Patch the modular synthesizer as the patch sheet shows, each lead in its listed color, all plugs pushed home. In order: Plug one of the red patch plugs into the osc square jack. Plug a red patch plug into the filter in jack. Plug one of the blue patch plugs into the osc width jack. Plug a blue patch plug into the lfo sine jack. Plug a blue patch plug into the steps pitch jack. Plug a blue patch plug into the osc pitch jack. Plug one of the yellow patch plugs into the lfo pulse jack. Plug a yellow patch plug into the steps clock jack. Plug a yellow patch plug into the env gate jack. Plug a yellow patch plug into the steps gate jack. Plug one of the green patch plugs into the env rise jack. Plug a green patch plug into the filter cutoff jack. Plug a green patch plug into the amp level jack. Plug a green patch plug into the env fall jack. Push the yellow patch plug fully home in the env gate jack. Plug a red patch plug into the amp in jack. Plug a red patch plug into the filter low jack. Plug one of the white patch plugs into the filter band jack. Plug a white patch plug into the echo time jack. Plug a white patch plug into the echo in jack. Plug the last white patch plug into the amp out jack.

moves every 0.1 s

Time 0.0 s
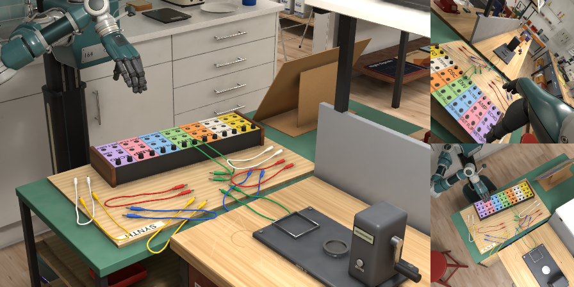C526 R440658683500600500571500429096t515488623i521606624m504606625r487607622l472604602e352644675

R500499502
hold
R503500504501500499500
R506500509504500497500
R510501514507500496500e502501500
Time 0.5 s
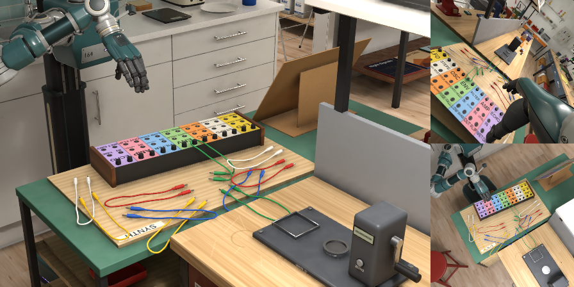C526 R442658685503600504571501429096t515488623i521606624m504606625r487607622l472604602e353644675

R513501519509501495500e504498500
R517500524512501493500e506498500
R520499530516501492500e507499500
R522498535519502492500e509501499
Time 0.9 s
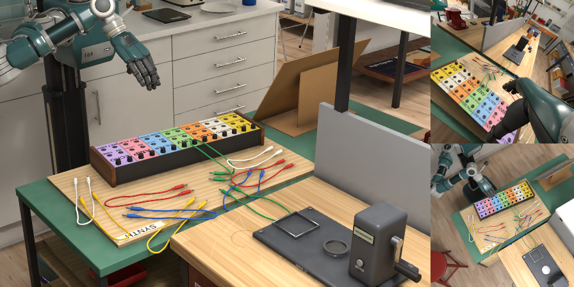C526 R450658696512597523570508429096t515488623i521606624m504606625r487607622l472604602e356643674

R523497540523503492500e511499500
R525494544527504492500e512498500
R524491548530505492500e512500500
R524486552534506494500e514500500
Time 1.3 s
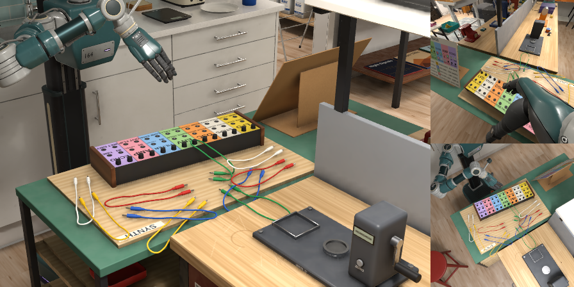C526 R461655715525579556568527432096t515488623i521606624m504606625r487607622l472604602e361643674

R523483555537507497500e515497500
R522480556541508500500e515498500
R520475556544509503500e517498501
R519471554547510506500e519499502
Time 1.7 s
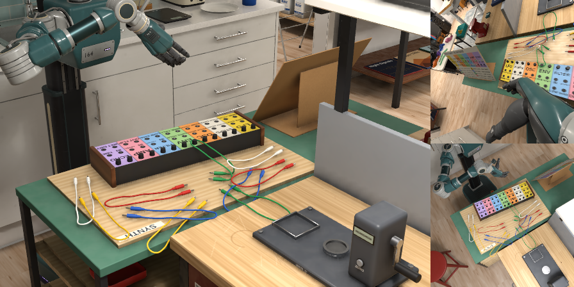C526 R470644739533535588560564452096t515488623i521606624m504606625r487607622l472604602e369641674

R518467550549511511500e519498502
R518466546551511516500e521498503
R518465541553511520500e521497504
R519467535554511524500e520498504
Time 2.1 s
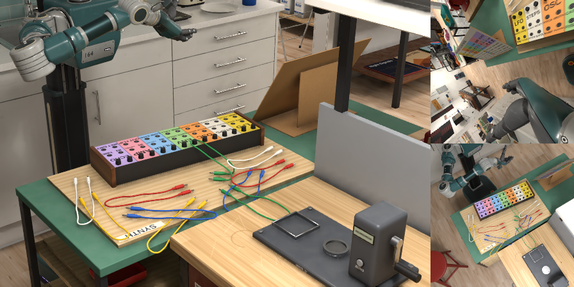C526 R478628757547478586536593504096t515488623i521606624m504606625r487607622l472604602e378639676

R521468529554510528500e520498504
R523472523554509531500e523499506
R526475518555509534500e523497507
R531473511557509534500
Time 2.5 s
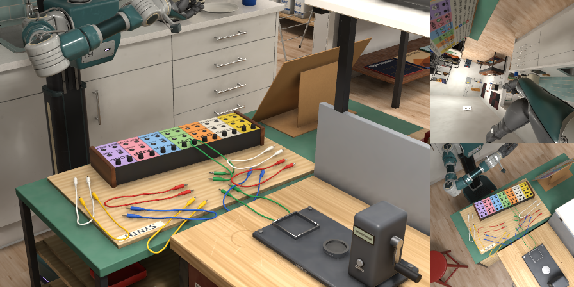C526 R490615764574452547502571571096t515488623i521606624m504606625r487607622l472604602e387637678

R536470501558510531500
R540471490556512527500
R541477482554513525500
R540487478552514524500
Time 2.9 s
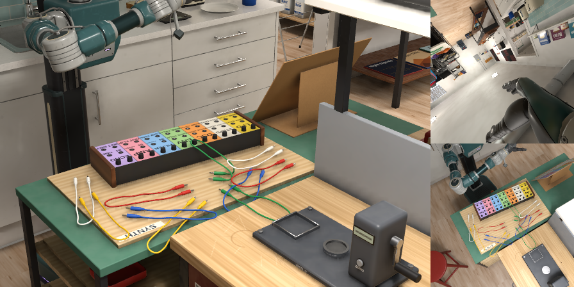C526 R507605757595468497503498600096t515488623i521606624m504606625r487607622l472604602e398635683

R538498477550514524500
R535508478548515523500
R530517480545515523500
R525525483542515523500e521504513
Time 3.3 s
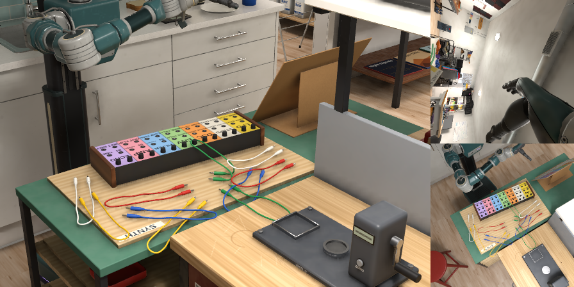C526 R521611746594513470532442575096t515488623i521606624m504606625r487607622l472604602e407636688

R520530486539516522500e519500513
R515533490536517522500e518499513
R509535494533516521500e517500513
R504535497529516520500e515500512
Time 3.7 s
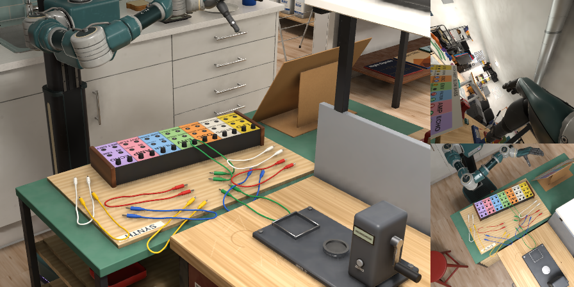C526 R526627742576556469564429529096t515488623i521606624m504606625r487607622l472604602e415636693

R500535499525516518500e514500512
R497531501522515517500e512498511
R495529504519513515500e511500510
R493525505515512514500e510500509
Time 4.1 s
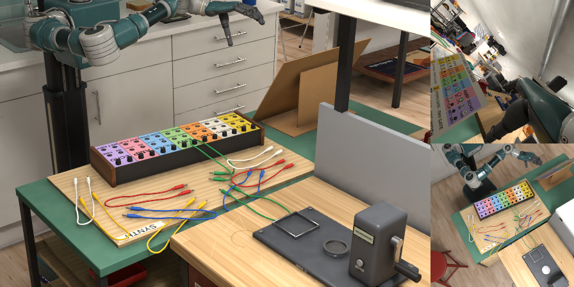C526 R524641742555580477582443494096t515488623i521606624m504606625r487607622l472604602e420636697

R492522505512511513500e508499508
R493517505510509510500e507500507
R493513504508508508500e506501506
R494510503505506507500e504500504
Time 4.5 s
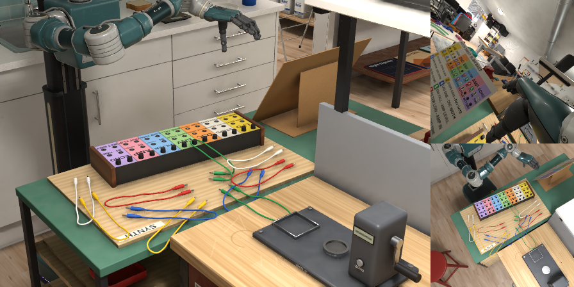C526 R521648744540590483587457476096t515488623i521606624m504606625r487607622l472604602e423636700

R496506503503504504500e503500503
R498503502e501500501
R499501502501500501500
hold
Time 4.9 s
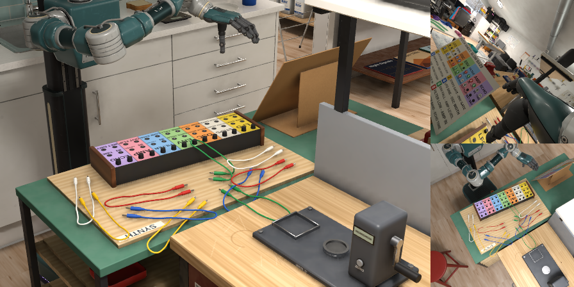C526 R520650744537592485588460473096t515488623i521606624m504606625r487607622l472604602e424636701

R500499501500500500500
hold
Rm500499500
Ri498500500m500488501r500493501l500499501
Ri496500500m500457488r500467498l502482507
Ri495500500m501442464r502438474l505451500
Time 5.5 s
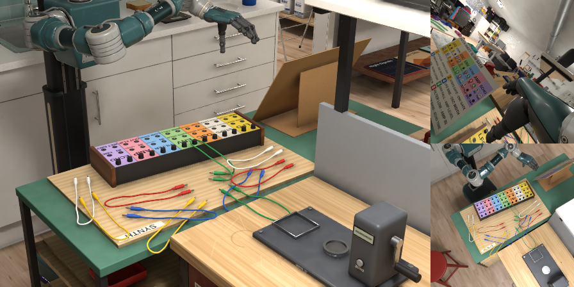C526 R520649744537591484587460473095t515488623i519606624m504590625r487596623l472600604e424636701

Rm502455454r502444453l507437474
Ri498500500m502479464r503468451l505455454
Rm501495484l503483458
Rm501498493r500499490
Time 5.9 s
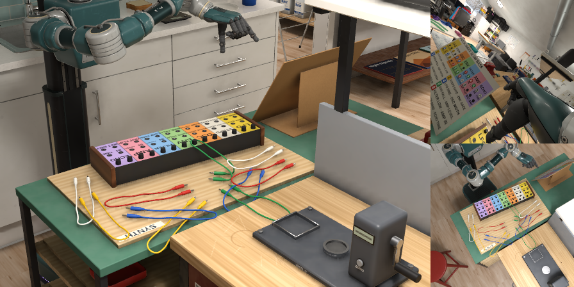C526 R520649744537591484587460473072t515488623i516605624m506544579r490540572l478538567e424636701

Rm500499496l501500496
R499498501r500500498l501500498
R499493501e500494500
R499485501r500500498e500486500
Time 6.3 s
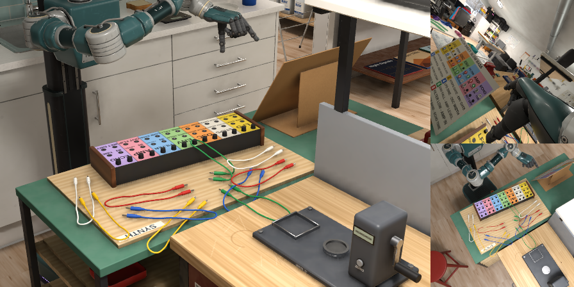C526 R520648744537591484587460473072t515488623i516606624m506543575r490540569l479539561e424635701

R499478502r500500498l500500499e500479500
R499473502e500475500
R500472502e500474500
R500474501r500501499e500477500
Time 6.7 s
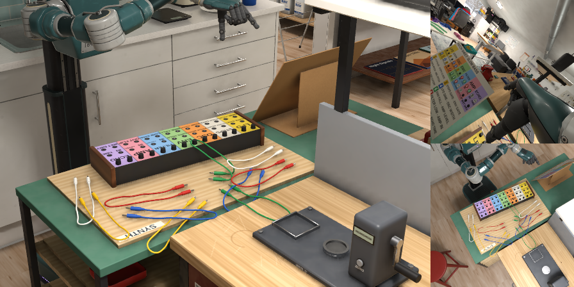C526 R520638744537591484587460473072t515488623i516606624m506543575r490539567l479539560e424625701

R500478501e500479500
R500479501e500480500
R499480501e500480500
R499479502e500481500
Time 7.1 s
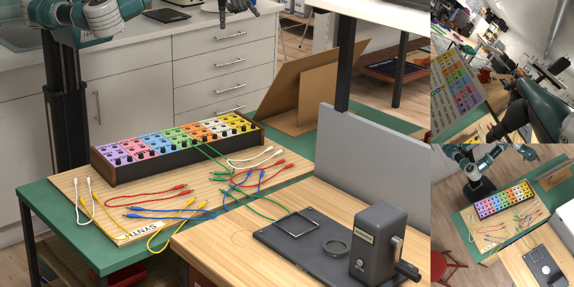C526 R520629744537592484587460473072t515488623i516606624m506543575r490540566l479539560e424616701

R499480501e500482500
R500483501e500483499
R500490501e500487499
hold
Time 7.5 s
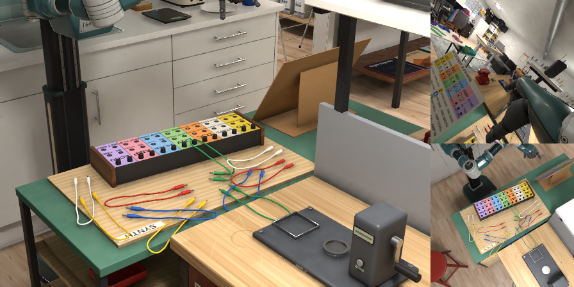C526 R520622744537591484587460473072t515488623i516606624m506543575r490540566l479539560e423608701

hold
hold
hold
hold
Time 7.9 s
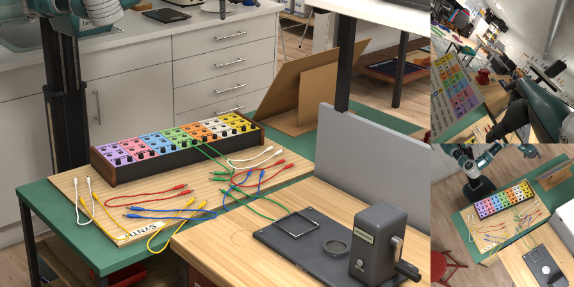C526 R520622744537591484587460473072t515488623i516606624m506543575r490540566l479539560e423608701

B501502500
B502507501
B504516503
B507525504
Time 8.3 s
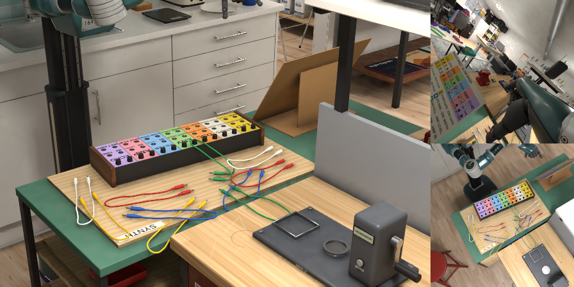C526 R523622746538591485587460473072t515488623i516606624m506543575r490540566l479539560e426608702

B510533506
B512540507
B514547508
B515552508
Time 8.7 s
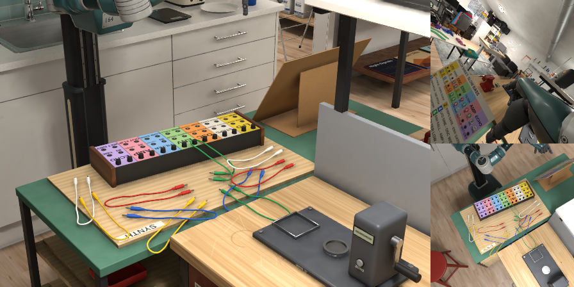C526 R541622758538591485588460475072t515488623i516606624m506543575r490540566l479539560e443608712

R499499502 B516557509
B517560510
B518563511
B518564511
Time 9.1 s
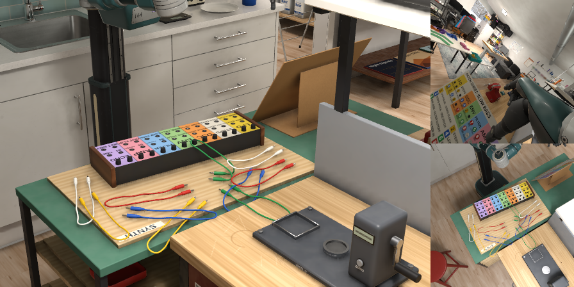C526 R564622776538591487589460478072t515488623i516606624m506543575r490540566l479539560e467608726

B518565511
B518564510
B518562510
B517558509
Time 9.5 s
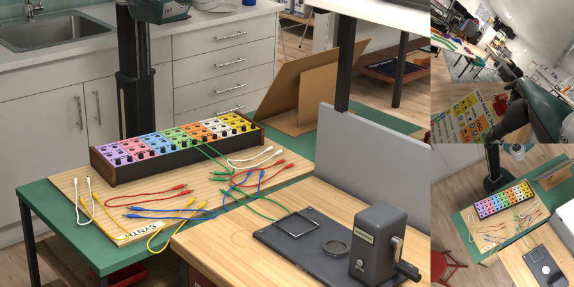C526 R589622796538591488589460480072t515488623i516606624m506543575r490540566l479539560e493608742

B516553509
B514548508
B512542507
B510535506
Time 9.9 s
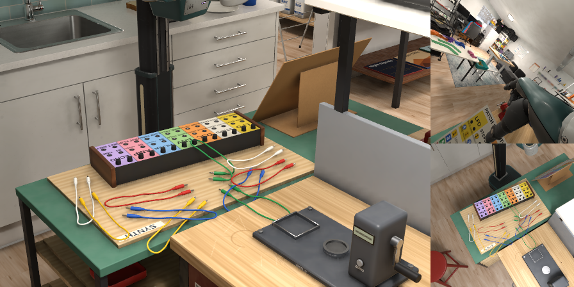C526 R607622811539592488590460482072t515488623i516606624m506543575r490540566l479539560e513608756

B508528505
B506520503
B503511502
hold
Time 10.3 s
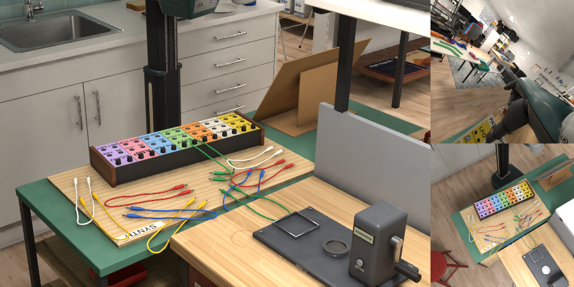C526 R613622816539592489590460483072t515488623i516606624m506543575r490540566l479539560e522608762

hold
hold
hold
hold
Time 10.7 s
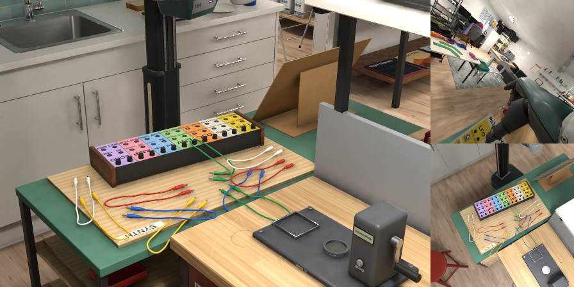C526 R612622816539591489590460483072t515488623i516606624m506543575r490540566l479539560e522608762

hold
hold
hold
R489500492t500502501i500498501
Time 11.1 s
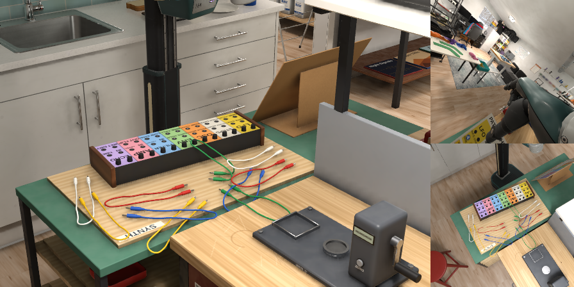C526 R612622816539591489590460483072t515488623i516605624m506543575r490540566l479539560e522608762

R477500480t500507501i500493501
R464499464501501500500t500512501i500489501
R456499454503503501500t500514501i500488501e459506459
R454499448504504502500i499487492e452507458
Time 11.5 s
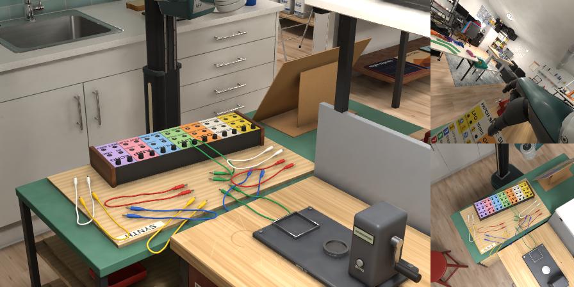C526 R597622800538592490590460480052t515501627i516593625m506543575r490540566l479539560e510611749

R456499446505504503500i500487487e447507461
R459500444505505503500t500501497i501488483
R462500443506506503500t500504493i501490489
R465500442507507503500t500510486i501490495
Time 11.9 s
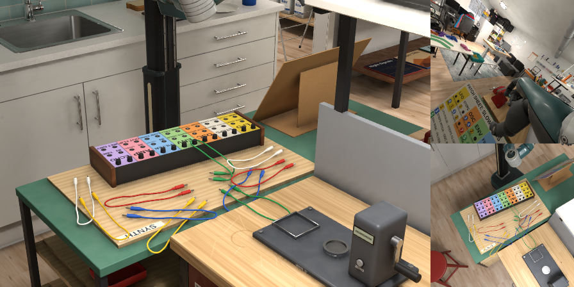C526 R580622776535594495589465470038t516507621i516576608m506543575r490540566l479539560e488615734

R467501440507508502500t500511484i501490499e442507481
R470504439507508502500t501510488i501495500
R472509439508508502500t501509494i501495500
R475517440508508501500t501510498i500496500
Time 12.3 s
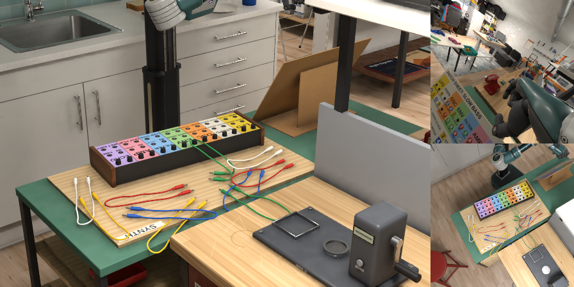C526 R568625751533595502585472456020t517520607i517568608m506543575r490540566l479539560e465618728

R477525441508508501500t501510499i500498500
R480533444508508501500t500503498i501494497m500500498r500500499l500500499
R482539447508509500500t500498500i500498500m500501500r501500500l500501500e463514503
R485546451508509500500t500501500r501500500e468513504
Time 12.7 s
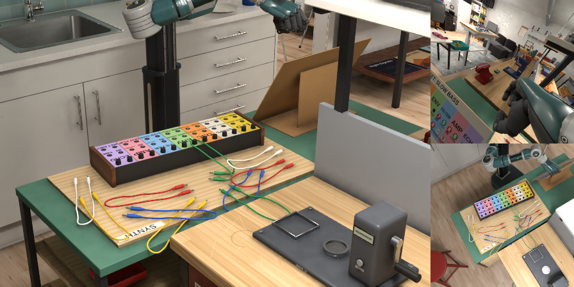C526 R559639727533594509580478444014t517525606i518564607m506543574r490540566l479539559e447625728

R487550454507508500500m500500501r500500501l500500501e474512504
R489554458507508499500t501504500r499500500e481514504
R490554460506508499500t501506498i501494497m500500499r499500499l500500499e486514504
R491556463506507499500t500502500i500500499m500501500r500500499l501500500
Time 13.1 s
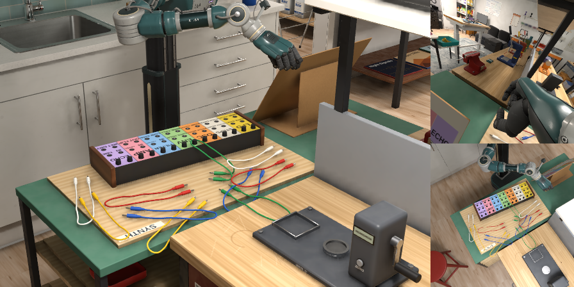C526 R555662709535593515573484433007t518530606i518562607m506543574r490540566l478539559e439630730

R493558464506506499500i500501500m500501500
R494560466505506498500m500500501r500500501
R494560467504507498500
R493560469504506499500
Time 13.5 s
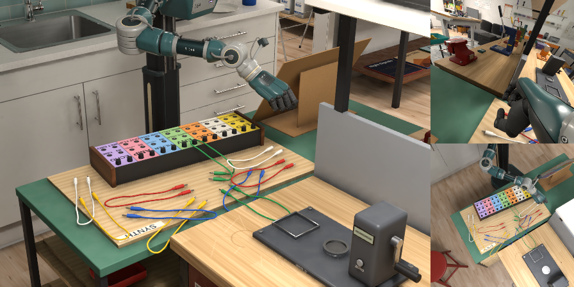C526 R552687694538590519566488426009t517530606i518564607m506544575r490540566l479539560e440638731

R494561471504505499500
R495563474502504499500e520524505
R496562479501502499500e523526507
R498549487e521523507
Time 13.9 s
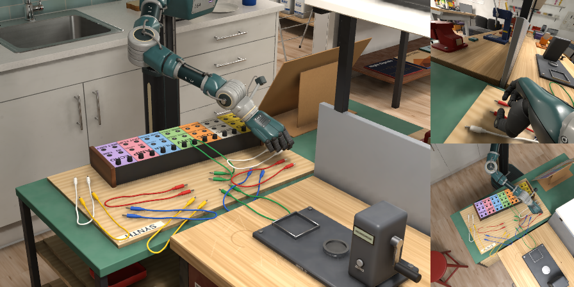C526 R550713683540589521563490423009t517530606i518564607m506544575r490540566l479539560e447648733

R499533495
R500515500
hold
R500499502
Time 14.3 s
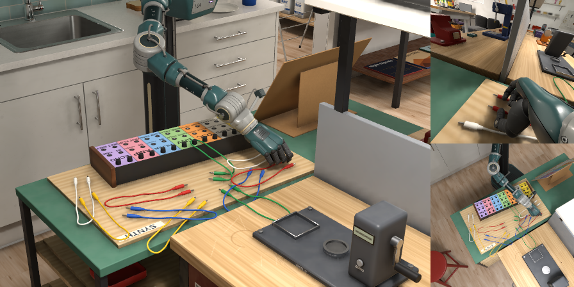C526 R550719682540589521563490423009t517530606i518564607m506544575r490540566l479539560e451652735

hold
R500500502
R500504503
R499508504
R498509505
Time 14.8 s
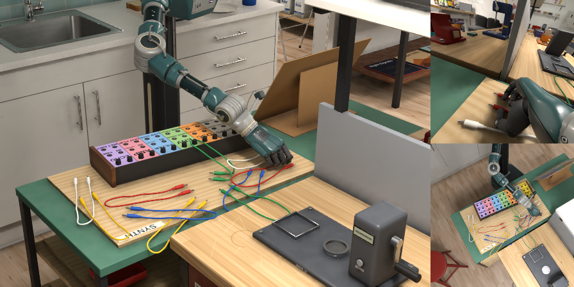C526 R550721682540589521563490423009t517530606i518564607m506544575r490540566l479539560e451654735

R497508505t500503500i500498500
R497507505t500505500i500495500
R497509506
R498510505i500496501
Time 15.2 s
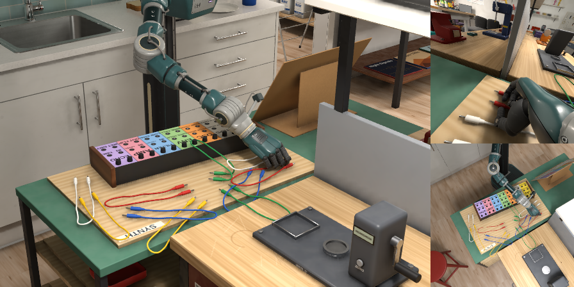C526 R549723683541589520563488423004t517533607i518560607m506544574r490540566l479539560e451655736

Rt500502500i500498501
Rt500502500
Rt500500499i500499500m500500499r500500499
Rt500505497i501496499m500500497r500500497l500500498
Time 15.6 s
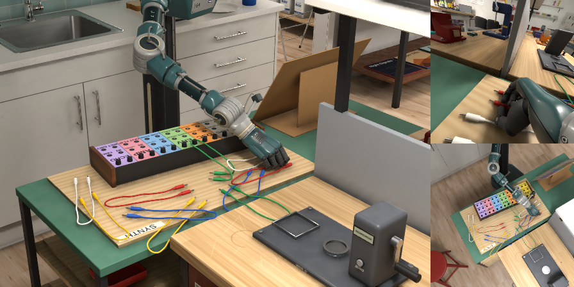C526 R549723683541589520563488423001t518534606i519556606m506543574r490540566l479539560e451655736

Rt500508496i501494497l500500497
Ri501495498m500500497r500500497
Rt499506498m500500497r500500497l501500497
Rt499505499i500496499m500500497r500500497
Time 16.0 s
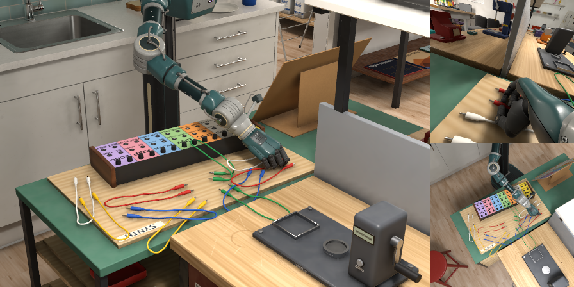C526 R549724683540589521563489423000t519535605i519556606m506544570r490540563l479539557e451655736

R500504503t500509497i501492497m500500497r500500497l501501498
R500498503t501516492i503486492m500500497r500501497l500500498
R499485504t502523486i505480486m500500497l500500498
R496462505i505479485m500500497r500501498l500500498
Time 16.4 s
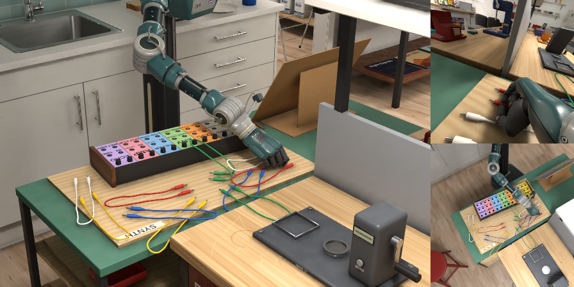C526 R549722684540589521563490423000t519536606i519556608m506544567r490540559l479540554e450654735

R489442506497499502500t502521487i505480486m500500497r500501498l500501498
R480437509491495508500t502523484i505478483m500501498
R473443512486492515500m500501498r500501498
R467454515481490519500l500501499
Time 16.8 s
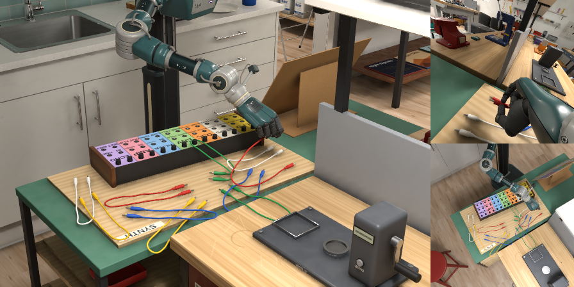C526 R541699686529595513569488428000t519537606i519556609m506544564r490541557l479541552e437640732

R462464516478489520500r499501499
R459474517476488520500
R457481518475488519500
R455488520474488517500
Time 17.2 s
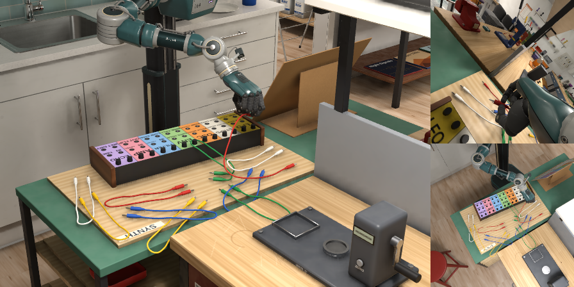C526 R524687692503598482582488444000t518537606i519556609m506545563r490542556l478541551e423630734

R453493520473488516500
R452497520473488515500
R451500520472488513500
R450503521471488511500
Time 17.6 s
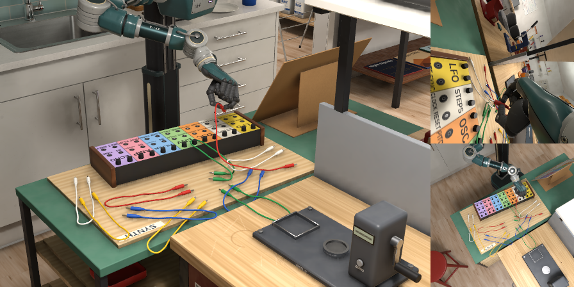C526 R503685698489583445592488464000t518537606i519556609m506545563r490542556l478541551e408622741

R449508522472489509500
R448516522477491506500
R455522519483493504500
R472524513
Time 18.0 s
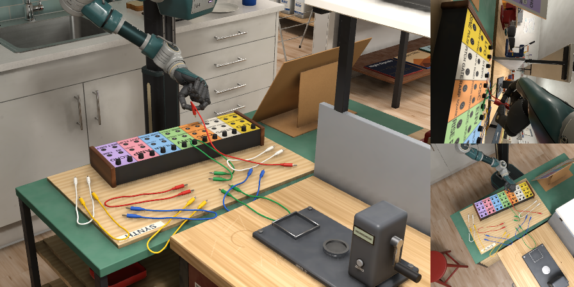C526 R483690706491559420597488480000t518537606i519556609m506545563r490542556l478541551e399612748

R488520506t503521485r500501499
R497511502t502519487i504481486l500501499
R500503501t501515490i503484489m500501499
Rt501511493i502488492m500501498r500501499l500501499
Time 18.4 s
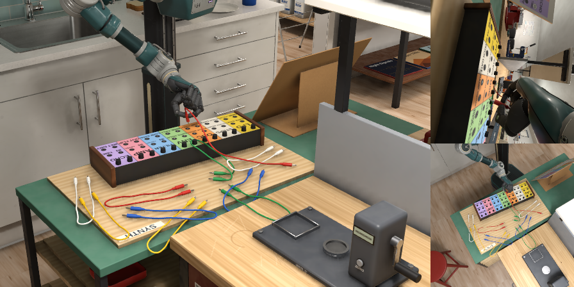C526 R480696707491557418598488481000t518537606i519556609m506545563r490543556l478542551e399614748

Rt501510494i502489493m500501499
hold
hold
hold
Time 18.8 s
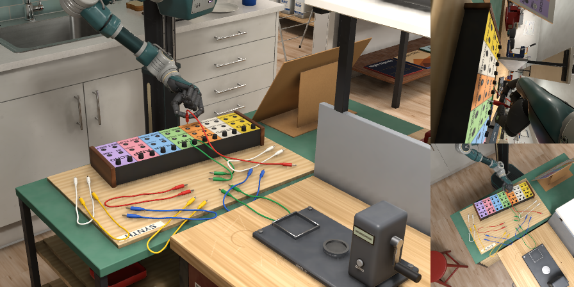C526 R480696707491557418598488481000t518536606i522556609m506546562r490544555l478543550e399614748

hold
R500499502
hold
hold
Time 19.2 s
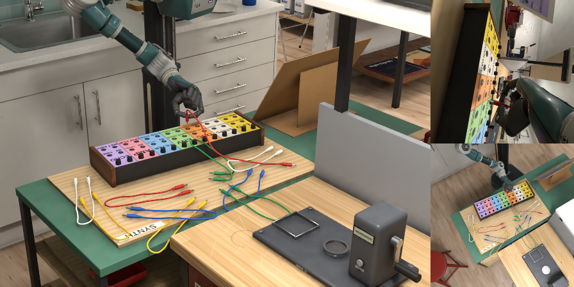C526 R480696707491557418598488481000t518536606i522556609m506546562r490544555l478543550e399614748

R501502501504500502500t502509495i498491494m500499501r500500501l501499501
R502505502509499505500t502507496i498492495
R502506502512499506500i498493495
R502506502512499506500t501506497i500494496
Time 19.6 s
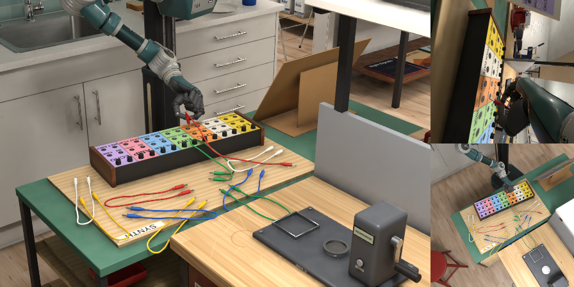C526 R480698708488566426598497481000t519536606i519556608m506545563r490543556l478542551e399613748

R501506499508500504500i500495497
R501506496t501505497i501496497
R501505496501500500500i501496498
R501503498
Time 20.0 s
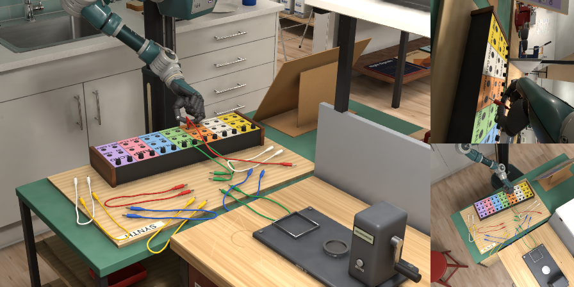C526 R480701706486570430598500481000t520536606i519556608m506545563r490543556l478542551e400613748

R500501500t500504498
hold
hold
hold
Rm500500501
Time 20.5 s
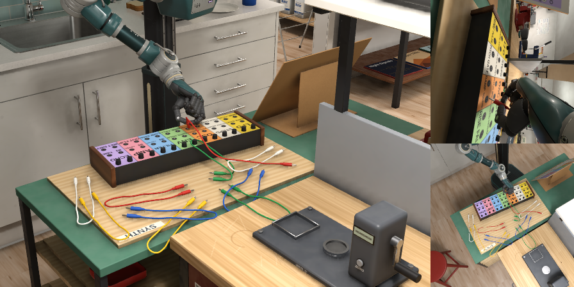C526 R480701706486570430598500481000t519536606i519556608m506545563r490543556l478542551e400614747

hold
hold
R500498501
R499498501501500500500
R497499499508500498500
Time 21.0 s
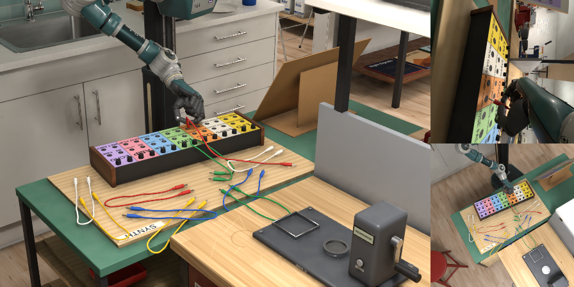C526 R480701706487571431598500481000t519536606i519556608m506545563r490543556l478542551e399613748

R496501497514500497500e493493507
R497501497511500498500
R500501500
hold
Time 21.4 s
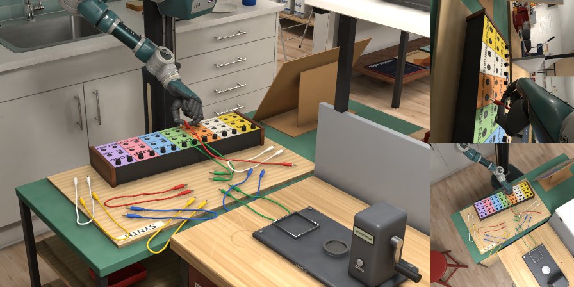C526 R479702705489580441598500481000t519536606i519556608m506545563r490543556l478542551e398611749

Rr500499500
hold
R500500501
Rt501505497
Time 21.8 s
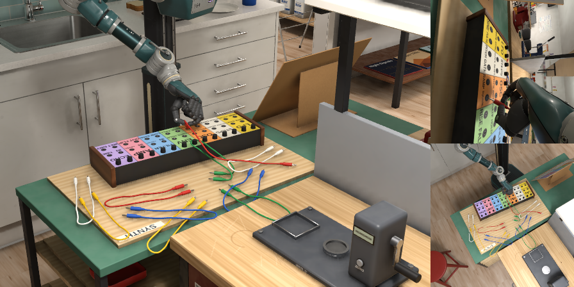C526 R479702705489580441598500481000t519536606i519556608m506545563r490542556l478542551e398611749

R500500502t501506497i501494497
R499500504r500501500
R499500505t501507497m500500499
R499500504
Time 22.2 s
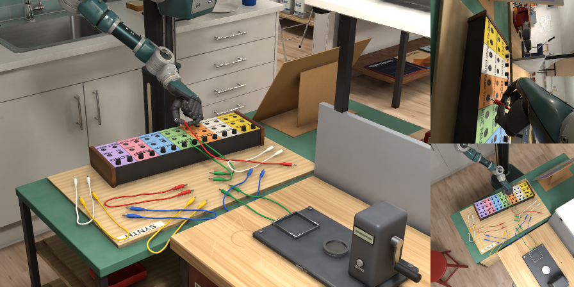C526 R479702706489580441598500481000t519536606i519556608m506545563r490543556l478542551e398611749

R499500504
R499500504
R499500504
R499499504
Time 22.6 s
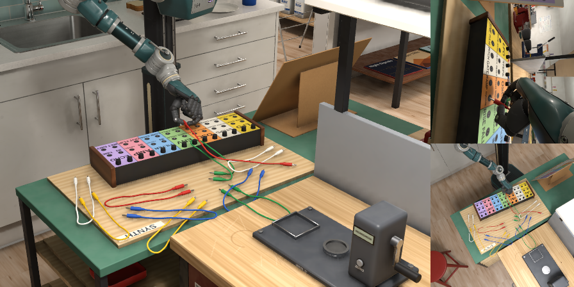C526 R478703707489580441598500481000t519537606i519556609m506545563r490543556l478542551e397611750

R499499505
hold
R500500503
hold
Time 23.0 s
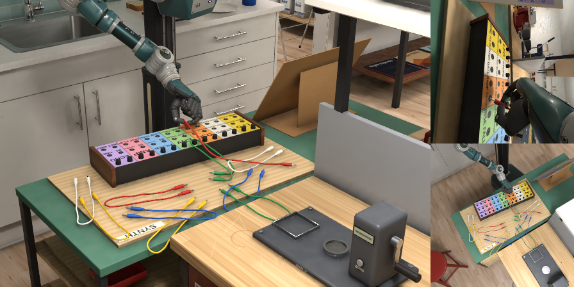C526 R478703708489580440598500481000t519537606i519557609m506545563r490543556l478542551e397611750

hold
hold
R500500503
R500500504499500500500
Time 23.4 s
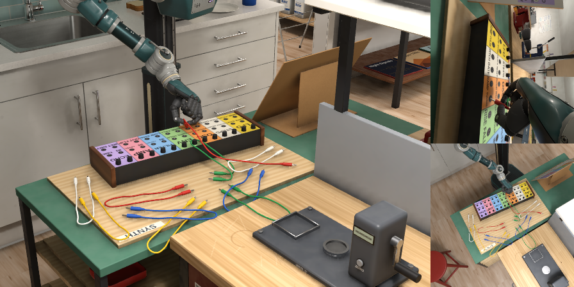C526 R478703708489580440598500481000t519537606i519557609m506545563r490543556l478542551e397611750

R501500505495500499500
R501499506490500498500
R502498509486500497500t500508495i501492495
R502498510485501497500t501509495i502490495
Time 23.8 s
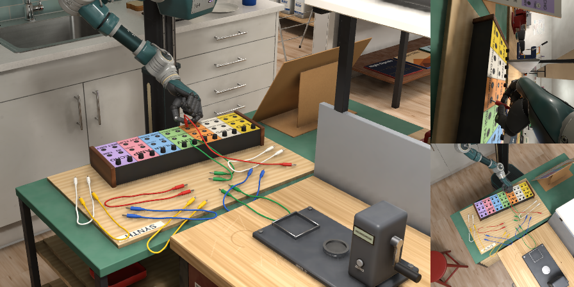C526 R479702710490570430598495481000t519537606i518556609m506545563r490543556l478542551e398613749

R503499511485501497500t501511494i502489494
R503499512485501497500t502512493i503488493
R502500510489501498500t502513492i502486491
Rt502514492
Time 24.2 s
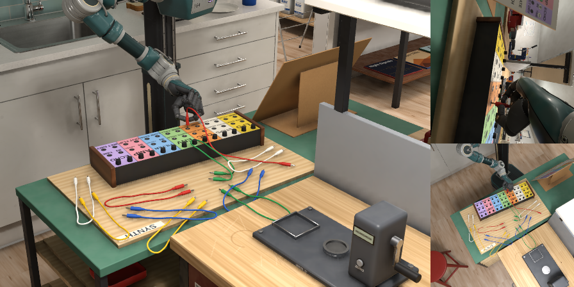C526 R480702713492557419598488481000t519537606i519556609m506545563r490543556l478542551e401618746

R501501502498500500500t502512493i503488492r500500499
R500501501t502511494i502489493
R500501501t502509495i502490494
Rt502508496i501491495
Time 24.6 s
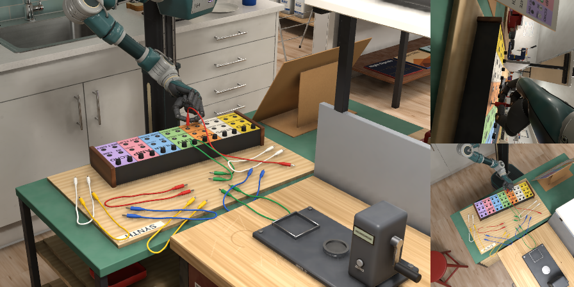C526 R480702713492557418598488482000t519537606i522556609m506545563r490543556l478542551e402619746

Rt500509495i498489494
Rt500508496i499490494
Rt501507497i502492495
R500499500t501509495i502489493
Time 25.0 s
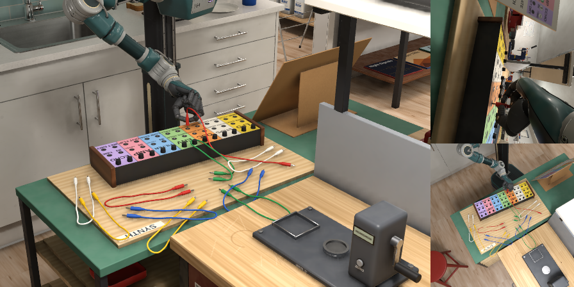C526 R480702713492557418598488482000t518537607i518556609m506545563r490543556l478542551e402619746

R500500499t501512493i503488492
R499501498i503487492
R500503500
R499505501t502513493i503486491
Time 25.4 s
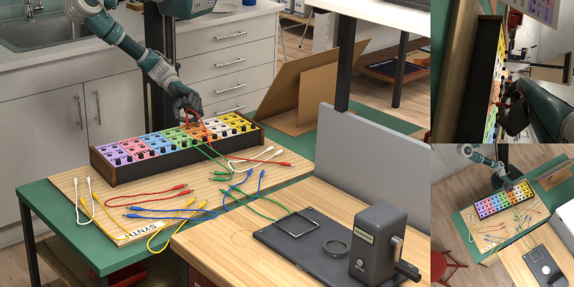C526 R480703712492557418598488482000t517537606i518556609m506545563r490543556l478542551e402619745

R499506502t502515491i503484489
R498507502t503518489i504482487
R498506503t503520487i504480485
R498506503t504522486i504478483
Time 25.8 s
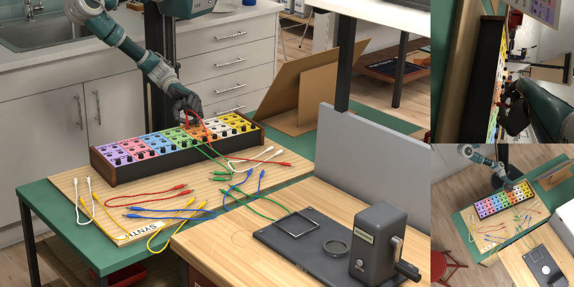C526 R479704713492556418598487482000t516537606i519557610m506545563r490543556l478542551e403620745

Rt505523484i505476481
R499505502i506476480
hold
hold
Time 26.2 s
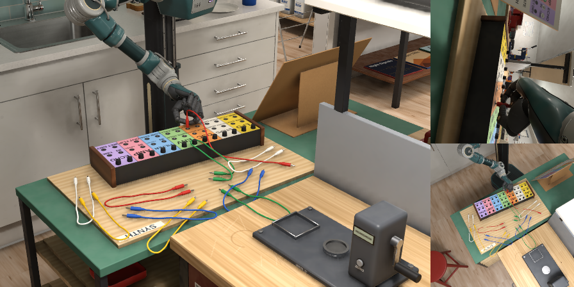C526 R479704713492556418597487482000t516538606i518557610m506545563r490543556l478542551e403620745

hold
R499502501t505519489i505479485
R499501501t502507496i502491495
R499500501t500499500i500501500
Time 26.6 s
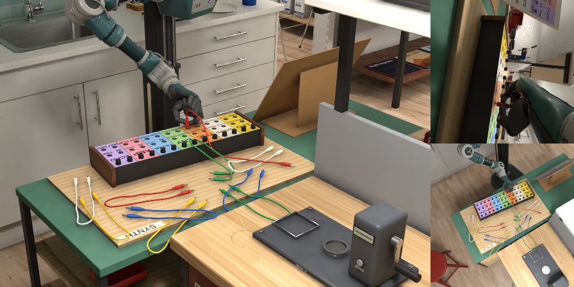C526 R479704712492557418598488482000t516538606i518557610m506545563r490543556l478542551e403620745

R499499501
R499498502t500498500i500502500
R500497501t500497500i500502500
R500496500t500494501i499506499m500500501r500499501l500500501
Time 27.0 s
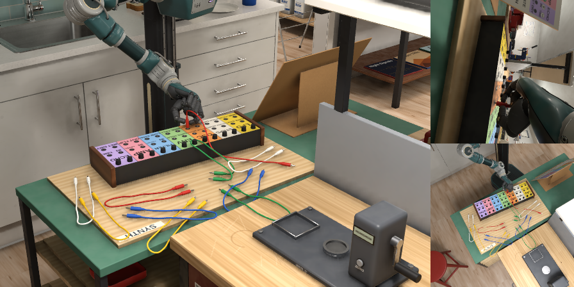C526 R479704712491557418598488482002t516536606i518560610m506545563r490543556l478542551e402619745

R501495499t502502501i500497498m500499512r500497510l501497509
R501495498i500497498
R501495497i500498499
R501497498t500503499
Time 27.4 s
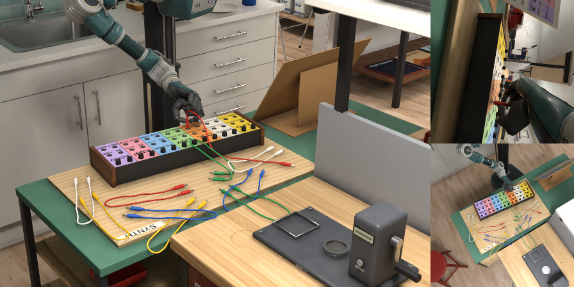C526 R479702711491557418598488481000t518537607i518560608m506544574r490540565l479539560e402618746

Rt501506495i502491495m500500499r500500499l500501499
R501500501t502514490i504482489m500500497r500500497l500500497
R500501501t503520485i505477484l501500497
Rt503521485i505479486m500500497r500500497l501500497
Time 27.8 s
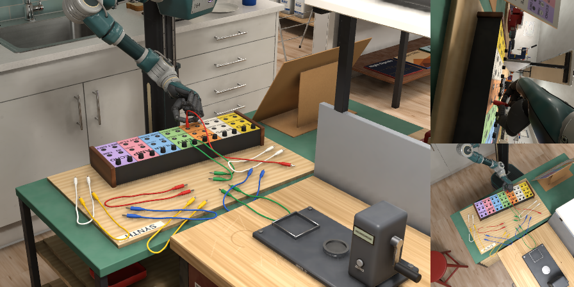C526 R479702711491557418598488482000t518537606i519556607m507544571r490540563l479539557e402618746

Rt503522485m500500497r500500497l501501497
Rm500500497
Rm500500497r500500497l500500498
Rm500500497r500501497l500500498
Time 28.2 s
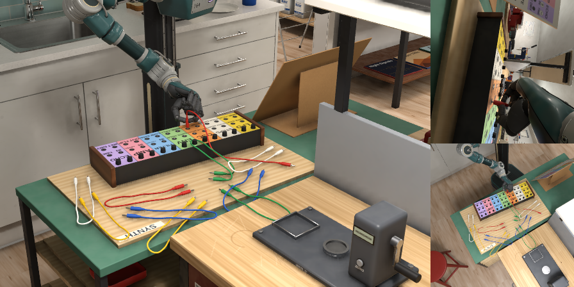C526 R479702711491557418598488482000t518538606i519556607m507544568r490540560l479539554e402618746

R501501502
R501501503m500500497r500501498l500501498
R501504503
R500506503
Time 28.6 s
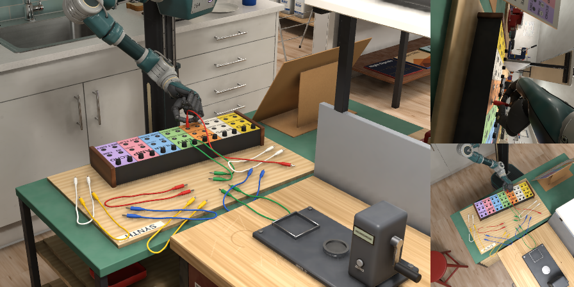C526 R479702711492556418598488482000t516538606i519557607m507544565r491541557l479540552e402619746

R499508503i505479485m500501498r499501499l500501499
R499510503
R498511503
R498512503r500502499l500501499
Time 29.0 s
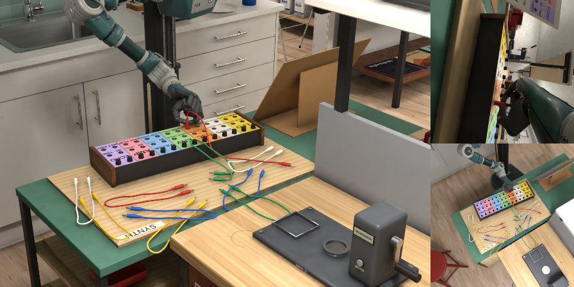C526 R479704711492556418597487482000t515538606i518557608m507545563r490542556l478541551e403620745

hold
R499509503
hold
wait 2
R499502503
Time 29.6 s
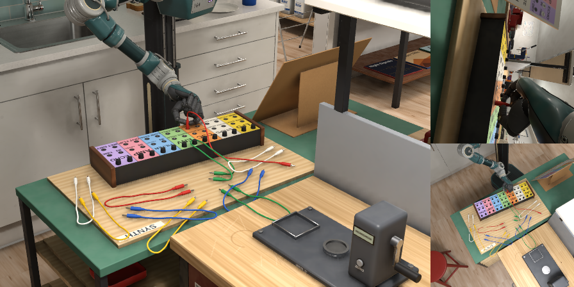C526 R479704711492556418597487482000t514538605i518557608m507545563r490543556l478542551e403620745

R499498503t505516490i504483489
R499497503t501506497i501494497
R499497503t499500500i500501500
Rt499499499
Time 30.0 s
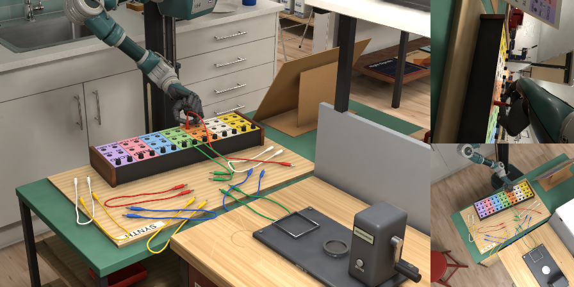C526 R479704712492557418598488482000t515538606i518558608m507545563r490543556l478542551e402619745

Rt499498499i500502500
R499499501t500497499i500501499
Rt500494500i499505499m500500502r500499501l500499501
Rt501494501i499506499m500499506r500499502
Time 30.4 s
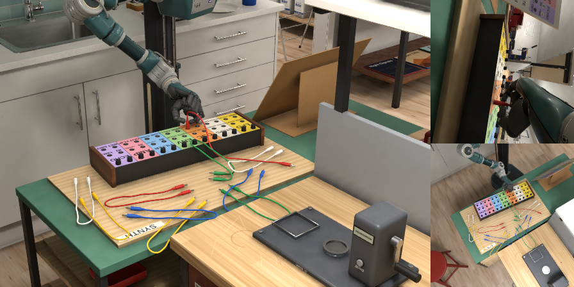C526 R479704712491557418598488482003t515534605i518561608m507545563r490543556l478542551e402619745

Rt502495501r500498506l501498505
Ri500502500m500500506r500499504l501499504
Rt502499500m500500506r500498507l501498506
Ri500499500r500499505l500499504
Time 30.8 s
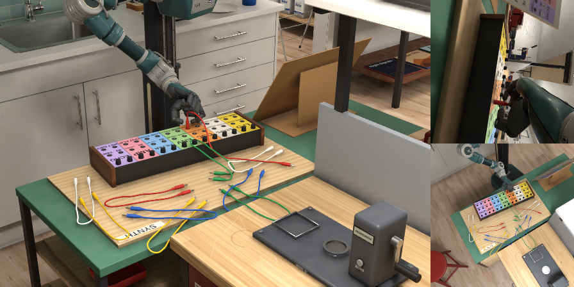C526 R479704712491557418598488482010t517530606i518565608m507544571r490541561l479540556e402619745

R500498502l500499504
R501493505r500500502
R502486508501501499500
R506470512503504499500
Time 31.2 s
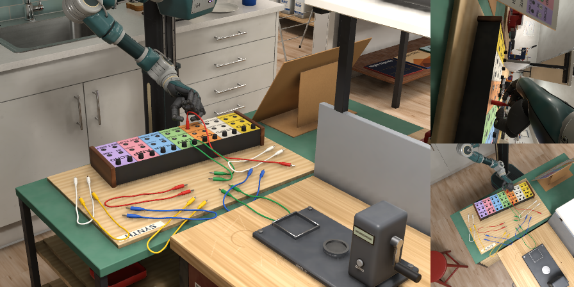C526 R479701713491557418597488481010t517530606i518565608m507544574r490540566l478539559e401618746

R511457513507509499500
R521462503513516497500
R530477491519521495500
R538488482521524493500
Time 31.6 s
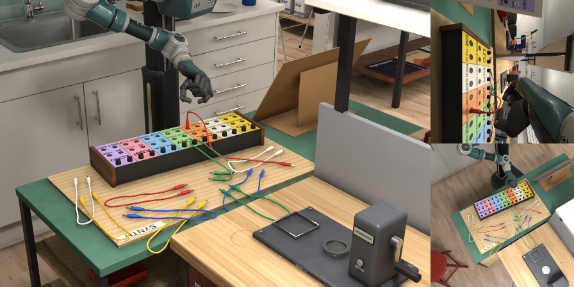C526 R486688715479571433591488460010t517529606i518565608m507544574r490540566l478539560e402617746

R540492480521526491500
R540495481520527488500
R539496481519527486500e537517481
R538496480517526484500e537511484
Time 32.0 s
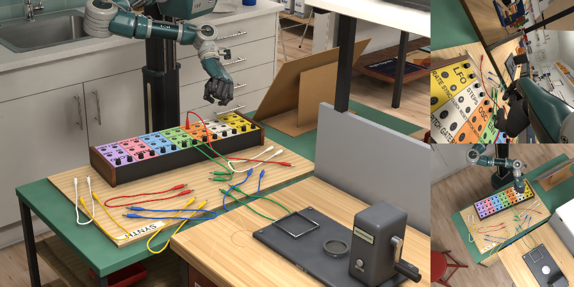C526 R503686707474590466567492426010t517529606i518565608m507544574r490540566l478539560e418627736

R538497479515526482500e536510487
R538499479512527481500e534514490
R539500479510527480500e533514492
R539503479508527479500
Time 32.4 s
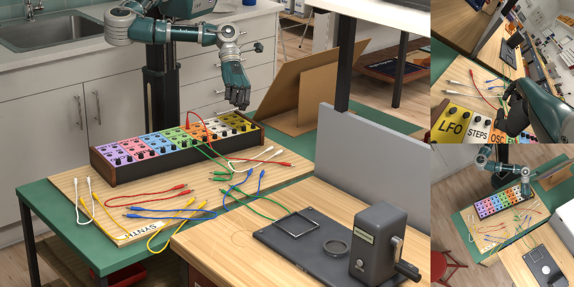C526 R520686698492599492533495406010t517529606i518565608m507544574r490540566l478539560e432632732

R539506479506527478500
R538511480504527478500
R538517480502526477500
R538527480499526477500
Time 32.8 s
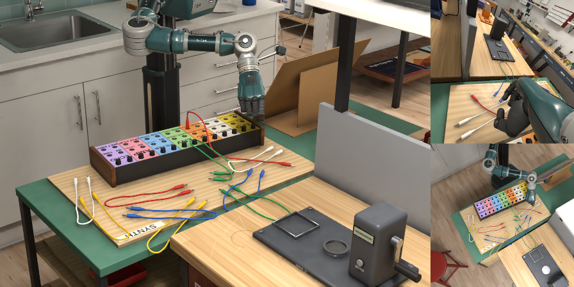C526 R537690689522598497493499400010t517530606i518565608m507544574r490540566l478539560e446640731

R536538481497526479500
R529550486496519485500e535530511
R521557490497510492500e531528513
R511550495498503497500e522522511
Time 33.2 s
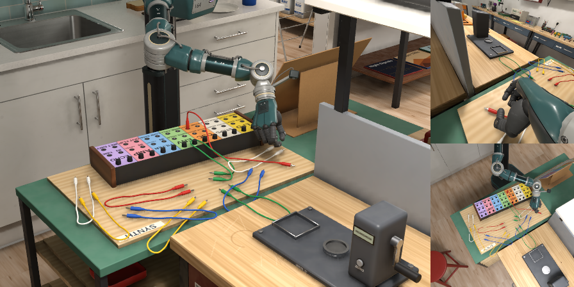C526 R550709681541590486466501406010t517529606i518565608m507544574r490540566l478539560e460652735

R504536499
R500518501
R499506502499500500500
hold
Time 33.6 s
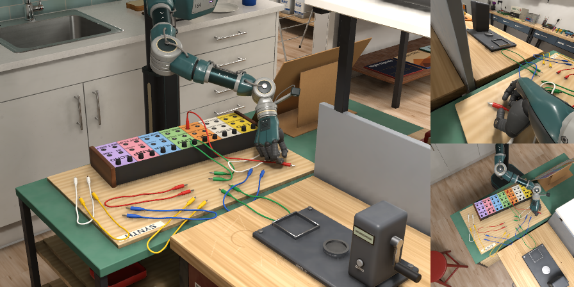C526 R552719681541590485466500406010t517529606i518565608m507544574r490540566l478539560e463656737

hold
R501505501
R502510500
R502511501
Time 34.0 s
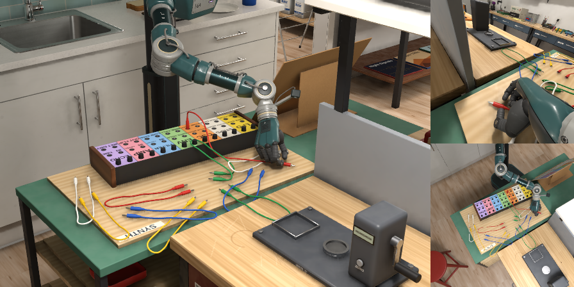C526 R552721680541590485466500406010t517529606i518565608m507544574r490540566l478539560e464657738

R501508501t500502500i500498500
R500507502t500505500i500495500
R499506501
R499506501i501495500
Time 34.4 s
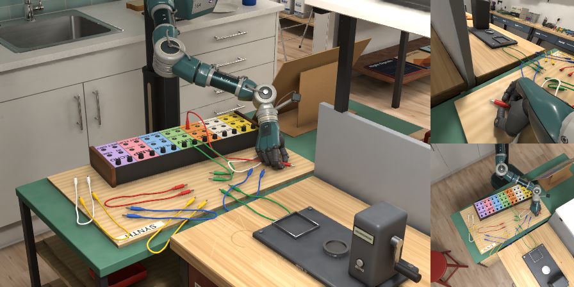C526 R552724680541590485466500406006t518532606i518562608m507544574r490540566l478539560e466658739

R499507501500500500500
hold
Rt499503500
hold
Rt499501500i499500500
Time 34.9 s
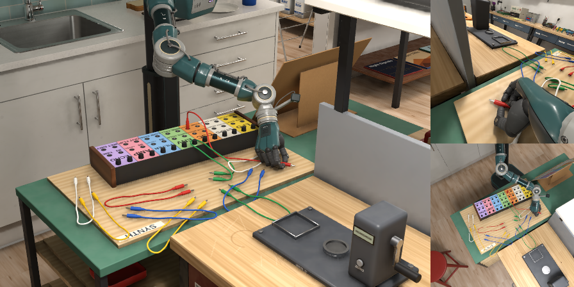C526 R552724680542590485466500406004t518533606i519560607m507544574r490540566l478539560e466659739

Rt500508497i501492497m500500499r500500499l500500499
Rt501515492i503485492m500500497r500500497l501500497
Rt502520488i504481488
R499504503t502519489i504483489m500500497r500500497l501501497
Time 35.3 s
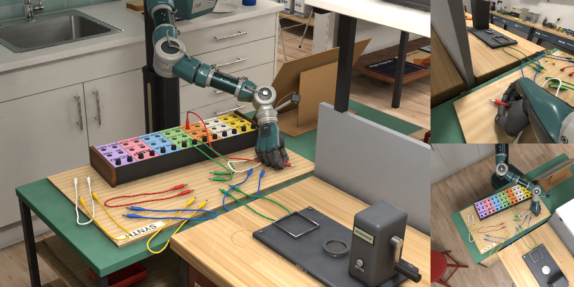C526 R552724680542590485466500406000t519536604i519556605m507544571r490540563l479539557e466659739

R499503503t502520489i504482489m500500497r500500497l501501497
R499502503m500500497
Rt502520488i504481488m500500497r500500497l500500498
Rt502520487m500500497r500500497l500500498
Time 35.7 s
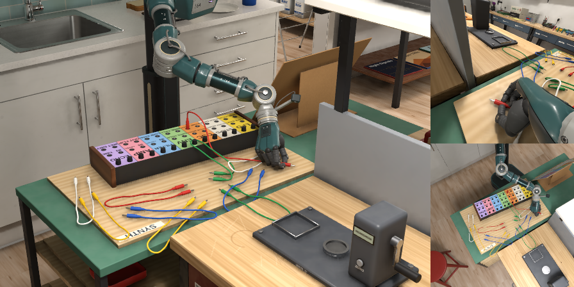C526 R552724680542590485466500406000t519537605i519556606m507544567r490540560l479540554e466659739

hold
Rm500500497r500501498l500501498
hold
hold
R499496502i504480486m500501498r499501499l500501499
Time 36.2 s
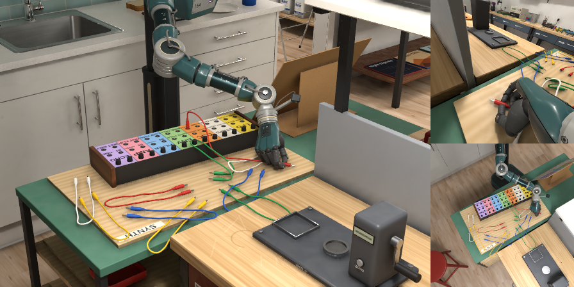C526 R552724680541590485466500406000t519537605i519557607m507544564r491541558l479541552e466659739

R498487502
R495466501e488485491
R489448502500499501500t501516489i503483488r500501499l500501499e480476487
R480442503501493506500t501512492i503487491m500501499r500501498e473470485
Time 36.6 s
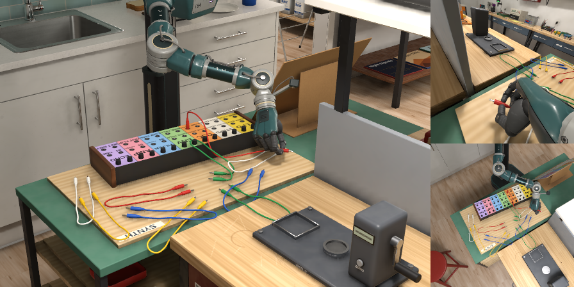C526 R549709681540590485467500406000t519537605i519556607m507545562r490542556l478542551e460653735

R473446503502485512500t501513491i503486490
R468456502502479517500t501516490i503484489r500501499
R466465502502476520500t502518488i504482487m500500501
R464474503500475522500t502520487i504481486r500501500
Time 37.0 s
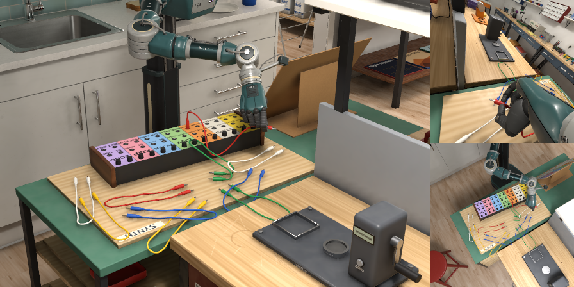C526 R535693682520598497496497400000t519537605i519556607m507546562r490543555l478542550e447641731

R464480503498474521500
R463485504496475521500i504480486
R463488504494475520500t501516490i503483489m500500499
R463490504492475520500t501512494i503487493m500500498r499501499l500500499
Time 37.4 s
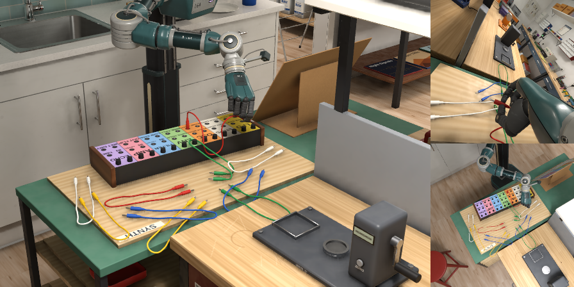C526 R519687683492599491533495406000t519537605i519556607m507546562r490543555l478542550e436634731

R462493504490475519500t500510495i502489494m500500499
R461495504488475517500l500499500
R459498505487476516500m500500501r500500501l500500501
R458499505485476515500
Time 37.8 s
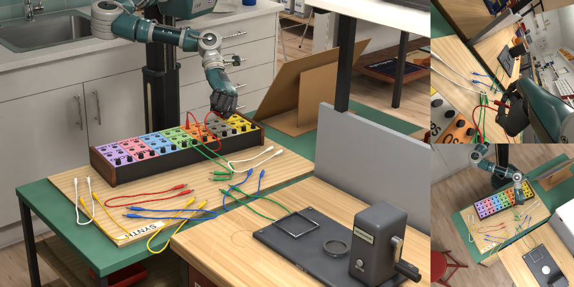C526 R502685683475591468565492425000t518537606i519556608m507546562r489544555l477542550e421628735

R459499505484476514500
R458500504483476512500
R457502504482476510500
R456504505481477508500t501512494i502488493
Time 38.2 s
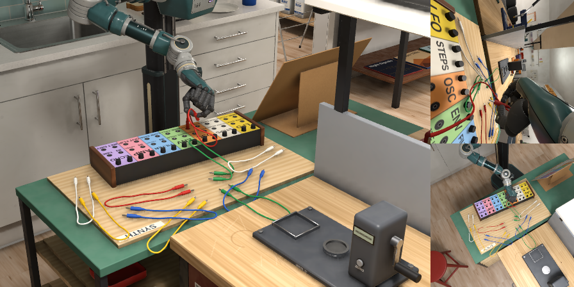C526 R484685683477574437588489454000t518537606i519556608m507546562r490544556l477542551e404618744

R456505505481478506500t501512493i502488492e467476528
R456511505484482504500t502515491i503485490e471484527
R454517505488486502500t502518489i503483488
R462522505492490502500t503520487i504482486
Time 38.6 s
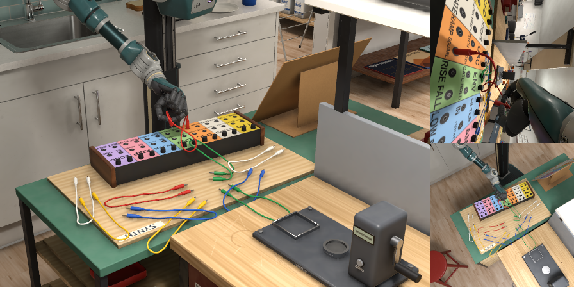C526 R466690684490559420597488479000t518537606i519555608m507546562r490544556l477542551e392611755

R477522504t502516490i503485489r500500499
R492517502t501511494i502489493m500500499
R499508500t501510494
Rm500499500
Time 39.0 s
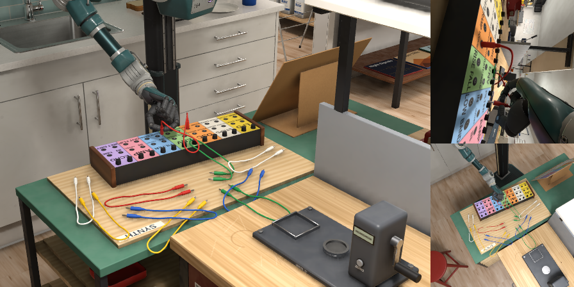C526 R462696685491557418598488481000t518536606i522555608m507546561r490544555l477542551e391611755

hold
hold
hold
Rt503512493i498491494
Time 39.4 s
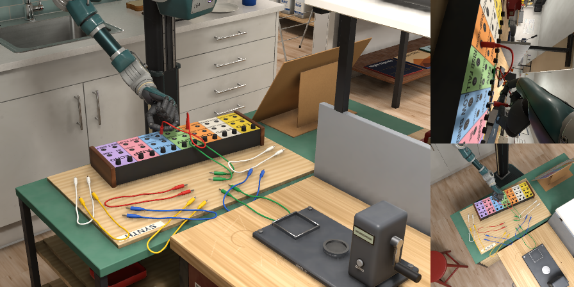C526 R462696685491557418597488481000t517536606i523554607m507545562r490544555l477542550e392611755

R501498501
hold
hold
hold
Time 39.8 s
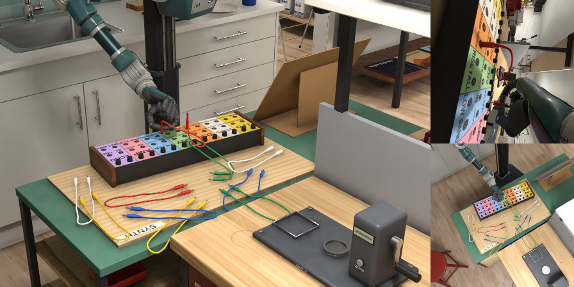C526 R462696685491557418597488481000t517536606i522555607m507545562r490544555l477542550e391611756

hold
hold
R502503501502500503500t504510495i499491495
R503506501505500506500t504509496i499493496
R504507501506500507500t503508496i499494497
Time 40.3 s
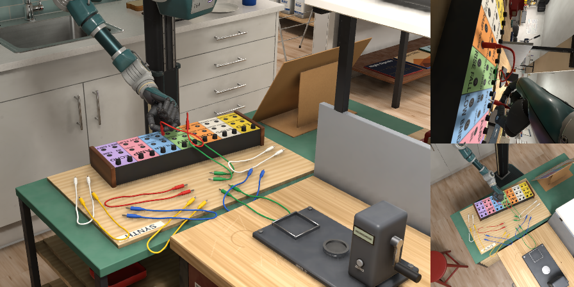C526 R462698685489559420598492481000t519536606i519555607m507545562r490544555l477542550e392611755

R505507501505500507500t501507496i500496497
R504507499503500505500i500496498
R503506496t501506497
R501504495t501505498i501496498m500500501
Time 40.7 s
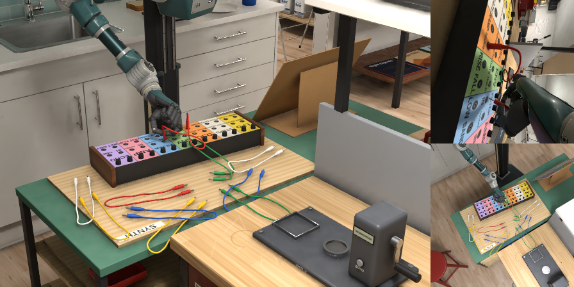C526 R464701684485562423598500481000t520536606i519556608m507545562r490544555l477542550e395612752

R501503497t500504498
hold
Rt501506497i501495497
Rt501507497i501494497
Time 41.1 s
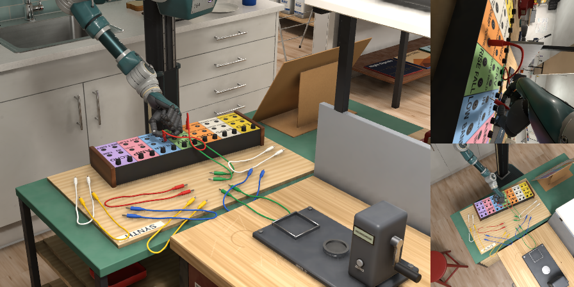C526 R464701682485562423598500481000t519536606i519556608m507545563r490544555l477542550e395613752

Ri501493496
Rt501509496i501492496
R500498502i502491495
R500497501501500500500t502509496
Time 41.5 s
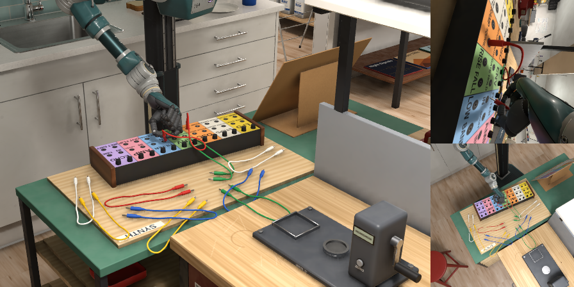C526 R464701682485562423598500481000t519537606i519556608m507545563r490544555l477542550e395613752

R498498499506500499500t501507497i501493496
R497500498510500498500t501505498i500495497
R497501499508500498500t501504499i500496498r500499501
R499502500l501499501
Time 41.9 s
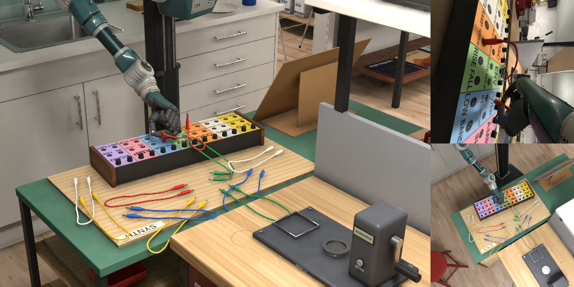C526 R463702682487570430598500481000t519536606i519556608m507545563r490543555l477542551e394611752

Rt500504498
Ri500496498
hold
hold
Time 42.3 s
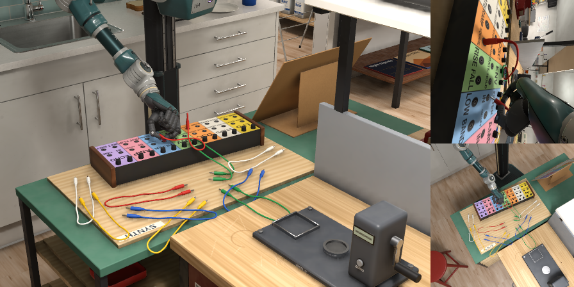C526 R463702682487570430598500481000t519536606i519556608m507545563r490543556l478541551e395612752

R500500501
R499500501
hold
R499499501
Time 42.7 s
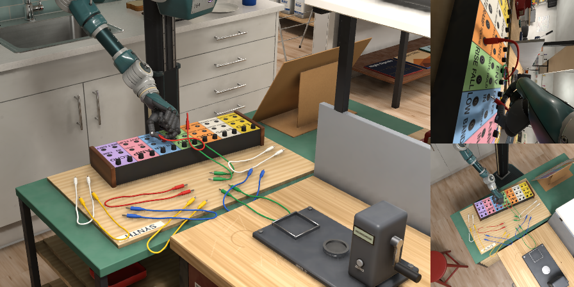C526 R462703682487570430598500481000t519536606i519556608m507545563r490543556l478541551e394612752

hold
hold
Rt500505498i501495497m500500501
R500499502t500506497i501494497
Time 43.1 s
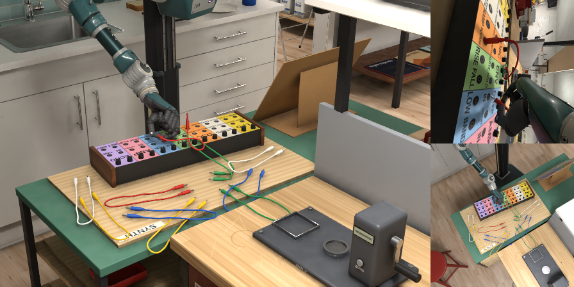C526 R462703682487570430598500481000t519536606i519556608m507545563r490543556l478541551e394612752

R500500503
R500500504m500500499
R500500505
R500499505
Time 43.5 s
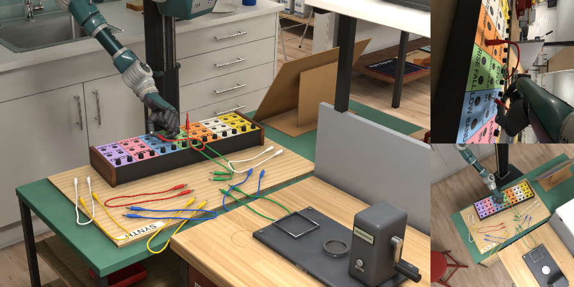C526 R462703683487570430598500481000t519536606i519556608m507545563r490543556l478541551e394611753

R500499504t501507497i502493496
R499500504
R499500504t501508496i502492495
R500499504t500506497i500494496r500501499l500501499
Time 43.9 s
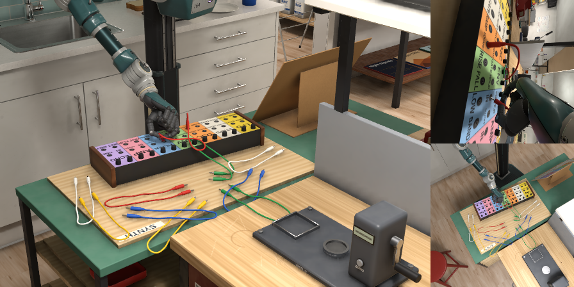C526 R462703684487570430598500481000t519537606i520556608m507545563r490543556l478541551e394611753

R501499500
hold
hold
R500499501
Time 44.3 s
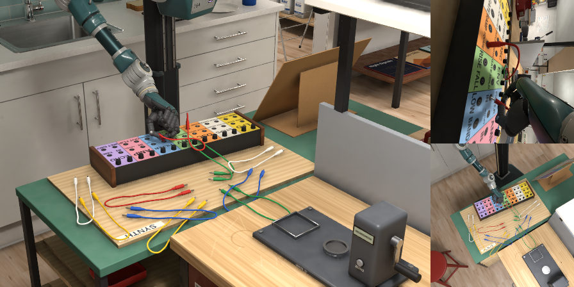C526 R462703684487570430598500481000t518536606i519556608m507545563r490544556l478542550e394611753

hold
hold
R501500502
R501500503499500500500
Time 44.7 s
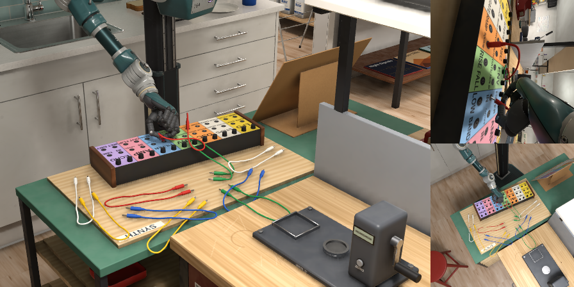C526 R462703684487570430598500481000t518536606i519556608m507545563r490544556l478542550e394611753

R501500504497500499500
R501498505494500498500
R503497508492500497500t502507497i502492496
R503497511491500496500t501505498i501494497
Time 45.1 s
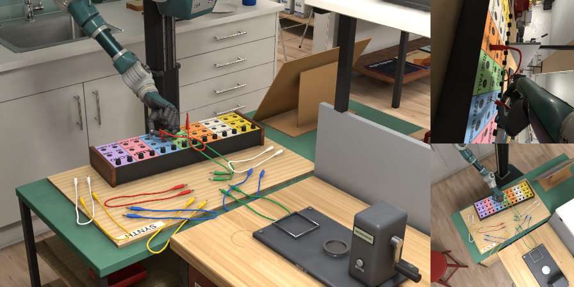C526 R462702686489564424598495481000t518536606i519556608m507545563r490544556l478542550e393612754

R503498512491500496500t501506497i501493496
R503498512492500496500t501508496i501492495
R503499510494501497500t502510495i502491494
Rt502511494i502489493
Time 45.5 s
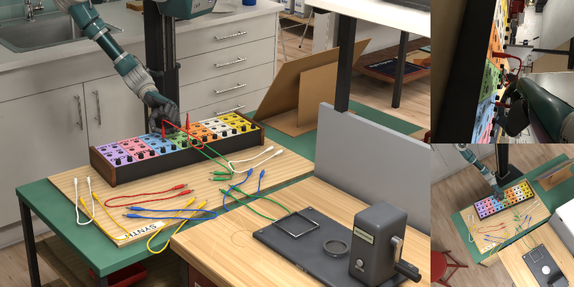C526 R463702690491557418598488481000t518536606i519556608m507545563r490544556l478542550e393613753

R502501502499500499500t503513493i503488492
R501502500t502512494
Rt501510494i499490494
Rt502512494i503489494
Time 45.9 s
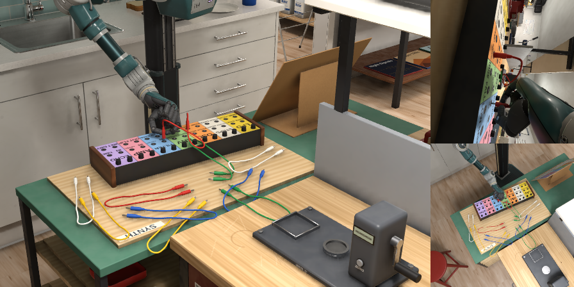C526 R463702689492557418598488482000t518536606i522556608m507545563r490544556l478542550e394614753

Rt501513493i502488493
Rt501512493i496489493
Rt503513492
Rt503509495i498490494
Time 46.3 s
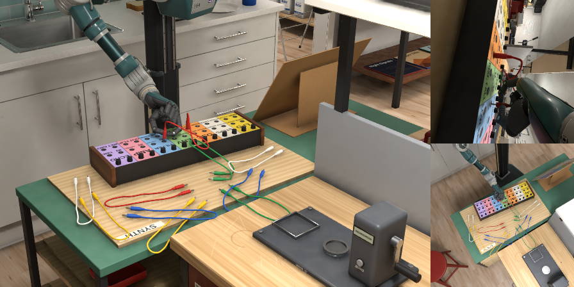C526 R463702689492557418598488482000t517539605i525552607m507545563r490544556l478542550e394614753

Ri495492495
Rt501504499i497497499
R500499501t502505499i500495498
Rt502506498
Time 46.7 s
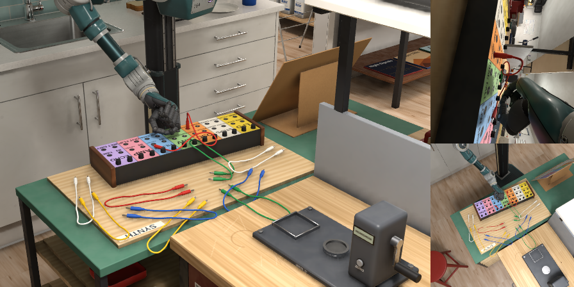C526 R463702689492557418598488481000t516541605i520551607m507545563r490544556l478542550e394614753

R500495500t502501499i500499498m500500502r500499501l500499501
R500489499t500490503i498510501m500499506r500498503l501499503
R500477499501500500500t499479503i497522501m500498508r500496507l501498505
R500463499504500499500t497477503i497523501m499500506r500498506l501498505
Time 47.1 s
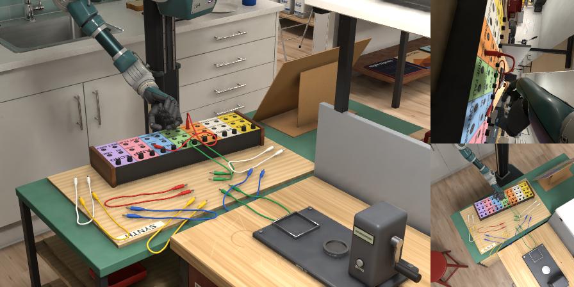C526 R463696688491558419597488481011t516528608i518565608m507543569r490540560l478540554e392612755

R500454501508499499500t499484501i497518500m499500506
R500452503511499498500t499492500r500500502
R501458504510499498500t500497499i499503500m500500503r500500502l500500502
R501467502507499498500r500500502
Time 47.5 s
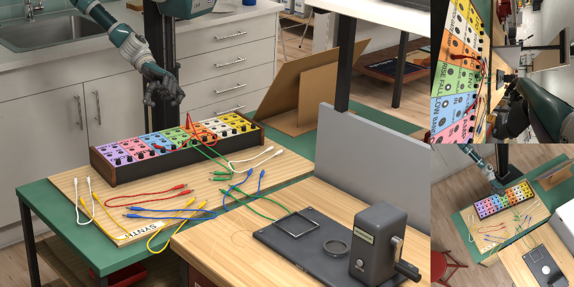C526 R463678690494568427597488481029t515516607i516578608m506543574r490540564l478539557e387600764

R501481501504499499500t501499499r500500502
R501492500r500500502l501500502
Rt501500500
hold
hold
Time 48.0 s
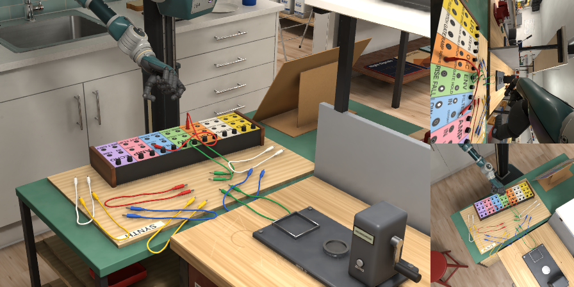C526 R463675689495570429598488481029t516516607i516578608m506544574r490540566l479539559e387596766

B500499500
B499496501
B498492502
B497488503
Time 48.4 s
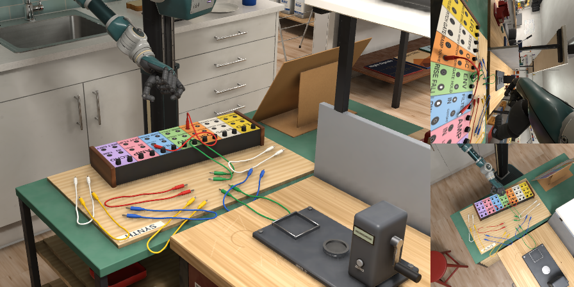C526 R462675688495570429598488482029t516516607i516578608m506544574r490540566l479539559e386596765

B496484504
B494480505
B493476506
B493473507
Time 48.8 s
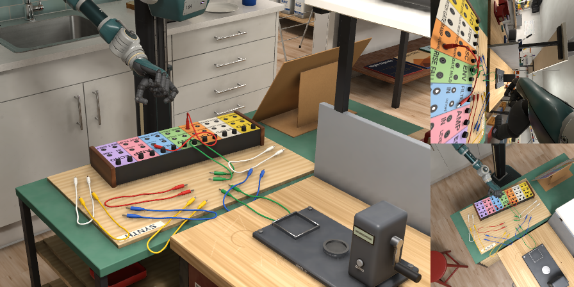C526 R458675683496570429598488483029t516516607i516578608m506544574r490540566l479539559e381596759

B493470508
B492467509
B491464510
B490461510
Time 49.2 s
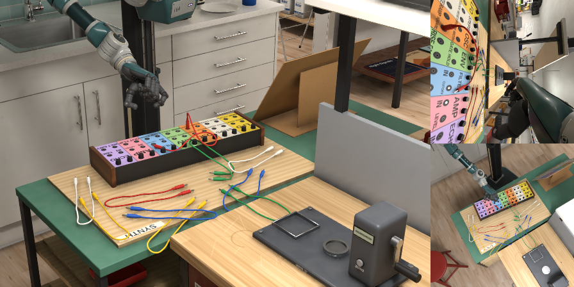C526 R451675674498570429598488486029t516516607i516578608m506544574r490540566l479539559e372596748

B489459510
B489456511
B489454512
B489453513
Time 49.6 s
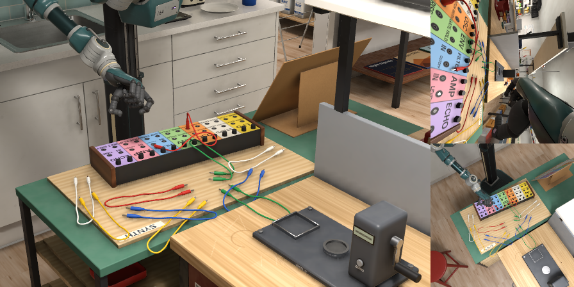C526 R442675661501570429599488489029t516516607i516578608m506544574r490540566l479539559e361596733

B488452513
B487451513
B487450513
B487449513
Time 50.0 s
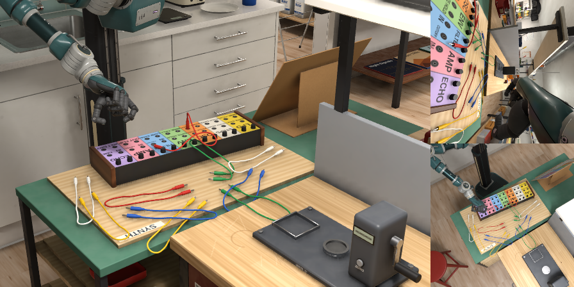C526 R433675648503570429599488493029t516516607i516578608m506544574r490540566l479539559e349596716

B487449513
B487449513
B488450513
B488451513
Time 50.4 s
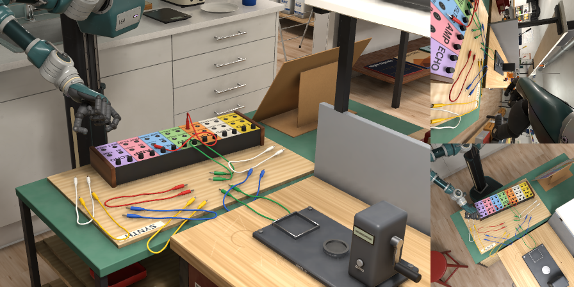C526 R423675633506570429599488497029t516516607i516578608m506544574r490540566l479539559e338596698

B488452513
B488453512
B489455512
B489457511
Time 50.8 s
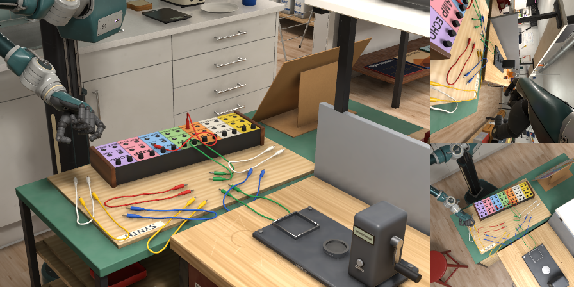C526 R416675619509570429599488500029t516516607i516578608m506544574r490540566l479539559e328596681

B489459511
B490461510
B491464509
B492467508
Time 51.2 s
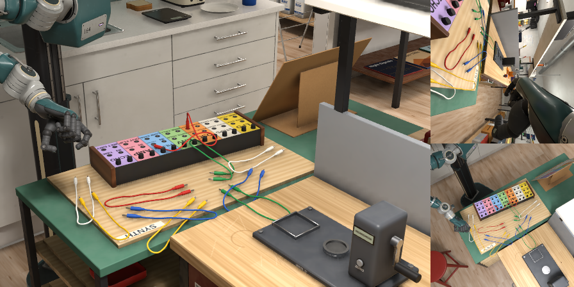C526 R409675607511570429599488503029t516516607i516578608m506544574r490540566l479539559e319596667

B492470508
B493474507
B494477506
B495481505
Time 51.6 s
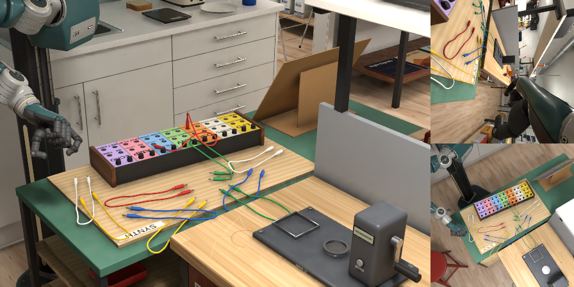C526 R406675600512570430599488505029t516516607i516578608m506544574r490540566l479539559e314596657

B496485504
B497489503
B498492502
hold
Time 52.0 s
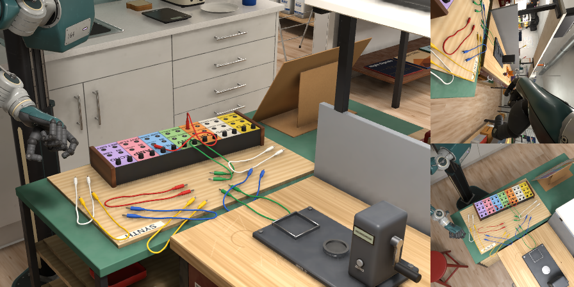C526 R404675597513570430599488506029t516516607i516578608m506544574r490540566l479539559e312596652

hold
hold
R508500513500498500500t500501500i500499500
R517502525500496501500t501507500i501493500
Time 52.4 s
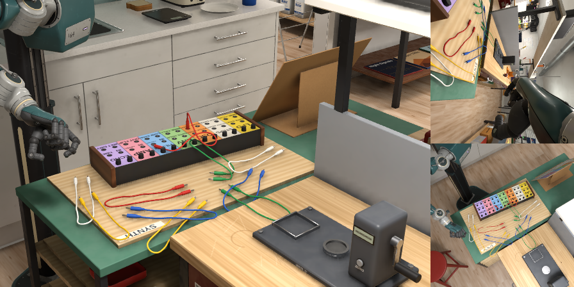C526 R406675600514570430599488507029t516517607i516577608m506544574r490540566l479539559e312596652

R528504539500492502500t501512500i501488500
R535505549500489502500i501491500
R539505556499488502500t500505498i501496498m500500499r500500499l500500499
R539505557500488503500t499494500i500498500m500500501r500500501l500499500
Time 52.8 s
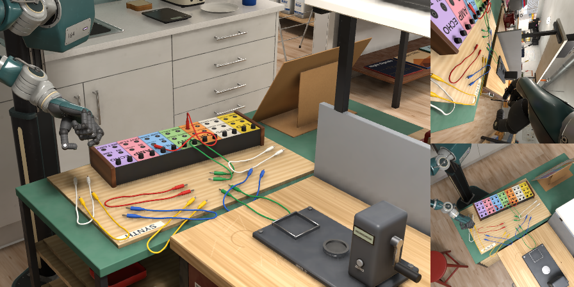C526 R421678620522570432597491522013t517527606i517567607m506544574r490540566l479539559e318597646

R538505556505487504500t500498500i500497501r500500501
R537505554510487506500i500497501m500500501r500500501l500500501
R534505548514488507500t501503500
R531505543516489509500t501505500
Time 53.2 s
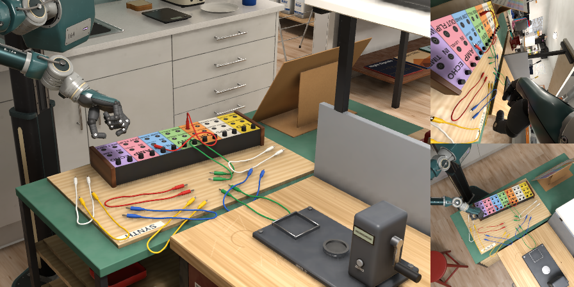C526 R436681641525581447592495538013t517526607i517565608m506543574r490540567l479539560e329605638

R529505540518490510500t501508497i502492496m500500498r500500498l500500499
R527507540520490511500t500503500i500499500m500500499r500500499l501500500
R527509539521490512500t500503498i500496498m500500499r500500499l500500499
R528512541523490514500t500498501i499504502m500500501r500500501l501500500
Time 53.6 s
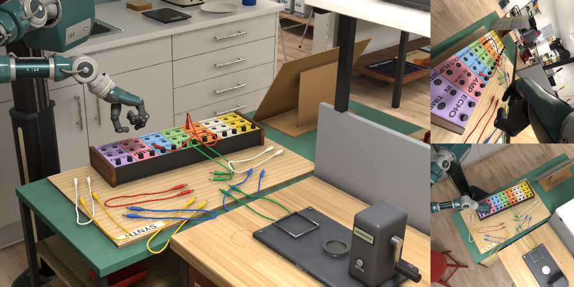C526 R447685657516596476587498549006t517531605i518561606m506543573r490540566l479539559e340628633

R531516545525490517500
R531525547526490519500l500500501
R529535544526492520500
R521537533520495515500
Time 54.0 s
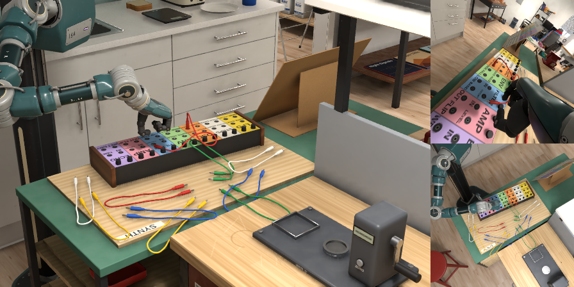C526 R459697676490599513581500559009t518530606i518564608m506543574r490540566l479539560e364655637

R510532519510498508500
R502521508503500502500
hold
hold
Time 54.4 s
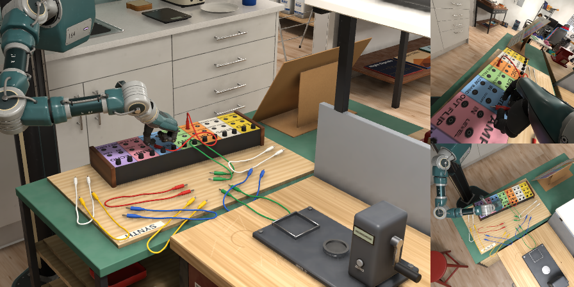C526 R460704679486597518580500560009t518530606i518564608m506543574r490540566l478539560e369661641

hold
R500501501
R501505500
R501510499
R501511500
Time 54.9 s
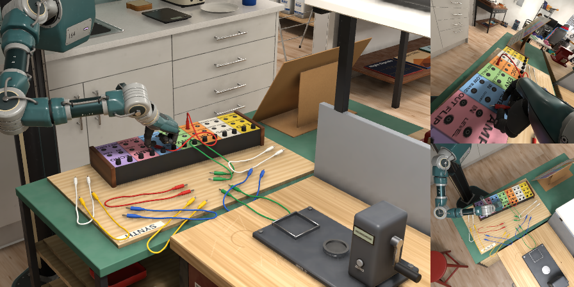C526 R461706678487597518580500560009t518530606i518564608m506543574r490540566l478539560e370662641

R500510501t500502500i500497500
R500508501t500505500i501495500
R500506501
R499505501i500496500
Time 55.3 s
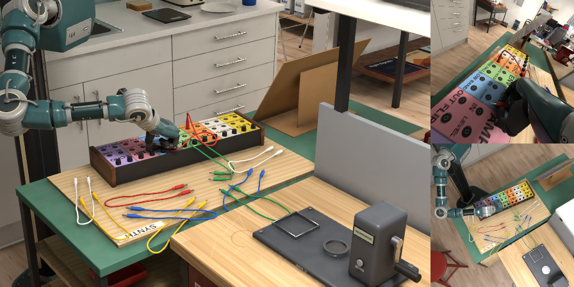C526 R461709678487597518580500560004t518533606i519560608m506543574r490540566l478539560e370663642

hold
R499505501t500501501
Rt500501499i501497498r500500499l500500499
Rt501509495i502490494m500500498r500500497l501500497
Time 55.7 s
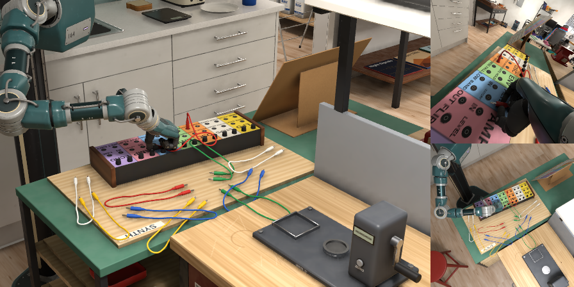C526 R461709678488598518580499560001t518535606i518558607m506543574r490540566l478539560e370664642

Rt501515491i503484490m500500497
Rt501511494i502489494m500500497r500500497l501501497
Rt500507497i501492497m500500497r500500497l501501497
R497503500i501493498m500500497r500500497
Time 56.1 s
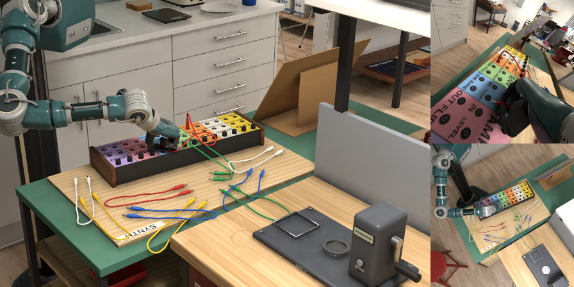C526 R462709679488598518580499560000t518536605i519556606m506543571r490540563l479540556e370664642

R497498500t502514493i503487493m500500497r500500497l500500498
R498490500499500501500t503520487i504480487m500500497r500500497l500500498
R499474501495503497500i504480486m500500497l500500498
R499460502490508492500t504521486i505479485m500500497r500501497l500501498
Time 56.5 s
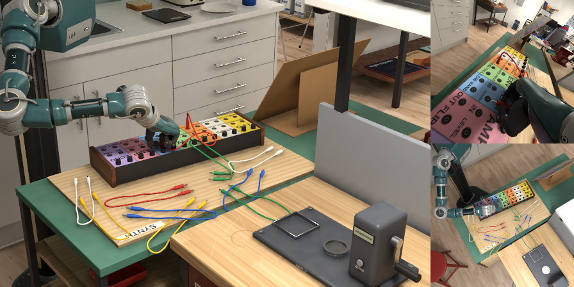C526 R462705678489598516581500559000t518537605i519555607m506543567r490540559l479540553e369662641

R499460504485512488500t503520488i504481487m500500497l500501498
R499469506481514486500t503518490i504482489
R501477506479515486500t503518489i504482488m500501498r499501499l500501499
R501481507478516487500t503520487i505480486
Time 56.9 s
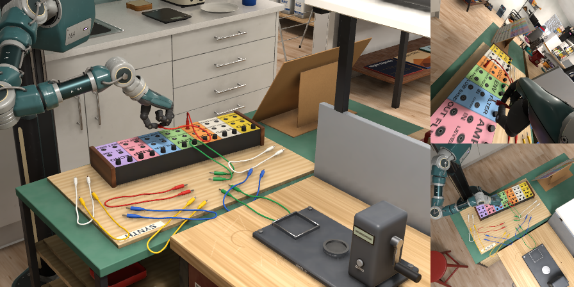C526 R462692678508599491590497543000t518537605i519555608m506544564r490541557l478541551e364657638

R502484508477516488500t503522485i505479484m500501499r500501499
R502487509476516489500m500501499r500502499
R503491510475516490500
R503495511475517492500
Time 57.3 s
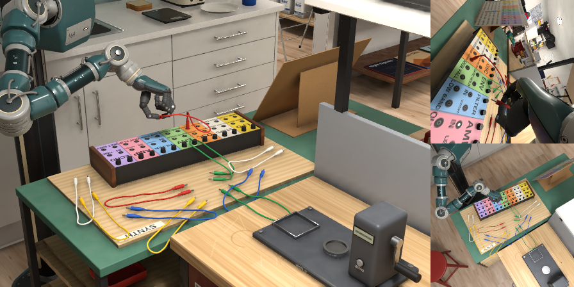C526 R463686680517589457597493523000t518537605i519555607m506545562r490543556l478542551e372665643

R503501511475517493500
R502506511475517495500
R501515510475517497500
R501523509477516498500
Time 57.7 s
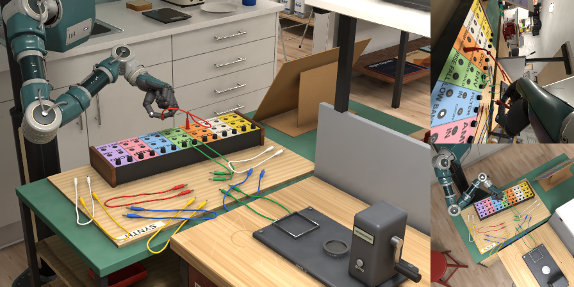C526 R464688683509568427599489502000t518537605i519555607m506545562r490543556l478542551e386677656

R501526506485510499500
R500523504
R499513501498500500500
R499505501t502518489i504482488l500500499
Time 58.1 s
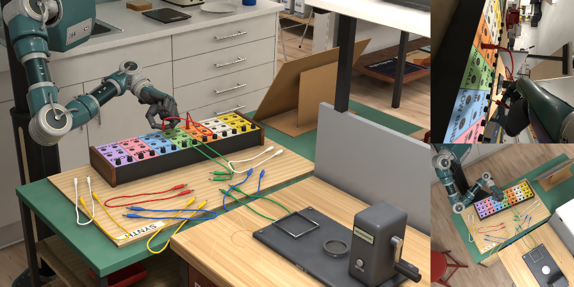C526 R464696684503557418599488495000t518537605i519555607m506545562r490543556l478542551e388681661

Rt501514492i503486491m500501499r500501498l500501499
R500500502t501509495i502490494
Rr500500499
Rm500499500l500499500
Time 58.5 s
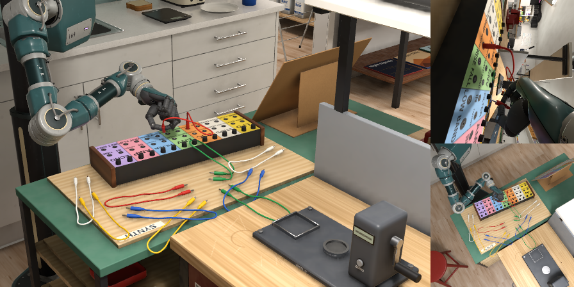C526 R464696684503557418599488495000t519536606i519555608m506546561r490544555l478543550e388681661

hold
R499500502
hold
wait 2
R500504501500500503500t500508496i502492495m500500501r500500501l501500501e503497498
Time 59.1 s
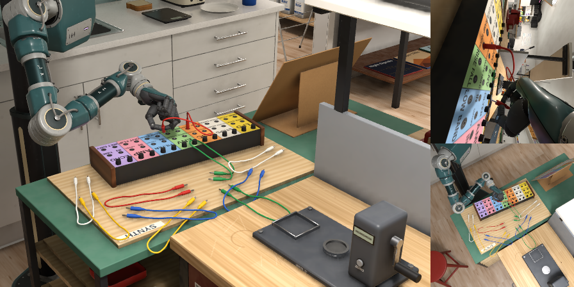C526 R464696684503557418599488495000t519536606i519555608m506545562r490543555l478542550e388681661

R502509500500500507500t500507497i501493496
R503511500500500508500t500506497i501494496
R502511499501500508500i500494497
R501510497501500505500t500505498i501495497
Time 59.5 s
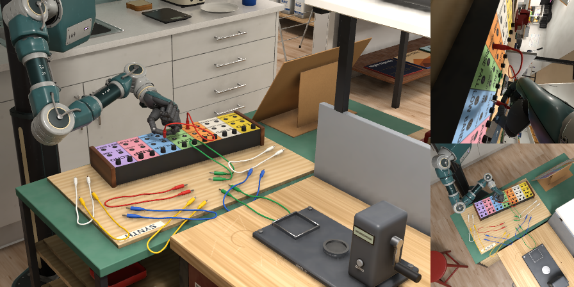C526 R465701683497557418600498495000t518536606i519555608m506545562r490543556l478542551e390681662

R501508496
R501506496t500504498
R500504498i501495497
hold
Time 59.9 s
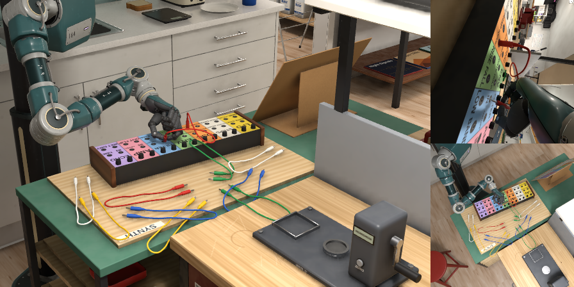C526 R465703681496558418600500495000t517536606i519556608m506545562r490543556l478542551e389681661

hold
Rt501506498i501494497
Rt501506497i501493496
Rt502508496i502492495
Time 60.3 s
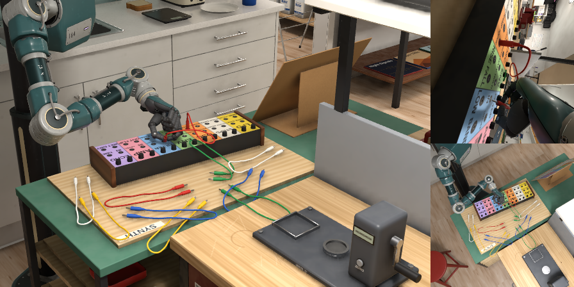C526 R465703681496558418600500495000t517536606i519556608m506545562r490543556l478542551e389681661

R500499502t502509496i502491494
R501499502
R500501503
R499502503t501505498i501493496
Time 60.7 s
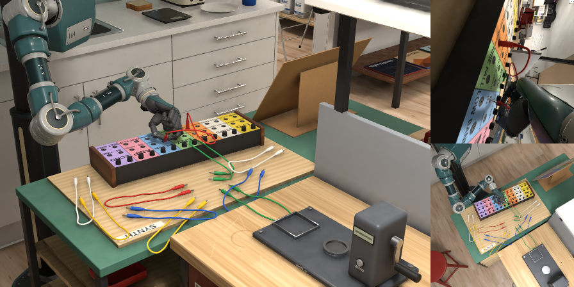C526 R466703682496558418600500495000t517536605i519556608m506545562r490543556l478542551e389681661

R498503503i501494497
R498502503i501493496
R498502503t502506497
R498502504t502507497i502491495
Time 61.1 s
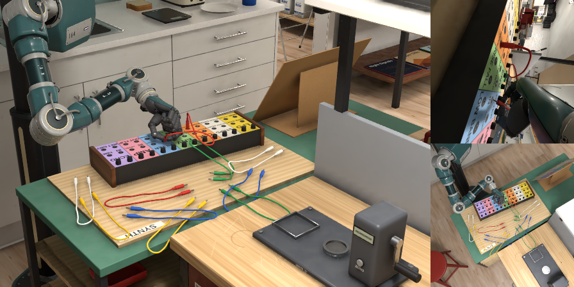C526 R465704682496558418600500495000t517536605i519556608m506545562r490543556l478542551e389681662

R498502504t502508497i502491494
R498502504
R497502504
R497501504
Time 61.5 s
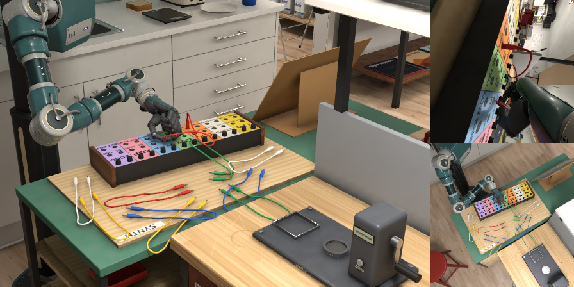C526 R465705683496558419600500495000t517536605i519556608m506545562r490543556l478542551e389682662

R498498505499500498500
R498497507499500496500
R498496509499500495500
R498496510500500495500
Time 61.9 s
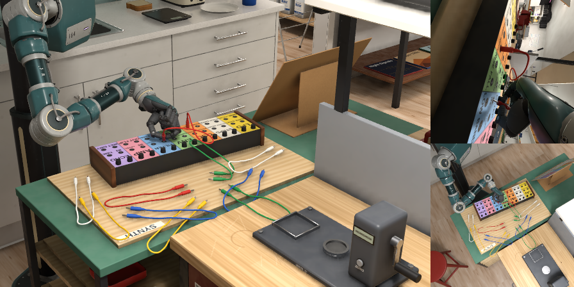C526 R464704685499557418600496495000t517536606i519555608m506545562r490543556l478542551e389682663

R499498511500500494500t502505498i501493496
R499499512500500494500t502506497
R499500510499500496500t503508496i502492495
Rt502509496i502491495
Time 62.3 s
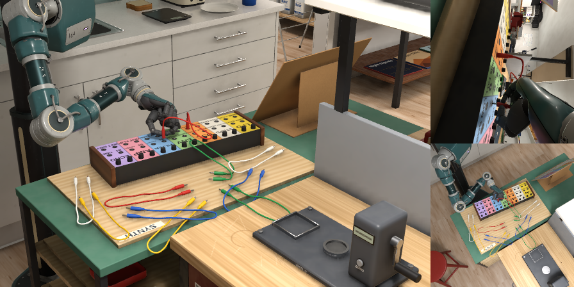C526 R464703689503557418599488495000t518536606i519555608m506545562r490543556l478542551e389684665

R500501501t501510495
R499502500
R499502500
hold
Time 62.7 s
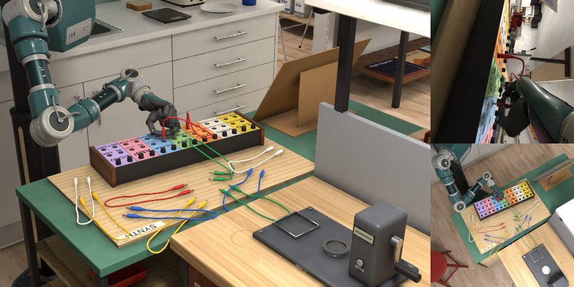C526 R464703689503557418599488495000t517536606i519556608m506545562r490543556l478542551e388684665

hold
hold
R499500500t502512494i502488493m500500501
R499501499t503519488i504482487r500500501
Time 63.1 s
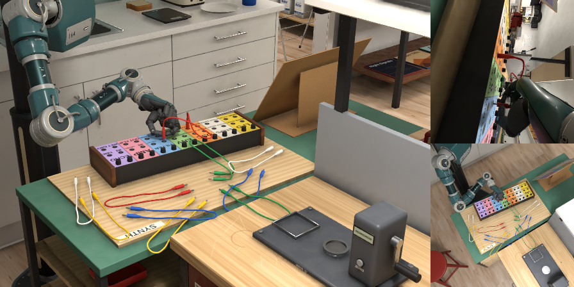C526 R464704689503557418599488495000t517536606i519556608m506545563r490543556l478542551e388684665

R499503499t504523484i505478483
R499505500t504524484
R499508501r499500499
R499509502
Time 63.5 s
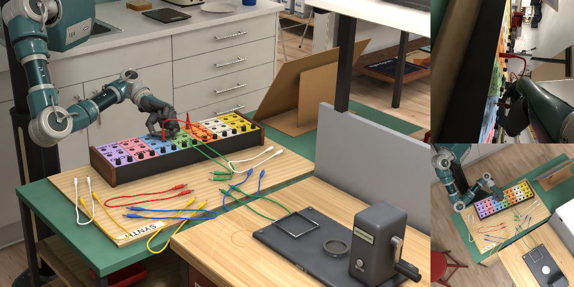C526 R463705689503557418599488495000t517537606i518556609m506545563r490543557l478542551e387684665

R498510502i506477482m500500499
R498510502
hold
R499507501
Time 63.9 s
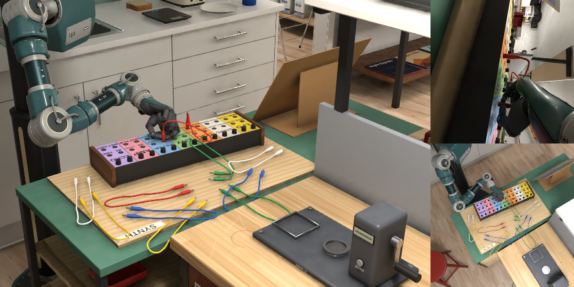C526 R463707689503557418599487495000t515537605i518556609m506545562r489543556l478542551e387685666

hold
hold
R499500501e501498497
R498496501e502497496
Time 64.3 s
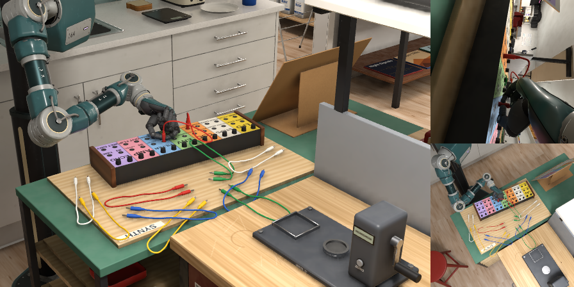C526 R463707689503557418599488495000t515537606i518556609m506545562r489543556l478542551e387685665

Rt504516490i504483487m500499503r500499502l500499501
R499496501t502503497i501497495m500498507r500500504l500499503
R499497501t501494501i499507498m500500508r501498507l501498507
Rt501491502i499509499m500500508l501499505
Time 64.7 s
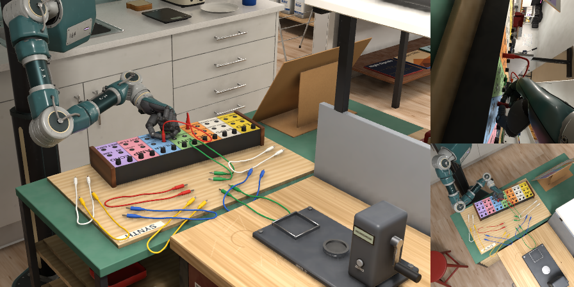C526 R463706689503557418599488495000t518537605i518557607m506543568r490542560l478540554e388684665

Rt500490503i499509500r500499503
Rt500496500i500504500m500499503r500500502l500500502
Rm500500502r500500502
Ri500499500r500500502
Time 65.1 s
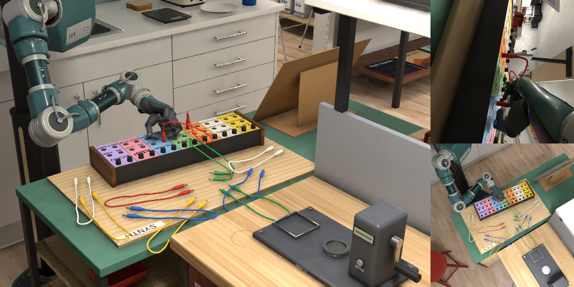C526 R463706689503557418599488495011t518529607i518566607m506543574r490541564l478540558e388684665

Rr500500502l500500501
R499498502r500499502
R499493504
R500485505502500500500e500504505
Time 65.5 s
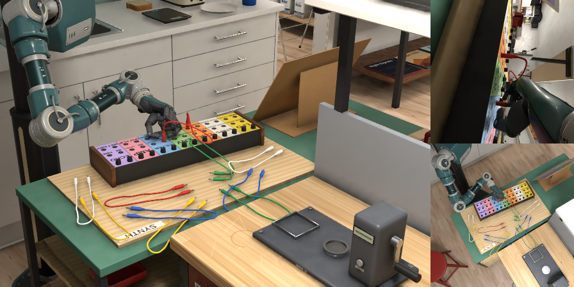C526 R463705689503557418599488495010t518529606i518565607m506543574r490540566l478540559e388684665

R500474504512499502500e496504504
R500464502523498504500
R500459499529498505500
R500460497528498505500
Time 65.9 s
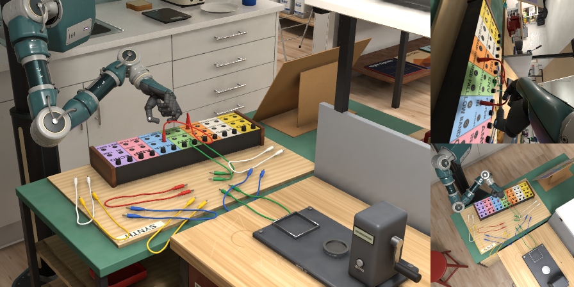C526 R463692690501577436600494495010t518529606i518565607m506543574r490540566l478540559e388684665

R500465497523499505500e510489491
R499471498516500504500e512488491
R499482499508500502500
R499493501503500500500
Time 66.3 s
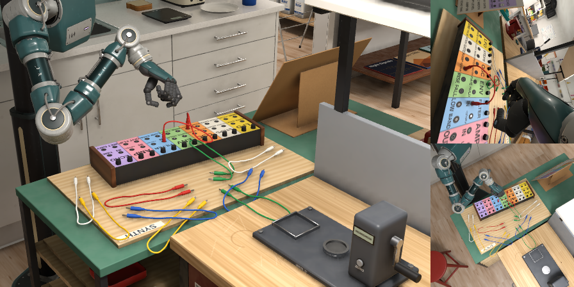C526 R463681690498590457600500495010t518529606i518565607m506543574r490540566l478540559e392680662

hold
hold
hold
B499498506
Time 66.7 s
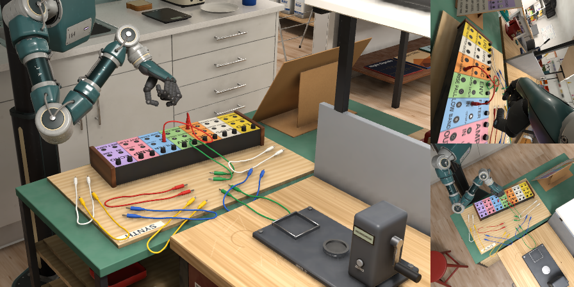C526 R463681690498591458600500495010t518529606i518565607m506543574r490540566l478540559e391681662

B497495516
B494490528
B491487539
B489483549
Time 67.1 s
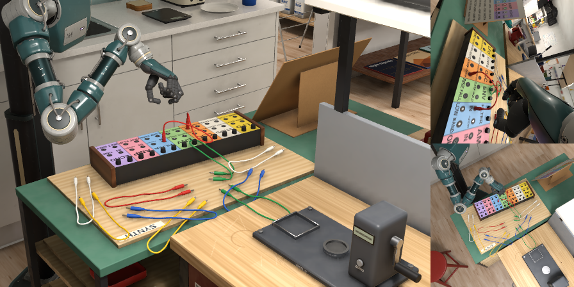C526 R465681695502591458600500504010t518529606i518565607m506543574r490540566l478540559e395681662

B488481558
B487478566
B486476573
B485473578
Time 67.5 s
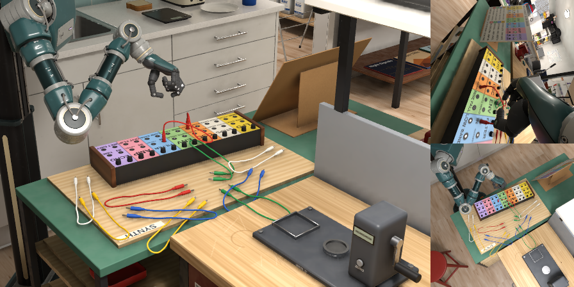C526 R466681709510591459597500523010t518529606i518565607m506543574r490540566l478540559e404681662

B485472581
B484472582
B484472582
B484473580
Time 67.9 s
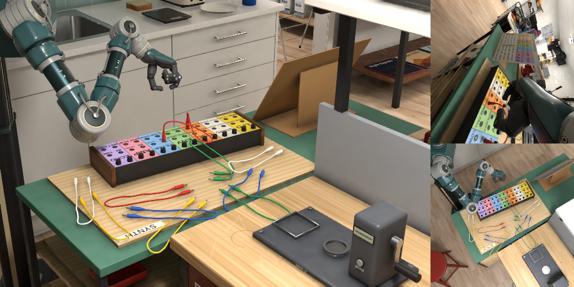C526 R464681725519591462589500545010t518529606i518565607m506543574r490540566l478540559e415681665

B486474577
B487476571
B488478565
B488482556
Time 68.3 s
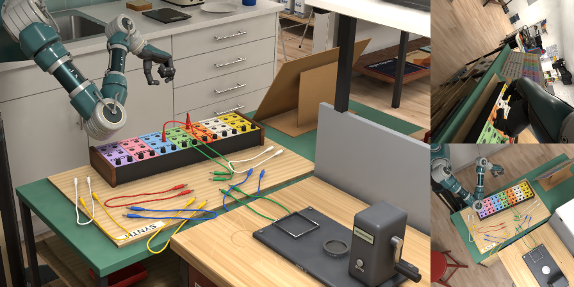C526 R461681738526591467578500562010t518529606i518565607m506543574r490540566l478540559e424681669

B490485547
B492488536
B495492526
B497496514
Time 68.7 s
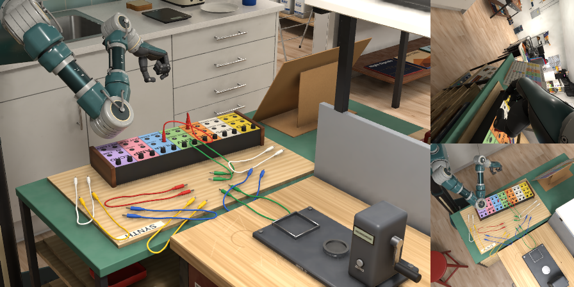C526 R457681744530591470572500570010t518529606i518565607m506543574r490540566l478540559e428681672

hold
hold
hold
hold
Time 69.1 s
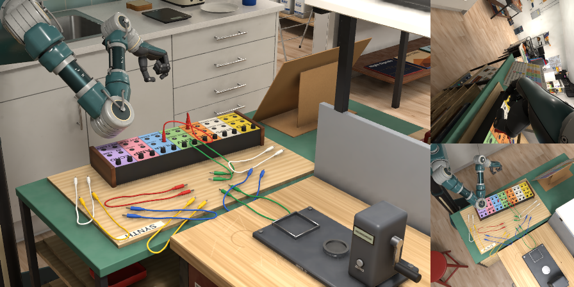C526 R457681744530591470572500570010t518529606i518565607m506543574r490540566l478540559e429681673

R508497490502503501500
R519496478505507503500
R532496463509512506500
R541496452512516508500
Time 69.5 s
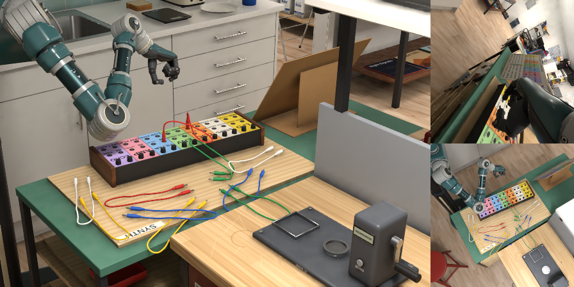C526 R467680733521595475580498560010t518529606i518565607m506543574r490540566l478540559e427680665

R546496447515518508500
R546497447516519507500
R546498447516519505500
R546498447516519504500
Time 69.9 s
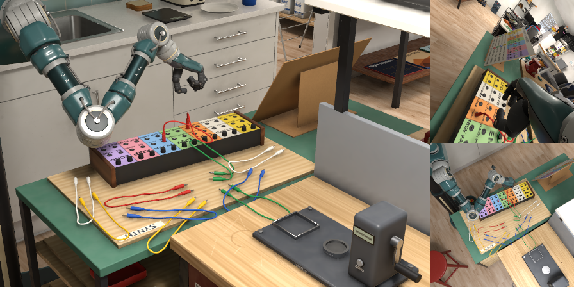C526 R486679711507600494593496536010t518529606i518565607m506543574r490540566l478540559e421677650

R546500447516519503500
R546502447517519502500
R545507447517518500500
R544513449517518499500
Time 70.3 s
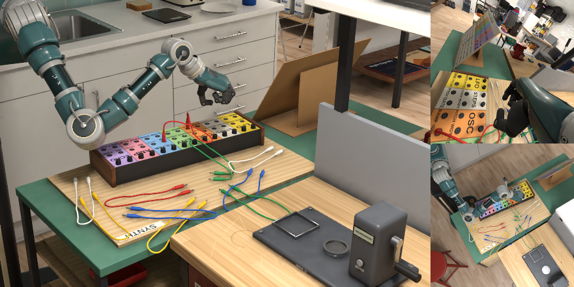C526 R505680689505598518599493510010t518529606i518565607m506543574r490540566l478540559e416677644

R542522451516518498500
R540530455515517497500
R534542461514516497500
R528551468512514497500
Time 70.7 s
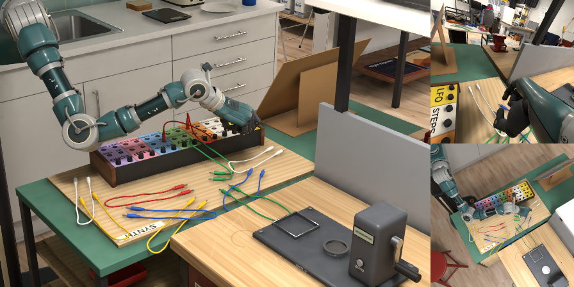C526 R522694672514592538598491484010t518529606i518565607m506543574r490540566l478540559e413680647

R520561478507509497500
R513563487503504497500
R505552494
R501535499499501499500
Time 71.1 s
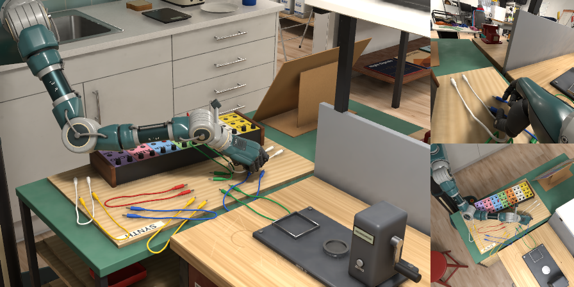C526 R528716665519589541597489478010t518529606i518565607m506543574r490540566l478540559e412684652

R499518502
hold
hold
hold
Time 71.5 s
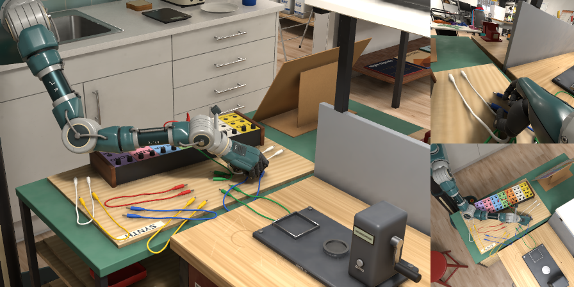C526 R528719666520589540597489477010t518529606i518565607m506543574r490540566l478540559e411685653

hold
hold
R499499502t499500500
hold
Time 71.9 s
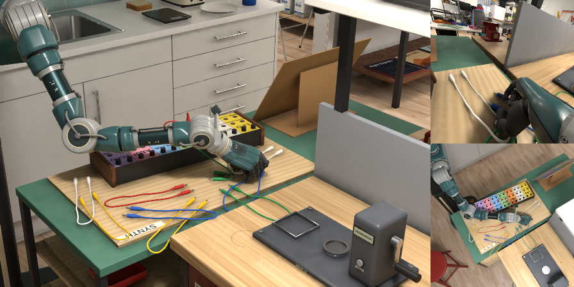C526 R528719666519589540597489477010t518529606i518565607m506543574r490540566l478540559e411685653

hold
R498499501t499500500
hold
hold
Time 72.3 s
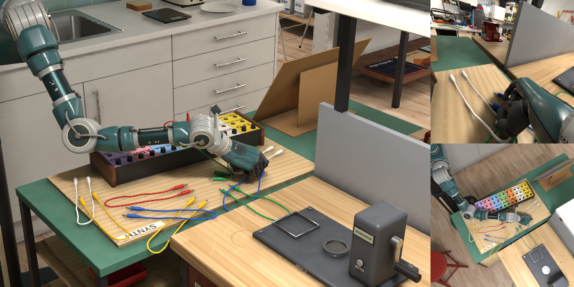C526 R528719666519589540597489477009t517530606i518565607m506543574r490540566l478540559e411685653

R501505502500503500500
R503510504500506500500
R500511505500505500500
R496508503t500502500i500498500
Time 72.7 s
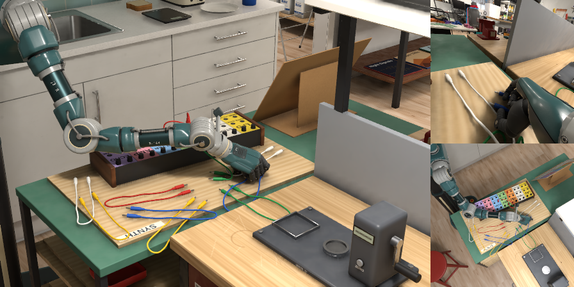C526 R529722667522589539595489472009t517530606i518564607m506543574r490540566l478540559e411687656

R494508501t500505500i500496501
R494510502t500504501i500496501
R495510502i500496501
Rt500502500i500496500
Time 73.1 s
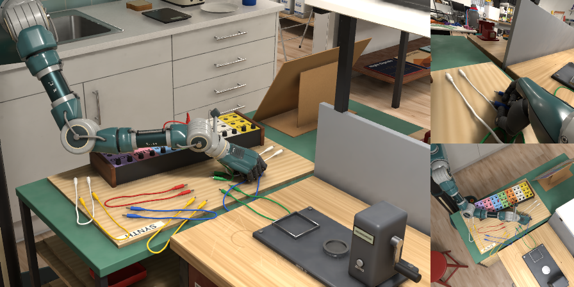C526 R528723667524589539595487472003t518534607i518561607m506543574r490540566l478540559e410687656

hold
Rt500502498i500496498m500500499r500500499
Rt501509495i502491496m500500497r500500497l501500498
R497510502t501514492i502488493
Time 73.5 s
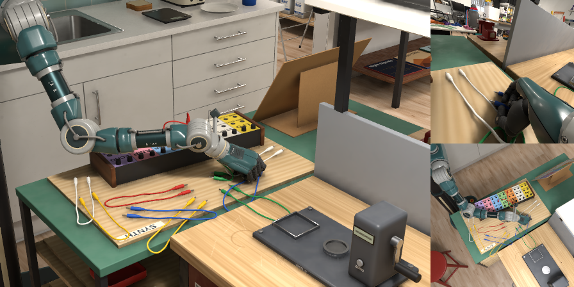C526 R527723667524589539595487472000t518535606i520556605m506544572r490540565l479540558e410688656

Rt501511494i502491496m500500497r500500497l501501497
Rt500509495i499493498m500500497r500500497
Ri496494499m500500497r500500497l500500498
R498506502t501513494i499489496m500500497r500500497l500500498
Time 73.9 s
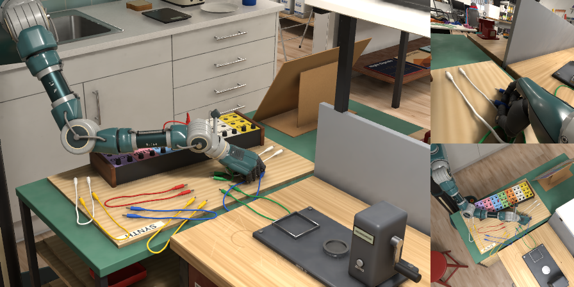C526 R527724667522589539595489472000t519537604i519557607m506544569r490540561l479540555e410688656

R498498501t502520489i503482488m500500497r500500497l500500498
R498485502t502521487i504480486m500500497l500501498
R497461503t503522486i505479485m500500497r500501497l500501498
R494441504497499500500t502519488i504481487m500500497l500501498
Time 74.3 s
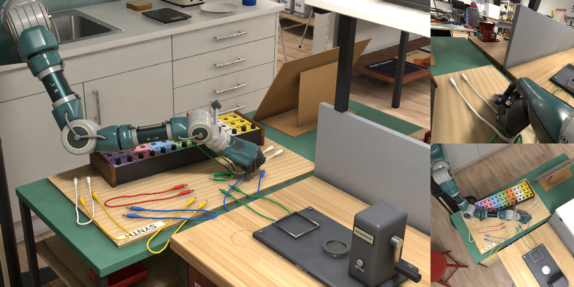C526 R527714668522589539595489472000t518538605i519557608m506544565r490540558l478541553e410687655

R490433507489496502500t502518489i504482488l500501498
R487436511481493504500t502520487i504480486m500501498r499501499
R484442516474490505500t503522485i505479484
R479451519470489505500m500501499r499501499
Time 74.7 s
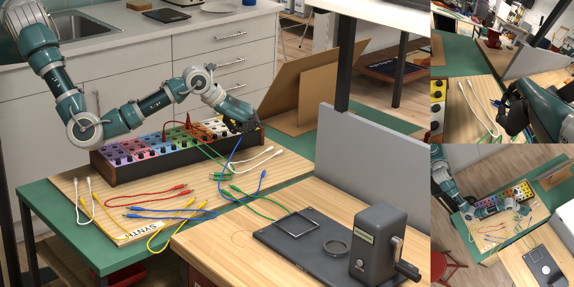C526 R521690672514598513598488485000t518538606i519557608m506545563r490541557l478542551e416680649

R475461522468488503500r500502499
R472471524468488502500
R470480527468488500500
R468488529468489499500
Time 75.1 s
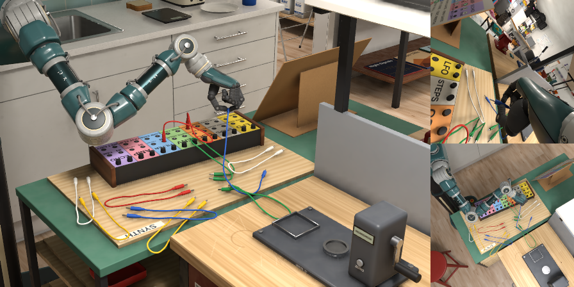C526 R510679681514595471599487506000t518538606i518557608m506545562r490543556l478542551e422673645

R466494531468489497500
R465501531468489495500
R465508531469488493500
R466519530472489493500
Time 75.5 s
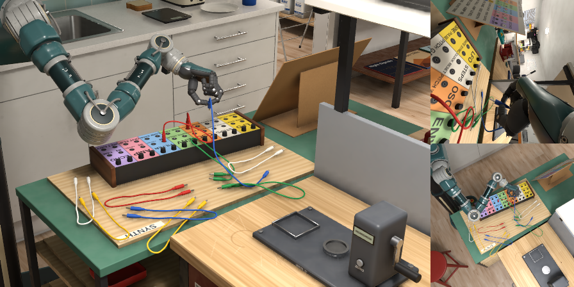C526 R497680692528571436595487528000t518538606i518557608m506545562r490543556l478542551e423672647

R469534528478492493500
R475543522485495495500
R485538512
R494525504
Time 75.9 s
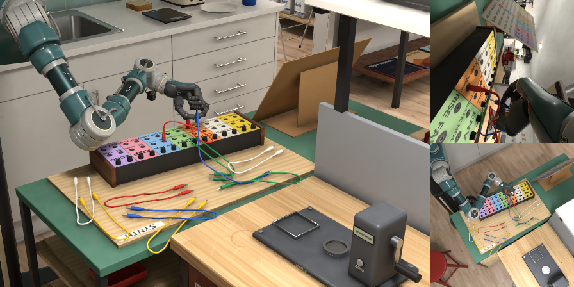C526 R489694699536557426593488536000t518538606i518557608m506545562r490543556l478542551e419679650

R498512501i505478484
Rt502518488i504481487r500501499l500500499
Rt501514492i503485491m500501498r500501498
Rt501511494i502488493m500501499
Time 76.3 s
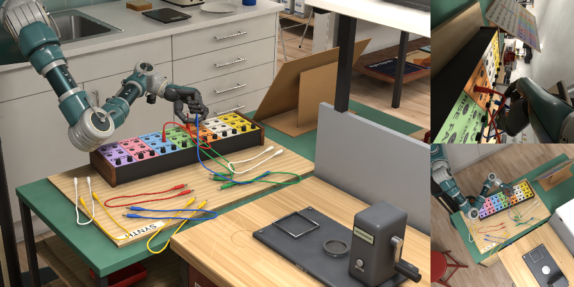C526 R489696699536557426593488536000t518537606i519556609m506545561r490544555l478542550e418679650

R499500501501500501500t501510495i502490494r499500500
R500503502502499505500t501508496i500491495m500500501
R500506504504499509500t501508496i497492495r500500501
R500507504505500511500t501507497i499493496
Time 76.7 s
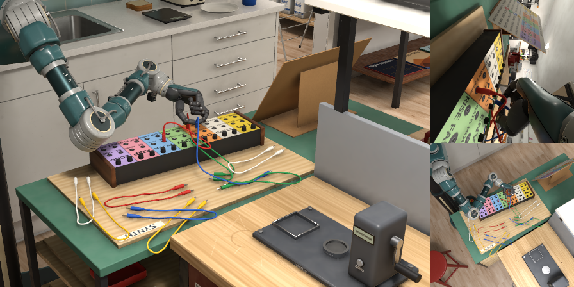C526 R489699700531563429593494536000t517537607i519556609m506546562r490543555l478542550e418679651

R500507503504500510500t501506497
R500507499
R500506496i501494497
R500505495t501506497
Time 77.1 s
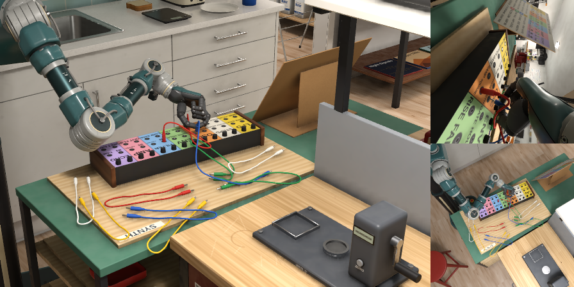C526 R489702699527567431593500536000t517537607i518556609m506546562r490544555l478542550e418680651

R500502497l501500501
hold
Rm500499501
hold
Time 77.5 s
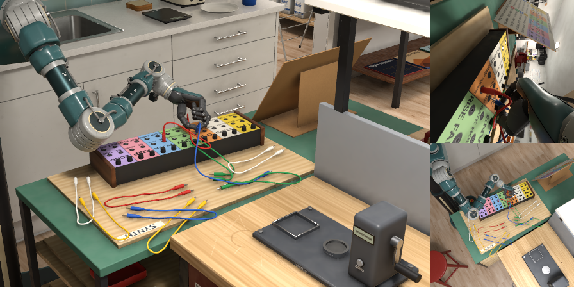C526 R490702699527567431593500536000t517537607i518556609m506545562r490544556l478542551e418679650

Rt501505497r500499500
R498500500i501495497
R497501499500500500500
R496501499
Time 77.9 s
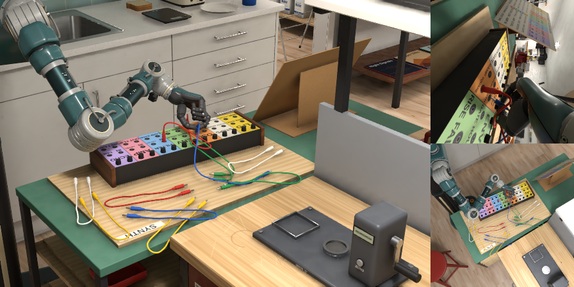C526 R489702698527567431593500536000t518536607i518556608m506545563r490543556l478542551e418679650

R496501500t500507497i501494497
R496502501i501493496
R496502501t501509496i502492496
R496502501t501509495i502491495
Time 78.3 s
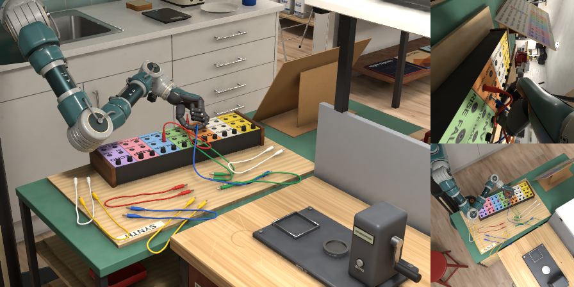C526 R488702698527567431593500536000t518537607i519556608m506545563r490543556l478542551e417680650

R496502502t501510494i502490494
R496501502t501510495i501491495
R496501501t501507497i501493497r500501500
R496501502500500499500t500505497i501494497
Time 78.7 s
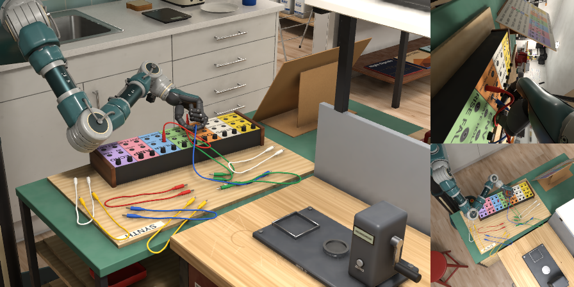C526 R488703699527567431593500536000t518537607i519556609m506545563r490543556l478542551e417680650

R497499505499500497500t500506497
R497498508497500495500t500507496i501493496
R498497510496500493500t501509495i502492495
R497498510496500492500i502491495
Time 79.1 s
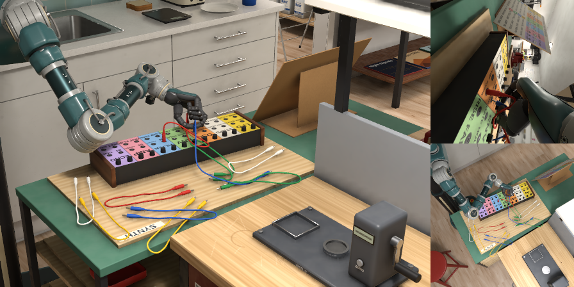C526 R487702701532562428593494536000t516537607i519556609m506545563r490544556l478542551e417681652

R497499510497500492500t502510494i502490494
R497499509497500493500t502511494e502502506
R498499508e503500504
R499500505499500498500
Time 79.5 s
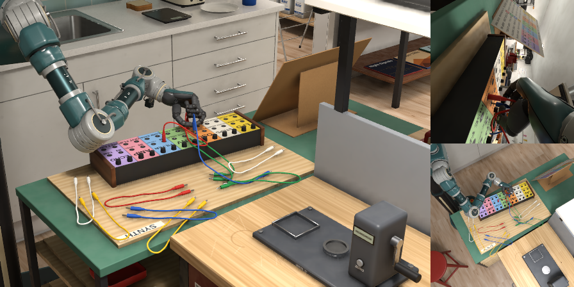C526 R487702704536557426593488536000t516537607i518556609m506545563r490544556l478542551e417682654

R499501502
R499501500
hold
hold
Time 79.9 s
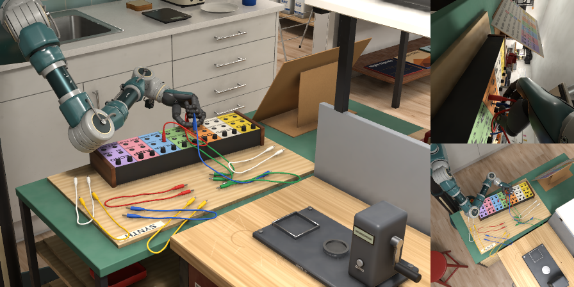C526 R487702704536557426592488536000t516537607i518557609m506545563r490544556l478542551e417682654

hold
R500500499t503513493i503487492r499499500
Rt504520487i504481486m500500501l500499501
R500502499t505524483i506477482l500499500
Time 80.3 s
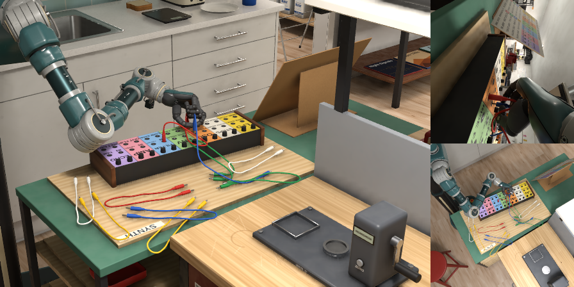C526 R487702704536557426592488536000t516537606i518557609m506545563r489543556l478542551e417682654

R499504500
R498507500m500500499
R498508501t505524483l500501500
R497508501i506476481
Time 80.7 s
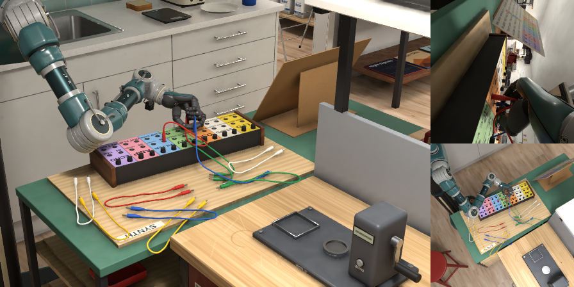C526 R487704703537557426592487536000t516538606i518557610m506544563r489543556l478542551e416682654

R497507501
R498507501
hold
hold
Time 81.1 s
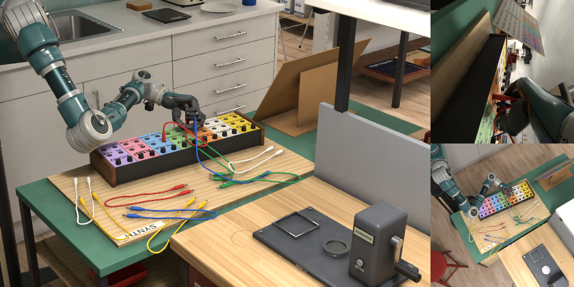C526 R487704703537557427592487536000t516538606i518557610m506544562r489543556l478542551e416683654

R498503501
R498501500t504517489i504482486m501500503r500500502l501499501
R499500500t503504498i502494494m501499507r501497504l501498505
R499499500t502494502i500504498m500499511r501497507l501498507
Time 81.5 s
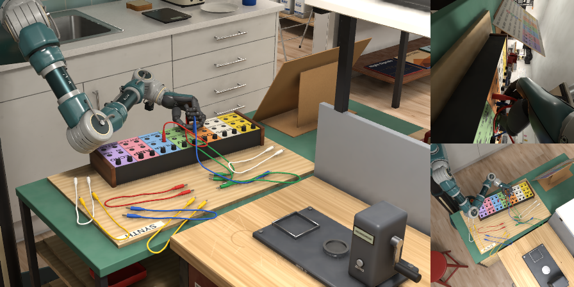C526 R487704703537557427592487536000t517538606i519557609m506543566r490541559l478540554e416683654

Rt501493500i499506498m500500510r500499507l500499504
R499498500t501492500i499506499m500501508r500500505l500500502
R499497500t500496500m500501505r500501503l500500502
R500496499t500503500i500497500m500501502r500500502l501499502
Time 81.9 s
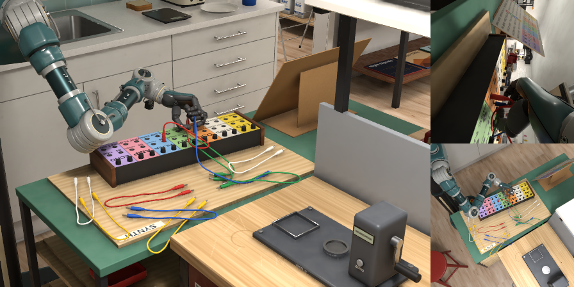C526 R487703703536557427592488536008t518530606i518563607m506544575r490540565l478540558e416682654

R501496498l501499502
R502496497t500505500m500500499
Ri500495500
hold
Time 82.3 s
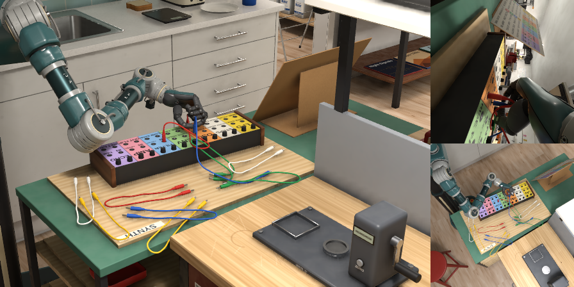C526 R488702703536557426592488536001t518535607i518558608m506544574r490540566l479539560e417682653

R499500501t500496500i501495500
Rt501502498i501496498r500500499
Rt502513492i503488492m500500497r500500497l500501498
Rt503522486i504482486l501500497
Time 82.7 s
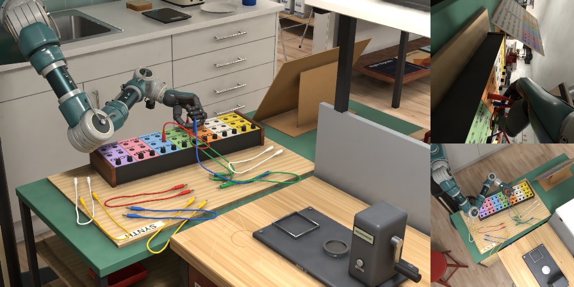C526 R488702703536557426593488536000t518535606i519555607m506544573r490540565l479539558e417682653

R498500500t503523485i505480485m500500497r500500497l501500497
Rm500500497r500500497l501500498
Rm500500497r500500497l500500498
Rt503523485i505479485m500500497r500500497l500500498
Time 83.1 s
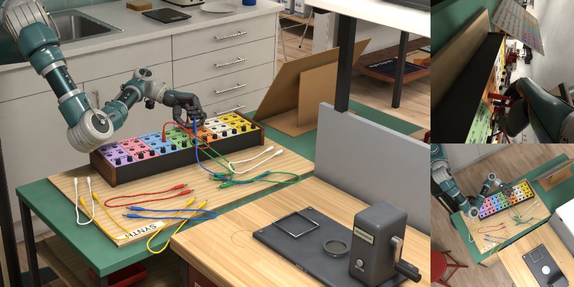C526 R487702702536557426592488536000t518536606i519556607m506544569r490540561l479539555e417682653

R499500502m500500497r500500497l500500498
R498502502
R498504502t503524484i505478484m500500497r500501497l500501498
R497507501
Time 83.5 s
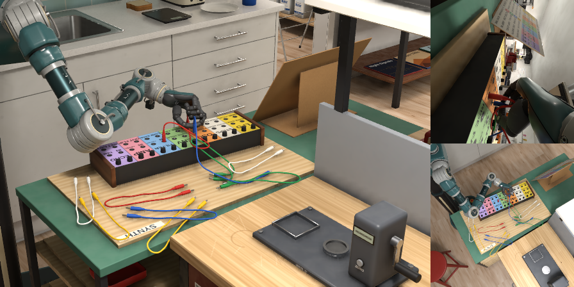C526 R487702703536557426592487536000t516537606i519556608m506544566r490540558l479540553e417682653

R497509501i505477483m500500497l500501498
R496511501
R496513501m500501498r500501499l500501499
R496513501
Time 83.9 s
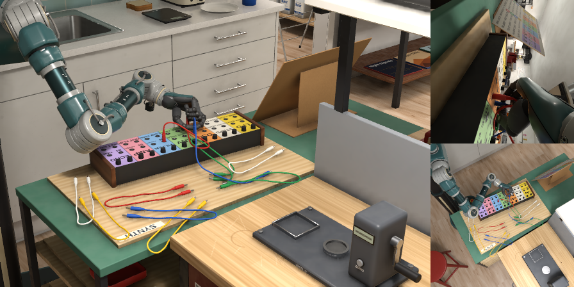C526 R487704703537557426592486536000t515538606i518556609m506544563r490541557l478541551e416683654

hold
R497510501i506476482r499501499
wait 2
R497503500
R497497500r500501500
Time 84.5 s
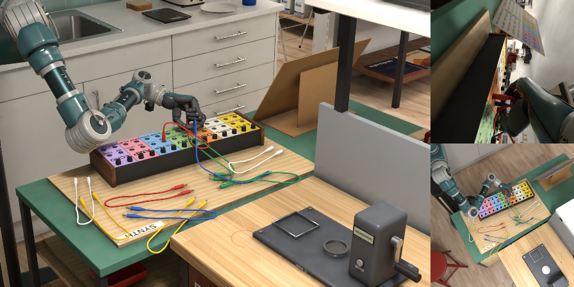C526 R487704703537557427592487536000t515538606i518556609m506545563r490542556l478541551e416683653

R497496501t505516490i504483487m500500503r500500501l500500501
Rt503504497i501497495m500499506r500499506l501497503
Rt501494500i499507499m500499509l501498505
Rt501491501i499509499m500500505r500498508
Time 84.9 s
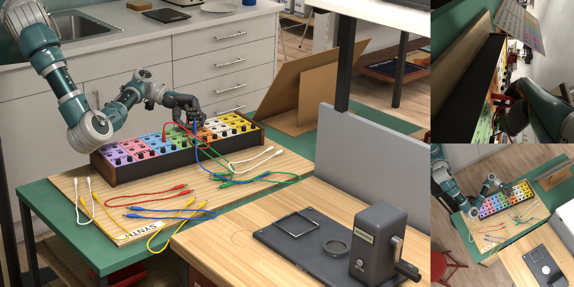C526 R487704703536557426592488536000t517537606i518558607m506544568r490541561l479539554e416683653

Rt500490502i499509500m500500504r500499505l500500503
R499500500t500495500i499504500m500500505
Rm500500505l500500502
Rt500501499i500499500m500501506r500500501
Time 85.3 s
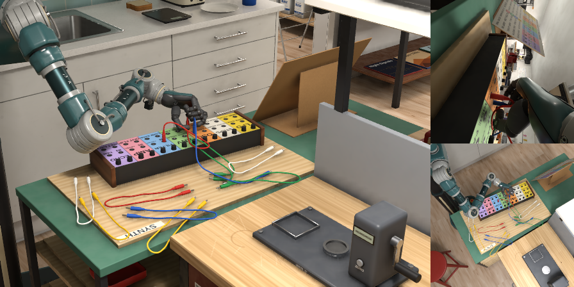C526 R486703703536557426592488536011t517528606i517566608m506543573r490540565l478539557e416683654

Rm500501505l501500502
R498498500m500500505
R497493503i500499500
R496485507500501500500
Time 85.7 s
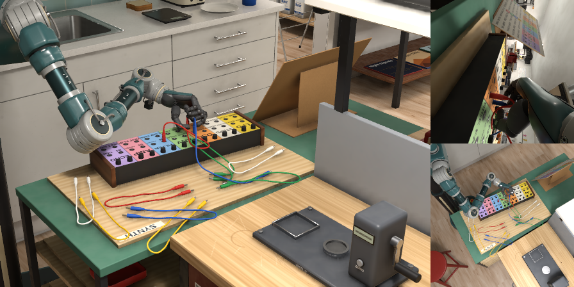C526 R486702703536557426593488536010t517529606i517565608m506544578r490540566l479539559e416683654

R495464512503502501500m500500497e514497512
R497446512507505503500e521494518
R509448498516511506500m500500497e520492516
R522462481524517508500m500500498
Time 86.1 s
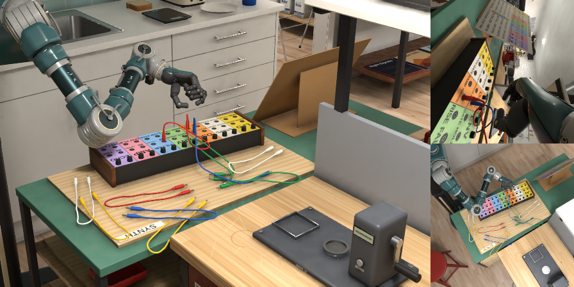C526 R486685706528567431596488527010t517529606i518565608m506544575r490540566l479539559e423681660

R532476468529520508500m500500499
R535485463530520506500
R537491461530520503500
R537494459530520500500
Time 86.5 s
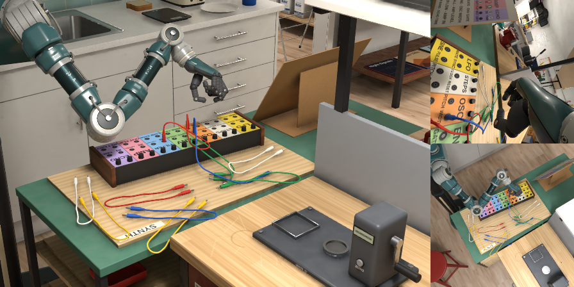C526 R500679693504592461600493495010t517529606i518565608m506544574r490540566l479539559e425679661

R538496458530521497500
R538499458529521495500
R539504457528521492500
R539510457528521490500
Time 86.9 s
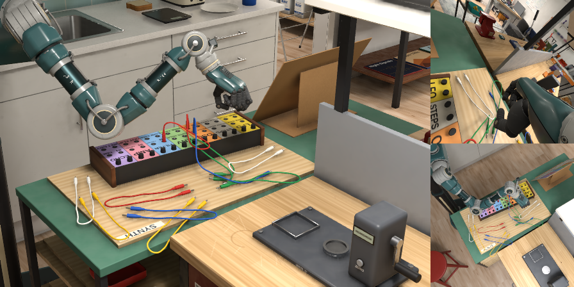C526 R516679676504600502593497464010t517529606i518565608m506544574r490540566l479539559e426679663

R539520457527522488500
R537531460524521487500
R530546467516515490500
R522555476509509493500
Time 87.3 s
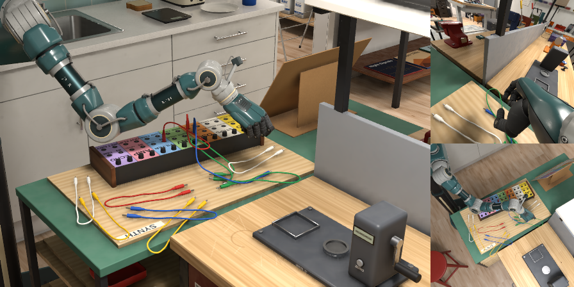C526 R532691661523592532580501440010t517529606i518565608m506544574r490540566l479539559e425682666

R512549487503505496500
R504535495
R499518500
hold
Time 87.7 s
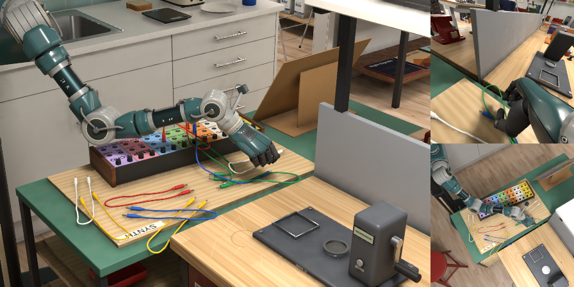C526 R536706657528590534577501436010t517529606i518565608m506544574r490540566l479539559e422684667

hold
hold
R506499499500501500500
R514499498500503499500
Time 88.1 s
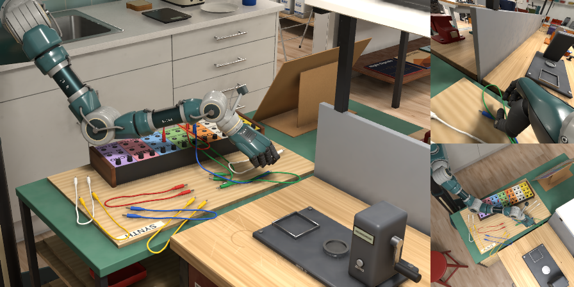C526 R537707657528590534577500436010t517529606i518565608m506544574r490540566l479539559e423684667

R523501496500508499500
R528504495500513499500
R531506495500516499500
R529508495500515499500
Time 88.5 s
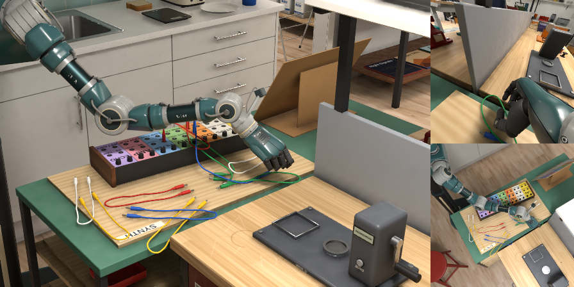C526 R549709654534589530566500425010t517529606i518565608m506544574r490540566l479539559e433676672

R522508496500510499500
R513505497500505499500
R505502499
hold
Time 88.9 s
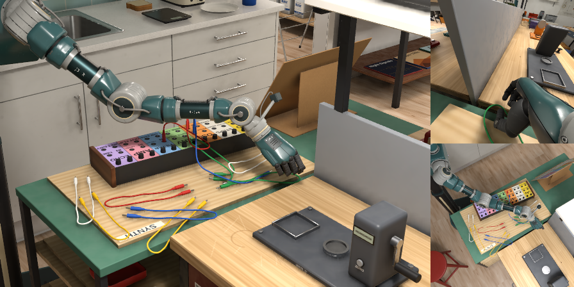C526 R556712653537589527558500419010t517529606i518565608m506544574r490540566l479539559e440669674

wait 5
R498498500
hold
hold
R504509500493501496500
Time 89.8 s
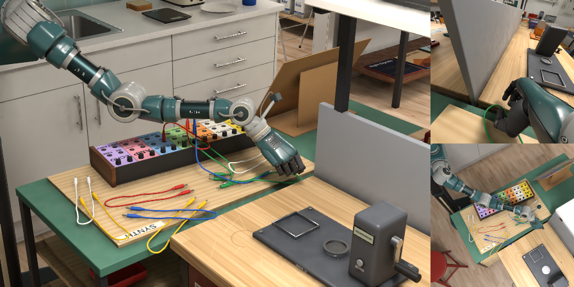C526 R556712653537589527558500419010t517529606i518565608m506544574r490540566l479539559e440669674

R510520501488501492500
R508523503491500493500
R503517502t500503500i500497500
R498511502499500499500t500505500i500495500
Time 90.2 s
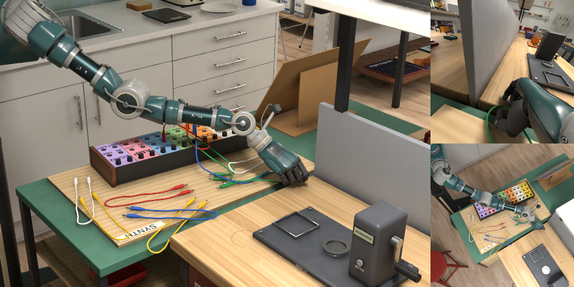C526 R560720653544588517557487419009t517530606i518564608m506544574r490540566l479539559e442667676

R496506503
R495503505i501495500
R495502505i501495500
R494502505t500501500
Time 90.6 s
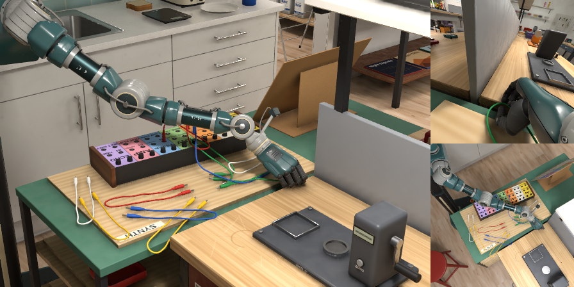C526 R559722654544588516557486419001t517534606i519558608m506543574r490540566l479539559e441668677

R494502504t500502500i500495500
R495503503t500503500i500496500
Rt500503500i500496500
Rt500503500i500496501
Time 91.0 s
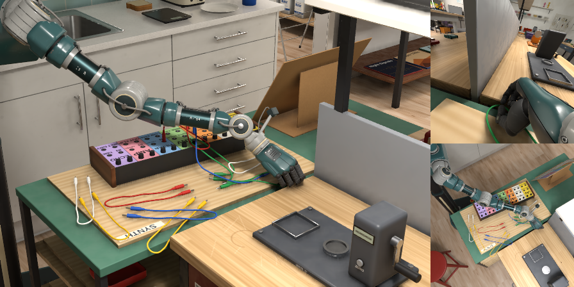C526 R558722655545588516557486419000t517537606i519554607m506543574r490540566l479539559e440669677

Rt500503500
R497501502t500504500
Rt500504500
Rt500500499i500499500
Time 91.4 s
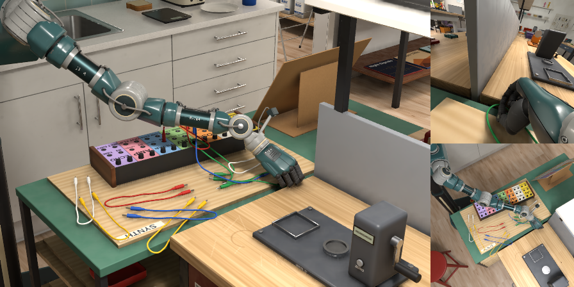C526 R558722655545588516557486419000t517540607i519552608m506543574r490540566l479539559e440670677

Rt501502498i501497498m500500498r500500498l500500499
Rl500500498
R497499502t500500499i500501499l500500499
R496496503t500494501i499509501m500500501r500500501l500500501
R495493503t500490501i498513501m500500502
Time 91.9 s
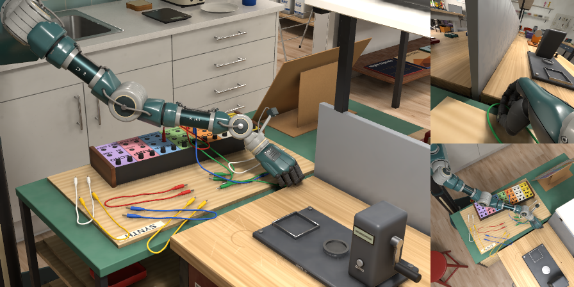C526 R558722655544588516557486419000t517538606i519553607m506543573r490540565l479539558e439670677

R496491502t500491502
R497491502t500495500
R497492501
R497495501
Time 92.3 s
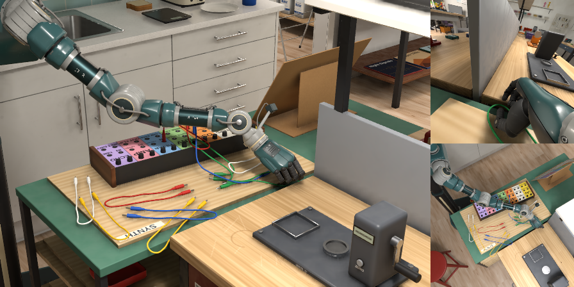C526 R557720656544588516557486419009t517530607i518564608m506543574r490540566l479539559e438672677

hold
hold
hold
R494493500500502500500t500501500i500499500
R489488499501504501500
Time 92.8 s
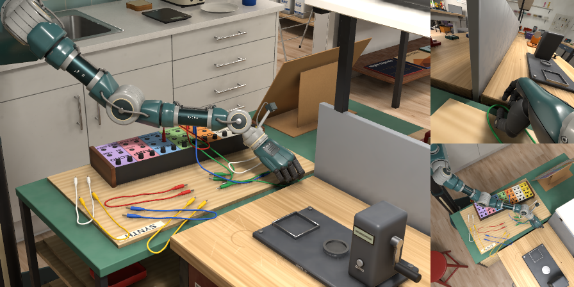C526 R557719656544588516557486419009t517530607i518564608m506543574r490540566l479539559e437673677

R479487499503509502500
R471489498504513503500
R466492498504515503500
R465496497504516503500
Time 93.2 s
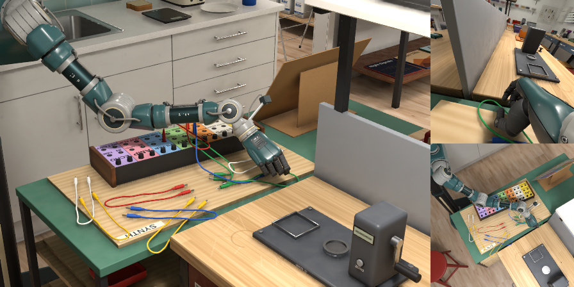C526 R546714655544589513543492410008t518531607i518563608m506543574r490540566l479539559e430681679

R466504497505516503500e485514505
R470510497505515503500
R480513499503510502500
R490513500501505501500
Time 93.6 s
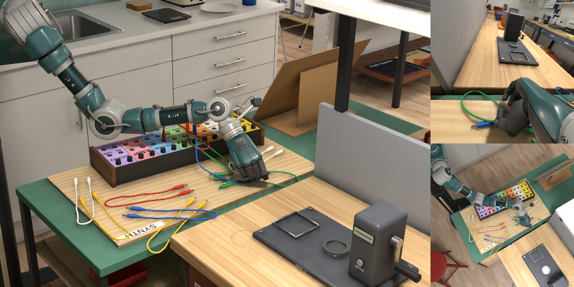C526 R535718654543590511525499403008t518531607i518563608m506543574r490540566l479539559e424686682

R496512500
R498512500500501500500t500502500i500497500
R498510501t500504500i500495500
R499507501i501495500
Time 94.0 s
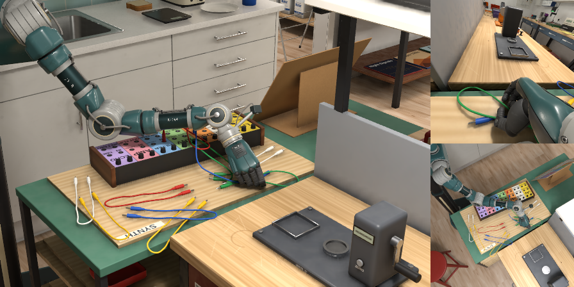C526 R534723654543590510523500403005t518532607i518561608m506543574r490540566l479539559e423686682

Rt500503500i501495500
R499502500i501495500
Rt499503500i500495500
Ri500495500
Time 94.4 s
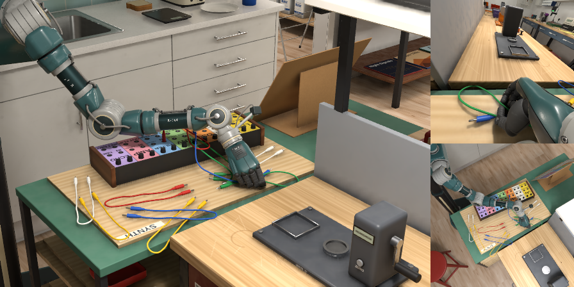C526 R534723654543590510523500403000t518534607i519555608m506543574r490540566l479539559e424686682

Rt499504499i500495499
Rt500499499i501495498
Ri501495498
Rt500505497i501495497
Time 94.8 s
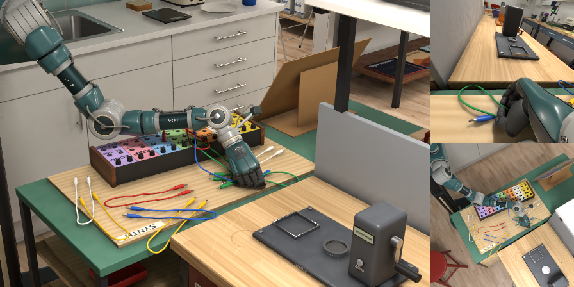C526 R535723654543590510523500403000t518534606i519551608m506543574r490540566l479539559e424686682

Rt501515493i502489492m500500497r500500498l500500498
Rt502523486i504482485r500500497l501500497
Rt503525484i505481483m500500497
Ri504481484m500500497r500500497l501501497
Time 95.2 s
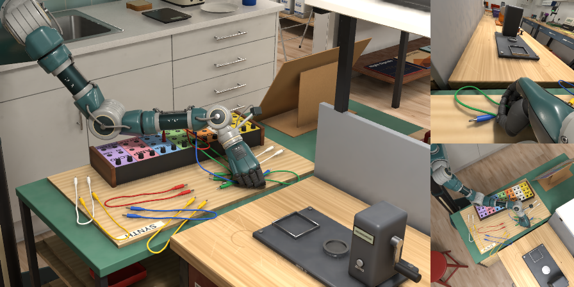C526 R535724654543590510523500403000t518538605i520549606m506543571r490540563l479539557e424686682

Rt503523485m500500497r500500497
Rm500500497l500500498
Rt503524484m500500497r500500497l500500498
Ri505480483m500500497l500500498
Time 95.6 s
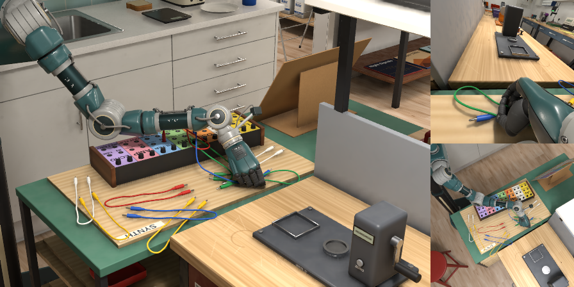C526 R535724654543590510523500403000t518538605i520549607m506544568r490540560l479540554e424686682

R500498500m500500497r500501497l500501498
R502496499m500500497l500501498
R510486499r500501498
R521471499m500501498r500501498l500501499
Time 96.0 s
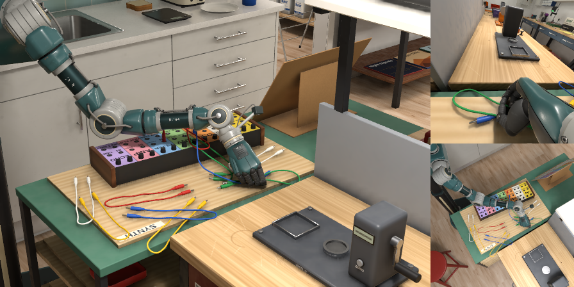C526 R536722653543590510523500403000t518539606i520549607m507544564r490541558l478541552e426685682

R525458499
R519452499m500501499r500501499
R507449499r499502499
R496447498498500498500
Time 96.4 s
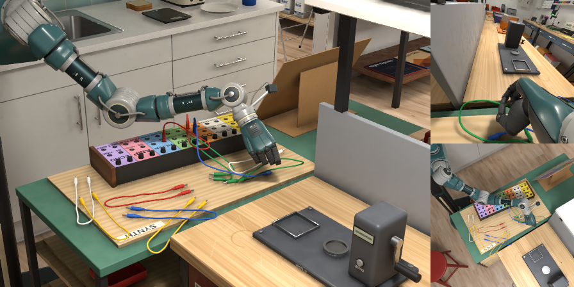C526 R544704653543590510523500403000t518539606i520549607m507545563r490542556l478542551e435677683

R488448497496500497500
R484451497495499497500
R482451497494499497500e497502493
R480451498493500496500
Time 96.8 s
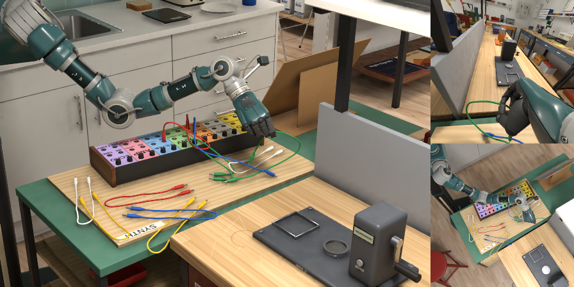C526 R539683651547588504524492403000t518539606i520549607m507545563r489543556l478542551e434678682

R480452498492500496500
R480452499492500496500i505479482
R481452500492499495500
R480451500492499495500
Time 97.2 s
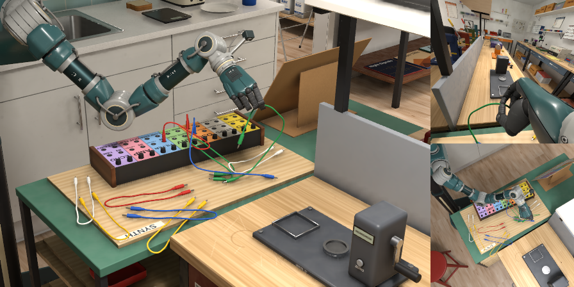C526 R531663650552585494523480405000t518539606i520549607m507545563r489543556l478542551e433678680

R480451500492499495500e504494491
R481451501492500495500e507492491
R483451501493500496500e509489492
R484450501494499496500
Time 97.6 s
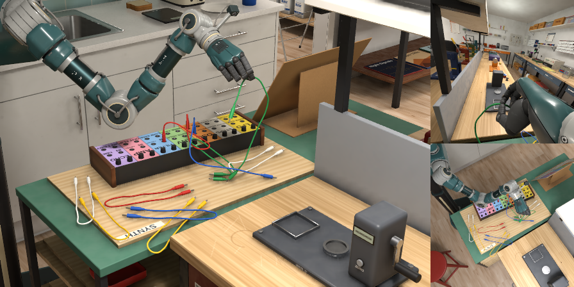C526 R524643650558580485522468408000t518539606i520549607m507545563r489543556l478542551e435675677

R486450500495499497500
R487449499495499498500
R490456499
R493470499499500499500
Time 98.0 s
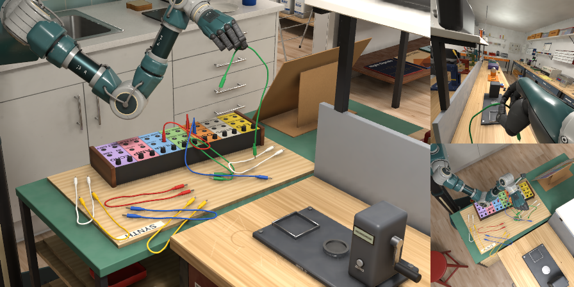C526 R519623649560577481522461410000t518539606i520549607m507545563r489543556l478542551e442667676

R496484500
hold
R498498501
hold
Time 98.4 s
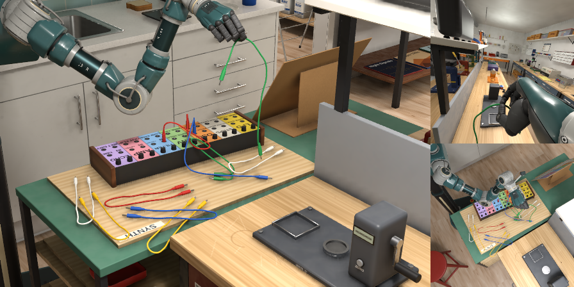C526 R519619649561577481521461410000t518539606i520549607m507545563r489543556l478542551e443664676

hold
hold
hold
hold
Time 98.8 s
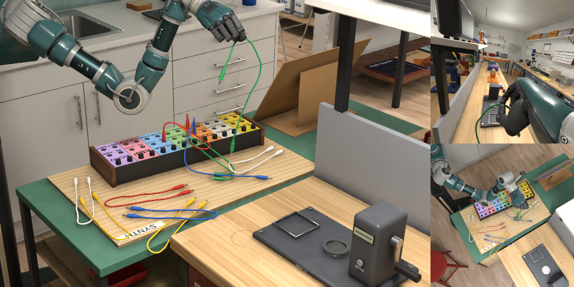C526 R519619649561577481521461410000t518539606i520549607m507545563r489543556l478542551e443665676

hold
hold
hold
hold
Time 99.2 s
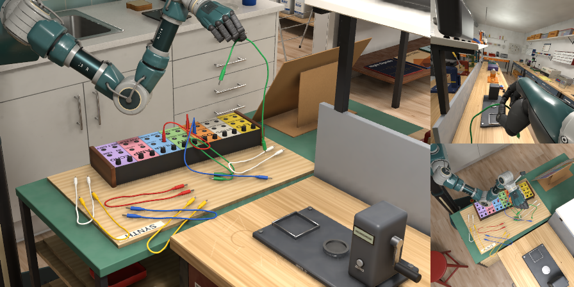C526 R519619649561577481521461410000t518539606i520549607m507545563r489543556l478542551e443665676

hold
hold
hold
hold
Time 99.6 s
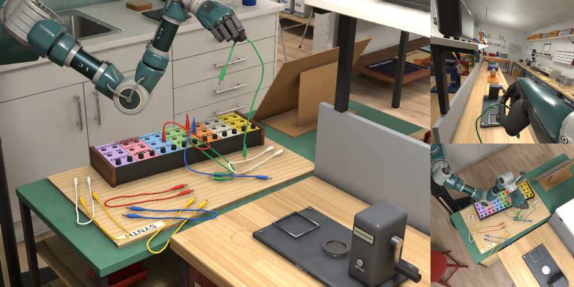C526 R519619649561577481521461410000t518539606i520549607m507545563r489543556l478542551e443665676

hold
hold
hold
hold
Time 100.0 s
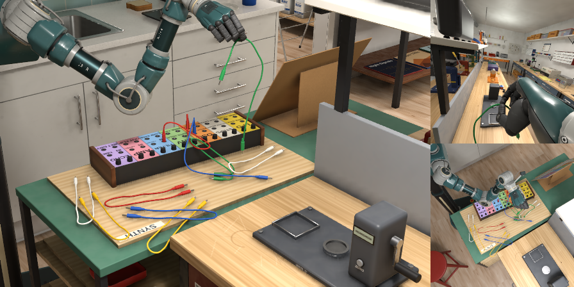C526 R519619649561577481521461410000t518539606i520549607m507545563r489543556l478542551e443665676

hold
hold
hold
hold
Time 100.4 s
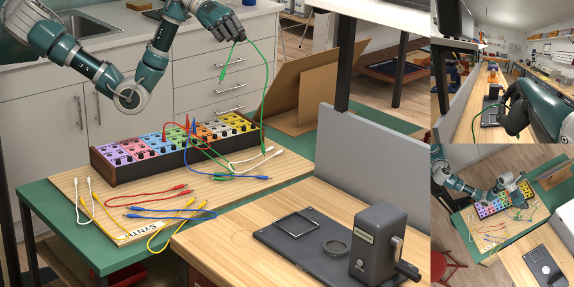C526 R519619649561577481521461410000t518539606i520549607m507545563r489543556l478542551e443665676

hold
hold
hold
hold
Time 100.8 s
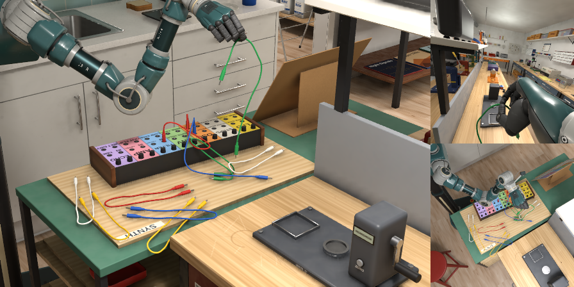C526 R519619649561577481521461410000t518539606i520549607m507545563r489543556l478542551e443665676

hold
hold
hold
hold
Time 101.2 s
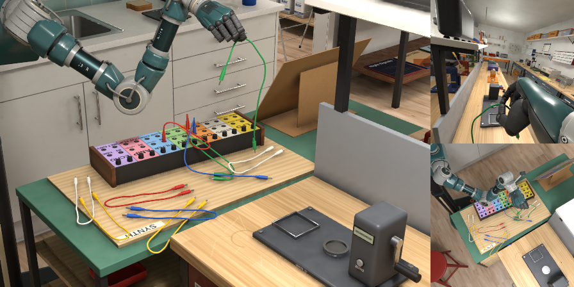C526 R519619649561577481521461410000t518539606i520549607m507545563r489543556l478542551e443665676

hold
hold
hold
hold
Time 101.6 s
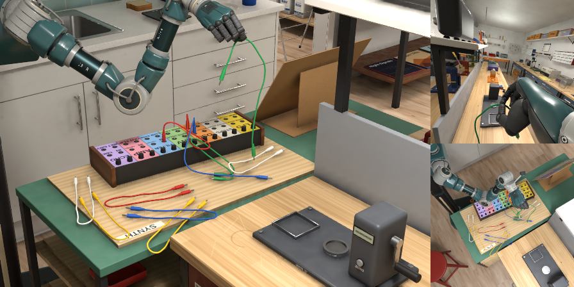C526 R519619649561577481521461410000t518539606i520549607m507545563r489543556l478542551e443665676

hold
hold
hold
hold
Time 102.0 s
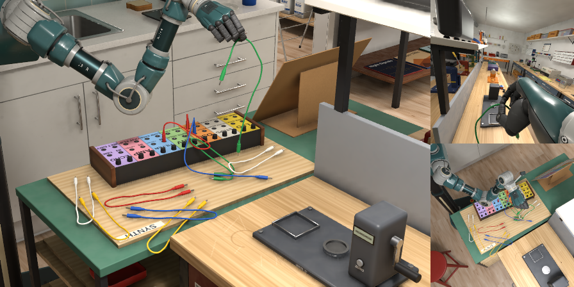C526 R519619649561577481521461410000t518539606i520549607m507545563r489543556l478542551e443665676

hold
hold
hold
hold
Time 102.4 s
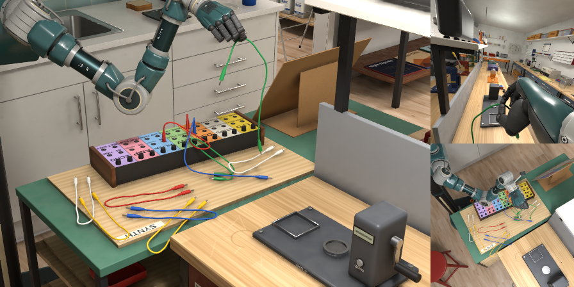C526 R519619649561577481521461410000t518539606i520549607m507545563r489543556l478542551e443665676

hold
hold
hold
hold
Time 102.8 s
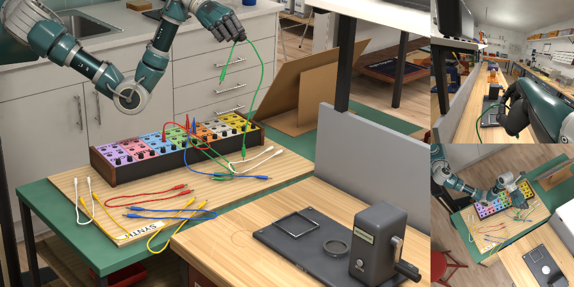C526 R519619649561577481521461410000t518539606i520549607m507545563r489543556l478542551e443665676

hold
hold
hold
hold
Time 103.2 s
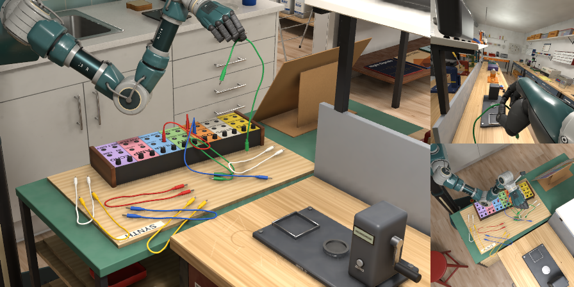C526 R519619649561577481521461410000t518539606i520549607m507545563r489543556l478542551e443665676

hold
hold
hold
R492499497
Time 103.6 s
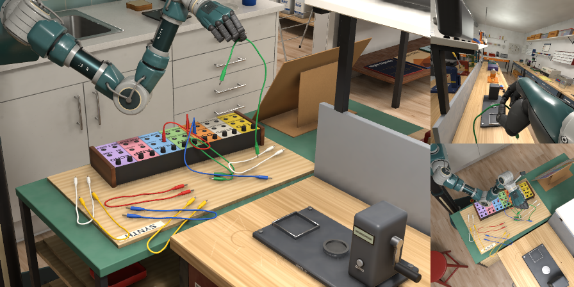C526 R519619649561577481521461410000t518539606i520549607m507545563r489543556l478542551e443665676

R484499494e495505490
R471500487
R461501482
R456503480
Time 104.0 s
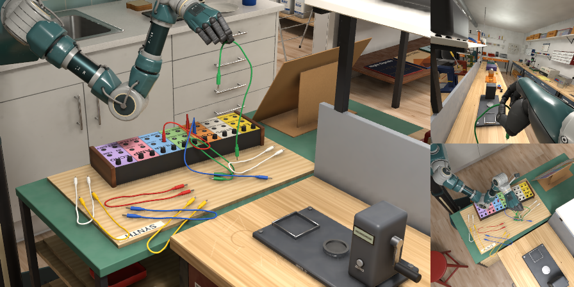C526 R509619644561577481521461410000t518539606i520549607m507545563r489543556l478542551e440668671

R456505480e485516494
R457509481e485518502
R460514482e482520502
R468525485t503523484e474526500
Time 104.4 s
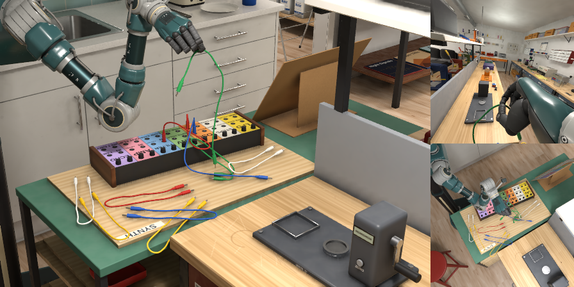C526 R491623636561577481521461411000t518539606i520549607m507545563r489543556l478542551e433676670

R478534488e467530501
R493540489
R505542487
R514541483501502501500t503524483
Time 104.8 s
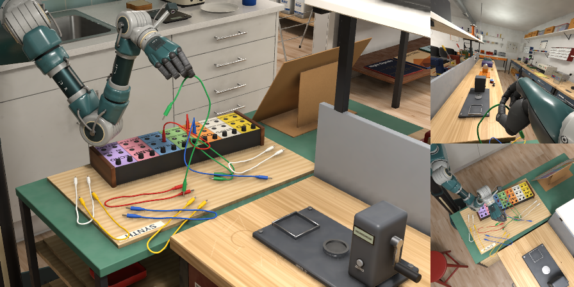C526 R488639631561577481522461411000t518539606i520549607m507545563r489543556l478542551e419688672

R518537479502503501500
R521533476503505501500
R522532476503506502500i505479481e499500497
R525530478504507502500e505497497
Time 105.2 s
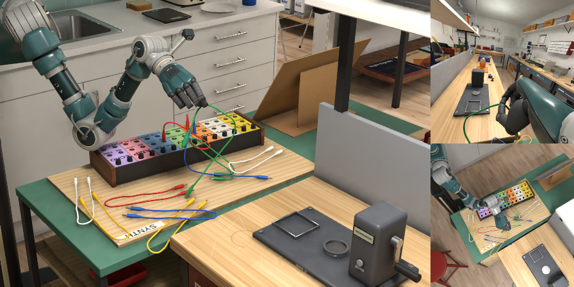C526 R497654621558579481517465408000t518539607i520549607m507545563r489543556l478542551e416690673

R527530483505507502500
R531530492505508502500
R533529502506509502500
R533526514506509502500
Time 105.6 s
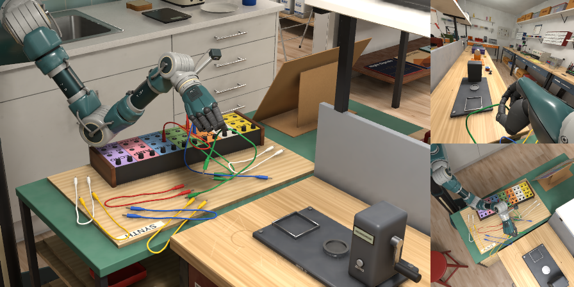C526 R510667616553583481507473404000t518539607i520549607m507545563r489543556l478542551e421687676

R531522523506509502500
R530519530505509501500
R528518533505508501500
R525518534506508501500e518485518
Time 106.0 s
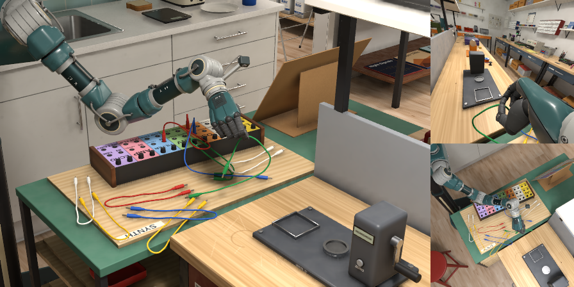C526 R523677627549585482496481402000t518539607i520549607m507545563r489543556l478542551e430682685

R522520535506508501500
R518524534506507501500
R513528534505506501500e508491511
R508534527503504500500e502497506
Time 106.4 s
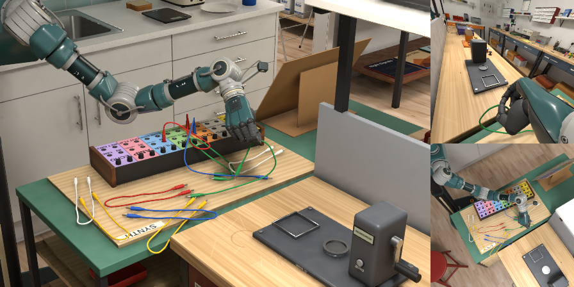C526 R531687641546588484486490402000t518539607i520549607m507545563r489543556l478542551e435677692

R506538518502502500500e499501503
R509541504
R513540491
R515539483
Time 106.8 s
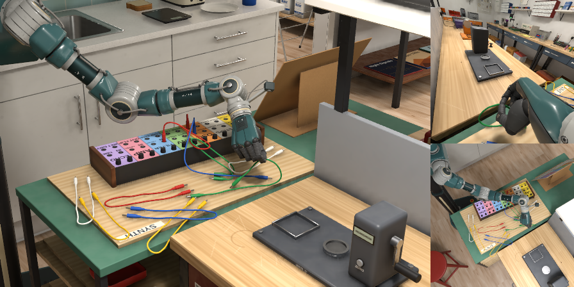C526 R536704644545588485484491402000t518539607i520549607m507545563r489543556l478542551e435676691

R514537481
R510528486
R505517491
R502507497t502517489i503487488m500500502r500499502l500500501
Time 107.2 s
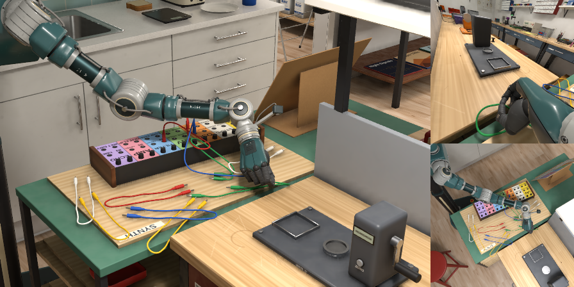C526 R541717638545588485484492402000t518539607i520549607m507545563r489543556l478542551e440671685

R499501499t500503497i500502497m500500504r500498506l500499503
Rt499492500i498514500m500498508r500499506l501497506
R498498500500501500500t499488502i498516501m500499509r500498508l501498507
Rt499487502i498515501
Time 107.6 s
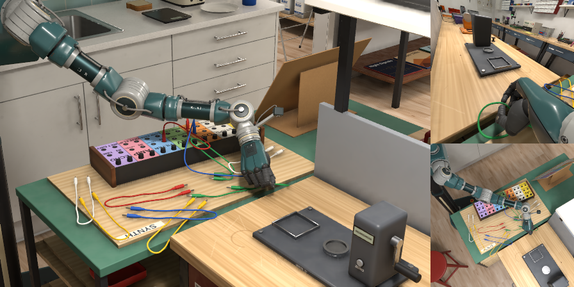C526 R541717638545588485484492402003t518534606i518560607m507543570r490541562l478539557e440671685

Rt500494500i499506500
Rt500499499i500500501m500500502
Rt500502499i500498500
Ri500498500
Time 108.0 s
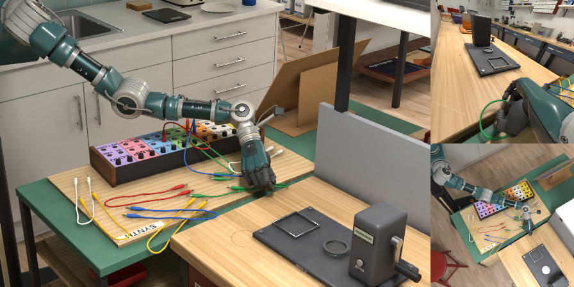C526 R541717638545588485483492402011t517528606i517566608m507543574r490540566l478539559e440670685

R498496501
R498492501
R498488501
R498481500
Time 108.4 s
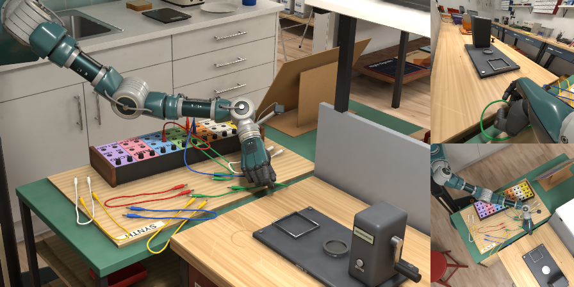C526 R541715638545588485483492402010t517529606i518565608m507543574r490540566l478539559e440671685

R498476500
R498482500
hold
hold
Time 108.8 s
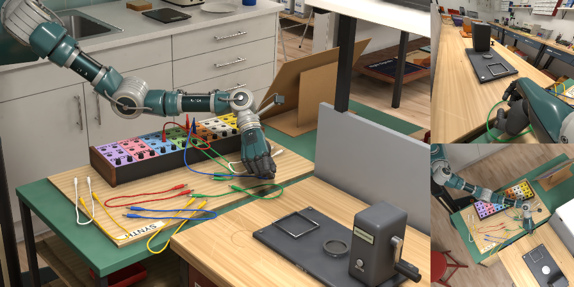C526 R541708638545588485483492402009t517529606i518565608m507543574r490540566l478539559e440671686

hold
hold
R498498501
R497496506500499500500
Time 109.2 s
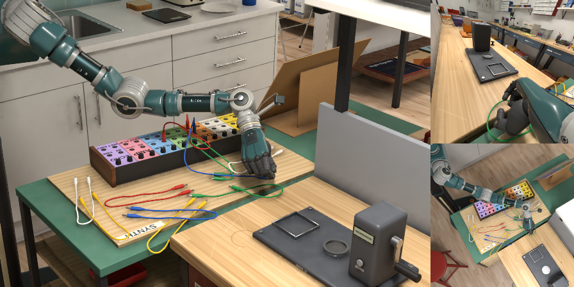C526 R541708637545588485483492402009t517529606i518565608m507543574r490540566l478539559e440671686

R494493514501497500500
R490492527503494500500
R486493540505491501500
R485505544505490502500
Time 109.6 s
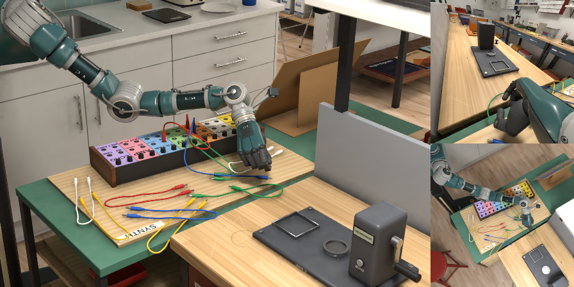C526 R538706648545589492491495401009t517530606i518565608m507543574r490540566l478539559e435676692

R488523537505491502500
R492534524503493501500
R496530510
R497519503501499500500
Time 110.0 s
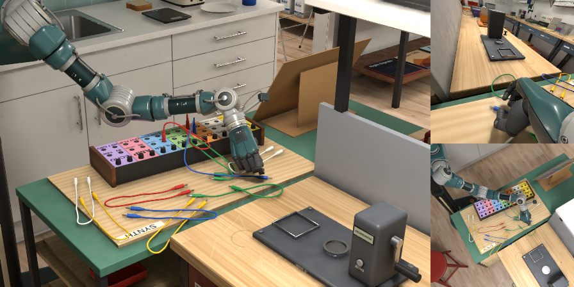C526 R535717659544590500501499400009t517530606i518565608m507543574r490540566l478539559e429682696

R498507501
hold
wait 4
R499499500
hold
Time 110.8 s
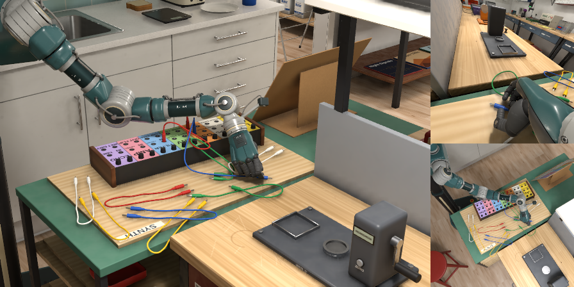C526 R535719659544590501501500400009t517530606i518565608m507543574r490540566l478539559e429682695

hold
hold
R499504499500496500500
R499509498500493500500
R498510498500494500500
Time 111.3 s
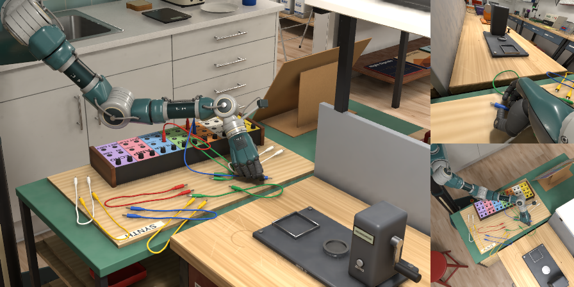C526 R535721659544590503506500400009t517530606i518565608m507543574r490540566l478539559e428683694

R498508499t500501500i500497500
R499507501t500503500i500495500
R499506501t500503500
R499504501t500503500i500495500
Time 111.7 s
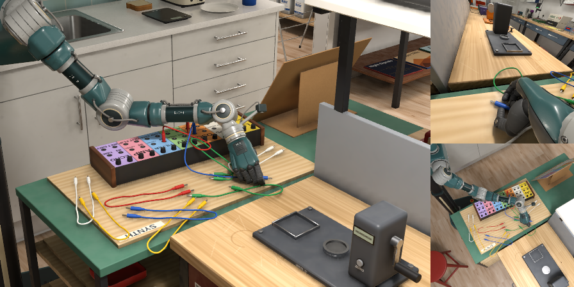C526 R535724658544590504508500400006t517531606i518562608m507543574r490540566l478539559e428683693

R499505502t500503500
Rt500503500
Rt500503500
Rt501507497i502491496m500500498r500501499l500500499
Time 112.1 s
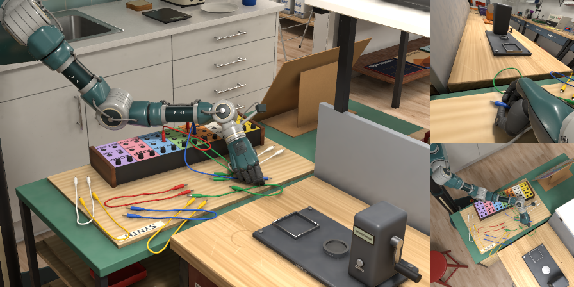C526 R535724658544590503508500400004t518534606i518561608m507543574r490540566l478539559e428683693

Rt501514492i503484491m500500497r500500497l501500497
Rt502517489i504481488m500500497
R498503503t501513493i502485492m500500497r500500497
Rt501511494i500486493m500500497r500500497l501501498
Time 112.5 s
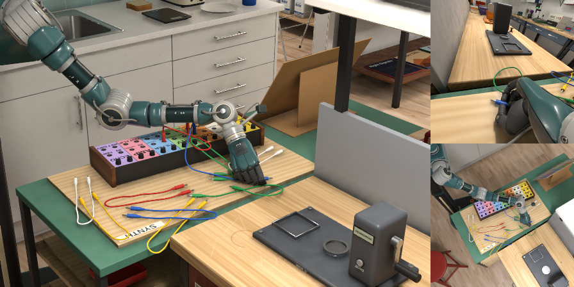C526 R536724658544590504508500400000t518538604i520558606m507543571r490540563l479539556e428683693

Rt501510495i501487494m500500497l500500498
R497500502t502515491i503483490m500500497r500500497l500500498
R498494502t502520487i502479486m500500497r500501497l500500498
R498479504t502521486i500479485m500500497l500501498
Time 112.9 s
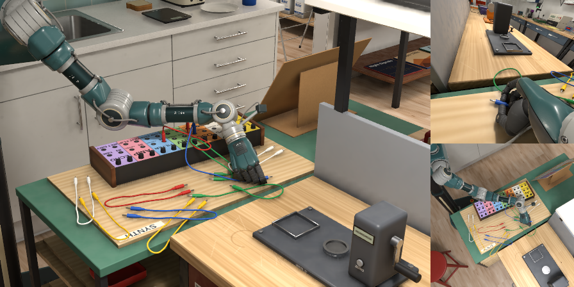C526 R535724658544590504508500400000t517538605i520557607m507543567r490540560l479540554e428683694

R498455505t503520487m500500497r500501497l500501498e503497492
R497439509499498502500t503516490i504483489m500500497l500501498e508494489
R495435514498492508500t502512493i502487493m500500497r500501497l500501498e514488494
R495440522496485514500t502513492i503486492m500501498
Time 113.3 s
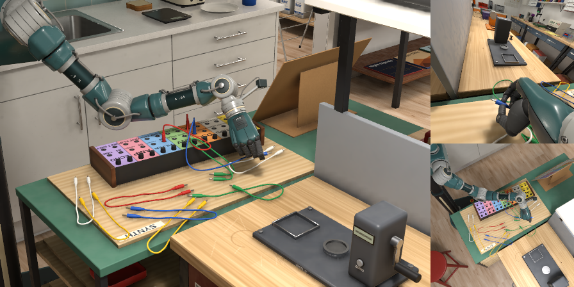C526 R534703662540592504513499401000t517538605i519556607m507543564r490541557l478541551e430682692

R494447527494479519500t502515491i503484490r500501499l500501499
R492457531491477522500t503518489i503482488m500502500r500502500
R492466534489476522500t503520486i504481486m500501500
R491474536487476521500t504522485i505479485
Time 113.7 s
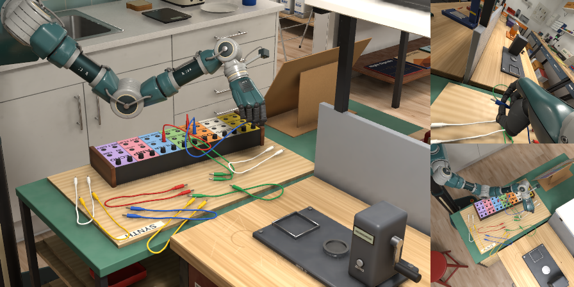C526 R531685674511599501543496410000t517538606i519556607m507545563r490543556l478542550e438673694

R491480537486476520500
R490485539484477518500
R490489541482477516500t503521485i504481486e506490508
R490493543481477515500t502517489i503484490m500500499r499500499e504493508
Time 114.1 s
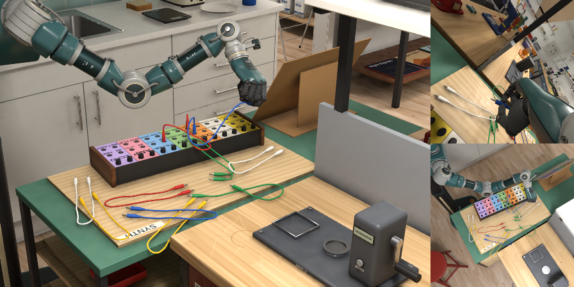C526 R527678689488597477572493431000t517538606i519555607m507545562r490543556l478542550e441669698

R489497543480477514500t502514491i503486491e501496511
R489500545479477512500
R489502546477477509500t501510494i501490494
R488505547477477507500
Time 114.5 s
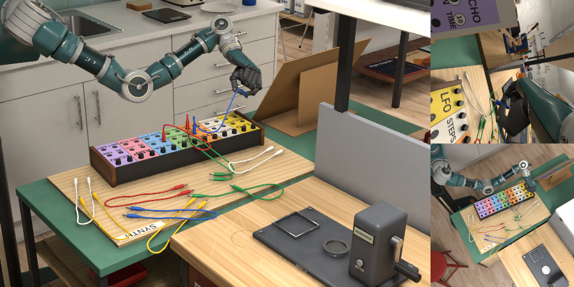C526 R523678706485581444591490461000t517537606i519555607m507545562r489543555l478542550e440668703

R488510548476477505500m500500501
R488520547479480503500
R488534544484485501500t502512493i502489494
R491539535491491500500i502490494
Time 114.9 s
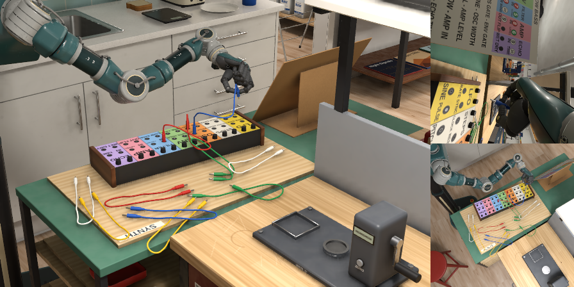C526 R519685725500560420599488491000t517537606i519556608m507545562r489543555l478542550e435672710

R494535520496496499500t501511494
R497523507t502513492i500488492r500500501
R498510501t502511494i501490494
hold
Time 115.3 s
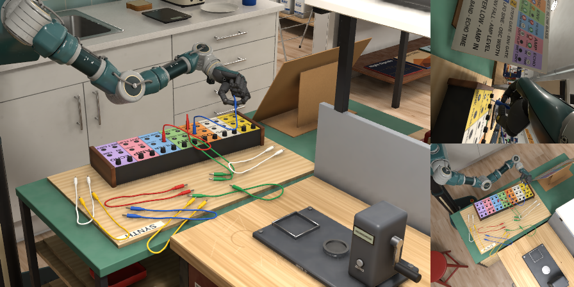C526 R518696730503557418599487495000t517537606i519555608m507545563r489543556l478542550e432674713

hold
hold
hold
R500504501502500504500t502509495i502491495
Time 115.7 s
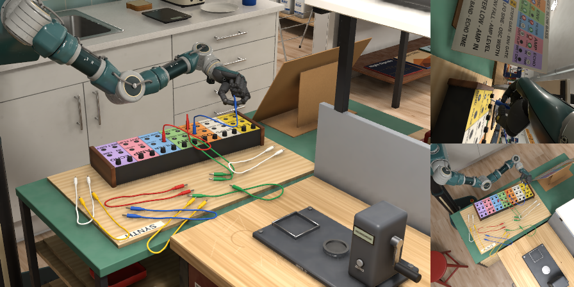C526 R518696730503557418599487495000t517537606i519556608m507545563r489543556l478542550e432674713

R501508501504500507500t501508496i501493496
R501510502504500508500t501506496i501494496
R500510502504499507500t501506497i501495497
R499509499503499505500t501505497
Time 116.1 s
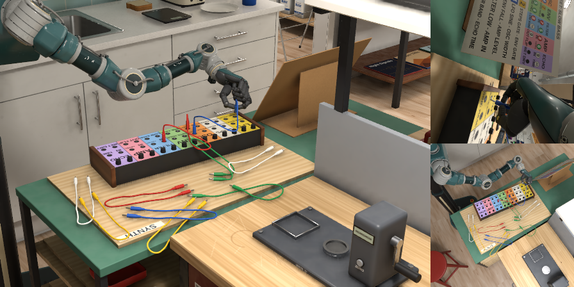C526 R519700731497561421600498495000t517537606i519556608m507545563r489543556l478542550e433672715

R499507495i501496498
R499505494
R499503496t500505498
hold
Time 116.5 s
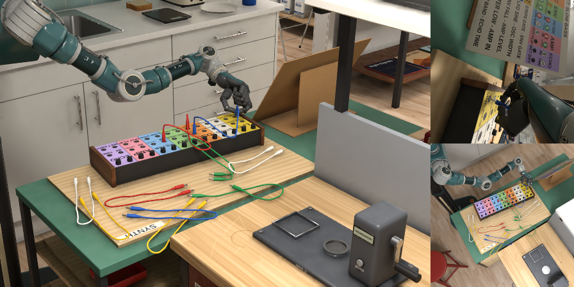C526 R519703729496562422600500495000t517537606i519556608m507545563r489543556l478542550e433673714

Rt501504498
R498500501l501500501
Rt502505498
Ri501494497
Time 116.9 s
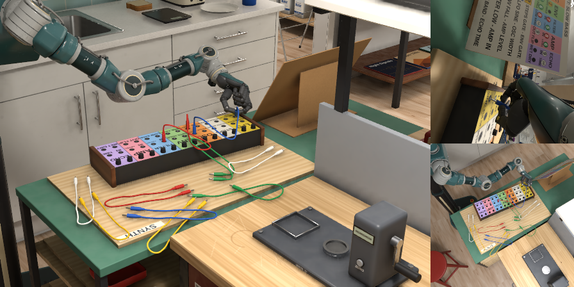C526 R519703729496562422600500495000t517537606i519556608m507545563r489543556l478542551e433673714

Rt501507497i501493496
R498500501t501508496
R497501502i501492495
R497501503t502509496i502491495
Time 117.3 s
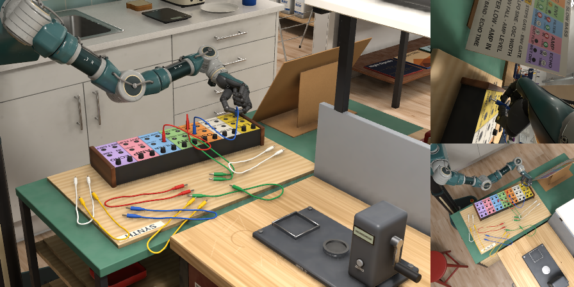C526 R519703729496562422600500495000t517537605i519556608m507545563r489543556l478542551e433673714

R497501503
R497501502
R496502502t502508496
hold
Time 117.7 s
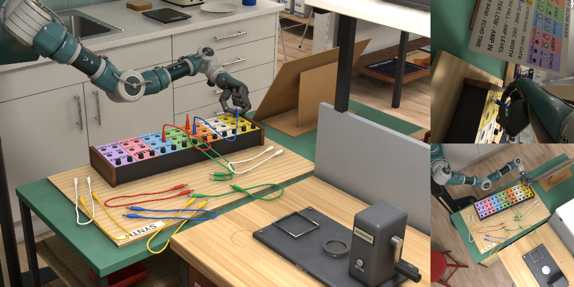C526 R518704730496562422600500495000t517537606i520556608m507545563r489543556l478542551e432674714

R497500502t501505497i500494496r500500499
R497500502t501504498i500495497
R497500503t501503499i500496498
R498499503499500499500t501504498i501495497
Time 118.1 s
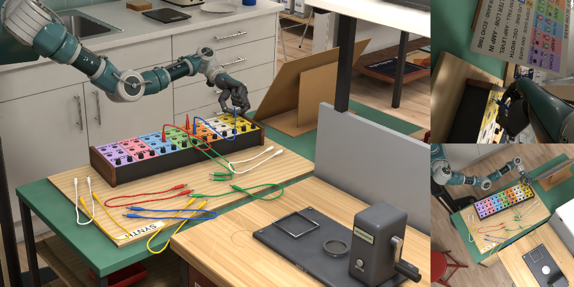C526 R518704730496562422600500495000t517536606i519556608m507545563r490543556l478542551e432674715

R499498505498500497500i501496498
R499497506498500495500m500500501
R499497508497500494500
R499497508497500494500r500500501
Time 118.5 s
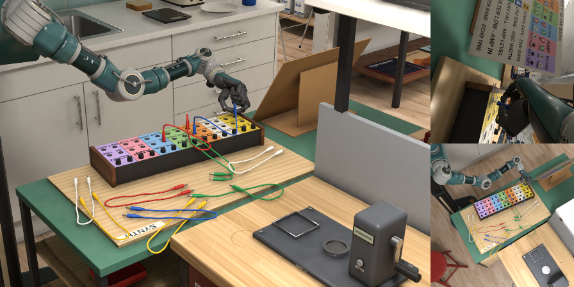C526 R518703732500560420600494495000t517536606i519556608m507545563r490543556l478542551e432673716

R499498509497500494500
R499499508498500495500
R499500506498500497500
R499501502
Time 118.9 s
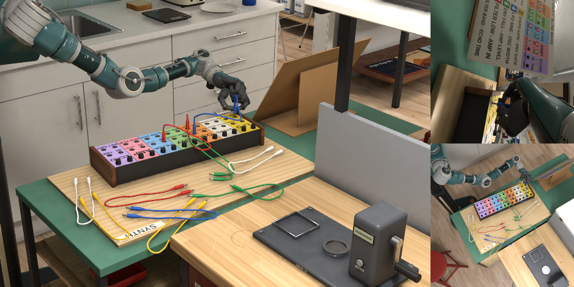C526 R518703735503557418599487495000t517536606i519557608m507545563r490543557l478542551e432672719

R498501499
R498501498
Rt501504498
hold
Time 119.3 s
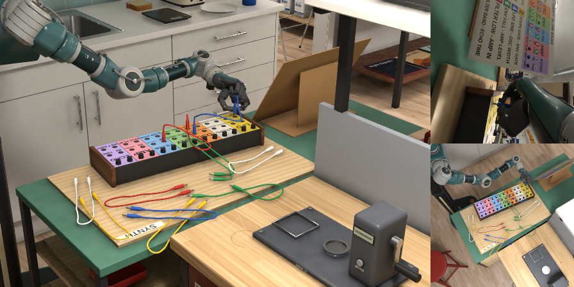C526 R518703735504557418599487495000t517536606i519557608m507545563r490543557l478542551e432672719

hold
hold
hold
hold
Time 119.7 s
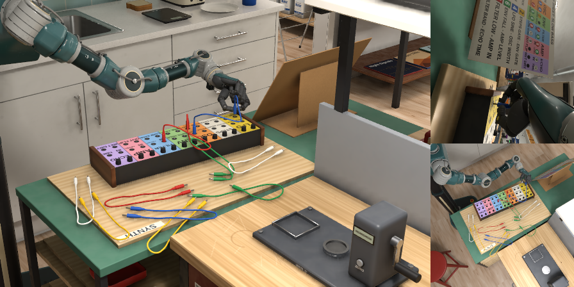C526 R518703735503557418599487495000t517536606i519557608m507545563r490543557l478542551e432672719

R499500500t501505498i501494496l500499501
Rt501508496i502491494m500499501
R499502501t501511495i502489493
R498505501t502513493i503487491m500500499r500500499l500500499
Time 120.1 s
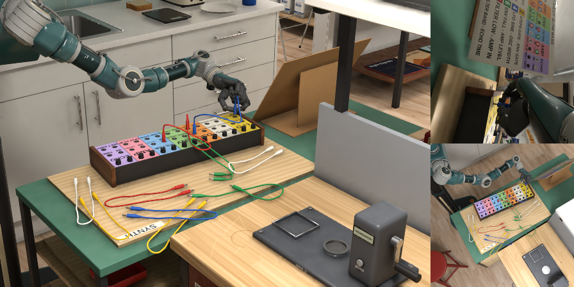C526 R518704735503557418599487495000t517536606i520556608m507544564r490543557l478541552e432672719

R498507501t502515492i502485490
R497508500t504518490i504483488e504497500
R497507501t504520488i505481486e504496499
R497508501t505521486i505479483e503497500
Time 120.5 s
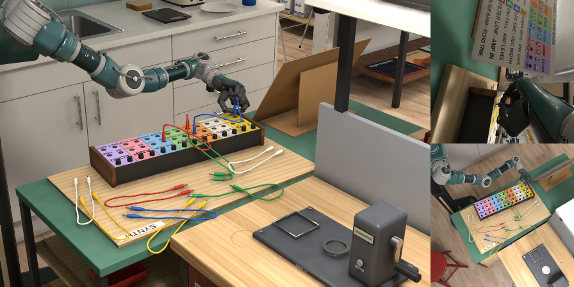C526 R518705735504557418599487495000t515537605i518557609m507545563r490543556l478541551e432671719

Rt506522486i506478482e502499501
R498507500
hold
hold
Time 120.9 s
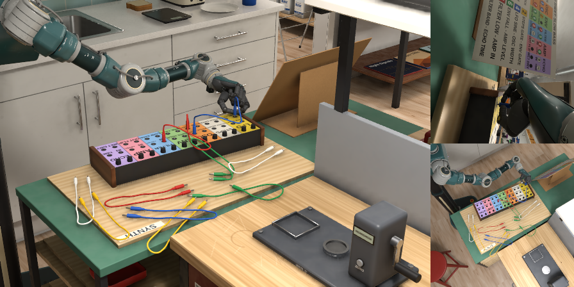C526 R518706735504557418599487495000t515537605i518557609m507545563r490543556l478541551e433671718

R498503500t505517490i504482487
R497501499t501506497i501493496
R497500500t500499500i500501500
R497499500t500498500
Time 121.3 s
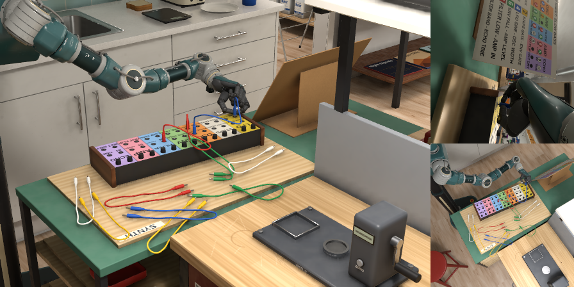C526 R518706735503557418599487495000t515537605i518558609m507545563r490543556l478541551e433671718

R498498500t500497500i500502500
R498496500t500497500i500503500
R498492499t500496500i499504500
R499489498t503502501i501496499m499499512r500497510l501498509
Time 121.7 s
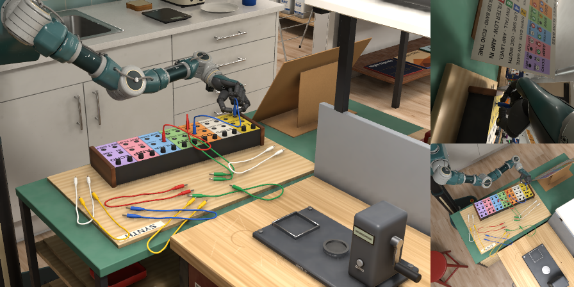C526 R518704735504557418599487495005t515533605i518561609m507545563r490543556l478541551e433672717

R500490497i501494499
R501492496
Rt501501500i500500499m500500503
R499498499t500507496i501492495m500500499r500501499l501500499
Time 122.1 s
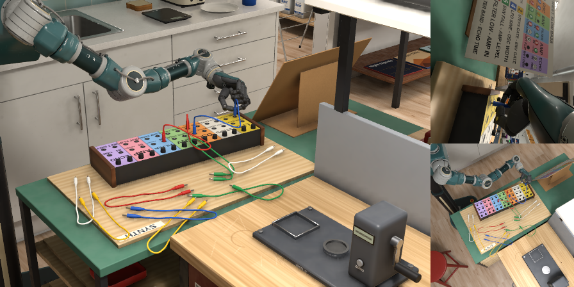C526 R518702734503557418599487495000t518535607i519557608m506544574r490540566l478539560e433672716

Rt501516489i503484489m500500497r500500497l501500497
R499500499t503522484i505479484
Ri505480485m500500497r500500497l501500497
R499500500t503523485i505479485m500500497r500500497
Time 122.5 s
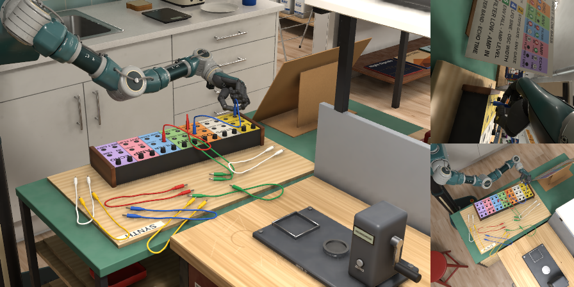C526 R518702734503557418599487495000t518536606i519556608m506544571r490540562l479539556e433672716

Rt502523484m500500497l501500498
Rm500500497r500500497l500500498
Ri505479483m500500497l500500498
hold
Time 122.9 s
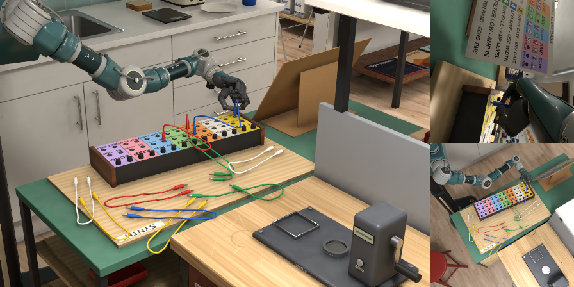C526 R518702734503557418599487495000t518536606i519555608m506544567r490540559l479539554e433672716

R499501502m500500497r500501497l500501498
R499502503
R499504503m500500497l500501498
R498506502
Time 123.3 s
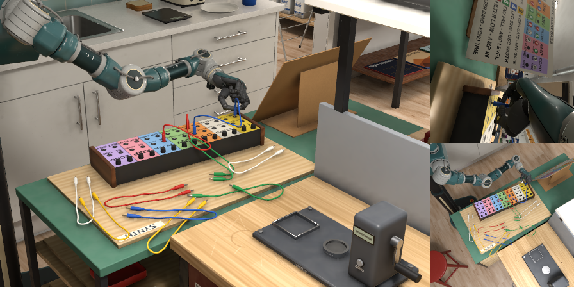C526 R518703734503557418599487495000t517537606i519556608m506544564r490541557l478540552e434671717

R497508502i505478483m500501498r500501499l500501499
R497510502
R497511502
R496511501t505521485r499502499
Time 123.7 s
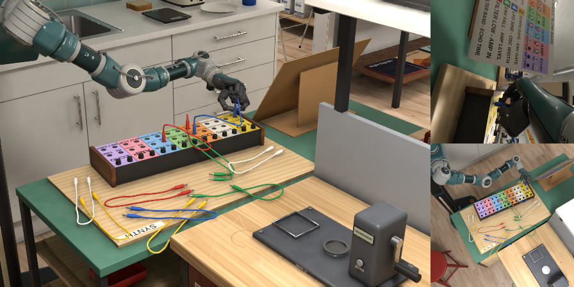C526 R518704735504557418599486495000t514537605i518556609m506545562r490541556l478541551e433671718

R497510501
R498508501
hold
R497507501500500501500
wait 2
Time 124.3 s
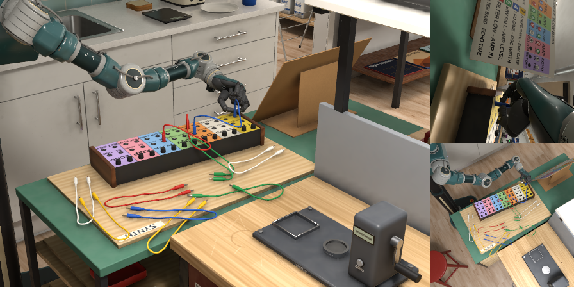C526 R518705735504557418599486495000t514537605i518556609m506545562r490543556l478541551e433671718

R497502501
R497498501t505516490i504482487
R497497501t501506497i501493496
Rt499500500i500501500
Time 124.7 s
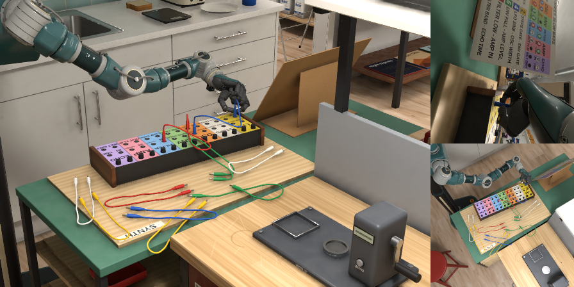C526 R518704735503557418599488495000t515537606i518556609m506545562r490543556l478541551e433672717

Rt499499499
Rt499498499i500502500
Rt500497500i500502500
Rt500494500i499506499m500500502r500499501l500499501
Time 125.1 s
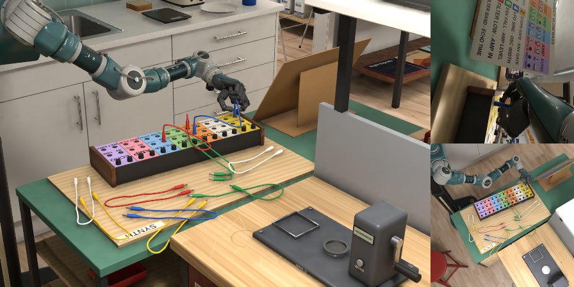C526 R518704735503557418599487495002t514535605i518559610m506545562r490543556l478541551e433672717

Rt502494501i499508498m500499506r500499502l500499504
Ri499506499m500498507r500498506l500499503
Ri500502499m500499507r500499504l501499506
Rt501500501i500499500m500500506
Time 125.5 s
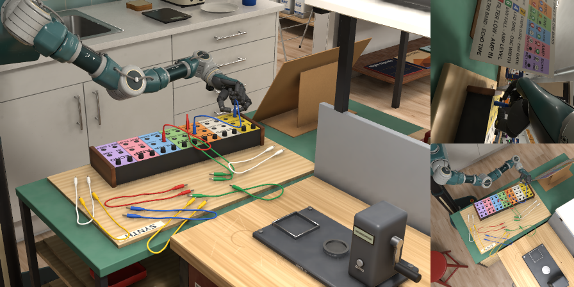C526 R518704735503557418599488495010t516529606i517566608m506543569r490541560l478540555e433672717

Rt501500500r501498503l501499504
R499498501m500500503r501498503
R499494503r500499503
R499487506l500500501
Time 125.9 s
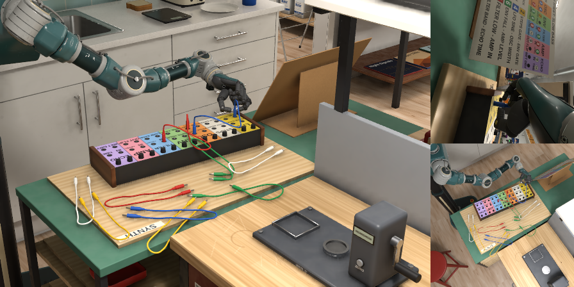C526 R518703735503557418599488495009t517530606i517565608m506543574r491539564l479539559e433671717

R499474510500500503500r500501501
R499462513500500505500r500501501
R499454513501500507500r500501501
R499455511501500507500r500500501e516474508
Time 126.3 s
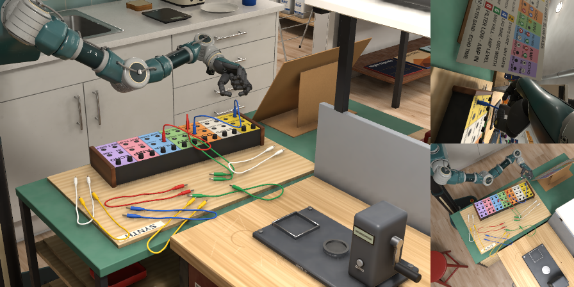C526 R518690740500557418600494495009t517530606i517565608m506543574r490540565l478539560e436666721

R499462508500500506500r500500501e515475505
R499473505
R498486503500501502500
R498494502
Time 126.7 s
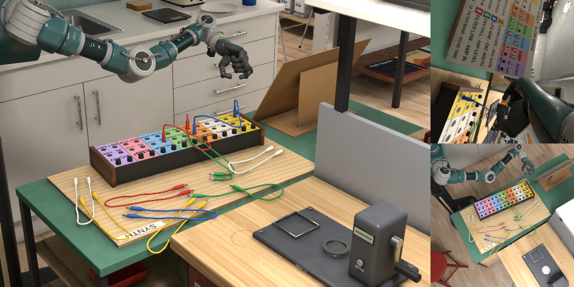C526 R518678743496558418600500495009t517530606i517565608m506543574r490540566l478539560e440659722

R498498500500500500500
hold
hold
hold
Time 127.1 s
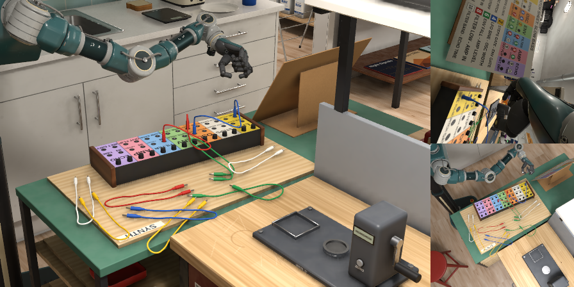C526 R518678742496558418600500495009t517530606i517565608m506543574r490540566l478539560e440659722

hold
B500500497
B500500487
B500500472
B500500457
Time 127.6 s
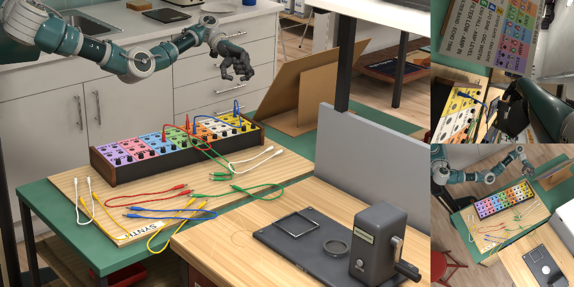C526 R519678734492557419599500490009t517530606i517565608m506543574r490540566l478539560e440659719

B501500445
B501500435
B501500428
B500500424
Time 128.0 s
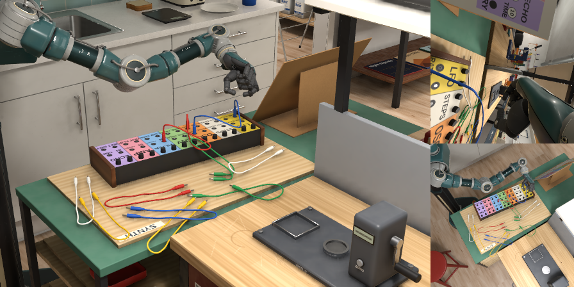C526 R519678700477558422596500471009t517530606i517565608m506543574r490540566l478539560e439659702

R498499501 B500500423
B500500425
B501500430
B501500438
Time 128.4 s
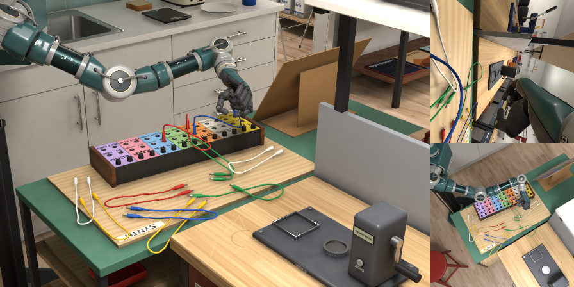C526 R510678664461558428588500452009t517530606i517565608m506543574r490540566l478539560e432659682

B500500449
B500500462
B500500476
hold
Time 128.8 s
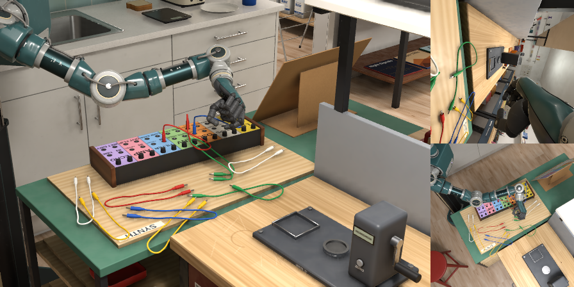C526 R504678647454558433582500443009t517530606i517565608m506543574r490540566l478539560e427659671

hold
hold
hold
hold
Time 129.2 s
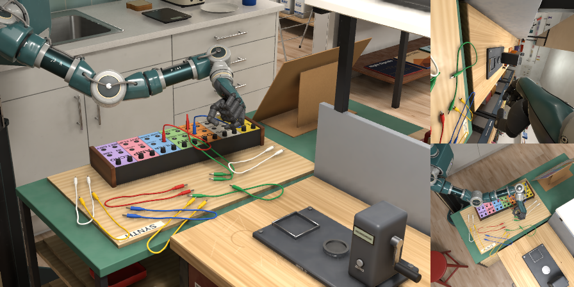C526 R504678648454558432582500443009t517530606i517565608m506543574r490540566l478539560e427659671

hold
Re502495497
R499499502e504490490
Re505487486
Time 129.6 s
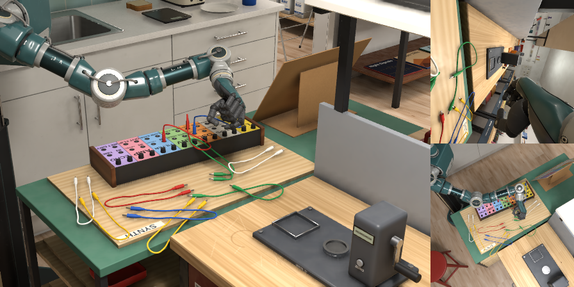C526 R504678648454557432583500444009t517530606i517565608m506543574r490540566l478539560e428657669

Re506485486
Re505484487
Re505483488
Re505483489
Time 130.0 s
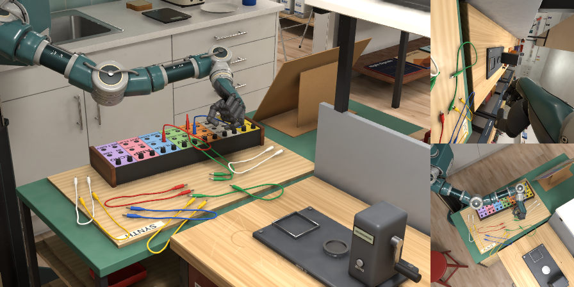C526 R504678648454557432583500444009t517530606i517565608m506543574r490540566l478539560e429652663

Re505482490
Re505481492
Re505481494
R499499501
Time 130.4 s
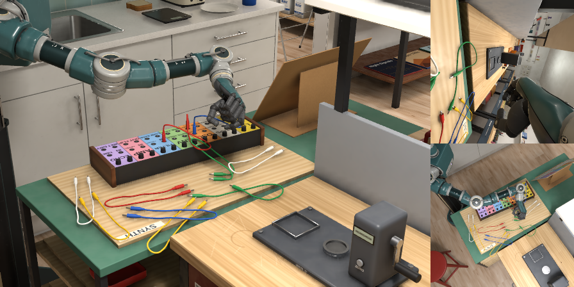C526 R504678648454557432582500443009t517530606i517565608m506543574r490540566l478539560e431644659

hold
hold
R498499501
hold
R498500500500499500500
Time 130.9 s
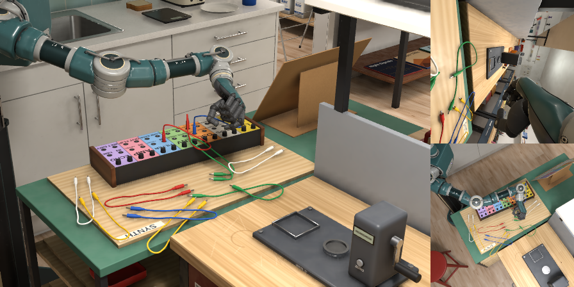C526 R504678648454558433582500443009t517530606i517565608m506543574r490540566l478539560e432643658

R493503496502495498500
R485506491506490496500
R478508485510484494500e471513441
R475509482513479493500
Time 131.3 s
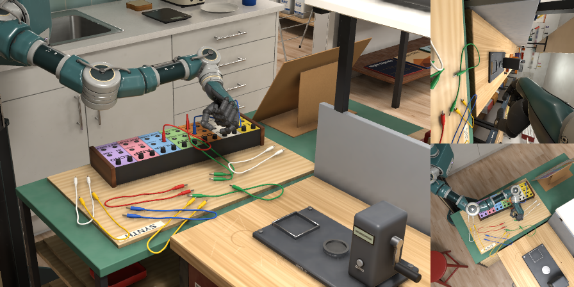C526 R500680644466565432589499455009t517530606i517565608m506543574r490540566l478539560e425648643

R473511481515476493500
R471513481517474494500
R471512481519473496500
R472512481519472498500
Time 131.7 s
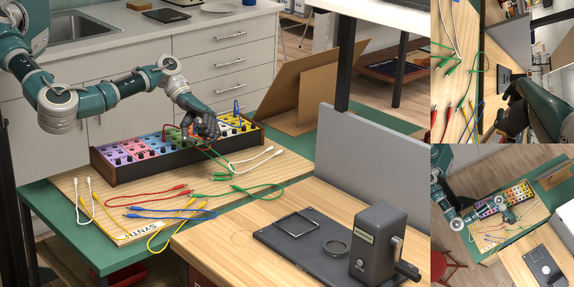C526 R490686636496581442599497490009t517530606i517565608m506543574r490540566l478539560e402651617

R472512481520472499500
R472513481520472501500e437476459
R473512481519473503500
R475511482518474504500
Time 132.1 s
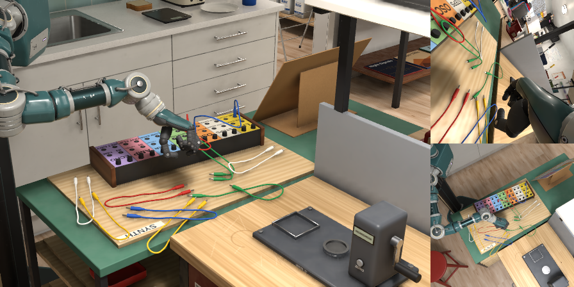C526 R479692629513593467596497528009t517530606i517565608m506543574r490540566l478539560e377643600

R477510483517475505500e466485487
R478510483516476506500e476497494
R478511484516476507500e486505499
R477513483516475509500e497511503
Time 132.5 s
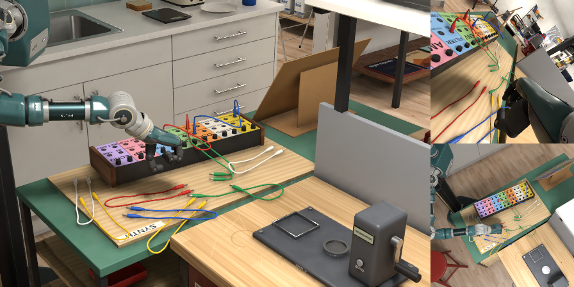C526 R469697623511599493581495559009t517530606i517565608m506543574r490540566l478539560e366640597

R476516482515473510500e509514506
R475519482514472512500
R475521483513472514500
R474528483511473514500
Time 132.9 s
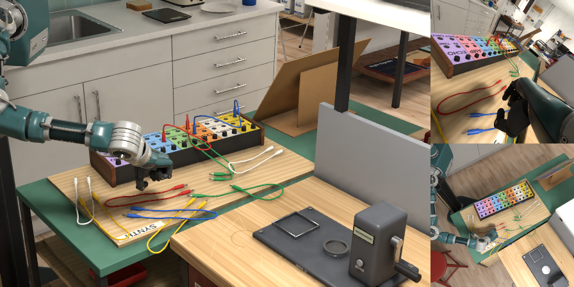C526 R459704616494599513554492584009t517530606i517565608m506543574r490540566l478539560e373646600

R474535484509476513500
R480535489505485509500
R488528495502494504500
R494516499
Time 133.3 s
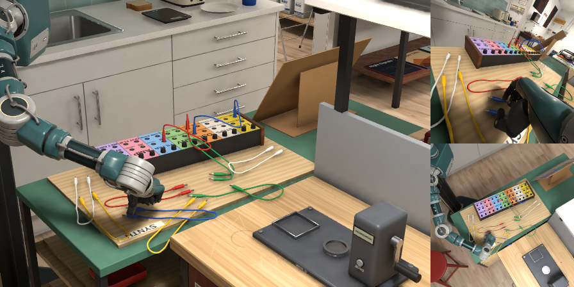C526 R451718611478596519535489593009t517530606i517565608m506543574r490540566l478539560e384653607

R497506501
hold
hold
hold
hold
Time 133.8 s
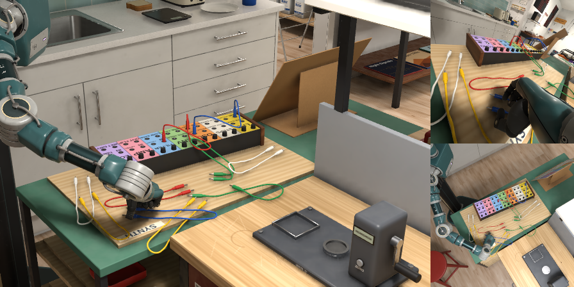C526 R450720611478596519535490593009t517530606i517565608m506543574r490540566l478539560e384654607

R499504499
R498509498
R498510497
R498508497t500502500i500497500
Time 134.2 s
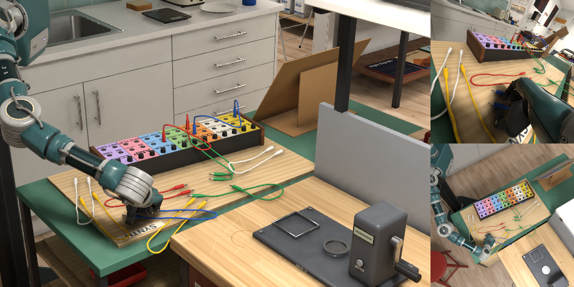C526 R450723609478596519535490593009t517530606i517565608m506543574r490540566l478539560e386655609

R497506497t501505500i501495500
R497504498i501495500
R498504500t500503501i501496500
Ri500499500
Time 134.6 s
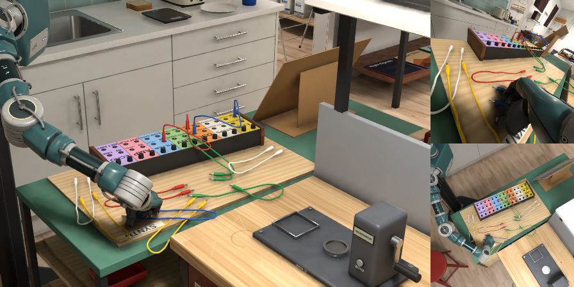C526 R450724608478596519535490593002t518535605i519560608m506543574r490540566l478539560e387655610

R498503502
Rt500498501i500499499
Rt500499500i501495498m500500499r500500499l501500499
Rt500504498i501491496m500500497r500500497l501500497
Rt500509496i502488494
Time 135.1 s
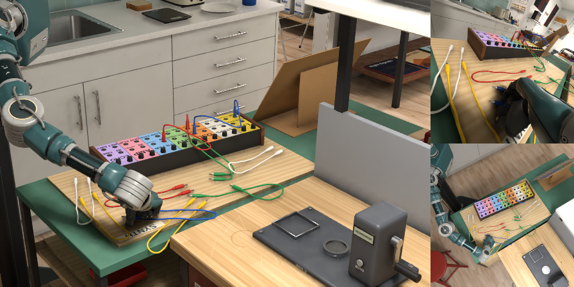C526 R450724608478596519535490593000t519535604i519557607m506543573r490540565l479539559e387655610

Rt500506498i501493496m500500497r500500497
R498502503t500507498i501493497m500500497r500500497l501500497
R498499503t500511496i502489495m500500497
R498492503t502518490i504483489m500500497r500500497
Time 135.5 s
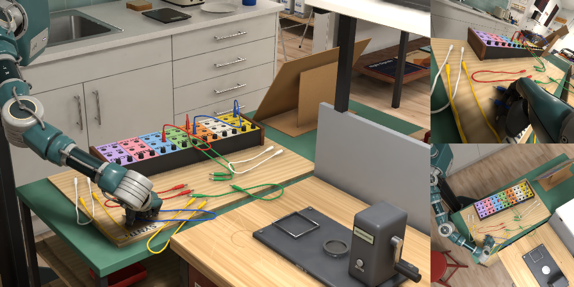C526 R450724608478596519535490593000t519536604i519556607m506543569r490540561l479539555e387655610

R498475503t502521487i504481486m500500497r500500497l500500498
R499449502t502519489i504482488m500500497l500500498e486479483
R499431501t501515492i503485491m500500497r500501497l500500498e486471480
R499425501t500511494i502488494m500500497l500501498
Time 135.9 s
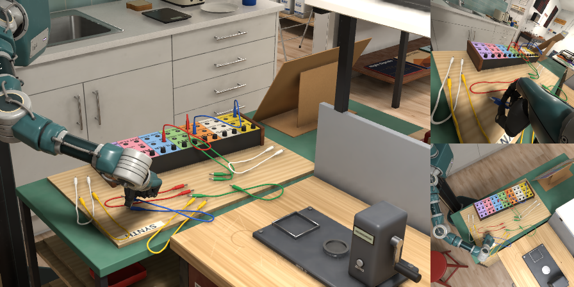C526 R450707608478596518535490593000t519537606i519555608m506543565r491540558l479539553e381648603

R499425501500503501500t501514492i503486491
R499426501499510501500t501516490i503484489m500501498r499501499
R499429501499519501500t502519488i503482487l500501499
R498435501499527501500t502521486i504481485m500502499r499502499
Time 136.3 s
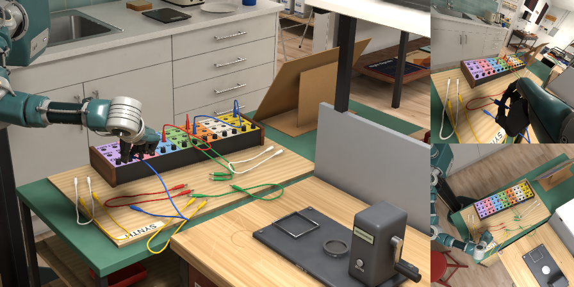C526 R450676608480596520548492588000t518537606i519555608m506544563r490541556l479540551e373637597

R497441501499531501500t503523484i505479484l500501500
R498446501498532501500t502520486i504481486l500501500
R499450501498533502500t502522484i505479484r500501500
R499452501499533502500t502521485i505480484
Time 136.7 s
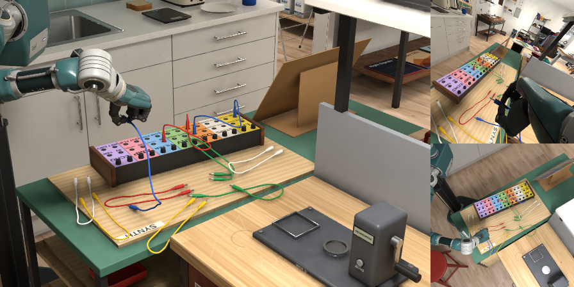C526 R449653608489596525581495558000t519537606i519555608m506545562r490542556l478542551e359626593

R499451501499533502500t502517489i504483488r500501499
R498450501499533502500t502519487i504481486
R498447502499533502500t502521485i505480485
R499443502500533502500t502522484i505479484
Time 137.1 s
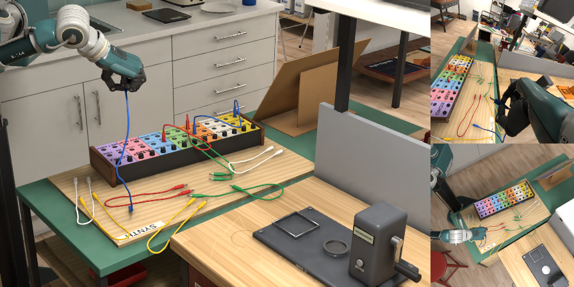C526 R449633608498596527599498515000t519537606i519555608m506545562r490543555l478542551e352620593

R499444502500529502500e515497499
R500452502500522502500e521498500
R499466502500513501500e519497500
R499483502500506501500e509499500
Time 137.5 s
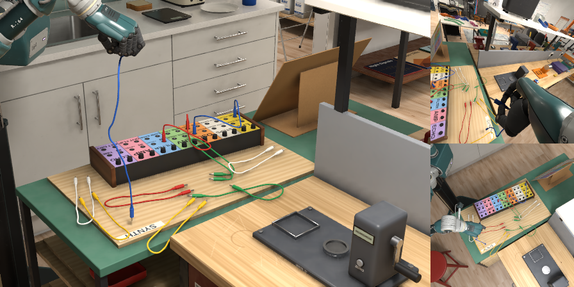C526 R450613608505596527598500483000t519537606i519555608m506545562r490543555l478542551e359619593

R498495501t502521485i505480485
Rt502517488i504483488l500500499
Rt501513492i503487492m500500499r500501499l500501499
Rt500510494i502490494
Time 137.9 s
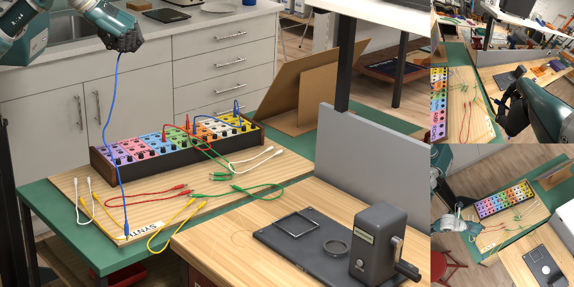C526 R449612608505596527598500481000t519537606i519555608m506545562r490543555l478542550e360618593

hold
R500500503m500500501r500500501l501499501
hold
R499500503
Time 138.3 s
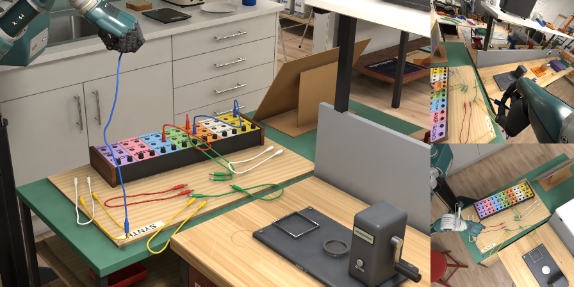C526 R450613608505596527598500481000t518537606i519555608m506545562r490544555l478542551e360618593

hold
hold
hold
B500501500
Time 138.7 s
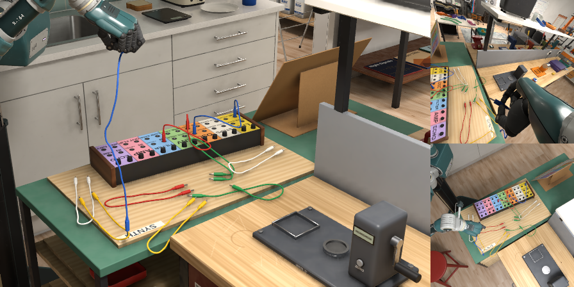C526 R449613609505596527598500481000t518537606i519555608m506545562r490544556l478542551e360618593

B502508500
B506519500
B510532500
B513544501
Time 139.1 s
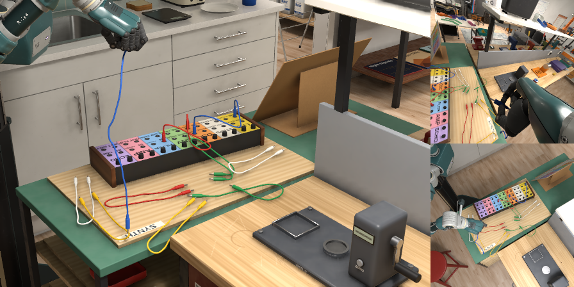C526 R452613614505596527598500481000t518537606i519555608m506545562r490544556l478542551e364618599

B515553501
B517559500
B518563500
B519565500
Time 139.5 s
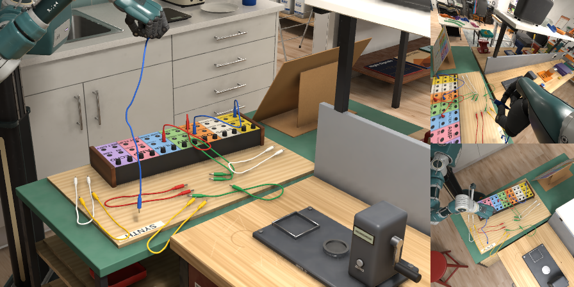C526 R463613638505596527598500481000t518537606i519555608m506545562r490544556l478542551e374618622

B519564500
B518560500
B516555500
B513547500
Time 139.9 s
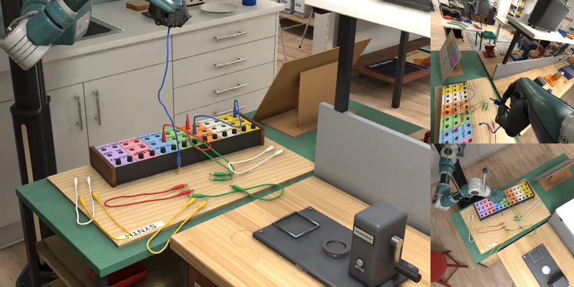C526 R474613662505596527598500481000t518537606i519555608m506545562r490544556l478542551e384618646

B511537500
B507525500
B504513500
hold
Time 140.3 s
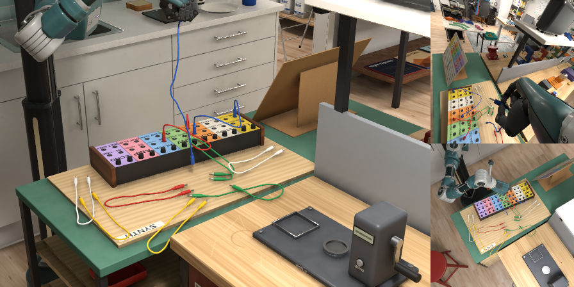C526 R479613673505596527598500481000t518537606i519555608m506545562r490544556l478542551e389618657

hold
hold
hold
hold
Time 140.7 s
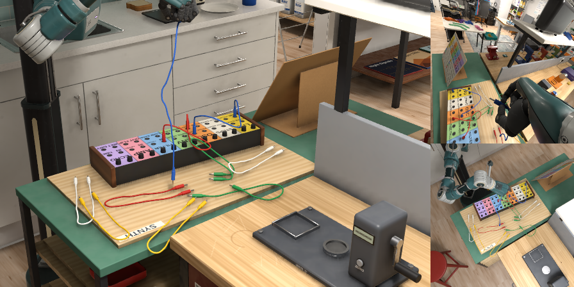C526 R478613672505596527598500481000t518537606i519555608m506545562r490544556l478542551e389618657

hold
Rt501511493
hold
hold
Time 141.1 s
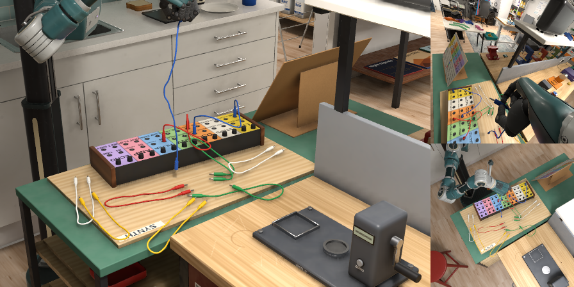C526 R479613673505596527598500481000t518537606i519555608m506545562r490544556l478542551e390618657

hold
hold
hold
hold
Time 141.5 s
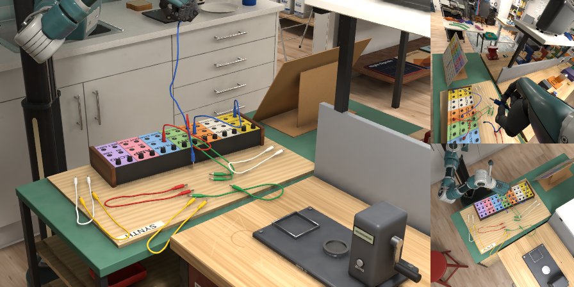C526 R479613673505596527598500481000t518537606i519555608m506545562r490544556l478542551e390618657

hold
hold
hold
hold
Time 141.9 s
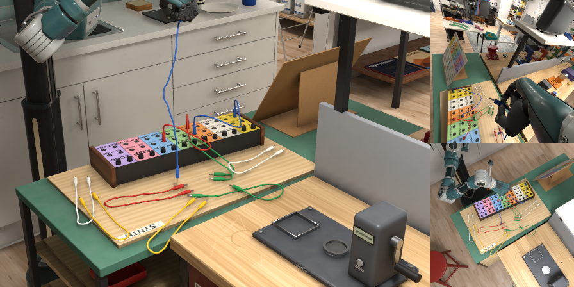C526 R479613673505596527598500481000t518537606i519555608m506545562r490544556l478542551e390618657

R499507502
R500514502
R506517504
R513510507500500499500
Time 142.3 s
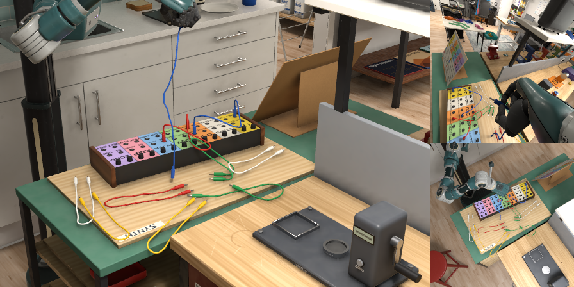C526 R480617673505596527598500481000t518537606i519555608m506545562r490544556l478542551e387619657

R521482511
R528452514499500498500
R540444520499500497500t501512492i502489494
R551454525499500496500t501515490i503487492
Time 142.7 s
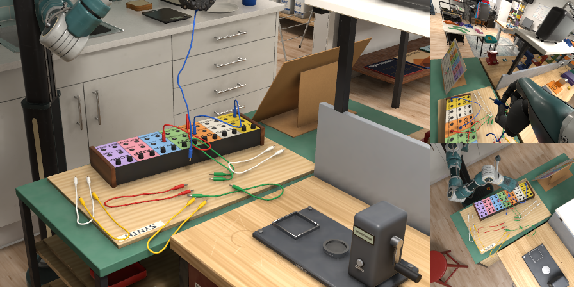C526 R492604678507596527598498481000t519537606i519555608m506545562r490544556l478542551e409617661

R559469528499500496500t502517488i503485490e560478527
R564480529498500497500t502519487i503483488
R566489529498501497500t502521485i504481487
R568496531499501496500t502523483i505479485
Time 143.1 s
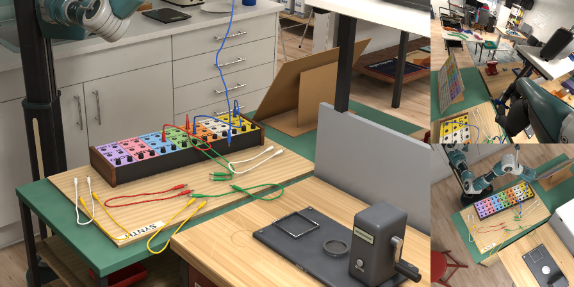C526 R519595689511596526598494482000t519537605i519555608m506545562r490544556l478542551e433609674

R568502531499501496500
R567509530499500496500t502522484
R563520528499500496500i505479484
R555534525
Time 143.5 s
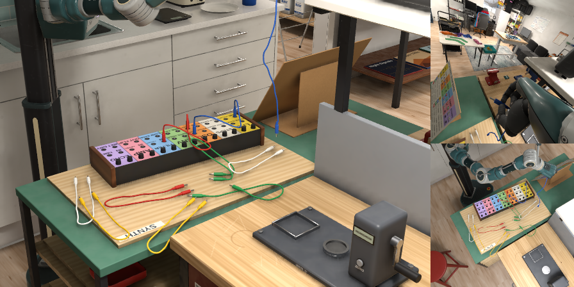C526 R547598700514596525598490482000t519538605i519555609m506545562r490544556l478542551e449604692

R534551519499501497500e513522512
R511565514
R486569514
R471564521499501499500
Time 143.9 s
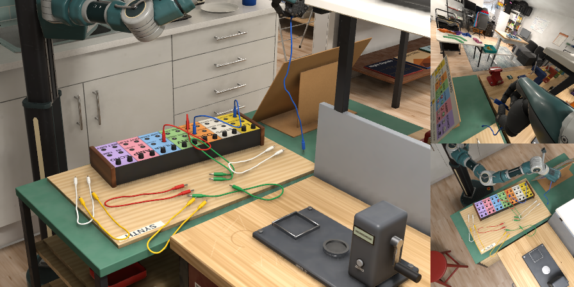C526 R554623707517596524597488481000t518538605i519555608m506545562r490544556l478542551e449618690

R460556531491501501500
R455550537483502504500
R453545536475503505500
R454542530470503506500e498505499
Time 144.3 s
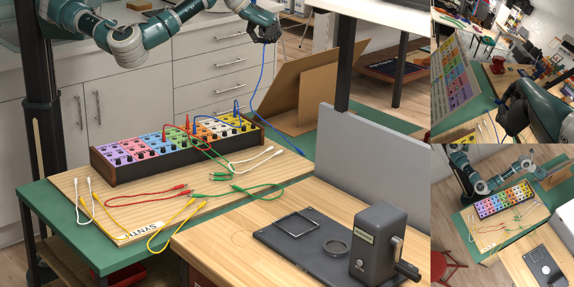C526 R537644719514599503597487481000t518538606i519556609m506545562r490544556l478542551e441631682

R456538522467504507500
R459535514467504507500
R460534508467504507500
R460535503466505507500
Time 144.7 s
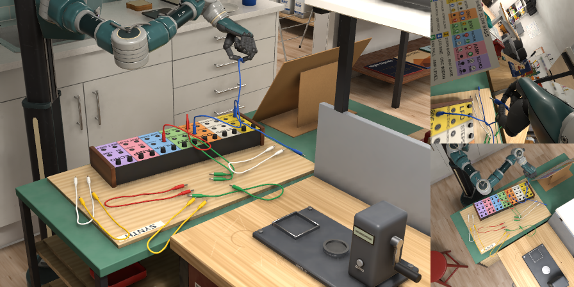C526 R520660724504591458597487482000t518538606i519556609m506545562r490544556l478542551e443633684

R462541500466505507500
R465549498467504507500e510515517
R472561498473504506500e508521518
R480566499481503504500e507522519
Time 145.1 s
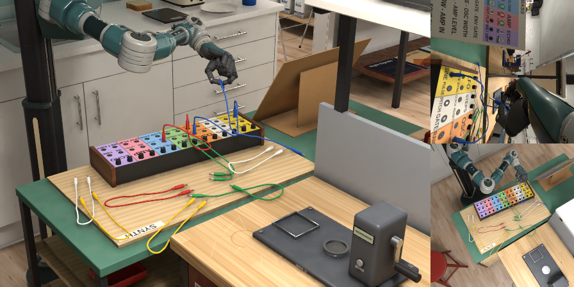C526 R505679722494564424597487482000t518538606i519556609m506545562r490544556l478542551e447640691

R488554500490501502500e503518513
R495534500
R498516500
Rt502518486i504482487
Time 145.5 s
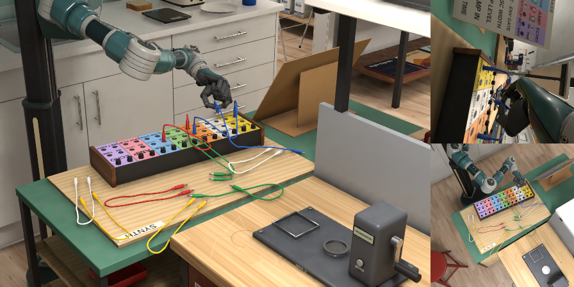C526 R502696721492557418598488482000t519538606i519556609m506545562r490544556l478542551e447646695

Rt501514490i503485491m500500499r500500499l500501499
Rt500510493i502489494
Ri502490494
hold
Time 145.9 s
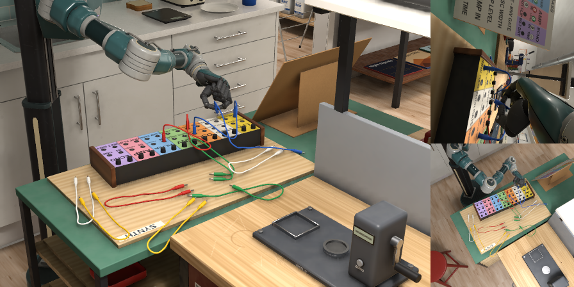C526 R502696721492557418598488482000t518537606i519555609m506545562r490544555l478543550e447646695

R499499500
hold
hold
R499499501m500500501r500500501l500499501
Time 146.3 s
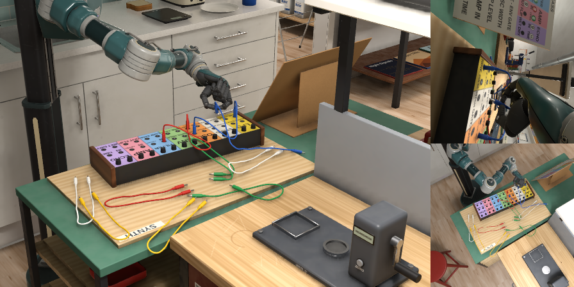C526 R502696721492557418598488482000t518537606i520555608m506545562r490544555l478543550e447646695

hold
hold
R500503501500501503500t501509494i501492495
R500507502501500507500t500508495i500493496l501500500
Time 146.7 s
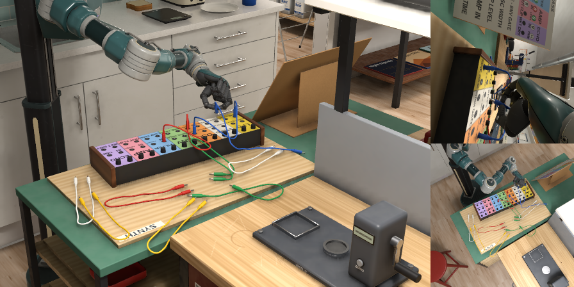C526 R502696721491557418598489481000t518537606i520555608m506545562r490544556l478542551e447646695

R501510503501500508500t501507496i500494497
R501510502501500508500t500506496i500495497
R500509499501500505500i501495498
R498507496t501506497i501496498
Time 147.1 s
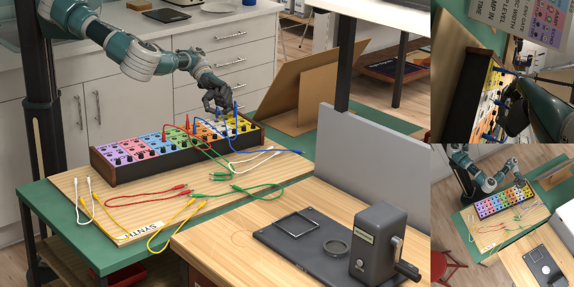C526 R503700721485557419598500481000t518536605i519556608m506545562r490544556l478542551e448647696

R498505495t501505497
R498503497
R499501499i500496498
hold
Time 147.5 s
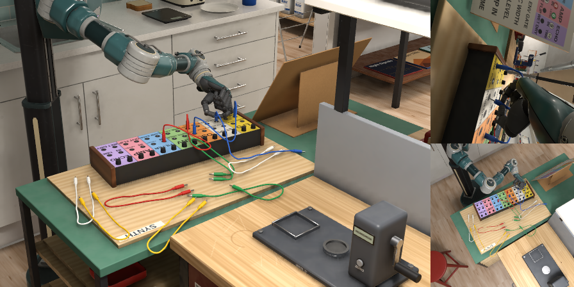C526 R502702719485557420598500481000t518536605i519556609m506545562r490544556l478542551e446647695

hold
R500499501
R500498501m500500501
R500499502
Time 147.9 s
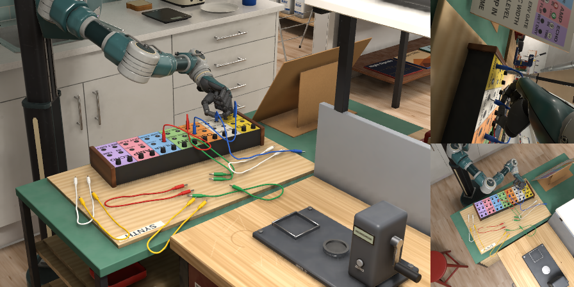C526 R503702719485558420598500481000t518536605i518556609m506545563r490544556l478542551e446647695

R499501502l500500501
R498502502
R497502502
R497502503
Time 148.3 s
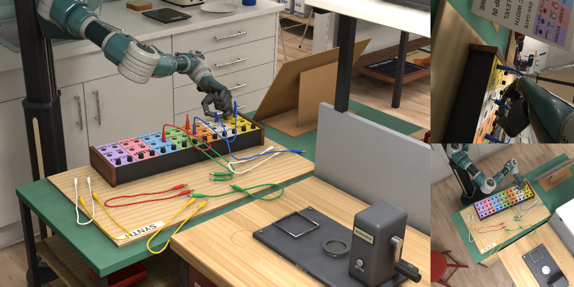C526 R502702719485558420598500481000t518536605i518556609m506545563r490544556l478542551e446648695

R497501503
R498501504
R498501503t501505498
R498501503
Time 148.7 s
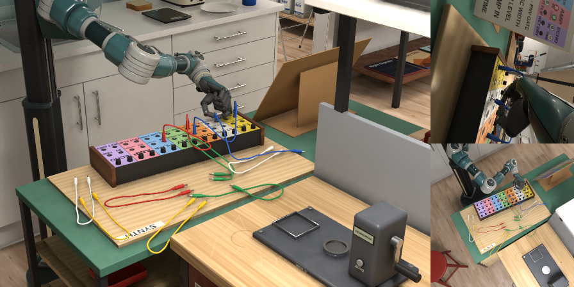C526 R502703720485558420598500481000t518536605i518556609m506545563r490544556l478542552e447648696

R498500503r500499500
R499498505499500498500
R500496507499500496500
R500496509499500495500
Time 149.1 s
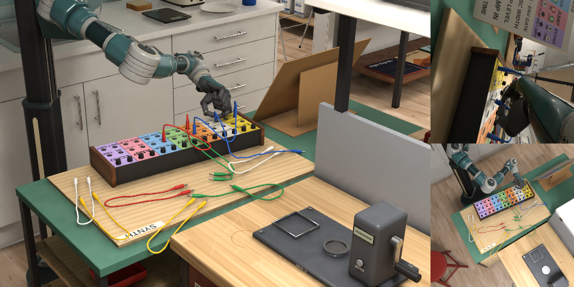C526 R502702722486557419598497481000t518536606i518556609m506545563r490543556l478542552e447649697

R501497510499500495500e505499506
R501498511499500494500t500504498
R501499511499500494500
R501499508499500496500i501495497
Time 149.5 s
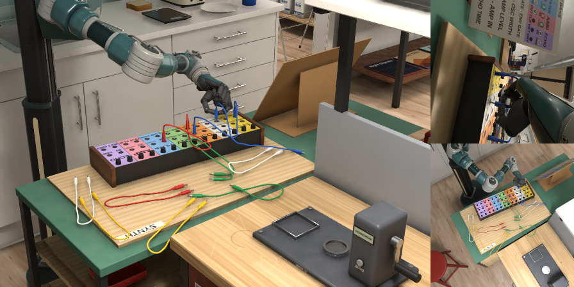C526 R503702726491557419598489481000t518536606i518556609m506545563r490543556l478542552e449649699

R500500504
hold
R499501500
R499501500
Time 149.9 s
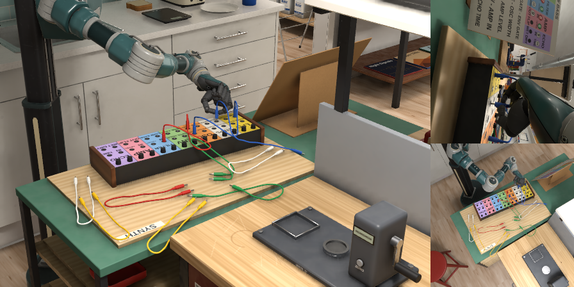C526 R503702726492557418597488481000t517536606i518556609m506545563r490543556l478542552e449650700

hold
hold
Rt501506497i501494497
Rl501500499
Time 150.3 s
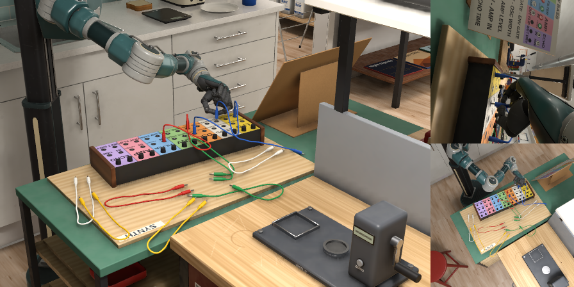C526 R503702726492557418597488481000t517536606i518556609m506545563r490543556l478542552e449650700

Rt502507496i502493496
Rt502509495i502491495
Rt503514492i503486491l500500501
R498501501t503520487i503481486
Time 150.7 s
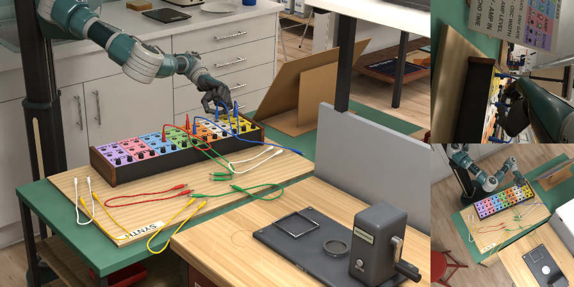C526 R503702726491557418597488481000t518536605i519556609m506545563r490543556l478542551e449650700

R498503501i504481486l500500501
R498505501m500500499r499501500l500500499
R498507501t504521485i505478483
R498508502t505522485i506477482
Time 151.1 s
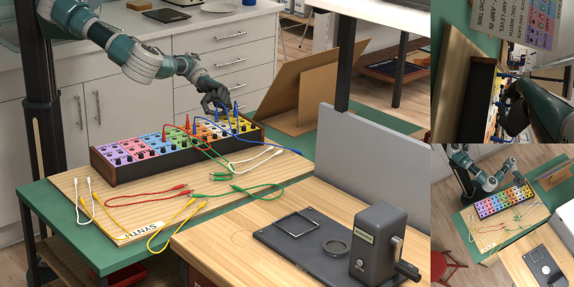C526 R502703726492557418597487481000t517537605i518557609m506545563r490543556l478542551e449651700

R498507503
R497508503
hold
R498507501
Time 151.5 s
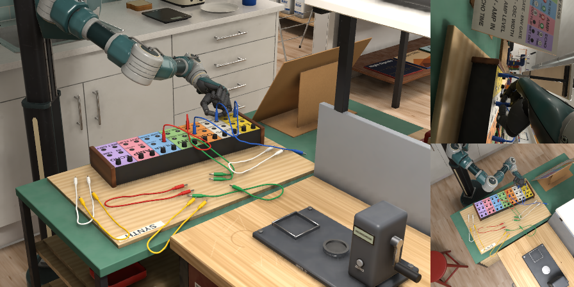C526 R502704726492557418597487481000t516538604i518557610m506545562r490543556l478542551e449651701

hold
hold
hold
R498504502
R498506502t505521487i506477481
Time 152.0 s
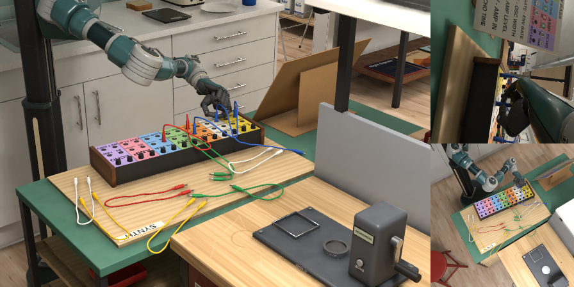C526 R502705726492557418597487481000t517538605i518557610m506545562r490543556l478542551e449652701

hold
hold
R498502502
R498497501t504516490i504481486
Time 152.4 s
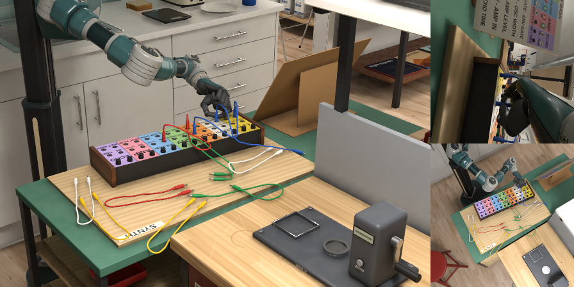C526 R502705726492557418597487481000t516538605i518557610m506545562r490543556l478542551e449652701

R498496501t501506497i501493496
Rt499500500i500501500
Rt499499499
Rt499498499i500503500
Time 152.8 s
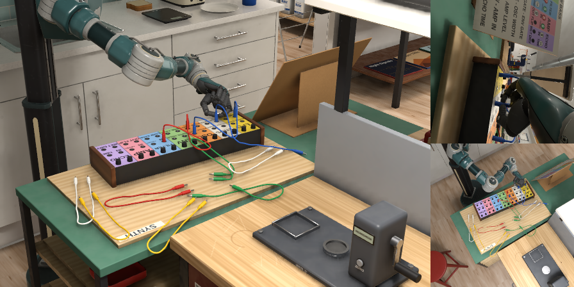C526 R502704726492557418597488481000t516537605i518559610m506545562r490543556l478542551e448652700

Rt500497500i500503500
Rt500494501i499507499m500499502r500499501l500499501
Rt501494502i499507498m500499505r500500503
Rt501495501i499504498m500499506r500499504l501498505
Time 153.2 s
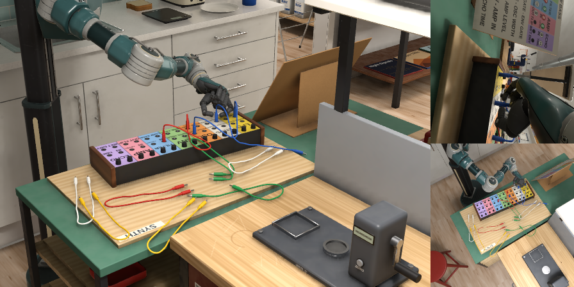C526 R502704726492557418597488481009t517531606i517566608m506544566r490543558l478541552e448651700

Ri500500499m500500506r501497505l501499504
Rm500500506r500498506l501499506
Rm500500505r500499504
R499498502m500499504r500500503l501499504
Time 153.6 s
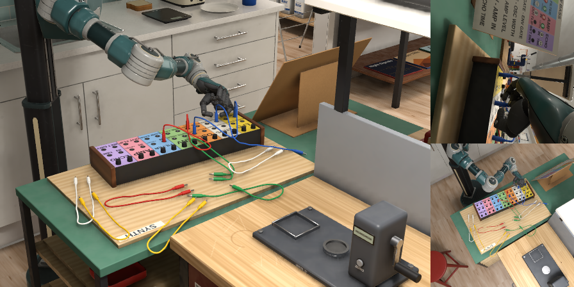C526 R502704726491557418597488481010t517530606i517565608m506544573r490541564l478539558e448651700

R499492501m500500502r500500502l500500502
R499485500502500500500
R499478498513499500500e492485478
R499473496524498499500e483481465
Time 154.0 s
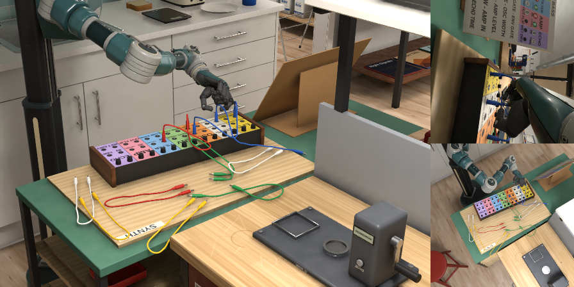C526 R502698726493566426598490481010t517530606i517565608m506544574r490541566l478539559e447648697

R498471494530497499500
R498473495531498499500
R498473496531499499500
R499472496530499499500
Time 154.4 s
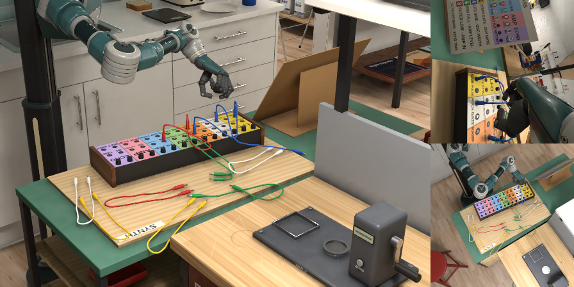C526 R502688725496592461598496481010t517530606i517565608m506544574r490541566l478539559e436642681

R499473496525499499500
R498476496519500499500e478487480
R499485499510500500500
R500494500504500500500
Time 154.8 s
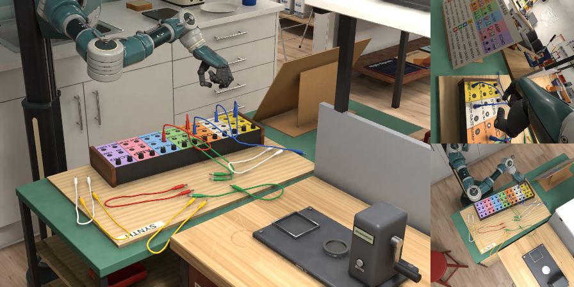C526 R501680724497598483598500481010t517530606i517565608m506544574r490541566l478539559e427638672

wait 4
R498500501
hold
hold
hold
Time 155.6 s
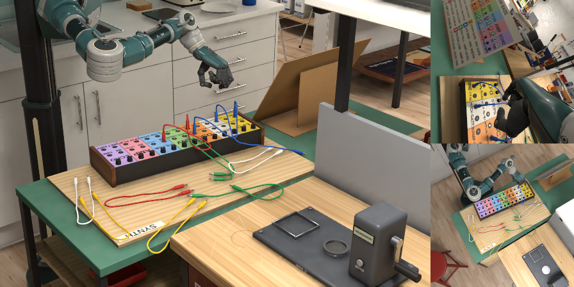C526 R501680724497599483598500481010t517530606i517565608m506544574r490541566l478539559e427638672

B501502499
B504508496
B509518491
B515529487
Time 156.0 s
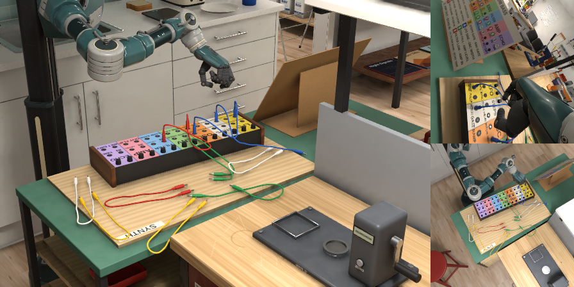C526 R503680725497599484598500479010t517530606i517565608m506544574r490541566l478539559e428638675

B520538483
B524545479
B528551475
B531556473
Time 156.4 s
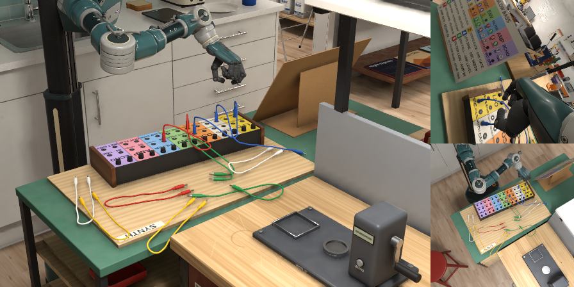C526 R513680736496599483596500473010t517530606i517565608m506544574r490541566l478539559e434638688

B532560472
B533562471
B533562470
B533560471
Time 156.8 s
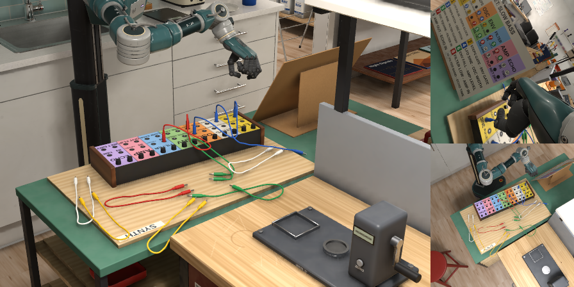C526 R526680747494599484594500465010t517530606i517565608m506544574r490541566l478539559e442638706

B531557472
B529553475
B525548477
B522541481
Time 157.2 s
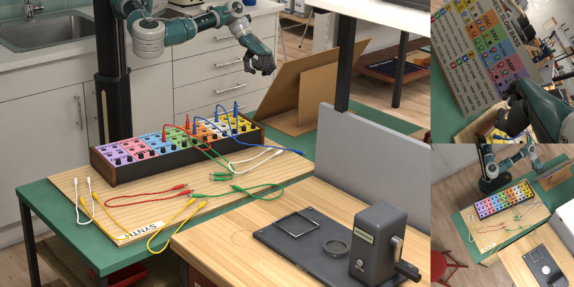C526 R537680756493599484591500459010t517530606i517565608m506544574r490541566l478539559e451638721

B517532484
B512523489
B507513493
hold
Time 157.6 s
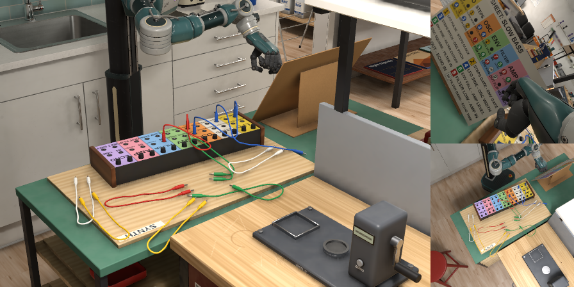C526 R542680759493599485590500456010t517530606i517565608m506544574r490541566l478539559e456638728

hold
hold
hold
hold
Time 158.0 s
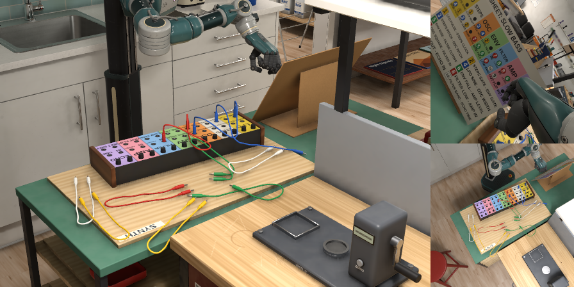C526 R542680758493599485590500456010t517530606i517565608m506544574r490541566l478539559e456638728

hold
hold
hold
R501488495
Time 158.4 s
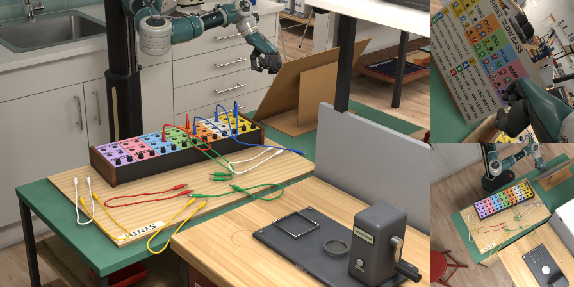C526 R542680758492599485590500456010t517530606i517565608m506544574r490541566l478539559e456638728

R504475488500501500500
R507460479501503499500
R509451471503505498500
R511449464505508497500
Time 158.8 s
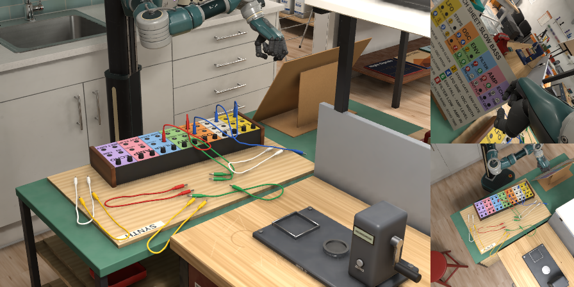C526 R545663748494599488587500451010t517530606i517565608m506544574r490541566l478539559e456632726

R512453459507511496500
R514465452508514495500e499487498
R516479446508516494500e497491498
R517500443509518492500
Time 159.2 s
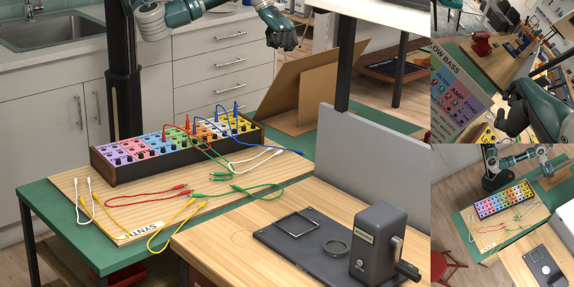C526 R552651727500600501576501435010t517530606i517565608m506544574r490541566l478539559e455626726

R517517445509519490500
R514534451508519490500
R512544459507518490500
R509554468505516491500
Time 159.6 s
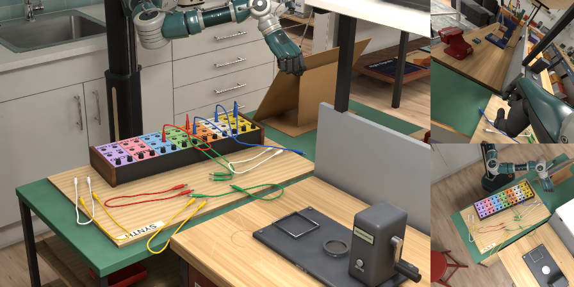C526 R558665707515598511556501417010t517530606i517565608m506544574r490541566l478539559e455632726

R507559476504514492500e499524505
R505563485503511493500e499524506
R503564490502509494500e501524507
R501566495501506496500e503526509
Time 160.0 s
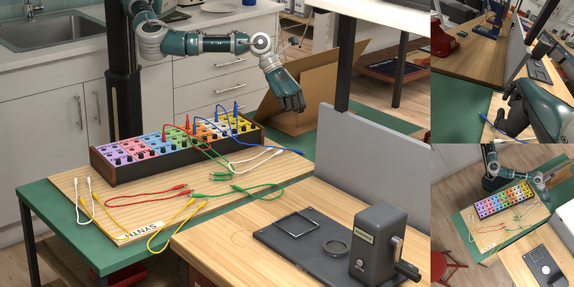C526 R561690700525596513543501410010t517530606i517565608m506544574r490541566l478539559e454641728

R501563498e506525510
R500550501
R499533502
R499515502
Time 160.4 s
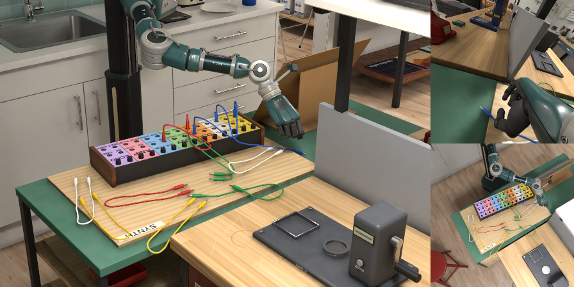C526 R561709699526596513542501409010t517530606i517565608m506544574r490541566l478539559e456649732

hold
hold
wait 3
R500499502
hold
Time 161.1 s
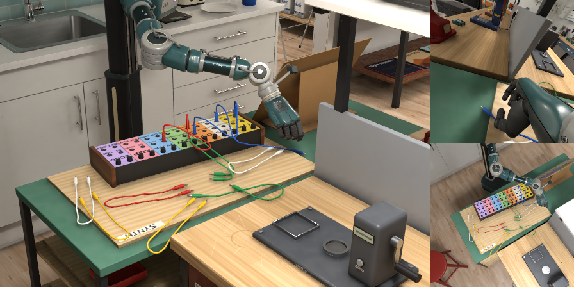C526 R561709700526596513542500409010t517530606i517565608m506544574r490541566l478539559e456650732

hold
hold
R504502506499499501500
R508507511499498502500
R510518513499498503500
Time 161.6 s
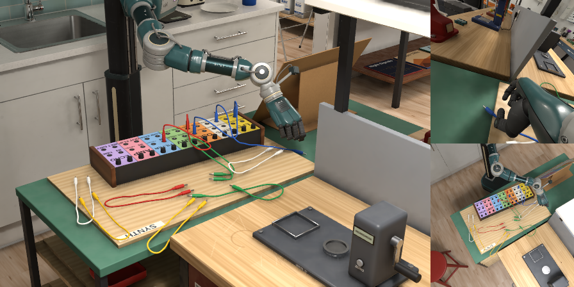C526 R563711701525596512544500410010t517530606i517565608m506544574r490541566l478539559e459651733

R508526510498498503500
R504525507
R501517503499499500500
R498508502
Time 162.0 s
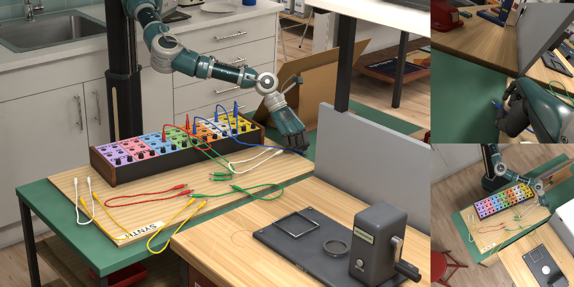C526 R565720704522597511546500411010t517530606i517565608m506544574r490541566l478539559e463655737

R498502501
hold
hold
R500504501
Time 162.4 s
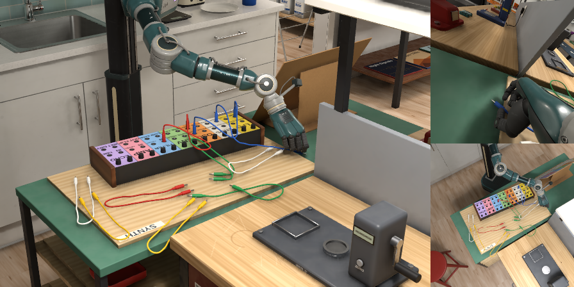C526 R565721704522597511546500411010t517530606i517565608m506544574r490541566l478539559e463655737

R499509501
R499511502
R499508502t500502501i500497500
R499506501t501504501i501495500
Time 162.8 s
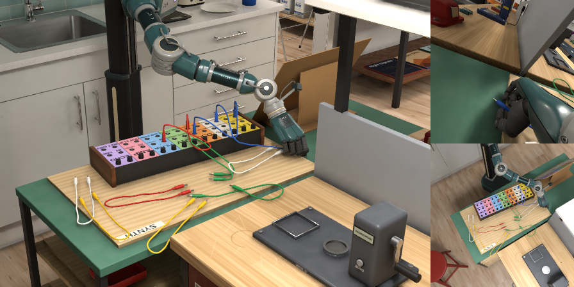C526 R565725704522597511546500411009t517530606i518565608m506544574r490541566l478539559e464657738

R498505501t500504500
R498505502t500503500i500495500
Rt500502500i500497500
R498501501
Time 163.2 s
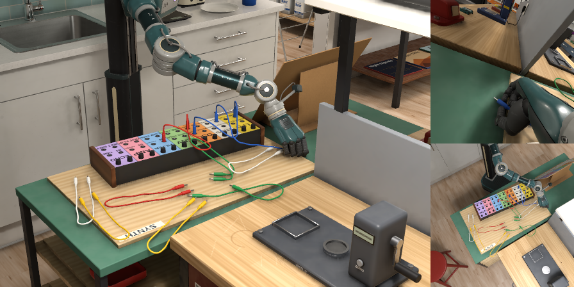C526 R566726704522597511546500411003t517534607i518560608m506544574r490541566l478539559e465657739

Rt500500499i500497499
Rt501507495i502490495m500500498r500500498l501500498
Rt502513492i503485491m500500497r500500497
Rt501511494i502489493m500500497l501500497
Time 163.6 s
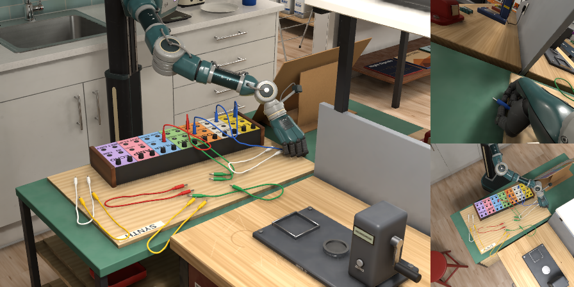C526 R565726704522597511546500411000t518535605i519556606m506544572r490541564l479539558e465657739

Rt500510496i501491496m500500497r500500497
Rt500508497i501493498m500500497r500500497l501500498
R498499501t500504498i500496499m500500499r500500499l500500499
R499499501t500500499i500499499m500500501r500500501l500500501
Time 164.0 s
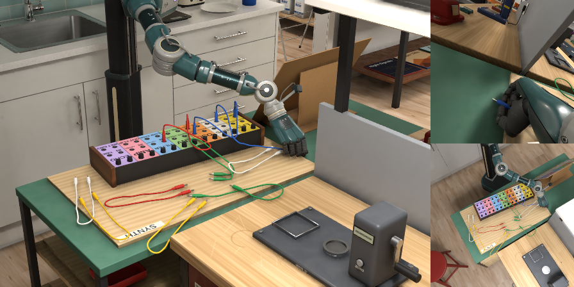C526 R565726704522597511546500411000t518535606i519556608m507544569r490540561l479539556e465657739

R500498501t500499499i500500498m500500502
Rt501498501i500501499
R499497501t501498501i500501499r500500501
R499497501t500500501i500501501m500499503r500500503l500500503
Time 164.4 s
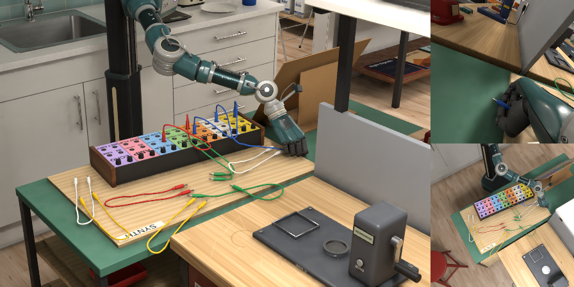C526 R565726704522597511546500411003t518533606i519557607m507544571r490540563l479539557e465657739

Rt499504499i500498500m500499502r500500502l500500502
R499497501t499506497i500496499m500499498r500501498l500501498
Rt500504498i500497499r500500497l501500497
Rr500500497l501500497
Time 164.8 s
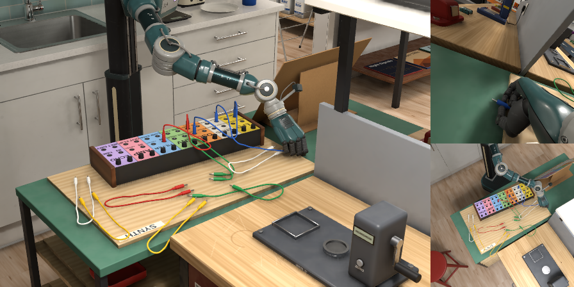C526 R565726704522597511546500411000t517535605i519557607m507543570r490541563l479540557e464657739

Rm500500497r500500497l500500498
Rt500502500i500499500
hold
Rr500501500
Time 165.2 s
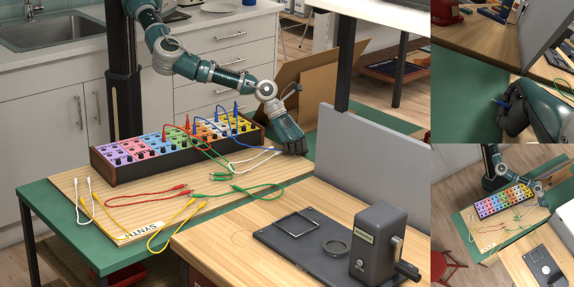C526 R565725704522597511546500411000t517535606i518557608m507543568r490541560l478540555e464657739

Rt501502499
Rt501501499m500500501
Rr500500501l501500501
Rt500501500m500500502
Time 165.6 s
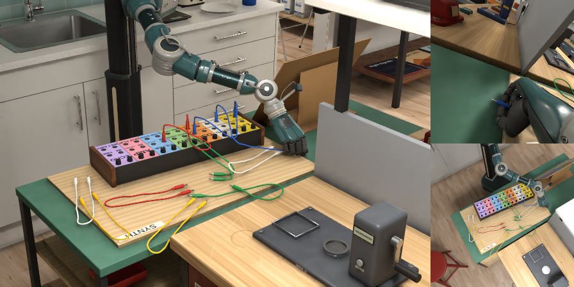C526 R565725704522597511546500411001t518534606i518557608m507543568r490542560l478540555e464657739

Rt500501500i500500499r500499501
Ri500499500m499500500r499500500l499500500
R499498501t500500499i500501500m500500499r500500499l499500499
R499495501t500499499i500501500
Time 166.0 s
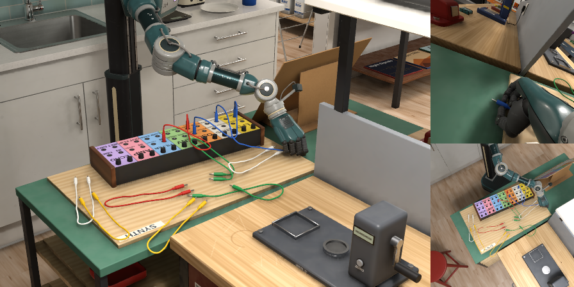C526 R565725704522597511546500411001t517534606i518557608m506543569r490541561l478540555e464657739

R499492501t500498500i500502500
R499490502t500497501i499503500
R498489502t500495501i499506500r500500501l501500501e499493496
R498492502t500497500m500500503r500500502l501500502
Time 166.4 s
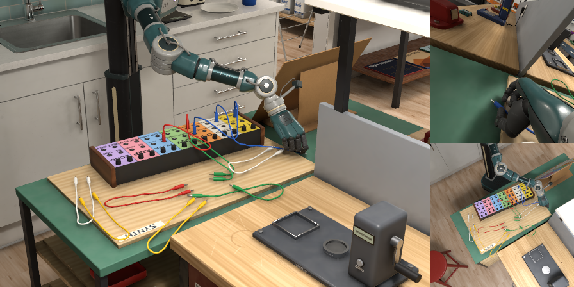C526 R565722704522597511546500411006t517531606i518561608m507543568r490541560l478540555e463655737

Rm500500504r500499503l500500503
Rm499500505r500499503l500500502
R500499501r500499503l500500502
hold
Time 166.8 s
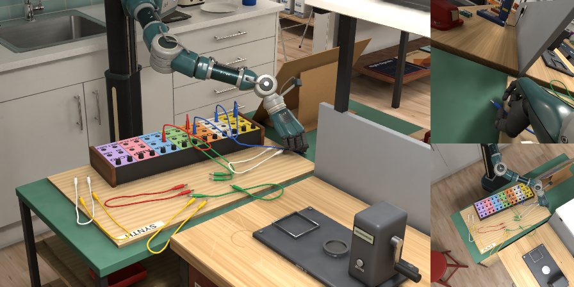C526 R565721704522597511546500411010t517529606i518565608m506543573r490540564l478540558e463654737

Rr500500502
R499502504l501500501
R499505506500499500500
R499506506
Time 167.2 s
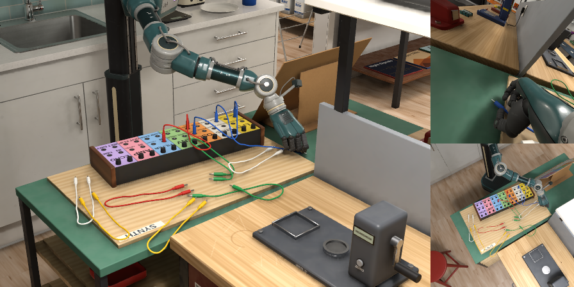C526 R565723705522597512546500411010t517529606i517565608m506543573r490540566l479540559e463655737

R499505503t500502500i500498500l500499501
R499504502t500505500i501495500
R499502502
R499501502i501495500
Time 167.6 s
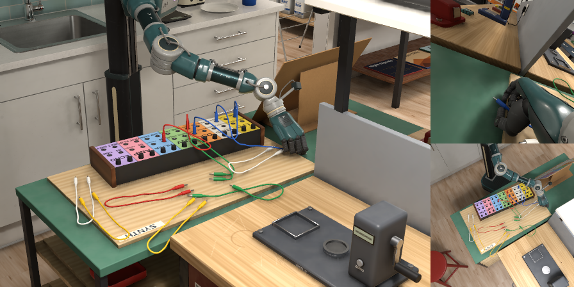C526 R565725705522597512546500411004t517533606i518561608m506543573r490540566l479539560e463656738

Ri500497500
Rt500501500
Rt500499500
Rt501503498i501494497r500500499l500501499
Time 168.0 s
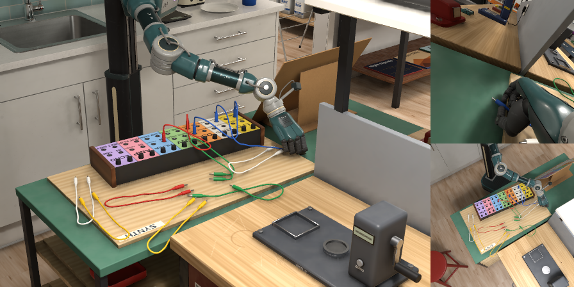C526 R565725705522597512546500411002t517534606i518559608m506543573r490540566l479539560e463656738

Rt501508496i502490495m500500497r500500497l501500497
Rt501509495i502489494
Rt500507497i501492497m501500497r500500497l501500497
Rt501505498i501495498m501500497r500500497l501500497
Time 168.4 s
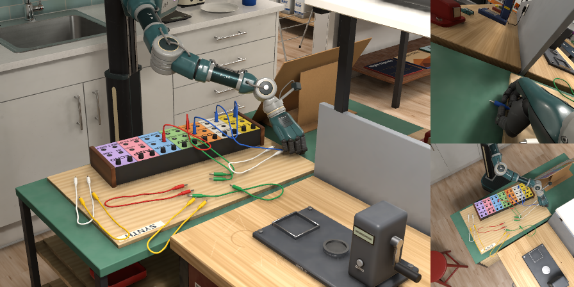C526 R565725705522597512546500411000t518535606i519556607m506543571r491540563l479539557e463656738

R500498502t501507496i501494497m500500497
R499493502t502515492i503487492m500500497r500500497l500500498
R499484501t502522485i504480485m500500497l500501498
R498465500t503523485i505480485m500500497r499501497
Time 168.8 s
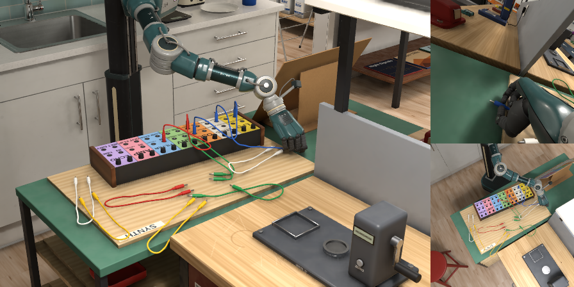C526 R565722705522597512546500411000t518535606i519555608m507543567r491540560l479539554e463655737

R496448501t503524483i505479484l500501498
R493439501499500502500m500501498
R489440502498499504500i505479485m500501498r500501498e491474486
R485440501495497508500l500501499e493471487
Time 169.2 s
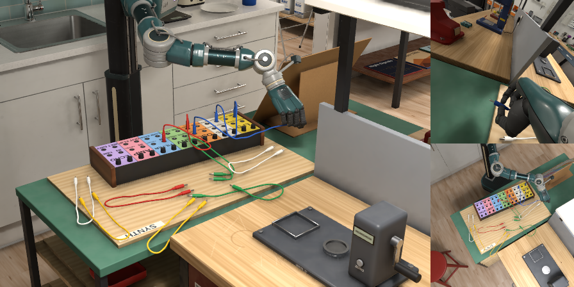C526 R562700705520598510547500412000t518535607i519555607m507544564r490541557l479540552e458646731

R480442501492496512500e494472489
R473446502489495515500e493473490
R466451503487494518500t503525481m500501499r500502499
R459458502485494520500
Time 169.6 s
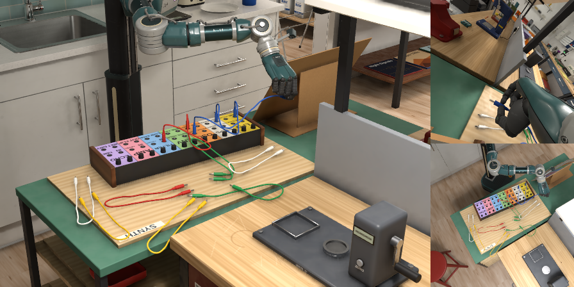C526 R551678705500600496553497415000t518535608i519554608m507544563r490542556l478541551e454635727

R453466502484493521500
R447477502483493521500
R444486503482494521500
R442494503481495520500
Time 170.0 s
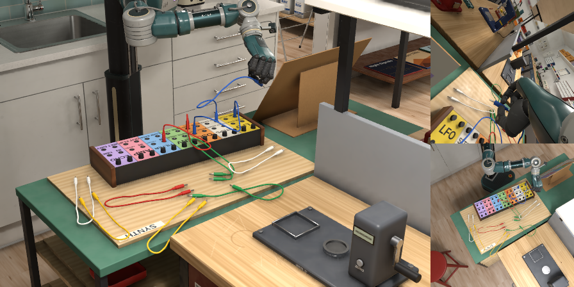C526 R529667705474592472561493421000t518535608i519554608m507545562r490543556l478541551e445629723

R441501503480495520500
R441510503480495519500
R443518503481495518500e469498499
R448529503483496516500
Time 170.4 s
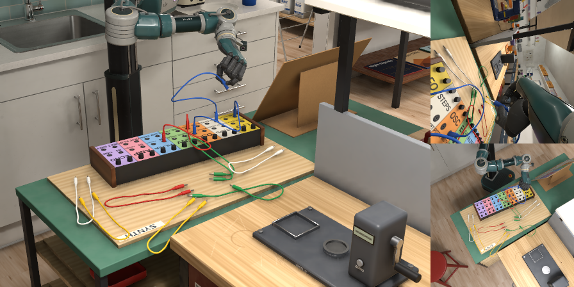C526 R505670705456571446569489429000t518535608i519554608m507545562r490543556l478541551e431628722

R455538503485497513500
R467549503491498508500
R478552502t503525480i504481486
R489544502
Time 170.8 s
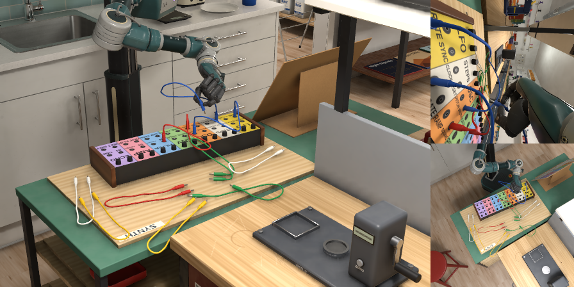C526 R490688705450557435573488433000t518535608i519554608m507545562r490543556l478541551e425633723

R495530502
R498515502t503526481i505478483
hold
hold
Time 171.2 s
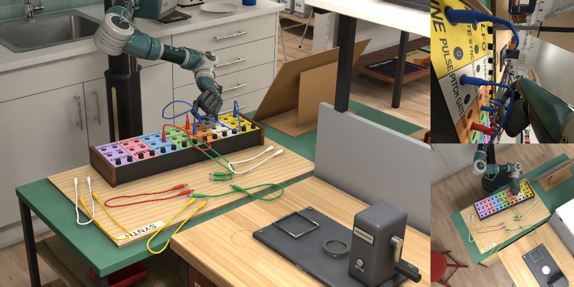C526 R489696705449557435573488432000t518535608i519554608m507545562r490543556l478541551e426636724

hold
hold
R500499501
hold
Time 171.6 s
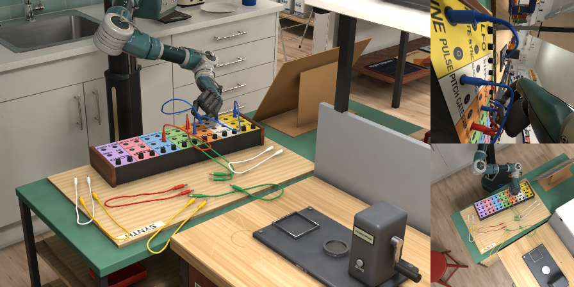C526 R489696705450557436573488432000t518535608i519554608m507545562r490543556l478541551e426636724

R500499501499500500500
hold
hold
hold
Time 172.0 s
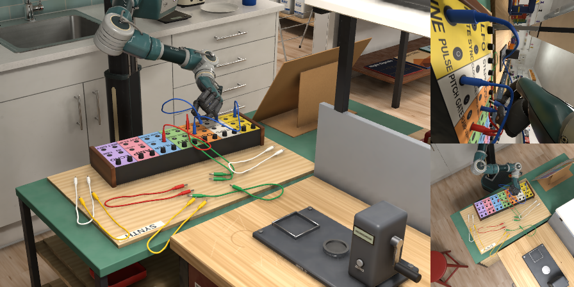C526 R489696705450557435573488433000t518535608i519554608m507545562r490543556l478541551e426636724

R501502501508499497500t503526482i505478484
R502505501517499494500t502522485i504481487
R502506500521499492500t502520487i504483489
R502507500520499493500t502519488i503485490
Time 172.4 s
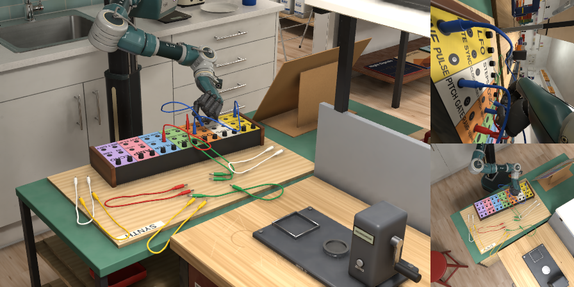C526 R490699705455571447573496432000t518535608i519553608m507545562r490543556l478541551e421632724

R499506499513500495500t502517489i503486491
R496506498t501516490i503487492
R495505498t501516491
R496503499t501515491i502488492
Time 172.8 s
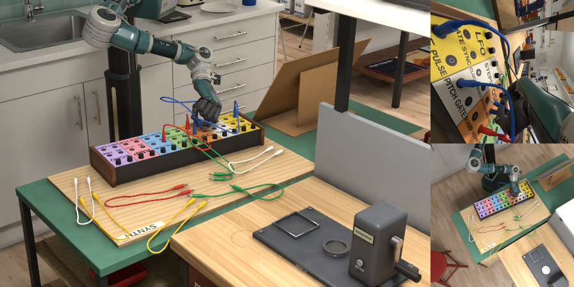C526 R489702704458579455573500432000t518535608i519554608m507545562r490543556l478541551e417630724

R497502500i502488493
R498501501
Rt501514492
hold
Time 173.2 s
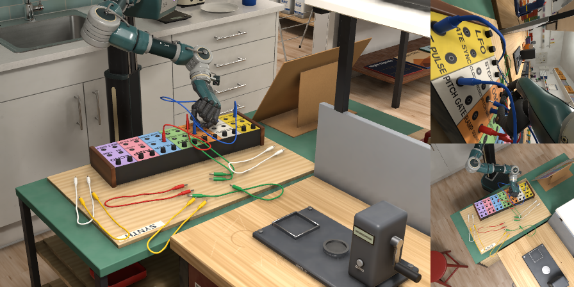C526 R489702704458579455573500432000t517535608i521554609m507545562r490543556l478541551e417630724

hold
Ri501489493
hold
hold
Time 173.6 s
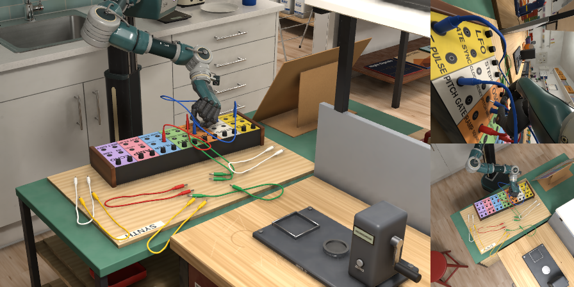C526 R489702704458579455573500432000t517535608i519554609m507545562r490543556l478541551e417630724

hold
hold
hold
hold
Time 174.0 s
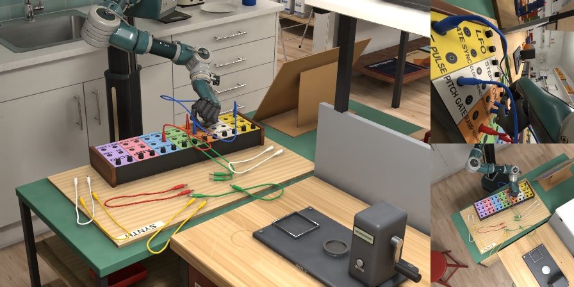C526 R489702704458579455573500432000t517535608i519554609m507545562r490543556l478541551e417630724

R501499501
R501498501
R500500501
R498503502
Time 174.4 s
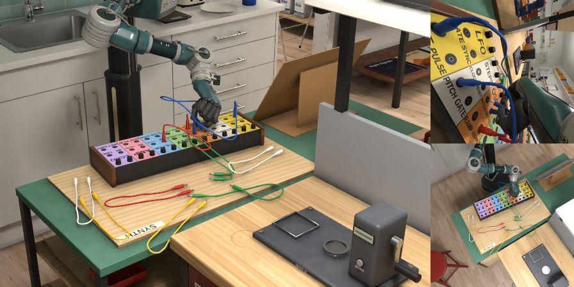C526 R489702704458579455573500432000t517535608i519554609m507545562r490543556l478541551e417630724

R498503503
R499503505
hold
R499502504
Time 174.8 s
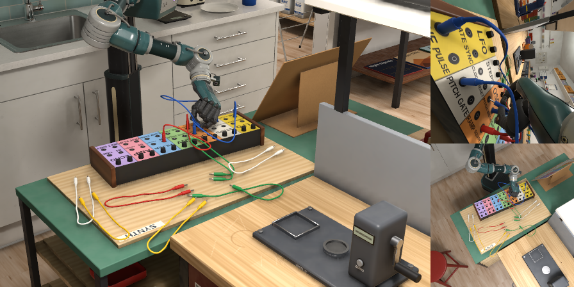C526 R489702704458579455573500432000t517535608i519554609m507545562r490543556l478541551e417630724

R499502505
R500502506499499501500
R502500506495500502500e509503499
R504498506491500503500e517505499
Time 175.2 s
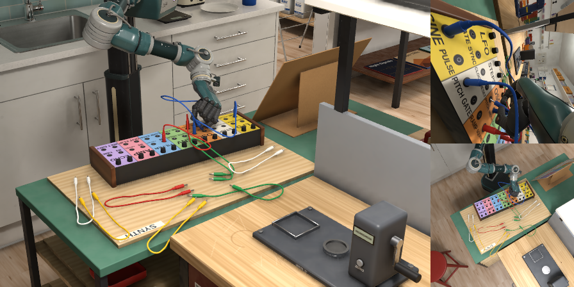C526 R489703706457577453573499432000t517535608i519554609m507545562r490543556l478541551e419631724

R507498507488500505500e521512500
R508499507486500505500e523515501
R508500508486501505500
R508500508487501505500
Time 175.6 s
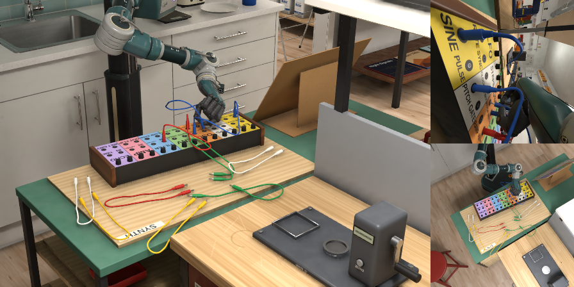C526 R492702707452565440573492432000t516535608i518555610m507545562r490543556l478541551e428636724

R506500507490501504500
R504500504494501502500
R501501502
R499502500
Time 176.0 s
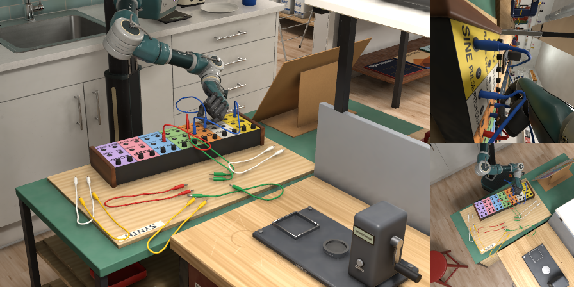C526 R493702709449557436573488432000t516535607i518555610m507545562r490543556l478541551e433639725

hold
hold
hold
hold
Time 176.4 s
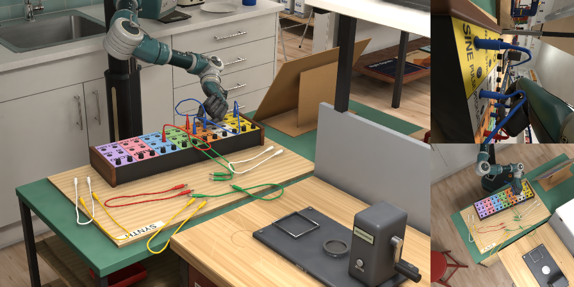C526 R493702708449557436573488432000t516535607i518555610m507545562r490543556l478541551e433640725

hold
hold
hold
hold
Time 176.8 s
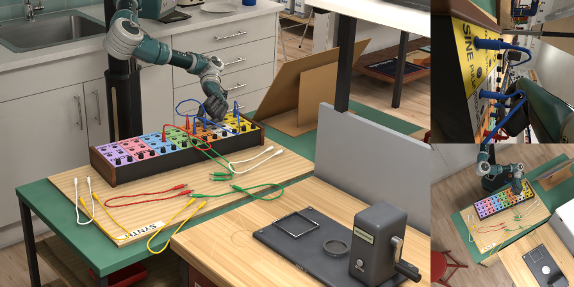C526 R493702708449557436573488432000t516535607i518555610m507545562r490543556l478541551e433640725

R498500500t503515492i503485490m500500501
R497501500t504522486i505479484r499500501
R497502500t505527481i506476479
R498504501
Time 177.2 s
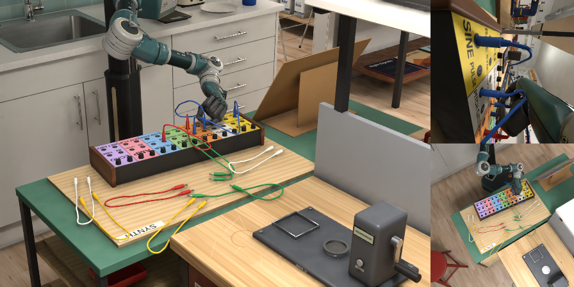C526 R493702708449557435573488432000t516536607i518555610m507545563r490543557l478541551e432639724

R498506502i506475478r500500499
R498507503
R499506503
R499507503
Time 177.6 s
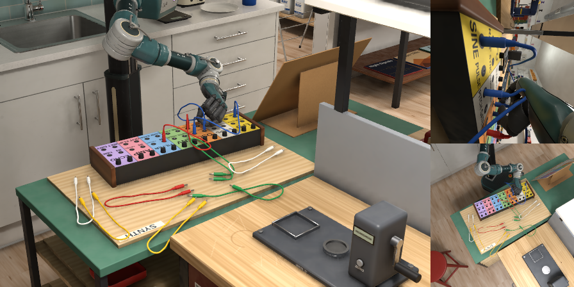C526 R492703708450557436572487432000t515537607i518556611m507545563r490543556l478541551e433640725

hold
hold
hold
R498503502t506523484i506477481r500500501
R498500501t504512492i503487489m500499504r500499502l500499501
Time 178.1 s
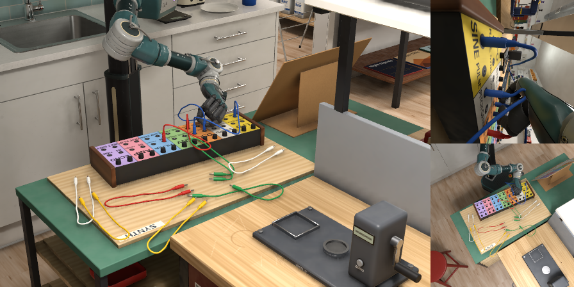C526 R492703709450558436572488432000t515537607i518556611m507545563r490543556l478541551e433640725

R498499501t503499500i501501496m500499508r500498505l501498506
R499498501t502495500i500507497r500498509l501498507
Rt502494500i499508498m500500506r500499507
R499497501t501494500m500500504l500500504
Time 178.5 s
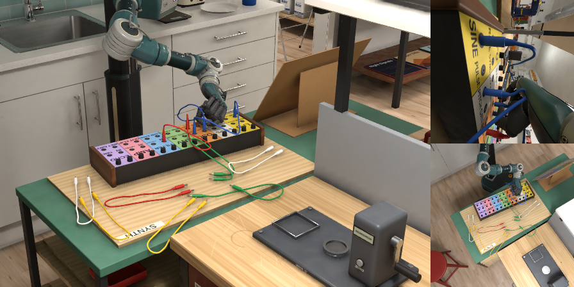C526 R492703708449558436573488432006t518532606i518562607m507544572r490540565l479539558e432640725

Rt500495500i499502500r500500502
R498498499t500502500i500497500l500500501
R498498498t499504500i500496500
R497498497i501495500
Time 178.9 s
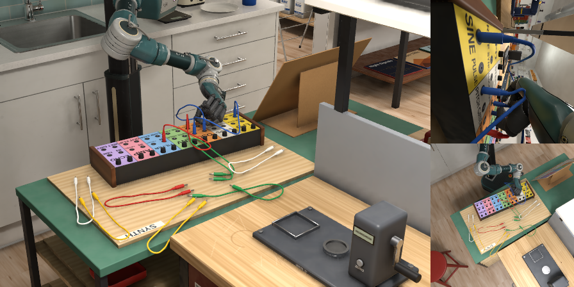C526 R492702708449557436573488432004t517533606i518561608m507544574r490540566l479539560e432639724

Rt500503500i501495500
Rt500502500i500495500
R500500501t500501500i500495500
R500501501t501502498i501496498
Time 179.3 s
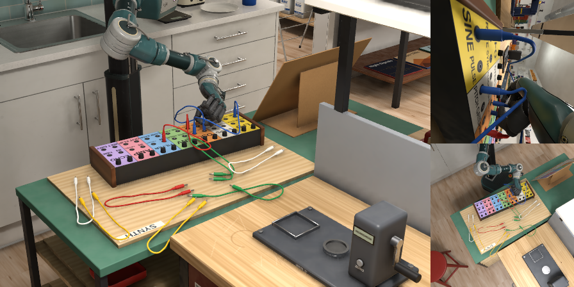C526 R491702707449557435573488432001t517534607i518556608m507544574r490540566l479539560e431639724

Rt502513492i503487492m500500498r500500498l500500498
Rt503522487i504480486m500500497r500500497l501500497
R499500501t504523486i505479485m500500497
Rt504523485m500500497r500500497l501501497
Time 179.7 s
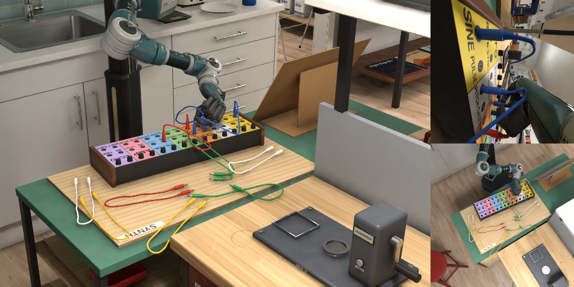C526 R491702707449557435573488432000t517536606i519554607m507544571r490540563l479539557e431639724

Rm500500497r500500497
Rt504524484i505479484m500500497l500500498
Rm500500497r500500497l500500498
hold
Ri505478484m500500497r500501497l500501498
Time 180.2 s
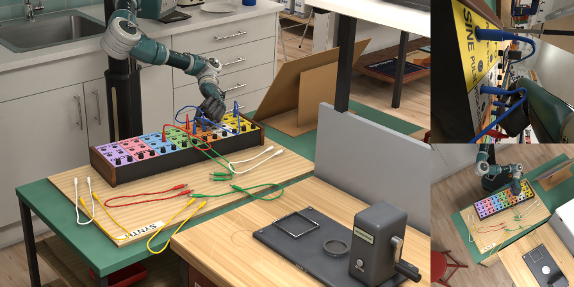C526 R491702707449557435573488432000t517536606i519555608m507544566r490540559l479540553e431639724

hold
R500500501m500500497r500501498l500501498
R500501502
R500503502
R500505502t504525483i505478483m500501499r500501499l500501499
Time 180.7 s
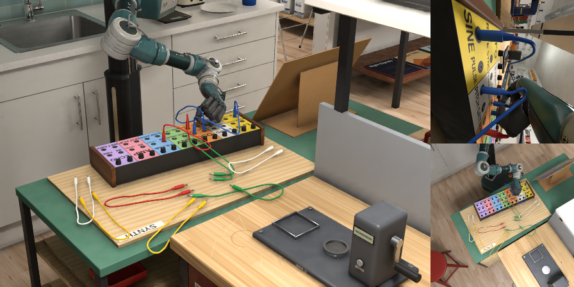C526 R492702707449557435573488432000t516536606i519555608m507544563r490541557l478541552e431639724

R500508503
R499510503
R498511503r499501499
R498511503
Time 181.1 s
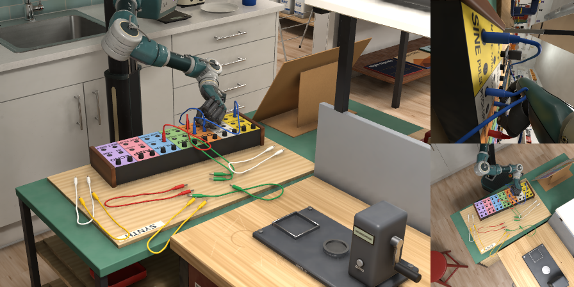C526 R492704707450557435572487432000t515537606i519555608m507545563r490542556l478542551e432640725

R498509504
hold
R498509503
hold
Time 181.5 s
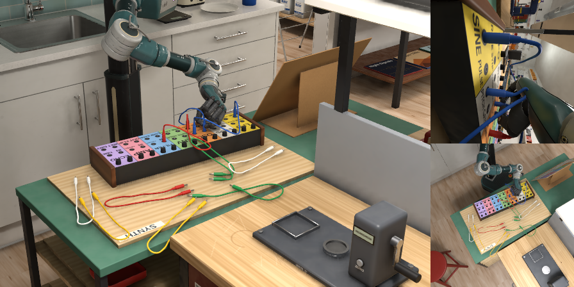C526 R492704708450558436572487432000t514537606i519555608m507545563r490543556l478542551e432641725

hold
R498502503
R498496503t505518489i504482488
R498495503t501507497i501493497
Rt499500500i499500500
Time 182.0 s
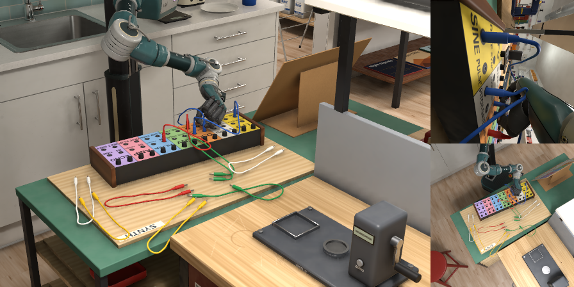C526 R492704708450558436573488432000t515537606i519555609m507545563r490543556l478542551e431640725

Rt499499499i500501500
Rt499498499i500502499
Rt499498499i500501499
Rt500494501i499506499m500499502r500499501l500499501
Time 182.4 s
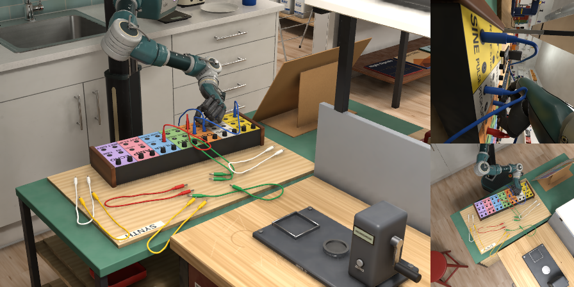C526 R491703708449557436573488432002t514534606i518558609m507545563r490543556l478542551e431640725

Rt502494500i499508498m500499506r501497503
Rt503496500i499508498m500498507r500498506l501498505
Rt503499500i500503500m499499507l501499503
Ri500499500m499500506r500500503l501499506
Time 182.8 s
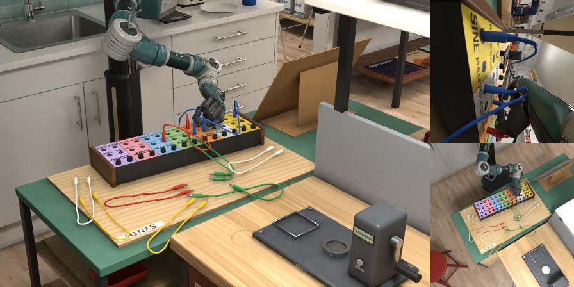C526 R491703708449557436573488432010t516529606i517566607m507543570r490540561l478540555e431640725

R500499501r500501504
R500498502i500499500r500500504l500499504
R502494503
R503488505m500500501r500500502
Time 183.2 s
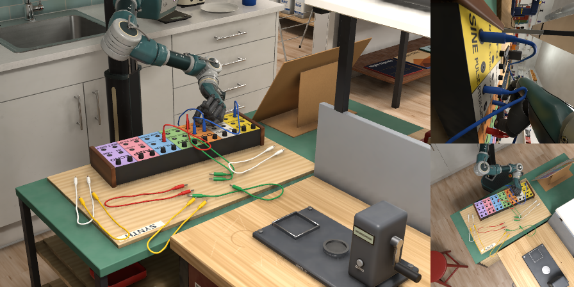C526 R492702708449557436573488432010t517529606i518565608m506543573r490540565l478539559e431640725

R506475508501500502500e503489497
R508462510503500504500
R509454510505500505500
R507455510505500505500
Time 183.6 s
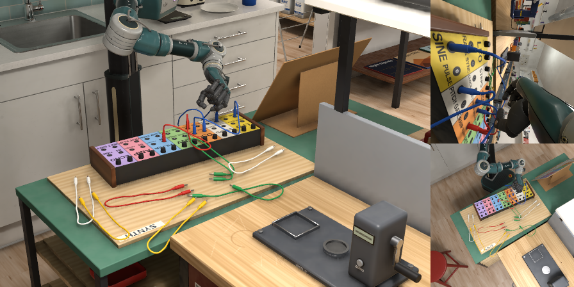C526 R495689711447557438573494432009t517530606i518565608m506543574r490540566l478539559e433635723

R505462508504500504500
R504473505502500503500
R502485503
hold
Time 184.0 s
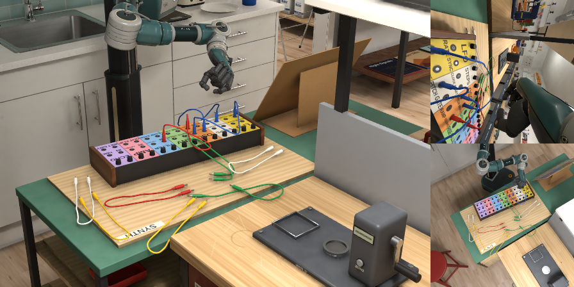C526 R496677713445558440574500432009t517530606i518565608m506543574r490540566l478539559e434632723

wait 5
R499500501
hold
hold
hold
B499498500
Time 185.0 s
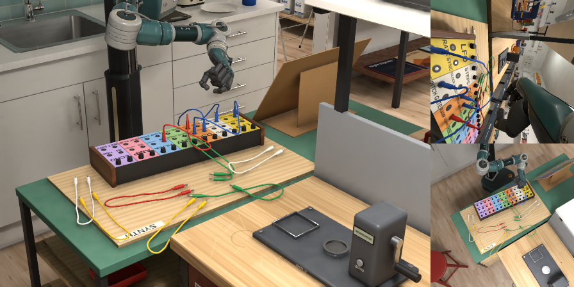C526 R496677713445557440573500432009t517530606i518565608m506543574r490540566l478539559e434632723

B498494500
B496489500
B494482500
B492476501
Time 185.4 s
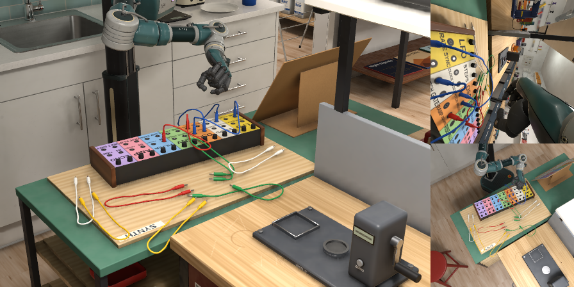C526 R494677710445557440573500432009t517530606i518565608m506543574r490540566l478539559e430632720

B490470501
B488466501
B486461500
B485458500
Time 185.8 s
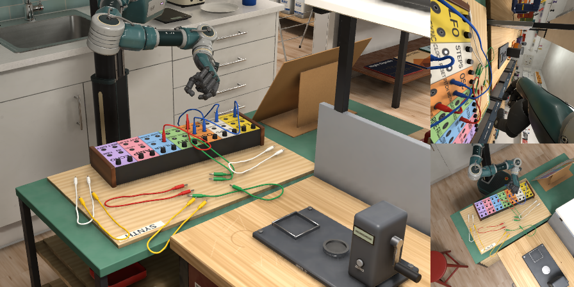C526 R484677700445557440574500432009t517530606i518565608m506543574r490540566l478539559e421632709

B484454500
B484452501
B483450501
B483449501
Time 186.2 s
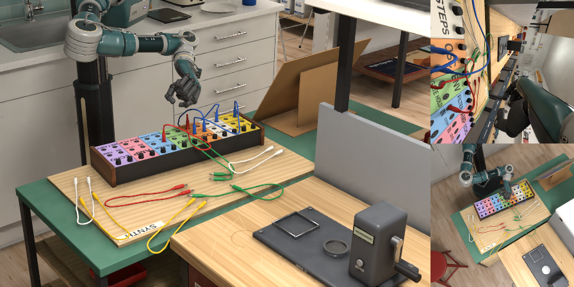C526 R470677684445558440574500432009t517530606i518565608m506543574r490540566l478539559e407632694

B482449501
B483449501
B483451501
B484453500
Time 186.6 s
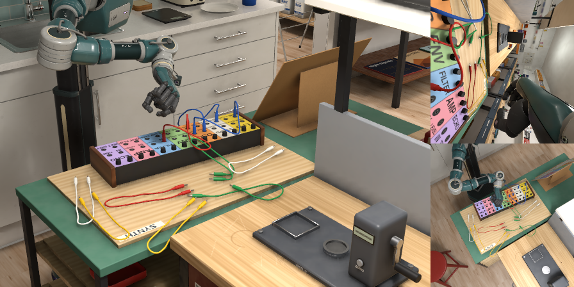C526 R455677668445558439574500433009t517530606i518565608m506543574r490540566l478539559e393632677

B484456500
B486459501
B487463501
B489467501
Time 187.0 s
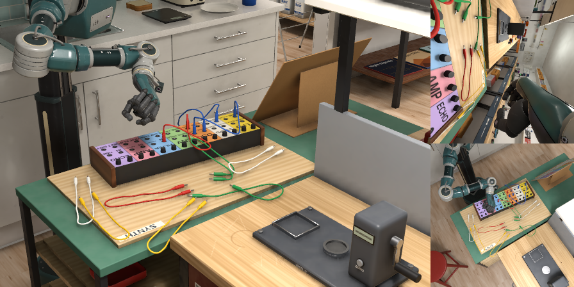C526 R443677654445558439574500433009t517530606i518565608m506543574r490540566l478539559e381632663

B490472500
B492478500
B495485500
B497491500
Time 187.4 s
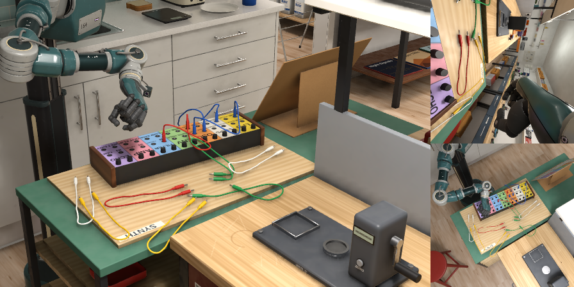C526 R436677647445558439574500433009t517530606i518565608m506543574r490540566l478539559e374632656

hold
hold
hold
hold
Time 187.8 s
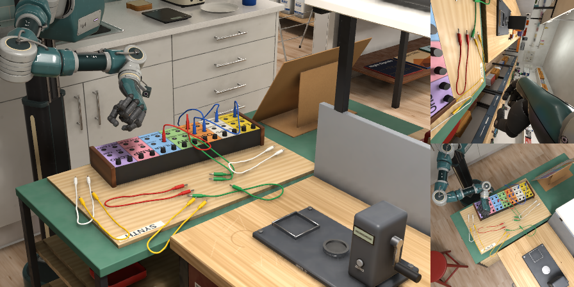C526 R436677647445557439574500433009t517530606i518565608m506543574r490540566l478539559e373632655

hold
R508499496504499495500
R520498491510498490500
R532498484517496484500
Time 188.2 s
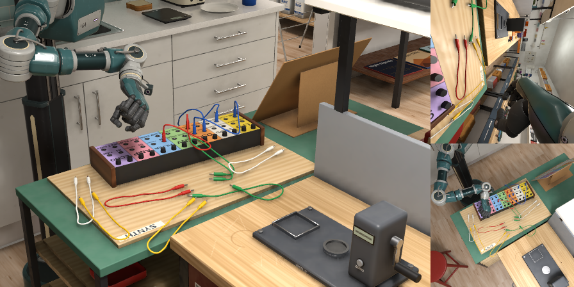C526 R440677644450565442575499434009t517530606i518565608m506543574r490540566l478539559e372631655

R540499480522494479500
R543498478525493476500
R544499477526493476500
R543503478527493477500
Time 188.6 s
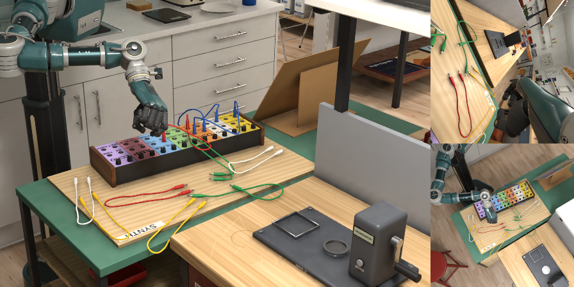C526 R458678636478591466580497440009t517530606i518565608m506543574r490540566l478539559e368629655

R542509479527492477500e498500500
R539519482528492477500
R535529484528492478500
R528541487527492479500
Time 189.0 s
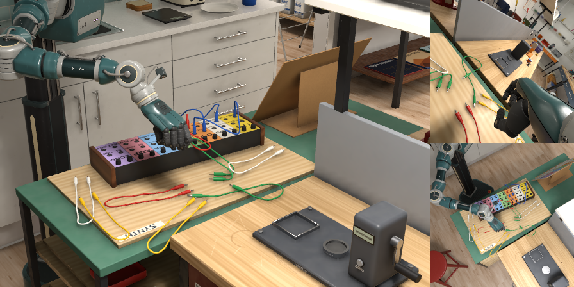C526 R476686629509600504585495447009t517530606i518565608m506543574r490540566l478539559e370631655

R523549488524493481500e521544511
R516559492519495485500e526555517
R509566497513496490500
R504556500506498494500
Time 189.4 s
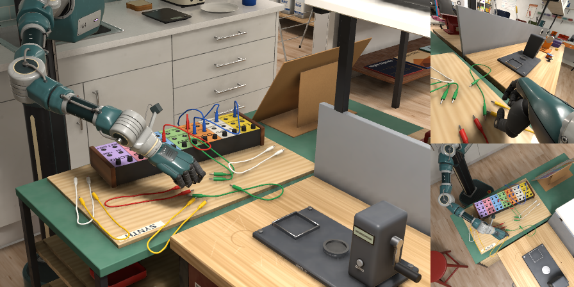C526 R484709625527591532587491452009t517530606i518565608m506543574r490540566l478539559e380649661

R501539502
R499520503
R499507503500500500500
hold
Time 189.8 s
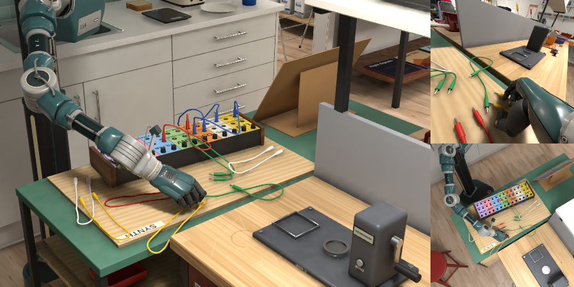C526 R485720625529589534587490453009t517530606i518565608m506543574r490540566l478539559e384656664

hold
hold
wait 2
R500497502
hold
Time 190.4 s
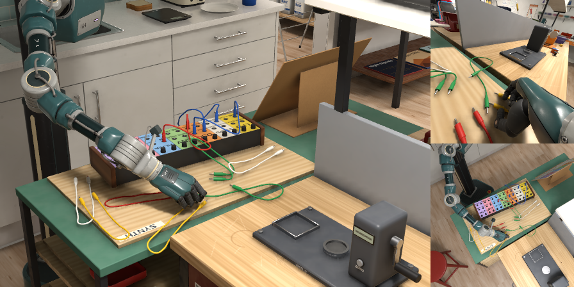C526 R485719626529589534587490453009t517530606i518565608m506543574r490540566l478539559e385656664

hold
hold
R501504501
R503509500
R501511502
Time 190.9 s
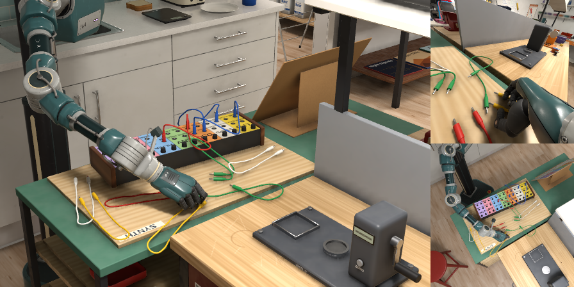C526 R486721625529589534588490453009t517530606i518565608m506543574r490540566l478539559e387657665

R497508503t500502500i500497500
R494507504t500505500i500495500
R494508504
R496509503i500496501
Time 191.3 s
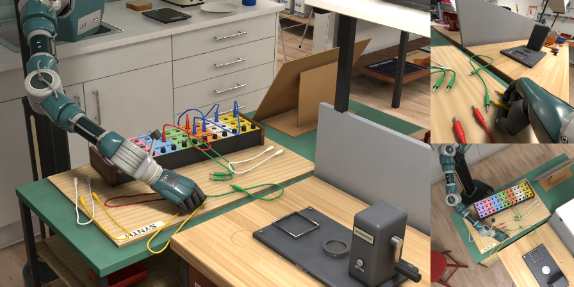C526 R485723626530589534587488453004t517533607i518562607m506543574r490540566l478539559e386659666

Ri500496501
hold
R497509503t501499499i500499500
Rt501505497i501495498m500500498r500500498l501500499
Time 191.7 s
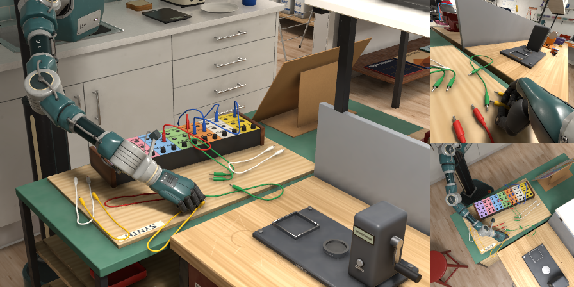C526 R485723625531589533587487453001t517535606i519558607m506543574r490540566l478539559e387659666

Rt502511494i502491495m500500497r500500497l501500497
Rt501511494i501490495m500500497
Rt501508496i501493498m500500497r500500497
Rm500500497r500500497l501501498
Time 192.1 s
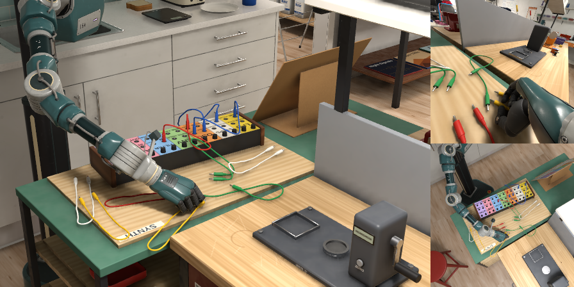C526 R485723626531589534587488453000t518535606i519556605m506543571r490540563l479539557e387659666

R497506503t501512493i501492498m500500497l501501498
R497499503t502519487i502486493m500500497r500500497l500500498
R498485503t502523484i503483490m500500497l500500498
R498457503t503524482i504482489m500500497r500501497l500500498e483476485
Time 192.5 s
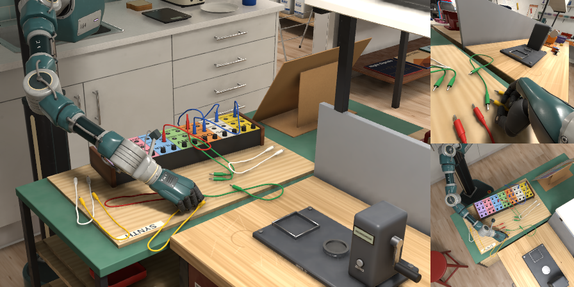C526 R485722626529589534588489453000t519535607i519555605m506543567r490540560l479540554e385658665

R499431502t502523484i503484491m500500497l500501498e480464480
R498422502t502521485i503486493r500501498l500501498e481463483
R500423503t502523482i503485492m500501498r500501498e488467487
R501424503500501500500t502525480i503483490l500501499
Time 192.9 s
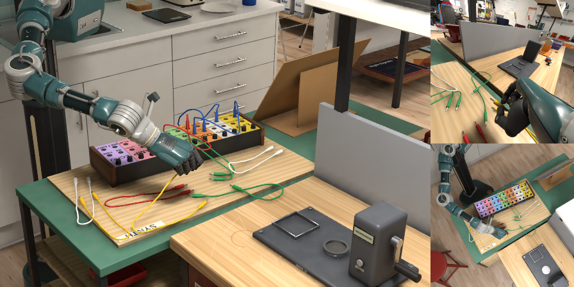C526 R484693626529589534587489453000t519535608i519554605m506543564r490541557l478541552e376643658

R502423502t502526479i504483489r499501499
R502424503500501500500m500501499r499501499
R503424504500502500500
R504424506500503500500
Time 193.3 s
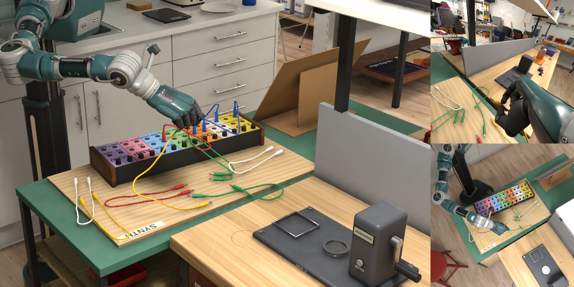C526 R486661627530589533586489451000t519535608i519554606m506545562r490542556l478541551e375632655

R505424507500503500500e512475498
R508425510500504500500
R513428514499505500500t502526478i503484491r500501500
R523435523499505500500t502518488i503485491
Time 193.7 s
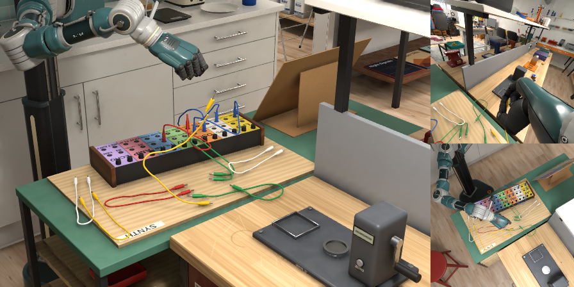C526 R489631630533589531583489445000t518542603i520551604m506545562r490542556l478541551e381622655

R534445533499505500500t503519488i504483490
R539461538500505500500t503519487i504483489
R526481526t503520486i504482488
R508495510t503521485i504481487
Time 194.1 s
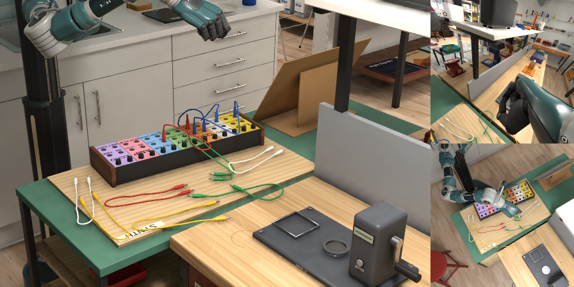C526 R503614643534589529580489441000t518542605i520550605m506545562r490543556l478541551e396615658

hold
Rt503520485i504483487r500501499l500501499
Rt503516488i503486490m500501498r500501498l500501498
Rt502511492i502491493m500501497
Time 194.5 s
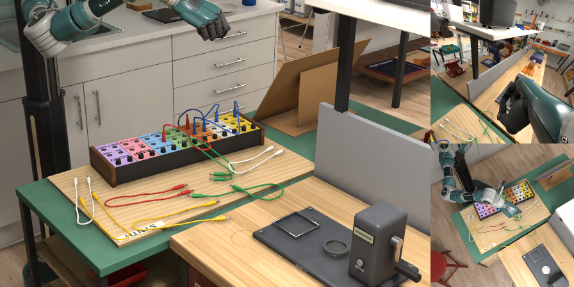C526 R502614642535589529579489440000t517542605i520550606m506545562r490544555l478542550e396615658

R500499503t502506495i502495497r500501498l500501498
Rt501501498i501500500m500501498r500501498e498493499
Rt500498499i499503501m500500501r499500500l500500501e494486498
Ri497504502m500499504r500499502l501498503e492482498
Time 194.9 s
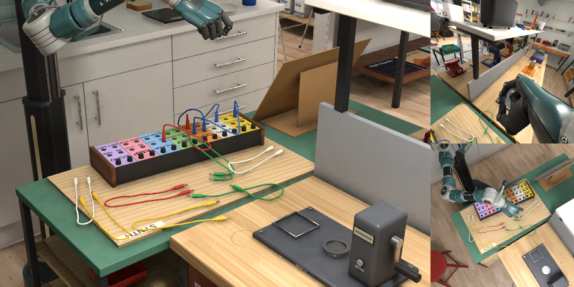C526 R503614642534589529580489440000t517540605i522551606m506546559r490544554l477543549e394612658

Rm500498506r500498504l501498504e493483499
Rt500503498i500498499m500498506r500498505l501498504e493483500
R499499501t502513493i502488492m500499504l501499503e492483501
Rt504520486i504481485m500500501r500500501l501500501e494483501
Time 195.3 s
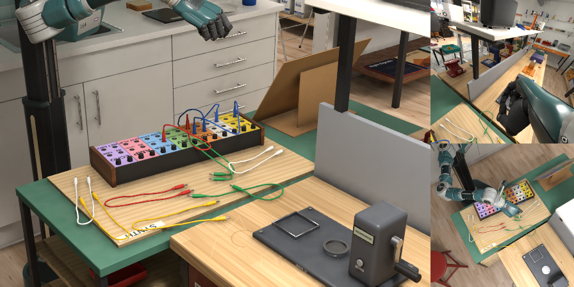C526 R503614642534589530580489440000t517541604i520551606m506544566r490542559l478540553e391605657

Rt504519487m500501498r500501498l500501498e494483502
Rt503515490i504486490m500500497e496483502
Rt502510494i503491494m500500497r500501497e496484503
R499499502t501506497i502495497m500500497l500501498e498484503
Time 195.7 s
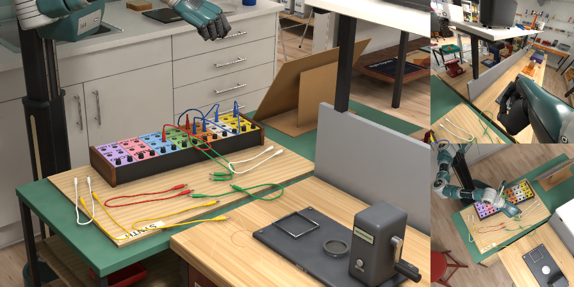C526 R503614642535589530580489440000t517542604i519551606m506544564r490543557l478541552e388598658

Rt501501499i501499499r500501498e497483504
Rt501498501i501502501m500501498r500501498e498484504
Rm500500502r500500501l501499501
Rt500498501m500500504r500499503l501499503
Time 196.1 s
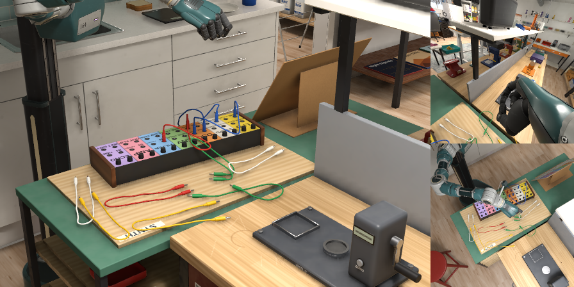C526 R503614642535589530580489441000t517540605i521553607m506545561r490543555l478542550e387592660

R499500501t501504497i501496497m500499505r500498504l501498504
Rt502514491i502487491
Rt504521485i504481484m500500501l500500501
R499502502t504519487i503483486m500500499r500501499l500501499
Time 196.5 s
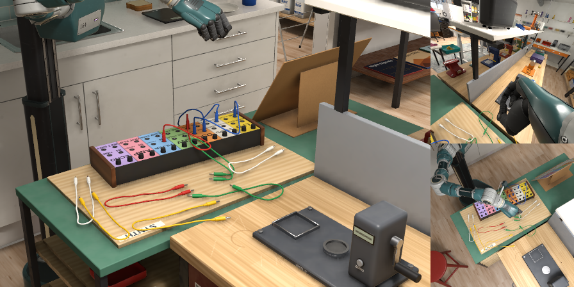C526 R503614642535589530580489441000t517542603i520551606m506544566r490542559l478540554e387592660

R498513500500502501500t503510492i503491492m500500501r500500501l500500501
R496528497501504502500t501494500i500506500m500499505r500500502
R495545493502507502500t500484502i499516502m500500504r500497505l501497504e494511496
R495556491502509503500i499517503m500500503l501498504
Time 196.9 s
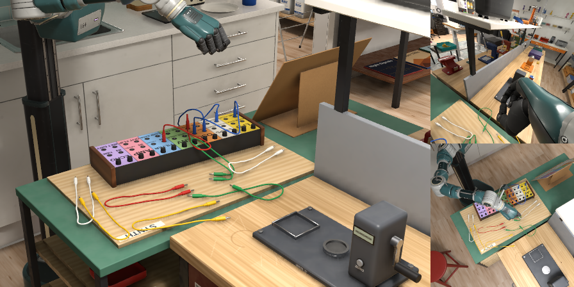C526 R502625640534589529577492436000t517537603i519557606m506543570r490541561l478540555e385595658

R494562491503509504500m500500502r500498504
R494563491503510504500t500497501i499504501m500500504r500500502
R494563490503510503500i499500500m500500504l500500501e504517497
R494562491503510503500t500501500i499498500r500501501e508516498
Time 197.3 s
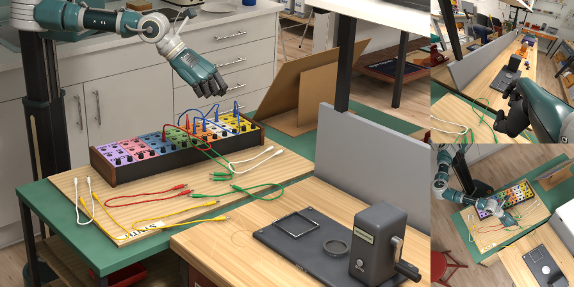C526 R500651635533590529567499426014t517527606i518568608m506543573r490539565l479538558e386601657

R494563491503510503500t500501500i500498500r500501501l500501501e510515500
R494563492503510503500t500501500i500498500e512520500
R494562492503510503500e512527500
R494562491504509502500t500501501i500499500e513529501
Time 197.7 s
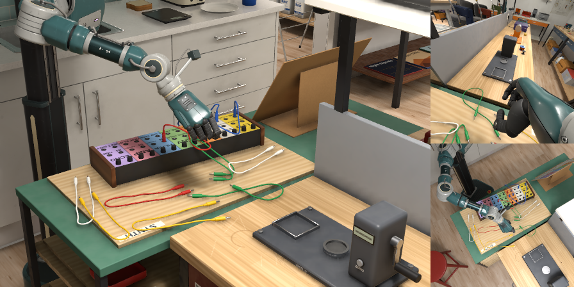C526 R497678631533590529556506417012t517528606i518566608m506544574r490540566l479539559e390609657

R495563492503509502500
R495563493503508502500i500499500
R496563495502507502500t501501500i500499500
R496560496501505501500e521532510
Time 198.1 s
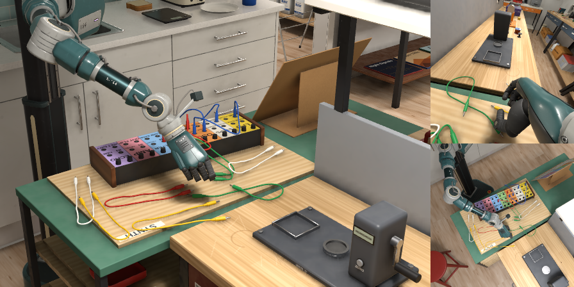C526 R496705627534589530546512412011t517528607i518565608m506544574r490540566l479539559e397622658

R498546499
R498529500t500501500
R499513501
hold
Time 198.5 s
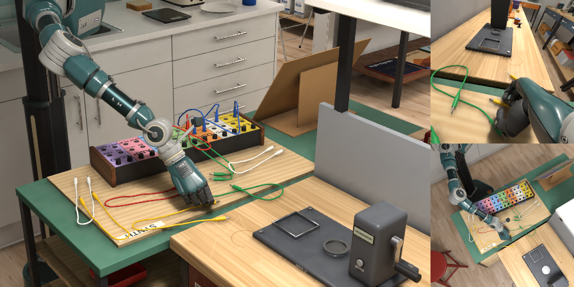C526 R495719626534589529545512411010t518529607i518565608m506544574r490540566l479539559e402630661

hold
R499498503500500500500
hold
R498496502
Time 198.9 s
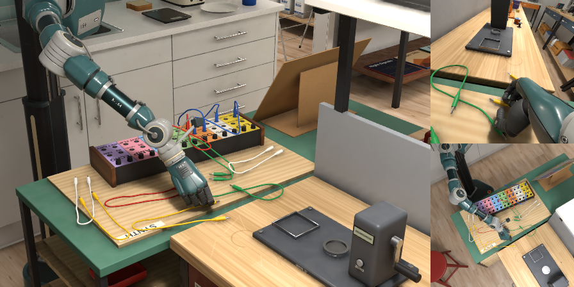C526 R495719626534589529545512411010t518529607i518565608m506544574r490540566l479539559e402630661

R498484502
R499469502
R499452502e486473493
R499440503e485469492
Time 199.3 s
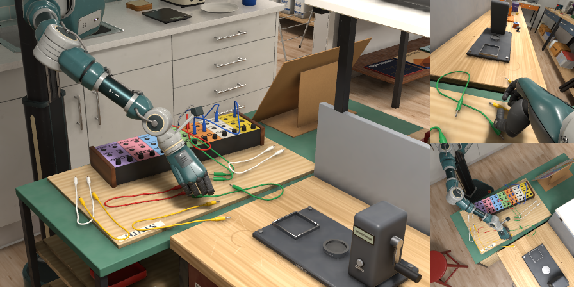C526 R495708626534589529544512411010t518529607i518565608m506544574r490540566l479539559e398623659

R499433503e482471493
R499437503e484474496
R499451502
R499469502
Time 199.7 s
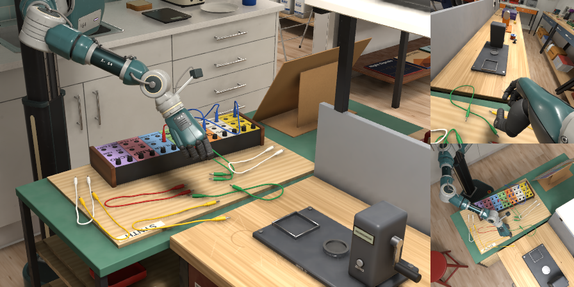C526 R495684626534589529544512411010t518529607i518565608m506544574r490540566l479539559e392612657

R500485502
R500494502
hold
hold
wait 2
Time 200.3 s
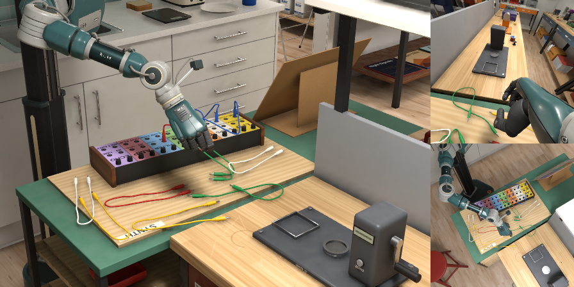C526 R495680626534589529545512411010t518529607i518565608m506544574r490540566l479539559e391611657

R498500501
hold
hold
hold
B501501499
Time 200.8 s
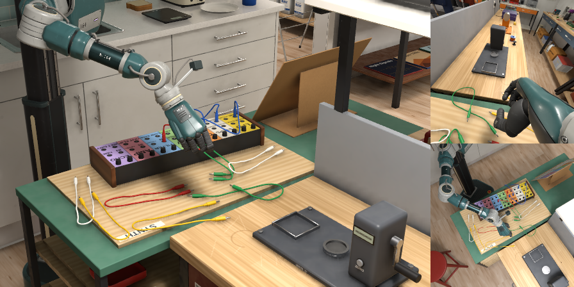C526 R495680626534589529545512411010t518529607i518565608m506544574r490540566l479539559e391611657

B504508492
B510521480
B517535466
B523546456
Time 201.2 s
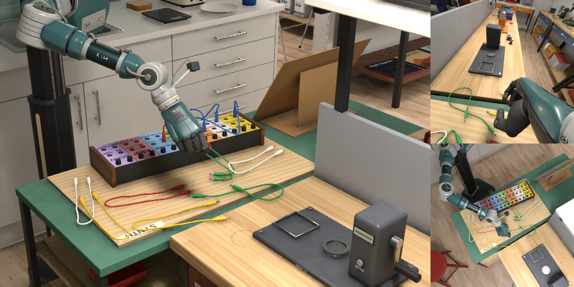C526 R492680624536589528540512409010t518529607i518565608m506544574r490540566l479539559e391611661

B527552451
B529554449
B527551451
B523545456
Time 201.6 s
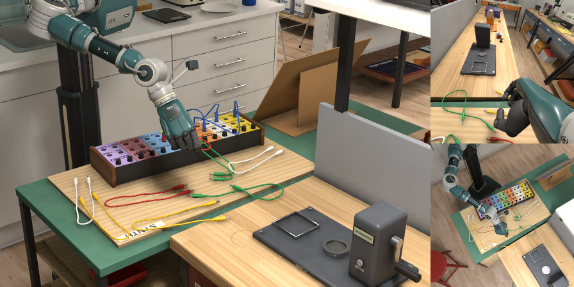C526 R489680625539589522527512404010t518529607i518565608m506544574r490540566l479539559e392611675

B517534466
B511521479
hold
hold
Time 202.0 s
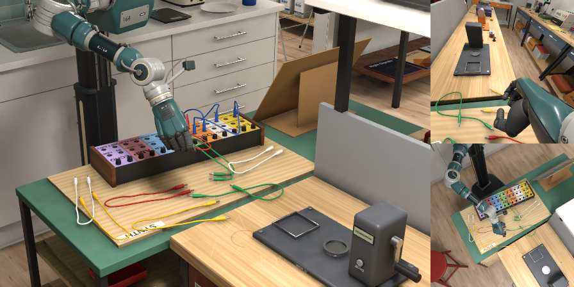C526 R486680624541589519520512403010t518529607i518565608m506544574r490540566l479539559e393611681

hold
hold
hold
hold
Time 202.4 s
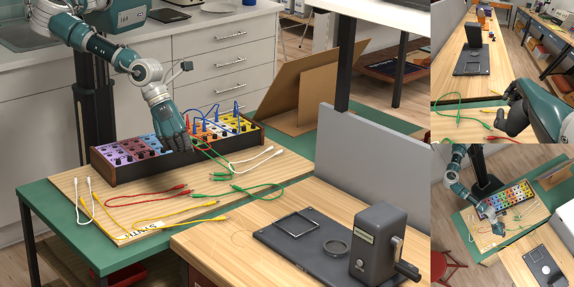C526 R486680624541589520520512403010t518529607i518565608m506544574r490540566l479539559e393611681

hold
hold
hold
R505508503497496505500
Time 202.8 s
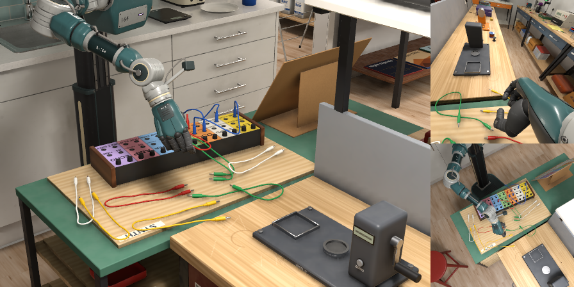C526 R486680624541589520520512403010t518529607i518565608m506544574r490540566l479539559e393611681

R512519504494492512500
R520533505489487519500
R523544505485485524500
R521554506483484525500
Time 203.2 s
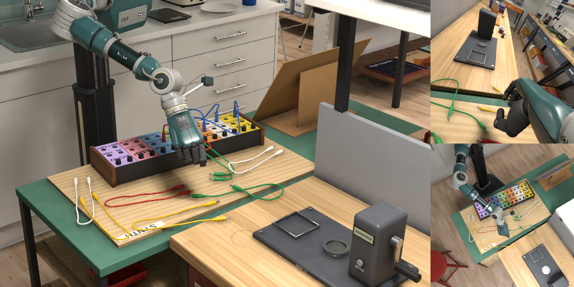C526 R492693625515598511534506406010t518530607i518565608m506544574r490540566l479539559e409614682

R516558505483486523500e550541513
R508549504488491514500
R501536502
R498517501
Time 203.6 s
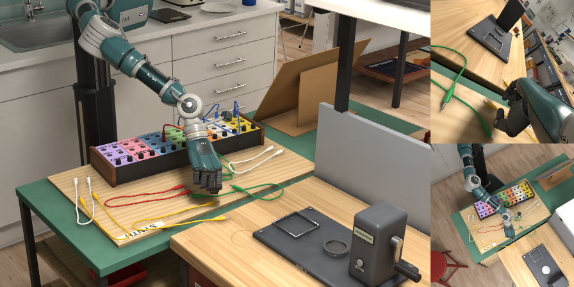C526 R496713625493600496546500411010t518530607i518565608m506544574r490540566l479539559e423627686

hold
hold
hold
hold
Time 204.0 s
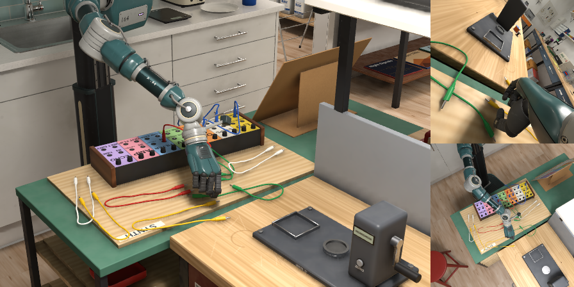C526 R496715625493600496545499411010t518530607i518565608m506544574r490540566l479539559e424628686

B500499501
B498495505
B494486513
B490476522
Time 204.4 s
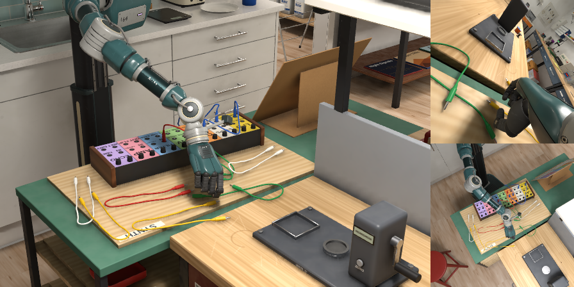C526 R497715625493600495548499412010t518530607i518565608m506544574r490540566l479539559e423628686

R498499501500500500500 B486466530
B484460535
B482455540
B482453542
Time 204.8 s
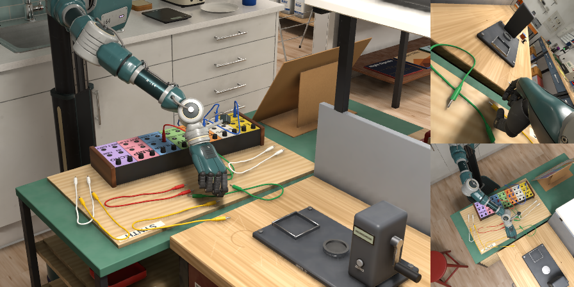C526 R500715626493600495556500417010t518530607i518565608m506544574r490540566l479539559e421629679

B482453542
B484456539
B485462535
B488469529
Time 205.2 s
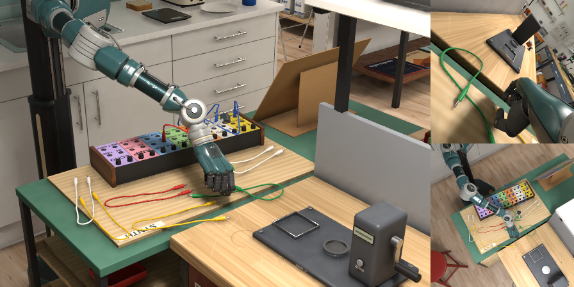C526 R503715627494600494565500424010t518530607i518565608m506544574r490540566l479539559e419629671

B491478520
R499498503 B495488511
hold
hold
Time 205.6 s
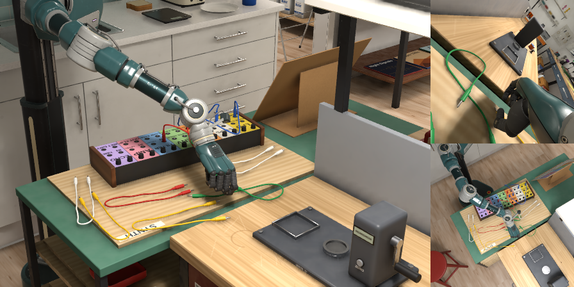C526 R504715627494600494567500426010t518530607i518565608m506544574r490540566l479539559e419629668

hold
hold
hold
R496488501504502497500
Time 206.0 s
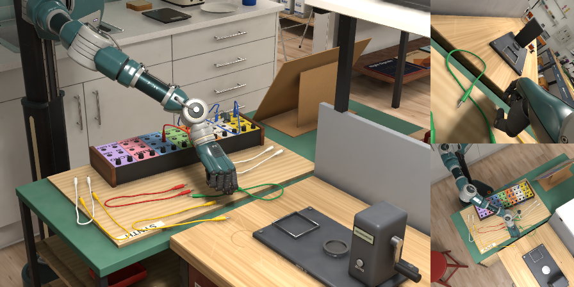C526 R504715628494600494567500426010t518530607i518565608m506544574r490540566l479539559e419628668

R494477500509505493500
R486474497515510488500
R478485495521514483500
R477505495523516480500
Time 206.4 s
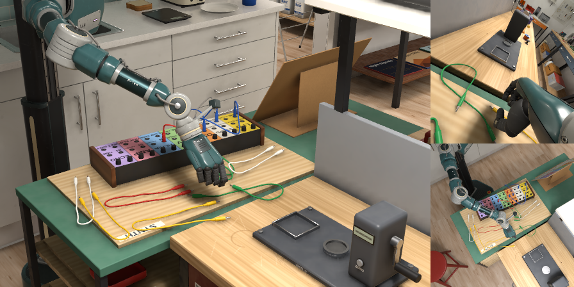C526 R499707626515597517555506417010t518530607i518565608m506544574r490540566l479539559e406625660

R480524496521515480500e472522490
R488532499514510486500e487521499
R495527501506505493500
R499515503
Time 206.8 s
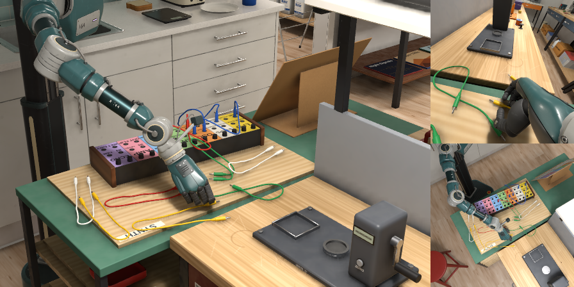C526 R496719626534589530546512412010t518530607i518565608m506544574r490540566l479539559e399632658

R499505503
hold
R498499502
hold
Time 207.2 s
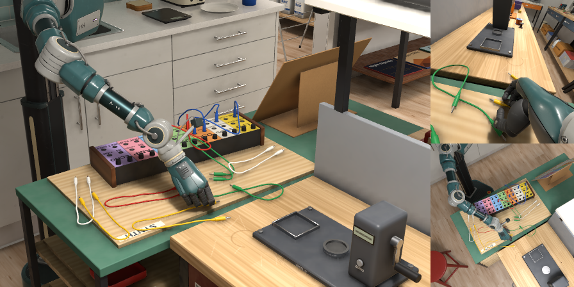C526 R496719625534589530546512412010t518530607i518565608m506544574r490540566l479539559e400633659

R499497502
R499486503
R499471502
R499453502
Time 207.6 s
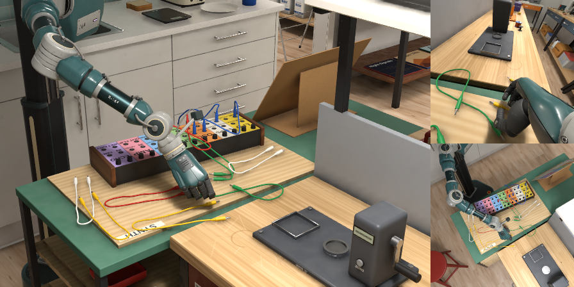C526 R496712625534589530546512412010t518530607i518565608m506544574r490540566l479539559e398630658

R499441502
R499434502e484470493
R499436502
R499449502
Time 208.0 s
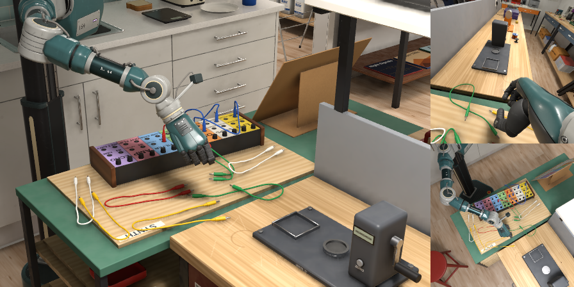C526 R496686626534589530546511412010t518530607i518565608m506544574r490540566l479539559e391619654

R500466502
R499484502
R500494502
hold
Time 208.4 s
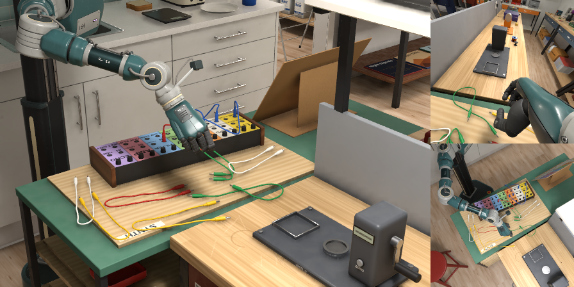C526 R496680626534589530546512412010t518530607i518565608m506544574r490540566l479539559e389616654

hold
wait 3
R500499503
hold
hold
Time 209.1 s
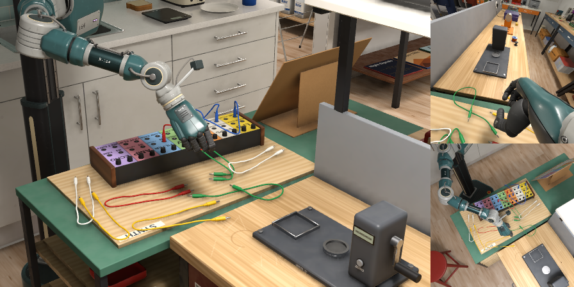C526 R496680626534589530546512412010t518530607i518565608m506544574r490540566l479539559e389616654

hold
B501501500
B503505496
B506513488
B511524479
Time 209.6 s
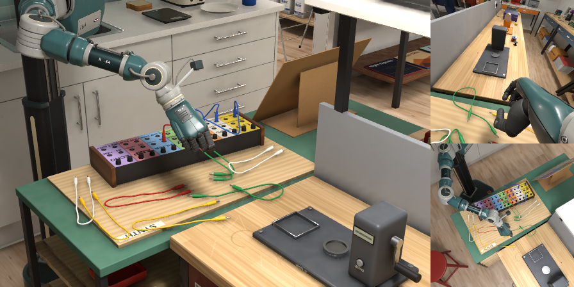C526 R495680625534589530545512412010t518530607i518565608m506544574r490540566l479539559e389616655

B517533470
B522542463
B525548457
B528554452
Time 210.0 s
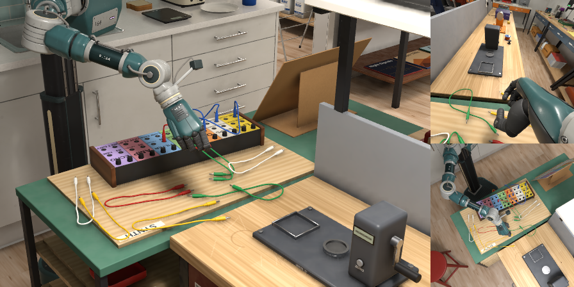C526 R494680626537589526536512408010t518530607i518565608m506544574r490540566l479539559e391616666

B531558447
B534561444
B534562443
B534562444
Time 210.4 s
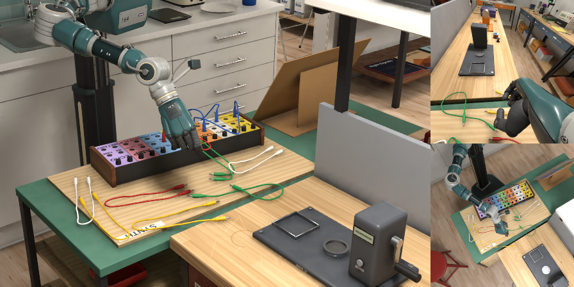C526 R490680626540589520521512403010t518530607i518565608m506544574r490540566l479539559e395616681

B533560446
B531556448
B528552452
B524546458
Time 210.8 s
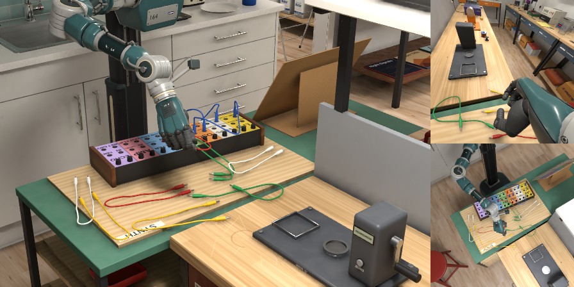C526 R487680626543589513506512401010t518530607i518565608m506544574r490540566l479539559e401616695

B520539465
R500499502 B515530473
B511521481
B506511490
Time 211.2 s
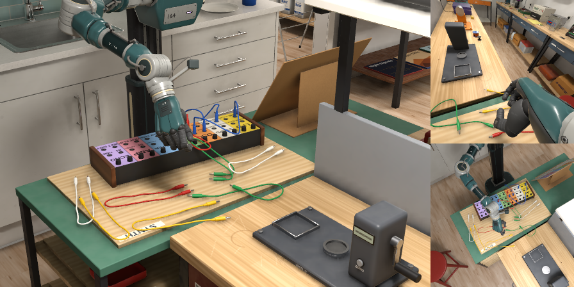C526 R485680626544589510498512401010t518530607i518565608m506544574r490540566l479539559e405616703

hold
hold
hold
hold
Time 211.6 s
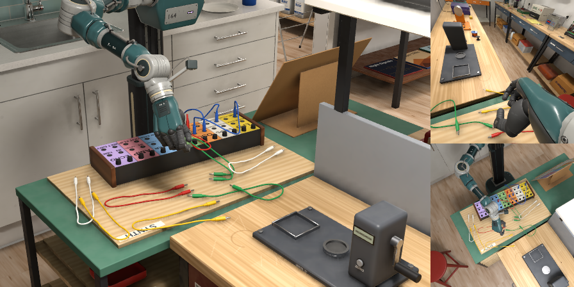C526 R484680626544589510497512401010t518530607i518565608m506544574r490540566l479539559e405616703

hold
hold
hold
hold
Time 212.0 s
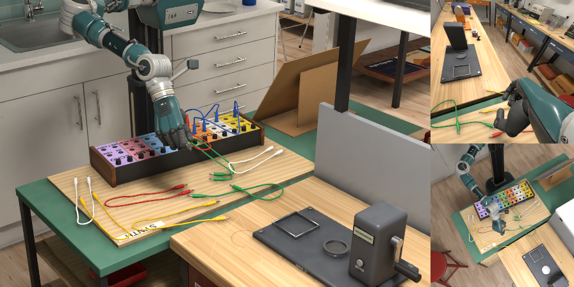C526 R485680626544589510498512401010t518530607i518565608m506544574r490540566l479539559e406616703

R506508502498497506500
R514519502497493513500
R523533502494488522500
R526543501492486527500
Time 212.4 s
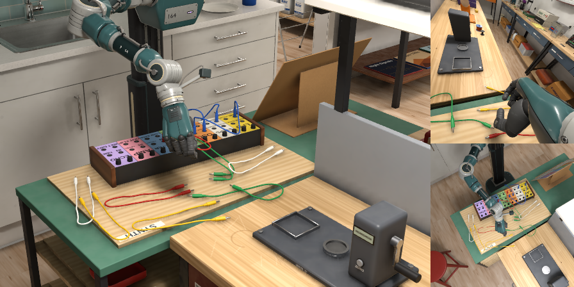C526 R489688626527596509505508400010t518530607i518565608m506544574r490540566l479539559e415617701

R524553502490486529500e562518496
R518558502489487526500e559524501
R510549502492492516500
R503534502496497507500
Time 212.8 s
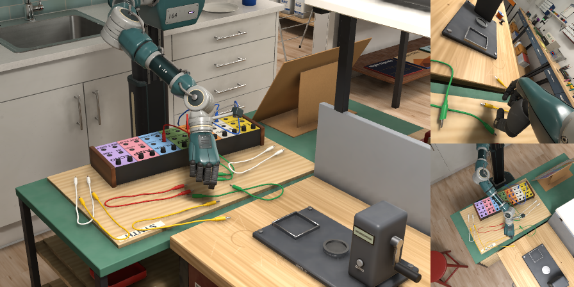C526 R497710626493600499521501402010t518530607i518565608m506544574r490540566l479539559e437626701

R499516501
R499505502
hold
hold
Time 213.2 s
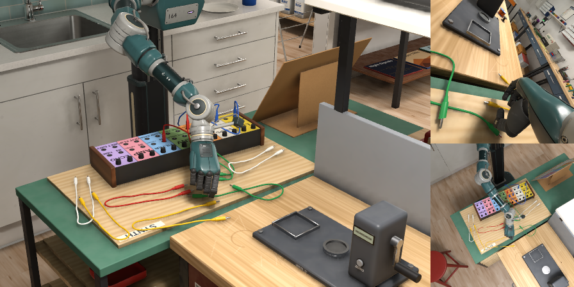C526 R496715626491600498521500402010t518530607i518565608m506544574r490540566l479539559e439629701

hold
B498496503
B495491509
B492483515
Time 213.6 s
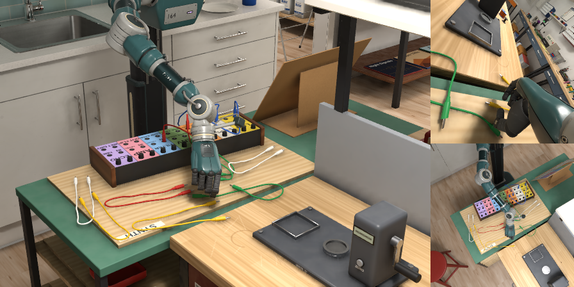C526 R497715626491600498522500403010t518530607i518565608m506544574r490540566l479539559e439629701

B489477521
B486470526
B484465531
B482460536
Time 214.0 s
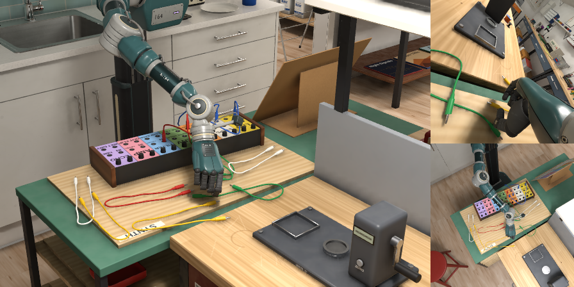C526 R498714626491600497530500405010t518530607i518565608m506544574r490540566l479539559e435629697

B480455540
B478452543
B477449545
B477448546
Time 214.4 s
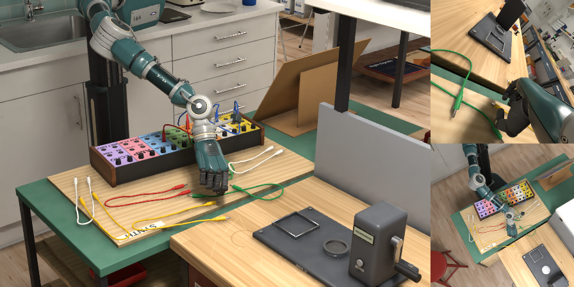C526 R501714628492600496542500409010t518530607i518565608m506544574r490540566l479539559e430629690

B477447547
B477447547
B477448547
B477450545
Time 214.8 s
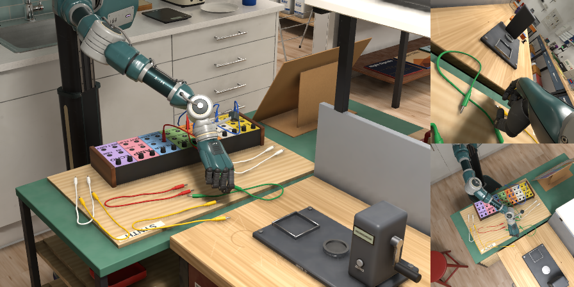C526 R504715630492600495554500416010t518530607i518565608m506544574r490540566l479539559e425629682

B479453542
B480457538
B483462534
B485467530
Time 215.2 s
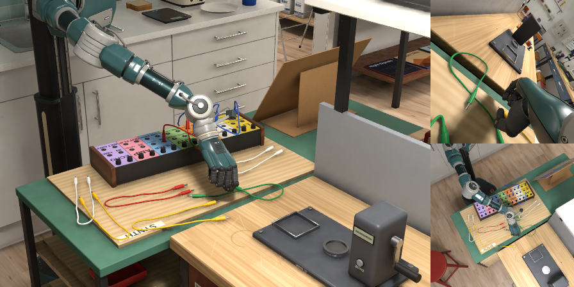C526 R506714632493600494562500422010t518530607i518565608m506544574r490540566l479539559e422629675

B488473525
B490479519
R499499502 B493486512
B496493506
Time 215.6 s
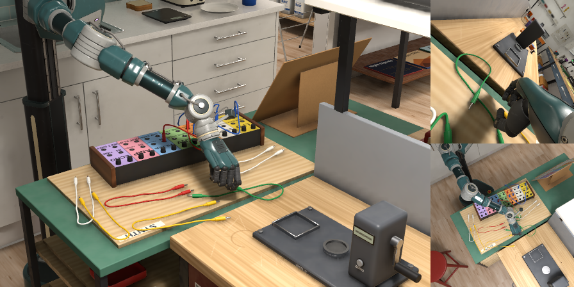C526 R507715632493600494566500425010t518530607i518565608m506544574r490540566l479539559e421629671

hold
hold
hold
hold
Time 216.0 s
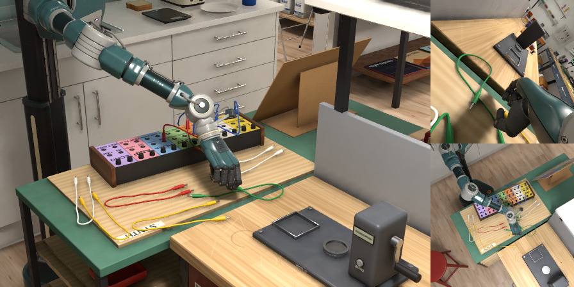C526 R507715633493600494566500425010t518530607i518565608m506544574r490540566l479539559e421629671

hold
hold
hold
hold
R496487500504502497500
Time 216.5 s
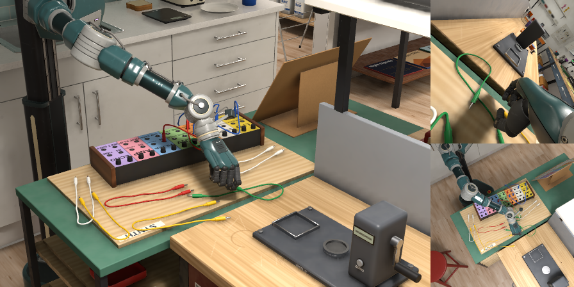C526 R507715633493600494566500425010t518530607i518565608m506544574r490540566l479539559e420629671

R492476497509505493500
R482474490516510487500
R474485486521514482500
R472507484523516479500
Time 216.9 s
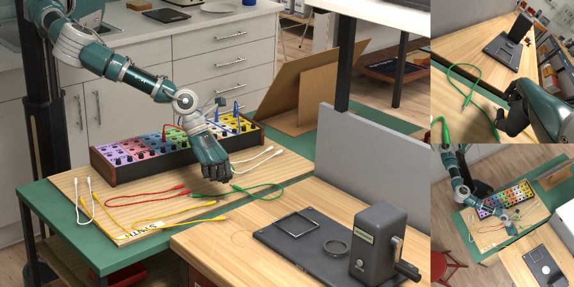C526 R501706630511599514557505418010t518530607i518565608m506544574r490540566l479539559e407625662

R477526487521515479500e470523490
R486533493514510486500e487523499
R494527498506505494500
R499516503
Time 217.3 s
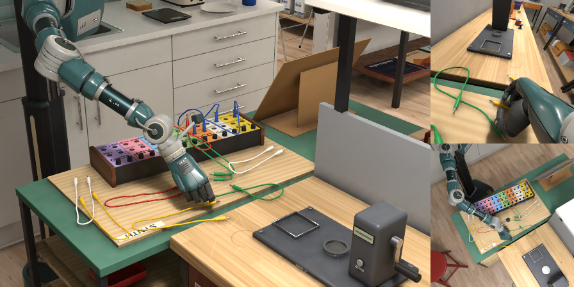C526 R496717626533589530546513412010t518530607i518565608m506544574r490540566l479539559e399633660

hold
hold
hold
hold
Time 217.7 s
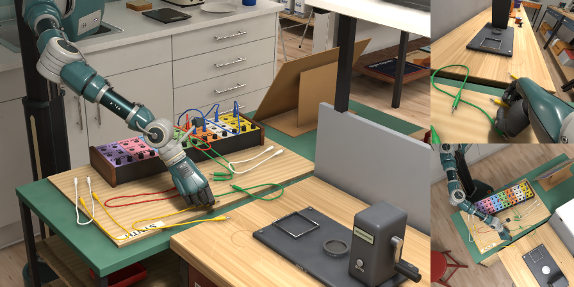C526 R496719626533589530545513412010t518530607i518565608m506544574r490540566l479539559e400634661

hold
R499498502
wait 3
R499486502
R499470502
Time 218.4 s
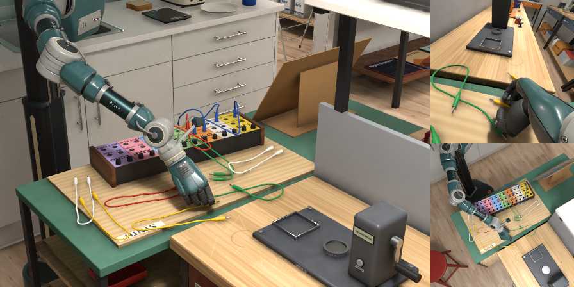C526 R496717626533589530545513412010t518530607i518565608m506544574r490540566l479539559e399633660

R498452502
R498441502
R499434502e485472493
R500436502e489474495
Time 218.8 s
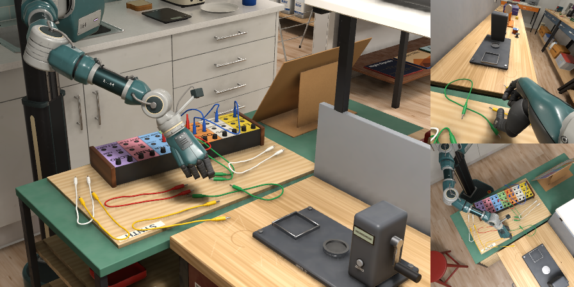C526 R495695626534589530545512412010t518530607i518565608m506544574r490540566l479539559e392623657

R500450502e493479497
R499467502e495489499
R499483502500500500500
hold
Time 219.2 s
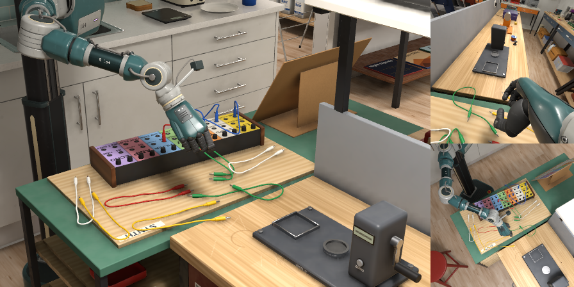C526 R495680626534589530545512412010t518530607i518565608m506544574r490540566l479539559e389617656

hold
hold
B502504497
B506513488
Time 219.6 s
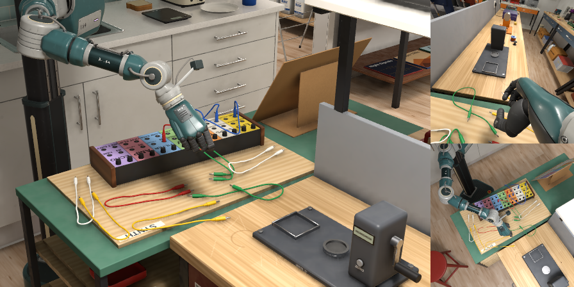C526 R495680625534589530545512411010t518530607i518565608m506544574r490540566l479539559e389617656

B512527475
B518540463
B523550455
B526555450
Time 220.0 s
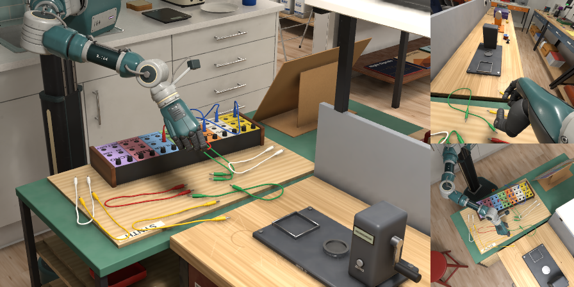C526 R492680626537589526535512407010t518530607i518565608m506544574r490540566l479539559e389617666

B526556449
B525552452
B521544458
B516534468
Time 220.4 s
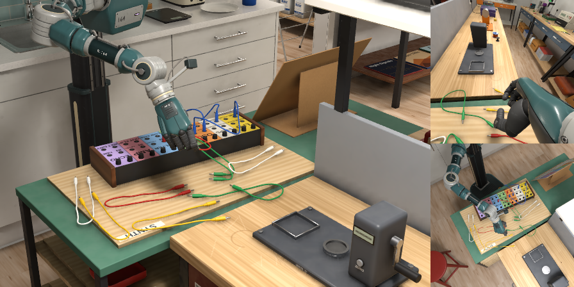C526 R487680627540589521522512403010t518530607i518565608m506544574r490540566l479539559e391617680

B509521480
hold
hold
hold
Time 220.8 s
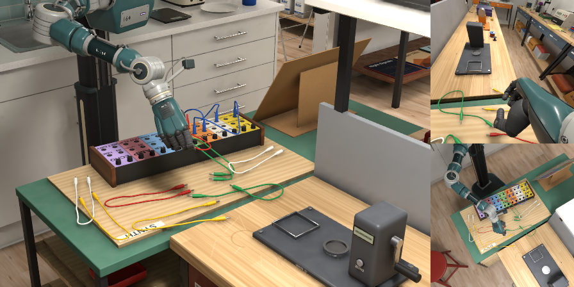C526 R486680626541589520520512403010t518530607i518565608m506544574r490540566l479539559e391617684

hold
hold
hold
hold
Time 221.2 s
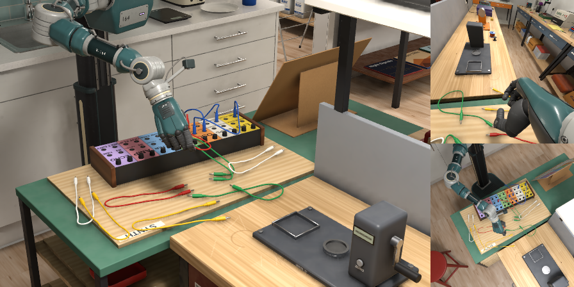C526 R486680626540589520520512403010t518530607i518565608m506544574r490540566l479539559e391617683

hold
hold
R505508502497496505500
R512519502494492512500
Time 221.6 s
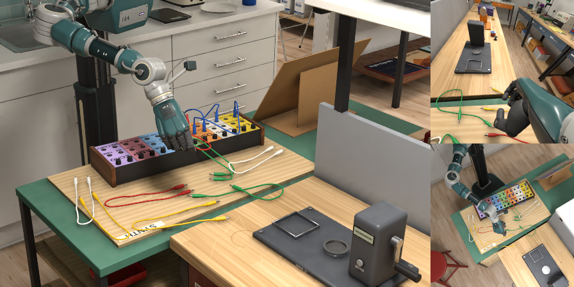C526 R487682626536592519523511403010t518530607i518565608m506544574r490540566l479539559e393617683

R521533502489487519500
R524544501485485524500
R522554502483484525500e560520511
R516558502483486523500e557527515
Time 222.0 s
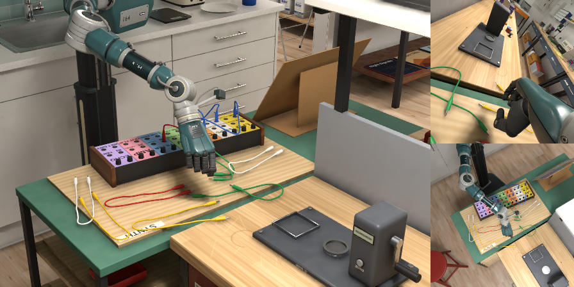C526 R495702625501600504541503409010t518530607i518565608m506544574r490540566l479539559e414622686

R508549502488491514500e539527514
R502535502495496506500
R498517501
R499506502499500500500
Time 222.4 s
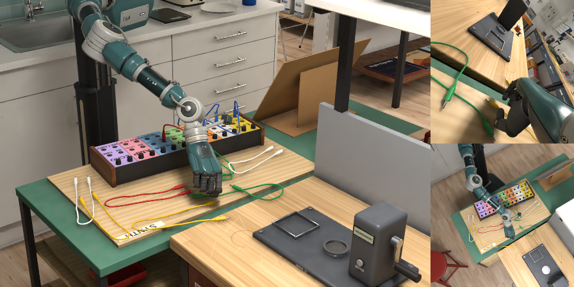C526 R496715625492600497546501411010t518530607i518565608m506544574r490540566l479539559e424631689

R500499502
hold
B500499501
B498495504
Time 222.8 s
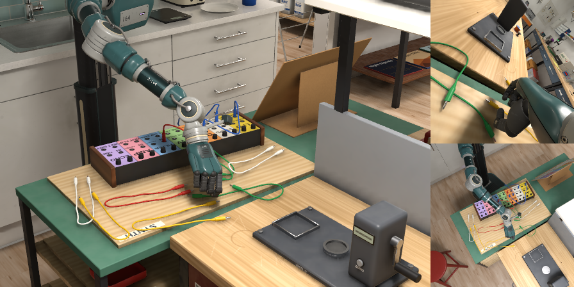C526 R496715625492600496546500411010t518530607i518565608m506544574r490540566l479539559e425631690

B495487511
B492477519
B489468527
B487460532
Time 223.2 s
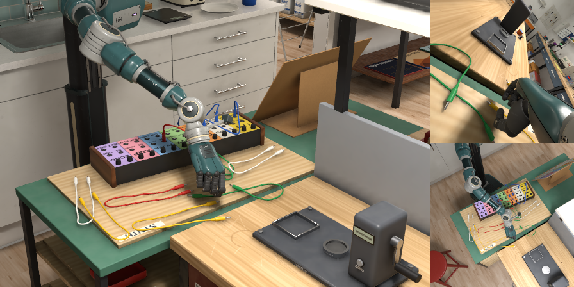C526 R498715625492600495551500414010t518530607i518565608m506544574r490540566l479539559e423631686

B485455536
B484453538
B484453539
B485454538
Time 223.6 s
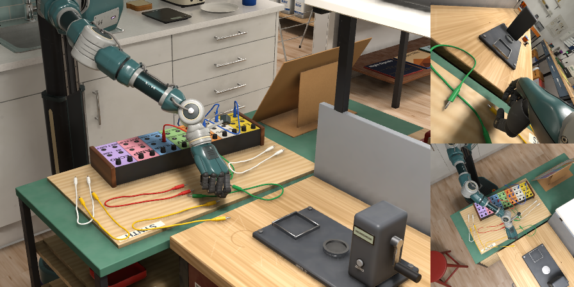C526 R501715624493600495560500420010t518530607i518565608m506544574r490540566l479539559e420631677

B487458535
B489464530
B491472523
B493481516
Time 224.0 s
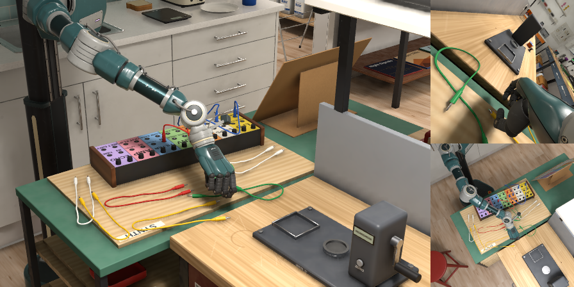C526 R504715623493600494566500425010t518530607i518565608m506544574r490540566l479539559e419631669

B496491508
hold
hold
hold
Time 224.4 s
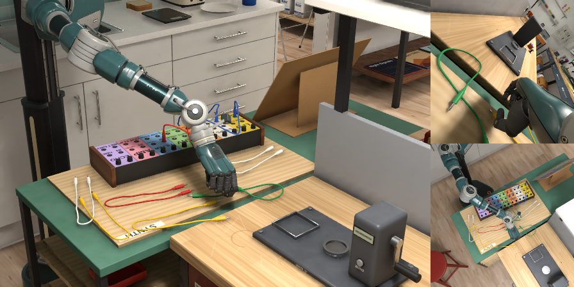C526 R504715624493600494567500426010t518530607i518565608m506544574r490540566l479539559e418631668

hold
hold
hold
hold
hold
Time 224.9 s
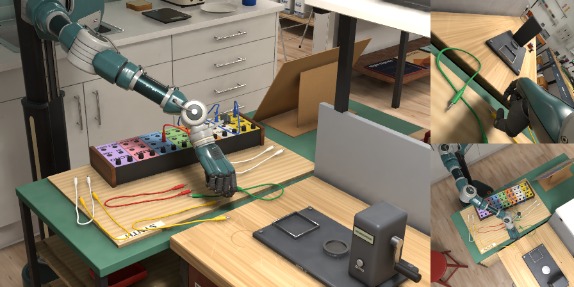C526 R504715624494600494567500426010t518530607i518565608m506544574r490540566l479539559e418631668

R497489502504502497500
R493481502509505493500
R486479502515509487500
R480487504521512483500
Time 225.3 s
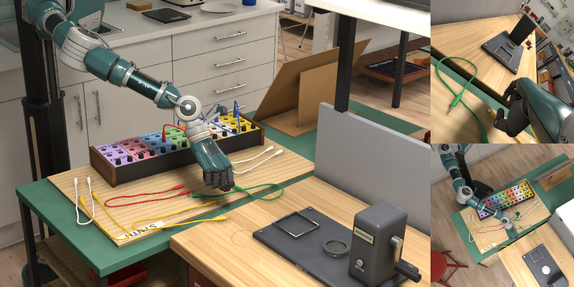C526 R502709624503600506562502422010t518530607i518565608m506544574r490540566l479539559e411628663

R479504504523514480500
R483522504521514480500
R490530504514510486500e487519499
R495526503507505493500e500516503
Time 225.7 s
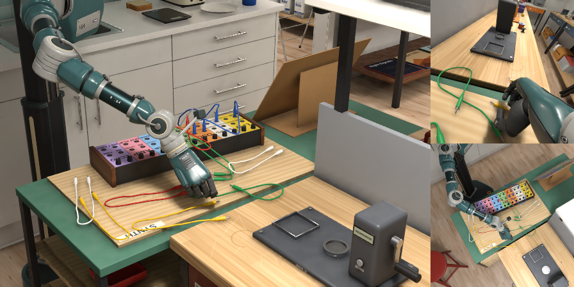C526 R496715626531590529549511413010t518530607i518565608m506544574r490540566l479539559e398633658

R499514503
hold
hold
hold
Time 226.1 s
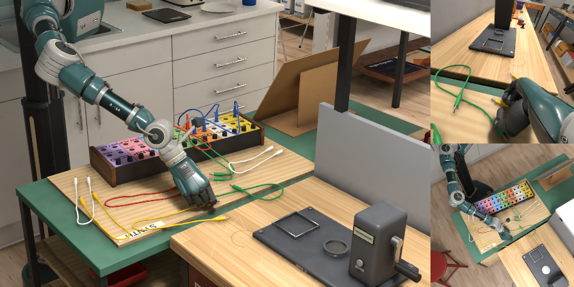C526 R496719626533589531548512413010t518530607i518565608m506544574r490540566l479539559e399635658

R499486502
R499471502
R499452502
R498441502
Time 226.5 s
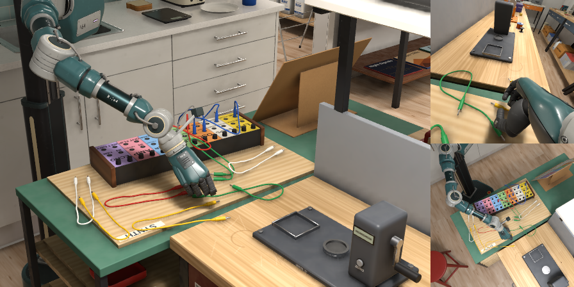C526 R496709626534589531548512413010t518530607i518565608m506544574r490540566l479539559e395630656

R499434502e485470493
R499437502
R500450503
R500466503
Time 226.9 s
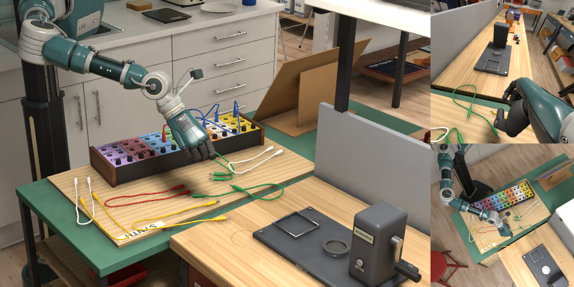C526 R496684626534589530548512413010t518530607i518565608m506544574r490540566l479539559e389619654

R499483502
hold
hold
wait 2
B500501499
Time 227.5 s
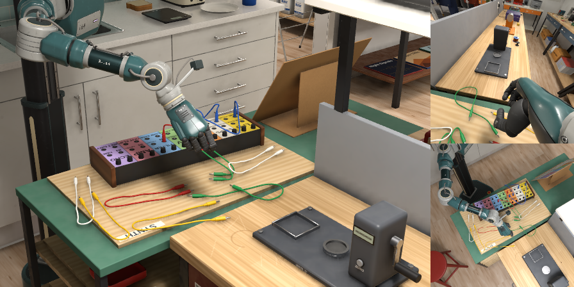C526 R496680626533589531548512413010t518530607i518565608m506544574r490540566l479539559e389618653

B503508494
B508520484
B514534473
B519545464
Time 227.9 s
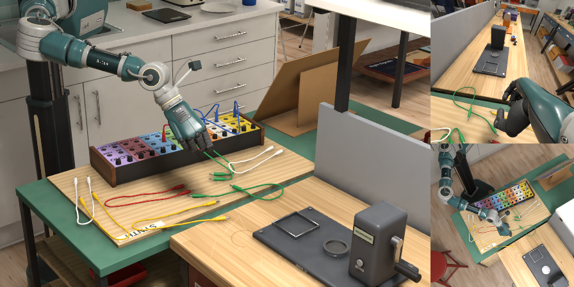C526 R495680626535589530544512411010t518530607i518565608m506544574r490540566l479539559e389618658

B523553457
B525557454
B525557454
B522552458
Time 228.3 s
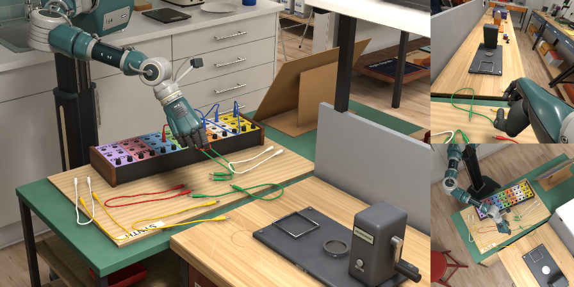C526 R493680629538589525533512406010t518530607i518565608m506544574r490540566l479539559e392618674

R498499500 B519543464
B514532474
B508518485
hold
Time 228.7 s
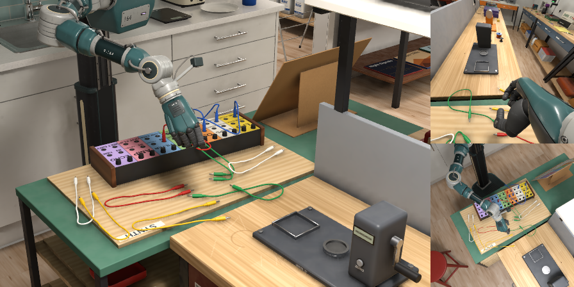C526 R492680630540589522525512404010t518530607i518565608m506544574r490540566l479539559e394618683

hold
hold
hold
hold
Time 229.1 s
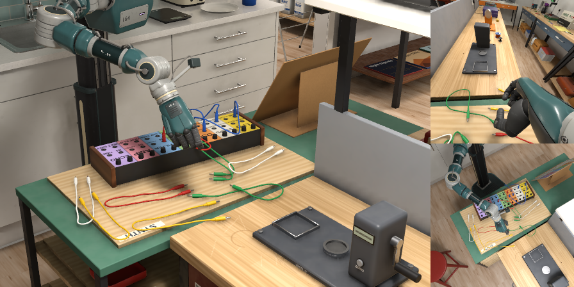C526 R491680630540589522525512404010t518530607i518565608m506544574r490540566l479539559e394618683

hold
hold
hold
hold
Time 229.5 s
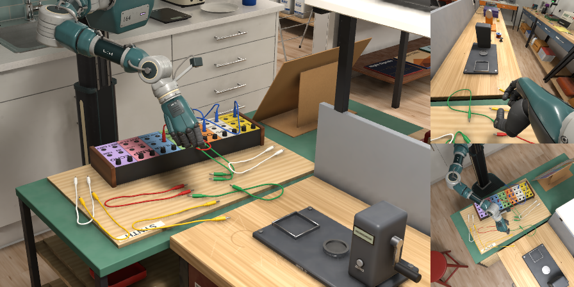C526 R492680630540589522525512404010t518530607i518565608m506544574r490540566l479539559e394618683

hold
R503509500497497505500
R506521498493493511500
R510535496489490519500
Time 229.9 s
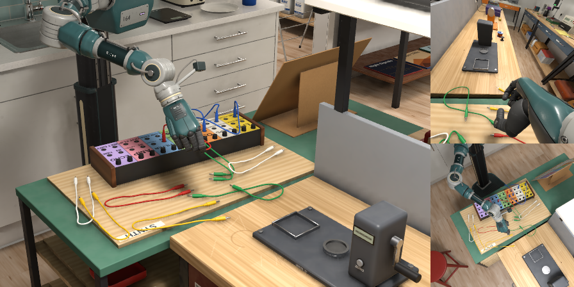C526 R492684629532593519529510405010t518530607i518565608m506544574r490540566l479539559e398619683

R512545494485487524500
R512554495482487525500e554518510
R509557496483488523500e554524514
R505547499488492515500
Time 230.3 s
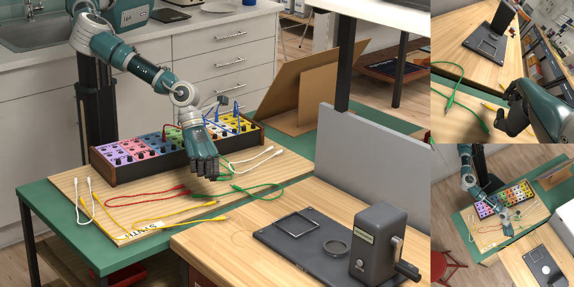C526 R496706626498600501543502410010t518530607i518565608m506544574r490540566l479539559e419626687

R501533501
R498516501
hold
hold
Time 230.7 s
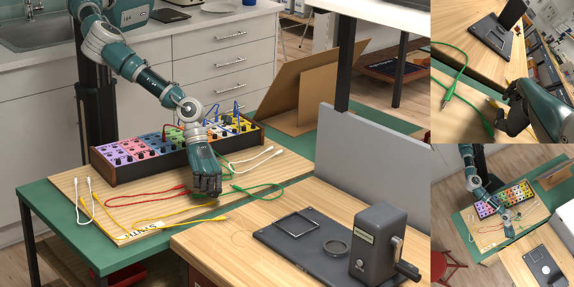C526 R496715625492600496546500411010t518530607i518565608m506544574r490540566l479539559e424631689

hold
hold
hold
B499498502
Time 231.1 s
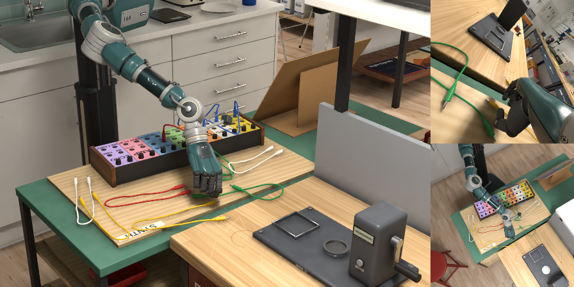C526 R496715625492600496546500411010t518530607i518565608m506544574r490540566l479539559e424631689

B496491507
B493482515
B489472523
B486464530
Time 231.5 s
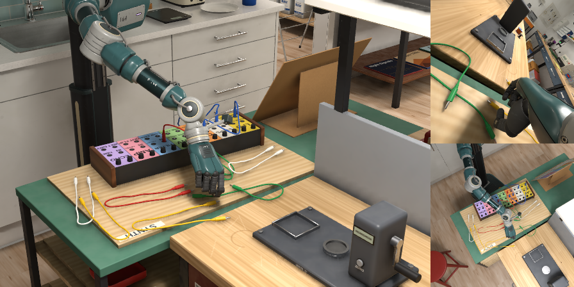C526 R497715625492600496549500413010t518530607i518565608m506544574r490540566l479539559e422631686

B483457534
B482454538
B482453539
B483454539
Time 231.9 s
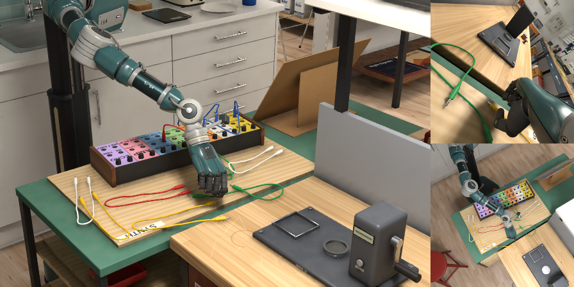C526 R499715624493600495558500418010t518530607i518565608m506544574r490540566l479539559e419631677

B484456536
B485461532
B487468526
B491477519
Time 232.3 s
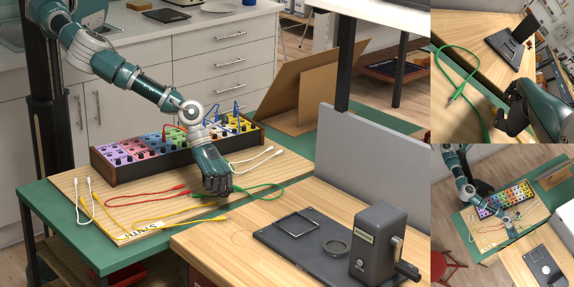C526 R501715624493600495565500424010t518530607i518565608m506544574r490540566l479539559e417631669

R500498503499500500500 B495487511
hold
hold
hold
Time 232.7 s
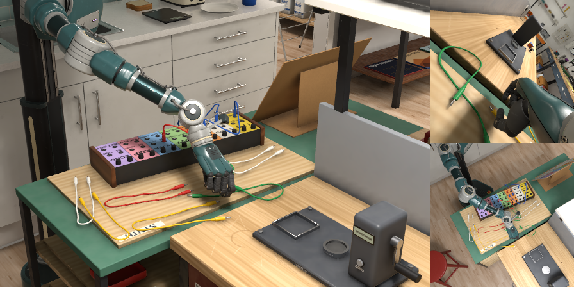C526 R503715625493600494567500426010t518530607i518565608m506544574r490540566l479539559e417631668

hold
hold
hold
hold
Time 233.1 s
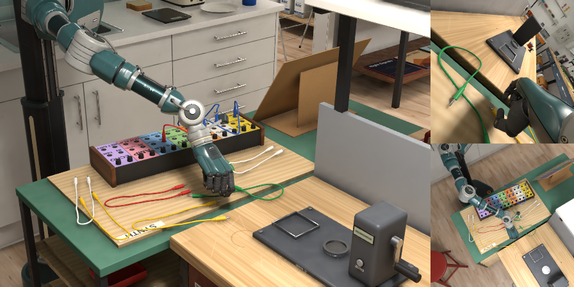C526 R502715624493600494567500425010t518530607i518565608m506544574r490540566l479539559e416631668

hold
R497490502504502497500
R494482502509505493500
R487480500515509487500
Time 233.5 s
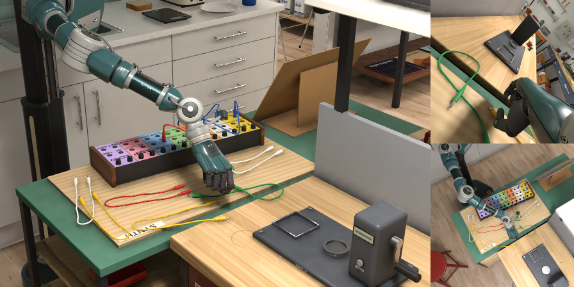C526 R502712625498600500564501423010t518530607i518565608m506544574r490540566l479539559e413629665

R483488502520512483500
R483504502523514480500
R486520503521514480500
R491527502514510487500
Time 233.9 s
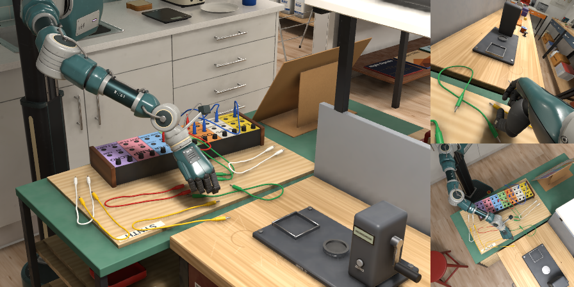C526 R497712626526593526551510414010t518530607i518565608m506544574r490540566l479539559e399632659

R496524502507505493500e499516504
R499514503
hold
hold
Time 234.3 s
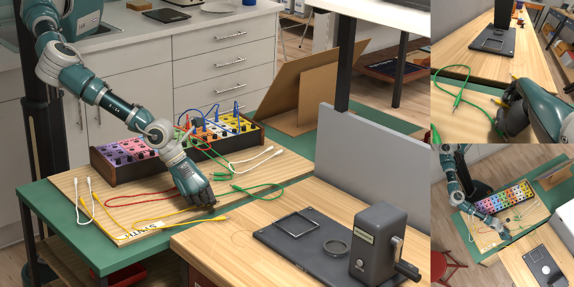C526 R496719626533589531548512413010t518530607i518565608m506544574r490540566l479539559e399636660

hold
R500504501
R503510500
R503511499
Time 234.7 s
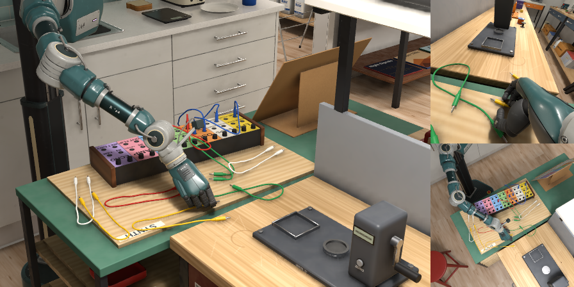C526 R497721625533589531548512413010t518530607i518565608m506544574r490540566l479539559e400638661

R502508498t500502500i500497500
R501506498t500504500i501495500
R500506499i501495500
Rt500503500i500497501
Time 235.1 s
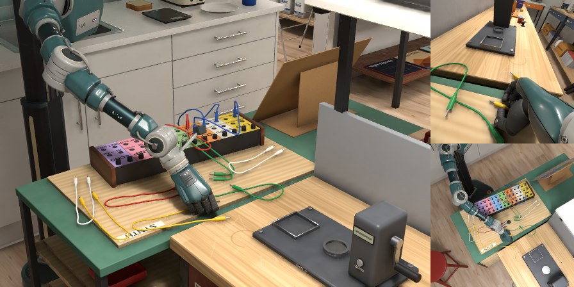C526 R498723623534589530548512413004t518532607i519560607m506544574r490540566l479539559e403641663

R499505503t500498500i499501501
Rt500503497i500497499m500500499r500500499l500500499
Rt501510494i501491496m500500497r500500497l500500497
Rt502517491i503486493l501500497
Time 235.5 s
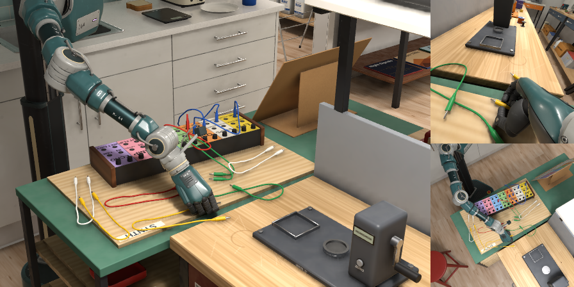C526 R498724623534589530548511413000t518536604i519557605m506544573r490540565l479539558e403642663

Rt501512495i502488495m500500497r500500497
Rt501510495i502489496m500500497r500500497l501501498
Rt501509495i502490496m500500497l500500498
Rt501508495i500492496m500500497r500500497l500500498
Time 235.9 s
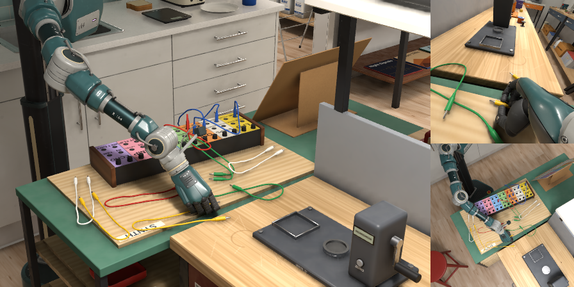C526 R498724623534589530547511413000t518536605i520557606m506544569r490540561l479540555e403642663

R498501505t501511494i500488494m500500497r500500497l500500498
R498493505t502519488i502482488m500500497l500501498
R499476504t503520487i501481487m500500497r500501498l500501498
R500449502t503520487i498483489m500500497r500501498l500501498e486468487
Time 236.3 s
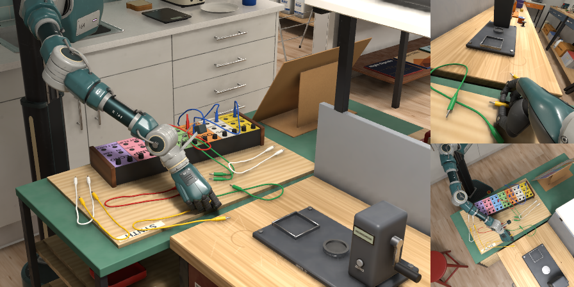C526 R498721624533589530548512413000t516536606i521556607m506544565r490540558l479540553e402639662

R499428503t503516491i501485492m500500497r500501498l500501498
R498420503t503511494i502489494r499501498
R499421503t503514492i502487491m500501498l500501499
R501421503500499500500t503516490i503485489r499501499e489469494
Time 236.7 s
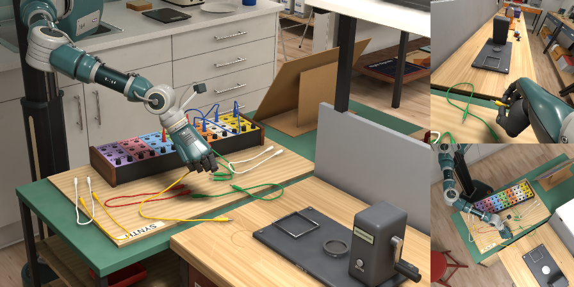C526 R498691624534589530547512413000t517536606i519556608m506544562r490542556l478541551e393624656

R502421504499498500500t503518488i504483487m500501500r500502500e492470497
R502421505498497499500t503520487i503481486e493471499
R502421506498496499500t504522485i504479484
R503422507497495499500t504521486i505480485
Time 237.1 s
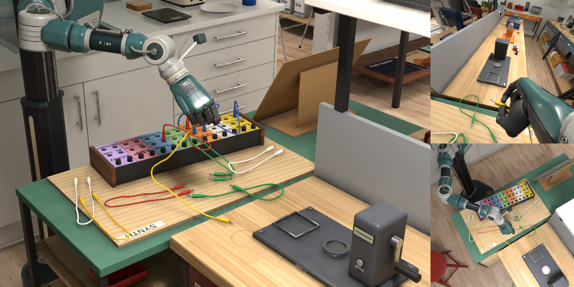C526 R499658625534590529551509414000t517537606i519556608m506545562r490543556l478542550e390611655

R506422508497494498500
R509424512497494498500e511475507
R514428519496493497500t503517489i504483488m500500499r500500499e516474509
R523436531495492497500t502513492i503487491m500501498r500501498l500501499e522474513
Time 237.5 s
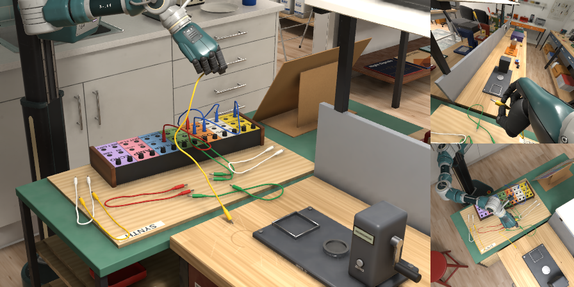C526 R503627629534590528558503419000t517537606i519556608m506545562r490543556l478542550e393601657

R533449542495492496500t502510495i502490494m500501499
R542463552495493496500r499500500
R546477557496494497500m500500501l500499501
R548488560496494497500e540491524
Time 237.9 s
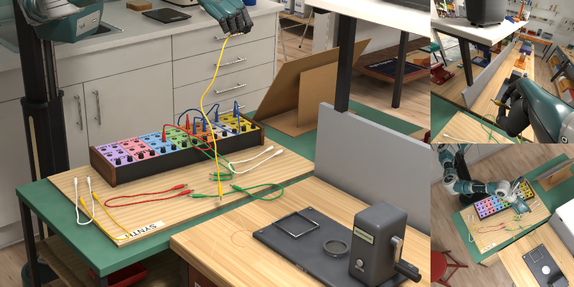C526 R519611648535590526566495425000t517536606i519556608m506546561r490544555l478543550e406593665

R548495560497494497500e540493527
R548499560497495496500e541496530
R547504560498496497500e542502534
R547510560498497498500t502511494i503489493m500499501e544504540
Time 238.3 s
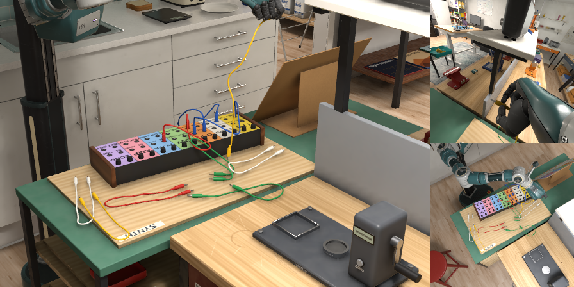C526 R540610673537590525571490431000t517536606i519556608m506546562r489543555l477542550e423591677

R540521556498498498500t501510495i502490493e537508535
R522540546t502511494i503489492e519515515
R501554538499500500500l501500500e504517497
R482557539496501503500t502512494i503488492e497511492
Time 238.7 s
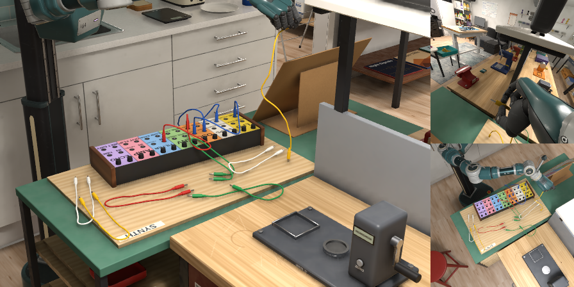C526 R551625692537590524573488432000t517536606i519556608m506545563r489543555l477542550e432595685

R473551547491501508500t502515492i503486490e503502502
R470545551483502515500t503517490i504484488e514495519
R471540550478504520500t503519488i504482486e524492535
R471536543475504523500t503521486i504480484e528494544
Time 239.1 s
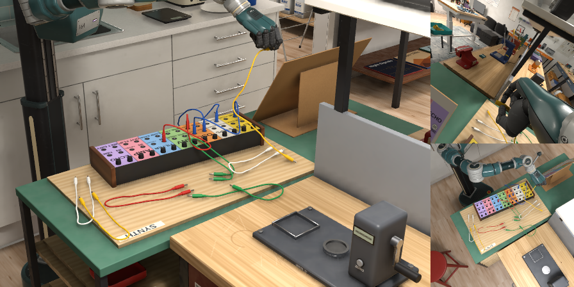C526 R539646710520598504573487433000t517537606i519556608m506545563r489543555l478542550e436594690

R470532534474504524500t503522485i505479483e527497548
R469529527474505524500
R467528523475505524500
R465529520475505524500e523528541
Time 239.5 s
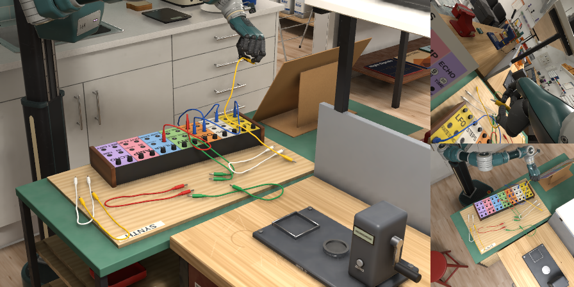C526 R526659721487594468573487433000t517537606i519556608m506545563r489543555l478542550e446594709

R464533517474504524500e522545535
R465541515474504524500e519558534
R468550513477504522500
R474562511482504517500
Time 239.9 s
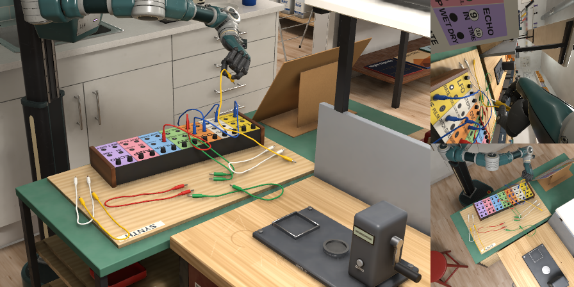C526 R511675726458569441573487433000t517537606i519556608m506545563r489543555l478542550e453614722

R481562508488503511500t503521486e498576522
R488549505494501506500t502517490i504483487m500501499e493566510
R493531499t502512493i503486491m500501498r500501499l500501499e493539504
R498512499m500501499r500500499
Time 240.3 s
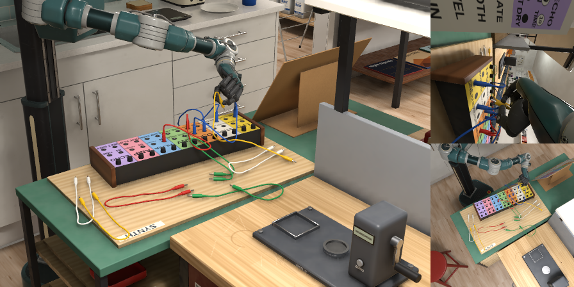C526 R506695727449557435573488432000t517537606i519556608m506546562r489544555l478542550e452637729

Rt501510495i502489493
Rt501509495l501499501
Rt502511494m500499501r500500501
Ri497490494
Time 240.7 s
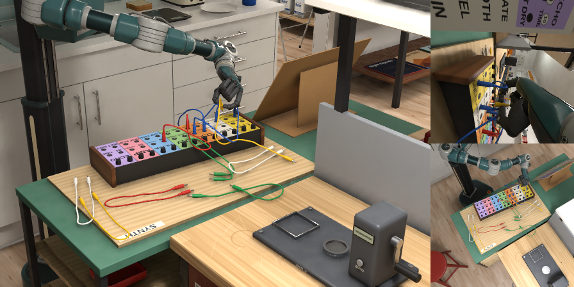C526 R505696727449557435573488433000t515536606i525553607m506546562r489543555l478542550e452638729

hold
R499500500
hold
hold
hold
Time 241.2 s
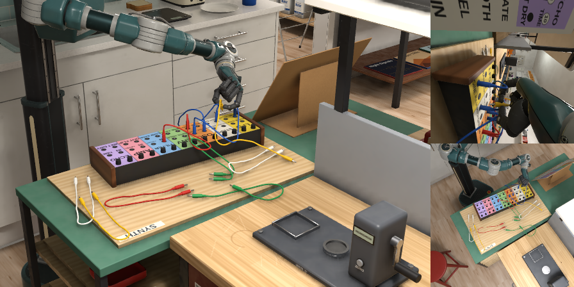C526 R506696727449557435573488433000t515536607i525553607m506545562r490543556l478542551e452638728

R500504500497500497500t503511494i495492496e498509505
R501509499494500493500t503510495i495494497e496517507
R502511499493500492500t503509495i497493496e495520509
R502510498493500492500t502508496i501493495e495519509
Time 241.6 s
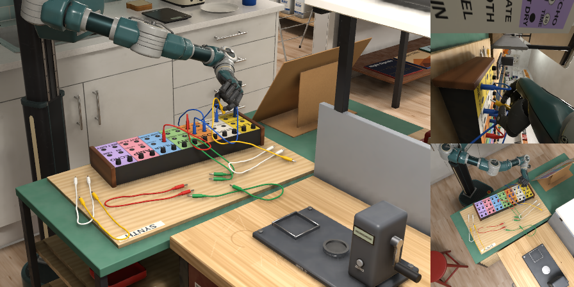C526 R507699726453556432571478433000t516536607i519555609m506545562r490543556l478542551e450643730

R499510497t502507497i501493496e495516505
R497509496498499498500e495512499
R497506496e497508498
R497504497t501506497i501494496e498507499
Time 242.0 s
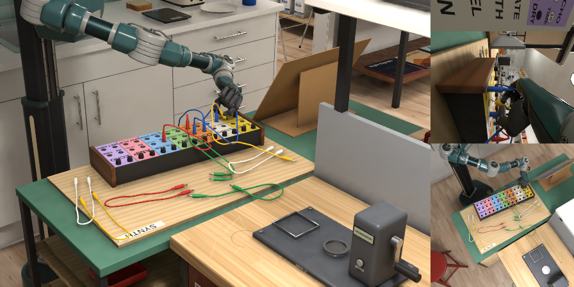C526 R506702725456555429571472435000t516536607i519555609m506545562r490543556l478542551e449648731

Rt502507497i502493496
Rt502508496i502492495
R499502500t502509496i502491495
Rt502510495
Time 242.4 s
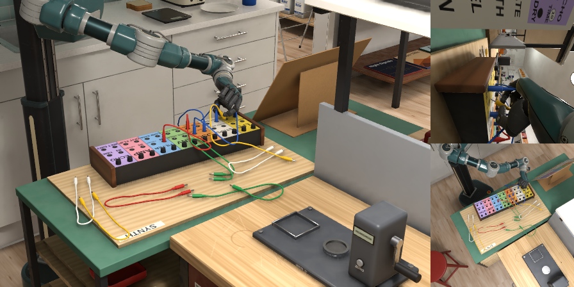C526 R506703724456555429571472435000t516536606i520555609m506545562r490543556l478542551e448649730

Rt502511495i501490494
R499500501501500502500i501489494
R500495504506500507500
R502490507511500512500e502496499
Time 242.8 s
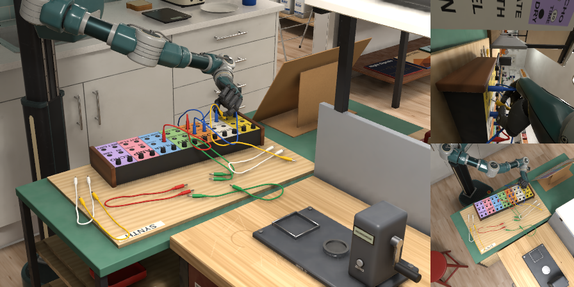C526 R506702725454556431572477434000t516536607i518556609m506545562r490543556l478542551e449648730

R503493508513500514500t502509495i502491494
R501500507512500513500t502506497i501493496
R498504503507500508500i501494497
R496506498m500500501
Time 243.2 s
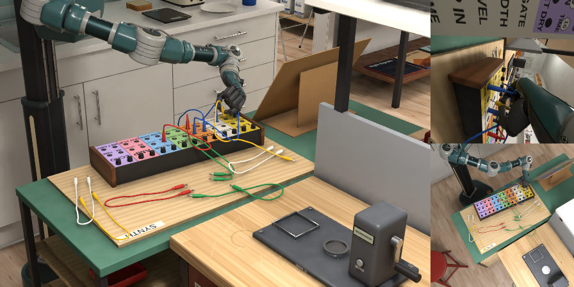C526 R507701727445557440573500432000t517536607i518555609m506545562r490543556l478542551e449647731

R495505496
R496503498t501506497r500499501l500500501
R497502500i501493496
Rt502508496i502492495
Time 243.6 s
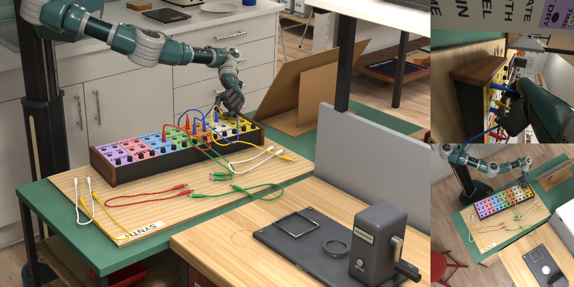C526 R506703726445558440573500432000t517536607i518556609m506545563r490543557l478542551e449648729

Rt502509496r500501499l501500500
Rt502510495i502491494
Rt502511494i502489493
R499501501
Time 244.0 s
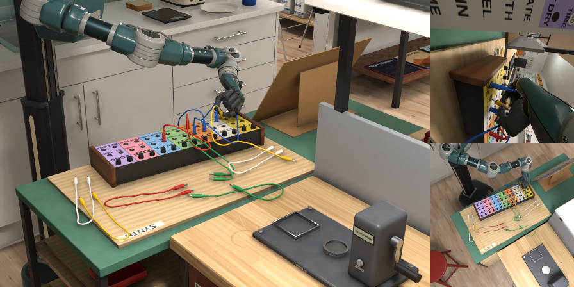C526 R506703726445558440573500432000t517536607i519556609m506545563r490543556l478542551e448648729

hold
R498502501
R498503502
R498503502
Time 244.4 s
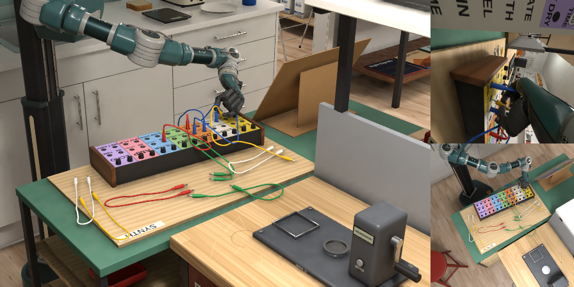C526 R506703726444558440573500432000t516536607i519556609m506545563r490543556l478542551e448648729

R498503503
R499503504
R499504505
R499503505
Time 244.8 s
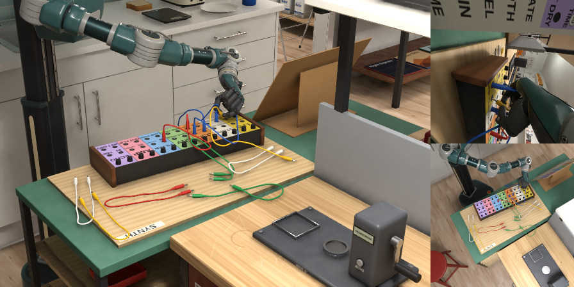C526 R506703726444558440573500432000t516536607i519556609m506545563r490543556l478542551e448648730

R499503506
R501502507499500499500
R502500507497500498500
R503497506496500497500
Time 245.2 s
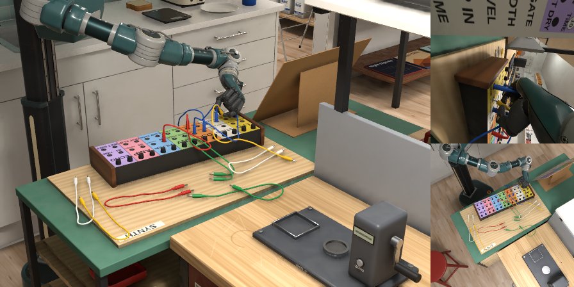C526 R507704728445557439573498432000t517537606i519555609m506545563r490543556l478542551e448649732

R504497507496499496500
R506498508496499495500
R506499508496500496500
R505499507497500497500
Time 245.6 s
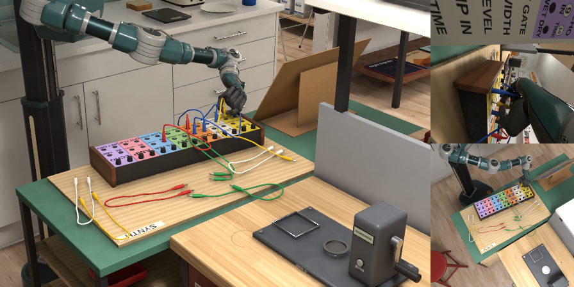C526 R509703730448557436573490432000t516537607i519555609m506545563r490543556l478542551e449649738

R503500505
R501501502e498505505
R499502501e498504503
Re498502501
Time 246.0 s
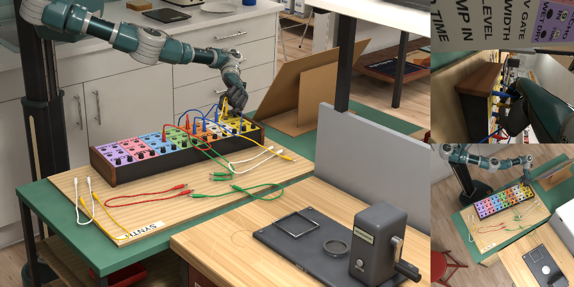C526 R510704731449557436573488432000t516536607i518556609m506545563r490543556l478542551e448650741

hold
hold
hold
hold
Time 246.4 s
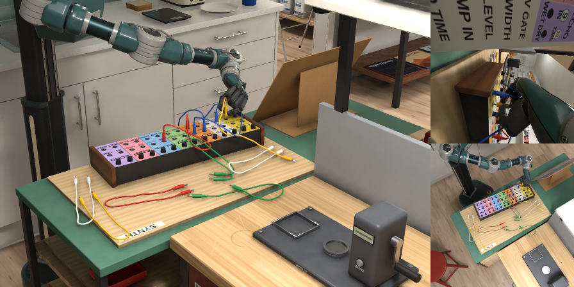C526 R510704731449557435573488432000t516536607i519556609m506545563r490543556l478542551e448650740

R498500500t503513493i503487492
R497501500t504520487i504481486r500499501
R497502500t505524483i506477481
R498504500t505525483r500499500
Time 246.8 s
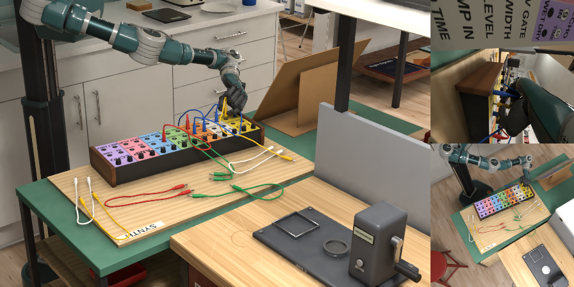C526 R509704731449557435573488432000t516537606i518556609m506545563r490543557l478542551e448650740

R498506501r500500499
R498507502r500501499
R498506502
R498506502
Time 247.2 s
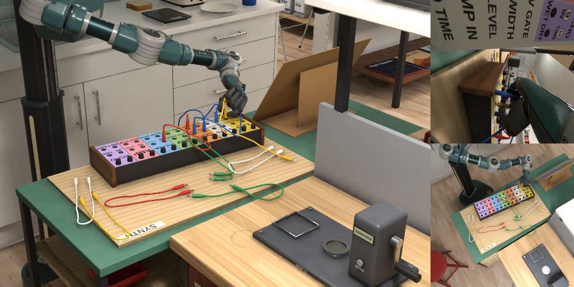C526 R509705731449557435572488432000t516537607i518556609m506545563r490543556l478542551e448651741

R498506502
R498506501
hold
hold
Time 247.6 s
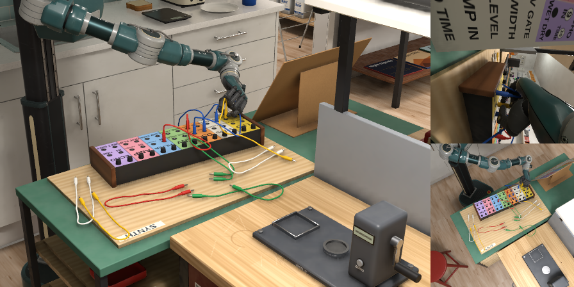C526 R509706731449557435572488432000t515537606i518556610m506545563r490543556l478542551e448651742

hold
R498502501i506476480m500500499
R498500501t505520486i505479483m500500501r500499501l500500501
R498499501t503509495i502491492m500499505r500500503l501499504
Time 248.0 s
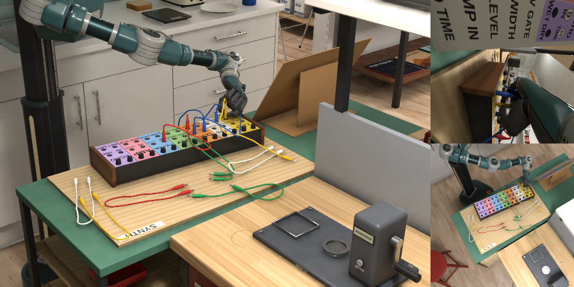C526 R509705731449557436573488432000t515537606i518556610m506545563r490543556l478542551e448651741

R498498501t502497499i500503497m500498508r500498508l501498507
Rt502494500i499507498m500499506r500498505l500498504
R498497501t502493501i499507499m500500504r500499504
R498496500t501495501m500500504r500500503l500500502
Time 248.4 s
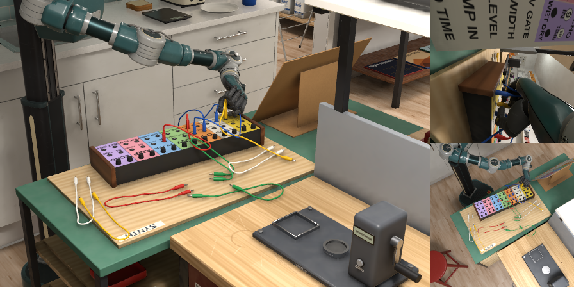C526 R509705731449557435573488432005t517533606i518562607m507544571r490541563l478539557e448651740

R498495498t500502500i500497500m500500505r500499504l501500503
R497495497t500505500m500500503r500499503
R496495496
Rt500503500i501495500
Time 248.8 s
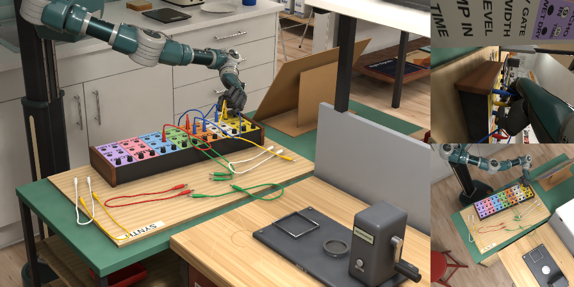C526 R509703730449557435573488433001t518535607i518559608m507543575r490540566l479539559e448650737

R498500499i501495500m500500499
Rt500497500i500499500
R498501500t501507495i502492495m500500498r500500498l500500499
Rt502517490i503484489m500500497r500500497l500500497
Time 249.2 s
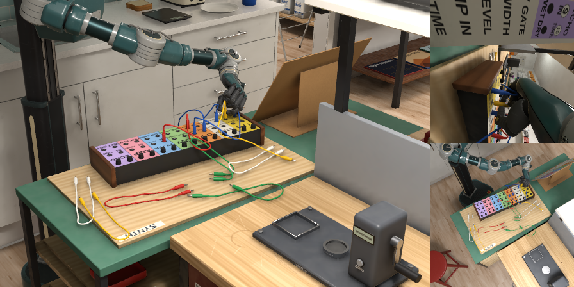C526 R508703730449557435573488432000t518535606i519557608m507543574r490540566l479539559e448650737

Rt503523485i504479485m500500497
Rm500500497r500500497
Rt503522485i504479485m500500497r500500497l501501498
Rm500500497l501501498
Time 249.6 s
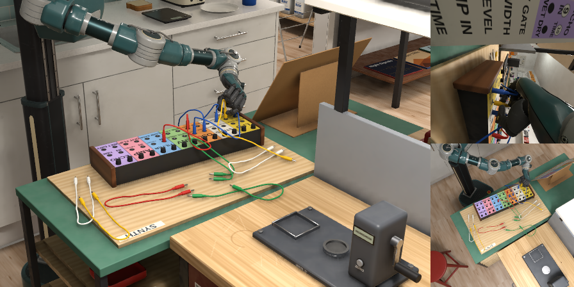C526 R508703730449557435573488432000t517537606i519556607m507544570r490540562l479540556e448650737

Rt504522485i505478484m500500497r500500497l501501498
Rt504523484m500500497l500500498
Rm500500497r500500497l500500498
hold
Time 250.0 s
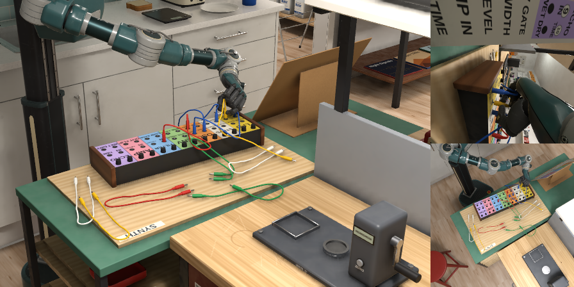C526 R508703730449557435573488432000t517537606i519556608m507544566r490540559l479540554e448650737

R499500499m500500497r500501498l500501498
R500501500
R500502500
R499504501i505478483m500501499r499501499l500501499
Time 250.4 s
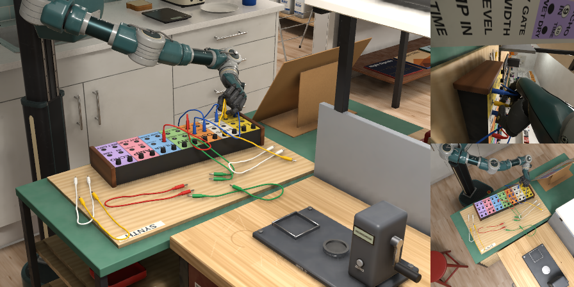C526 R509703730449557435573488432000t517537606i519556608m507544563r490541557l478541552e448650738

R499507501
R499509501
R499511502r500501499
R498512503
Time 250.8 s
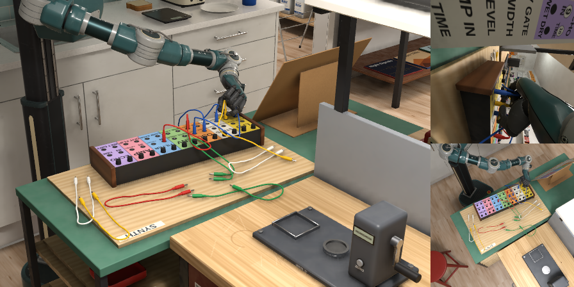C526 R509705730449557435572488432000t516537606i519556608m507545563r490542556l478542551e448651740

R498509503
R498510502
hold
hold
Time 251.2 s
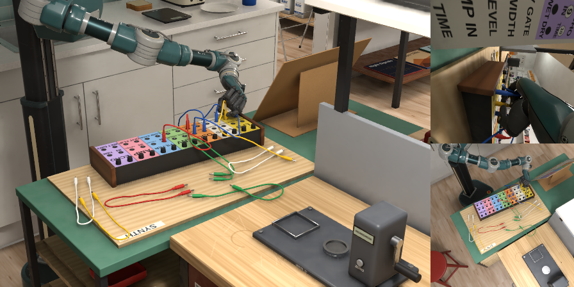C526 R509705730449557435572487432000t515538605i519556608m507545563r490542556l478542551e447651741

R498502501
R498496501t506522485r500501500
R498495502t505516490i504484488m500500502r500500502l500499501
Rt503504497i501497496m500498507r500499503l501497503
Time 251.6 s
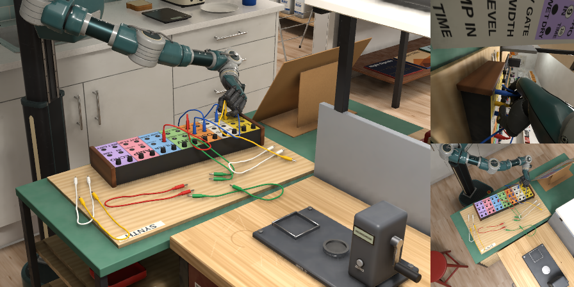C526 R509705730449557436573489432000t516537606i519556608m507545563r490543556l478542551e448651738

Rt502494500i499507499m500499507r500498508l501498505
R498497502t501492501i499509500m499499506r500499505l500499504
Rt500491501i498509500m499501508r500499504l500499503
Rt500495501i499505501m499501507r500500503l500500502
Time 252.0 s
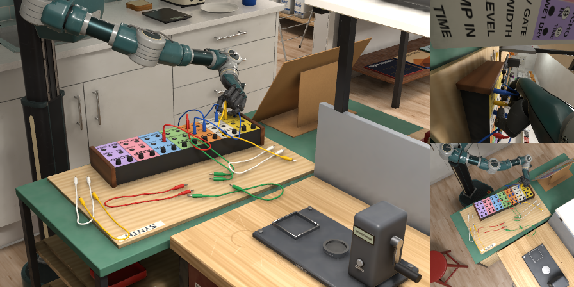C526 R509704731449557435573488432008t517530607i518564608m506543572r490541563l478540556e448651738

Rt500499500i500501500r500500502
Rm500501503r500500502l500500502
Ri500498500
R498498500m500500501
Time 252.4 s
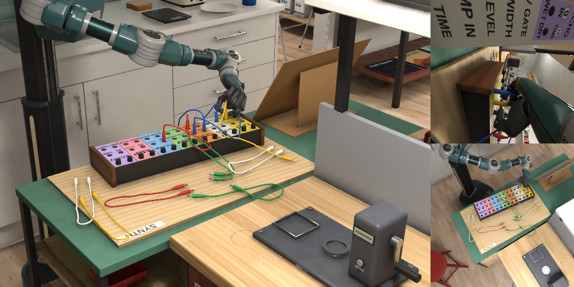C526 R509704731449557435573488432011t517529607i518566608m506544577r490540565l478539558e448651738

R498492499r500500501l501500501
R498485498502500498500m500500499
R498480498509499493500e505483465
R496477497517498489500m500500499e502479448
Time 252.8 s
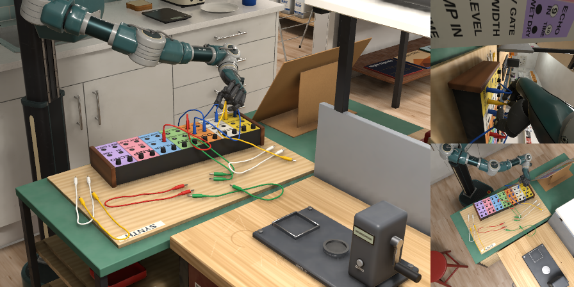C526 R509699731452562438573488432010t517529607i517565608m506544576r490540566l479539559e449648731

R495475495522498486500m500500498e496483441
R494474495525498484500e488491441
R495473496526498483500e483496445
R496471496526499483500e480492448
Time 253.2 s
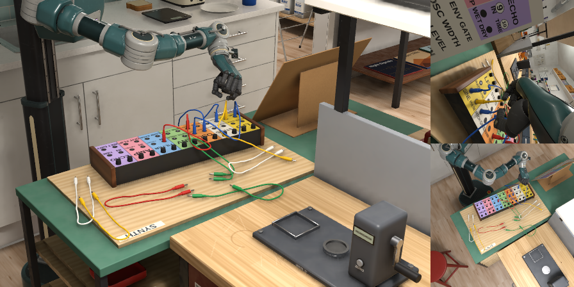C526 R508690730471588462574495432010t517529607i517565608m506544574r490541566l479539559e445643706

R496473496523500485500e482485455
R496474497518500488500e486482465
R497482499511500493500e491485478
hold
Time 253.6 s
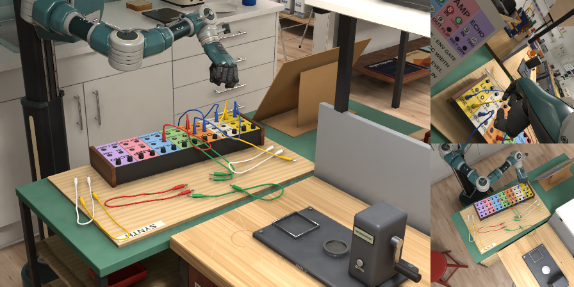C526 R507680729488598486573499432010t517529607i517565608m506544574r490541566l479539559e438637691

R499498502501500500500
R499500502
R499500501
B503500500
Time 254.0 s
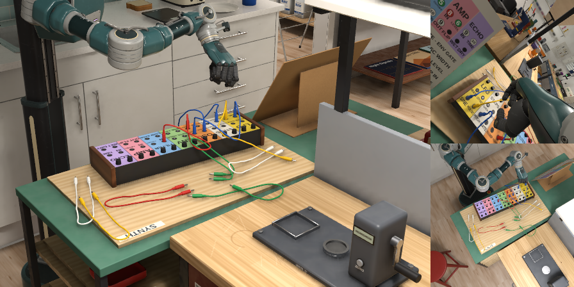C526 R507680729488598487573500432010t517529607i517565608m506544574r490541566l479539559e438636691

B511500500
B522499499
B532498499
B539497500
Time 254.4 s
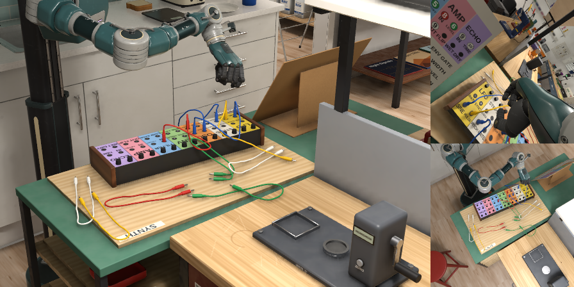C526 R513679726488598487573500432010t517529607i517565608m506544574r490541566l479539559e445636688

B543497500
B545496500
B543497499
B538497499
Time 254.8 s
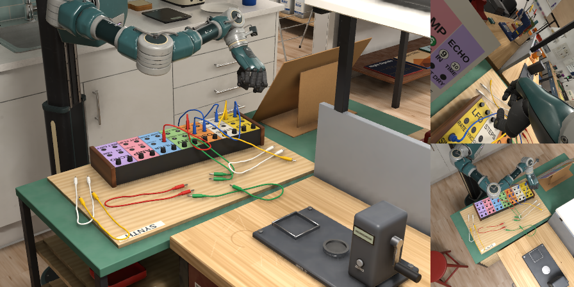C526 R530680717488598487573500432010t517529607i517565608m506544574r490541566l479539559e461636679

B530498499
B520498500
B509499500
hold
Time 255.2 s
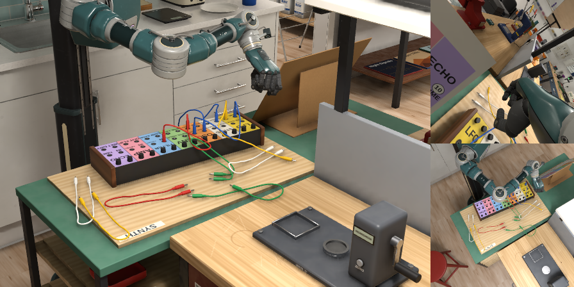C526 R538680712488598487573500432010t517529607i517565608m506544574r490541566l479539559e469636674

hold
hold
hold
hold
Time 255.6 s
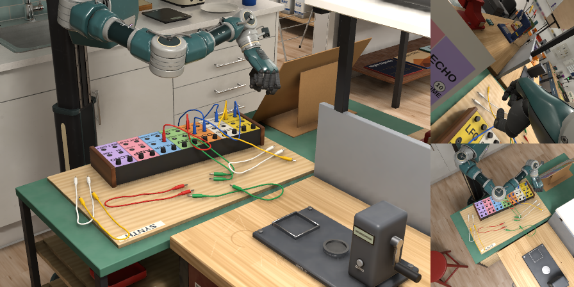C526 R537679713488598487573500432010t517529607i517565608m506544574r490541566l479539559e469636675

hold
hold
R502499496502505498500
R507498489504512495500
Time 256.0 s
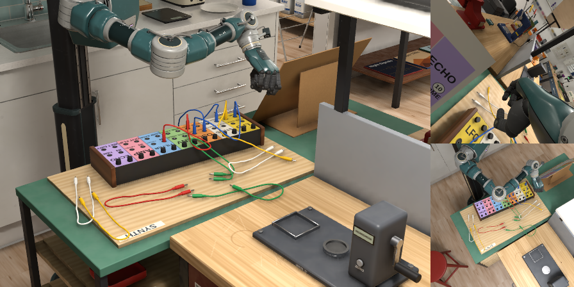C526 R538680712489599488572500430010t517529607i517565608m506544574r490541566l479539559e469636675

R511498482506520492500
R514498477507525489500
R516498475507528487500
R516500475506528486500
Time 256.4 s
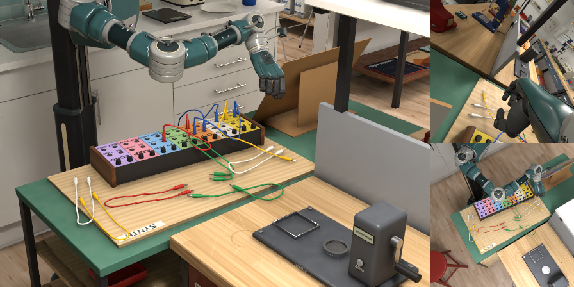C526 R544679703501600500545499410010t517529607i517565608m506544574r490541566l479539559e468639674

R514507478505528486500e500508504
R512516481504528486500e501512507
R510525485502529485500e502517512
R508534488500529484500
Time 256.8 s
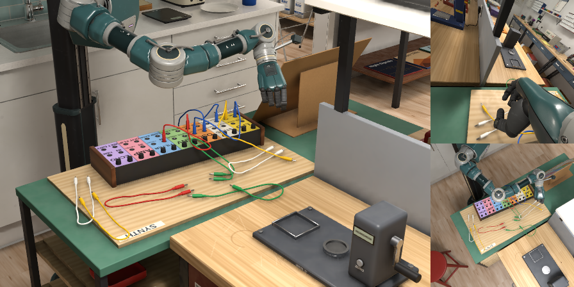C526 R551685694522598502505500400010t517529607i517565608m506544574r490541566l479539559e468644677

R506543491498528484500
R505550494497527486500
R503556497497521489500
R502557498497514492500e502521528
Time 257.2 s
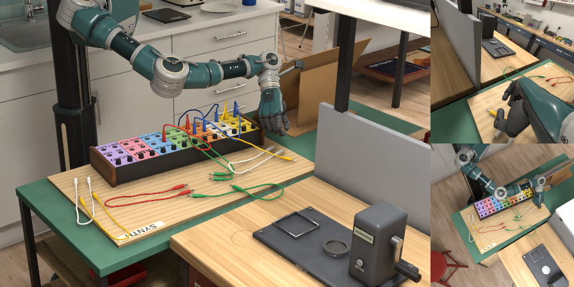C526 R554705690538592487468500405010t517529607i517565608m506544574r490541566l479539559e468656687

R500546499498507496500
R499530500
R499514501
R499505502
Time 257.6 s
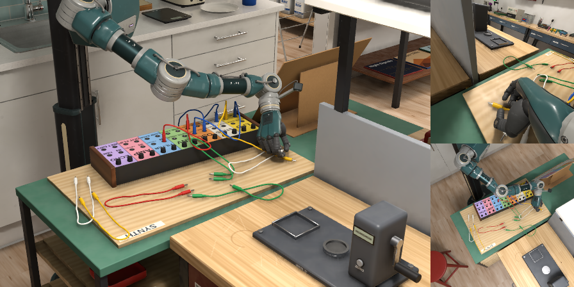C526 R554720689540590483462500407010t517529607i517565608m506544574r490540566l479539559e468661694

hold
R499499501
R499500500500498500500
R501504496500487500500
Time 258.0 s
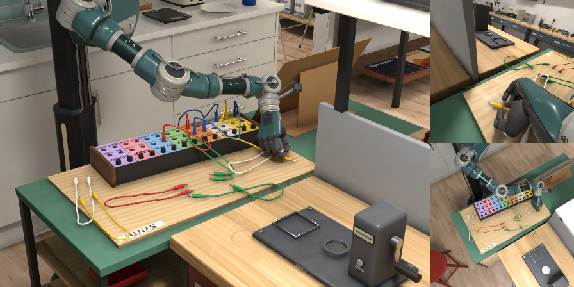C526 R554720689541590485465500406010t517529607i517565608m506544574r490540566l479539559e468661693

R502509493500476500500
R500511494500480500500
R499509499t500503500i500497500
R500507503t500505500i501495500
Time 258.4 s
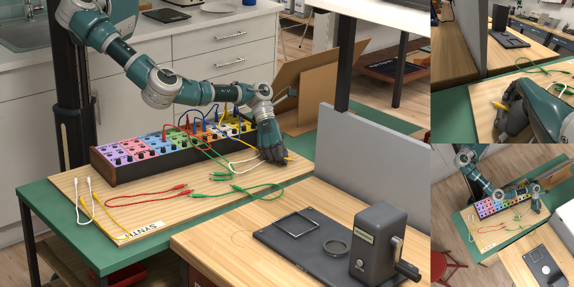C526 R555724687543590494486500401008t517530607i518563608m506544574r490541566l479539559e463663685

R500506503i501495500
Ri500496500
R499505501500500500500i500497500
Rt500502500
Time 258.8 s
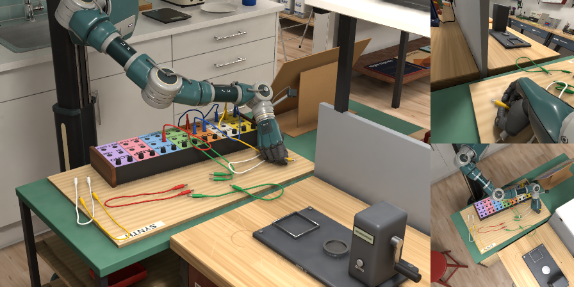C526 R555724688544590494486500401004t518533606i518560608m506544574r490540566l479539559e463663686

R500505502t500499500i500499499
R500505503t501507496i502491495m500500498r500500498l500500499
Rt501515492i503484491m500500497r500500497l500500497
Rt502516492i503484491m500500497
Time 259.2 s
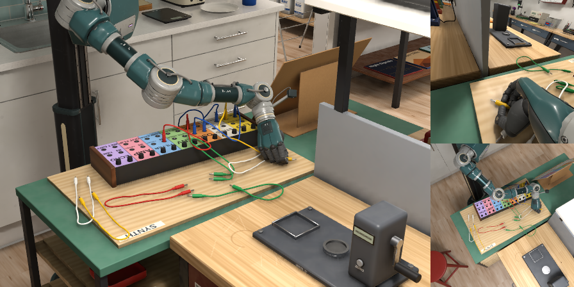C526 R555725689544590494487500401000t518536604i519556606m506544572r490541564l479539557e463663687

Rt501511496i501490495m500500497r500500497
Rt501508497i501492496m500500497r500500497l501501498
R498501500t502512495i503488494m500500497l501501498
R498495500t503519489i504481488m500500497r500500497l501501498
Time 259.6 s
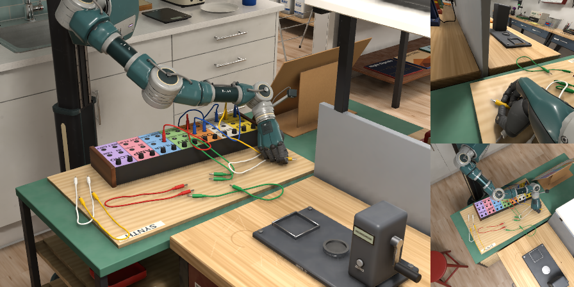C526 R555725689543590494487500401000t518536605i519556607m506544568r490540561l479540555e463663687

R498482500t503521487i505480486m500500497l500500498e501491491
R497459502i505480486m500500497r500500497l500500498e502484484
R495443504500496502500t502517490i504483489m500500497l500500498e501478479
R492441505500488508500t502515492i503486491m500500497r500501497l500501498e500474476
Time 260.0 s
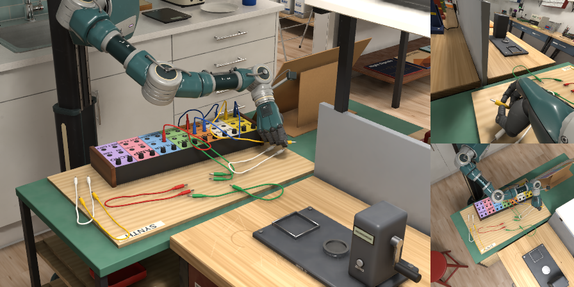C526 R554708689542591496490500400000t518537606i519555608m506544565r490540558l479540552e463658680

R490447506499481514500t502517490i504484489m500501498e500471476
R489455507497476517500t502519488i504482487
R488463508496473519500t503521486i505480485m500501499r499501499l500501499
R487469508494473519500t503522485i505479484
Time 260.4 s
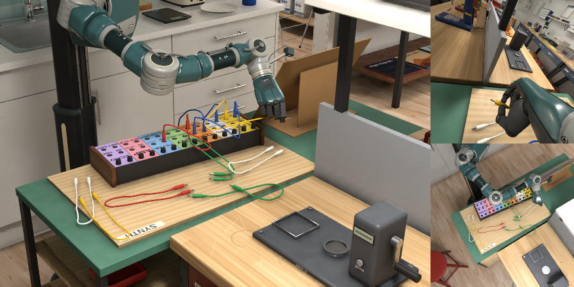C526 R548691692519598502525497403000t518537606i519555608m506545563r490542556l478542551e463647671

R486474509492473518500t503520487i504482486r499501499
R485478510491473517500t502515491i503485490m500501499r500501499l500501499
R483482511489473516500t501511494i502489493e500479492
R482485512488473515500t502510495i502490494r500502499e501480494
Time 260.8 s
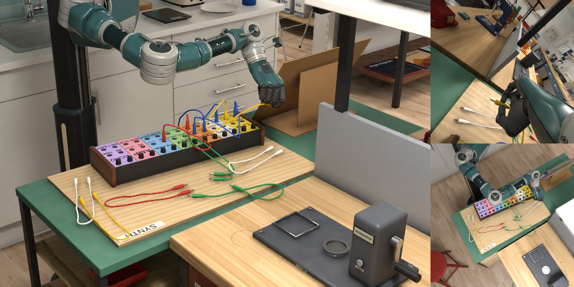C526 R541682695496599490561495421000t517537606i521555608m506546562r490543555l478543550e463638668

R481487513486473513500r500501500l500499500e500481494
R480490513485474512500
R479493514484474510500
R478496515483474509500
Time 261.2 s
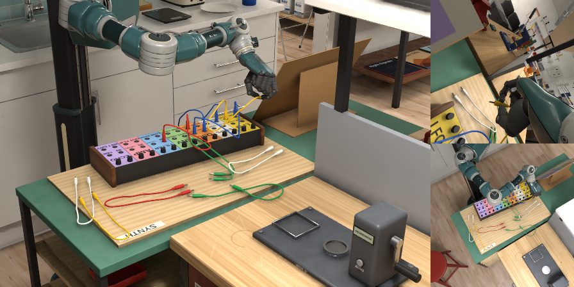C526 R533678700489593466587492451000t517536606i523554608m506546562r490543555l478542550e463631665

R477498515482473507500
R477500515481474505500t503511494m500499501l501500501e498487495
R477502515481474503500
R477504516481474501500
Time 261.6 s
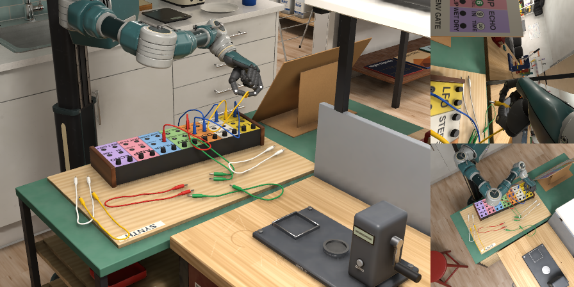C526 R524678704502580440599490490000t517536606i523554608m506545562r490543556l478542551e462626664

R476507516481474499500
R476511516481474497500
R476519516483476496500
R476531515487481496500e503511505
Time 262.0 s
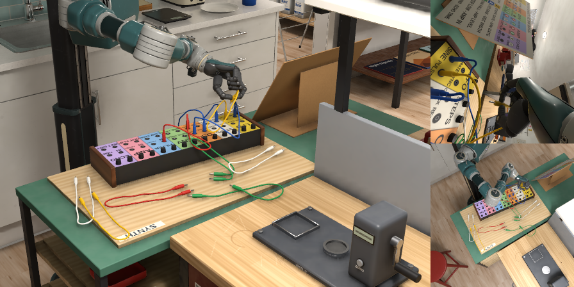C526 R515684710529561426595488528000t517536606i523554608m506545563r490543556l478542551e462626663

R480538513492487497500e504518508
R488535509496494499500t504511493i498490493e503521508
R495525504t504512493e501516505
R498512502t501512494i499489494
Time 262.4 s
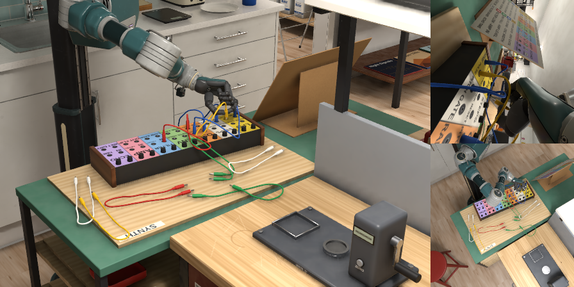C526 R511696713536557426593488536000t519536606i519555608m506545563r490543556l478542551e463633666

R499503501
hold
hold
hold
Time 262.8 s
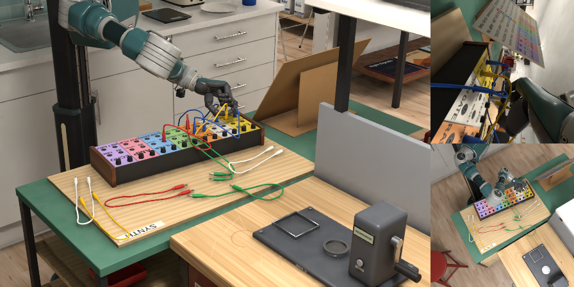C526 R511696713536557426593488536000t517537606i520555608m506545563r490543556l478542551e463634666

hold
R501504503499500503500t501511494
R501508504498500506500t501509495i501491494
R501509505497500508500t501508496i501492495
R501509504497500507500t501507497i501493496
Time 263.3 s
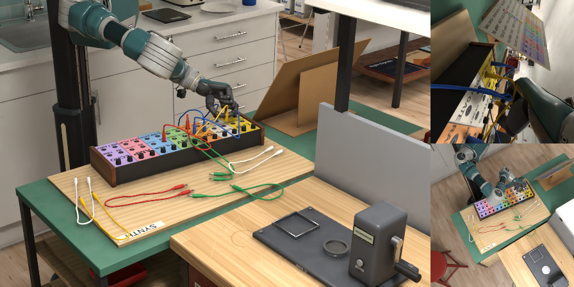C526 R512699713532557425593496536000t517536606i519555608m506545563r490543556l478542551e464634668

R502508501498500505500
R502508497499500502500t501506497
R501506496i501494496
R500505497t501507497i501493496
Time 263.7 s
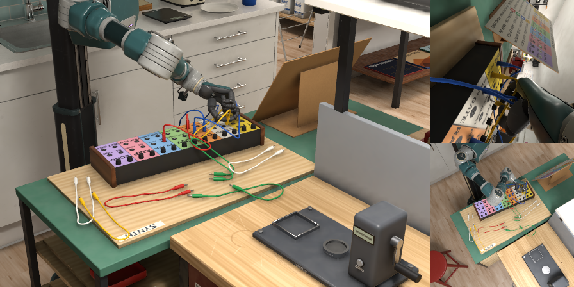C526 R512702712529558424593500536000t517536606i519555608m506545563r490543556l478542551e464635668

Rt501508496
Ri501491495
Rt502509496
Rt502510495i501490494
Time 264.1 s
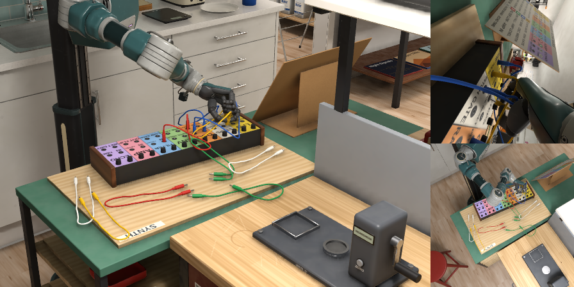C526 R513702712529558424593500536000t517536606i520555608m506545563r490543556l478542551e464635668

hold
hold
hold
hold
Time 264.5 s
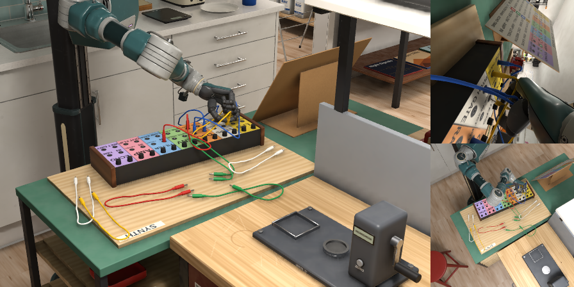C526 R513702712529558424593500536000t517536606i519555608m506545563r490543556l478542551e464635668

R499496503
R498492505
R497494507
R497499506t501507497i501492496e504499505
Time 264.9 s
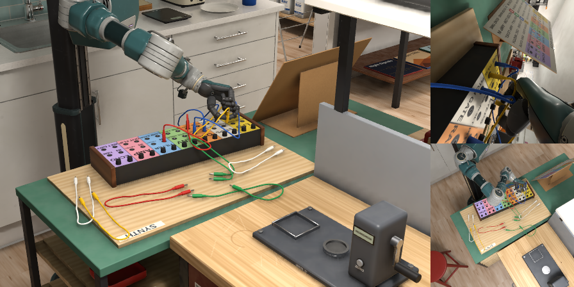C526 R512701713529558424593500536000t517536606i519555608m506545563r490543556l478542551e465635668

R499504502t501505498i501495497
R501506497
R501506496m500500501r500500501
R500504497
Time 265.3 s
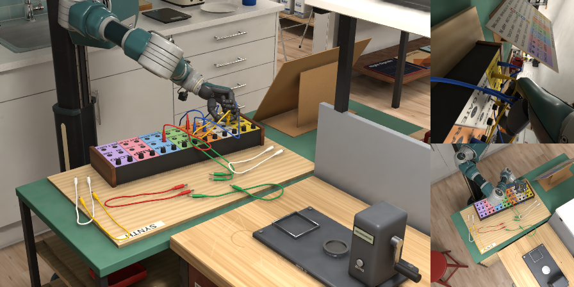C526 R512702712530558424593500536000t517536606i519555609m506545563r490543556l478542551e465635669

Rt501506497i501493496
Rt501507497
Rt502508496i502492495r500500499
Rt502509496i502491495m500500499
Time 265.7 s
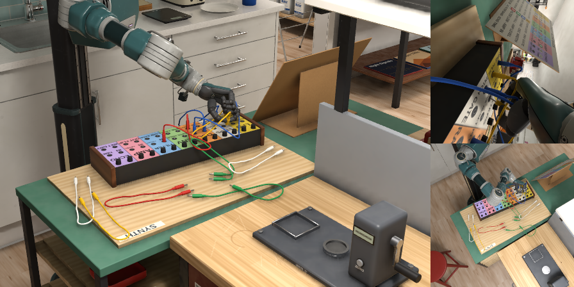C526 R512702712530558424593500536000t517536606i519555609m506545563r490543556l478542551e464635668

Rt502510495i502490494
R498502501
R497503500
R496503500
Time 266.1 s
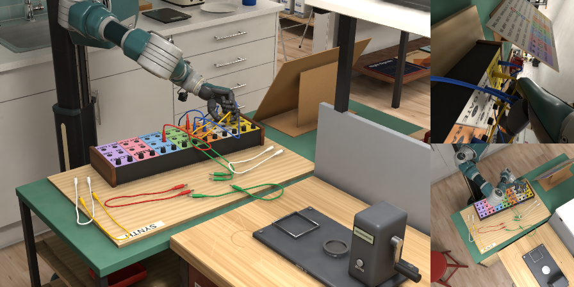C526 R512702712530558424593499536000t517537606i519555608m506545562r490543556l478542551e464635668

hold
R497503501
R496503502
R495503502
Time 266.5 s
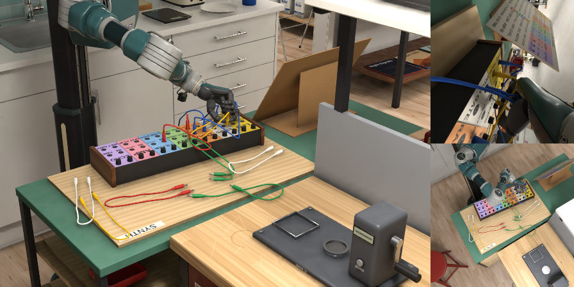C526 R512702712530558424593499536000t517536606i519555608m506545562r490543556l478542551e464635668

R495504503
hold
R495505503
R495505503
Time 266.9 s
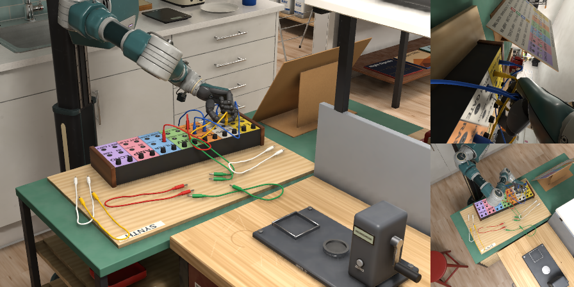C526 R511703712530558424594499535000t517536606i519555608m506545562r490543556l478542551e464636668

R495505504
R495505505
R496503507500499499500
R497502509501499497500
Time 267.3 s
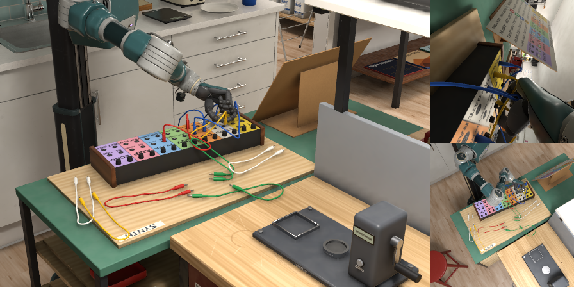C526 R510702713531558424593497536000t517536606i519555608m506545562r490543556l478542551e464636668

R497502510501499495500
R496502511501500495500
R495502512501500495500
R495502511501500496500
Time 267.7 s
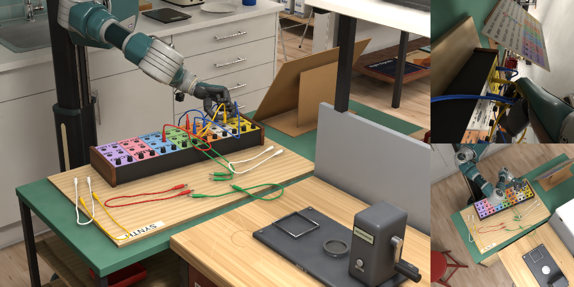C526 R510702717535557426593489535000t516537606i518556609m506545562r490543556l478542551e465639670

R496503508
R498503505500499499500
R499504502
R499504500
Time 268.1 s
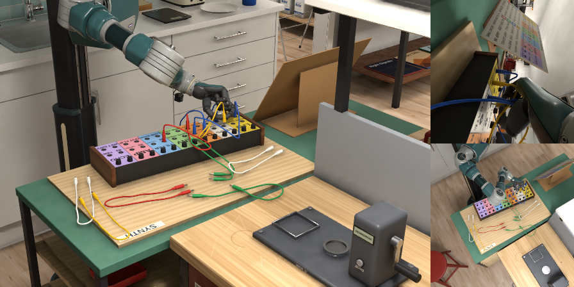C526 R510702718536557426592487536000t516536606i518556609m506545562r490543556l478542551e465640671

Re501499501
hold
hold
hold
R499502501
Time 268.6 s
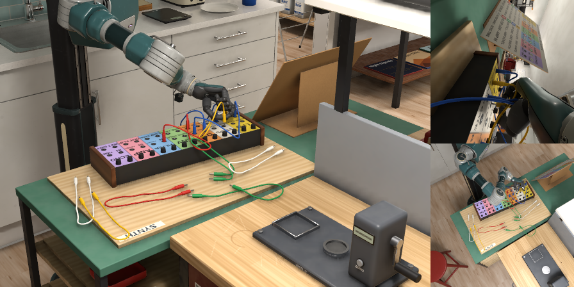C526 R510702718536557426592487536000t516536606i518556609m506545562r490543556l478542551e465640671

R499500501
R498500500
hold
R498500500
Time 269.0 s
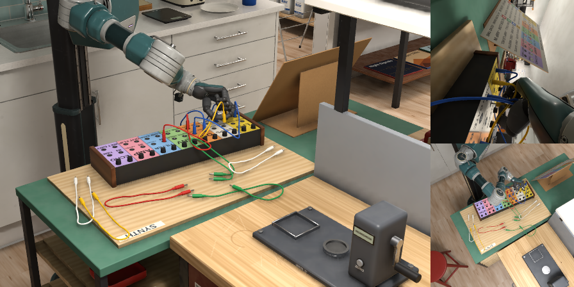C526 R509702717536557426592488536000t517536606i518556609m506545562r490543556l478542551e465639671

hold
hold
Rt502509495
Rt502510495i502489493
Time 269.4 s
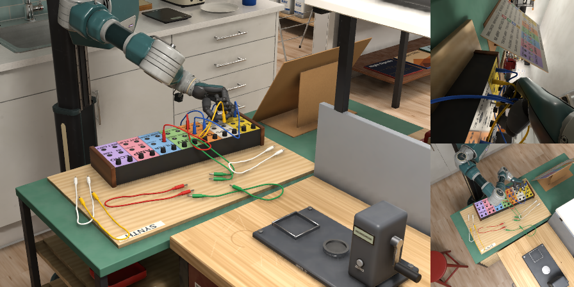C526 R509702717536557426593488536000t517536606i519556609m506545562r490543556l478542551e465639671

R498499501
R498498501t501509496i502490495
Rt501508496i502491495
Rt501505498i501494497
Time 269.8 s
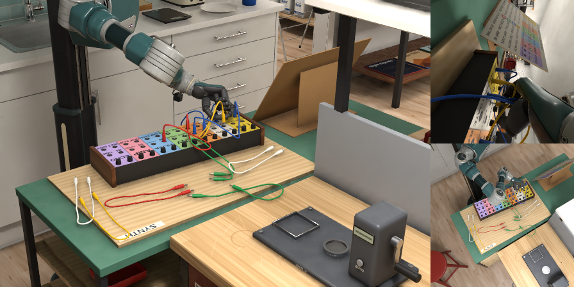C526 R509702717536557426593488536000t517536607i519556609m506545562r490543556l478542551e465639671

hold
Rm500500501
hold
hold
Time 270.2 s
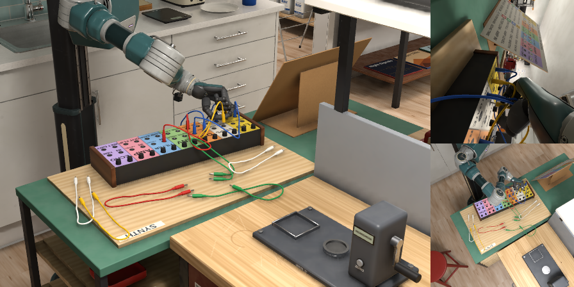C526 R509702717536557426593488536000t517536607i518556609m506545563r490543556l478542551e465639671

R499500502
R499500503
hold
hold
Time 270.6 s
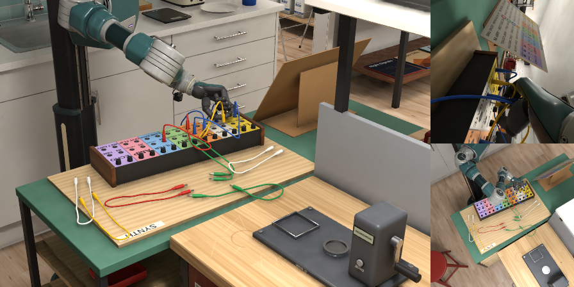C526 R509702718536557426593488536000t517536607i518555609m506545563r490543556l478542551e465639671

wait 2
R499499501
R498500500
R499501501
R499502501
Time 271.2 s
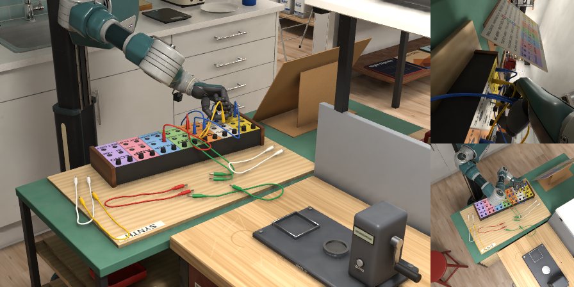C526 R509702717536557426593488536000t517536607i518555609m506545563r490543556l478542551e465640671

R499502502
R499503501t501506497i501494496
R499503501t501507497i502493496
R499504501t501508496i502492495
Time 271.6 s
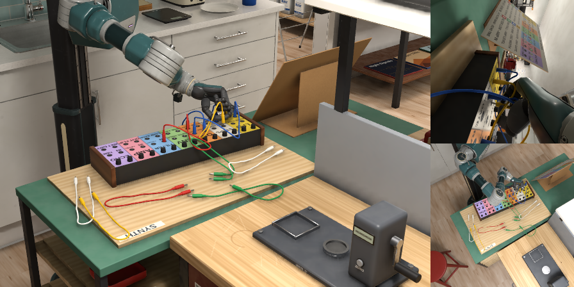C526 R509703717536557426592488536000t517536607i519555609m506545563r490543556l478542551e465640671

Rt501509496i502491495
R499499501t501510495i501490494
R499499501
hold
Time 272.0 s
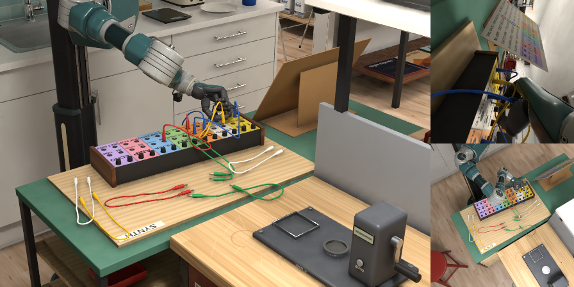C526 R509702717536557427592488536000t517536607i518555609m506545563r490543556l478542551e465640670

hold
hold
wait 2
R499501502
R500502502
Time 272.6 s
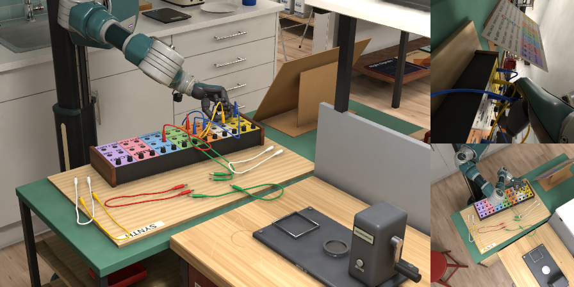C526 R509702717536557426593488536000t517536607i518556609m506545563r490543556l478542551e465640671

hold
R500503501
R500504501
R499504501
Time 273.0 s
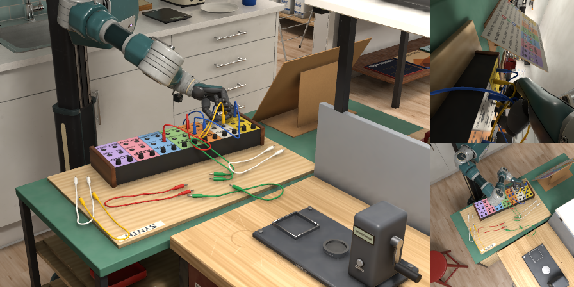C526 R509703717536557427592487536000t516536607i518556609m506545563r490543556l478542551e465640671

R499505501
hold
hold
hold
hold
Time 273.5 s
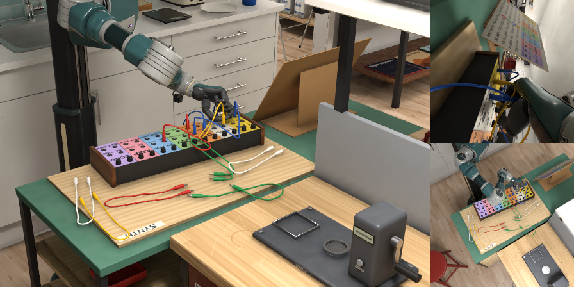C526 R509703717536558427592487536000t516536607i518556609m506545563r490543556l478542551e465641670

R500502501
R500500501t504516490i504484488r500499501
Rt505524484i506477482
Rt505524483i506477481
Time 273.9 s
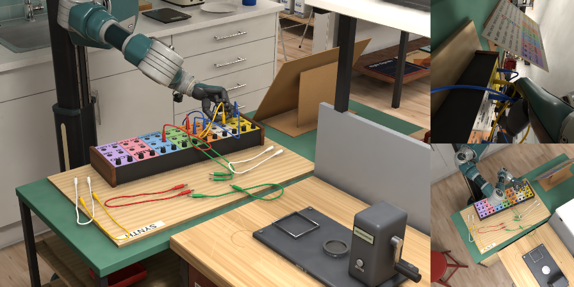C526 R509703717536558427592488536000t517537607i518556609m506545563r490542557l478542551e465640670

R499503502r500501499
R499505502t505524483
R498507502
R498508502
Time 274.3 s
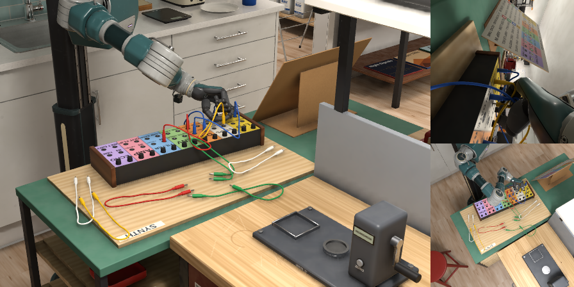C526 R509704717536557427592487536000t517537606i518556609m506545563r490543556l478542551e465641671

R497509502
R497508502
hold
R498508501
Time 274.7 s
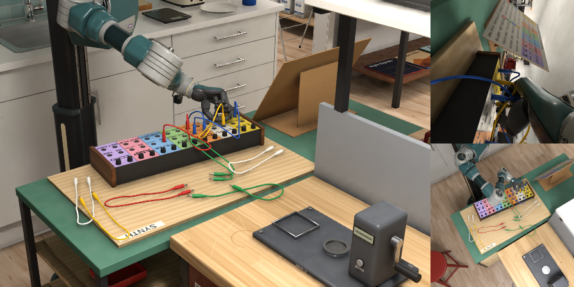C526 R509704717537558427592486536000t516537606i518556610m506545563r490543556l478542551e464642671

hold
hold
hold
hold
R498503501t505524483
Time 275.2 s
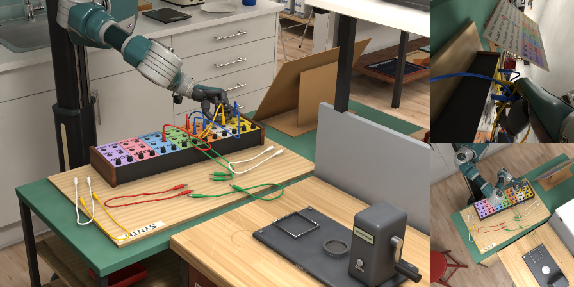C526 R509704717537558427592486536000t516537606i518556610m506545563r490543556l478542551e464642670

R498499500t503518488i504482486m500500502r499499502l500499501
R498498500t502505496i502495494m500499504r500499503l500499503
R498498501t501496501i500505498m500499510r500497508l501497506
R498498501t501494501i499507498m500500507r500498507l501498507
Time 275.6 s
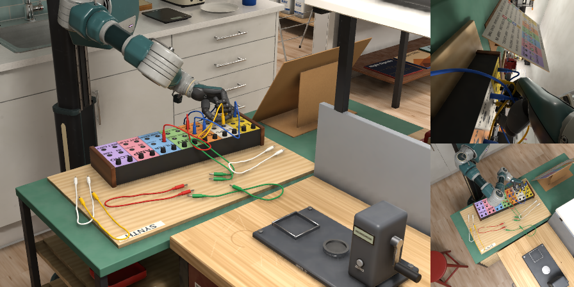C526 R509703717536558427592487536000t518536606i519558607m506544569r490541561l479539555e464641670

R499498501t500493501i499507499m500500509
Rt500496500i499505500m500500504r500500502
R502499500t500504499i500498500r500500502l500500501
R503499499
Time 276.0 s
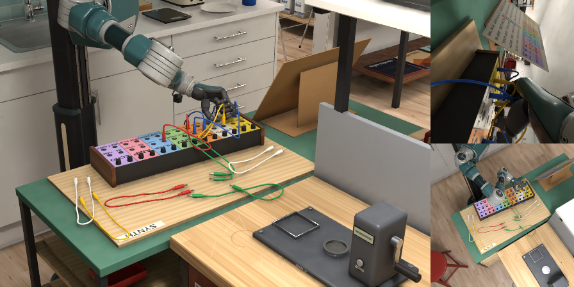C526 R509703717536557426592488536005t518533607i518563607m506544575r490540565l479539559e464641670

R503498499i500496501
R502499500i501495500e502496501
R501500500
R500501501t500496500i501495500
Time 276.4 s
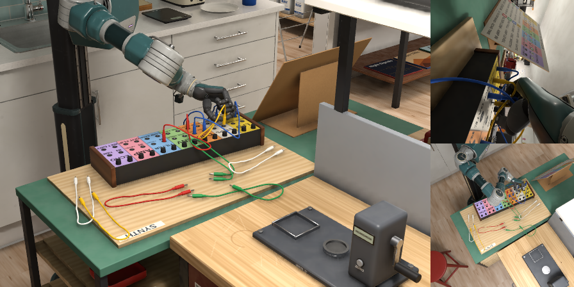C526 R510703716536557426592488536000t518536606i519558608m506544574r490540566l478539559e465639670

Rt500501498i500496498
Rt501511494i502488493m500500497r500500498l500501498
Rt503521488i504482487r500500497l501500497
Rt503523486i504480485m500500497l501501497
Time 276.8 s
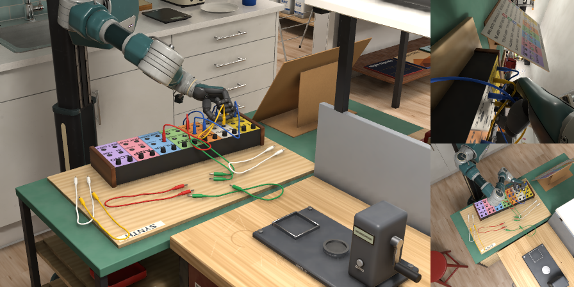C526 R510703716536557426593488536000t518536606i519555607m506544572r490541564l479539557e465640670

Rt503523485m500500497r500500497l501501497
Ri504479484m500500497r500500497
Ri505479484m500500497l500500498
R500501503t504523485m500500497r500500497l500500498
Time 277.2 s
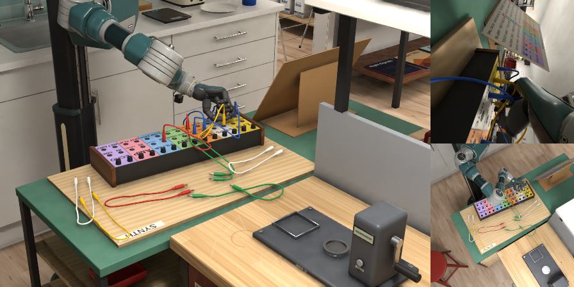C526 R509703716536557426593488536000t517536606i519556608m506544568r490540561l479540554e465640670

R499502505
R499504504t504524484i505478483m500500497r500501497l500501498
R499507503
R498510503m500500497r500501498l500501498
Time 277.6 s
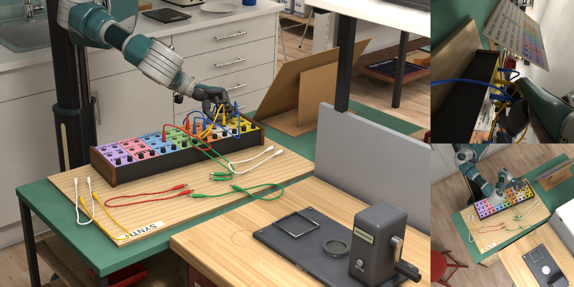C526 R509704717536557426592487536000t516537606i519556608m506544565r490541558l478541552e465641671

R498512503499500500500
R497512502
R497513501m500501499r499501499
R498510501
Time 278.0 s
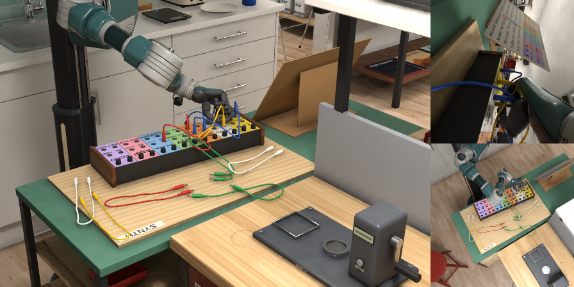C526 R509705717537557427592486536000t515537606i518556609m506545563r490542557l478541551e464642671

R498510501
hold
hold
R498502501
R498496501r500501499
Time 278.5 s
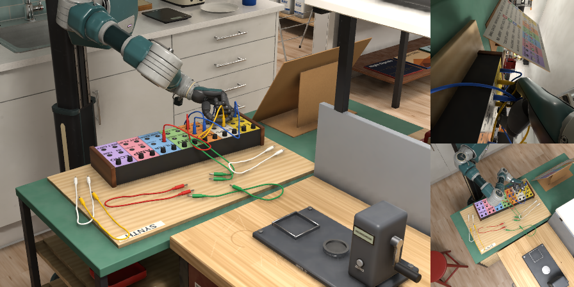C526 R509705717537557427592486536000t515537606i518556609m506545563r489542556l478541551e464642671

R499495501t505517490i504483488m500499502r500500501l500500501
Rt502504497i501497495m500500506r500498506l501499503
R498497503t500494500i499508498m500499510r500498505l501498507
Rt500492501i499510499r500498508l500499504
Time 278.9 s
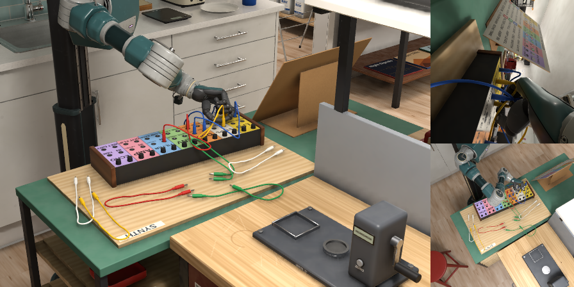C526 R509704717536557426592488536000t518536606i519557607m506544569r490541561l479540554e464642671

Rt500491501i499510500l500499502
Rt500496500m500500502l500500502
Ri499503500
Rt500501499i500501500l501500503
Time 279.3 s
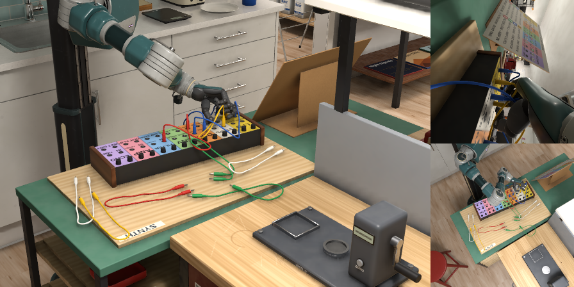C526 R509704717536556426592488536011t518529607i517567607m506544574r490540566l478539558e465642671

Rt500504498i500496499m500500499r500501499l501500501
R499499501t500508497i501492498m500500497r500500497l501500498
R499495503t501511496i502489496e503495502
R498488506t501508497i501492497m500500497r500500497
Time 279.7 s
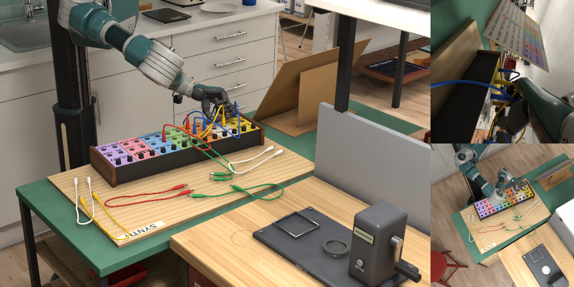C526 R509703717536556426593488536001t518536604i518560605m506544571r490540564l479539557e465641671

R496475511499500503500t501503499i501497499m500500497r500500497l501500498
R495462513498500505500t499490504i498507504m500500502r500500502l500500502
R495455514497500506500m500500502r500501503l500499502e510474504
R496456512497501507500i499506503
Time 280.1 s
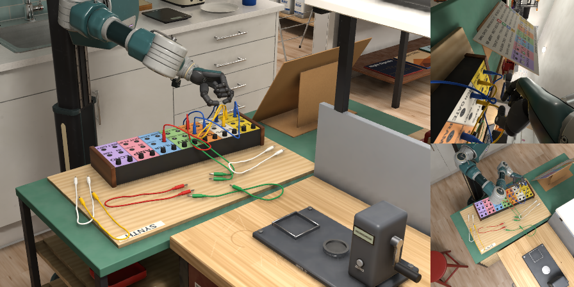C526 R507689722533557425593494536006t518532606i518562607m506543571r490540564l479539558e468634672

R497463510498501506500m500500502r500500502l500500502
R497473507498500503500m500500502r500500501
R498486504499500501500m500500502
R499495502
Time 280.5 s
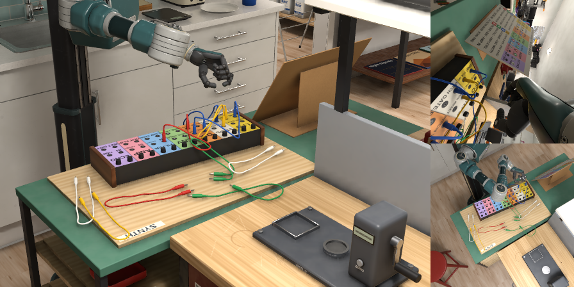C526 R506678724530557423593500536010t517529607i518564608m506543573r490540566l478539559e470628673

hold
hold
hold
B499500499
B494498490
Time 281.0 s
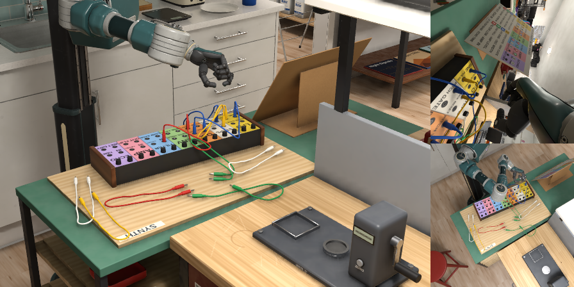C526 R506678724529557423593500536010t517529607i518564608m506543574r490540566l478539560e470628673

B486495473
B476492454
B468490441
B465489437
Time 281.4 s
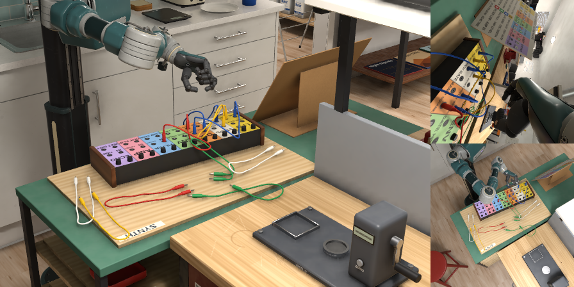C526 R488678712519557420597500523010t517529607i518564608m506543574r490540566l478539560e450628668

B467490441
B474492452
B484495469
hold
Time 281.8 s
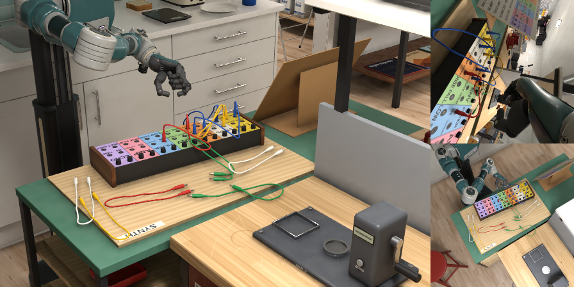C526 R470678703509557418599500511010t517529607i518564608m506543574r490540566l478539560e424628663

hold
hold
hold
hold
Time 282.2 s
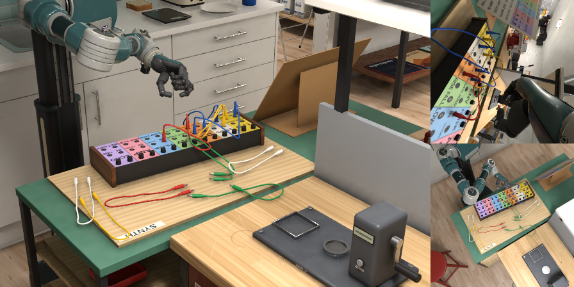C526 R472678703509557418599500511010t517529607i518564608m506543574r490540566l478539560e424628663

hold
hold
hold
R491499489505499500500
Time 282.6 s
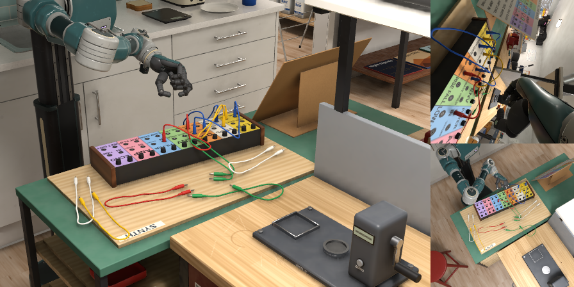C526 R472678703509557419599500511010t517529607i518564608m506543574r490540566l478539560e424628663

R482499476510499501500e457490466
R472499463516498501500e431480455
R468499458520498502500e410477455
R466498456523497502500e389481463
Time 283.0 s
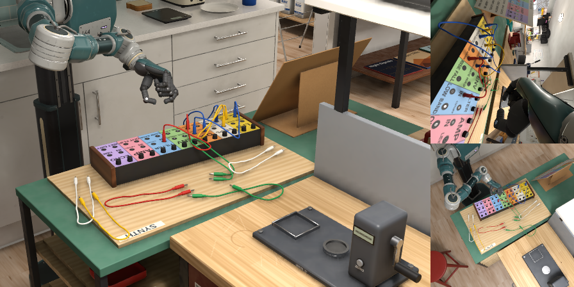C526 R460678688510575435599499514010t517529607i518564608m506543574r490540566l478539560e399622647

R467498457523497502500
R467498458523497502500
R468499459523497503500
R470499460522496503500
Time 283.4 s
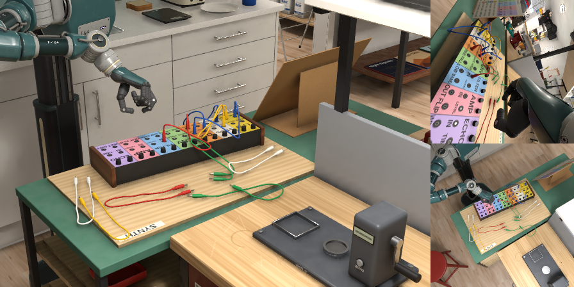C526 R446678671509592463598497518010t517529607i518564608m506543574r490540566l478539560e353617644

R472499462521496502500
R473501463521497502500
R473504463521497503500
R473506464521497503500
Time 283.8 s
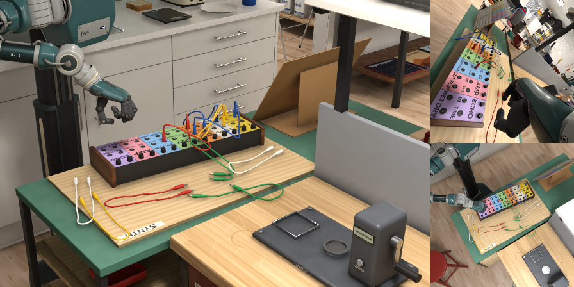C526 R435680656508599492598494521010t517529607i518564608m506543574r490540566l478539560e329618652

R473509464521496503500
R470517462523495504500
R469524459525494504500
R471536461525494504500e526502485
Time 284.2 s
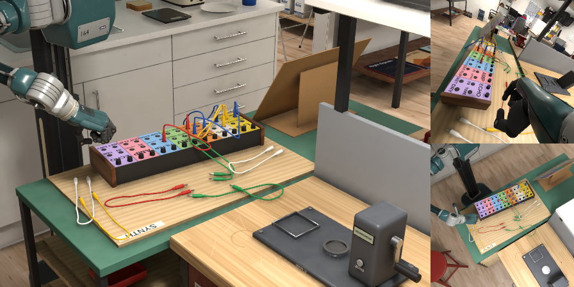C526 R422688640502597525596492525010t517529607i518564608m506543574r490540566l478539560e328619653

R474549465523495504500e541507481
R480559474516497503500
R487564483509498502500e539531489
R492554492e527535495
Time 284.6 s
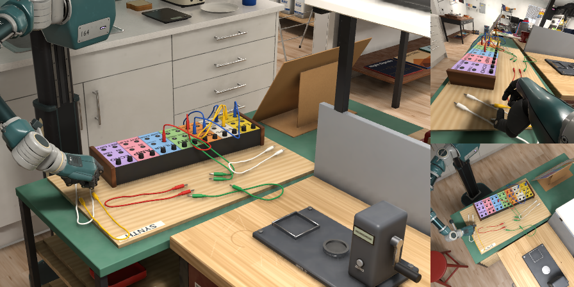C526 R414712630497589545596490528010t517529607i518564608m506543574r490540566l478539560e344626646

R496538499501500500500
R499518501
R500506502
R500500501
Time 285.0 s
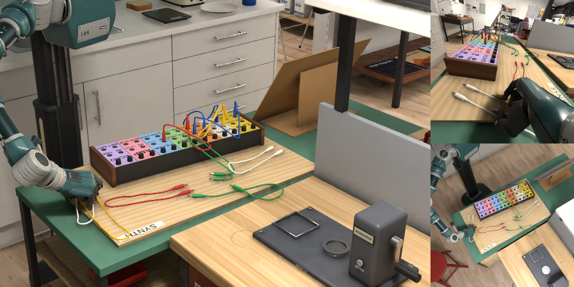C526 R413720630497589545596489527010t517529607i518564608m506543574r490540566l478539560e348633646

hold
R500499500
R501503496499502500500
R503508491500504500500e508512501
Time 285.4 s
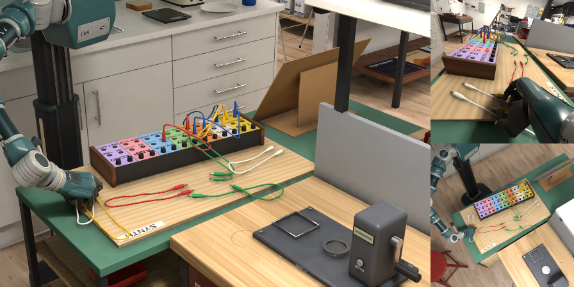C526 R414721628498590544596490526010t517529607i518564608m506543574r490540566l478539560e348633646

R502510492500504500500e506517502
R501509497t500502500i500498500
R500506501t500505500i500495500
R500506503
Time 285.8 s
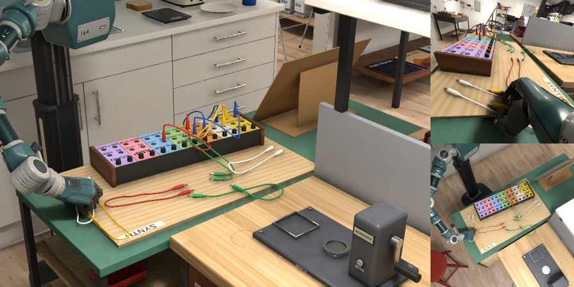C526 R414723626499589545597490523006t519531606i518562608m506543574r490540566l478539560e350637647

R500507503t499501500i500498499e502509502
R500506503t499508497i501493496m500500498r500500498l500500499e501509502
Rt498500500i500497498m499500500r500500499l501500500e500508502
R500504504t499508498i502490496m500500498r500500498l501500498
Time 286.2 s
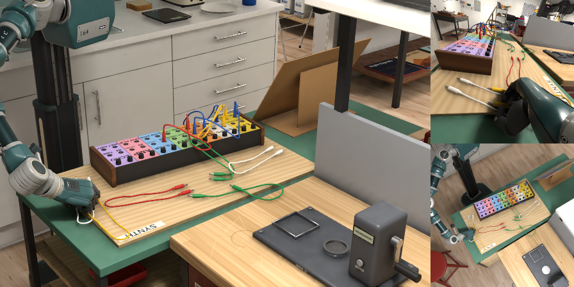C526 R413724626499590545597490523001t520534603i519557606m506543573r490540565l479539559e349639647

R501504504t498500502i500500501m500500501r500500501l500500501
Rt499506500i501495499m500500499r500500499l500500499
R501504504t499511497i502490495m500500497r500500497l500500497
Rr500500497l501501497
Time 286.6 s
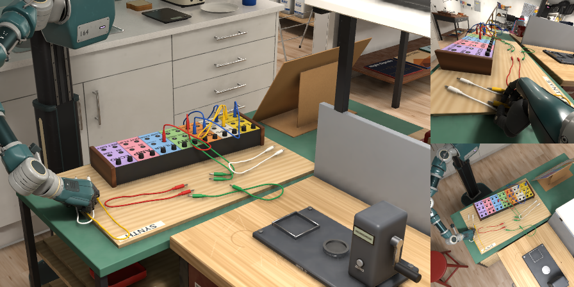C526 R413724625499590544597490523000t520535604i521556607m506543571r490540563l479539557e349639647

Rt499511496i501489494m500500497r500500497
R502503504t500519491i501483489m500500497r500500497l501501498
R502502504t501522488i501480485m500500497l500500498
R502502504t501523487i502479484m500500497r500500497l500500498e500506502
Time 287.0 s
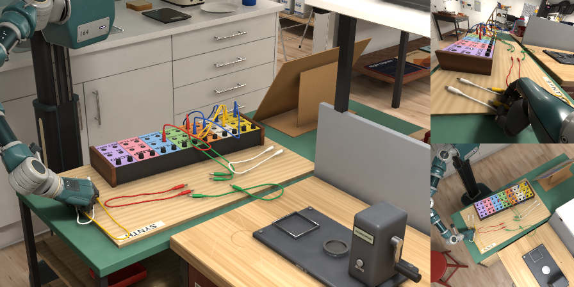C526 R413724625499590544597490523000t520535605i519556608m506543567r490540560l479540554e349639647

R502501504m500500497r500501497l500500498e498507503
Ri505479484m500500497l500501498
Rt501524485m500501498l500501498
R501502504
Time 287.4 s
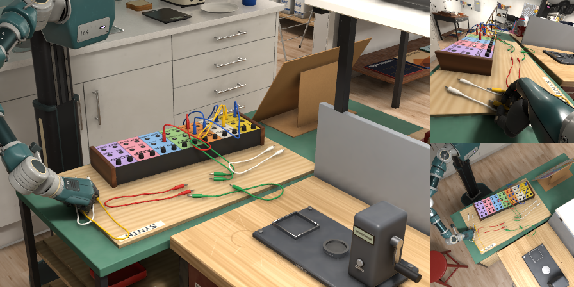C526 R413723625499590544597490523000t520535606i519555608m506544564r490541557l478541552e348640648

Ri505479483m500501499r500501499l500501499
hold
hold
R500500503t501523486i505480485
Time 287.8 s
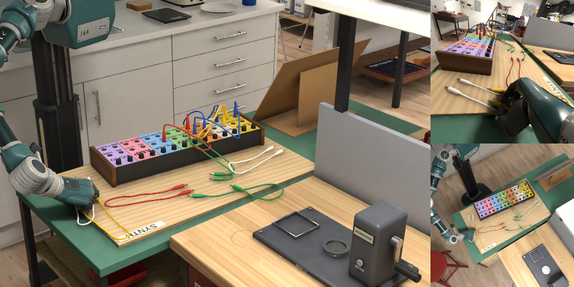C526 R413723625499590544597490523000t520535606i519555608m506545563r490542556l478542551e348640648

R500498502t500514493i503489492m500499504r499500503l500499501
R500498501t498501500i500502498m500498508r500499504l500499504e499504502
R500498502t498496500i499508500m500498508r500498508l501498505e499505502
R500499503t498495500i499508500m500500507r500499506
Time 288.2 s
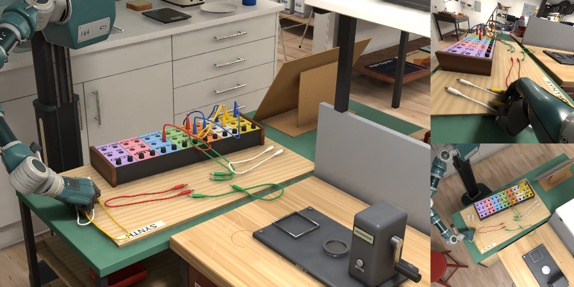C526 R413723625499589545597490523002t518534606i518560607m506542571r490540562l478540555e347641648

R502499503t499494501i499507501m500501504l500500502
R503502503t500498500i500502500r500500502l500500502
R503503503t500503500i500497500r500500502l500499503
R502505503t500505500i501495500m500500501
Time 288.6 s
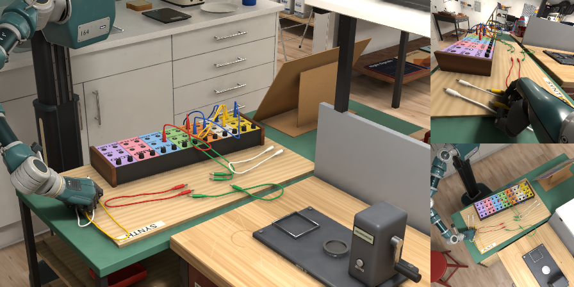C526 R414723626499589545597490523006t518532606i518562608m506543574r490540566l478539559e348642648

R501505503i501495500
R501505503t500506498i501495497m500500499r500500499l501500500
Rt501512495i502490494m500500497r500500497l501501498
Rt501517492i503486491
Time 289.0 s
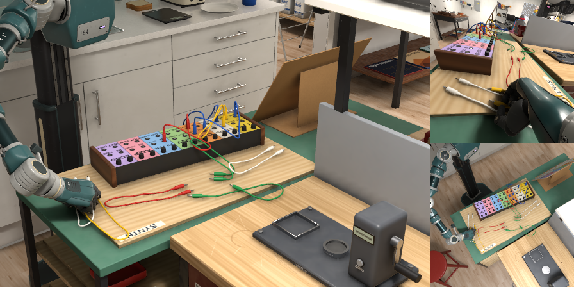C526 R414724625499590544597490523000t519535604i519557606m506543572r490540565l479539558e348642648

Rt500513494i502490495m500500497r500500497l501500497
Rt500512495i502491496m500500497r500500497l500500498
Rt499511495i501492496m500500497r500500497l500500498
Rt499510496i499493496m500500497r500500497l500500498
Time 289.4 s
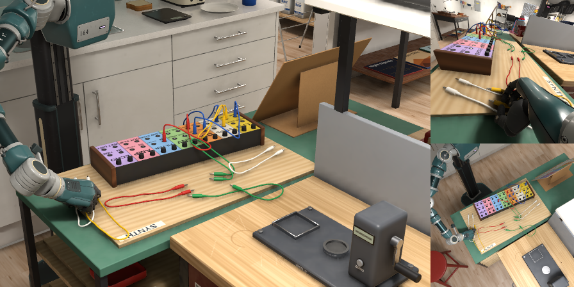C526 R414724626499590545597490523000t519536605i519557606m506543569r490540561l479540555e348642648

Rt499508497i500494497m500500497r500500497l500501498
Rt499506498i501496498m500500497l500501498
R501503503500500501500t499504499i501497499m500500497r500501497l500501498
R501502503500500502500i500498499l500501498
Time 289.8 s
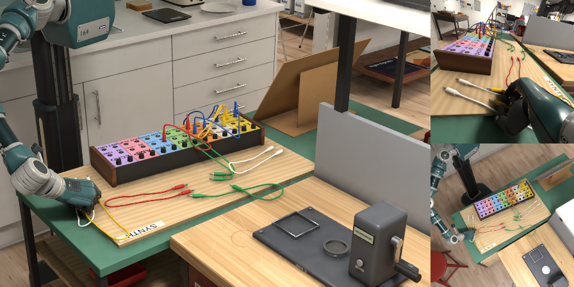C526 R414724626498590544597491523000t519536605i519557607m506543565r490541558l479541553e348642648

R501501503499500504500t499508497i501494497m500501499r500501499
R500498503499500505500t500516492i502487492m500501500r499501500l501500500
R500493503499500504500t502523486i504481487r499502500
R500487502499500503500t502523485i504480486m500501499
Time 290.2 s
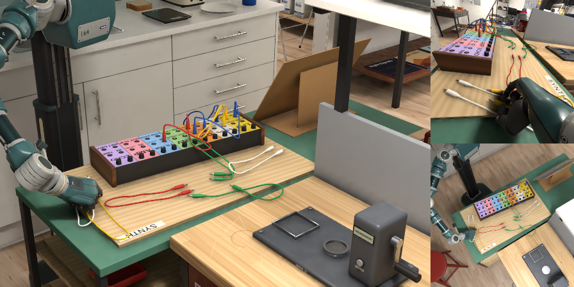C526 R414723626493590544597497523000t518538606i519557608m506544564r490542558l479541552e348641648

R499485501499500503500t502520487i503481487r500501498l500501499
R499490502t502516490i503485490m500501498l500501498
Rt501511494i502489494m500501498r500501498
Rt501510494i502490494l500500499
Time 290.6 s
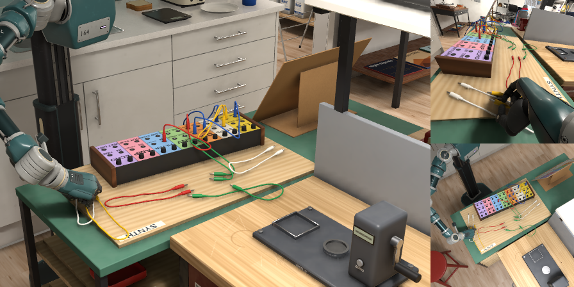C526 R414719626491590543597499523000t518538606i518557608m506546562r490543556l478542550e346638648

hold
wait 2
R500499501
hold
hold
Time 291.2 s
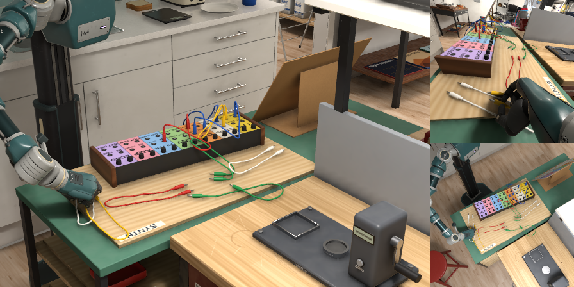C526 R414719626491590543597499523000t518538606i518557608m506546562r490543555l478542550e347638648

hold
R500491502
R500480502
R500456501
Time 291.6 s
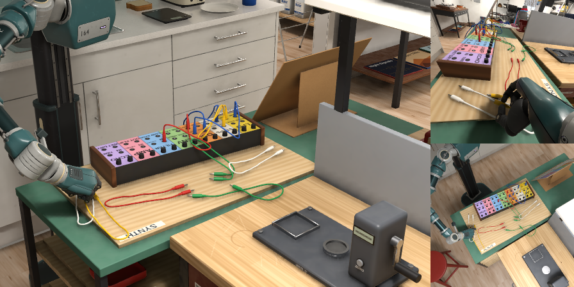C526 R414714626491590543597499523000t518538606i518557608m506546562r490543555l478542550e345637648

R501436502
R502423502t501512493i502489493m500499501
R502422502t502514492i503486492
R503423502500500500500t502516490i504484490e489479502
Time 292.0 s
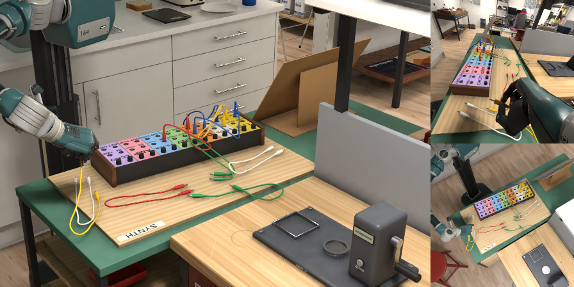C526 R415683626491590543597499523000t518538606i518557608m506545563r490543555l478542550e337627649

R505424503500501500500t502518488i504482488
R507423504500503500500t503520486i505481486
R508423505501504499500t503522484i505479484
R510424506501506499500
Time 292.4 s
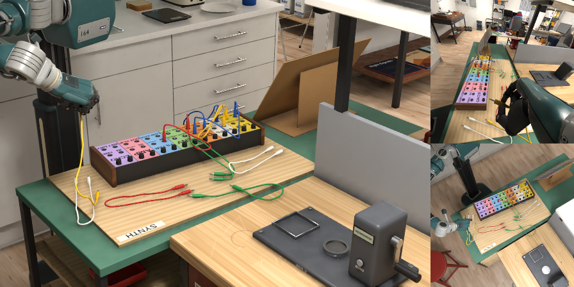C526 R418652627494590543598497518000t518538606i518557608m506545563r490543555l478542550e334620650

R513425507500507499500
R522429511500508499500e515487495
R532435516500509498500e522484492
R546447522500510498500t502519487i504482487
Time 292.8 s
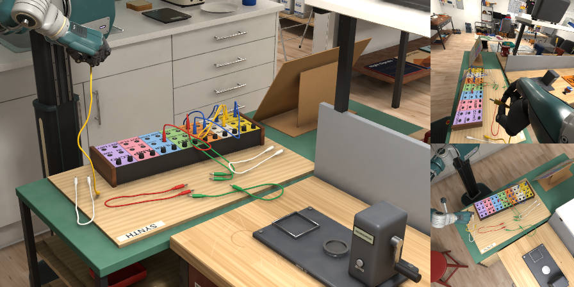C526 R428623632502590543600495506000t518538606i518557608m506545563r490543555l478542550e340615647

R556460526500511498500t501515491i503485490m500501498r500501499l500501499
R563472529500510498500t501511494i503488493
R566480531500510498500t501514492i502486491m500500499l500501500
R568486532500509498500t502516490i503484489m500500501l500499501e542487495
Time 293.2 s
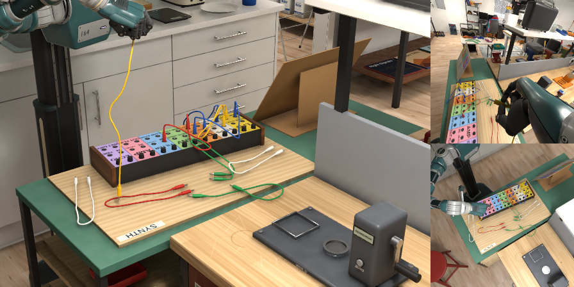C526 R455612643510590543599493492000t518538606i520557608m506546561r490544555l478543550e355610644

R569490532499509498500t502518488i503482488r500499501
R569494532499509498500t503520486i503480485m500500501l501499501
R569497532500508498500t503522484i504479484
R569499531500507498500
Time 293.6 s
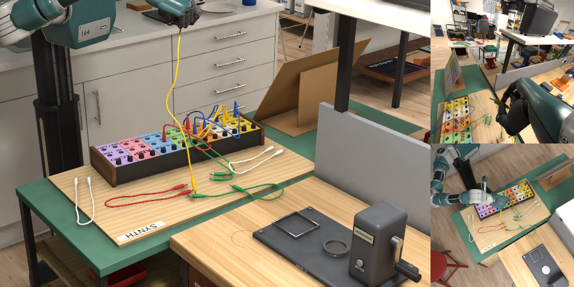C526 R484609655516589542598491481000t518539606i518557608m506545562r490543556l478542551e376605643

R570501531499507498500e554487512
R570503532499507498500t503521485i505479483
R569503532499507498500
R569505532499507498500
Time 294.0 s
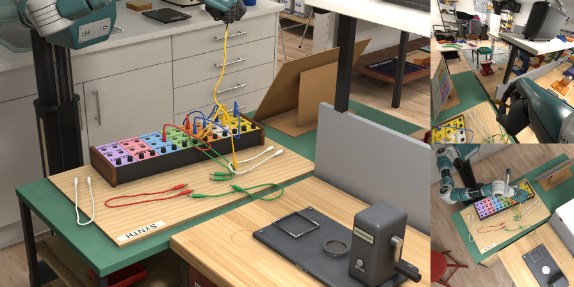C526 R514610668521589540596490472000t518540605i518557609m506545562r490543556l478542551e400600650

R570507531499506498500
R569513531e561498540
R562521529499502499500t503520487
R532539525
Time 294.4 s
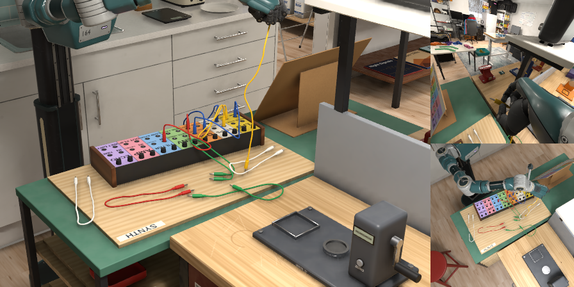C526 R541616680524589539594489469000t518540605i518557609m506545562r490543556l478542551e424599666

R497556521498502500500
R467559520494502501500e473516473
R452553525488502503500e470501476
R449546530480502506500e478487487
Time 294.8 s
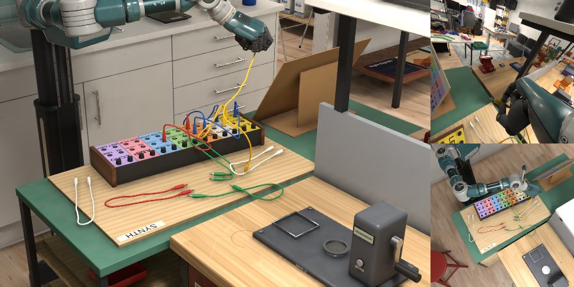C526 R527639689522594527594487467000t518540605i518557609m506545562r490543556l478542551e417604658

R451541530473503510500e492482499
R455537524469504512500e505480509
R458534517468504512500e513480515
R458530511467504512500t503519488i505478482
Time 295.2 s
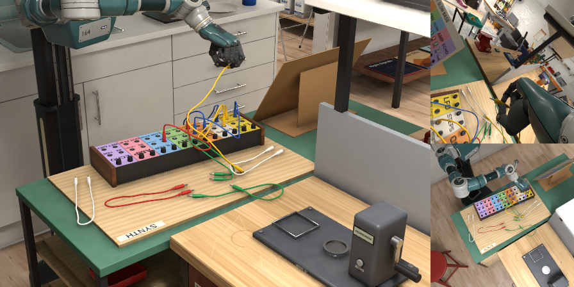C526 R509655696508598484594488468000t518540605i518557609m506545562r490543556l478542551e416596660

R458528507467504512500
R458528504467504511500
R458530501467504512500e531494532
R459537499466505512500e537504537
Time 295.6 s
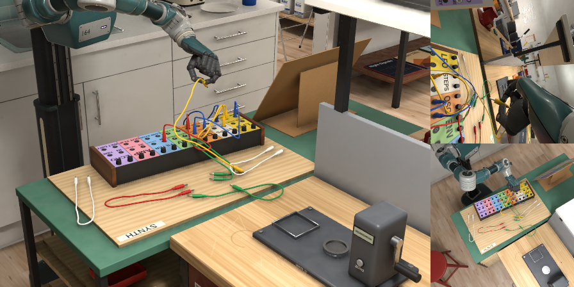C526 R491667695491581442594487468000t518539605i519557609m506545562r490543556l478542551e426591670

R461545498467505512500e541521540
R468558499475504509500e535551526
R476564500483502506500e522572509
R485555500491501503500t503518490i505479483e510564501
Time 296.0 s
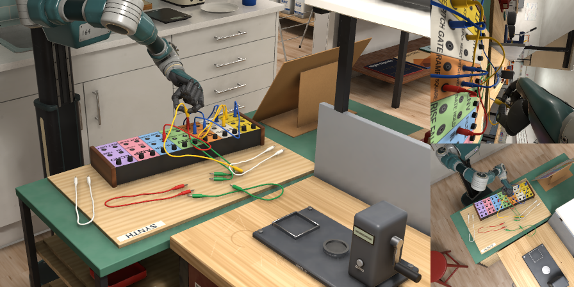C526 R478690693481558421594488468000t518539605i519557609m506545562r490543556l478542551e439608680

R492536501t502514493i504483486m500500499r500501499l500501499
R498516502t501509496i503486489e501520498
R499505502t501507497i503488491
R500500501t501510495i502489493
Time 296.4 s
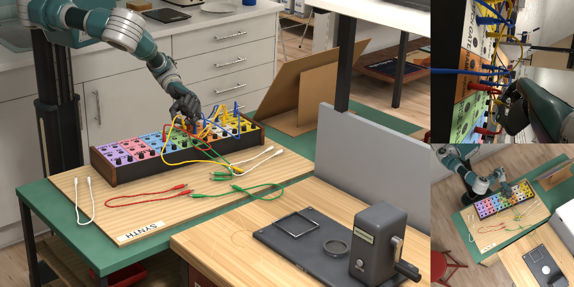C526 R477696693480557420594487468000t518538605i518557608m506545561r490544555l478543550e440620680

Rm500500501l500499501
hold
hold
R500503502504500503500t501508496i502491494r500499501l501500500
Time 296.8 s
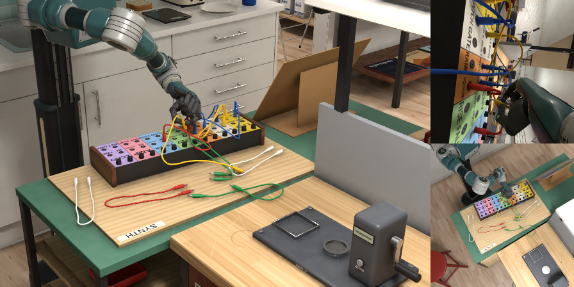C526 R478696693480557420594488468000t518539605i518557609m506545562r490544555l478542551e440620680

R499507504508500505500t501507497i502492495
R499509504511500505500t500506498
R499509505510499505500t500505498i501493496
R498508501507499503500
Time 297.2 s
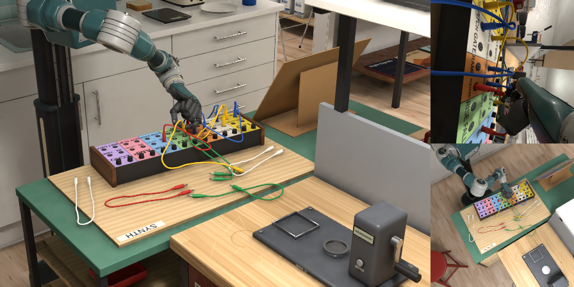C526 R477700695476566429595499468000t518538606i518557609m506545562r490543556l478542551e437620676

R497507497i501494497
R497505496
R498503498t500504498
R499502500
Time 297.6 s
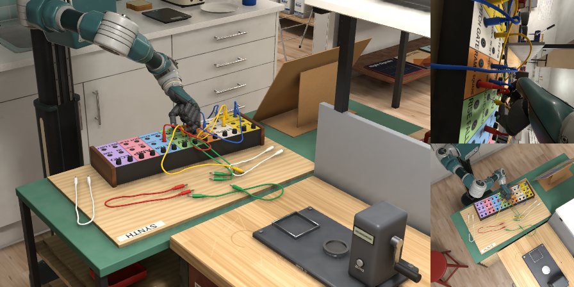C526 R476702693476567430595500468000t517538606i519557609m506545562r490543556l478542551e435621674

Rt501505498i501494496
Rt501506497i501493495
Rt501507497i501492495
Rt501508496i502491495
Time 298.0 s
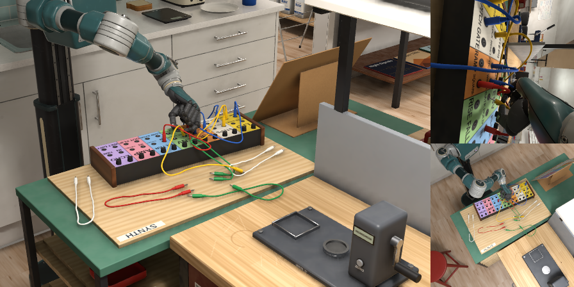C526 R476702693476567430595500468000t517538606i518557609m506545562r490543556l478542551e435621674

Rt501509495i502490494
hold
R500500501
R501499501
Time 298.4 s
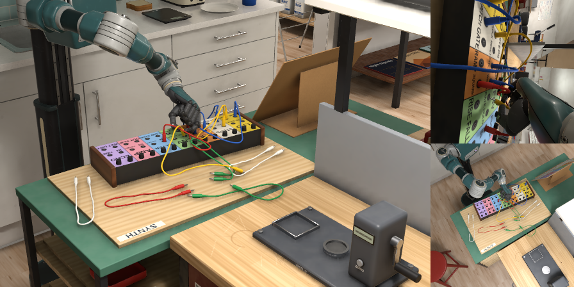C526 R477702693476567430595500468000t517538606i518557609m506545562r490543556l478542551e435621674

R500500501
R499503501t502508496i502491495
R498504502t501505498i501494497
R498503503t501506497i501493496
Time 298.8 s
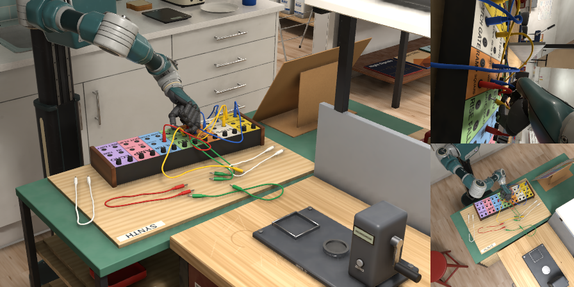C526 R476703693476567430595500468000t517538606i518558609m506545562r490543556l478542551e435622674

R498502503t501507497i501492495
R498502504t502508496i502491495
R498502504t502509495i502490494
R499502505499500501500e504500505
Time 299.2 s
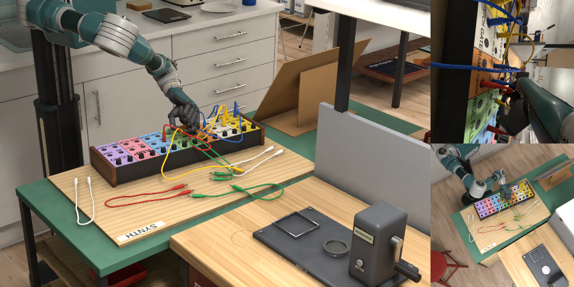C526 R476703694476567430595500468000t517538606i518558609m506545562r490543556l478542551e435622674

R500500506497500500500e507499509
R502497508495500498500e508502511
R503496510493500497500e508508512
R504497511492500497500e508512513
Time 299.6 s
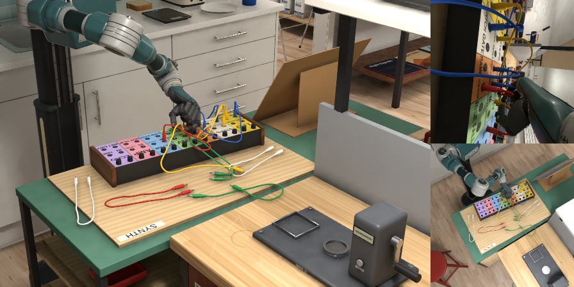C526 R477702696478563426594495467000t517538606i518557609m506545562r490543556l478542551e438623678

R504499512492500497500e508514514
R504499513493500496500e507516514
R503500511495500497500e504513509
R502501508497499499500e501513505
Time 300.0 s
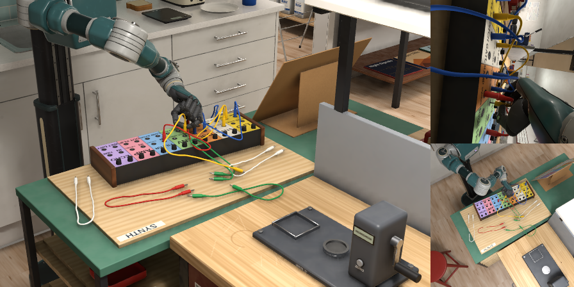C526 R478702699479558421594488467000t517538606i518557609m506545562r490543556l478542551e441629682

R501502504e498511500
R500502501e496510497
hold
hold
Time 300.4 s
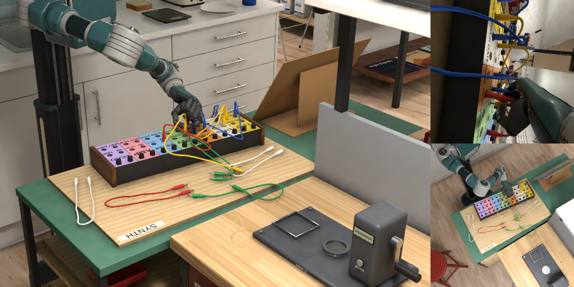C526 R478702699480557420594488468000t516538606i518557609m506545562r490543556l478542551e439632682

R500501502
hold
R499501502t503512494i503488493m500500501l500500501
R498501501t504519489i504482488
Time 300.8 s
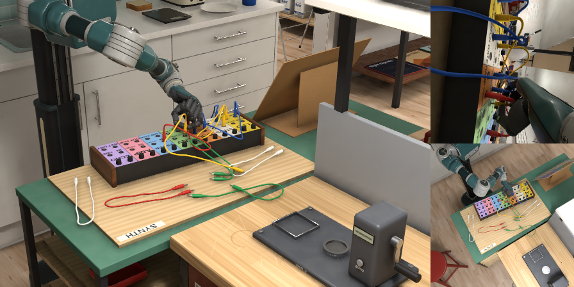C526 R478702699480557420594488468000t517538606i523557609m506545563r490543556l478542551e439632681

R497501501t505523484i504478483
R496504502i499478483
R497506502t506523484i504476481e497511499
R498508502e496515499
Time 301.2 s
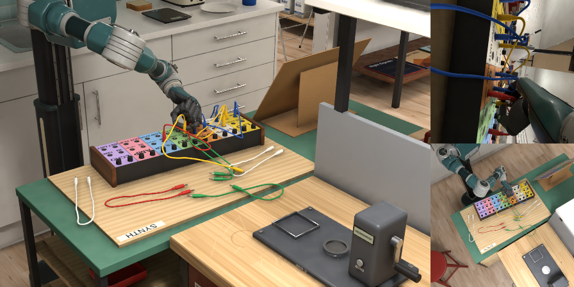C526 R478703699480557420594488468000t515539605i518558610m506545563r490543556l478542551e439633681

R498510502e496514499
R498510501e498510501
R497510502e499509502
R497510501
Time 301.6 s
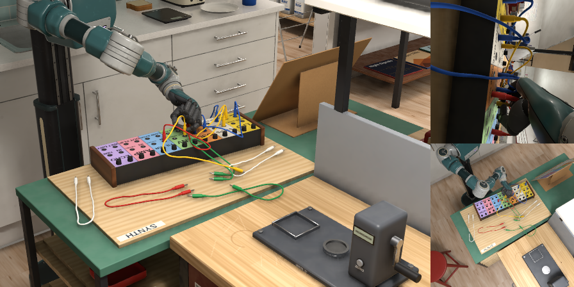C526 R478705700481557420594487468000t514540605i518559610m506545563r490543556l478542551e438637681

R498509501
hold
hold
hold
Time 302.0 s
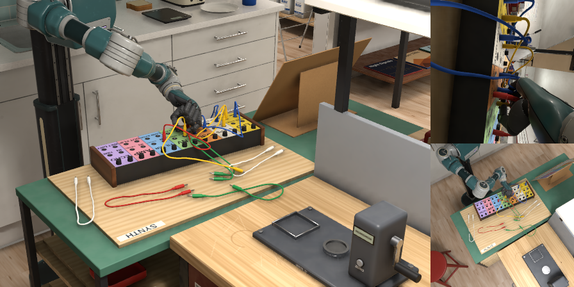C526 R478705700481558421594487468000t514540605i518559610m506546563r490543556l478542551e438638681

hold
hold
R498501501t507522485i506476481
R498496500t506515491i504482487m500499502r500499502l501499501
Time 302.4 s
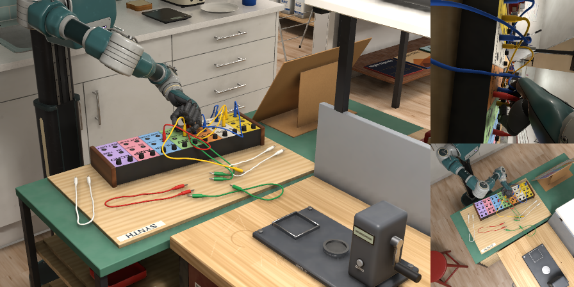C526 R478705700481558421594488468000t515540606i518558610m506546563r490543556l478542551e437637680

R498495500t504501498i502495494m500500506r500499503l501497503
R498495501t502493502i500503498m500497509r500498508l500499505
Rt501492500i499505498m500499509r500499505l500499504
R499497502t500492501i499505500
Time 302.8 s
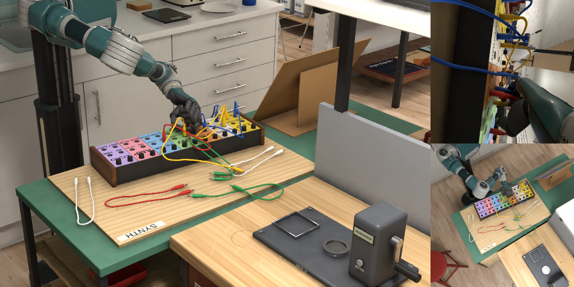C526 R477704699480557420594488468004t518533607i518562608m506543573r490541563l478540556e437636680

R500499500t500496500i499504500r500500502l500500502
Rt500503500i500498500r500499503l501499503
R501500497t500505500i501495500
R501499496i501495500
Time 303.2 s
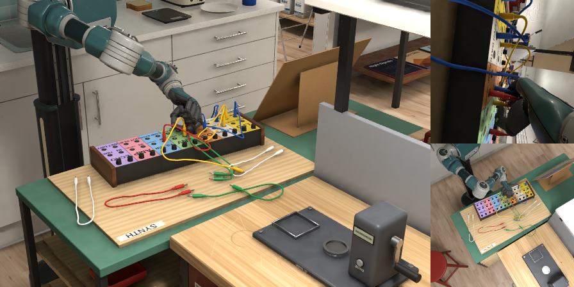C526 R478703698480557420594488468003t518534607i518561608m506544574r490540566l479539559e437636680

Rt500503500i501495500l500500501
R500500499i500495500
R500501500t499496500i500495500
Rt500501498i500496498
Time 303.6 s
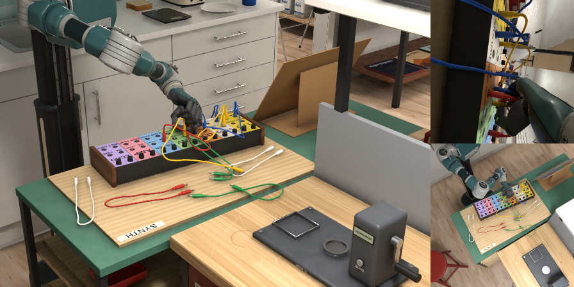C526 R478703698480557420594488468001t517534607i518557608m507544574r490540566l479539560e437636679

R499502500t502512492i503488492m500500498r500501498l500501498
Rt503522487i504481486m500500497r500500497l501500497
Rt503523485i505480485m500500497
Rm500500497r500500497l501501497
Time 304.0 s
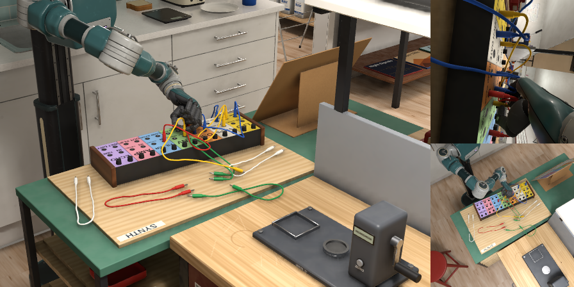C526 R478704698480557420594488468000t517536606i519555607m507544571r490540563l479539557e437636679

Ri505480485m500500497r500500497l501500497
R500501501i505479485m500500497
R500501502t504523485m500500497r500500497l500500498
R500503502
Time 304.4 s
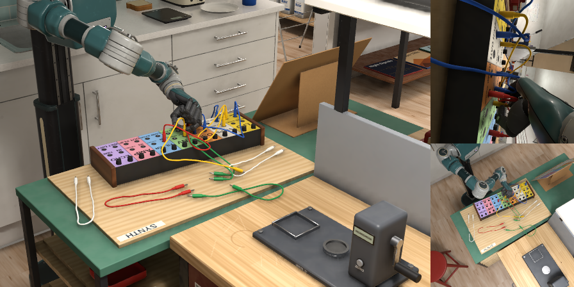C526 R478704698480557420594488468000t517536606i519555608m507544567r491540560l479540554e437636679

R499506502t504524484i505478484m500500497r499501497l500500498
R498508503
R498509503m500500497l500501498
R498510503
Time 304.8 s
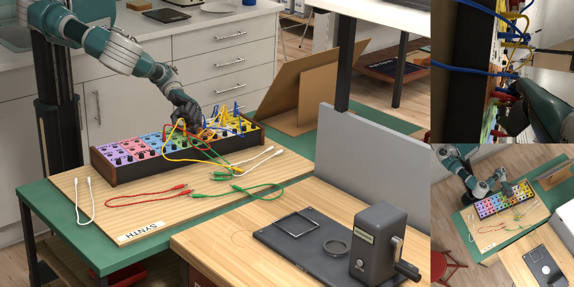C526 R478704698480557420594487468000t515537606i519556608m507544564r490541557l479540552e437637680

R498511503m500501498r500501499
R498511502500500501500
Rr500501499l500501499
hold
hold
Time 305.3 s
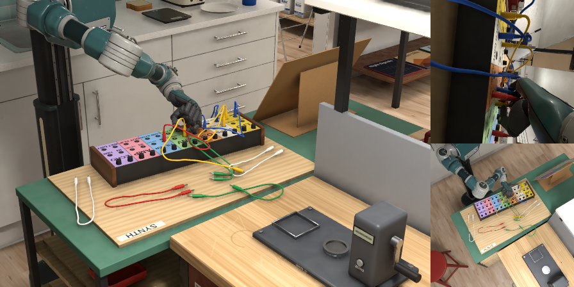C526 R478705699481557420594486467000t513538605i518556608m507545563r490542556l478542551e437638680

R498503502i506477482r500502499
R498498502
R498497502
hold
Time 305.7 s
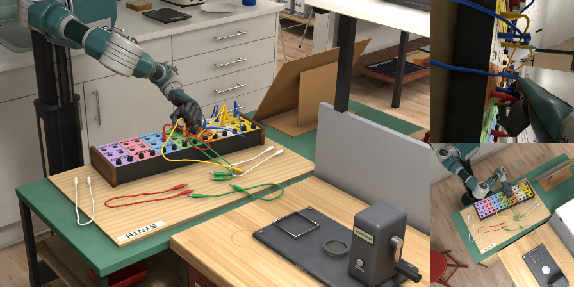C526 R478705698480557421594488467000t515537606i519556608m507545563r490543555l478542550e437637680

R498501503
R498503504
R497506504e502501504
R497508504
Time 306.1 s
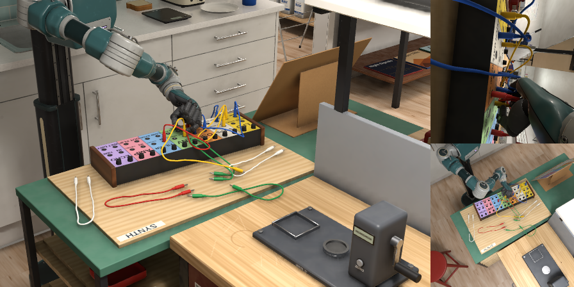C526 R478705699480557420594487467000t515538606i518556609m507545563r490543555l478542550e437637680

R497509505
R497510505
R497510504
R497510504
hold
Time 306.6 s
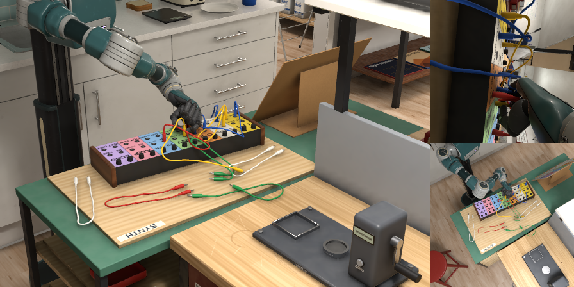C526 R478705699480557420593486467000t513538605i518557609m507545563r490543555l478542550e437638681

hold
R498506503
R498501502
R498498502
R498496501
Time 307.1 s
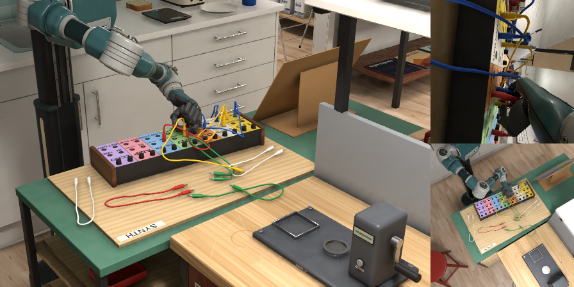C526 R478705699480557421594488467000t514538606i518556609m507545563r490543555l478542550e437637680

R498496502
R498495502
R499495503
hold
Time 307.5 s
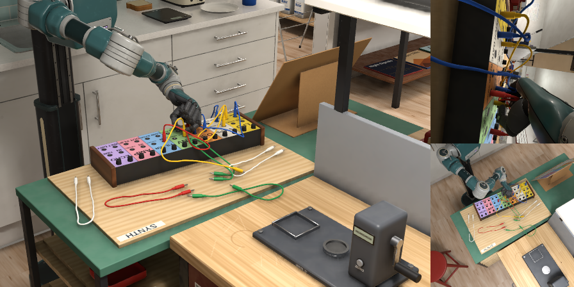C526 R478704698479557420594488468000t517538606i518556609m507545563r490543555l478542550e437637680

hold
R499496503
hold
hold
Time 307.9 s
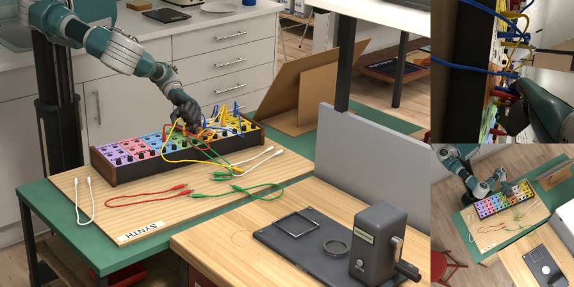C526 R477704698479557420594488467000t517538606i518556609m507545563r490543555l478542550e437636680

R499499501500500500500
hold
hold
hold
R499500501500500500500
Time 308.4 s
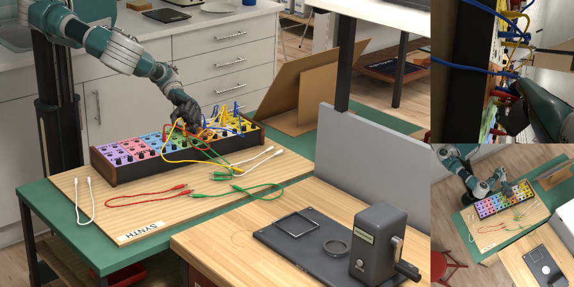C526 R477704698479556420594489467000t517538606i518556609m507545563r490543555l478542550e437637680

hold
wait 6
R499499501i506476482
R499498502t503518489i504482487m500500502r500499502l500499501
R499496503500499499500t502505497i501495495m500499507r500499504l501498505
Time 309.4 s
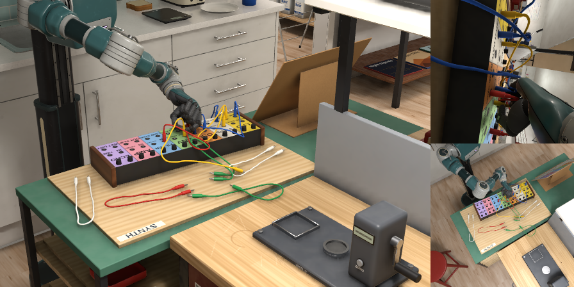C526 R477704698479556420594489467000t517537606i519556609m507545564r490543556l478541551e437637680

R499495503t501494500i499507499m499500508r500496507l501498507
Rt501491501i499509499m500499505r500498505l500499505
Rt500490502i499509500m500500502
Rt500495500i499506500m500500502r500500502l500500502
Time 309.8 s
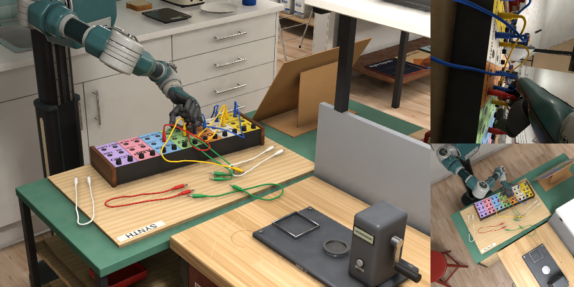C526 R477703699480557420594488468011t517528607i518565608m507544570r490540562l478539557e437636680

Rt500499499m500500504r500500502l501499502
Rt500501499i500499500r500500502l501500502
Rt500501500r500500502
R500498501r500500502l500500501
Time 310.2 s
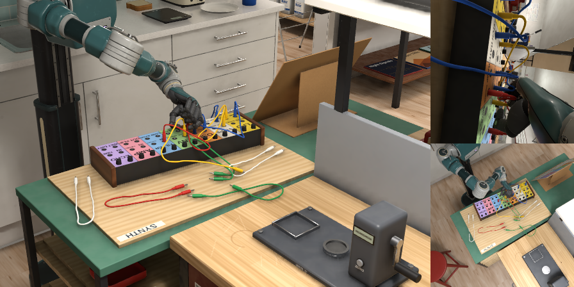C526 R477703699480557420594488468011t517529607i517565608m507544574r490540565l479539559e437636680

R501494504i500499500
R502487506502500499500e504488502
R502474507512499496500e494477485
R502461506524498492500e478470464
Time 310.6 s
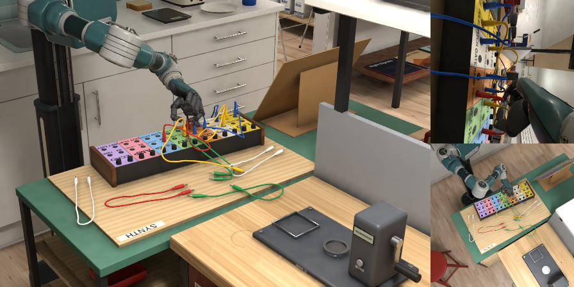C526 R479696701483566427594488468010t518529607i517565608m507544574r490540566l479539560e437631678

R502458500531503489500e467477457
R505463494532509488500e463488460
R512472486531514487500e461498464
R519480480529517486500e464503471
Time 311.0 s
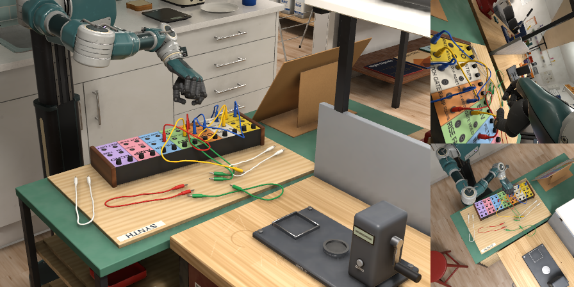C526 R482683699491593465586489450010t518529607i517565608m507544574r490540566l479539560e423625662

R525486475527520485500
R529490471524522484500
R533494466521525484500
R537498463517527485500e495512499
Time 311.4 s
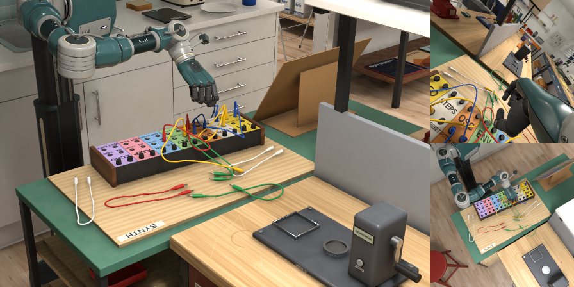C526 R496679686507600498562494422010t518529607i517565608m507544574r490540566l479539560e412630655

R541508460511531490500
R542521460505533496500
R536539467502532499500
R527554475501527500500e530525532
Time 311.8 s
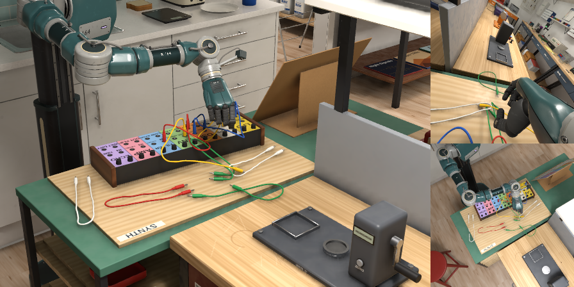C526 R512690671513599503522500402010t518529607i517565608m507544574r490540566l479539560e421636662

R516564485501518500500e522528529
R509565491499510500500e513529526
R504554497e508526521
R501538500e505518515
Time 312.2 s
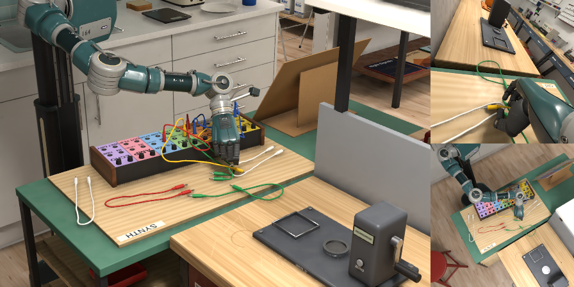C526 R516714666513599502508500400010t518529607i517565608m507544574r490540566l479539560e427647672

R500520502
hold
hold
hold
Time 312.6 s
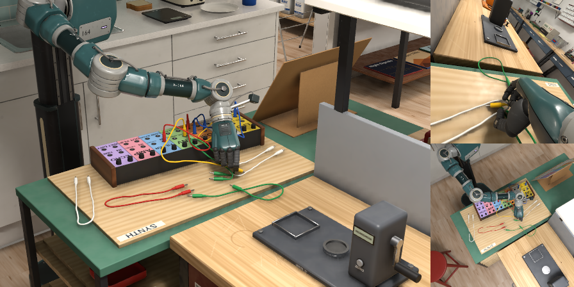C526 R515718666513599501509500400010t518529607i517565608m507544574r490540566l479539560e428650674

R504502501497479512500
R507505500494461522500
R506505499495469518500
R501504500498487507500t500502500i500497500
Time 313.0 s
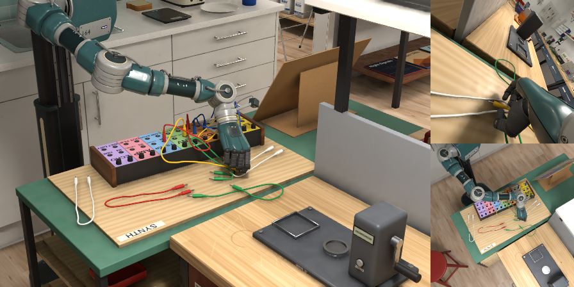C526 R517720666492600496545500411010t518529607i517565608m507544574r490540566l479539560e430648676

R499503501t500504500i501495500
R498503501t500504500
R499502501t500504500i501496500
hold
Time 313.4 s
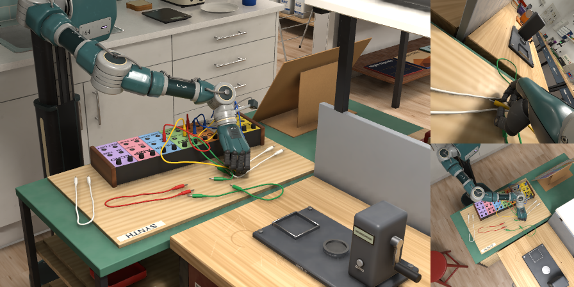C526 R517721666492600496546500411004t518533607i519560608m507544574r490540566l479539560e430648676

Ri500498500
Ri499500500
Rt499501498i500496498m500500499r500500499l500500499
Rt499500500i500499500m499500500r499500500l501500500
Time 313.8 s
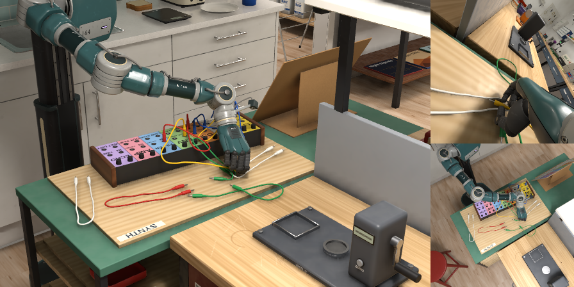C526 R517721666492600496546500411001t518535606i519557607m507544574r490540565l478539559e430648676

Rt499501499i500498499
R500500501t500506498i501495498m500500498r500500498l500501498
Rt500501501i500501501m500500501r500500501l500501500
Rt500501501m500500501l500500501
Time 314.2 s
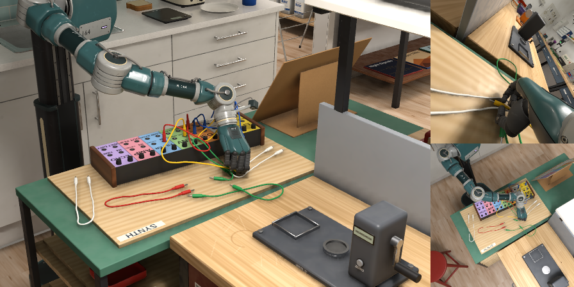C526 R517721666492600496546500411000t518535606i519557608m506544573r490540565l479540559e430648676

R499500501i499502501l500500501
Rt499496501i499506500
R499499501t499492502i499507500
R499497501t499492501
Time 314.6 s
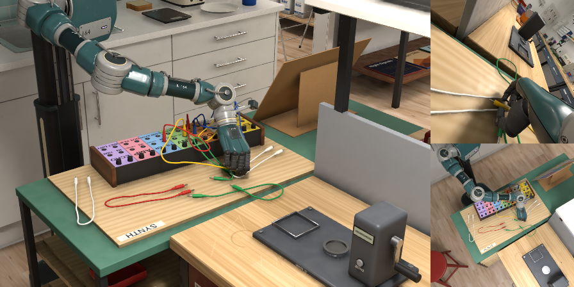C526 R517721666492600496546500411008t517531607i518563608m506544574r490540566l478539559e430648676

R500494501t500494500
R500491502t500498499
R500487502t500501499
R499487502e502491497
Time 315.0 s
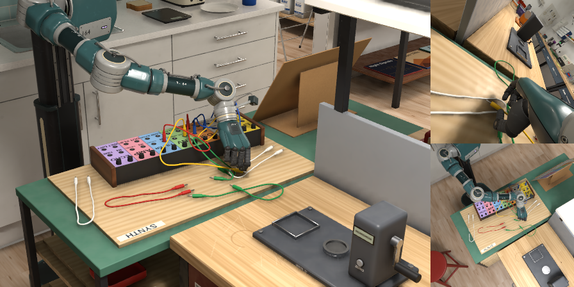C526 R517717666492600496546500411011t517528607i518565608m506544574r490540566l478539559e429647675

R499492501
Rt500501500
hold
hold
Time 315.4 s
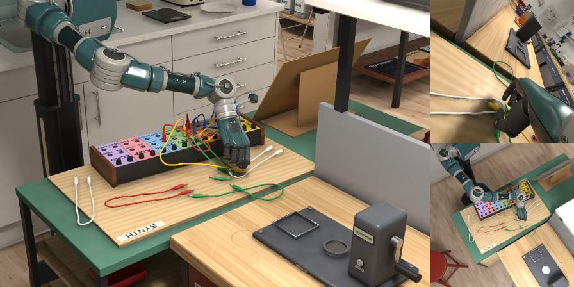C526 R517716666492600496546500411010t517529607i518565608m506544574r490540566l478539559e430645674

hold
R502505503503504495500i500499499
R504512504506509490500t500503498i500496498m500500499r500500499
R502514503508511487500t500502500i500498500m501500500
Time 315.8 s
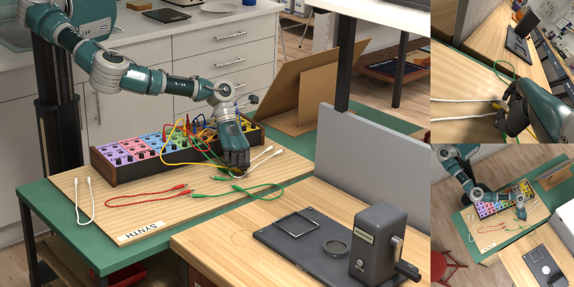C526 R518719667501600502538502408008t517530606i518563607m506544574r490540566l478539559e429647674

R500512503508510487500t500503499i500497499m500500499
R500510502505506491500t500500501i500500501m500500501
R499510501t501502499i501497499m500500499
R500507502t500500501i500499501m500500501
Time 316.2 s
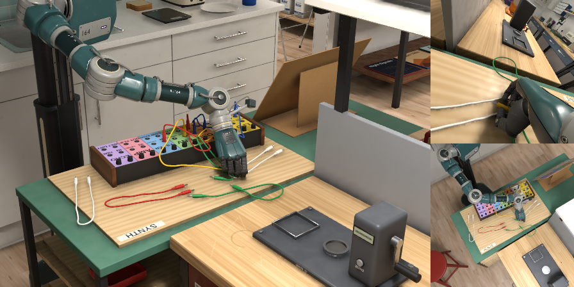C526 R518723667512599508532504405005t518532606i518561607m506543574r490540566l478540559e425651673

R500506502t500504500i500495500
R500504502
R499504502500500500500i500498500
Rt501509495i502491495m500500498r500500499l501500499
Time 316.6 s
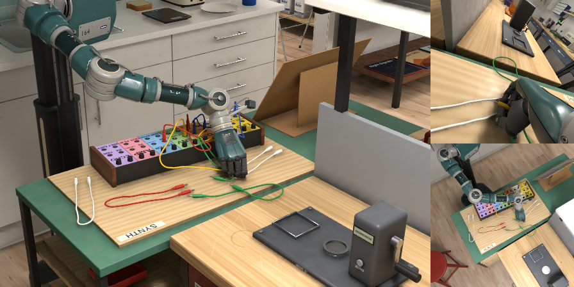C526 R519724667513599507532503405002t518534606i518560607m506543574r490540566l478540559e426652674

Rt502517490i503484490m500500497r500500497l501500497
R499504503t502519488i504482489m500500497
Rt502514493i502487493m500500497r500500497
Rt501512494i501489494m500500497r500500497l501500498
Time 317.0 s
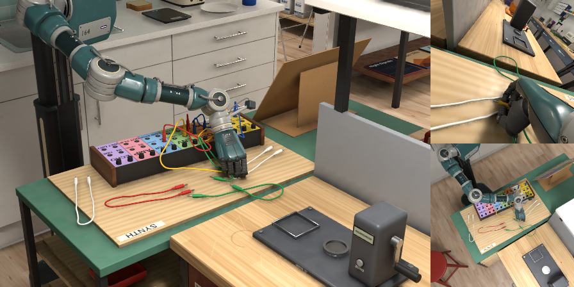C526 R519724667512599508532503405000t517537604i519556606m506543571r490540562l479540556e426652674

Ri502489495m500500497l501501498
Rt501511495i500490495m500500497r500500497l500500498
Rt502510495i497492496m500500497r500501497l500500498
Rt502508496i497493497m500500497l500500498
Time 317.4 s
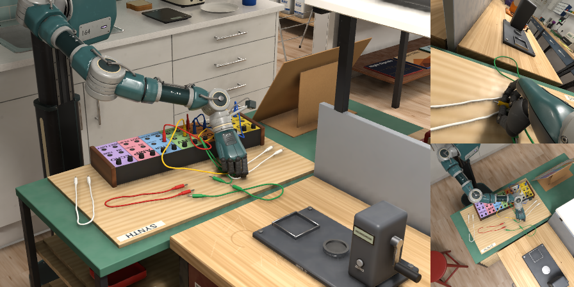C526 R519724667512599508532503405000t516537605i520556606m506543567r490540559l479540554e426652674

Rt503507497i501493497m500500497r500501497l500501498
Rt502507497m500500497r500501498l500501498
Rt501506498i500494498m500501498
Ri500495498r500501499l500501499
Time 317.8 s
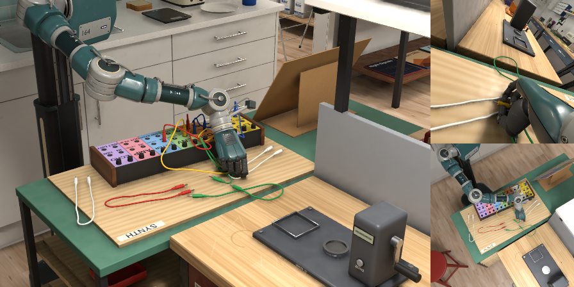C526 R519724667512599508532503405000t517537605i519556607m506544564r490541557l478541552e426652674

Rt501505498m500501499r500501499
hold
Ri501496498r499502499
Rt502504499
R499501500t502508497i501493497m500500501r500500501
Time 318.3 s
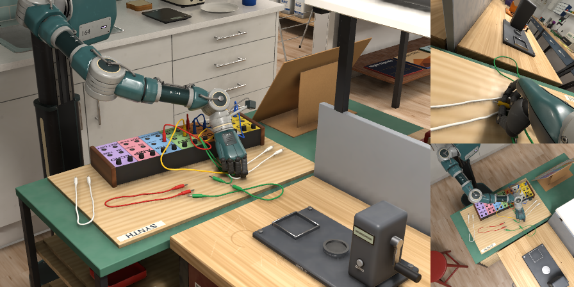C526 R519724667512599508532503405000t517537605i519556607m506545563r490543556l478542551e426652674

R500497501t503515492i503486492m500500502l501499501
R504491502500501500500t504522486i504480486m500500501
R515484505500502497500t504523485
R527481508501503493500m500500499r500501499l500501499
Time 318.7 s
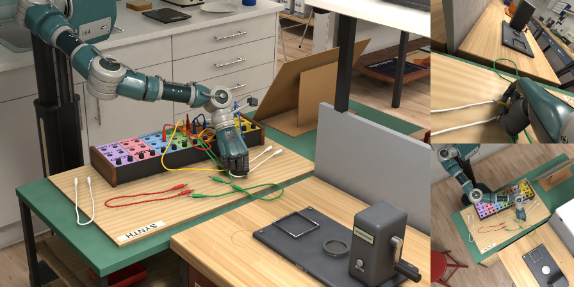C526 R522721667514599508531503405000t517538605i519556607m506545564r490542557l479541552e427651675

R534488511502505488500
R536499511502507484500
R534512510502507484500
R528517508501506486500
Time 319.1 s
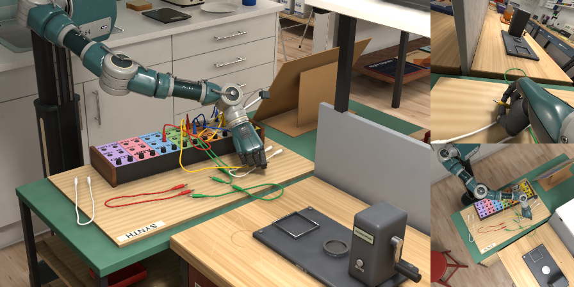C526 R537720671533594509523501403000t517538605i519556607m506545563r490543556l478542551e434652685

R516516505500504492500
R505511503t502515491i503486491
R500506501t501504498i501496498
Rt500499500i500501500
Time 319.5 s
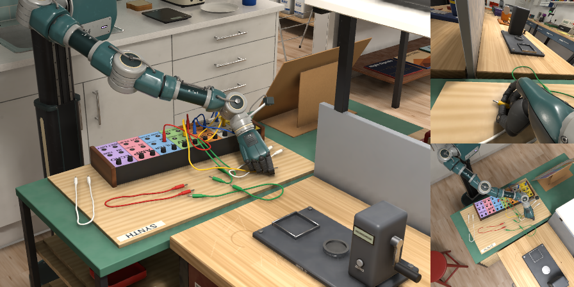C526 R542724672539592508520500402000t517538605i519556607m506545563r490543556l478542551e438654694

Rt500498500i500501500
R498501501t500498500i500502500
R496499500t500497501i500502500
R494496500t500493501i499507500m500499503r500499502l500499501e496497489
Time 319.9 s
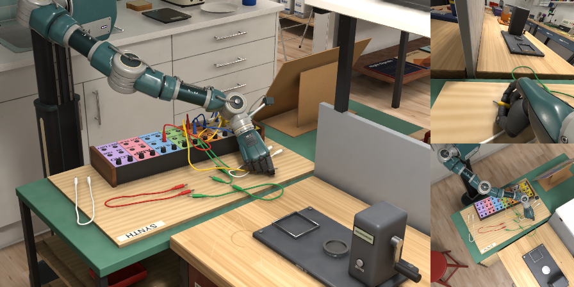C526 R541724672539592508520500402001t517535605i519559607m506545563r490543556l478542551e438655693

R493493500t500492501i499507500m500500506r500500504l500500503
R495491500t500494501i499505501m500498507r500499504l500499504
R497494501t500499501i499501501m500500506r500498507l501497504
Rt500501500m500500505l501498505
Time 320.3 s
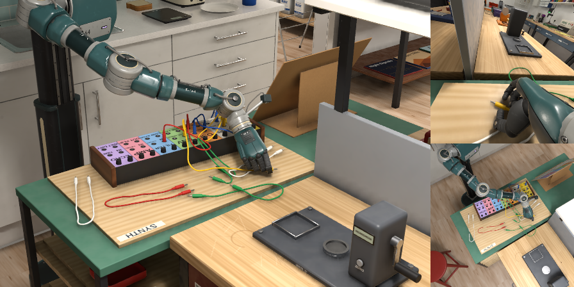C526 R540722672540592508519500402011t517528607i518565608m506543570r490542561l478540555e436653688

hold
Rr500500502
R499500501500500499500m500500501l500500502
R498503500500500497500r500500501
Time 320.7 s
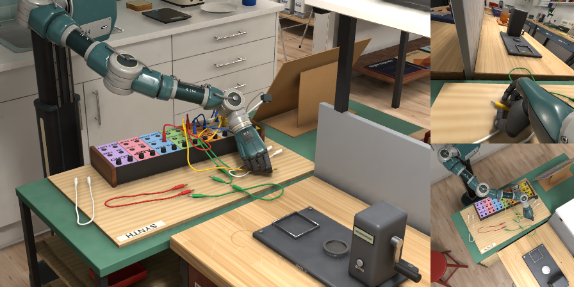C526 R540722672540591508520500402010t517529606i517565608m506544573r490540565l479539559e436653688

R498506499501500497500
R498507499501500498500
R499505500t500504500i500496500
R500504501t500505500i501495500
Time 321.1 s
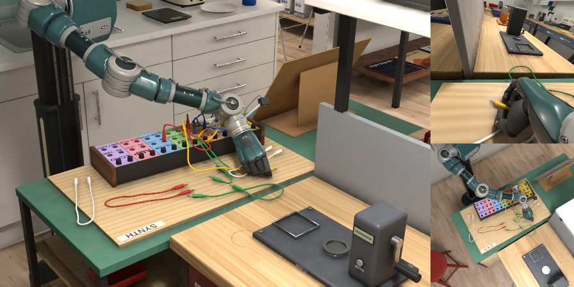C526 R540724671543590509520500402009t517530606i518564608m507543574r490540566l479539560e435655688

R500506501i501495500
Ri501495500
R499506502i500497500
hold
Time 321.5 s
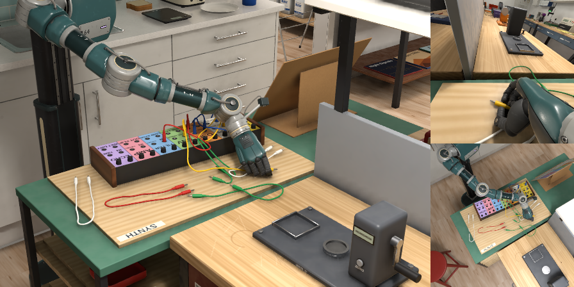C526 R540724671543590508520500402004t518533606i518560608m507543574r490540566l479539560e435655689

hold
Rt501509496i502490495m500500499r500500498l500500498
Rt502516492i503484491m500500497r500500497l501500497
Rt501517491i503483490
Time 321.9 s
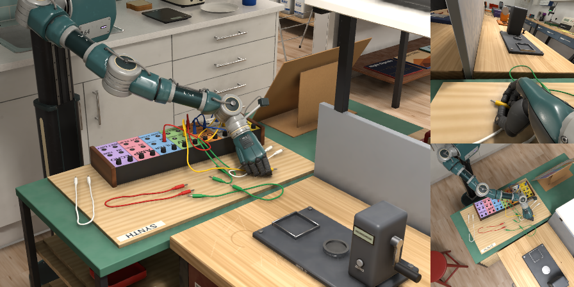C526 R540725671543590509520500402000t518535604i519556606m507544573r490540564l479539558e435655689

Rt501514494i502488494m500500497r500500497l501501497
R499502501t502516492i503485492m500500497r500500497
R499497501t503520488i504482488m500500497l500500498
R498485501i504481487m500500497r500500497l500500498
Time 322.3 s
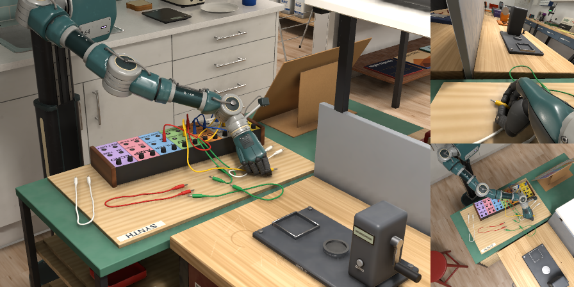C526 R540724671543590509520500402000t518537605i519556607m507544569r491540561l479540555e435655688

R497462503t503522486i505479485m500500497l500500498
R495442506499498501500t502517490i504483489m500500497r500501497l500501498e494473471
R490435510497494507500t501514492i503485491m500500497r499501497l500501498
R487438514494489515500t502516490i504484489m500500497l500501498
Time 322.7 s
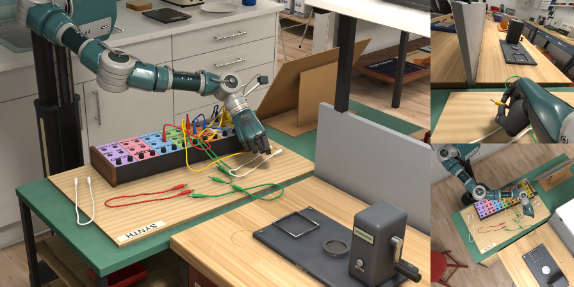C526 R538705673539592508523499403000t518537606i519556608m507544565r490541558l479541553e432646678

R484445519492484521500t502518488i504482487m500501498r499501498
R481453523489481524500t503521486i505480485l500501499
R478462526486480525500t503522485i505479484m500501499r500502499e511468503
R476471529484481524500e512470507
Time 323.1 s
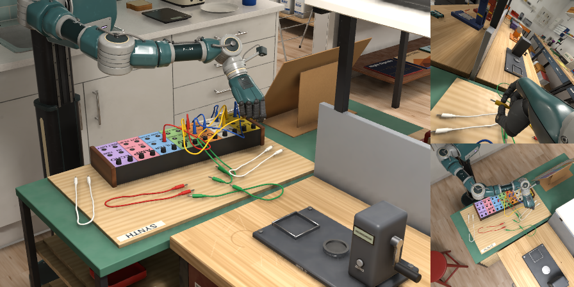C526 R529685681509600500546496412000t518537606i519555608m507545563r490542556l478542551e435633675

R474479531483481523500
R473485533481481522500i505479483
R471490534479481521500
R469495535478481520500
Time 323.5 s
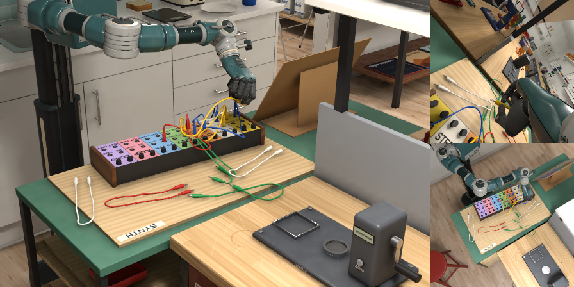C526 R517679692482594472570492429000t518537606i519555608m507545562r490543556l478542551e439624679

R468500536476481518500e511502517
R468504537475482516500e509518518
R468510538474482513500e507530519
R468518537475484511500e509522523
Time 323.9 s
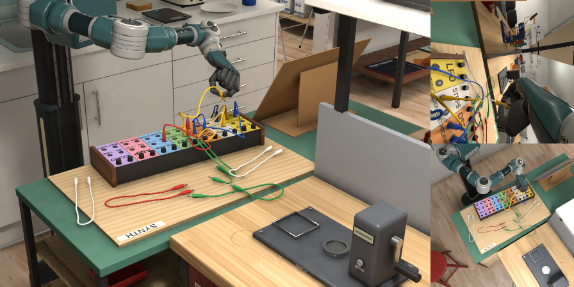C526 R504679706475573436588489453000t518537606i519555608m507545562r490543556l478542551e442629686

R469533535481487507500e512510527
R475541528487492504500e511507527
R485538517494496502500e506516521
R494527507e499521509
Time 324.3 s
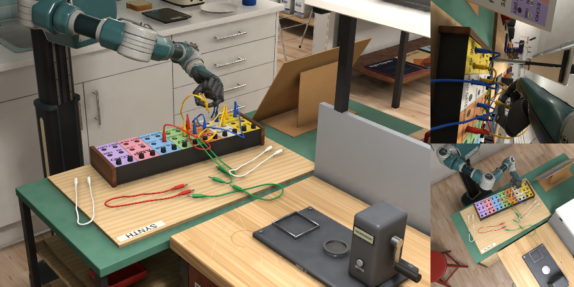C526 R495693716480557420594487468000t518537606i519555608m507545562r490543556l478542551e446635696

R498513501
Rt502517489i504483487
R499500501t501513492i503486490m500501498r500501499l500501499
Rt500509495i502490493m500501499
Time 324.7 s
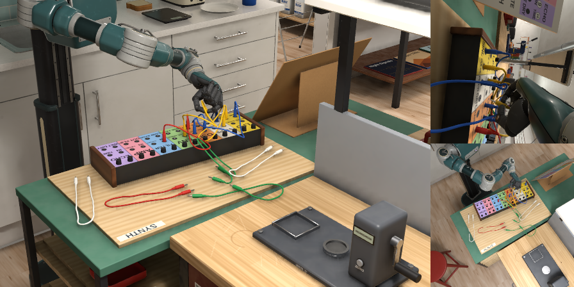C526 R494697716480557420594488468000t518537606i519555608m507545562r490543555l478542551e446638696

hold
Rm500500501l500499500
hold
hold
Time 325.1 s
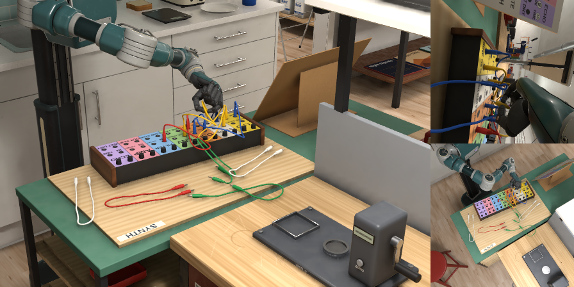C526 R494697717480557420594488468000t518537606i519555608m507546562r490544555l478542550e446638696

hold
R500503501506500502500e494508491
R500507501512499503500t501508496i502491494r500500501l501500501e489515484
R500510500515499504500t501506497i502493495e486519482
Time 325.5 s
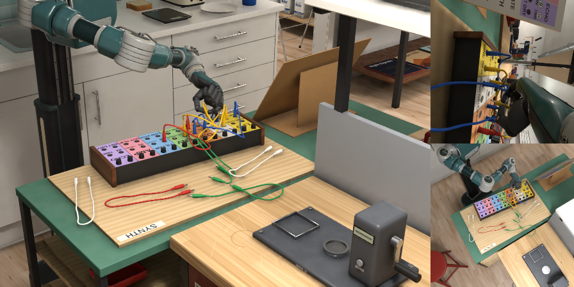C526 R494698717479563425594493468000t518537606i519555608m507546562r490544555l478542550e444641693

R500509500515500503500t500505498i501494496e485520484
R499508499510500502500t501506497i501494497e487518488
R498507496t500506498e491513493
R498506496t501505498i501495498e494510497
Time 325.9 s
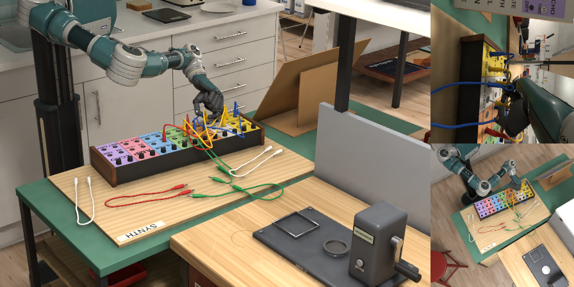C526 R494702716477572435595500468000t518536606i520555608m507546562r490544556l478542551e438648688

R499504497e495509498
R499502499
Ri500494497
Rt501507497i500493496
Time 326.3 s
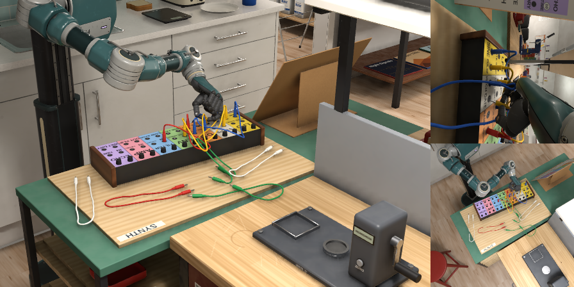C526 R494703715477572435595500468000t517536606i519556608m507546562r490544556l478542551e437650688

Rt501506498i501494497
Rt501505498i501495497m500499501
Rr500499500
R501499501i501494497e499503502
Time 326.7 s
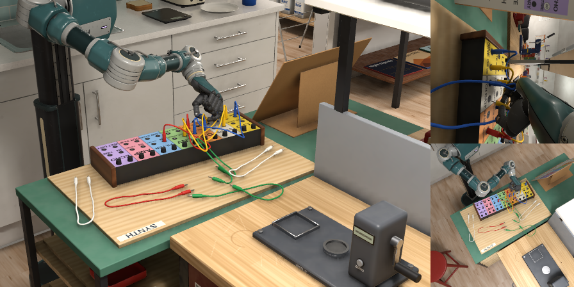C526 R494703715477572435595500468000t517536606i519556608m507545563r490543556l478542551e437650688

R502499502i501495497e498506502
R501500502e497508502
R499502502e496509501
R498503502e495510501
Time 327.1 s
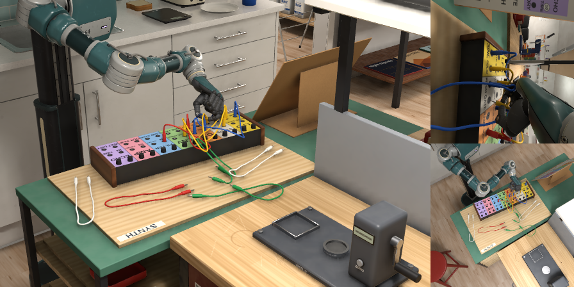C526 R495703716477572435595500468000t517536606i519556608m507545563r490543556l478542551e436653688

Rt501506497i501494496e496509502
R498502503t501507497i501493496
R498502503t502508496i502492495e497509503
R498502504t502509496i502491495e496511503
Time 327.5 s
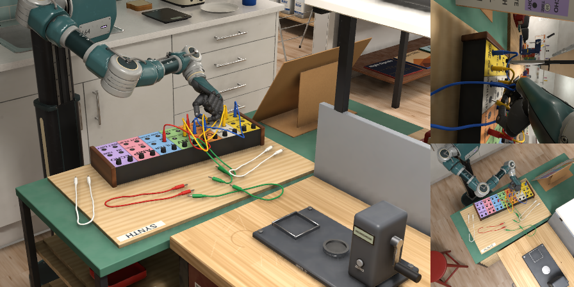C526 R494704716478572435595500468000t517536606i519556608m507545563r490543556l478542551e435656689

R498502503i502490494e496510503
R499501503e497508504
R499501504499500500500e497508505
R500500505496500499500e500507508
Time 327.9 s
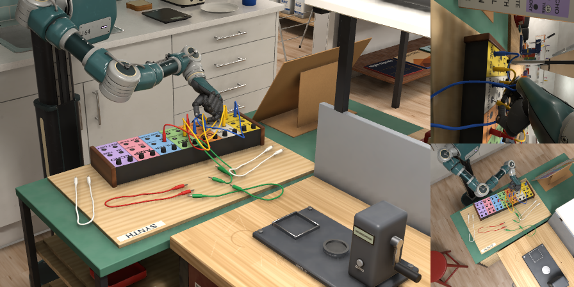C526 R494705717477572434595500467000t517537606i519555608m507545563r490543556l478542551e433660691

R501498506493500498500e503505511
R502498509490500498500e509498514
R502498510489500498500i502491495e520478514
R503499511489500497500t502510495i502490494e529461517
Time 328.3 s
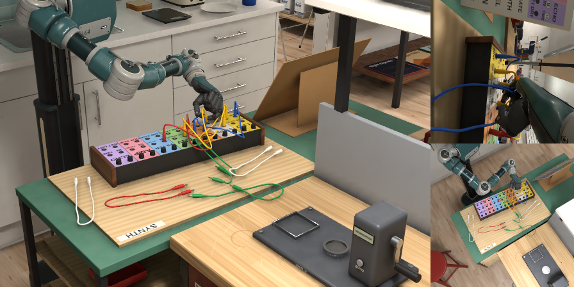C526 R494704719479564426594494467000t517537606i519556608m507545563r490543556l478542551e437658695

R503500510490500497500e527460519
R503500508493501498500e517475517
Re508490510
R501501503499500500500
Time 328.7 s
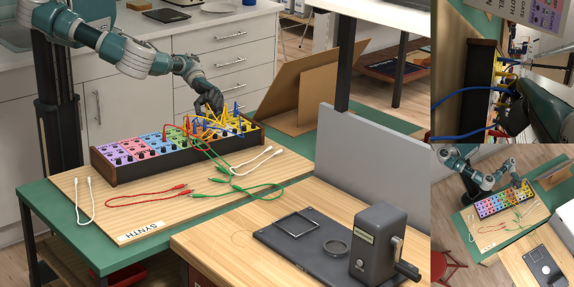C526 R495703721480557420594488467000t516536607i519556609m507545563r490543556l478542551e444647701

R501502502
hold
hold
hold
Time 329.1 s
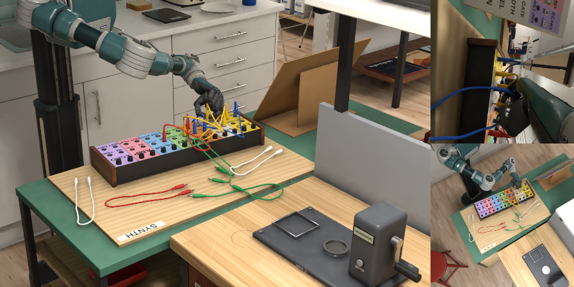C526 R495703721480557420594488467000t516536607i519556609m507545563r490543556l478542551e444647701

hold
hold
hold
hold
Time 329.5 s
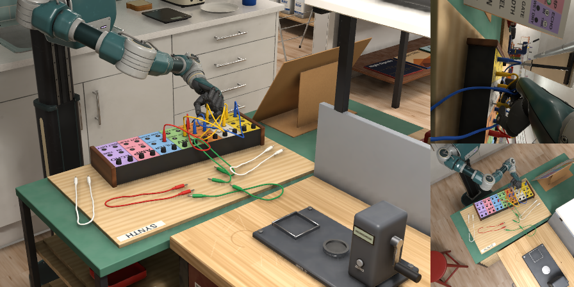C526 R495703721480557420594488467000t516536607i519556609m507545563r490543556l478542551e444647701

R499502501
R497502500t504516491i504485490r500500501
R498503501t505523484i505478483m500500501
Rt505524483
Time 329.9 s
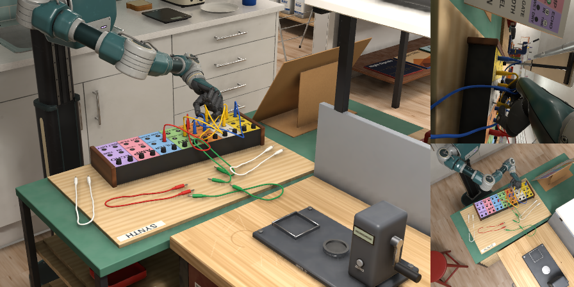C526 R495704721480557420594488468000t516537606i518556609m507545563r490543557l478542551e444647701

R500504503i506477482m500501500r499500499
R500505504m500500499
R499508504
R499510504e496511503
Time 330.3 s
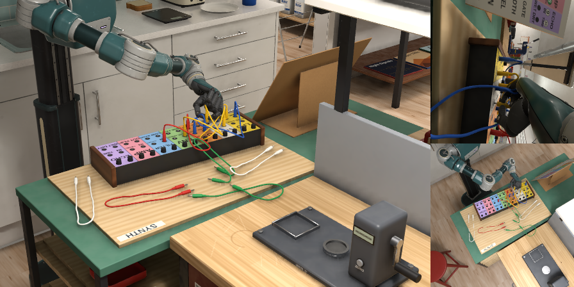C526 R495705721480557420594487467000t516537606i518556609m507545563r489543556l478542551e444648701

R498510504e496512503
R498511504e496511503
Re497509502
R499509503
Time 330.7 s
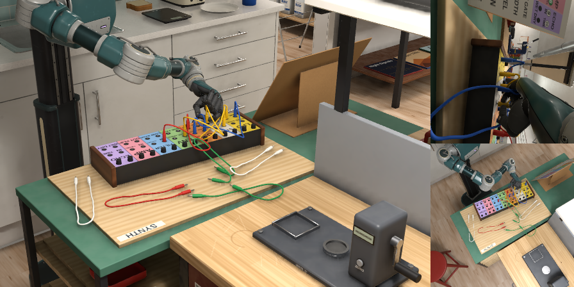C526 R495706721480557420594486467000t515538606i518556609m507545563r489543556l478542551e443652702

R499508502
R498506502
hold
hold
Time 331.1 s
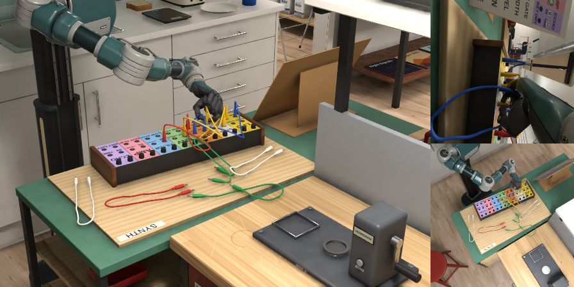C526 R495707721481557420594486468000t515538606i518556609m507545563r489543556l478542551e443652701

hold
R498501502e503495502
R498497502t506523484i506476481e506487501
R498497502t505517490i504483487m500500503r500500502l500499501e505488501
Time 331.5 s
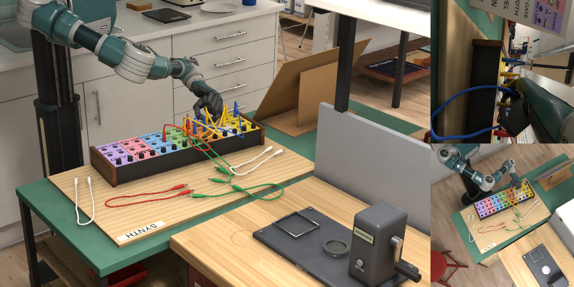C526 R495706721481557421594487468000t516538606i518556609m507545563r489543556l478542551e444650701

R498497502t502504497i501497495m500499506r500499504l501498505
Rt501493500i499507498m500499511r501498508
R499498502t501491500i499509498l501498507
Rt500490501i499509499m499500507
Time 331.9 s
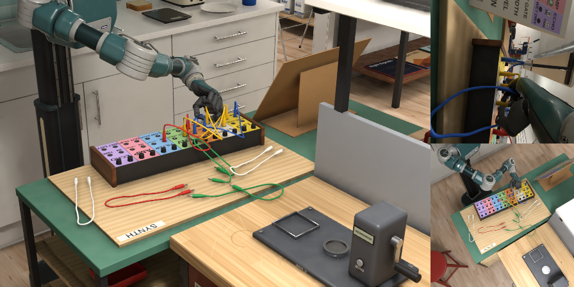C526 R494705722480557420594488468004t517533606i518561607m507543572r490541563l479539556e444648702

Rt500495501i499506500m499501504r500500502l500499502
Rt500499500r500500502l500500501
Rt500501500
Rm500500501
R500498501i500500501
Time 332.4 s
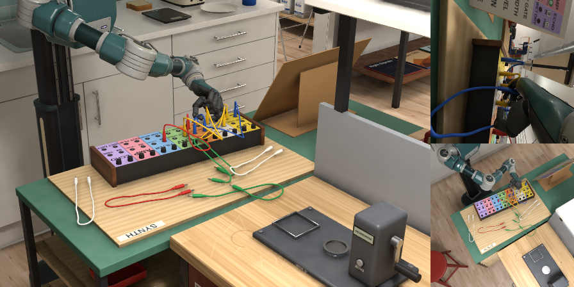C526 R494705722480557420594488468011t517529607i517567607m506544576r490541566l479539559e444648702

R499493500m500499500e504489499
R499486500502500500500i500499501m500500499e505482495
R499478499512499498500e496486476
R498473496524498496500i500498500m500500499e486487457
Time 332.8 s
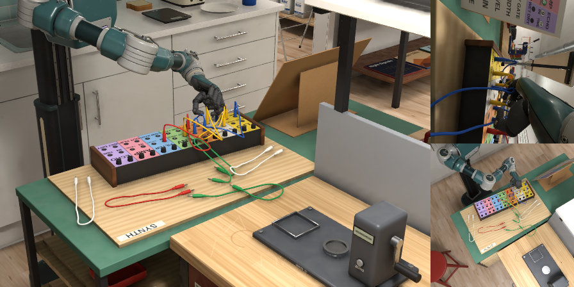C526 R495701722481562424594489468011t517529607i517566608m506544575r490541566l479539559e445643698

R497472493530497495500m500500499
R497473494531498495500
R497473495531499495500
R498472495530499495500
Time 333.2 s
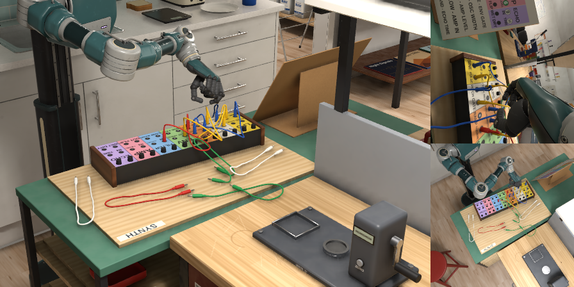C526 R494690721489590458594496467010t517529607i517565608m506544574r490541566l479539559e434640678

R498473495524499496500e473497467
R498477496518500497500
R499486499510500498500
R500495501
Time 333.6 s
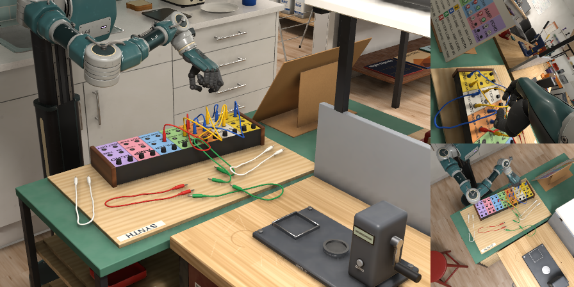C526 R493681719494598483595500468010t517529607i517565608m506544574r490541566l479539559e426640668

hold
hold
hold
R499500501
R499501501
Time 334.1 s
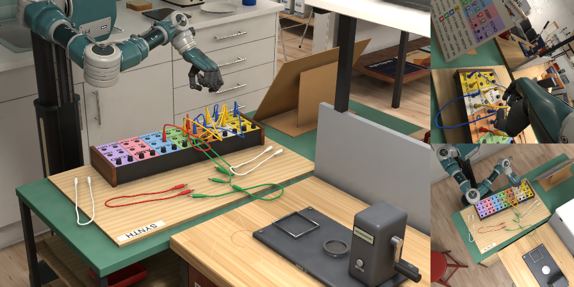C526 R494681720494598484595500468010t517529607i517565608m506544574r490541566l479539559e426640668

R499501501
R499501501
hold
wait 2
B501501503
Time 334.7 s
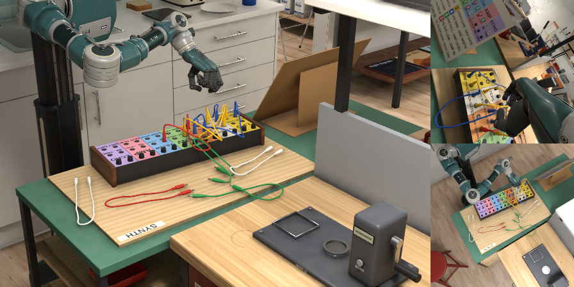C526 R493681719494598484595500468010t517529607i517565608m506544574r490541566l479539559e425640667

B505503513
B510507528
B516511544
B520514556
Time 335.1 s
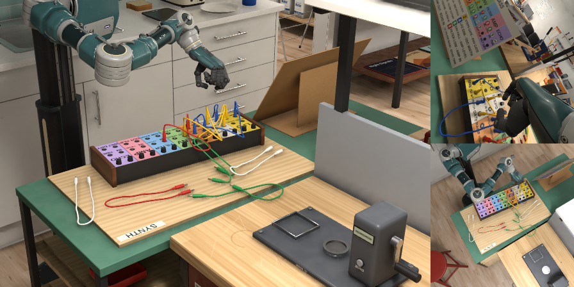C526 R500681727496599483597500474010t517529607i517565608m506544574r490541566l479539559e437640671

B523517566
B525519572
B527520576
B527520576
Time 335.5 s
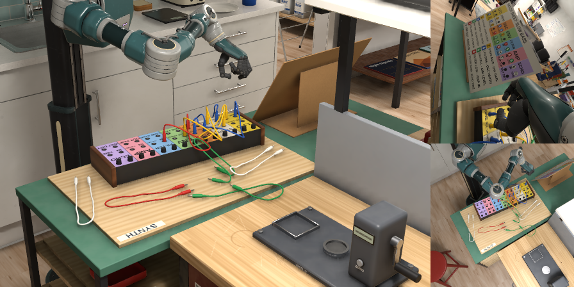C526 R520681752499598483600500494010t517529607i517565608m506544574r490541566l479539559e468640684

B525519573
B523517566
B520514557
B516511546
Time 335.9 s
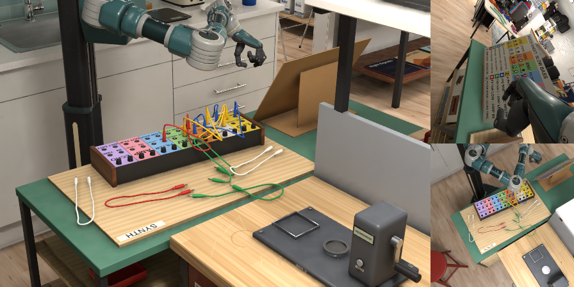C526 R533681779502598483599500514010t517529607i517565608m506544574r490541566l479539559e495640702

B511508532
B506504517
hold
hold
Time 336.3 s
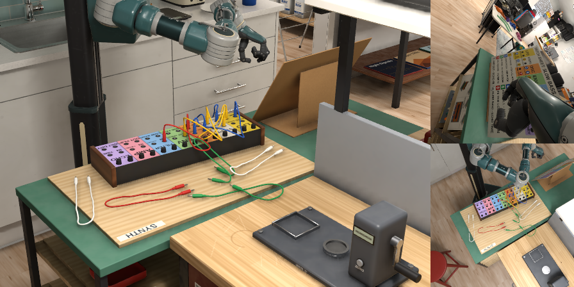C526 R535681789503598483598500520010t517529607i517565608m506544574r490541566l479539559e503640709

hold
hold
hold
hold
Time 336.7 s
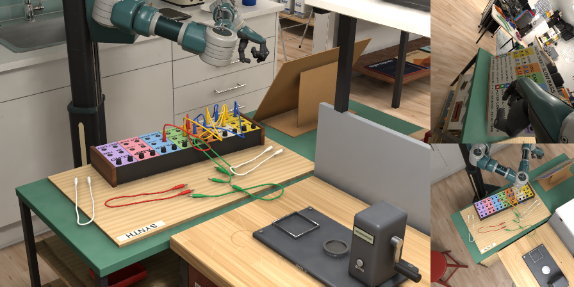C526 R535681788503598483598500520010t517529607i517565608m506544574r490541566l479539559e503640709

hold
hold
R496498487501498500500
R493496471503496501500
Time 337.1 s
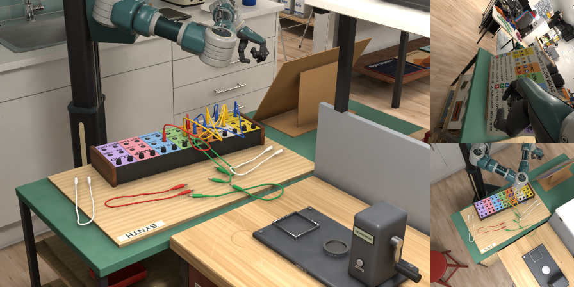C526 R535681785504599484598500522010t517529607i517565608m506544574r490541566l479539559e502640707

R488496451506493502500
R485497438508490502500e457498422
R483497431509489503500e443492416
R483497431509488504500e432487422
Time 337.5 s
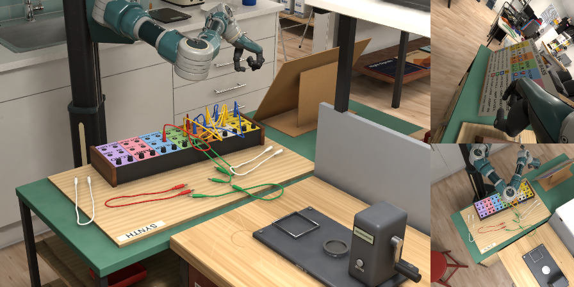C526 R529680759502600496594500535010t517529607i517565608m506544574r490541566l479539559e486639677

R484498433509488504500e425484433
R484499433509487505500
R484499433509487506500
R485499432509488506500
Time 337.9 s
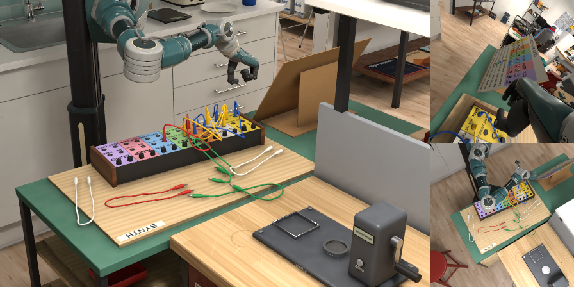C526 R521679731495600508586500552010t517529607i517565608m506544574r490541566l479539559e454631654

R485499432508488505500
R485500432508488505500
R484503433508488506500
R484506434508487507500
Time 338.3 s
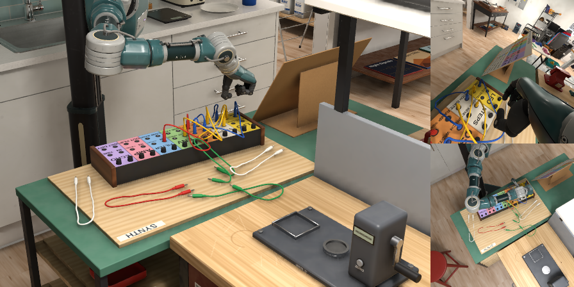C526 R515680703486597517576500565010t517529607i517565608m506544574r490541566l479539559e432625647

R484510435508487507500
R485514436507487507500
R485521438506488507500
R485529442506488507500
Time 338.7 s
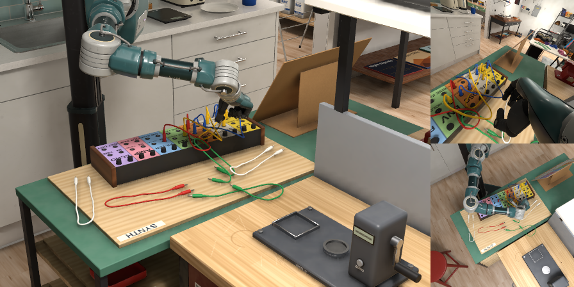C526 R508687676473593523564499577010t517529607i517565608m506544574r490541566l479539559e429625647

R486539448505489507500e525516504
R489548455503490506500e531521507
R492556466501493504500e533526509
R493561478e529529511
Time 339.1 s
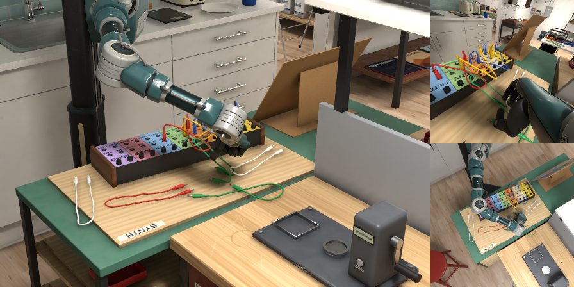C526 R504707658464590525556499583010t517529607i517565608m506544574r490541566l479539559e439633649

R495550490
R497535497
R498518501
hold
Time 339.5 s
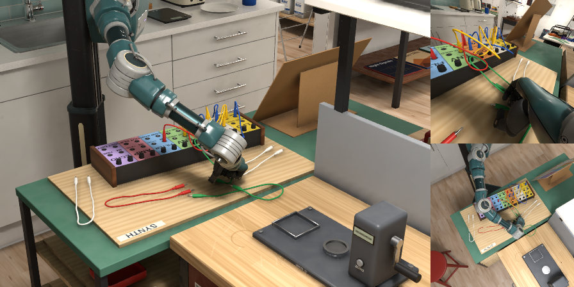C526 R503720656464590524555500583010t517529607i517565608m506544574r490541566l479539559e445640653

R499500502500500500500
hold
hold
hold
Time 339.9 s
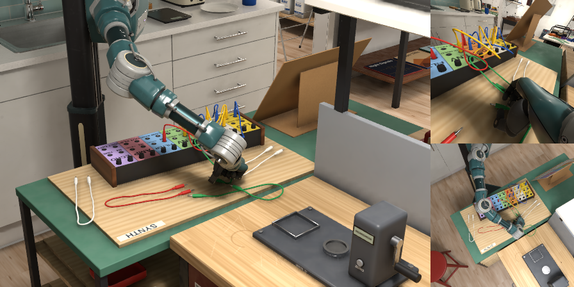C526 R503720656464590524555500583010t517529607i517565608m506544574r490541566l479539559e445641653

hold
R499498502
R499497502
hold
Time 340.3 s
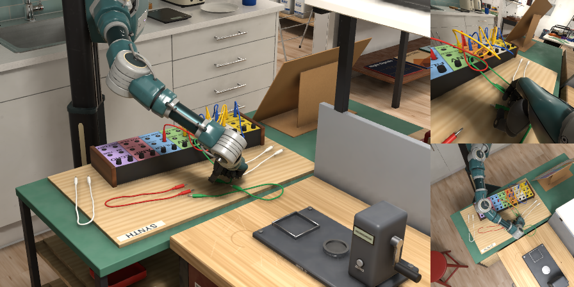C526 R503720656464590524555500583010t517529607i517565608m506544574r490541566l479539559e445640653

hold
hold
R501504501500505500500
R502508500500510500500
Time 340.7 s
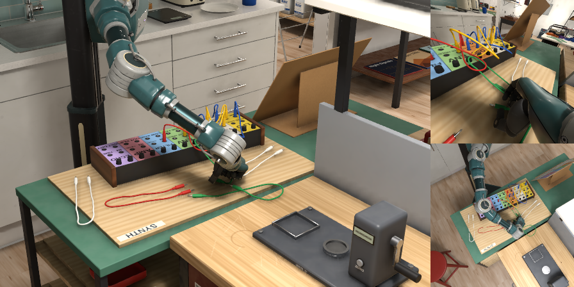C526 R504721656465590526559500581010t517529607i517565608m506544574r490541566l479539559e445641653

R501509500500509500500
R500507501t500502500i500497500
R499506502t500504500i501494500
R500504502
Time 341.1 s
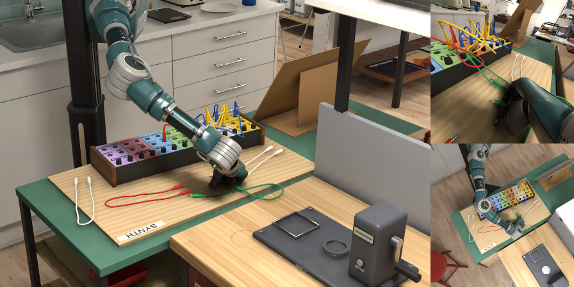C526 R504724656466590528563499577006t518531607i518562608m506544574r490541566l479539559e444642653

R499502501t500503500
R498503501
Rt500503500
Ri500499499
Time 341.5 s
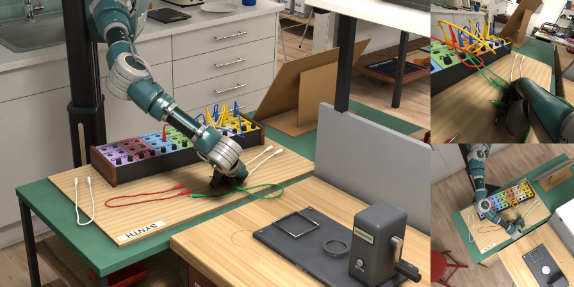C526 R504724656467590528564499577004t518533607i518561608m506544574r490541566l479539559e445643653

Rt500507496i501491495m500500498r500500499l500501499
Rt501514492i503484491m500500497r500500497l501500497
Rt501516490i503483490m500500497
Rt500513494i502488494m500500497r500500497l501501497
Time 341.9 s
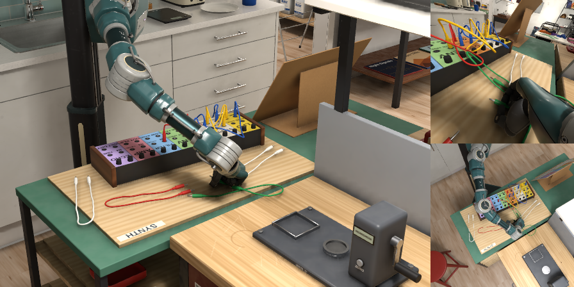C526 R504724655466590528564500577000t519536605i519555606m506543571r491540563l479539557e445643653

Rt499508497i501492497m500500497r500500497l501501497
R499499503t500511495i501490495m500500497
R498495503t501520488i503482488m500500497r499500497l500500498
R499486502t502522485i505480486m500500497r499500497l500500498
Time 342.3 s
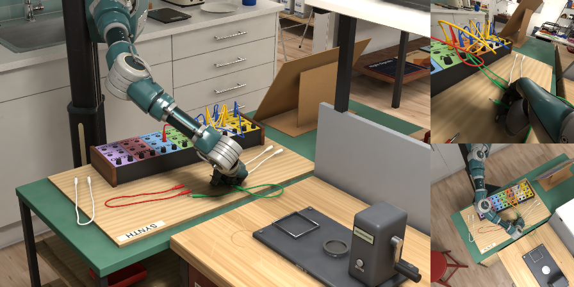C526 R504723656466590528563500577000t519537606i519555607m506544568r490540560l479540554e444642653

R499468501t501520487i504481488m500500497l500500498
R499454501499501499500t501516491i503485491m500500497r500501497l500501498
R498449500496506495500t500511494i502489494m500500497l500501498
R498450501493511491500t500510494i502490494r500501498
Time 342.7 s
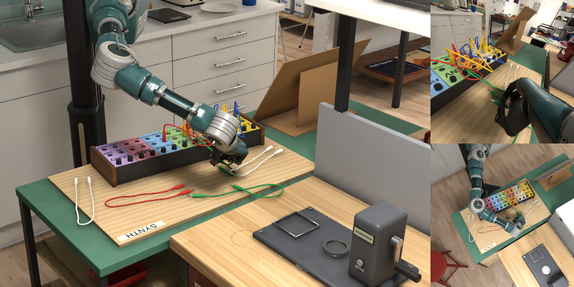C526 R505706656472592526567500574000t519537606i520555608m506544564r490541557l479541551e436633649

R497454501490516488500t500512493i502488493m500501498r500501499l500501499
R498458501488519486500t501515491i501486491
R498459501486521486500t502517489i502484489r500502499
R499461502486519487500t501515491i503486491m500501500
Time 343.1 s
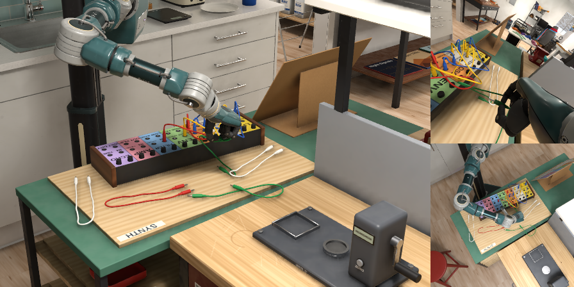C526 R505688655495599512585497553000t519537606i519555607m506545562r490543556l478542551e415617647

R499465502489515490500t501510494i502490494m500501499e466478506
R499474502493509494500m500501500e478488505
R500486501497504497500e491497502
R500496501
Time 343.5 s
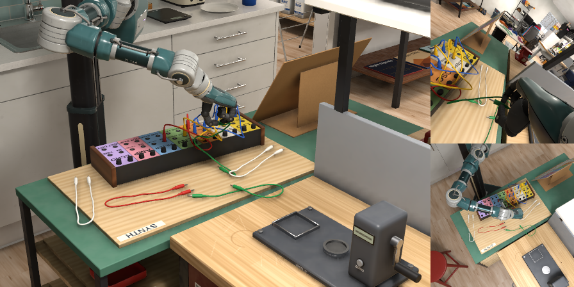C526 R505679655504600504590495544000t519536606i519555608m506546562r490543556l478542551e405611649

hold
hold
hold
hold
B497503500
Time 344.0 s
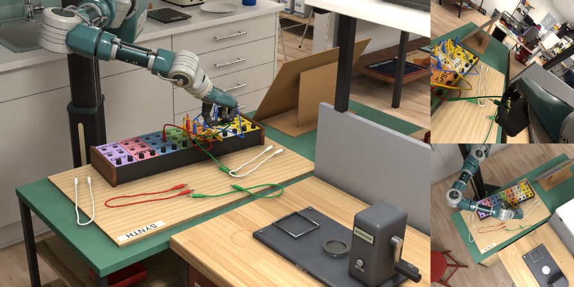C526 R505679655504600504590494544000t519536606i519555608m506546562r490543556l478542551e405611649

B490511500
B481522500
B472532500
B465540499
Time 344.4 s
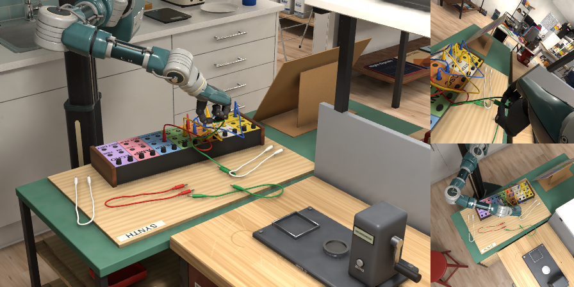C526 R500680663504600504590495544000t519536606i519555608m506546562r490543556l478542551e399610658

B460546499
B458549500
B457550500
B458548500
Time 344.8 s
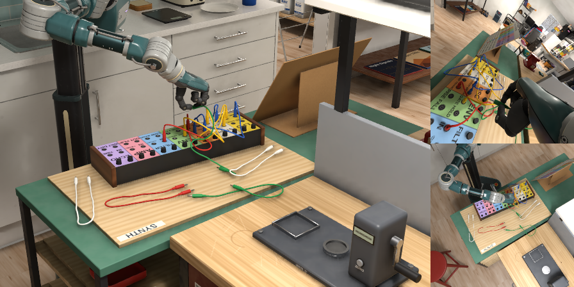C526 R485679685504600504590494544000t519536606i519555608m506546562r490543556l478542551e385611679

B461545500
B466539500
B473531500
B481521500
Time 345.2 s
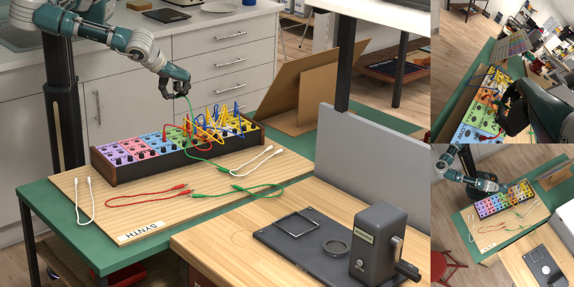C526 R472679704504600504590494544000t519536606i519555608m506546562r490543556l478542551e372611698

B491511500
hold
hold
hold
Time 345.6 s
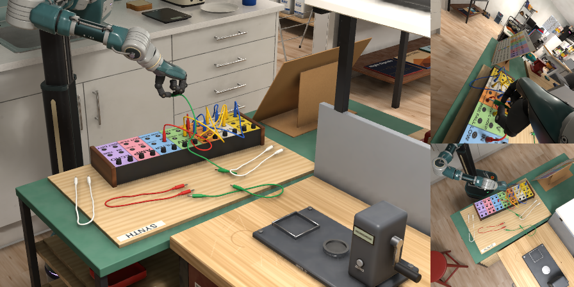C526 R470680706504600504590494544000t519536606i519555608m506546562r490543556l478542551e370611701

hold
hold
hold
hold
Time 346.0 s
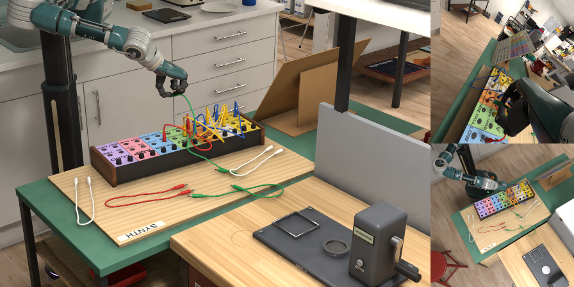C526 R470679707504600504590495544000t519536606i519555608m506546562r490543556l478542551e370611701

hold
R500500500496505498500
R501500499491510496500t499511494
R500501500488512495500
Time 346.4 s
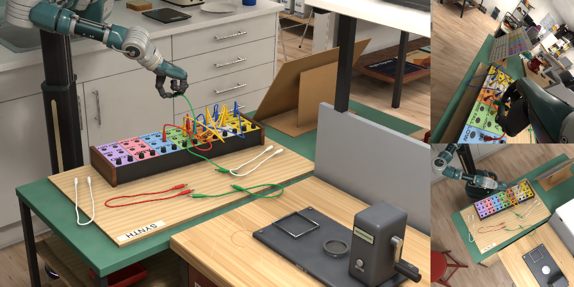C526 R471680706507600498592495538000t519536606i519555608m506546562r490543556l478542551e369609702

R500502501488512495500
R500504501489512495500t500512494i502488493
R500504501489512496500t500510494i502489493
R500504502488512496500e502495500
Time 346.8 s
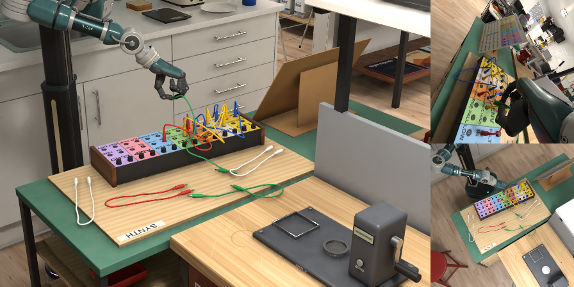C526 R471681705511597480597494523000t518536606i521555608m506546562r490543556l478542551e367606702

R500504502487513497500e505501499
R500504502487513497500
R501505501486514497500t501511494i499490494
R501507500482518498500
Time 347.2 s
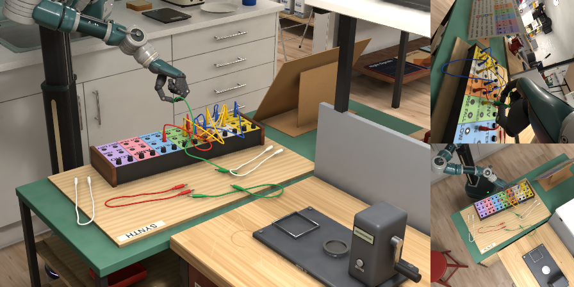C526 R471683704509592461600493506000t517536606i523555608m506546562r490543556l478542551e369608702

R501510501477523499500t502514492i499488492
R502511502475525500500t503516490i496488492
R501512503475525502500t505518488i498486490
R500515502475525505500t505520487i502482487
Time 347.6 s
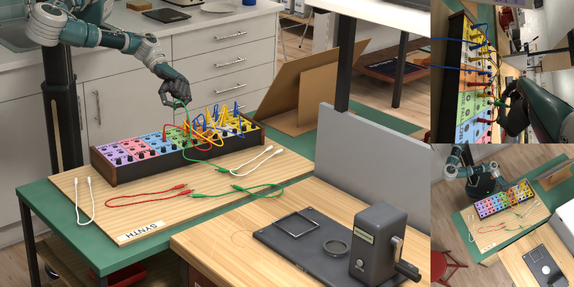C526 R471687703491575434596489475000t516537606i520555608m506546562r490543556l478542551e387624699

R499519502477524507500t505522485i503480485e557548510
R499521503485516506500t505523484i505480484
R499519503492508503500
R497513501
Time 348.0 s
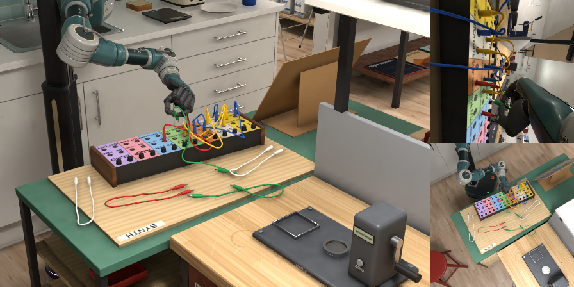C526 R471695703470558424589488456000t518537606i519555608m506546562r490543556l478542551e404638702

Rt503518488i504483487
Rt502514492i503486491m500500499r499501499l500501499
Rt501510495i502490494
hold
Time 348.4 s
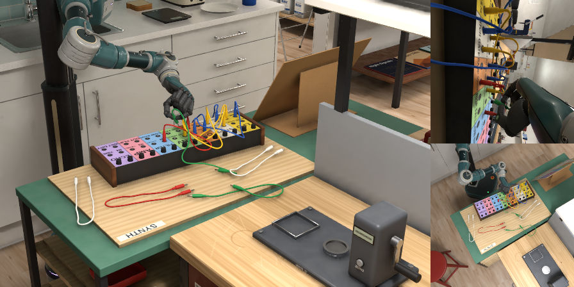C526 R470696703469557424589488455000t519536606i519555608m506546562r490544555l478543550e404639703

Rl500499500
hold
R500499501m500499501r500499501l501499501
hold
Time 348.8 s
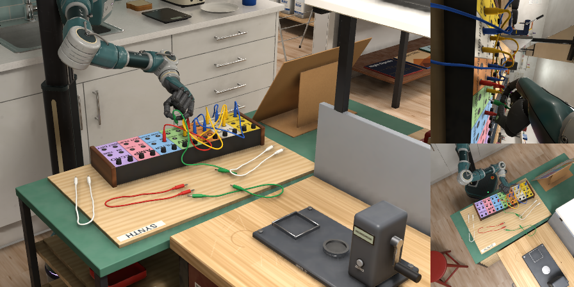C526 R471696703469557424589488455000t519536606i521555608m506546561r489544555l478542550e404639703

hold
R499500501
R499503501500500499500t500509495i500492494
R500506502501500497500t501507496i500493495
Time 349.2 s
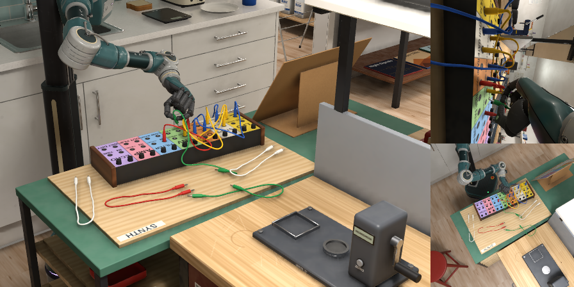C526 R471696703470557424588488455000t519536606i520555608m506545562r490543556l478542551e404640703

R500507502502500496500i500494496
R500507501502499496500t501506497
R498507498t500505498i500495497
R496507496
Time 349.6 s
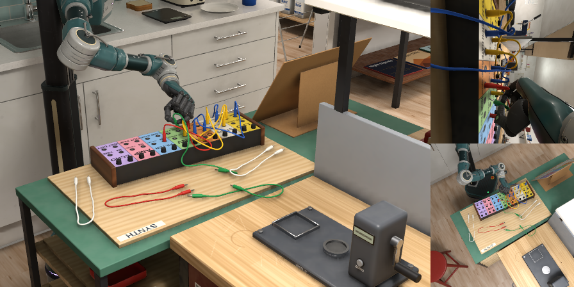C526 R471700703473561425588484456000t519536606i519555608m506545562r490543556l478542551e403640703

R495505496
R496503498t500504498
Ri501496498
Rt500505497i501495497
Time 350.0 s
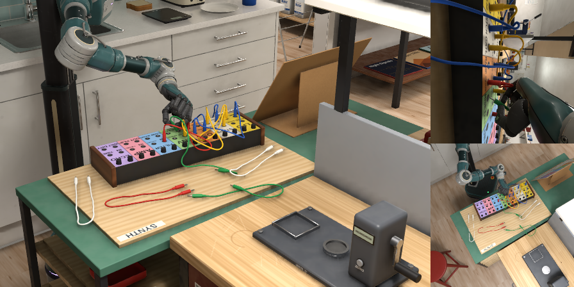C526 R470701702473561425588484456000t518536606i519555608m506545562r490543556l478542551e402640703

Rt500507497i501494497
Ri502493496
Rt501508496
Rt501509496i502492495
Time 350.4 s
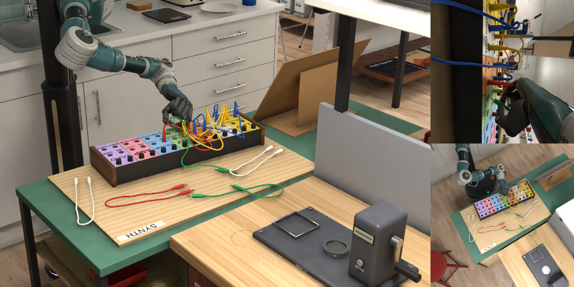C526 R470701702473561425588484456000t518536606i520555608m506545562r490543556l478542551e402640702

Rt501509495i501491494
hold
hold
R499501501
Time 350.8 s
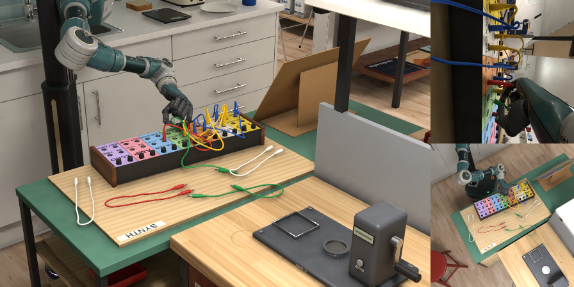C526 R470701702473561425588484456000t518536606i521555608m506545562r490543556l478542551e402640702

R498502501
R498502502
R498501503
R498502504
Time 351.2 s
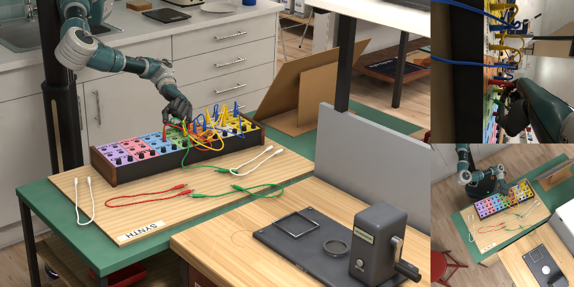C526 R470702702473561425588484456000t518537606i521555608m506545562r490543556l478542551e402640703

R497502504
R497502504
R498502505
R498502505
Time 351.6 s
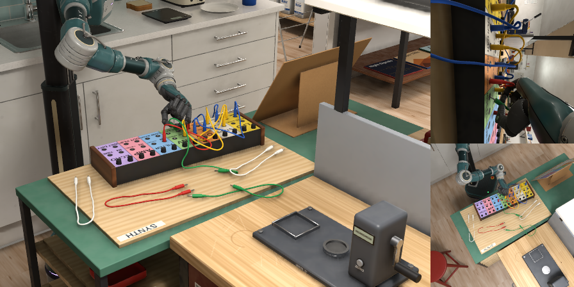C526 R469702702473561425588484455000t518536606i521555608m506545562r490543556l478542551e402640703

R499502506
R501501507500500501500
R503499508499500502500
R504497508498500503500
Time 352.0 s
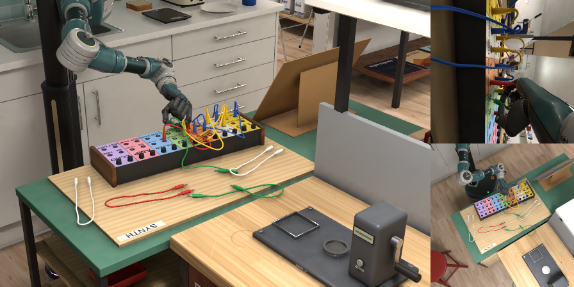C526 R470702704472560425588484455000t519537606i521555608m506545562r490543556l478542551e404641703

R506498510499500503500
R507498512499500503500
R507499512498500503500
R505500510
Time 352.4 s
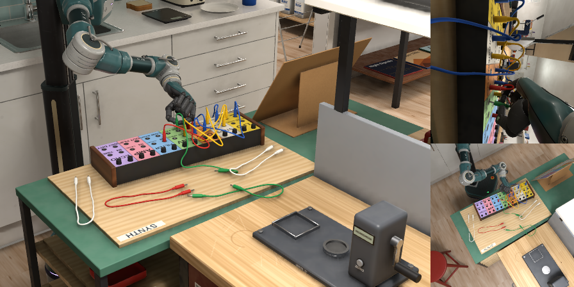C526 R472701706469558424588487454000t517536606i521556608m506545562r490543556l478542551e407644705

R503501507
R500501504500499501500
R499502502
hold
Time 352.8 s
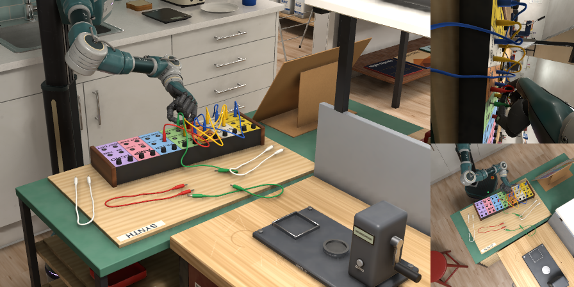C526 R473701707469557424588488455000t517536606i521556608m506545562r490543556l478542551e408645705

hold
hold
R499500503t503516491i501485490m500500501r500500501l500500501
R498501503t504523485i503479484
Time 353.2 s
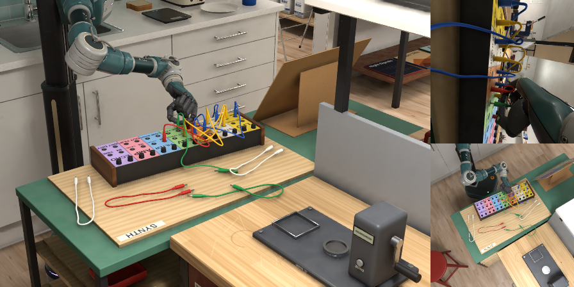C526 R473702707469557424588488455000t517536606i520556608m506545562r490543556l478542551e408645705

R498503503t504523484i503478483
R499506503t505523484r500500499
R499510503t505523484l501500499
R499512503i505477482
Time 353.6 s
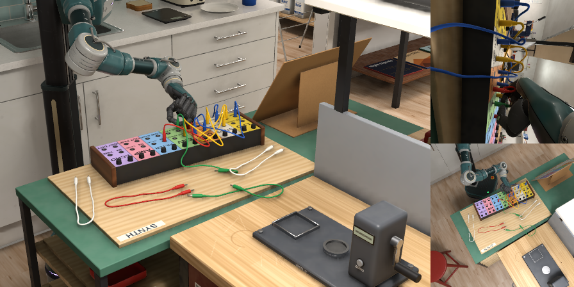C526 R472703708469557424588488455000t516537606i519556609m506545563r490543556l478542551e409645706

R498512504
R498512504
R498510502
R498508502
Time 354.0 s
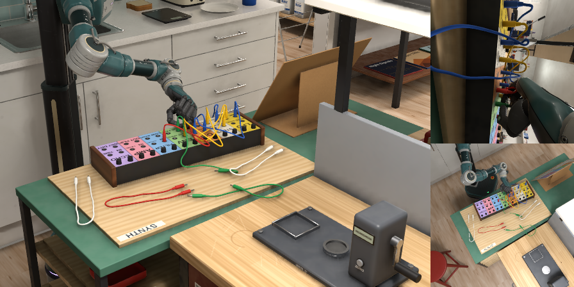C526 R472705708469557424588487454000t515537605i518556609m506545563r490543556l478541551e409646706

hold
hold
R498502502
R498497502t506523485e501495498
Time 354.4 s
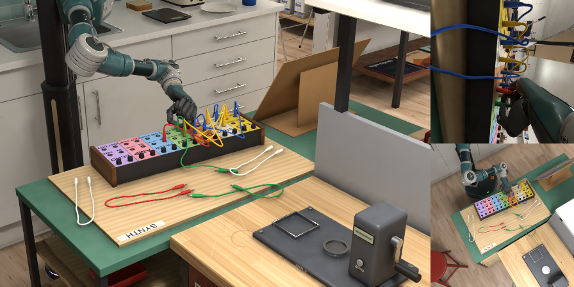C526 R472705708469558424588488455000t515537606i519556609m506545563r490543556l478541551e409646706

R499496502t505516490i504483487m500500502r500499502l500499501
Rt503504498i501497495m500499507r500499504l501499503
R498497503t501494500i499507498m500500508r500497507l501498507
Rt501492501i499509499m500499507r500498508l500499505
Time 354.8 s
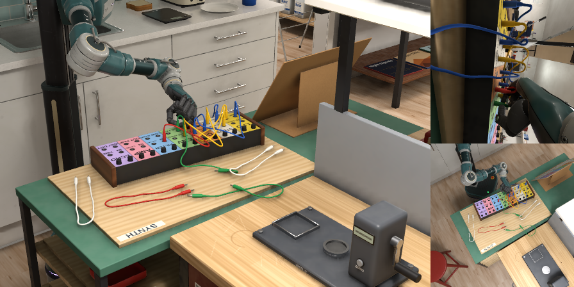C526 R472704708469557424588488455001t518535606i518559607m506544570r490540561l479540555e409645705

Rt500491502i499509500m500500505l500499503
Rt500496501i499507501r500501503l500500502
Rm500500502r500501501
Rt500501499r500500501
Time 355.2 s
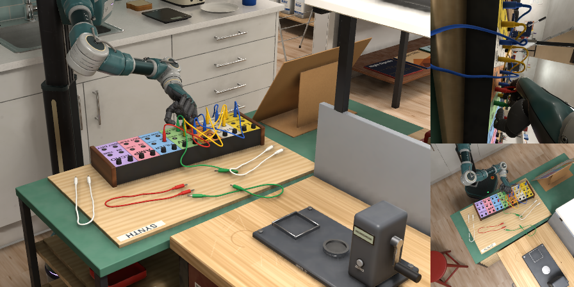C526 R472704708469557424588488455011t518529607i517568608m506544574r490540566l478539558e409645705

Ri500499500l500500502
R500498501i500497500
R500494503
R501488505501500500500i500497500l501500500
R502474506506499500500
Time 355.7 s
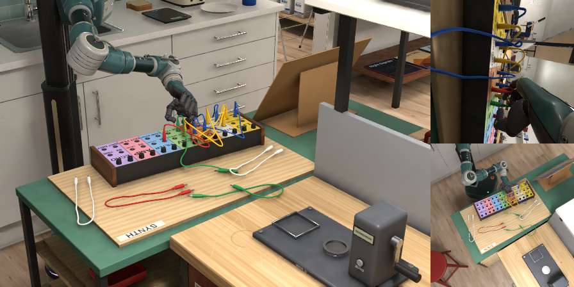C526 R473701709469558425589489455010t518530606i517565608m506543574r490540566l479539560e409645705

R502461506512499499500i500499500
R501454504516499499500
R500455503517500500500
R500463502513500500500
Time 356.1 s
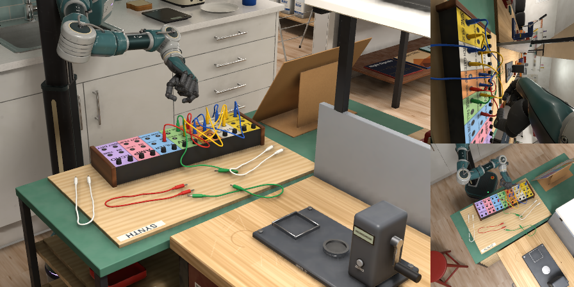C526 R473683711471573439589498455009t518530606i518564608m506543574r490540566l479539559e403634701

R500473501508500500500
R500485501504500500500
hold
hold
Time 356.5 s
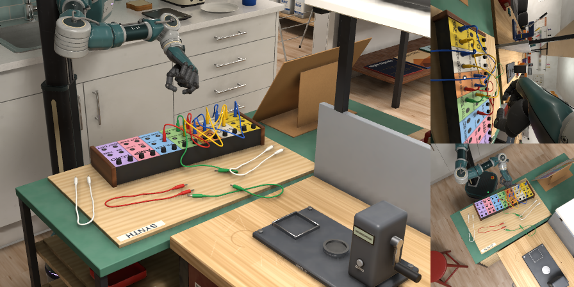C526 R474678711471577443589500455009t518530606i518564608m506543574r490540566l479539559e401631700

hold
B502499499
B508498495
B517496490
B526493484
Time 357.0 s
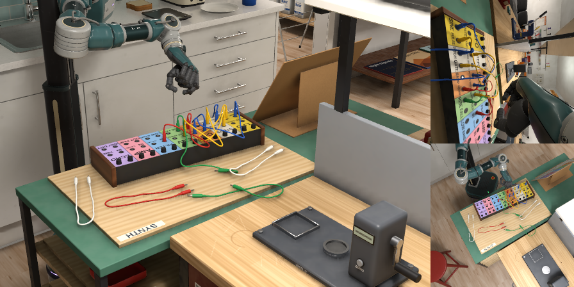C526 R474678709470577443589500453009t518530606i518564608m506543574r490540566l479539559e402631699

B535490480
B542488476
B547487472
B550486469
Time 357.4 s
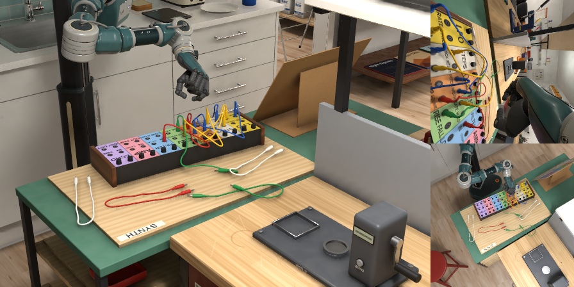C526 R482678696466577445585500448009t518530606i518564608m506543574r490540566l479539559e409631691

B553485468
B555485467
B555484467
B553485468
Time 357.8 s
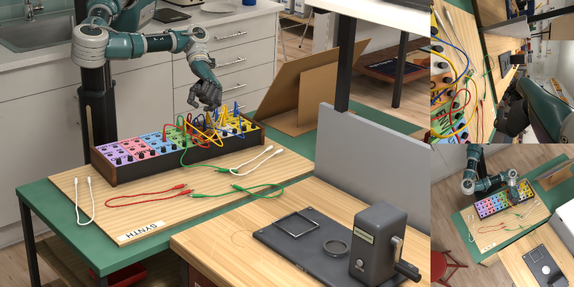C526 R491678677461577449580500440009t518530606i518564608m506543574r490540566l479539559e417631679

B549486471
B544488473
B538489477
B531491481
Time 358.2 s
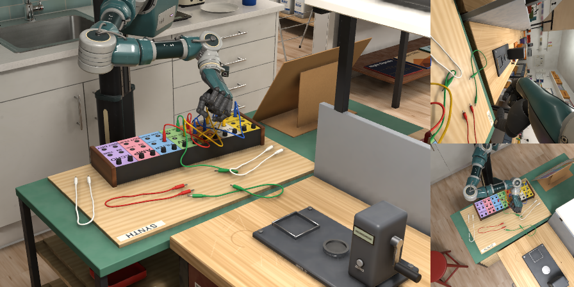C526 R497678661457577452575500434009t518530606i518564608m506543574r490540566l479539559e423631669

B523494486
B514496491
hold
hold
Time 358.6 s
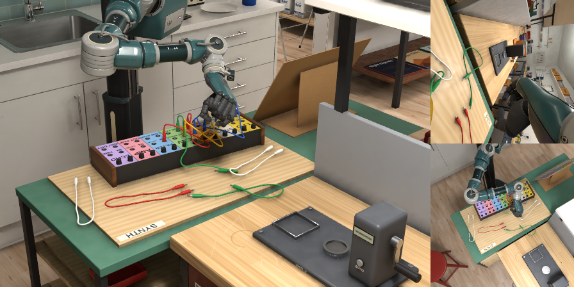C526 R498678655456577453573500432009t518530606i518564608m506543574r490540566l479539559e425631665

hold
hold
hold
hold
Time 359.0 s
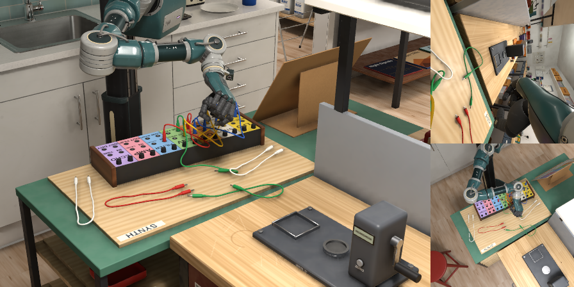C526 R498678655456577453573500432009t518530606i518564608m506543574r490540566l479539559e425631665

hold
hold
R499500502500499500500
R501503503502494498500
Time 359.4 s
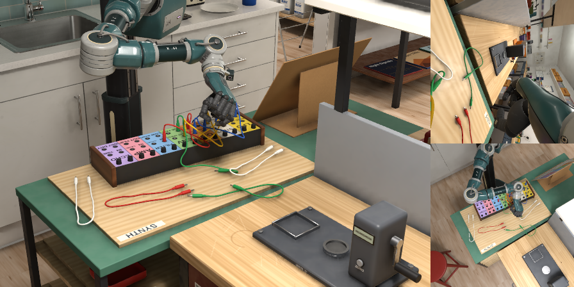C526 R498678655457577453574500433009t518530606i518564608m506543574r490540566l479539559e425631665

R502506505505488496500
R502509506509480494500
R502512508512473493500
R502512509514469493500
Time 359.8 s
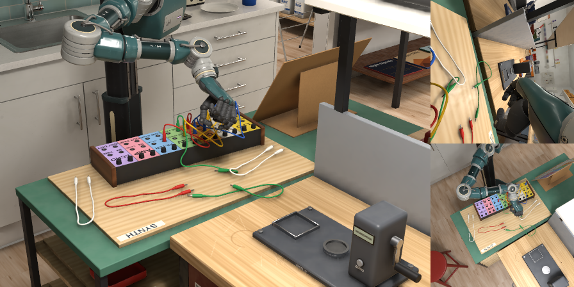C526 R500683657478586454591501459009t518530606i518564608m506543574r490540566l479539559e414624667

R503513509515468494500
R504513509516469496500
R504513509516469498500
R504511508515471499500
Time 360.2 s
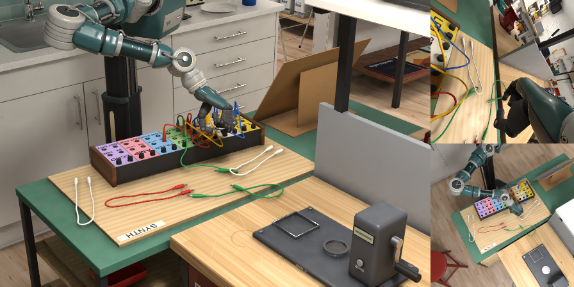C526 R503689661499595468600502502009t518530606i518564608m506543574r490540566l479539559e403615670

R504509506514474499500
R504509506513476501500
R504510506513476503500
R505511508513474504500
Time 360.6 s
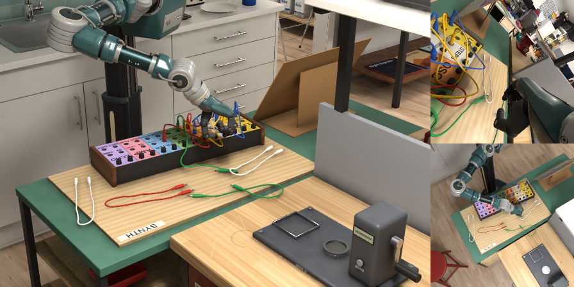C526 R505693664503599486593502536009t518530606i518564608m506543574r490540566l479539559e405616670

R506511509513471505500
R505512509513469507500
R505512509513469509500
R505513509512469510500e546533494
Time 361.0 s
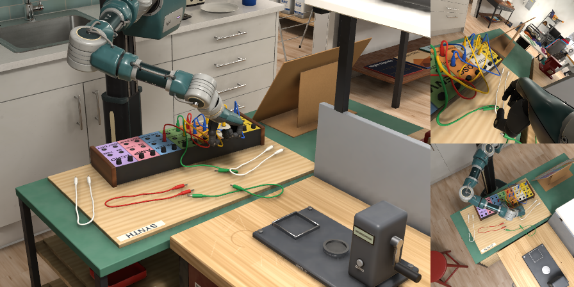C526 R507699667495600505569500572009t518530606i518564608m506543574r490540566l479539559e417628666

R504514508510469512500e551530497
R503516508508468513500e557527500
R503517508506468514500
R503519507504469515500
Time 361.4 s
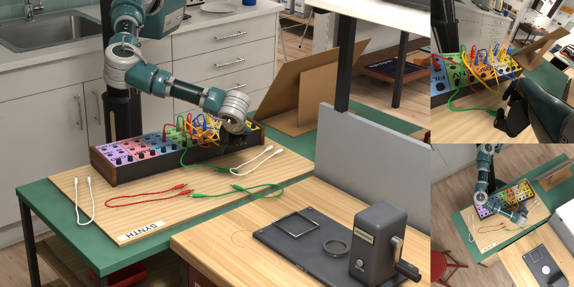C526 R508706670474596510531499595009t518530606i518564608m506543574r490540566l479539559e440639666

R502523506502469516500
R502527506501471515500
R501528505500481510500
R500525504
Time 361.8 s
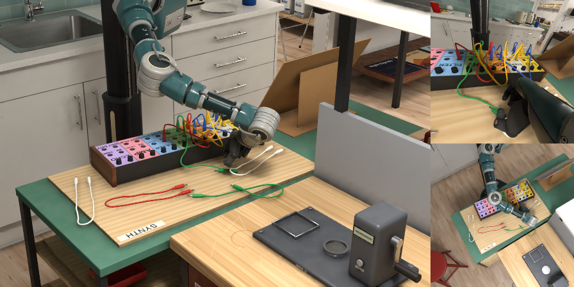C526 R508717672456590501499499600009t518530606i518564608m506543574r490540566l479539559e461648672

R497516502
hold
hold
R500499501499500500500
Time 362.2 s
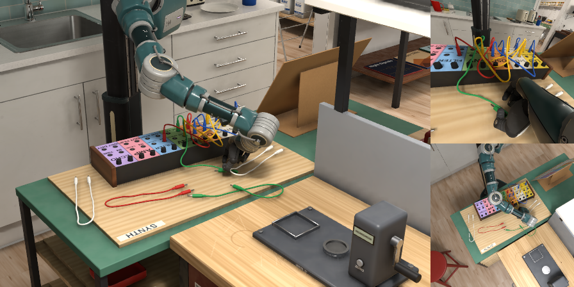C526 R508719672456590500499499600009t518530606i518564608m506543574r490540566l479539559e462650673

R499499500499501500500
R489500494499507500500
R477501488500514500500
R470504487500518500500
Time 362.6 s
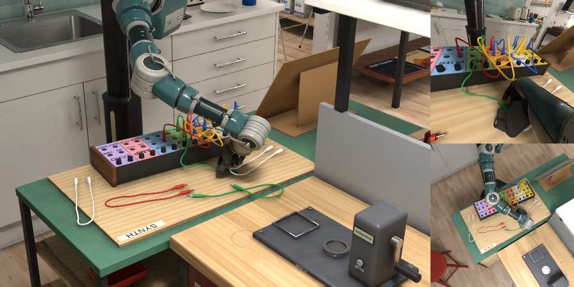C526 R502720668456590505512500599009t518530606i518564608m506543574r490540566l479539559e457649671

R472507492500517500500
R482509498500511500500
R492510501e495500500
R499508505
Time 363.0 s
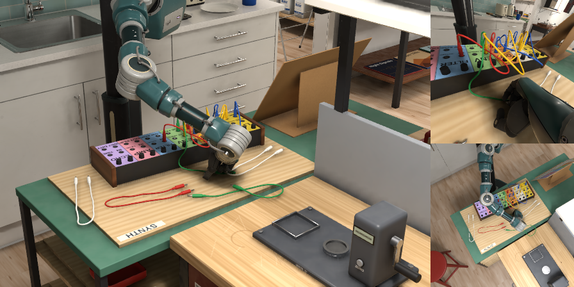C526 R496723667457590511525500597009t518530606i518564608m506543574r490540566l479539559e448649669

R501505507
R502505511
R504504514
R508504513i500503501r500501502
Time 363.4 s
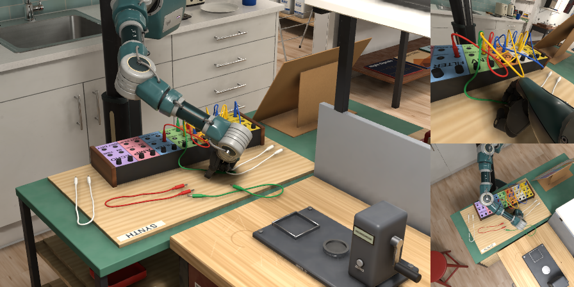C526 R497724671458590511525500597009t518530606i518563608m506543574r490540565l479539559e448649669

R512503508
R517502503i500501500l500500501
R519501499t498500500
R520501497i499501501
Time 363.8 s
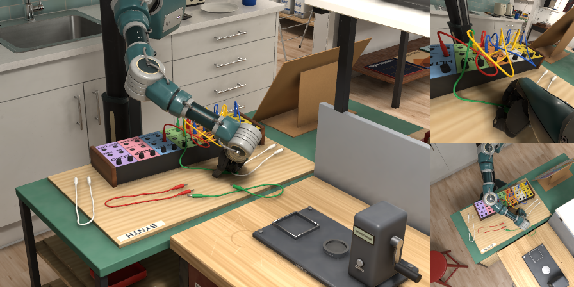C526 R504724671457590511525500597009t519530606i518564607m506543574r490540567l479539560e454651671

R517501497i500498501
R511501498i500496501
R505502499i500496501
R502502499t499500500i499500500r500500499
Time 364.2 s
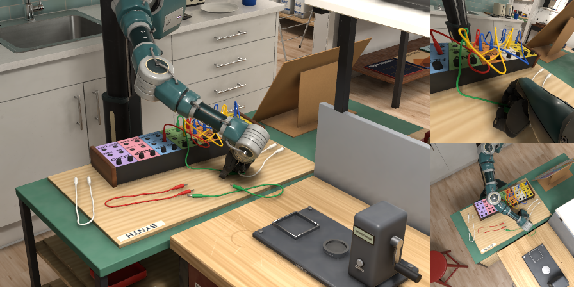C526 R508724670457590511524499597008t519530606i518561608m506543574r490540567l479539560e460652673

R501503499t500510497i501492496m500500498r500500498l500500498
Rt501519491i503484490m500500497r500500497
Rt502524487i505479487m500500497r500500497l501500497
Rt501519490i503485491m500500497r500500497l501501497
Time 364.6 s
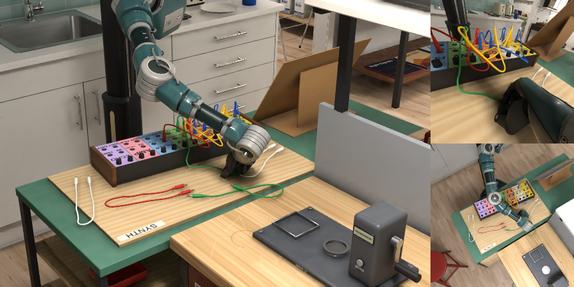C526 R508725669458590511524500597000t520538603i519554604m506544571r490540563l479539558e460652673

Rt500515492i502488493m500500497r500500497
Rt500511495i502491496m500500497r500500497l501500498
Rt499506497i501493497m500500497r500500497l500500498
Rt498502499i500496499m500500497l500500498
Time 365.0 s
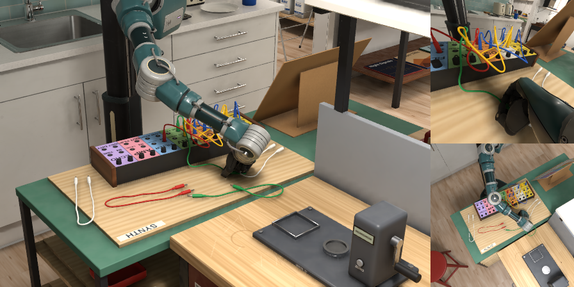C526 R508725669458590511525500597000t520540604i519554606m507544567r490540560l479540555e460652673

Rt498500501i500498501m500500497r500501497l500500498
Ri500499501m500500497l500501498
Rt499501501m500501498l500501498
Rt500501501r499501499
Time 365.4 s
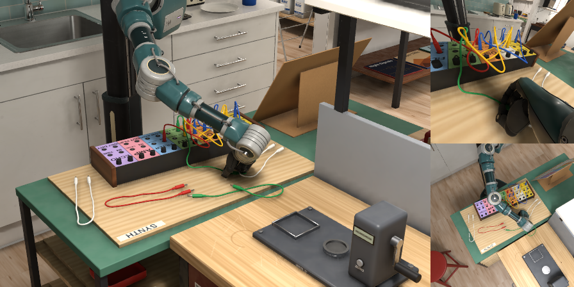C526 R508725669458590511525500597000t518538605i519554606m507545564r490541558l478541552e460652673

Rt500499501i500501501m500500503r500500502l500500502
Rt499499501m500499506r500500504l500499504
Rm500499507r500499505l501499505
Rm500499505r500499504
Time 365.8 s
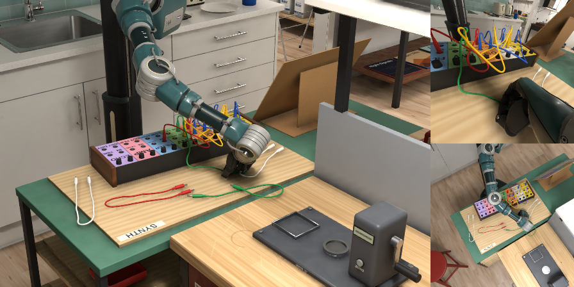C526 R508724669458590511525500597000t518538605i519555607m507544570r490541562l479540556e460652673

Rt499499501m500500502r500500502l500500502
R498501502t499497501i499504501m500500502r500500502l500500501
R498500502t499492503i498509501m500500502r500500502l500500502
R498498502t499490502i498512501
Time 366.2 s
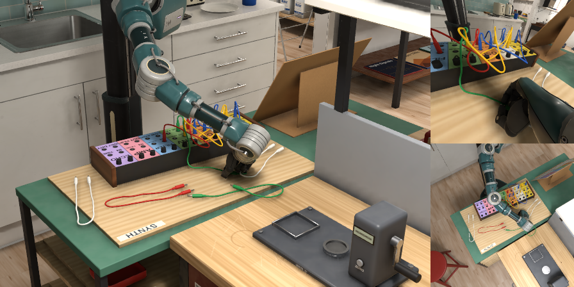C526 R508724669457590511525500597001t518535605i518559607m507543572r490540564l479540558e460652673

R499496501t499490501i498511501m500500502r500500502
R500491500t499491501i499506500l500499501
R503487500t500496500i500502500
R506484500t500499500
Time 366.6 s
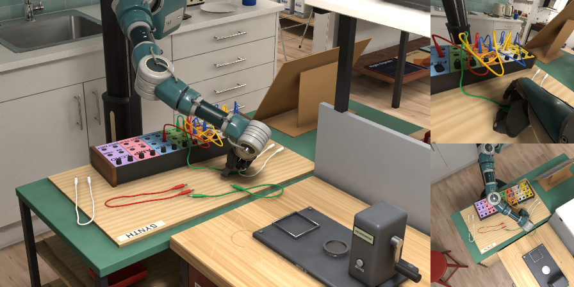C526 R509721669457590511524500597015t517525607i517568608m507543574r490540566l478539560e460650672

R507485501t500501500i500499500
R505490501
Rt500501500
hold
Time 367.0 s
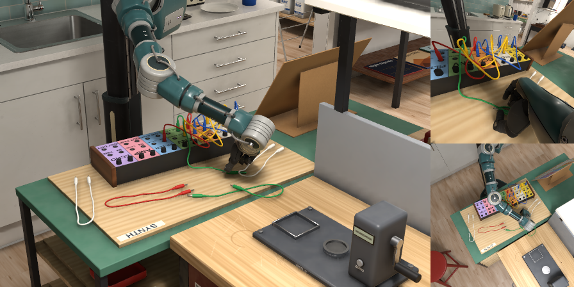C526 R511718669457590511524500597014t517527606i517567608m507544574r490540566l478539560e461649672

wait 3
R499500502
hold
hold
R499499502
hold
R500500501t500502500i500498500
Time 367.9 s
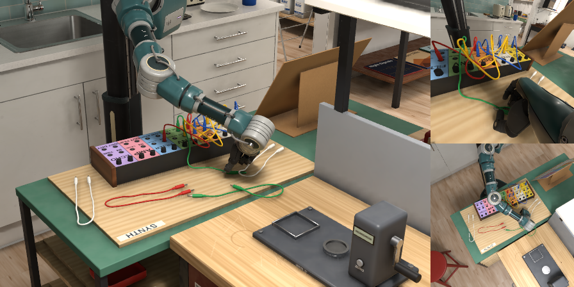C526 R511718669457590511524500597013t517527606i517567608m507544574r490540566l478539560e461649672

R505507494503502499500t500502499i500498499
R509513489506504498500t501507498i501493498m500500498r500500498l501501498
R507515493506504498500t500501500i500499500m499500500r499500500l501500500
R503512499t501505498i501495498m500500499r500500499l500500499
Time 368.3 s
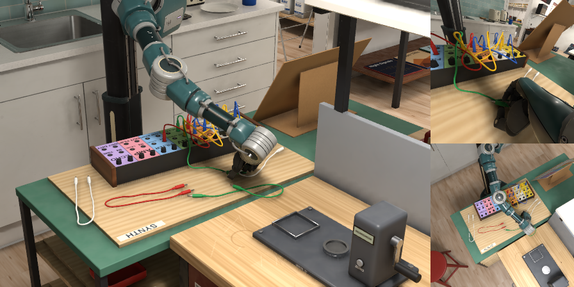C526 R514722665460590519528493596006t518531605i518562606m506543573r490540565l479539559e470652677

R499508502t500498501i500500501m500500502r500500501l500500501
R498505502t500502501i500496501m500500501
Rt499502502i499502502r500500501
R498503502t499502502
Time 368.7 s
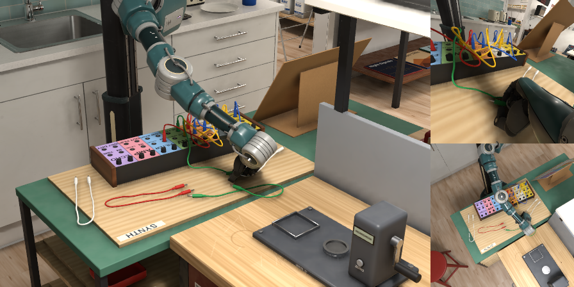C526 R514724665460590519529493596004t518533605i518561608m506543574r490540566l479539560e472653679

Rt499503501
Rt500504498i502492496m500500499r500500499l500500499
R498503504t501512494i503484492m500500497r500500497l500500497
Rt501518490i504479488l501500497
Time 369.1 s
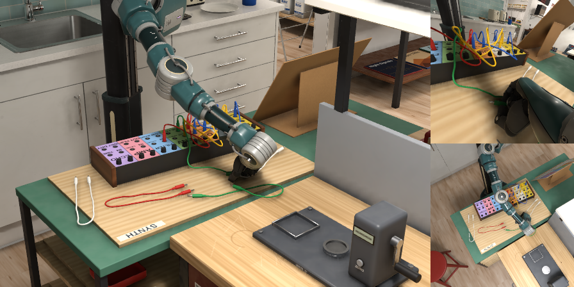C526 R514725665460590519529493596000t519536604i519557605m506543573r490540565l478539559e472653679

Rt501515493i503485492m500500497r500500497
Rt500511496i502489495m500500497r500500497l501501498
Rt500510496m500500497l501500498
Rt500509496i502491496m500500497r500500497l500500498
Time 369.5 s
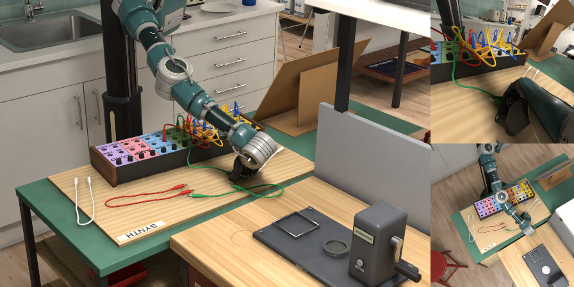C526 R514725665460590519529493596000t519537604i519556606m506543569r490540561l479540555e472653679

Rt500508497m500500497r500500497l500500498
Rt499507498i501492497m500500497l500500498
Rt499505498i500494497m500500497r500501497l500501498
Rt499503499i500496498m500500497l500501498
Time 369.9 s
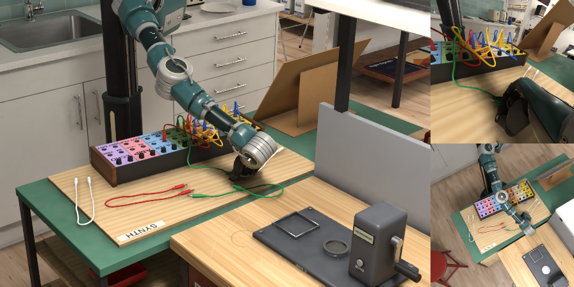C526 R514724665460590519528493596000t519537605i519556607m506543565r490540558l479540553e472653679

Rt499503500i501497499m500501498
R498502503498500496500t499502500i500498499r499502499l500501499
R497501503496500489500m500501502r499501501l500500501
R497500503495501484500t499508496i501492496m500500503r500500502l500500502e458494481
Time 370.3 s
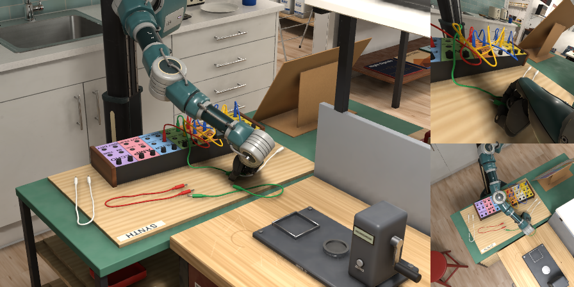C526 R514724665466593516528494596000t519536605i519556607m506544564r490542557l478541552e466653676

R497500503495502483500t501516491i503485491r500500502
R497500503494502483500t502522486i505480486m500500501r500501500l501500500
R497499503494501485500m500500498r500501498l500500499
R493498502496500490500l500501498
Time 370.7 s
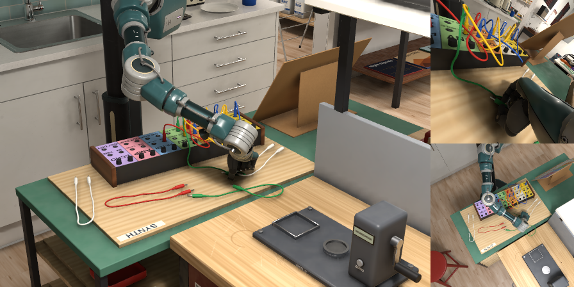C526 R514724665489599508528495596000t519538605i519556607m506544566r490542558l479541553e449650670

R488496500497500495500t502521486i505479485m500501498
R482494499498500500500
R478491498499500503500m500501499r500501499
R476487498501500507500t501517489i504482488m500500498l500500499
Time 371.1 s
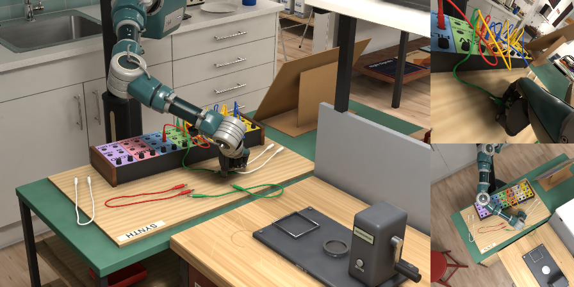C526 R508722664490599505528498596000t519538605i519556608m506545563r490543556l478542551e441647668

R475483497502500510500t501513493i503486492m500501498r499501498l500501498
R479478498502500511500t500510495i502489494m500500498
R483475498501500510500
R490480500501500507500i503488493m500500501l501499501
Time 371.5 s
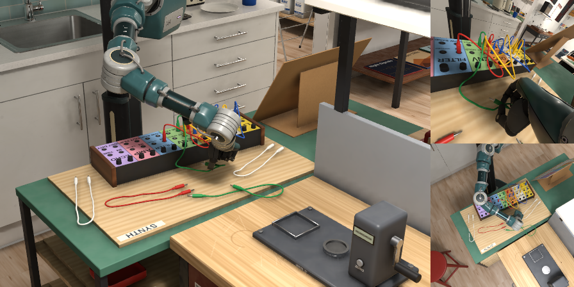C526 R499714663477597508528499596000t518538606i518556608m506546561r489543555l478543550e437642667

R495490501500500504500m500500501r500500501
Ri502489493
hold
hold
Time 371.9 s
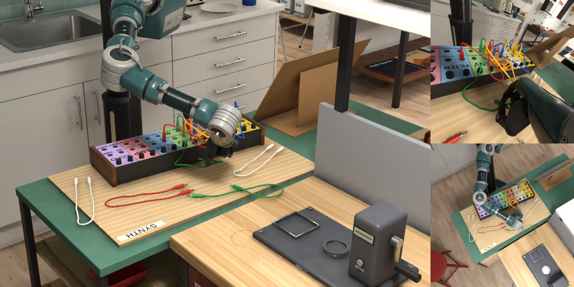C526 R498711663473596508528500596000t518538606i518556608m506546562r490543556l478542551e437642666

R500496501
R500490501
R500475501500502498500
R499458501499504496500e483479495
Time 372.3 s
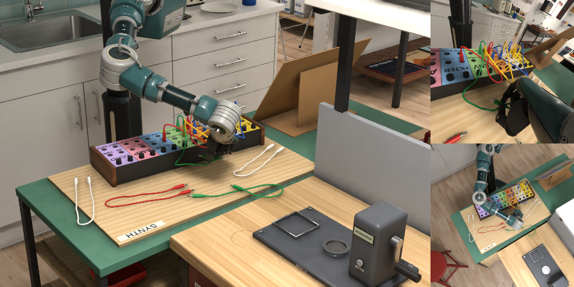C526 R498707663474596508529500596000t518538606i519556608m506546562r490543556l478542551e436640666

R498453501497510490500
R498460502495517484500
R497466501494522480500t502514492i503486492
R498468501492523479500t502516490i503484490
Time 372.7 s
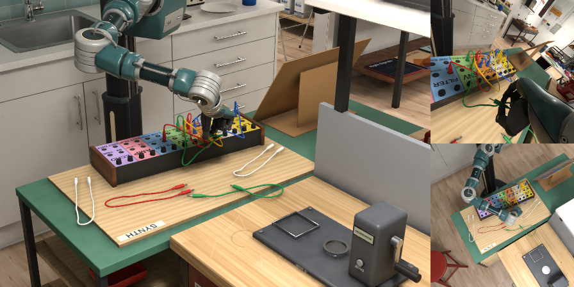C526 R498690663495600505548498588000t518538606i519556608m506546562r490543556l478542551e418627666

R499471501492520482500t502519488i504482488
R500475502493515487500t503521486i505480486
R500484501496509493500t503523484i505479484
R500493501t503521485i505480485
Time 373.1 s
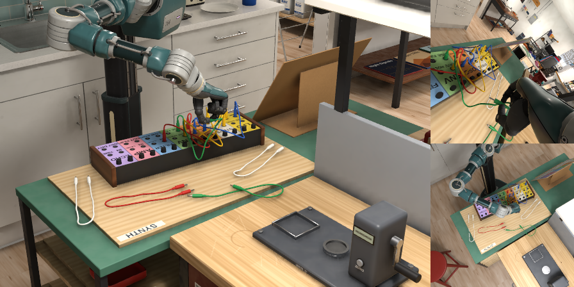C526 R498680662514599493566496575000t518538606i518556608m506546562r490543556l478542551e404615670

R500499501500501499500t502516489i504484489m500500499r500501499l500501499
R500500501t501512492i503488492
Rt501511493i502489493
Rm500500501
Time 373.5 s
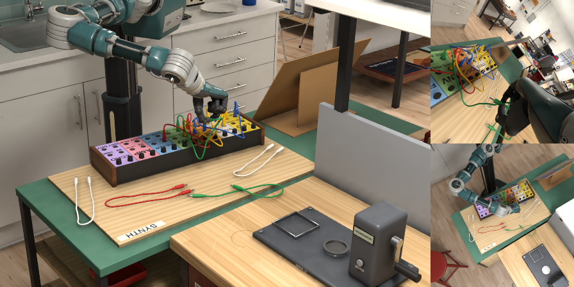C526 R499680662515599494566495575000t518538606i518556608m506546561r490544555l478543550e404615670

Rr500499500l500499501 B495501500
B485502500
B471504500
B458506500
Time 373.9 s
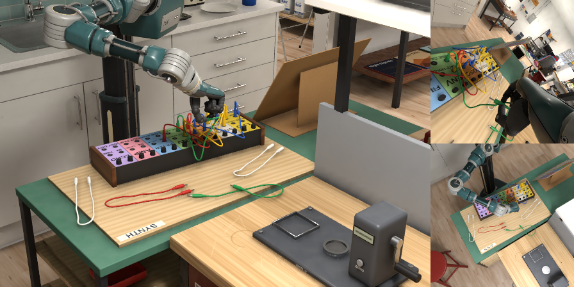C526 R495680665514599494566495575000t518538606i519556608m506546562r490543555l477542551e399614673

B449508500
B443509500
B442510500
B444509500
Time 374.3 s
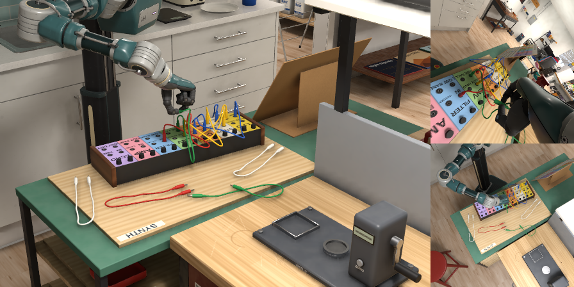C526 R474680678515599493566495575000t518538606i519556608m506546562r490543555l477542551e379614685

B451508500
B460506500
B471504500
B485502500
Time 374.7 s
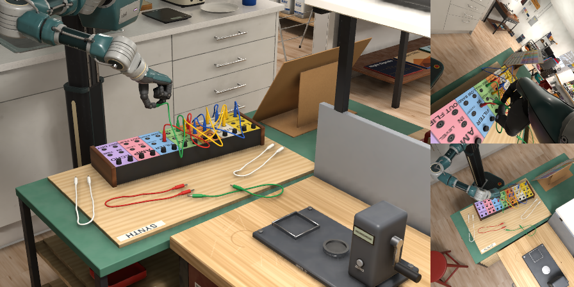C526 R459679687515599493566495575000t518538606i519556608m506546562r490543555l477542551e365615695

hold
hold
hold
hold
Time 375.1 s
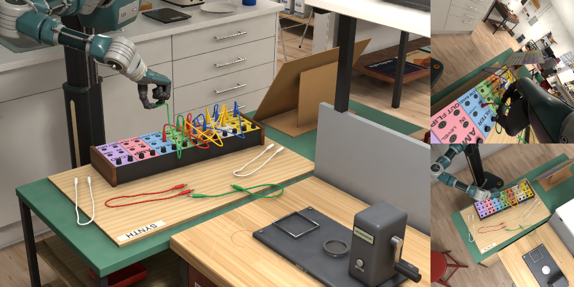C526 R460680687515599494566495575000t518538606i519556608m506546562r490543555l477542551e364615695

hold
hold
hold
hold
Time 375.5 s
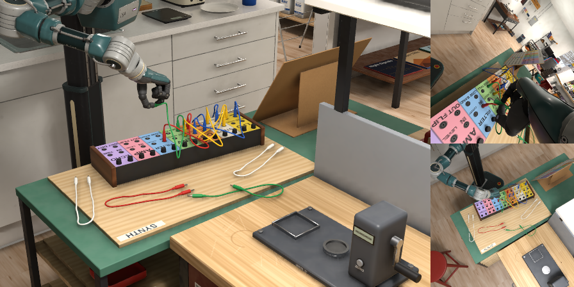C526 R459680688515599493566495575000t518538606i519556608m506546562r490543555l477542551e364615695

hold
hold
R497499499498506497500
R495499496495512494500
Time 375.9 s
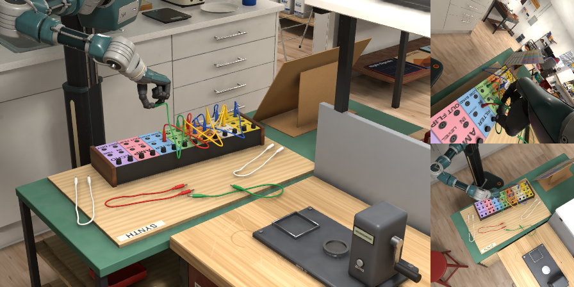C526 R459680687516598492568495573000t518538606i519556608m506546562r490543555l477542551e363614696

R494500495491520492500t501513492i502488493l501500500
R495502496489524491500t501511493i502489494
R496503498491520492500t501513492i501488493
R498502500494513495500t502515490i500486490
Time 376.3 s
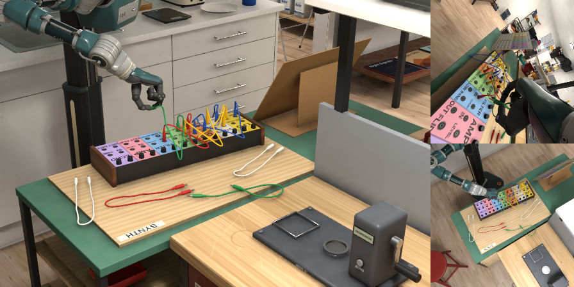C526 R457680684522594474586494551000t518538606i520556609m506546562r490543555l478542551e355604701

R500502500496509497500t502514491i501487491
R500502500496507497500t501511493i500489493
R499502501496507498500i502490494
R498501501495508498500
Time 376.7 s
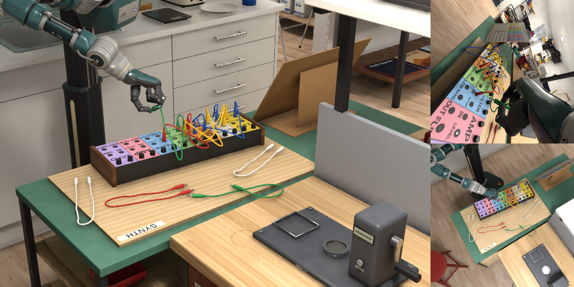C526 R456681683522592467591493541000t518538606i519556608m506546562r490543555l478542551e355600702

R498501500495509498500e506484501
R499502502496507498500
R500502504496507498500
R501502503496507498500e490518501
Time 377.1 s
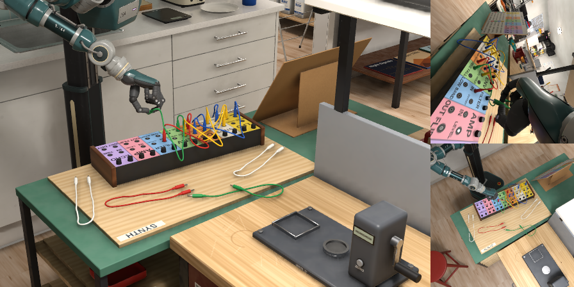C526 R456682683520589459594493532000t518538606i522556609m506546562r490543555l478542551e355597703

R501501501495508498500
R500502501495508498500
R501501501495508498500t502512493i499489493
R500502501495508498500
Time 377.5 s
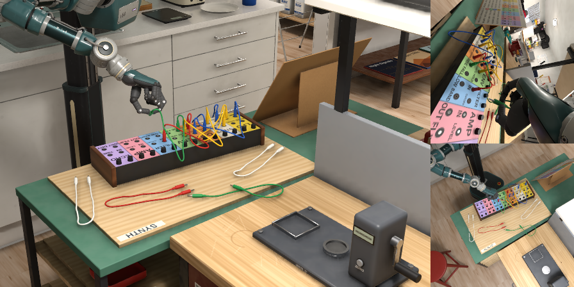C526 R456683682518586452597492522000t518538606i522556609m506546562r490543555l478542551e351606703

R499502501495509499500
R499505501491516499500
R499508500486524498500
R501510500482528498500t502513492i500488493
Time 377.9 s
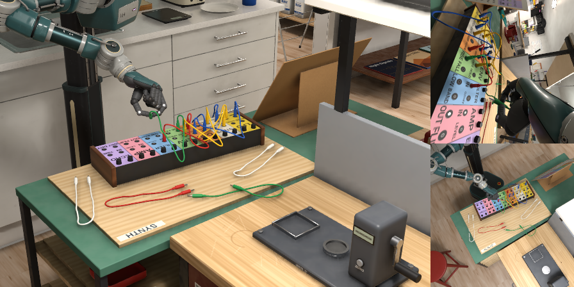C526 R455685682507579439600491501000t519538606i521556608m506546562r490543555l478542551e354613701

R500511500482529500500t503515490i501486491
R500514501482529502500t503517489i501484490
R500517501483529504500t503519487i503482488
R499520502488521504500t503521485i504481487
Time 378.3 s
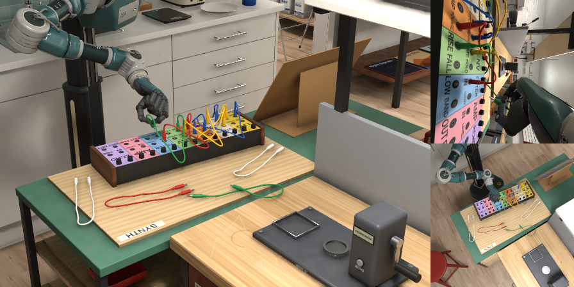C526 R454690680478562424592488463000t519538606i519556608m506546562r490543555l478542551e376626691

R499521503494511503500t503523483i504479485
R497514502t503522484i504480486
R497506502499501501500t502518488i503484489m500500499r500501500
Rt502514491i502488492r500501499l500501499
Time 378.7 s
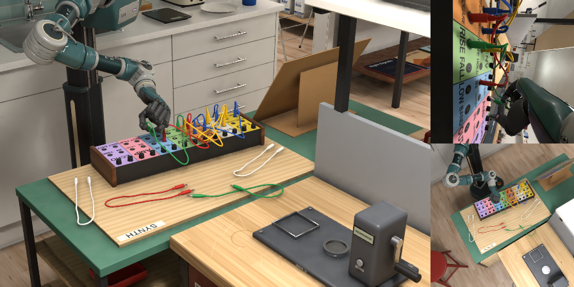C526 R453696681469557424589488455000t519538606i519556608m506546562r490543555l478542551e384632691

Rt502511493i502490494
hold
Rm500500501r500500501l501499501
R500499501
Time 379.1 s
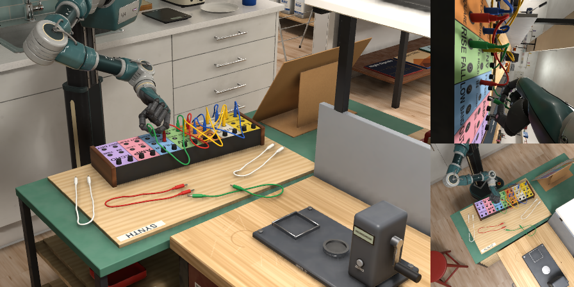C526 R453696681469557424589488455000t520538606i521556609m506546561r490544555l478543550e384632691

R501499501
hold
hold
hold
R500502501501500503500t501510494
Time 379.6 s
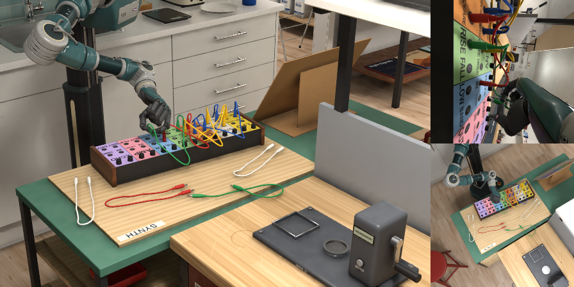C526 R454696681469557424589488455000t520538606i521556609m506546562r490544556l478542551e384632690

R500506500503500506500t501508496i499491495
R501507500504500507500t501507496i499492495
R501507500503500507500i499493496
R499507498502500504500t500506497i500495497
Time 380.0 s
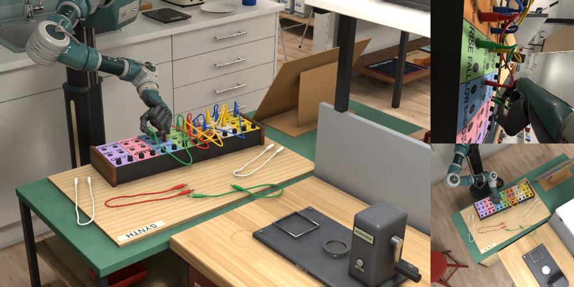C526 R454699680464557426589498455000t520537606i519556608m506546562r490544556l478542551e386632690

R497507496501500502500t498505498i500494497
R496506496
R497504498
hold
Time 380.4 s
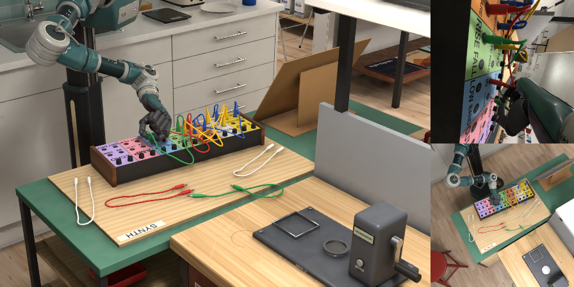C526 R453701678463557427589500455000t518537606i518556609m506546562r490544556l478542551e386632690

Rt500506497i501493496
Rt500507497
Rt501508496i502492495
Rt501509495i502490494
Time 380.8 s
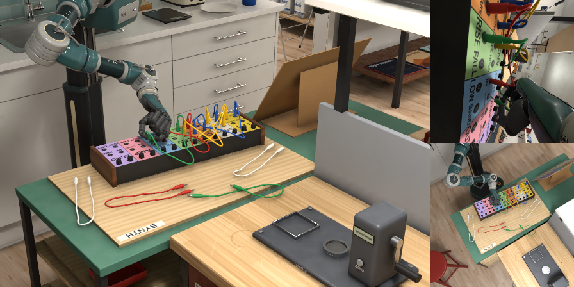C526 R453701678463558427589500455000t518537606i519556609m506546562r490544556l478542551e385632690

R498501503t501510495
R497502505
R497502505
R498502506
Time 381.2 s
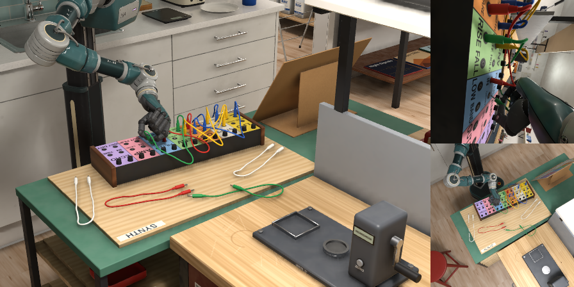C526 R452701679463558427589499454000t518537607i518556609m506546562r490544556l478542551e385632690

R499502506
R499502506
R498503505
R497503505
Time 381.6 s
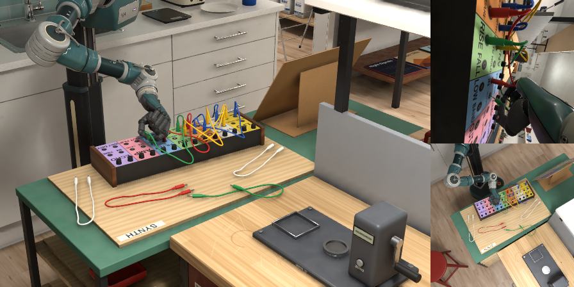C526 R452702680463558427589499454000t518537607i518556609m506546562r490544556l478542551e386633690

R498503506
R498503506
R499503506
R498503506
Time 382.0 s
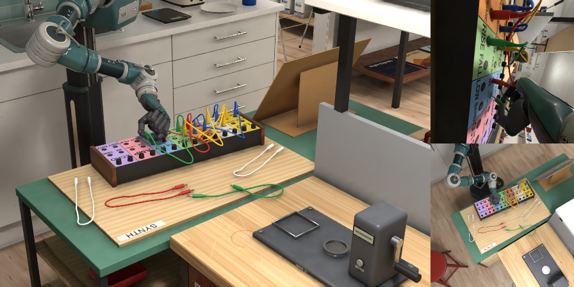C526 R452702681463558427589499454000t518537607i518556608m506546562r490544556l478542551e386633690

R500502507499499499500
R502500509498499497500
R504500510498499496500
R505500511497499496500
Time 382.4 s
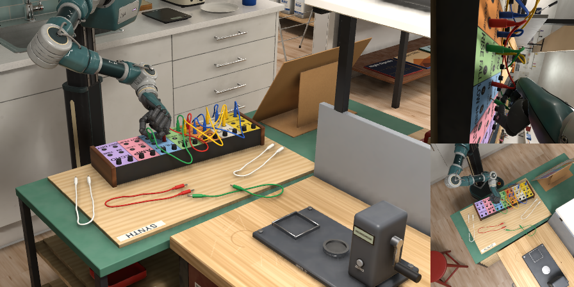C526 R453701683466558426589494454000t517537607i518556609m506546562r490544556l478542551e387634691

R506499510497499496500
R506500511497499496500
R505501509498499497500
R503501506499500498500
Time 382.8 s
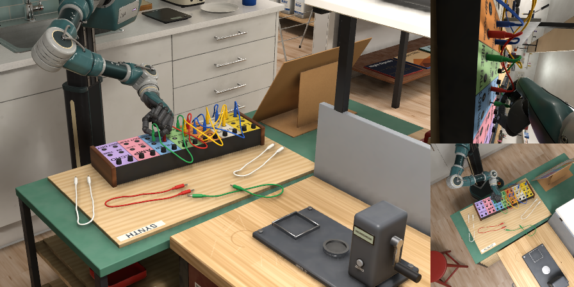C526 R455701685469557424589488455000t517537607i518556609m506546562r490544556l478542551e390637691

R501501503
R500502502
hold
R500501502
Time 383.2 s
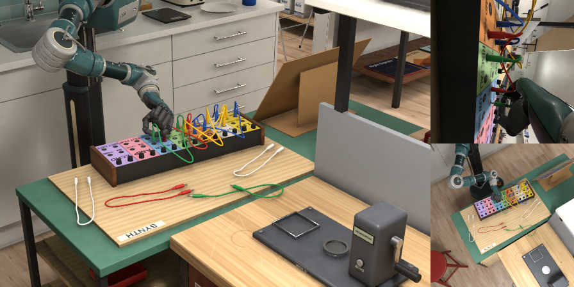C526 R455702685469557424588488455000t516537607i518556609m506546562r490544556l478542551e390637691

hold
hold
R499500502t503516490i504484489m500499501r500499501l500500501
Rt504523484i505478483
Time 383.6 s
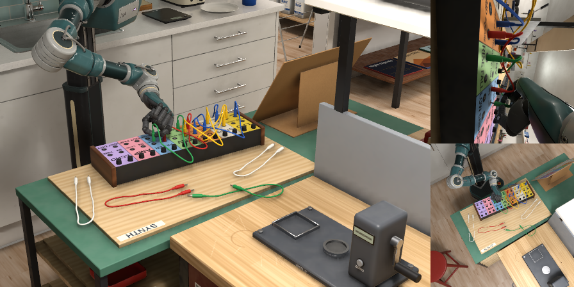C526 R455702685469557424588488455000t517537607i518556609m506545563r490543556l478542551e390637691

R499502502t505524483i506477482
R499505502r500500499
R499507503l501500499
R499508503i506476481
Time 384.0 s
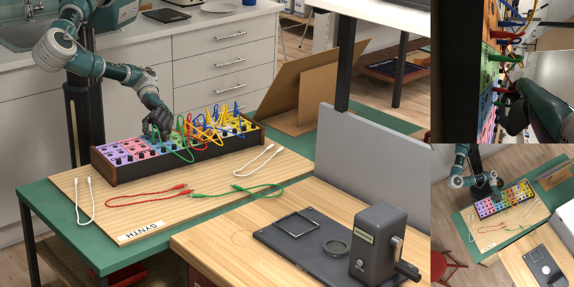C526 R455703685469557424588487455000t516538607i518557609m506545563r490543556l478542551e390637691

R498509504
R498509504
R498509503500499501500
hold
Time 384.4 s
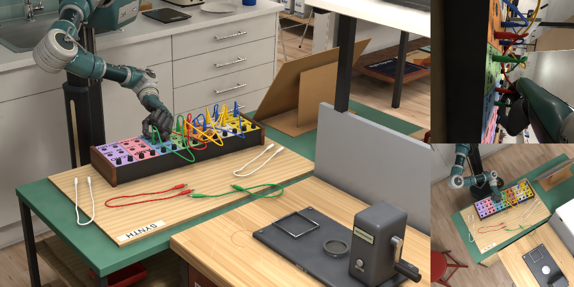C526 R455704686469557424588487455000t516538606i518557610m506545563r490543556l478542551e390638691

hold
hold
R499500503
R499497502i506476481
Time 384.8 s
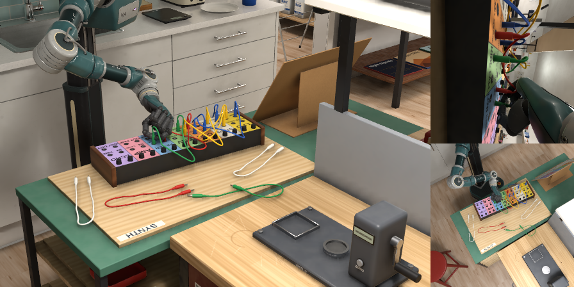C526 R455704686469557424588488455000t516538606i518557610m506545563r490543556l478542551e390638691

R499496502t504517489i504482486m500500502r500499502l500499501e500495499
Rt502504496i501496494m500500506r500499503l501499503
R499497503t501493499i500507498m500501508r500498508l501498507
Rt500491500i499508498m500498506r500499506l500499505
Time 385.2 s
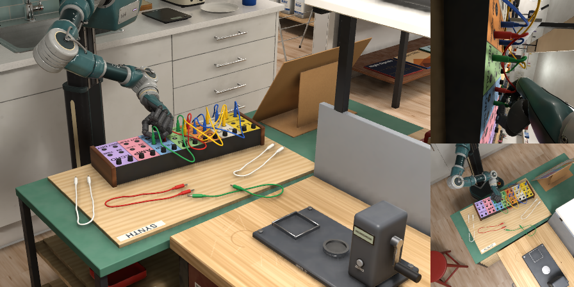C526 R455703686469557424589488455001t518536605i518560607m507545570r490541561l479540555e391637691

Rt500490501i499508500m500499504l500499503
Rt500495501i499506500m500499504r500500502l500500502
Rt500499500r500500502
Rt500501500l500500502
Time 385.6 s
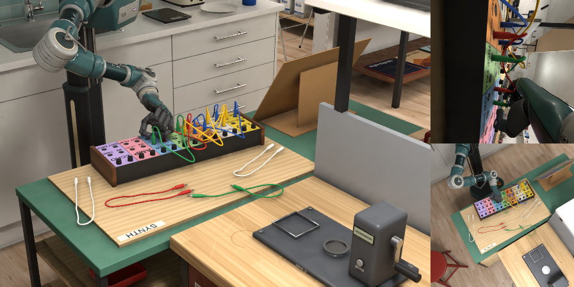C526 R455703686469557424589488455012t517529606i517568607m507543574r490541565l479539558e390637691

Rr500500502
R499498502i500499500
R500494504i500498501
R502488506
R504475510501500502500i500498501
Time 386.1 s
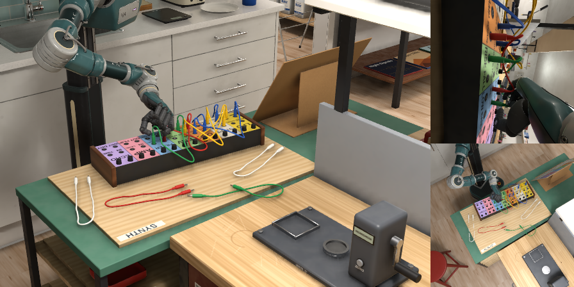C526 R455701687469557424589488455011t518529606i517566608m507543575r490541566l478539559e390637691

R505462512502500505500i500498500
R506454512503500507500
R505455511503500507500
R504463509502500505500
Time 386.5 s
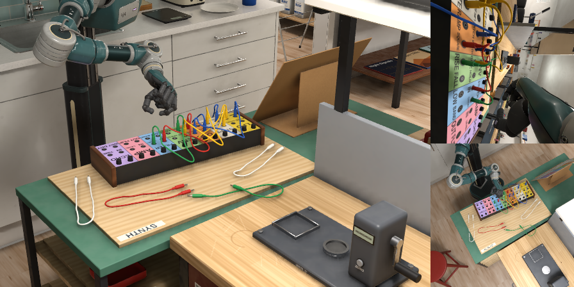C526 R457684691465557426589497455010t517529606i517565608m507543575r490541566l478539559e391632690

R502473506501500503500
R501485504
R500494502
hold
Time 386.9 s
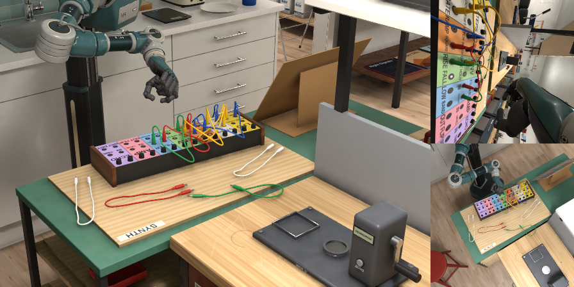C526 R458677693464557427589500455010t517529606i517565608m507543575r490541566l478539559e391630689

hold
B501498502
B503492506
B506483513
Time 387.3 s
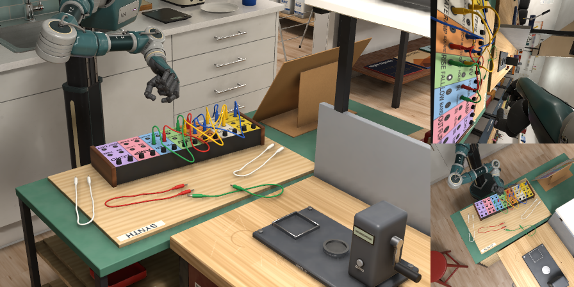C526 R459677692464557426590500456010t517529606i517565608m507543575r490541566l478539559e392630688

B509474521
B512467528
B515461532
B517457535
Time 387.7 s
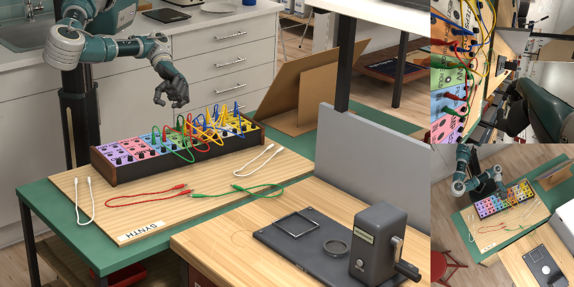C526 R468677681470557424593500464010t517529606i517565608m507543575r490541566l478539559e400630674

B517454537
B517454538
B517455537
B516459535
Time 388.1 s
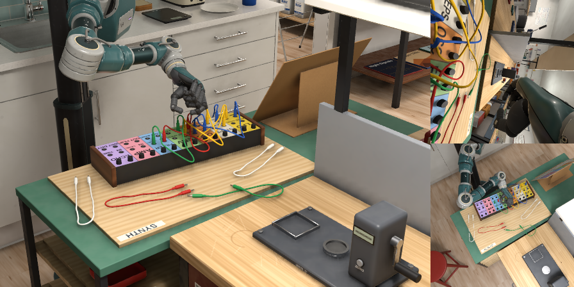C526 R482677669479557421597500474010t517529606i517565608m507543575r490541566l478539559e415630655

B514463531
B511470525
B508477518
B505486512
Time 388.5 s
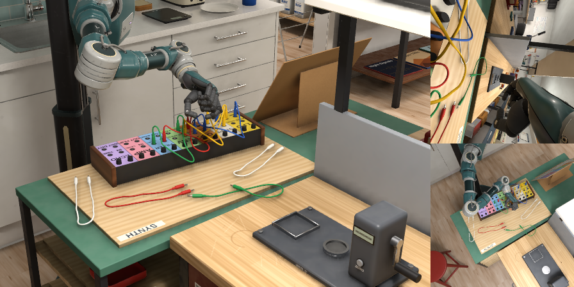C526 R492677662484557420598500481010t517529606i517565608m507543575r490541566l478539559e427631643

hold
hold
hold
hold
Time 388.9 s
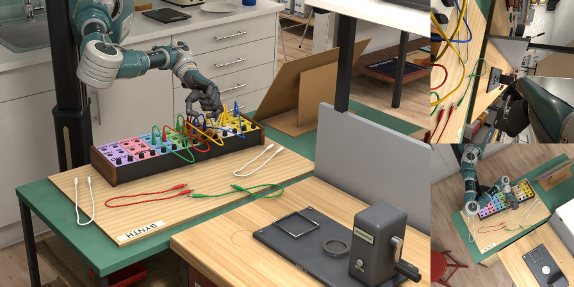C526 R492677663485557419598500481010t517529606i517565608m507543575r490541566l478539559e429631641

hold
hold
hold
hold
hold
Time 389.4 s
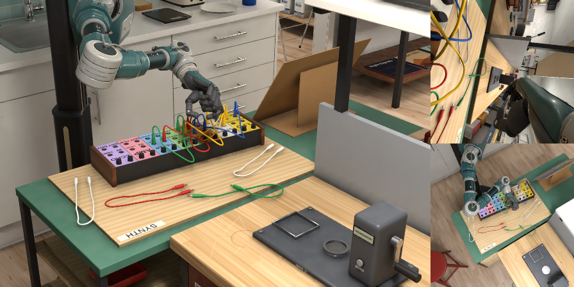C526 R492677662485557419598500481010t517529606i517565608m507543575r490541566l478539559e429630641

Re497502500
Re493509500
R499500501e491515501
Re490516501
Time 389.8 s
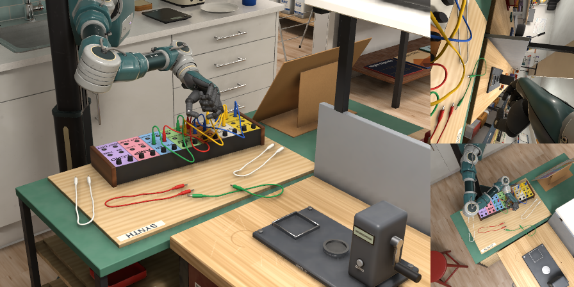C526 R492677662485557419598500481010t517529606i517565608m507543575r490541566l478539559e427634642

Re491516502
Re491516503
Re490517503
Re490518504
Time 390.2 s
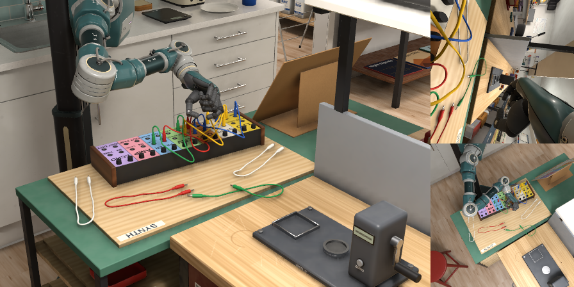C526 R492677662485557419598500481010t517529606i517565608m507543575r490541566l478539559e424641643

R499500501500500500500e490520505
Re490522507
Re489523508
Re489525510
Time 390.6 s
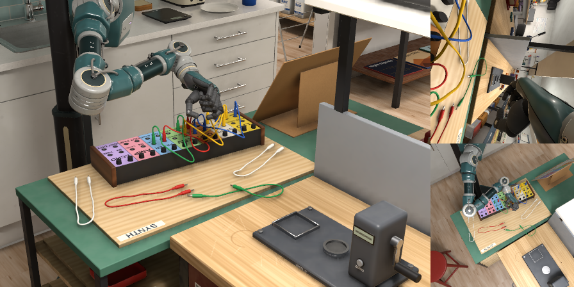C526 R492677662485557420598500481010t517529606i517565608m507543575r490541566l478539559e420651646

R499500502e489527512
Re489529514
Re489531517
Re489533521
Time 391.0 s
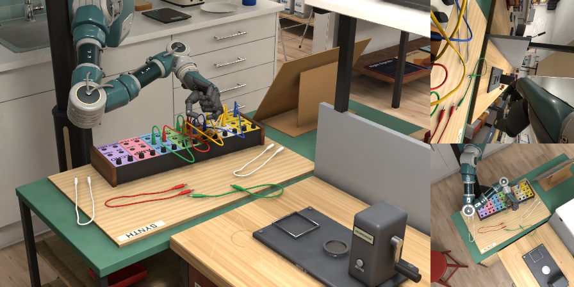C526 R492677662485557419598500481010t517529606i517565608m507543575r490541566l478539559e416663652

Re489535525
Re490535529
R499499502500500500500e491535532
Re493533534
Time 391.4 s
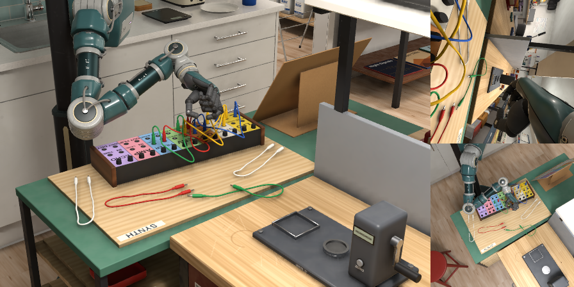C526 R492677662485558420598500481010t517529606i517565608m507543575r490541566l478539559e413678664

R499500501e495522523
R499500501e497508509
hold
hold
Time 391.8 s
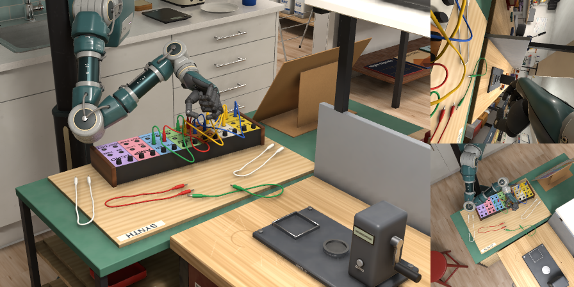C526 R492677662485557420598500481010t517529606i517565608m507543575r490541566l478539559e412684670

R499500501501500500500
R499501499505498499500
R499504496512494498500
R498507492520489498500
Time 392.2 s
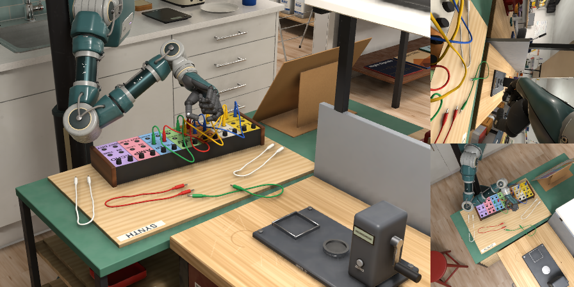C526 R492679661490567426599500487010t517529606i517565608m507543575r490541566l478539559e409683670

R497508489526485498500
R498509488528483499500
R499509488528482500500
R499510489528481502500
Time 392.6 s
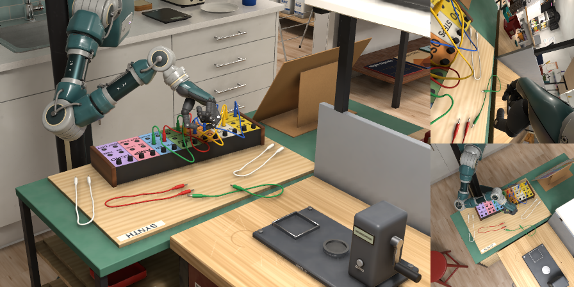C526 R492684657505590457599501512010t517529606i517565608m507543575r490541566l478539559e397681668

R499510489528480504500e496493493
R499510489527479506500e507491489
R500511488525478508500e515487484
R500512487522476509500e521483480
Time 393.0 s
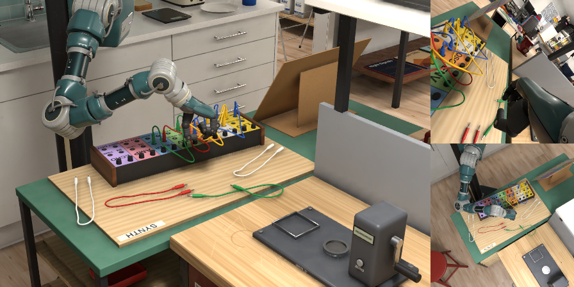C526 R492689652502600493591501541010t517529606i517565608m507543575r490541566l478539559e399676664

R500513486519474510500e527481479
R500515485512471507500
R499516483506468504500
R498518484502466501500
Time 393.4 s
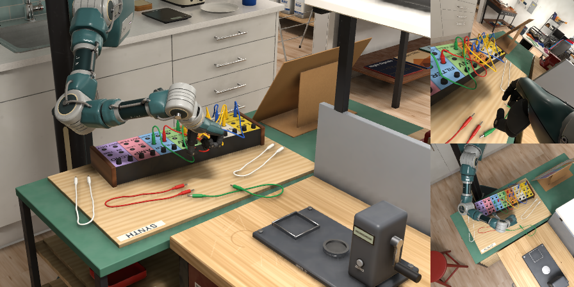C526 R492696645492599507565500576010t517529606i517565608m507543575r490541566l478539559e410669656

R499519484500466500500e528477485
R499522485499466500500e529475486
R498525485499466500500e532479490
R498532486500467499500e535486497
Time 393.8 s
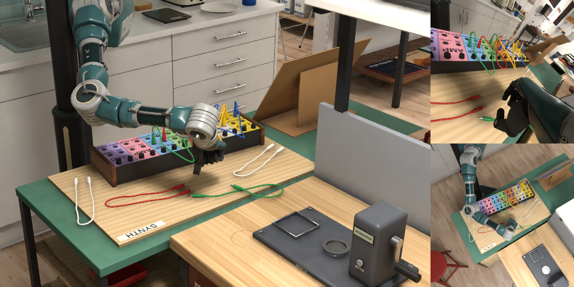C526 R492706639489599502522500597010t517529606i517565608m507543575r490541566l478539559e422660650

R498536488500471499500e537495504
R499533492500481500500e528501509
R499527498
R498515500
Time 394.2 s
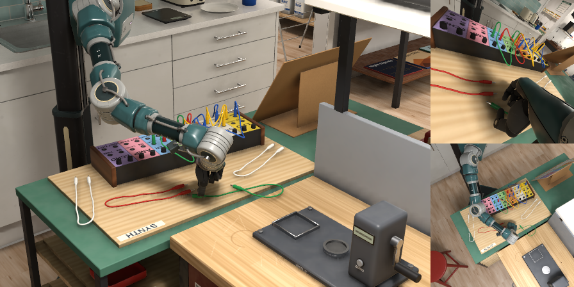C526 R492719635489599501500499600010t517529606i517565608m507543575r490541566l478539559e433659652

hold
hold
hold
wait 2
R500504501
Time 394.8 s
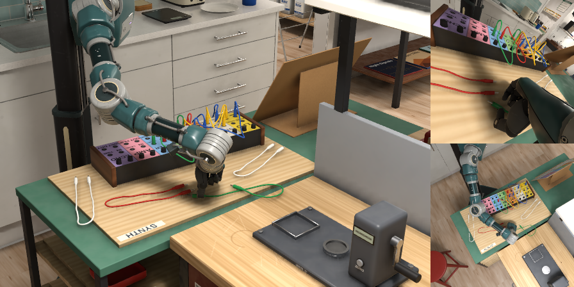C526 R491720635489599500500500600010t517529606i517565608m507543575r490541566l478539559e433660653

R500509500
R500510500
R499507500t500502500i500497500
R499505501t500504500i501494500
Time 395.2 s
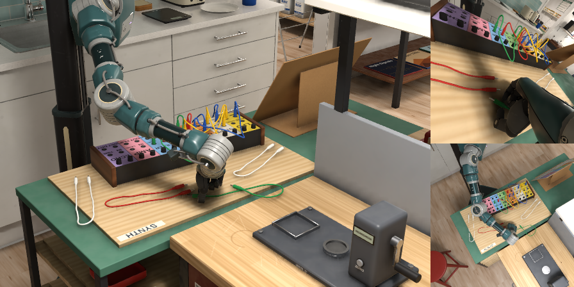C526 R492723634489599500500500600009t517530606i518564608m507543575r490541566l478539559e435661654

R499504502t500504500
R499503502t500503500
Rt500503500
R498503501
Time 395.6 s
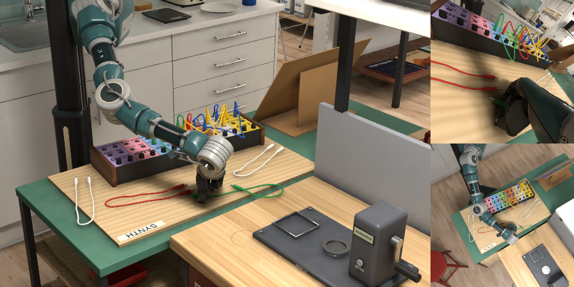C526 R492724634489599500500500600003t518533606i518560608m507543575r490541566l478539559e436661654

Rt500499500
Rt501506496i502491495m500500498r500500499l500500499
R498503501t502513492i503485491m500500497r500500497l501500497
Rt502516492i503484491m500500497
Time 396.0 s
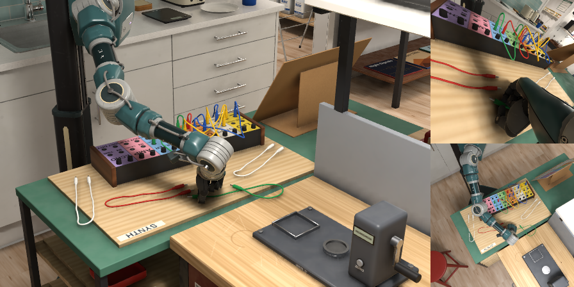C526 R492725634489599500500500600000t518536604i519555605m507543572r490541564l479539557e436661654

Rt501511495i502489495m500500497r500500497
Rt500506498i501494498m500500497r500500497l501501498
R498499502t501508497i502492496m500500497l500500498
R498494502t502516492i503486491m500500497r499500497l500500498
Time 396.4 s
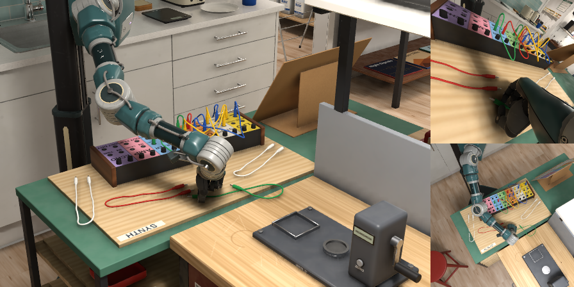C526 R492724634489599500500500600000t518536605i520555607m507544569r491541561l479540555e436661654

R497481503t503521488i504481487m500500497r499500497l500500498
R496459504i503481486m500500497l500501498
R493442505500501497500t502519489i504481487m500500497r500501497l500501498e475480483
R488436509501503492500t502516491i504483489m500500497l500501498e461475479
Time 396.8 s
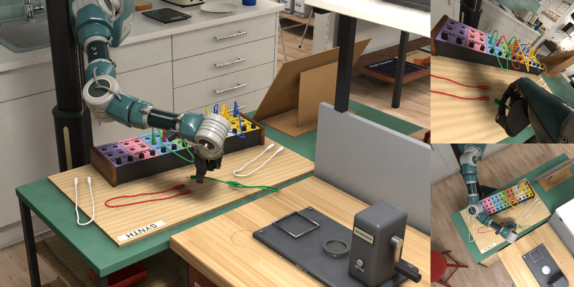C526 R491707636492600500501500600000t518537605i519555607m507544565r490541558l478541552e429657650

R484441512501505488500t502519488i504481486
R483455514501505487500t503521486i505479484m500501498r500501499l500501499
R484468514502505487500e455484494
R485475515502505487500r500501499e459494500
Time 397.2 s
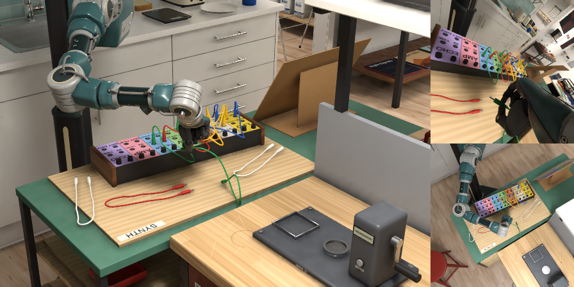C526 R485689641510599501507498600000t518537605i519555608m507545563r490542556l478542551e409647644

R485476515502505486500r500501499e461508507
R481479518501506484500t502518489i504482487e460526517
R476482521500507482500t501514492i503485490m500501499r500501499l500501499
R473484523500508482500t502515491i504484489
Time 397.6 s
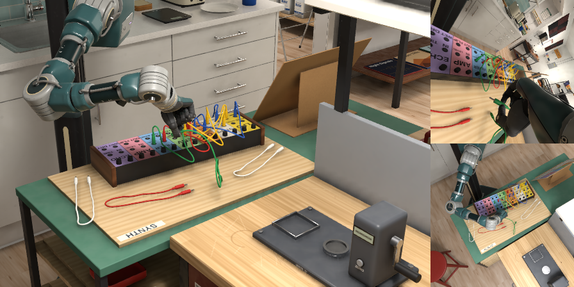C526 R478681649534594499515495599000t518537605i519555608m507545562r490543556l478542550e391656651

R469487528499508479500t502517490i504482487e454542545
R462492535498510476500t503519488i505480485l500499500e446546564
R456499540497512473500t503521486i505479483m500500501e435539583
R454507542496512472500e429520597
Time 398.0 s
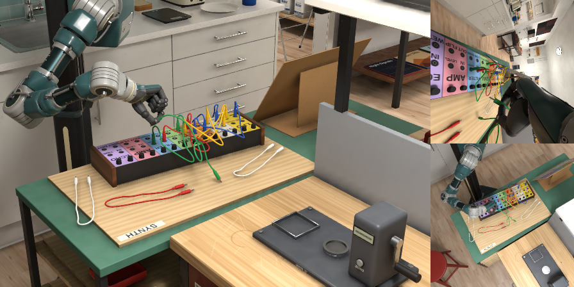C526 R463678663564576489528491596000t518537605i519555608m507546562r490543555l478542550e369674676

R456515542495511474500e433502605
R462530537496509480500e452495600
R471541529498506487500t502519488i504480485e477499585
R484540517499503494500t502515492i504484489m500500499e495503552
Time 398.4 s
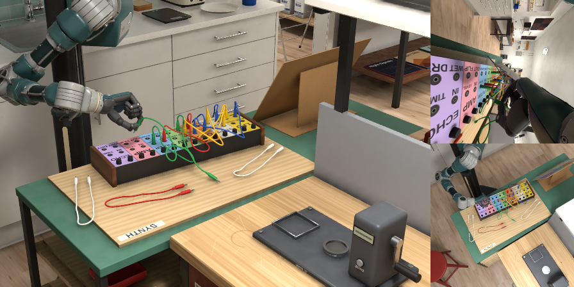C526 R448690676579557477536488592000t518537605i519555608m507546563r490543555l478542550e349674717

R495530507500500498500t501510495i502488492l501501500
R500516501t501512493i503486490
Rt501510495i503488492
Rt501509496i501489493
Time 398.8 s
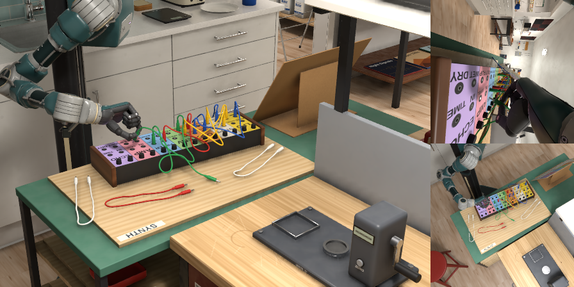C526 R448696676579556477535488593000t518537606i519555608m507546562r490543555l478543550e349675723

hold
Rm500500501l500499501
Rt501510495
R502500501
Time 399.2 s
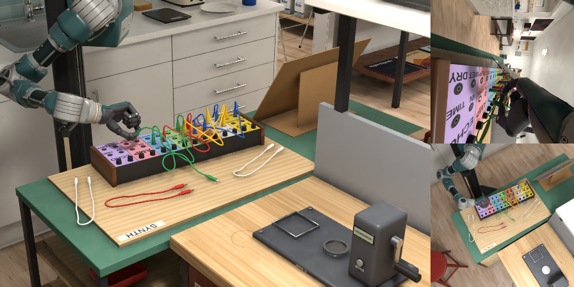C526 R448696676579557477535488593000t517536606i523554608m507546563r490543555l478542551e349675723

hold
R502500501
hold
hold
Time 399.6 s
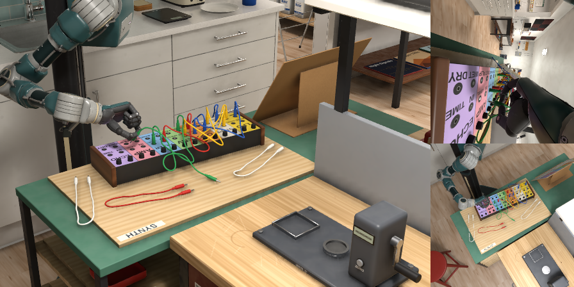C526 R448696676579557477535488593000t517536606i523554608m507546563r490543555l478542551e349675723

R502504501501500500500t503509495i498491493
R503508502502500499500t503507496i498492494
R503510502503500499500t503506497i497493495
R503509502503500499500t503505497i496494496
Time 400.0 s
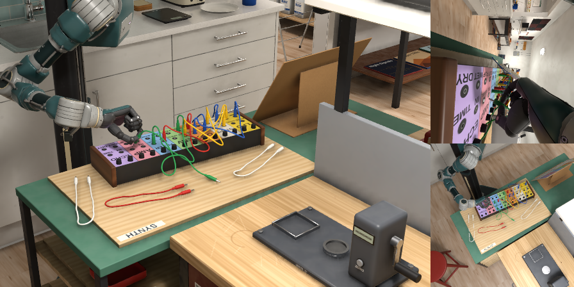C526 R449699677580556479535485592000t518536606i519555607m507546563r490543555l478542551e350677724

R505508500t502505498i500495497
R507508500i501496498
R507506500t500505498
R505504500
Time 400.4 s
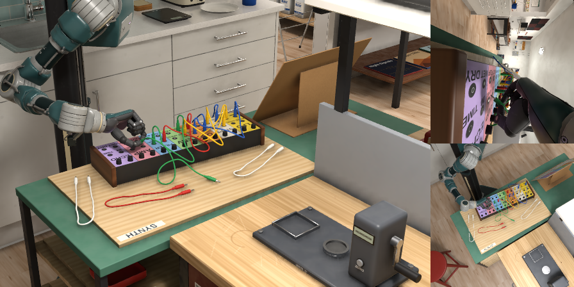C526 R451702676580556480535483592000t519535606i519555608m507546563r490543555l478542551e352678723

hold
R501501501
Rt500504498r499500501
hold
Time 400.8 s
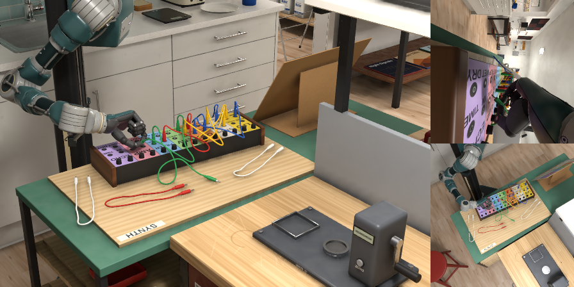C526 R451702676580556479535484592000t519535606i519555608m507546563r490543556l478542551e352679723

hold
Ri501496498m500499501
R500497500498500501500
R499491499493500503500
R497491499490500504500
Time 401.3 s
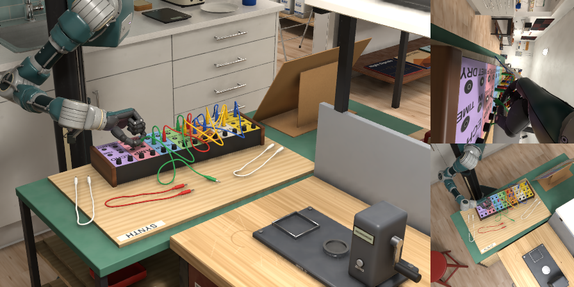C526 R451700676578557476535490593000t519535606i520555608m507545564r489543556l478542551e352678722

R497497499489500504500
R499503499492500503500
R503506498496500501500
R505506498
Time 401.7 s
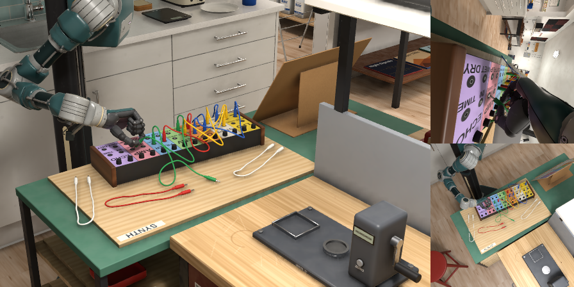C526 R450702675577557471536500593000t519535606i520555608m507545564r489543556l478542551e350677723

R504505499
R503504500
hold
hold
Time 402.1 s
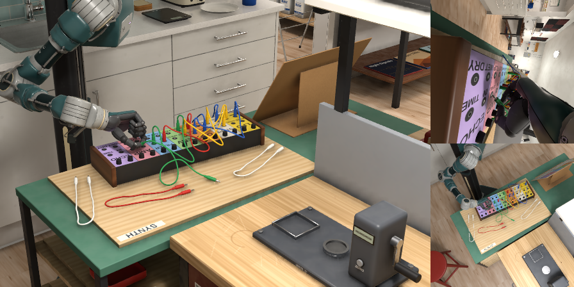C526 R451703674577557471536500593000t519535606i520555608m507545564r489543556l478542551e351678722

hold
R499501500
R498502500
R499502500
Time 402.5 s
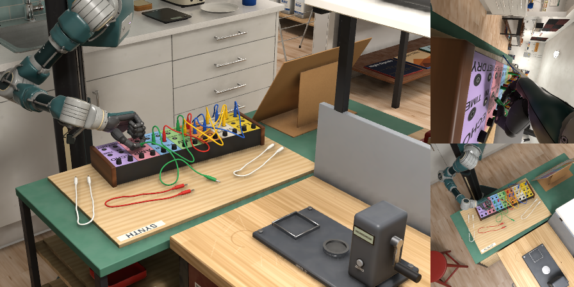C526 R450703674577557471536500593000t519535606i520555608m507545564r489543556l478542551e351677723

R500501500
R500501500
R499500500
R498501500
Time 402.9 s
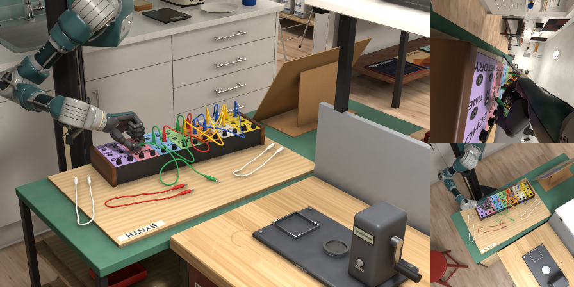C526 R450704674577557471536500593000t519535606i520555608m507545564r489543556l478542551e351677723

R498501499
R498502500t499505498i500495497
R497502500i500494496
R497502500t500507497m500500499
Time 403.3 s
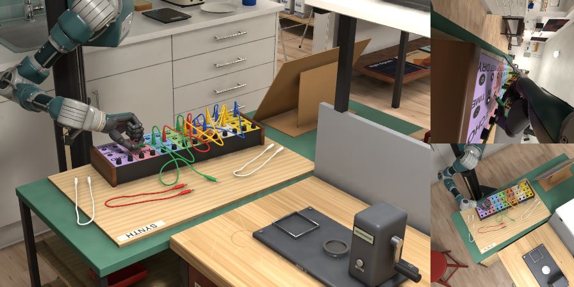C526 R449704673577557471536500593000t518535607i519555608m507545564r489543556l478542551e351677723

R496501501t501508496i502493495
R495498503501500500500t501509496i502492495
R494496505503500499500t501510495i502491494
R492496507505500498500
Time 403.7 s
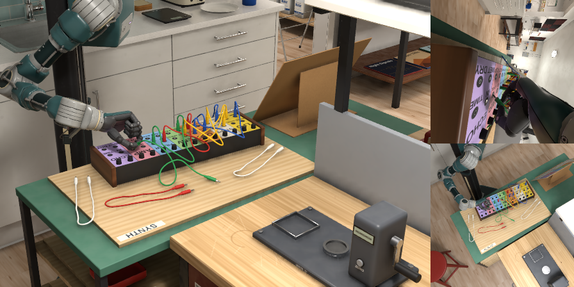C526 R448703674577557472536497593000t518535607i519555608m507545563r489543556l478542551e350676724

R490496509506500498500
R489498509505500498500r500500499
R491499509505500498500
R494501507
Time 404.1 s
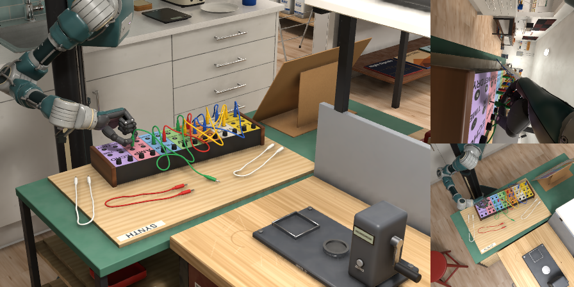C526 R444701677579556476536489593000t517536606i519555608m507545563r489543556l478542551e349675727

R497502504502500500500
R500503502
R502503501
hold
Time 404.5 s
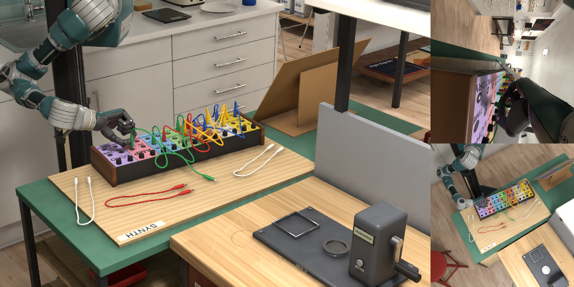C526 R443702677579557476536488593000t517536606i519555608m507545563r490543556l478542551e349675728

hold
hold
Rt503515492i503486490m500500501r500500501
Rt505522486i505480484
R501503502t505523485i505479483
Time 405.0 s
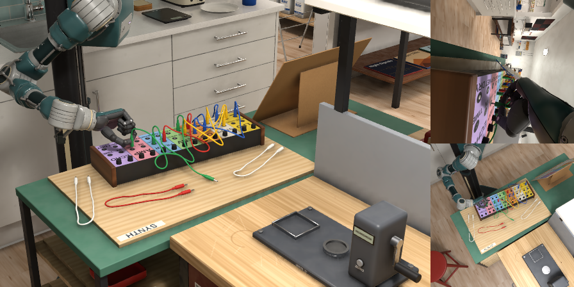C526 R443702677579557476536488593000t517536606i519555608m507545563r490543556l478542551e349675728

R501506502i505478483
R500508501m500500499r500500499
R500508501t505524484
R500509501
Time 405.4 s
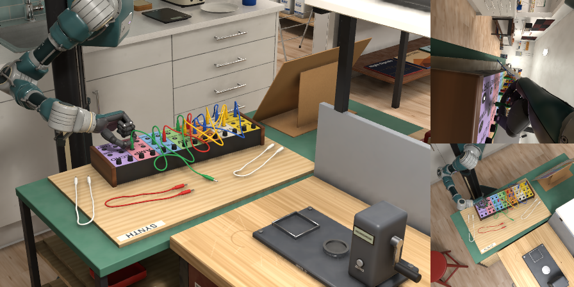C526 R443704677579556476536488593000t516537606i519556609m507545563r490543556l478542551e349675728

R500509500
R500508500
Rt506522486i506477481
hold
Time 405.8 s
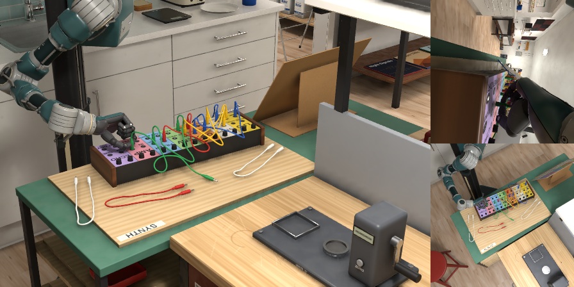C526 R443705677579556476536488593000t516537606i518556609m507545563r490543556l478542551e349675728

hold
hold
R500501501
R500497501t505517490i505482486
R501496501t502506497i502493496
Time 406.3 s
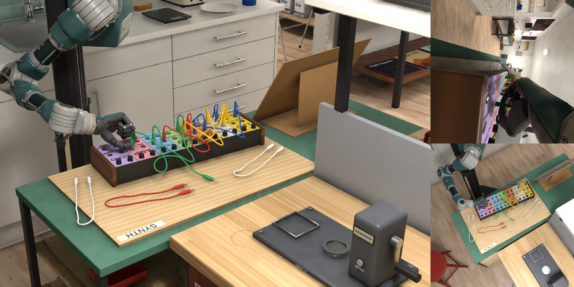C526 R443705677579557477536488593000t516537606i518556609m507545563r490543556l478542551e349675728

Rt499500500i500501500
R500498501t499499499i500502500
Rt498498499i499503500
Rt499497500i499502500
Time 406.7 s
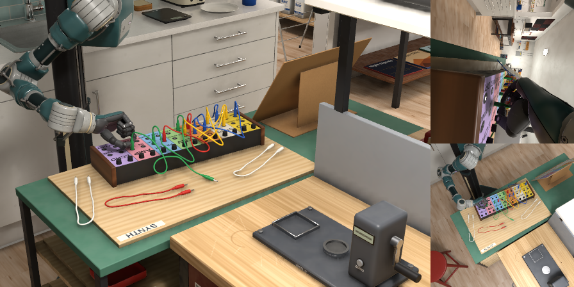C526 R443704677579557476536488593001t516536606i518558609m507545563r490543556l478542551e349675728

Rt500494501i499507500m500500502r500499501l500499501
Rt501494501i499507499m500499506r500499502
Rt502496500i500505499m500500507r500498506l501498505
Rm500500506r500499504l501499504
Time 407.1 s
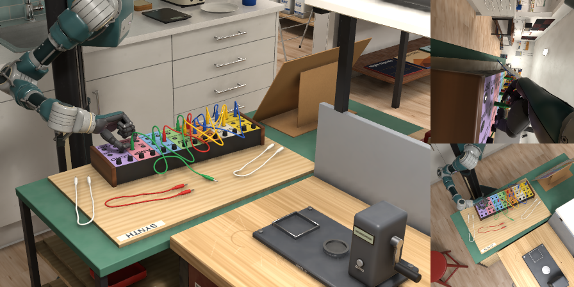C526 R443704677579557477536488593010t516529606i517565608m507544568r490542558l478540553e349675728

Rt501500500m499500506r500498504l501498504
Rr500498503l501500504
R501498501r500499503l501500504
R499495502
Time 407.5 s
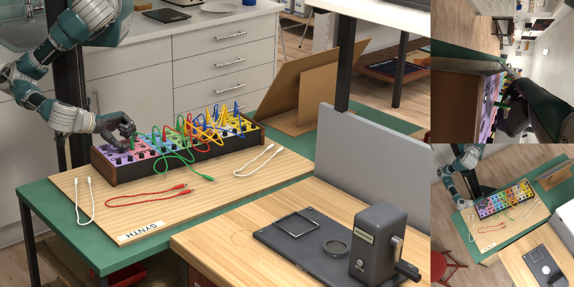C526 R443704677579557477536488593010t517529606i518565608m506544573r490539563l479539558e349675728

R496489503m500500501r500500502
R492476504498500501500r500500502
R490462505495500502500
R489455506493500503500r500501501
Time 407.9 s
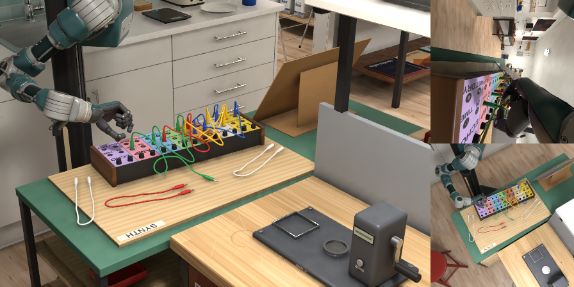C526 R440694678578557475536492593010t517529606i518565608m506543574r490539566l479539560e345670730

R491456506493500503500e494491504
R494464504495500502500e501500503
R497474502497500501500e504505501
R499486501e503504499
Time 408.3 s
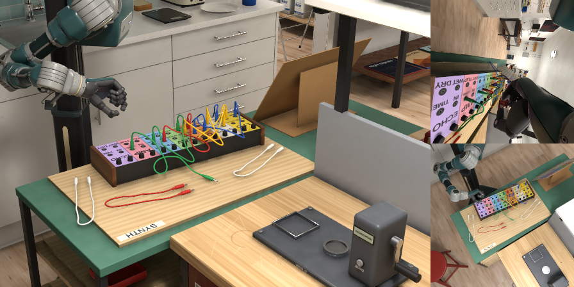C526 R436679680576558470536500593010t517529606i518565608m506543574r490540566l479539560e344668731

hold
hold
hold
B499503501
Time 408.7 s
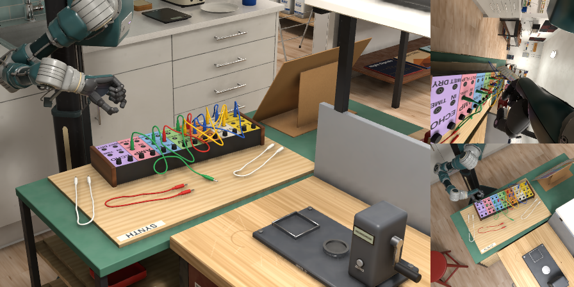C526 R436678680576557470536500593010t517529606i518565608m506543574r490540566l479539560e344669731

B497511506
B494523513
R501499504499500500500 B491536520
B489547525
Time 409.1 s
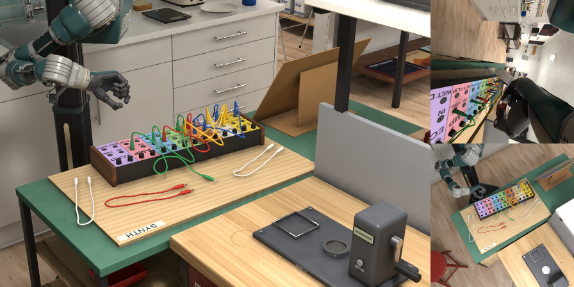C526 R438678692578557474532500595010t517529606i518565608m506543574r490540566l479539560e345669738

B486556530
B484561533
B483564536
B483565536
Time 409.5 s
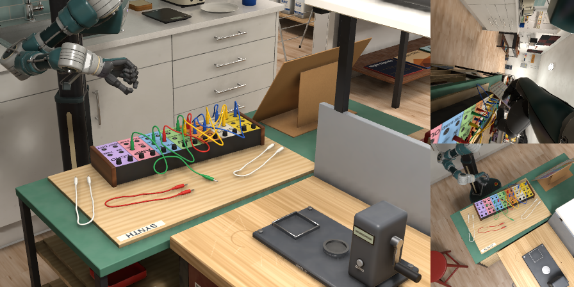C526 R442678722580557481523500597010t517529606i518565608m506543574r490540566l479539560e344669758

B483564536
B484560534
B486554530
B489545525
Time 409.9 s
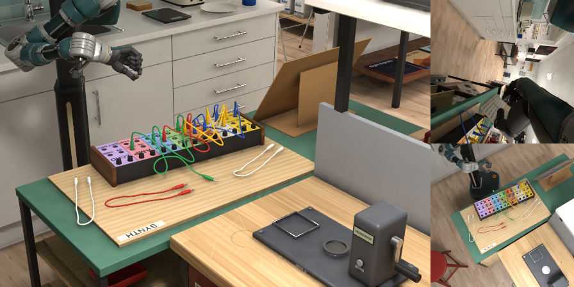C526 R443678751581557488514500599010t517529606i518565608m506543574r490540566l479539560e342669778

B491535519
B494523513
B497511507
hold
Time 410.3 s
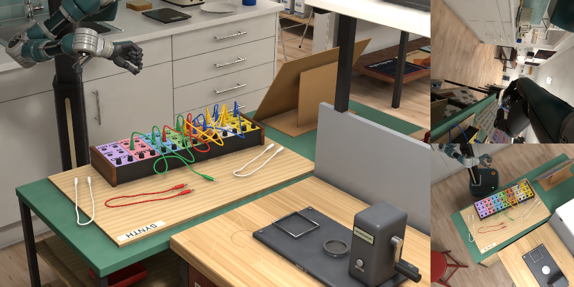C526 R442678761582557491511500599010t517529606i518565608m506543574r490540566l479539560e341669786

hold
hold
hold
hold
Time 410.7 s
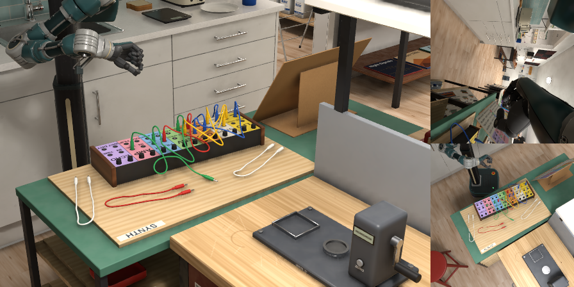C526 R443678760582557491511500599010t517529606i518565608m506543574r490540566l479539560e341669786

hold
hold
hold
R506500493500506501500
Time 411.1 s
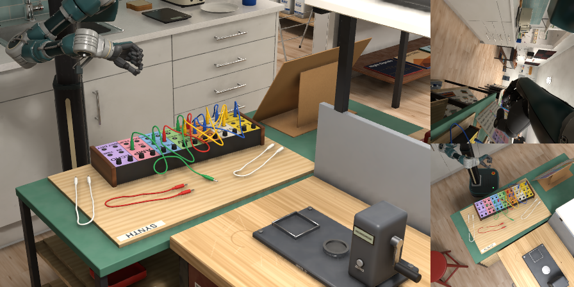C526 R443678760581557491511500599010t517529606i518565608m506543574r490540566l479539560e341669786

R511499485500513503500
R515499477502521508500
R517499473504527512500
R518500472506530515500e514509474
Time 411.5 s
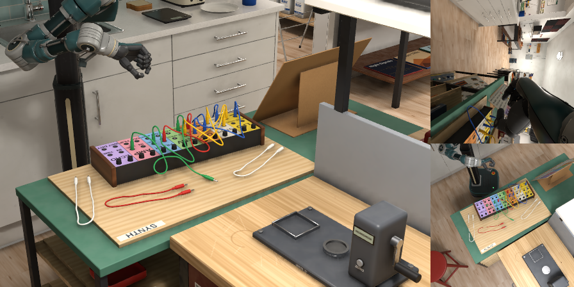C526 R448678749567568470542500591010t517529606i518565608m506543574r490540566l479539560e342669781

R518499472508531516500e520512467
R519499471510532515500e521506460
R518499472511532514500e521499455
R517499472513532512500
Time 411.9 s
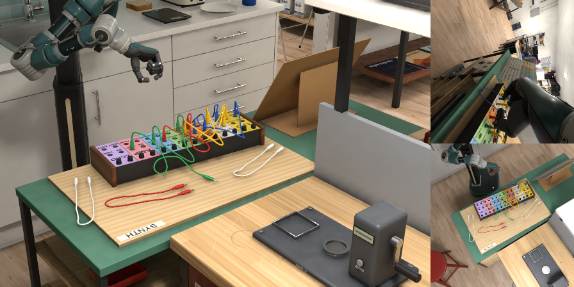C526 R454679736534584459577500564010t517529606i518565608m506543574r490540566l479539560e350671765

R517499472514531511500
R517499473515531509500
R517499473515532507500
R516499473516532505500
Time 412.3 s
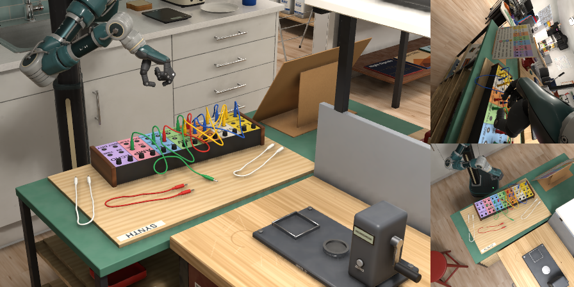C526 R460679725507595470597500524010t517529606i518565608m506543574r490540566l479539560e362671749

R516499473516532503500
R516500473516531501500
R516500472516532499500
R516499472515532497500
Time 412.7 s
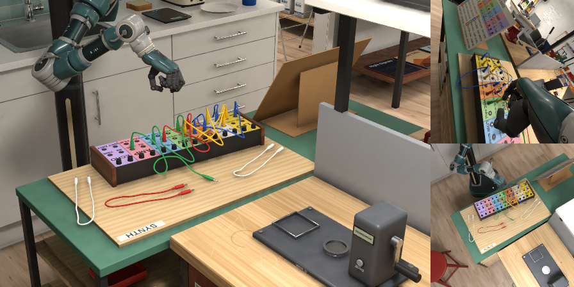C526 R466679713499600494598500479010t517529606i518565608m506543574r490540566l479539560e373671741

R516499472514532496500
R517500472512532494500
R517501472511533493500
R516502472509534493500
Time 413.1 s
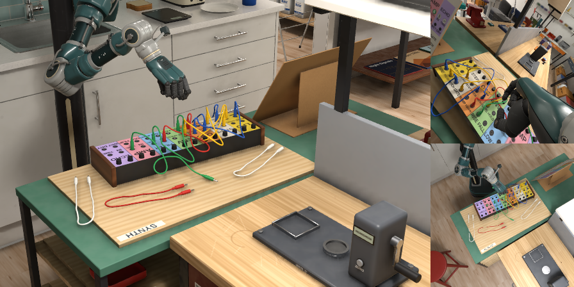C526 R473679702509599511578500437010t517529606i518565608m506543574r490540566l479539560e383674738

R516503472508534492500
R517504472505534492500
R517506472503534493500
R517507472501535496500
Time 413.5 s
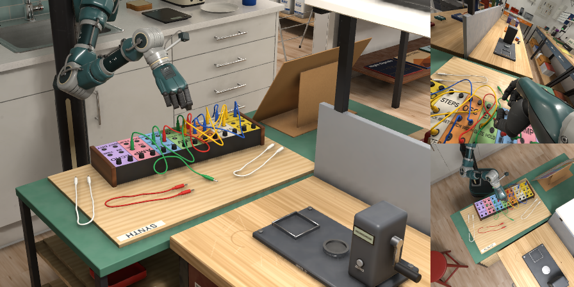C526 R480681689525596511539500408010t517529606i518565608m506543574r490540566l479539560e393678738

R517509472500536499500
R518512472499536500500
R518515472499536500500e536494491
R518519472499536501500
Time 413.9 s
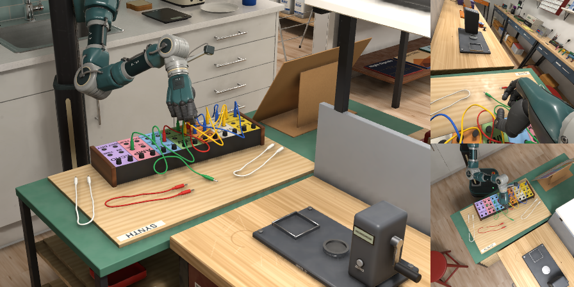C526 R488687676528596498489501401010t517529606i518565608m506543574r490540566l479539560e407677736

R517523473498536501500
R517531474498535501500
R516540476499533500500
R513551480499524500500
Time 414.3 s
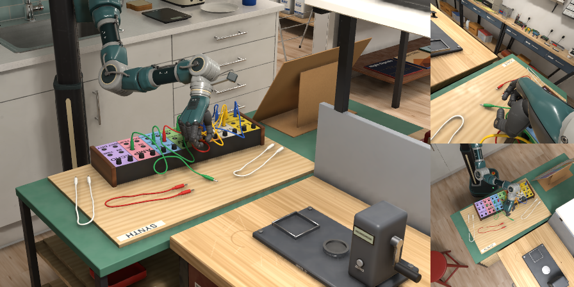C526 R495701664523596485443500418010t517529606i518565608m506543574r490540566l479539560e426674736

R510557485499513500500
R504549492
R501534498e507500503
R499518502
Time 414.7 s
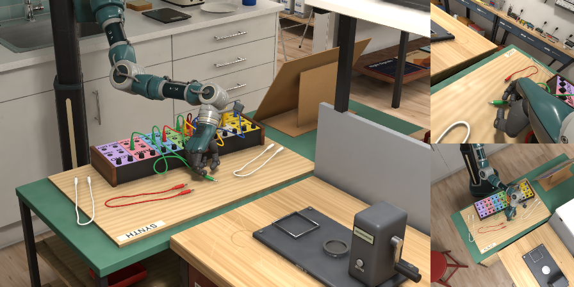C526 R497719661521596483438500422010t517529606i518565608m506543574r490540566l479539560e433675739

hold
hold
hold
hold
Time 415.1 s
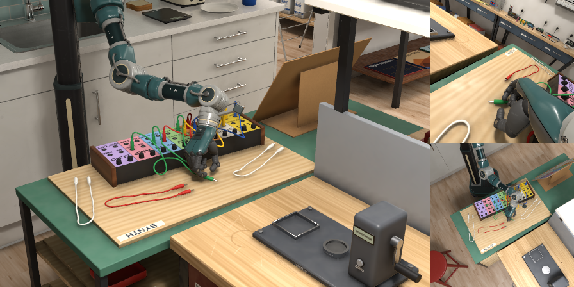C526 R497720661521596483438500421010t517529606i518565608m506543574r490540566l479539560e433675739

hold
R498499501
R497499500
hold
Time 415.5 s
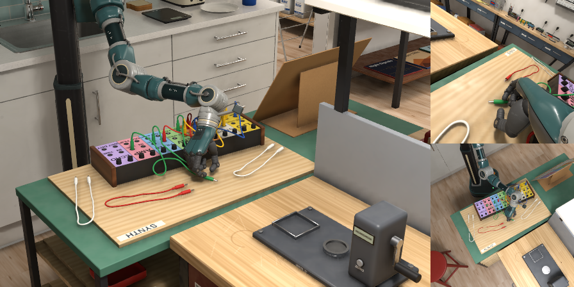C526 R497720661522596483438500421010t517529606i518565608m506543574r490540566l479539560e433675739

R498498501
hold
hold
hold
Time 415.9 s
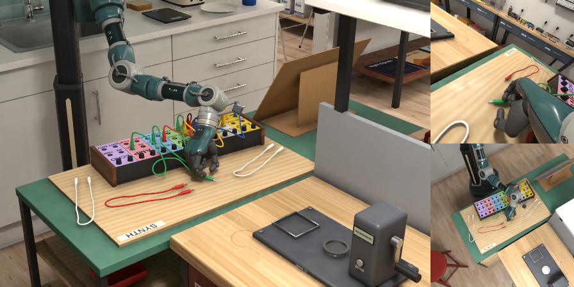C526 R497720661522596483438500421010t517529606i518565608m506543574r490540566l479539560e433675739

R498486500500497500500
R498476499501492501500
R496479495502483503500
R495495492503477504500
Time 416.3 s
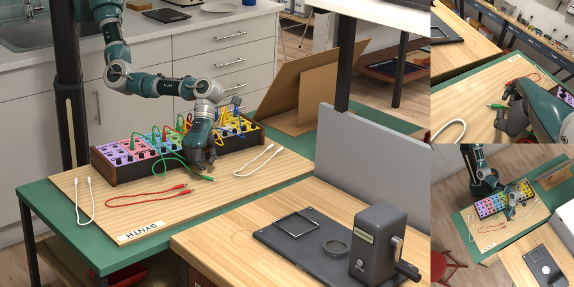C526 R496713659521597488452500412010t517529606i518565608m506543574r490540566l479539560e429674736

R496509493502482503500
R498518498501491501500
R499514502
R499505502
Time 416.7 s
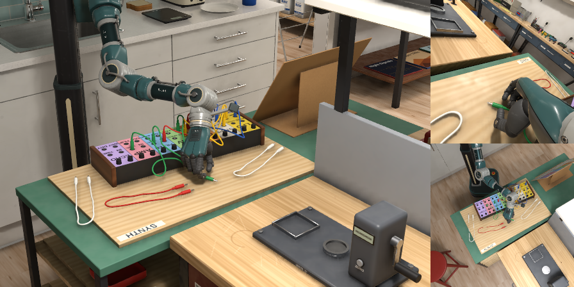C526 R496719658520598492463500407010t517529606i518565608m506543574r490540566l479539560e426674735

hold
hold
R499504501
R499509501
R500511501
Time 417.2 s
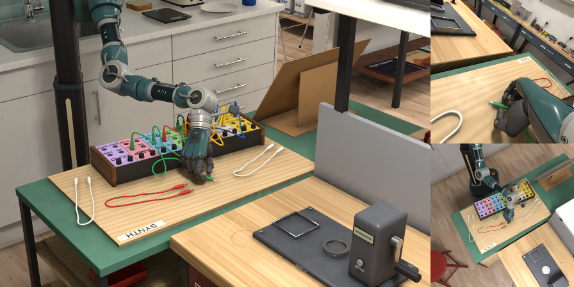C526 R496721658520598492463500407010t517529606i518565608m506543574r490540566l479539560e426674736

R500508501t500503500i500497500
R499505501t500505500i500495500
R498503501i500494500
hold
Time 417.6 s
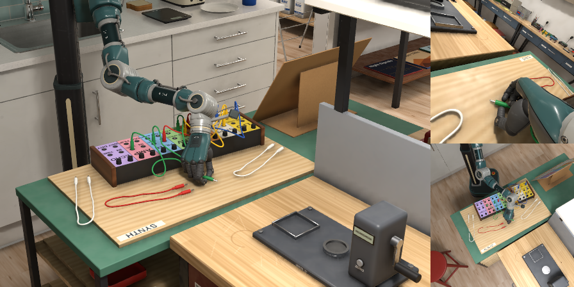C526 R496723658520598492463500407004t517533606i518562608m506543574r490540566l479539560e427675736

hold
Rt500501500
Rt501500499i501496498
Rt501508495i502489494m500500498r500500497l500500498
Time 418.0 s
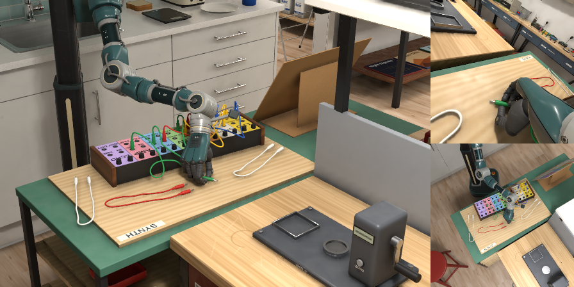C526 R496723658520598492463500407002t518535606i518560608m506543574r490540566l479539560e427675736

Rt502514491i504483490m500500497l500500497
Rt501511494i502489494m500500497r500500497l501500497
R499500501t500506498i501494498m500500497r500500497l501501497
Rt500501500i500497500m500500497r500500497
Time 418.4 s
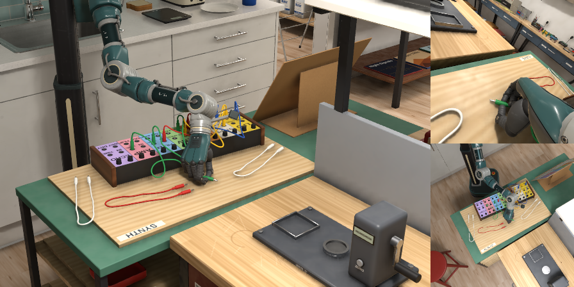C526 R496724658520598492463500407000t518536605i519556606m506543571r490540563l479540556e427675736

Rt500501500i500498500
R499500501t500500501i500501500m500500501r500500501l501500501
R499499501t500498501i500504501m500499503r500501504l501499503
R499498501t500497501i499506501m500499504r500500504l500499503
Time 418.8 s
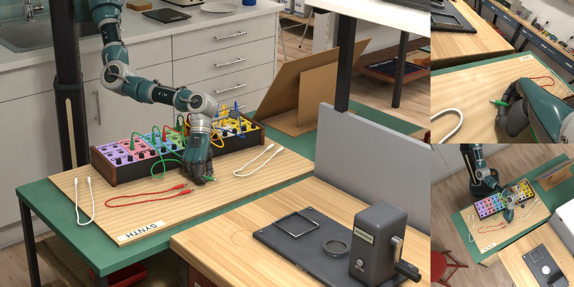C526 R496724658520598492463500407000t518535605i519558607m506543570r490540562l480540556e427675736

R498497501t500501501i500501501
Rt500502500i500498500m500501503r500500502l499500502
Rt500507498i501493498m500501500r500500499l499500500
Rt501510495i502490495m500500498r500500497l500500498
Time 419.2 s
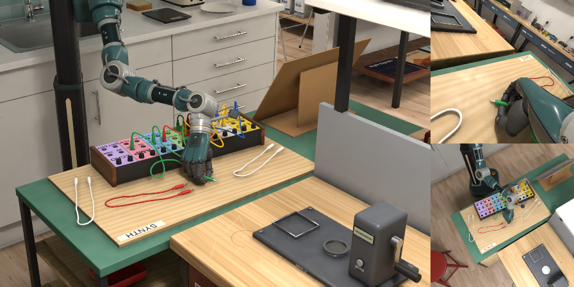C526 R496723658520598492463500407000t518536606i519558608m506543573r490540565l478539559e427675736

R499498501t501506497i501494497m500500497
Rt500504498i500496498m500500497r500500497l501501497
Rm500500497r500500497
Rt500503499i500497499m500500497l501501498
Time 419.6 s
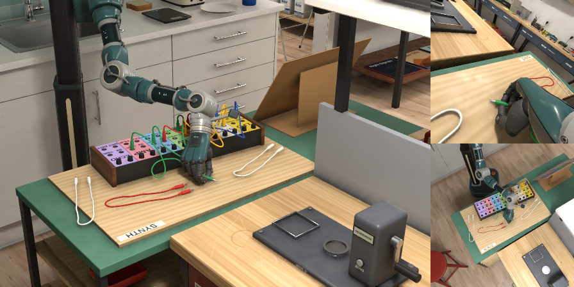C526 R496723658520598492463500407000t518536606i519557607m506543569r490540561l479540555e427675736

Rm500500497r500500497l500501498
Rt500502499i500498499m500500497r500501498l500500498
Rm500501498l500500499
Rt500501499i500499499m500501500r499501500
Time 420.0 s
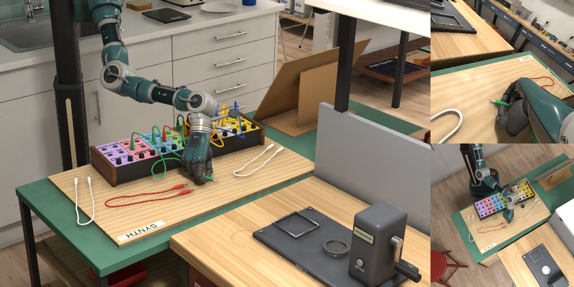C526 R496723658520598492463500407000t517536606i518558608m506544566r490541559l479540553e427675736

R499498501t500498500i500502500m500500502r499500503l500500502
R499496501t500495501i499505500m500500507r500499504l501498503
R499493501t500494501i499506500l500499505
R498491501m500500505r500500502
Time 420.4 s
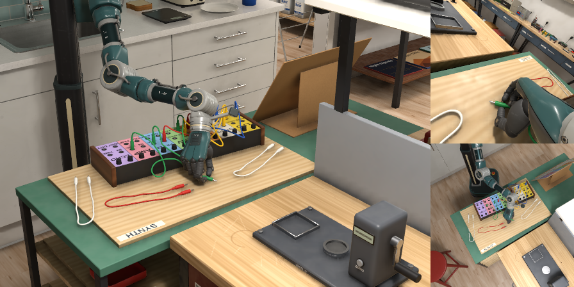C526 R496721658520598492463500407007t517531607i518563608m506543572r490540562l479539557e427675736

R499489501r500500502l500500503
R499490501m500500502r500500502
Rr500500502
Rr500500502
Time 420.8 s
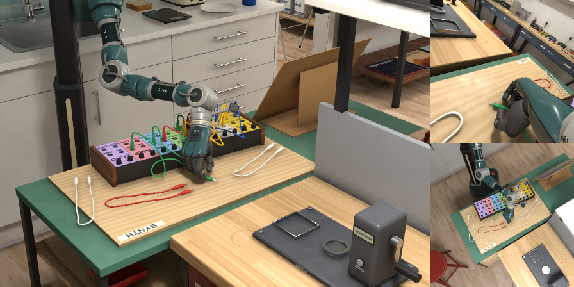C526 R496719658520598492463500407009t517530607i518564608m506543574r490540565l479539559e426674736

R499499502
hold
R498501502500499501500
R497505501501498503500
R497508501502498504500
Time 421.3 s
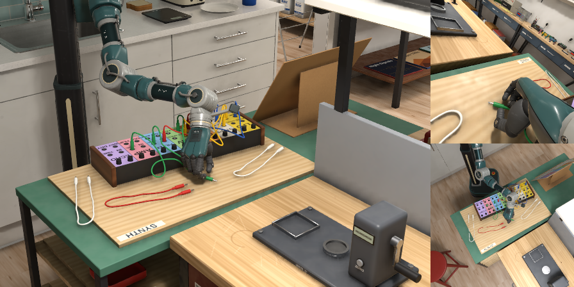C526 R495720658518598493464500407009t517530607i518564608m506543574r490540566l479539559e426674735

R498508501
R499506501500500501500t500505500i500495500
R499504501
R499502501
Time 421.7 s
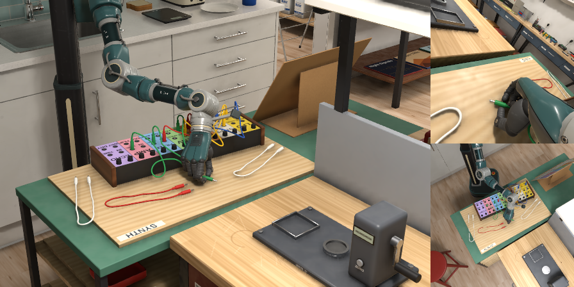C526 R495723658516599494465500406004t517533607i518561608m506543574r490540566l479539559e428674736

Ri500497500
hold
Rt500499500i500499500
Rt501503497i501494497m500500499r500500499l500500499
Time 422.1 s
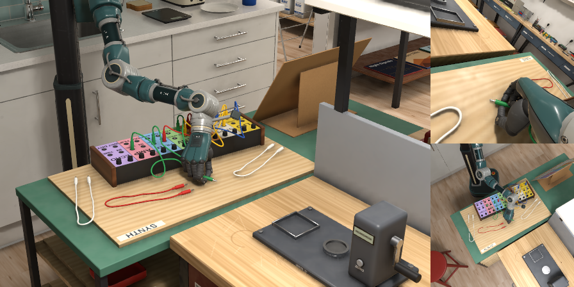C526 R495723658516599494465500406002t517534607i518559608m506543574r490540566l479539559e428674736

Rt501508495i502490495m500500497r500500497l501500497
Rt501510494i502489494
Rt500507497i501493497m500500497r500500497
Rt501505498i501495498m500500497r500500497l501500497
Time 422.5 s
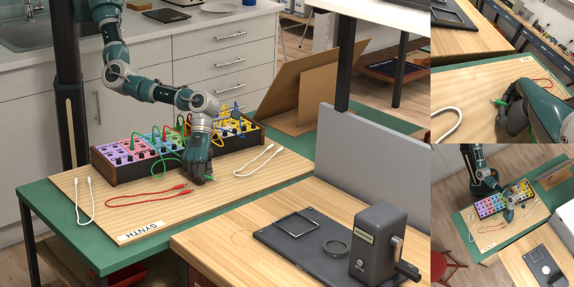C526 R495723658516599494465500406000t518536605i519556607m506543571r490540563l479539557e428674736

Rt501503499i501496499r500500498l500500498
Rt500501499i500498499m500500499r500500499l500500499
R499499501t500500499i500500499m500500502r500500502l500500502
R499498501t500500499i500501499
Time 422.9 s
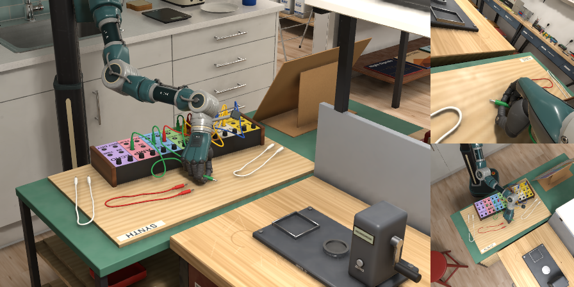C526 R495723658516599494465500406000t518535605i519557607m507543569r490540561l479539555e428674736

R499497501t500501499i500499499
R498496501
hold
Ri500497500
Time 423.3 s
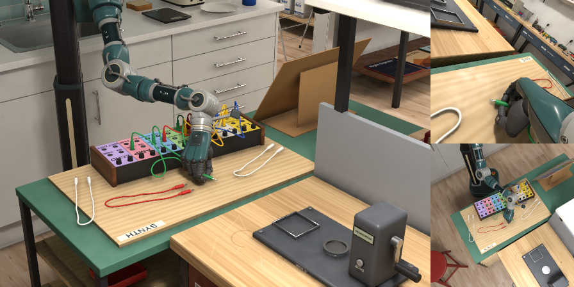C526 R495722658516599494465500406000t518535605i518557607m507543571r490540563l479539557e428674736

Rt500502500
Ri501497499
Ri501497498
hold
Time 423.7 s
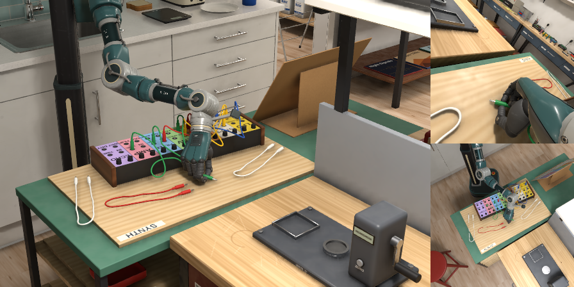C526 R495723658516599494465500406000t518535606i519557608m507543571r490540563l479539557e428674736

Rt500503499i500496498
Rt500503498
hold
Rt500504498
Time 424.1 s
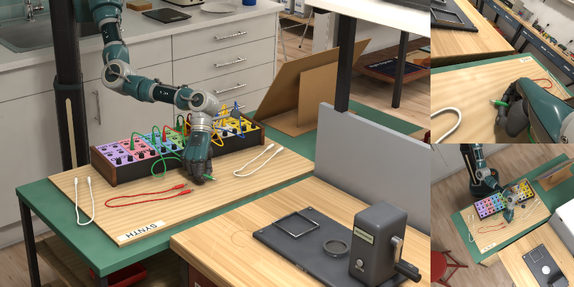C526 R495723658516599494465500406000t517535605i519556607m507543571r490540563l479539557e428674736

hold
Rt500501500i500499498
Rt501497500i500502498
Ri500503498
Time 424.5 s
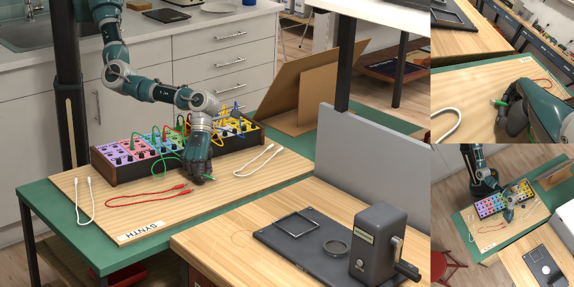C526 R495723658516599494465500406001t517534606i519557606m507543571r490540563l479539557e428674736

Rt501496500
Rt500498499i500502500
Rt499499500i499504501m500500502r500500501l500500501
Ri499504502r500500502l500500502
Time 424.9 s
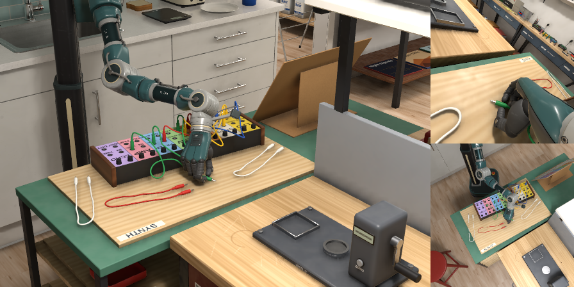C526 R495723658516599494465500406006t518531605i519560606m507543571r490540563l479539557e428674736

Rt500500501m500500502
Rr500500502
Rm500500501l500500501
Rt500503501i500497501
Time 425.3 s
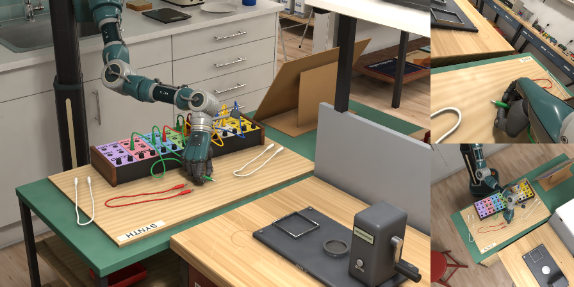C526 R495723658516599494465500406007t518531606i518563607m507543573r491540565l479539559e428674736

Rt500504501i500496501
Rt500504500i501495500
Rt500503500i501496500
hold
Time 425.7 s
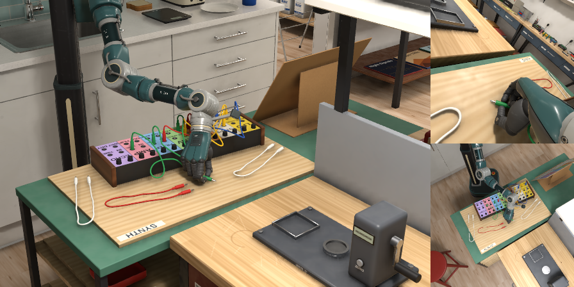C526 R495723658516599494465500406001t518535606i519559608m507543574r491540566l479539559e428674736

Rt500502500
Rt500501498i500496497
Rt501508494i502489493m500500497r500501498l500500498
Rt502513491i503485490r500500497l501500497
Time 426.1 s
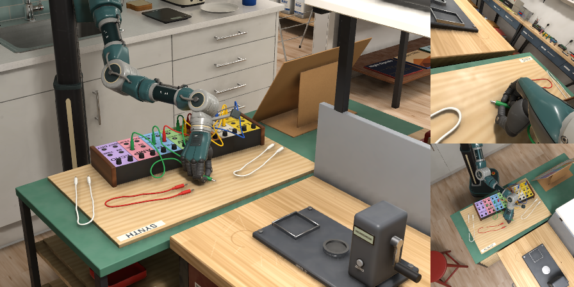C526 R495723658516599494465500406000t518536605i519556607m507543573r491540565l479539559e428674736

Rt501511494i502489494m500500497
Ri502489495m500500497r500500497l501501497
Rt500509496i501490496m500500497r500500497
Rt501508496i501492496m500500497l500500498
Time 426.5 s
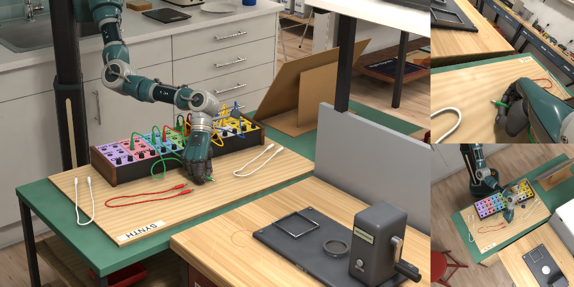C526 R495723658516599494465500406000t518536606i519555608m507543569r491540561l479540555e428674736

Rt500506497i501494496m500500497r499500497l500500498
Rt500504497i501495497m500500497l500500498
Rt500503498i501497498m500500497r500501497l500501498
Rt500502499i500498499r500501498
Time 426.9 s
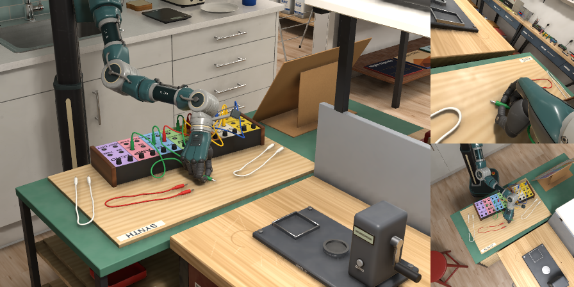C526 R495723658516599494465500406000t518535606i519555607m507543565r490540558l479540553e428674736

Rt500502499i500499499m500501499r500502499l500501499
Rm500501500l500501500
R499495501t501508496i502492496m500500502r500501502l500500501
R499488501t502516491i503485490
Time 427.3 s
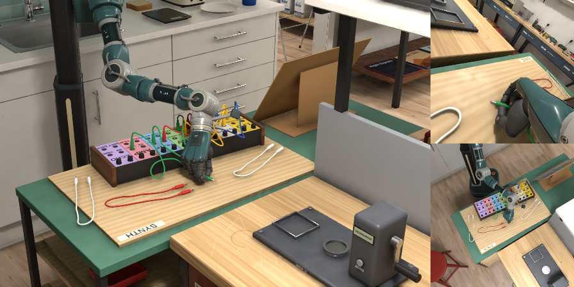C526 R495722658516599494465500406000t518535606i519556607m507544565r490542558l478541552e428674736

R498471502t503522486i505480485m499500500r500501500
R496452505m500501498r499501498l500501499e493489488
R494439508501494505500t503523485i505479484l500501498
R491438511502485512500m500501498r500500498
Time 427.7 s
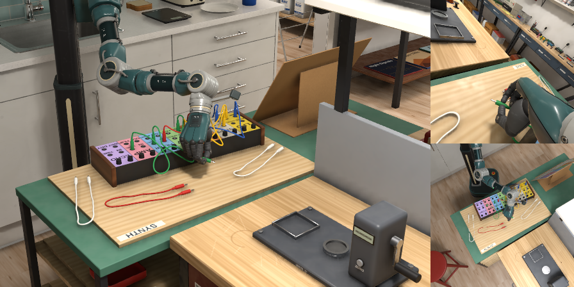C526 R494705660514599494468499405000t518537606i519555608m507545564r490543557l478542552e424670732

R489445514503478517500
R487454517502475520500
R485463519500474521500
R484470522498473521500
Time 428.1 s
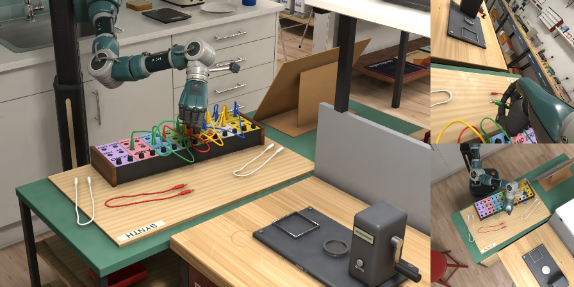C526 R488686666489599496501496400000t518537606i519555608m506545563r490542556l478542551e419662725

R483478524495473521500
R481484526493474520500
R479489528492474520500
R478493529490474519500e467495498
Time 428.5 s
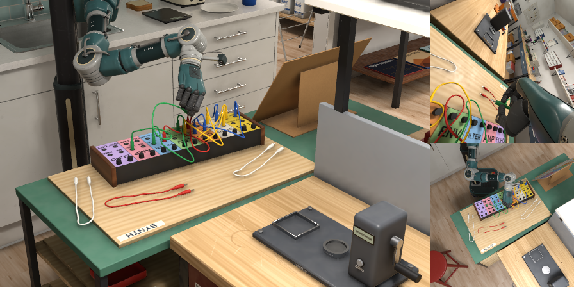C526 R481679676465591477540493409000t518537606i519555608m506545563r490542556l478542551e408659723

R478497530488474517500e463496500
R478501531486475516500
R478506532484475514500
R477511532483475513500
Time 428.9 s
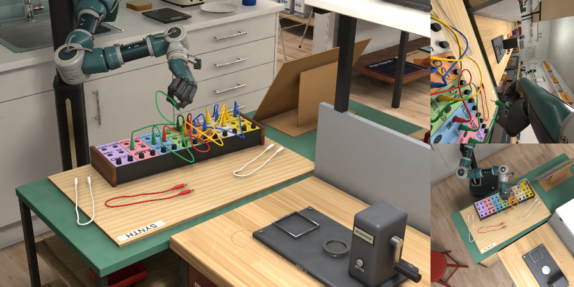C526 R472678687460574446572489432000t518537606i519555608m506545563r490542556l478542551e392658724

R478523531484478510500
R480537528487483507500e463496511
R485541521493490504500e476499509
R492534511497495502500t503520487i505480485m500500499r500501499e490502506
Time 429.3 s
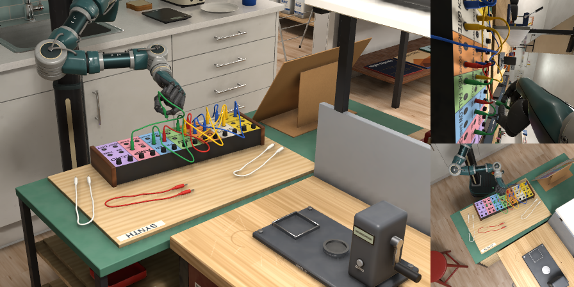C526 R464691698469557424588488454000t518537606i519555608m506545563r490542556l478542551e377657728

R498521504t503521486i505479484
R500510502t502517489i504482488l500501499
Rt501513492i503486491m500501499r499501498
Rt501510494i502489493m500500499r499501499
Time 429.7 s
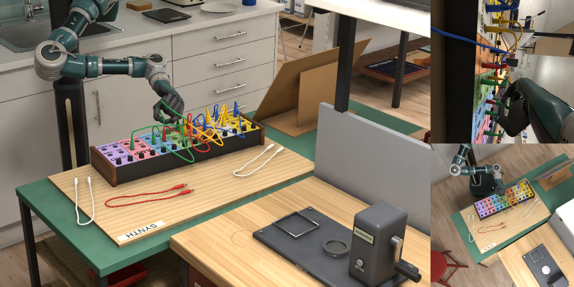C526 R464696699469557423589488456000t518537606i519555608m506545562r490543555l478542550e376658729

hold
Rm500500501r500500501
hold
R501499501
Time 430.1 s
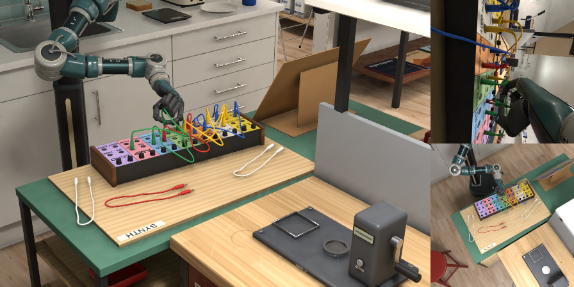C526 R464696699469557424589488456000t517536606i523555608m506546562r490544555l478543550e376658729

hold
R501500501
hold
hold
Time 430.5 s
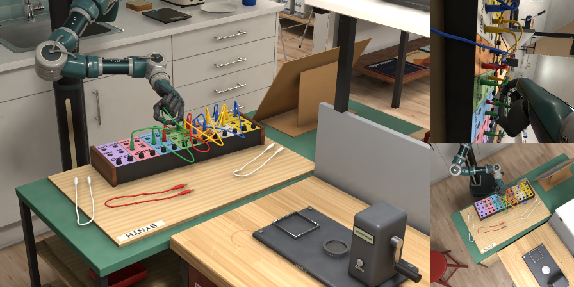C526 R464696698469557424589488455000t517536606i523555608m506546563r490544556l478543550e376658729

hold
hold
Rt503511494m500499500l501499501
R500500501t503510495i498490494
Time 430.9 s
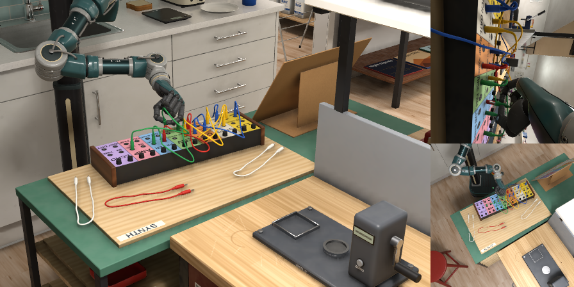C526 R464696698469557424589488455000t518536606i523555608m506546563r490544556l478542550e376658729

R501503502500500499500t503508496i498492495
R502506503499500498500t502507496
R503508503i498494496
R503508502499500499500t502506497
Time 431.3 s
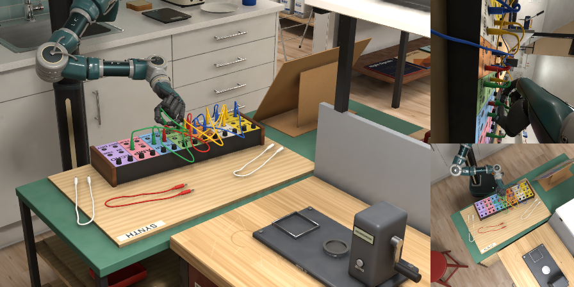C526 R465699699470557423588486456000t519536606i521555608m506545563r490544556l478542551e377660730

R501508499t499506497i499494497
R499506496
R498505496
R499503498
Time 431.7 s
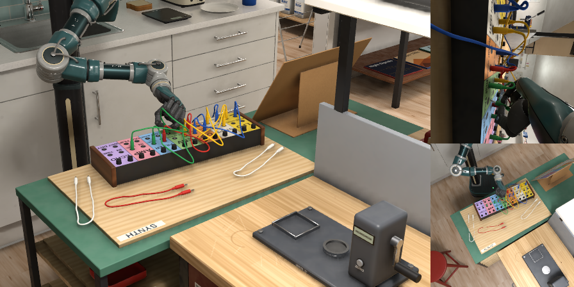C526 R465701698471557423588486456000t517536606i519555608m506545563r490544556l478542551e377660730

hold
hold
Rt501508496i501492495
Ri502491495
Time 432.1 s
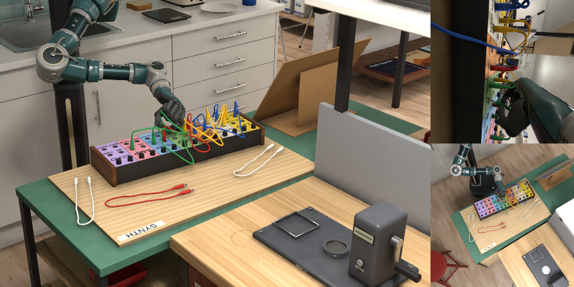C526 R465702697471557423588485456000t517536606i519555608m506545563r490544556l478542551e377660730

R499501500500500499500t502509495
R499499500504500498500t501510495i502490494
R498498500508499496500e490494501
R497499500507499496500t501510495
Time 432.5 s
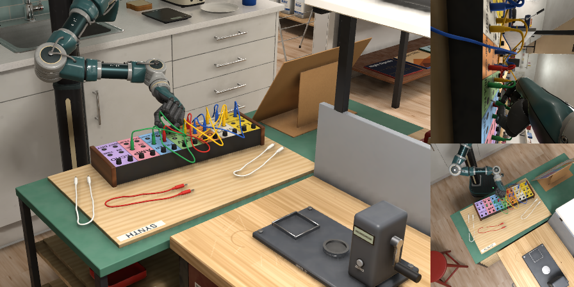C526 R465702697473562426588485455000t517536606i519555608m506545563r490544556l478542551e375660731

R498502500
R499503501
R499503503
R498502504
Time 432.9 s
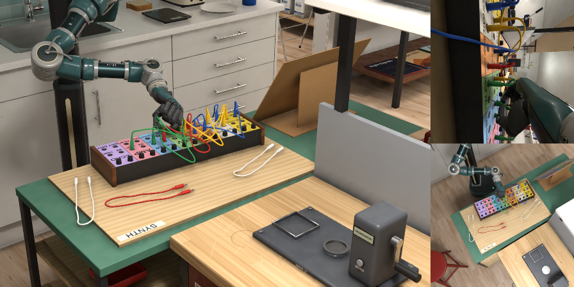C526 R464703697475564428588485455000t517536606i519555608m506545563r490544556l478542551e373659731

hold
R499501503
R499502504500500501500
hold
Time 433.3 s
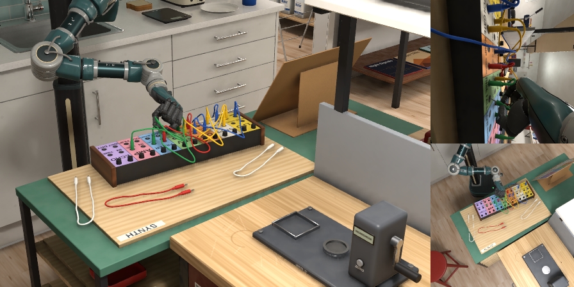C526 R463703698474564428588485455000t517536606i519555608m506545563r490544556l478542551e373660731

R499502504
R500502504
R500503504
R499503504
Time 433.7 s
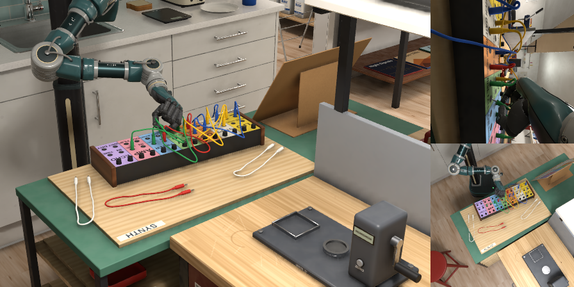C526 R463703699474564428588485455000t517536606i519555608m506545563r490544556l478542551e373660732

R499503505
R501502506499500502500
R503500507498500503500
R505500509497500503500
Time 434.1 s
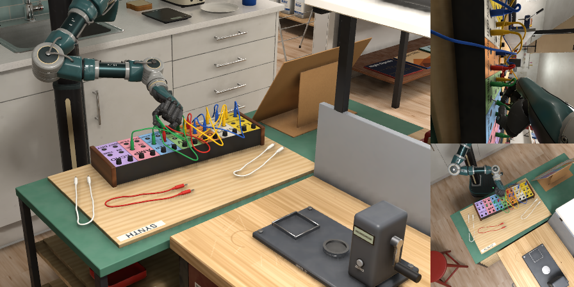C526 R463702700473563427588486455000t517536606i519555608m506545563r490544556l478542551e374660731

R506500510496500503500
R507501510496500504500
R507502510497501504500e515503495
R505502508498501503500
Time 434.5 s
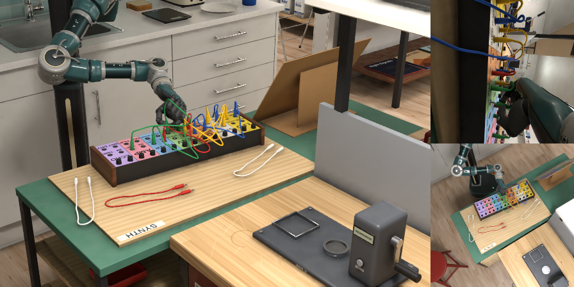C526 R466702703470558424588487455000t516536606i518556609m506545563r490544556l478542551e379662730

R503502506499500502500
R501503503
R500503501
hold
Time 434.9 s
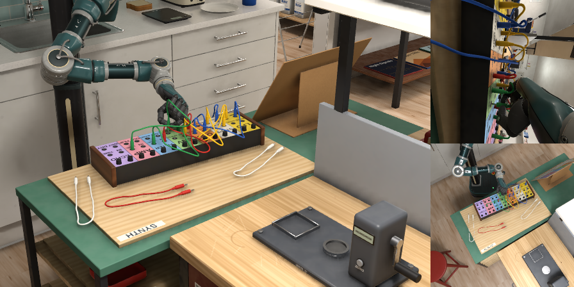C526 R466702704469557424588488455000t516536606i518556609m506545563r490544556l478542551e381662730

hold
R499502501
R499501501
R499501502
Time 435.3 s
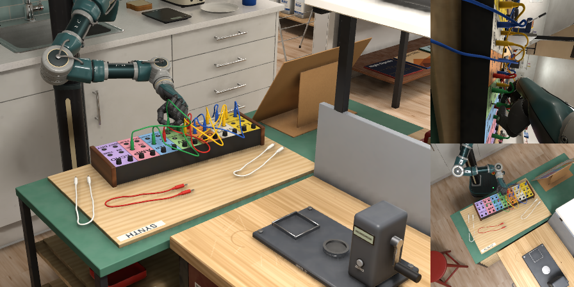C526 R466702704469557424589488455000t516536606i518556609m506545563r490544556l478542551e380662730

hold
R499502502
R499503501
R499504501
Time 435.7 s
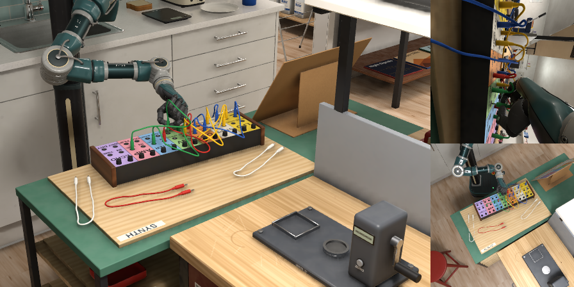C526 R466702704470557424589487455000t516536606i518556609m506545563r490544556l478542551e380662730

R499505501
R499505501
R499505501
R499505501
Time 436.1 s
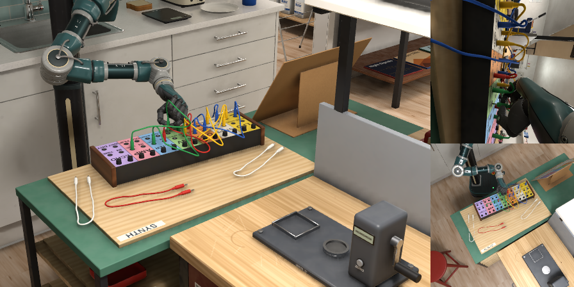C526 R466702704470557424588487455000t516536606i518556609m506545563r490544556l478542551e380662730

hold
hold
hold
hold
hold
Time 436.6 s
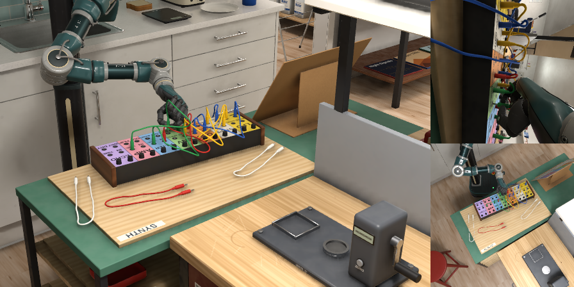C526 R466703704470557424589487455000t516536606i518556609m506545563r490544556l478542551e380663730

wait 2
R499502501
R499501501
R499500502
R499501503
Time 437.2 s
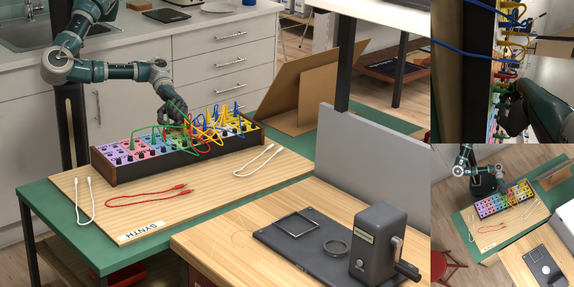C526 R466703704469557424589488455000t516536606i518556609m506545563r490544556l478542551e380662730

R499501503
hold
R500500502
R501500501
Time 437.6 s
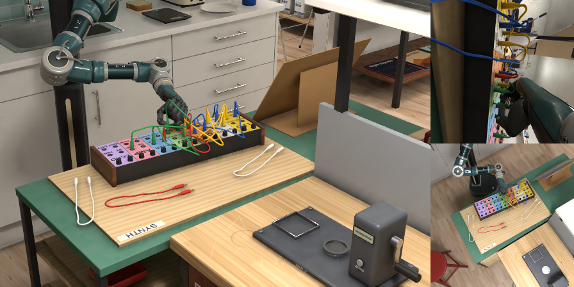C526 R466703705469557424588488455000t517536606i518556609m506545563r490544556l478542551e380663730

R501500500
R501500499
R500500498
R500500498
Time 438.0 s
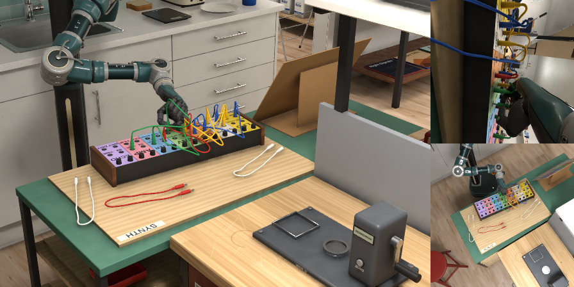C526 R466703704469557424589488455000t516536606i519556609m506545563r490544556l478542551e380663730

R499500498
hold
R499500500
R499501502
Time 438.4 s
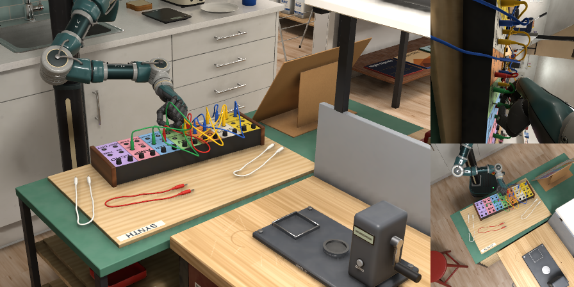C526 R466703703469557424589488455000t516536606i519556609m506545563r490544556l478542551e380662730

R500501503
hold
hold
hold
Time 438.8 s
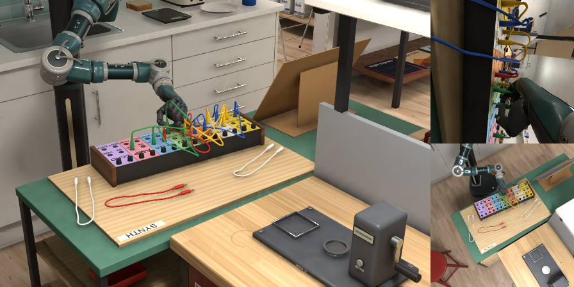C526 R466703704469557424588488455000t517536606i518556609m506545563r490544556l478542551e380663730

R501500502t503516491i504484489m500500501r500499501
Rt504523485i505478483
R500503502t505524484i506477482r500499500
R500505502i506477481r500500499
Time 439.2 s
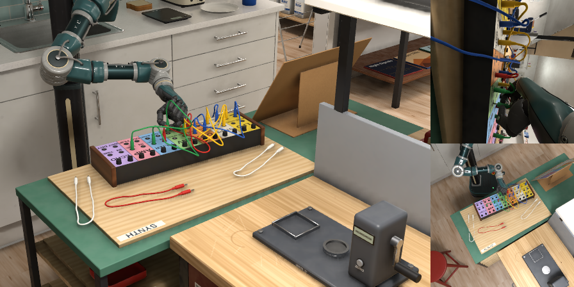C526 R466703704469557424588488455000t516537606i518556609m506545563r490543557l478542551e380663730

R500508503i506476481
R499510503m500500499e501500500
R499509503
R498509503
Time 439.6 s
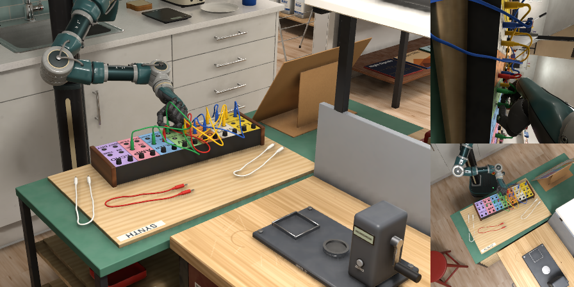C526 R466705704470557424588487455000t516537606i518556610m506545563r490543556l478542551e380663730

R499509503500500501500
hold
R499508502
hold
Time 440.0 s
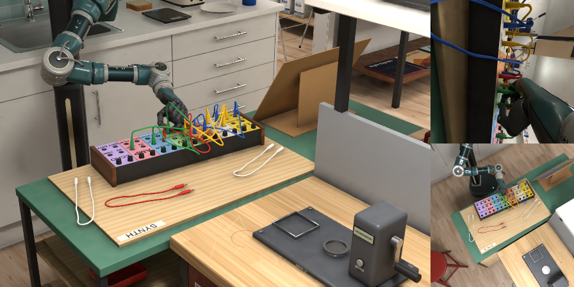C526 R466705704470557423588486455000t515538606i518556610m506545562r490543556l478542551e380663731

hold
hold
hold
R499501502t506523484i506475480
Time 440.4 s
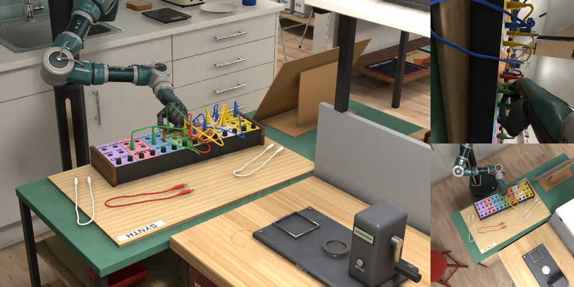C526 R466706704470557424588487455000t515538606i518556610m506545562r490543556l478542551e380663731

R499497501t505519488i505479484m500500502r500500501l500500501
R499496501t503507495i502492492m500499506r500499502
R499496501t502497500i500504497m500499511r500498505l501498505
R499496502t501494501i499507498r500498508l501498507
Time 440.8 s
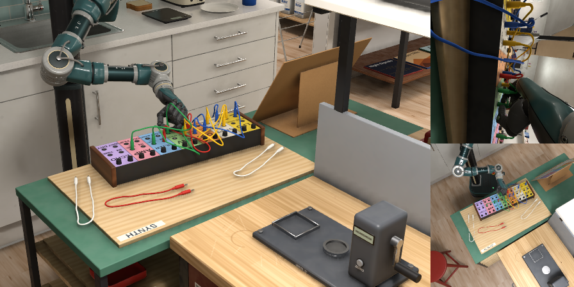C526 R466705704469557424588488455000t517537606i518557608m506543568r490542558l478541553e380663730

R500496502t500493502i499507499
R500496500t500495500i499506500m500500502l500499504
R500495498t500504499i500498500m500500501r500500502
R500495497i500496500
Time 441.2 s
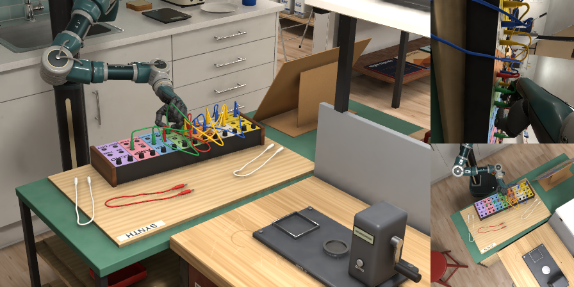C526 R465703704469557424589488455007t517531607i518563607m506543574r490541565l478539559e380662730

R500496497
R499498498i500495500
Rt500496500i500495500
R500501501i501495500
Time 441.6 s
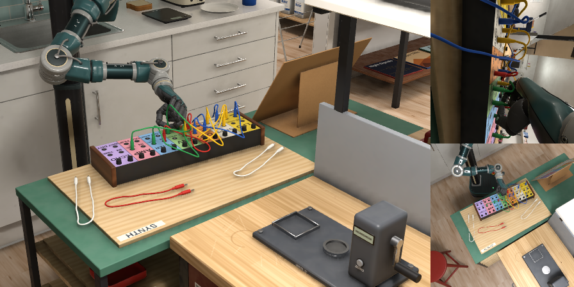C526 R465702703469557424589488455001t518535606i518558608m506543574r490540566l478539559e379662730

R500502501t501507496i502492496m500500499r500500499l501500499
Rt502518491i503485490m500500497r500500497l501500497
Rt503522488i504483487
Rt503522486i504481486m500500497r500500497
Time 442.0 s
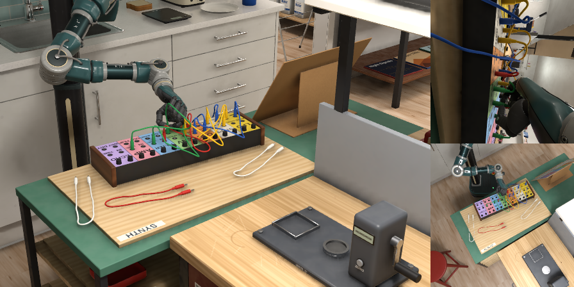C526 R465703703469557424589488455000t517536606i519555607m506544572r490540563l479539557e379662730

Rt503522486m500500497r500500497l501501497
Rt504523485i505480485m500500497
Rm500500497r500500497
Rt504523484m500500497r500501497l500500498
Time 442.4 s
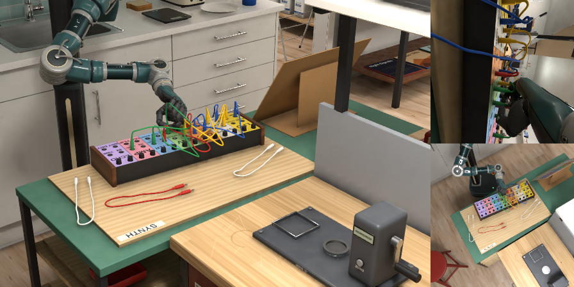C526 R465703703469557424589488455000t517536606i519555607m507544568r490540560l479540554e379662730

R500500501
R500500503i505479484m500500497r500501497l500500498
R500502503
R500504503
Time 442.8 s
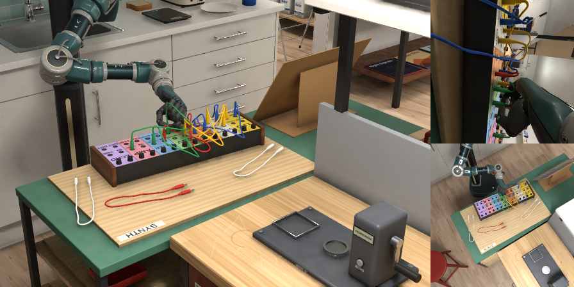C526 R465703703469557424588488455000t517537606i519555607m507544565r490541557l479540552e379662730

R500507503t504523484i505478484m500501498r499501499l500501499
R499509503
R499510504
R498511504
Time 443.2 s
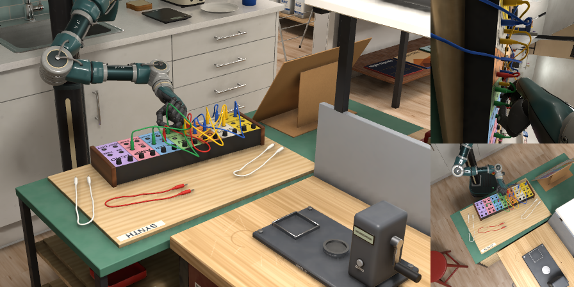C526 R465704704470556423588486455000t515537605i519556608m507545563r490542556l478541551e380663731

R498511503r500501499l500501500
Re500499499
hold
hold
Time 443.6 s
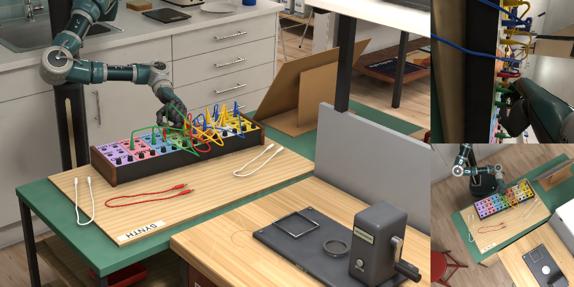C526 R465704704470557423588486455000t513538605i518556608m507545563r490543556l478542551e380663730

R498506502
R498502502
R499499502
R499497502
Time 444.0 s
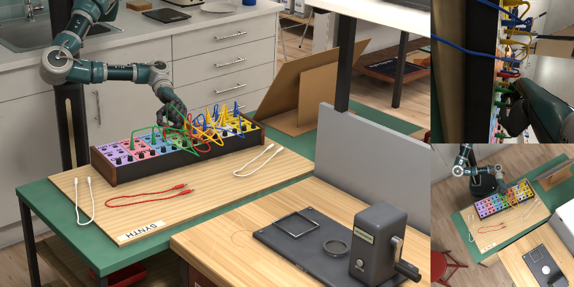C526 R466704704469557424588487455000t514538605i519556608m507545563r490543556l478542551e380662730

R499497502
hold
hold
R500497502
hold
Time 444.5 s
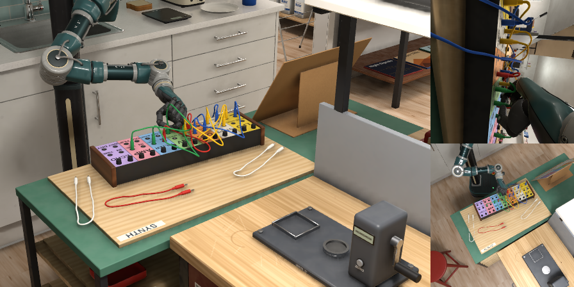C526 R465704703469557424588488455000t515537606i519556608m507545563r490543556l478542551e379662730

R500496502
R500495502
Rt505524483i505477482
R501495502
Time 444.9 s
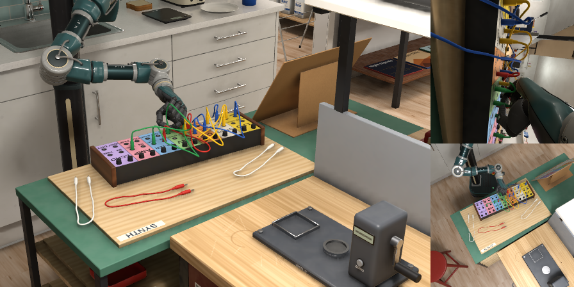C526 R465703703469557424588488455000t516537606i519556608m507545563r490543556l478542551e379662730

hold
hold
R500496502
hold
hold
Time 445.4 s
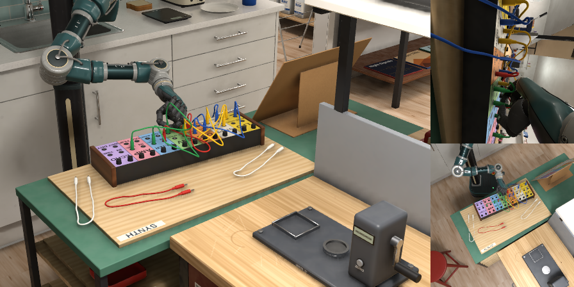C526 R465703703469557424588488455000t516537606i519556609m507545563r490543556l478542551e379662730

R500495502
R500493502
R500492502
R500494502
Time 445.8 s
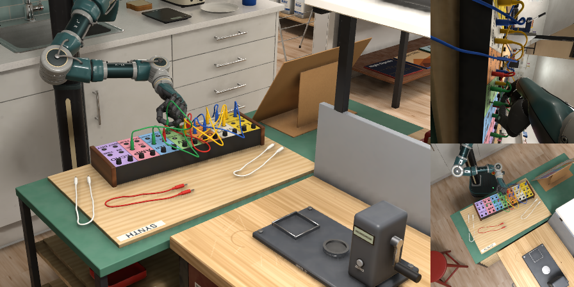C526 R466700704469556423589487455000t515537606i519556609m507545563r490543556l478542551e379662730

R500496501
R500496500
hold
R499499501
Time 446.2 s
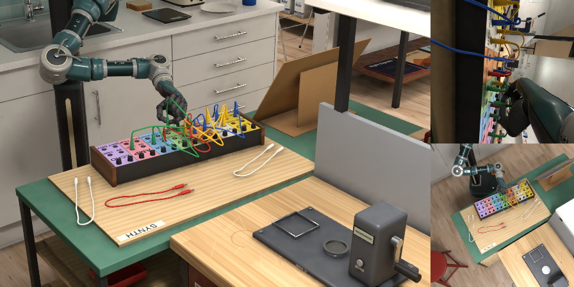C526 R466699704469557424589488455000t515537606i519556609m507545563r490543556l478542551e379661729

hold
hold
R500501501
R499503501
R499503501
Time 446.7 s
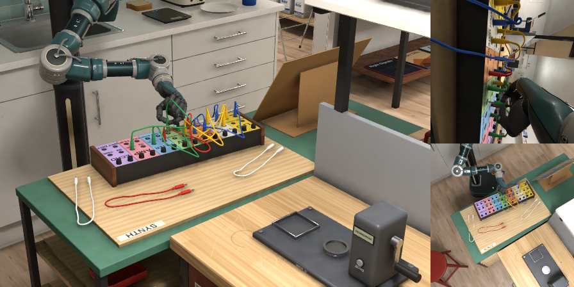C526 R465700703469557424589488455000t515537606i519556609m507545563r490543556l478542551e379661730

R500503501
R500502501
R500502501
R500502502e501498498
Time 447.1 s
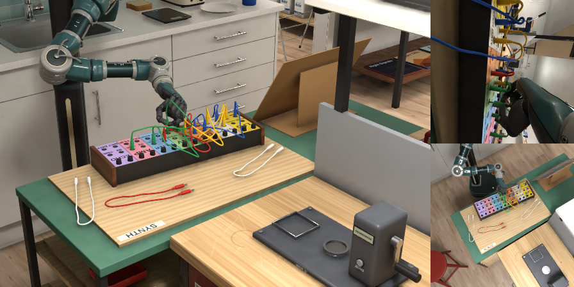C526 R465701703469557424588488455000t515537606i519556609m507545563r490543556l478542551e379662730

R500502502
hold
hold
hold
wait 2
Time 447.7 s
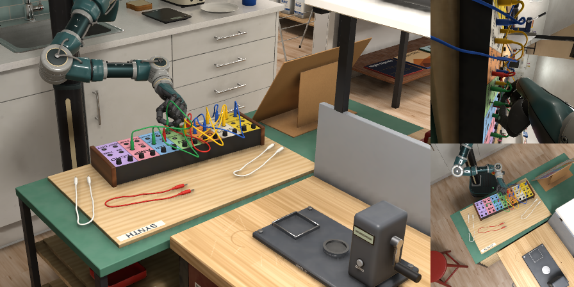C526 R465701703469557424588488455000t515538606i519556609m507545563r490543556l478542551e380661729

R500501502
R500504502
R500508502
R499511503
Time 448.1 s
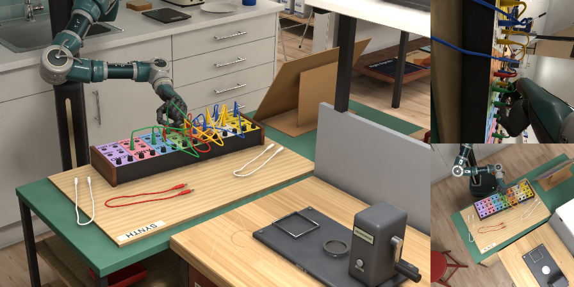C526 R466702704469557423588487455000t514538606i519556609m507545563r490543556l478542551e380662730

R499511503
R498512503
R498512503
R498512502
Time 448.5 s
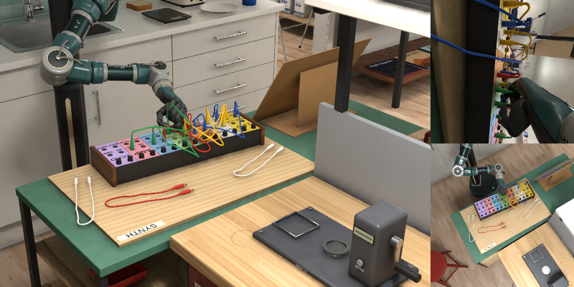C526 R466704704470557423588486455000t512538605i519556609m507545563r490543556l478542551e380663730

R498510502
hold
hold
R498502502
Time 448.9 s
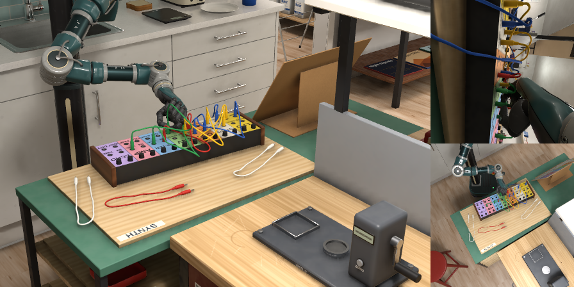C526 R466704704470557423588486455000t512538605i519556609m507545563r490543556l478542551e380663731

R498497502t509523485
R498496502t508516490i504483487m500500502r500499502l500500501
Rt505503498i501497495m500499507r500499503l501498505
R499497503t504493501i499507499m500499507r500498508
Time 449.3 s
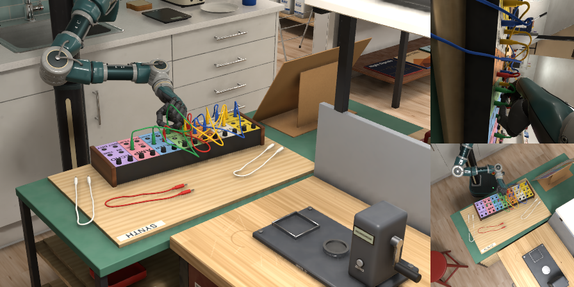C526 R465704704469557424588488455000t516537606i519557608m507544567r490542558l478540554e379663730

Rt503491502i499509499r500499505l501498506
Rt502490502i499509500m500500502
Rt500496500i499506500m500500502r500500502
Ri500502500m500500504r500500502l500500502
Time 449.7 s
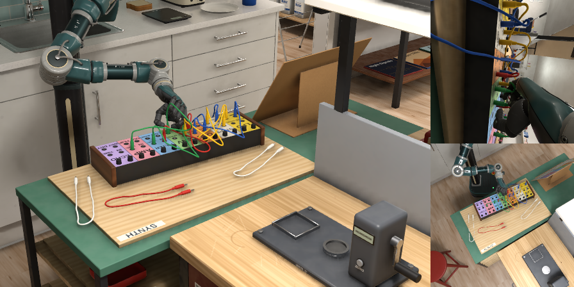C526 R465703704469557424589488455012t518528607i517567607m507544571r490541563l479539558e379663730

Ri500499500r500500502
Ri500498500r500500502
R500498501i500498501
R501494503i500499500r500499501e502497497
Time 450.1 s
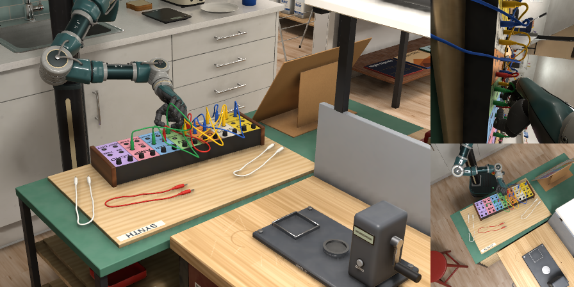C526 R465703704469557424589488455010t518529607i517565608m507544574r490541566l478539560e379663730

R502488506e504496495
R504475509501500503500e508494493
R506463512503500505500e513493491
R507455513504500506500e517491489
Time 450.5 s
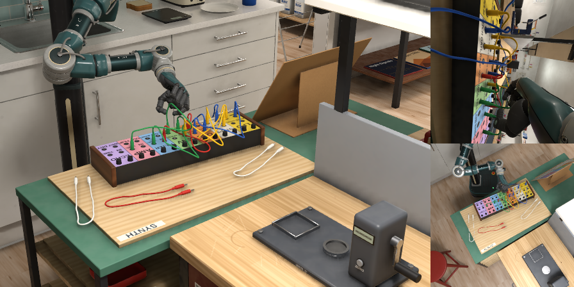C526 R467691708467558425589493455010t518529607i518565608m507544574r490540566l478539560e382660728

R506456511503500507500
R504463508502500505500
R503473506501500503500
R501485504
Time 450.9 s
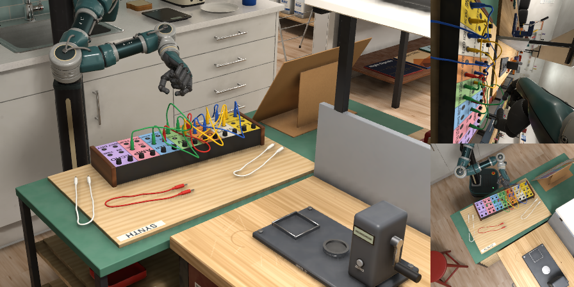C526 R469678711464557427589500455010t518529607i518565608m507544574r490540566l478539560e389658724

R500494502500501501500
hold
R500500501500500500500
hold
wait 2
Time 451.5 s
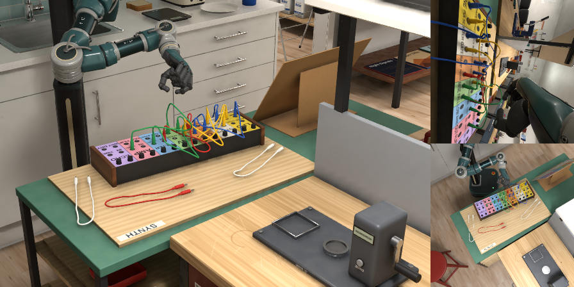C526 R469677711463557427589500455010t518529607i518565608m507544574r490540566l478539560e390658724

Re497516510
Re497534522
R500500502e499543530
R500500502e501543533
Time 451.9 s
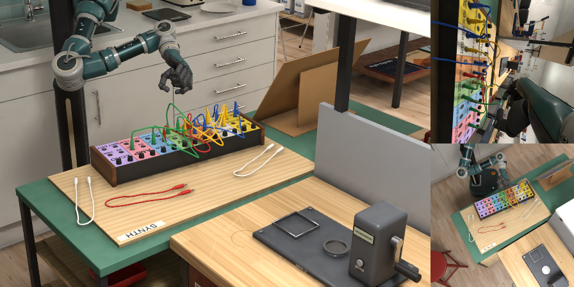C526 R469677711463557427589500455010t518529607i518565608m507544574r490540566l478539560e390669731

Re504541536
Re507539539
R500500502e510537541
Re513534543
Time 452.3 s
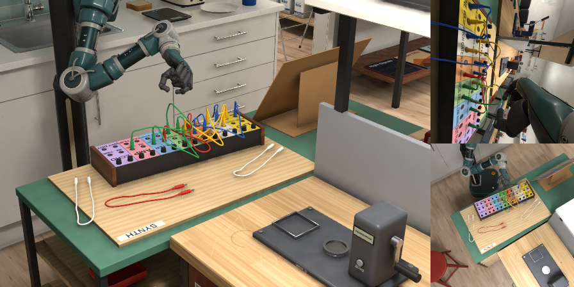C526 R469677711463557427589500455010t518529607i518565608m507544574r490540566l478539560e393685747

Re516531545
R500500501e519528547
Re520523545
R500500501500499500500e514513529
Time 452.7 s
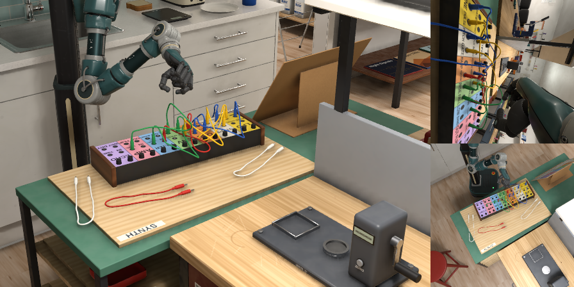C526 R469677711463557427589500454010t518529607i518565608m507544574r490540566l478539560e400697766

hold
R499499501
hold
hold
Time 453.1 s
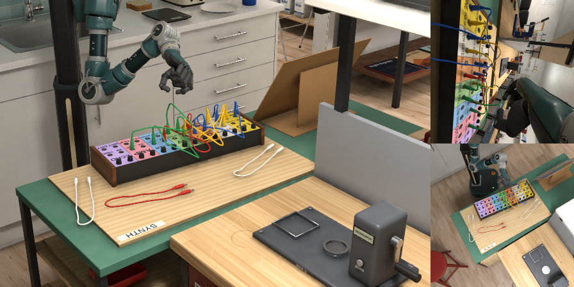C526 R469677711463557427589500455010t518529607i518565608m507544574r490540566l478539560e402698768

R501500498500494499500
R504500495500486498500
R505500491501477496500
R506500489502470495500
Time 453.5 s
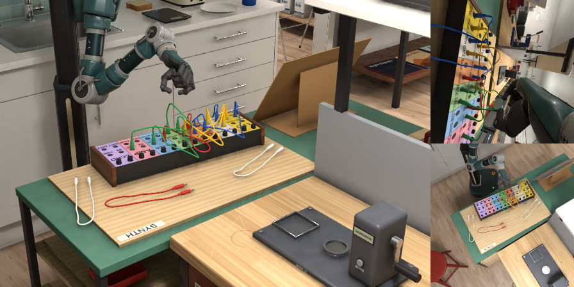C526 R471677709478559422596498472010t518529607i518565608m507544574r490540566l478539560e394696767

R506500487503466494500
R506500487503465494500
R506503489504466495500
R506505490504467495500
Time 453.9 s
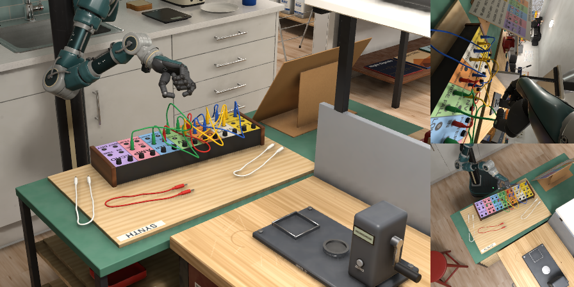C526 R476678704520562424598492520010t518529607i518565608m507544574r490540566l478539560e373685757

R506507491504468496500
R504509492505471496500e477460472
R503514493505472497500e500486485
R504520495505469498500e519508492
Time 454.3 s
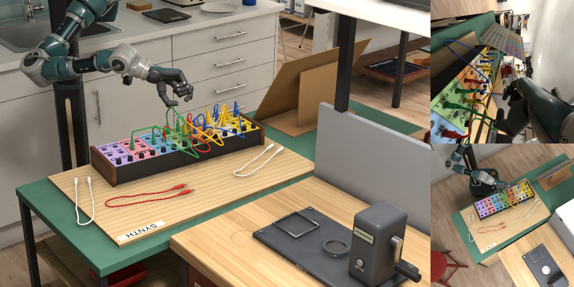C526 R478683701551565444581486557010t518529607i518565608m507544574r490540566l478539560e363671747

R505523497505471497500
R504523500503482498500
R502519501501492499500
R501510503
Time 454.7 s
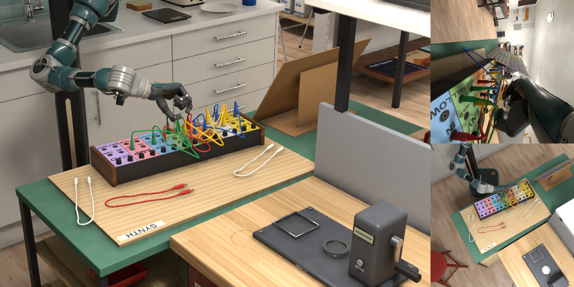C526 R480692700566565463562481576010t517529607i518565608m507544574r490540566l478539560e370675746

R500503502t500501500
hold
hold
hold
R502505500t500501499i500498500
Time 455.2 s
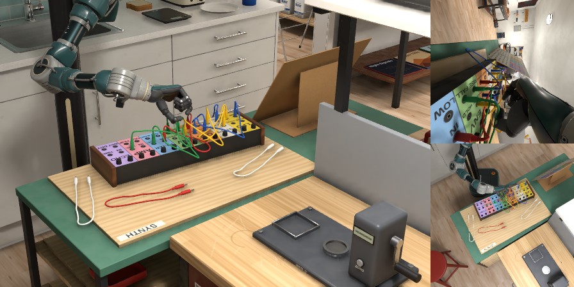C526 R480693700566565463561481577009t517530607i518565608m507544574r490540566l478539560e371675746

R503510499t500502499i500498499
R502513499t500501500i500499500
R501514500t500502499i500498499l500500499
R500513501t501499501i500501501l501500500
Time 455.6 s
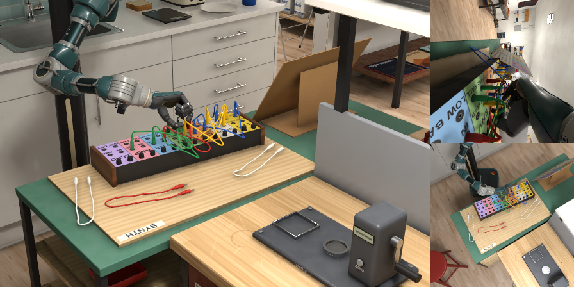C526 R481698699566565463561481577006t517532606i518563607m507544574r490540566l478539559e372677747

R500512501t500499501i500500501
R500511501
R501510501
R501507501m499500501
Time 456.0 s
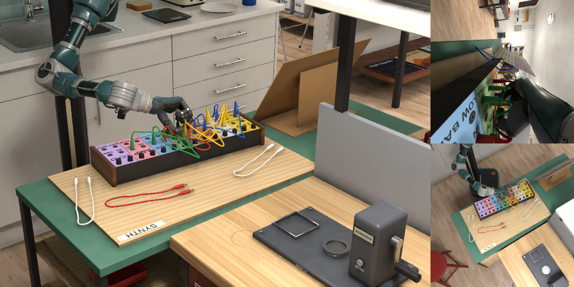C526 R481702699566565463561481577008t517531606i518564608m507544574r490540566l479539560e373678748

R501505501t501499500
hold
R501503500i500500499
hold
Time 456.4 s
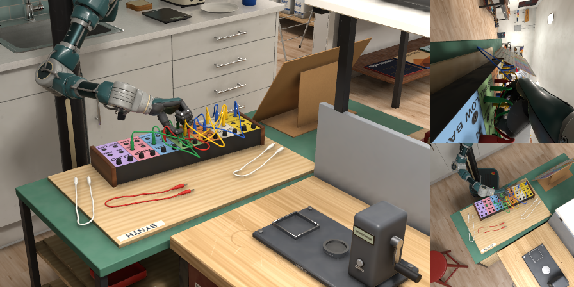C526 R481703699566565463561481577008t517531606i518563608m506543574r490540566l479539560e373679748

Rt501499501m500500501
Ri500499500r500501500
Rt500504501i500496501
hold
R502502501t500504500i500495500
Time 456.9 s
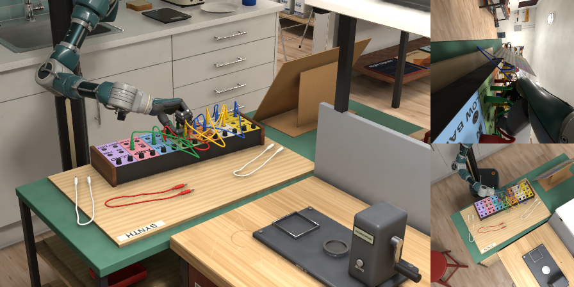C526 R481703699566565463561481577003t517534607i518561608m506543574r490541566l479539560e373679748

Ri501494500
Rt501502500i501494500
Rt500502499i500499499
Rt501503500
Rt501504499i500501499
Rt501504500
Rt501504499
Rt501501498i500498499
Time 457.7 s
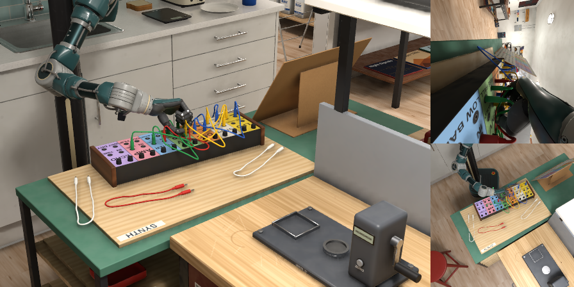C526 R481703699566565463561481577001t517536608i518559608m506544574r490541566l479539560e373679748

Rt502511493i502489494m500500498r500500498l500500498
Rt503519487i504481488m500500497r500500497
Rt504523484i505479484m500500497l500500497
Rm500500497r500500497l501500497
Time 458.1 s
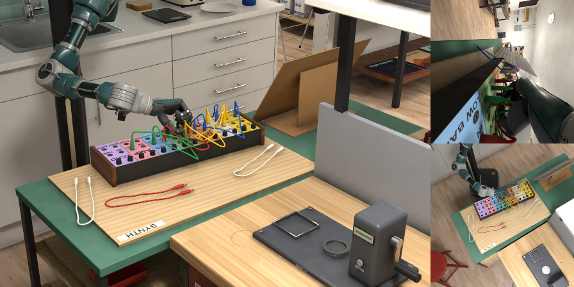C526 R481703699566565463561481577000t517536606i519556607m506544571r490541563l479539557e373679748

Ri505480485m500500497r500500497
Rm500500497l501501498
Rt504523484i505479485m500500497r500500497l500500498
Rm500500497l500500498
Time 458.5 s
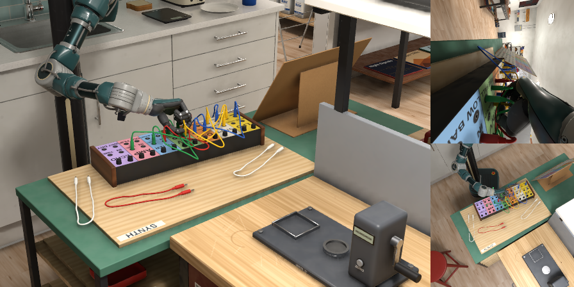C526 R481703699566565463561481577000t517537606i519557607m506544568r490541560l479540555e373679748

hold
Rt504524483m500500497r500501497l500501498
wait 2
Ri505478484m500501498r499501499l500501499
hold
R502500501
R502498501r500501499
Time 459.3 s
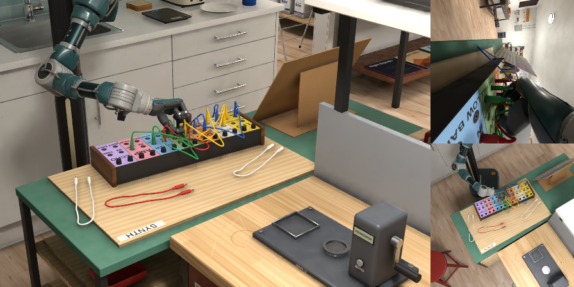C526 R481703699566565463561481577000t517537606i519556608m506545563r490542556l478541551e373679748

R502496501
R502494501
R502491501
R502489501
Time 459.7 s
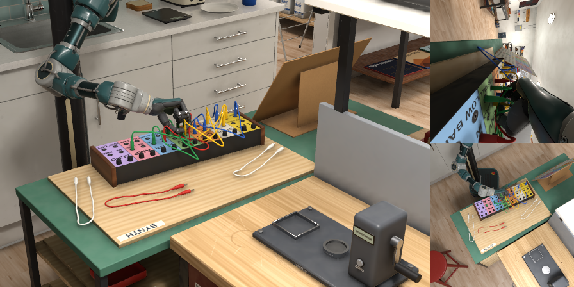C526 R481703699566566463561482577000t518537607i519556608m506545562r490543556l478541551e373679748

R502488501
R502488501t503526482i505478483
hold
R501495502
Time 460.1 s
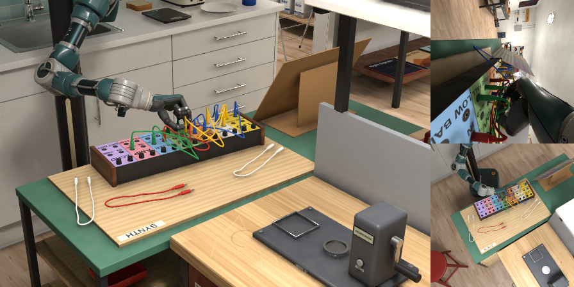C526 R481700699566565463561481577000t518537607i519556609m506545562r490543556l478541551e373678747

Rt503523484i505479485r500501499l500501499
Rt502519488i504483488m500501499
Rt502514491i503486491l500501499
R500499501t502513492i503487492
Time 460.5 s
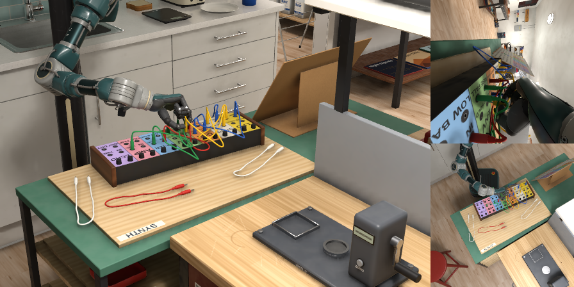C526 R481700699566565463561481577000t518537607i518556609m506546562r490543555l478542550e373678747

R499498500
hold
R499500500
hold
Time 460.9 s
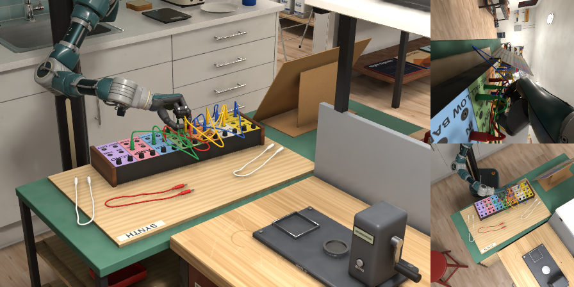C526 R481699699566565463561481577000t518537607i518556609m506546562r490543555l478543550e373678747

R500502501t501514492m500499501r500500501l500499501
R500503501
R500503501
hold
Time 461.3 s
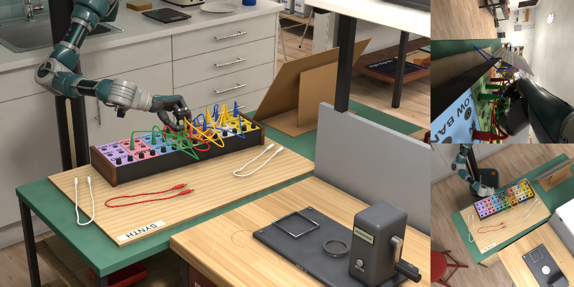C526 R481700698566565463561481577000t517537607i518556609m506545562r490543556l478542551e373678747

hold
hold
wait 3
R500501502
R500501503
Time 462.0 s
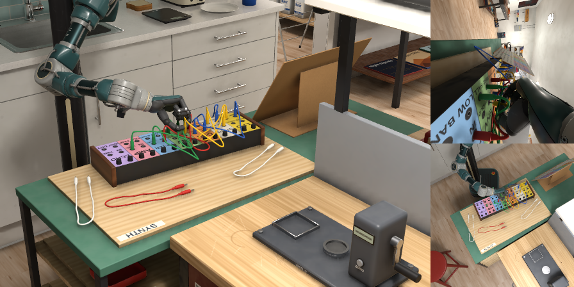C526 R481700699566565463561481577000t517537607i518556609m506545562r490543556l478542551e373678748

R500502503t502515491l501500500e499498499
R501502503t503517489i504484490
R501502503t504520487i504482488
R501502503t504522485i504480486
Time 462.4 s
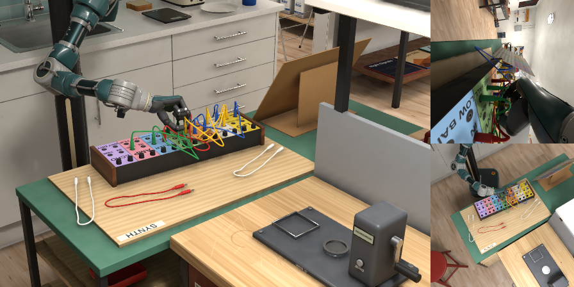C526 R481701699566565463561481577000t516537607i518556609m506545562r490543556l478542551e372677748

Rt505524483i505479484
R501502502t505526481i505477482
Ri505477482
hold
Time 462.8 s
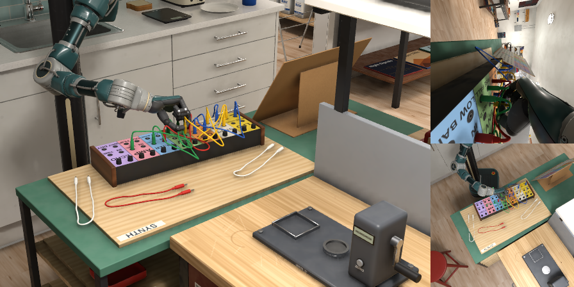C526 R481701699566565463561481577000t516537607i519556609m506545562r490543556l478542551e372678748

hold
R500501503
R500501504
R500503503
R500506503
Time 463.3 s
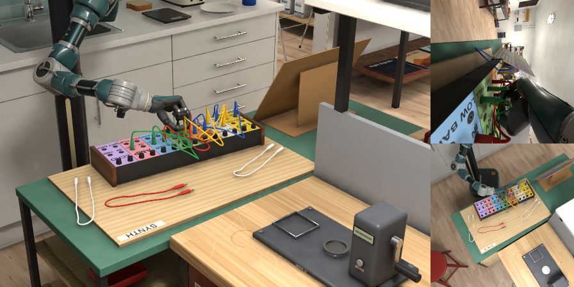C526 R481701700566565463561481577000t515537607i519556609m506545562r490543556l478542551e372678748

R499509502
R499509501
R499510501
R499511501
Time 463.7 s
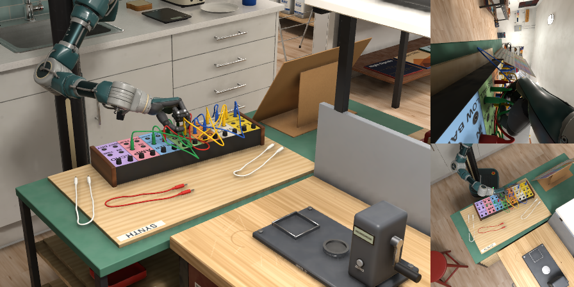C526 R480703700567565463561481577000t514538607i518556609m506545562r490543556l478542551e372678749

R499511501
R500510501
hold
hold
R499502501
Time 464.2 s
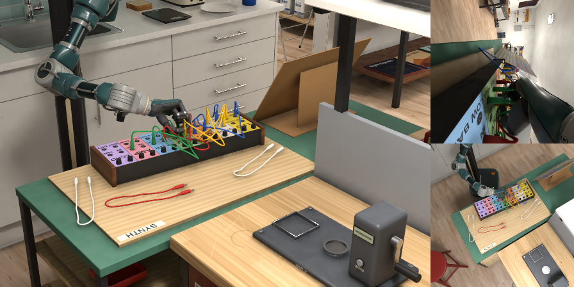C526 R480704700567565463561481577000t513538607i518557609m506545562r490543556l478542551e373679749

R499498501t508524482
R500497501t507517488i504483486m500500503r500499502l500499501
Rt505504497i501496495m500499506r500499503l500499503
Rt503493500i499507498m500499510r500498508l501497506
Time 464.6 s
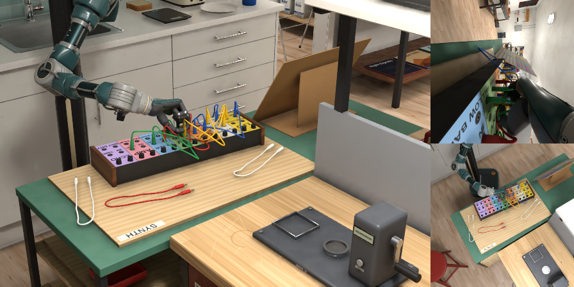C526 R480704700566565463561481577000t515538607i519557609m506544565r490542558l478541552e372679749

Rt503491501i499509499r500498507l501498507
Rt502490502i499509500m500500505r500498507
Rt501492500i499506500m500500502
Rt501494499i499504500m500500502l500500501
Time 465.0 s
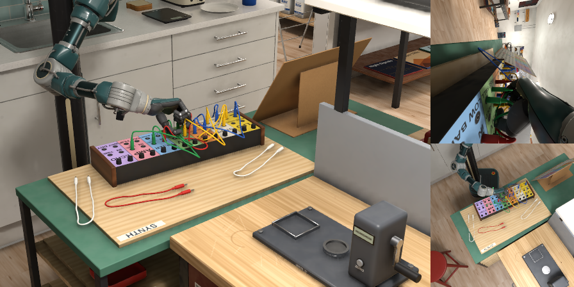C526 R480703700566565463561481577010t517529607i518565607m506544573r490540566l479539559e372678749

hold
R500499501
R500498502t501499500i500501500
R498494503i500499500r500501500
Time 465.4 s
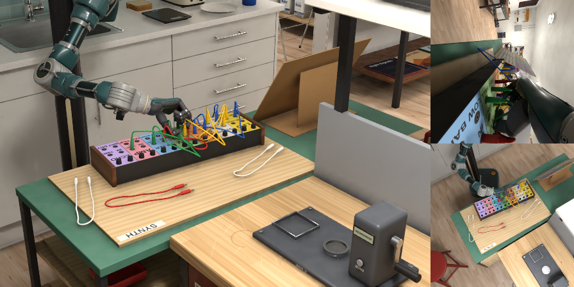C526 R480703700566565463561481577014t518527606i517567607m506544575r490540566l479539559e372678749

R495486505500501500500t501500500
R490467508501503501500t500501500
R487451508503507504500i500498500
R490452499507515508500t499502500
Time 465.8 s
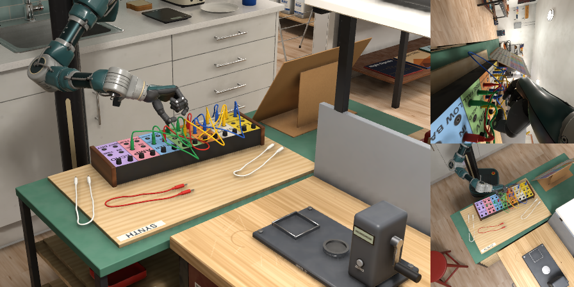C526 R476691702563568461565481573013t518527606i517566608m506544575r490541566l479539559e366674748

R495464486510524511500
R500477474514528512500e508482477
R502484467516529511500t500501500e518490478
R502489464517530509500
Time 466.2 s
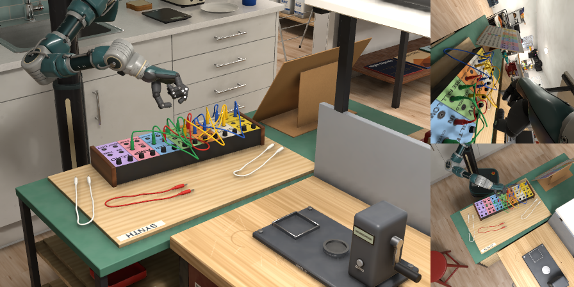C526 R474680693536583458589482542011t517529606i517565608m506544575r490541566l479539559e367665739

R502492463517530507500
R501495462517530505500
R502497461518530503500
R502499461518530501500
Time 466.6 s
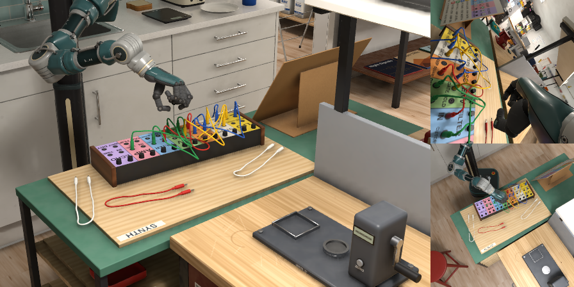C526 R474678677514595471599485497010t518529606i517565608m506544575r490541566l479539559e376660730

R502502461518529498500
R502507462517529496500
R501513463517530495500
R501521465516530493500
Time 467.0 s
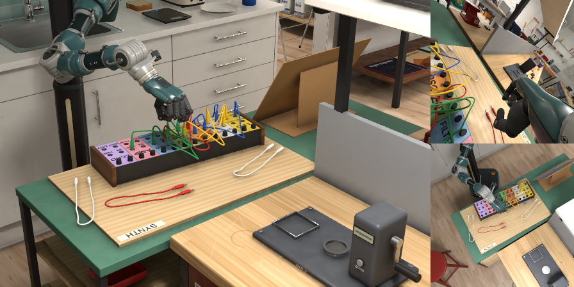C526 R474681661510599492587487453010t518529606i517565608m506544575r490541566l479539559e386658725

R501529468515529490500e518506498
R501541472514528489500
R501552476511526489500
R501561483507518492500
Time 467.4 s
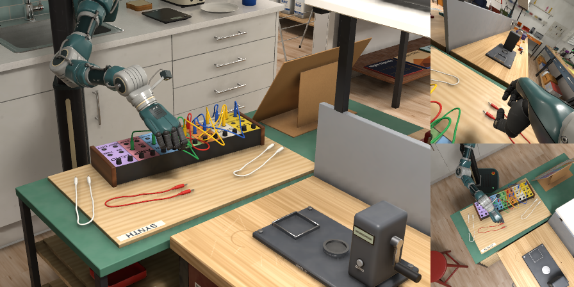C526 R475696648524597505560489421010t518529606i517565608m506544575r490541566l479539559e393663726

R501563490503510495500
R500551496
R500536501
R500518503
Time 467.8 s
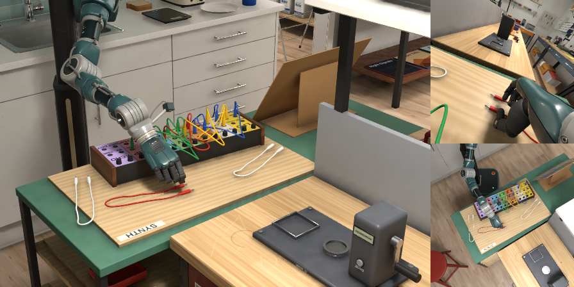C526 R476717645529595506553489416010t518529606i517565608m506544575r490541566l479539559e399669729

hold
R500500502
hold
hold
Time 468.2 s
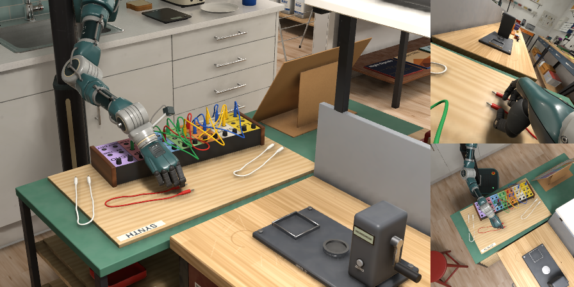C526 R476719645529595506553489416010t518529606i517565608m506544575r490541566l479539559e399669730

hold
hold
R499499502
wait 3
R501504501
R502509501
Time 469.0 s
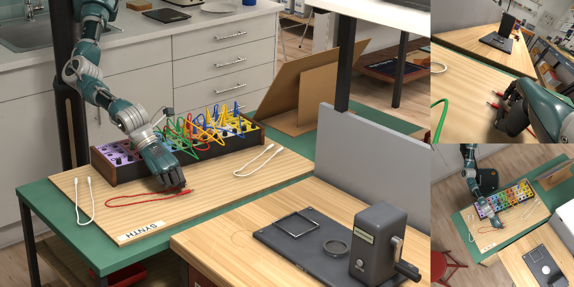C526 R476720645529596506553489416010t518529606i517565608m506544575r490541566l479539559e399670730

R501510503
R499508505t500502500i500497500
R497507506t500504500i501495500
R497507505
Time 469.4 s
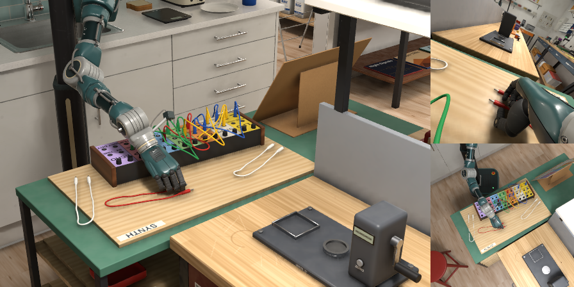C526 R476722646530595505552488416006t518531606i518562607m506544575r490541566l479539559e400671731

R498508504t500503500i501496500
R499508503i500497501
Rt500502501
Rt500502500
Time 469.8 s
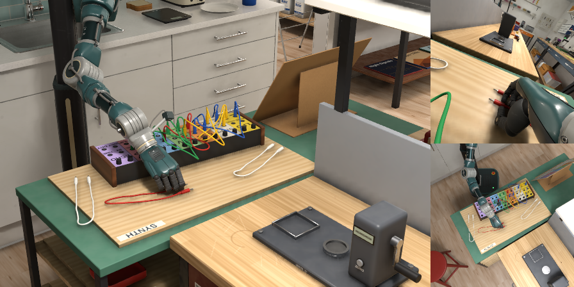C526 R476723646530595504552487416001t518534606i519557607m506544575r490541566l479539559e400671731

Rt500502498i500498499m500500499r500500499
Rt501507496i501494497m500500497r500500497l501501498
hold
Ri501495499m500500497r500500497l501501497
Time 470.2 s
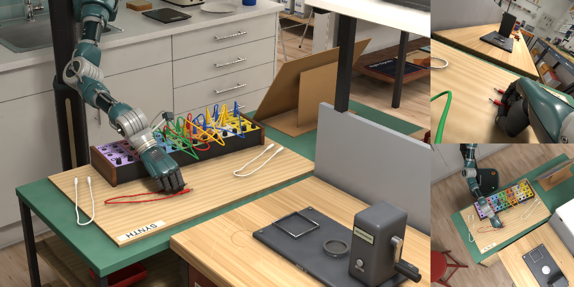C526 R475723646530595505552487416000t518536605i519556606m506544572r490541564l479540557e400671731

Rt500506498i500496499m500500497r500500497
R500503502t500508497i501492496m500500497l500500498
R500497502501500501500t501515493i503486491m500500497r500500497l500500498
R499485502t502521488i504481487m500500497r500500497l500500498
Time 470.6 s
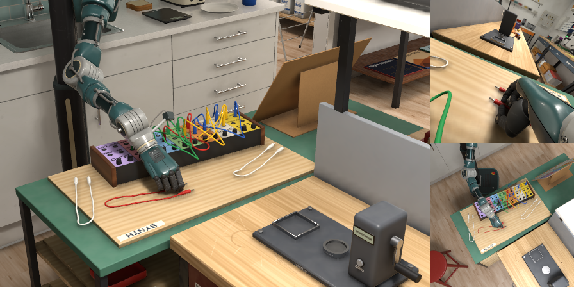C526 R475723646529596506553489416000t518537605i519556607m506544568r490541560l479540555e400671731

R499461503m500500497l500501498
R496441506498500502500t502517490i504483488m500500497r500501497l500501498
R493433509494501509500t501514492i503485490m500500497l500501498
R490436512490502516500t502516491i504483488m500500497r499501498l500501498
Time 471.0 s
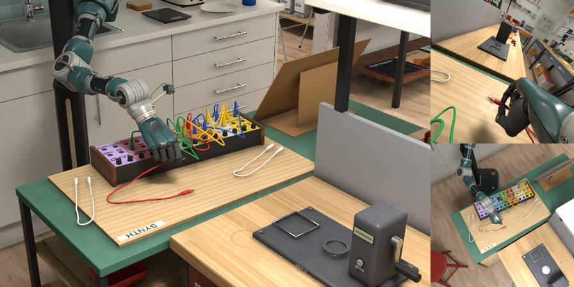C526 R473700649521598500553489416000t518537606i519556608m506544564r490541557l479541552e392666729

R487441516486504522500t502518489i504481486m500501498r499501498
R483449521484504526500t502520487i505480484l500501499
R479459526482504529500t503521486i505479483r500501499
R476471530482504530500e489476491
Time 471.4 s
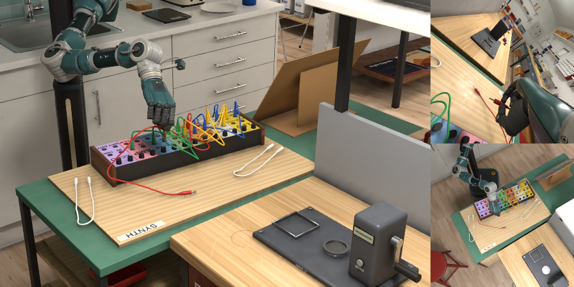C526 R464681657485596477552488415000t518538605i519556608m506545563r490542556l478542551e385657725

R473484534482505529500r500501500e490482494
R471494536482505529500t502520488e494493499
R469504537483505530500e497505503
R470515537484505529500e498505503
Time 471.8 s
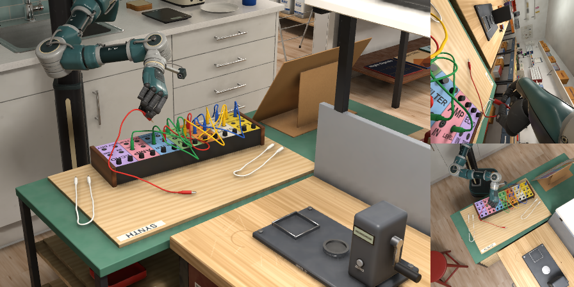C526 R451679671448574457551487415000t518539605i519556608m506545563r490543556l478542551e381654724

R474533533487504523500i505478481e497506504
R479543526491503516500e497515510
R487540515496502509500e499519511
R495528507e501513507
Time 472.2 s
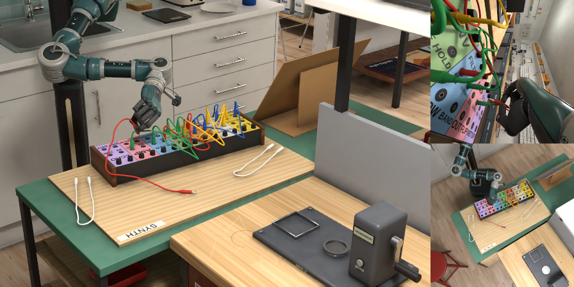C526 R443693679433557452551487415000t518539605i519556608m506545563r490543556l478542551e380659728

R499514502t503518490e501504502
Rt503520488i505478484
R499501501t503518489i504480486m500501499r500501499
Rt502514492i503484489l500500499
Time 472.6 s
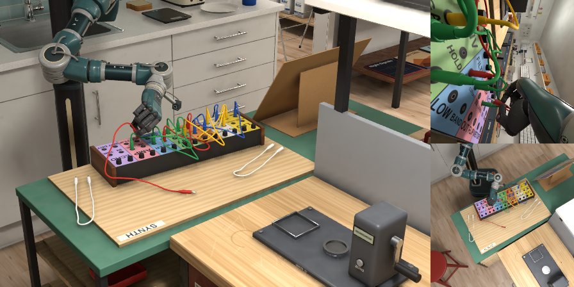C526 R443696679433557452550487415000t518539605i519557609m506545562r490543556l478542551e380660728

Ri504483489
Rt502515491i503482488
Rt503516490i504482487
R501503500503500502500t502515491i504482488l500500501
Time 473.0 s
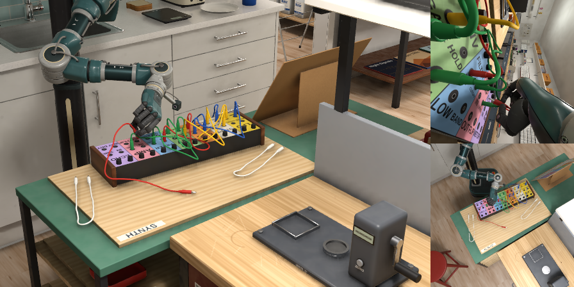C526 R443696679433557452550488415000t518539605i519557609m506546562r490544555l478542550e380660728

R502506500506500503500t502512494i503485491l501500500
R504508499507500504500t501507497i502490494
R503508499507500504500t501505497i502492495
R499508498t501506497i502491495
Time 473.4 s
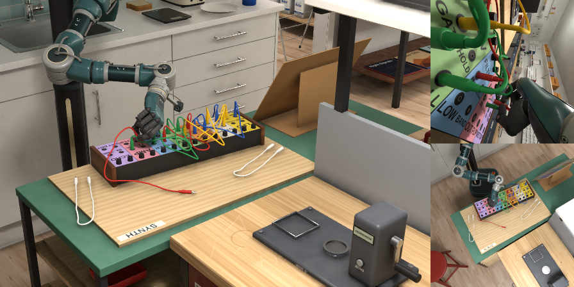C526 R445699678430558458551499414000t518538606i519556609m506546562r490544555l478542550e383660727

R495508497t501507496
R494507497t500506497i501492495
R496504498t500507497i501491495l500500501
R497503499t501508497
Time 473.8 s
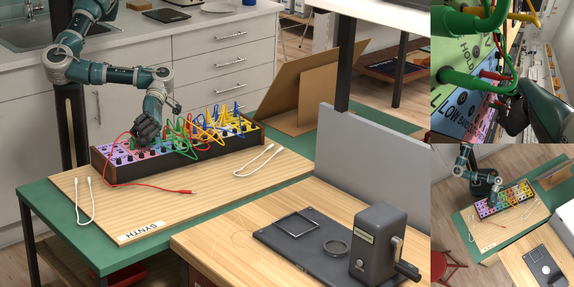C526 R443701677430558458551499414000t517538605i518556609m506546562r490544555l478542550e382661728

Rt502509496i502490494
R498502500500500501500i502489493
Rm500499501
hold
hold
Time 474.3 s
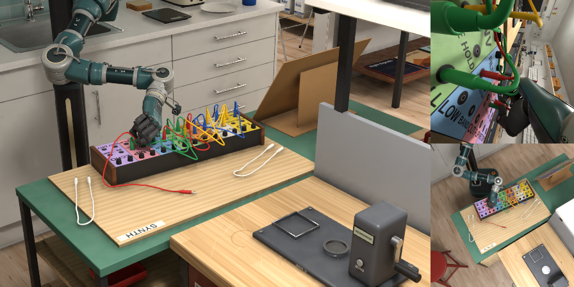C526 R443701677430557458551499414000t517537606i518556609m506545563r490544555l478542551e382661728

hold
hold
hold
R497502499505500492500
R495503498509500486500
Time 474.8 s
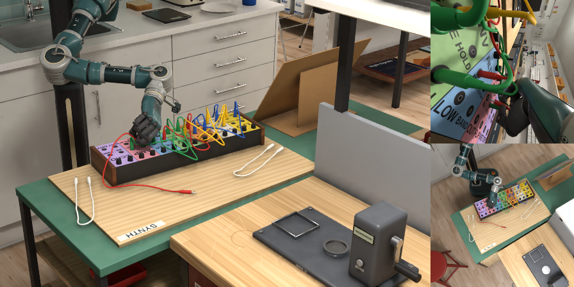C526 R443701677434564461551500414000t517537606i518556609m506545563r490544555l478542551e381661729

R495503499507500488500
R496504501
R497504502
hold
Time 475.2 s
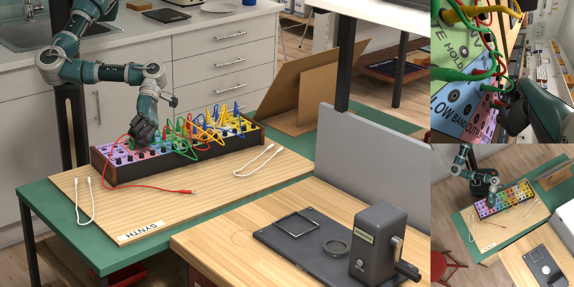C526 R443702677439570463551499414000t516538605i518556608m506545563r490544555l478542551e377663732

R498503503
R499504504
R499504504
R499504504
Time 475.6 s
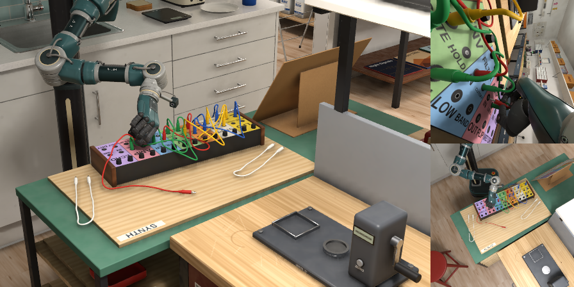C526 R443702677439570463551499414000t516537605i518556608m506545563r490544555l478542551e377663732

R498504504
R499504504e500498498
R499505505
R500504505500500501500
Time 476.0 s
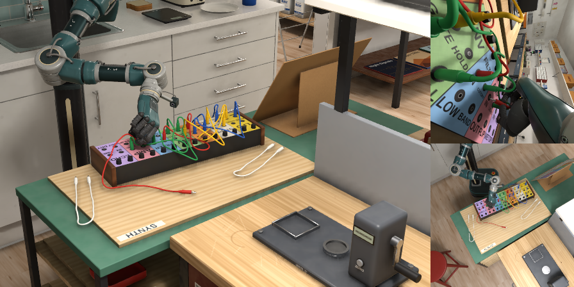C526 R443703678439570463551499414000t516538605i518557608m506545563r490544555l478542551e377663731

R502502505497500502500
R504500505494500503500
R507499506492500503500
R509499506492500504500
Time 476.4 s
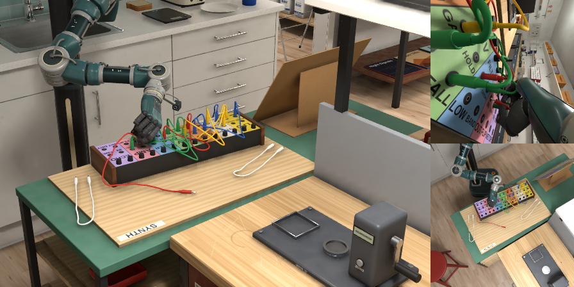C526 R445702680437565458551494414000t517537606i519556608m506545563r490544555l478542551e380663730

R510499506491501504500
R511499507491501504500
R509500506494500502500
R506501503497500501500
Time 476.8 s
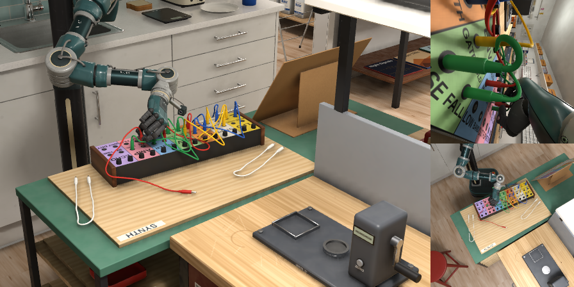C526 R448702681434558453551488415000t516537606i518556608m506545563r490544555l478542551e385663729

R502501501
R500502501
hold
hold
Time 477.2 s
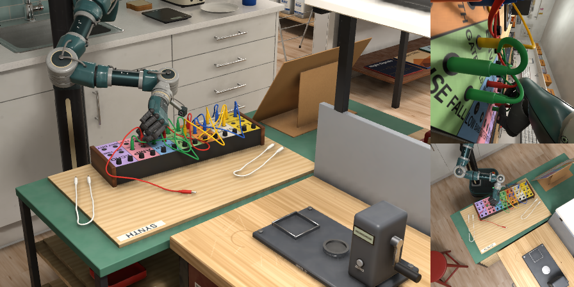C526 R448702681433557452550488415000t516537606i518556609m506545563r490544555l478542551e385663729

hold
R500501500t504516491i504484490m500500501r500499501l501499501
Rt505523484i505478483
R500503500t505524483i505477482
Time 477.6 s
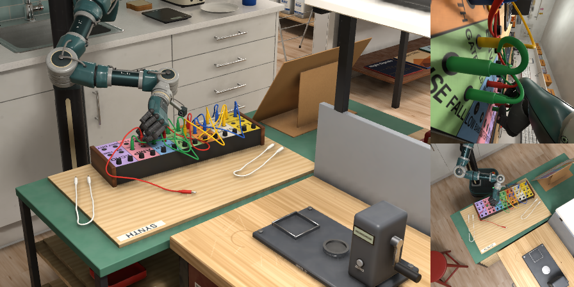C526 R448702681433557452550488414000t516537606i518556609m506545564r490543556l478541552e385663729

R501506501m500500499
R501508502l500501499
R501509502i505477482
R500510503
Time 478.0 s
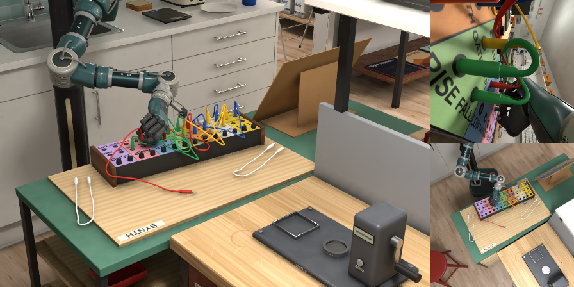C526 R448704682433557452550487415000t514538605i518557609m506545563r490543556l478542551e386664729

R500510503
R500509502
R500506501
hold
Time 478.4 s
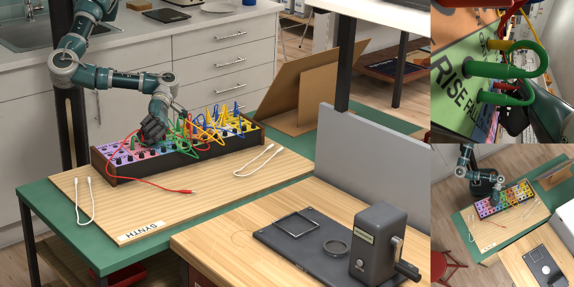C526 R448705682434558452550487414000t514538605i518557609m506545562r490543556l478542551e386665729

hold
R499501501
R499498501t507522485
R499497501t505516490i504483487m500500503r500499502l500499501e500495497
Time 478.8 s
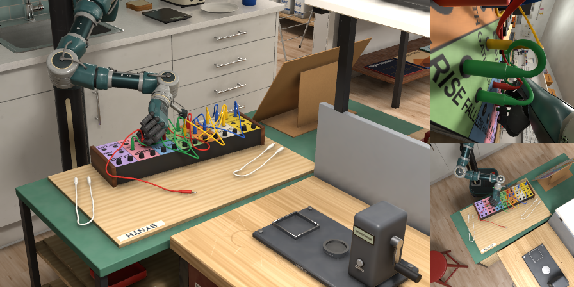C526 R448705682434558453550488414000t515538606i519557609m506545563r490543556l478542551e385665729

Rt503503497i501496495m500498507r500497504l501498505
Rt502493501i499507498m500500508r500498508l501497506
Rt502491502i499508499m500500508r500499507l501498507
Rt502490503i499509500
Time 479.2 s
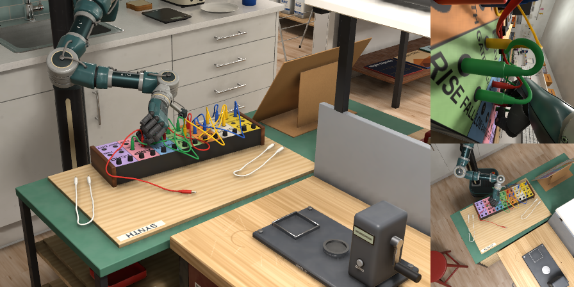C526 R448704682433557452550488414007t517531607i518563607m506544572r490540564l479539558e385663729

Rt500495500i499506500r500500502l500500502
Rt500499499m500500502r500500501l500500501
Ri500502501r500500501
R501499501
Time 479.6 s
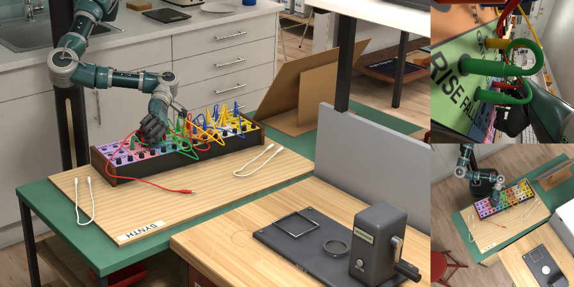C526 R448704682433557452550488414012t518529606i517567608m506544574r490540566l479539559e385663729

R501498501i500500501
R503493503i500499500
R506485505i500498500
R511466507501501498500i500498500
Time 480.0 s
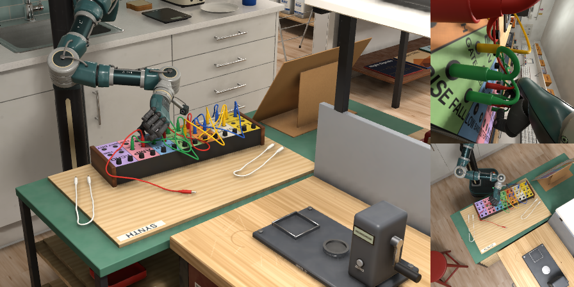C526 R449700683433558453550488414011t518529606i517566608m506544574r490540566l479539559e386663728

R514449506504503494500i500498500
R517447496509507486500
R517459483513511478500e519505498
R519473471515513473500e523509500
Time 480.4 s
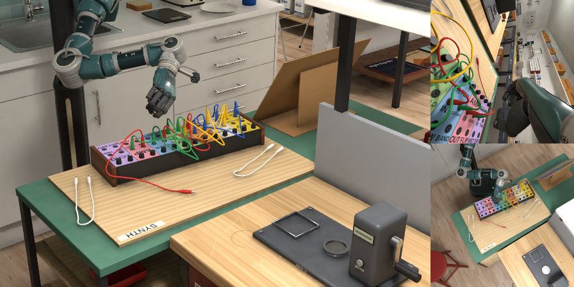C526 R457681680445578469538490408010t518529606i517565608m506544574r490540566l479539559e392663727

R520483465513513471500e526509501
R521490461511514470500e527508502
R520495459509514469500e527506502
R520500458507514469500e526506502
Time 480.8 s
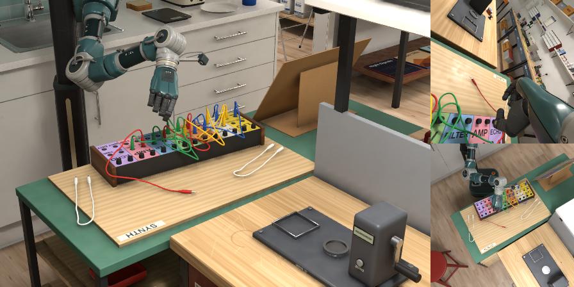C526 R467678664480598492515495401010t518529606i517565608m506544574r490540566l479539559e403666727

R520507458505515469500e524507504
R520518460503515468500e521511508
R518530464501515468500
R514546471499515471500
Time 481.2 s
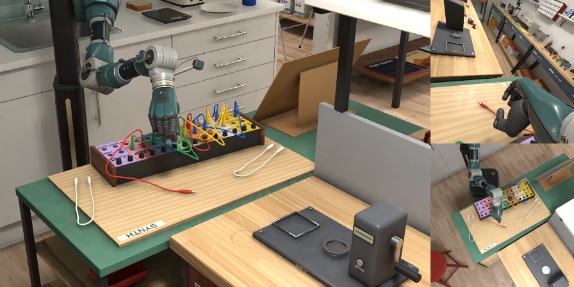C526 R476687647524597497492499400010t518529606i517565608m506544574r490540566l479539559e412671730

R511557477498513474500
R508565485498509482500
R504565492498505491500
R502552497
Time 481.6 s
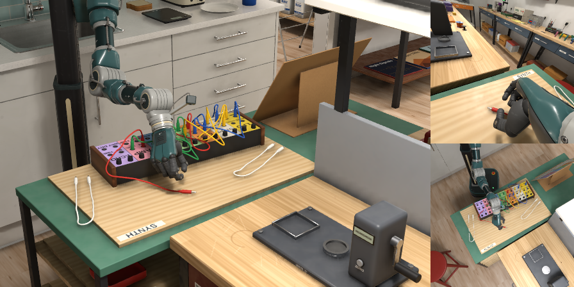C526 R480712641543590493481501402010t518529606i517565608m506544574r490540566l479539559e416679738

R500535500
R499517501
hold
hold
hold
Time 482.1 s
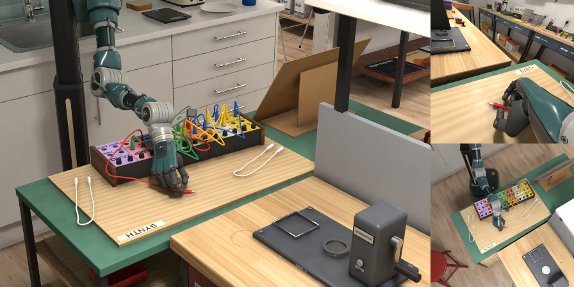C526 R481719640543590492481500402010t518529606i517565608m506544574r490540566l479539559e417680740

R499505499500495500500
R500510498500491500500
R499511498500492500500
R499508500t500502500i501497500
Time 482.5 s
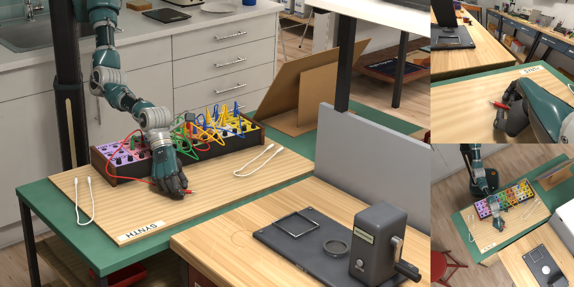C526 R481722640544590496490500401010t518529606i517565608m506544574r490540566l479539559e417679738

R499506501t500504500i501495500
R499506502i501495500
Rt500504500i500495500
R499507503
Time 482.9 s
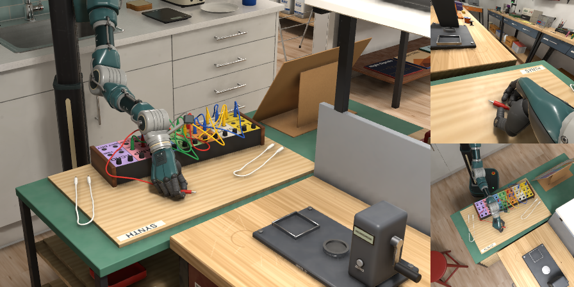C526 R481723639544590495490499400006t518531606i518561608m506544574r490540566l479539559e417679738

hold
Rt499503500
hold
Rt500503498i501495498m500500499
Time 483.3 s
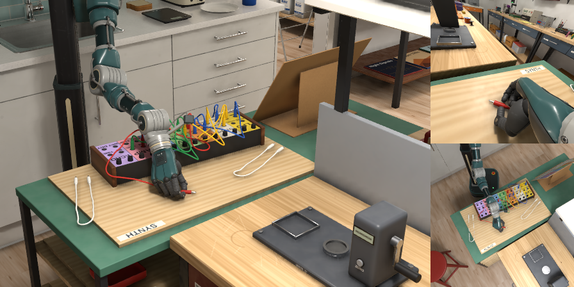C526 R481723639544590495490499400004t518533607i518560608m506544574r490540566l479539559e417678738

Rt501511493i503487493m500500497r500500497l500501498
Rt502518489i504481488l501500497
Rt501515493i502487493m500500497r500500497
R500502502t501518491i502484490m500500497r500500497l501501498
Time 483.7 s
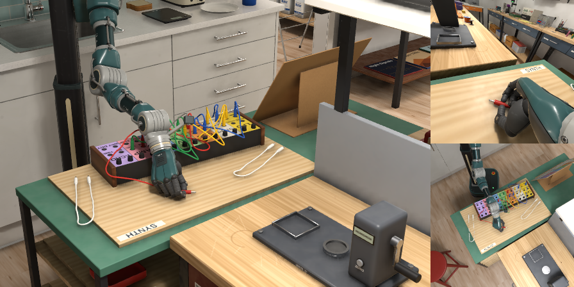C526 R481724639544590495490499400000t519536604i519556606m506544571r490540563l479539557e417679738

R499496502t502519489i504482489m500500497r500500497l501500498
R498482503t502520487i504480487m500500497l500500498
R498458505t502521487m500500497r500500497l500500498e490496495
R496439509499498503500t502517490i504483489m500500497l500500498
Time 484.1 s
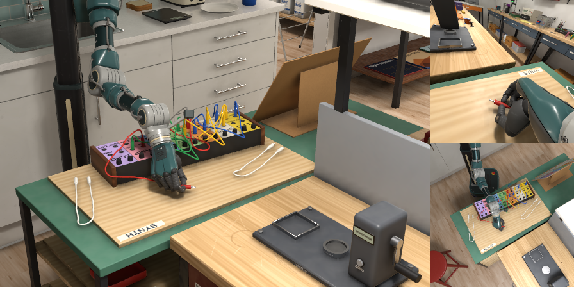C526 R481716640544590496490500400000t519537606i519556608m507544568r490540560l479539554e415679737

R494433513499492510500t501514492i503486491m500500497r500501497l500501498
R493437517499485517500t502516489i504484488m500500497l500501498
R492446521498480523500t502519488i504482487m500500497l500501498
R490456526496478526500t502521486i505480485m500501498r499501498
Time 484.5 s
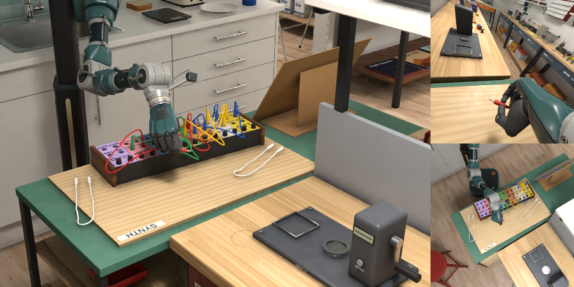C526 R477692647524597499508497400000t519537606i519556608m507544564r491541557l479541552e409672731

R488465530493478526500t502522485i505479484l500501499
R487473532491478526500r499501499
R487480534489478525500r500502499e476487493
R486485536487478524500e473489496
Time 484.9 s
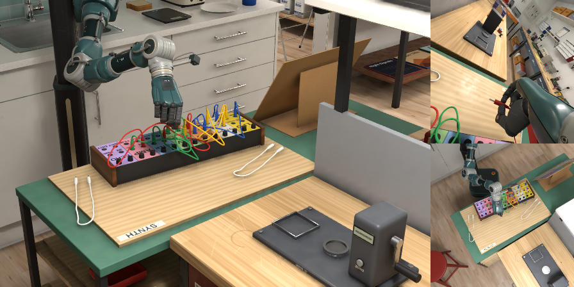C526 R471680659489599488540493408000t518537606i519556608m507545563r490542556l478542551e400666727

R485491539485478523500
R484496541484479522500
R484500542482479521500
R484504542480479519500
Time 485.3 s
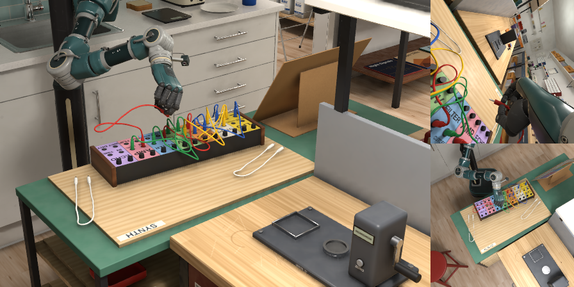C526 R464678674468585459567490427000t518537606i519556608m507545563r490543556l478542551e386664729

R483509543478479517500e458492512
R483518542478481514500e459491514
R484533540483486510500e465496517
R488541533489490506500e476503517
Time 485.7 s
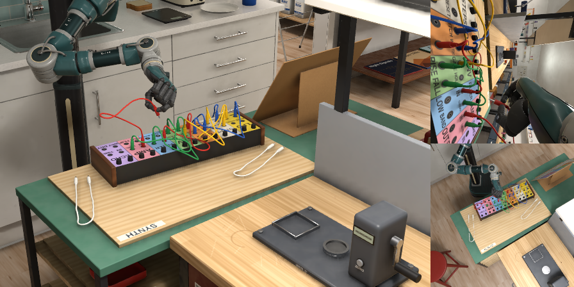C526 R458685690467561428586487450000t518537606i519556608m507545563r490543556l478542551e370662735

R494537519494495503500e488507513
R498526508e496506507
R500513502
R500504501501500500500t502519488i504481486
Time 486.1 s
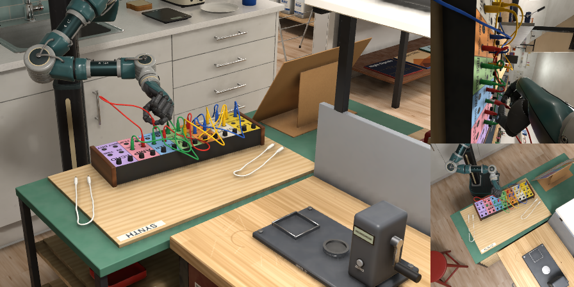C526 R456696694469556423588487455000t518537606i519556608m507545563r490543556l478542551e366664739

Rt502514491i504485489m500501498r500501499l500501499
Rt501510494i502489492
Rt501509495i502490493m500500499
Rm500500501
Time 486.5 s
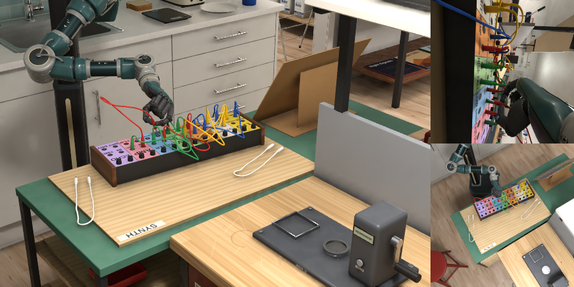C526 R456696694469557424588487455000t518536606i522555608m507546561r490544555l478543550e366664739

hold
Rm500500501r500499501l500499501
hold
R500500502501500499500t502509495i498491495
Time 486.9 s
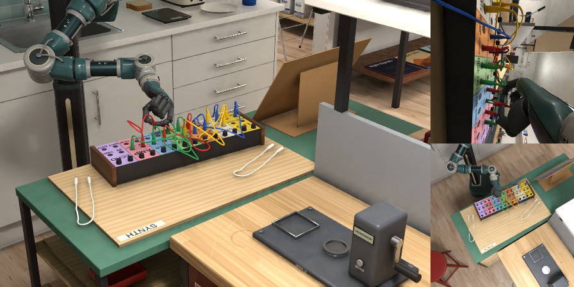C526 R456696694469557424588487455000t517536606i523555607m507545562r490543556l478542551e366664739

R501503502505499496500t502508495i498493495
R502505503510499493500t502507496i498494496l501500500
R502506503513498491500t501505497i500495497
R502506502512498491500e491506512
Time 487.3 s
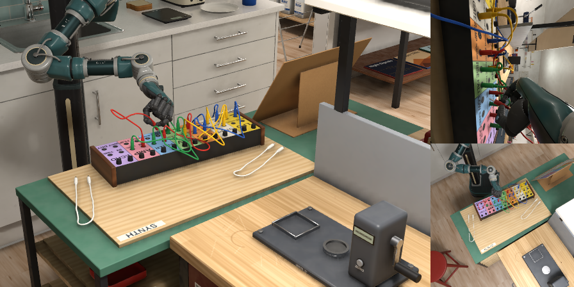C526 R457698695476568431588485455000t518536606i519555607m507545562r490543556l478542551e364664741

R500507498507499494500t501504498i501496497e494510514
R499507496e497510511
R498506496500499500500i501496498e499505506
R499504498t500503499
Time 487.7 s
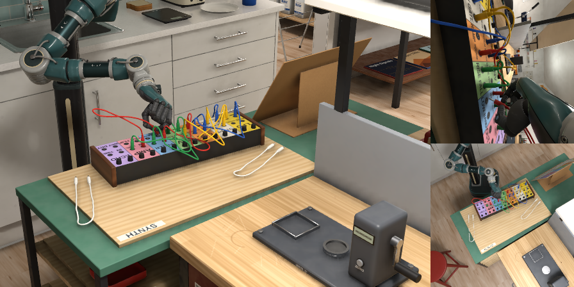C526 R457701694480574435588484455000t519536606i519556607m507545562r490543556l478542551e362668746

hold
hold
hold
Ri500497498m500500501
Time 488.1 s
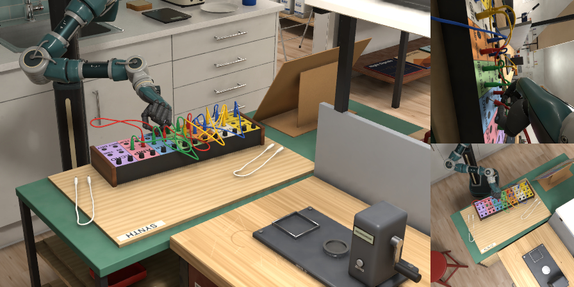C526 R457702694481573435588484455000t519535606i519555607m507545562r490543556l478542551e362668746

hold
hold
hold
hold
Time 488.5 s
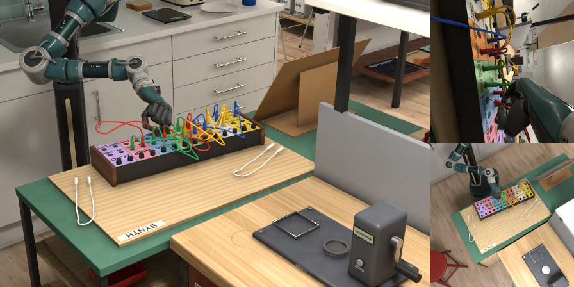C526 R456702694480573435588484455000t519536606i519555607m507545563r490543556l478542551e362668746

R500498500
R499497500501500500500
R497498499504500498500
R496501499508499496500e494500506
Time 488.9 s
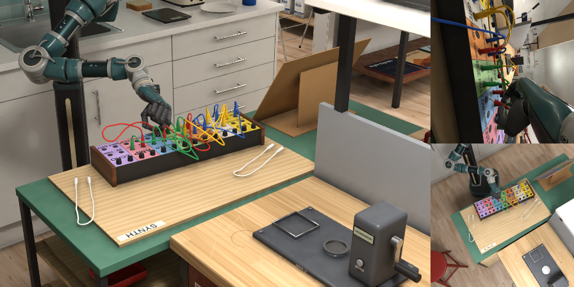C526 R456701693481575437588484455000t519536606i519556607m507545563r490543556l478542551e361667746

R497502500e496505509
R499503501t500505498i501496498e500509509
Rt500504498e502506505
hold
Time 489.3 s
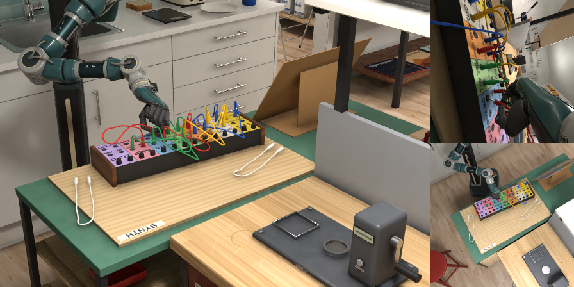C526 R455702693484579441588484455000t518536606i519556608m507545563r490543556l478542551e360670749

R500500501500500500500t500504498l500500501
hold
hold
hold
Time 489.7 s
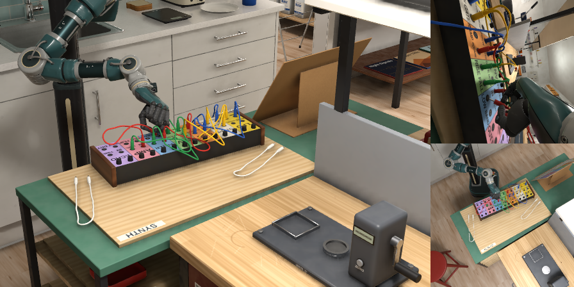C526 R455702693484579441588484455000t518536606i519556608m507545563r490543556l478542552e360670750

R502500501
hold
R502500501
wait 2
Rt500505498i501495498
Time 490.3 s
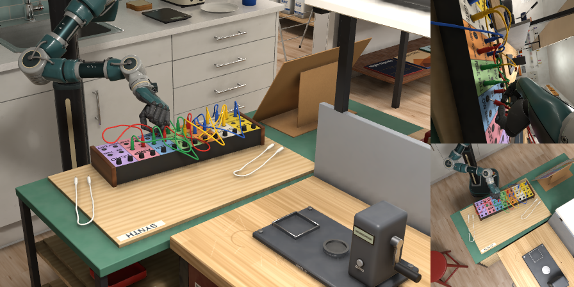C526 R456702693484579441588484455000t518536606i519556608m507545563r490543556l478542552e360670749

R501500502t500508496i501492496
R501500503t501511494i502490494
R501501504t501509496i502492496l500500499
R500501505t501506497i501494497m500500499
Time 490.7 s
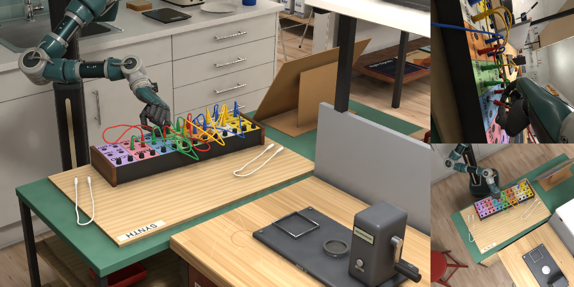C526 R456703694484579441588484455000t518536606i521555608m507545563r490543556l478542551e360670750

R500500505t500506497
R500499504
R500500504
R500500504
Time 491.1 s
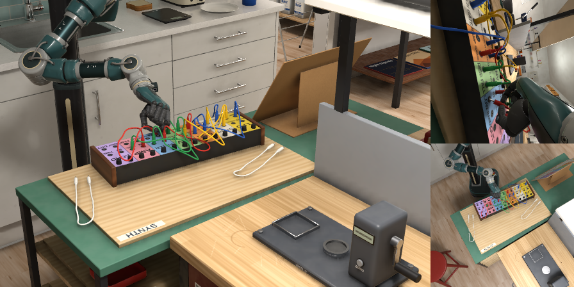C526 R456703695484579441588484455000t517536606i519555608m507545562r490543556l478542551e360670750

R500500504
R500500504
hold
hold
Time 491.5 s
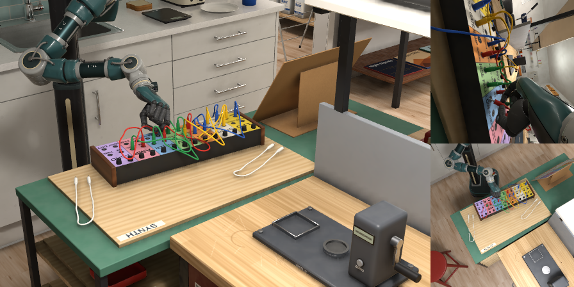C526 R455703696484579441588484455000t517536606i519555608m507545562r490543556l478542551e360671751

R501500502
hold
hold
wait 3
R501500501
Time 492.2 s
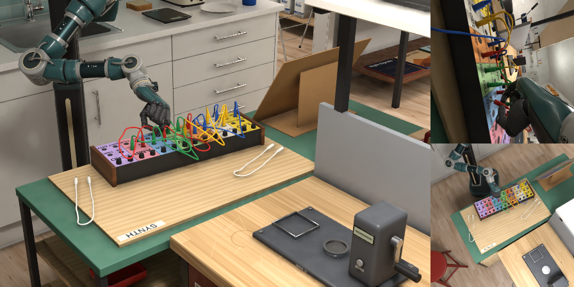C526 R456703697484579441588484455000t517536606i519555608m507545562r490543556l478542551e360671751

hold
hold
hold
R502493500492501504500
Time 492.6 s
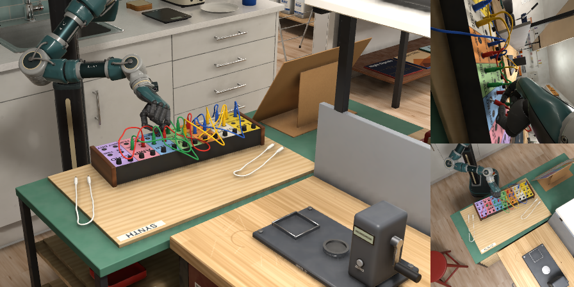C526 R456703696484579441588484455000t517536606i519555608m507545562r490543556l478542551e360671751

R504487500485503508500
R506490500481504510500t501505498
R505499500481503510500i500495497
R502505498487502506500
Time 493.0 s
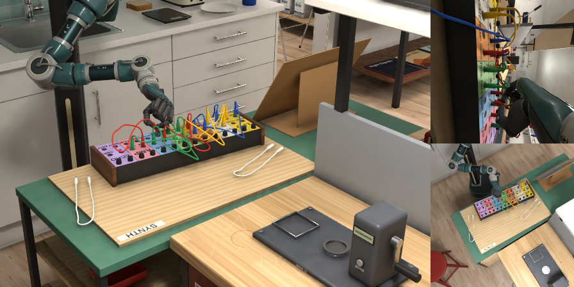C526 R457699695472560425588484455000t518536606i519555608m507545562r490543556l478542551e366675750

R498506496
R497505496l501500500
R497503498m500500501
hold
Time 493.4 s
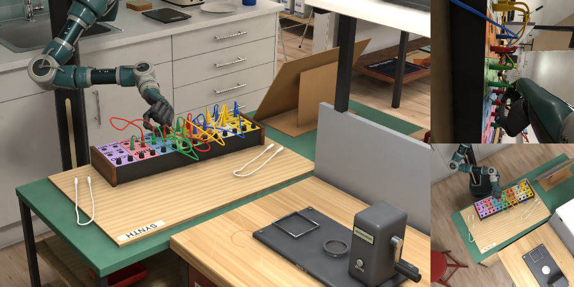C526 R456701694471556423588483455000t518536606i519555608m507545562r490543556l478542551e366676751

hold
R500501501t500506497i501494496
Rt501507497i502493496
Rt501508496i502492495
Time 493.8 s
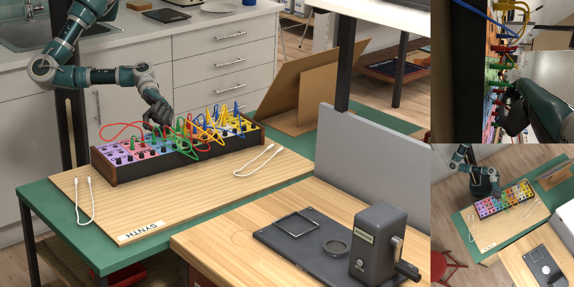C526 R456701693471557423588483455000t518536606i519556608m507545563r490543556l478542551e366676751

Rt501509496i502491495
hold
Rt501509495m500500499
Ri501490494
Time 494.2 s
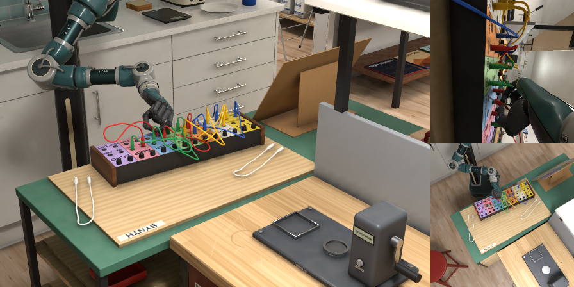C526 R456701693471557423588483455000t518537606i520556608m507545563r490543556l478542551e366676751

hold
hold
R500499501e500496495
R500498500502499500500e499495494
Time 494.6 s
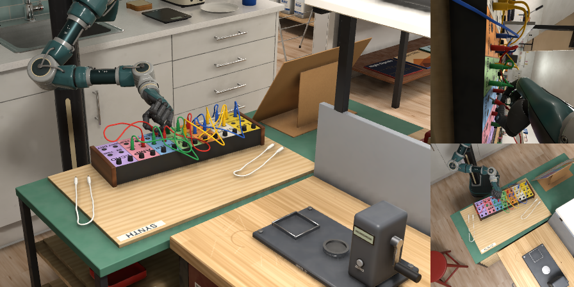C526 R456701693471557423588483455000t518537606i520555608m507545562r490543556l478542551e366675750

R498499499507498497500e494493496
R497501498511498494500t500506497i500493496
R497502499509499496500t500504498i500495497
R499503500i500495498m500500501
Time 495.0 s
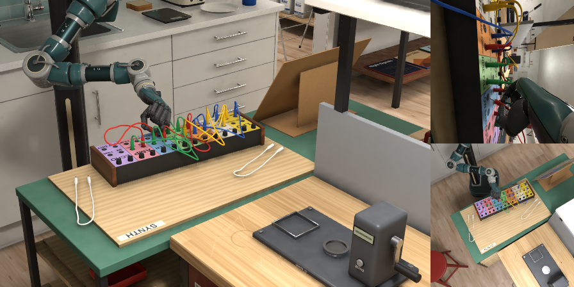C526 R455702693476567429588484455000t518536606i519555608m507545562r490543556l478542551e363673750

hold
R501502501500500500500i501495497
Rt500506497i501494496
Rt501507497i502493496
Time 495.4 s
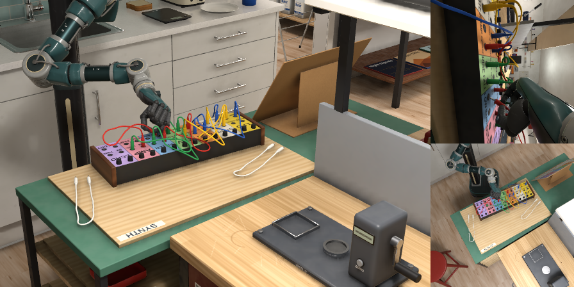C526 R455702693476567430588484455000t518536606i519555608m507545563r490543556l478542551e363673750

Rt501510496i502491495
R501502503t502513493i503487492
R501502504t501514492
R501502504t502514492i503486491
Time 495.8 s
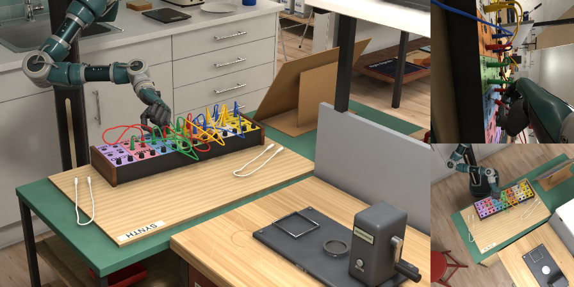C526 R455702693476567430588484455000t517537606i519555608m507545563r490543556l478542551e363673750

R500501505i503486491
R500501505
R500501505
R501500501
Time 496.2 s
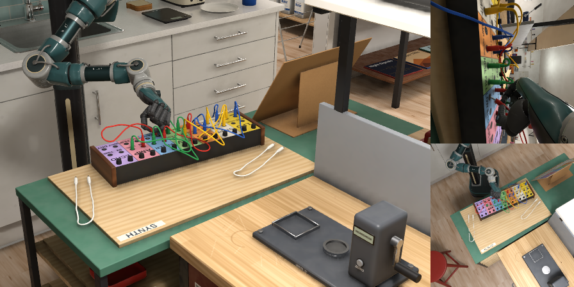C526 R455702694476567430588484455000t518537606i519555608m507545563r490543556l478542551e362673751

hold
hold
hold
hold
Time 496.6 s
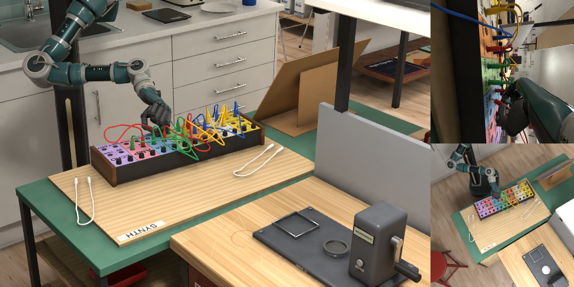C526 R455702694476567430588484455000t518537606i519555608m507545563r490543556l478542551e363673750

hold
Rt501511494i502489493m500500499
Rt501508496i502492495
Rt501506497i501493496
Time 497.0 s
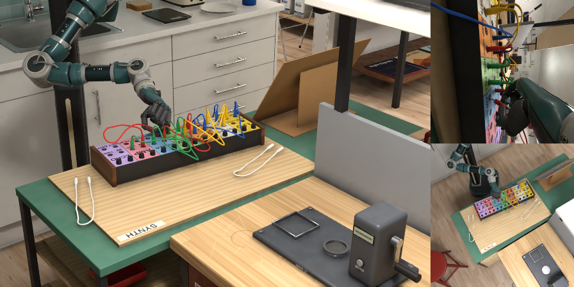C526 R455702694476567430588484455000t518537606i520555608m507545563r490543556l478542551e363673750

hold
Rt501508496i500492495
R500500501t501507497i501493496
R501501501
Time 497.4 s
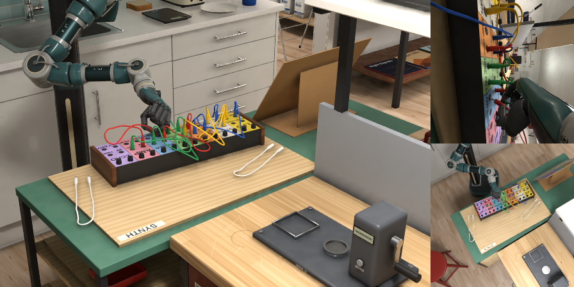C526 R455702694476567430588484455000t518536606i519555608m507545562r490543556l478542551e363673750

R502502502
R503500503498500501500
R504498505497501502500
R505497507496501504500
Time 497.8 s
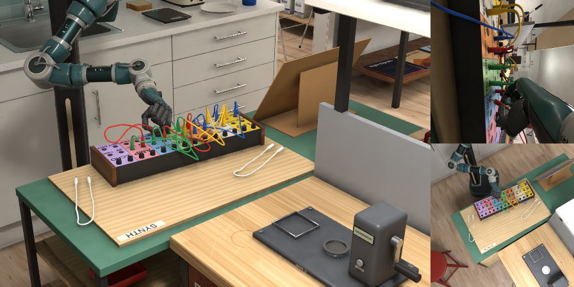C526 R456702695475565429588484455000t518536606i519555608m507545562r490543556l478542551e364674750

R506497509495501504500
R507498511495500505500t501509496i501492495
R508499513495500505500t501510495i501490494
R507500511496500503500t502512494i502489493
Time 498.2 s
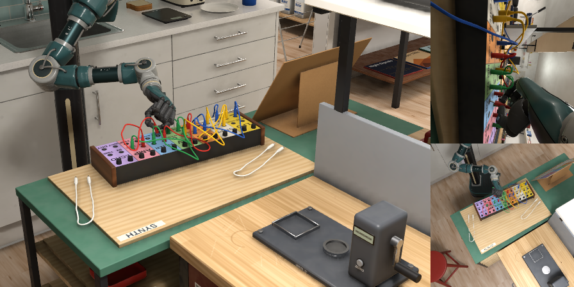C526 R458701698470558425588487455000t516536606i519555608m507545562r490543556l478542551e368676750

R505501508498500502500t503513493i503487492
R502502504t503515492i503486491
R501503501
R501503500500500500500
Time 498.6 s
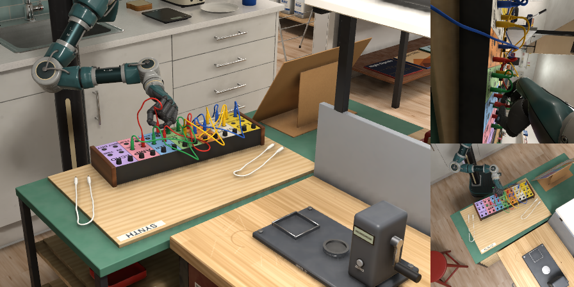C526 R459701699469556424588487455000t516536606i519556609m507545562r490543556l478542551e369677750

R501503501
hold
hold
hold
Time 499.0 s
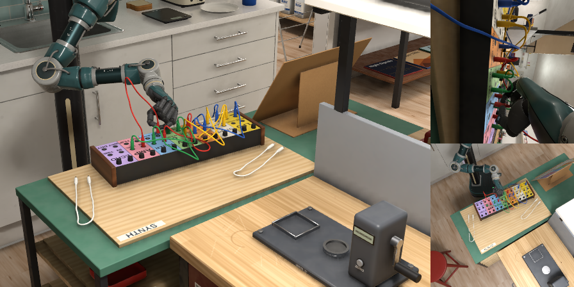C526 R459701699469556424588487455000t516536607i519556609m507545562r490543556l478542551e369677750

hold
hold
R499501502t504518489i503483488m500500501
Rt505523484i505478483
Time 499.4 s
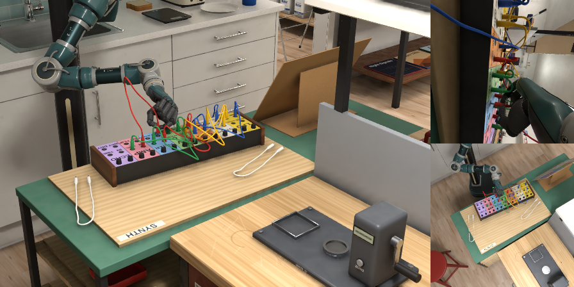C526 R458701699469557424588487455000t516537607i519556609m507545562r490543556l478542551e369677750

R499503503t505524483i505477482
R499506503
R499508503t505524483
R499510503
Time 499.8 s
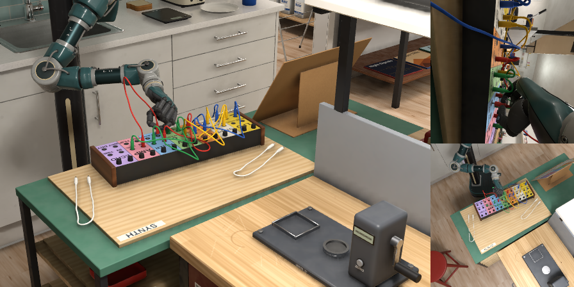C526 R458702699469556423588487455000t516537607i518556609m507545563r490543556l478542551e368678751

R499510503
R499510503
R499510502t506524483i506476480m500500499
hold
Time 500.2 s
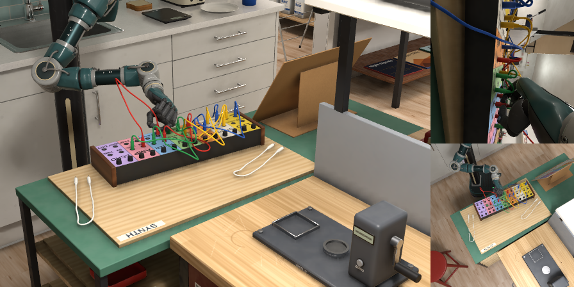C526 R458703700470556423588486455000t514538606i518556610m507545563r490543556l478542551e368678751

hold
hold
hold
hold
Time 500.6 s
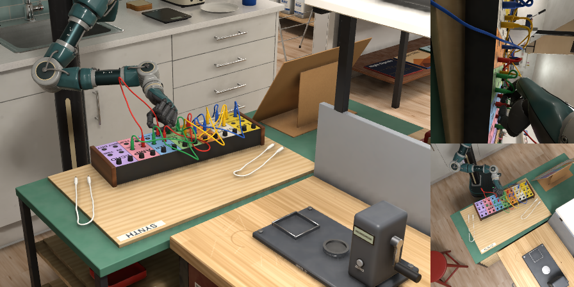C526 R458703700470556423588486455000t514538606i518556610m507545562r490543556l478542551e368678751

hold
hold
hold
R498504501t507522484i506476481m500500501
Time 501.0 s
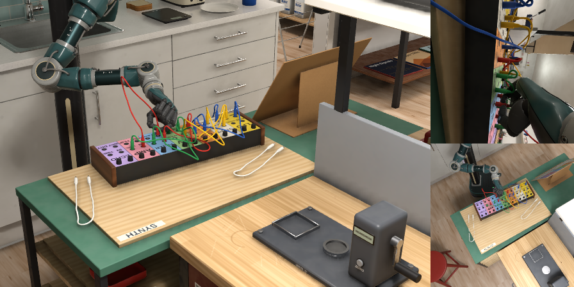C526 R458703700470556423588486455000t514538606i518556610m507545562r490543556l478542551e368678751

R498501501t505514492i503485489m500499504r500498502l500500502
R499500501t504501498i501499496m500498508r500498506l501499503
R499499501t503494501i499506498m500499507l501498507e500497496
R499499502t503493501i499507498m500500506r500499505l500498504
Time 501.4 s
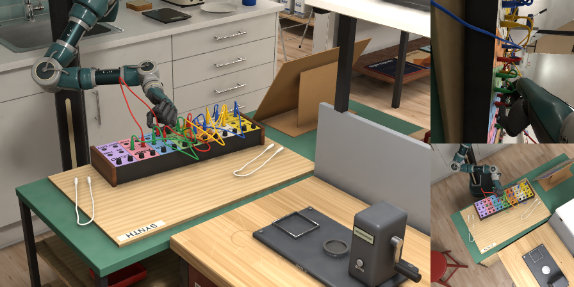C526 R458703699469557424588487455000t517537605i519558608m507543569r490541561l479541554e368678751

Rt501492502i498506500m500500505l500499502
R500498500t500497500i499504500m500500502r500500502l500500502
R500498499t499503499i500499500m499500502r500500503l501500503
R501498497t499505499i500496500
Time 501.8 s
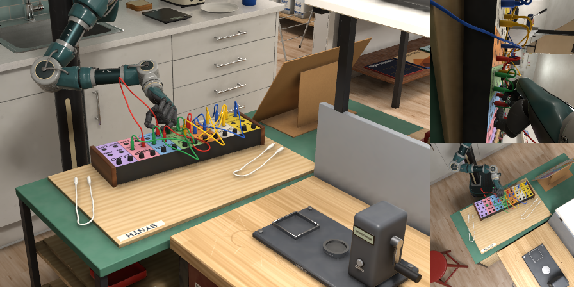C526 R458703699469557424588487455008t518531607i518564607m506544573r490541564l479540558e368677750

R501499496t500505500m500500501
Ri500495500m500500501
R500500500i500495500
R500501501t500496500i501495500
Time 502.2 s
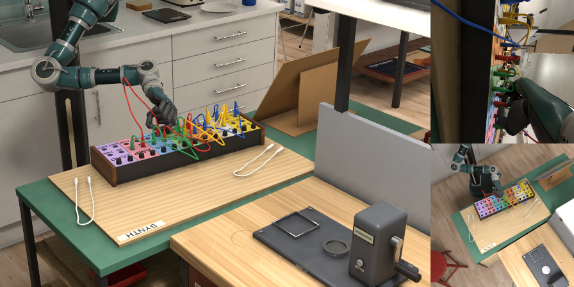C526 R458702698469557424588487455001t518535607i518559608m506543574r490540566l479539559e368677750

Ri501495500
Rt501503498i501496498
Rt501514493i502488492m500500498r500500498l500500498
R499501501t503523487i504482486m500500497r500500497
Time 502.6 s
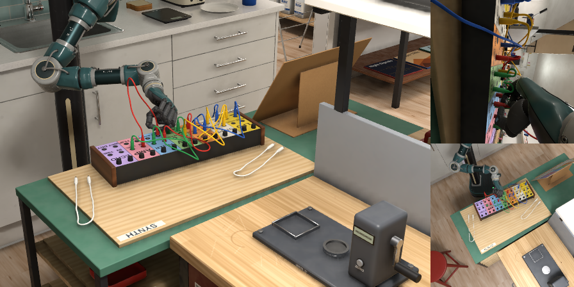C526 R458702698469557424588487455000t518534606i520555607m506544574r490540565l479539559e368677750

Rt503524485i503480485m500500497l500500497
Rm500500497r500500497
Ri504480485m500500497r500500497l501500498
Ri504479485m500500497l501501498
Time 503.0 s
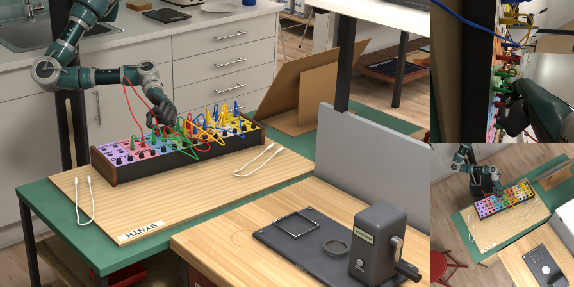C526 R458703698469557424588487455000t516536606i519555607m506544570r491540561l479540556e368677750

Rt505523484m500500497r500500497l501501498
hold
R500500500t505524484i505478484m500500497r499501497l500500498
hold
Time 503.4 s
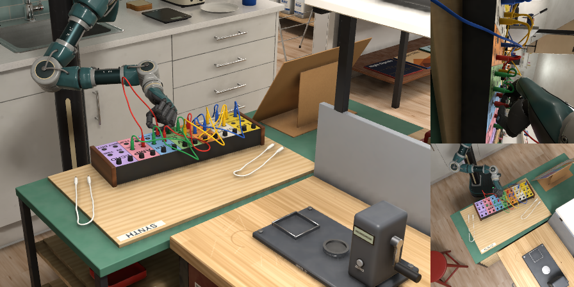C526 R458703698469557424588488455000t516536606i519555608m506544566r490541558l479540553e368677750

R500500501m500500497l500500498
R500502502
R500504502i505478483m500501498r500501499l500501499
R500507502
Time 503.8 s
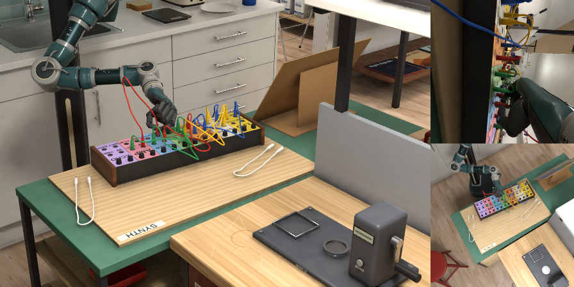C526 R458703698469556423588487455000t516536606i519555608m506544563r490542557l479541552e368677750

R500510503
R499511503r500501499l500501499
R498512503
R498511502
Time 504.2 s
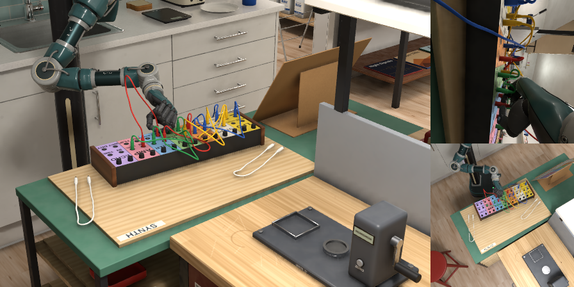C526 R458704699470556423588486455000t515537606i519555608m506545563r490542556l478542551e368678751

hold
R499509502
hold
hold
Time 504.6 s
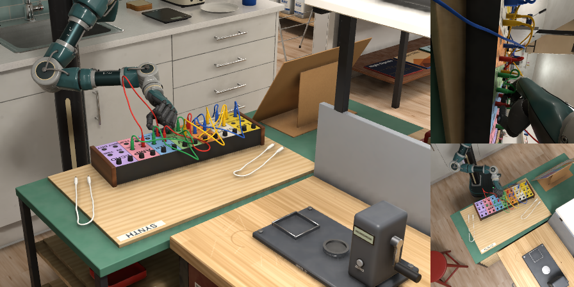C526 R458704699470556423588486455000t515537606i519555608m506545563r490543556l478542551e368678751

hold
R499503502
R499497502t506523484
R499496502t505517489i504484488m500500502r500499502l500499501
Rt503505497i501498496m500499507r500498506l501498505
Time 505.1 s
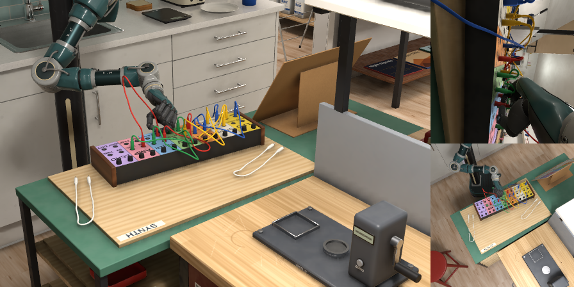C526 R458704699469557424588487455000t516536607i519555608m506545563r490542556l478542551e368678751

Rt502495500i499508499m500498508
Rt501492501i499510500m500499506l500499504
Rt500491502i498509501r500500502
Rt500495500i499507501m500500502r500500502l500500502
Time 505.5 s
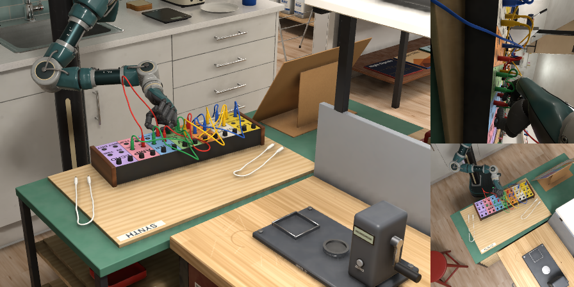C526 R458703699469557424588487455009t518530607i518564608m506543571r490541562l478540556e368678751

Rt500499499m500501504r500500502
Rt500501499r500500502
Ri500500499r500500502l500500502
R500498501i500499500r500500502
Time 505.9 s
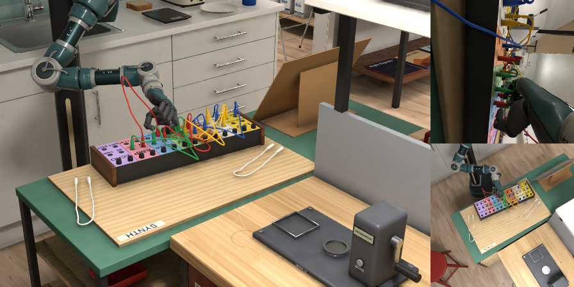C526 R458703699469557424588487455012t518529607i517568608m506544574r490540564l478540558e368678751

R501494503i500498500
R502488506i500497500l501499501e503497494
R505475510501500502500e509496488
R506463512503500505500e515495483
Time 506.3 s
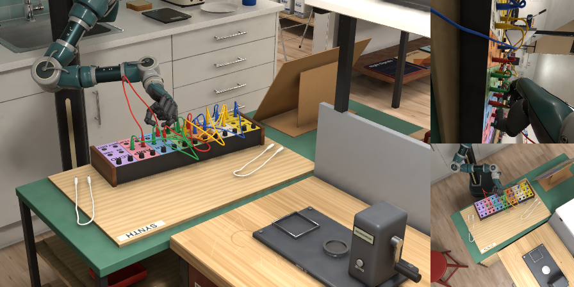C526 R459698701468557424588488455011t518529607i517566608m506544575r490540566l479539560e369677748

R507456512503500507500i500499500e521495480
R506456511503500507500e525494479
R505463508503500505500e522495482
R503472506502501503500e517496487
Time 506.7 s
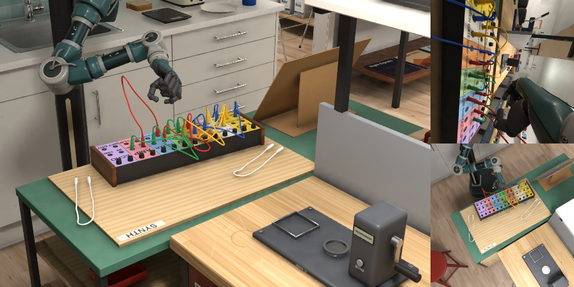C526 R461681705464557426589498455010t517529607i517565608m506544575r490540566l479539560e378675741

R501485504
hold
hold
hold
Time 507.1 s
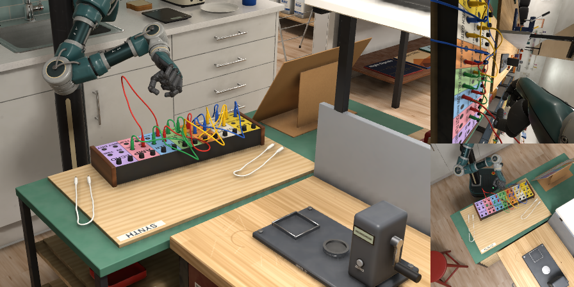C526 R461677706463557427589499454010t517529607i517565608m506544575r490540566l479539560e381674739

R494502504505502498500
R487505507510506494500
R482506509516510490500
R480507509521512486500
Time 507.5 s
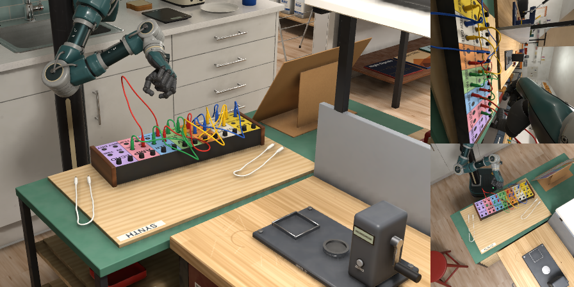C526 R456680709463572442584499445010t517529607i517565608m506544575r490540566l479539560e379678744

R480507508523513484500
R481506506522514483500
R482505505521515482500
R482505505520514481500
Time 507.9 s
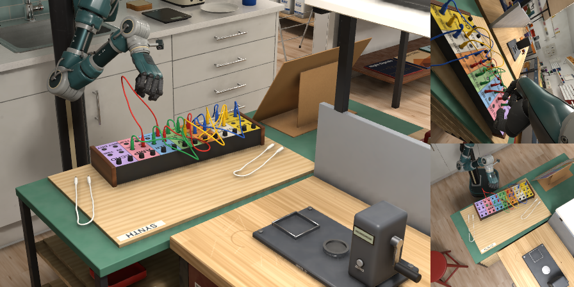C526 R448684712477594475571499430010t517529607i517565608m506544575r490540566l479539560e379688757

R480505504519514480500
R476505501518513480500e498514532
R466505494512510485500e477501523
R460504483506506492500e470492513
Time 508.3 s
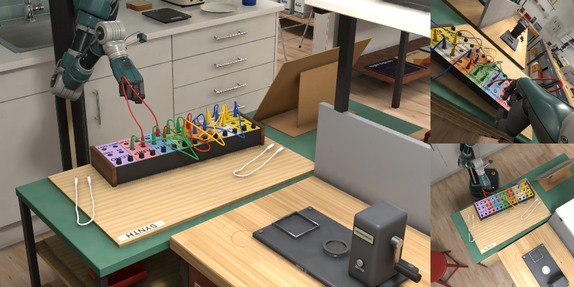C526 R437686712499600498559499419010t518529607i517565608m506544575r490540566l479539560e377693770

R477503468502502497500
R503503456
R523503457500500500500
R531502465501500500500
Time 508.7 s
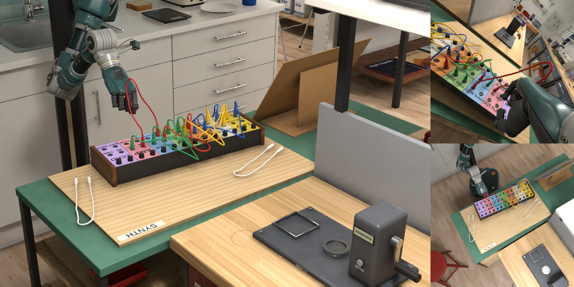C526 R439687695501600501558500419010t517529607i517565608m506544575r490540566l479539560e376689763

R533501471501499499500
R532501472501498498500
R531503471501497497500
R532504471501497496500
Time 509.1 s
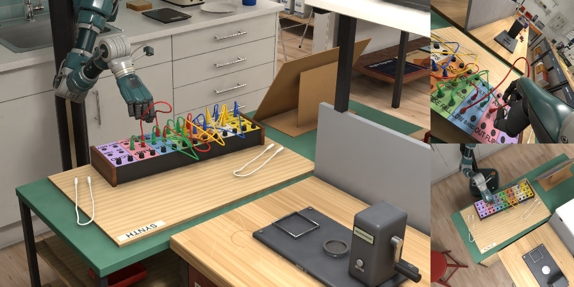C526 R452688682504600504561500421010t517529607i517565608m506544575r490540566l479539560e386686751

R532505471501497496500
R532506472502498496500
R531507472502498497500
R531508472502498497500
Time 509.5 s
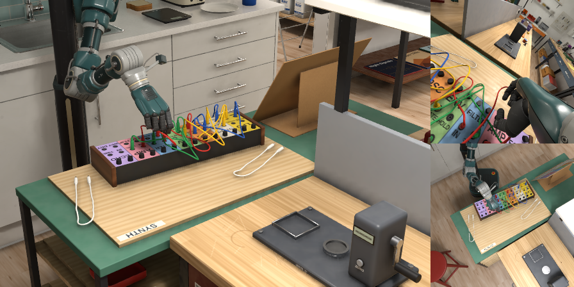C526 R465691670508599508564500423010t517529607i517565608m506544575r490540566l479539560e396682742

R531509472501498497500
R530507474500498498500
R529496484500497498500
R527484496501496498500
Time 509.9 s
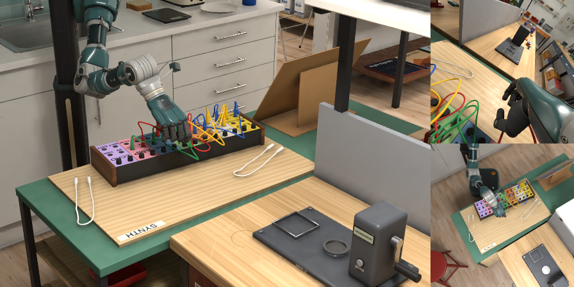C526 R477692661511599510566500425010t517529607i517565608m506544575r490540566l479539560e406676734

R522477504501497498500
R515477507501498498500
R507486506
R502494503500499499500
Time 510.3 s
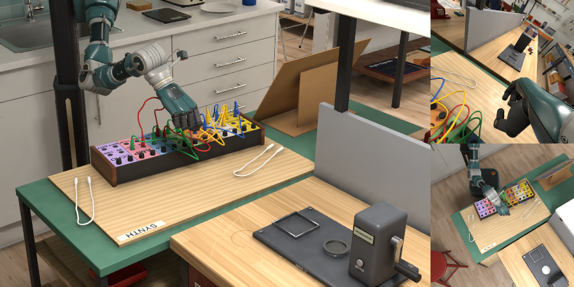C526 R483685663513599512568500427010t517529607i517565608m506544575r490540566l479539560e410672731

hold
hold
hold
hold
hold
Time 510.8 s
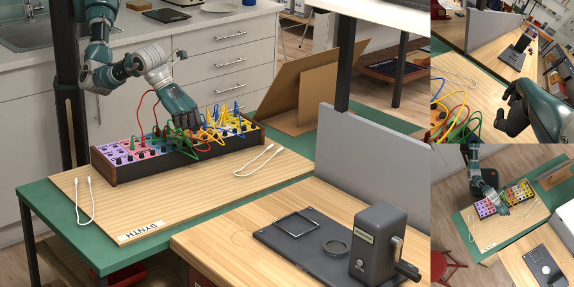C526 R483685663513598512569500427010t518529607i517565608m506544575r490540566l479539560e410672731

hold
R498499501
hold
R499499502
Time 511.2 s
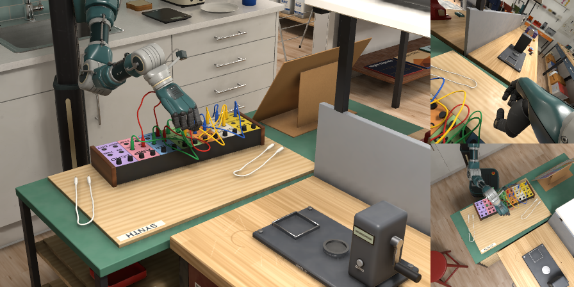C526 R483684663513598512569500427010t517529607i517565608m506544575r490540566l479539560e410672731

hold
hold
hold
R509494507
R520489514502499499500
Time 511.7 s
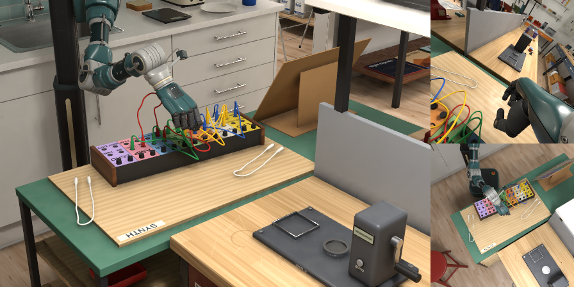C526 R484684664513598512569500427010t517529607i517565608m506544575r490540566l479539560e411672731

R536487525504498498500
R548489532505498498500
R554492536506498498500
R554495536506497498500
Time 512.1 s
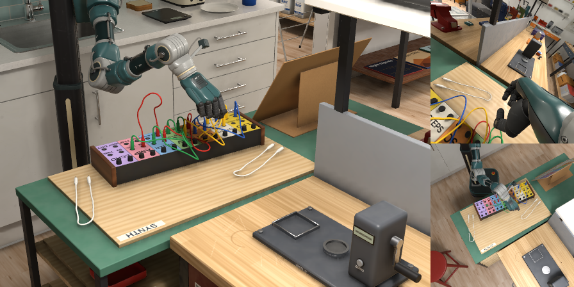C526 R502680676515597519571503429010t517529607i517565608m506544575r490540566l479539560e420670730

R554497537507497497500
R554499537507497497500
R553503537506498497500
R552509536506498497500
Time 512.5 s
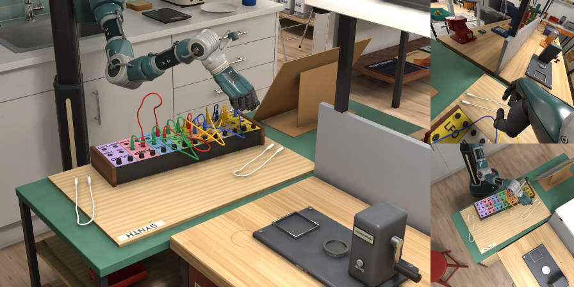C526 R525680690517594528574507433010t517529607i517565608m506544575r490540566l479539560e434667732

R550519535506498497500
R547530532506498497500
R539542527506498497500
R530551522505498498500
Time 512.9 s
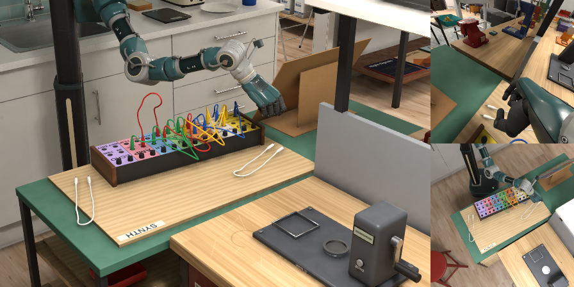C526 R545691703518591537576511436010t517529607i517565608m506544575r490540566l479539560e447668739

R520559516503499498500
R512561511
R505551506500500499500
R501534503
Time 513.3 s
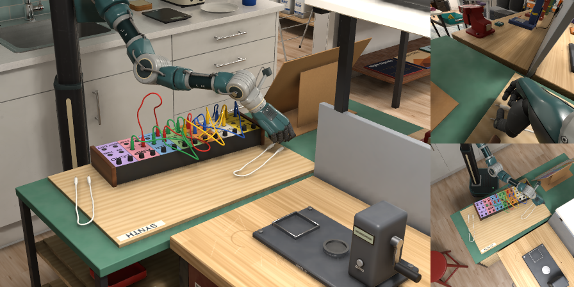C526 R552714708519589541577512437010t517529607i517565608m506544575r490540566l479539560e452671746

R498517501
hold
hold
hold
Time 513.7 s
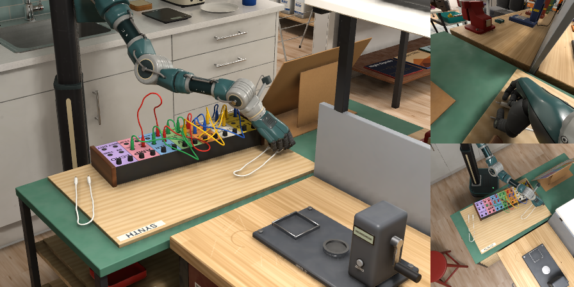C526 R552719708519589540577512437010t517529607i517565608m506544575r490540566l479539560e452671747

hold
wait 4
R495504493500499500500
R493509487
R496509488
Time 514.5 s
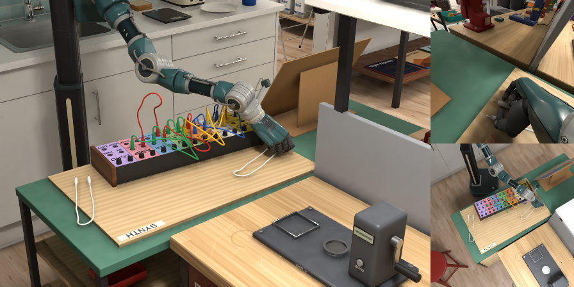C526 R551721705519589541577512438010t518529607i517565608m506544575r490540566l479539560e453670746

R500507494t500502500i500497500
R502505498t500505500i501495500
R501505500i501496501
R499505501i500497501
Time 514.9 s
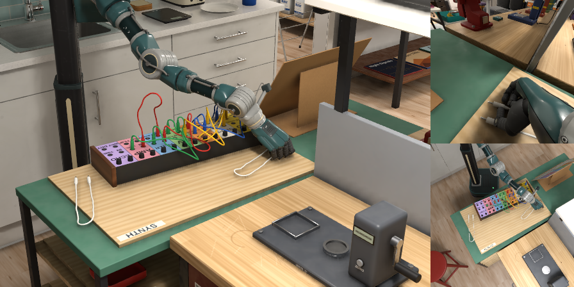C526 R552723702519589540577512438004t518533607i518560607m506544575r490540566l479539560e456666746

R498505502t499500500i499501501
Rt499501498i500498499m500500499r500500499l500500499
Rm500500497r500500498l500500498
R497505503t500503499i501497500
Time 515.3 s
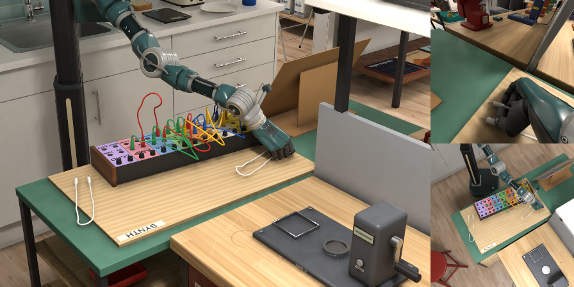C526 R552723702519589540577511438002t518533605i519558606m506544573r490540565l479539559e457665746

Ri500497500m500500497r500500498l500500498
hold
Rt500502500i500497500r500500499l500501499
Rm500500498r500501498l500501498
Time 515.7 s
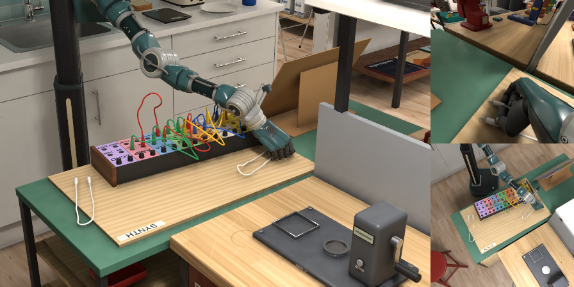C526 R552723702520590540577511438000t518535605i519557606m506544571r490540563l479539557e457666746

hold
Rt499502499i500497499m500500498r500501498
Rm500500498r500500498l500500499
Rm500500498l500500498
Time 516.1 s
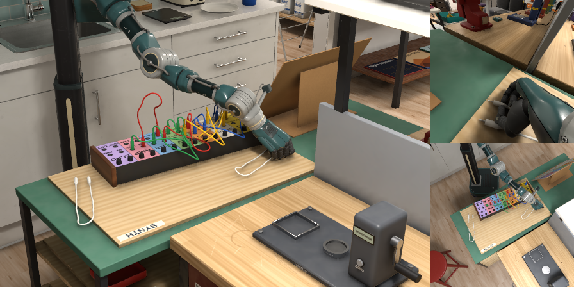C526 R552723702520590540577511438000t518535605i519556607m506544568r490541561l478540555e457666746

Rt500503499m500500497r499501498l500501498
Rt500502500r499501498
R496502504t501504498i501495498m500500499r500501499
R496496504t501505498i501494498m500500501r500500501l501499501
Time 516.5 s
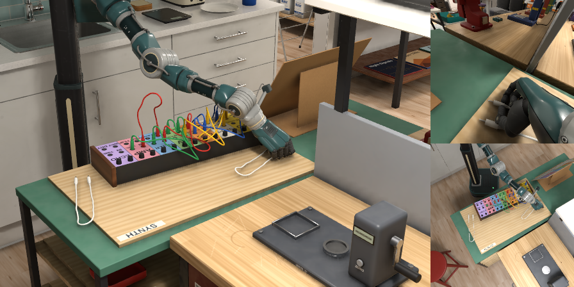C526 R552723702520590540577511438000t518536605i519557607m506544566r490542559l478541553e457666746

R495483502t500506498m500500502
R493460498t500507497i501493497m500500502r500499502
R488443493t500508497i501492496
R482439487t501508496i502491495
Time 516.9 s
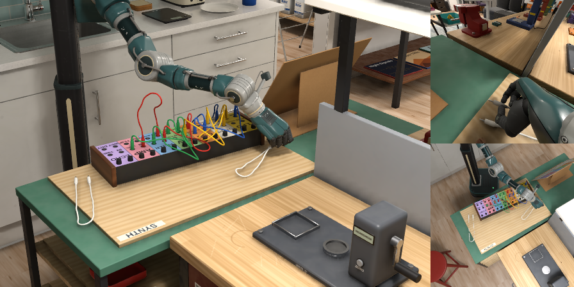C526 R550710701519590540577511438000t518536606i519556608m507544568r490541561l479540554e452667743

R476443481t500509496i502490495
R470450474499499501500t500510495i502489494
R464459469497498502500r500500499
R460467464495498503500t501512494i503488493
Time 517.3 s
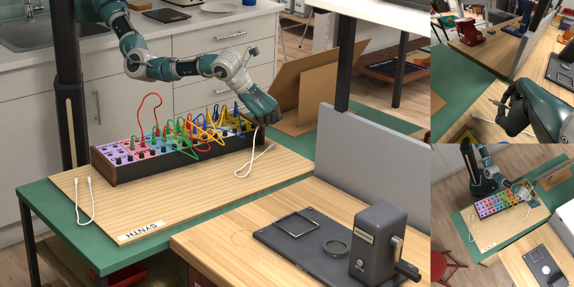C526 R538690690518591538578511438000t518536606i519555608m507544568r490541561l479540554e445663734

R457473462494498503500i503488492
R456478461493498504500t501513493m500500499r500501499l500501499
R455482460492498505500t501511494i503489493m500500497r500501498l500501498
R454485460491497505500r500501497
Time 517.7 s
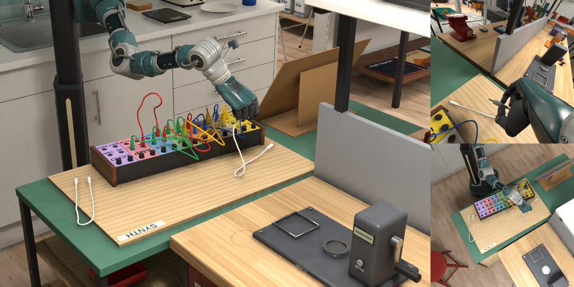C526 R520681673512595529579509439000t518536606i519555608m507544567r490542559l479541553e435657726

R454486460491497505500m500500497l500501498
R454488460490497505500m500501498r500501498
R454489460488498506500t501512493i503488492m500501498
R453492460487497506500l500500499
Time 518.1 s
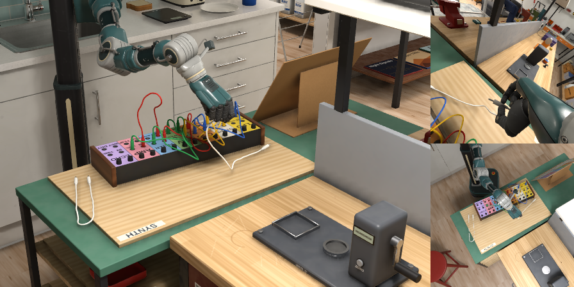C526 R502676655504599516581506441000t518536606i519555608m507545563r490543557l478542552e427651721

R453493460487497507500t501515492i503486491
R454495461486497507500t501512493i503488492r499501499
R455496462483497508500t501515492i503486491
R458498465480497509500t502517489i504484489
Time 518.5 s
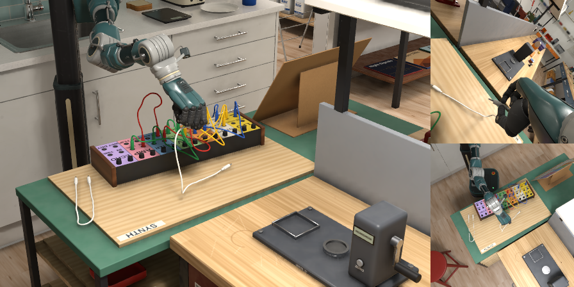C526 R482674638494600495583503444000t518536607i519555608m507545563r490543556l478542551e420648718

R470498480478496510500t502519488i504483488
R494499510478497509500t502520487i504483487
R513501536480497508500i504482487
R524501552482498508500t502521486i504482486m500500501r500499500l501500501
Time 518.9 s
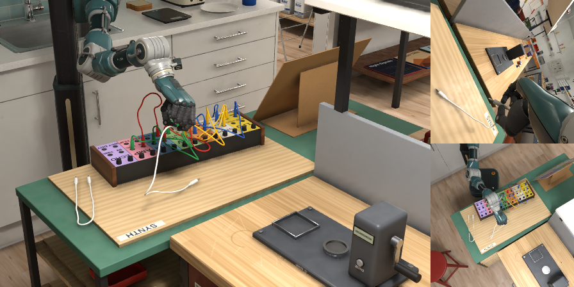C526 R477673637482592466585497448000t518536607i519555608m507545563r489543556l478542551e412658722

R527501558483498507500t502521485i504481486
R524502562484498506500t502522485
R518503564486499505500t502522484i504480485e489517511
R506504564487499505500
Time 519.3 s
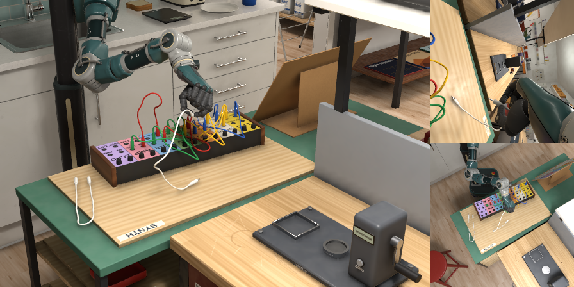C526 R487673661475580445587493451000t518536607i519555608m507545564r490543556l478542551e407668728

R494504564487499505500t503523483i505479484m500500499
R480504561487500505500
R468504556488500504500
R457506547489500504500e457511520
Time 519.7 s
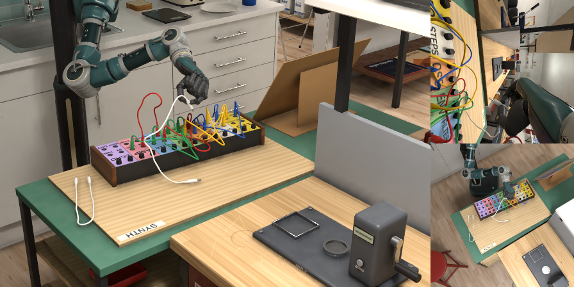C526 R481675686472566430588489454000t519536607i519554608m507545563r490543556l478542551e396675734

R450509538490500504500e449507523
R444512522493501503500e442502527
R441516505496501502500e438497532
R448527491i505480484r500501499l500500499e444494534
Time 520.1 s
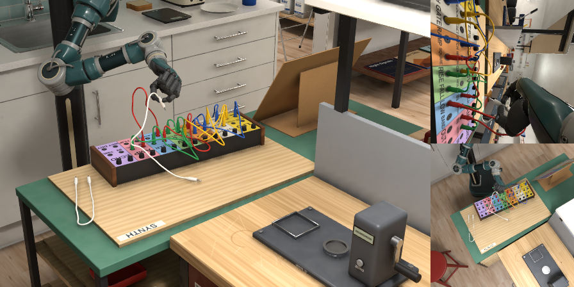C526 R459679695470557424588487455000t519536607i519554608m507545563r490543556l478542551e372676746

R460540485t502521485i504482486e457495532
R478540487t501517489i503485490m500501499l500501499
R493532493t501514492i503487493r500501499l500501499
R502518498t500513493i502488494m500500499
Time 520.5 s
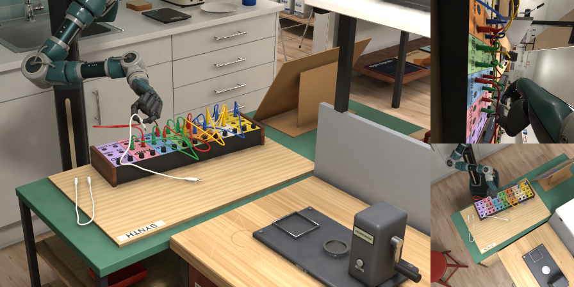C526 R448694690469557424588487455000t518536607i519555608m507546562r490543555l478542550e361676756

R502507501i502488493
Rm500499500l500499501
hold
hold
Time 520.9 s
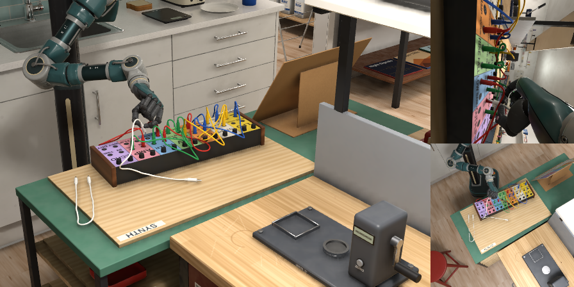C526 R448696690469557424588487455000t518536607i520555609m507545562r490544555l477542550e361677757

hold
R501500500
R502500500
hold
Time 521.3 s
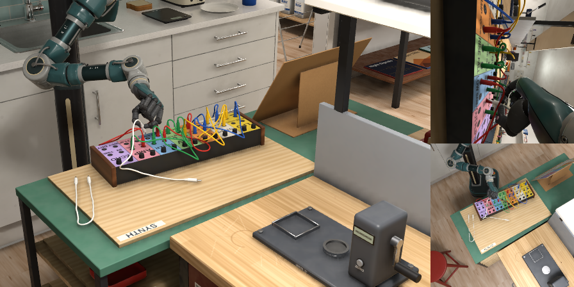C526 R449696690469557424588487455000t518536607i520555609m507545562r490544555l477542551e361677757

hold
hold
R503505503499500498500t501512493i501488493m500500501r500499501l501500500
R504510504498500497500t501511494i500490494
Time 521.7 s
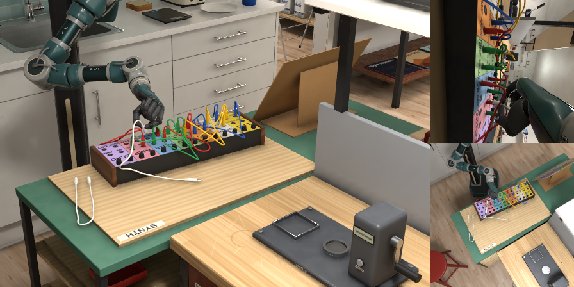C526 R449697690470557423588486455000t517536607i519555609m507545562r490543556l478542551e362677757

R502511501t501510495i501491495
R498508497t501509495i502492495
R497505496t501508496
R497503498
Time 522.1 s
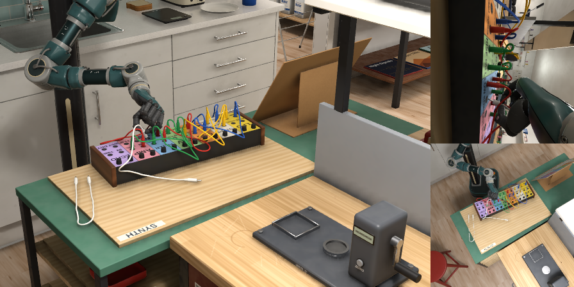C526 R449700689471556423588484455000t518536607i520555609m507545563r490543556l478542551e361679759

R498502499t500507497i500493496
R499502500500500500500t501508496i501492495
Rt501509495
Rt501510495i502490494
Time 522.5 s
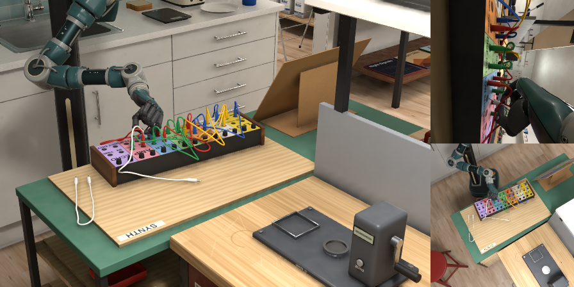C526 R449700689471556423588484455000t518536607i520555609m507545563r490543556l478542551e361679760

Rt501511494i501489493
R501499501t501512494i501488493
R500497500501500500500
R499497499505499497500t501510495i498490494
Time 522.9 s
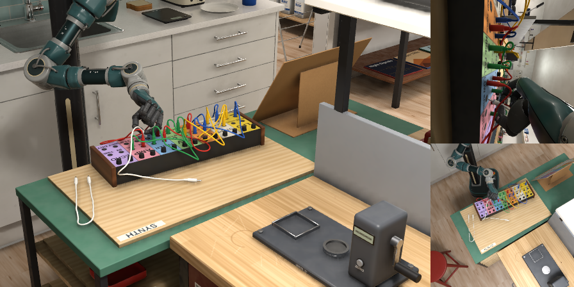C526 R448700689471558424588484455000t517536607i521555609m507545563r490543556l478542551e361678759

R497500498510498495500t501507496i499493495
R498502498508498496500t501506497i499494496
R500503499
R501503501i500493496
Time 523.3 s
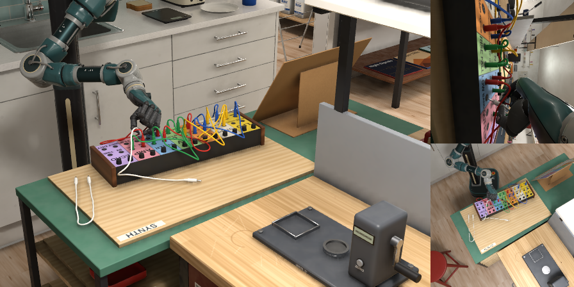C526 R448701688476565428588484456000t517536607i519555609m507545563r490543556l478542551e359676758

Rt501508496i501492495
Rt502509496i502491495
Rt502510495i502490494
Rt502512493i502488492
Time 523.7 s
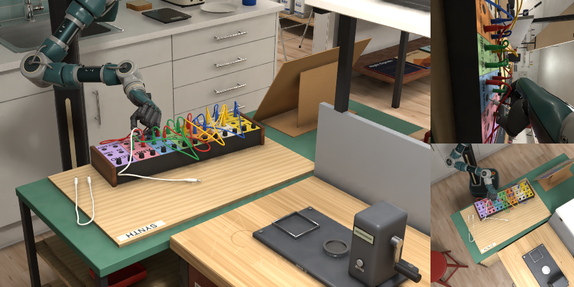C526 R448701688476565428588484456000t517536607i518555609m507545563r490543556l478542551e359676758

R500501502t503516491i503485490
R500502503
R500502504t502516491
R501501505i502485489
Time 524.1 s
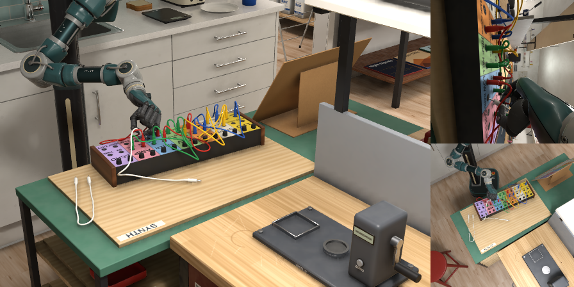C526 R448701689476565428588484456000t516536607i519555610m507545563r490543556l478542551e359676759

R501501505e500499499
R500500500e501500499
R500500499500500500500e501501499
Re501501499
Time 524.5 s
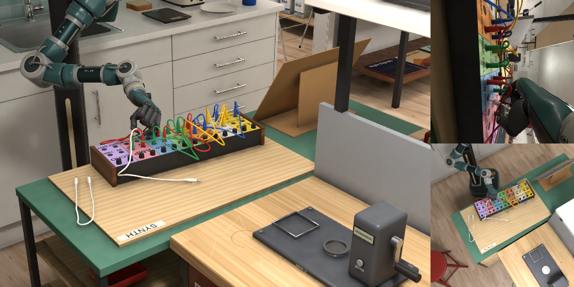C526 R448701689476566429588484455000t516536607i519555610m507545563r490543556l478542551e359676759

R501500501
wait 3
R501501502
R501501504
R501501505
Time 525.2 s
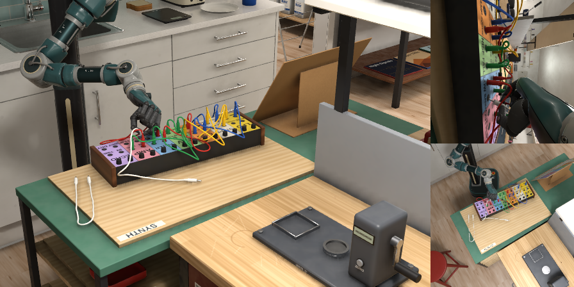C526 R448701689476566429588484455000t516536607i519555610m507545563r490543556l478542551e359676759

R501501505
R500501505
R500501505
R501501505
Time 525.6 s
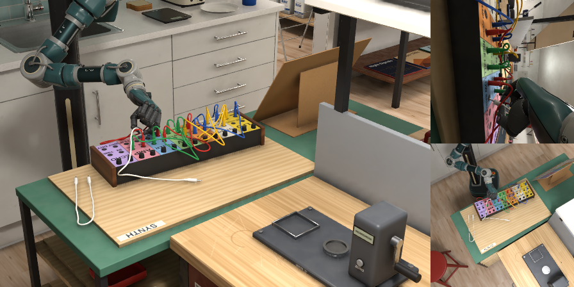C526 R448701690476566429588484455000t516536607i519555610m507545563r490543556l478542551e358677760

R501501504
R500501504
R500502505
R501500501
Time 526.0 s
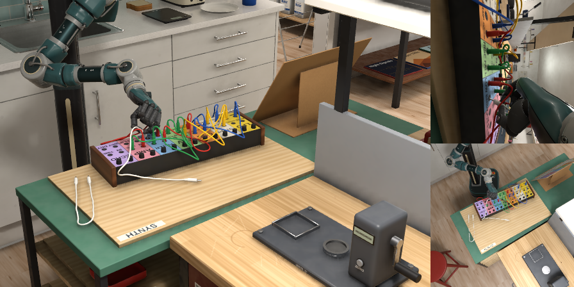C526 R448701691476566428588484455000t516536607i519555610m507545563r490543556l478542551e358677760

hold
hold
R500500501
hold
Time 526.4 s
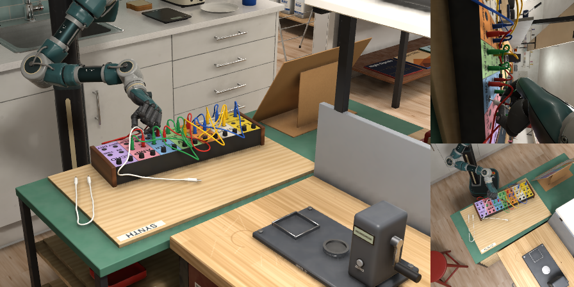C526 R448702691476566429588484455000t517536607i519555609m507545563r490543556l478542551e359677760

hold
R500500501t503515491i503485490
Rt502512494i502488493
Ri502489493
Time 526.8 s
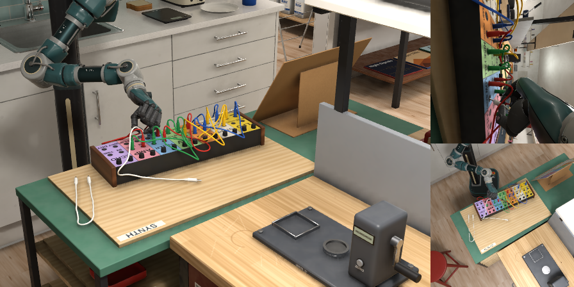C526 R448702691476566429588484455000t517536607i519555609m507545563r490543556l478542551e359677760

Rt502509495i502492495r500500499
hold
R501501501
R502501503
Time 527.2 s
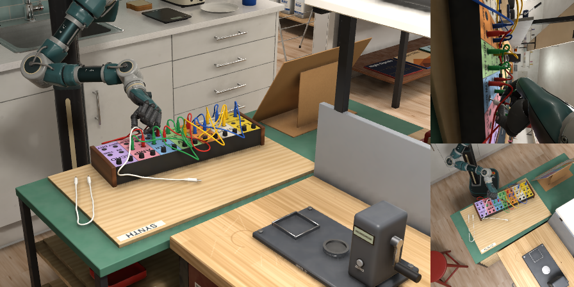C526 R448702691476566428588484455000t518536607i520555609m507545563r490543555l478542551e359677760

R503501504499500502500i501491495
R504500505498501503500t501511494i501490494
R506500506497501504500t502509496i501491495
R507499508496501504500t502511494i501489493
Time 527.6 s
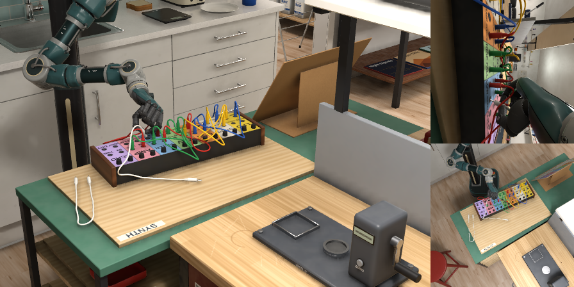C526 R449701692473563427588486455000t516536607i520555609m507545563r490543555l478542551e361679760

R507499509496500504500t503512493i501488492
R508500510496500504500t503513492i501487491
R507500508497500503500t503515491i502485490
R505500506t504516490i503484489
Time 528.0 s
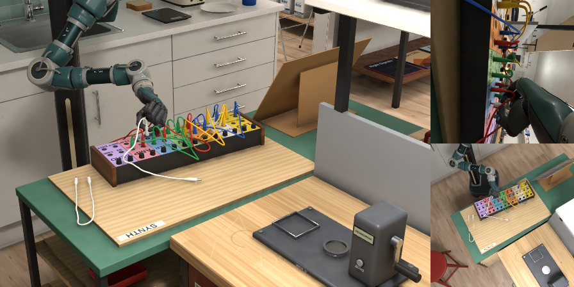C526 R451701695469557424589488455000t516536607i519555610m507545563r490543555l478542551e364681760

R503501503
R502502501
hold
hold
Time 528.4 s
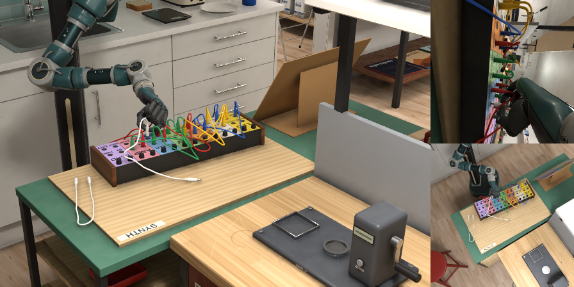C526 R451701695469557424589488455000t516536607i519555610m507545563r490543555l478542551e364681760

hold
hold
hold
R500501501
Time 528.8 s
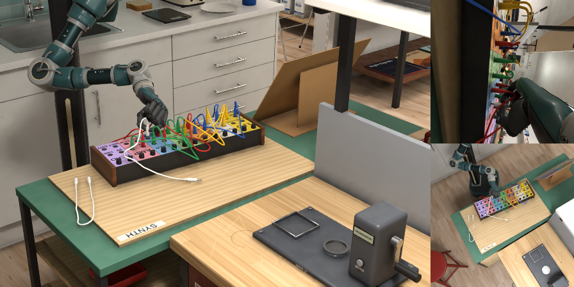C526 R451701695469557424589488455000t516536607i519555610m507545563r490543555l478542551e364681760

R499501501t505522486i505479484r500500501
R499502501t505525483i505476480
R500504502
R500506502
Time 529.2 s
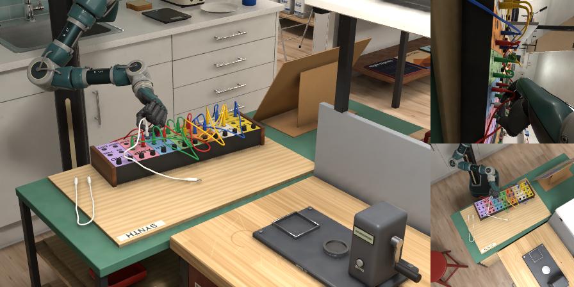C526 R451702695470557424589488455000t516537607i519556610m507545563r490543556l478542551e363681761

R500507503
R500506503
R499507503
hold
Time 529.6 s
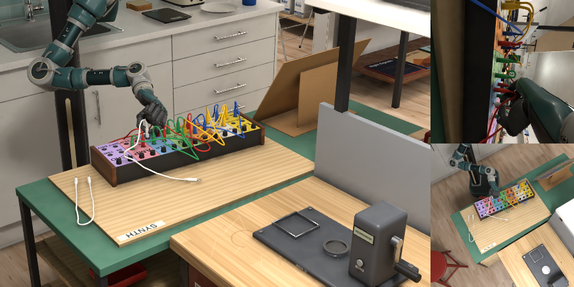C526 R451703695470557423589487456000t515537607i519556610m507545563r490543556l478542551e363681762

hold
R500506501
hold
hold
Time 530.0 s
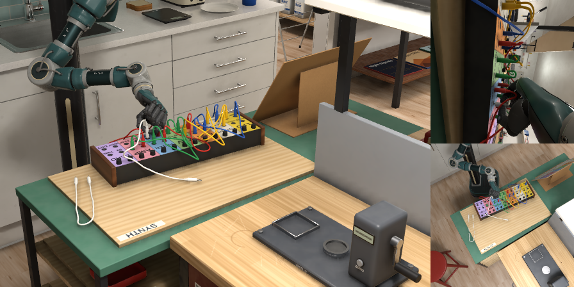C526 R451703695470557423589487456000t515537607i518556610m507545563r490543556l478542551e363681762

hold
R499503501t506522484i505477481m500500501l500500501
R499500501t504512492i503488489m500499505r500499504l500500503
R500499501t503499498i500501496m500499509r500496506l501498507
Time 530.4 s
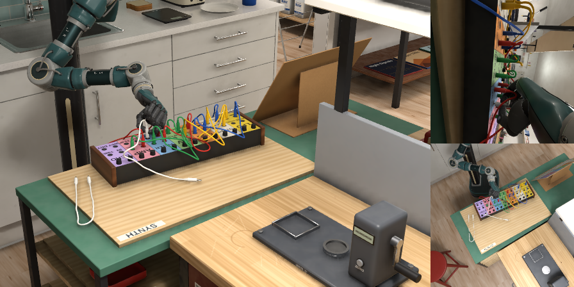C526 R451703695470557424589488455000t515537607i518556610m507544564r490543557l478542552e363681761

R500498501t502494501i499506498m500501508r500498505l501498504
Rt502493502i499507499m499500508l500499503
R500498501t501493501i499506500r500500502l500500502
Rt501495500i500502500m499500504r500499503
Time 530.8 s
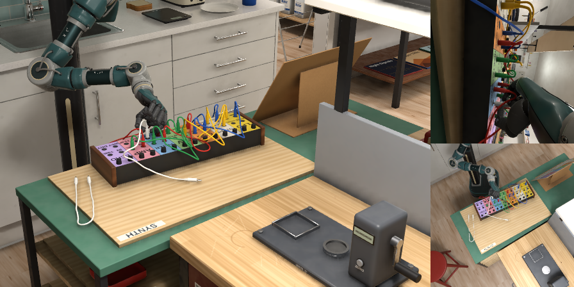C526 R451703695469557424589488455007t517531607i518563608m506544574r490540562l478540557e363681761

R500499499t500502499i500497500m500500501r500500504l501499503
R499500497t500505500i501495500m500500499
R499500496t500505500
Rt500503500i501495500
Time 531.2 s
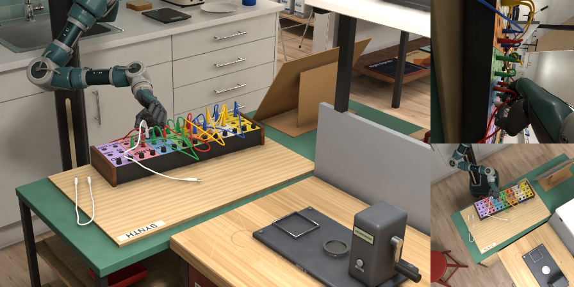C526 R450703694469557424589488455003t518534607i518560608m506544574r490540566l479539560e363681761

R500500500t500502500i500495500
Ri500495500
R500501501t500502498i500496498
Rt502512493i503487492m500500498r500500497l500501498
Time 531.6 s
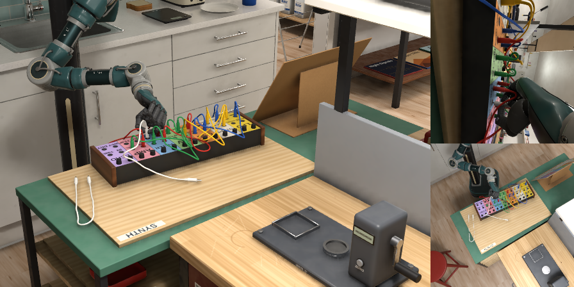C526 R450703694469557424589488455000t517535607i518557609m506543574r490540566l479539560e363681761

Rt503521486i505480485m500500497l501500497
Rt503523485i505478484m500500497r500500497l501500497
Rm500500497r500500497l501500497
Rm500500497r500500497
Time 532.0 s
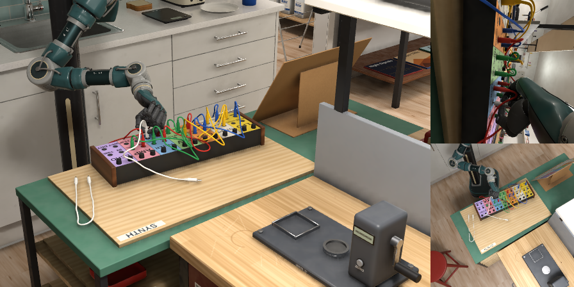C526 R450703694469557424589488455000t517536606i519555608m506543570r490540563l479539556e363681761

Rm500500497r500500497l500500498
R500501501t504523484m500500497r500500497l500500498
R500502502
R499504502i505478483m500500497r500501497l500501498
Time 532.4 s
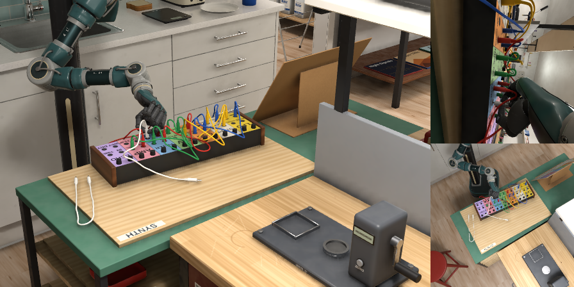C526 R450703694469557424589488455000t517536606i519555608m506544567r490540559l479539554e363681761

R499507503
R499510503e500500500
R499512503m500501498r499501499l500501499
R498512503
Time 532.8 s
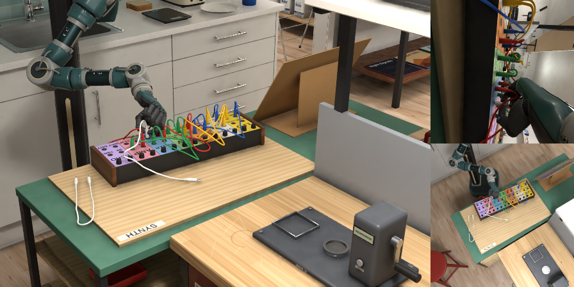C526 R450704694470557423589487456000t516537605i519556608m506544564r490541557l479540552e363681761

R498511503
R498510503m500501499r500501499l500501499
hold
hold
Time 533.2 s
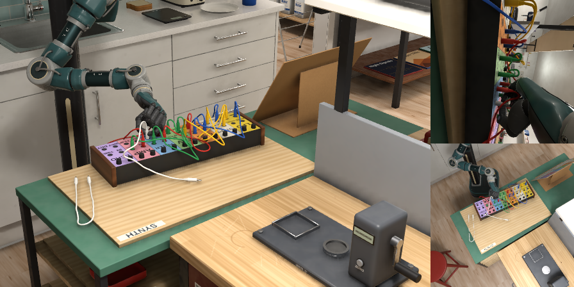C526 R450704694470557423589487456000t515537605i519556608m506545562r490542556l478542551e363681761

R499504502
R499498502t505522485r500501500
R499497502t504516491i504483489m500499503r500500501l500499501
Rt503504498i501497496m500498507r500499506l501499503
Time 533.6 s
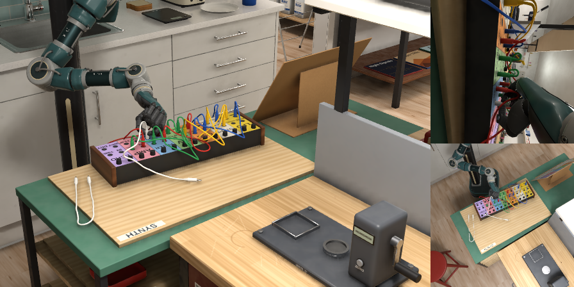C526 R450704694469558424589488455000t517537606i519556608m506545564r490542557l478541551e362681761

Rt501494501i499508500m500499507l501498507
Rt501492502i499509500m500500505r500498508l501498506
Rt500491502i499509500m500500503r500499505
Rt500493500i499504500m500500502r500499503l500499502
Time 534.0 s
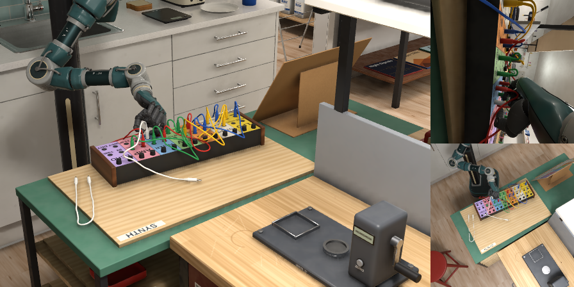C526 R450704695469557424589488455010t517529607i518565608m506544570r490540565l479539558e362681761

R500500501t500495499i500501500m500500504l500500502
Ri500499500r500500501
R500499501t500499500
R500497501i500499500
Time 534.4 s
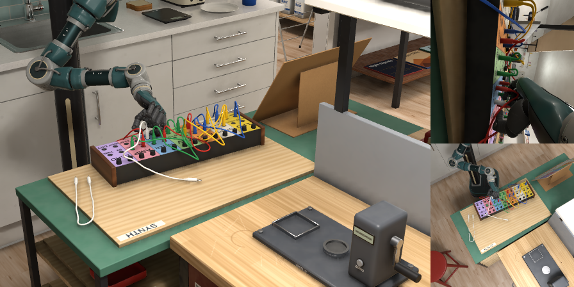C526 R450704694469557424589488455013t517526606i518565608m506544574r490540566l479539560e362681761

R501492501t500501500
R502482500501501501500t500502500
R503462495509504501500t500503500
R504445491517506500500e523486458
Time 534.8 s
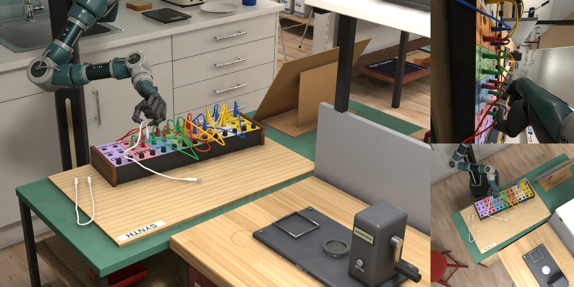C526 R450693693467563430587492451011t517528607i518565608m506544574r490540566l479539560e364679757

R505447491518505500500
R503460494513503501500
R501478498507502501500
R500491500502501500500
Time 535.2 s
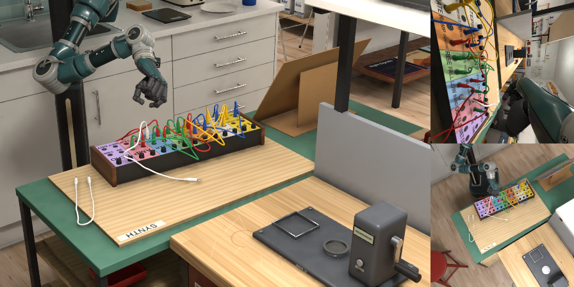C526 R451680691464573443585501447010t517529607i518565608m506544574r490540566l479539560e373675744

R500498501
hold
R501500500500501500500
R506499494503505498500
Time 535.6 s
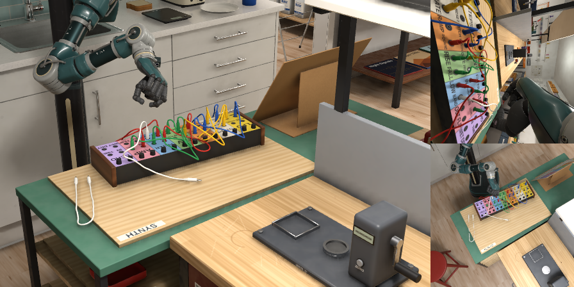C526 R451679691463574443584501446010t517529607i518565608m506544574r490540566l479539560e373675744

R512498488506511495500
R519498480510518491500
R524498475513524488500
R527497472514527486500e554498481
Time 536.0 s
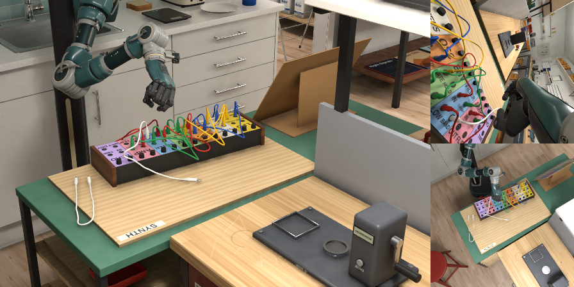C526 R459679682462586467566500425010t517529607i518565608m506544574r490540566l479539560e389677738

R527497473512527484500e550495485
R525499474510527482500e545495490
R524501474508528481500
R523506475506527481500
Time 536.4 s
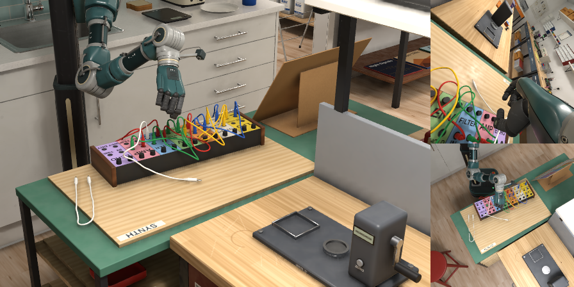C526 R470680672478597493532501405010t517529607i518565608m506544574r490540566l479539560e408675733

R522512477504527480500
R519522480502527479500
R517530482500527479500
R514541485498527479500
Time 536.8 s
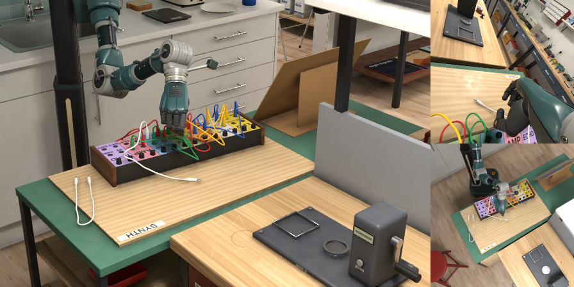C526 R480690663507600500494501400010t517529607i518565608m506544574r490540566l479539560e420678737

R511550489496526480500e511520525
R507559493496521485500
R504561496496514490500
R501551498
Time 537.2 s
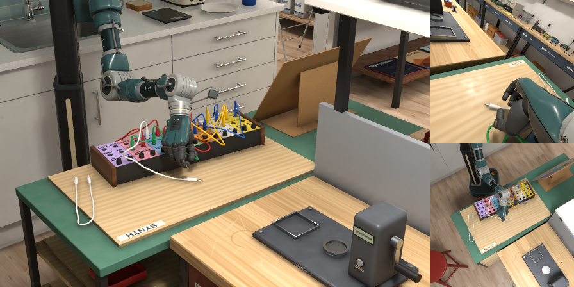C526 R484713659525597492468501405010t517529607i518565608m506544574r490540566l479539560e424685747

R499535500498502498500
R498517501
hold
hold
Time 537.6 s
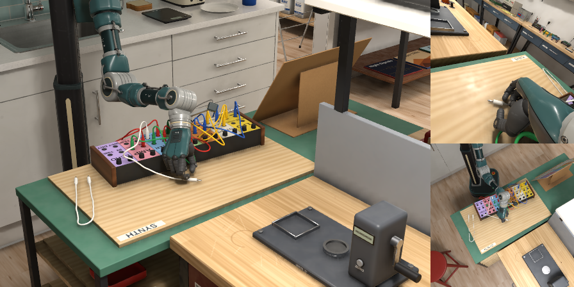C526 R484720659526596491467500406010t517529607i518565608m506544574r490540566l479539560e424687750

hold
hold
hold
R498499501
R497499501
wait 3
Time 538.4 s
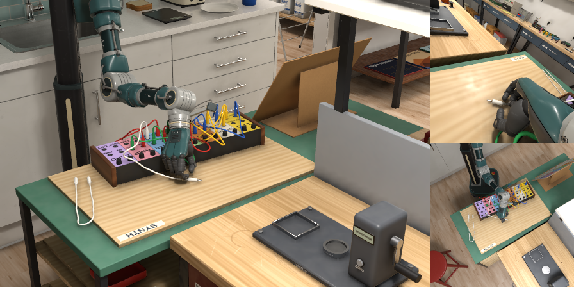C526 R483720659525596491467500406010t517529607i518565608m506544574r490540566l479539560e423687750

R499504495500486500500
R498509491500474500500
R496510492500479500500
R498508497t500501500i500497500
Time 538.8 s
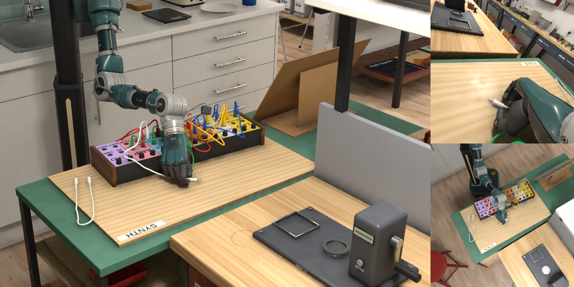C526 R483723656526596497490500400010t517529607i518565608m506544574r490540566l479539560e418686747

R500507501t500504500i501495500
R500507502
R499508502i500495500
R499508501501500500500t500503500i500497500
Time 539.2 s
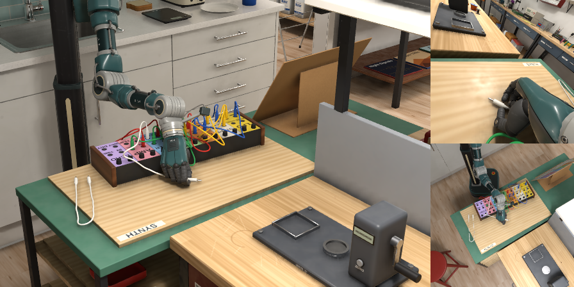C526 R483723656527596497492499400007t517531606i518561608m506544574r490540566l479539560e418686747

Rt500503500
Rt500504500
Ri500500501
Rt501508497i501492497m500500499r500500499l500500499
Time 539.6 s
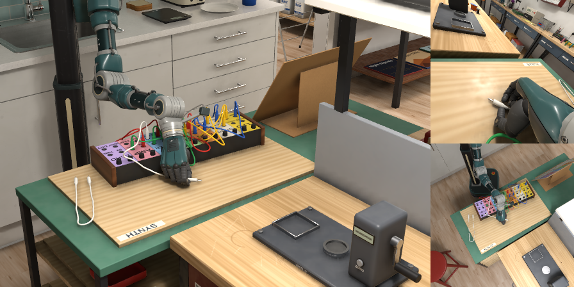C526 R483723656527596498492500400005t517532606i518560607m506544574r490540566l479539560e418686746

Rt502516493i503485492m500500497r500500497l501500497
Rt502518491i503483490
Rt501512494i502488494m500500497r500500497
R499504503t502515492i503486492m500500497r500500497l501500497
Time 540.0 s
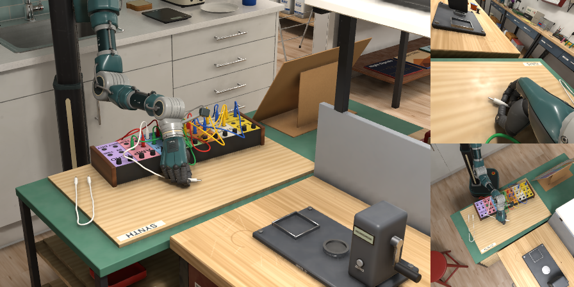C526 R483724656527596498492500400000t518537604i520556605m506544571r490540563l479539557e418686746

R499498503t502519489i502482489m500500497
R499485503t502519488i502481488m500500497r500500497
R497462502m500500497r500500497l500500498e495494491
R494443501499498502500t502516491i503484491m500500497l500500498
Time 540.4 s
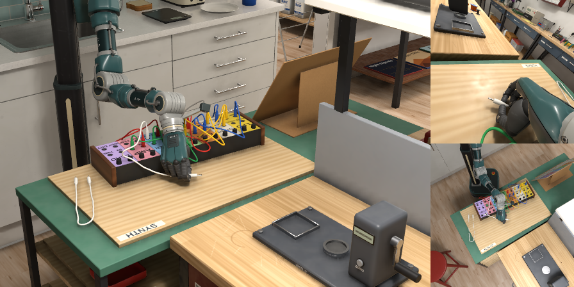C526 R483718656527596498492500400000t517538605i519556606m506544567r490540560l479539554e417686745

R489438502499491507500t502512494i503487494m500500497r500501497l500500498
R485442502499485512500i503487493m500500497l500501498
R481449502498480517500t502514491i503484490m500501498
R479457503496477520500t503517489i504483488r499501499
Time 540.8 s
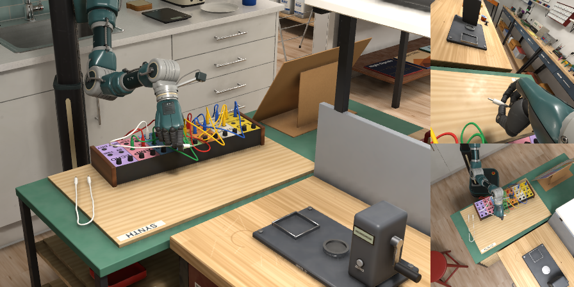C526 R477695657512599499510498401000t517537606i519556608m506544563r491541557l479540552e412678737

R476465504494475520500t503519487i504481486m500501499l500501499
R474471505493475519500i504481486r499501499
R472478505491476519500t502515490i503484490m500501499r500501499
R470483505489476518500t501511493i502488493m500501498r500501498l500501499
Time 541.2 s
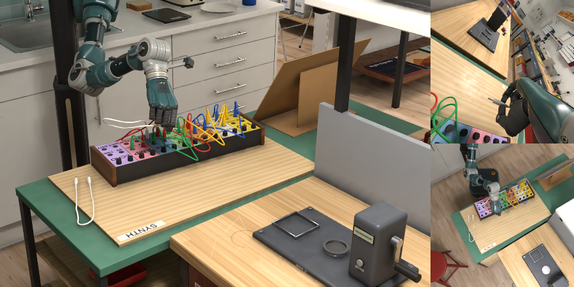C526 R466682658485598487545495411000t518537605i519556607m506545562r490541556l478541551e401672731

R468488506487476516500t502509495i502490495m500500499r500501499
R466492506486476515500t501509495r500502499
R465496507485477514500t502511494i501489494m500500501r500501500e453499515
R464499507483477513500m500500501
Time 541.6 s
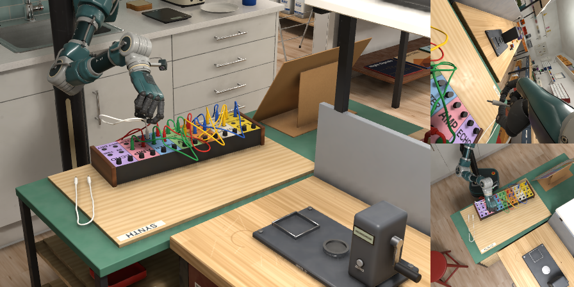C526 R452678659473588461573493432000t517537606i521555608m506545561r490543555l478542550e384672735

R464502507482476511500t502510494i499490494
R463506507481476509500l500500501
R463510507480477507500t502512493i503488493
R463518508481479505500t502515492i503486491
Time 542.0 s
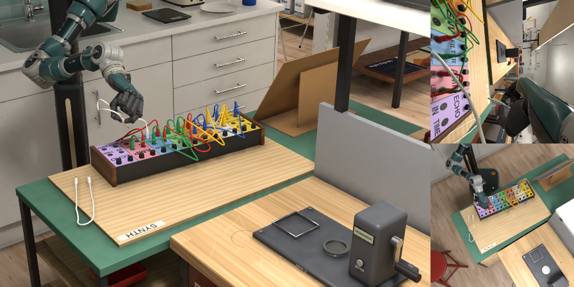C526 R437680661480569430592490463000t518537605i519555608m506545562r490543555l478542551e361672750

R465531507486484503500t502517490i504484489
R472539506491489501500t502519488i504482487
R485535503
R495524502498498500500t502515491i503486491l500500499
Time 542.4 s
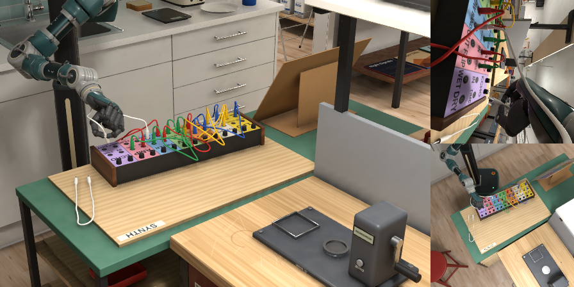C526 R425693662491557419597488481000t518537605i519555607m506545562r490543555l478542551e349670764

R500512501t501510494i502490494m500500499r500501499
R501504502500500500500t501509495
Rm501500500l501500500
hold
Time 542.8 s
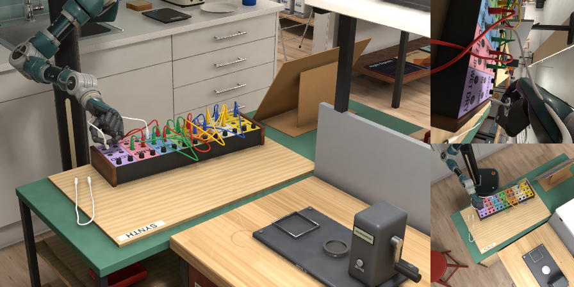C526 R425696662491557418597488481000t518537606i519555608m507545561r490544555l478542550e349671765

Ri502491494m500500501r500500501
hold
R503499501
hold
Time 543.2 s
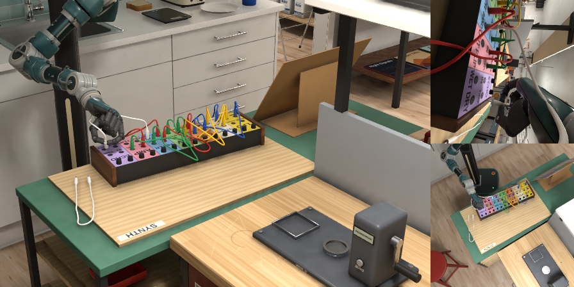C526 R425696662491557418597488481000t518536606i522555607m507545562r490544555l478542550e349671765

hold
hold
R504504501501500498500i498492496
R507508500502500497500t502508496i498493497
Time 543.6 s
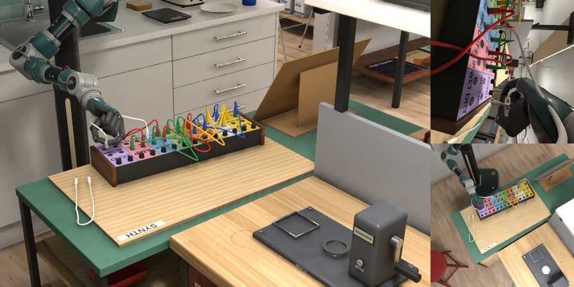C526 R426697662492557419597487481000t517536606i522555607m507545562r490544556l478542550e350671765

R506510497502500497500t502506496i498494497
R503508494t502506497i500495497
R501506495t501505497i500496497
R501503498i500496498
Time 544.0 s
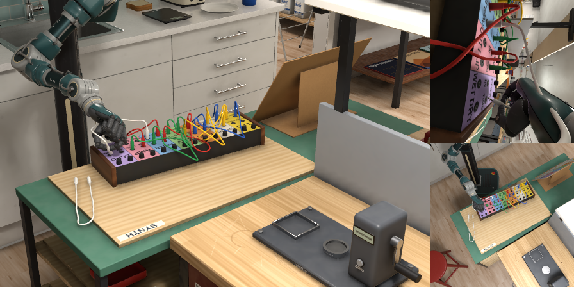C526 R428700660493559420597485481000t518536606i519556608m507545562r490544556l478542550e351672763

R501502500i500496498
Ri501495498
Rt501506498i501494497
Rt501507497i501493496
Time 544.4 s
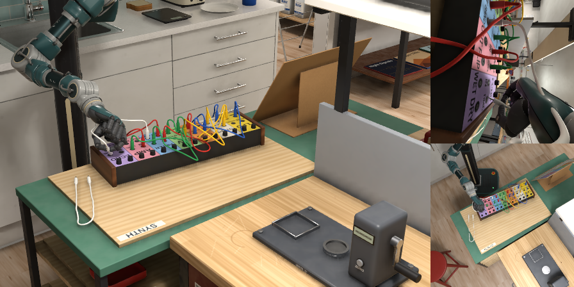C526 R428701660493559420597485481000t518536605i519556608m507545562r490544556l478542550e351672763

Rt502508496i502492495
R500498501t502509496i502491495
R500496501t502508496
R499497501
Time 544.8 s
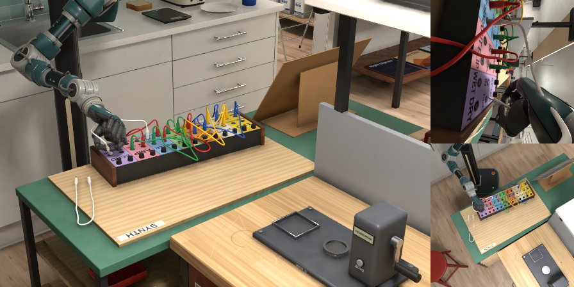C526 R427700660493559420597485481000t518537605i519556608m507545562r490544556l478542550e351671763

R498499500t501505498i501494497
R498501500t500503499i500497498
R499502501l500500501
R501502502i500496498m500500501r499499501
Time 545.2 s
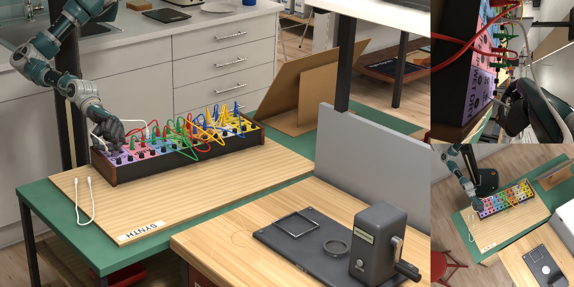C526 R426700659493559420597485481000t518536606i519557608m507545562r490544556l478542550e350671763

hold
Rt501504498i501495497
Rt501505498i501494497
Rt502507497i502492496
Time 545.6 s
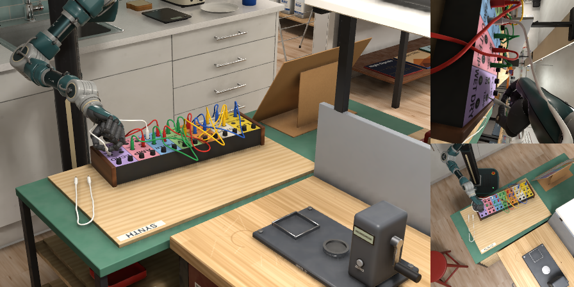C526 R426700659493559420597485481000t518537605i519556608m507545563r489543557l478542551e351671763

R500501502t502511494i502488493
R500502504t502512493i502487492
R500501505r500500499
R500500505t501509496i498491495m500500499
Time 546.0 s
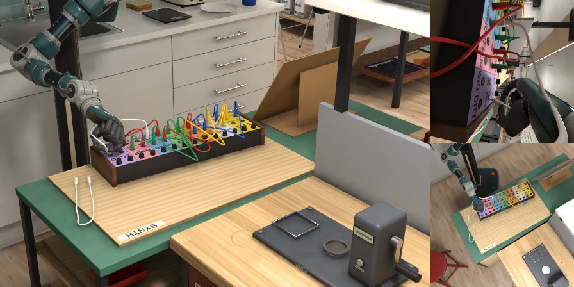C526 R426701660493559420597485481000t518537605i521555608m507545563r489543556l478542551e350671764

R500499504t501505498i498494497r500501499
R500500504
R500500504i501494497
R500500504
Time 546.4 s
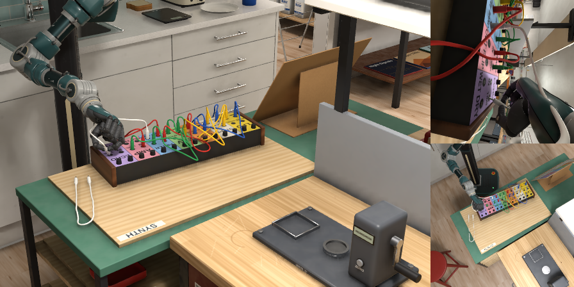C526 R426701662493559420597485481000t517536606i519556608m507545562r490543556l478542551e350672765

R500499504t502507497i501494496
R500500504
Rt502506497
Rt502507497i502493496
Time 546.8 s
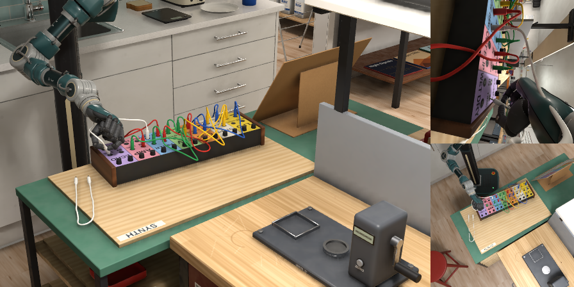C526 R425701662493559420597485481000t518536606i519556608m507545562r490544556l478542551e350672766

Rt501506498i501494497
Rt501507497
Rt501508496i501492495
Rt501506497i501493496
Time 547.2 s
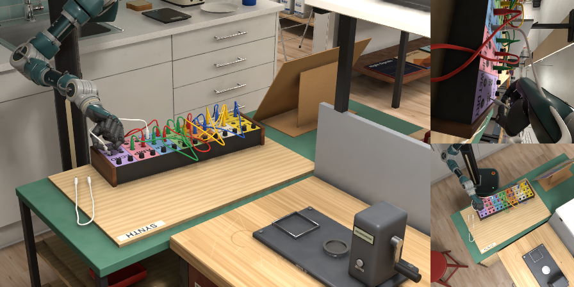C526 R426701662493559420597485481000t518537606i519556608m507545562r490544556l478542551e350672766

Ri501494496
hold
R502500502t501506497
R502500503499500501500
R502500504i501493496
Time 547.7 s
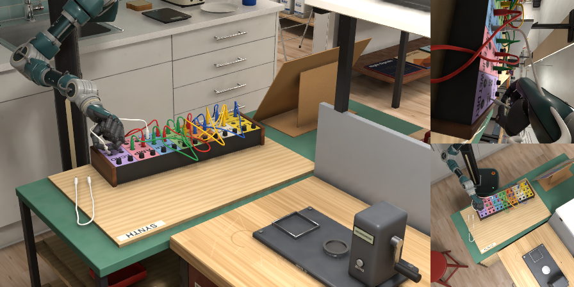C526 R426701663493559419597485481000t518537606i519556608m507545562r490544556l478542551e350672766

R503499506499500502500
R504499508i501494497
R504499509499500502500t501507496i501493496
R505500510t502509495i502491495
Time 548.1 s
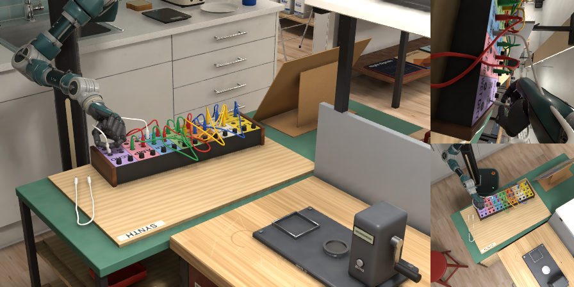C526 R427701665492558419597487481000t518536606i519556608m507545562r490544556l478542551e350674768

R504501508499500501500t502510495i502490494
R503501506t502512494i502489493
R502501503t502513493i503487492
R501502500t502514492i502486491
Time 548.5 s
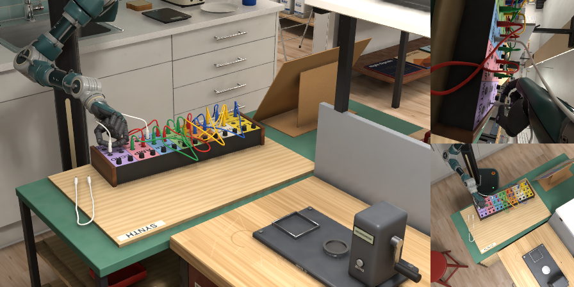C526 R428701667491557418597488481000t517536606i522556608m507545562r490544556l478542551e351675770

hold
hold
hold
hold
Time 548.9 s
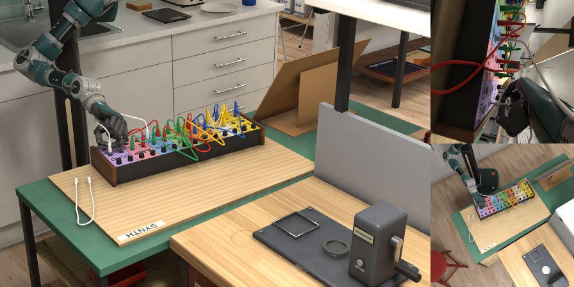C526 R427701667491557418597488481000t516537606i519556608m507545562r490544556l478542551e351675770

hold
hold
hold
R500501501t504520488i504480486m500500501
R500503501t504523485i504478483
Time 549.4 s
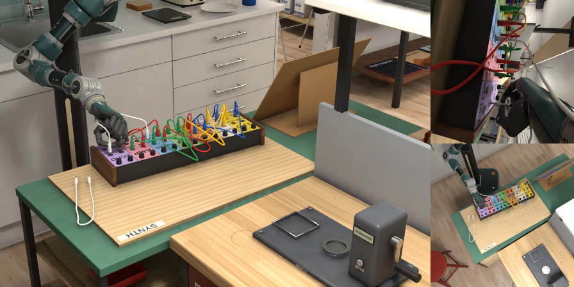C526 R427701667491557418597488481000t516537606i519556609m507545562r490544556l478542551e351675770

R500506501
R500508501t505523484i506477482
R499509502
R499509502
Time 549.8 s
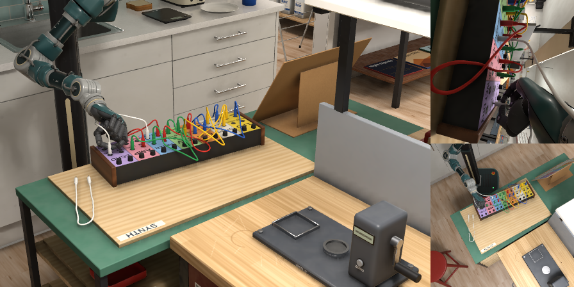C526 R427702667492557418597488481000t516537606i518556609m507545563r490544556l478542551e351675770

R499509502
R499509501
hold
hold
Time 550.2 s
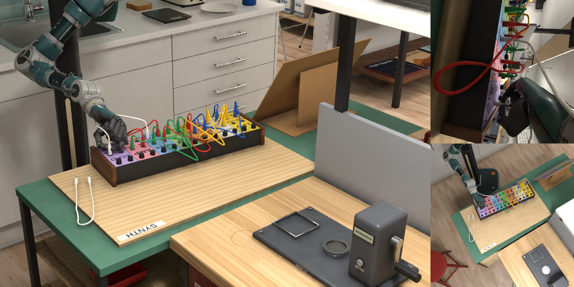C526 R427704667492557418597488481000t516538606i518556609m507545563r490544556l478542551e351676771

R500505501
hold
hold
R500501501
R500498501i506476481
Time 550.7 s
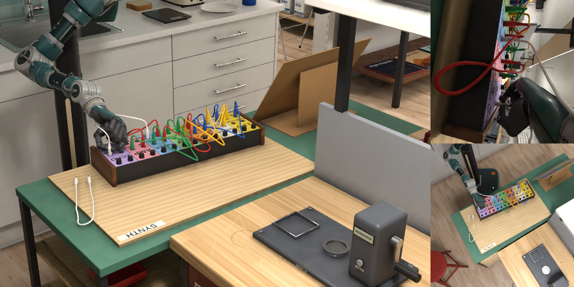C526 R427704667491557418597488481000t516538606i518556609m507545563r490544556l478542551e351676771

Rt504516490i504483487m500499502r500499502l501499501
R500498501t502503497i501496495m500500506r500498506l501498505
Rt501493501i499507498m500499509r501496507
Rt501491503i499509499m500499508r500498507
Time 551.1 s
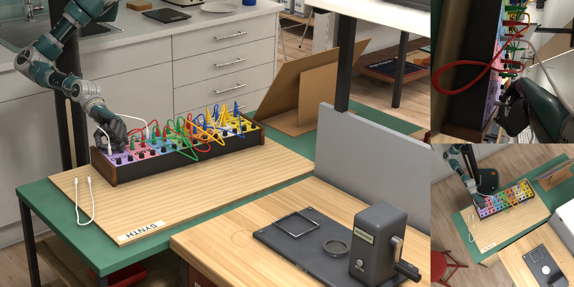C526 R427704667491557418597488481002t517535606i518559607m507544570r490540562l478540556e351676771

Rt501490503i499509500r500499505l500500502
Rt500496500i499504500l500500502
Rm500500501
Ri500499500r500500501l500500502
R501499501
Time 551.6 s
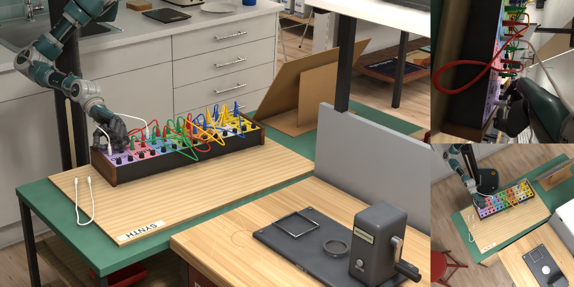C526 R427703667491557418597488481011t517529607i517565607m507543574r490540566l478540558e351676771

R501498502t500501500
R501494504l501499501
R502488506500500501500
R503475510501500503500
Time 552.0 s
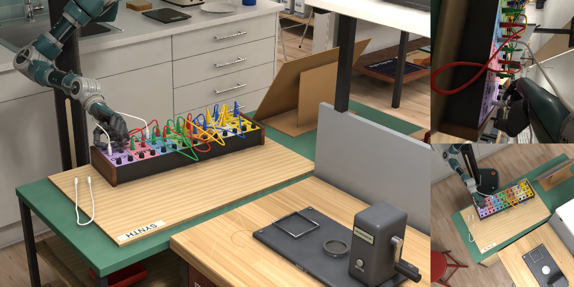C526 R427701668491557418598488481010t517529607i518565608m507543574r490540566l479539559e350675771

R503462512501500505500e494490491
R503454513501500507500
R504455512501500507500e498489483
R504463509501501506500e505497486
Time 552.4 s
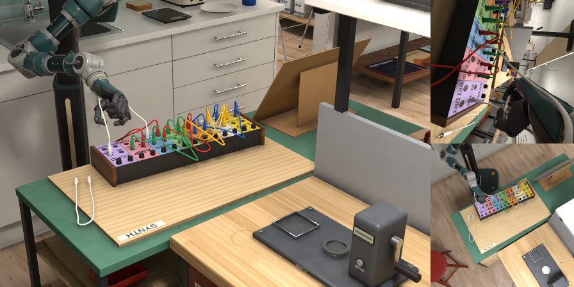C526 R428684673486557419598497481009t518530607i518565608m507543574r490540566l479539559e348670767

R503473507501500504500e509505492
R502485504
R501494503
hold
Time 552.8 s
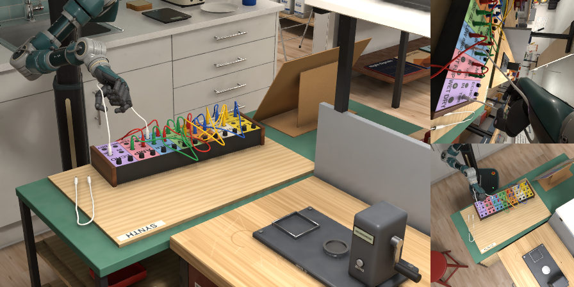C526 R428677674484558420598501481009t518530607i518565608m507543574r490540566l479539559e350671765

hold
R501504505503503499500t499499499
R501509509508505498500
R500513513513507497500
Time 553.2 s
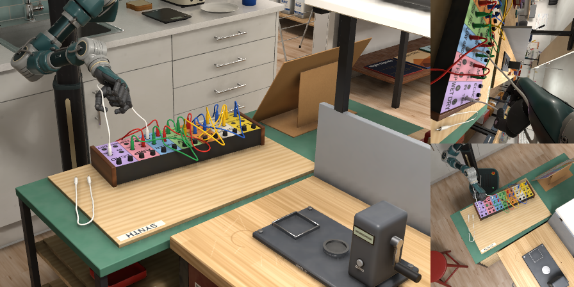C526 R428679676482562423597500478010t517529606i518565608m507543574r490540566l479539559e351672765

R499514514516509496500
R498514514518510495500
R497513513518510494500t500501501
R496512514518510493500
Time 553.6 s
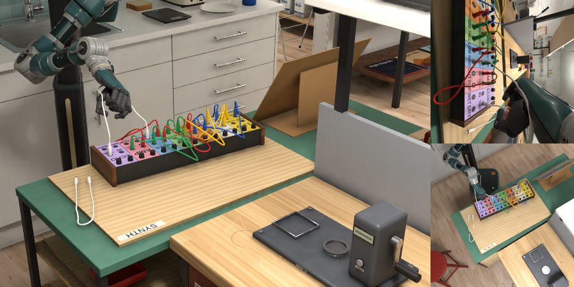C526 R427686682479580443594500465010t517529606i518565608m507543574r490540566l479539559e353674764

R495511514518511493500
R494512515518511493500
R494513515517510492500
R492514517516510491500
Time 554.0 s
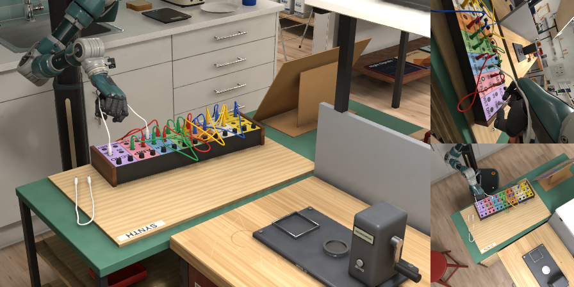C526 R424692689482593468588500452009t517530607i518565608m507543574r490540566l479539559e355677766

R490515519515510491500
R489515520511507493500
R492513518506504496500
R501507506502501499500
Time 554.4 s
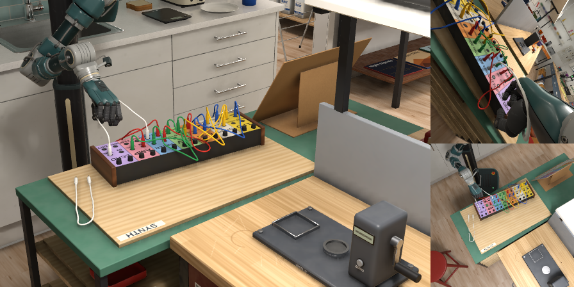C526 R420698697490598485582500443009t517530607i518565608m507543574r490540566l479539560e354680774

R512501493501500500500
R522497482501498499500
R527495477502498499500
R528492477503497498500
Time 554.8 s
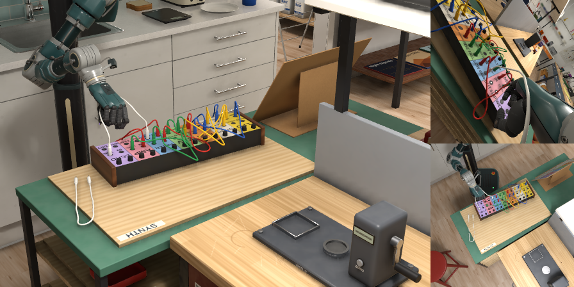C526 R427698691491599488583501445009t517530607i518565608m507543574r490540566l479539559e359680765

R527488479503497498500
R523480482503497498500
R519474485502497498500
R513474489501498499500
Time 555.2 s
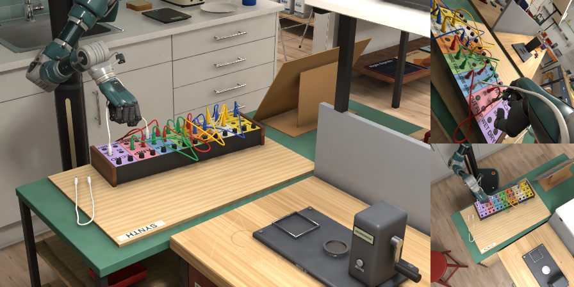C526 R437690682494600492586501448009t517530607i518565608m507543574r490540566l479539559e366676751

R509478493501499499500
R505487497
hold
hold
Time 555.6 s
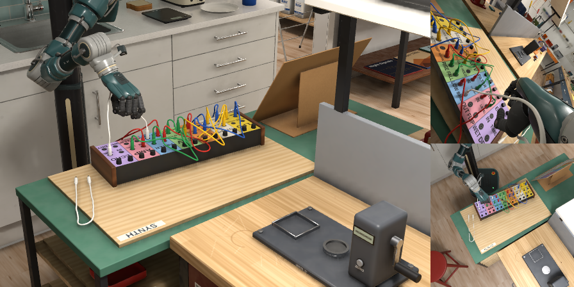C526 R439685680495600493586500449009t517530607i518565608m507543574r490540566l479539559e368673746

R500499502
hold
R505500497
R512500489501499500500
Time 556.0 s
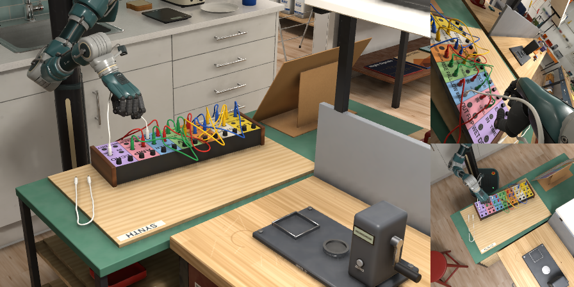C526 R440685679495600493586500449009t517530607i518565608m507543574r490540566l479539559e368673746

R523499478505497498500
R532497469509495495500
R538494463512493493500
R540489463513492493500
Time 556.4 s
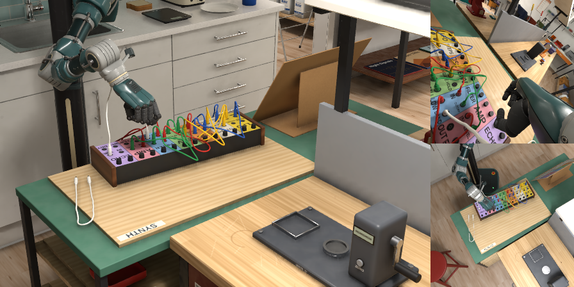C526 R454683666502600507590501457009t517530607i518565608m507543574r490540566l479539559e380667733

R535486468510494494500
R527487477506496497500
R516491487503498498500
R507494495
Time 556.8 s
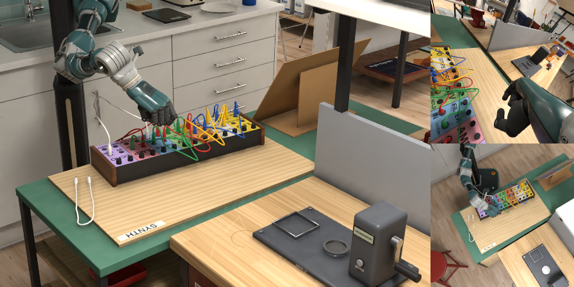C526 R464679657506598517592501462009t517530607i518565608m507543574r490540566l479539559e395657722

hold
hold
hold
hold
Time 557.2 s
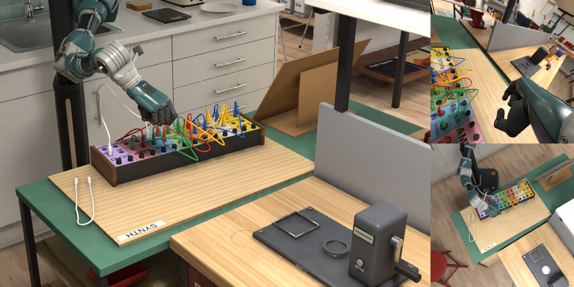C526 R464679657507598516592500461009t517530607i518565608m507543574r490540566l479539559e395657722

hold
R499500502
hold
hold
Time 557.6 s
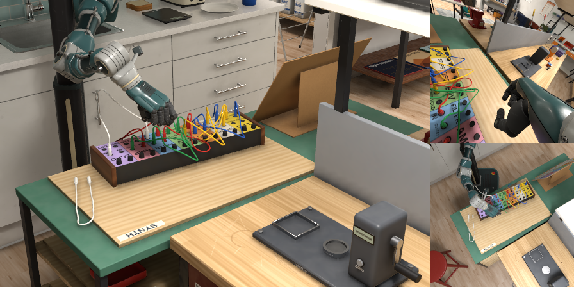C526 R464679657507598516592500461009t517530607i518565608m507543574r490540566l479539559e395657722

hold
hold
hold
hold
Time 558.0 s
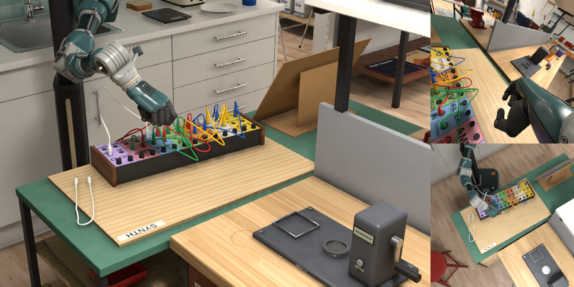C526 R464679657507598516592500461009t517530607i518565608m507543574r490540566l479539559e395657722

hold
B495497500
B485492500
B473485500
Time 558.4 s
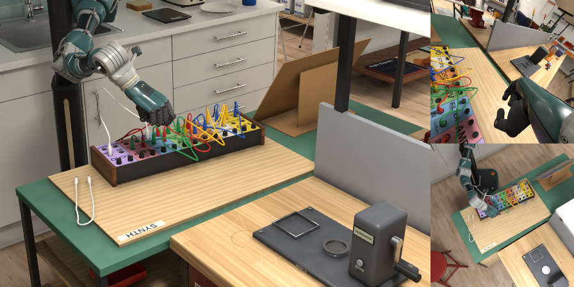C526 R462679656506599516592501462009t517530607i518565608m507543574r490540566l479539559e393657721

R496500499500500500500 B462479500
B453474499
B447471499
B444470500
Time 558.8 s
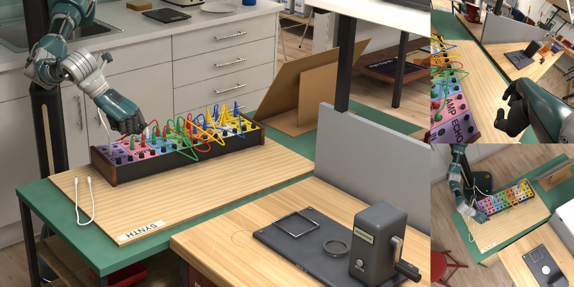C526 R442679641506598516592501461009t517530607i518565608m507543574r490540566l479539559e376657708

B444470500
B446471500
B451473500
B458477500
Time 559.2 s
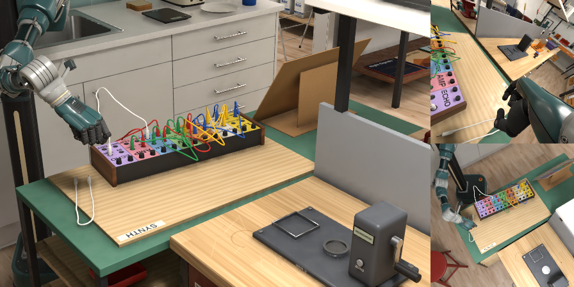C526 R421679627506598516592500461009t517530607i518565608m507543574r490540566l479539559e355657694

B467482500
B478488500
B489494500
hold
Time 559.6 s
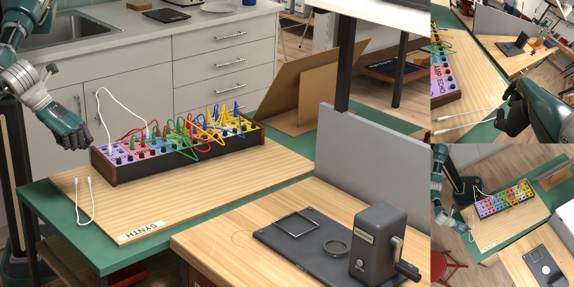C526 R414679621506598516592500461009t517530607i518565608m507543574r490540566l479539559e345657687

hold
hold
hold
hold
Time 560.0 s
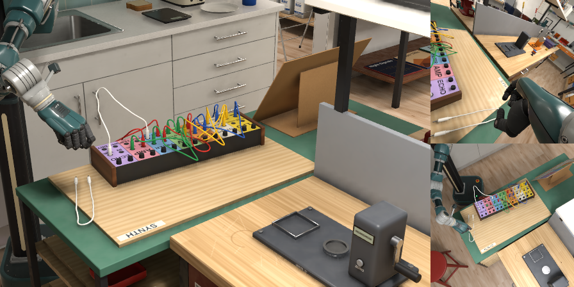C526 R415679622506598516592501461009t517530607i518565608m507543574r490540566l479539559e346657687

hold
hold
hold
R499499514502498500500
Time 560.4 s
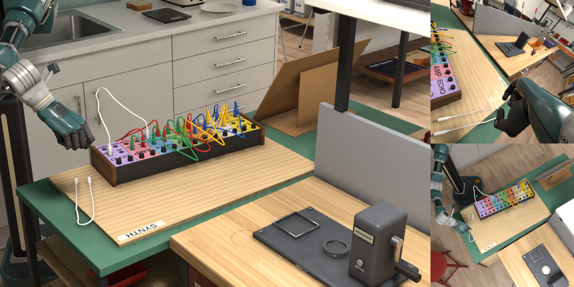C526 R414679622506598516592501461009t517530607i518565608m507543574r490540566l479539559e346657687

R498499528505496500500
R497498545509494500500
R497501556511492501500
R497516555512491501500
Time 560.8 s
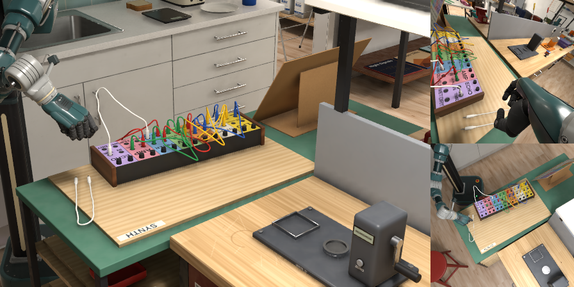C526 R413679641503596528595506471009t517530607i518565608m507543574r490540566l479539559e341663691

R497534547513491502500
R498550534512492502500
R499558523510494501500
R500563514507496501500
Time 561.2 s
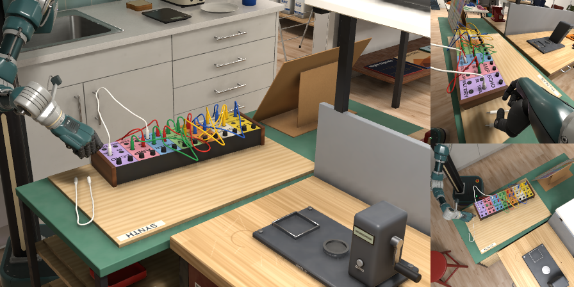C526 R412700654498590543598511482009t517530607i518565608m507543574r490540566l479539559e339671698

R500561509504497501500
R500548505
R499532503
R499515502
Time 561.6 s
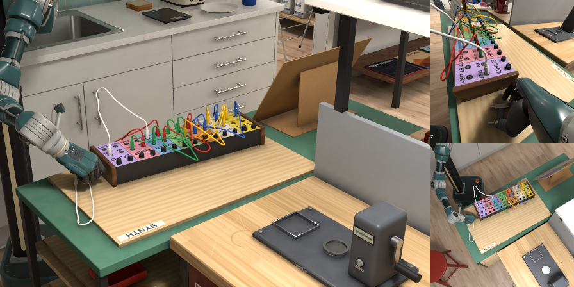C526 R412718656496589545598513484009t517530607i518565608m507543574r490540566l479539559e342676702

R499505502
hold
hold
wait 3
R500498501
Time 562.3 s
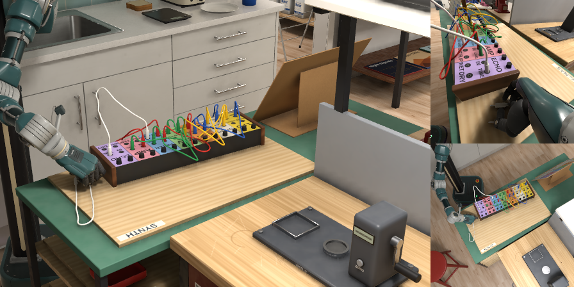C526 R412719656496589545598512484009t517530607i518565608m507543574r490540566l479539559e342677702

hold
hold
hold
R501505500500498500500
R501511500500497500500
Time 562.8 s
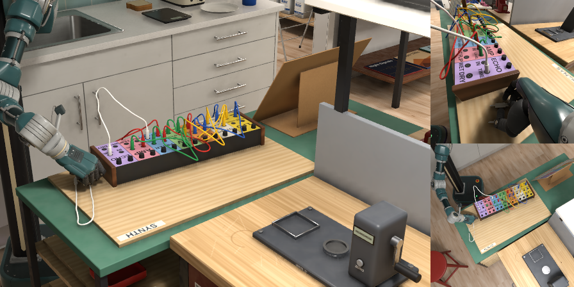C526 R412719656496589545598512485009t517530607i518565608m507543574r490540566l479539559e342677702

R503512500500497500500
R504510501t500502499i500497500
R505507501t501504499i501495500
R504505501t500504500
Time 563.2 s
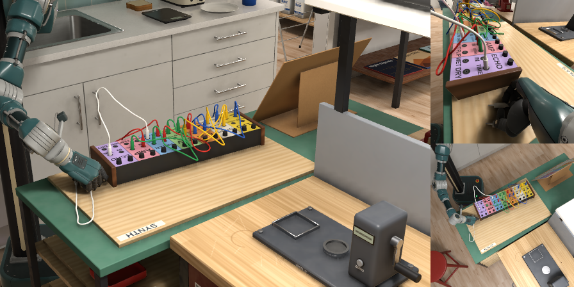C526 R414723655495589545598512487007t518531606i518562607m507543574r490540566l479539559e345677701

R501505501i500496501
Rt499502500
Rt499503500i500499501
Rt499500499i500499500
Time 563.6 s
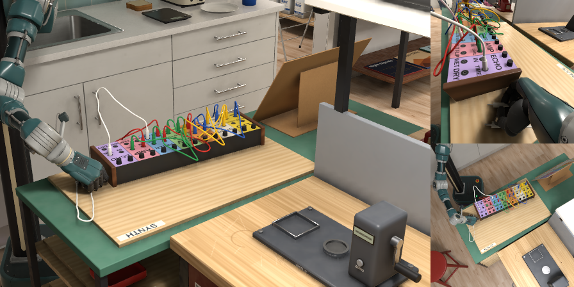C526 R415723655495590544598512487002t518534606i518558607m507543574r490540566l479539559e346677701

Rt500505497i501495498m500500498r500501498l500500498
Rt501510494i502490495m500500497r500500497
Rt501510495i502490495m500500497l501500497
Ri501491496m500500497r500500497
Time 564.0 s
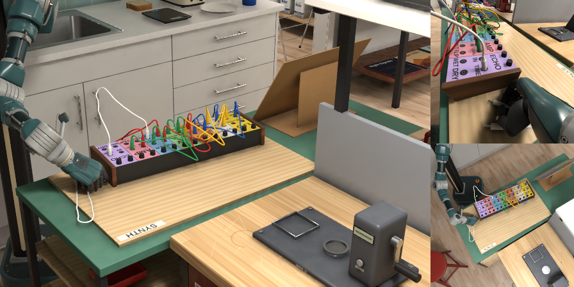C526 R415724654495590544598512487000t519536605i520557606m507544571r490540564l479539557e346677701

Rt500507497i501492497m500500497r500500497l501501497
R498502503t500510495i501489495m500500497r500500497
R497497502t501517490i503482489m500500497r500500497l500500498
R498485502t502520487i504480486m500500497r500500497l500500498
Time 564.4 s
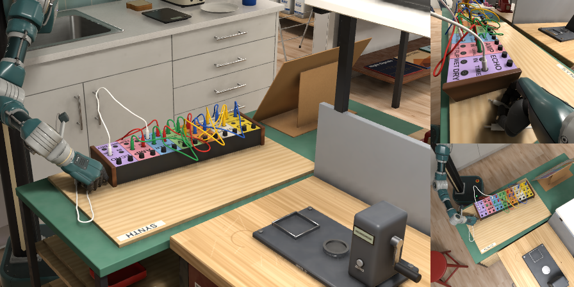C526 R415723655495589544598512487000t519536606i519557607m507544567r490540561l479540554e345677701

R500462502t502522486i505479485m500500497l500500498
R502443501498501500500t501518489i504482488m500500497r500501497l500501498
R504436502492503500500t500514492i503486491m500500497l500501498e488486491
R507437502485505500500t500513492i503487492m500501498r500501498e486487493
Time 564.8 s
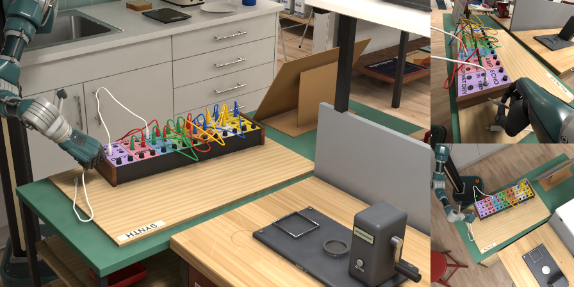C526 R415704655496591540598511485000t519537606i519556608m507544564r490541557l479541552e341673699

R512439502478507501500t501516490i504485489r500501499l500501499
R518446502474509502500t501518488i504483487m500501499
R526460502472510503500t502520487i505481486m500501500r499502499
R532476502471511504500t502522485i505479484
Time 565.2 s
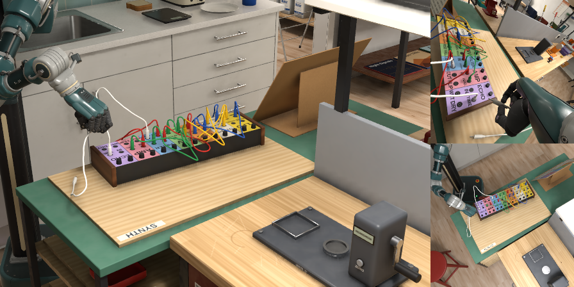C526 R422682654496600507595506470000t519537606i519556608m507545562r490542556l478542551e338668696

R534490502470512506500
R530497503470512507500t502521485
R522499503471512508500t502522484i505478483
R514498505471513509500t502520486i505480485
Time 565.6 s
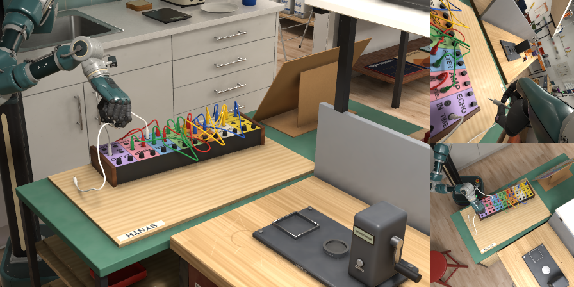C526 R434679653484593468588499453000t519537606i519556608m507545563r490543556l478542551e343662690

R504497511472514511500t501516490i504484489m500500499r500501499l500501499
R498498520473514512500t500513492i503487491
R494500528475513513500t500514491i503485490
R493505533478512512500t501517489i504483487e539464483
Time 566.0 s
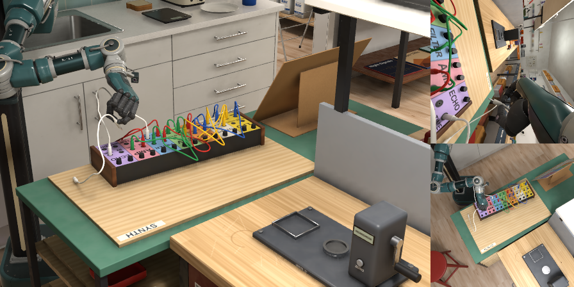C526 R434678659461571441578491438000t519537606i519556608m507545562r490543555l478543550e353653684

R493523528484509509500t501519487i504481485m500500501l501499501e536473489
R494542520491506505500t502521485i505479483r500500501
R495545511497503503500t502522484i505478482
R497534506
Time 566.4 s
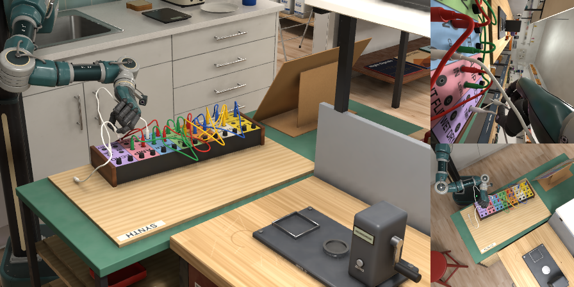C526 R431691668450557435573487433000t519537606i519556608m507545563r490543556l478542551e363650682

R498518503
Rt502521486i505480486r500500499
Rt501517490i503484490m500500498r500501498l500501499
Rt501512493i503487493
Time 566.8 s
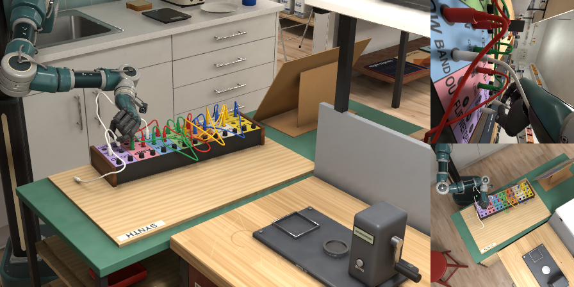C526 R431696668449557435573488432000t518537607i519556609m507545562r490543555l478542551e363653684

Rm500500499r500500499
Rm500500501
hold
hold
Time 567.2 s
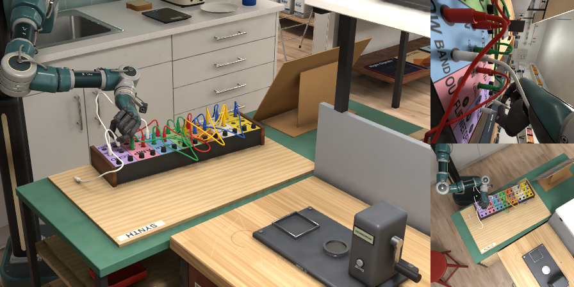C526 R431696668449557435573488433000t518536607i518555609m507545562r490543555l478543550e363653684

hold
hold
hold
hold
hold
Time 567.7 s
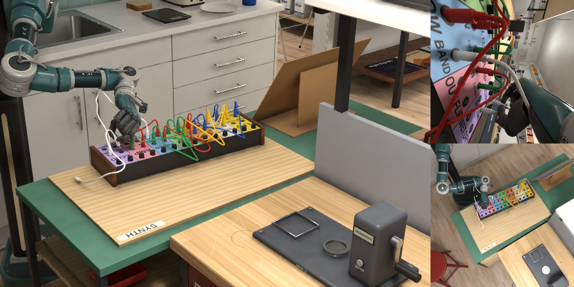C526 R431696668449557435573488433000t518536607i518555609m507545562r490543555l478543550e363653684

R501505501504500505500
R502510501508500509500t500511494i502489493r500500501l500499501
R500511499507500507500t500509495i502491494
R496508497t500508496i501492495
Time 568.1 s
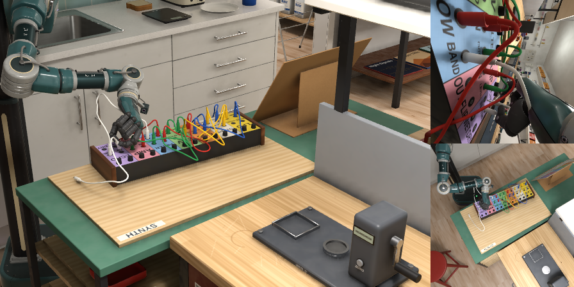C526 R432699668444557440573500432000t518536607i523555609m507545562r490543555l478542550e365654684

R494505496
R496502498t501507497i500493496
R498501499i500493496l501500500
Rt501506497
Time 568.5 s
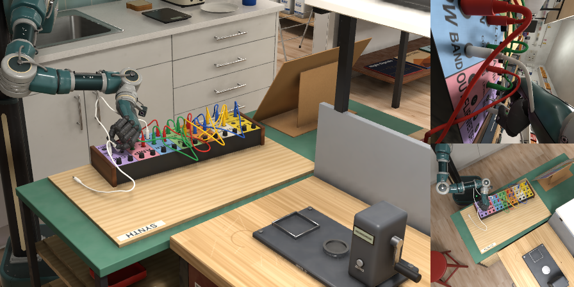C526 R430701667444557440573500432000t517536607i519556609m507545562r490543556l478542551e363653684

hold
hold
hold
Rm500500501
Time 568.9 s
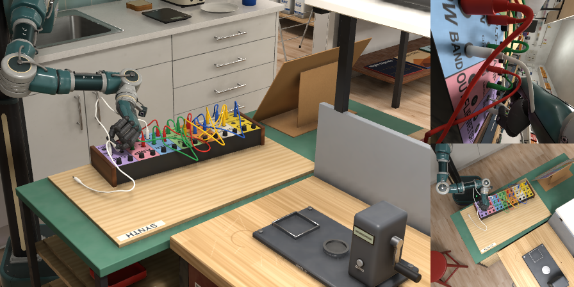C526 R430701666444557440573500432000t516536607i518556609m507545562r490543556l478542551e363653684

hold
hold
hold
R499498501l500500501
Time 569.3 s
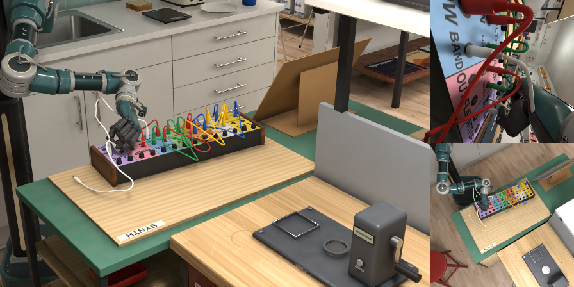C526 R430701666444557440573500432000t516536607i518556609m507545563r490543556l478542551e363653684

hold
R498498501504500496500t501506498r500500501
R497500501508500493500e488493496
R497501501506500494500
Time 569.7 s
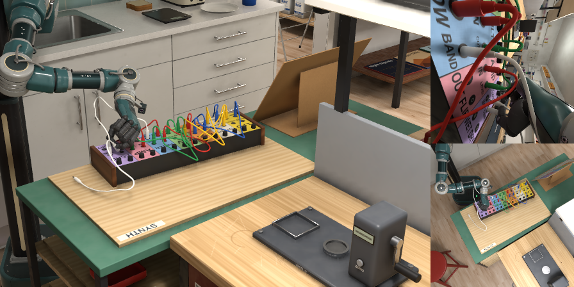C526 R430701667447563443574500432000t516536607i518555609m507545563r490543557l478542552e361652683

R499502501
hold
hold
hold
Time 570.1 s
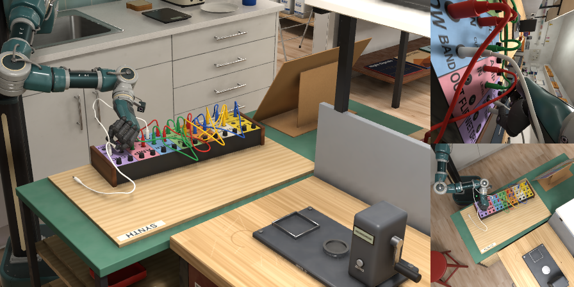C526 R430701667449566444573500432000t516536607i518556609m507545563r490543557l478542552e360652683

Rt501506497
R499500502t501508496i502492495
R500501503r500500499
R500501504l500500499
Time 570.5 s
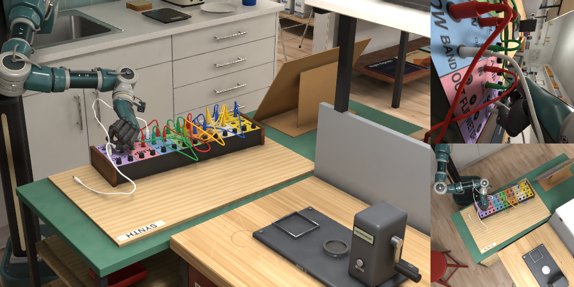C526 R430702667449566444574500432000t516536607i519556609m507545563r490543557l478542552e360652683

R500500504
R500499504
R500499504
R500500504
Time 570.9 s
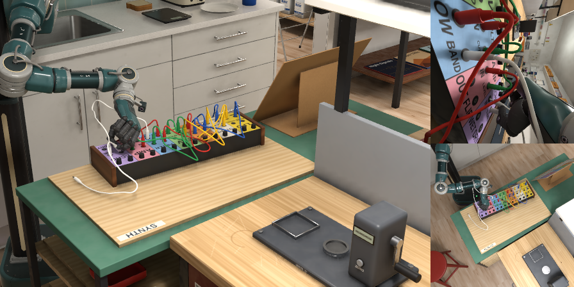C526 R431702668449565444573500432000t516536607i520556609m507545563r490543556l478542551e361653684

R500500505
R500500505i501491494
R500500505t502509495i501489493
Rt502511494i501488492
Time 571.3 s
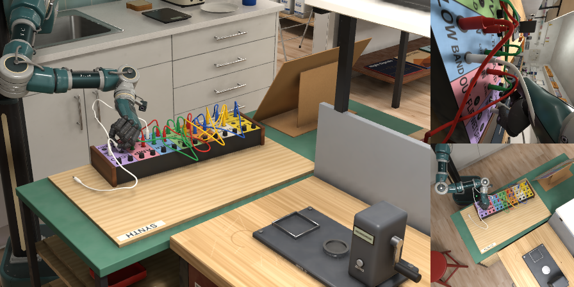C526 R431702670449566444573500432000t515536607i519556609m507545563r490543556l478542551e361654684

Rt502512493i502487491
R499500500t503514493i503486491
Rt503513493i500486490
R498500502500500500500
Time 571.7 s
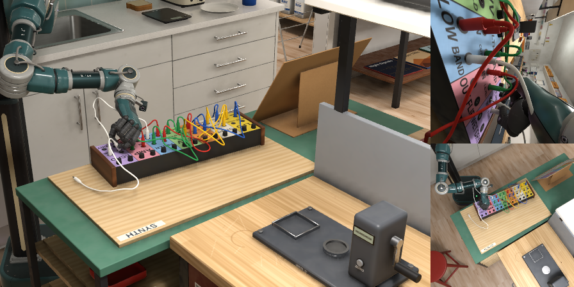C526 R431702670449566445573500432000t514537606i518556609m507545563r490543556l478542551e362654684

Ri503485490
hold
hold
Rt503512494i502487491m500500499
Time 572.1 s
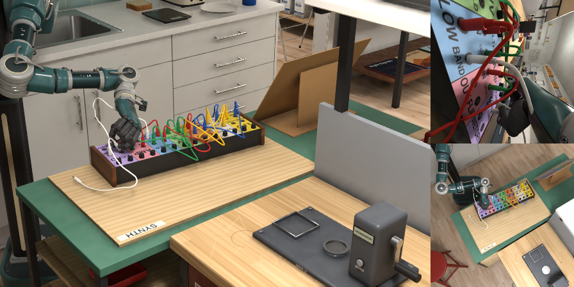C526 R431702670449566445573500432000t515537607i519556609m507545563r490543556l478542551e361654684

R499499501t503513493i502486490
Rt503514493i502485490
Rt503515492i502484489
R499500501
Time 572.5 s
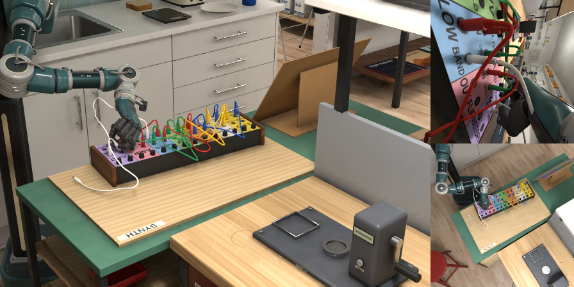C526 R431702670449566445573500432000t515537607i519556609m507545562r490543556l478542551e362654684

hold
R499501502
R500501503498500500500
R501501505495500499500
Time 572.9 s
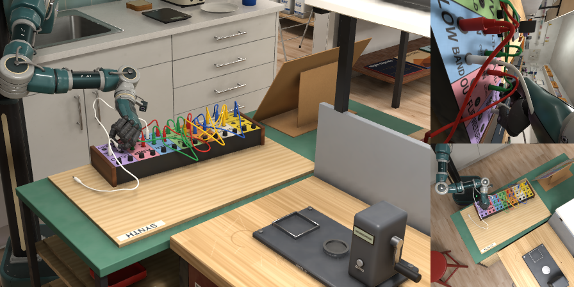C526 R431702670449565444573499432000t514537607i520556609m507545562r490543556l478542551e362654684

R503501506493500499500
R504501508493500500500
R505501509493500500500
R506502510493500499500
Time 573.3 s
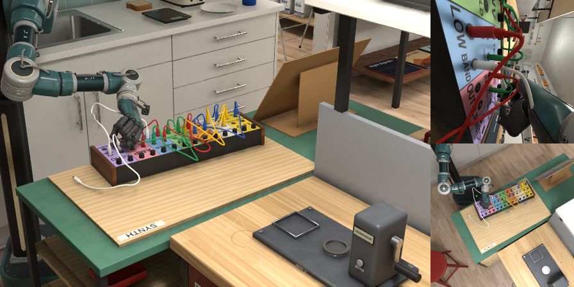C526 R433702671449560438573491432000t513537607i520556609m507545562r490543556l478542551e365657686

R504502508
R502502505498500500500
R500502502
R499503500
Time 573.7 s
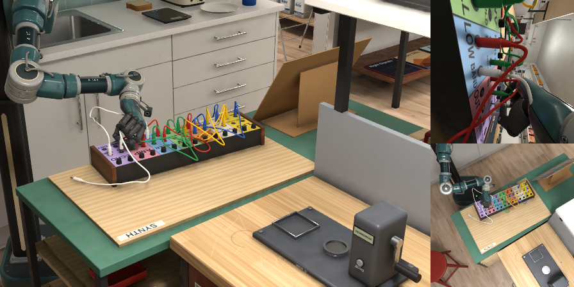C526 R434702673450558436573488432000t514537607i520556610m507545562r490543556l478542551e367659687

Rt505514492i502484488
hold
hold
hold
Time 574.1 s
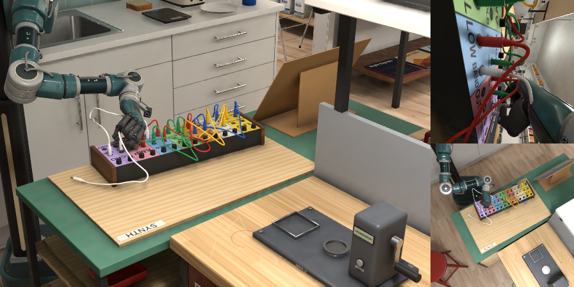C526 R434702673450558436573488432000t514537606i519556610m507545562r490543556l478542551e366659687

hold
hold
hold
hold
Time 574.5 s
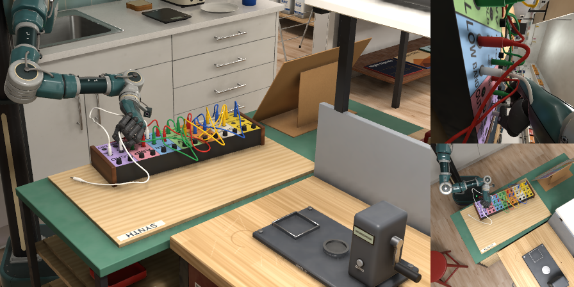C526 R434702673450558436573488432000t514537606i519556610m507545562r490543556l478542551e366659687

hold
R499500501t506517491i503481486m500500501
Rt507522485i505477480
R499501501t507523484i505476479l501500500
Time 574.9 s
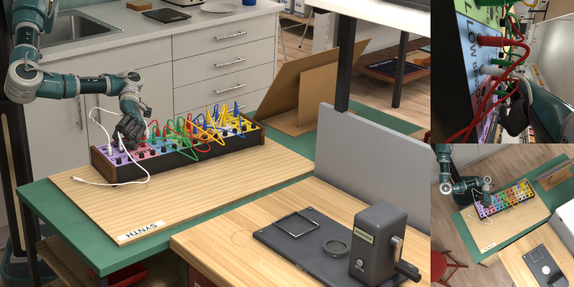C526 R434702673450558436573488432000t514537607i519556610m507545563r490543556l478542551e366659687

R499502501t507524484
R499503502i506475478
R499504502
R499505502499500501500t507524483i506476480
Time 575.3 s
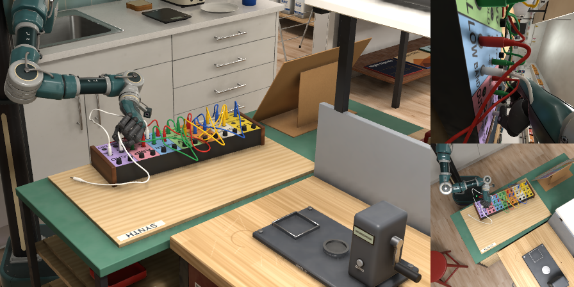C526 R434703673450558436573487432000t514537607i518556610m507545563r490543556l478542551e366660687

R499506503
hold
R499506502
hold
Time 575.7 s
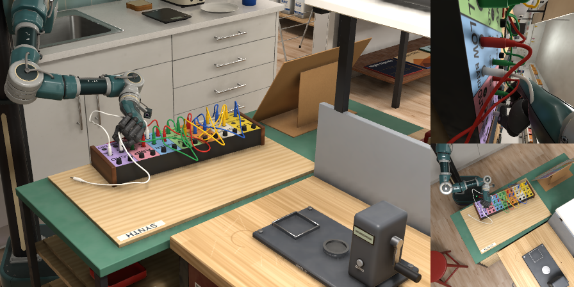C526 R434703673450557435573487432000t514537606i518556610m507545563r490543556l478542551e366660687

hold
R498502501
R498499500t506518489i504482486m500499502r499499502l500499501
R498498500t505505497i502495494m500498507r499499504l501498505
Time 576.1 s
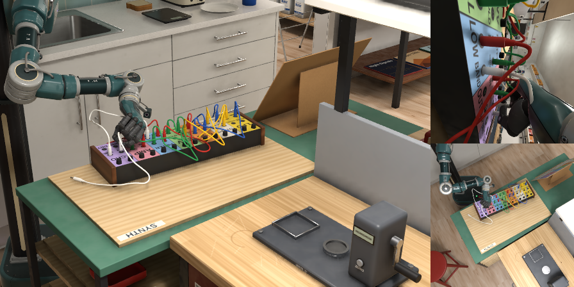C526 R434703673450558435573488433000t514537606i519556610m507545564r490542557l478541551e366660687

Rt504495501i500505497m499500508r500497507l500499506
R499497501t503493502i499507498m500500506r500498508l501498507
Rt502492502i499507499m500500505
R499498500t500496499i499503500m500500502r500500502
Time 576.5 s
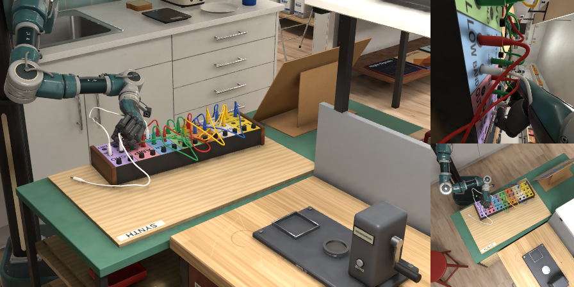C526 R434702673450557435573488433008t518531608i518563607m507544573r490540565l479539559e366659687

R498499499t500504498i500497500m500499503r500500501l500500501
R497499497
R496499496i501496501m500500501r500500501
Rt500503500i501495500
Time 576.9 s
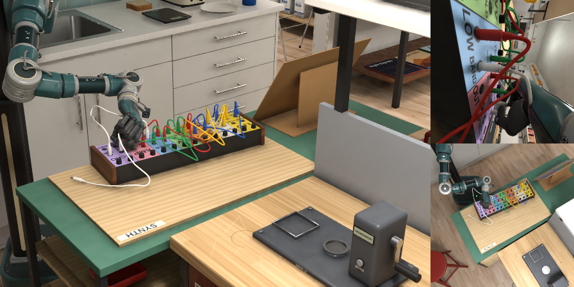C526 R433702671449557435573488433001t518535606i519560608m506543574r490540566l479539560e365658686

R498500500
R499501501i499500500
Rt500502498i500495497
Rt501511493i502486492m500500497r500500497l500501498
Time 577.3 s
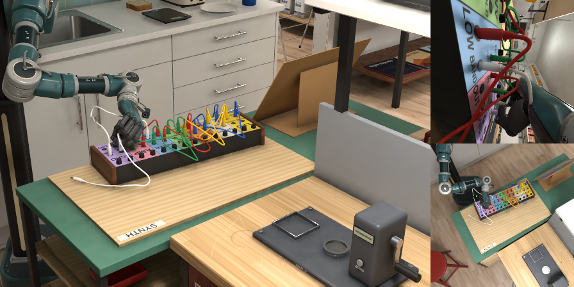C526 R433702671450557435573488433000t517536606i518558608m506544574r490540566l479539560e365658686

R498501500t503519487i505479486l501500497
Rt503521486i504478485m500500497r500500497l501500497
Rm500500497r500500497l501501498
Rm500500497r500500497l501500498
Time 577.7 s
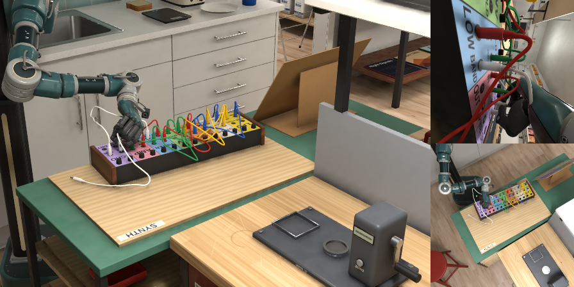C526 R432702671450557435573488433000t517537606i519556608m506544570r490540562l479540556e365658686

Rt504521485m500500497l500500498
Rm500500497r500500497l500500498
hold
Ri505479484m500500497r500501497l500501498
hold
R500500501m500500497l500501498
R501500502
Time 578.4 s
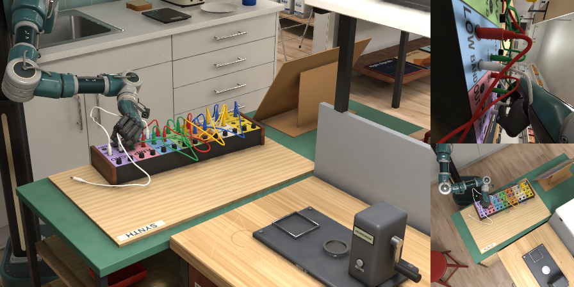C526 R433702671450557435573488433000t517537605i519556607m507544564r490541557l478541552e365658686

R501502502m500501498r500501499
R500505502
R500507503
R499510503r499501499l500501499
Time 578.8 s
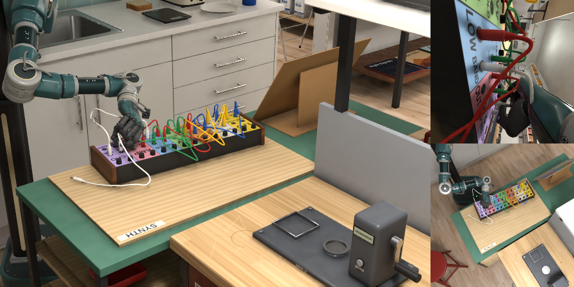C526 R433702672450557435573487432000t516537605i519556608m507545562r490541557l478541552e365659687

R499511503
R498512503t505522485i505477484r500501499
R498512503
R498512502
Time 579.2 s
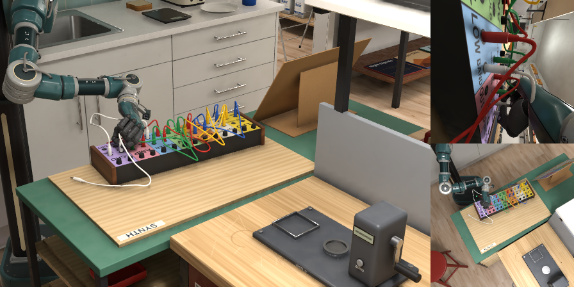C526 R433704672451558435573486433000t515538605i518556608m507545562r490542556l478542551e365660687

R498510502
hold
hold
hold
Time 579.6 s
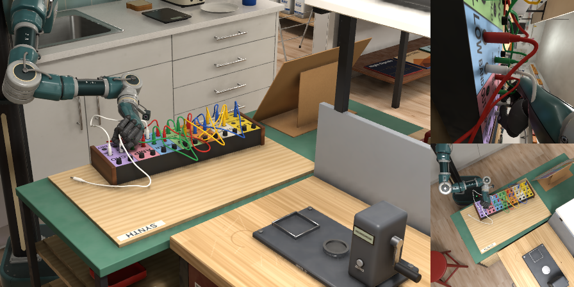C526 R433704672451558435573486433000t515538605i518556608m507545562r490542556l478542551e365660687

hold
hold
hold
R498502502
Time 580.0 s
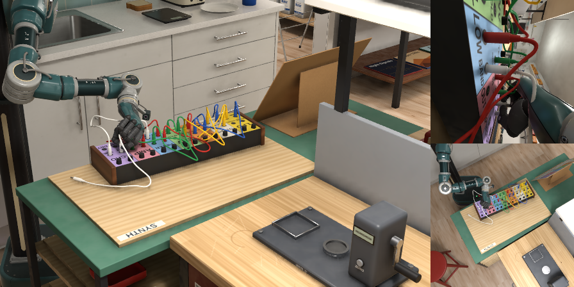C526 R433704672451558435573486433000t515538605i518556608m507545562r490542556l478542551e365660687

R498497502e502495497
R498496502t505516490i504483488m500500503r500499502l500499501
Rt503504498i501497496m500499506r500499504l501498505
Rt501493501i499507499m500499510r500498508l501497506
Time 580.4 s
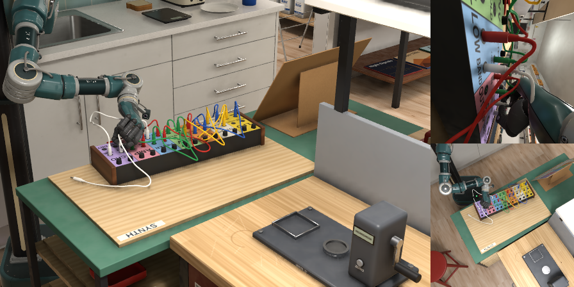C526 R433703672450558435573488433000t517537606i519557608m507544567r490541559l478540553e366658686

R499498503t501491502i499509500r500499505l501498507
Rt500490502i499509500
Rt500496500i499505500m500500502r500500502l500500502
Rt500500499i500501500m500500502l500500501
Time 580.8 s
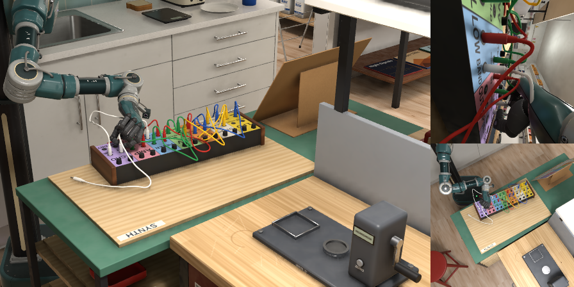C526 R433703673450557435573488433012t518528607i517566608m507544573r490540563l479539559e366659687

Ri500499500r500500502
Ri500498500r500500502
R499498501
R500494501
R501487502501500499500
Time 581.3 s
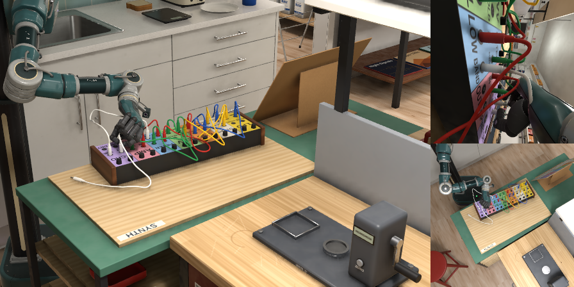C526 R433702673449557435573488432010t518529607i518564608m507544574r490540566l479539559e366658686

R503475502506498496500
R504465500512495492500
R507465496517493489500
R509473491519492488500
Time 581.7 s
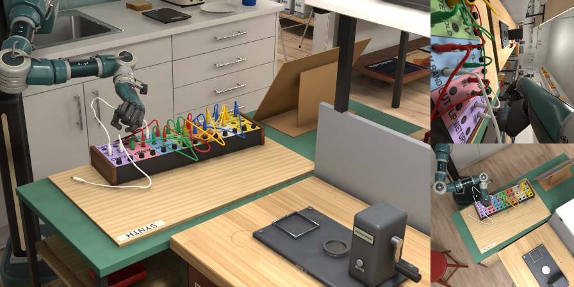C526 R436690672462574444577491436010t518529607i518564608m507544574r490540566l479539559e361649682

R513480485521492488500
R516484480521492488500
R519485477521493488500
R521485475521493488500
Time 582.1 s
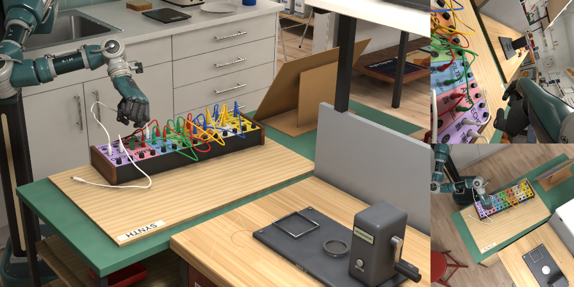C526 R444684664481592467582497444010t518529607i518564608m507544574r490540566l479539559e352654684

R525482471521493489500
R527481469520494490500
R523483473515495492500
R517487481510497495500
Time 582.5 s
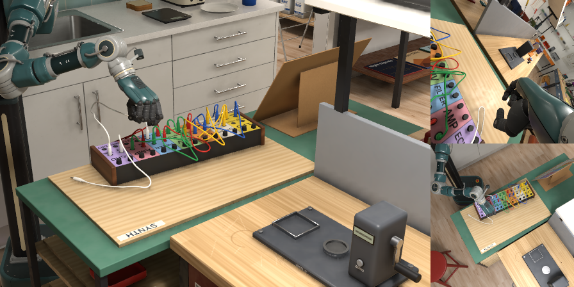C526 R455677653494599490587500450010t518529607i518564608m507544574r490540566l479539559e357654684

R508493491
R502496498501500499500
hold
hold
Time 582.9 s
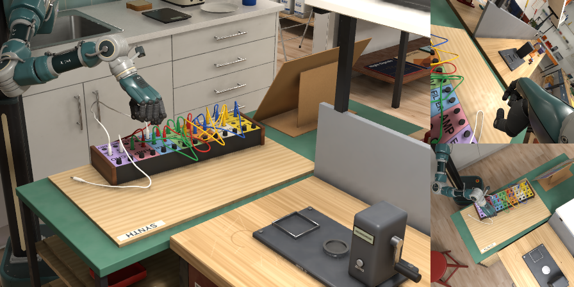C526 R456676652496600493587500451010t518529607i518564608m507544574r490540566l479539559e359652683

hold
R499500501
R498501501
R498501501
hold
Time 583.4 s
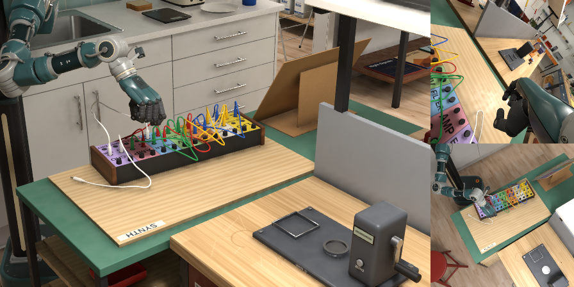C526 R456677652496600493587500451010t518529607i518564608m507544574r490540566l479539559e359653683

hold
R488500502501494499500
R476500503503487499500
R462501503506478498500
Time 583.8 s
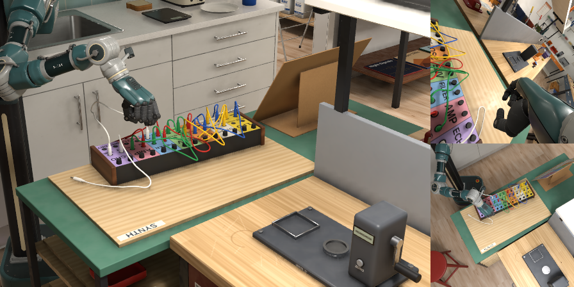C526 R450677652497600495592500462010t518529607i518564608m507544574r490540566l479539559e355656685

R453500504508470497500
R448501504509466498500
R449501505510466499500
R451505505510466500500
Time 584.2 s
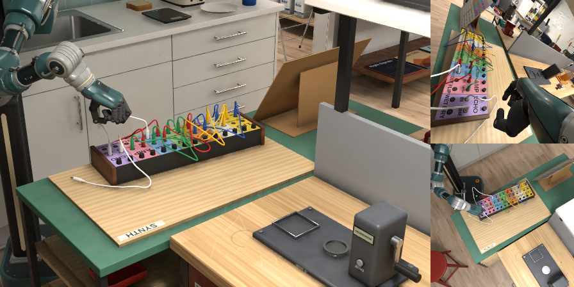C526 R430678654500600507600500507010t518529607i518564608m507544574r490540566l479539559e345662690

R453511505510466501500
R457520505510466503500
R462530505509466504500e497483491
R468544504508467505500e499475487
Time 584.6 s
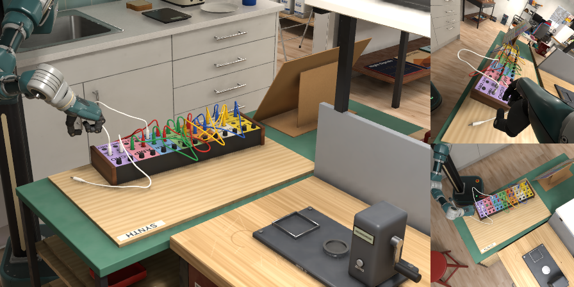C526 R412688656490598517585499553010t518529607i518564608m507544574r490540566l479539559e342660689

R473554504507469506500e507476486
R481561503505477505500e515490492
R489561503503486503500e520503498
R495549503501494501500
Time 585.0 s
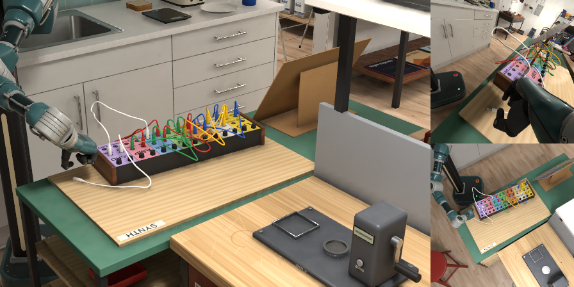C526 R405713657479596519566500575010t518529607i518564608m507544574r490540566l479539559e346656686

R498533502
R498516502
R499505501
hold
hold
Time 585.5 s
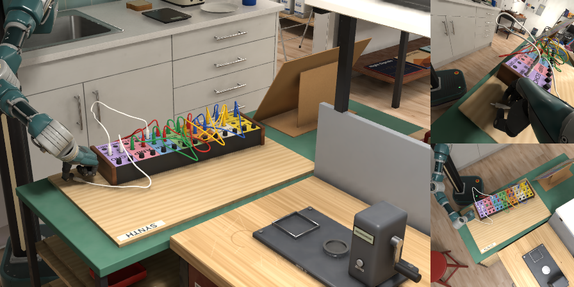C526 R405719657479596518566500575010t518529607i518564608m507544574r490540566l479539559e349658687

hold
hold
R500498502
hold
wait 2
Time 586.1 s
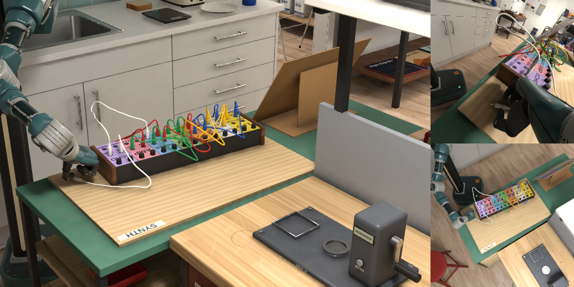C526 R405719657479596518566500575010t518529607i518564608m507544574r490540566l479539559e348658687

R501505500500499500500
R502511498
R502513499500499500500
R501511501t500502500i501497500
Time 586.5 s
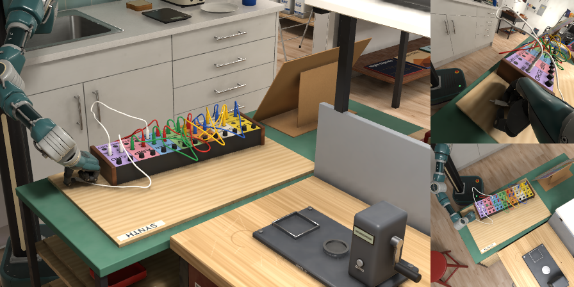C526 R406723656479596518565500576010t518529607i518564608m507544574r490540566l479539559e352659687

R500507502t500504500i501495500
R499505502
Rt499504500i500496500
R500505503
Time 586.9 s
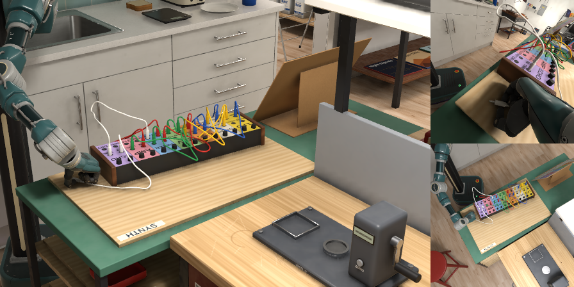C526 R406724655479596518565500576006t518531606i518560608m507544574r490540566l479539559e353659687

R500506504t499504500
R500506504
Rt499505500
Rt500504498i501496498m500500499
Rt500513495i502488494m500500497r500500498l500501498
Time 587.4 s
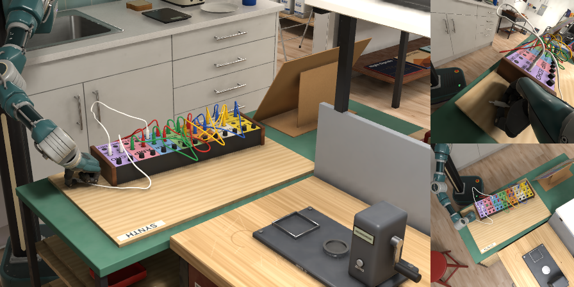C526 R406724656479596518565500576004t518532606i518559607m507544574r490540566l479539559e353659687

Rt501519490i503483489r500500497l501500497
R500504503t501515493i503487493m500500497l501501497
Rt500513495i502490495m500500497r500500497l501501497
Rt500510497i501492497m500500497r500500497
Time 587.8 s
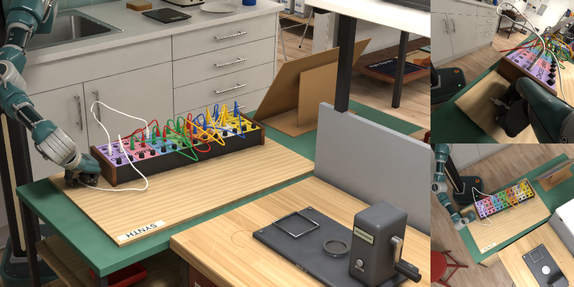C526 R406725656479596518565500576000t519535604i519554605m507544570r491540563l479540556e353659687

Rt500509497i501493497m500500497l500500498
Rt500508498i501494498m500500497r500500497l500500498
Rt500506498i501496498m500500497l500500498
Rt499504499i500498499m500500497r499501497l500501498
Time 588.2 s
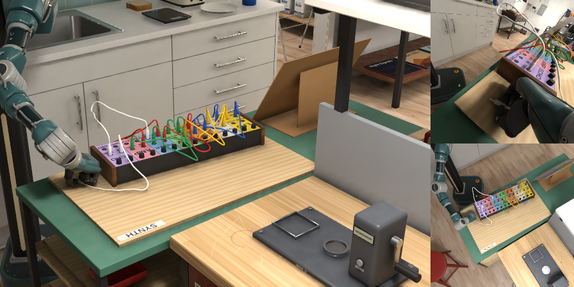C526 R406724656479596518565500576000t519535605i519554606m507544567r491540559l479540553e353659687

Rt499503499m500500497l500501498
R500502504t499506498i501496498m500501498
R500497504t500514493i502489493m500501500r500501500l500500501
R500485504t502521487i504482488l500500501
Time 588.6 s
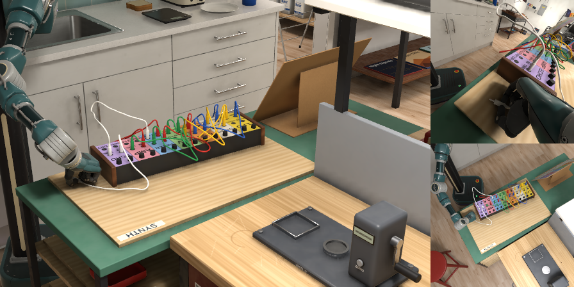C526 R406724656479596518565500576000t519536605i520555606m507545564r490541557l478541552e353659687

R501463502i504482487m500500499r500502499l500501500
R502445502499501499500t501517490i502483490m500500498l500501498
R505439502498504497500t501513494i503487493m500500497r500501498
R509440503496508494500t501512494i503487493m500501498r500501498e481490499
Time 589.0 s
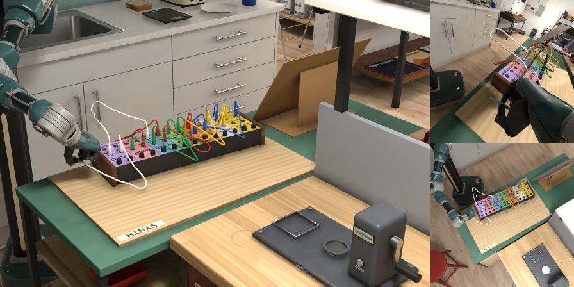C526 R408705656481597517567500575000t518537605i519555607m507545563r490543556l478542551e346655686

R515442504492514491500t501515491i503485490m500501500
R522447506489518489500t502517489i504483488
R531458507486521487500t502519487i504482486m500500501
R538471508484523487500t502521485i504480484
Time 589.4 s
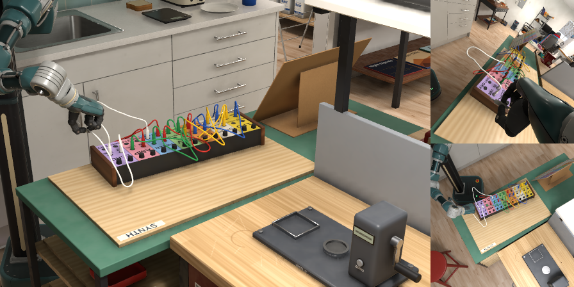C526 R417684658499600504582498557000t519537606i519555607m507546562r490543555l478542550e338656688

R541485509482524488500i505480484
R541495509481524489500
R539499508480524490500
R534500508479524492500
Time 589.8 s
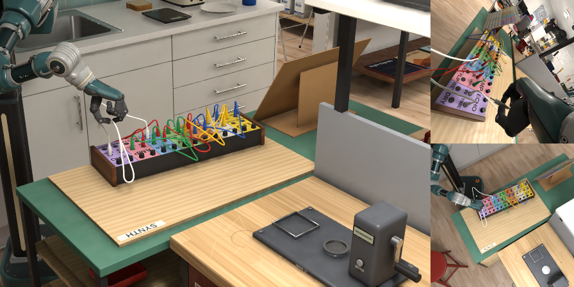C526 R434680659511597476596496527000t519537605i519555607m507545563r490543555l478542550e336662692

R527500507479524494500
R519500508478523495500
R510499511478523497500
R504499517478524499500
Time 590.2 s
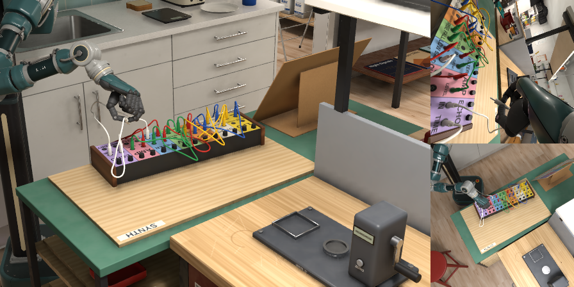C526 R442679661504584446600493495000t519537605i519555607m507545563r490543555l478542550e338664693

R502497527478524501500
R503497536479523503500
R503502542481522504500e549505497
R502509543482521504500e552523513
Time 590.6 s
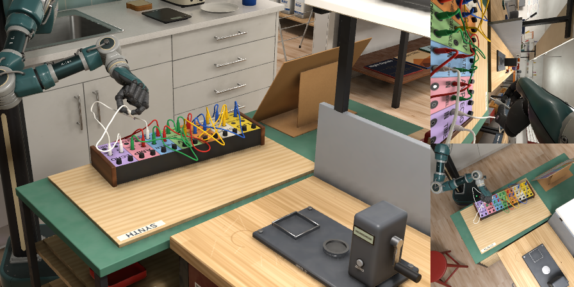C526 R442678674481566427593489466000t519537605i519555607m507545563r490543555l478542550e352666691

R501526538488514503500e534535526
R501543529495506502500
R499543516
R498532506500500501500
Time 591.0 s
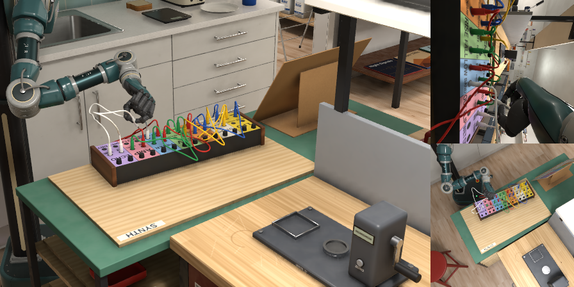C526 R443692685469557424588487455000t519537605i519555607m507545563r490543555l478542550e361678700

R498517502t502522486i505479485
Rt501518490i504482489m500500499
Rt501514493i503486492l500500499
Rt501515492i503485491
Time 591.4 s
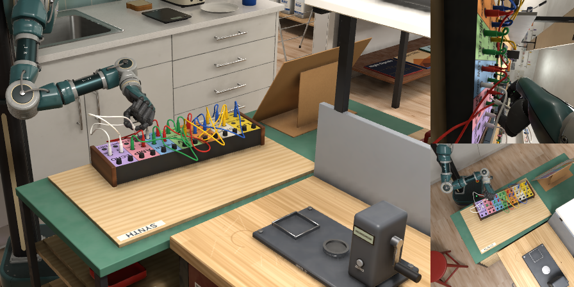C526 R442696686469557424588488455000t518537606i519555608m507545562r490543555l478542550e360679702

Rt502518489i504483488l501500500
R499500500t502520487i504481486m500500501
Rt502521486i505480485r500500501
Rt502523484i505478483l500500501
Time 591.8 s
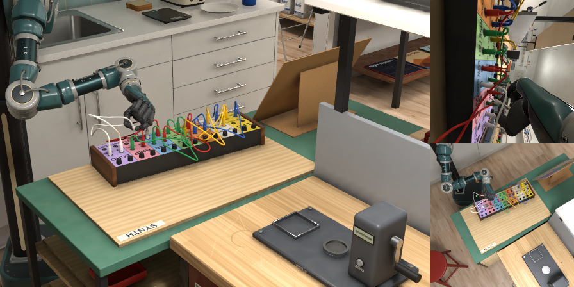C526 R442696686469557424589488455000t519537606i519555608m507545562r490544555l478542550e360679702

Rt503524483
hold
Ri506477482
hold
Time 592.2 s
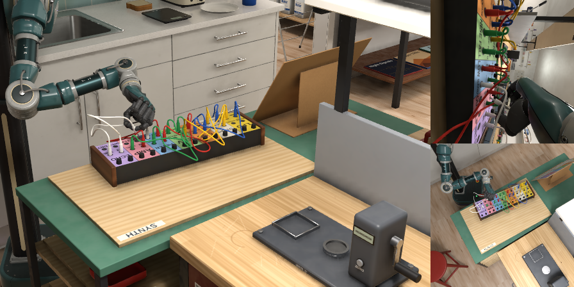C526 R442696686469557424589488455000t519537606i519555608m507545563r490544556l478542551e360679702

hold
hold
hold
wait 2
R499503501500500499500t502520486i505480485
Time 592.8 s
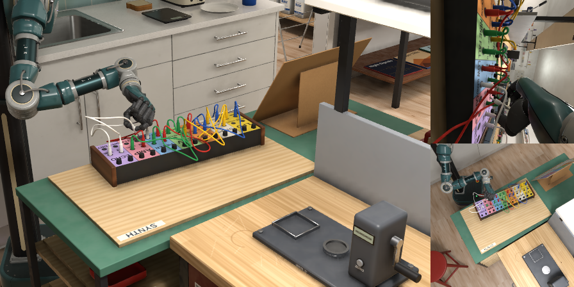C526 R442696686469557424589488455000t519537606i519555609m507545563r490544556l478542551e360679702

R498506502499500498500t501517489i504482488
R497509502499500498500t501516491i503484490
R497509501499500498500t501514492i503486491
R496509499t501513493i503487492
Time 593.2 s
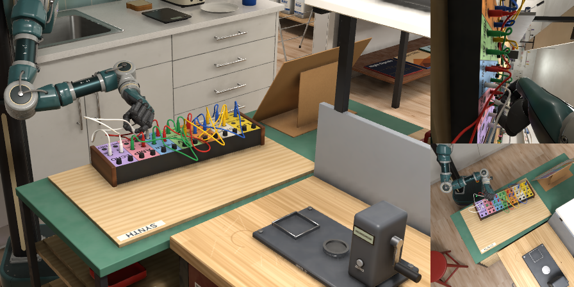C526 R442699686471557423588484455000t518537607i519555609m507545563r490544556l478542551e358680702

R495509497t501512493
R496508496i503488492
R497506497t500511494i502488493
hold
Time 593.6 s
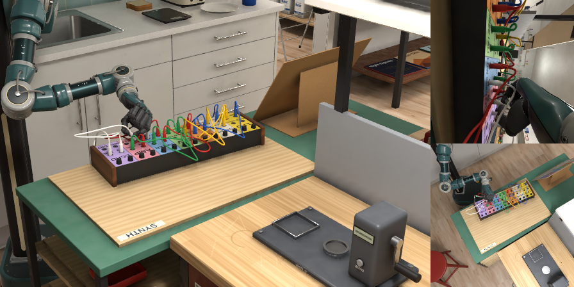C526 R440701685472557423588484455000t518537606i519555609m507545563r490544556l478542551e356680702

Ri502489493
hold
hold
hold
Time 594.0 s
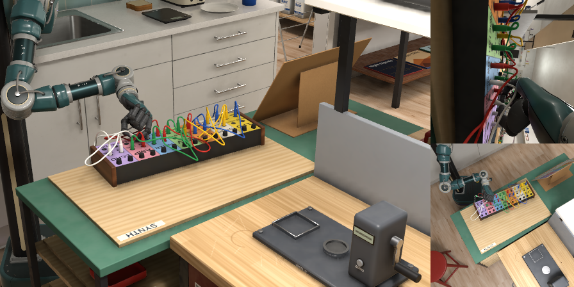C526 R441701684471557423588484455000t517537607i522555609m507545563r490544556l478542551e356680702

hold
hold
Ri499489494
hold
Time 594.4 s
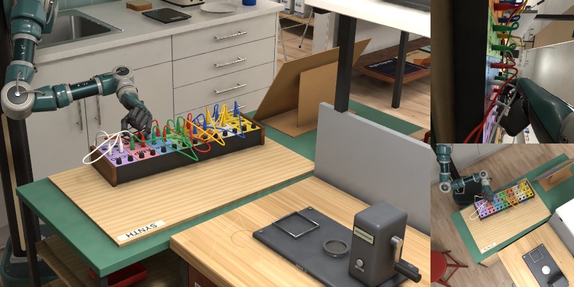C526 R440702684471557423588484455000t517537606i521555609m507545563r490544556l478542551e356680702

hold
hold
R499499500502500499500
R499500499510498495500
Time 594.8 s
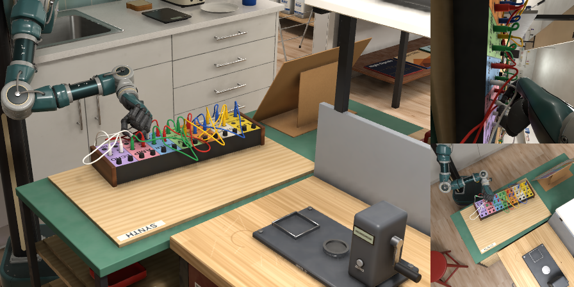C526 R441702684471558424588485455000t516537606i519555609m507545563r490544556l478542551e355680702

R500501499516497492500t502509496i502490494
R499502499513498493500t502508496i502491494
Rt502509495i502490494
R500502500t502510494i502489493
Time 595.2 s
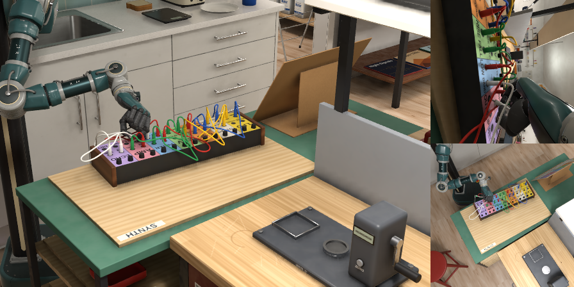C526 R441703684479572434588484455000t517537607i519555609m507546563r490544556l478542551e350679703

hold
hold
hold
hold
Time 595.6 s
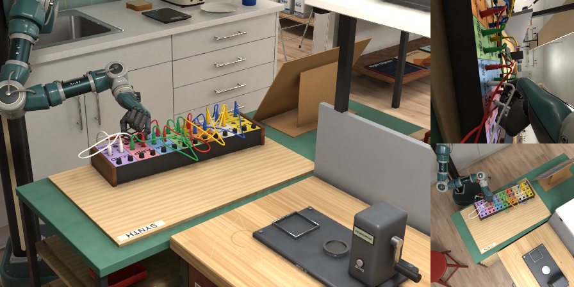C526 R441703684479572434588484455000t518536607i522555609m507545563r490544556l478542551e350680703

R499501500e501497497
hold
hold
hold
R500501501
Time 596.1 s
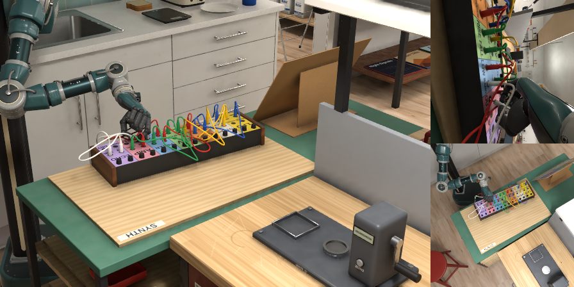C526 R441703684479572434588484455000t518536607i522555609m507545563r490544556l478542551e350679702

R500501502
R501500503497500502500
R502498505495501504500
R503498509493501506500
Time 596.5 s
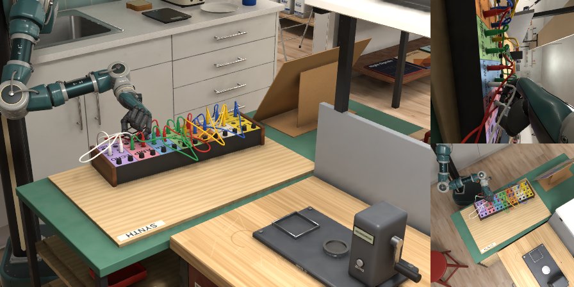C526 R441703685476568431588485455000t517536607i522555609m507545563r490544556l478542551e352679702

R504497511492501506500
R505498513492501506500
R505498514493501506500
R504499511495501504500
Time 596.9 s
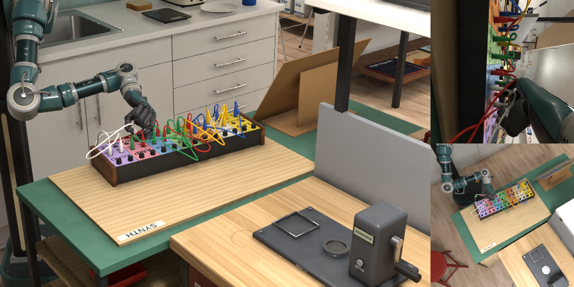C526 R443701689470558425588487455000t515536607i522555609m507545563r490544556l478542551e360681703

R502501508
R500502503
R499503501
hold
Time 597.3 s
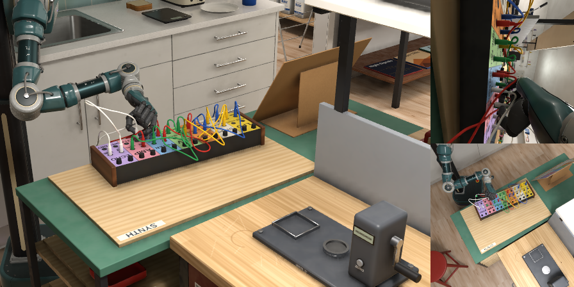C526 R443702690469557424588487455000t516536607i522555610m507545563r490544556l478542551e361682704

hold
R499501501
hold
hold
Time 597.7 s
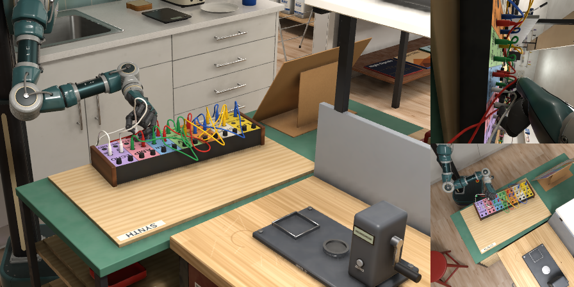C526 R443702690470558424588487455000t516536607i522555610m507545563r490544556l478542551e361682704

hold
hold
hold
hold
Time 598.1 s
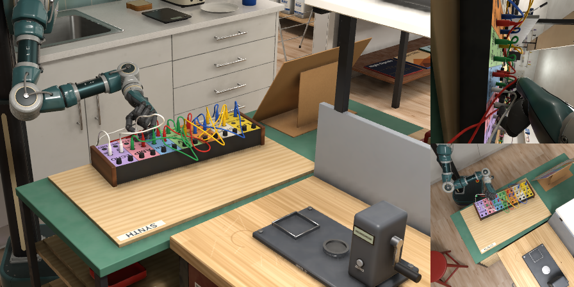C526 R443702690470558424588487455000t516536607i522555610m507545563r490544556l478542551e361682704

hold
hold
hold
hold
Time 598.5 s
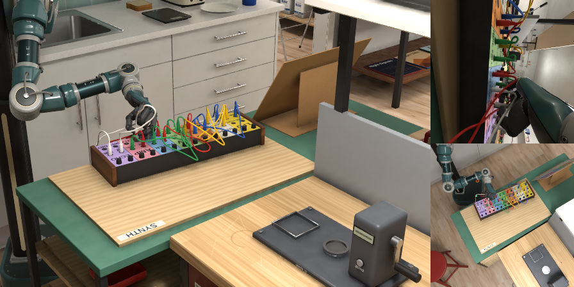C526 R443702689470558424588487455000t516536607i522555610m507545563r490544556l478542551e361682704

hold
hold
R499502501t504517490i500484488m500499501r500499501
R499505501t505524484i502477482
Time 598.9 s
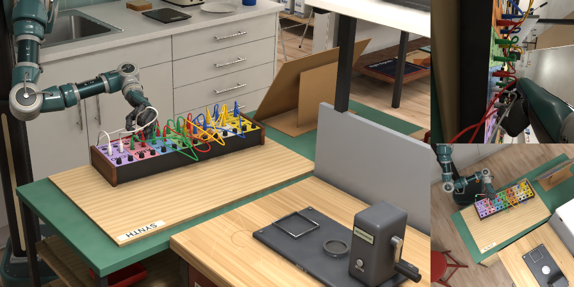C526 R443702689469558424588487455000t515536606i520555609m507545563r490543556l478542551e361682704

R499507502t506525483i503477481
R499509502i505476480r500500499
R499511502m500501499
R499511502
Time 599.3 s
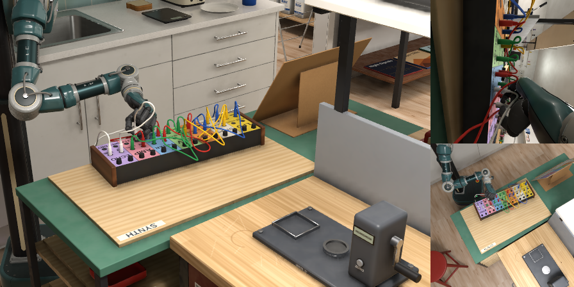C526 R443703690470558424588486455000t514537606i518556610m507545563r490543556l478542551e360682705

R499513503
R499512502
R499511501
R499510501500500503500
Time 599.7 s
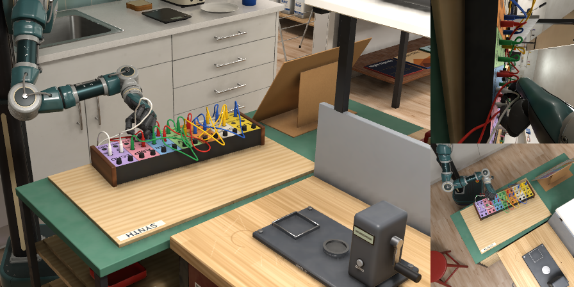C526 R443704690471558424588486455000t513538606i518556610m507546562r490543556l478542551e360682705

hold
hold
hold
hold
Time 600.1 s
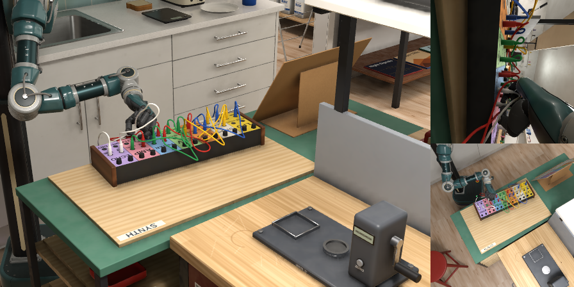C526 R443705690470558424588487455000t513538606i518556610m507546562r490543556l478542551e360683705

hold
hold
hold
hold
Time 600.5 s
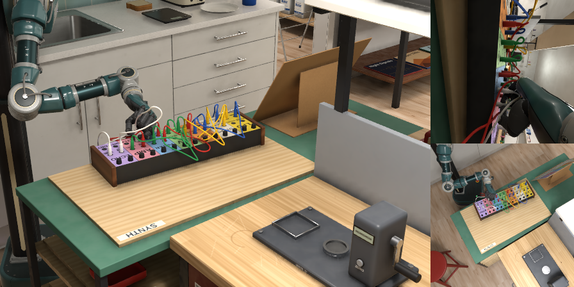C526 R443705690470558424588487455000t513538606i518556610m507546562r490543556l478542551e360683705

R499502501
R499499501t507523484i506476480
R499498501t506517490i504483486m500499503r500499502l500499501
Rt504504498i501497494m499499506r500499503l501498505
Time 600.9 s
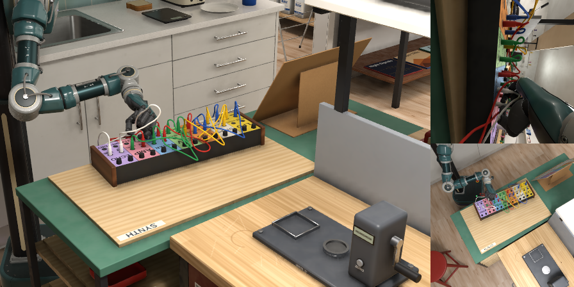C526 R443705690470558424588488455000t515537606i519556610m507545564r490542557l478541551e360682705

Rt503494501i499508498m499498509r500498508
Rt503491501i499509498m500500507r500499505
Rt502490502i499509500m500501506
Rt500495500i499506500m500500505r500500502l500500502
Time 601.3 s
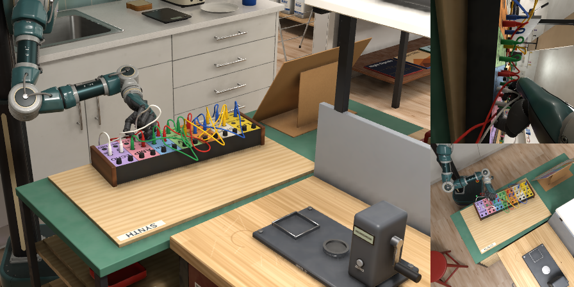C526 R443704690470558424588488455011t518529607i518565607m506544573r490541563l479540556e360682705

Rt500499500m500500505
Ri500502500
R500500501t500502499i500498499m500499500r500500502l500499502
R500498501t500506497i501494498m500500497r500500499l501499500
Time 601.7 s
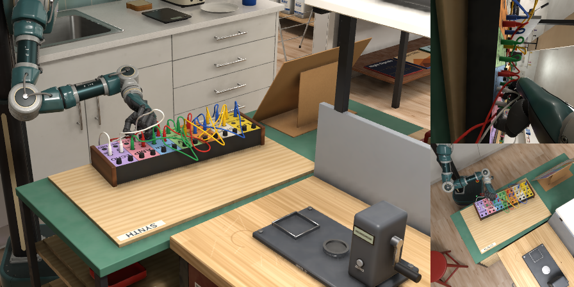C526 R443704690470558424589488455010t518530606i517566607m506543576r490541565l478539558e360682705

R501492501t500509496i501491497r500500497l500500498e504496496
R501482501501500500500t501509497i502492497m500500497l501501497
R501462499510502500500t500496502i500503502m500500501r500500502l500500502
R499445497520503500500i499505503r500499503l500500502
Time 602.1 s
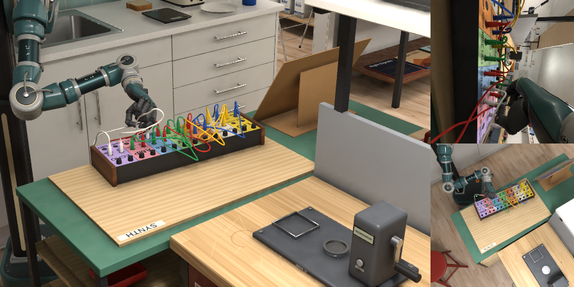C526 R443694690469565430588492453002t518535605i519561606m506543573r491540564l479539557e362681703

R498446497521503499500r500500502
R498459498515502499500r500500502l500500501
R499478499507501499500
hold
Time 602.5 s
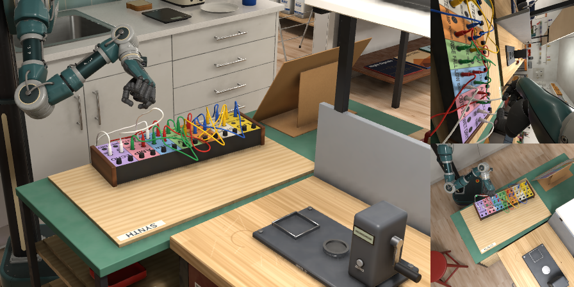C526 R443680689468577444587500450009t518530606i518564608m506544574r491540566l479539559e368679702

hold
hold
hold
hold
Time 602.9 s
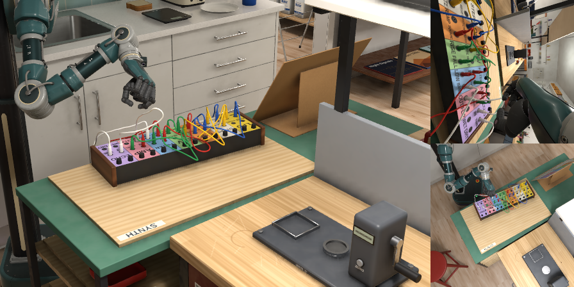C526 R443680689468577444587500450009t518530606i518564608m506544574r491540566l479539559e368679702

R498500500
hold
hold
hold
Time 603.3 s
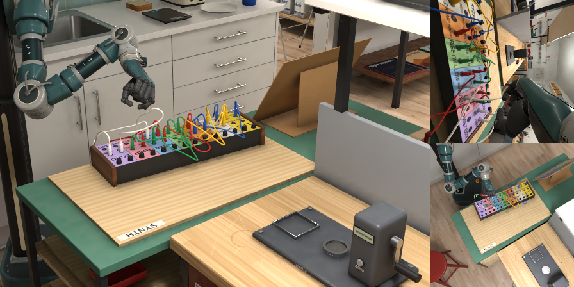C526 R443681689468577444587500450009t518530606i518564608m506544574r491540566l479539559e368679702

hold
hold
R497488504502498500500t499495500i499505500e501495495
R494476507504495499500t499489500i499511500
R492467509507488497500t498484503i498515503
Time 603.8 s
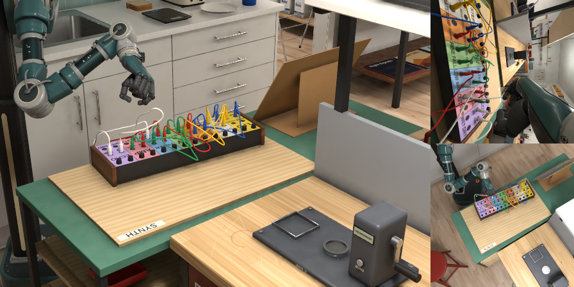C526 R442676690470578445588500453016t517525606i517569608m506544574r491540566l479539559e368677701

R491467510510481495500t497484510i498514509
R491468511512478495500t498489509
R490471511513479496500i499506506e495500499
R492474510510483498500t500498503i500503503e496492492
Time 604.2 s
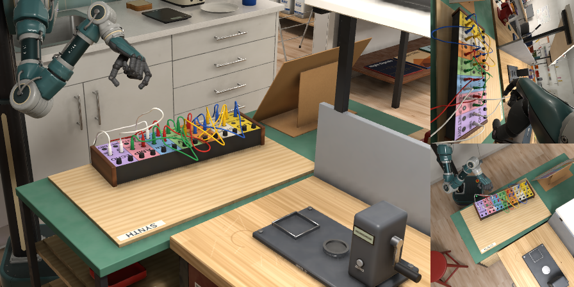C526 R439664695491588453598500480039t515509616i515583617m506544574r491540566l479539559e366678701

R492479509507488499500t499499502e496487488
R495488507504494500500t500499501e497491491
R497496504
hold
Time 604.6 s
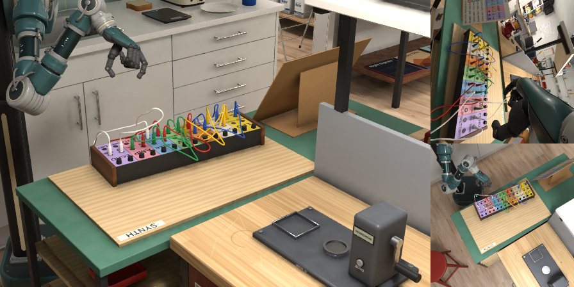C526 R437658697496591458600500492041t515508617i515586619m506544574r491540566l479539559e365674697

hold
hold
hold
hold
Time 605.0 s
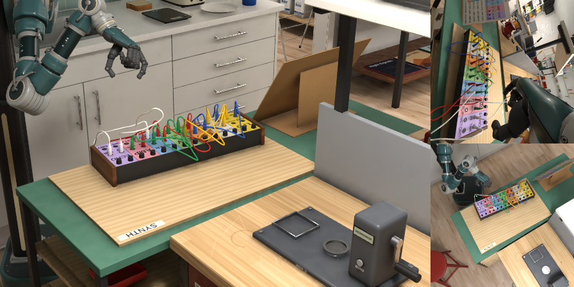C526 R438658697496591458600500491041t515508617i515585619m506544574r491540566l479539559e365674697

hold
hold
hold
hold
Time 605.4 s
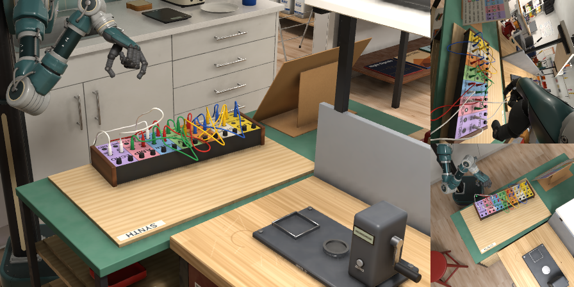C526 R438658697496591458600500491041t515508617i515585619m506544574r491540566l479539559e365674697

done
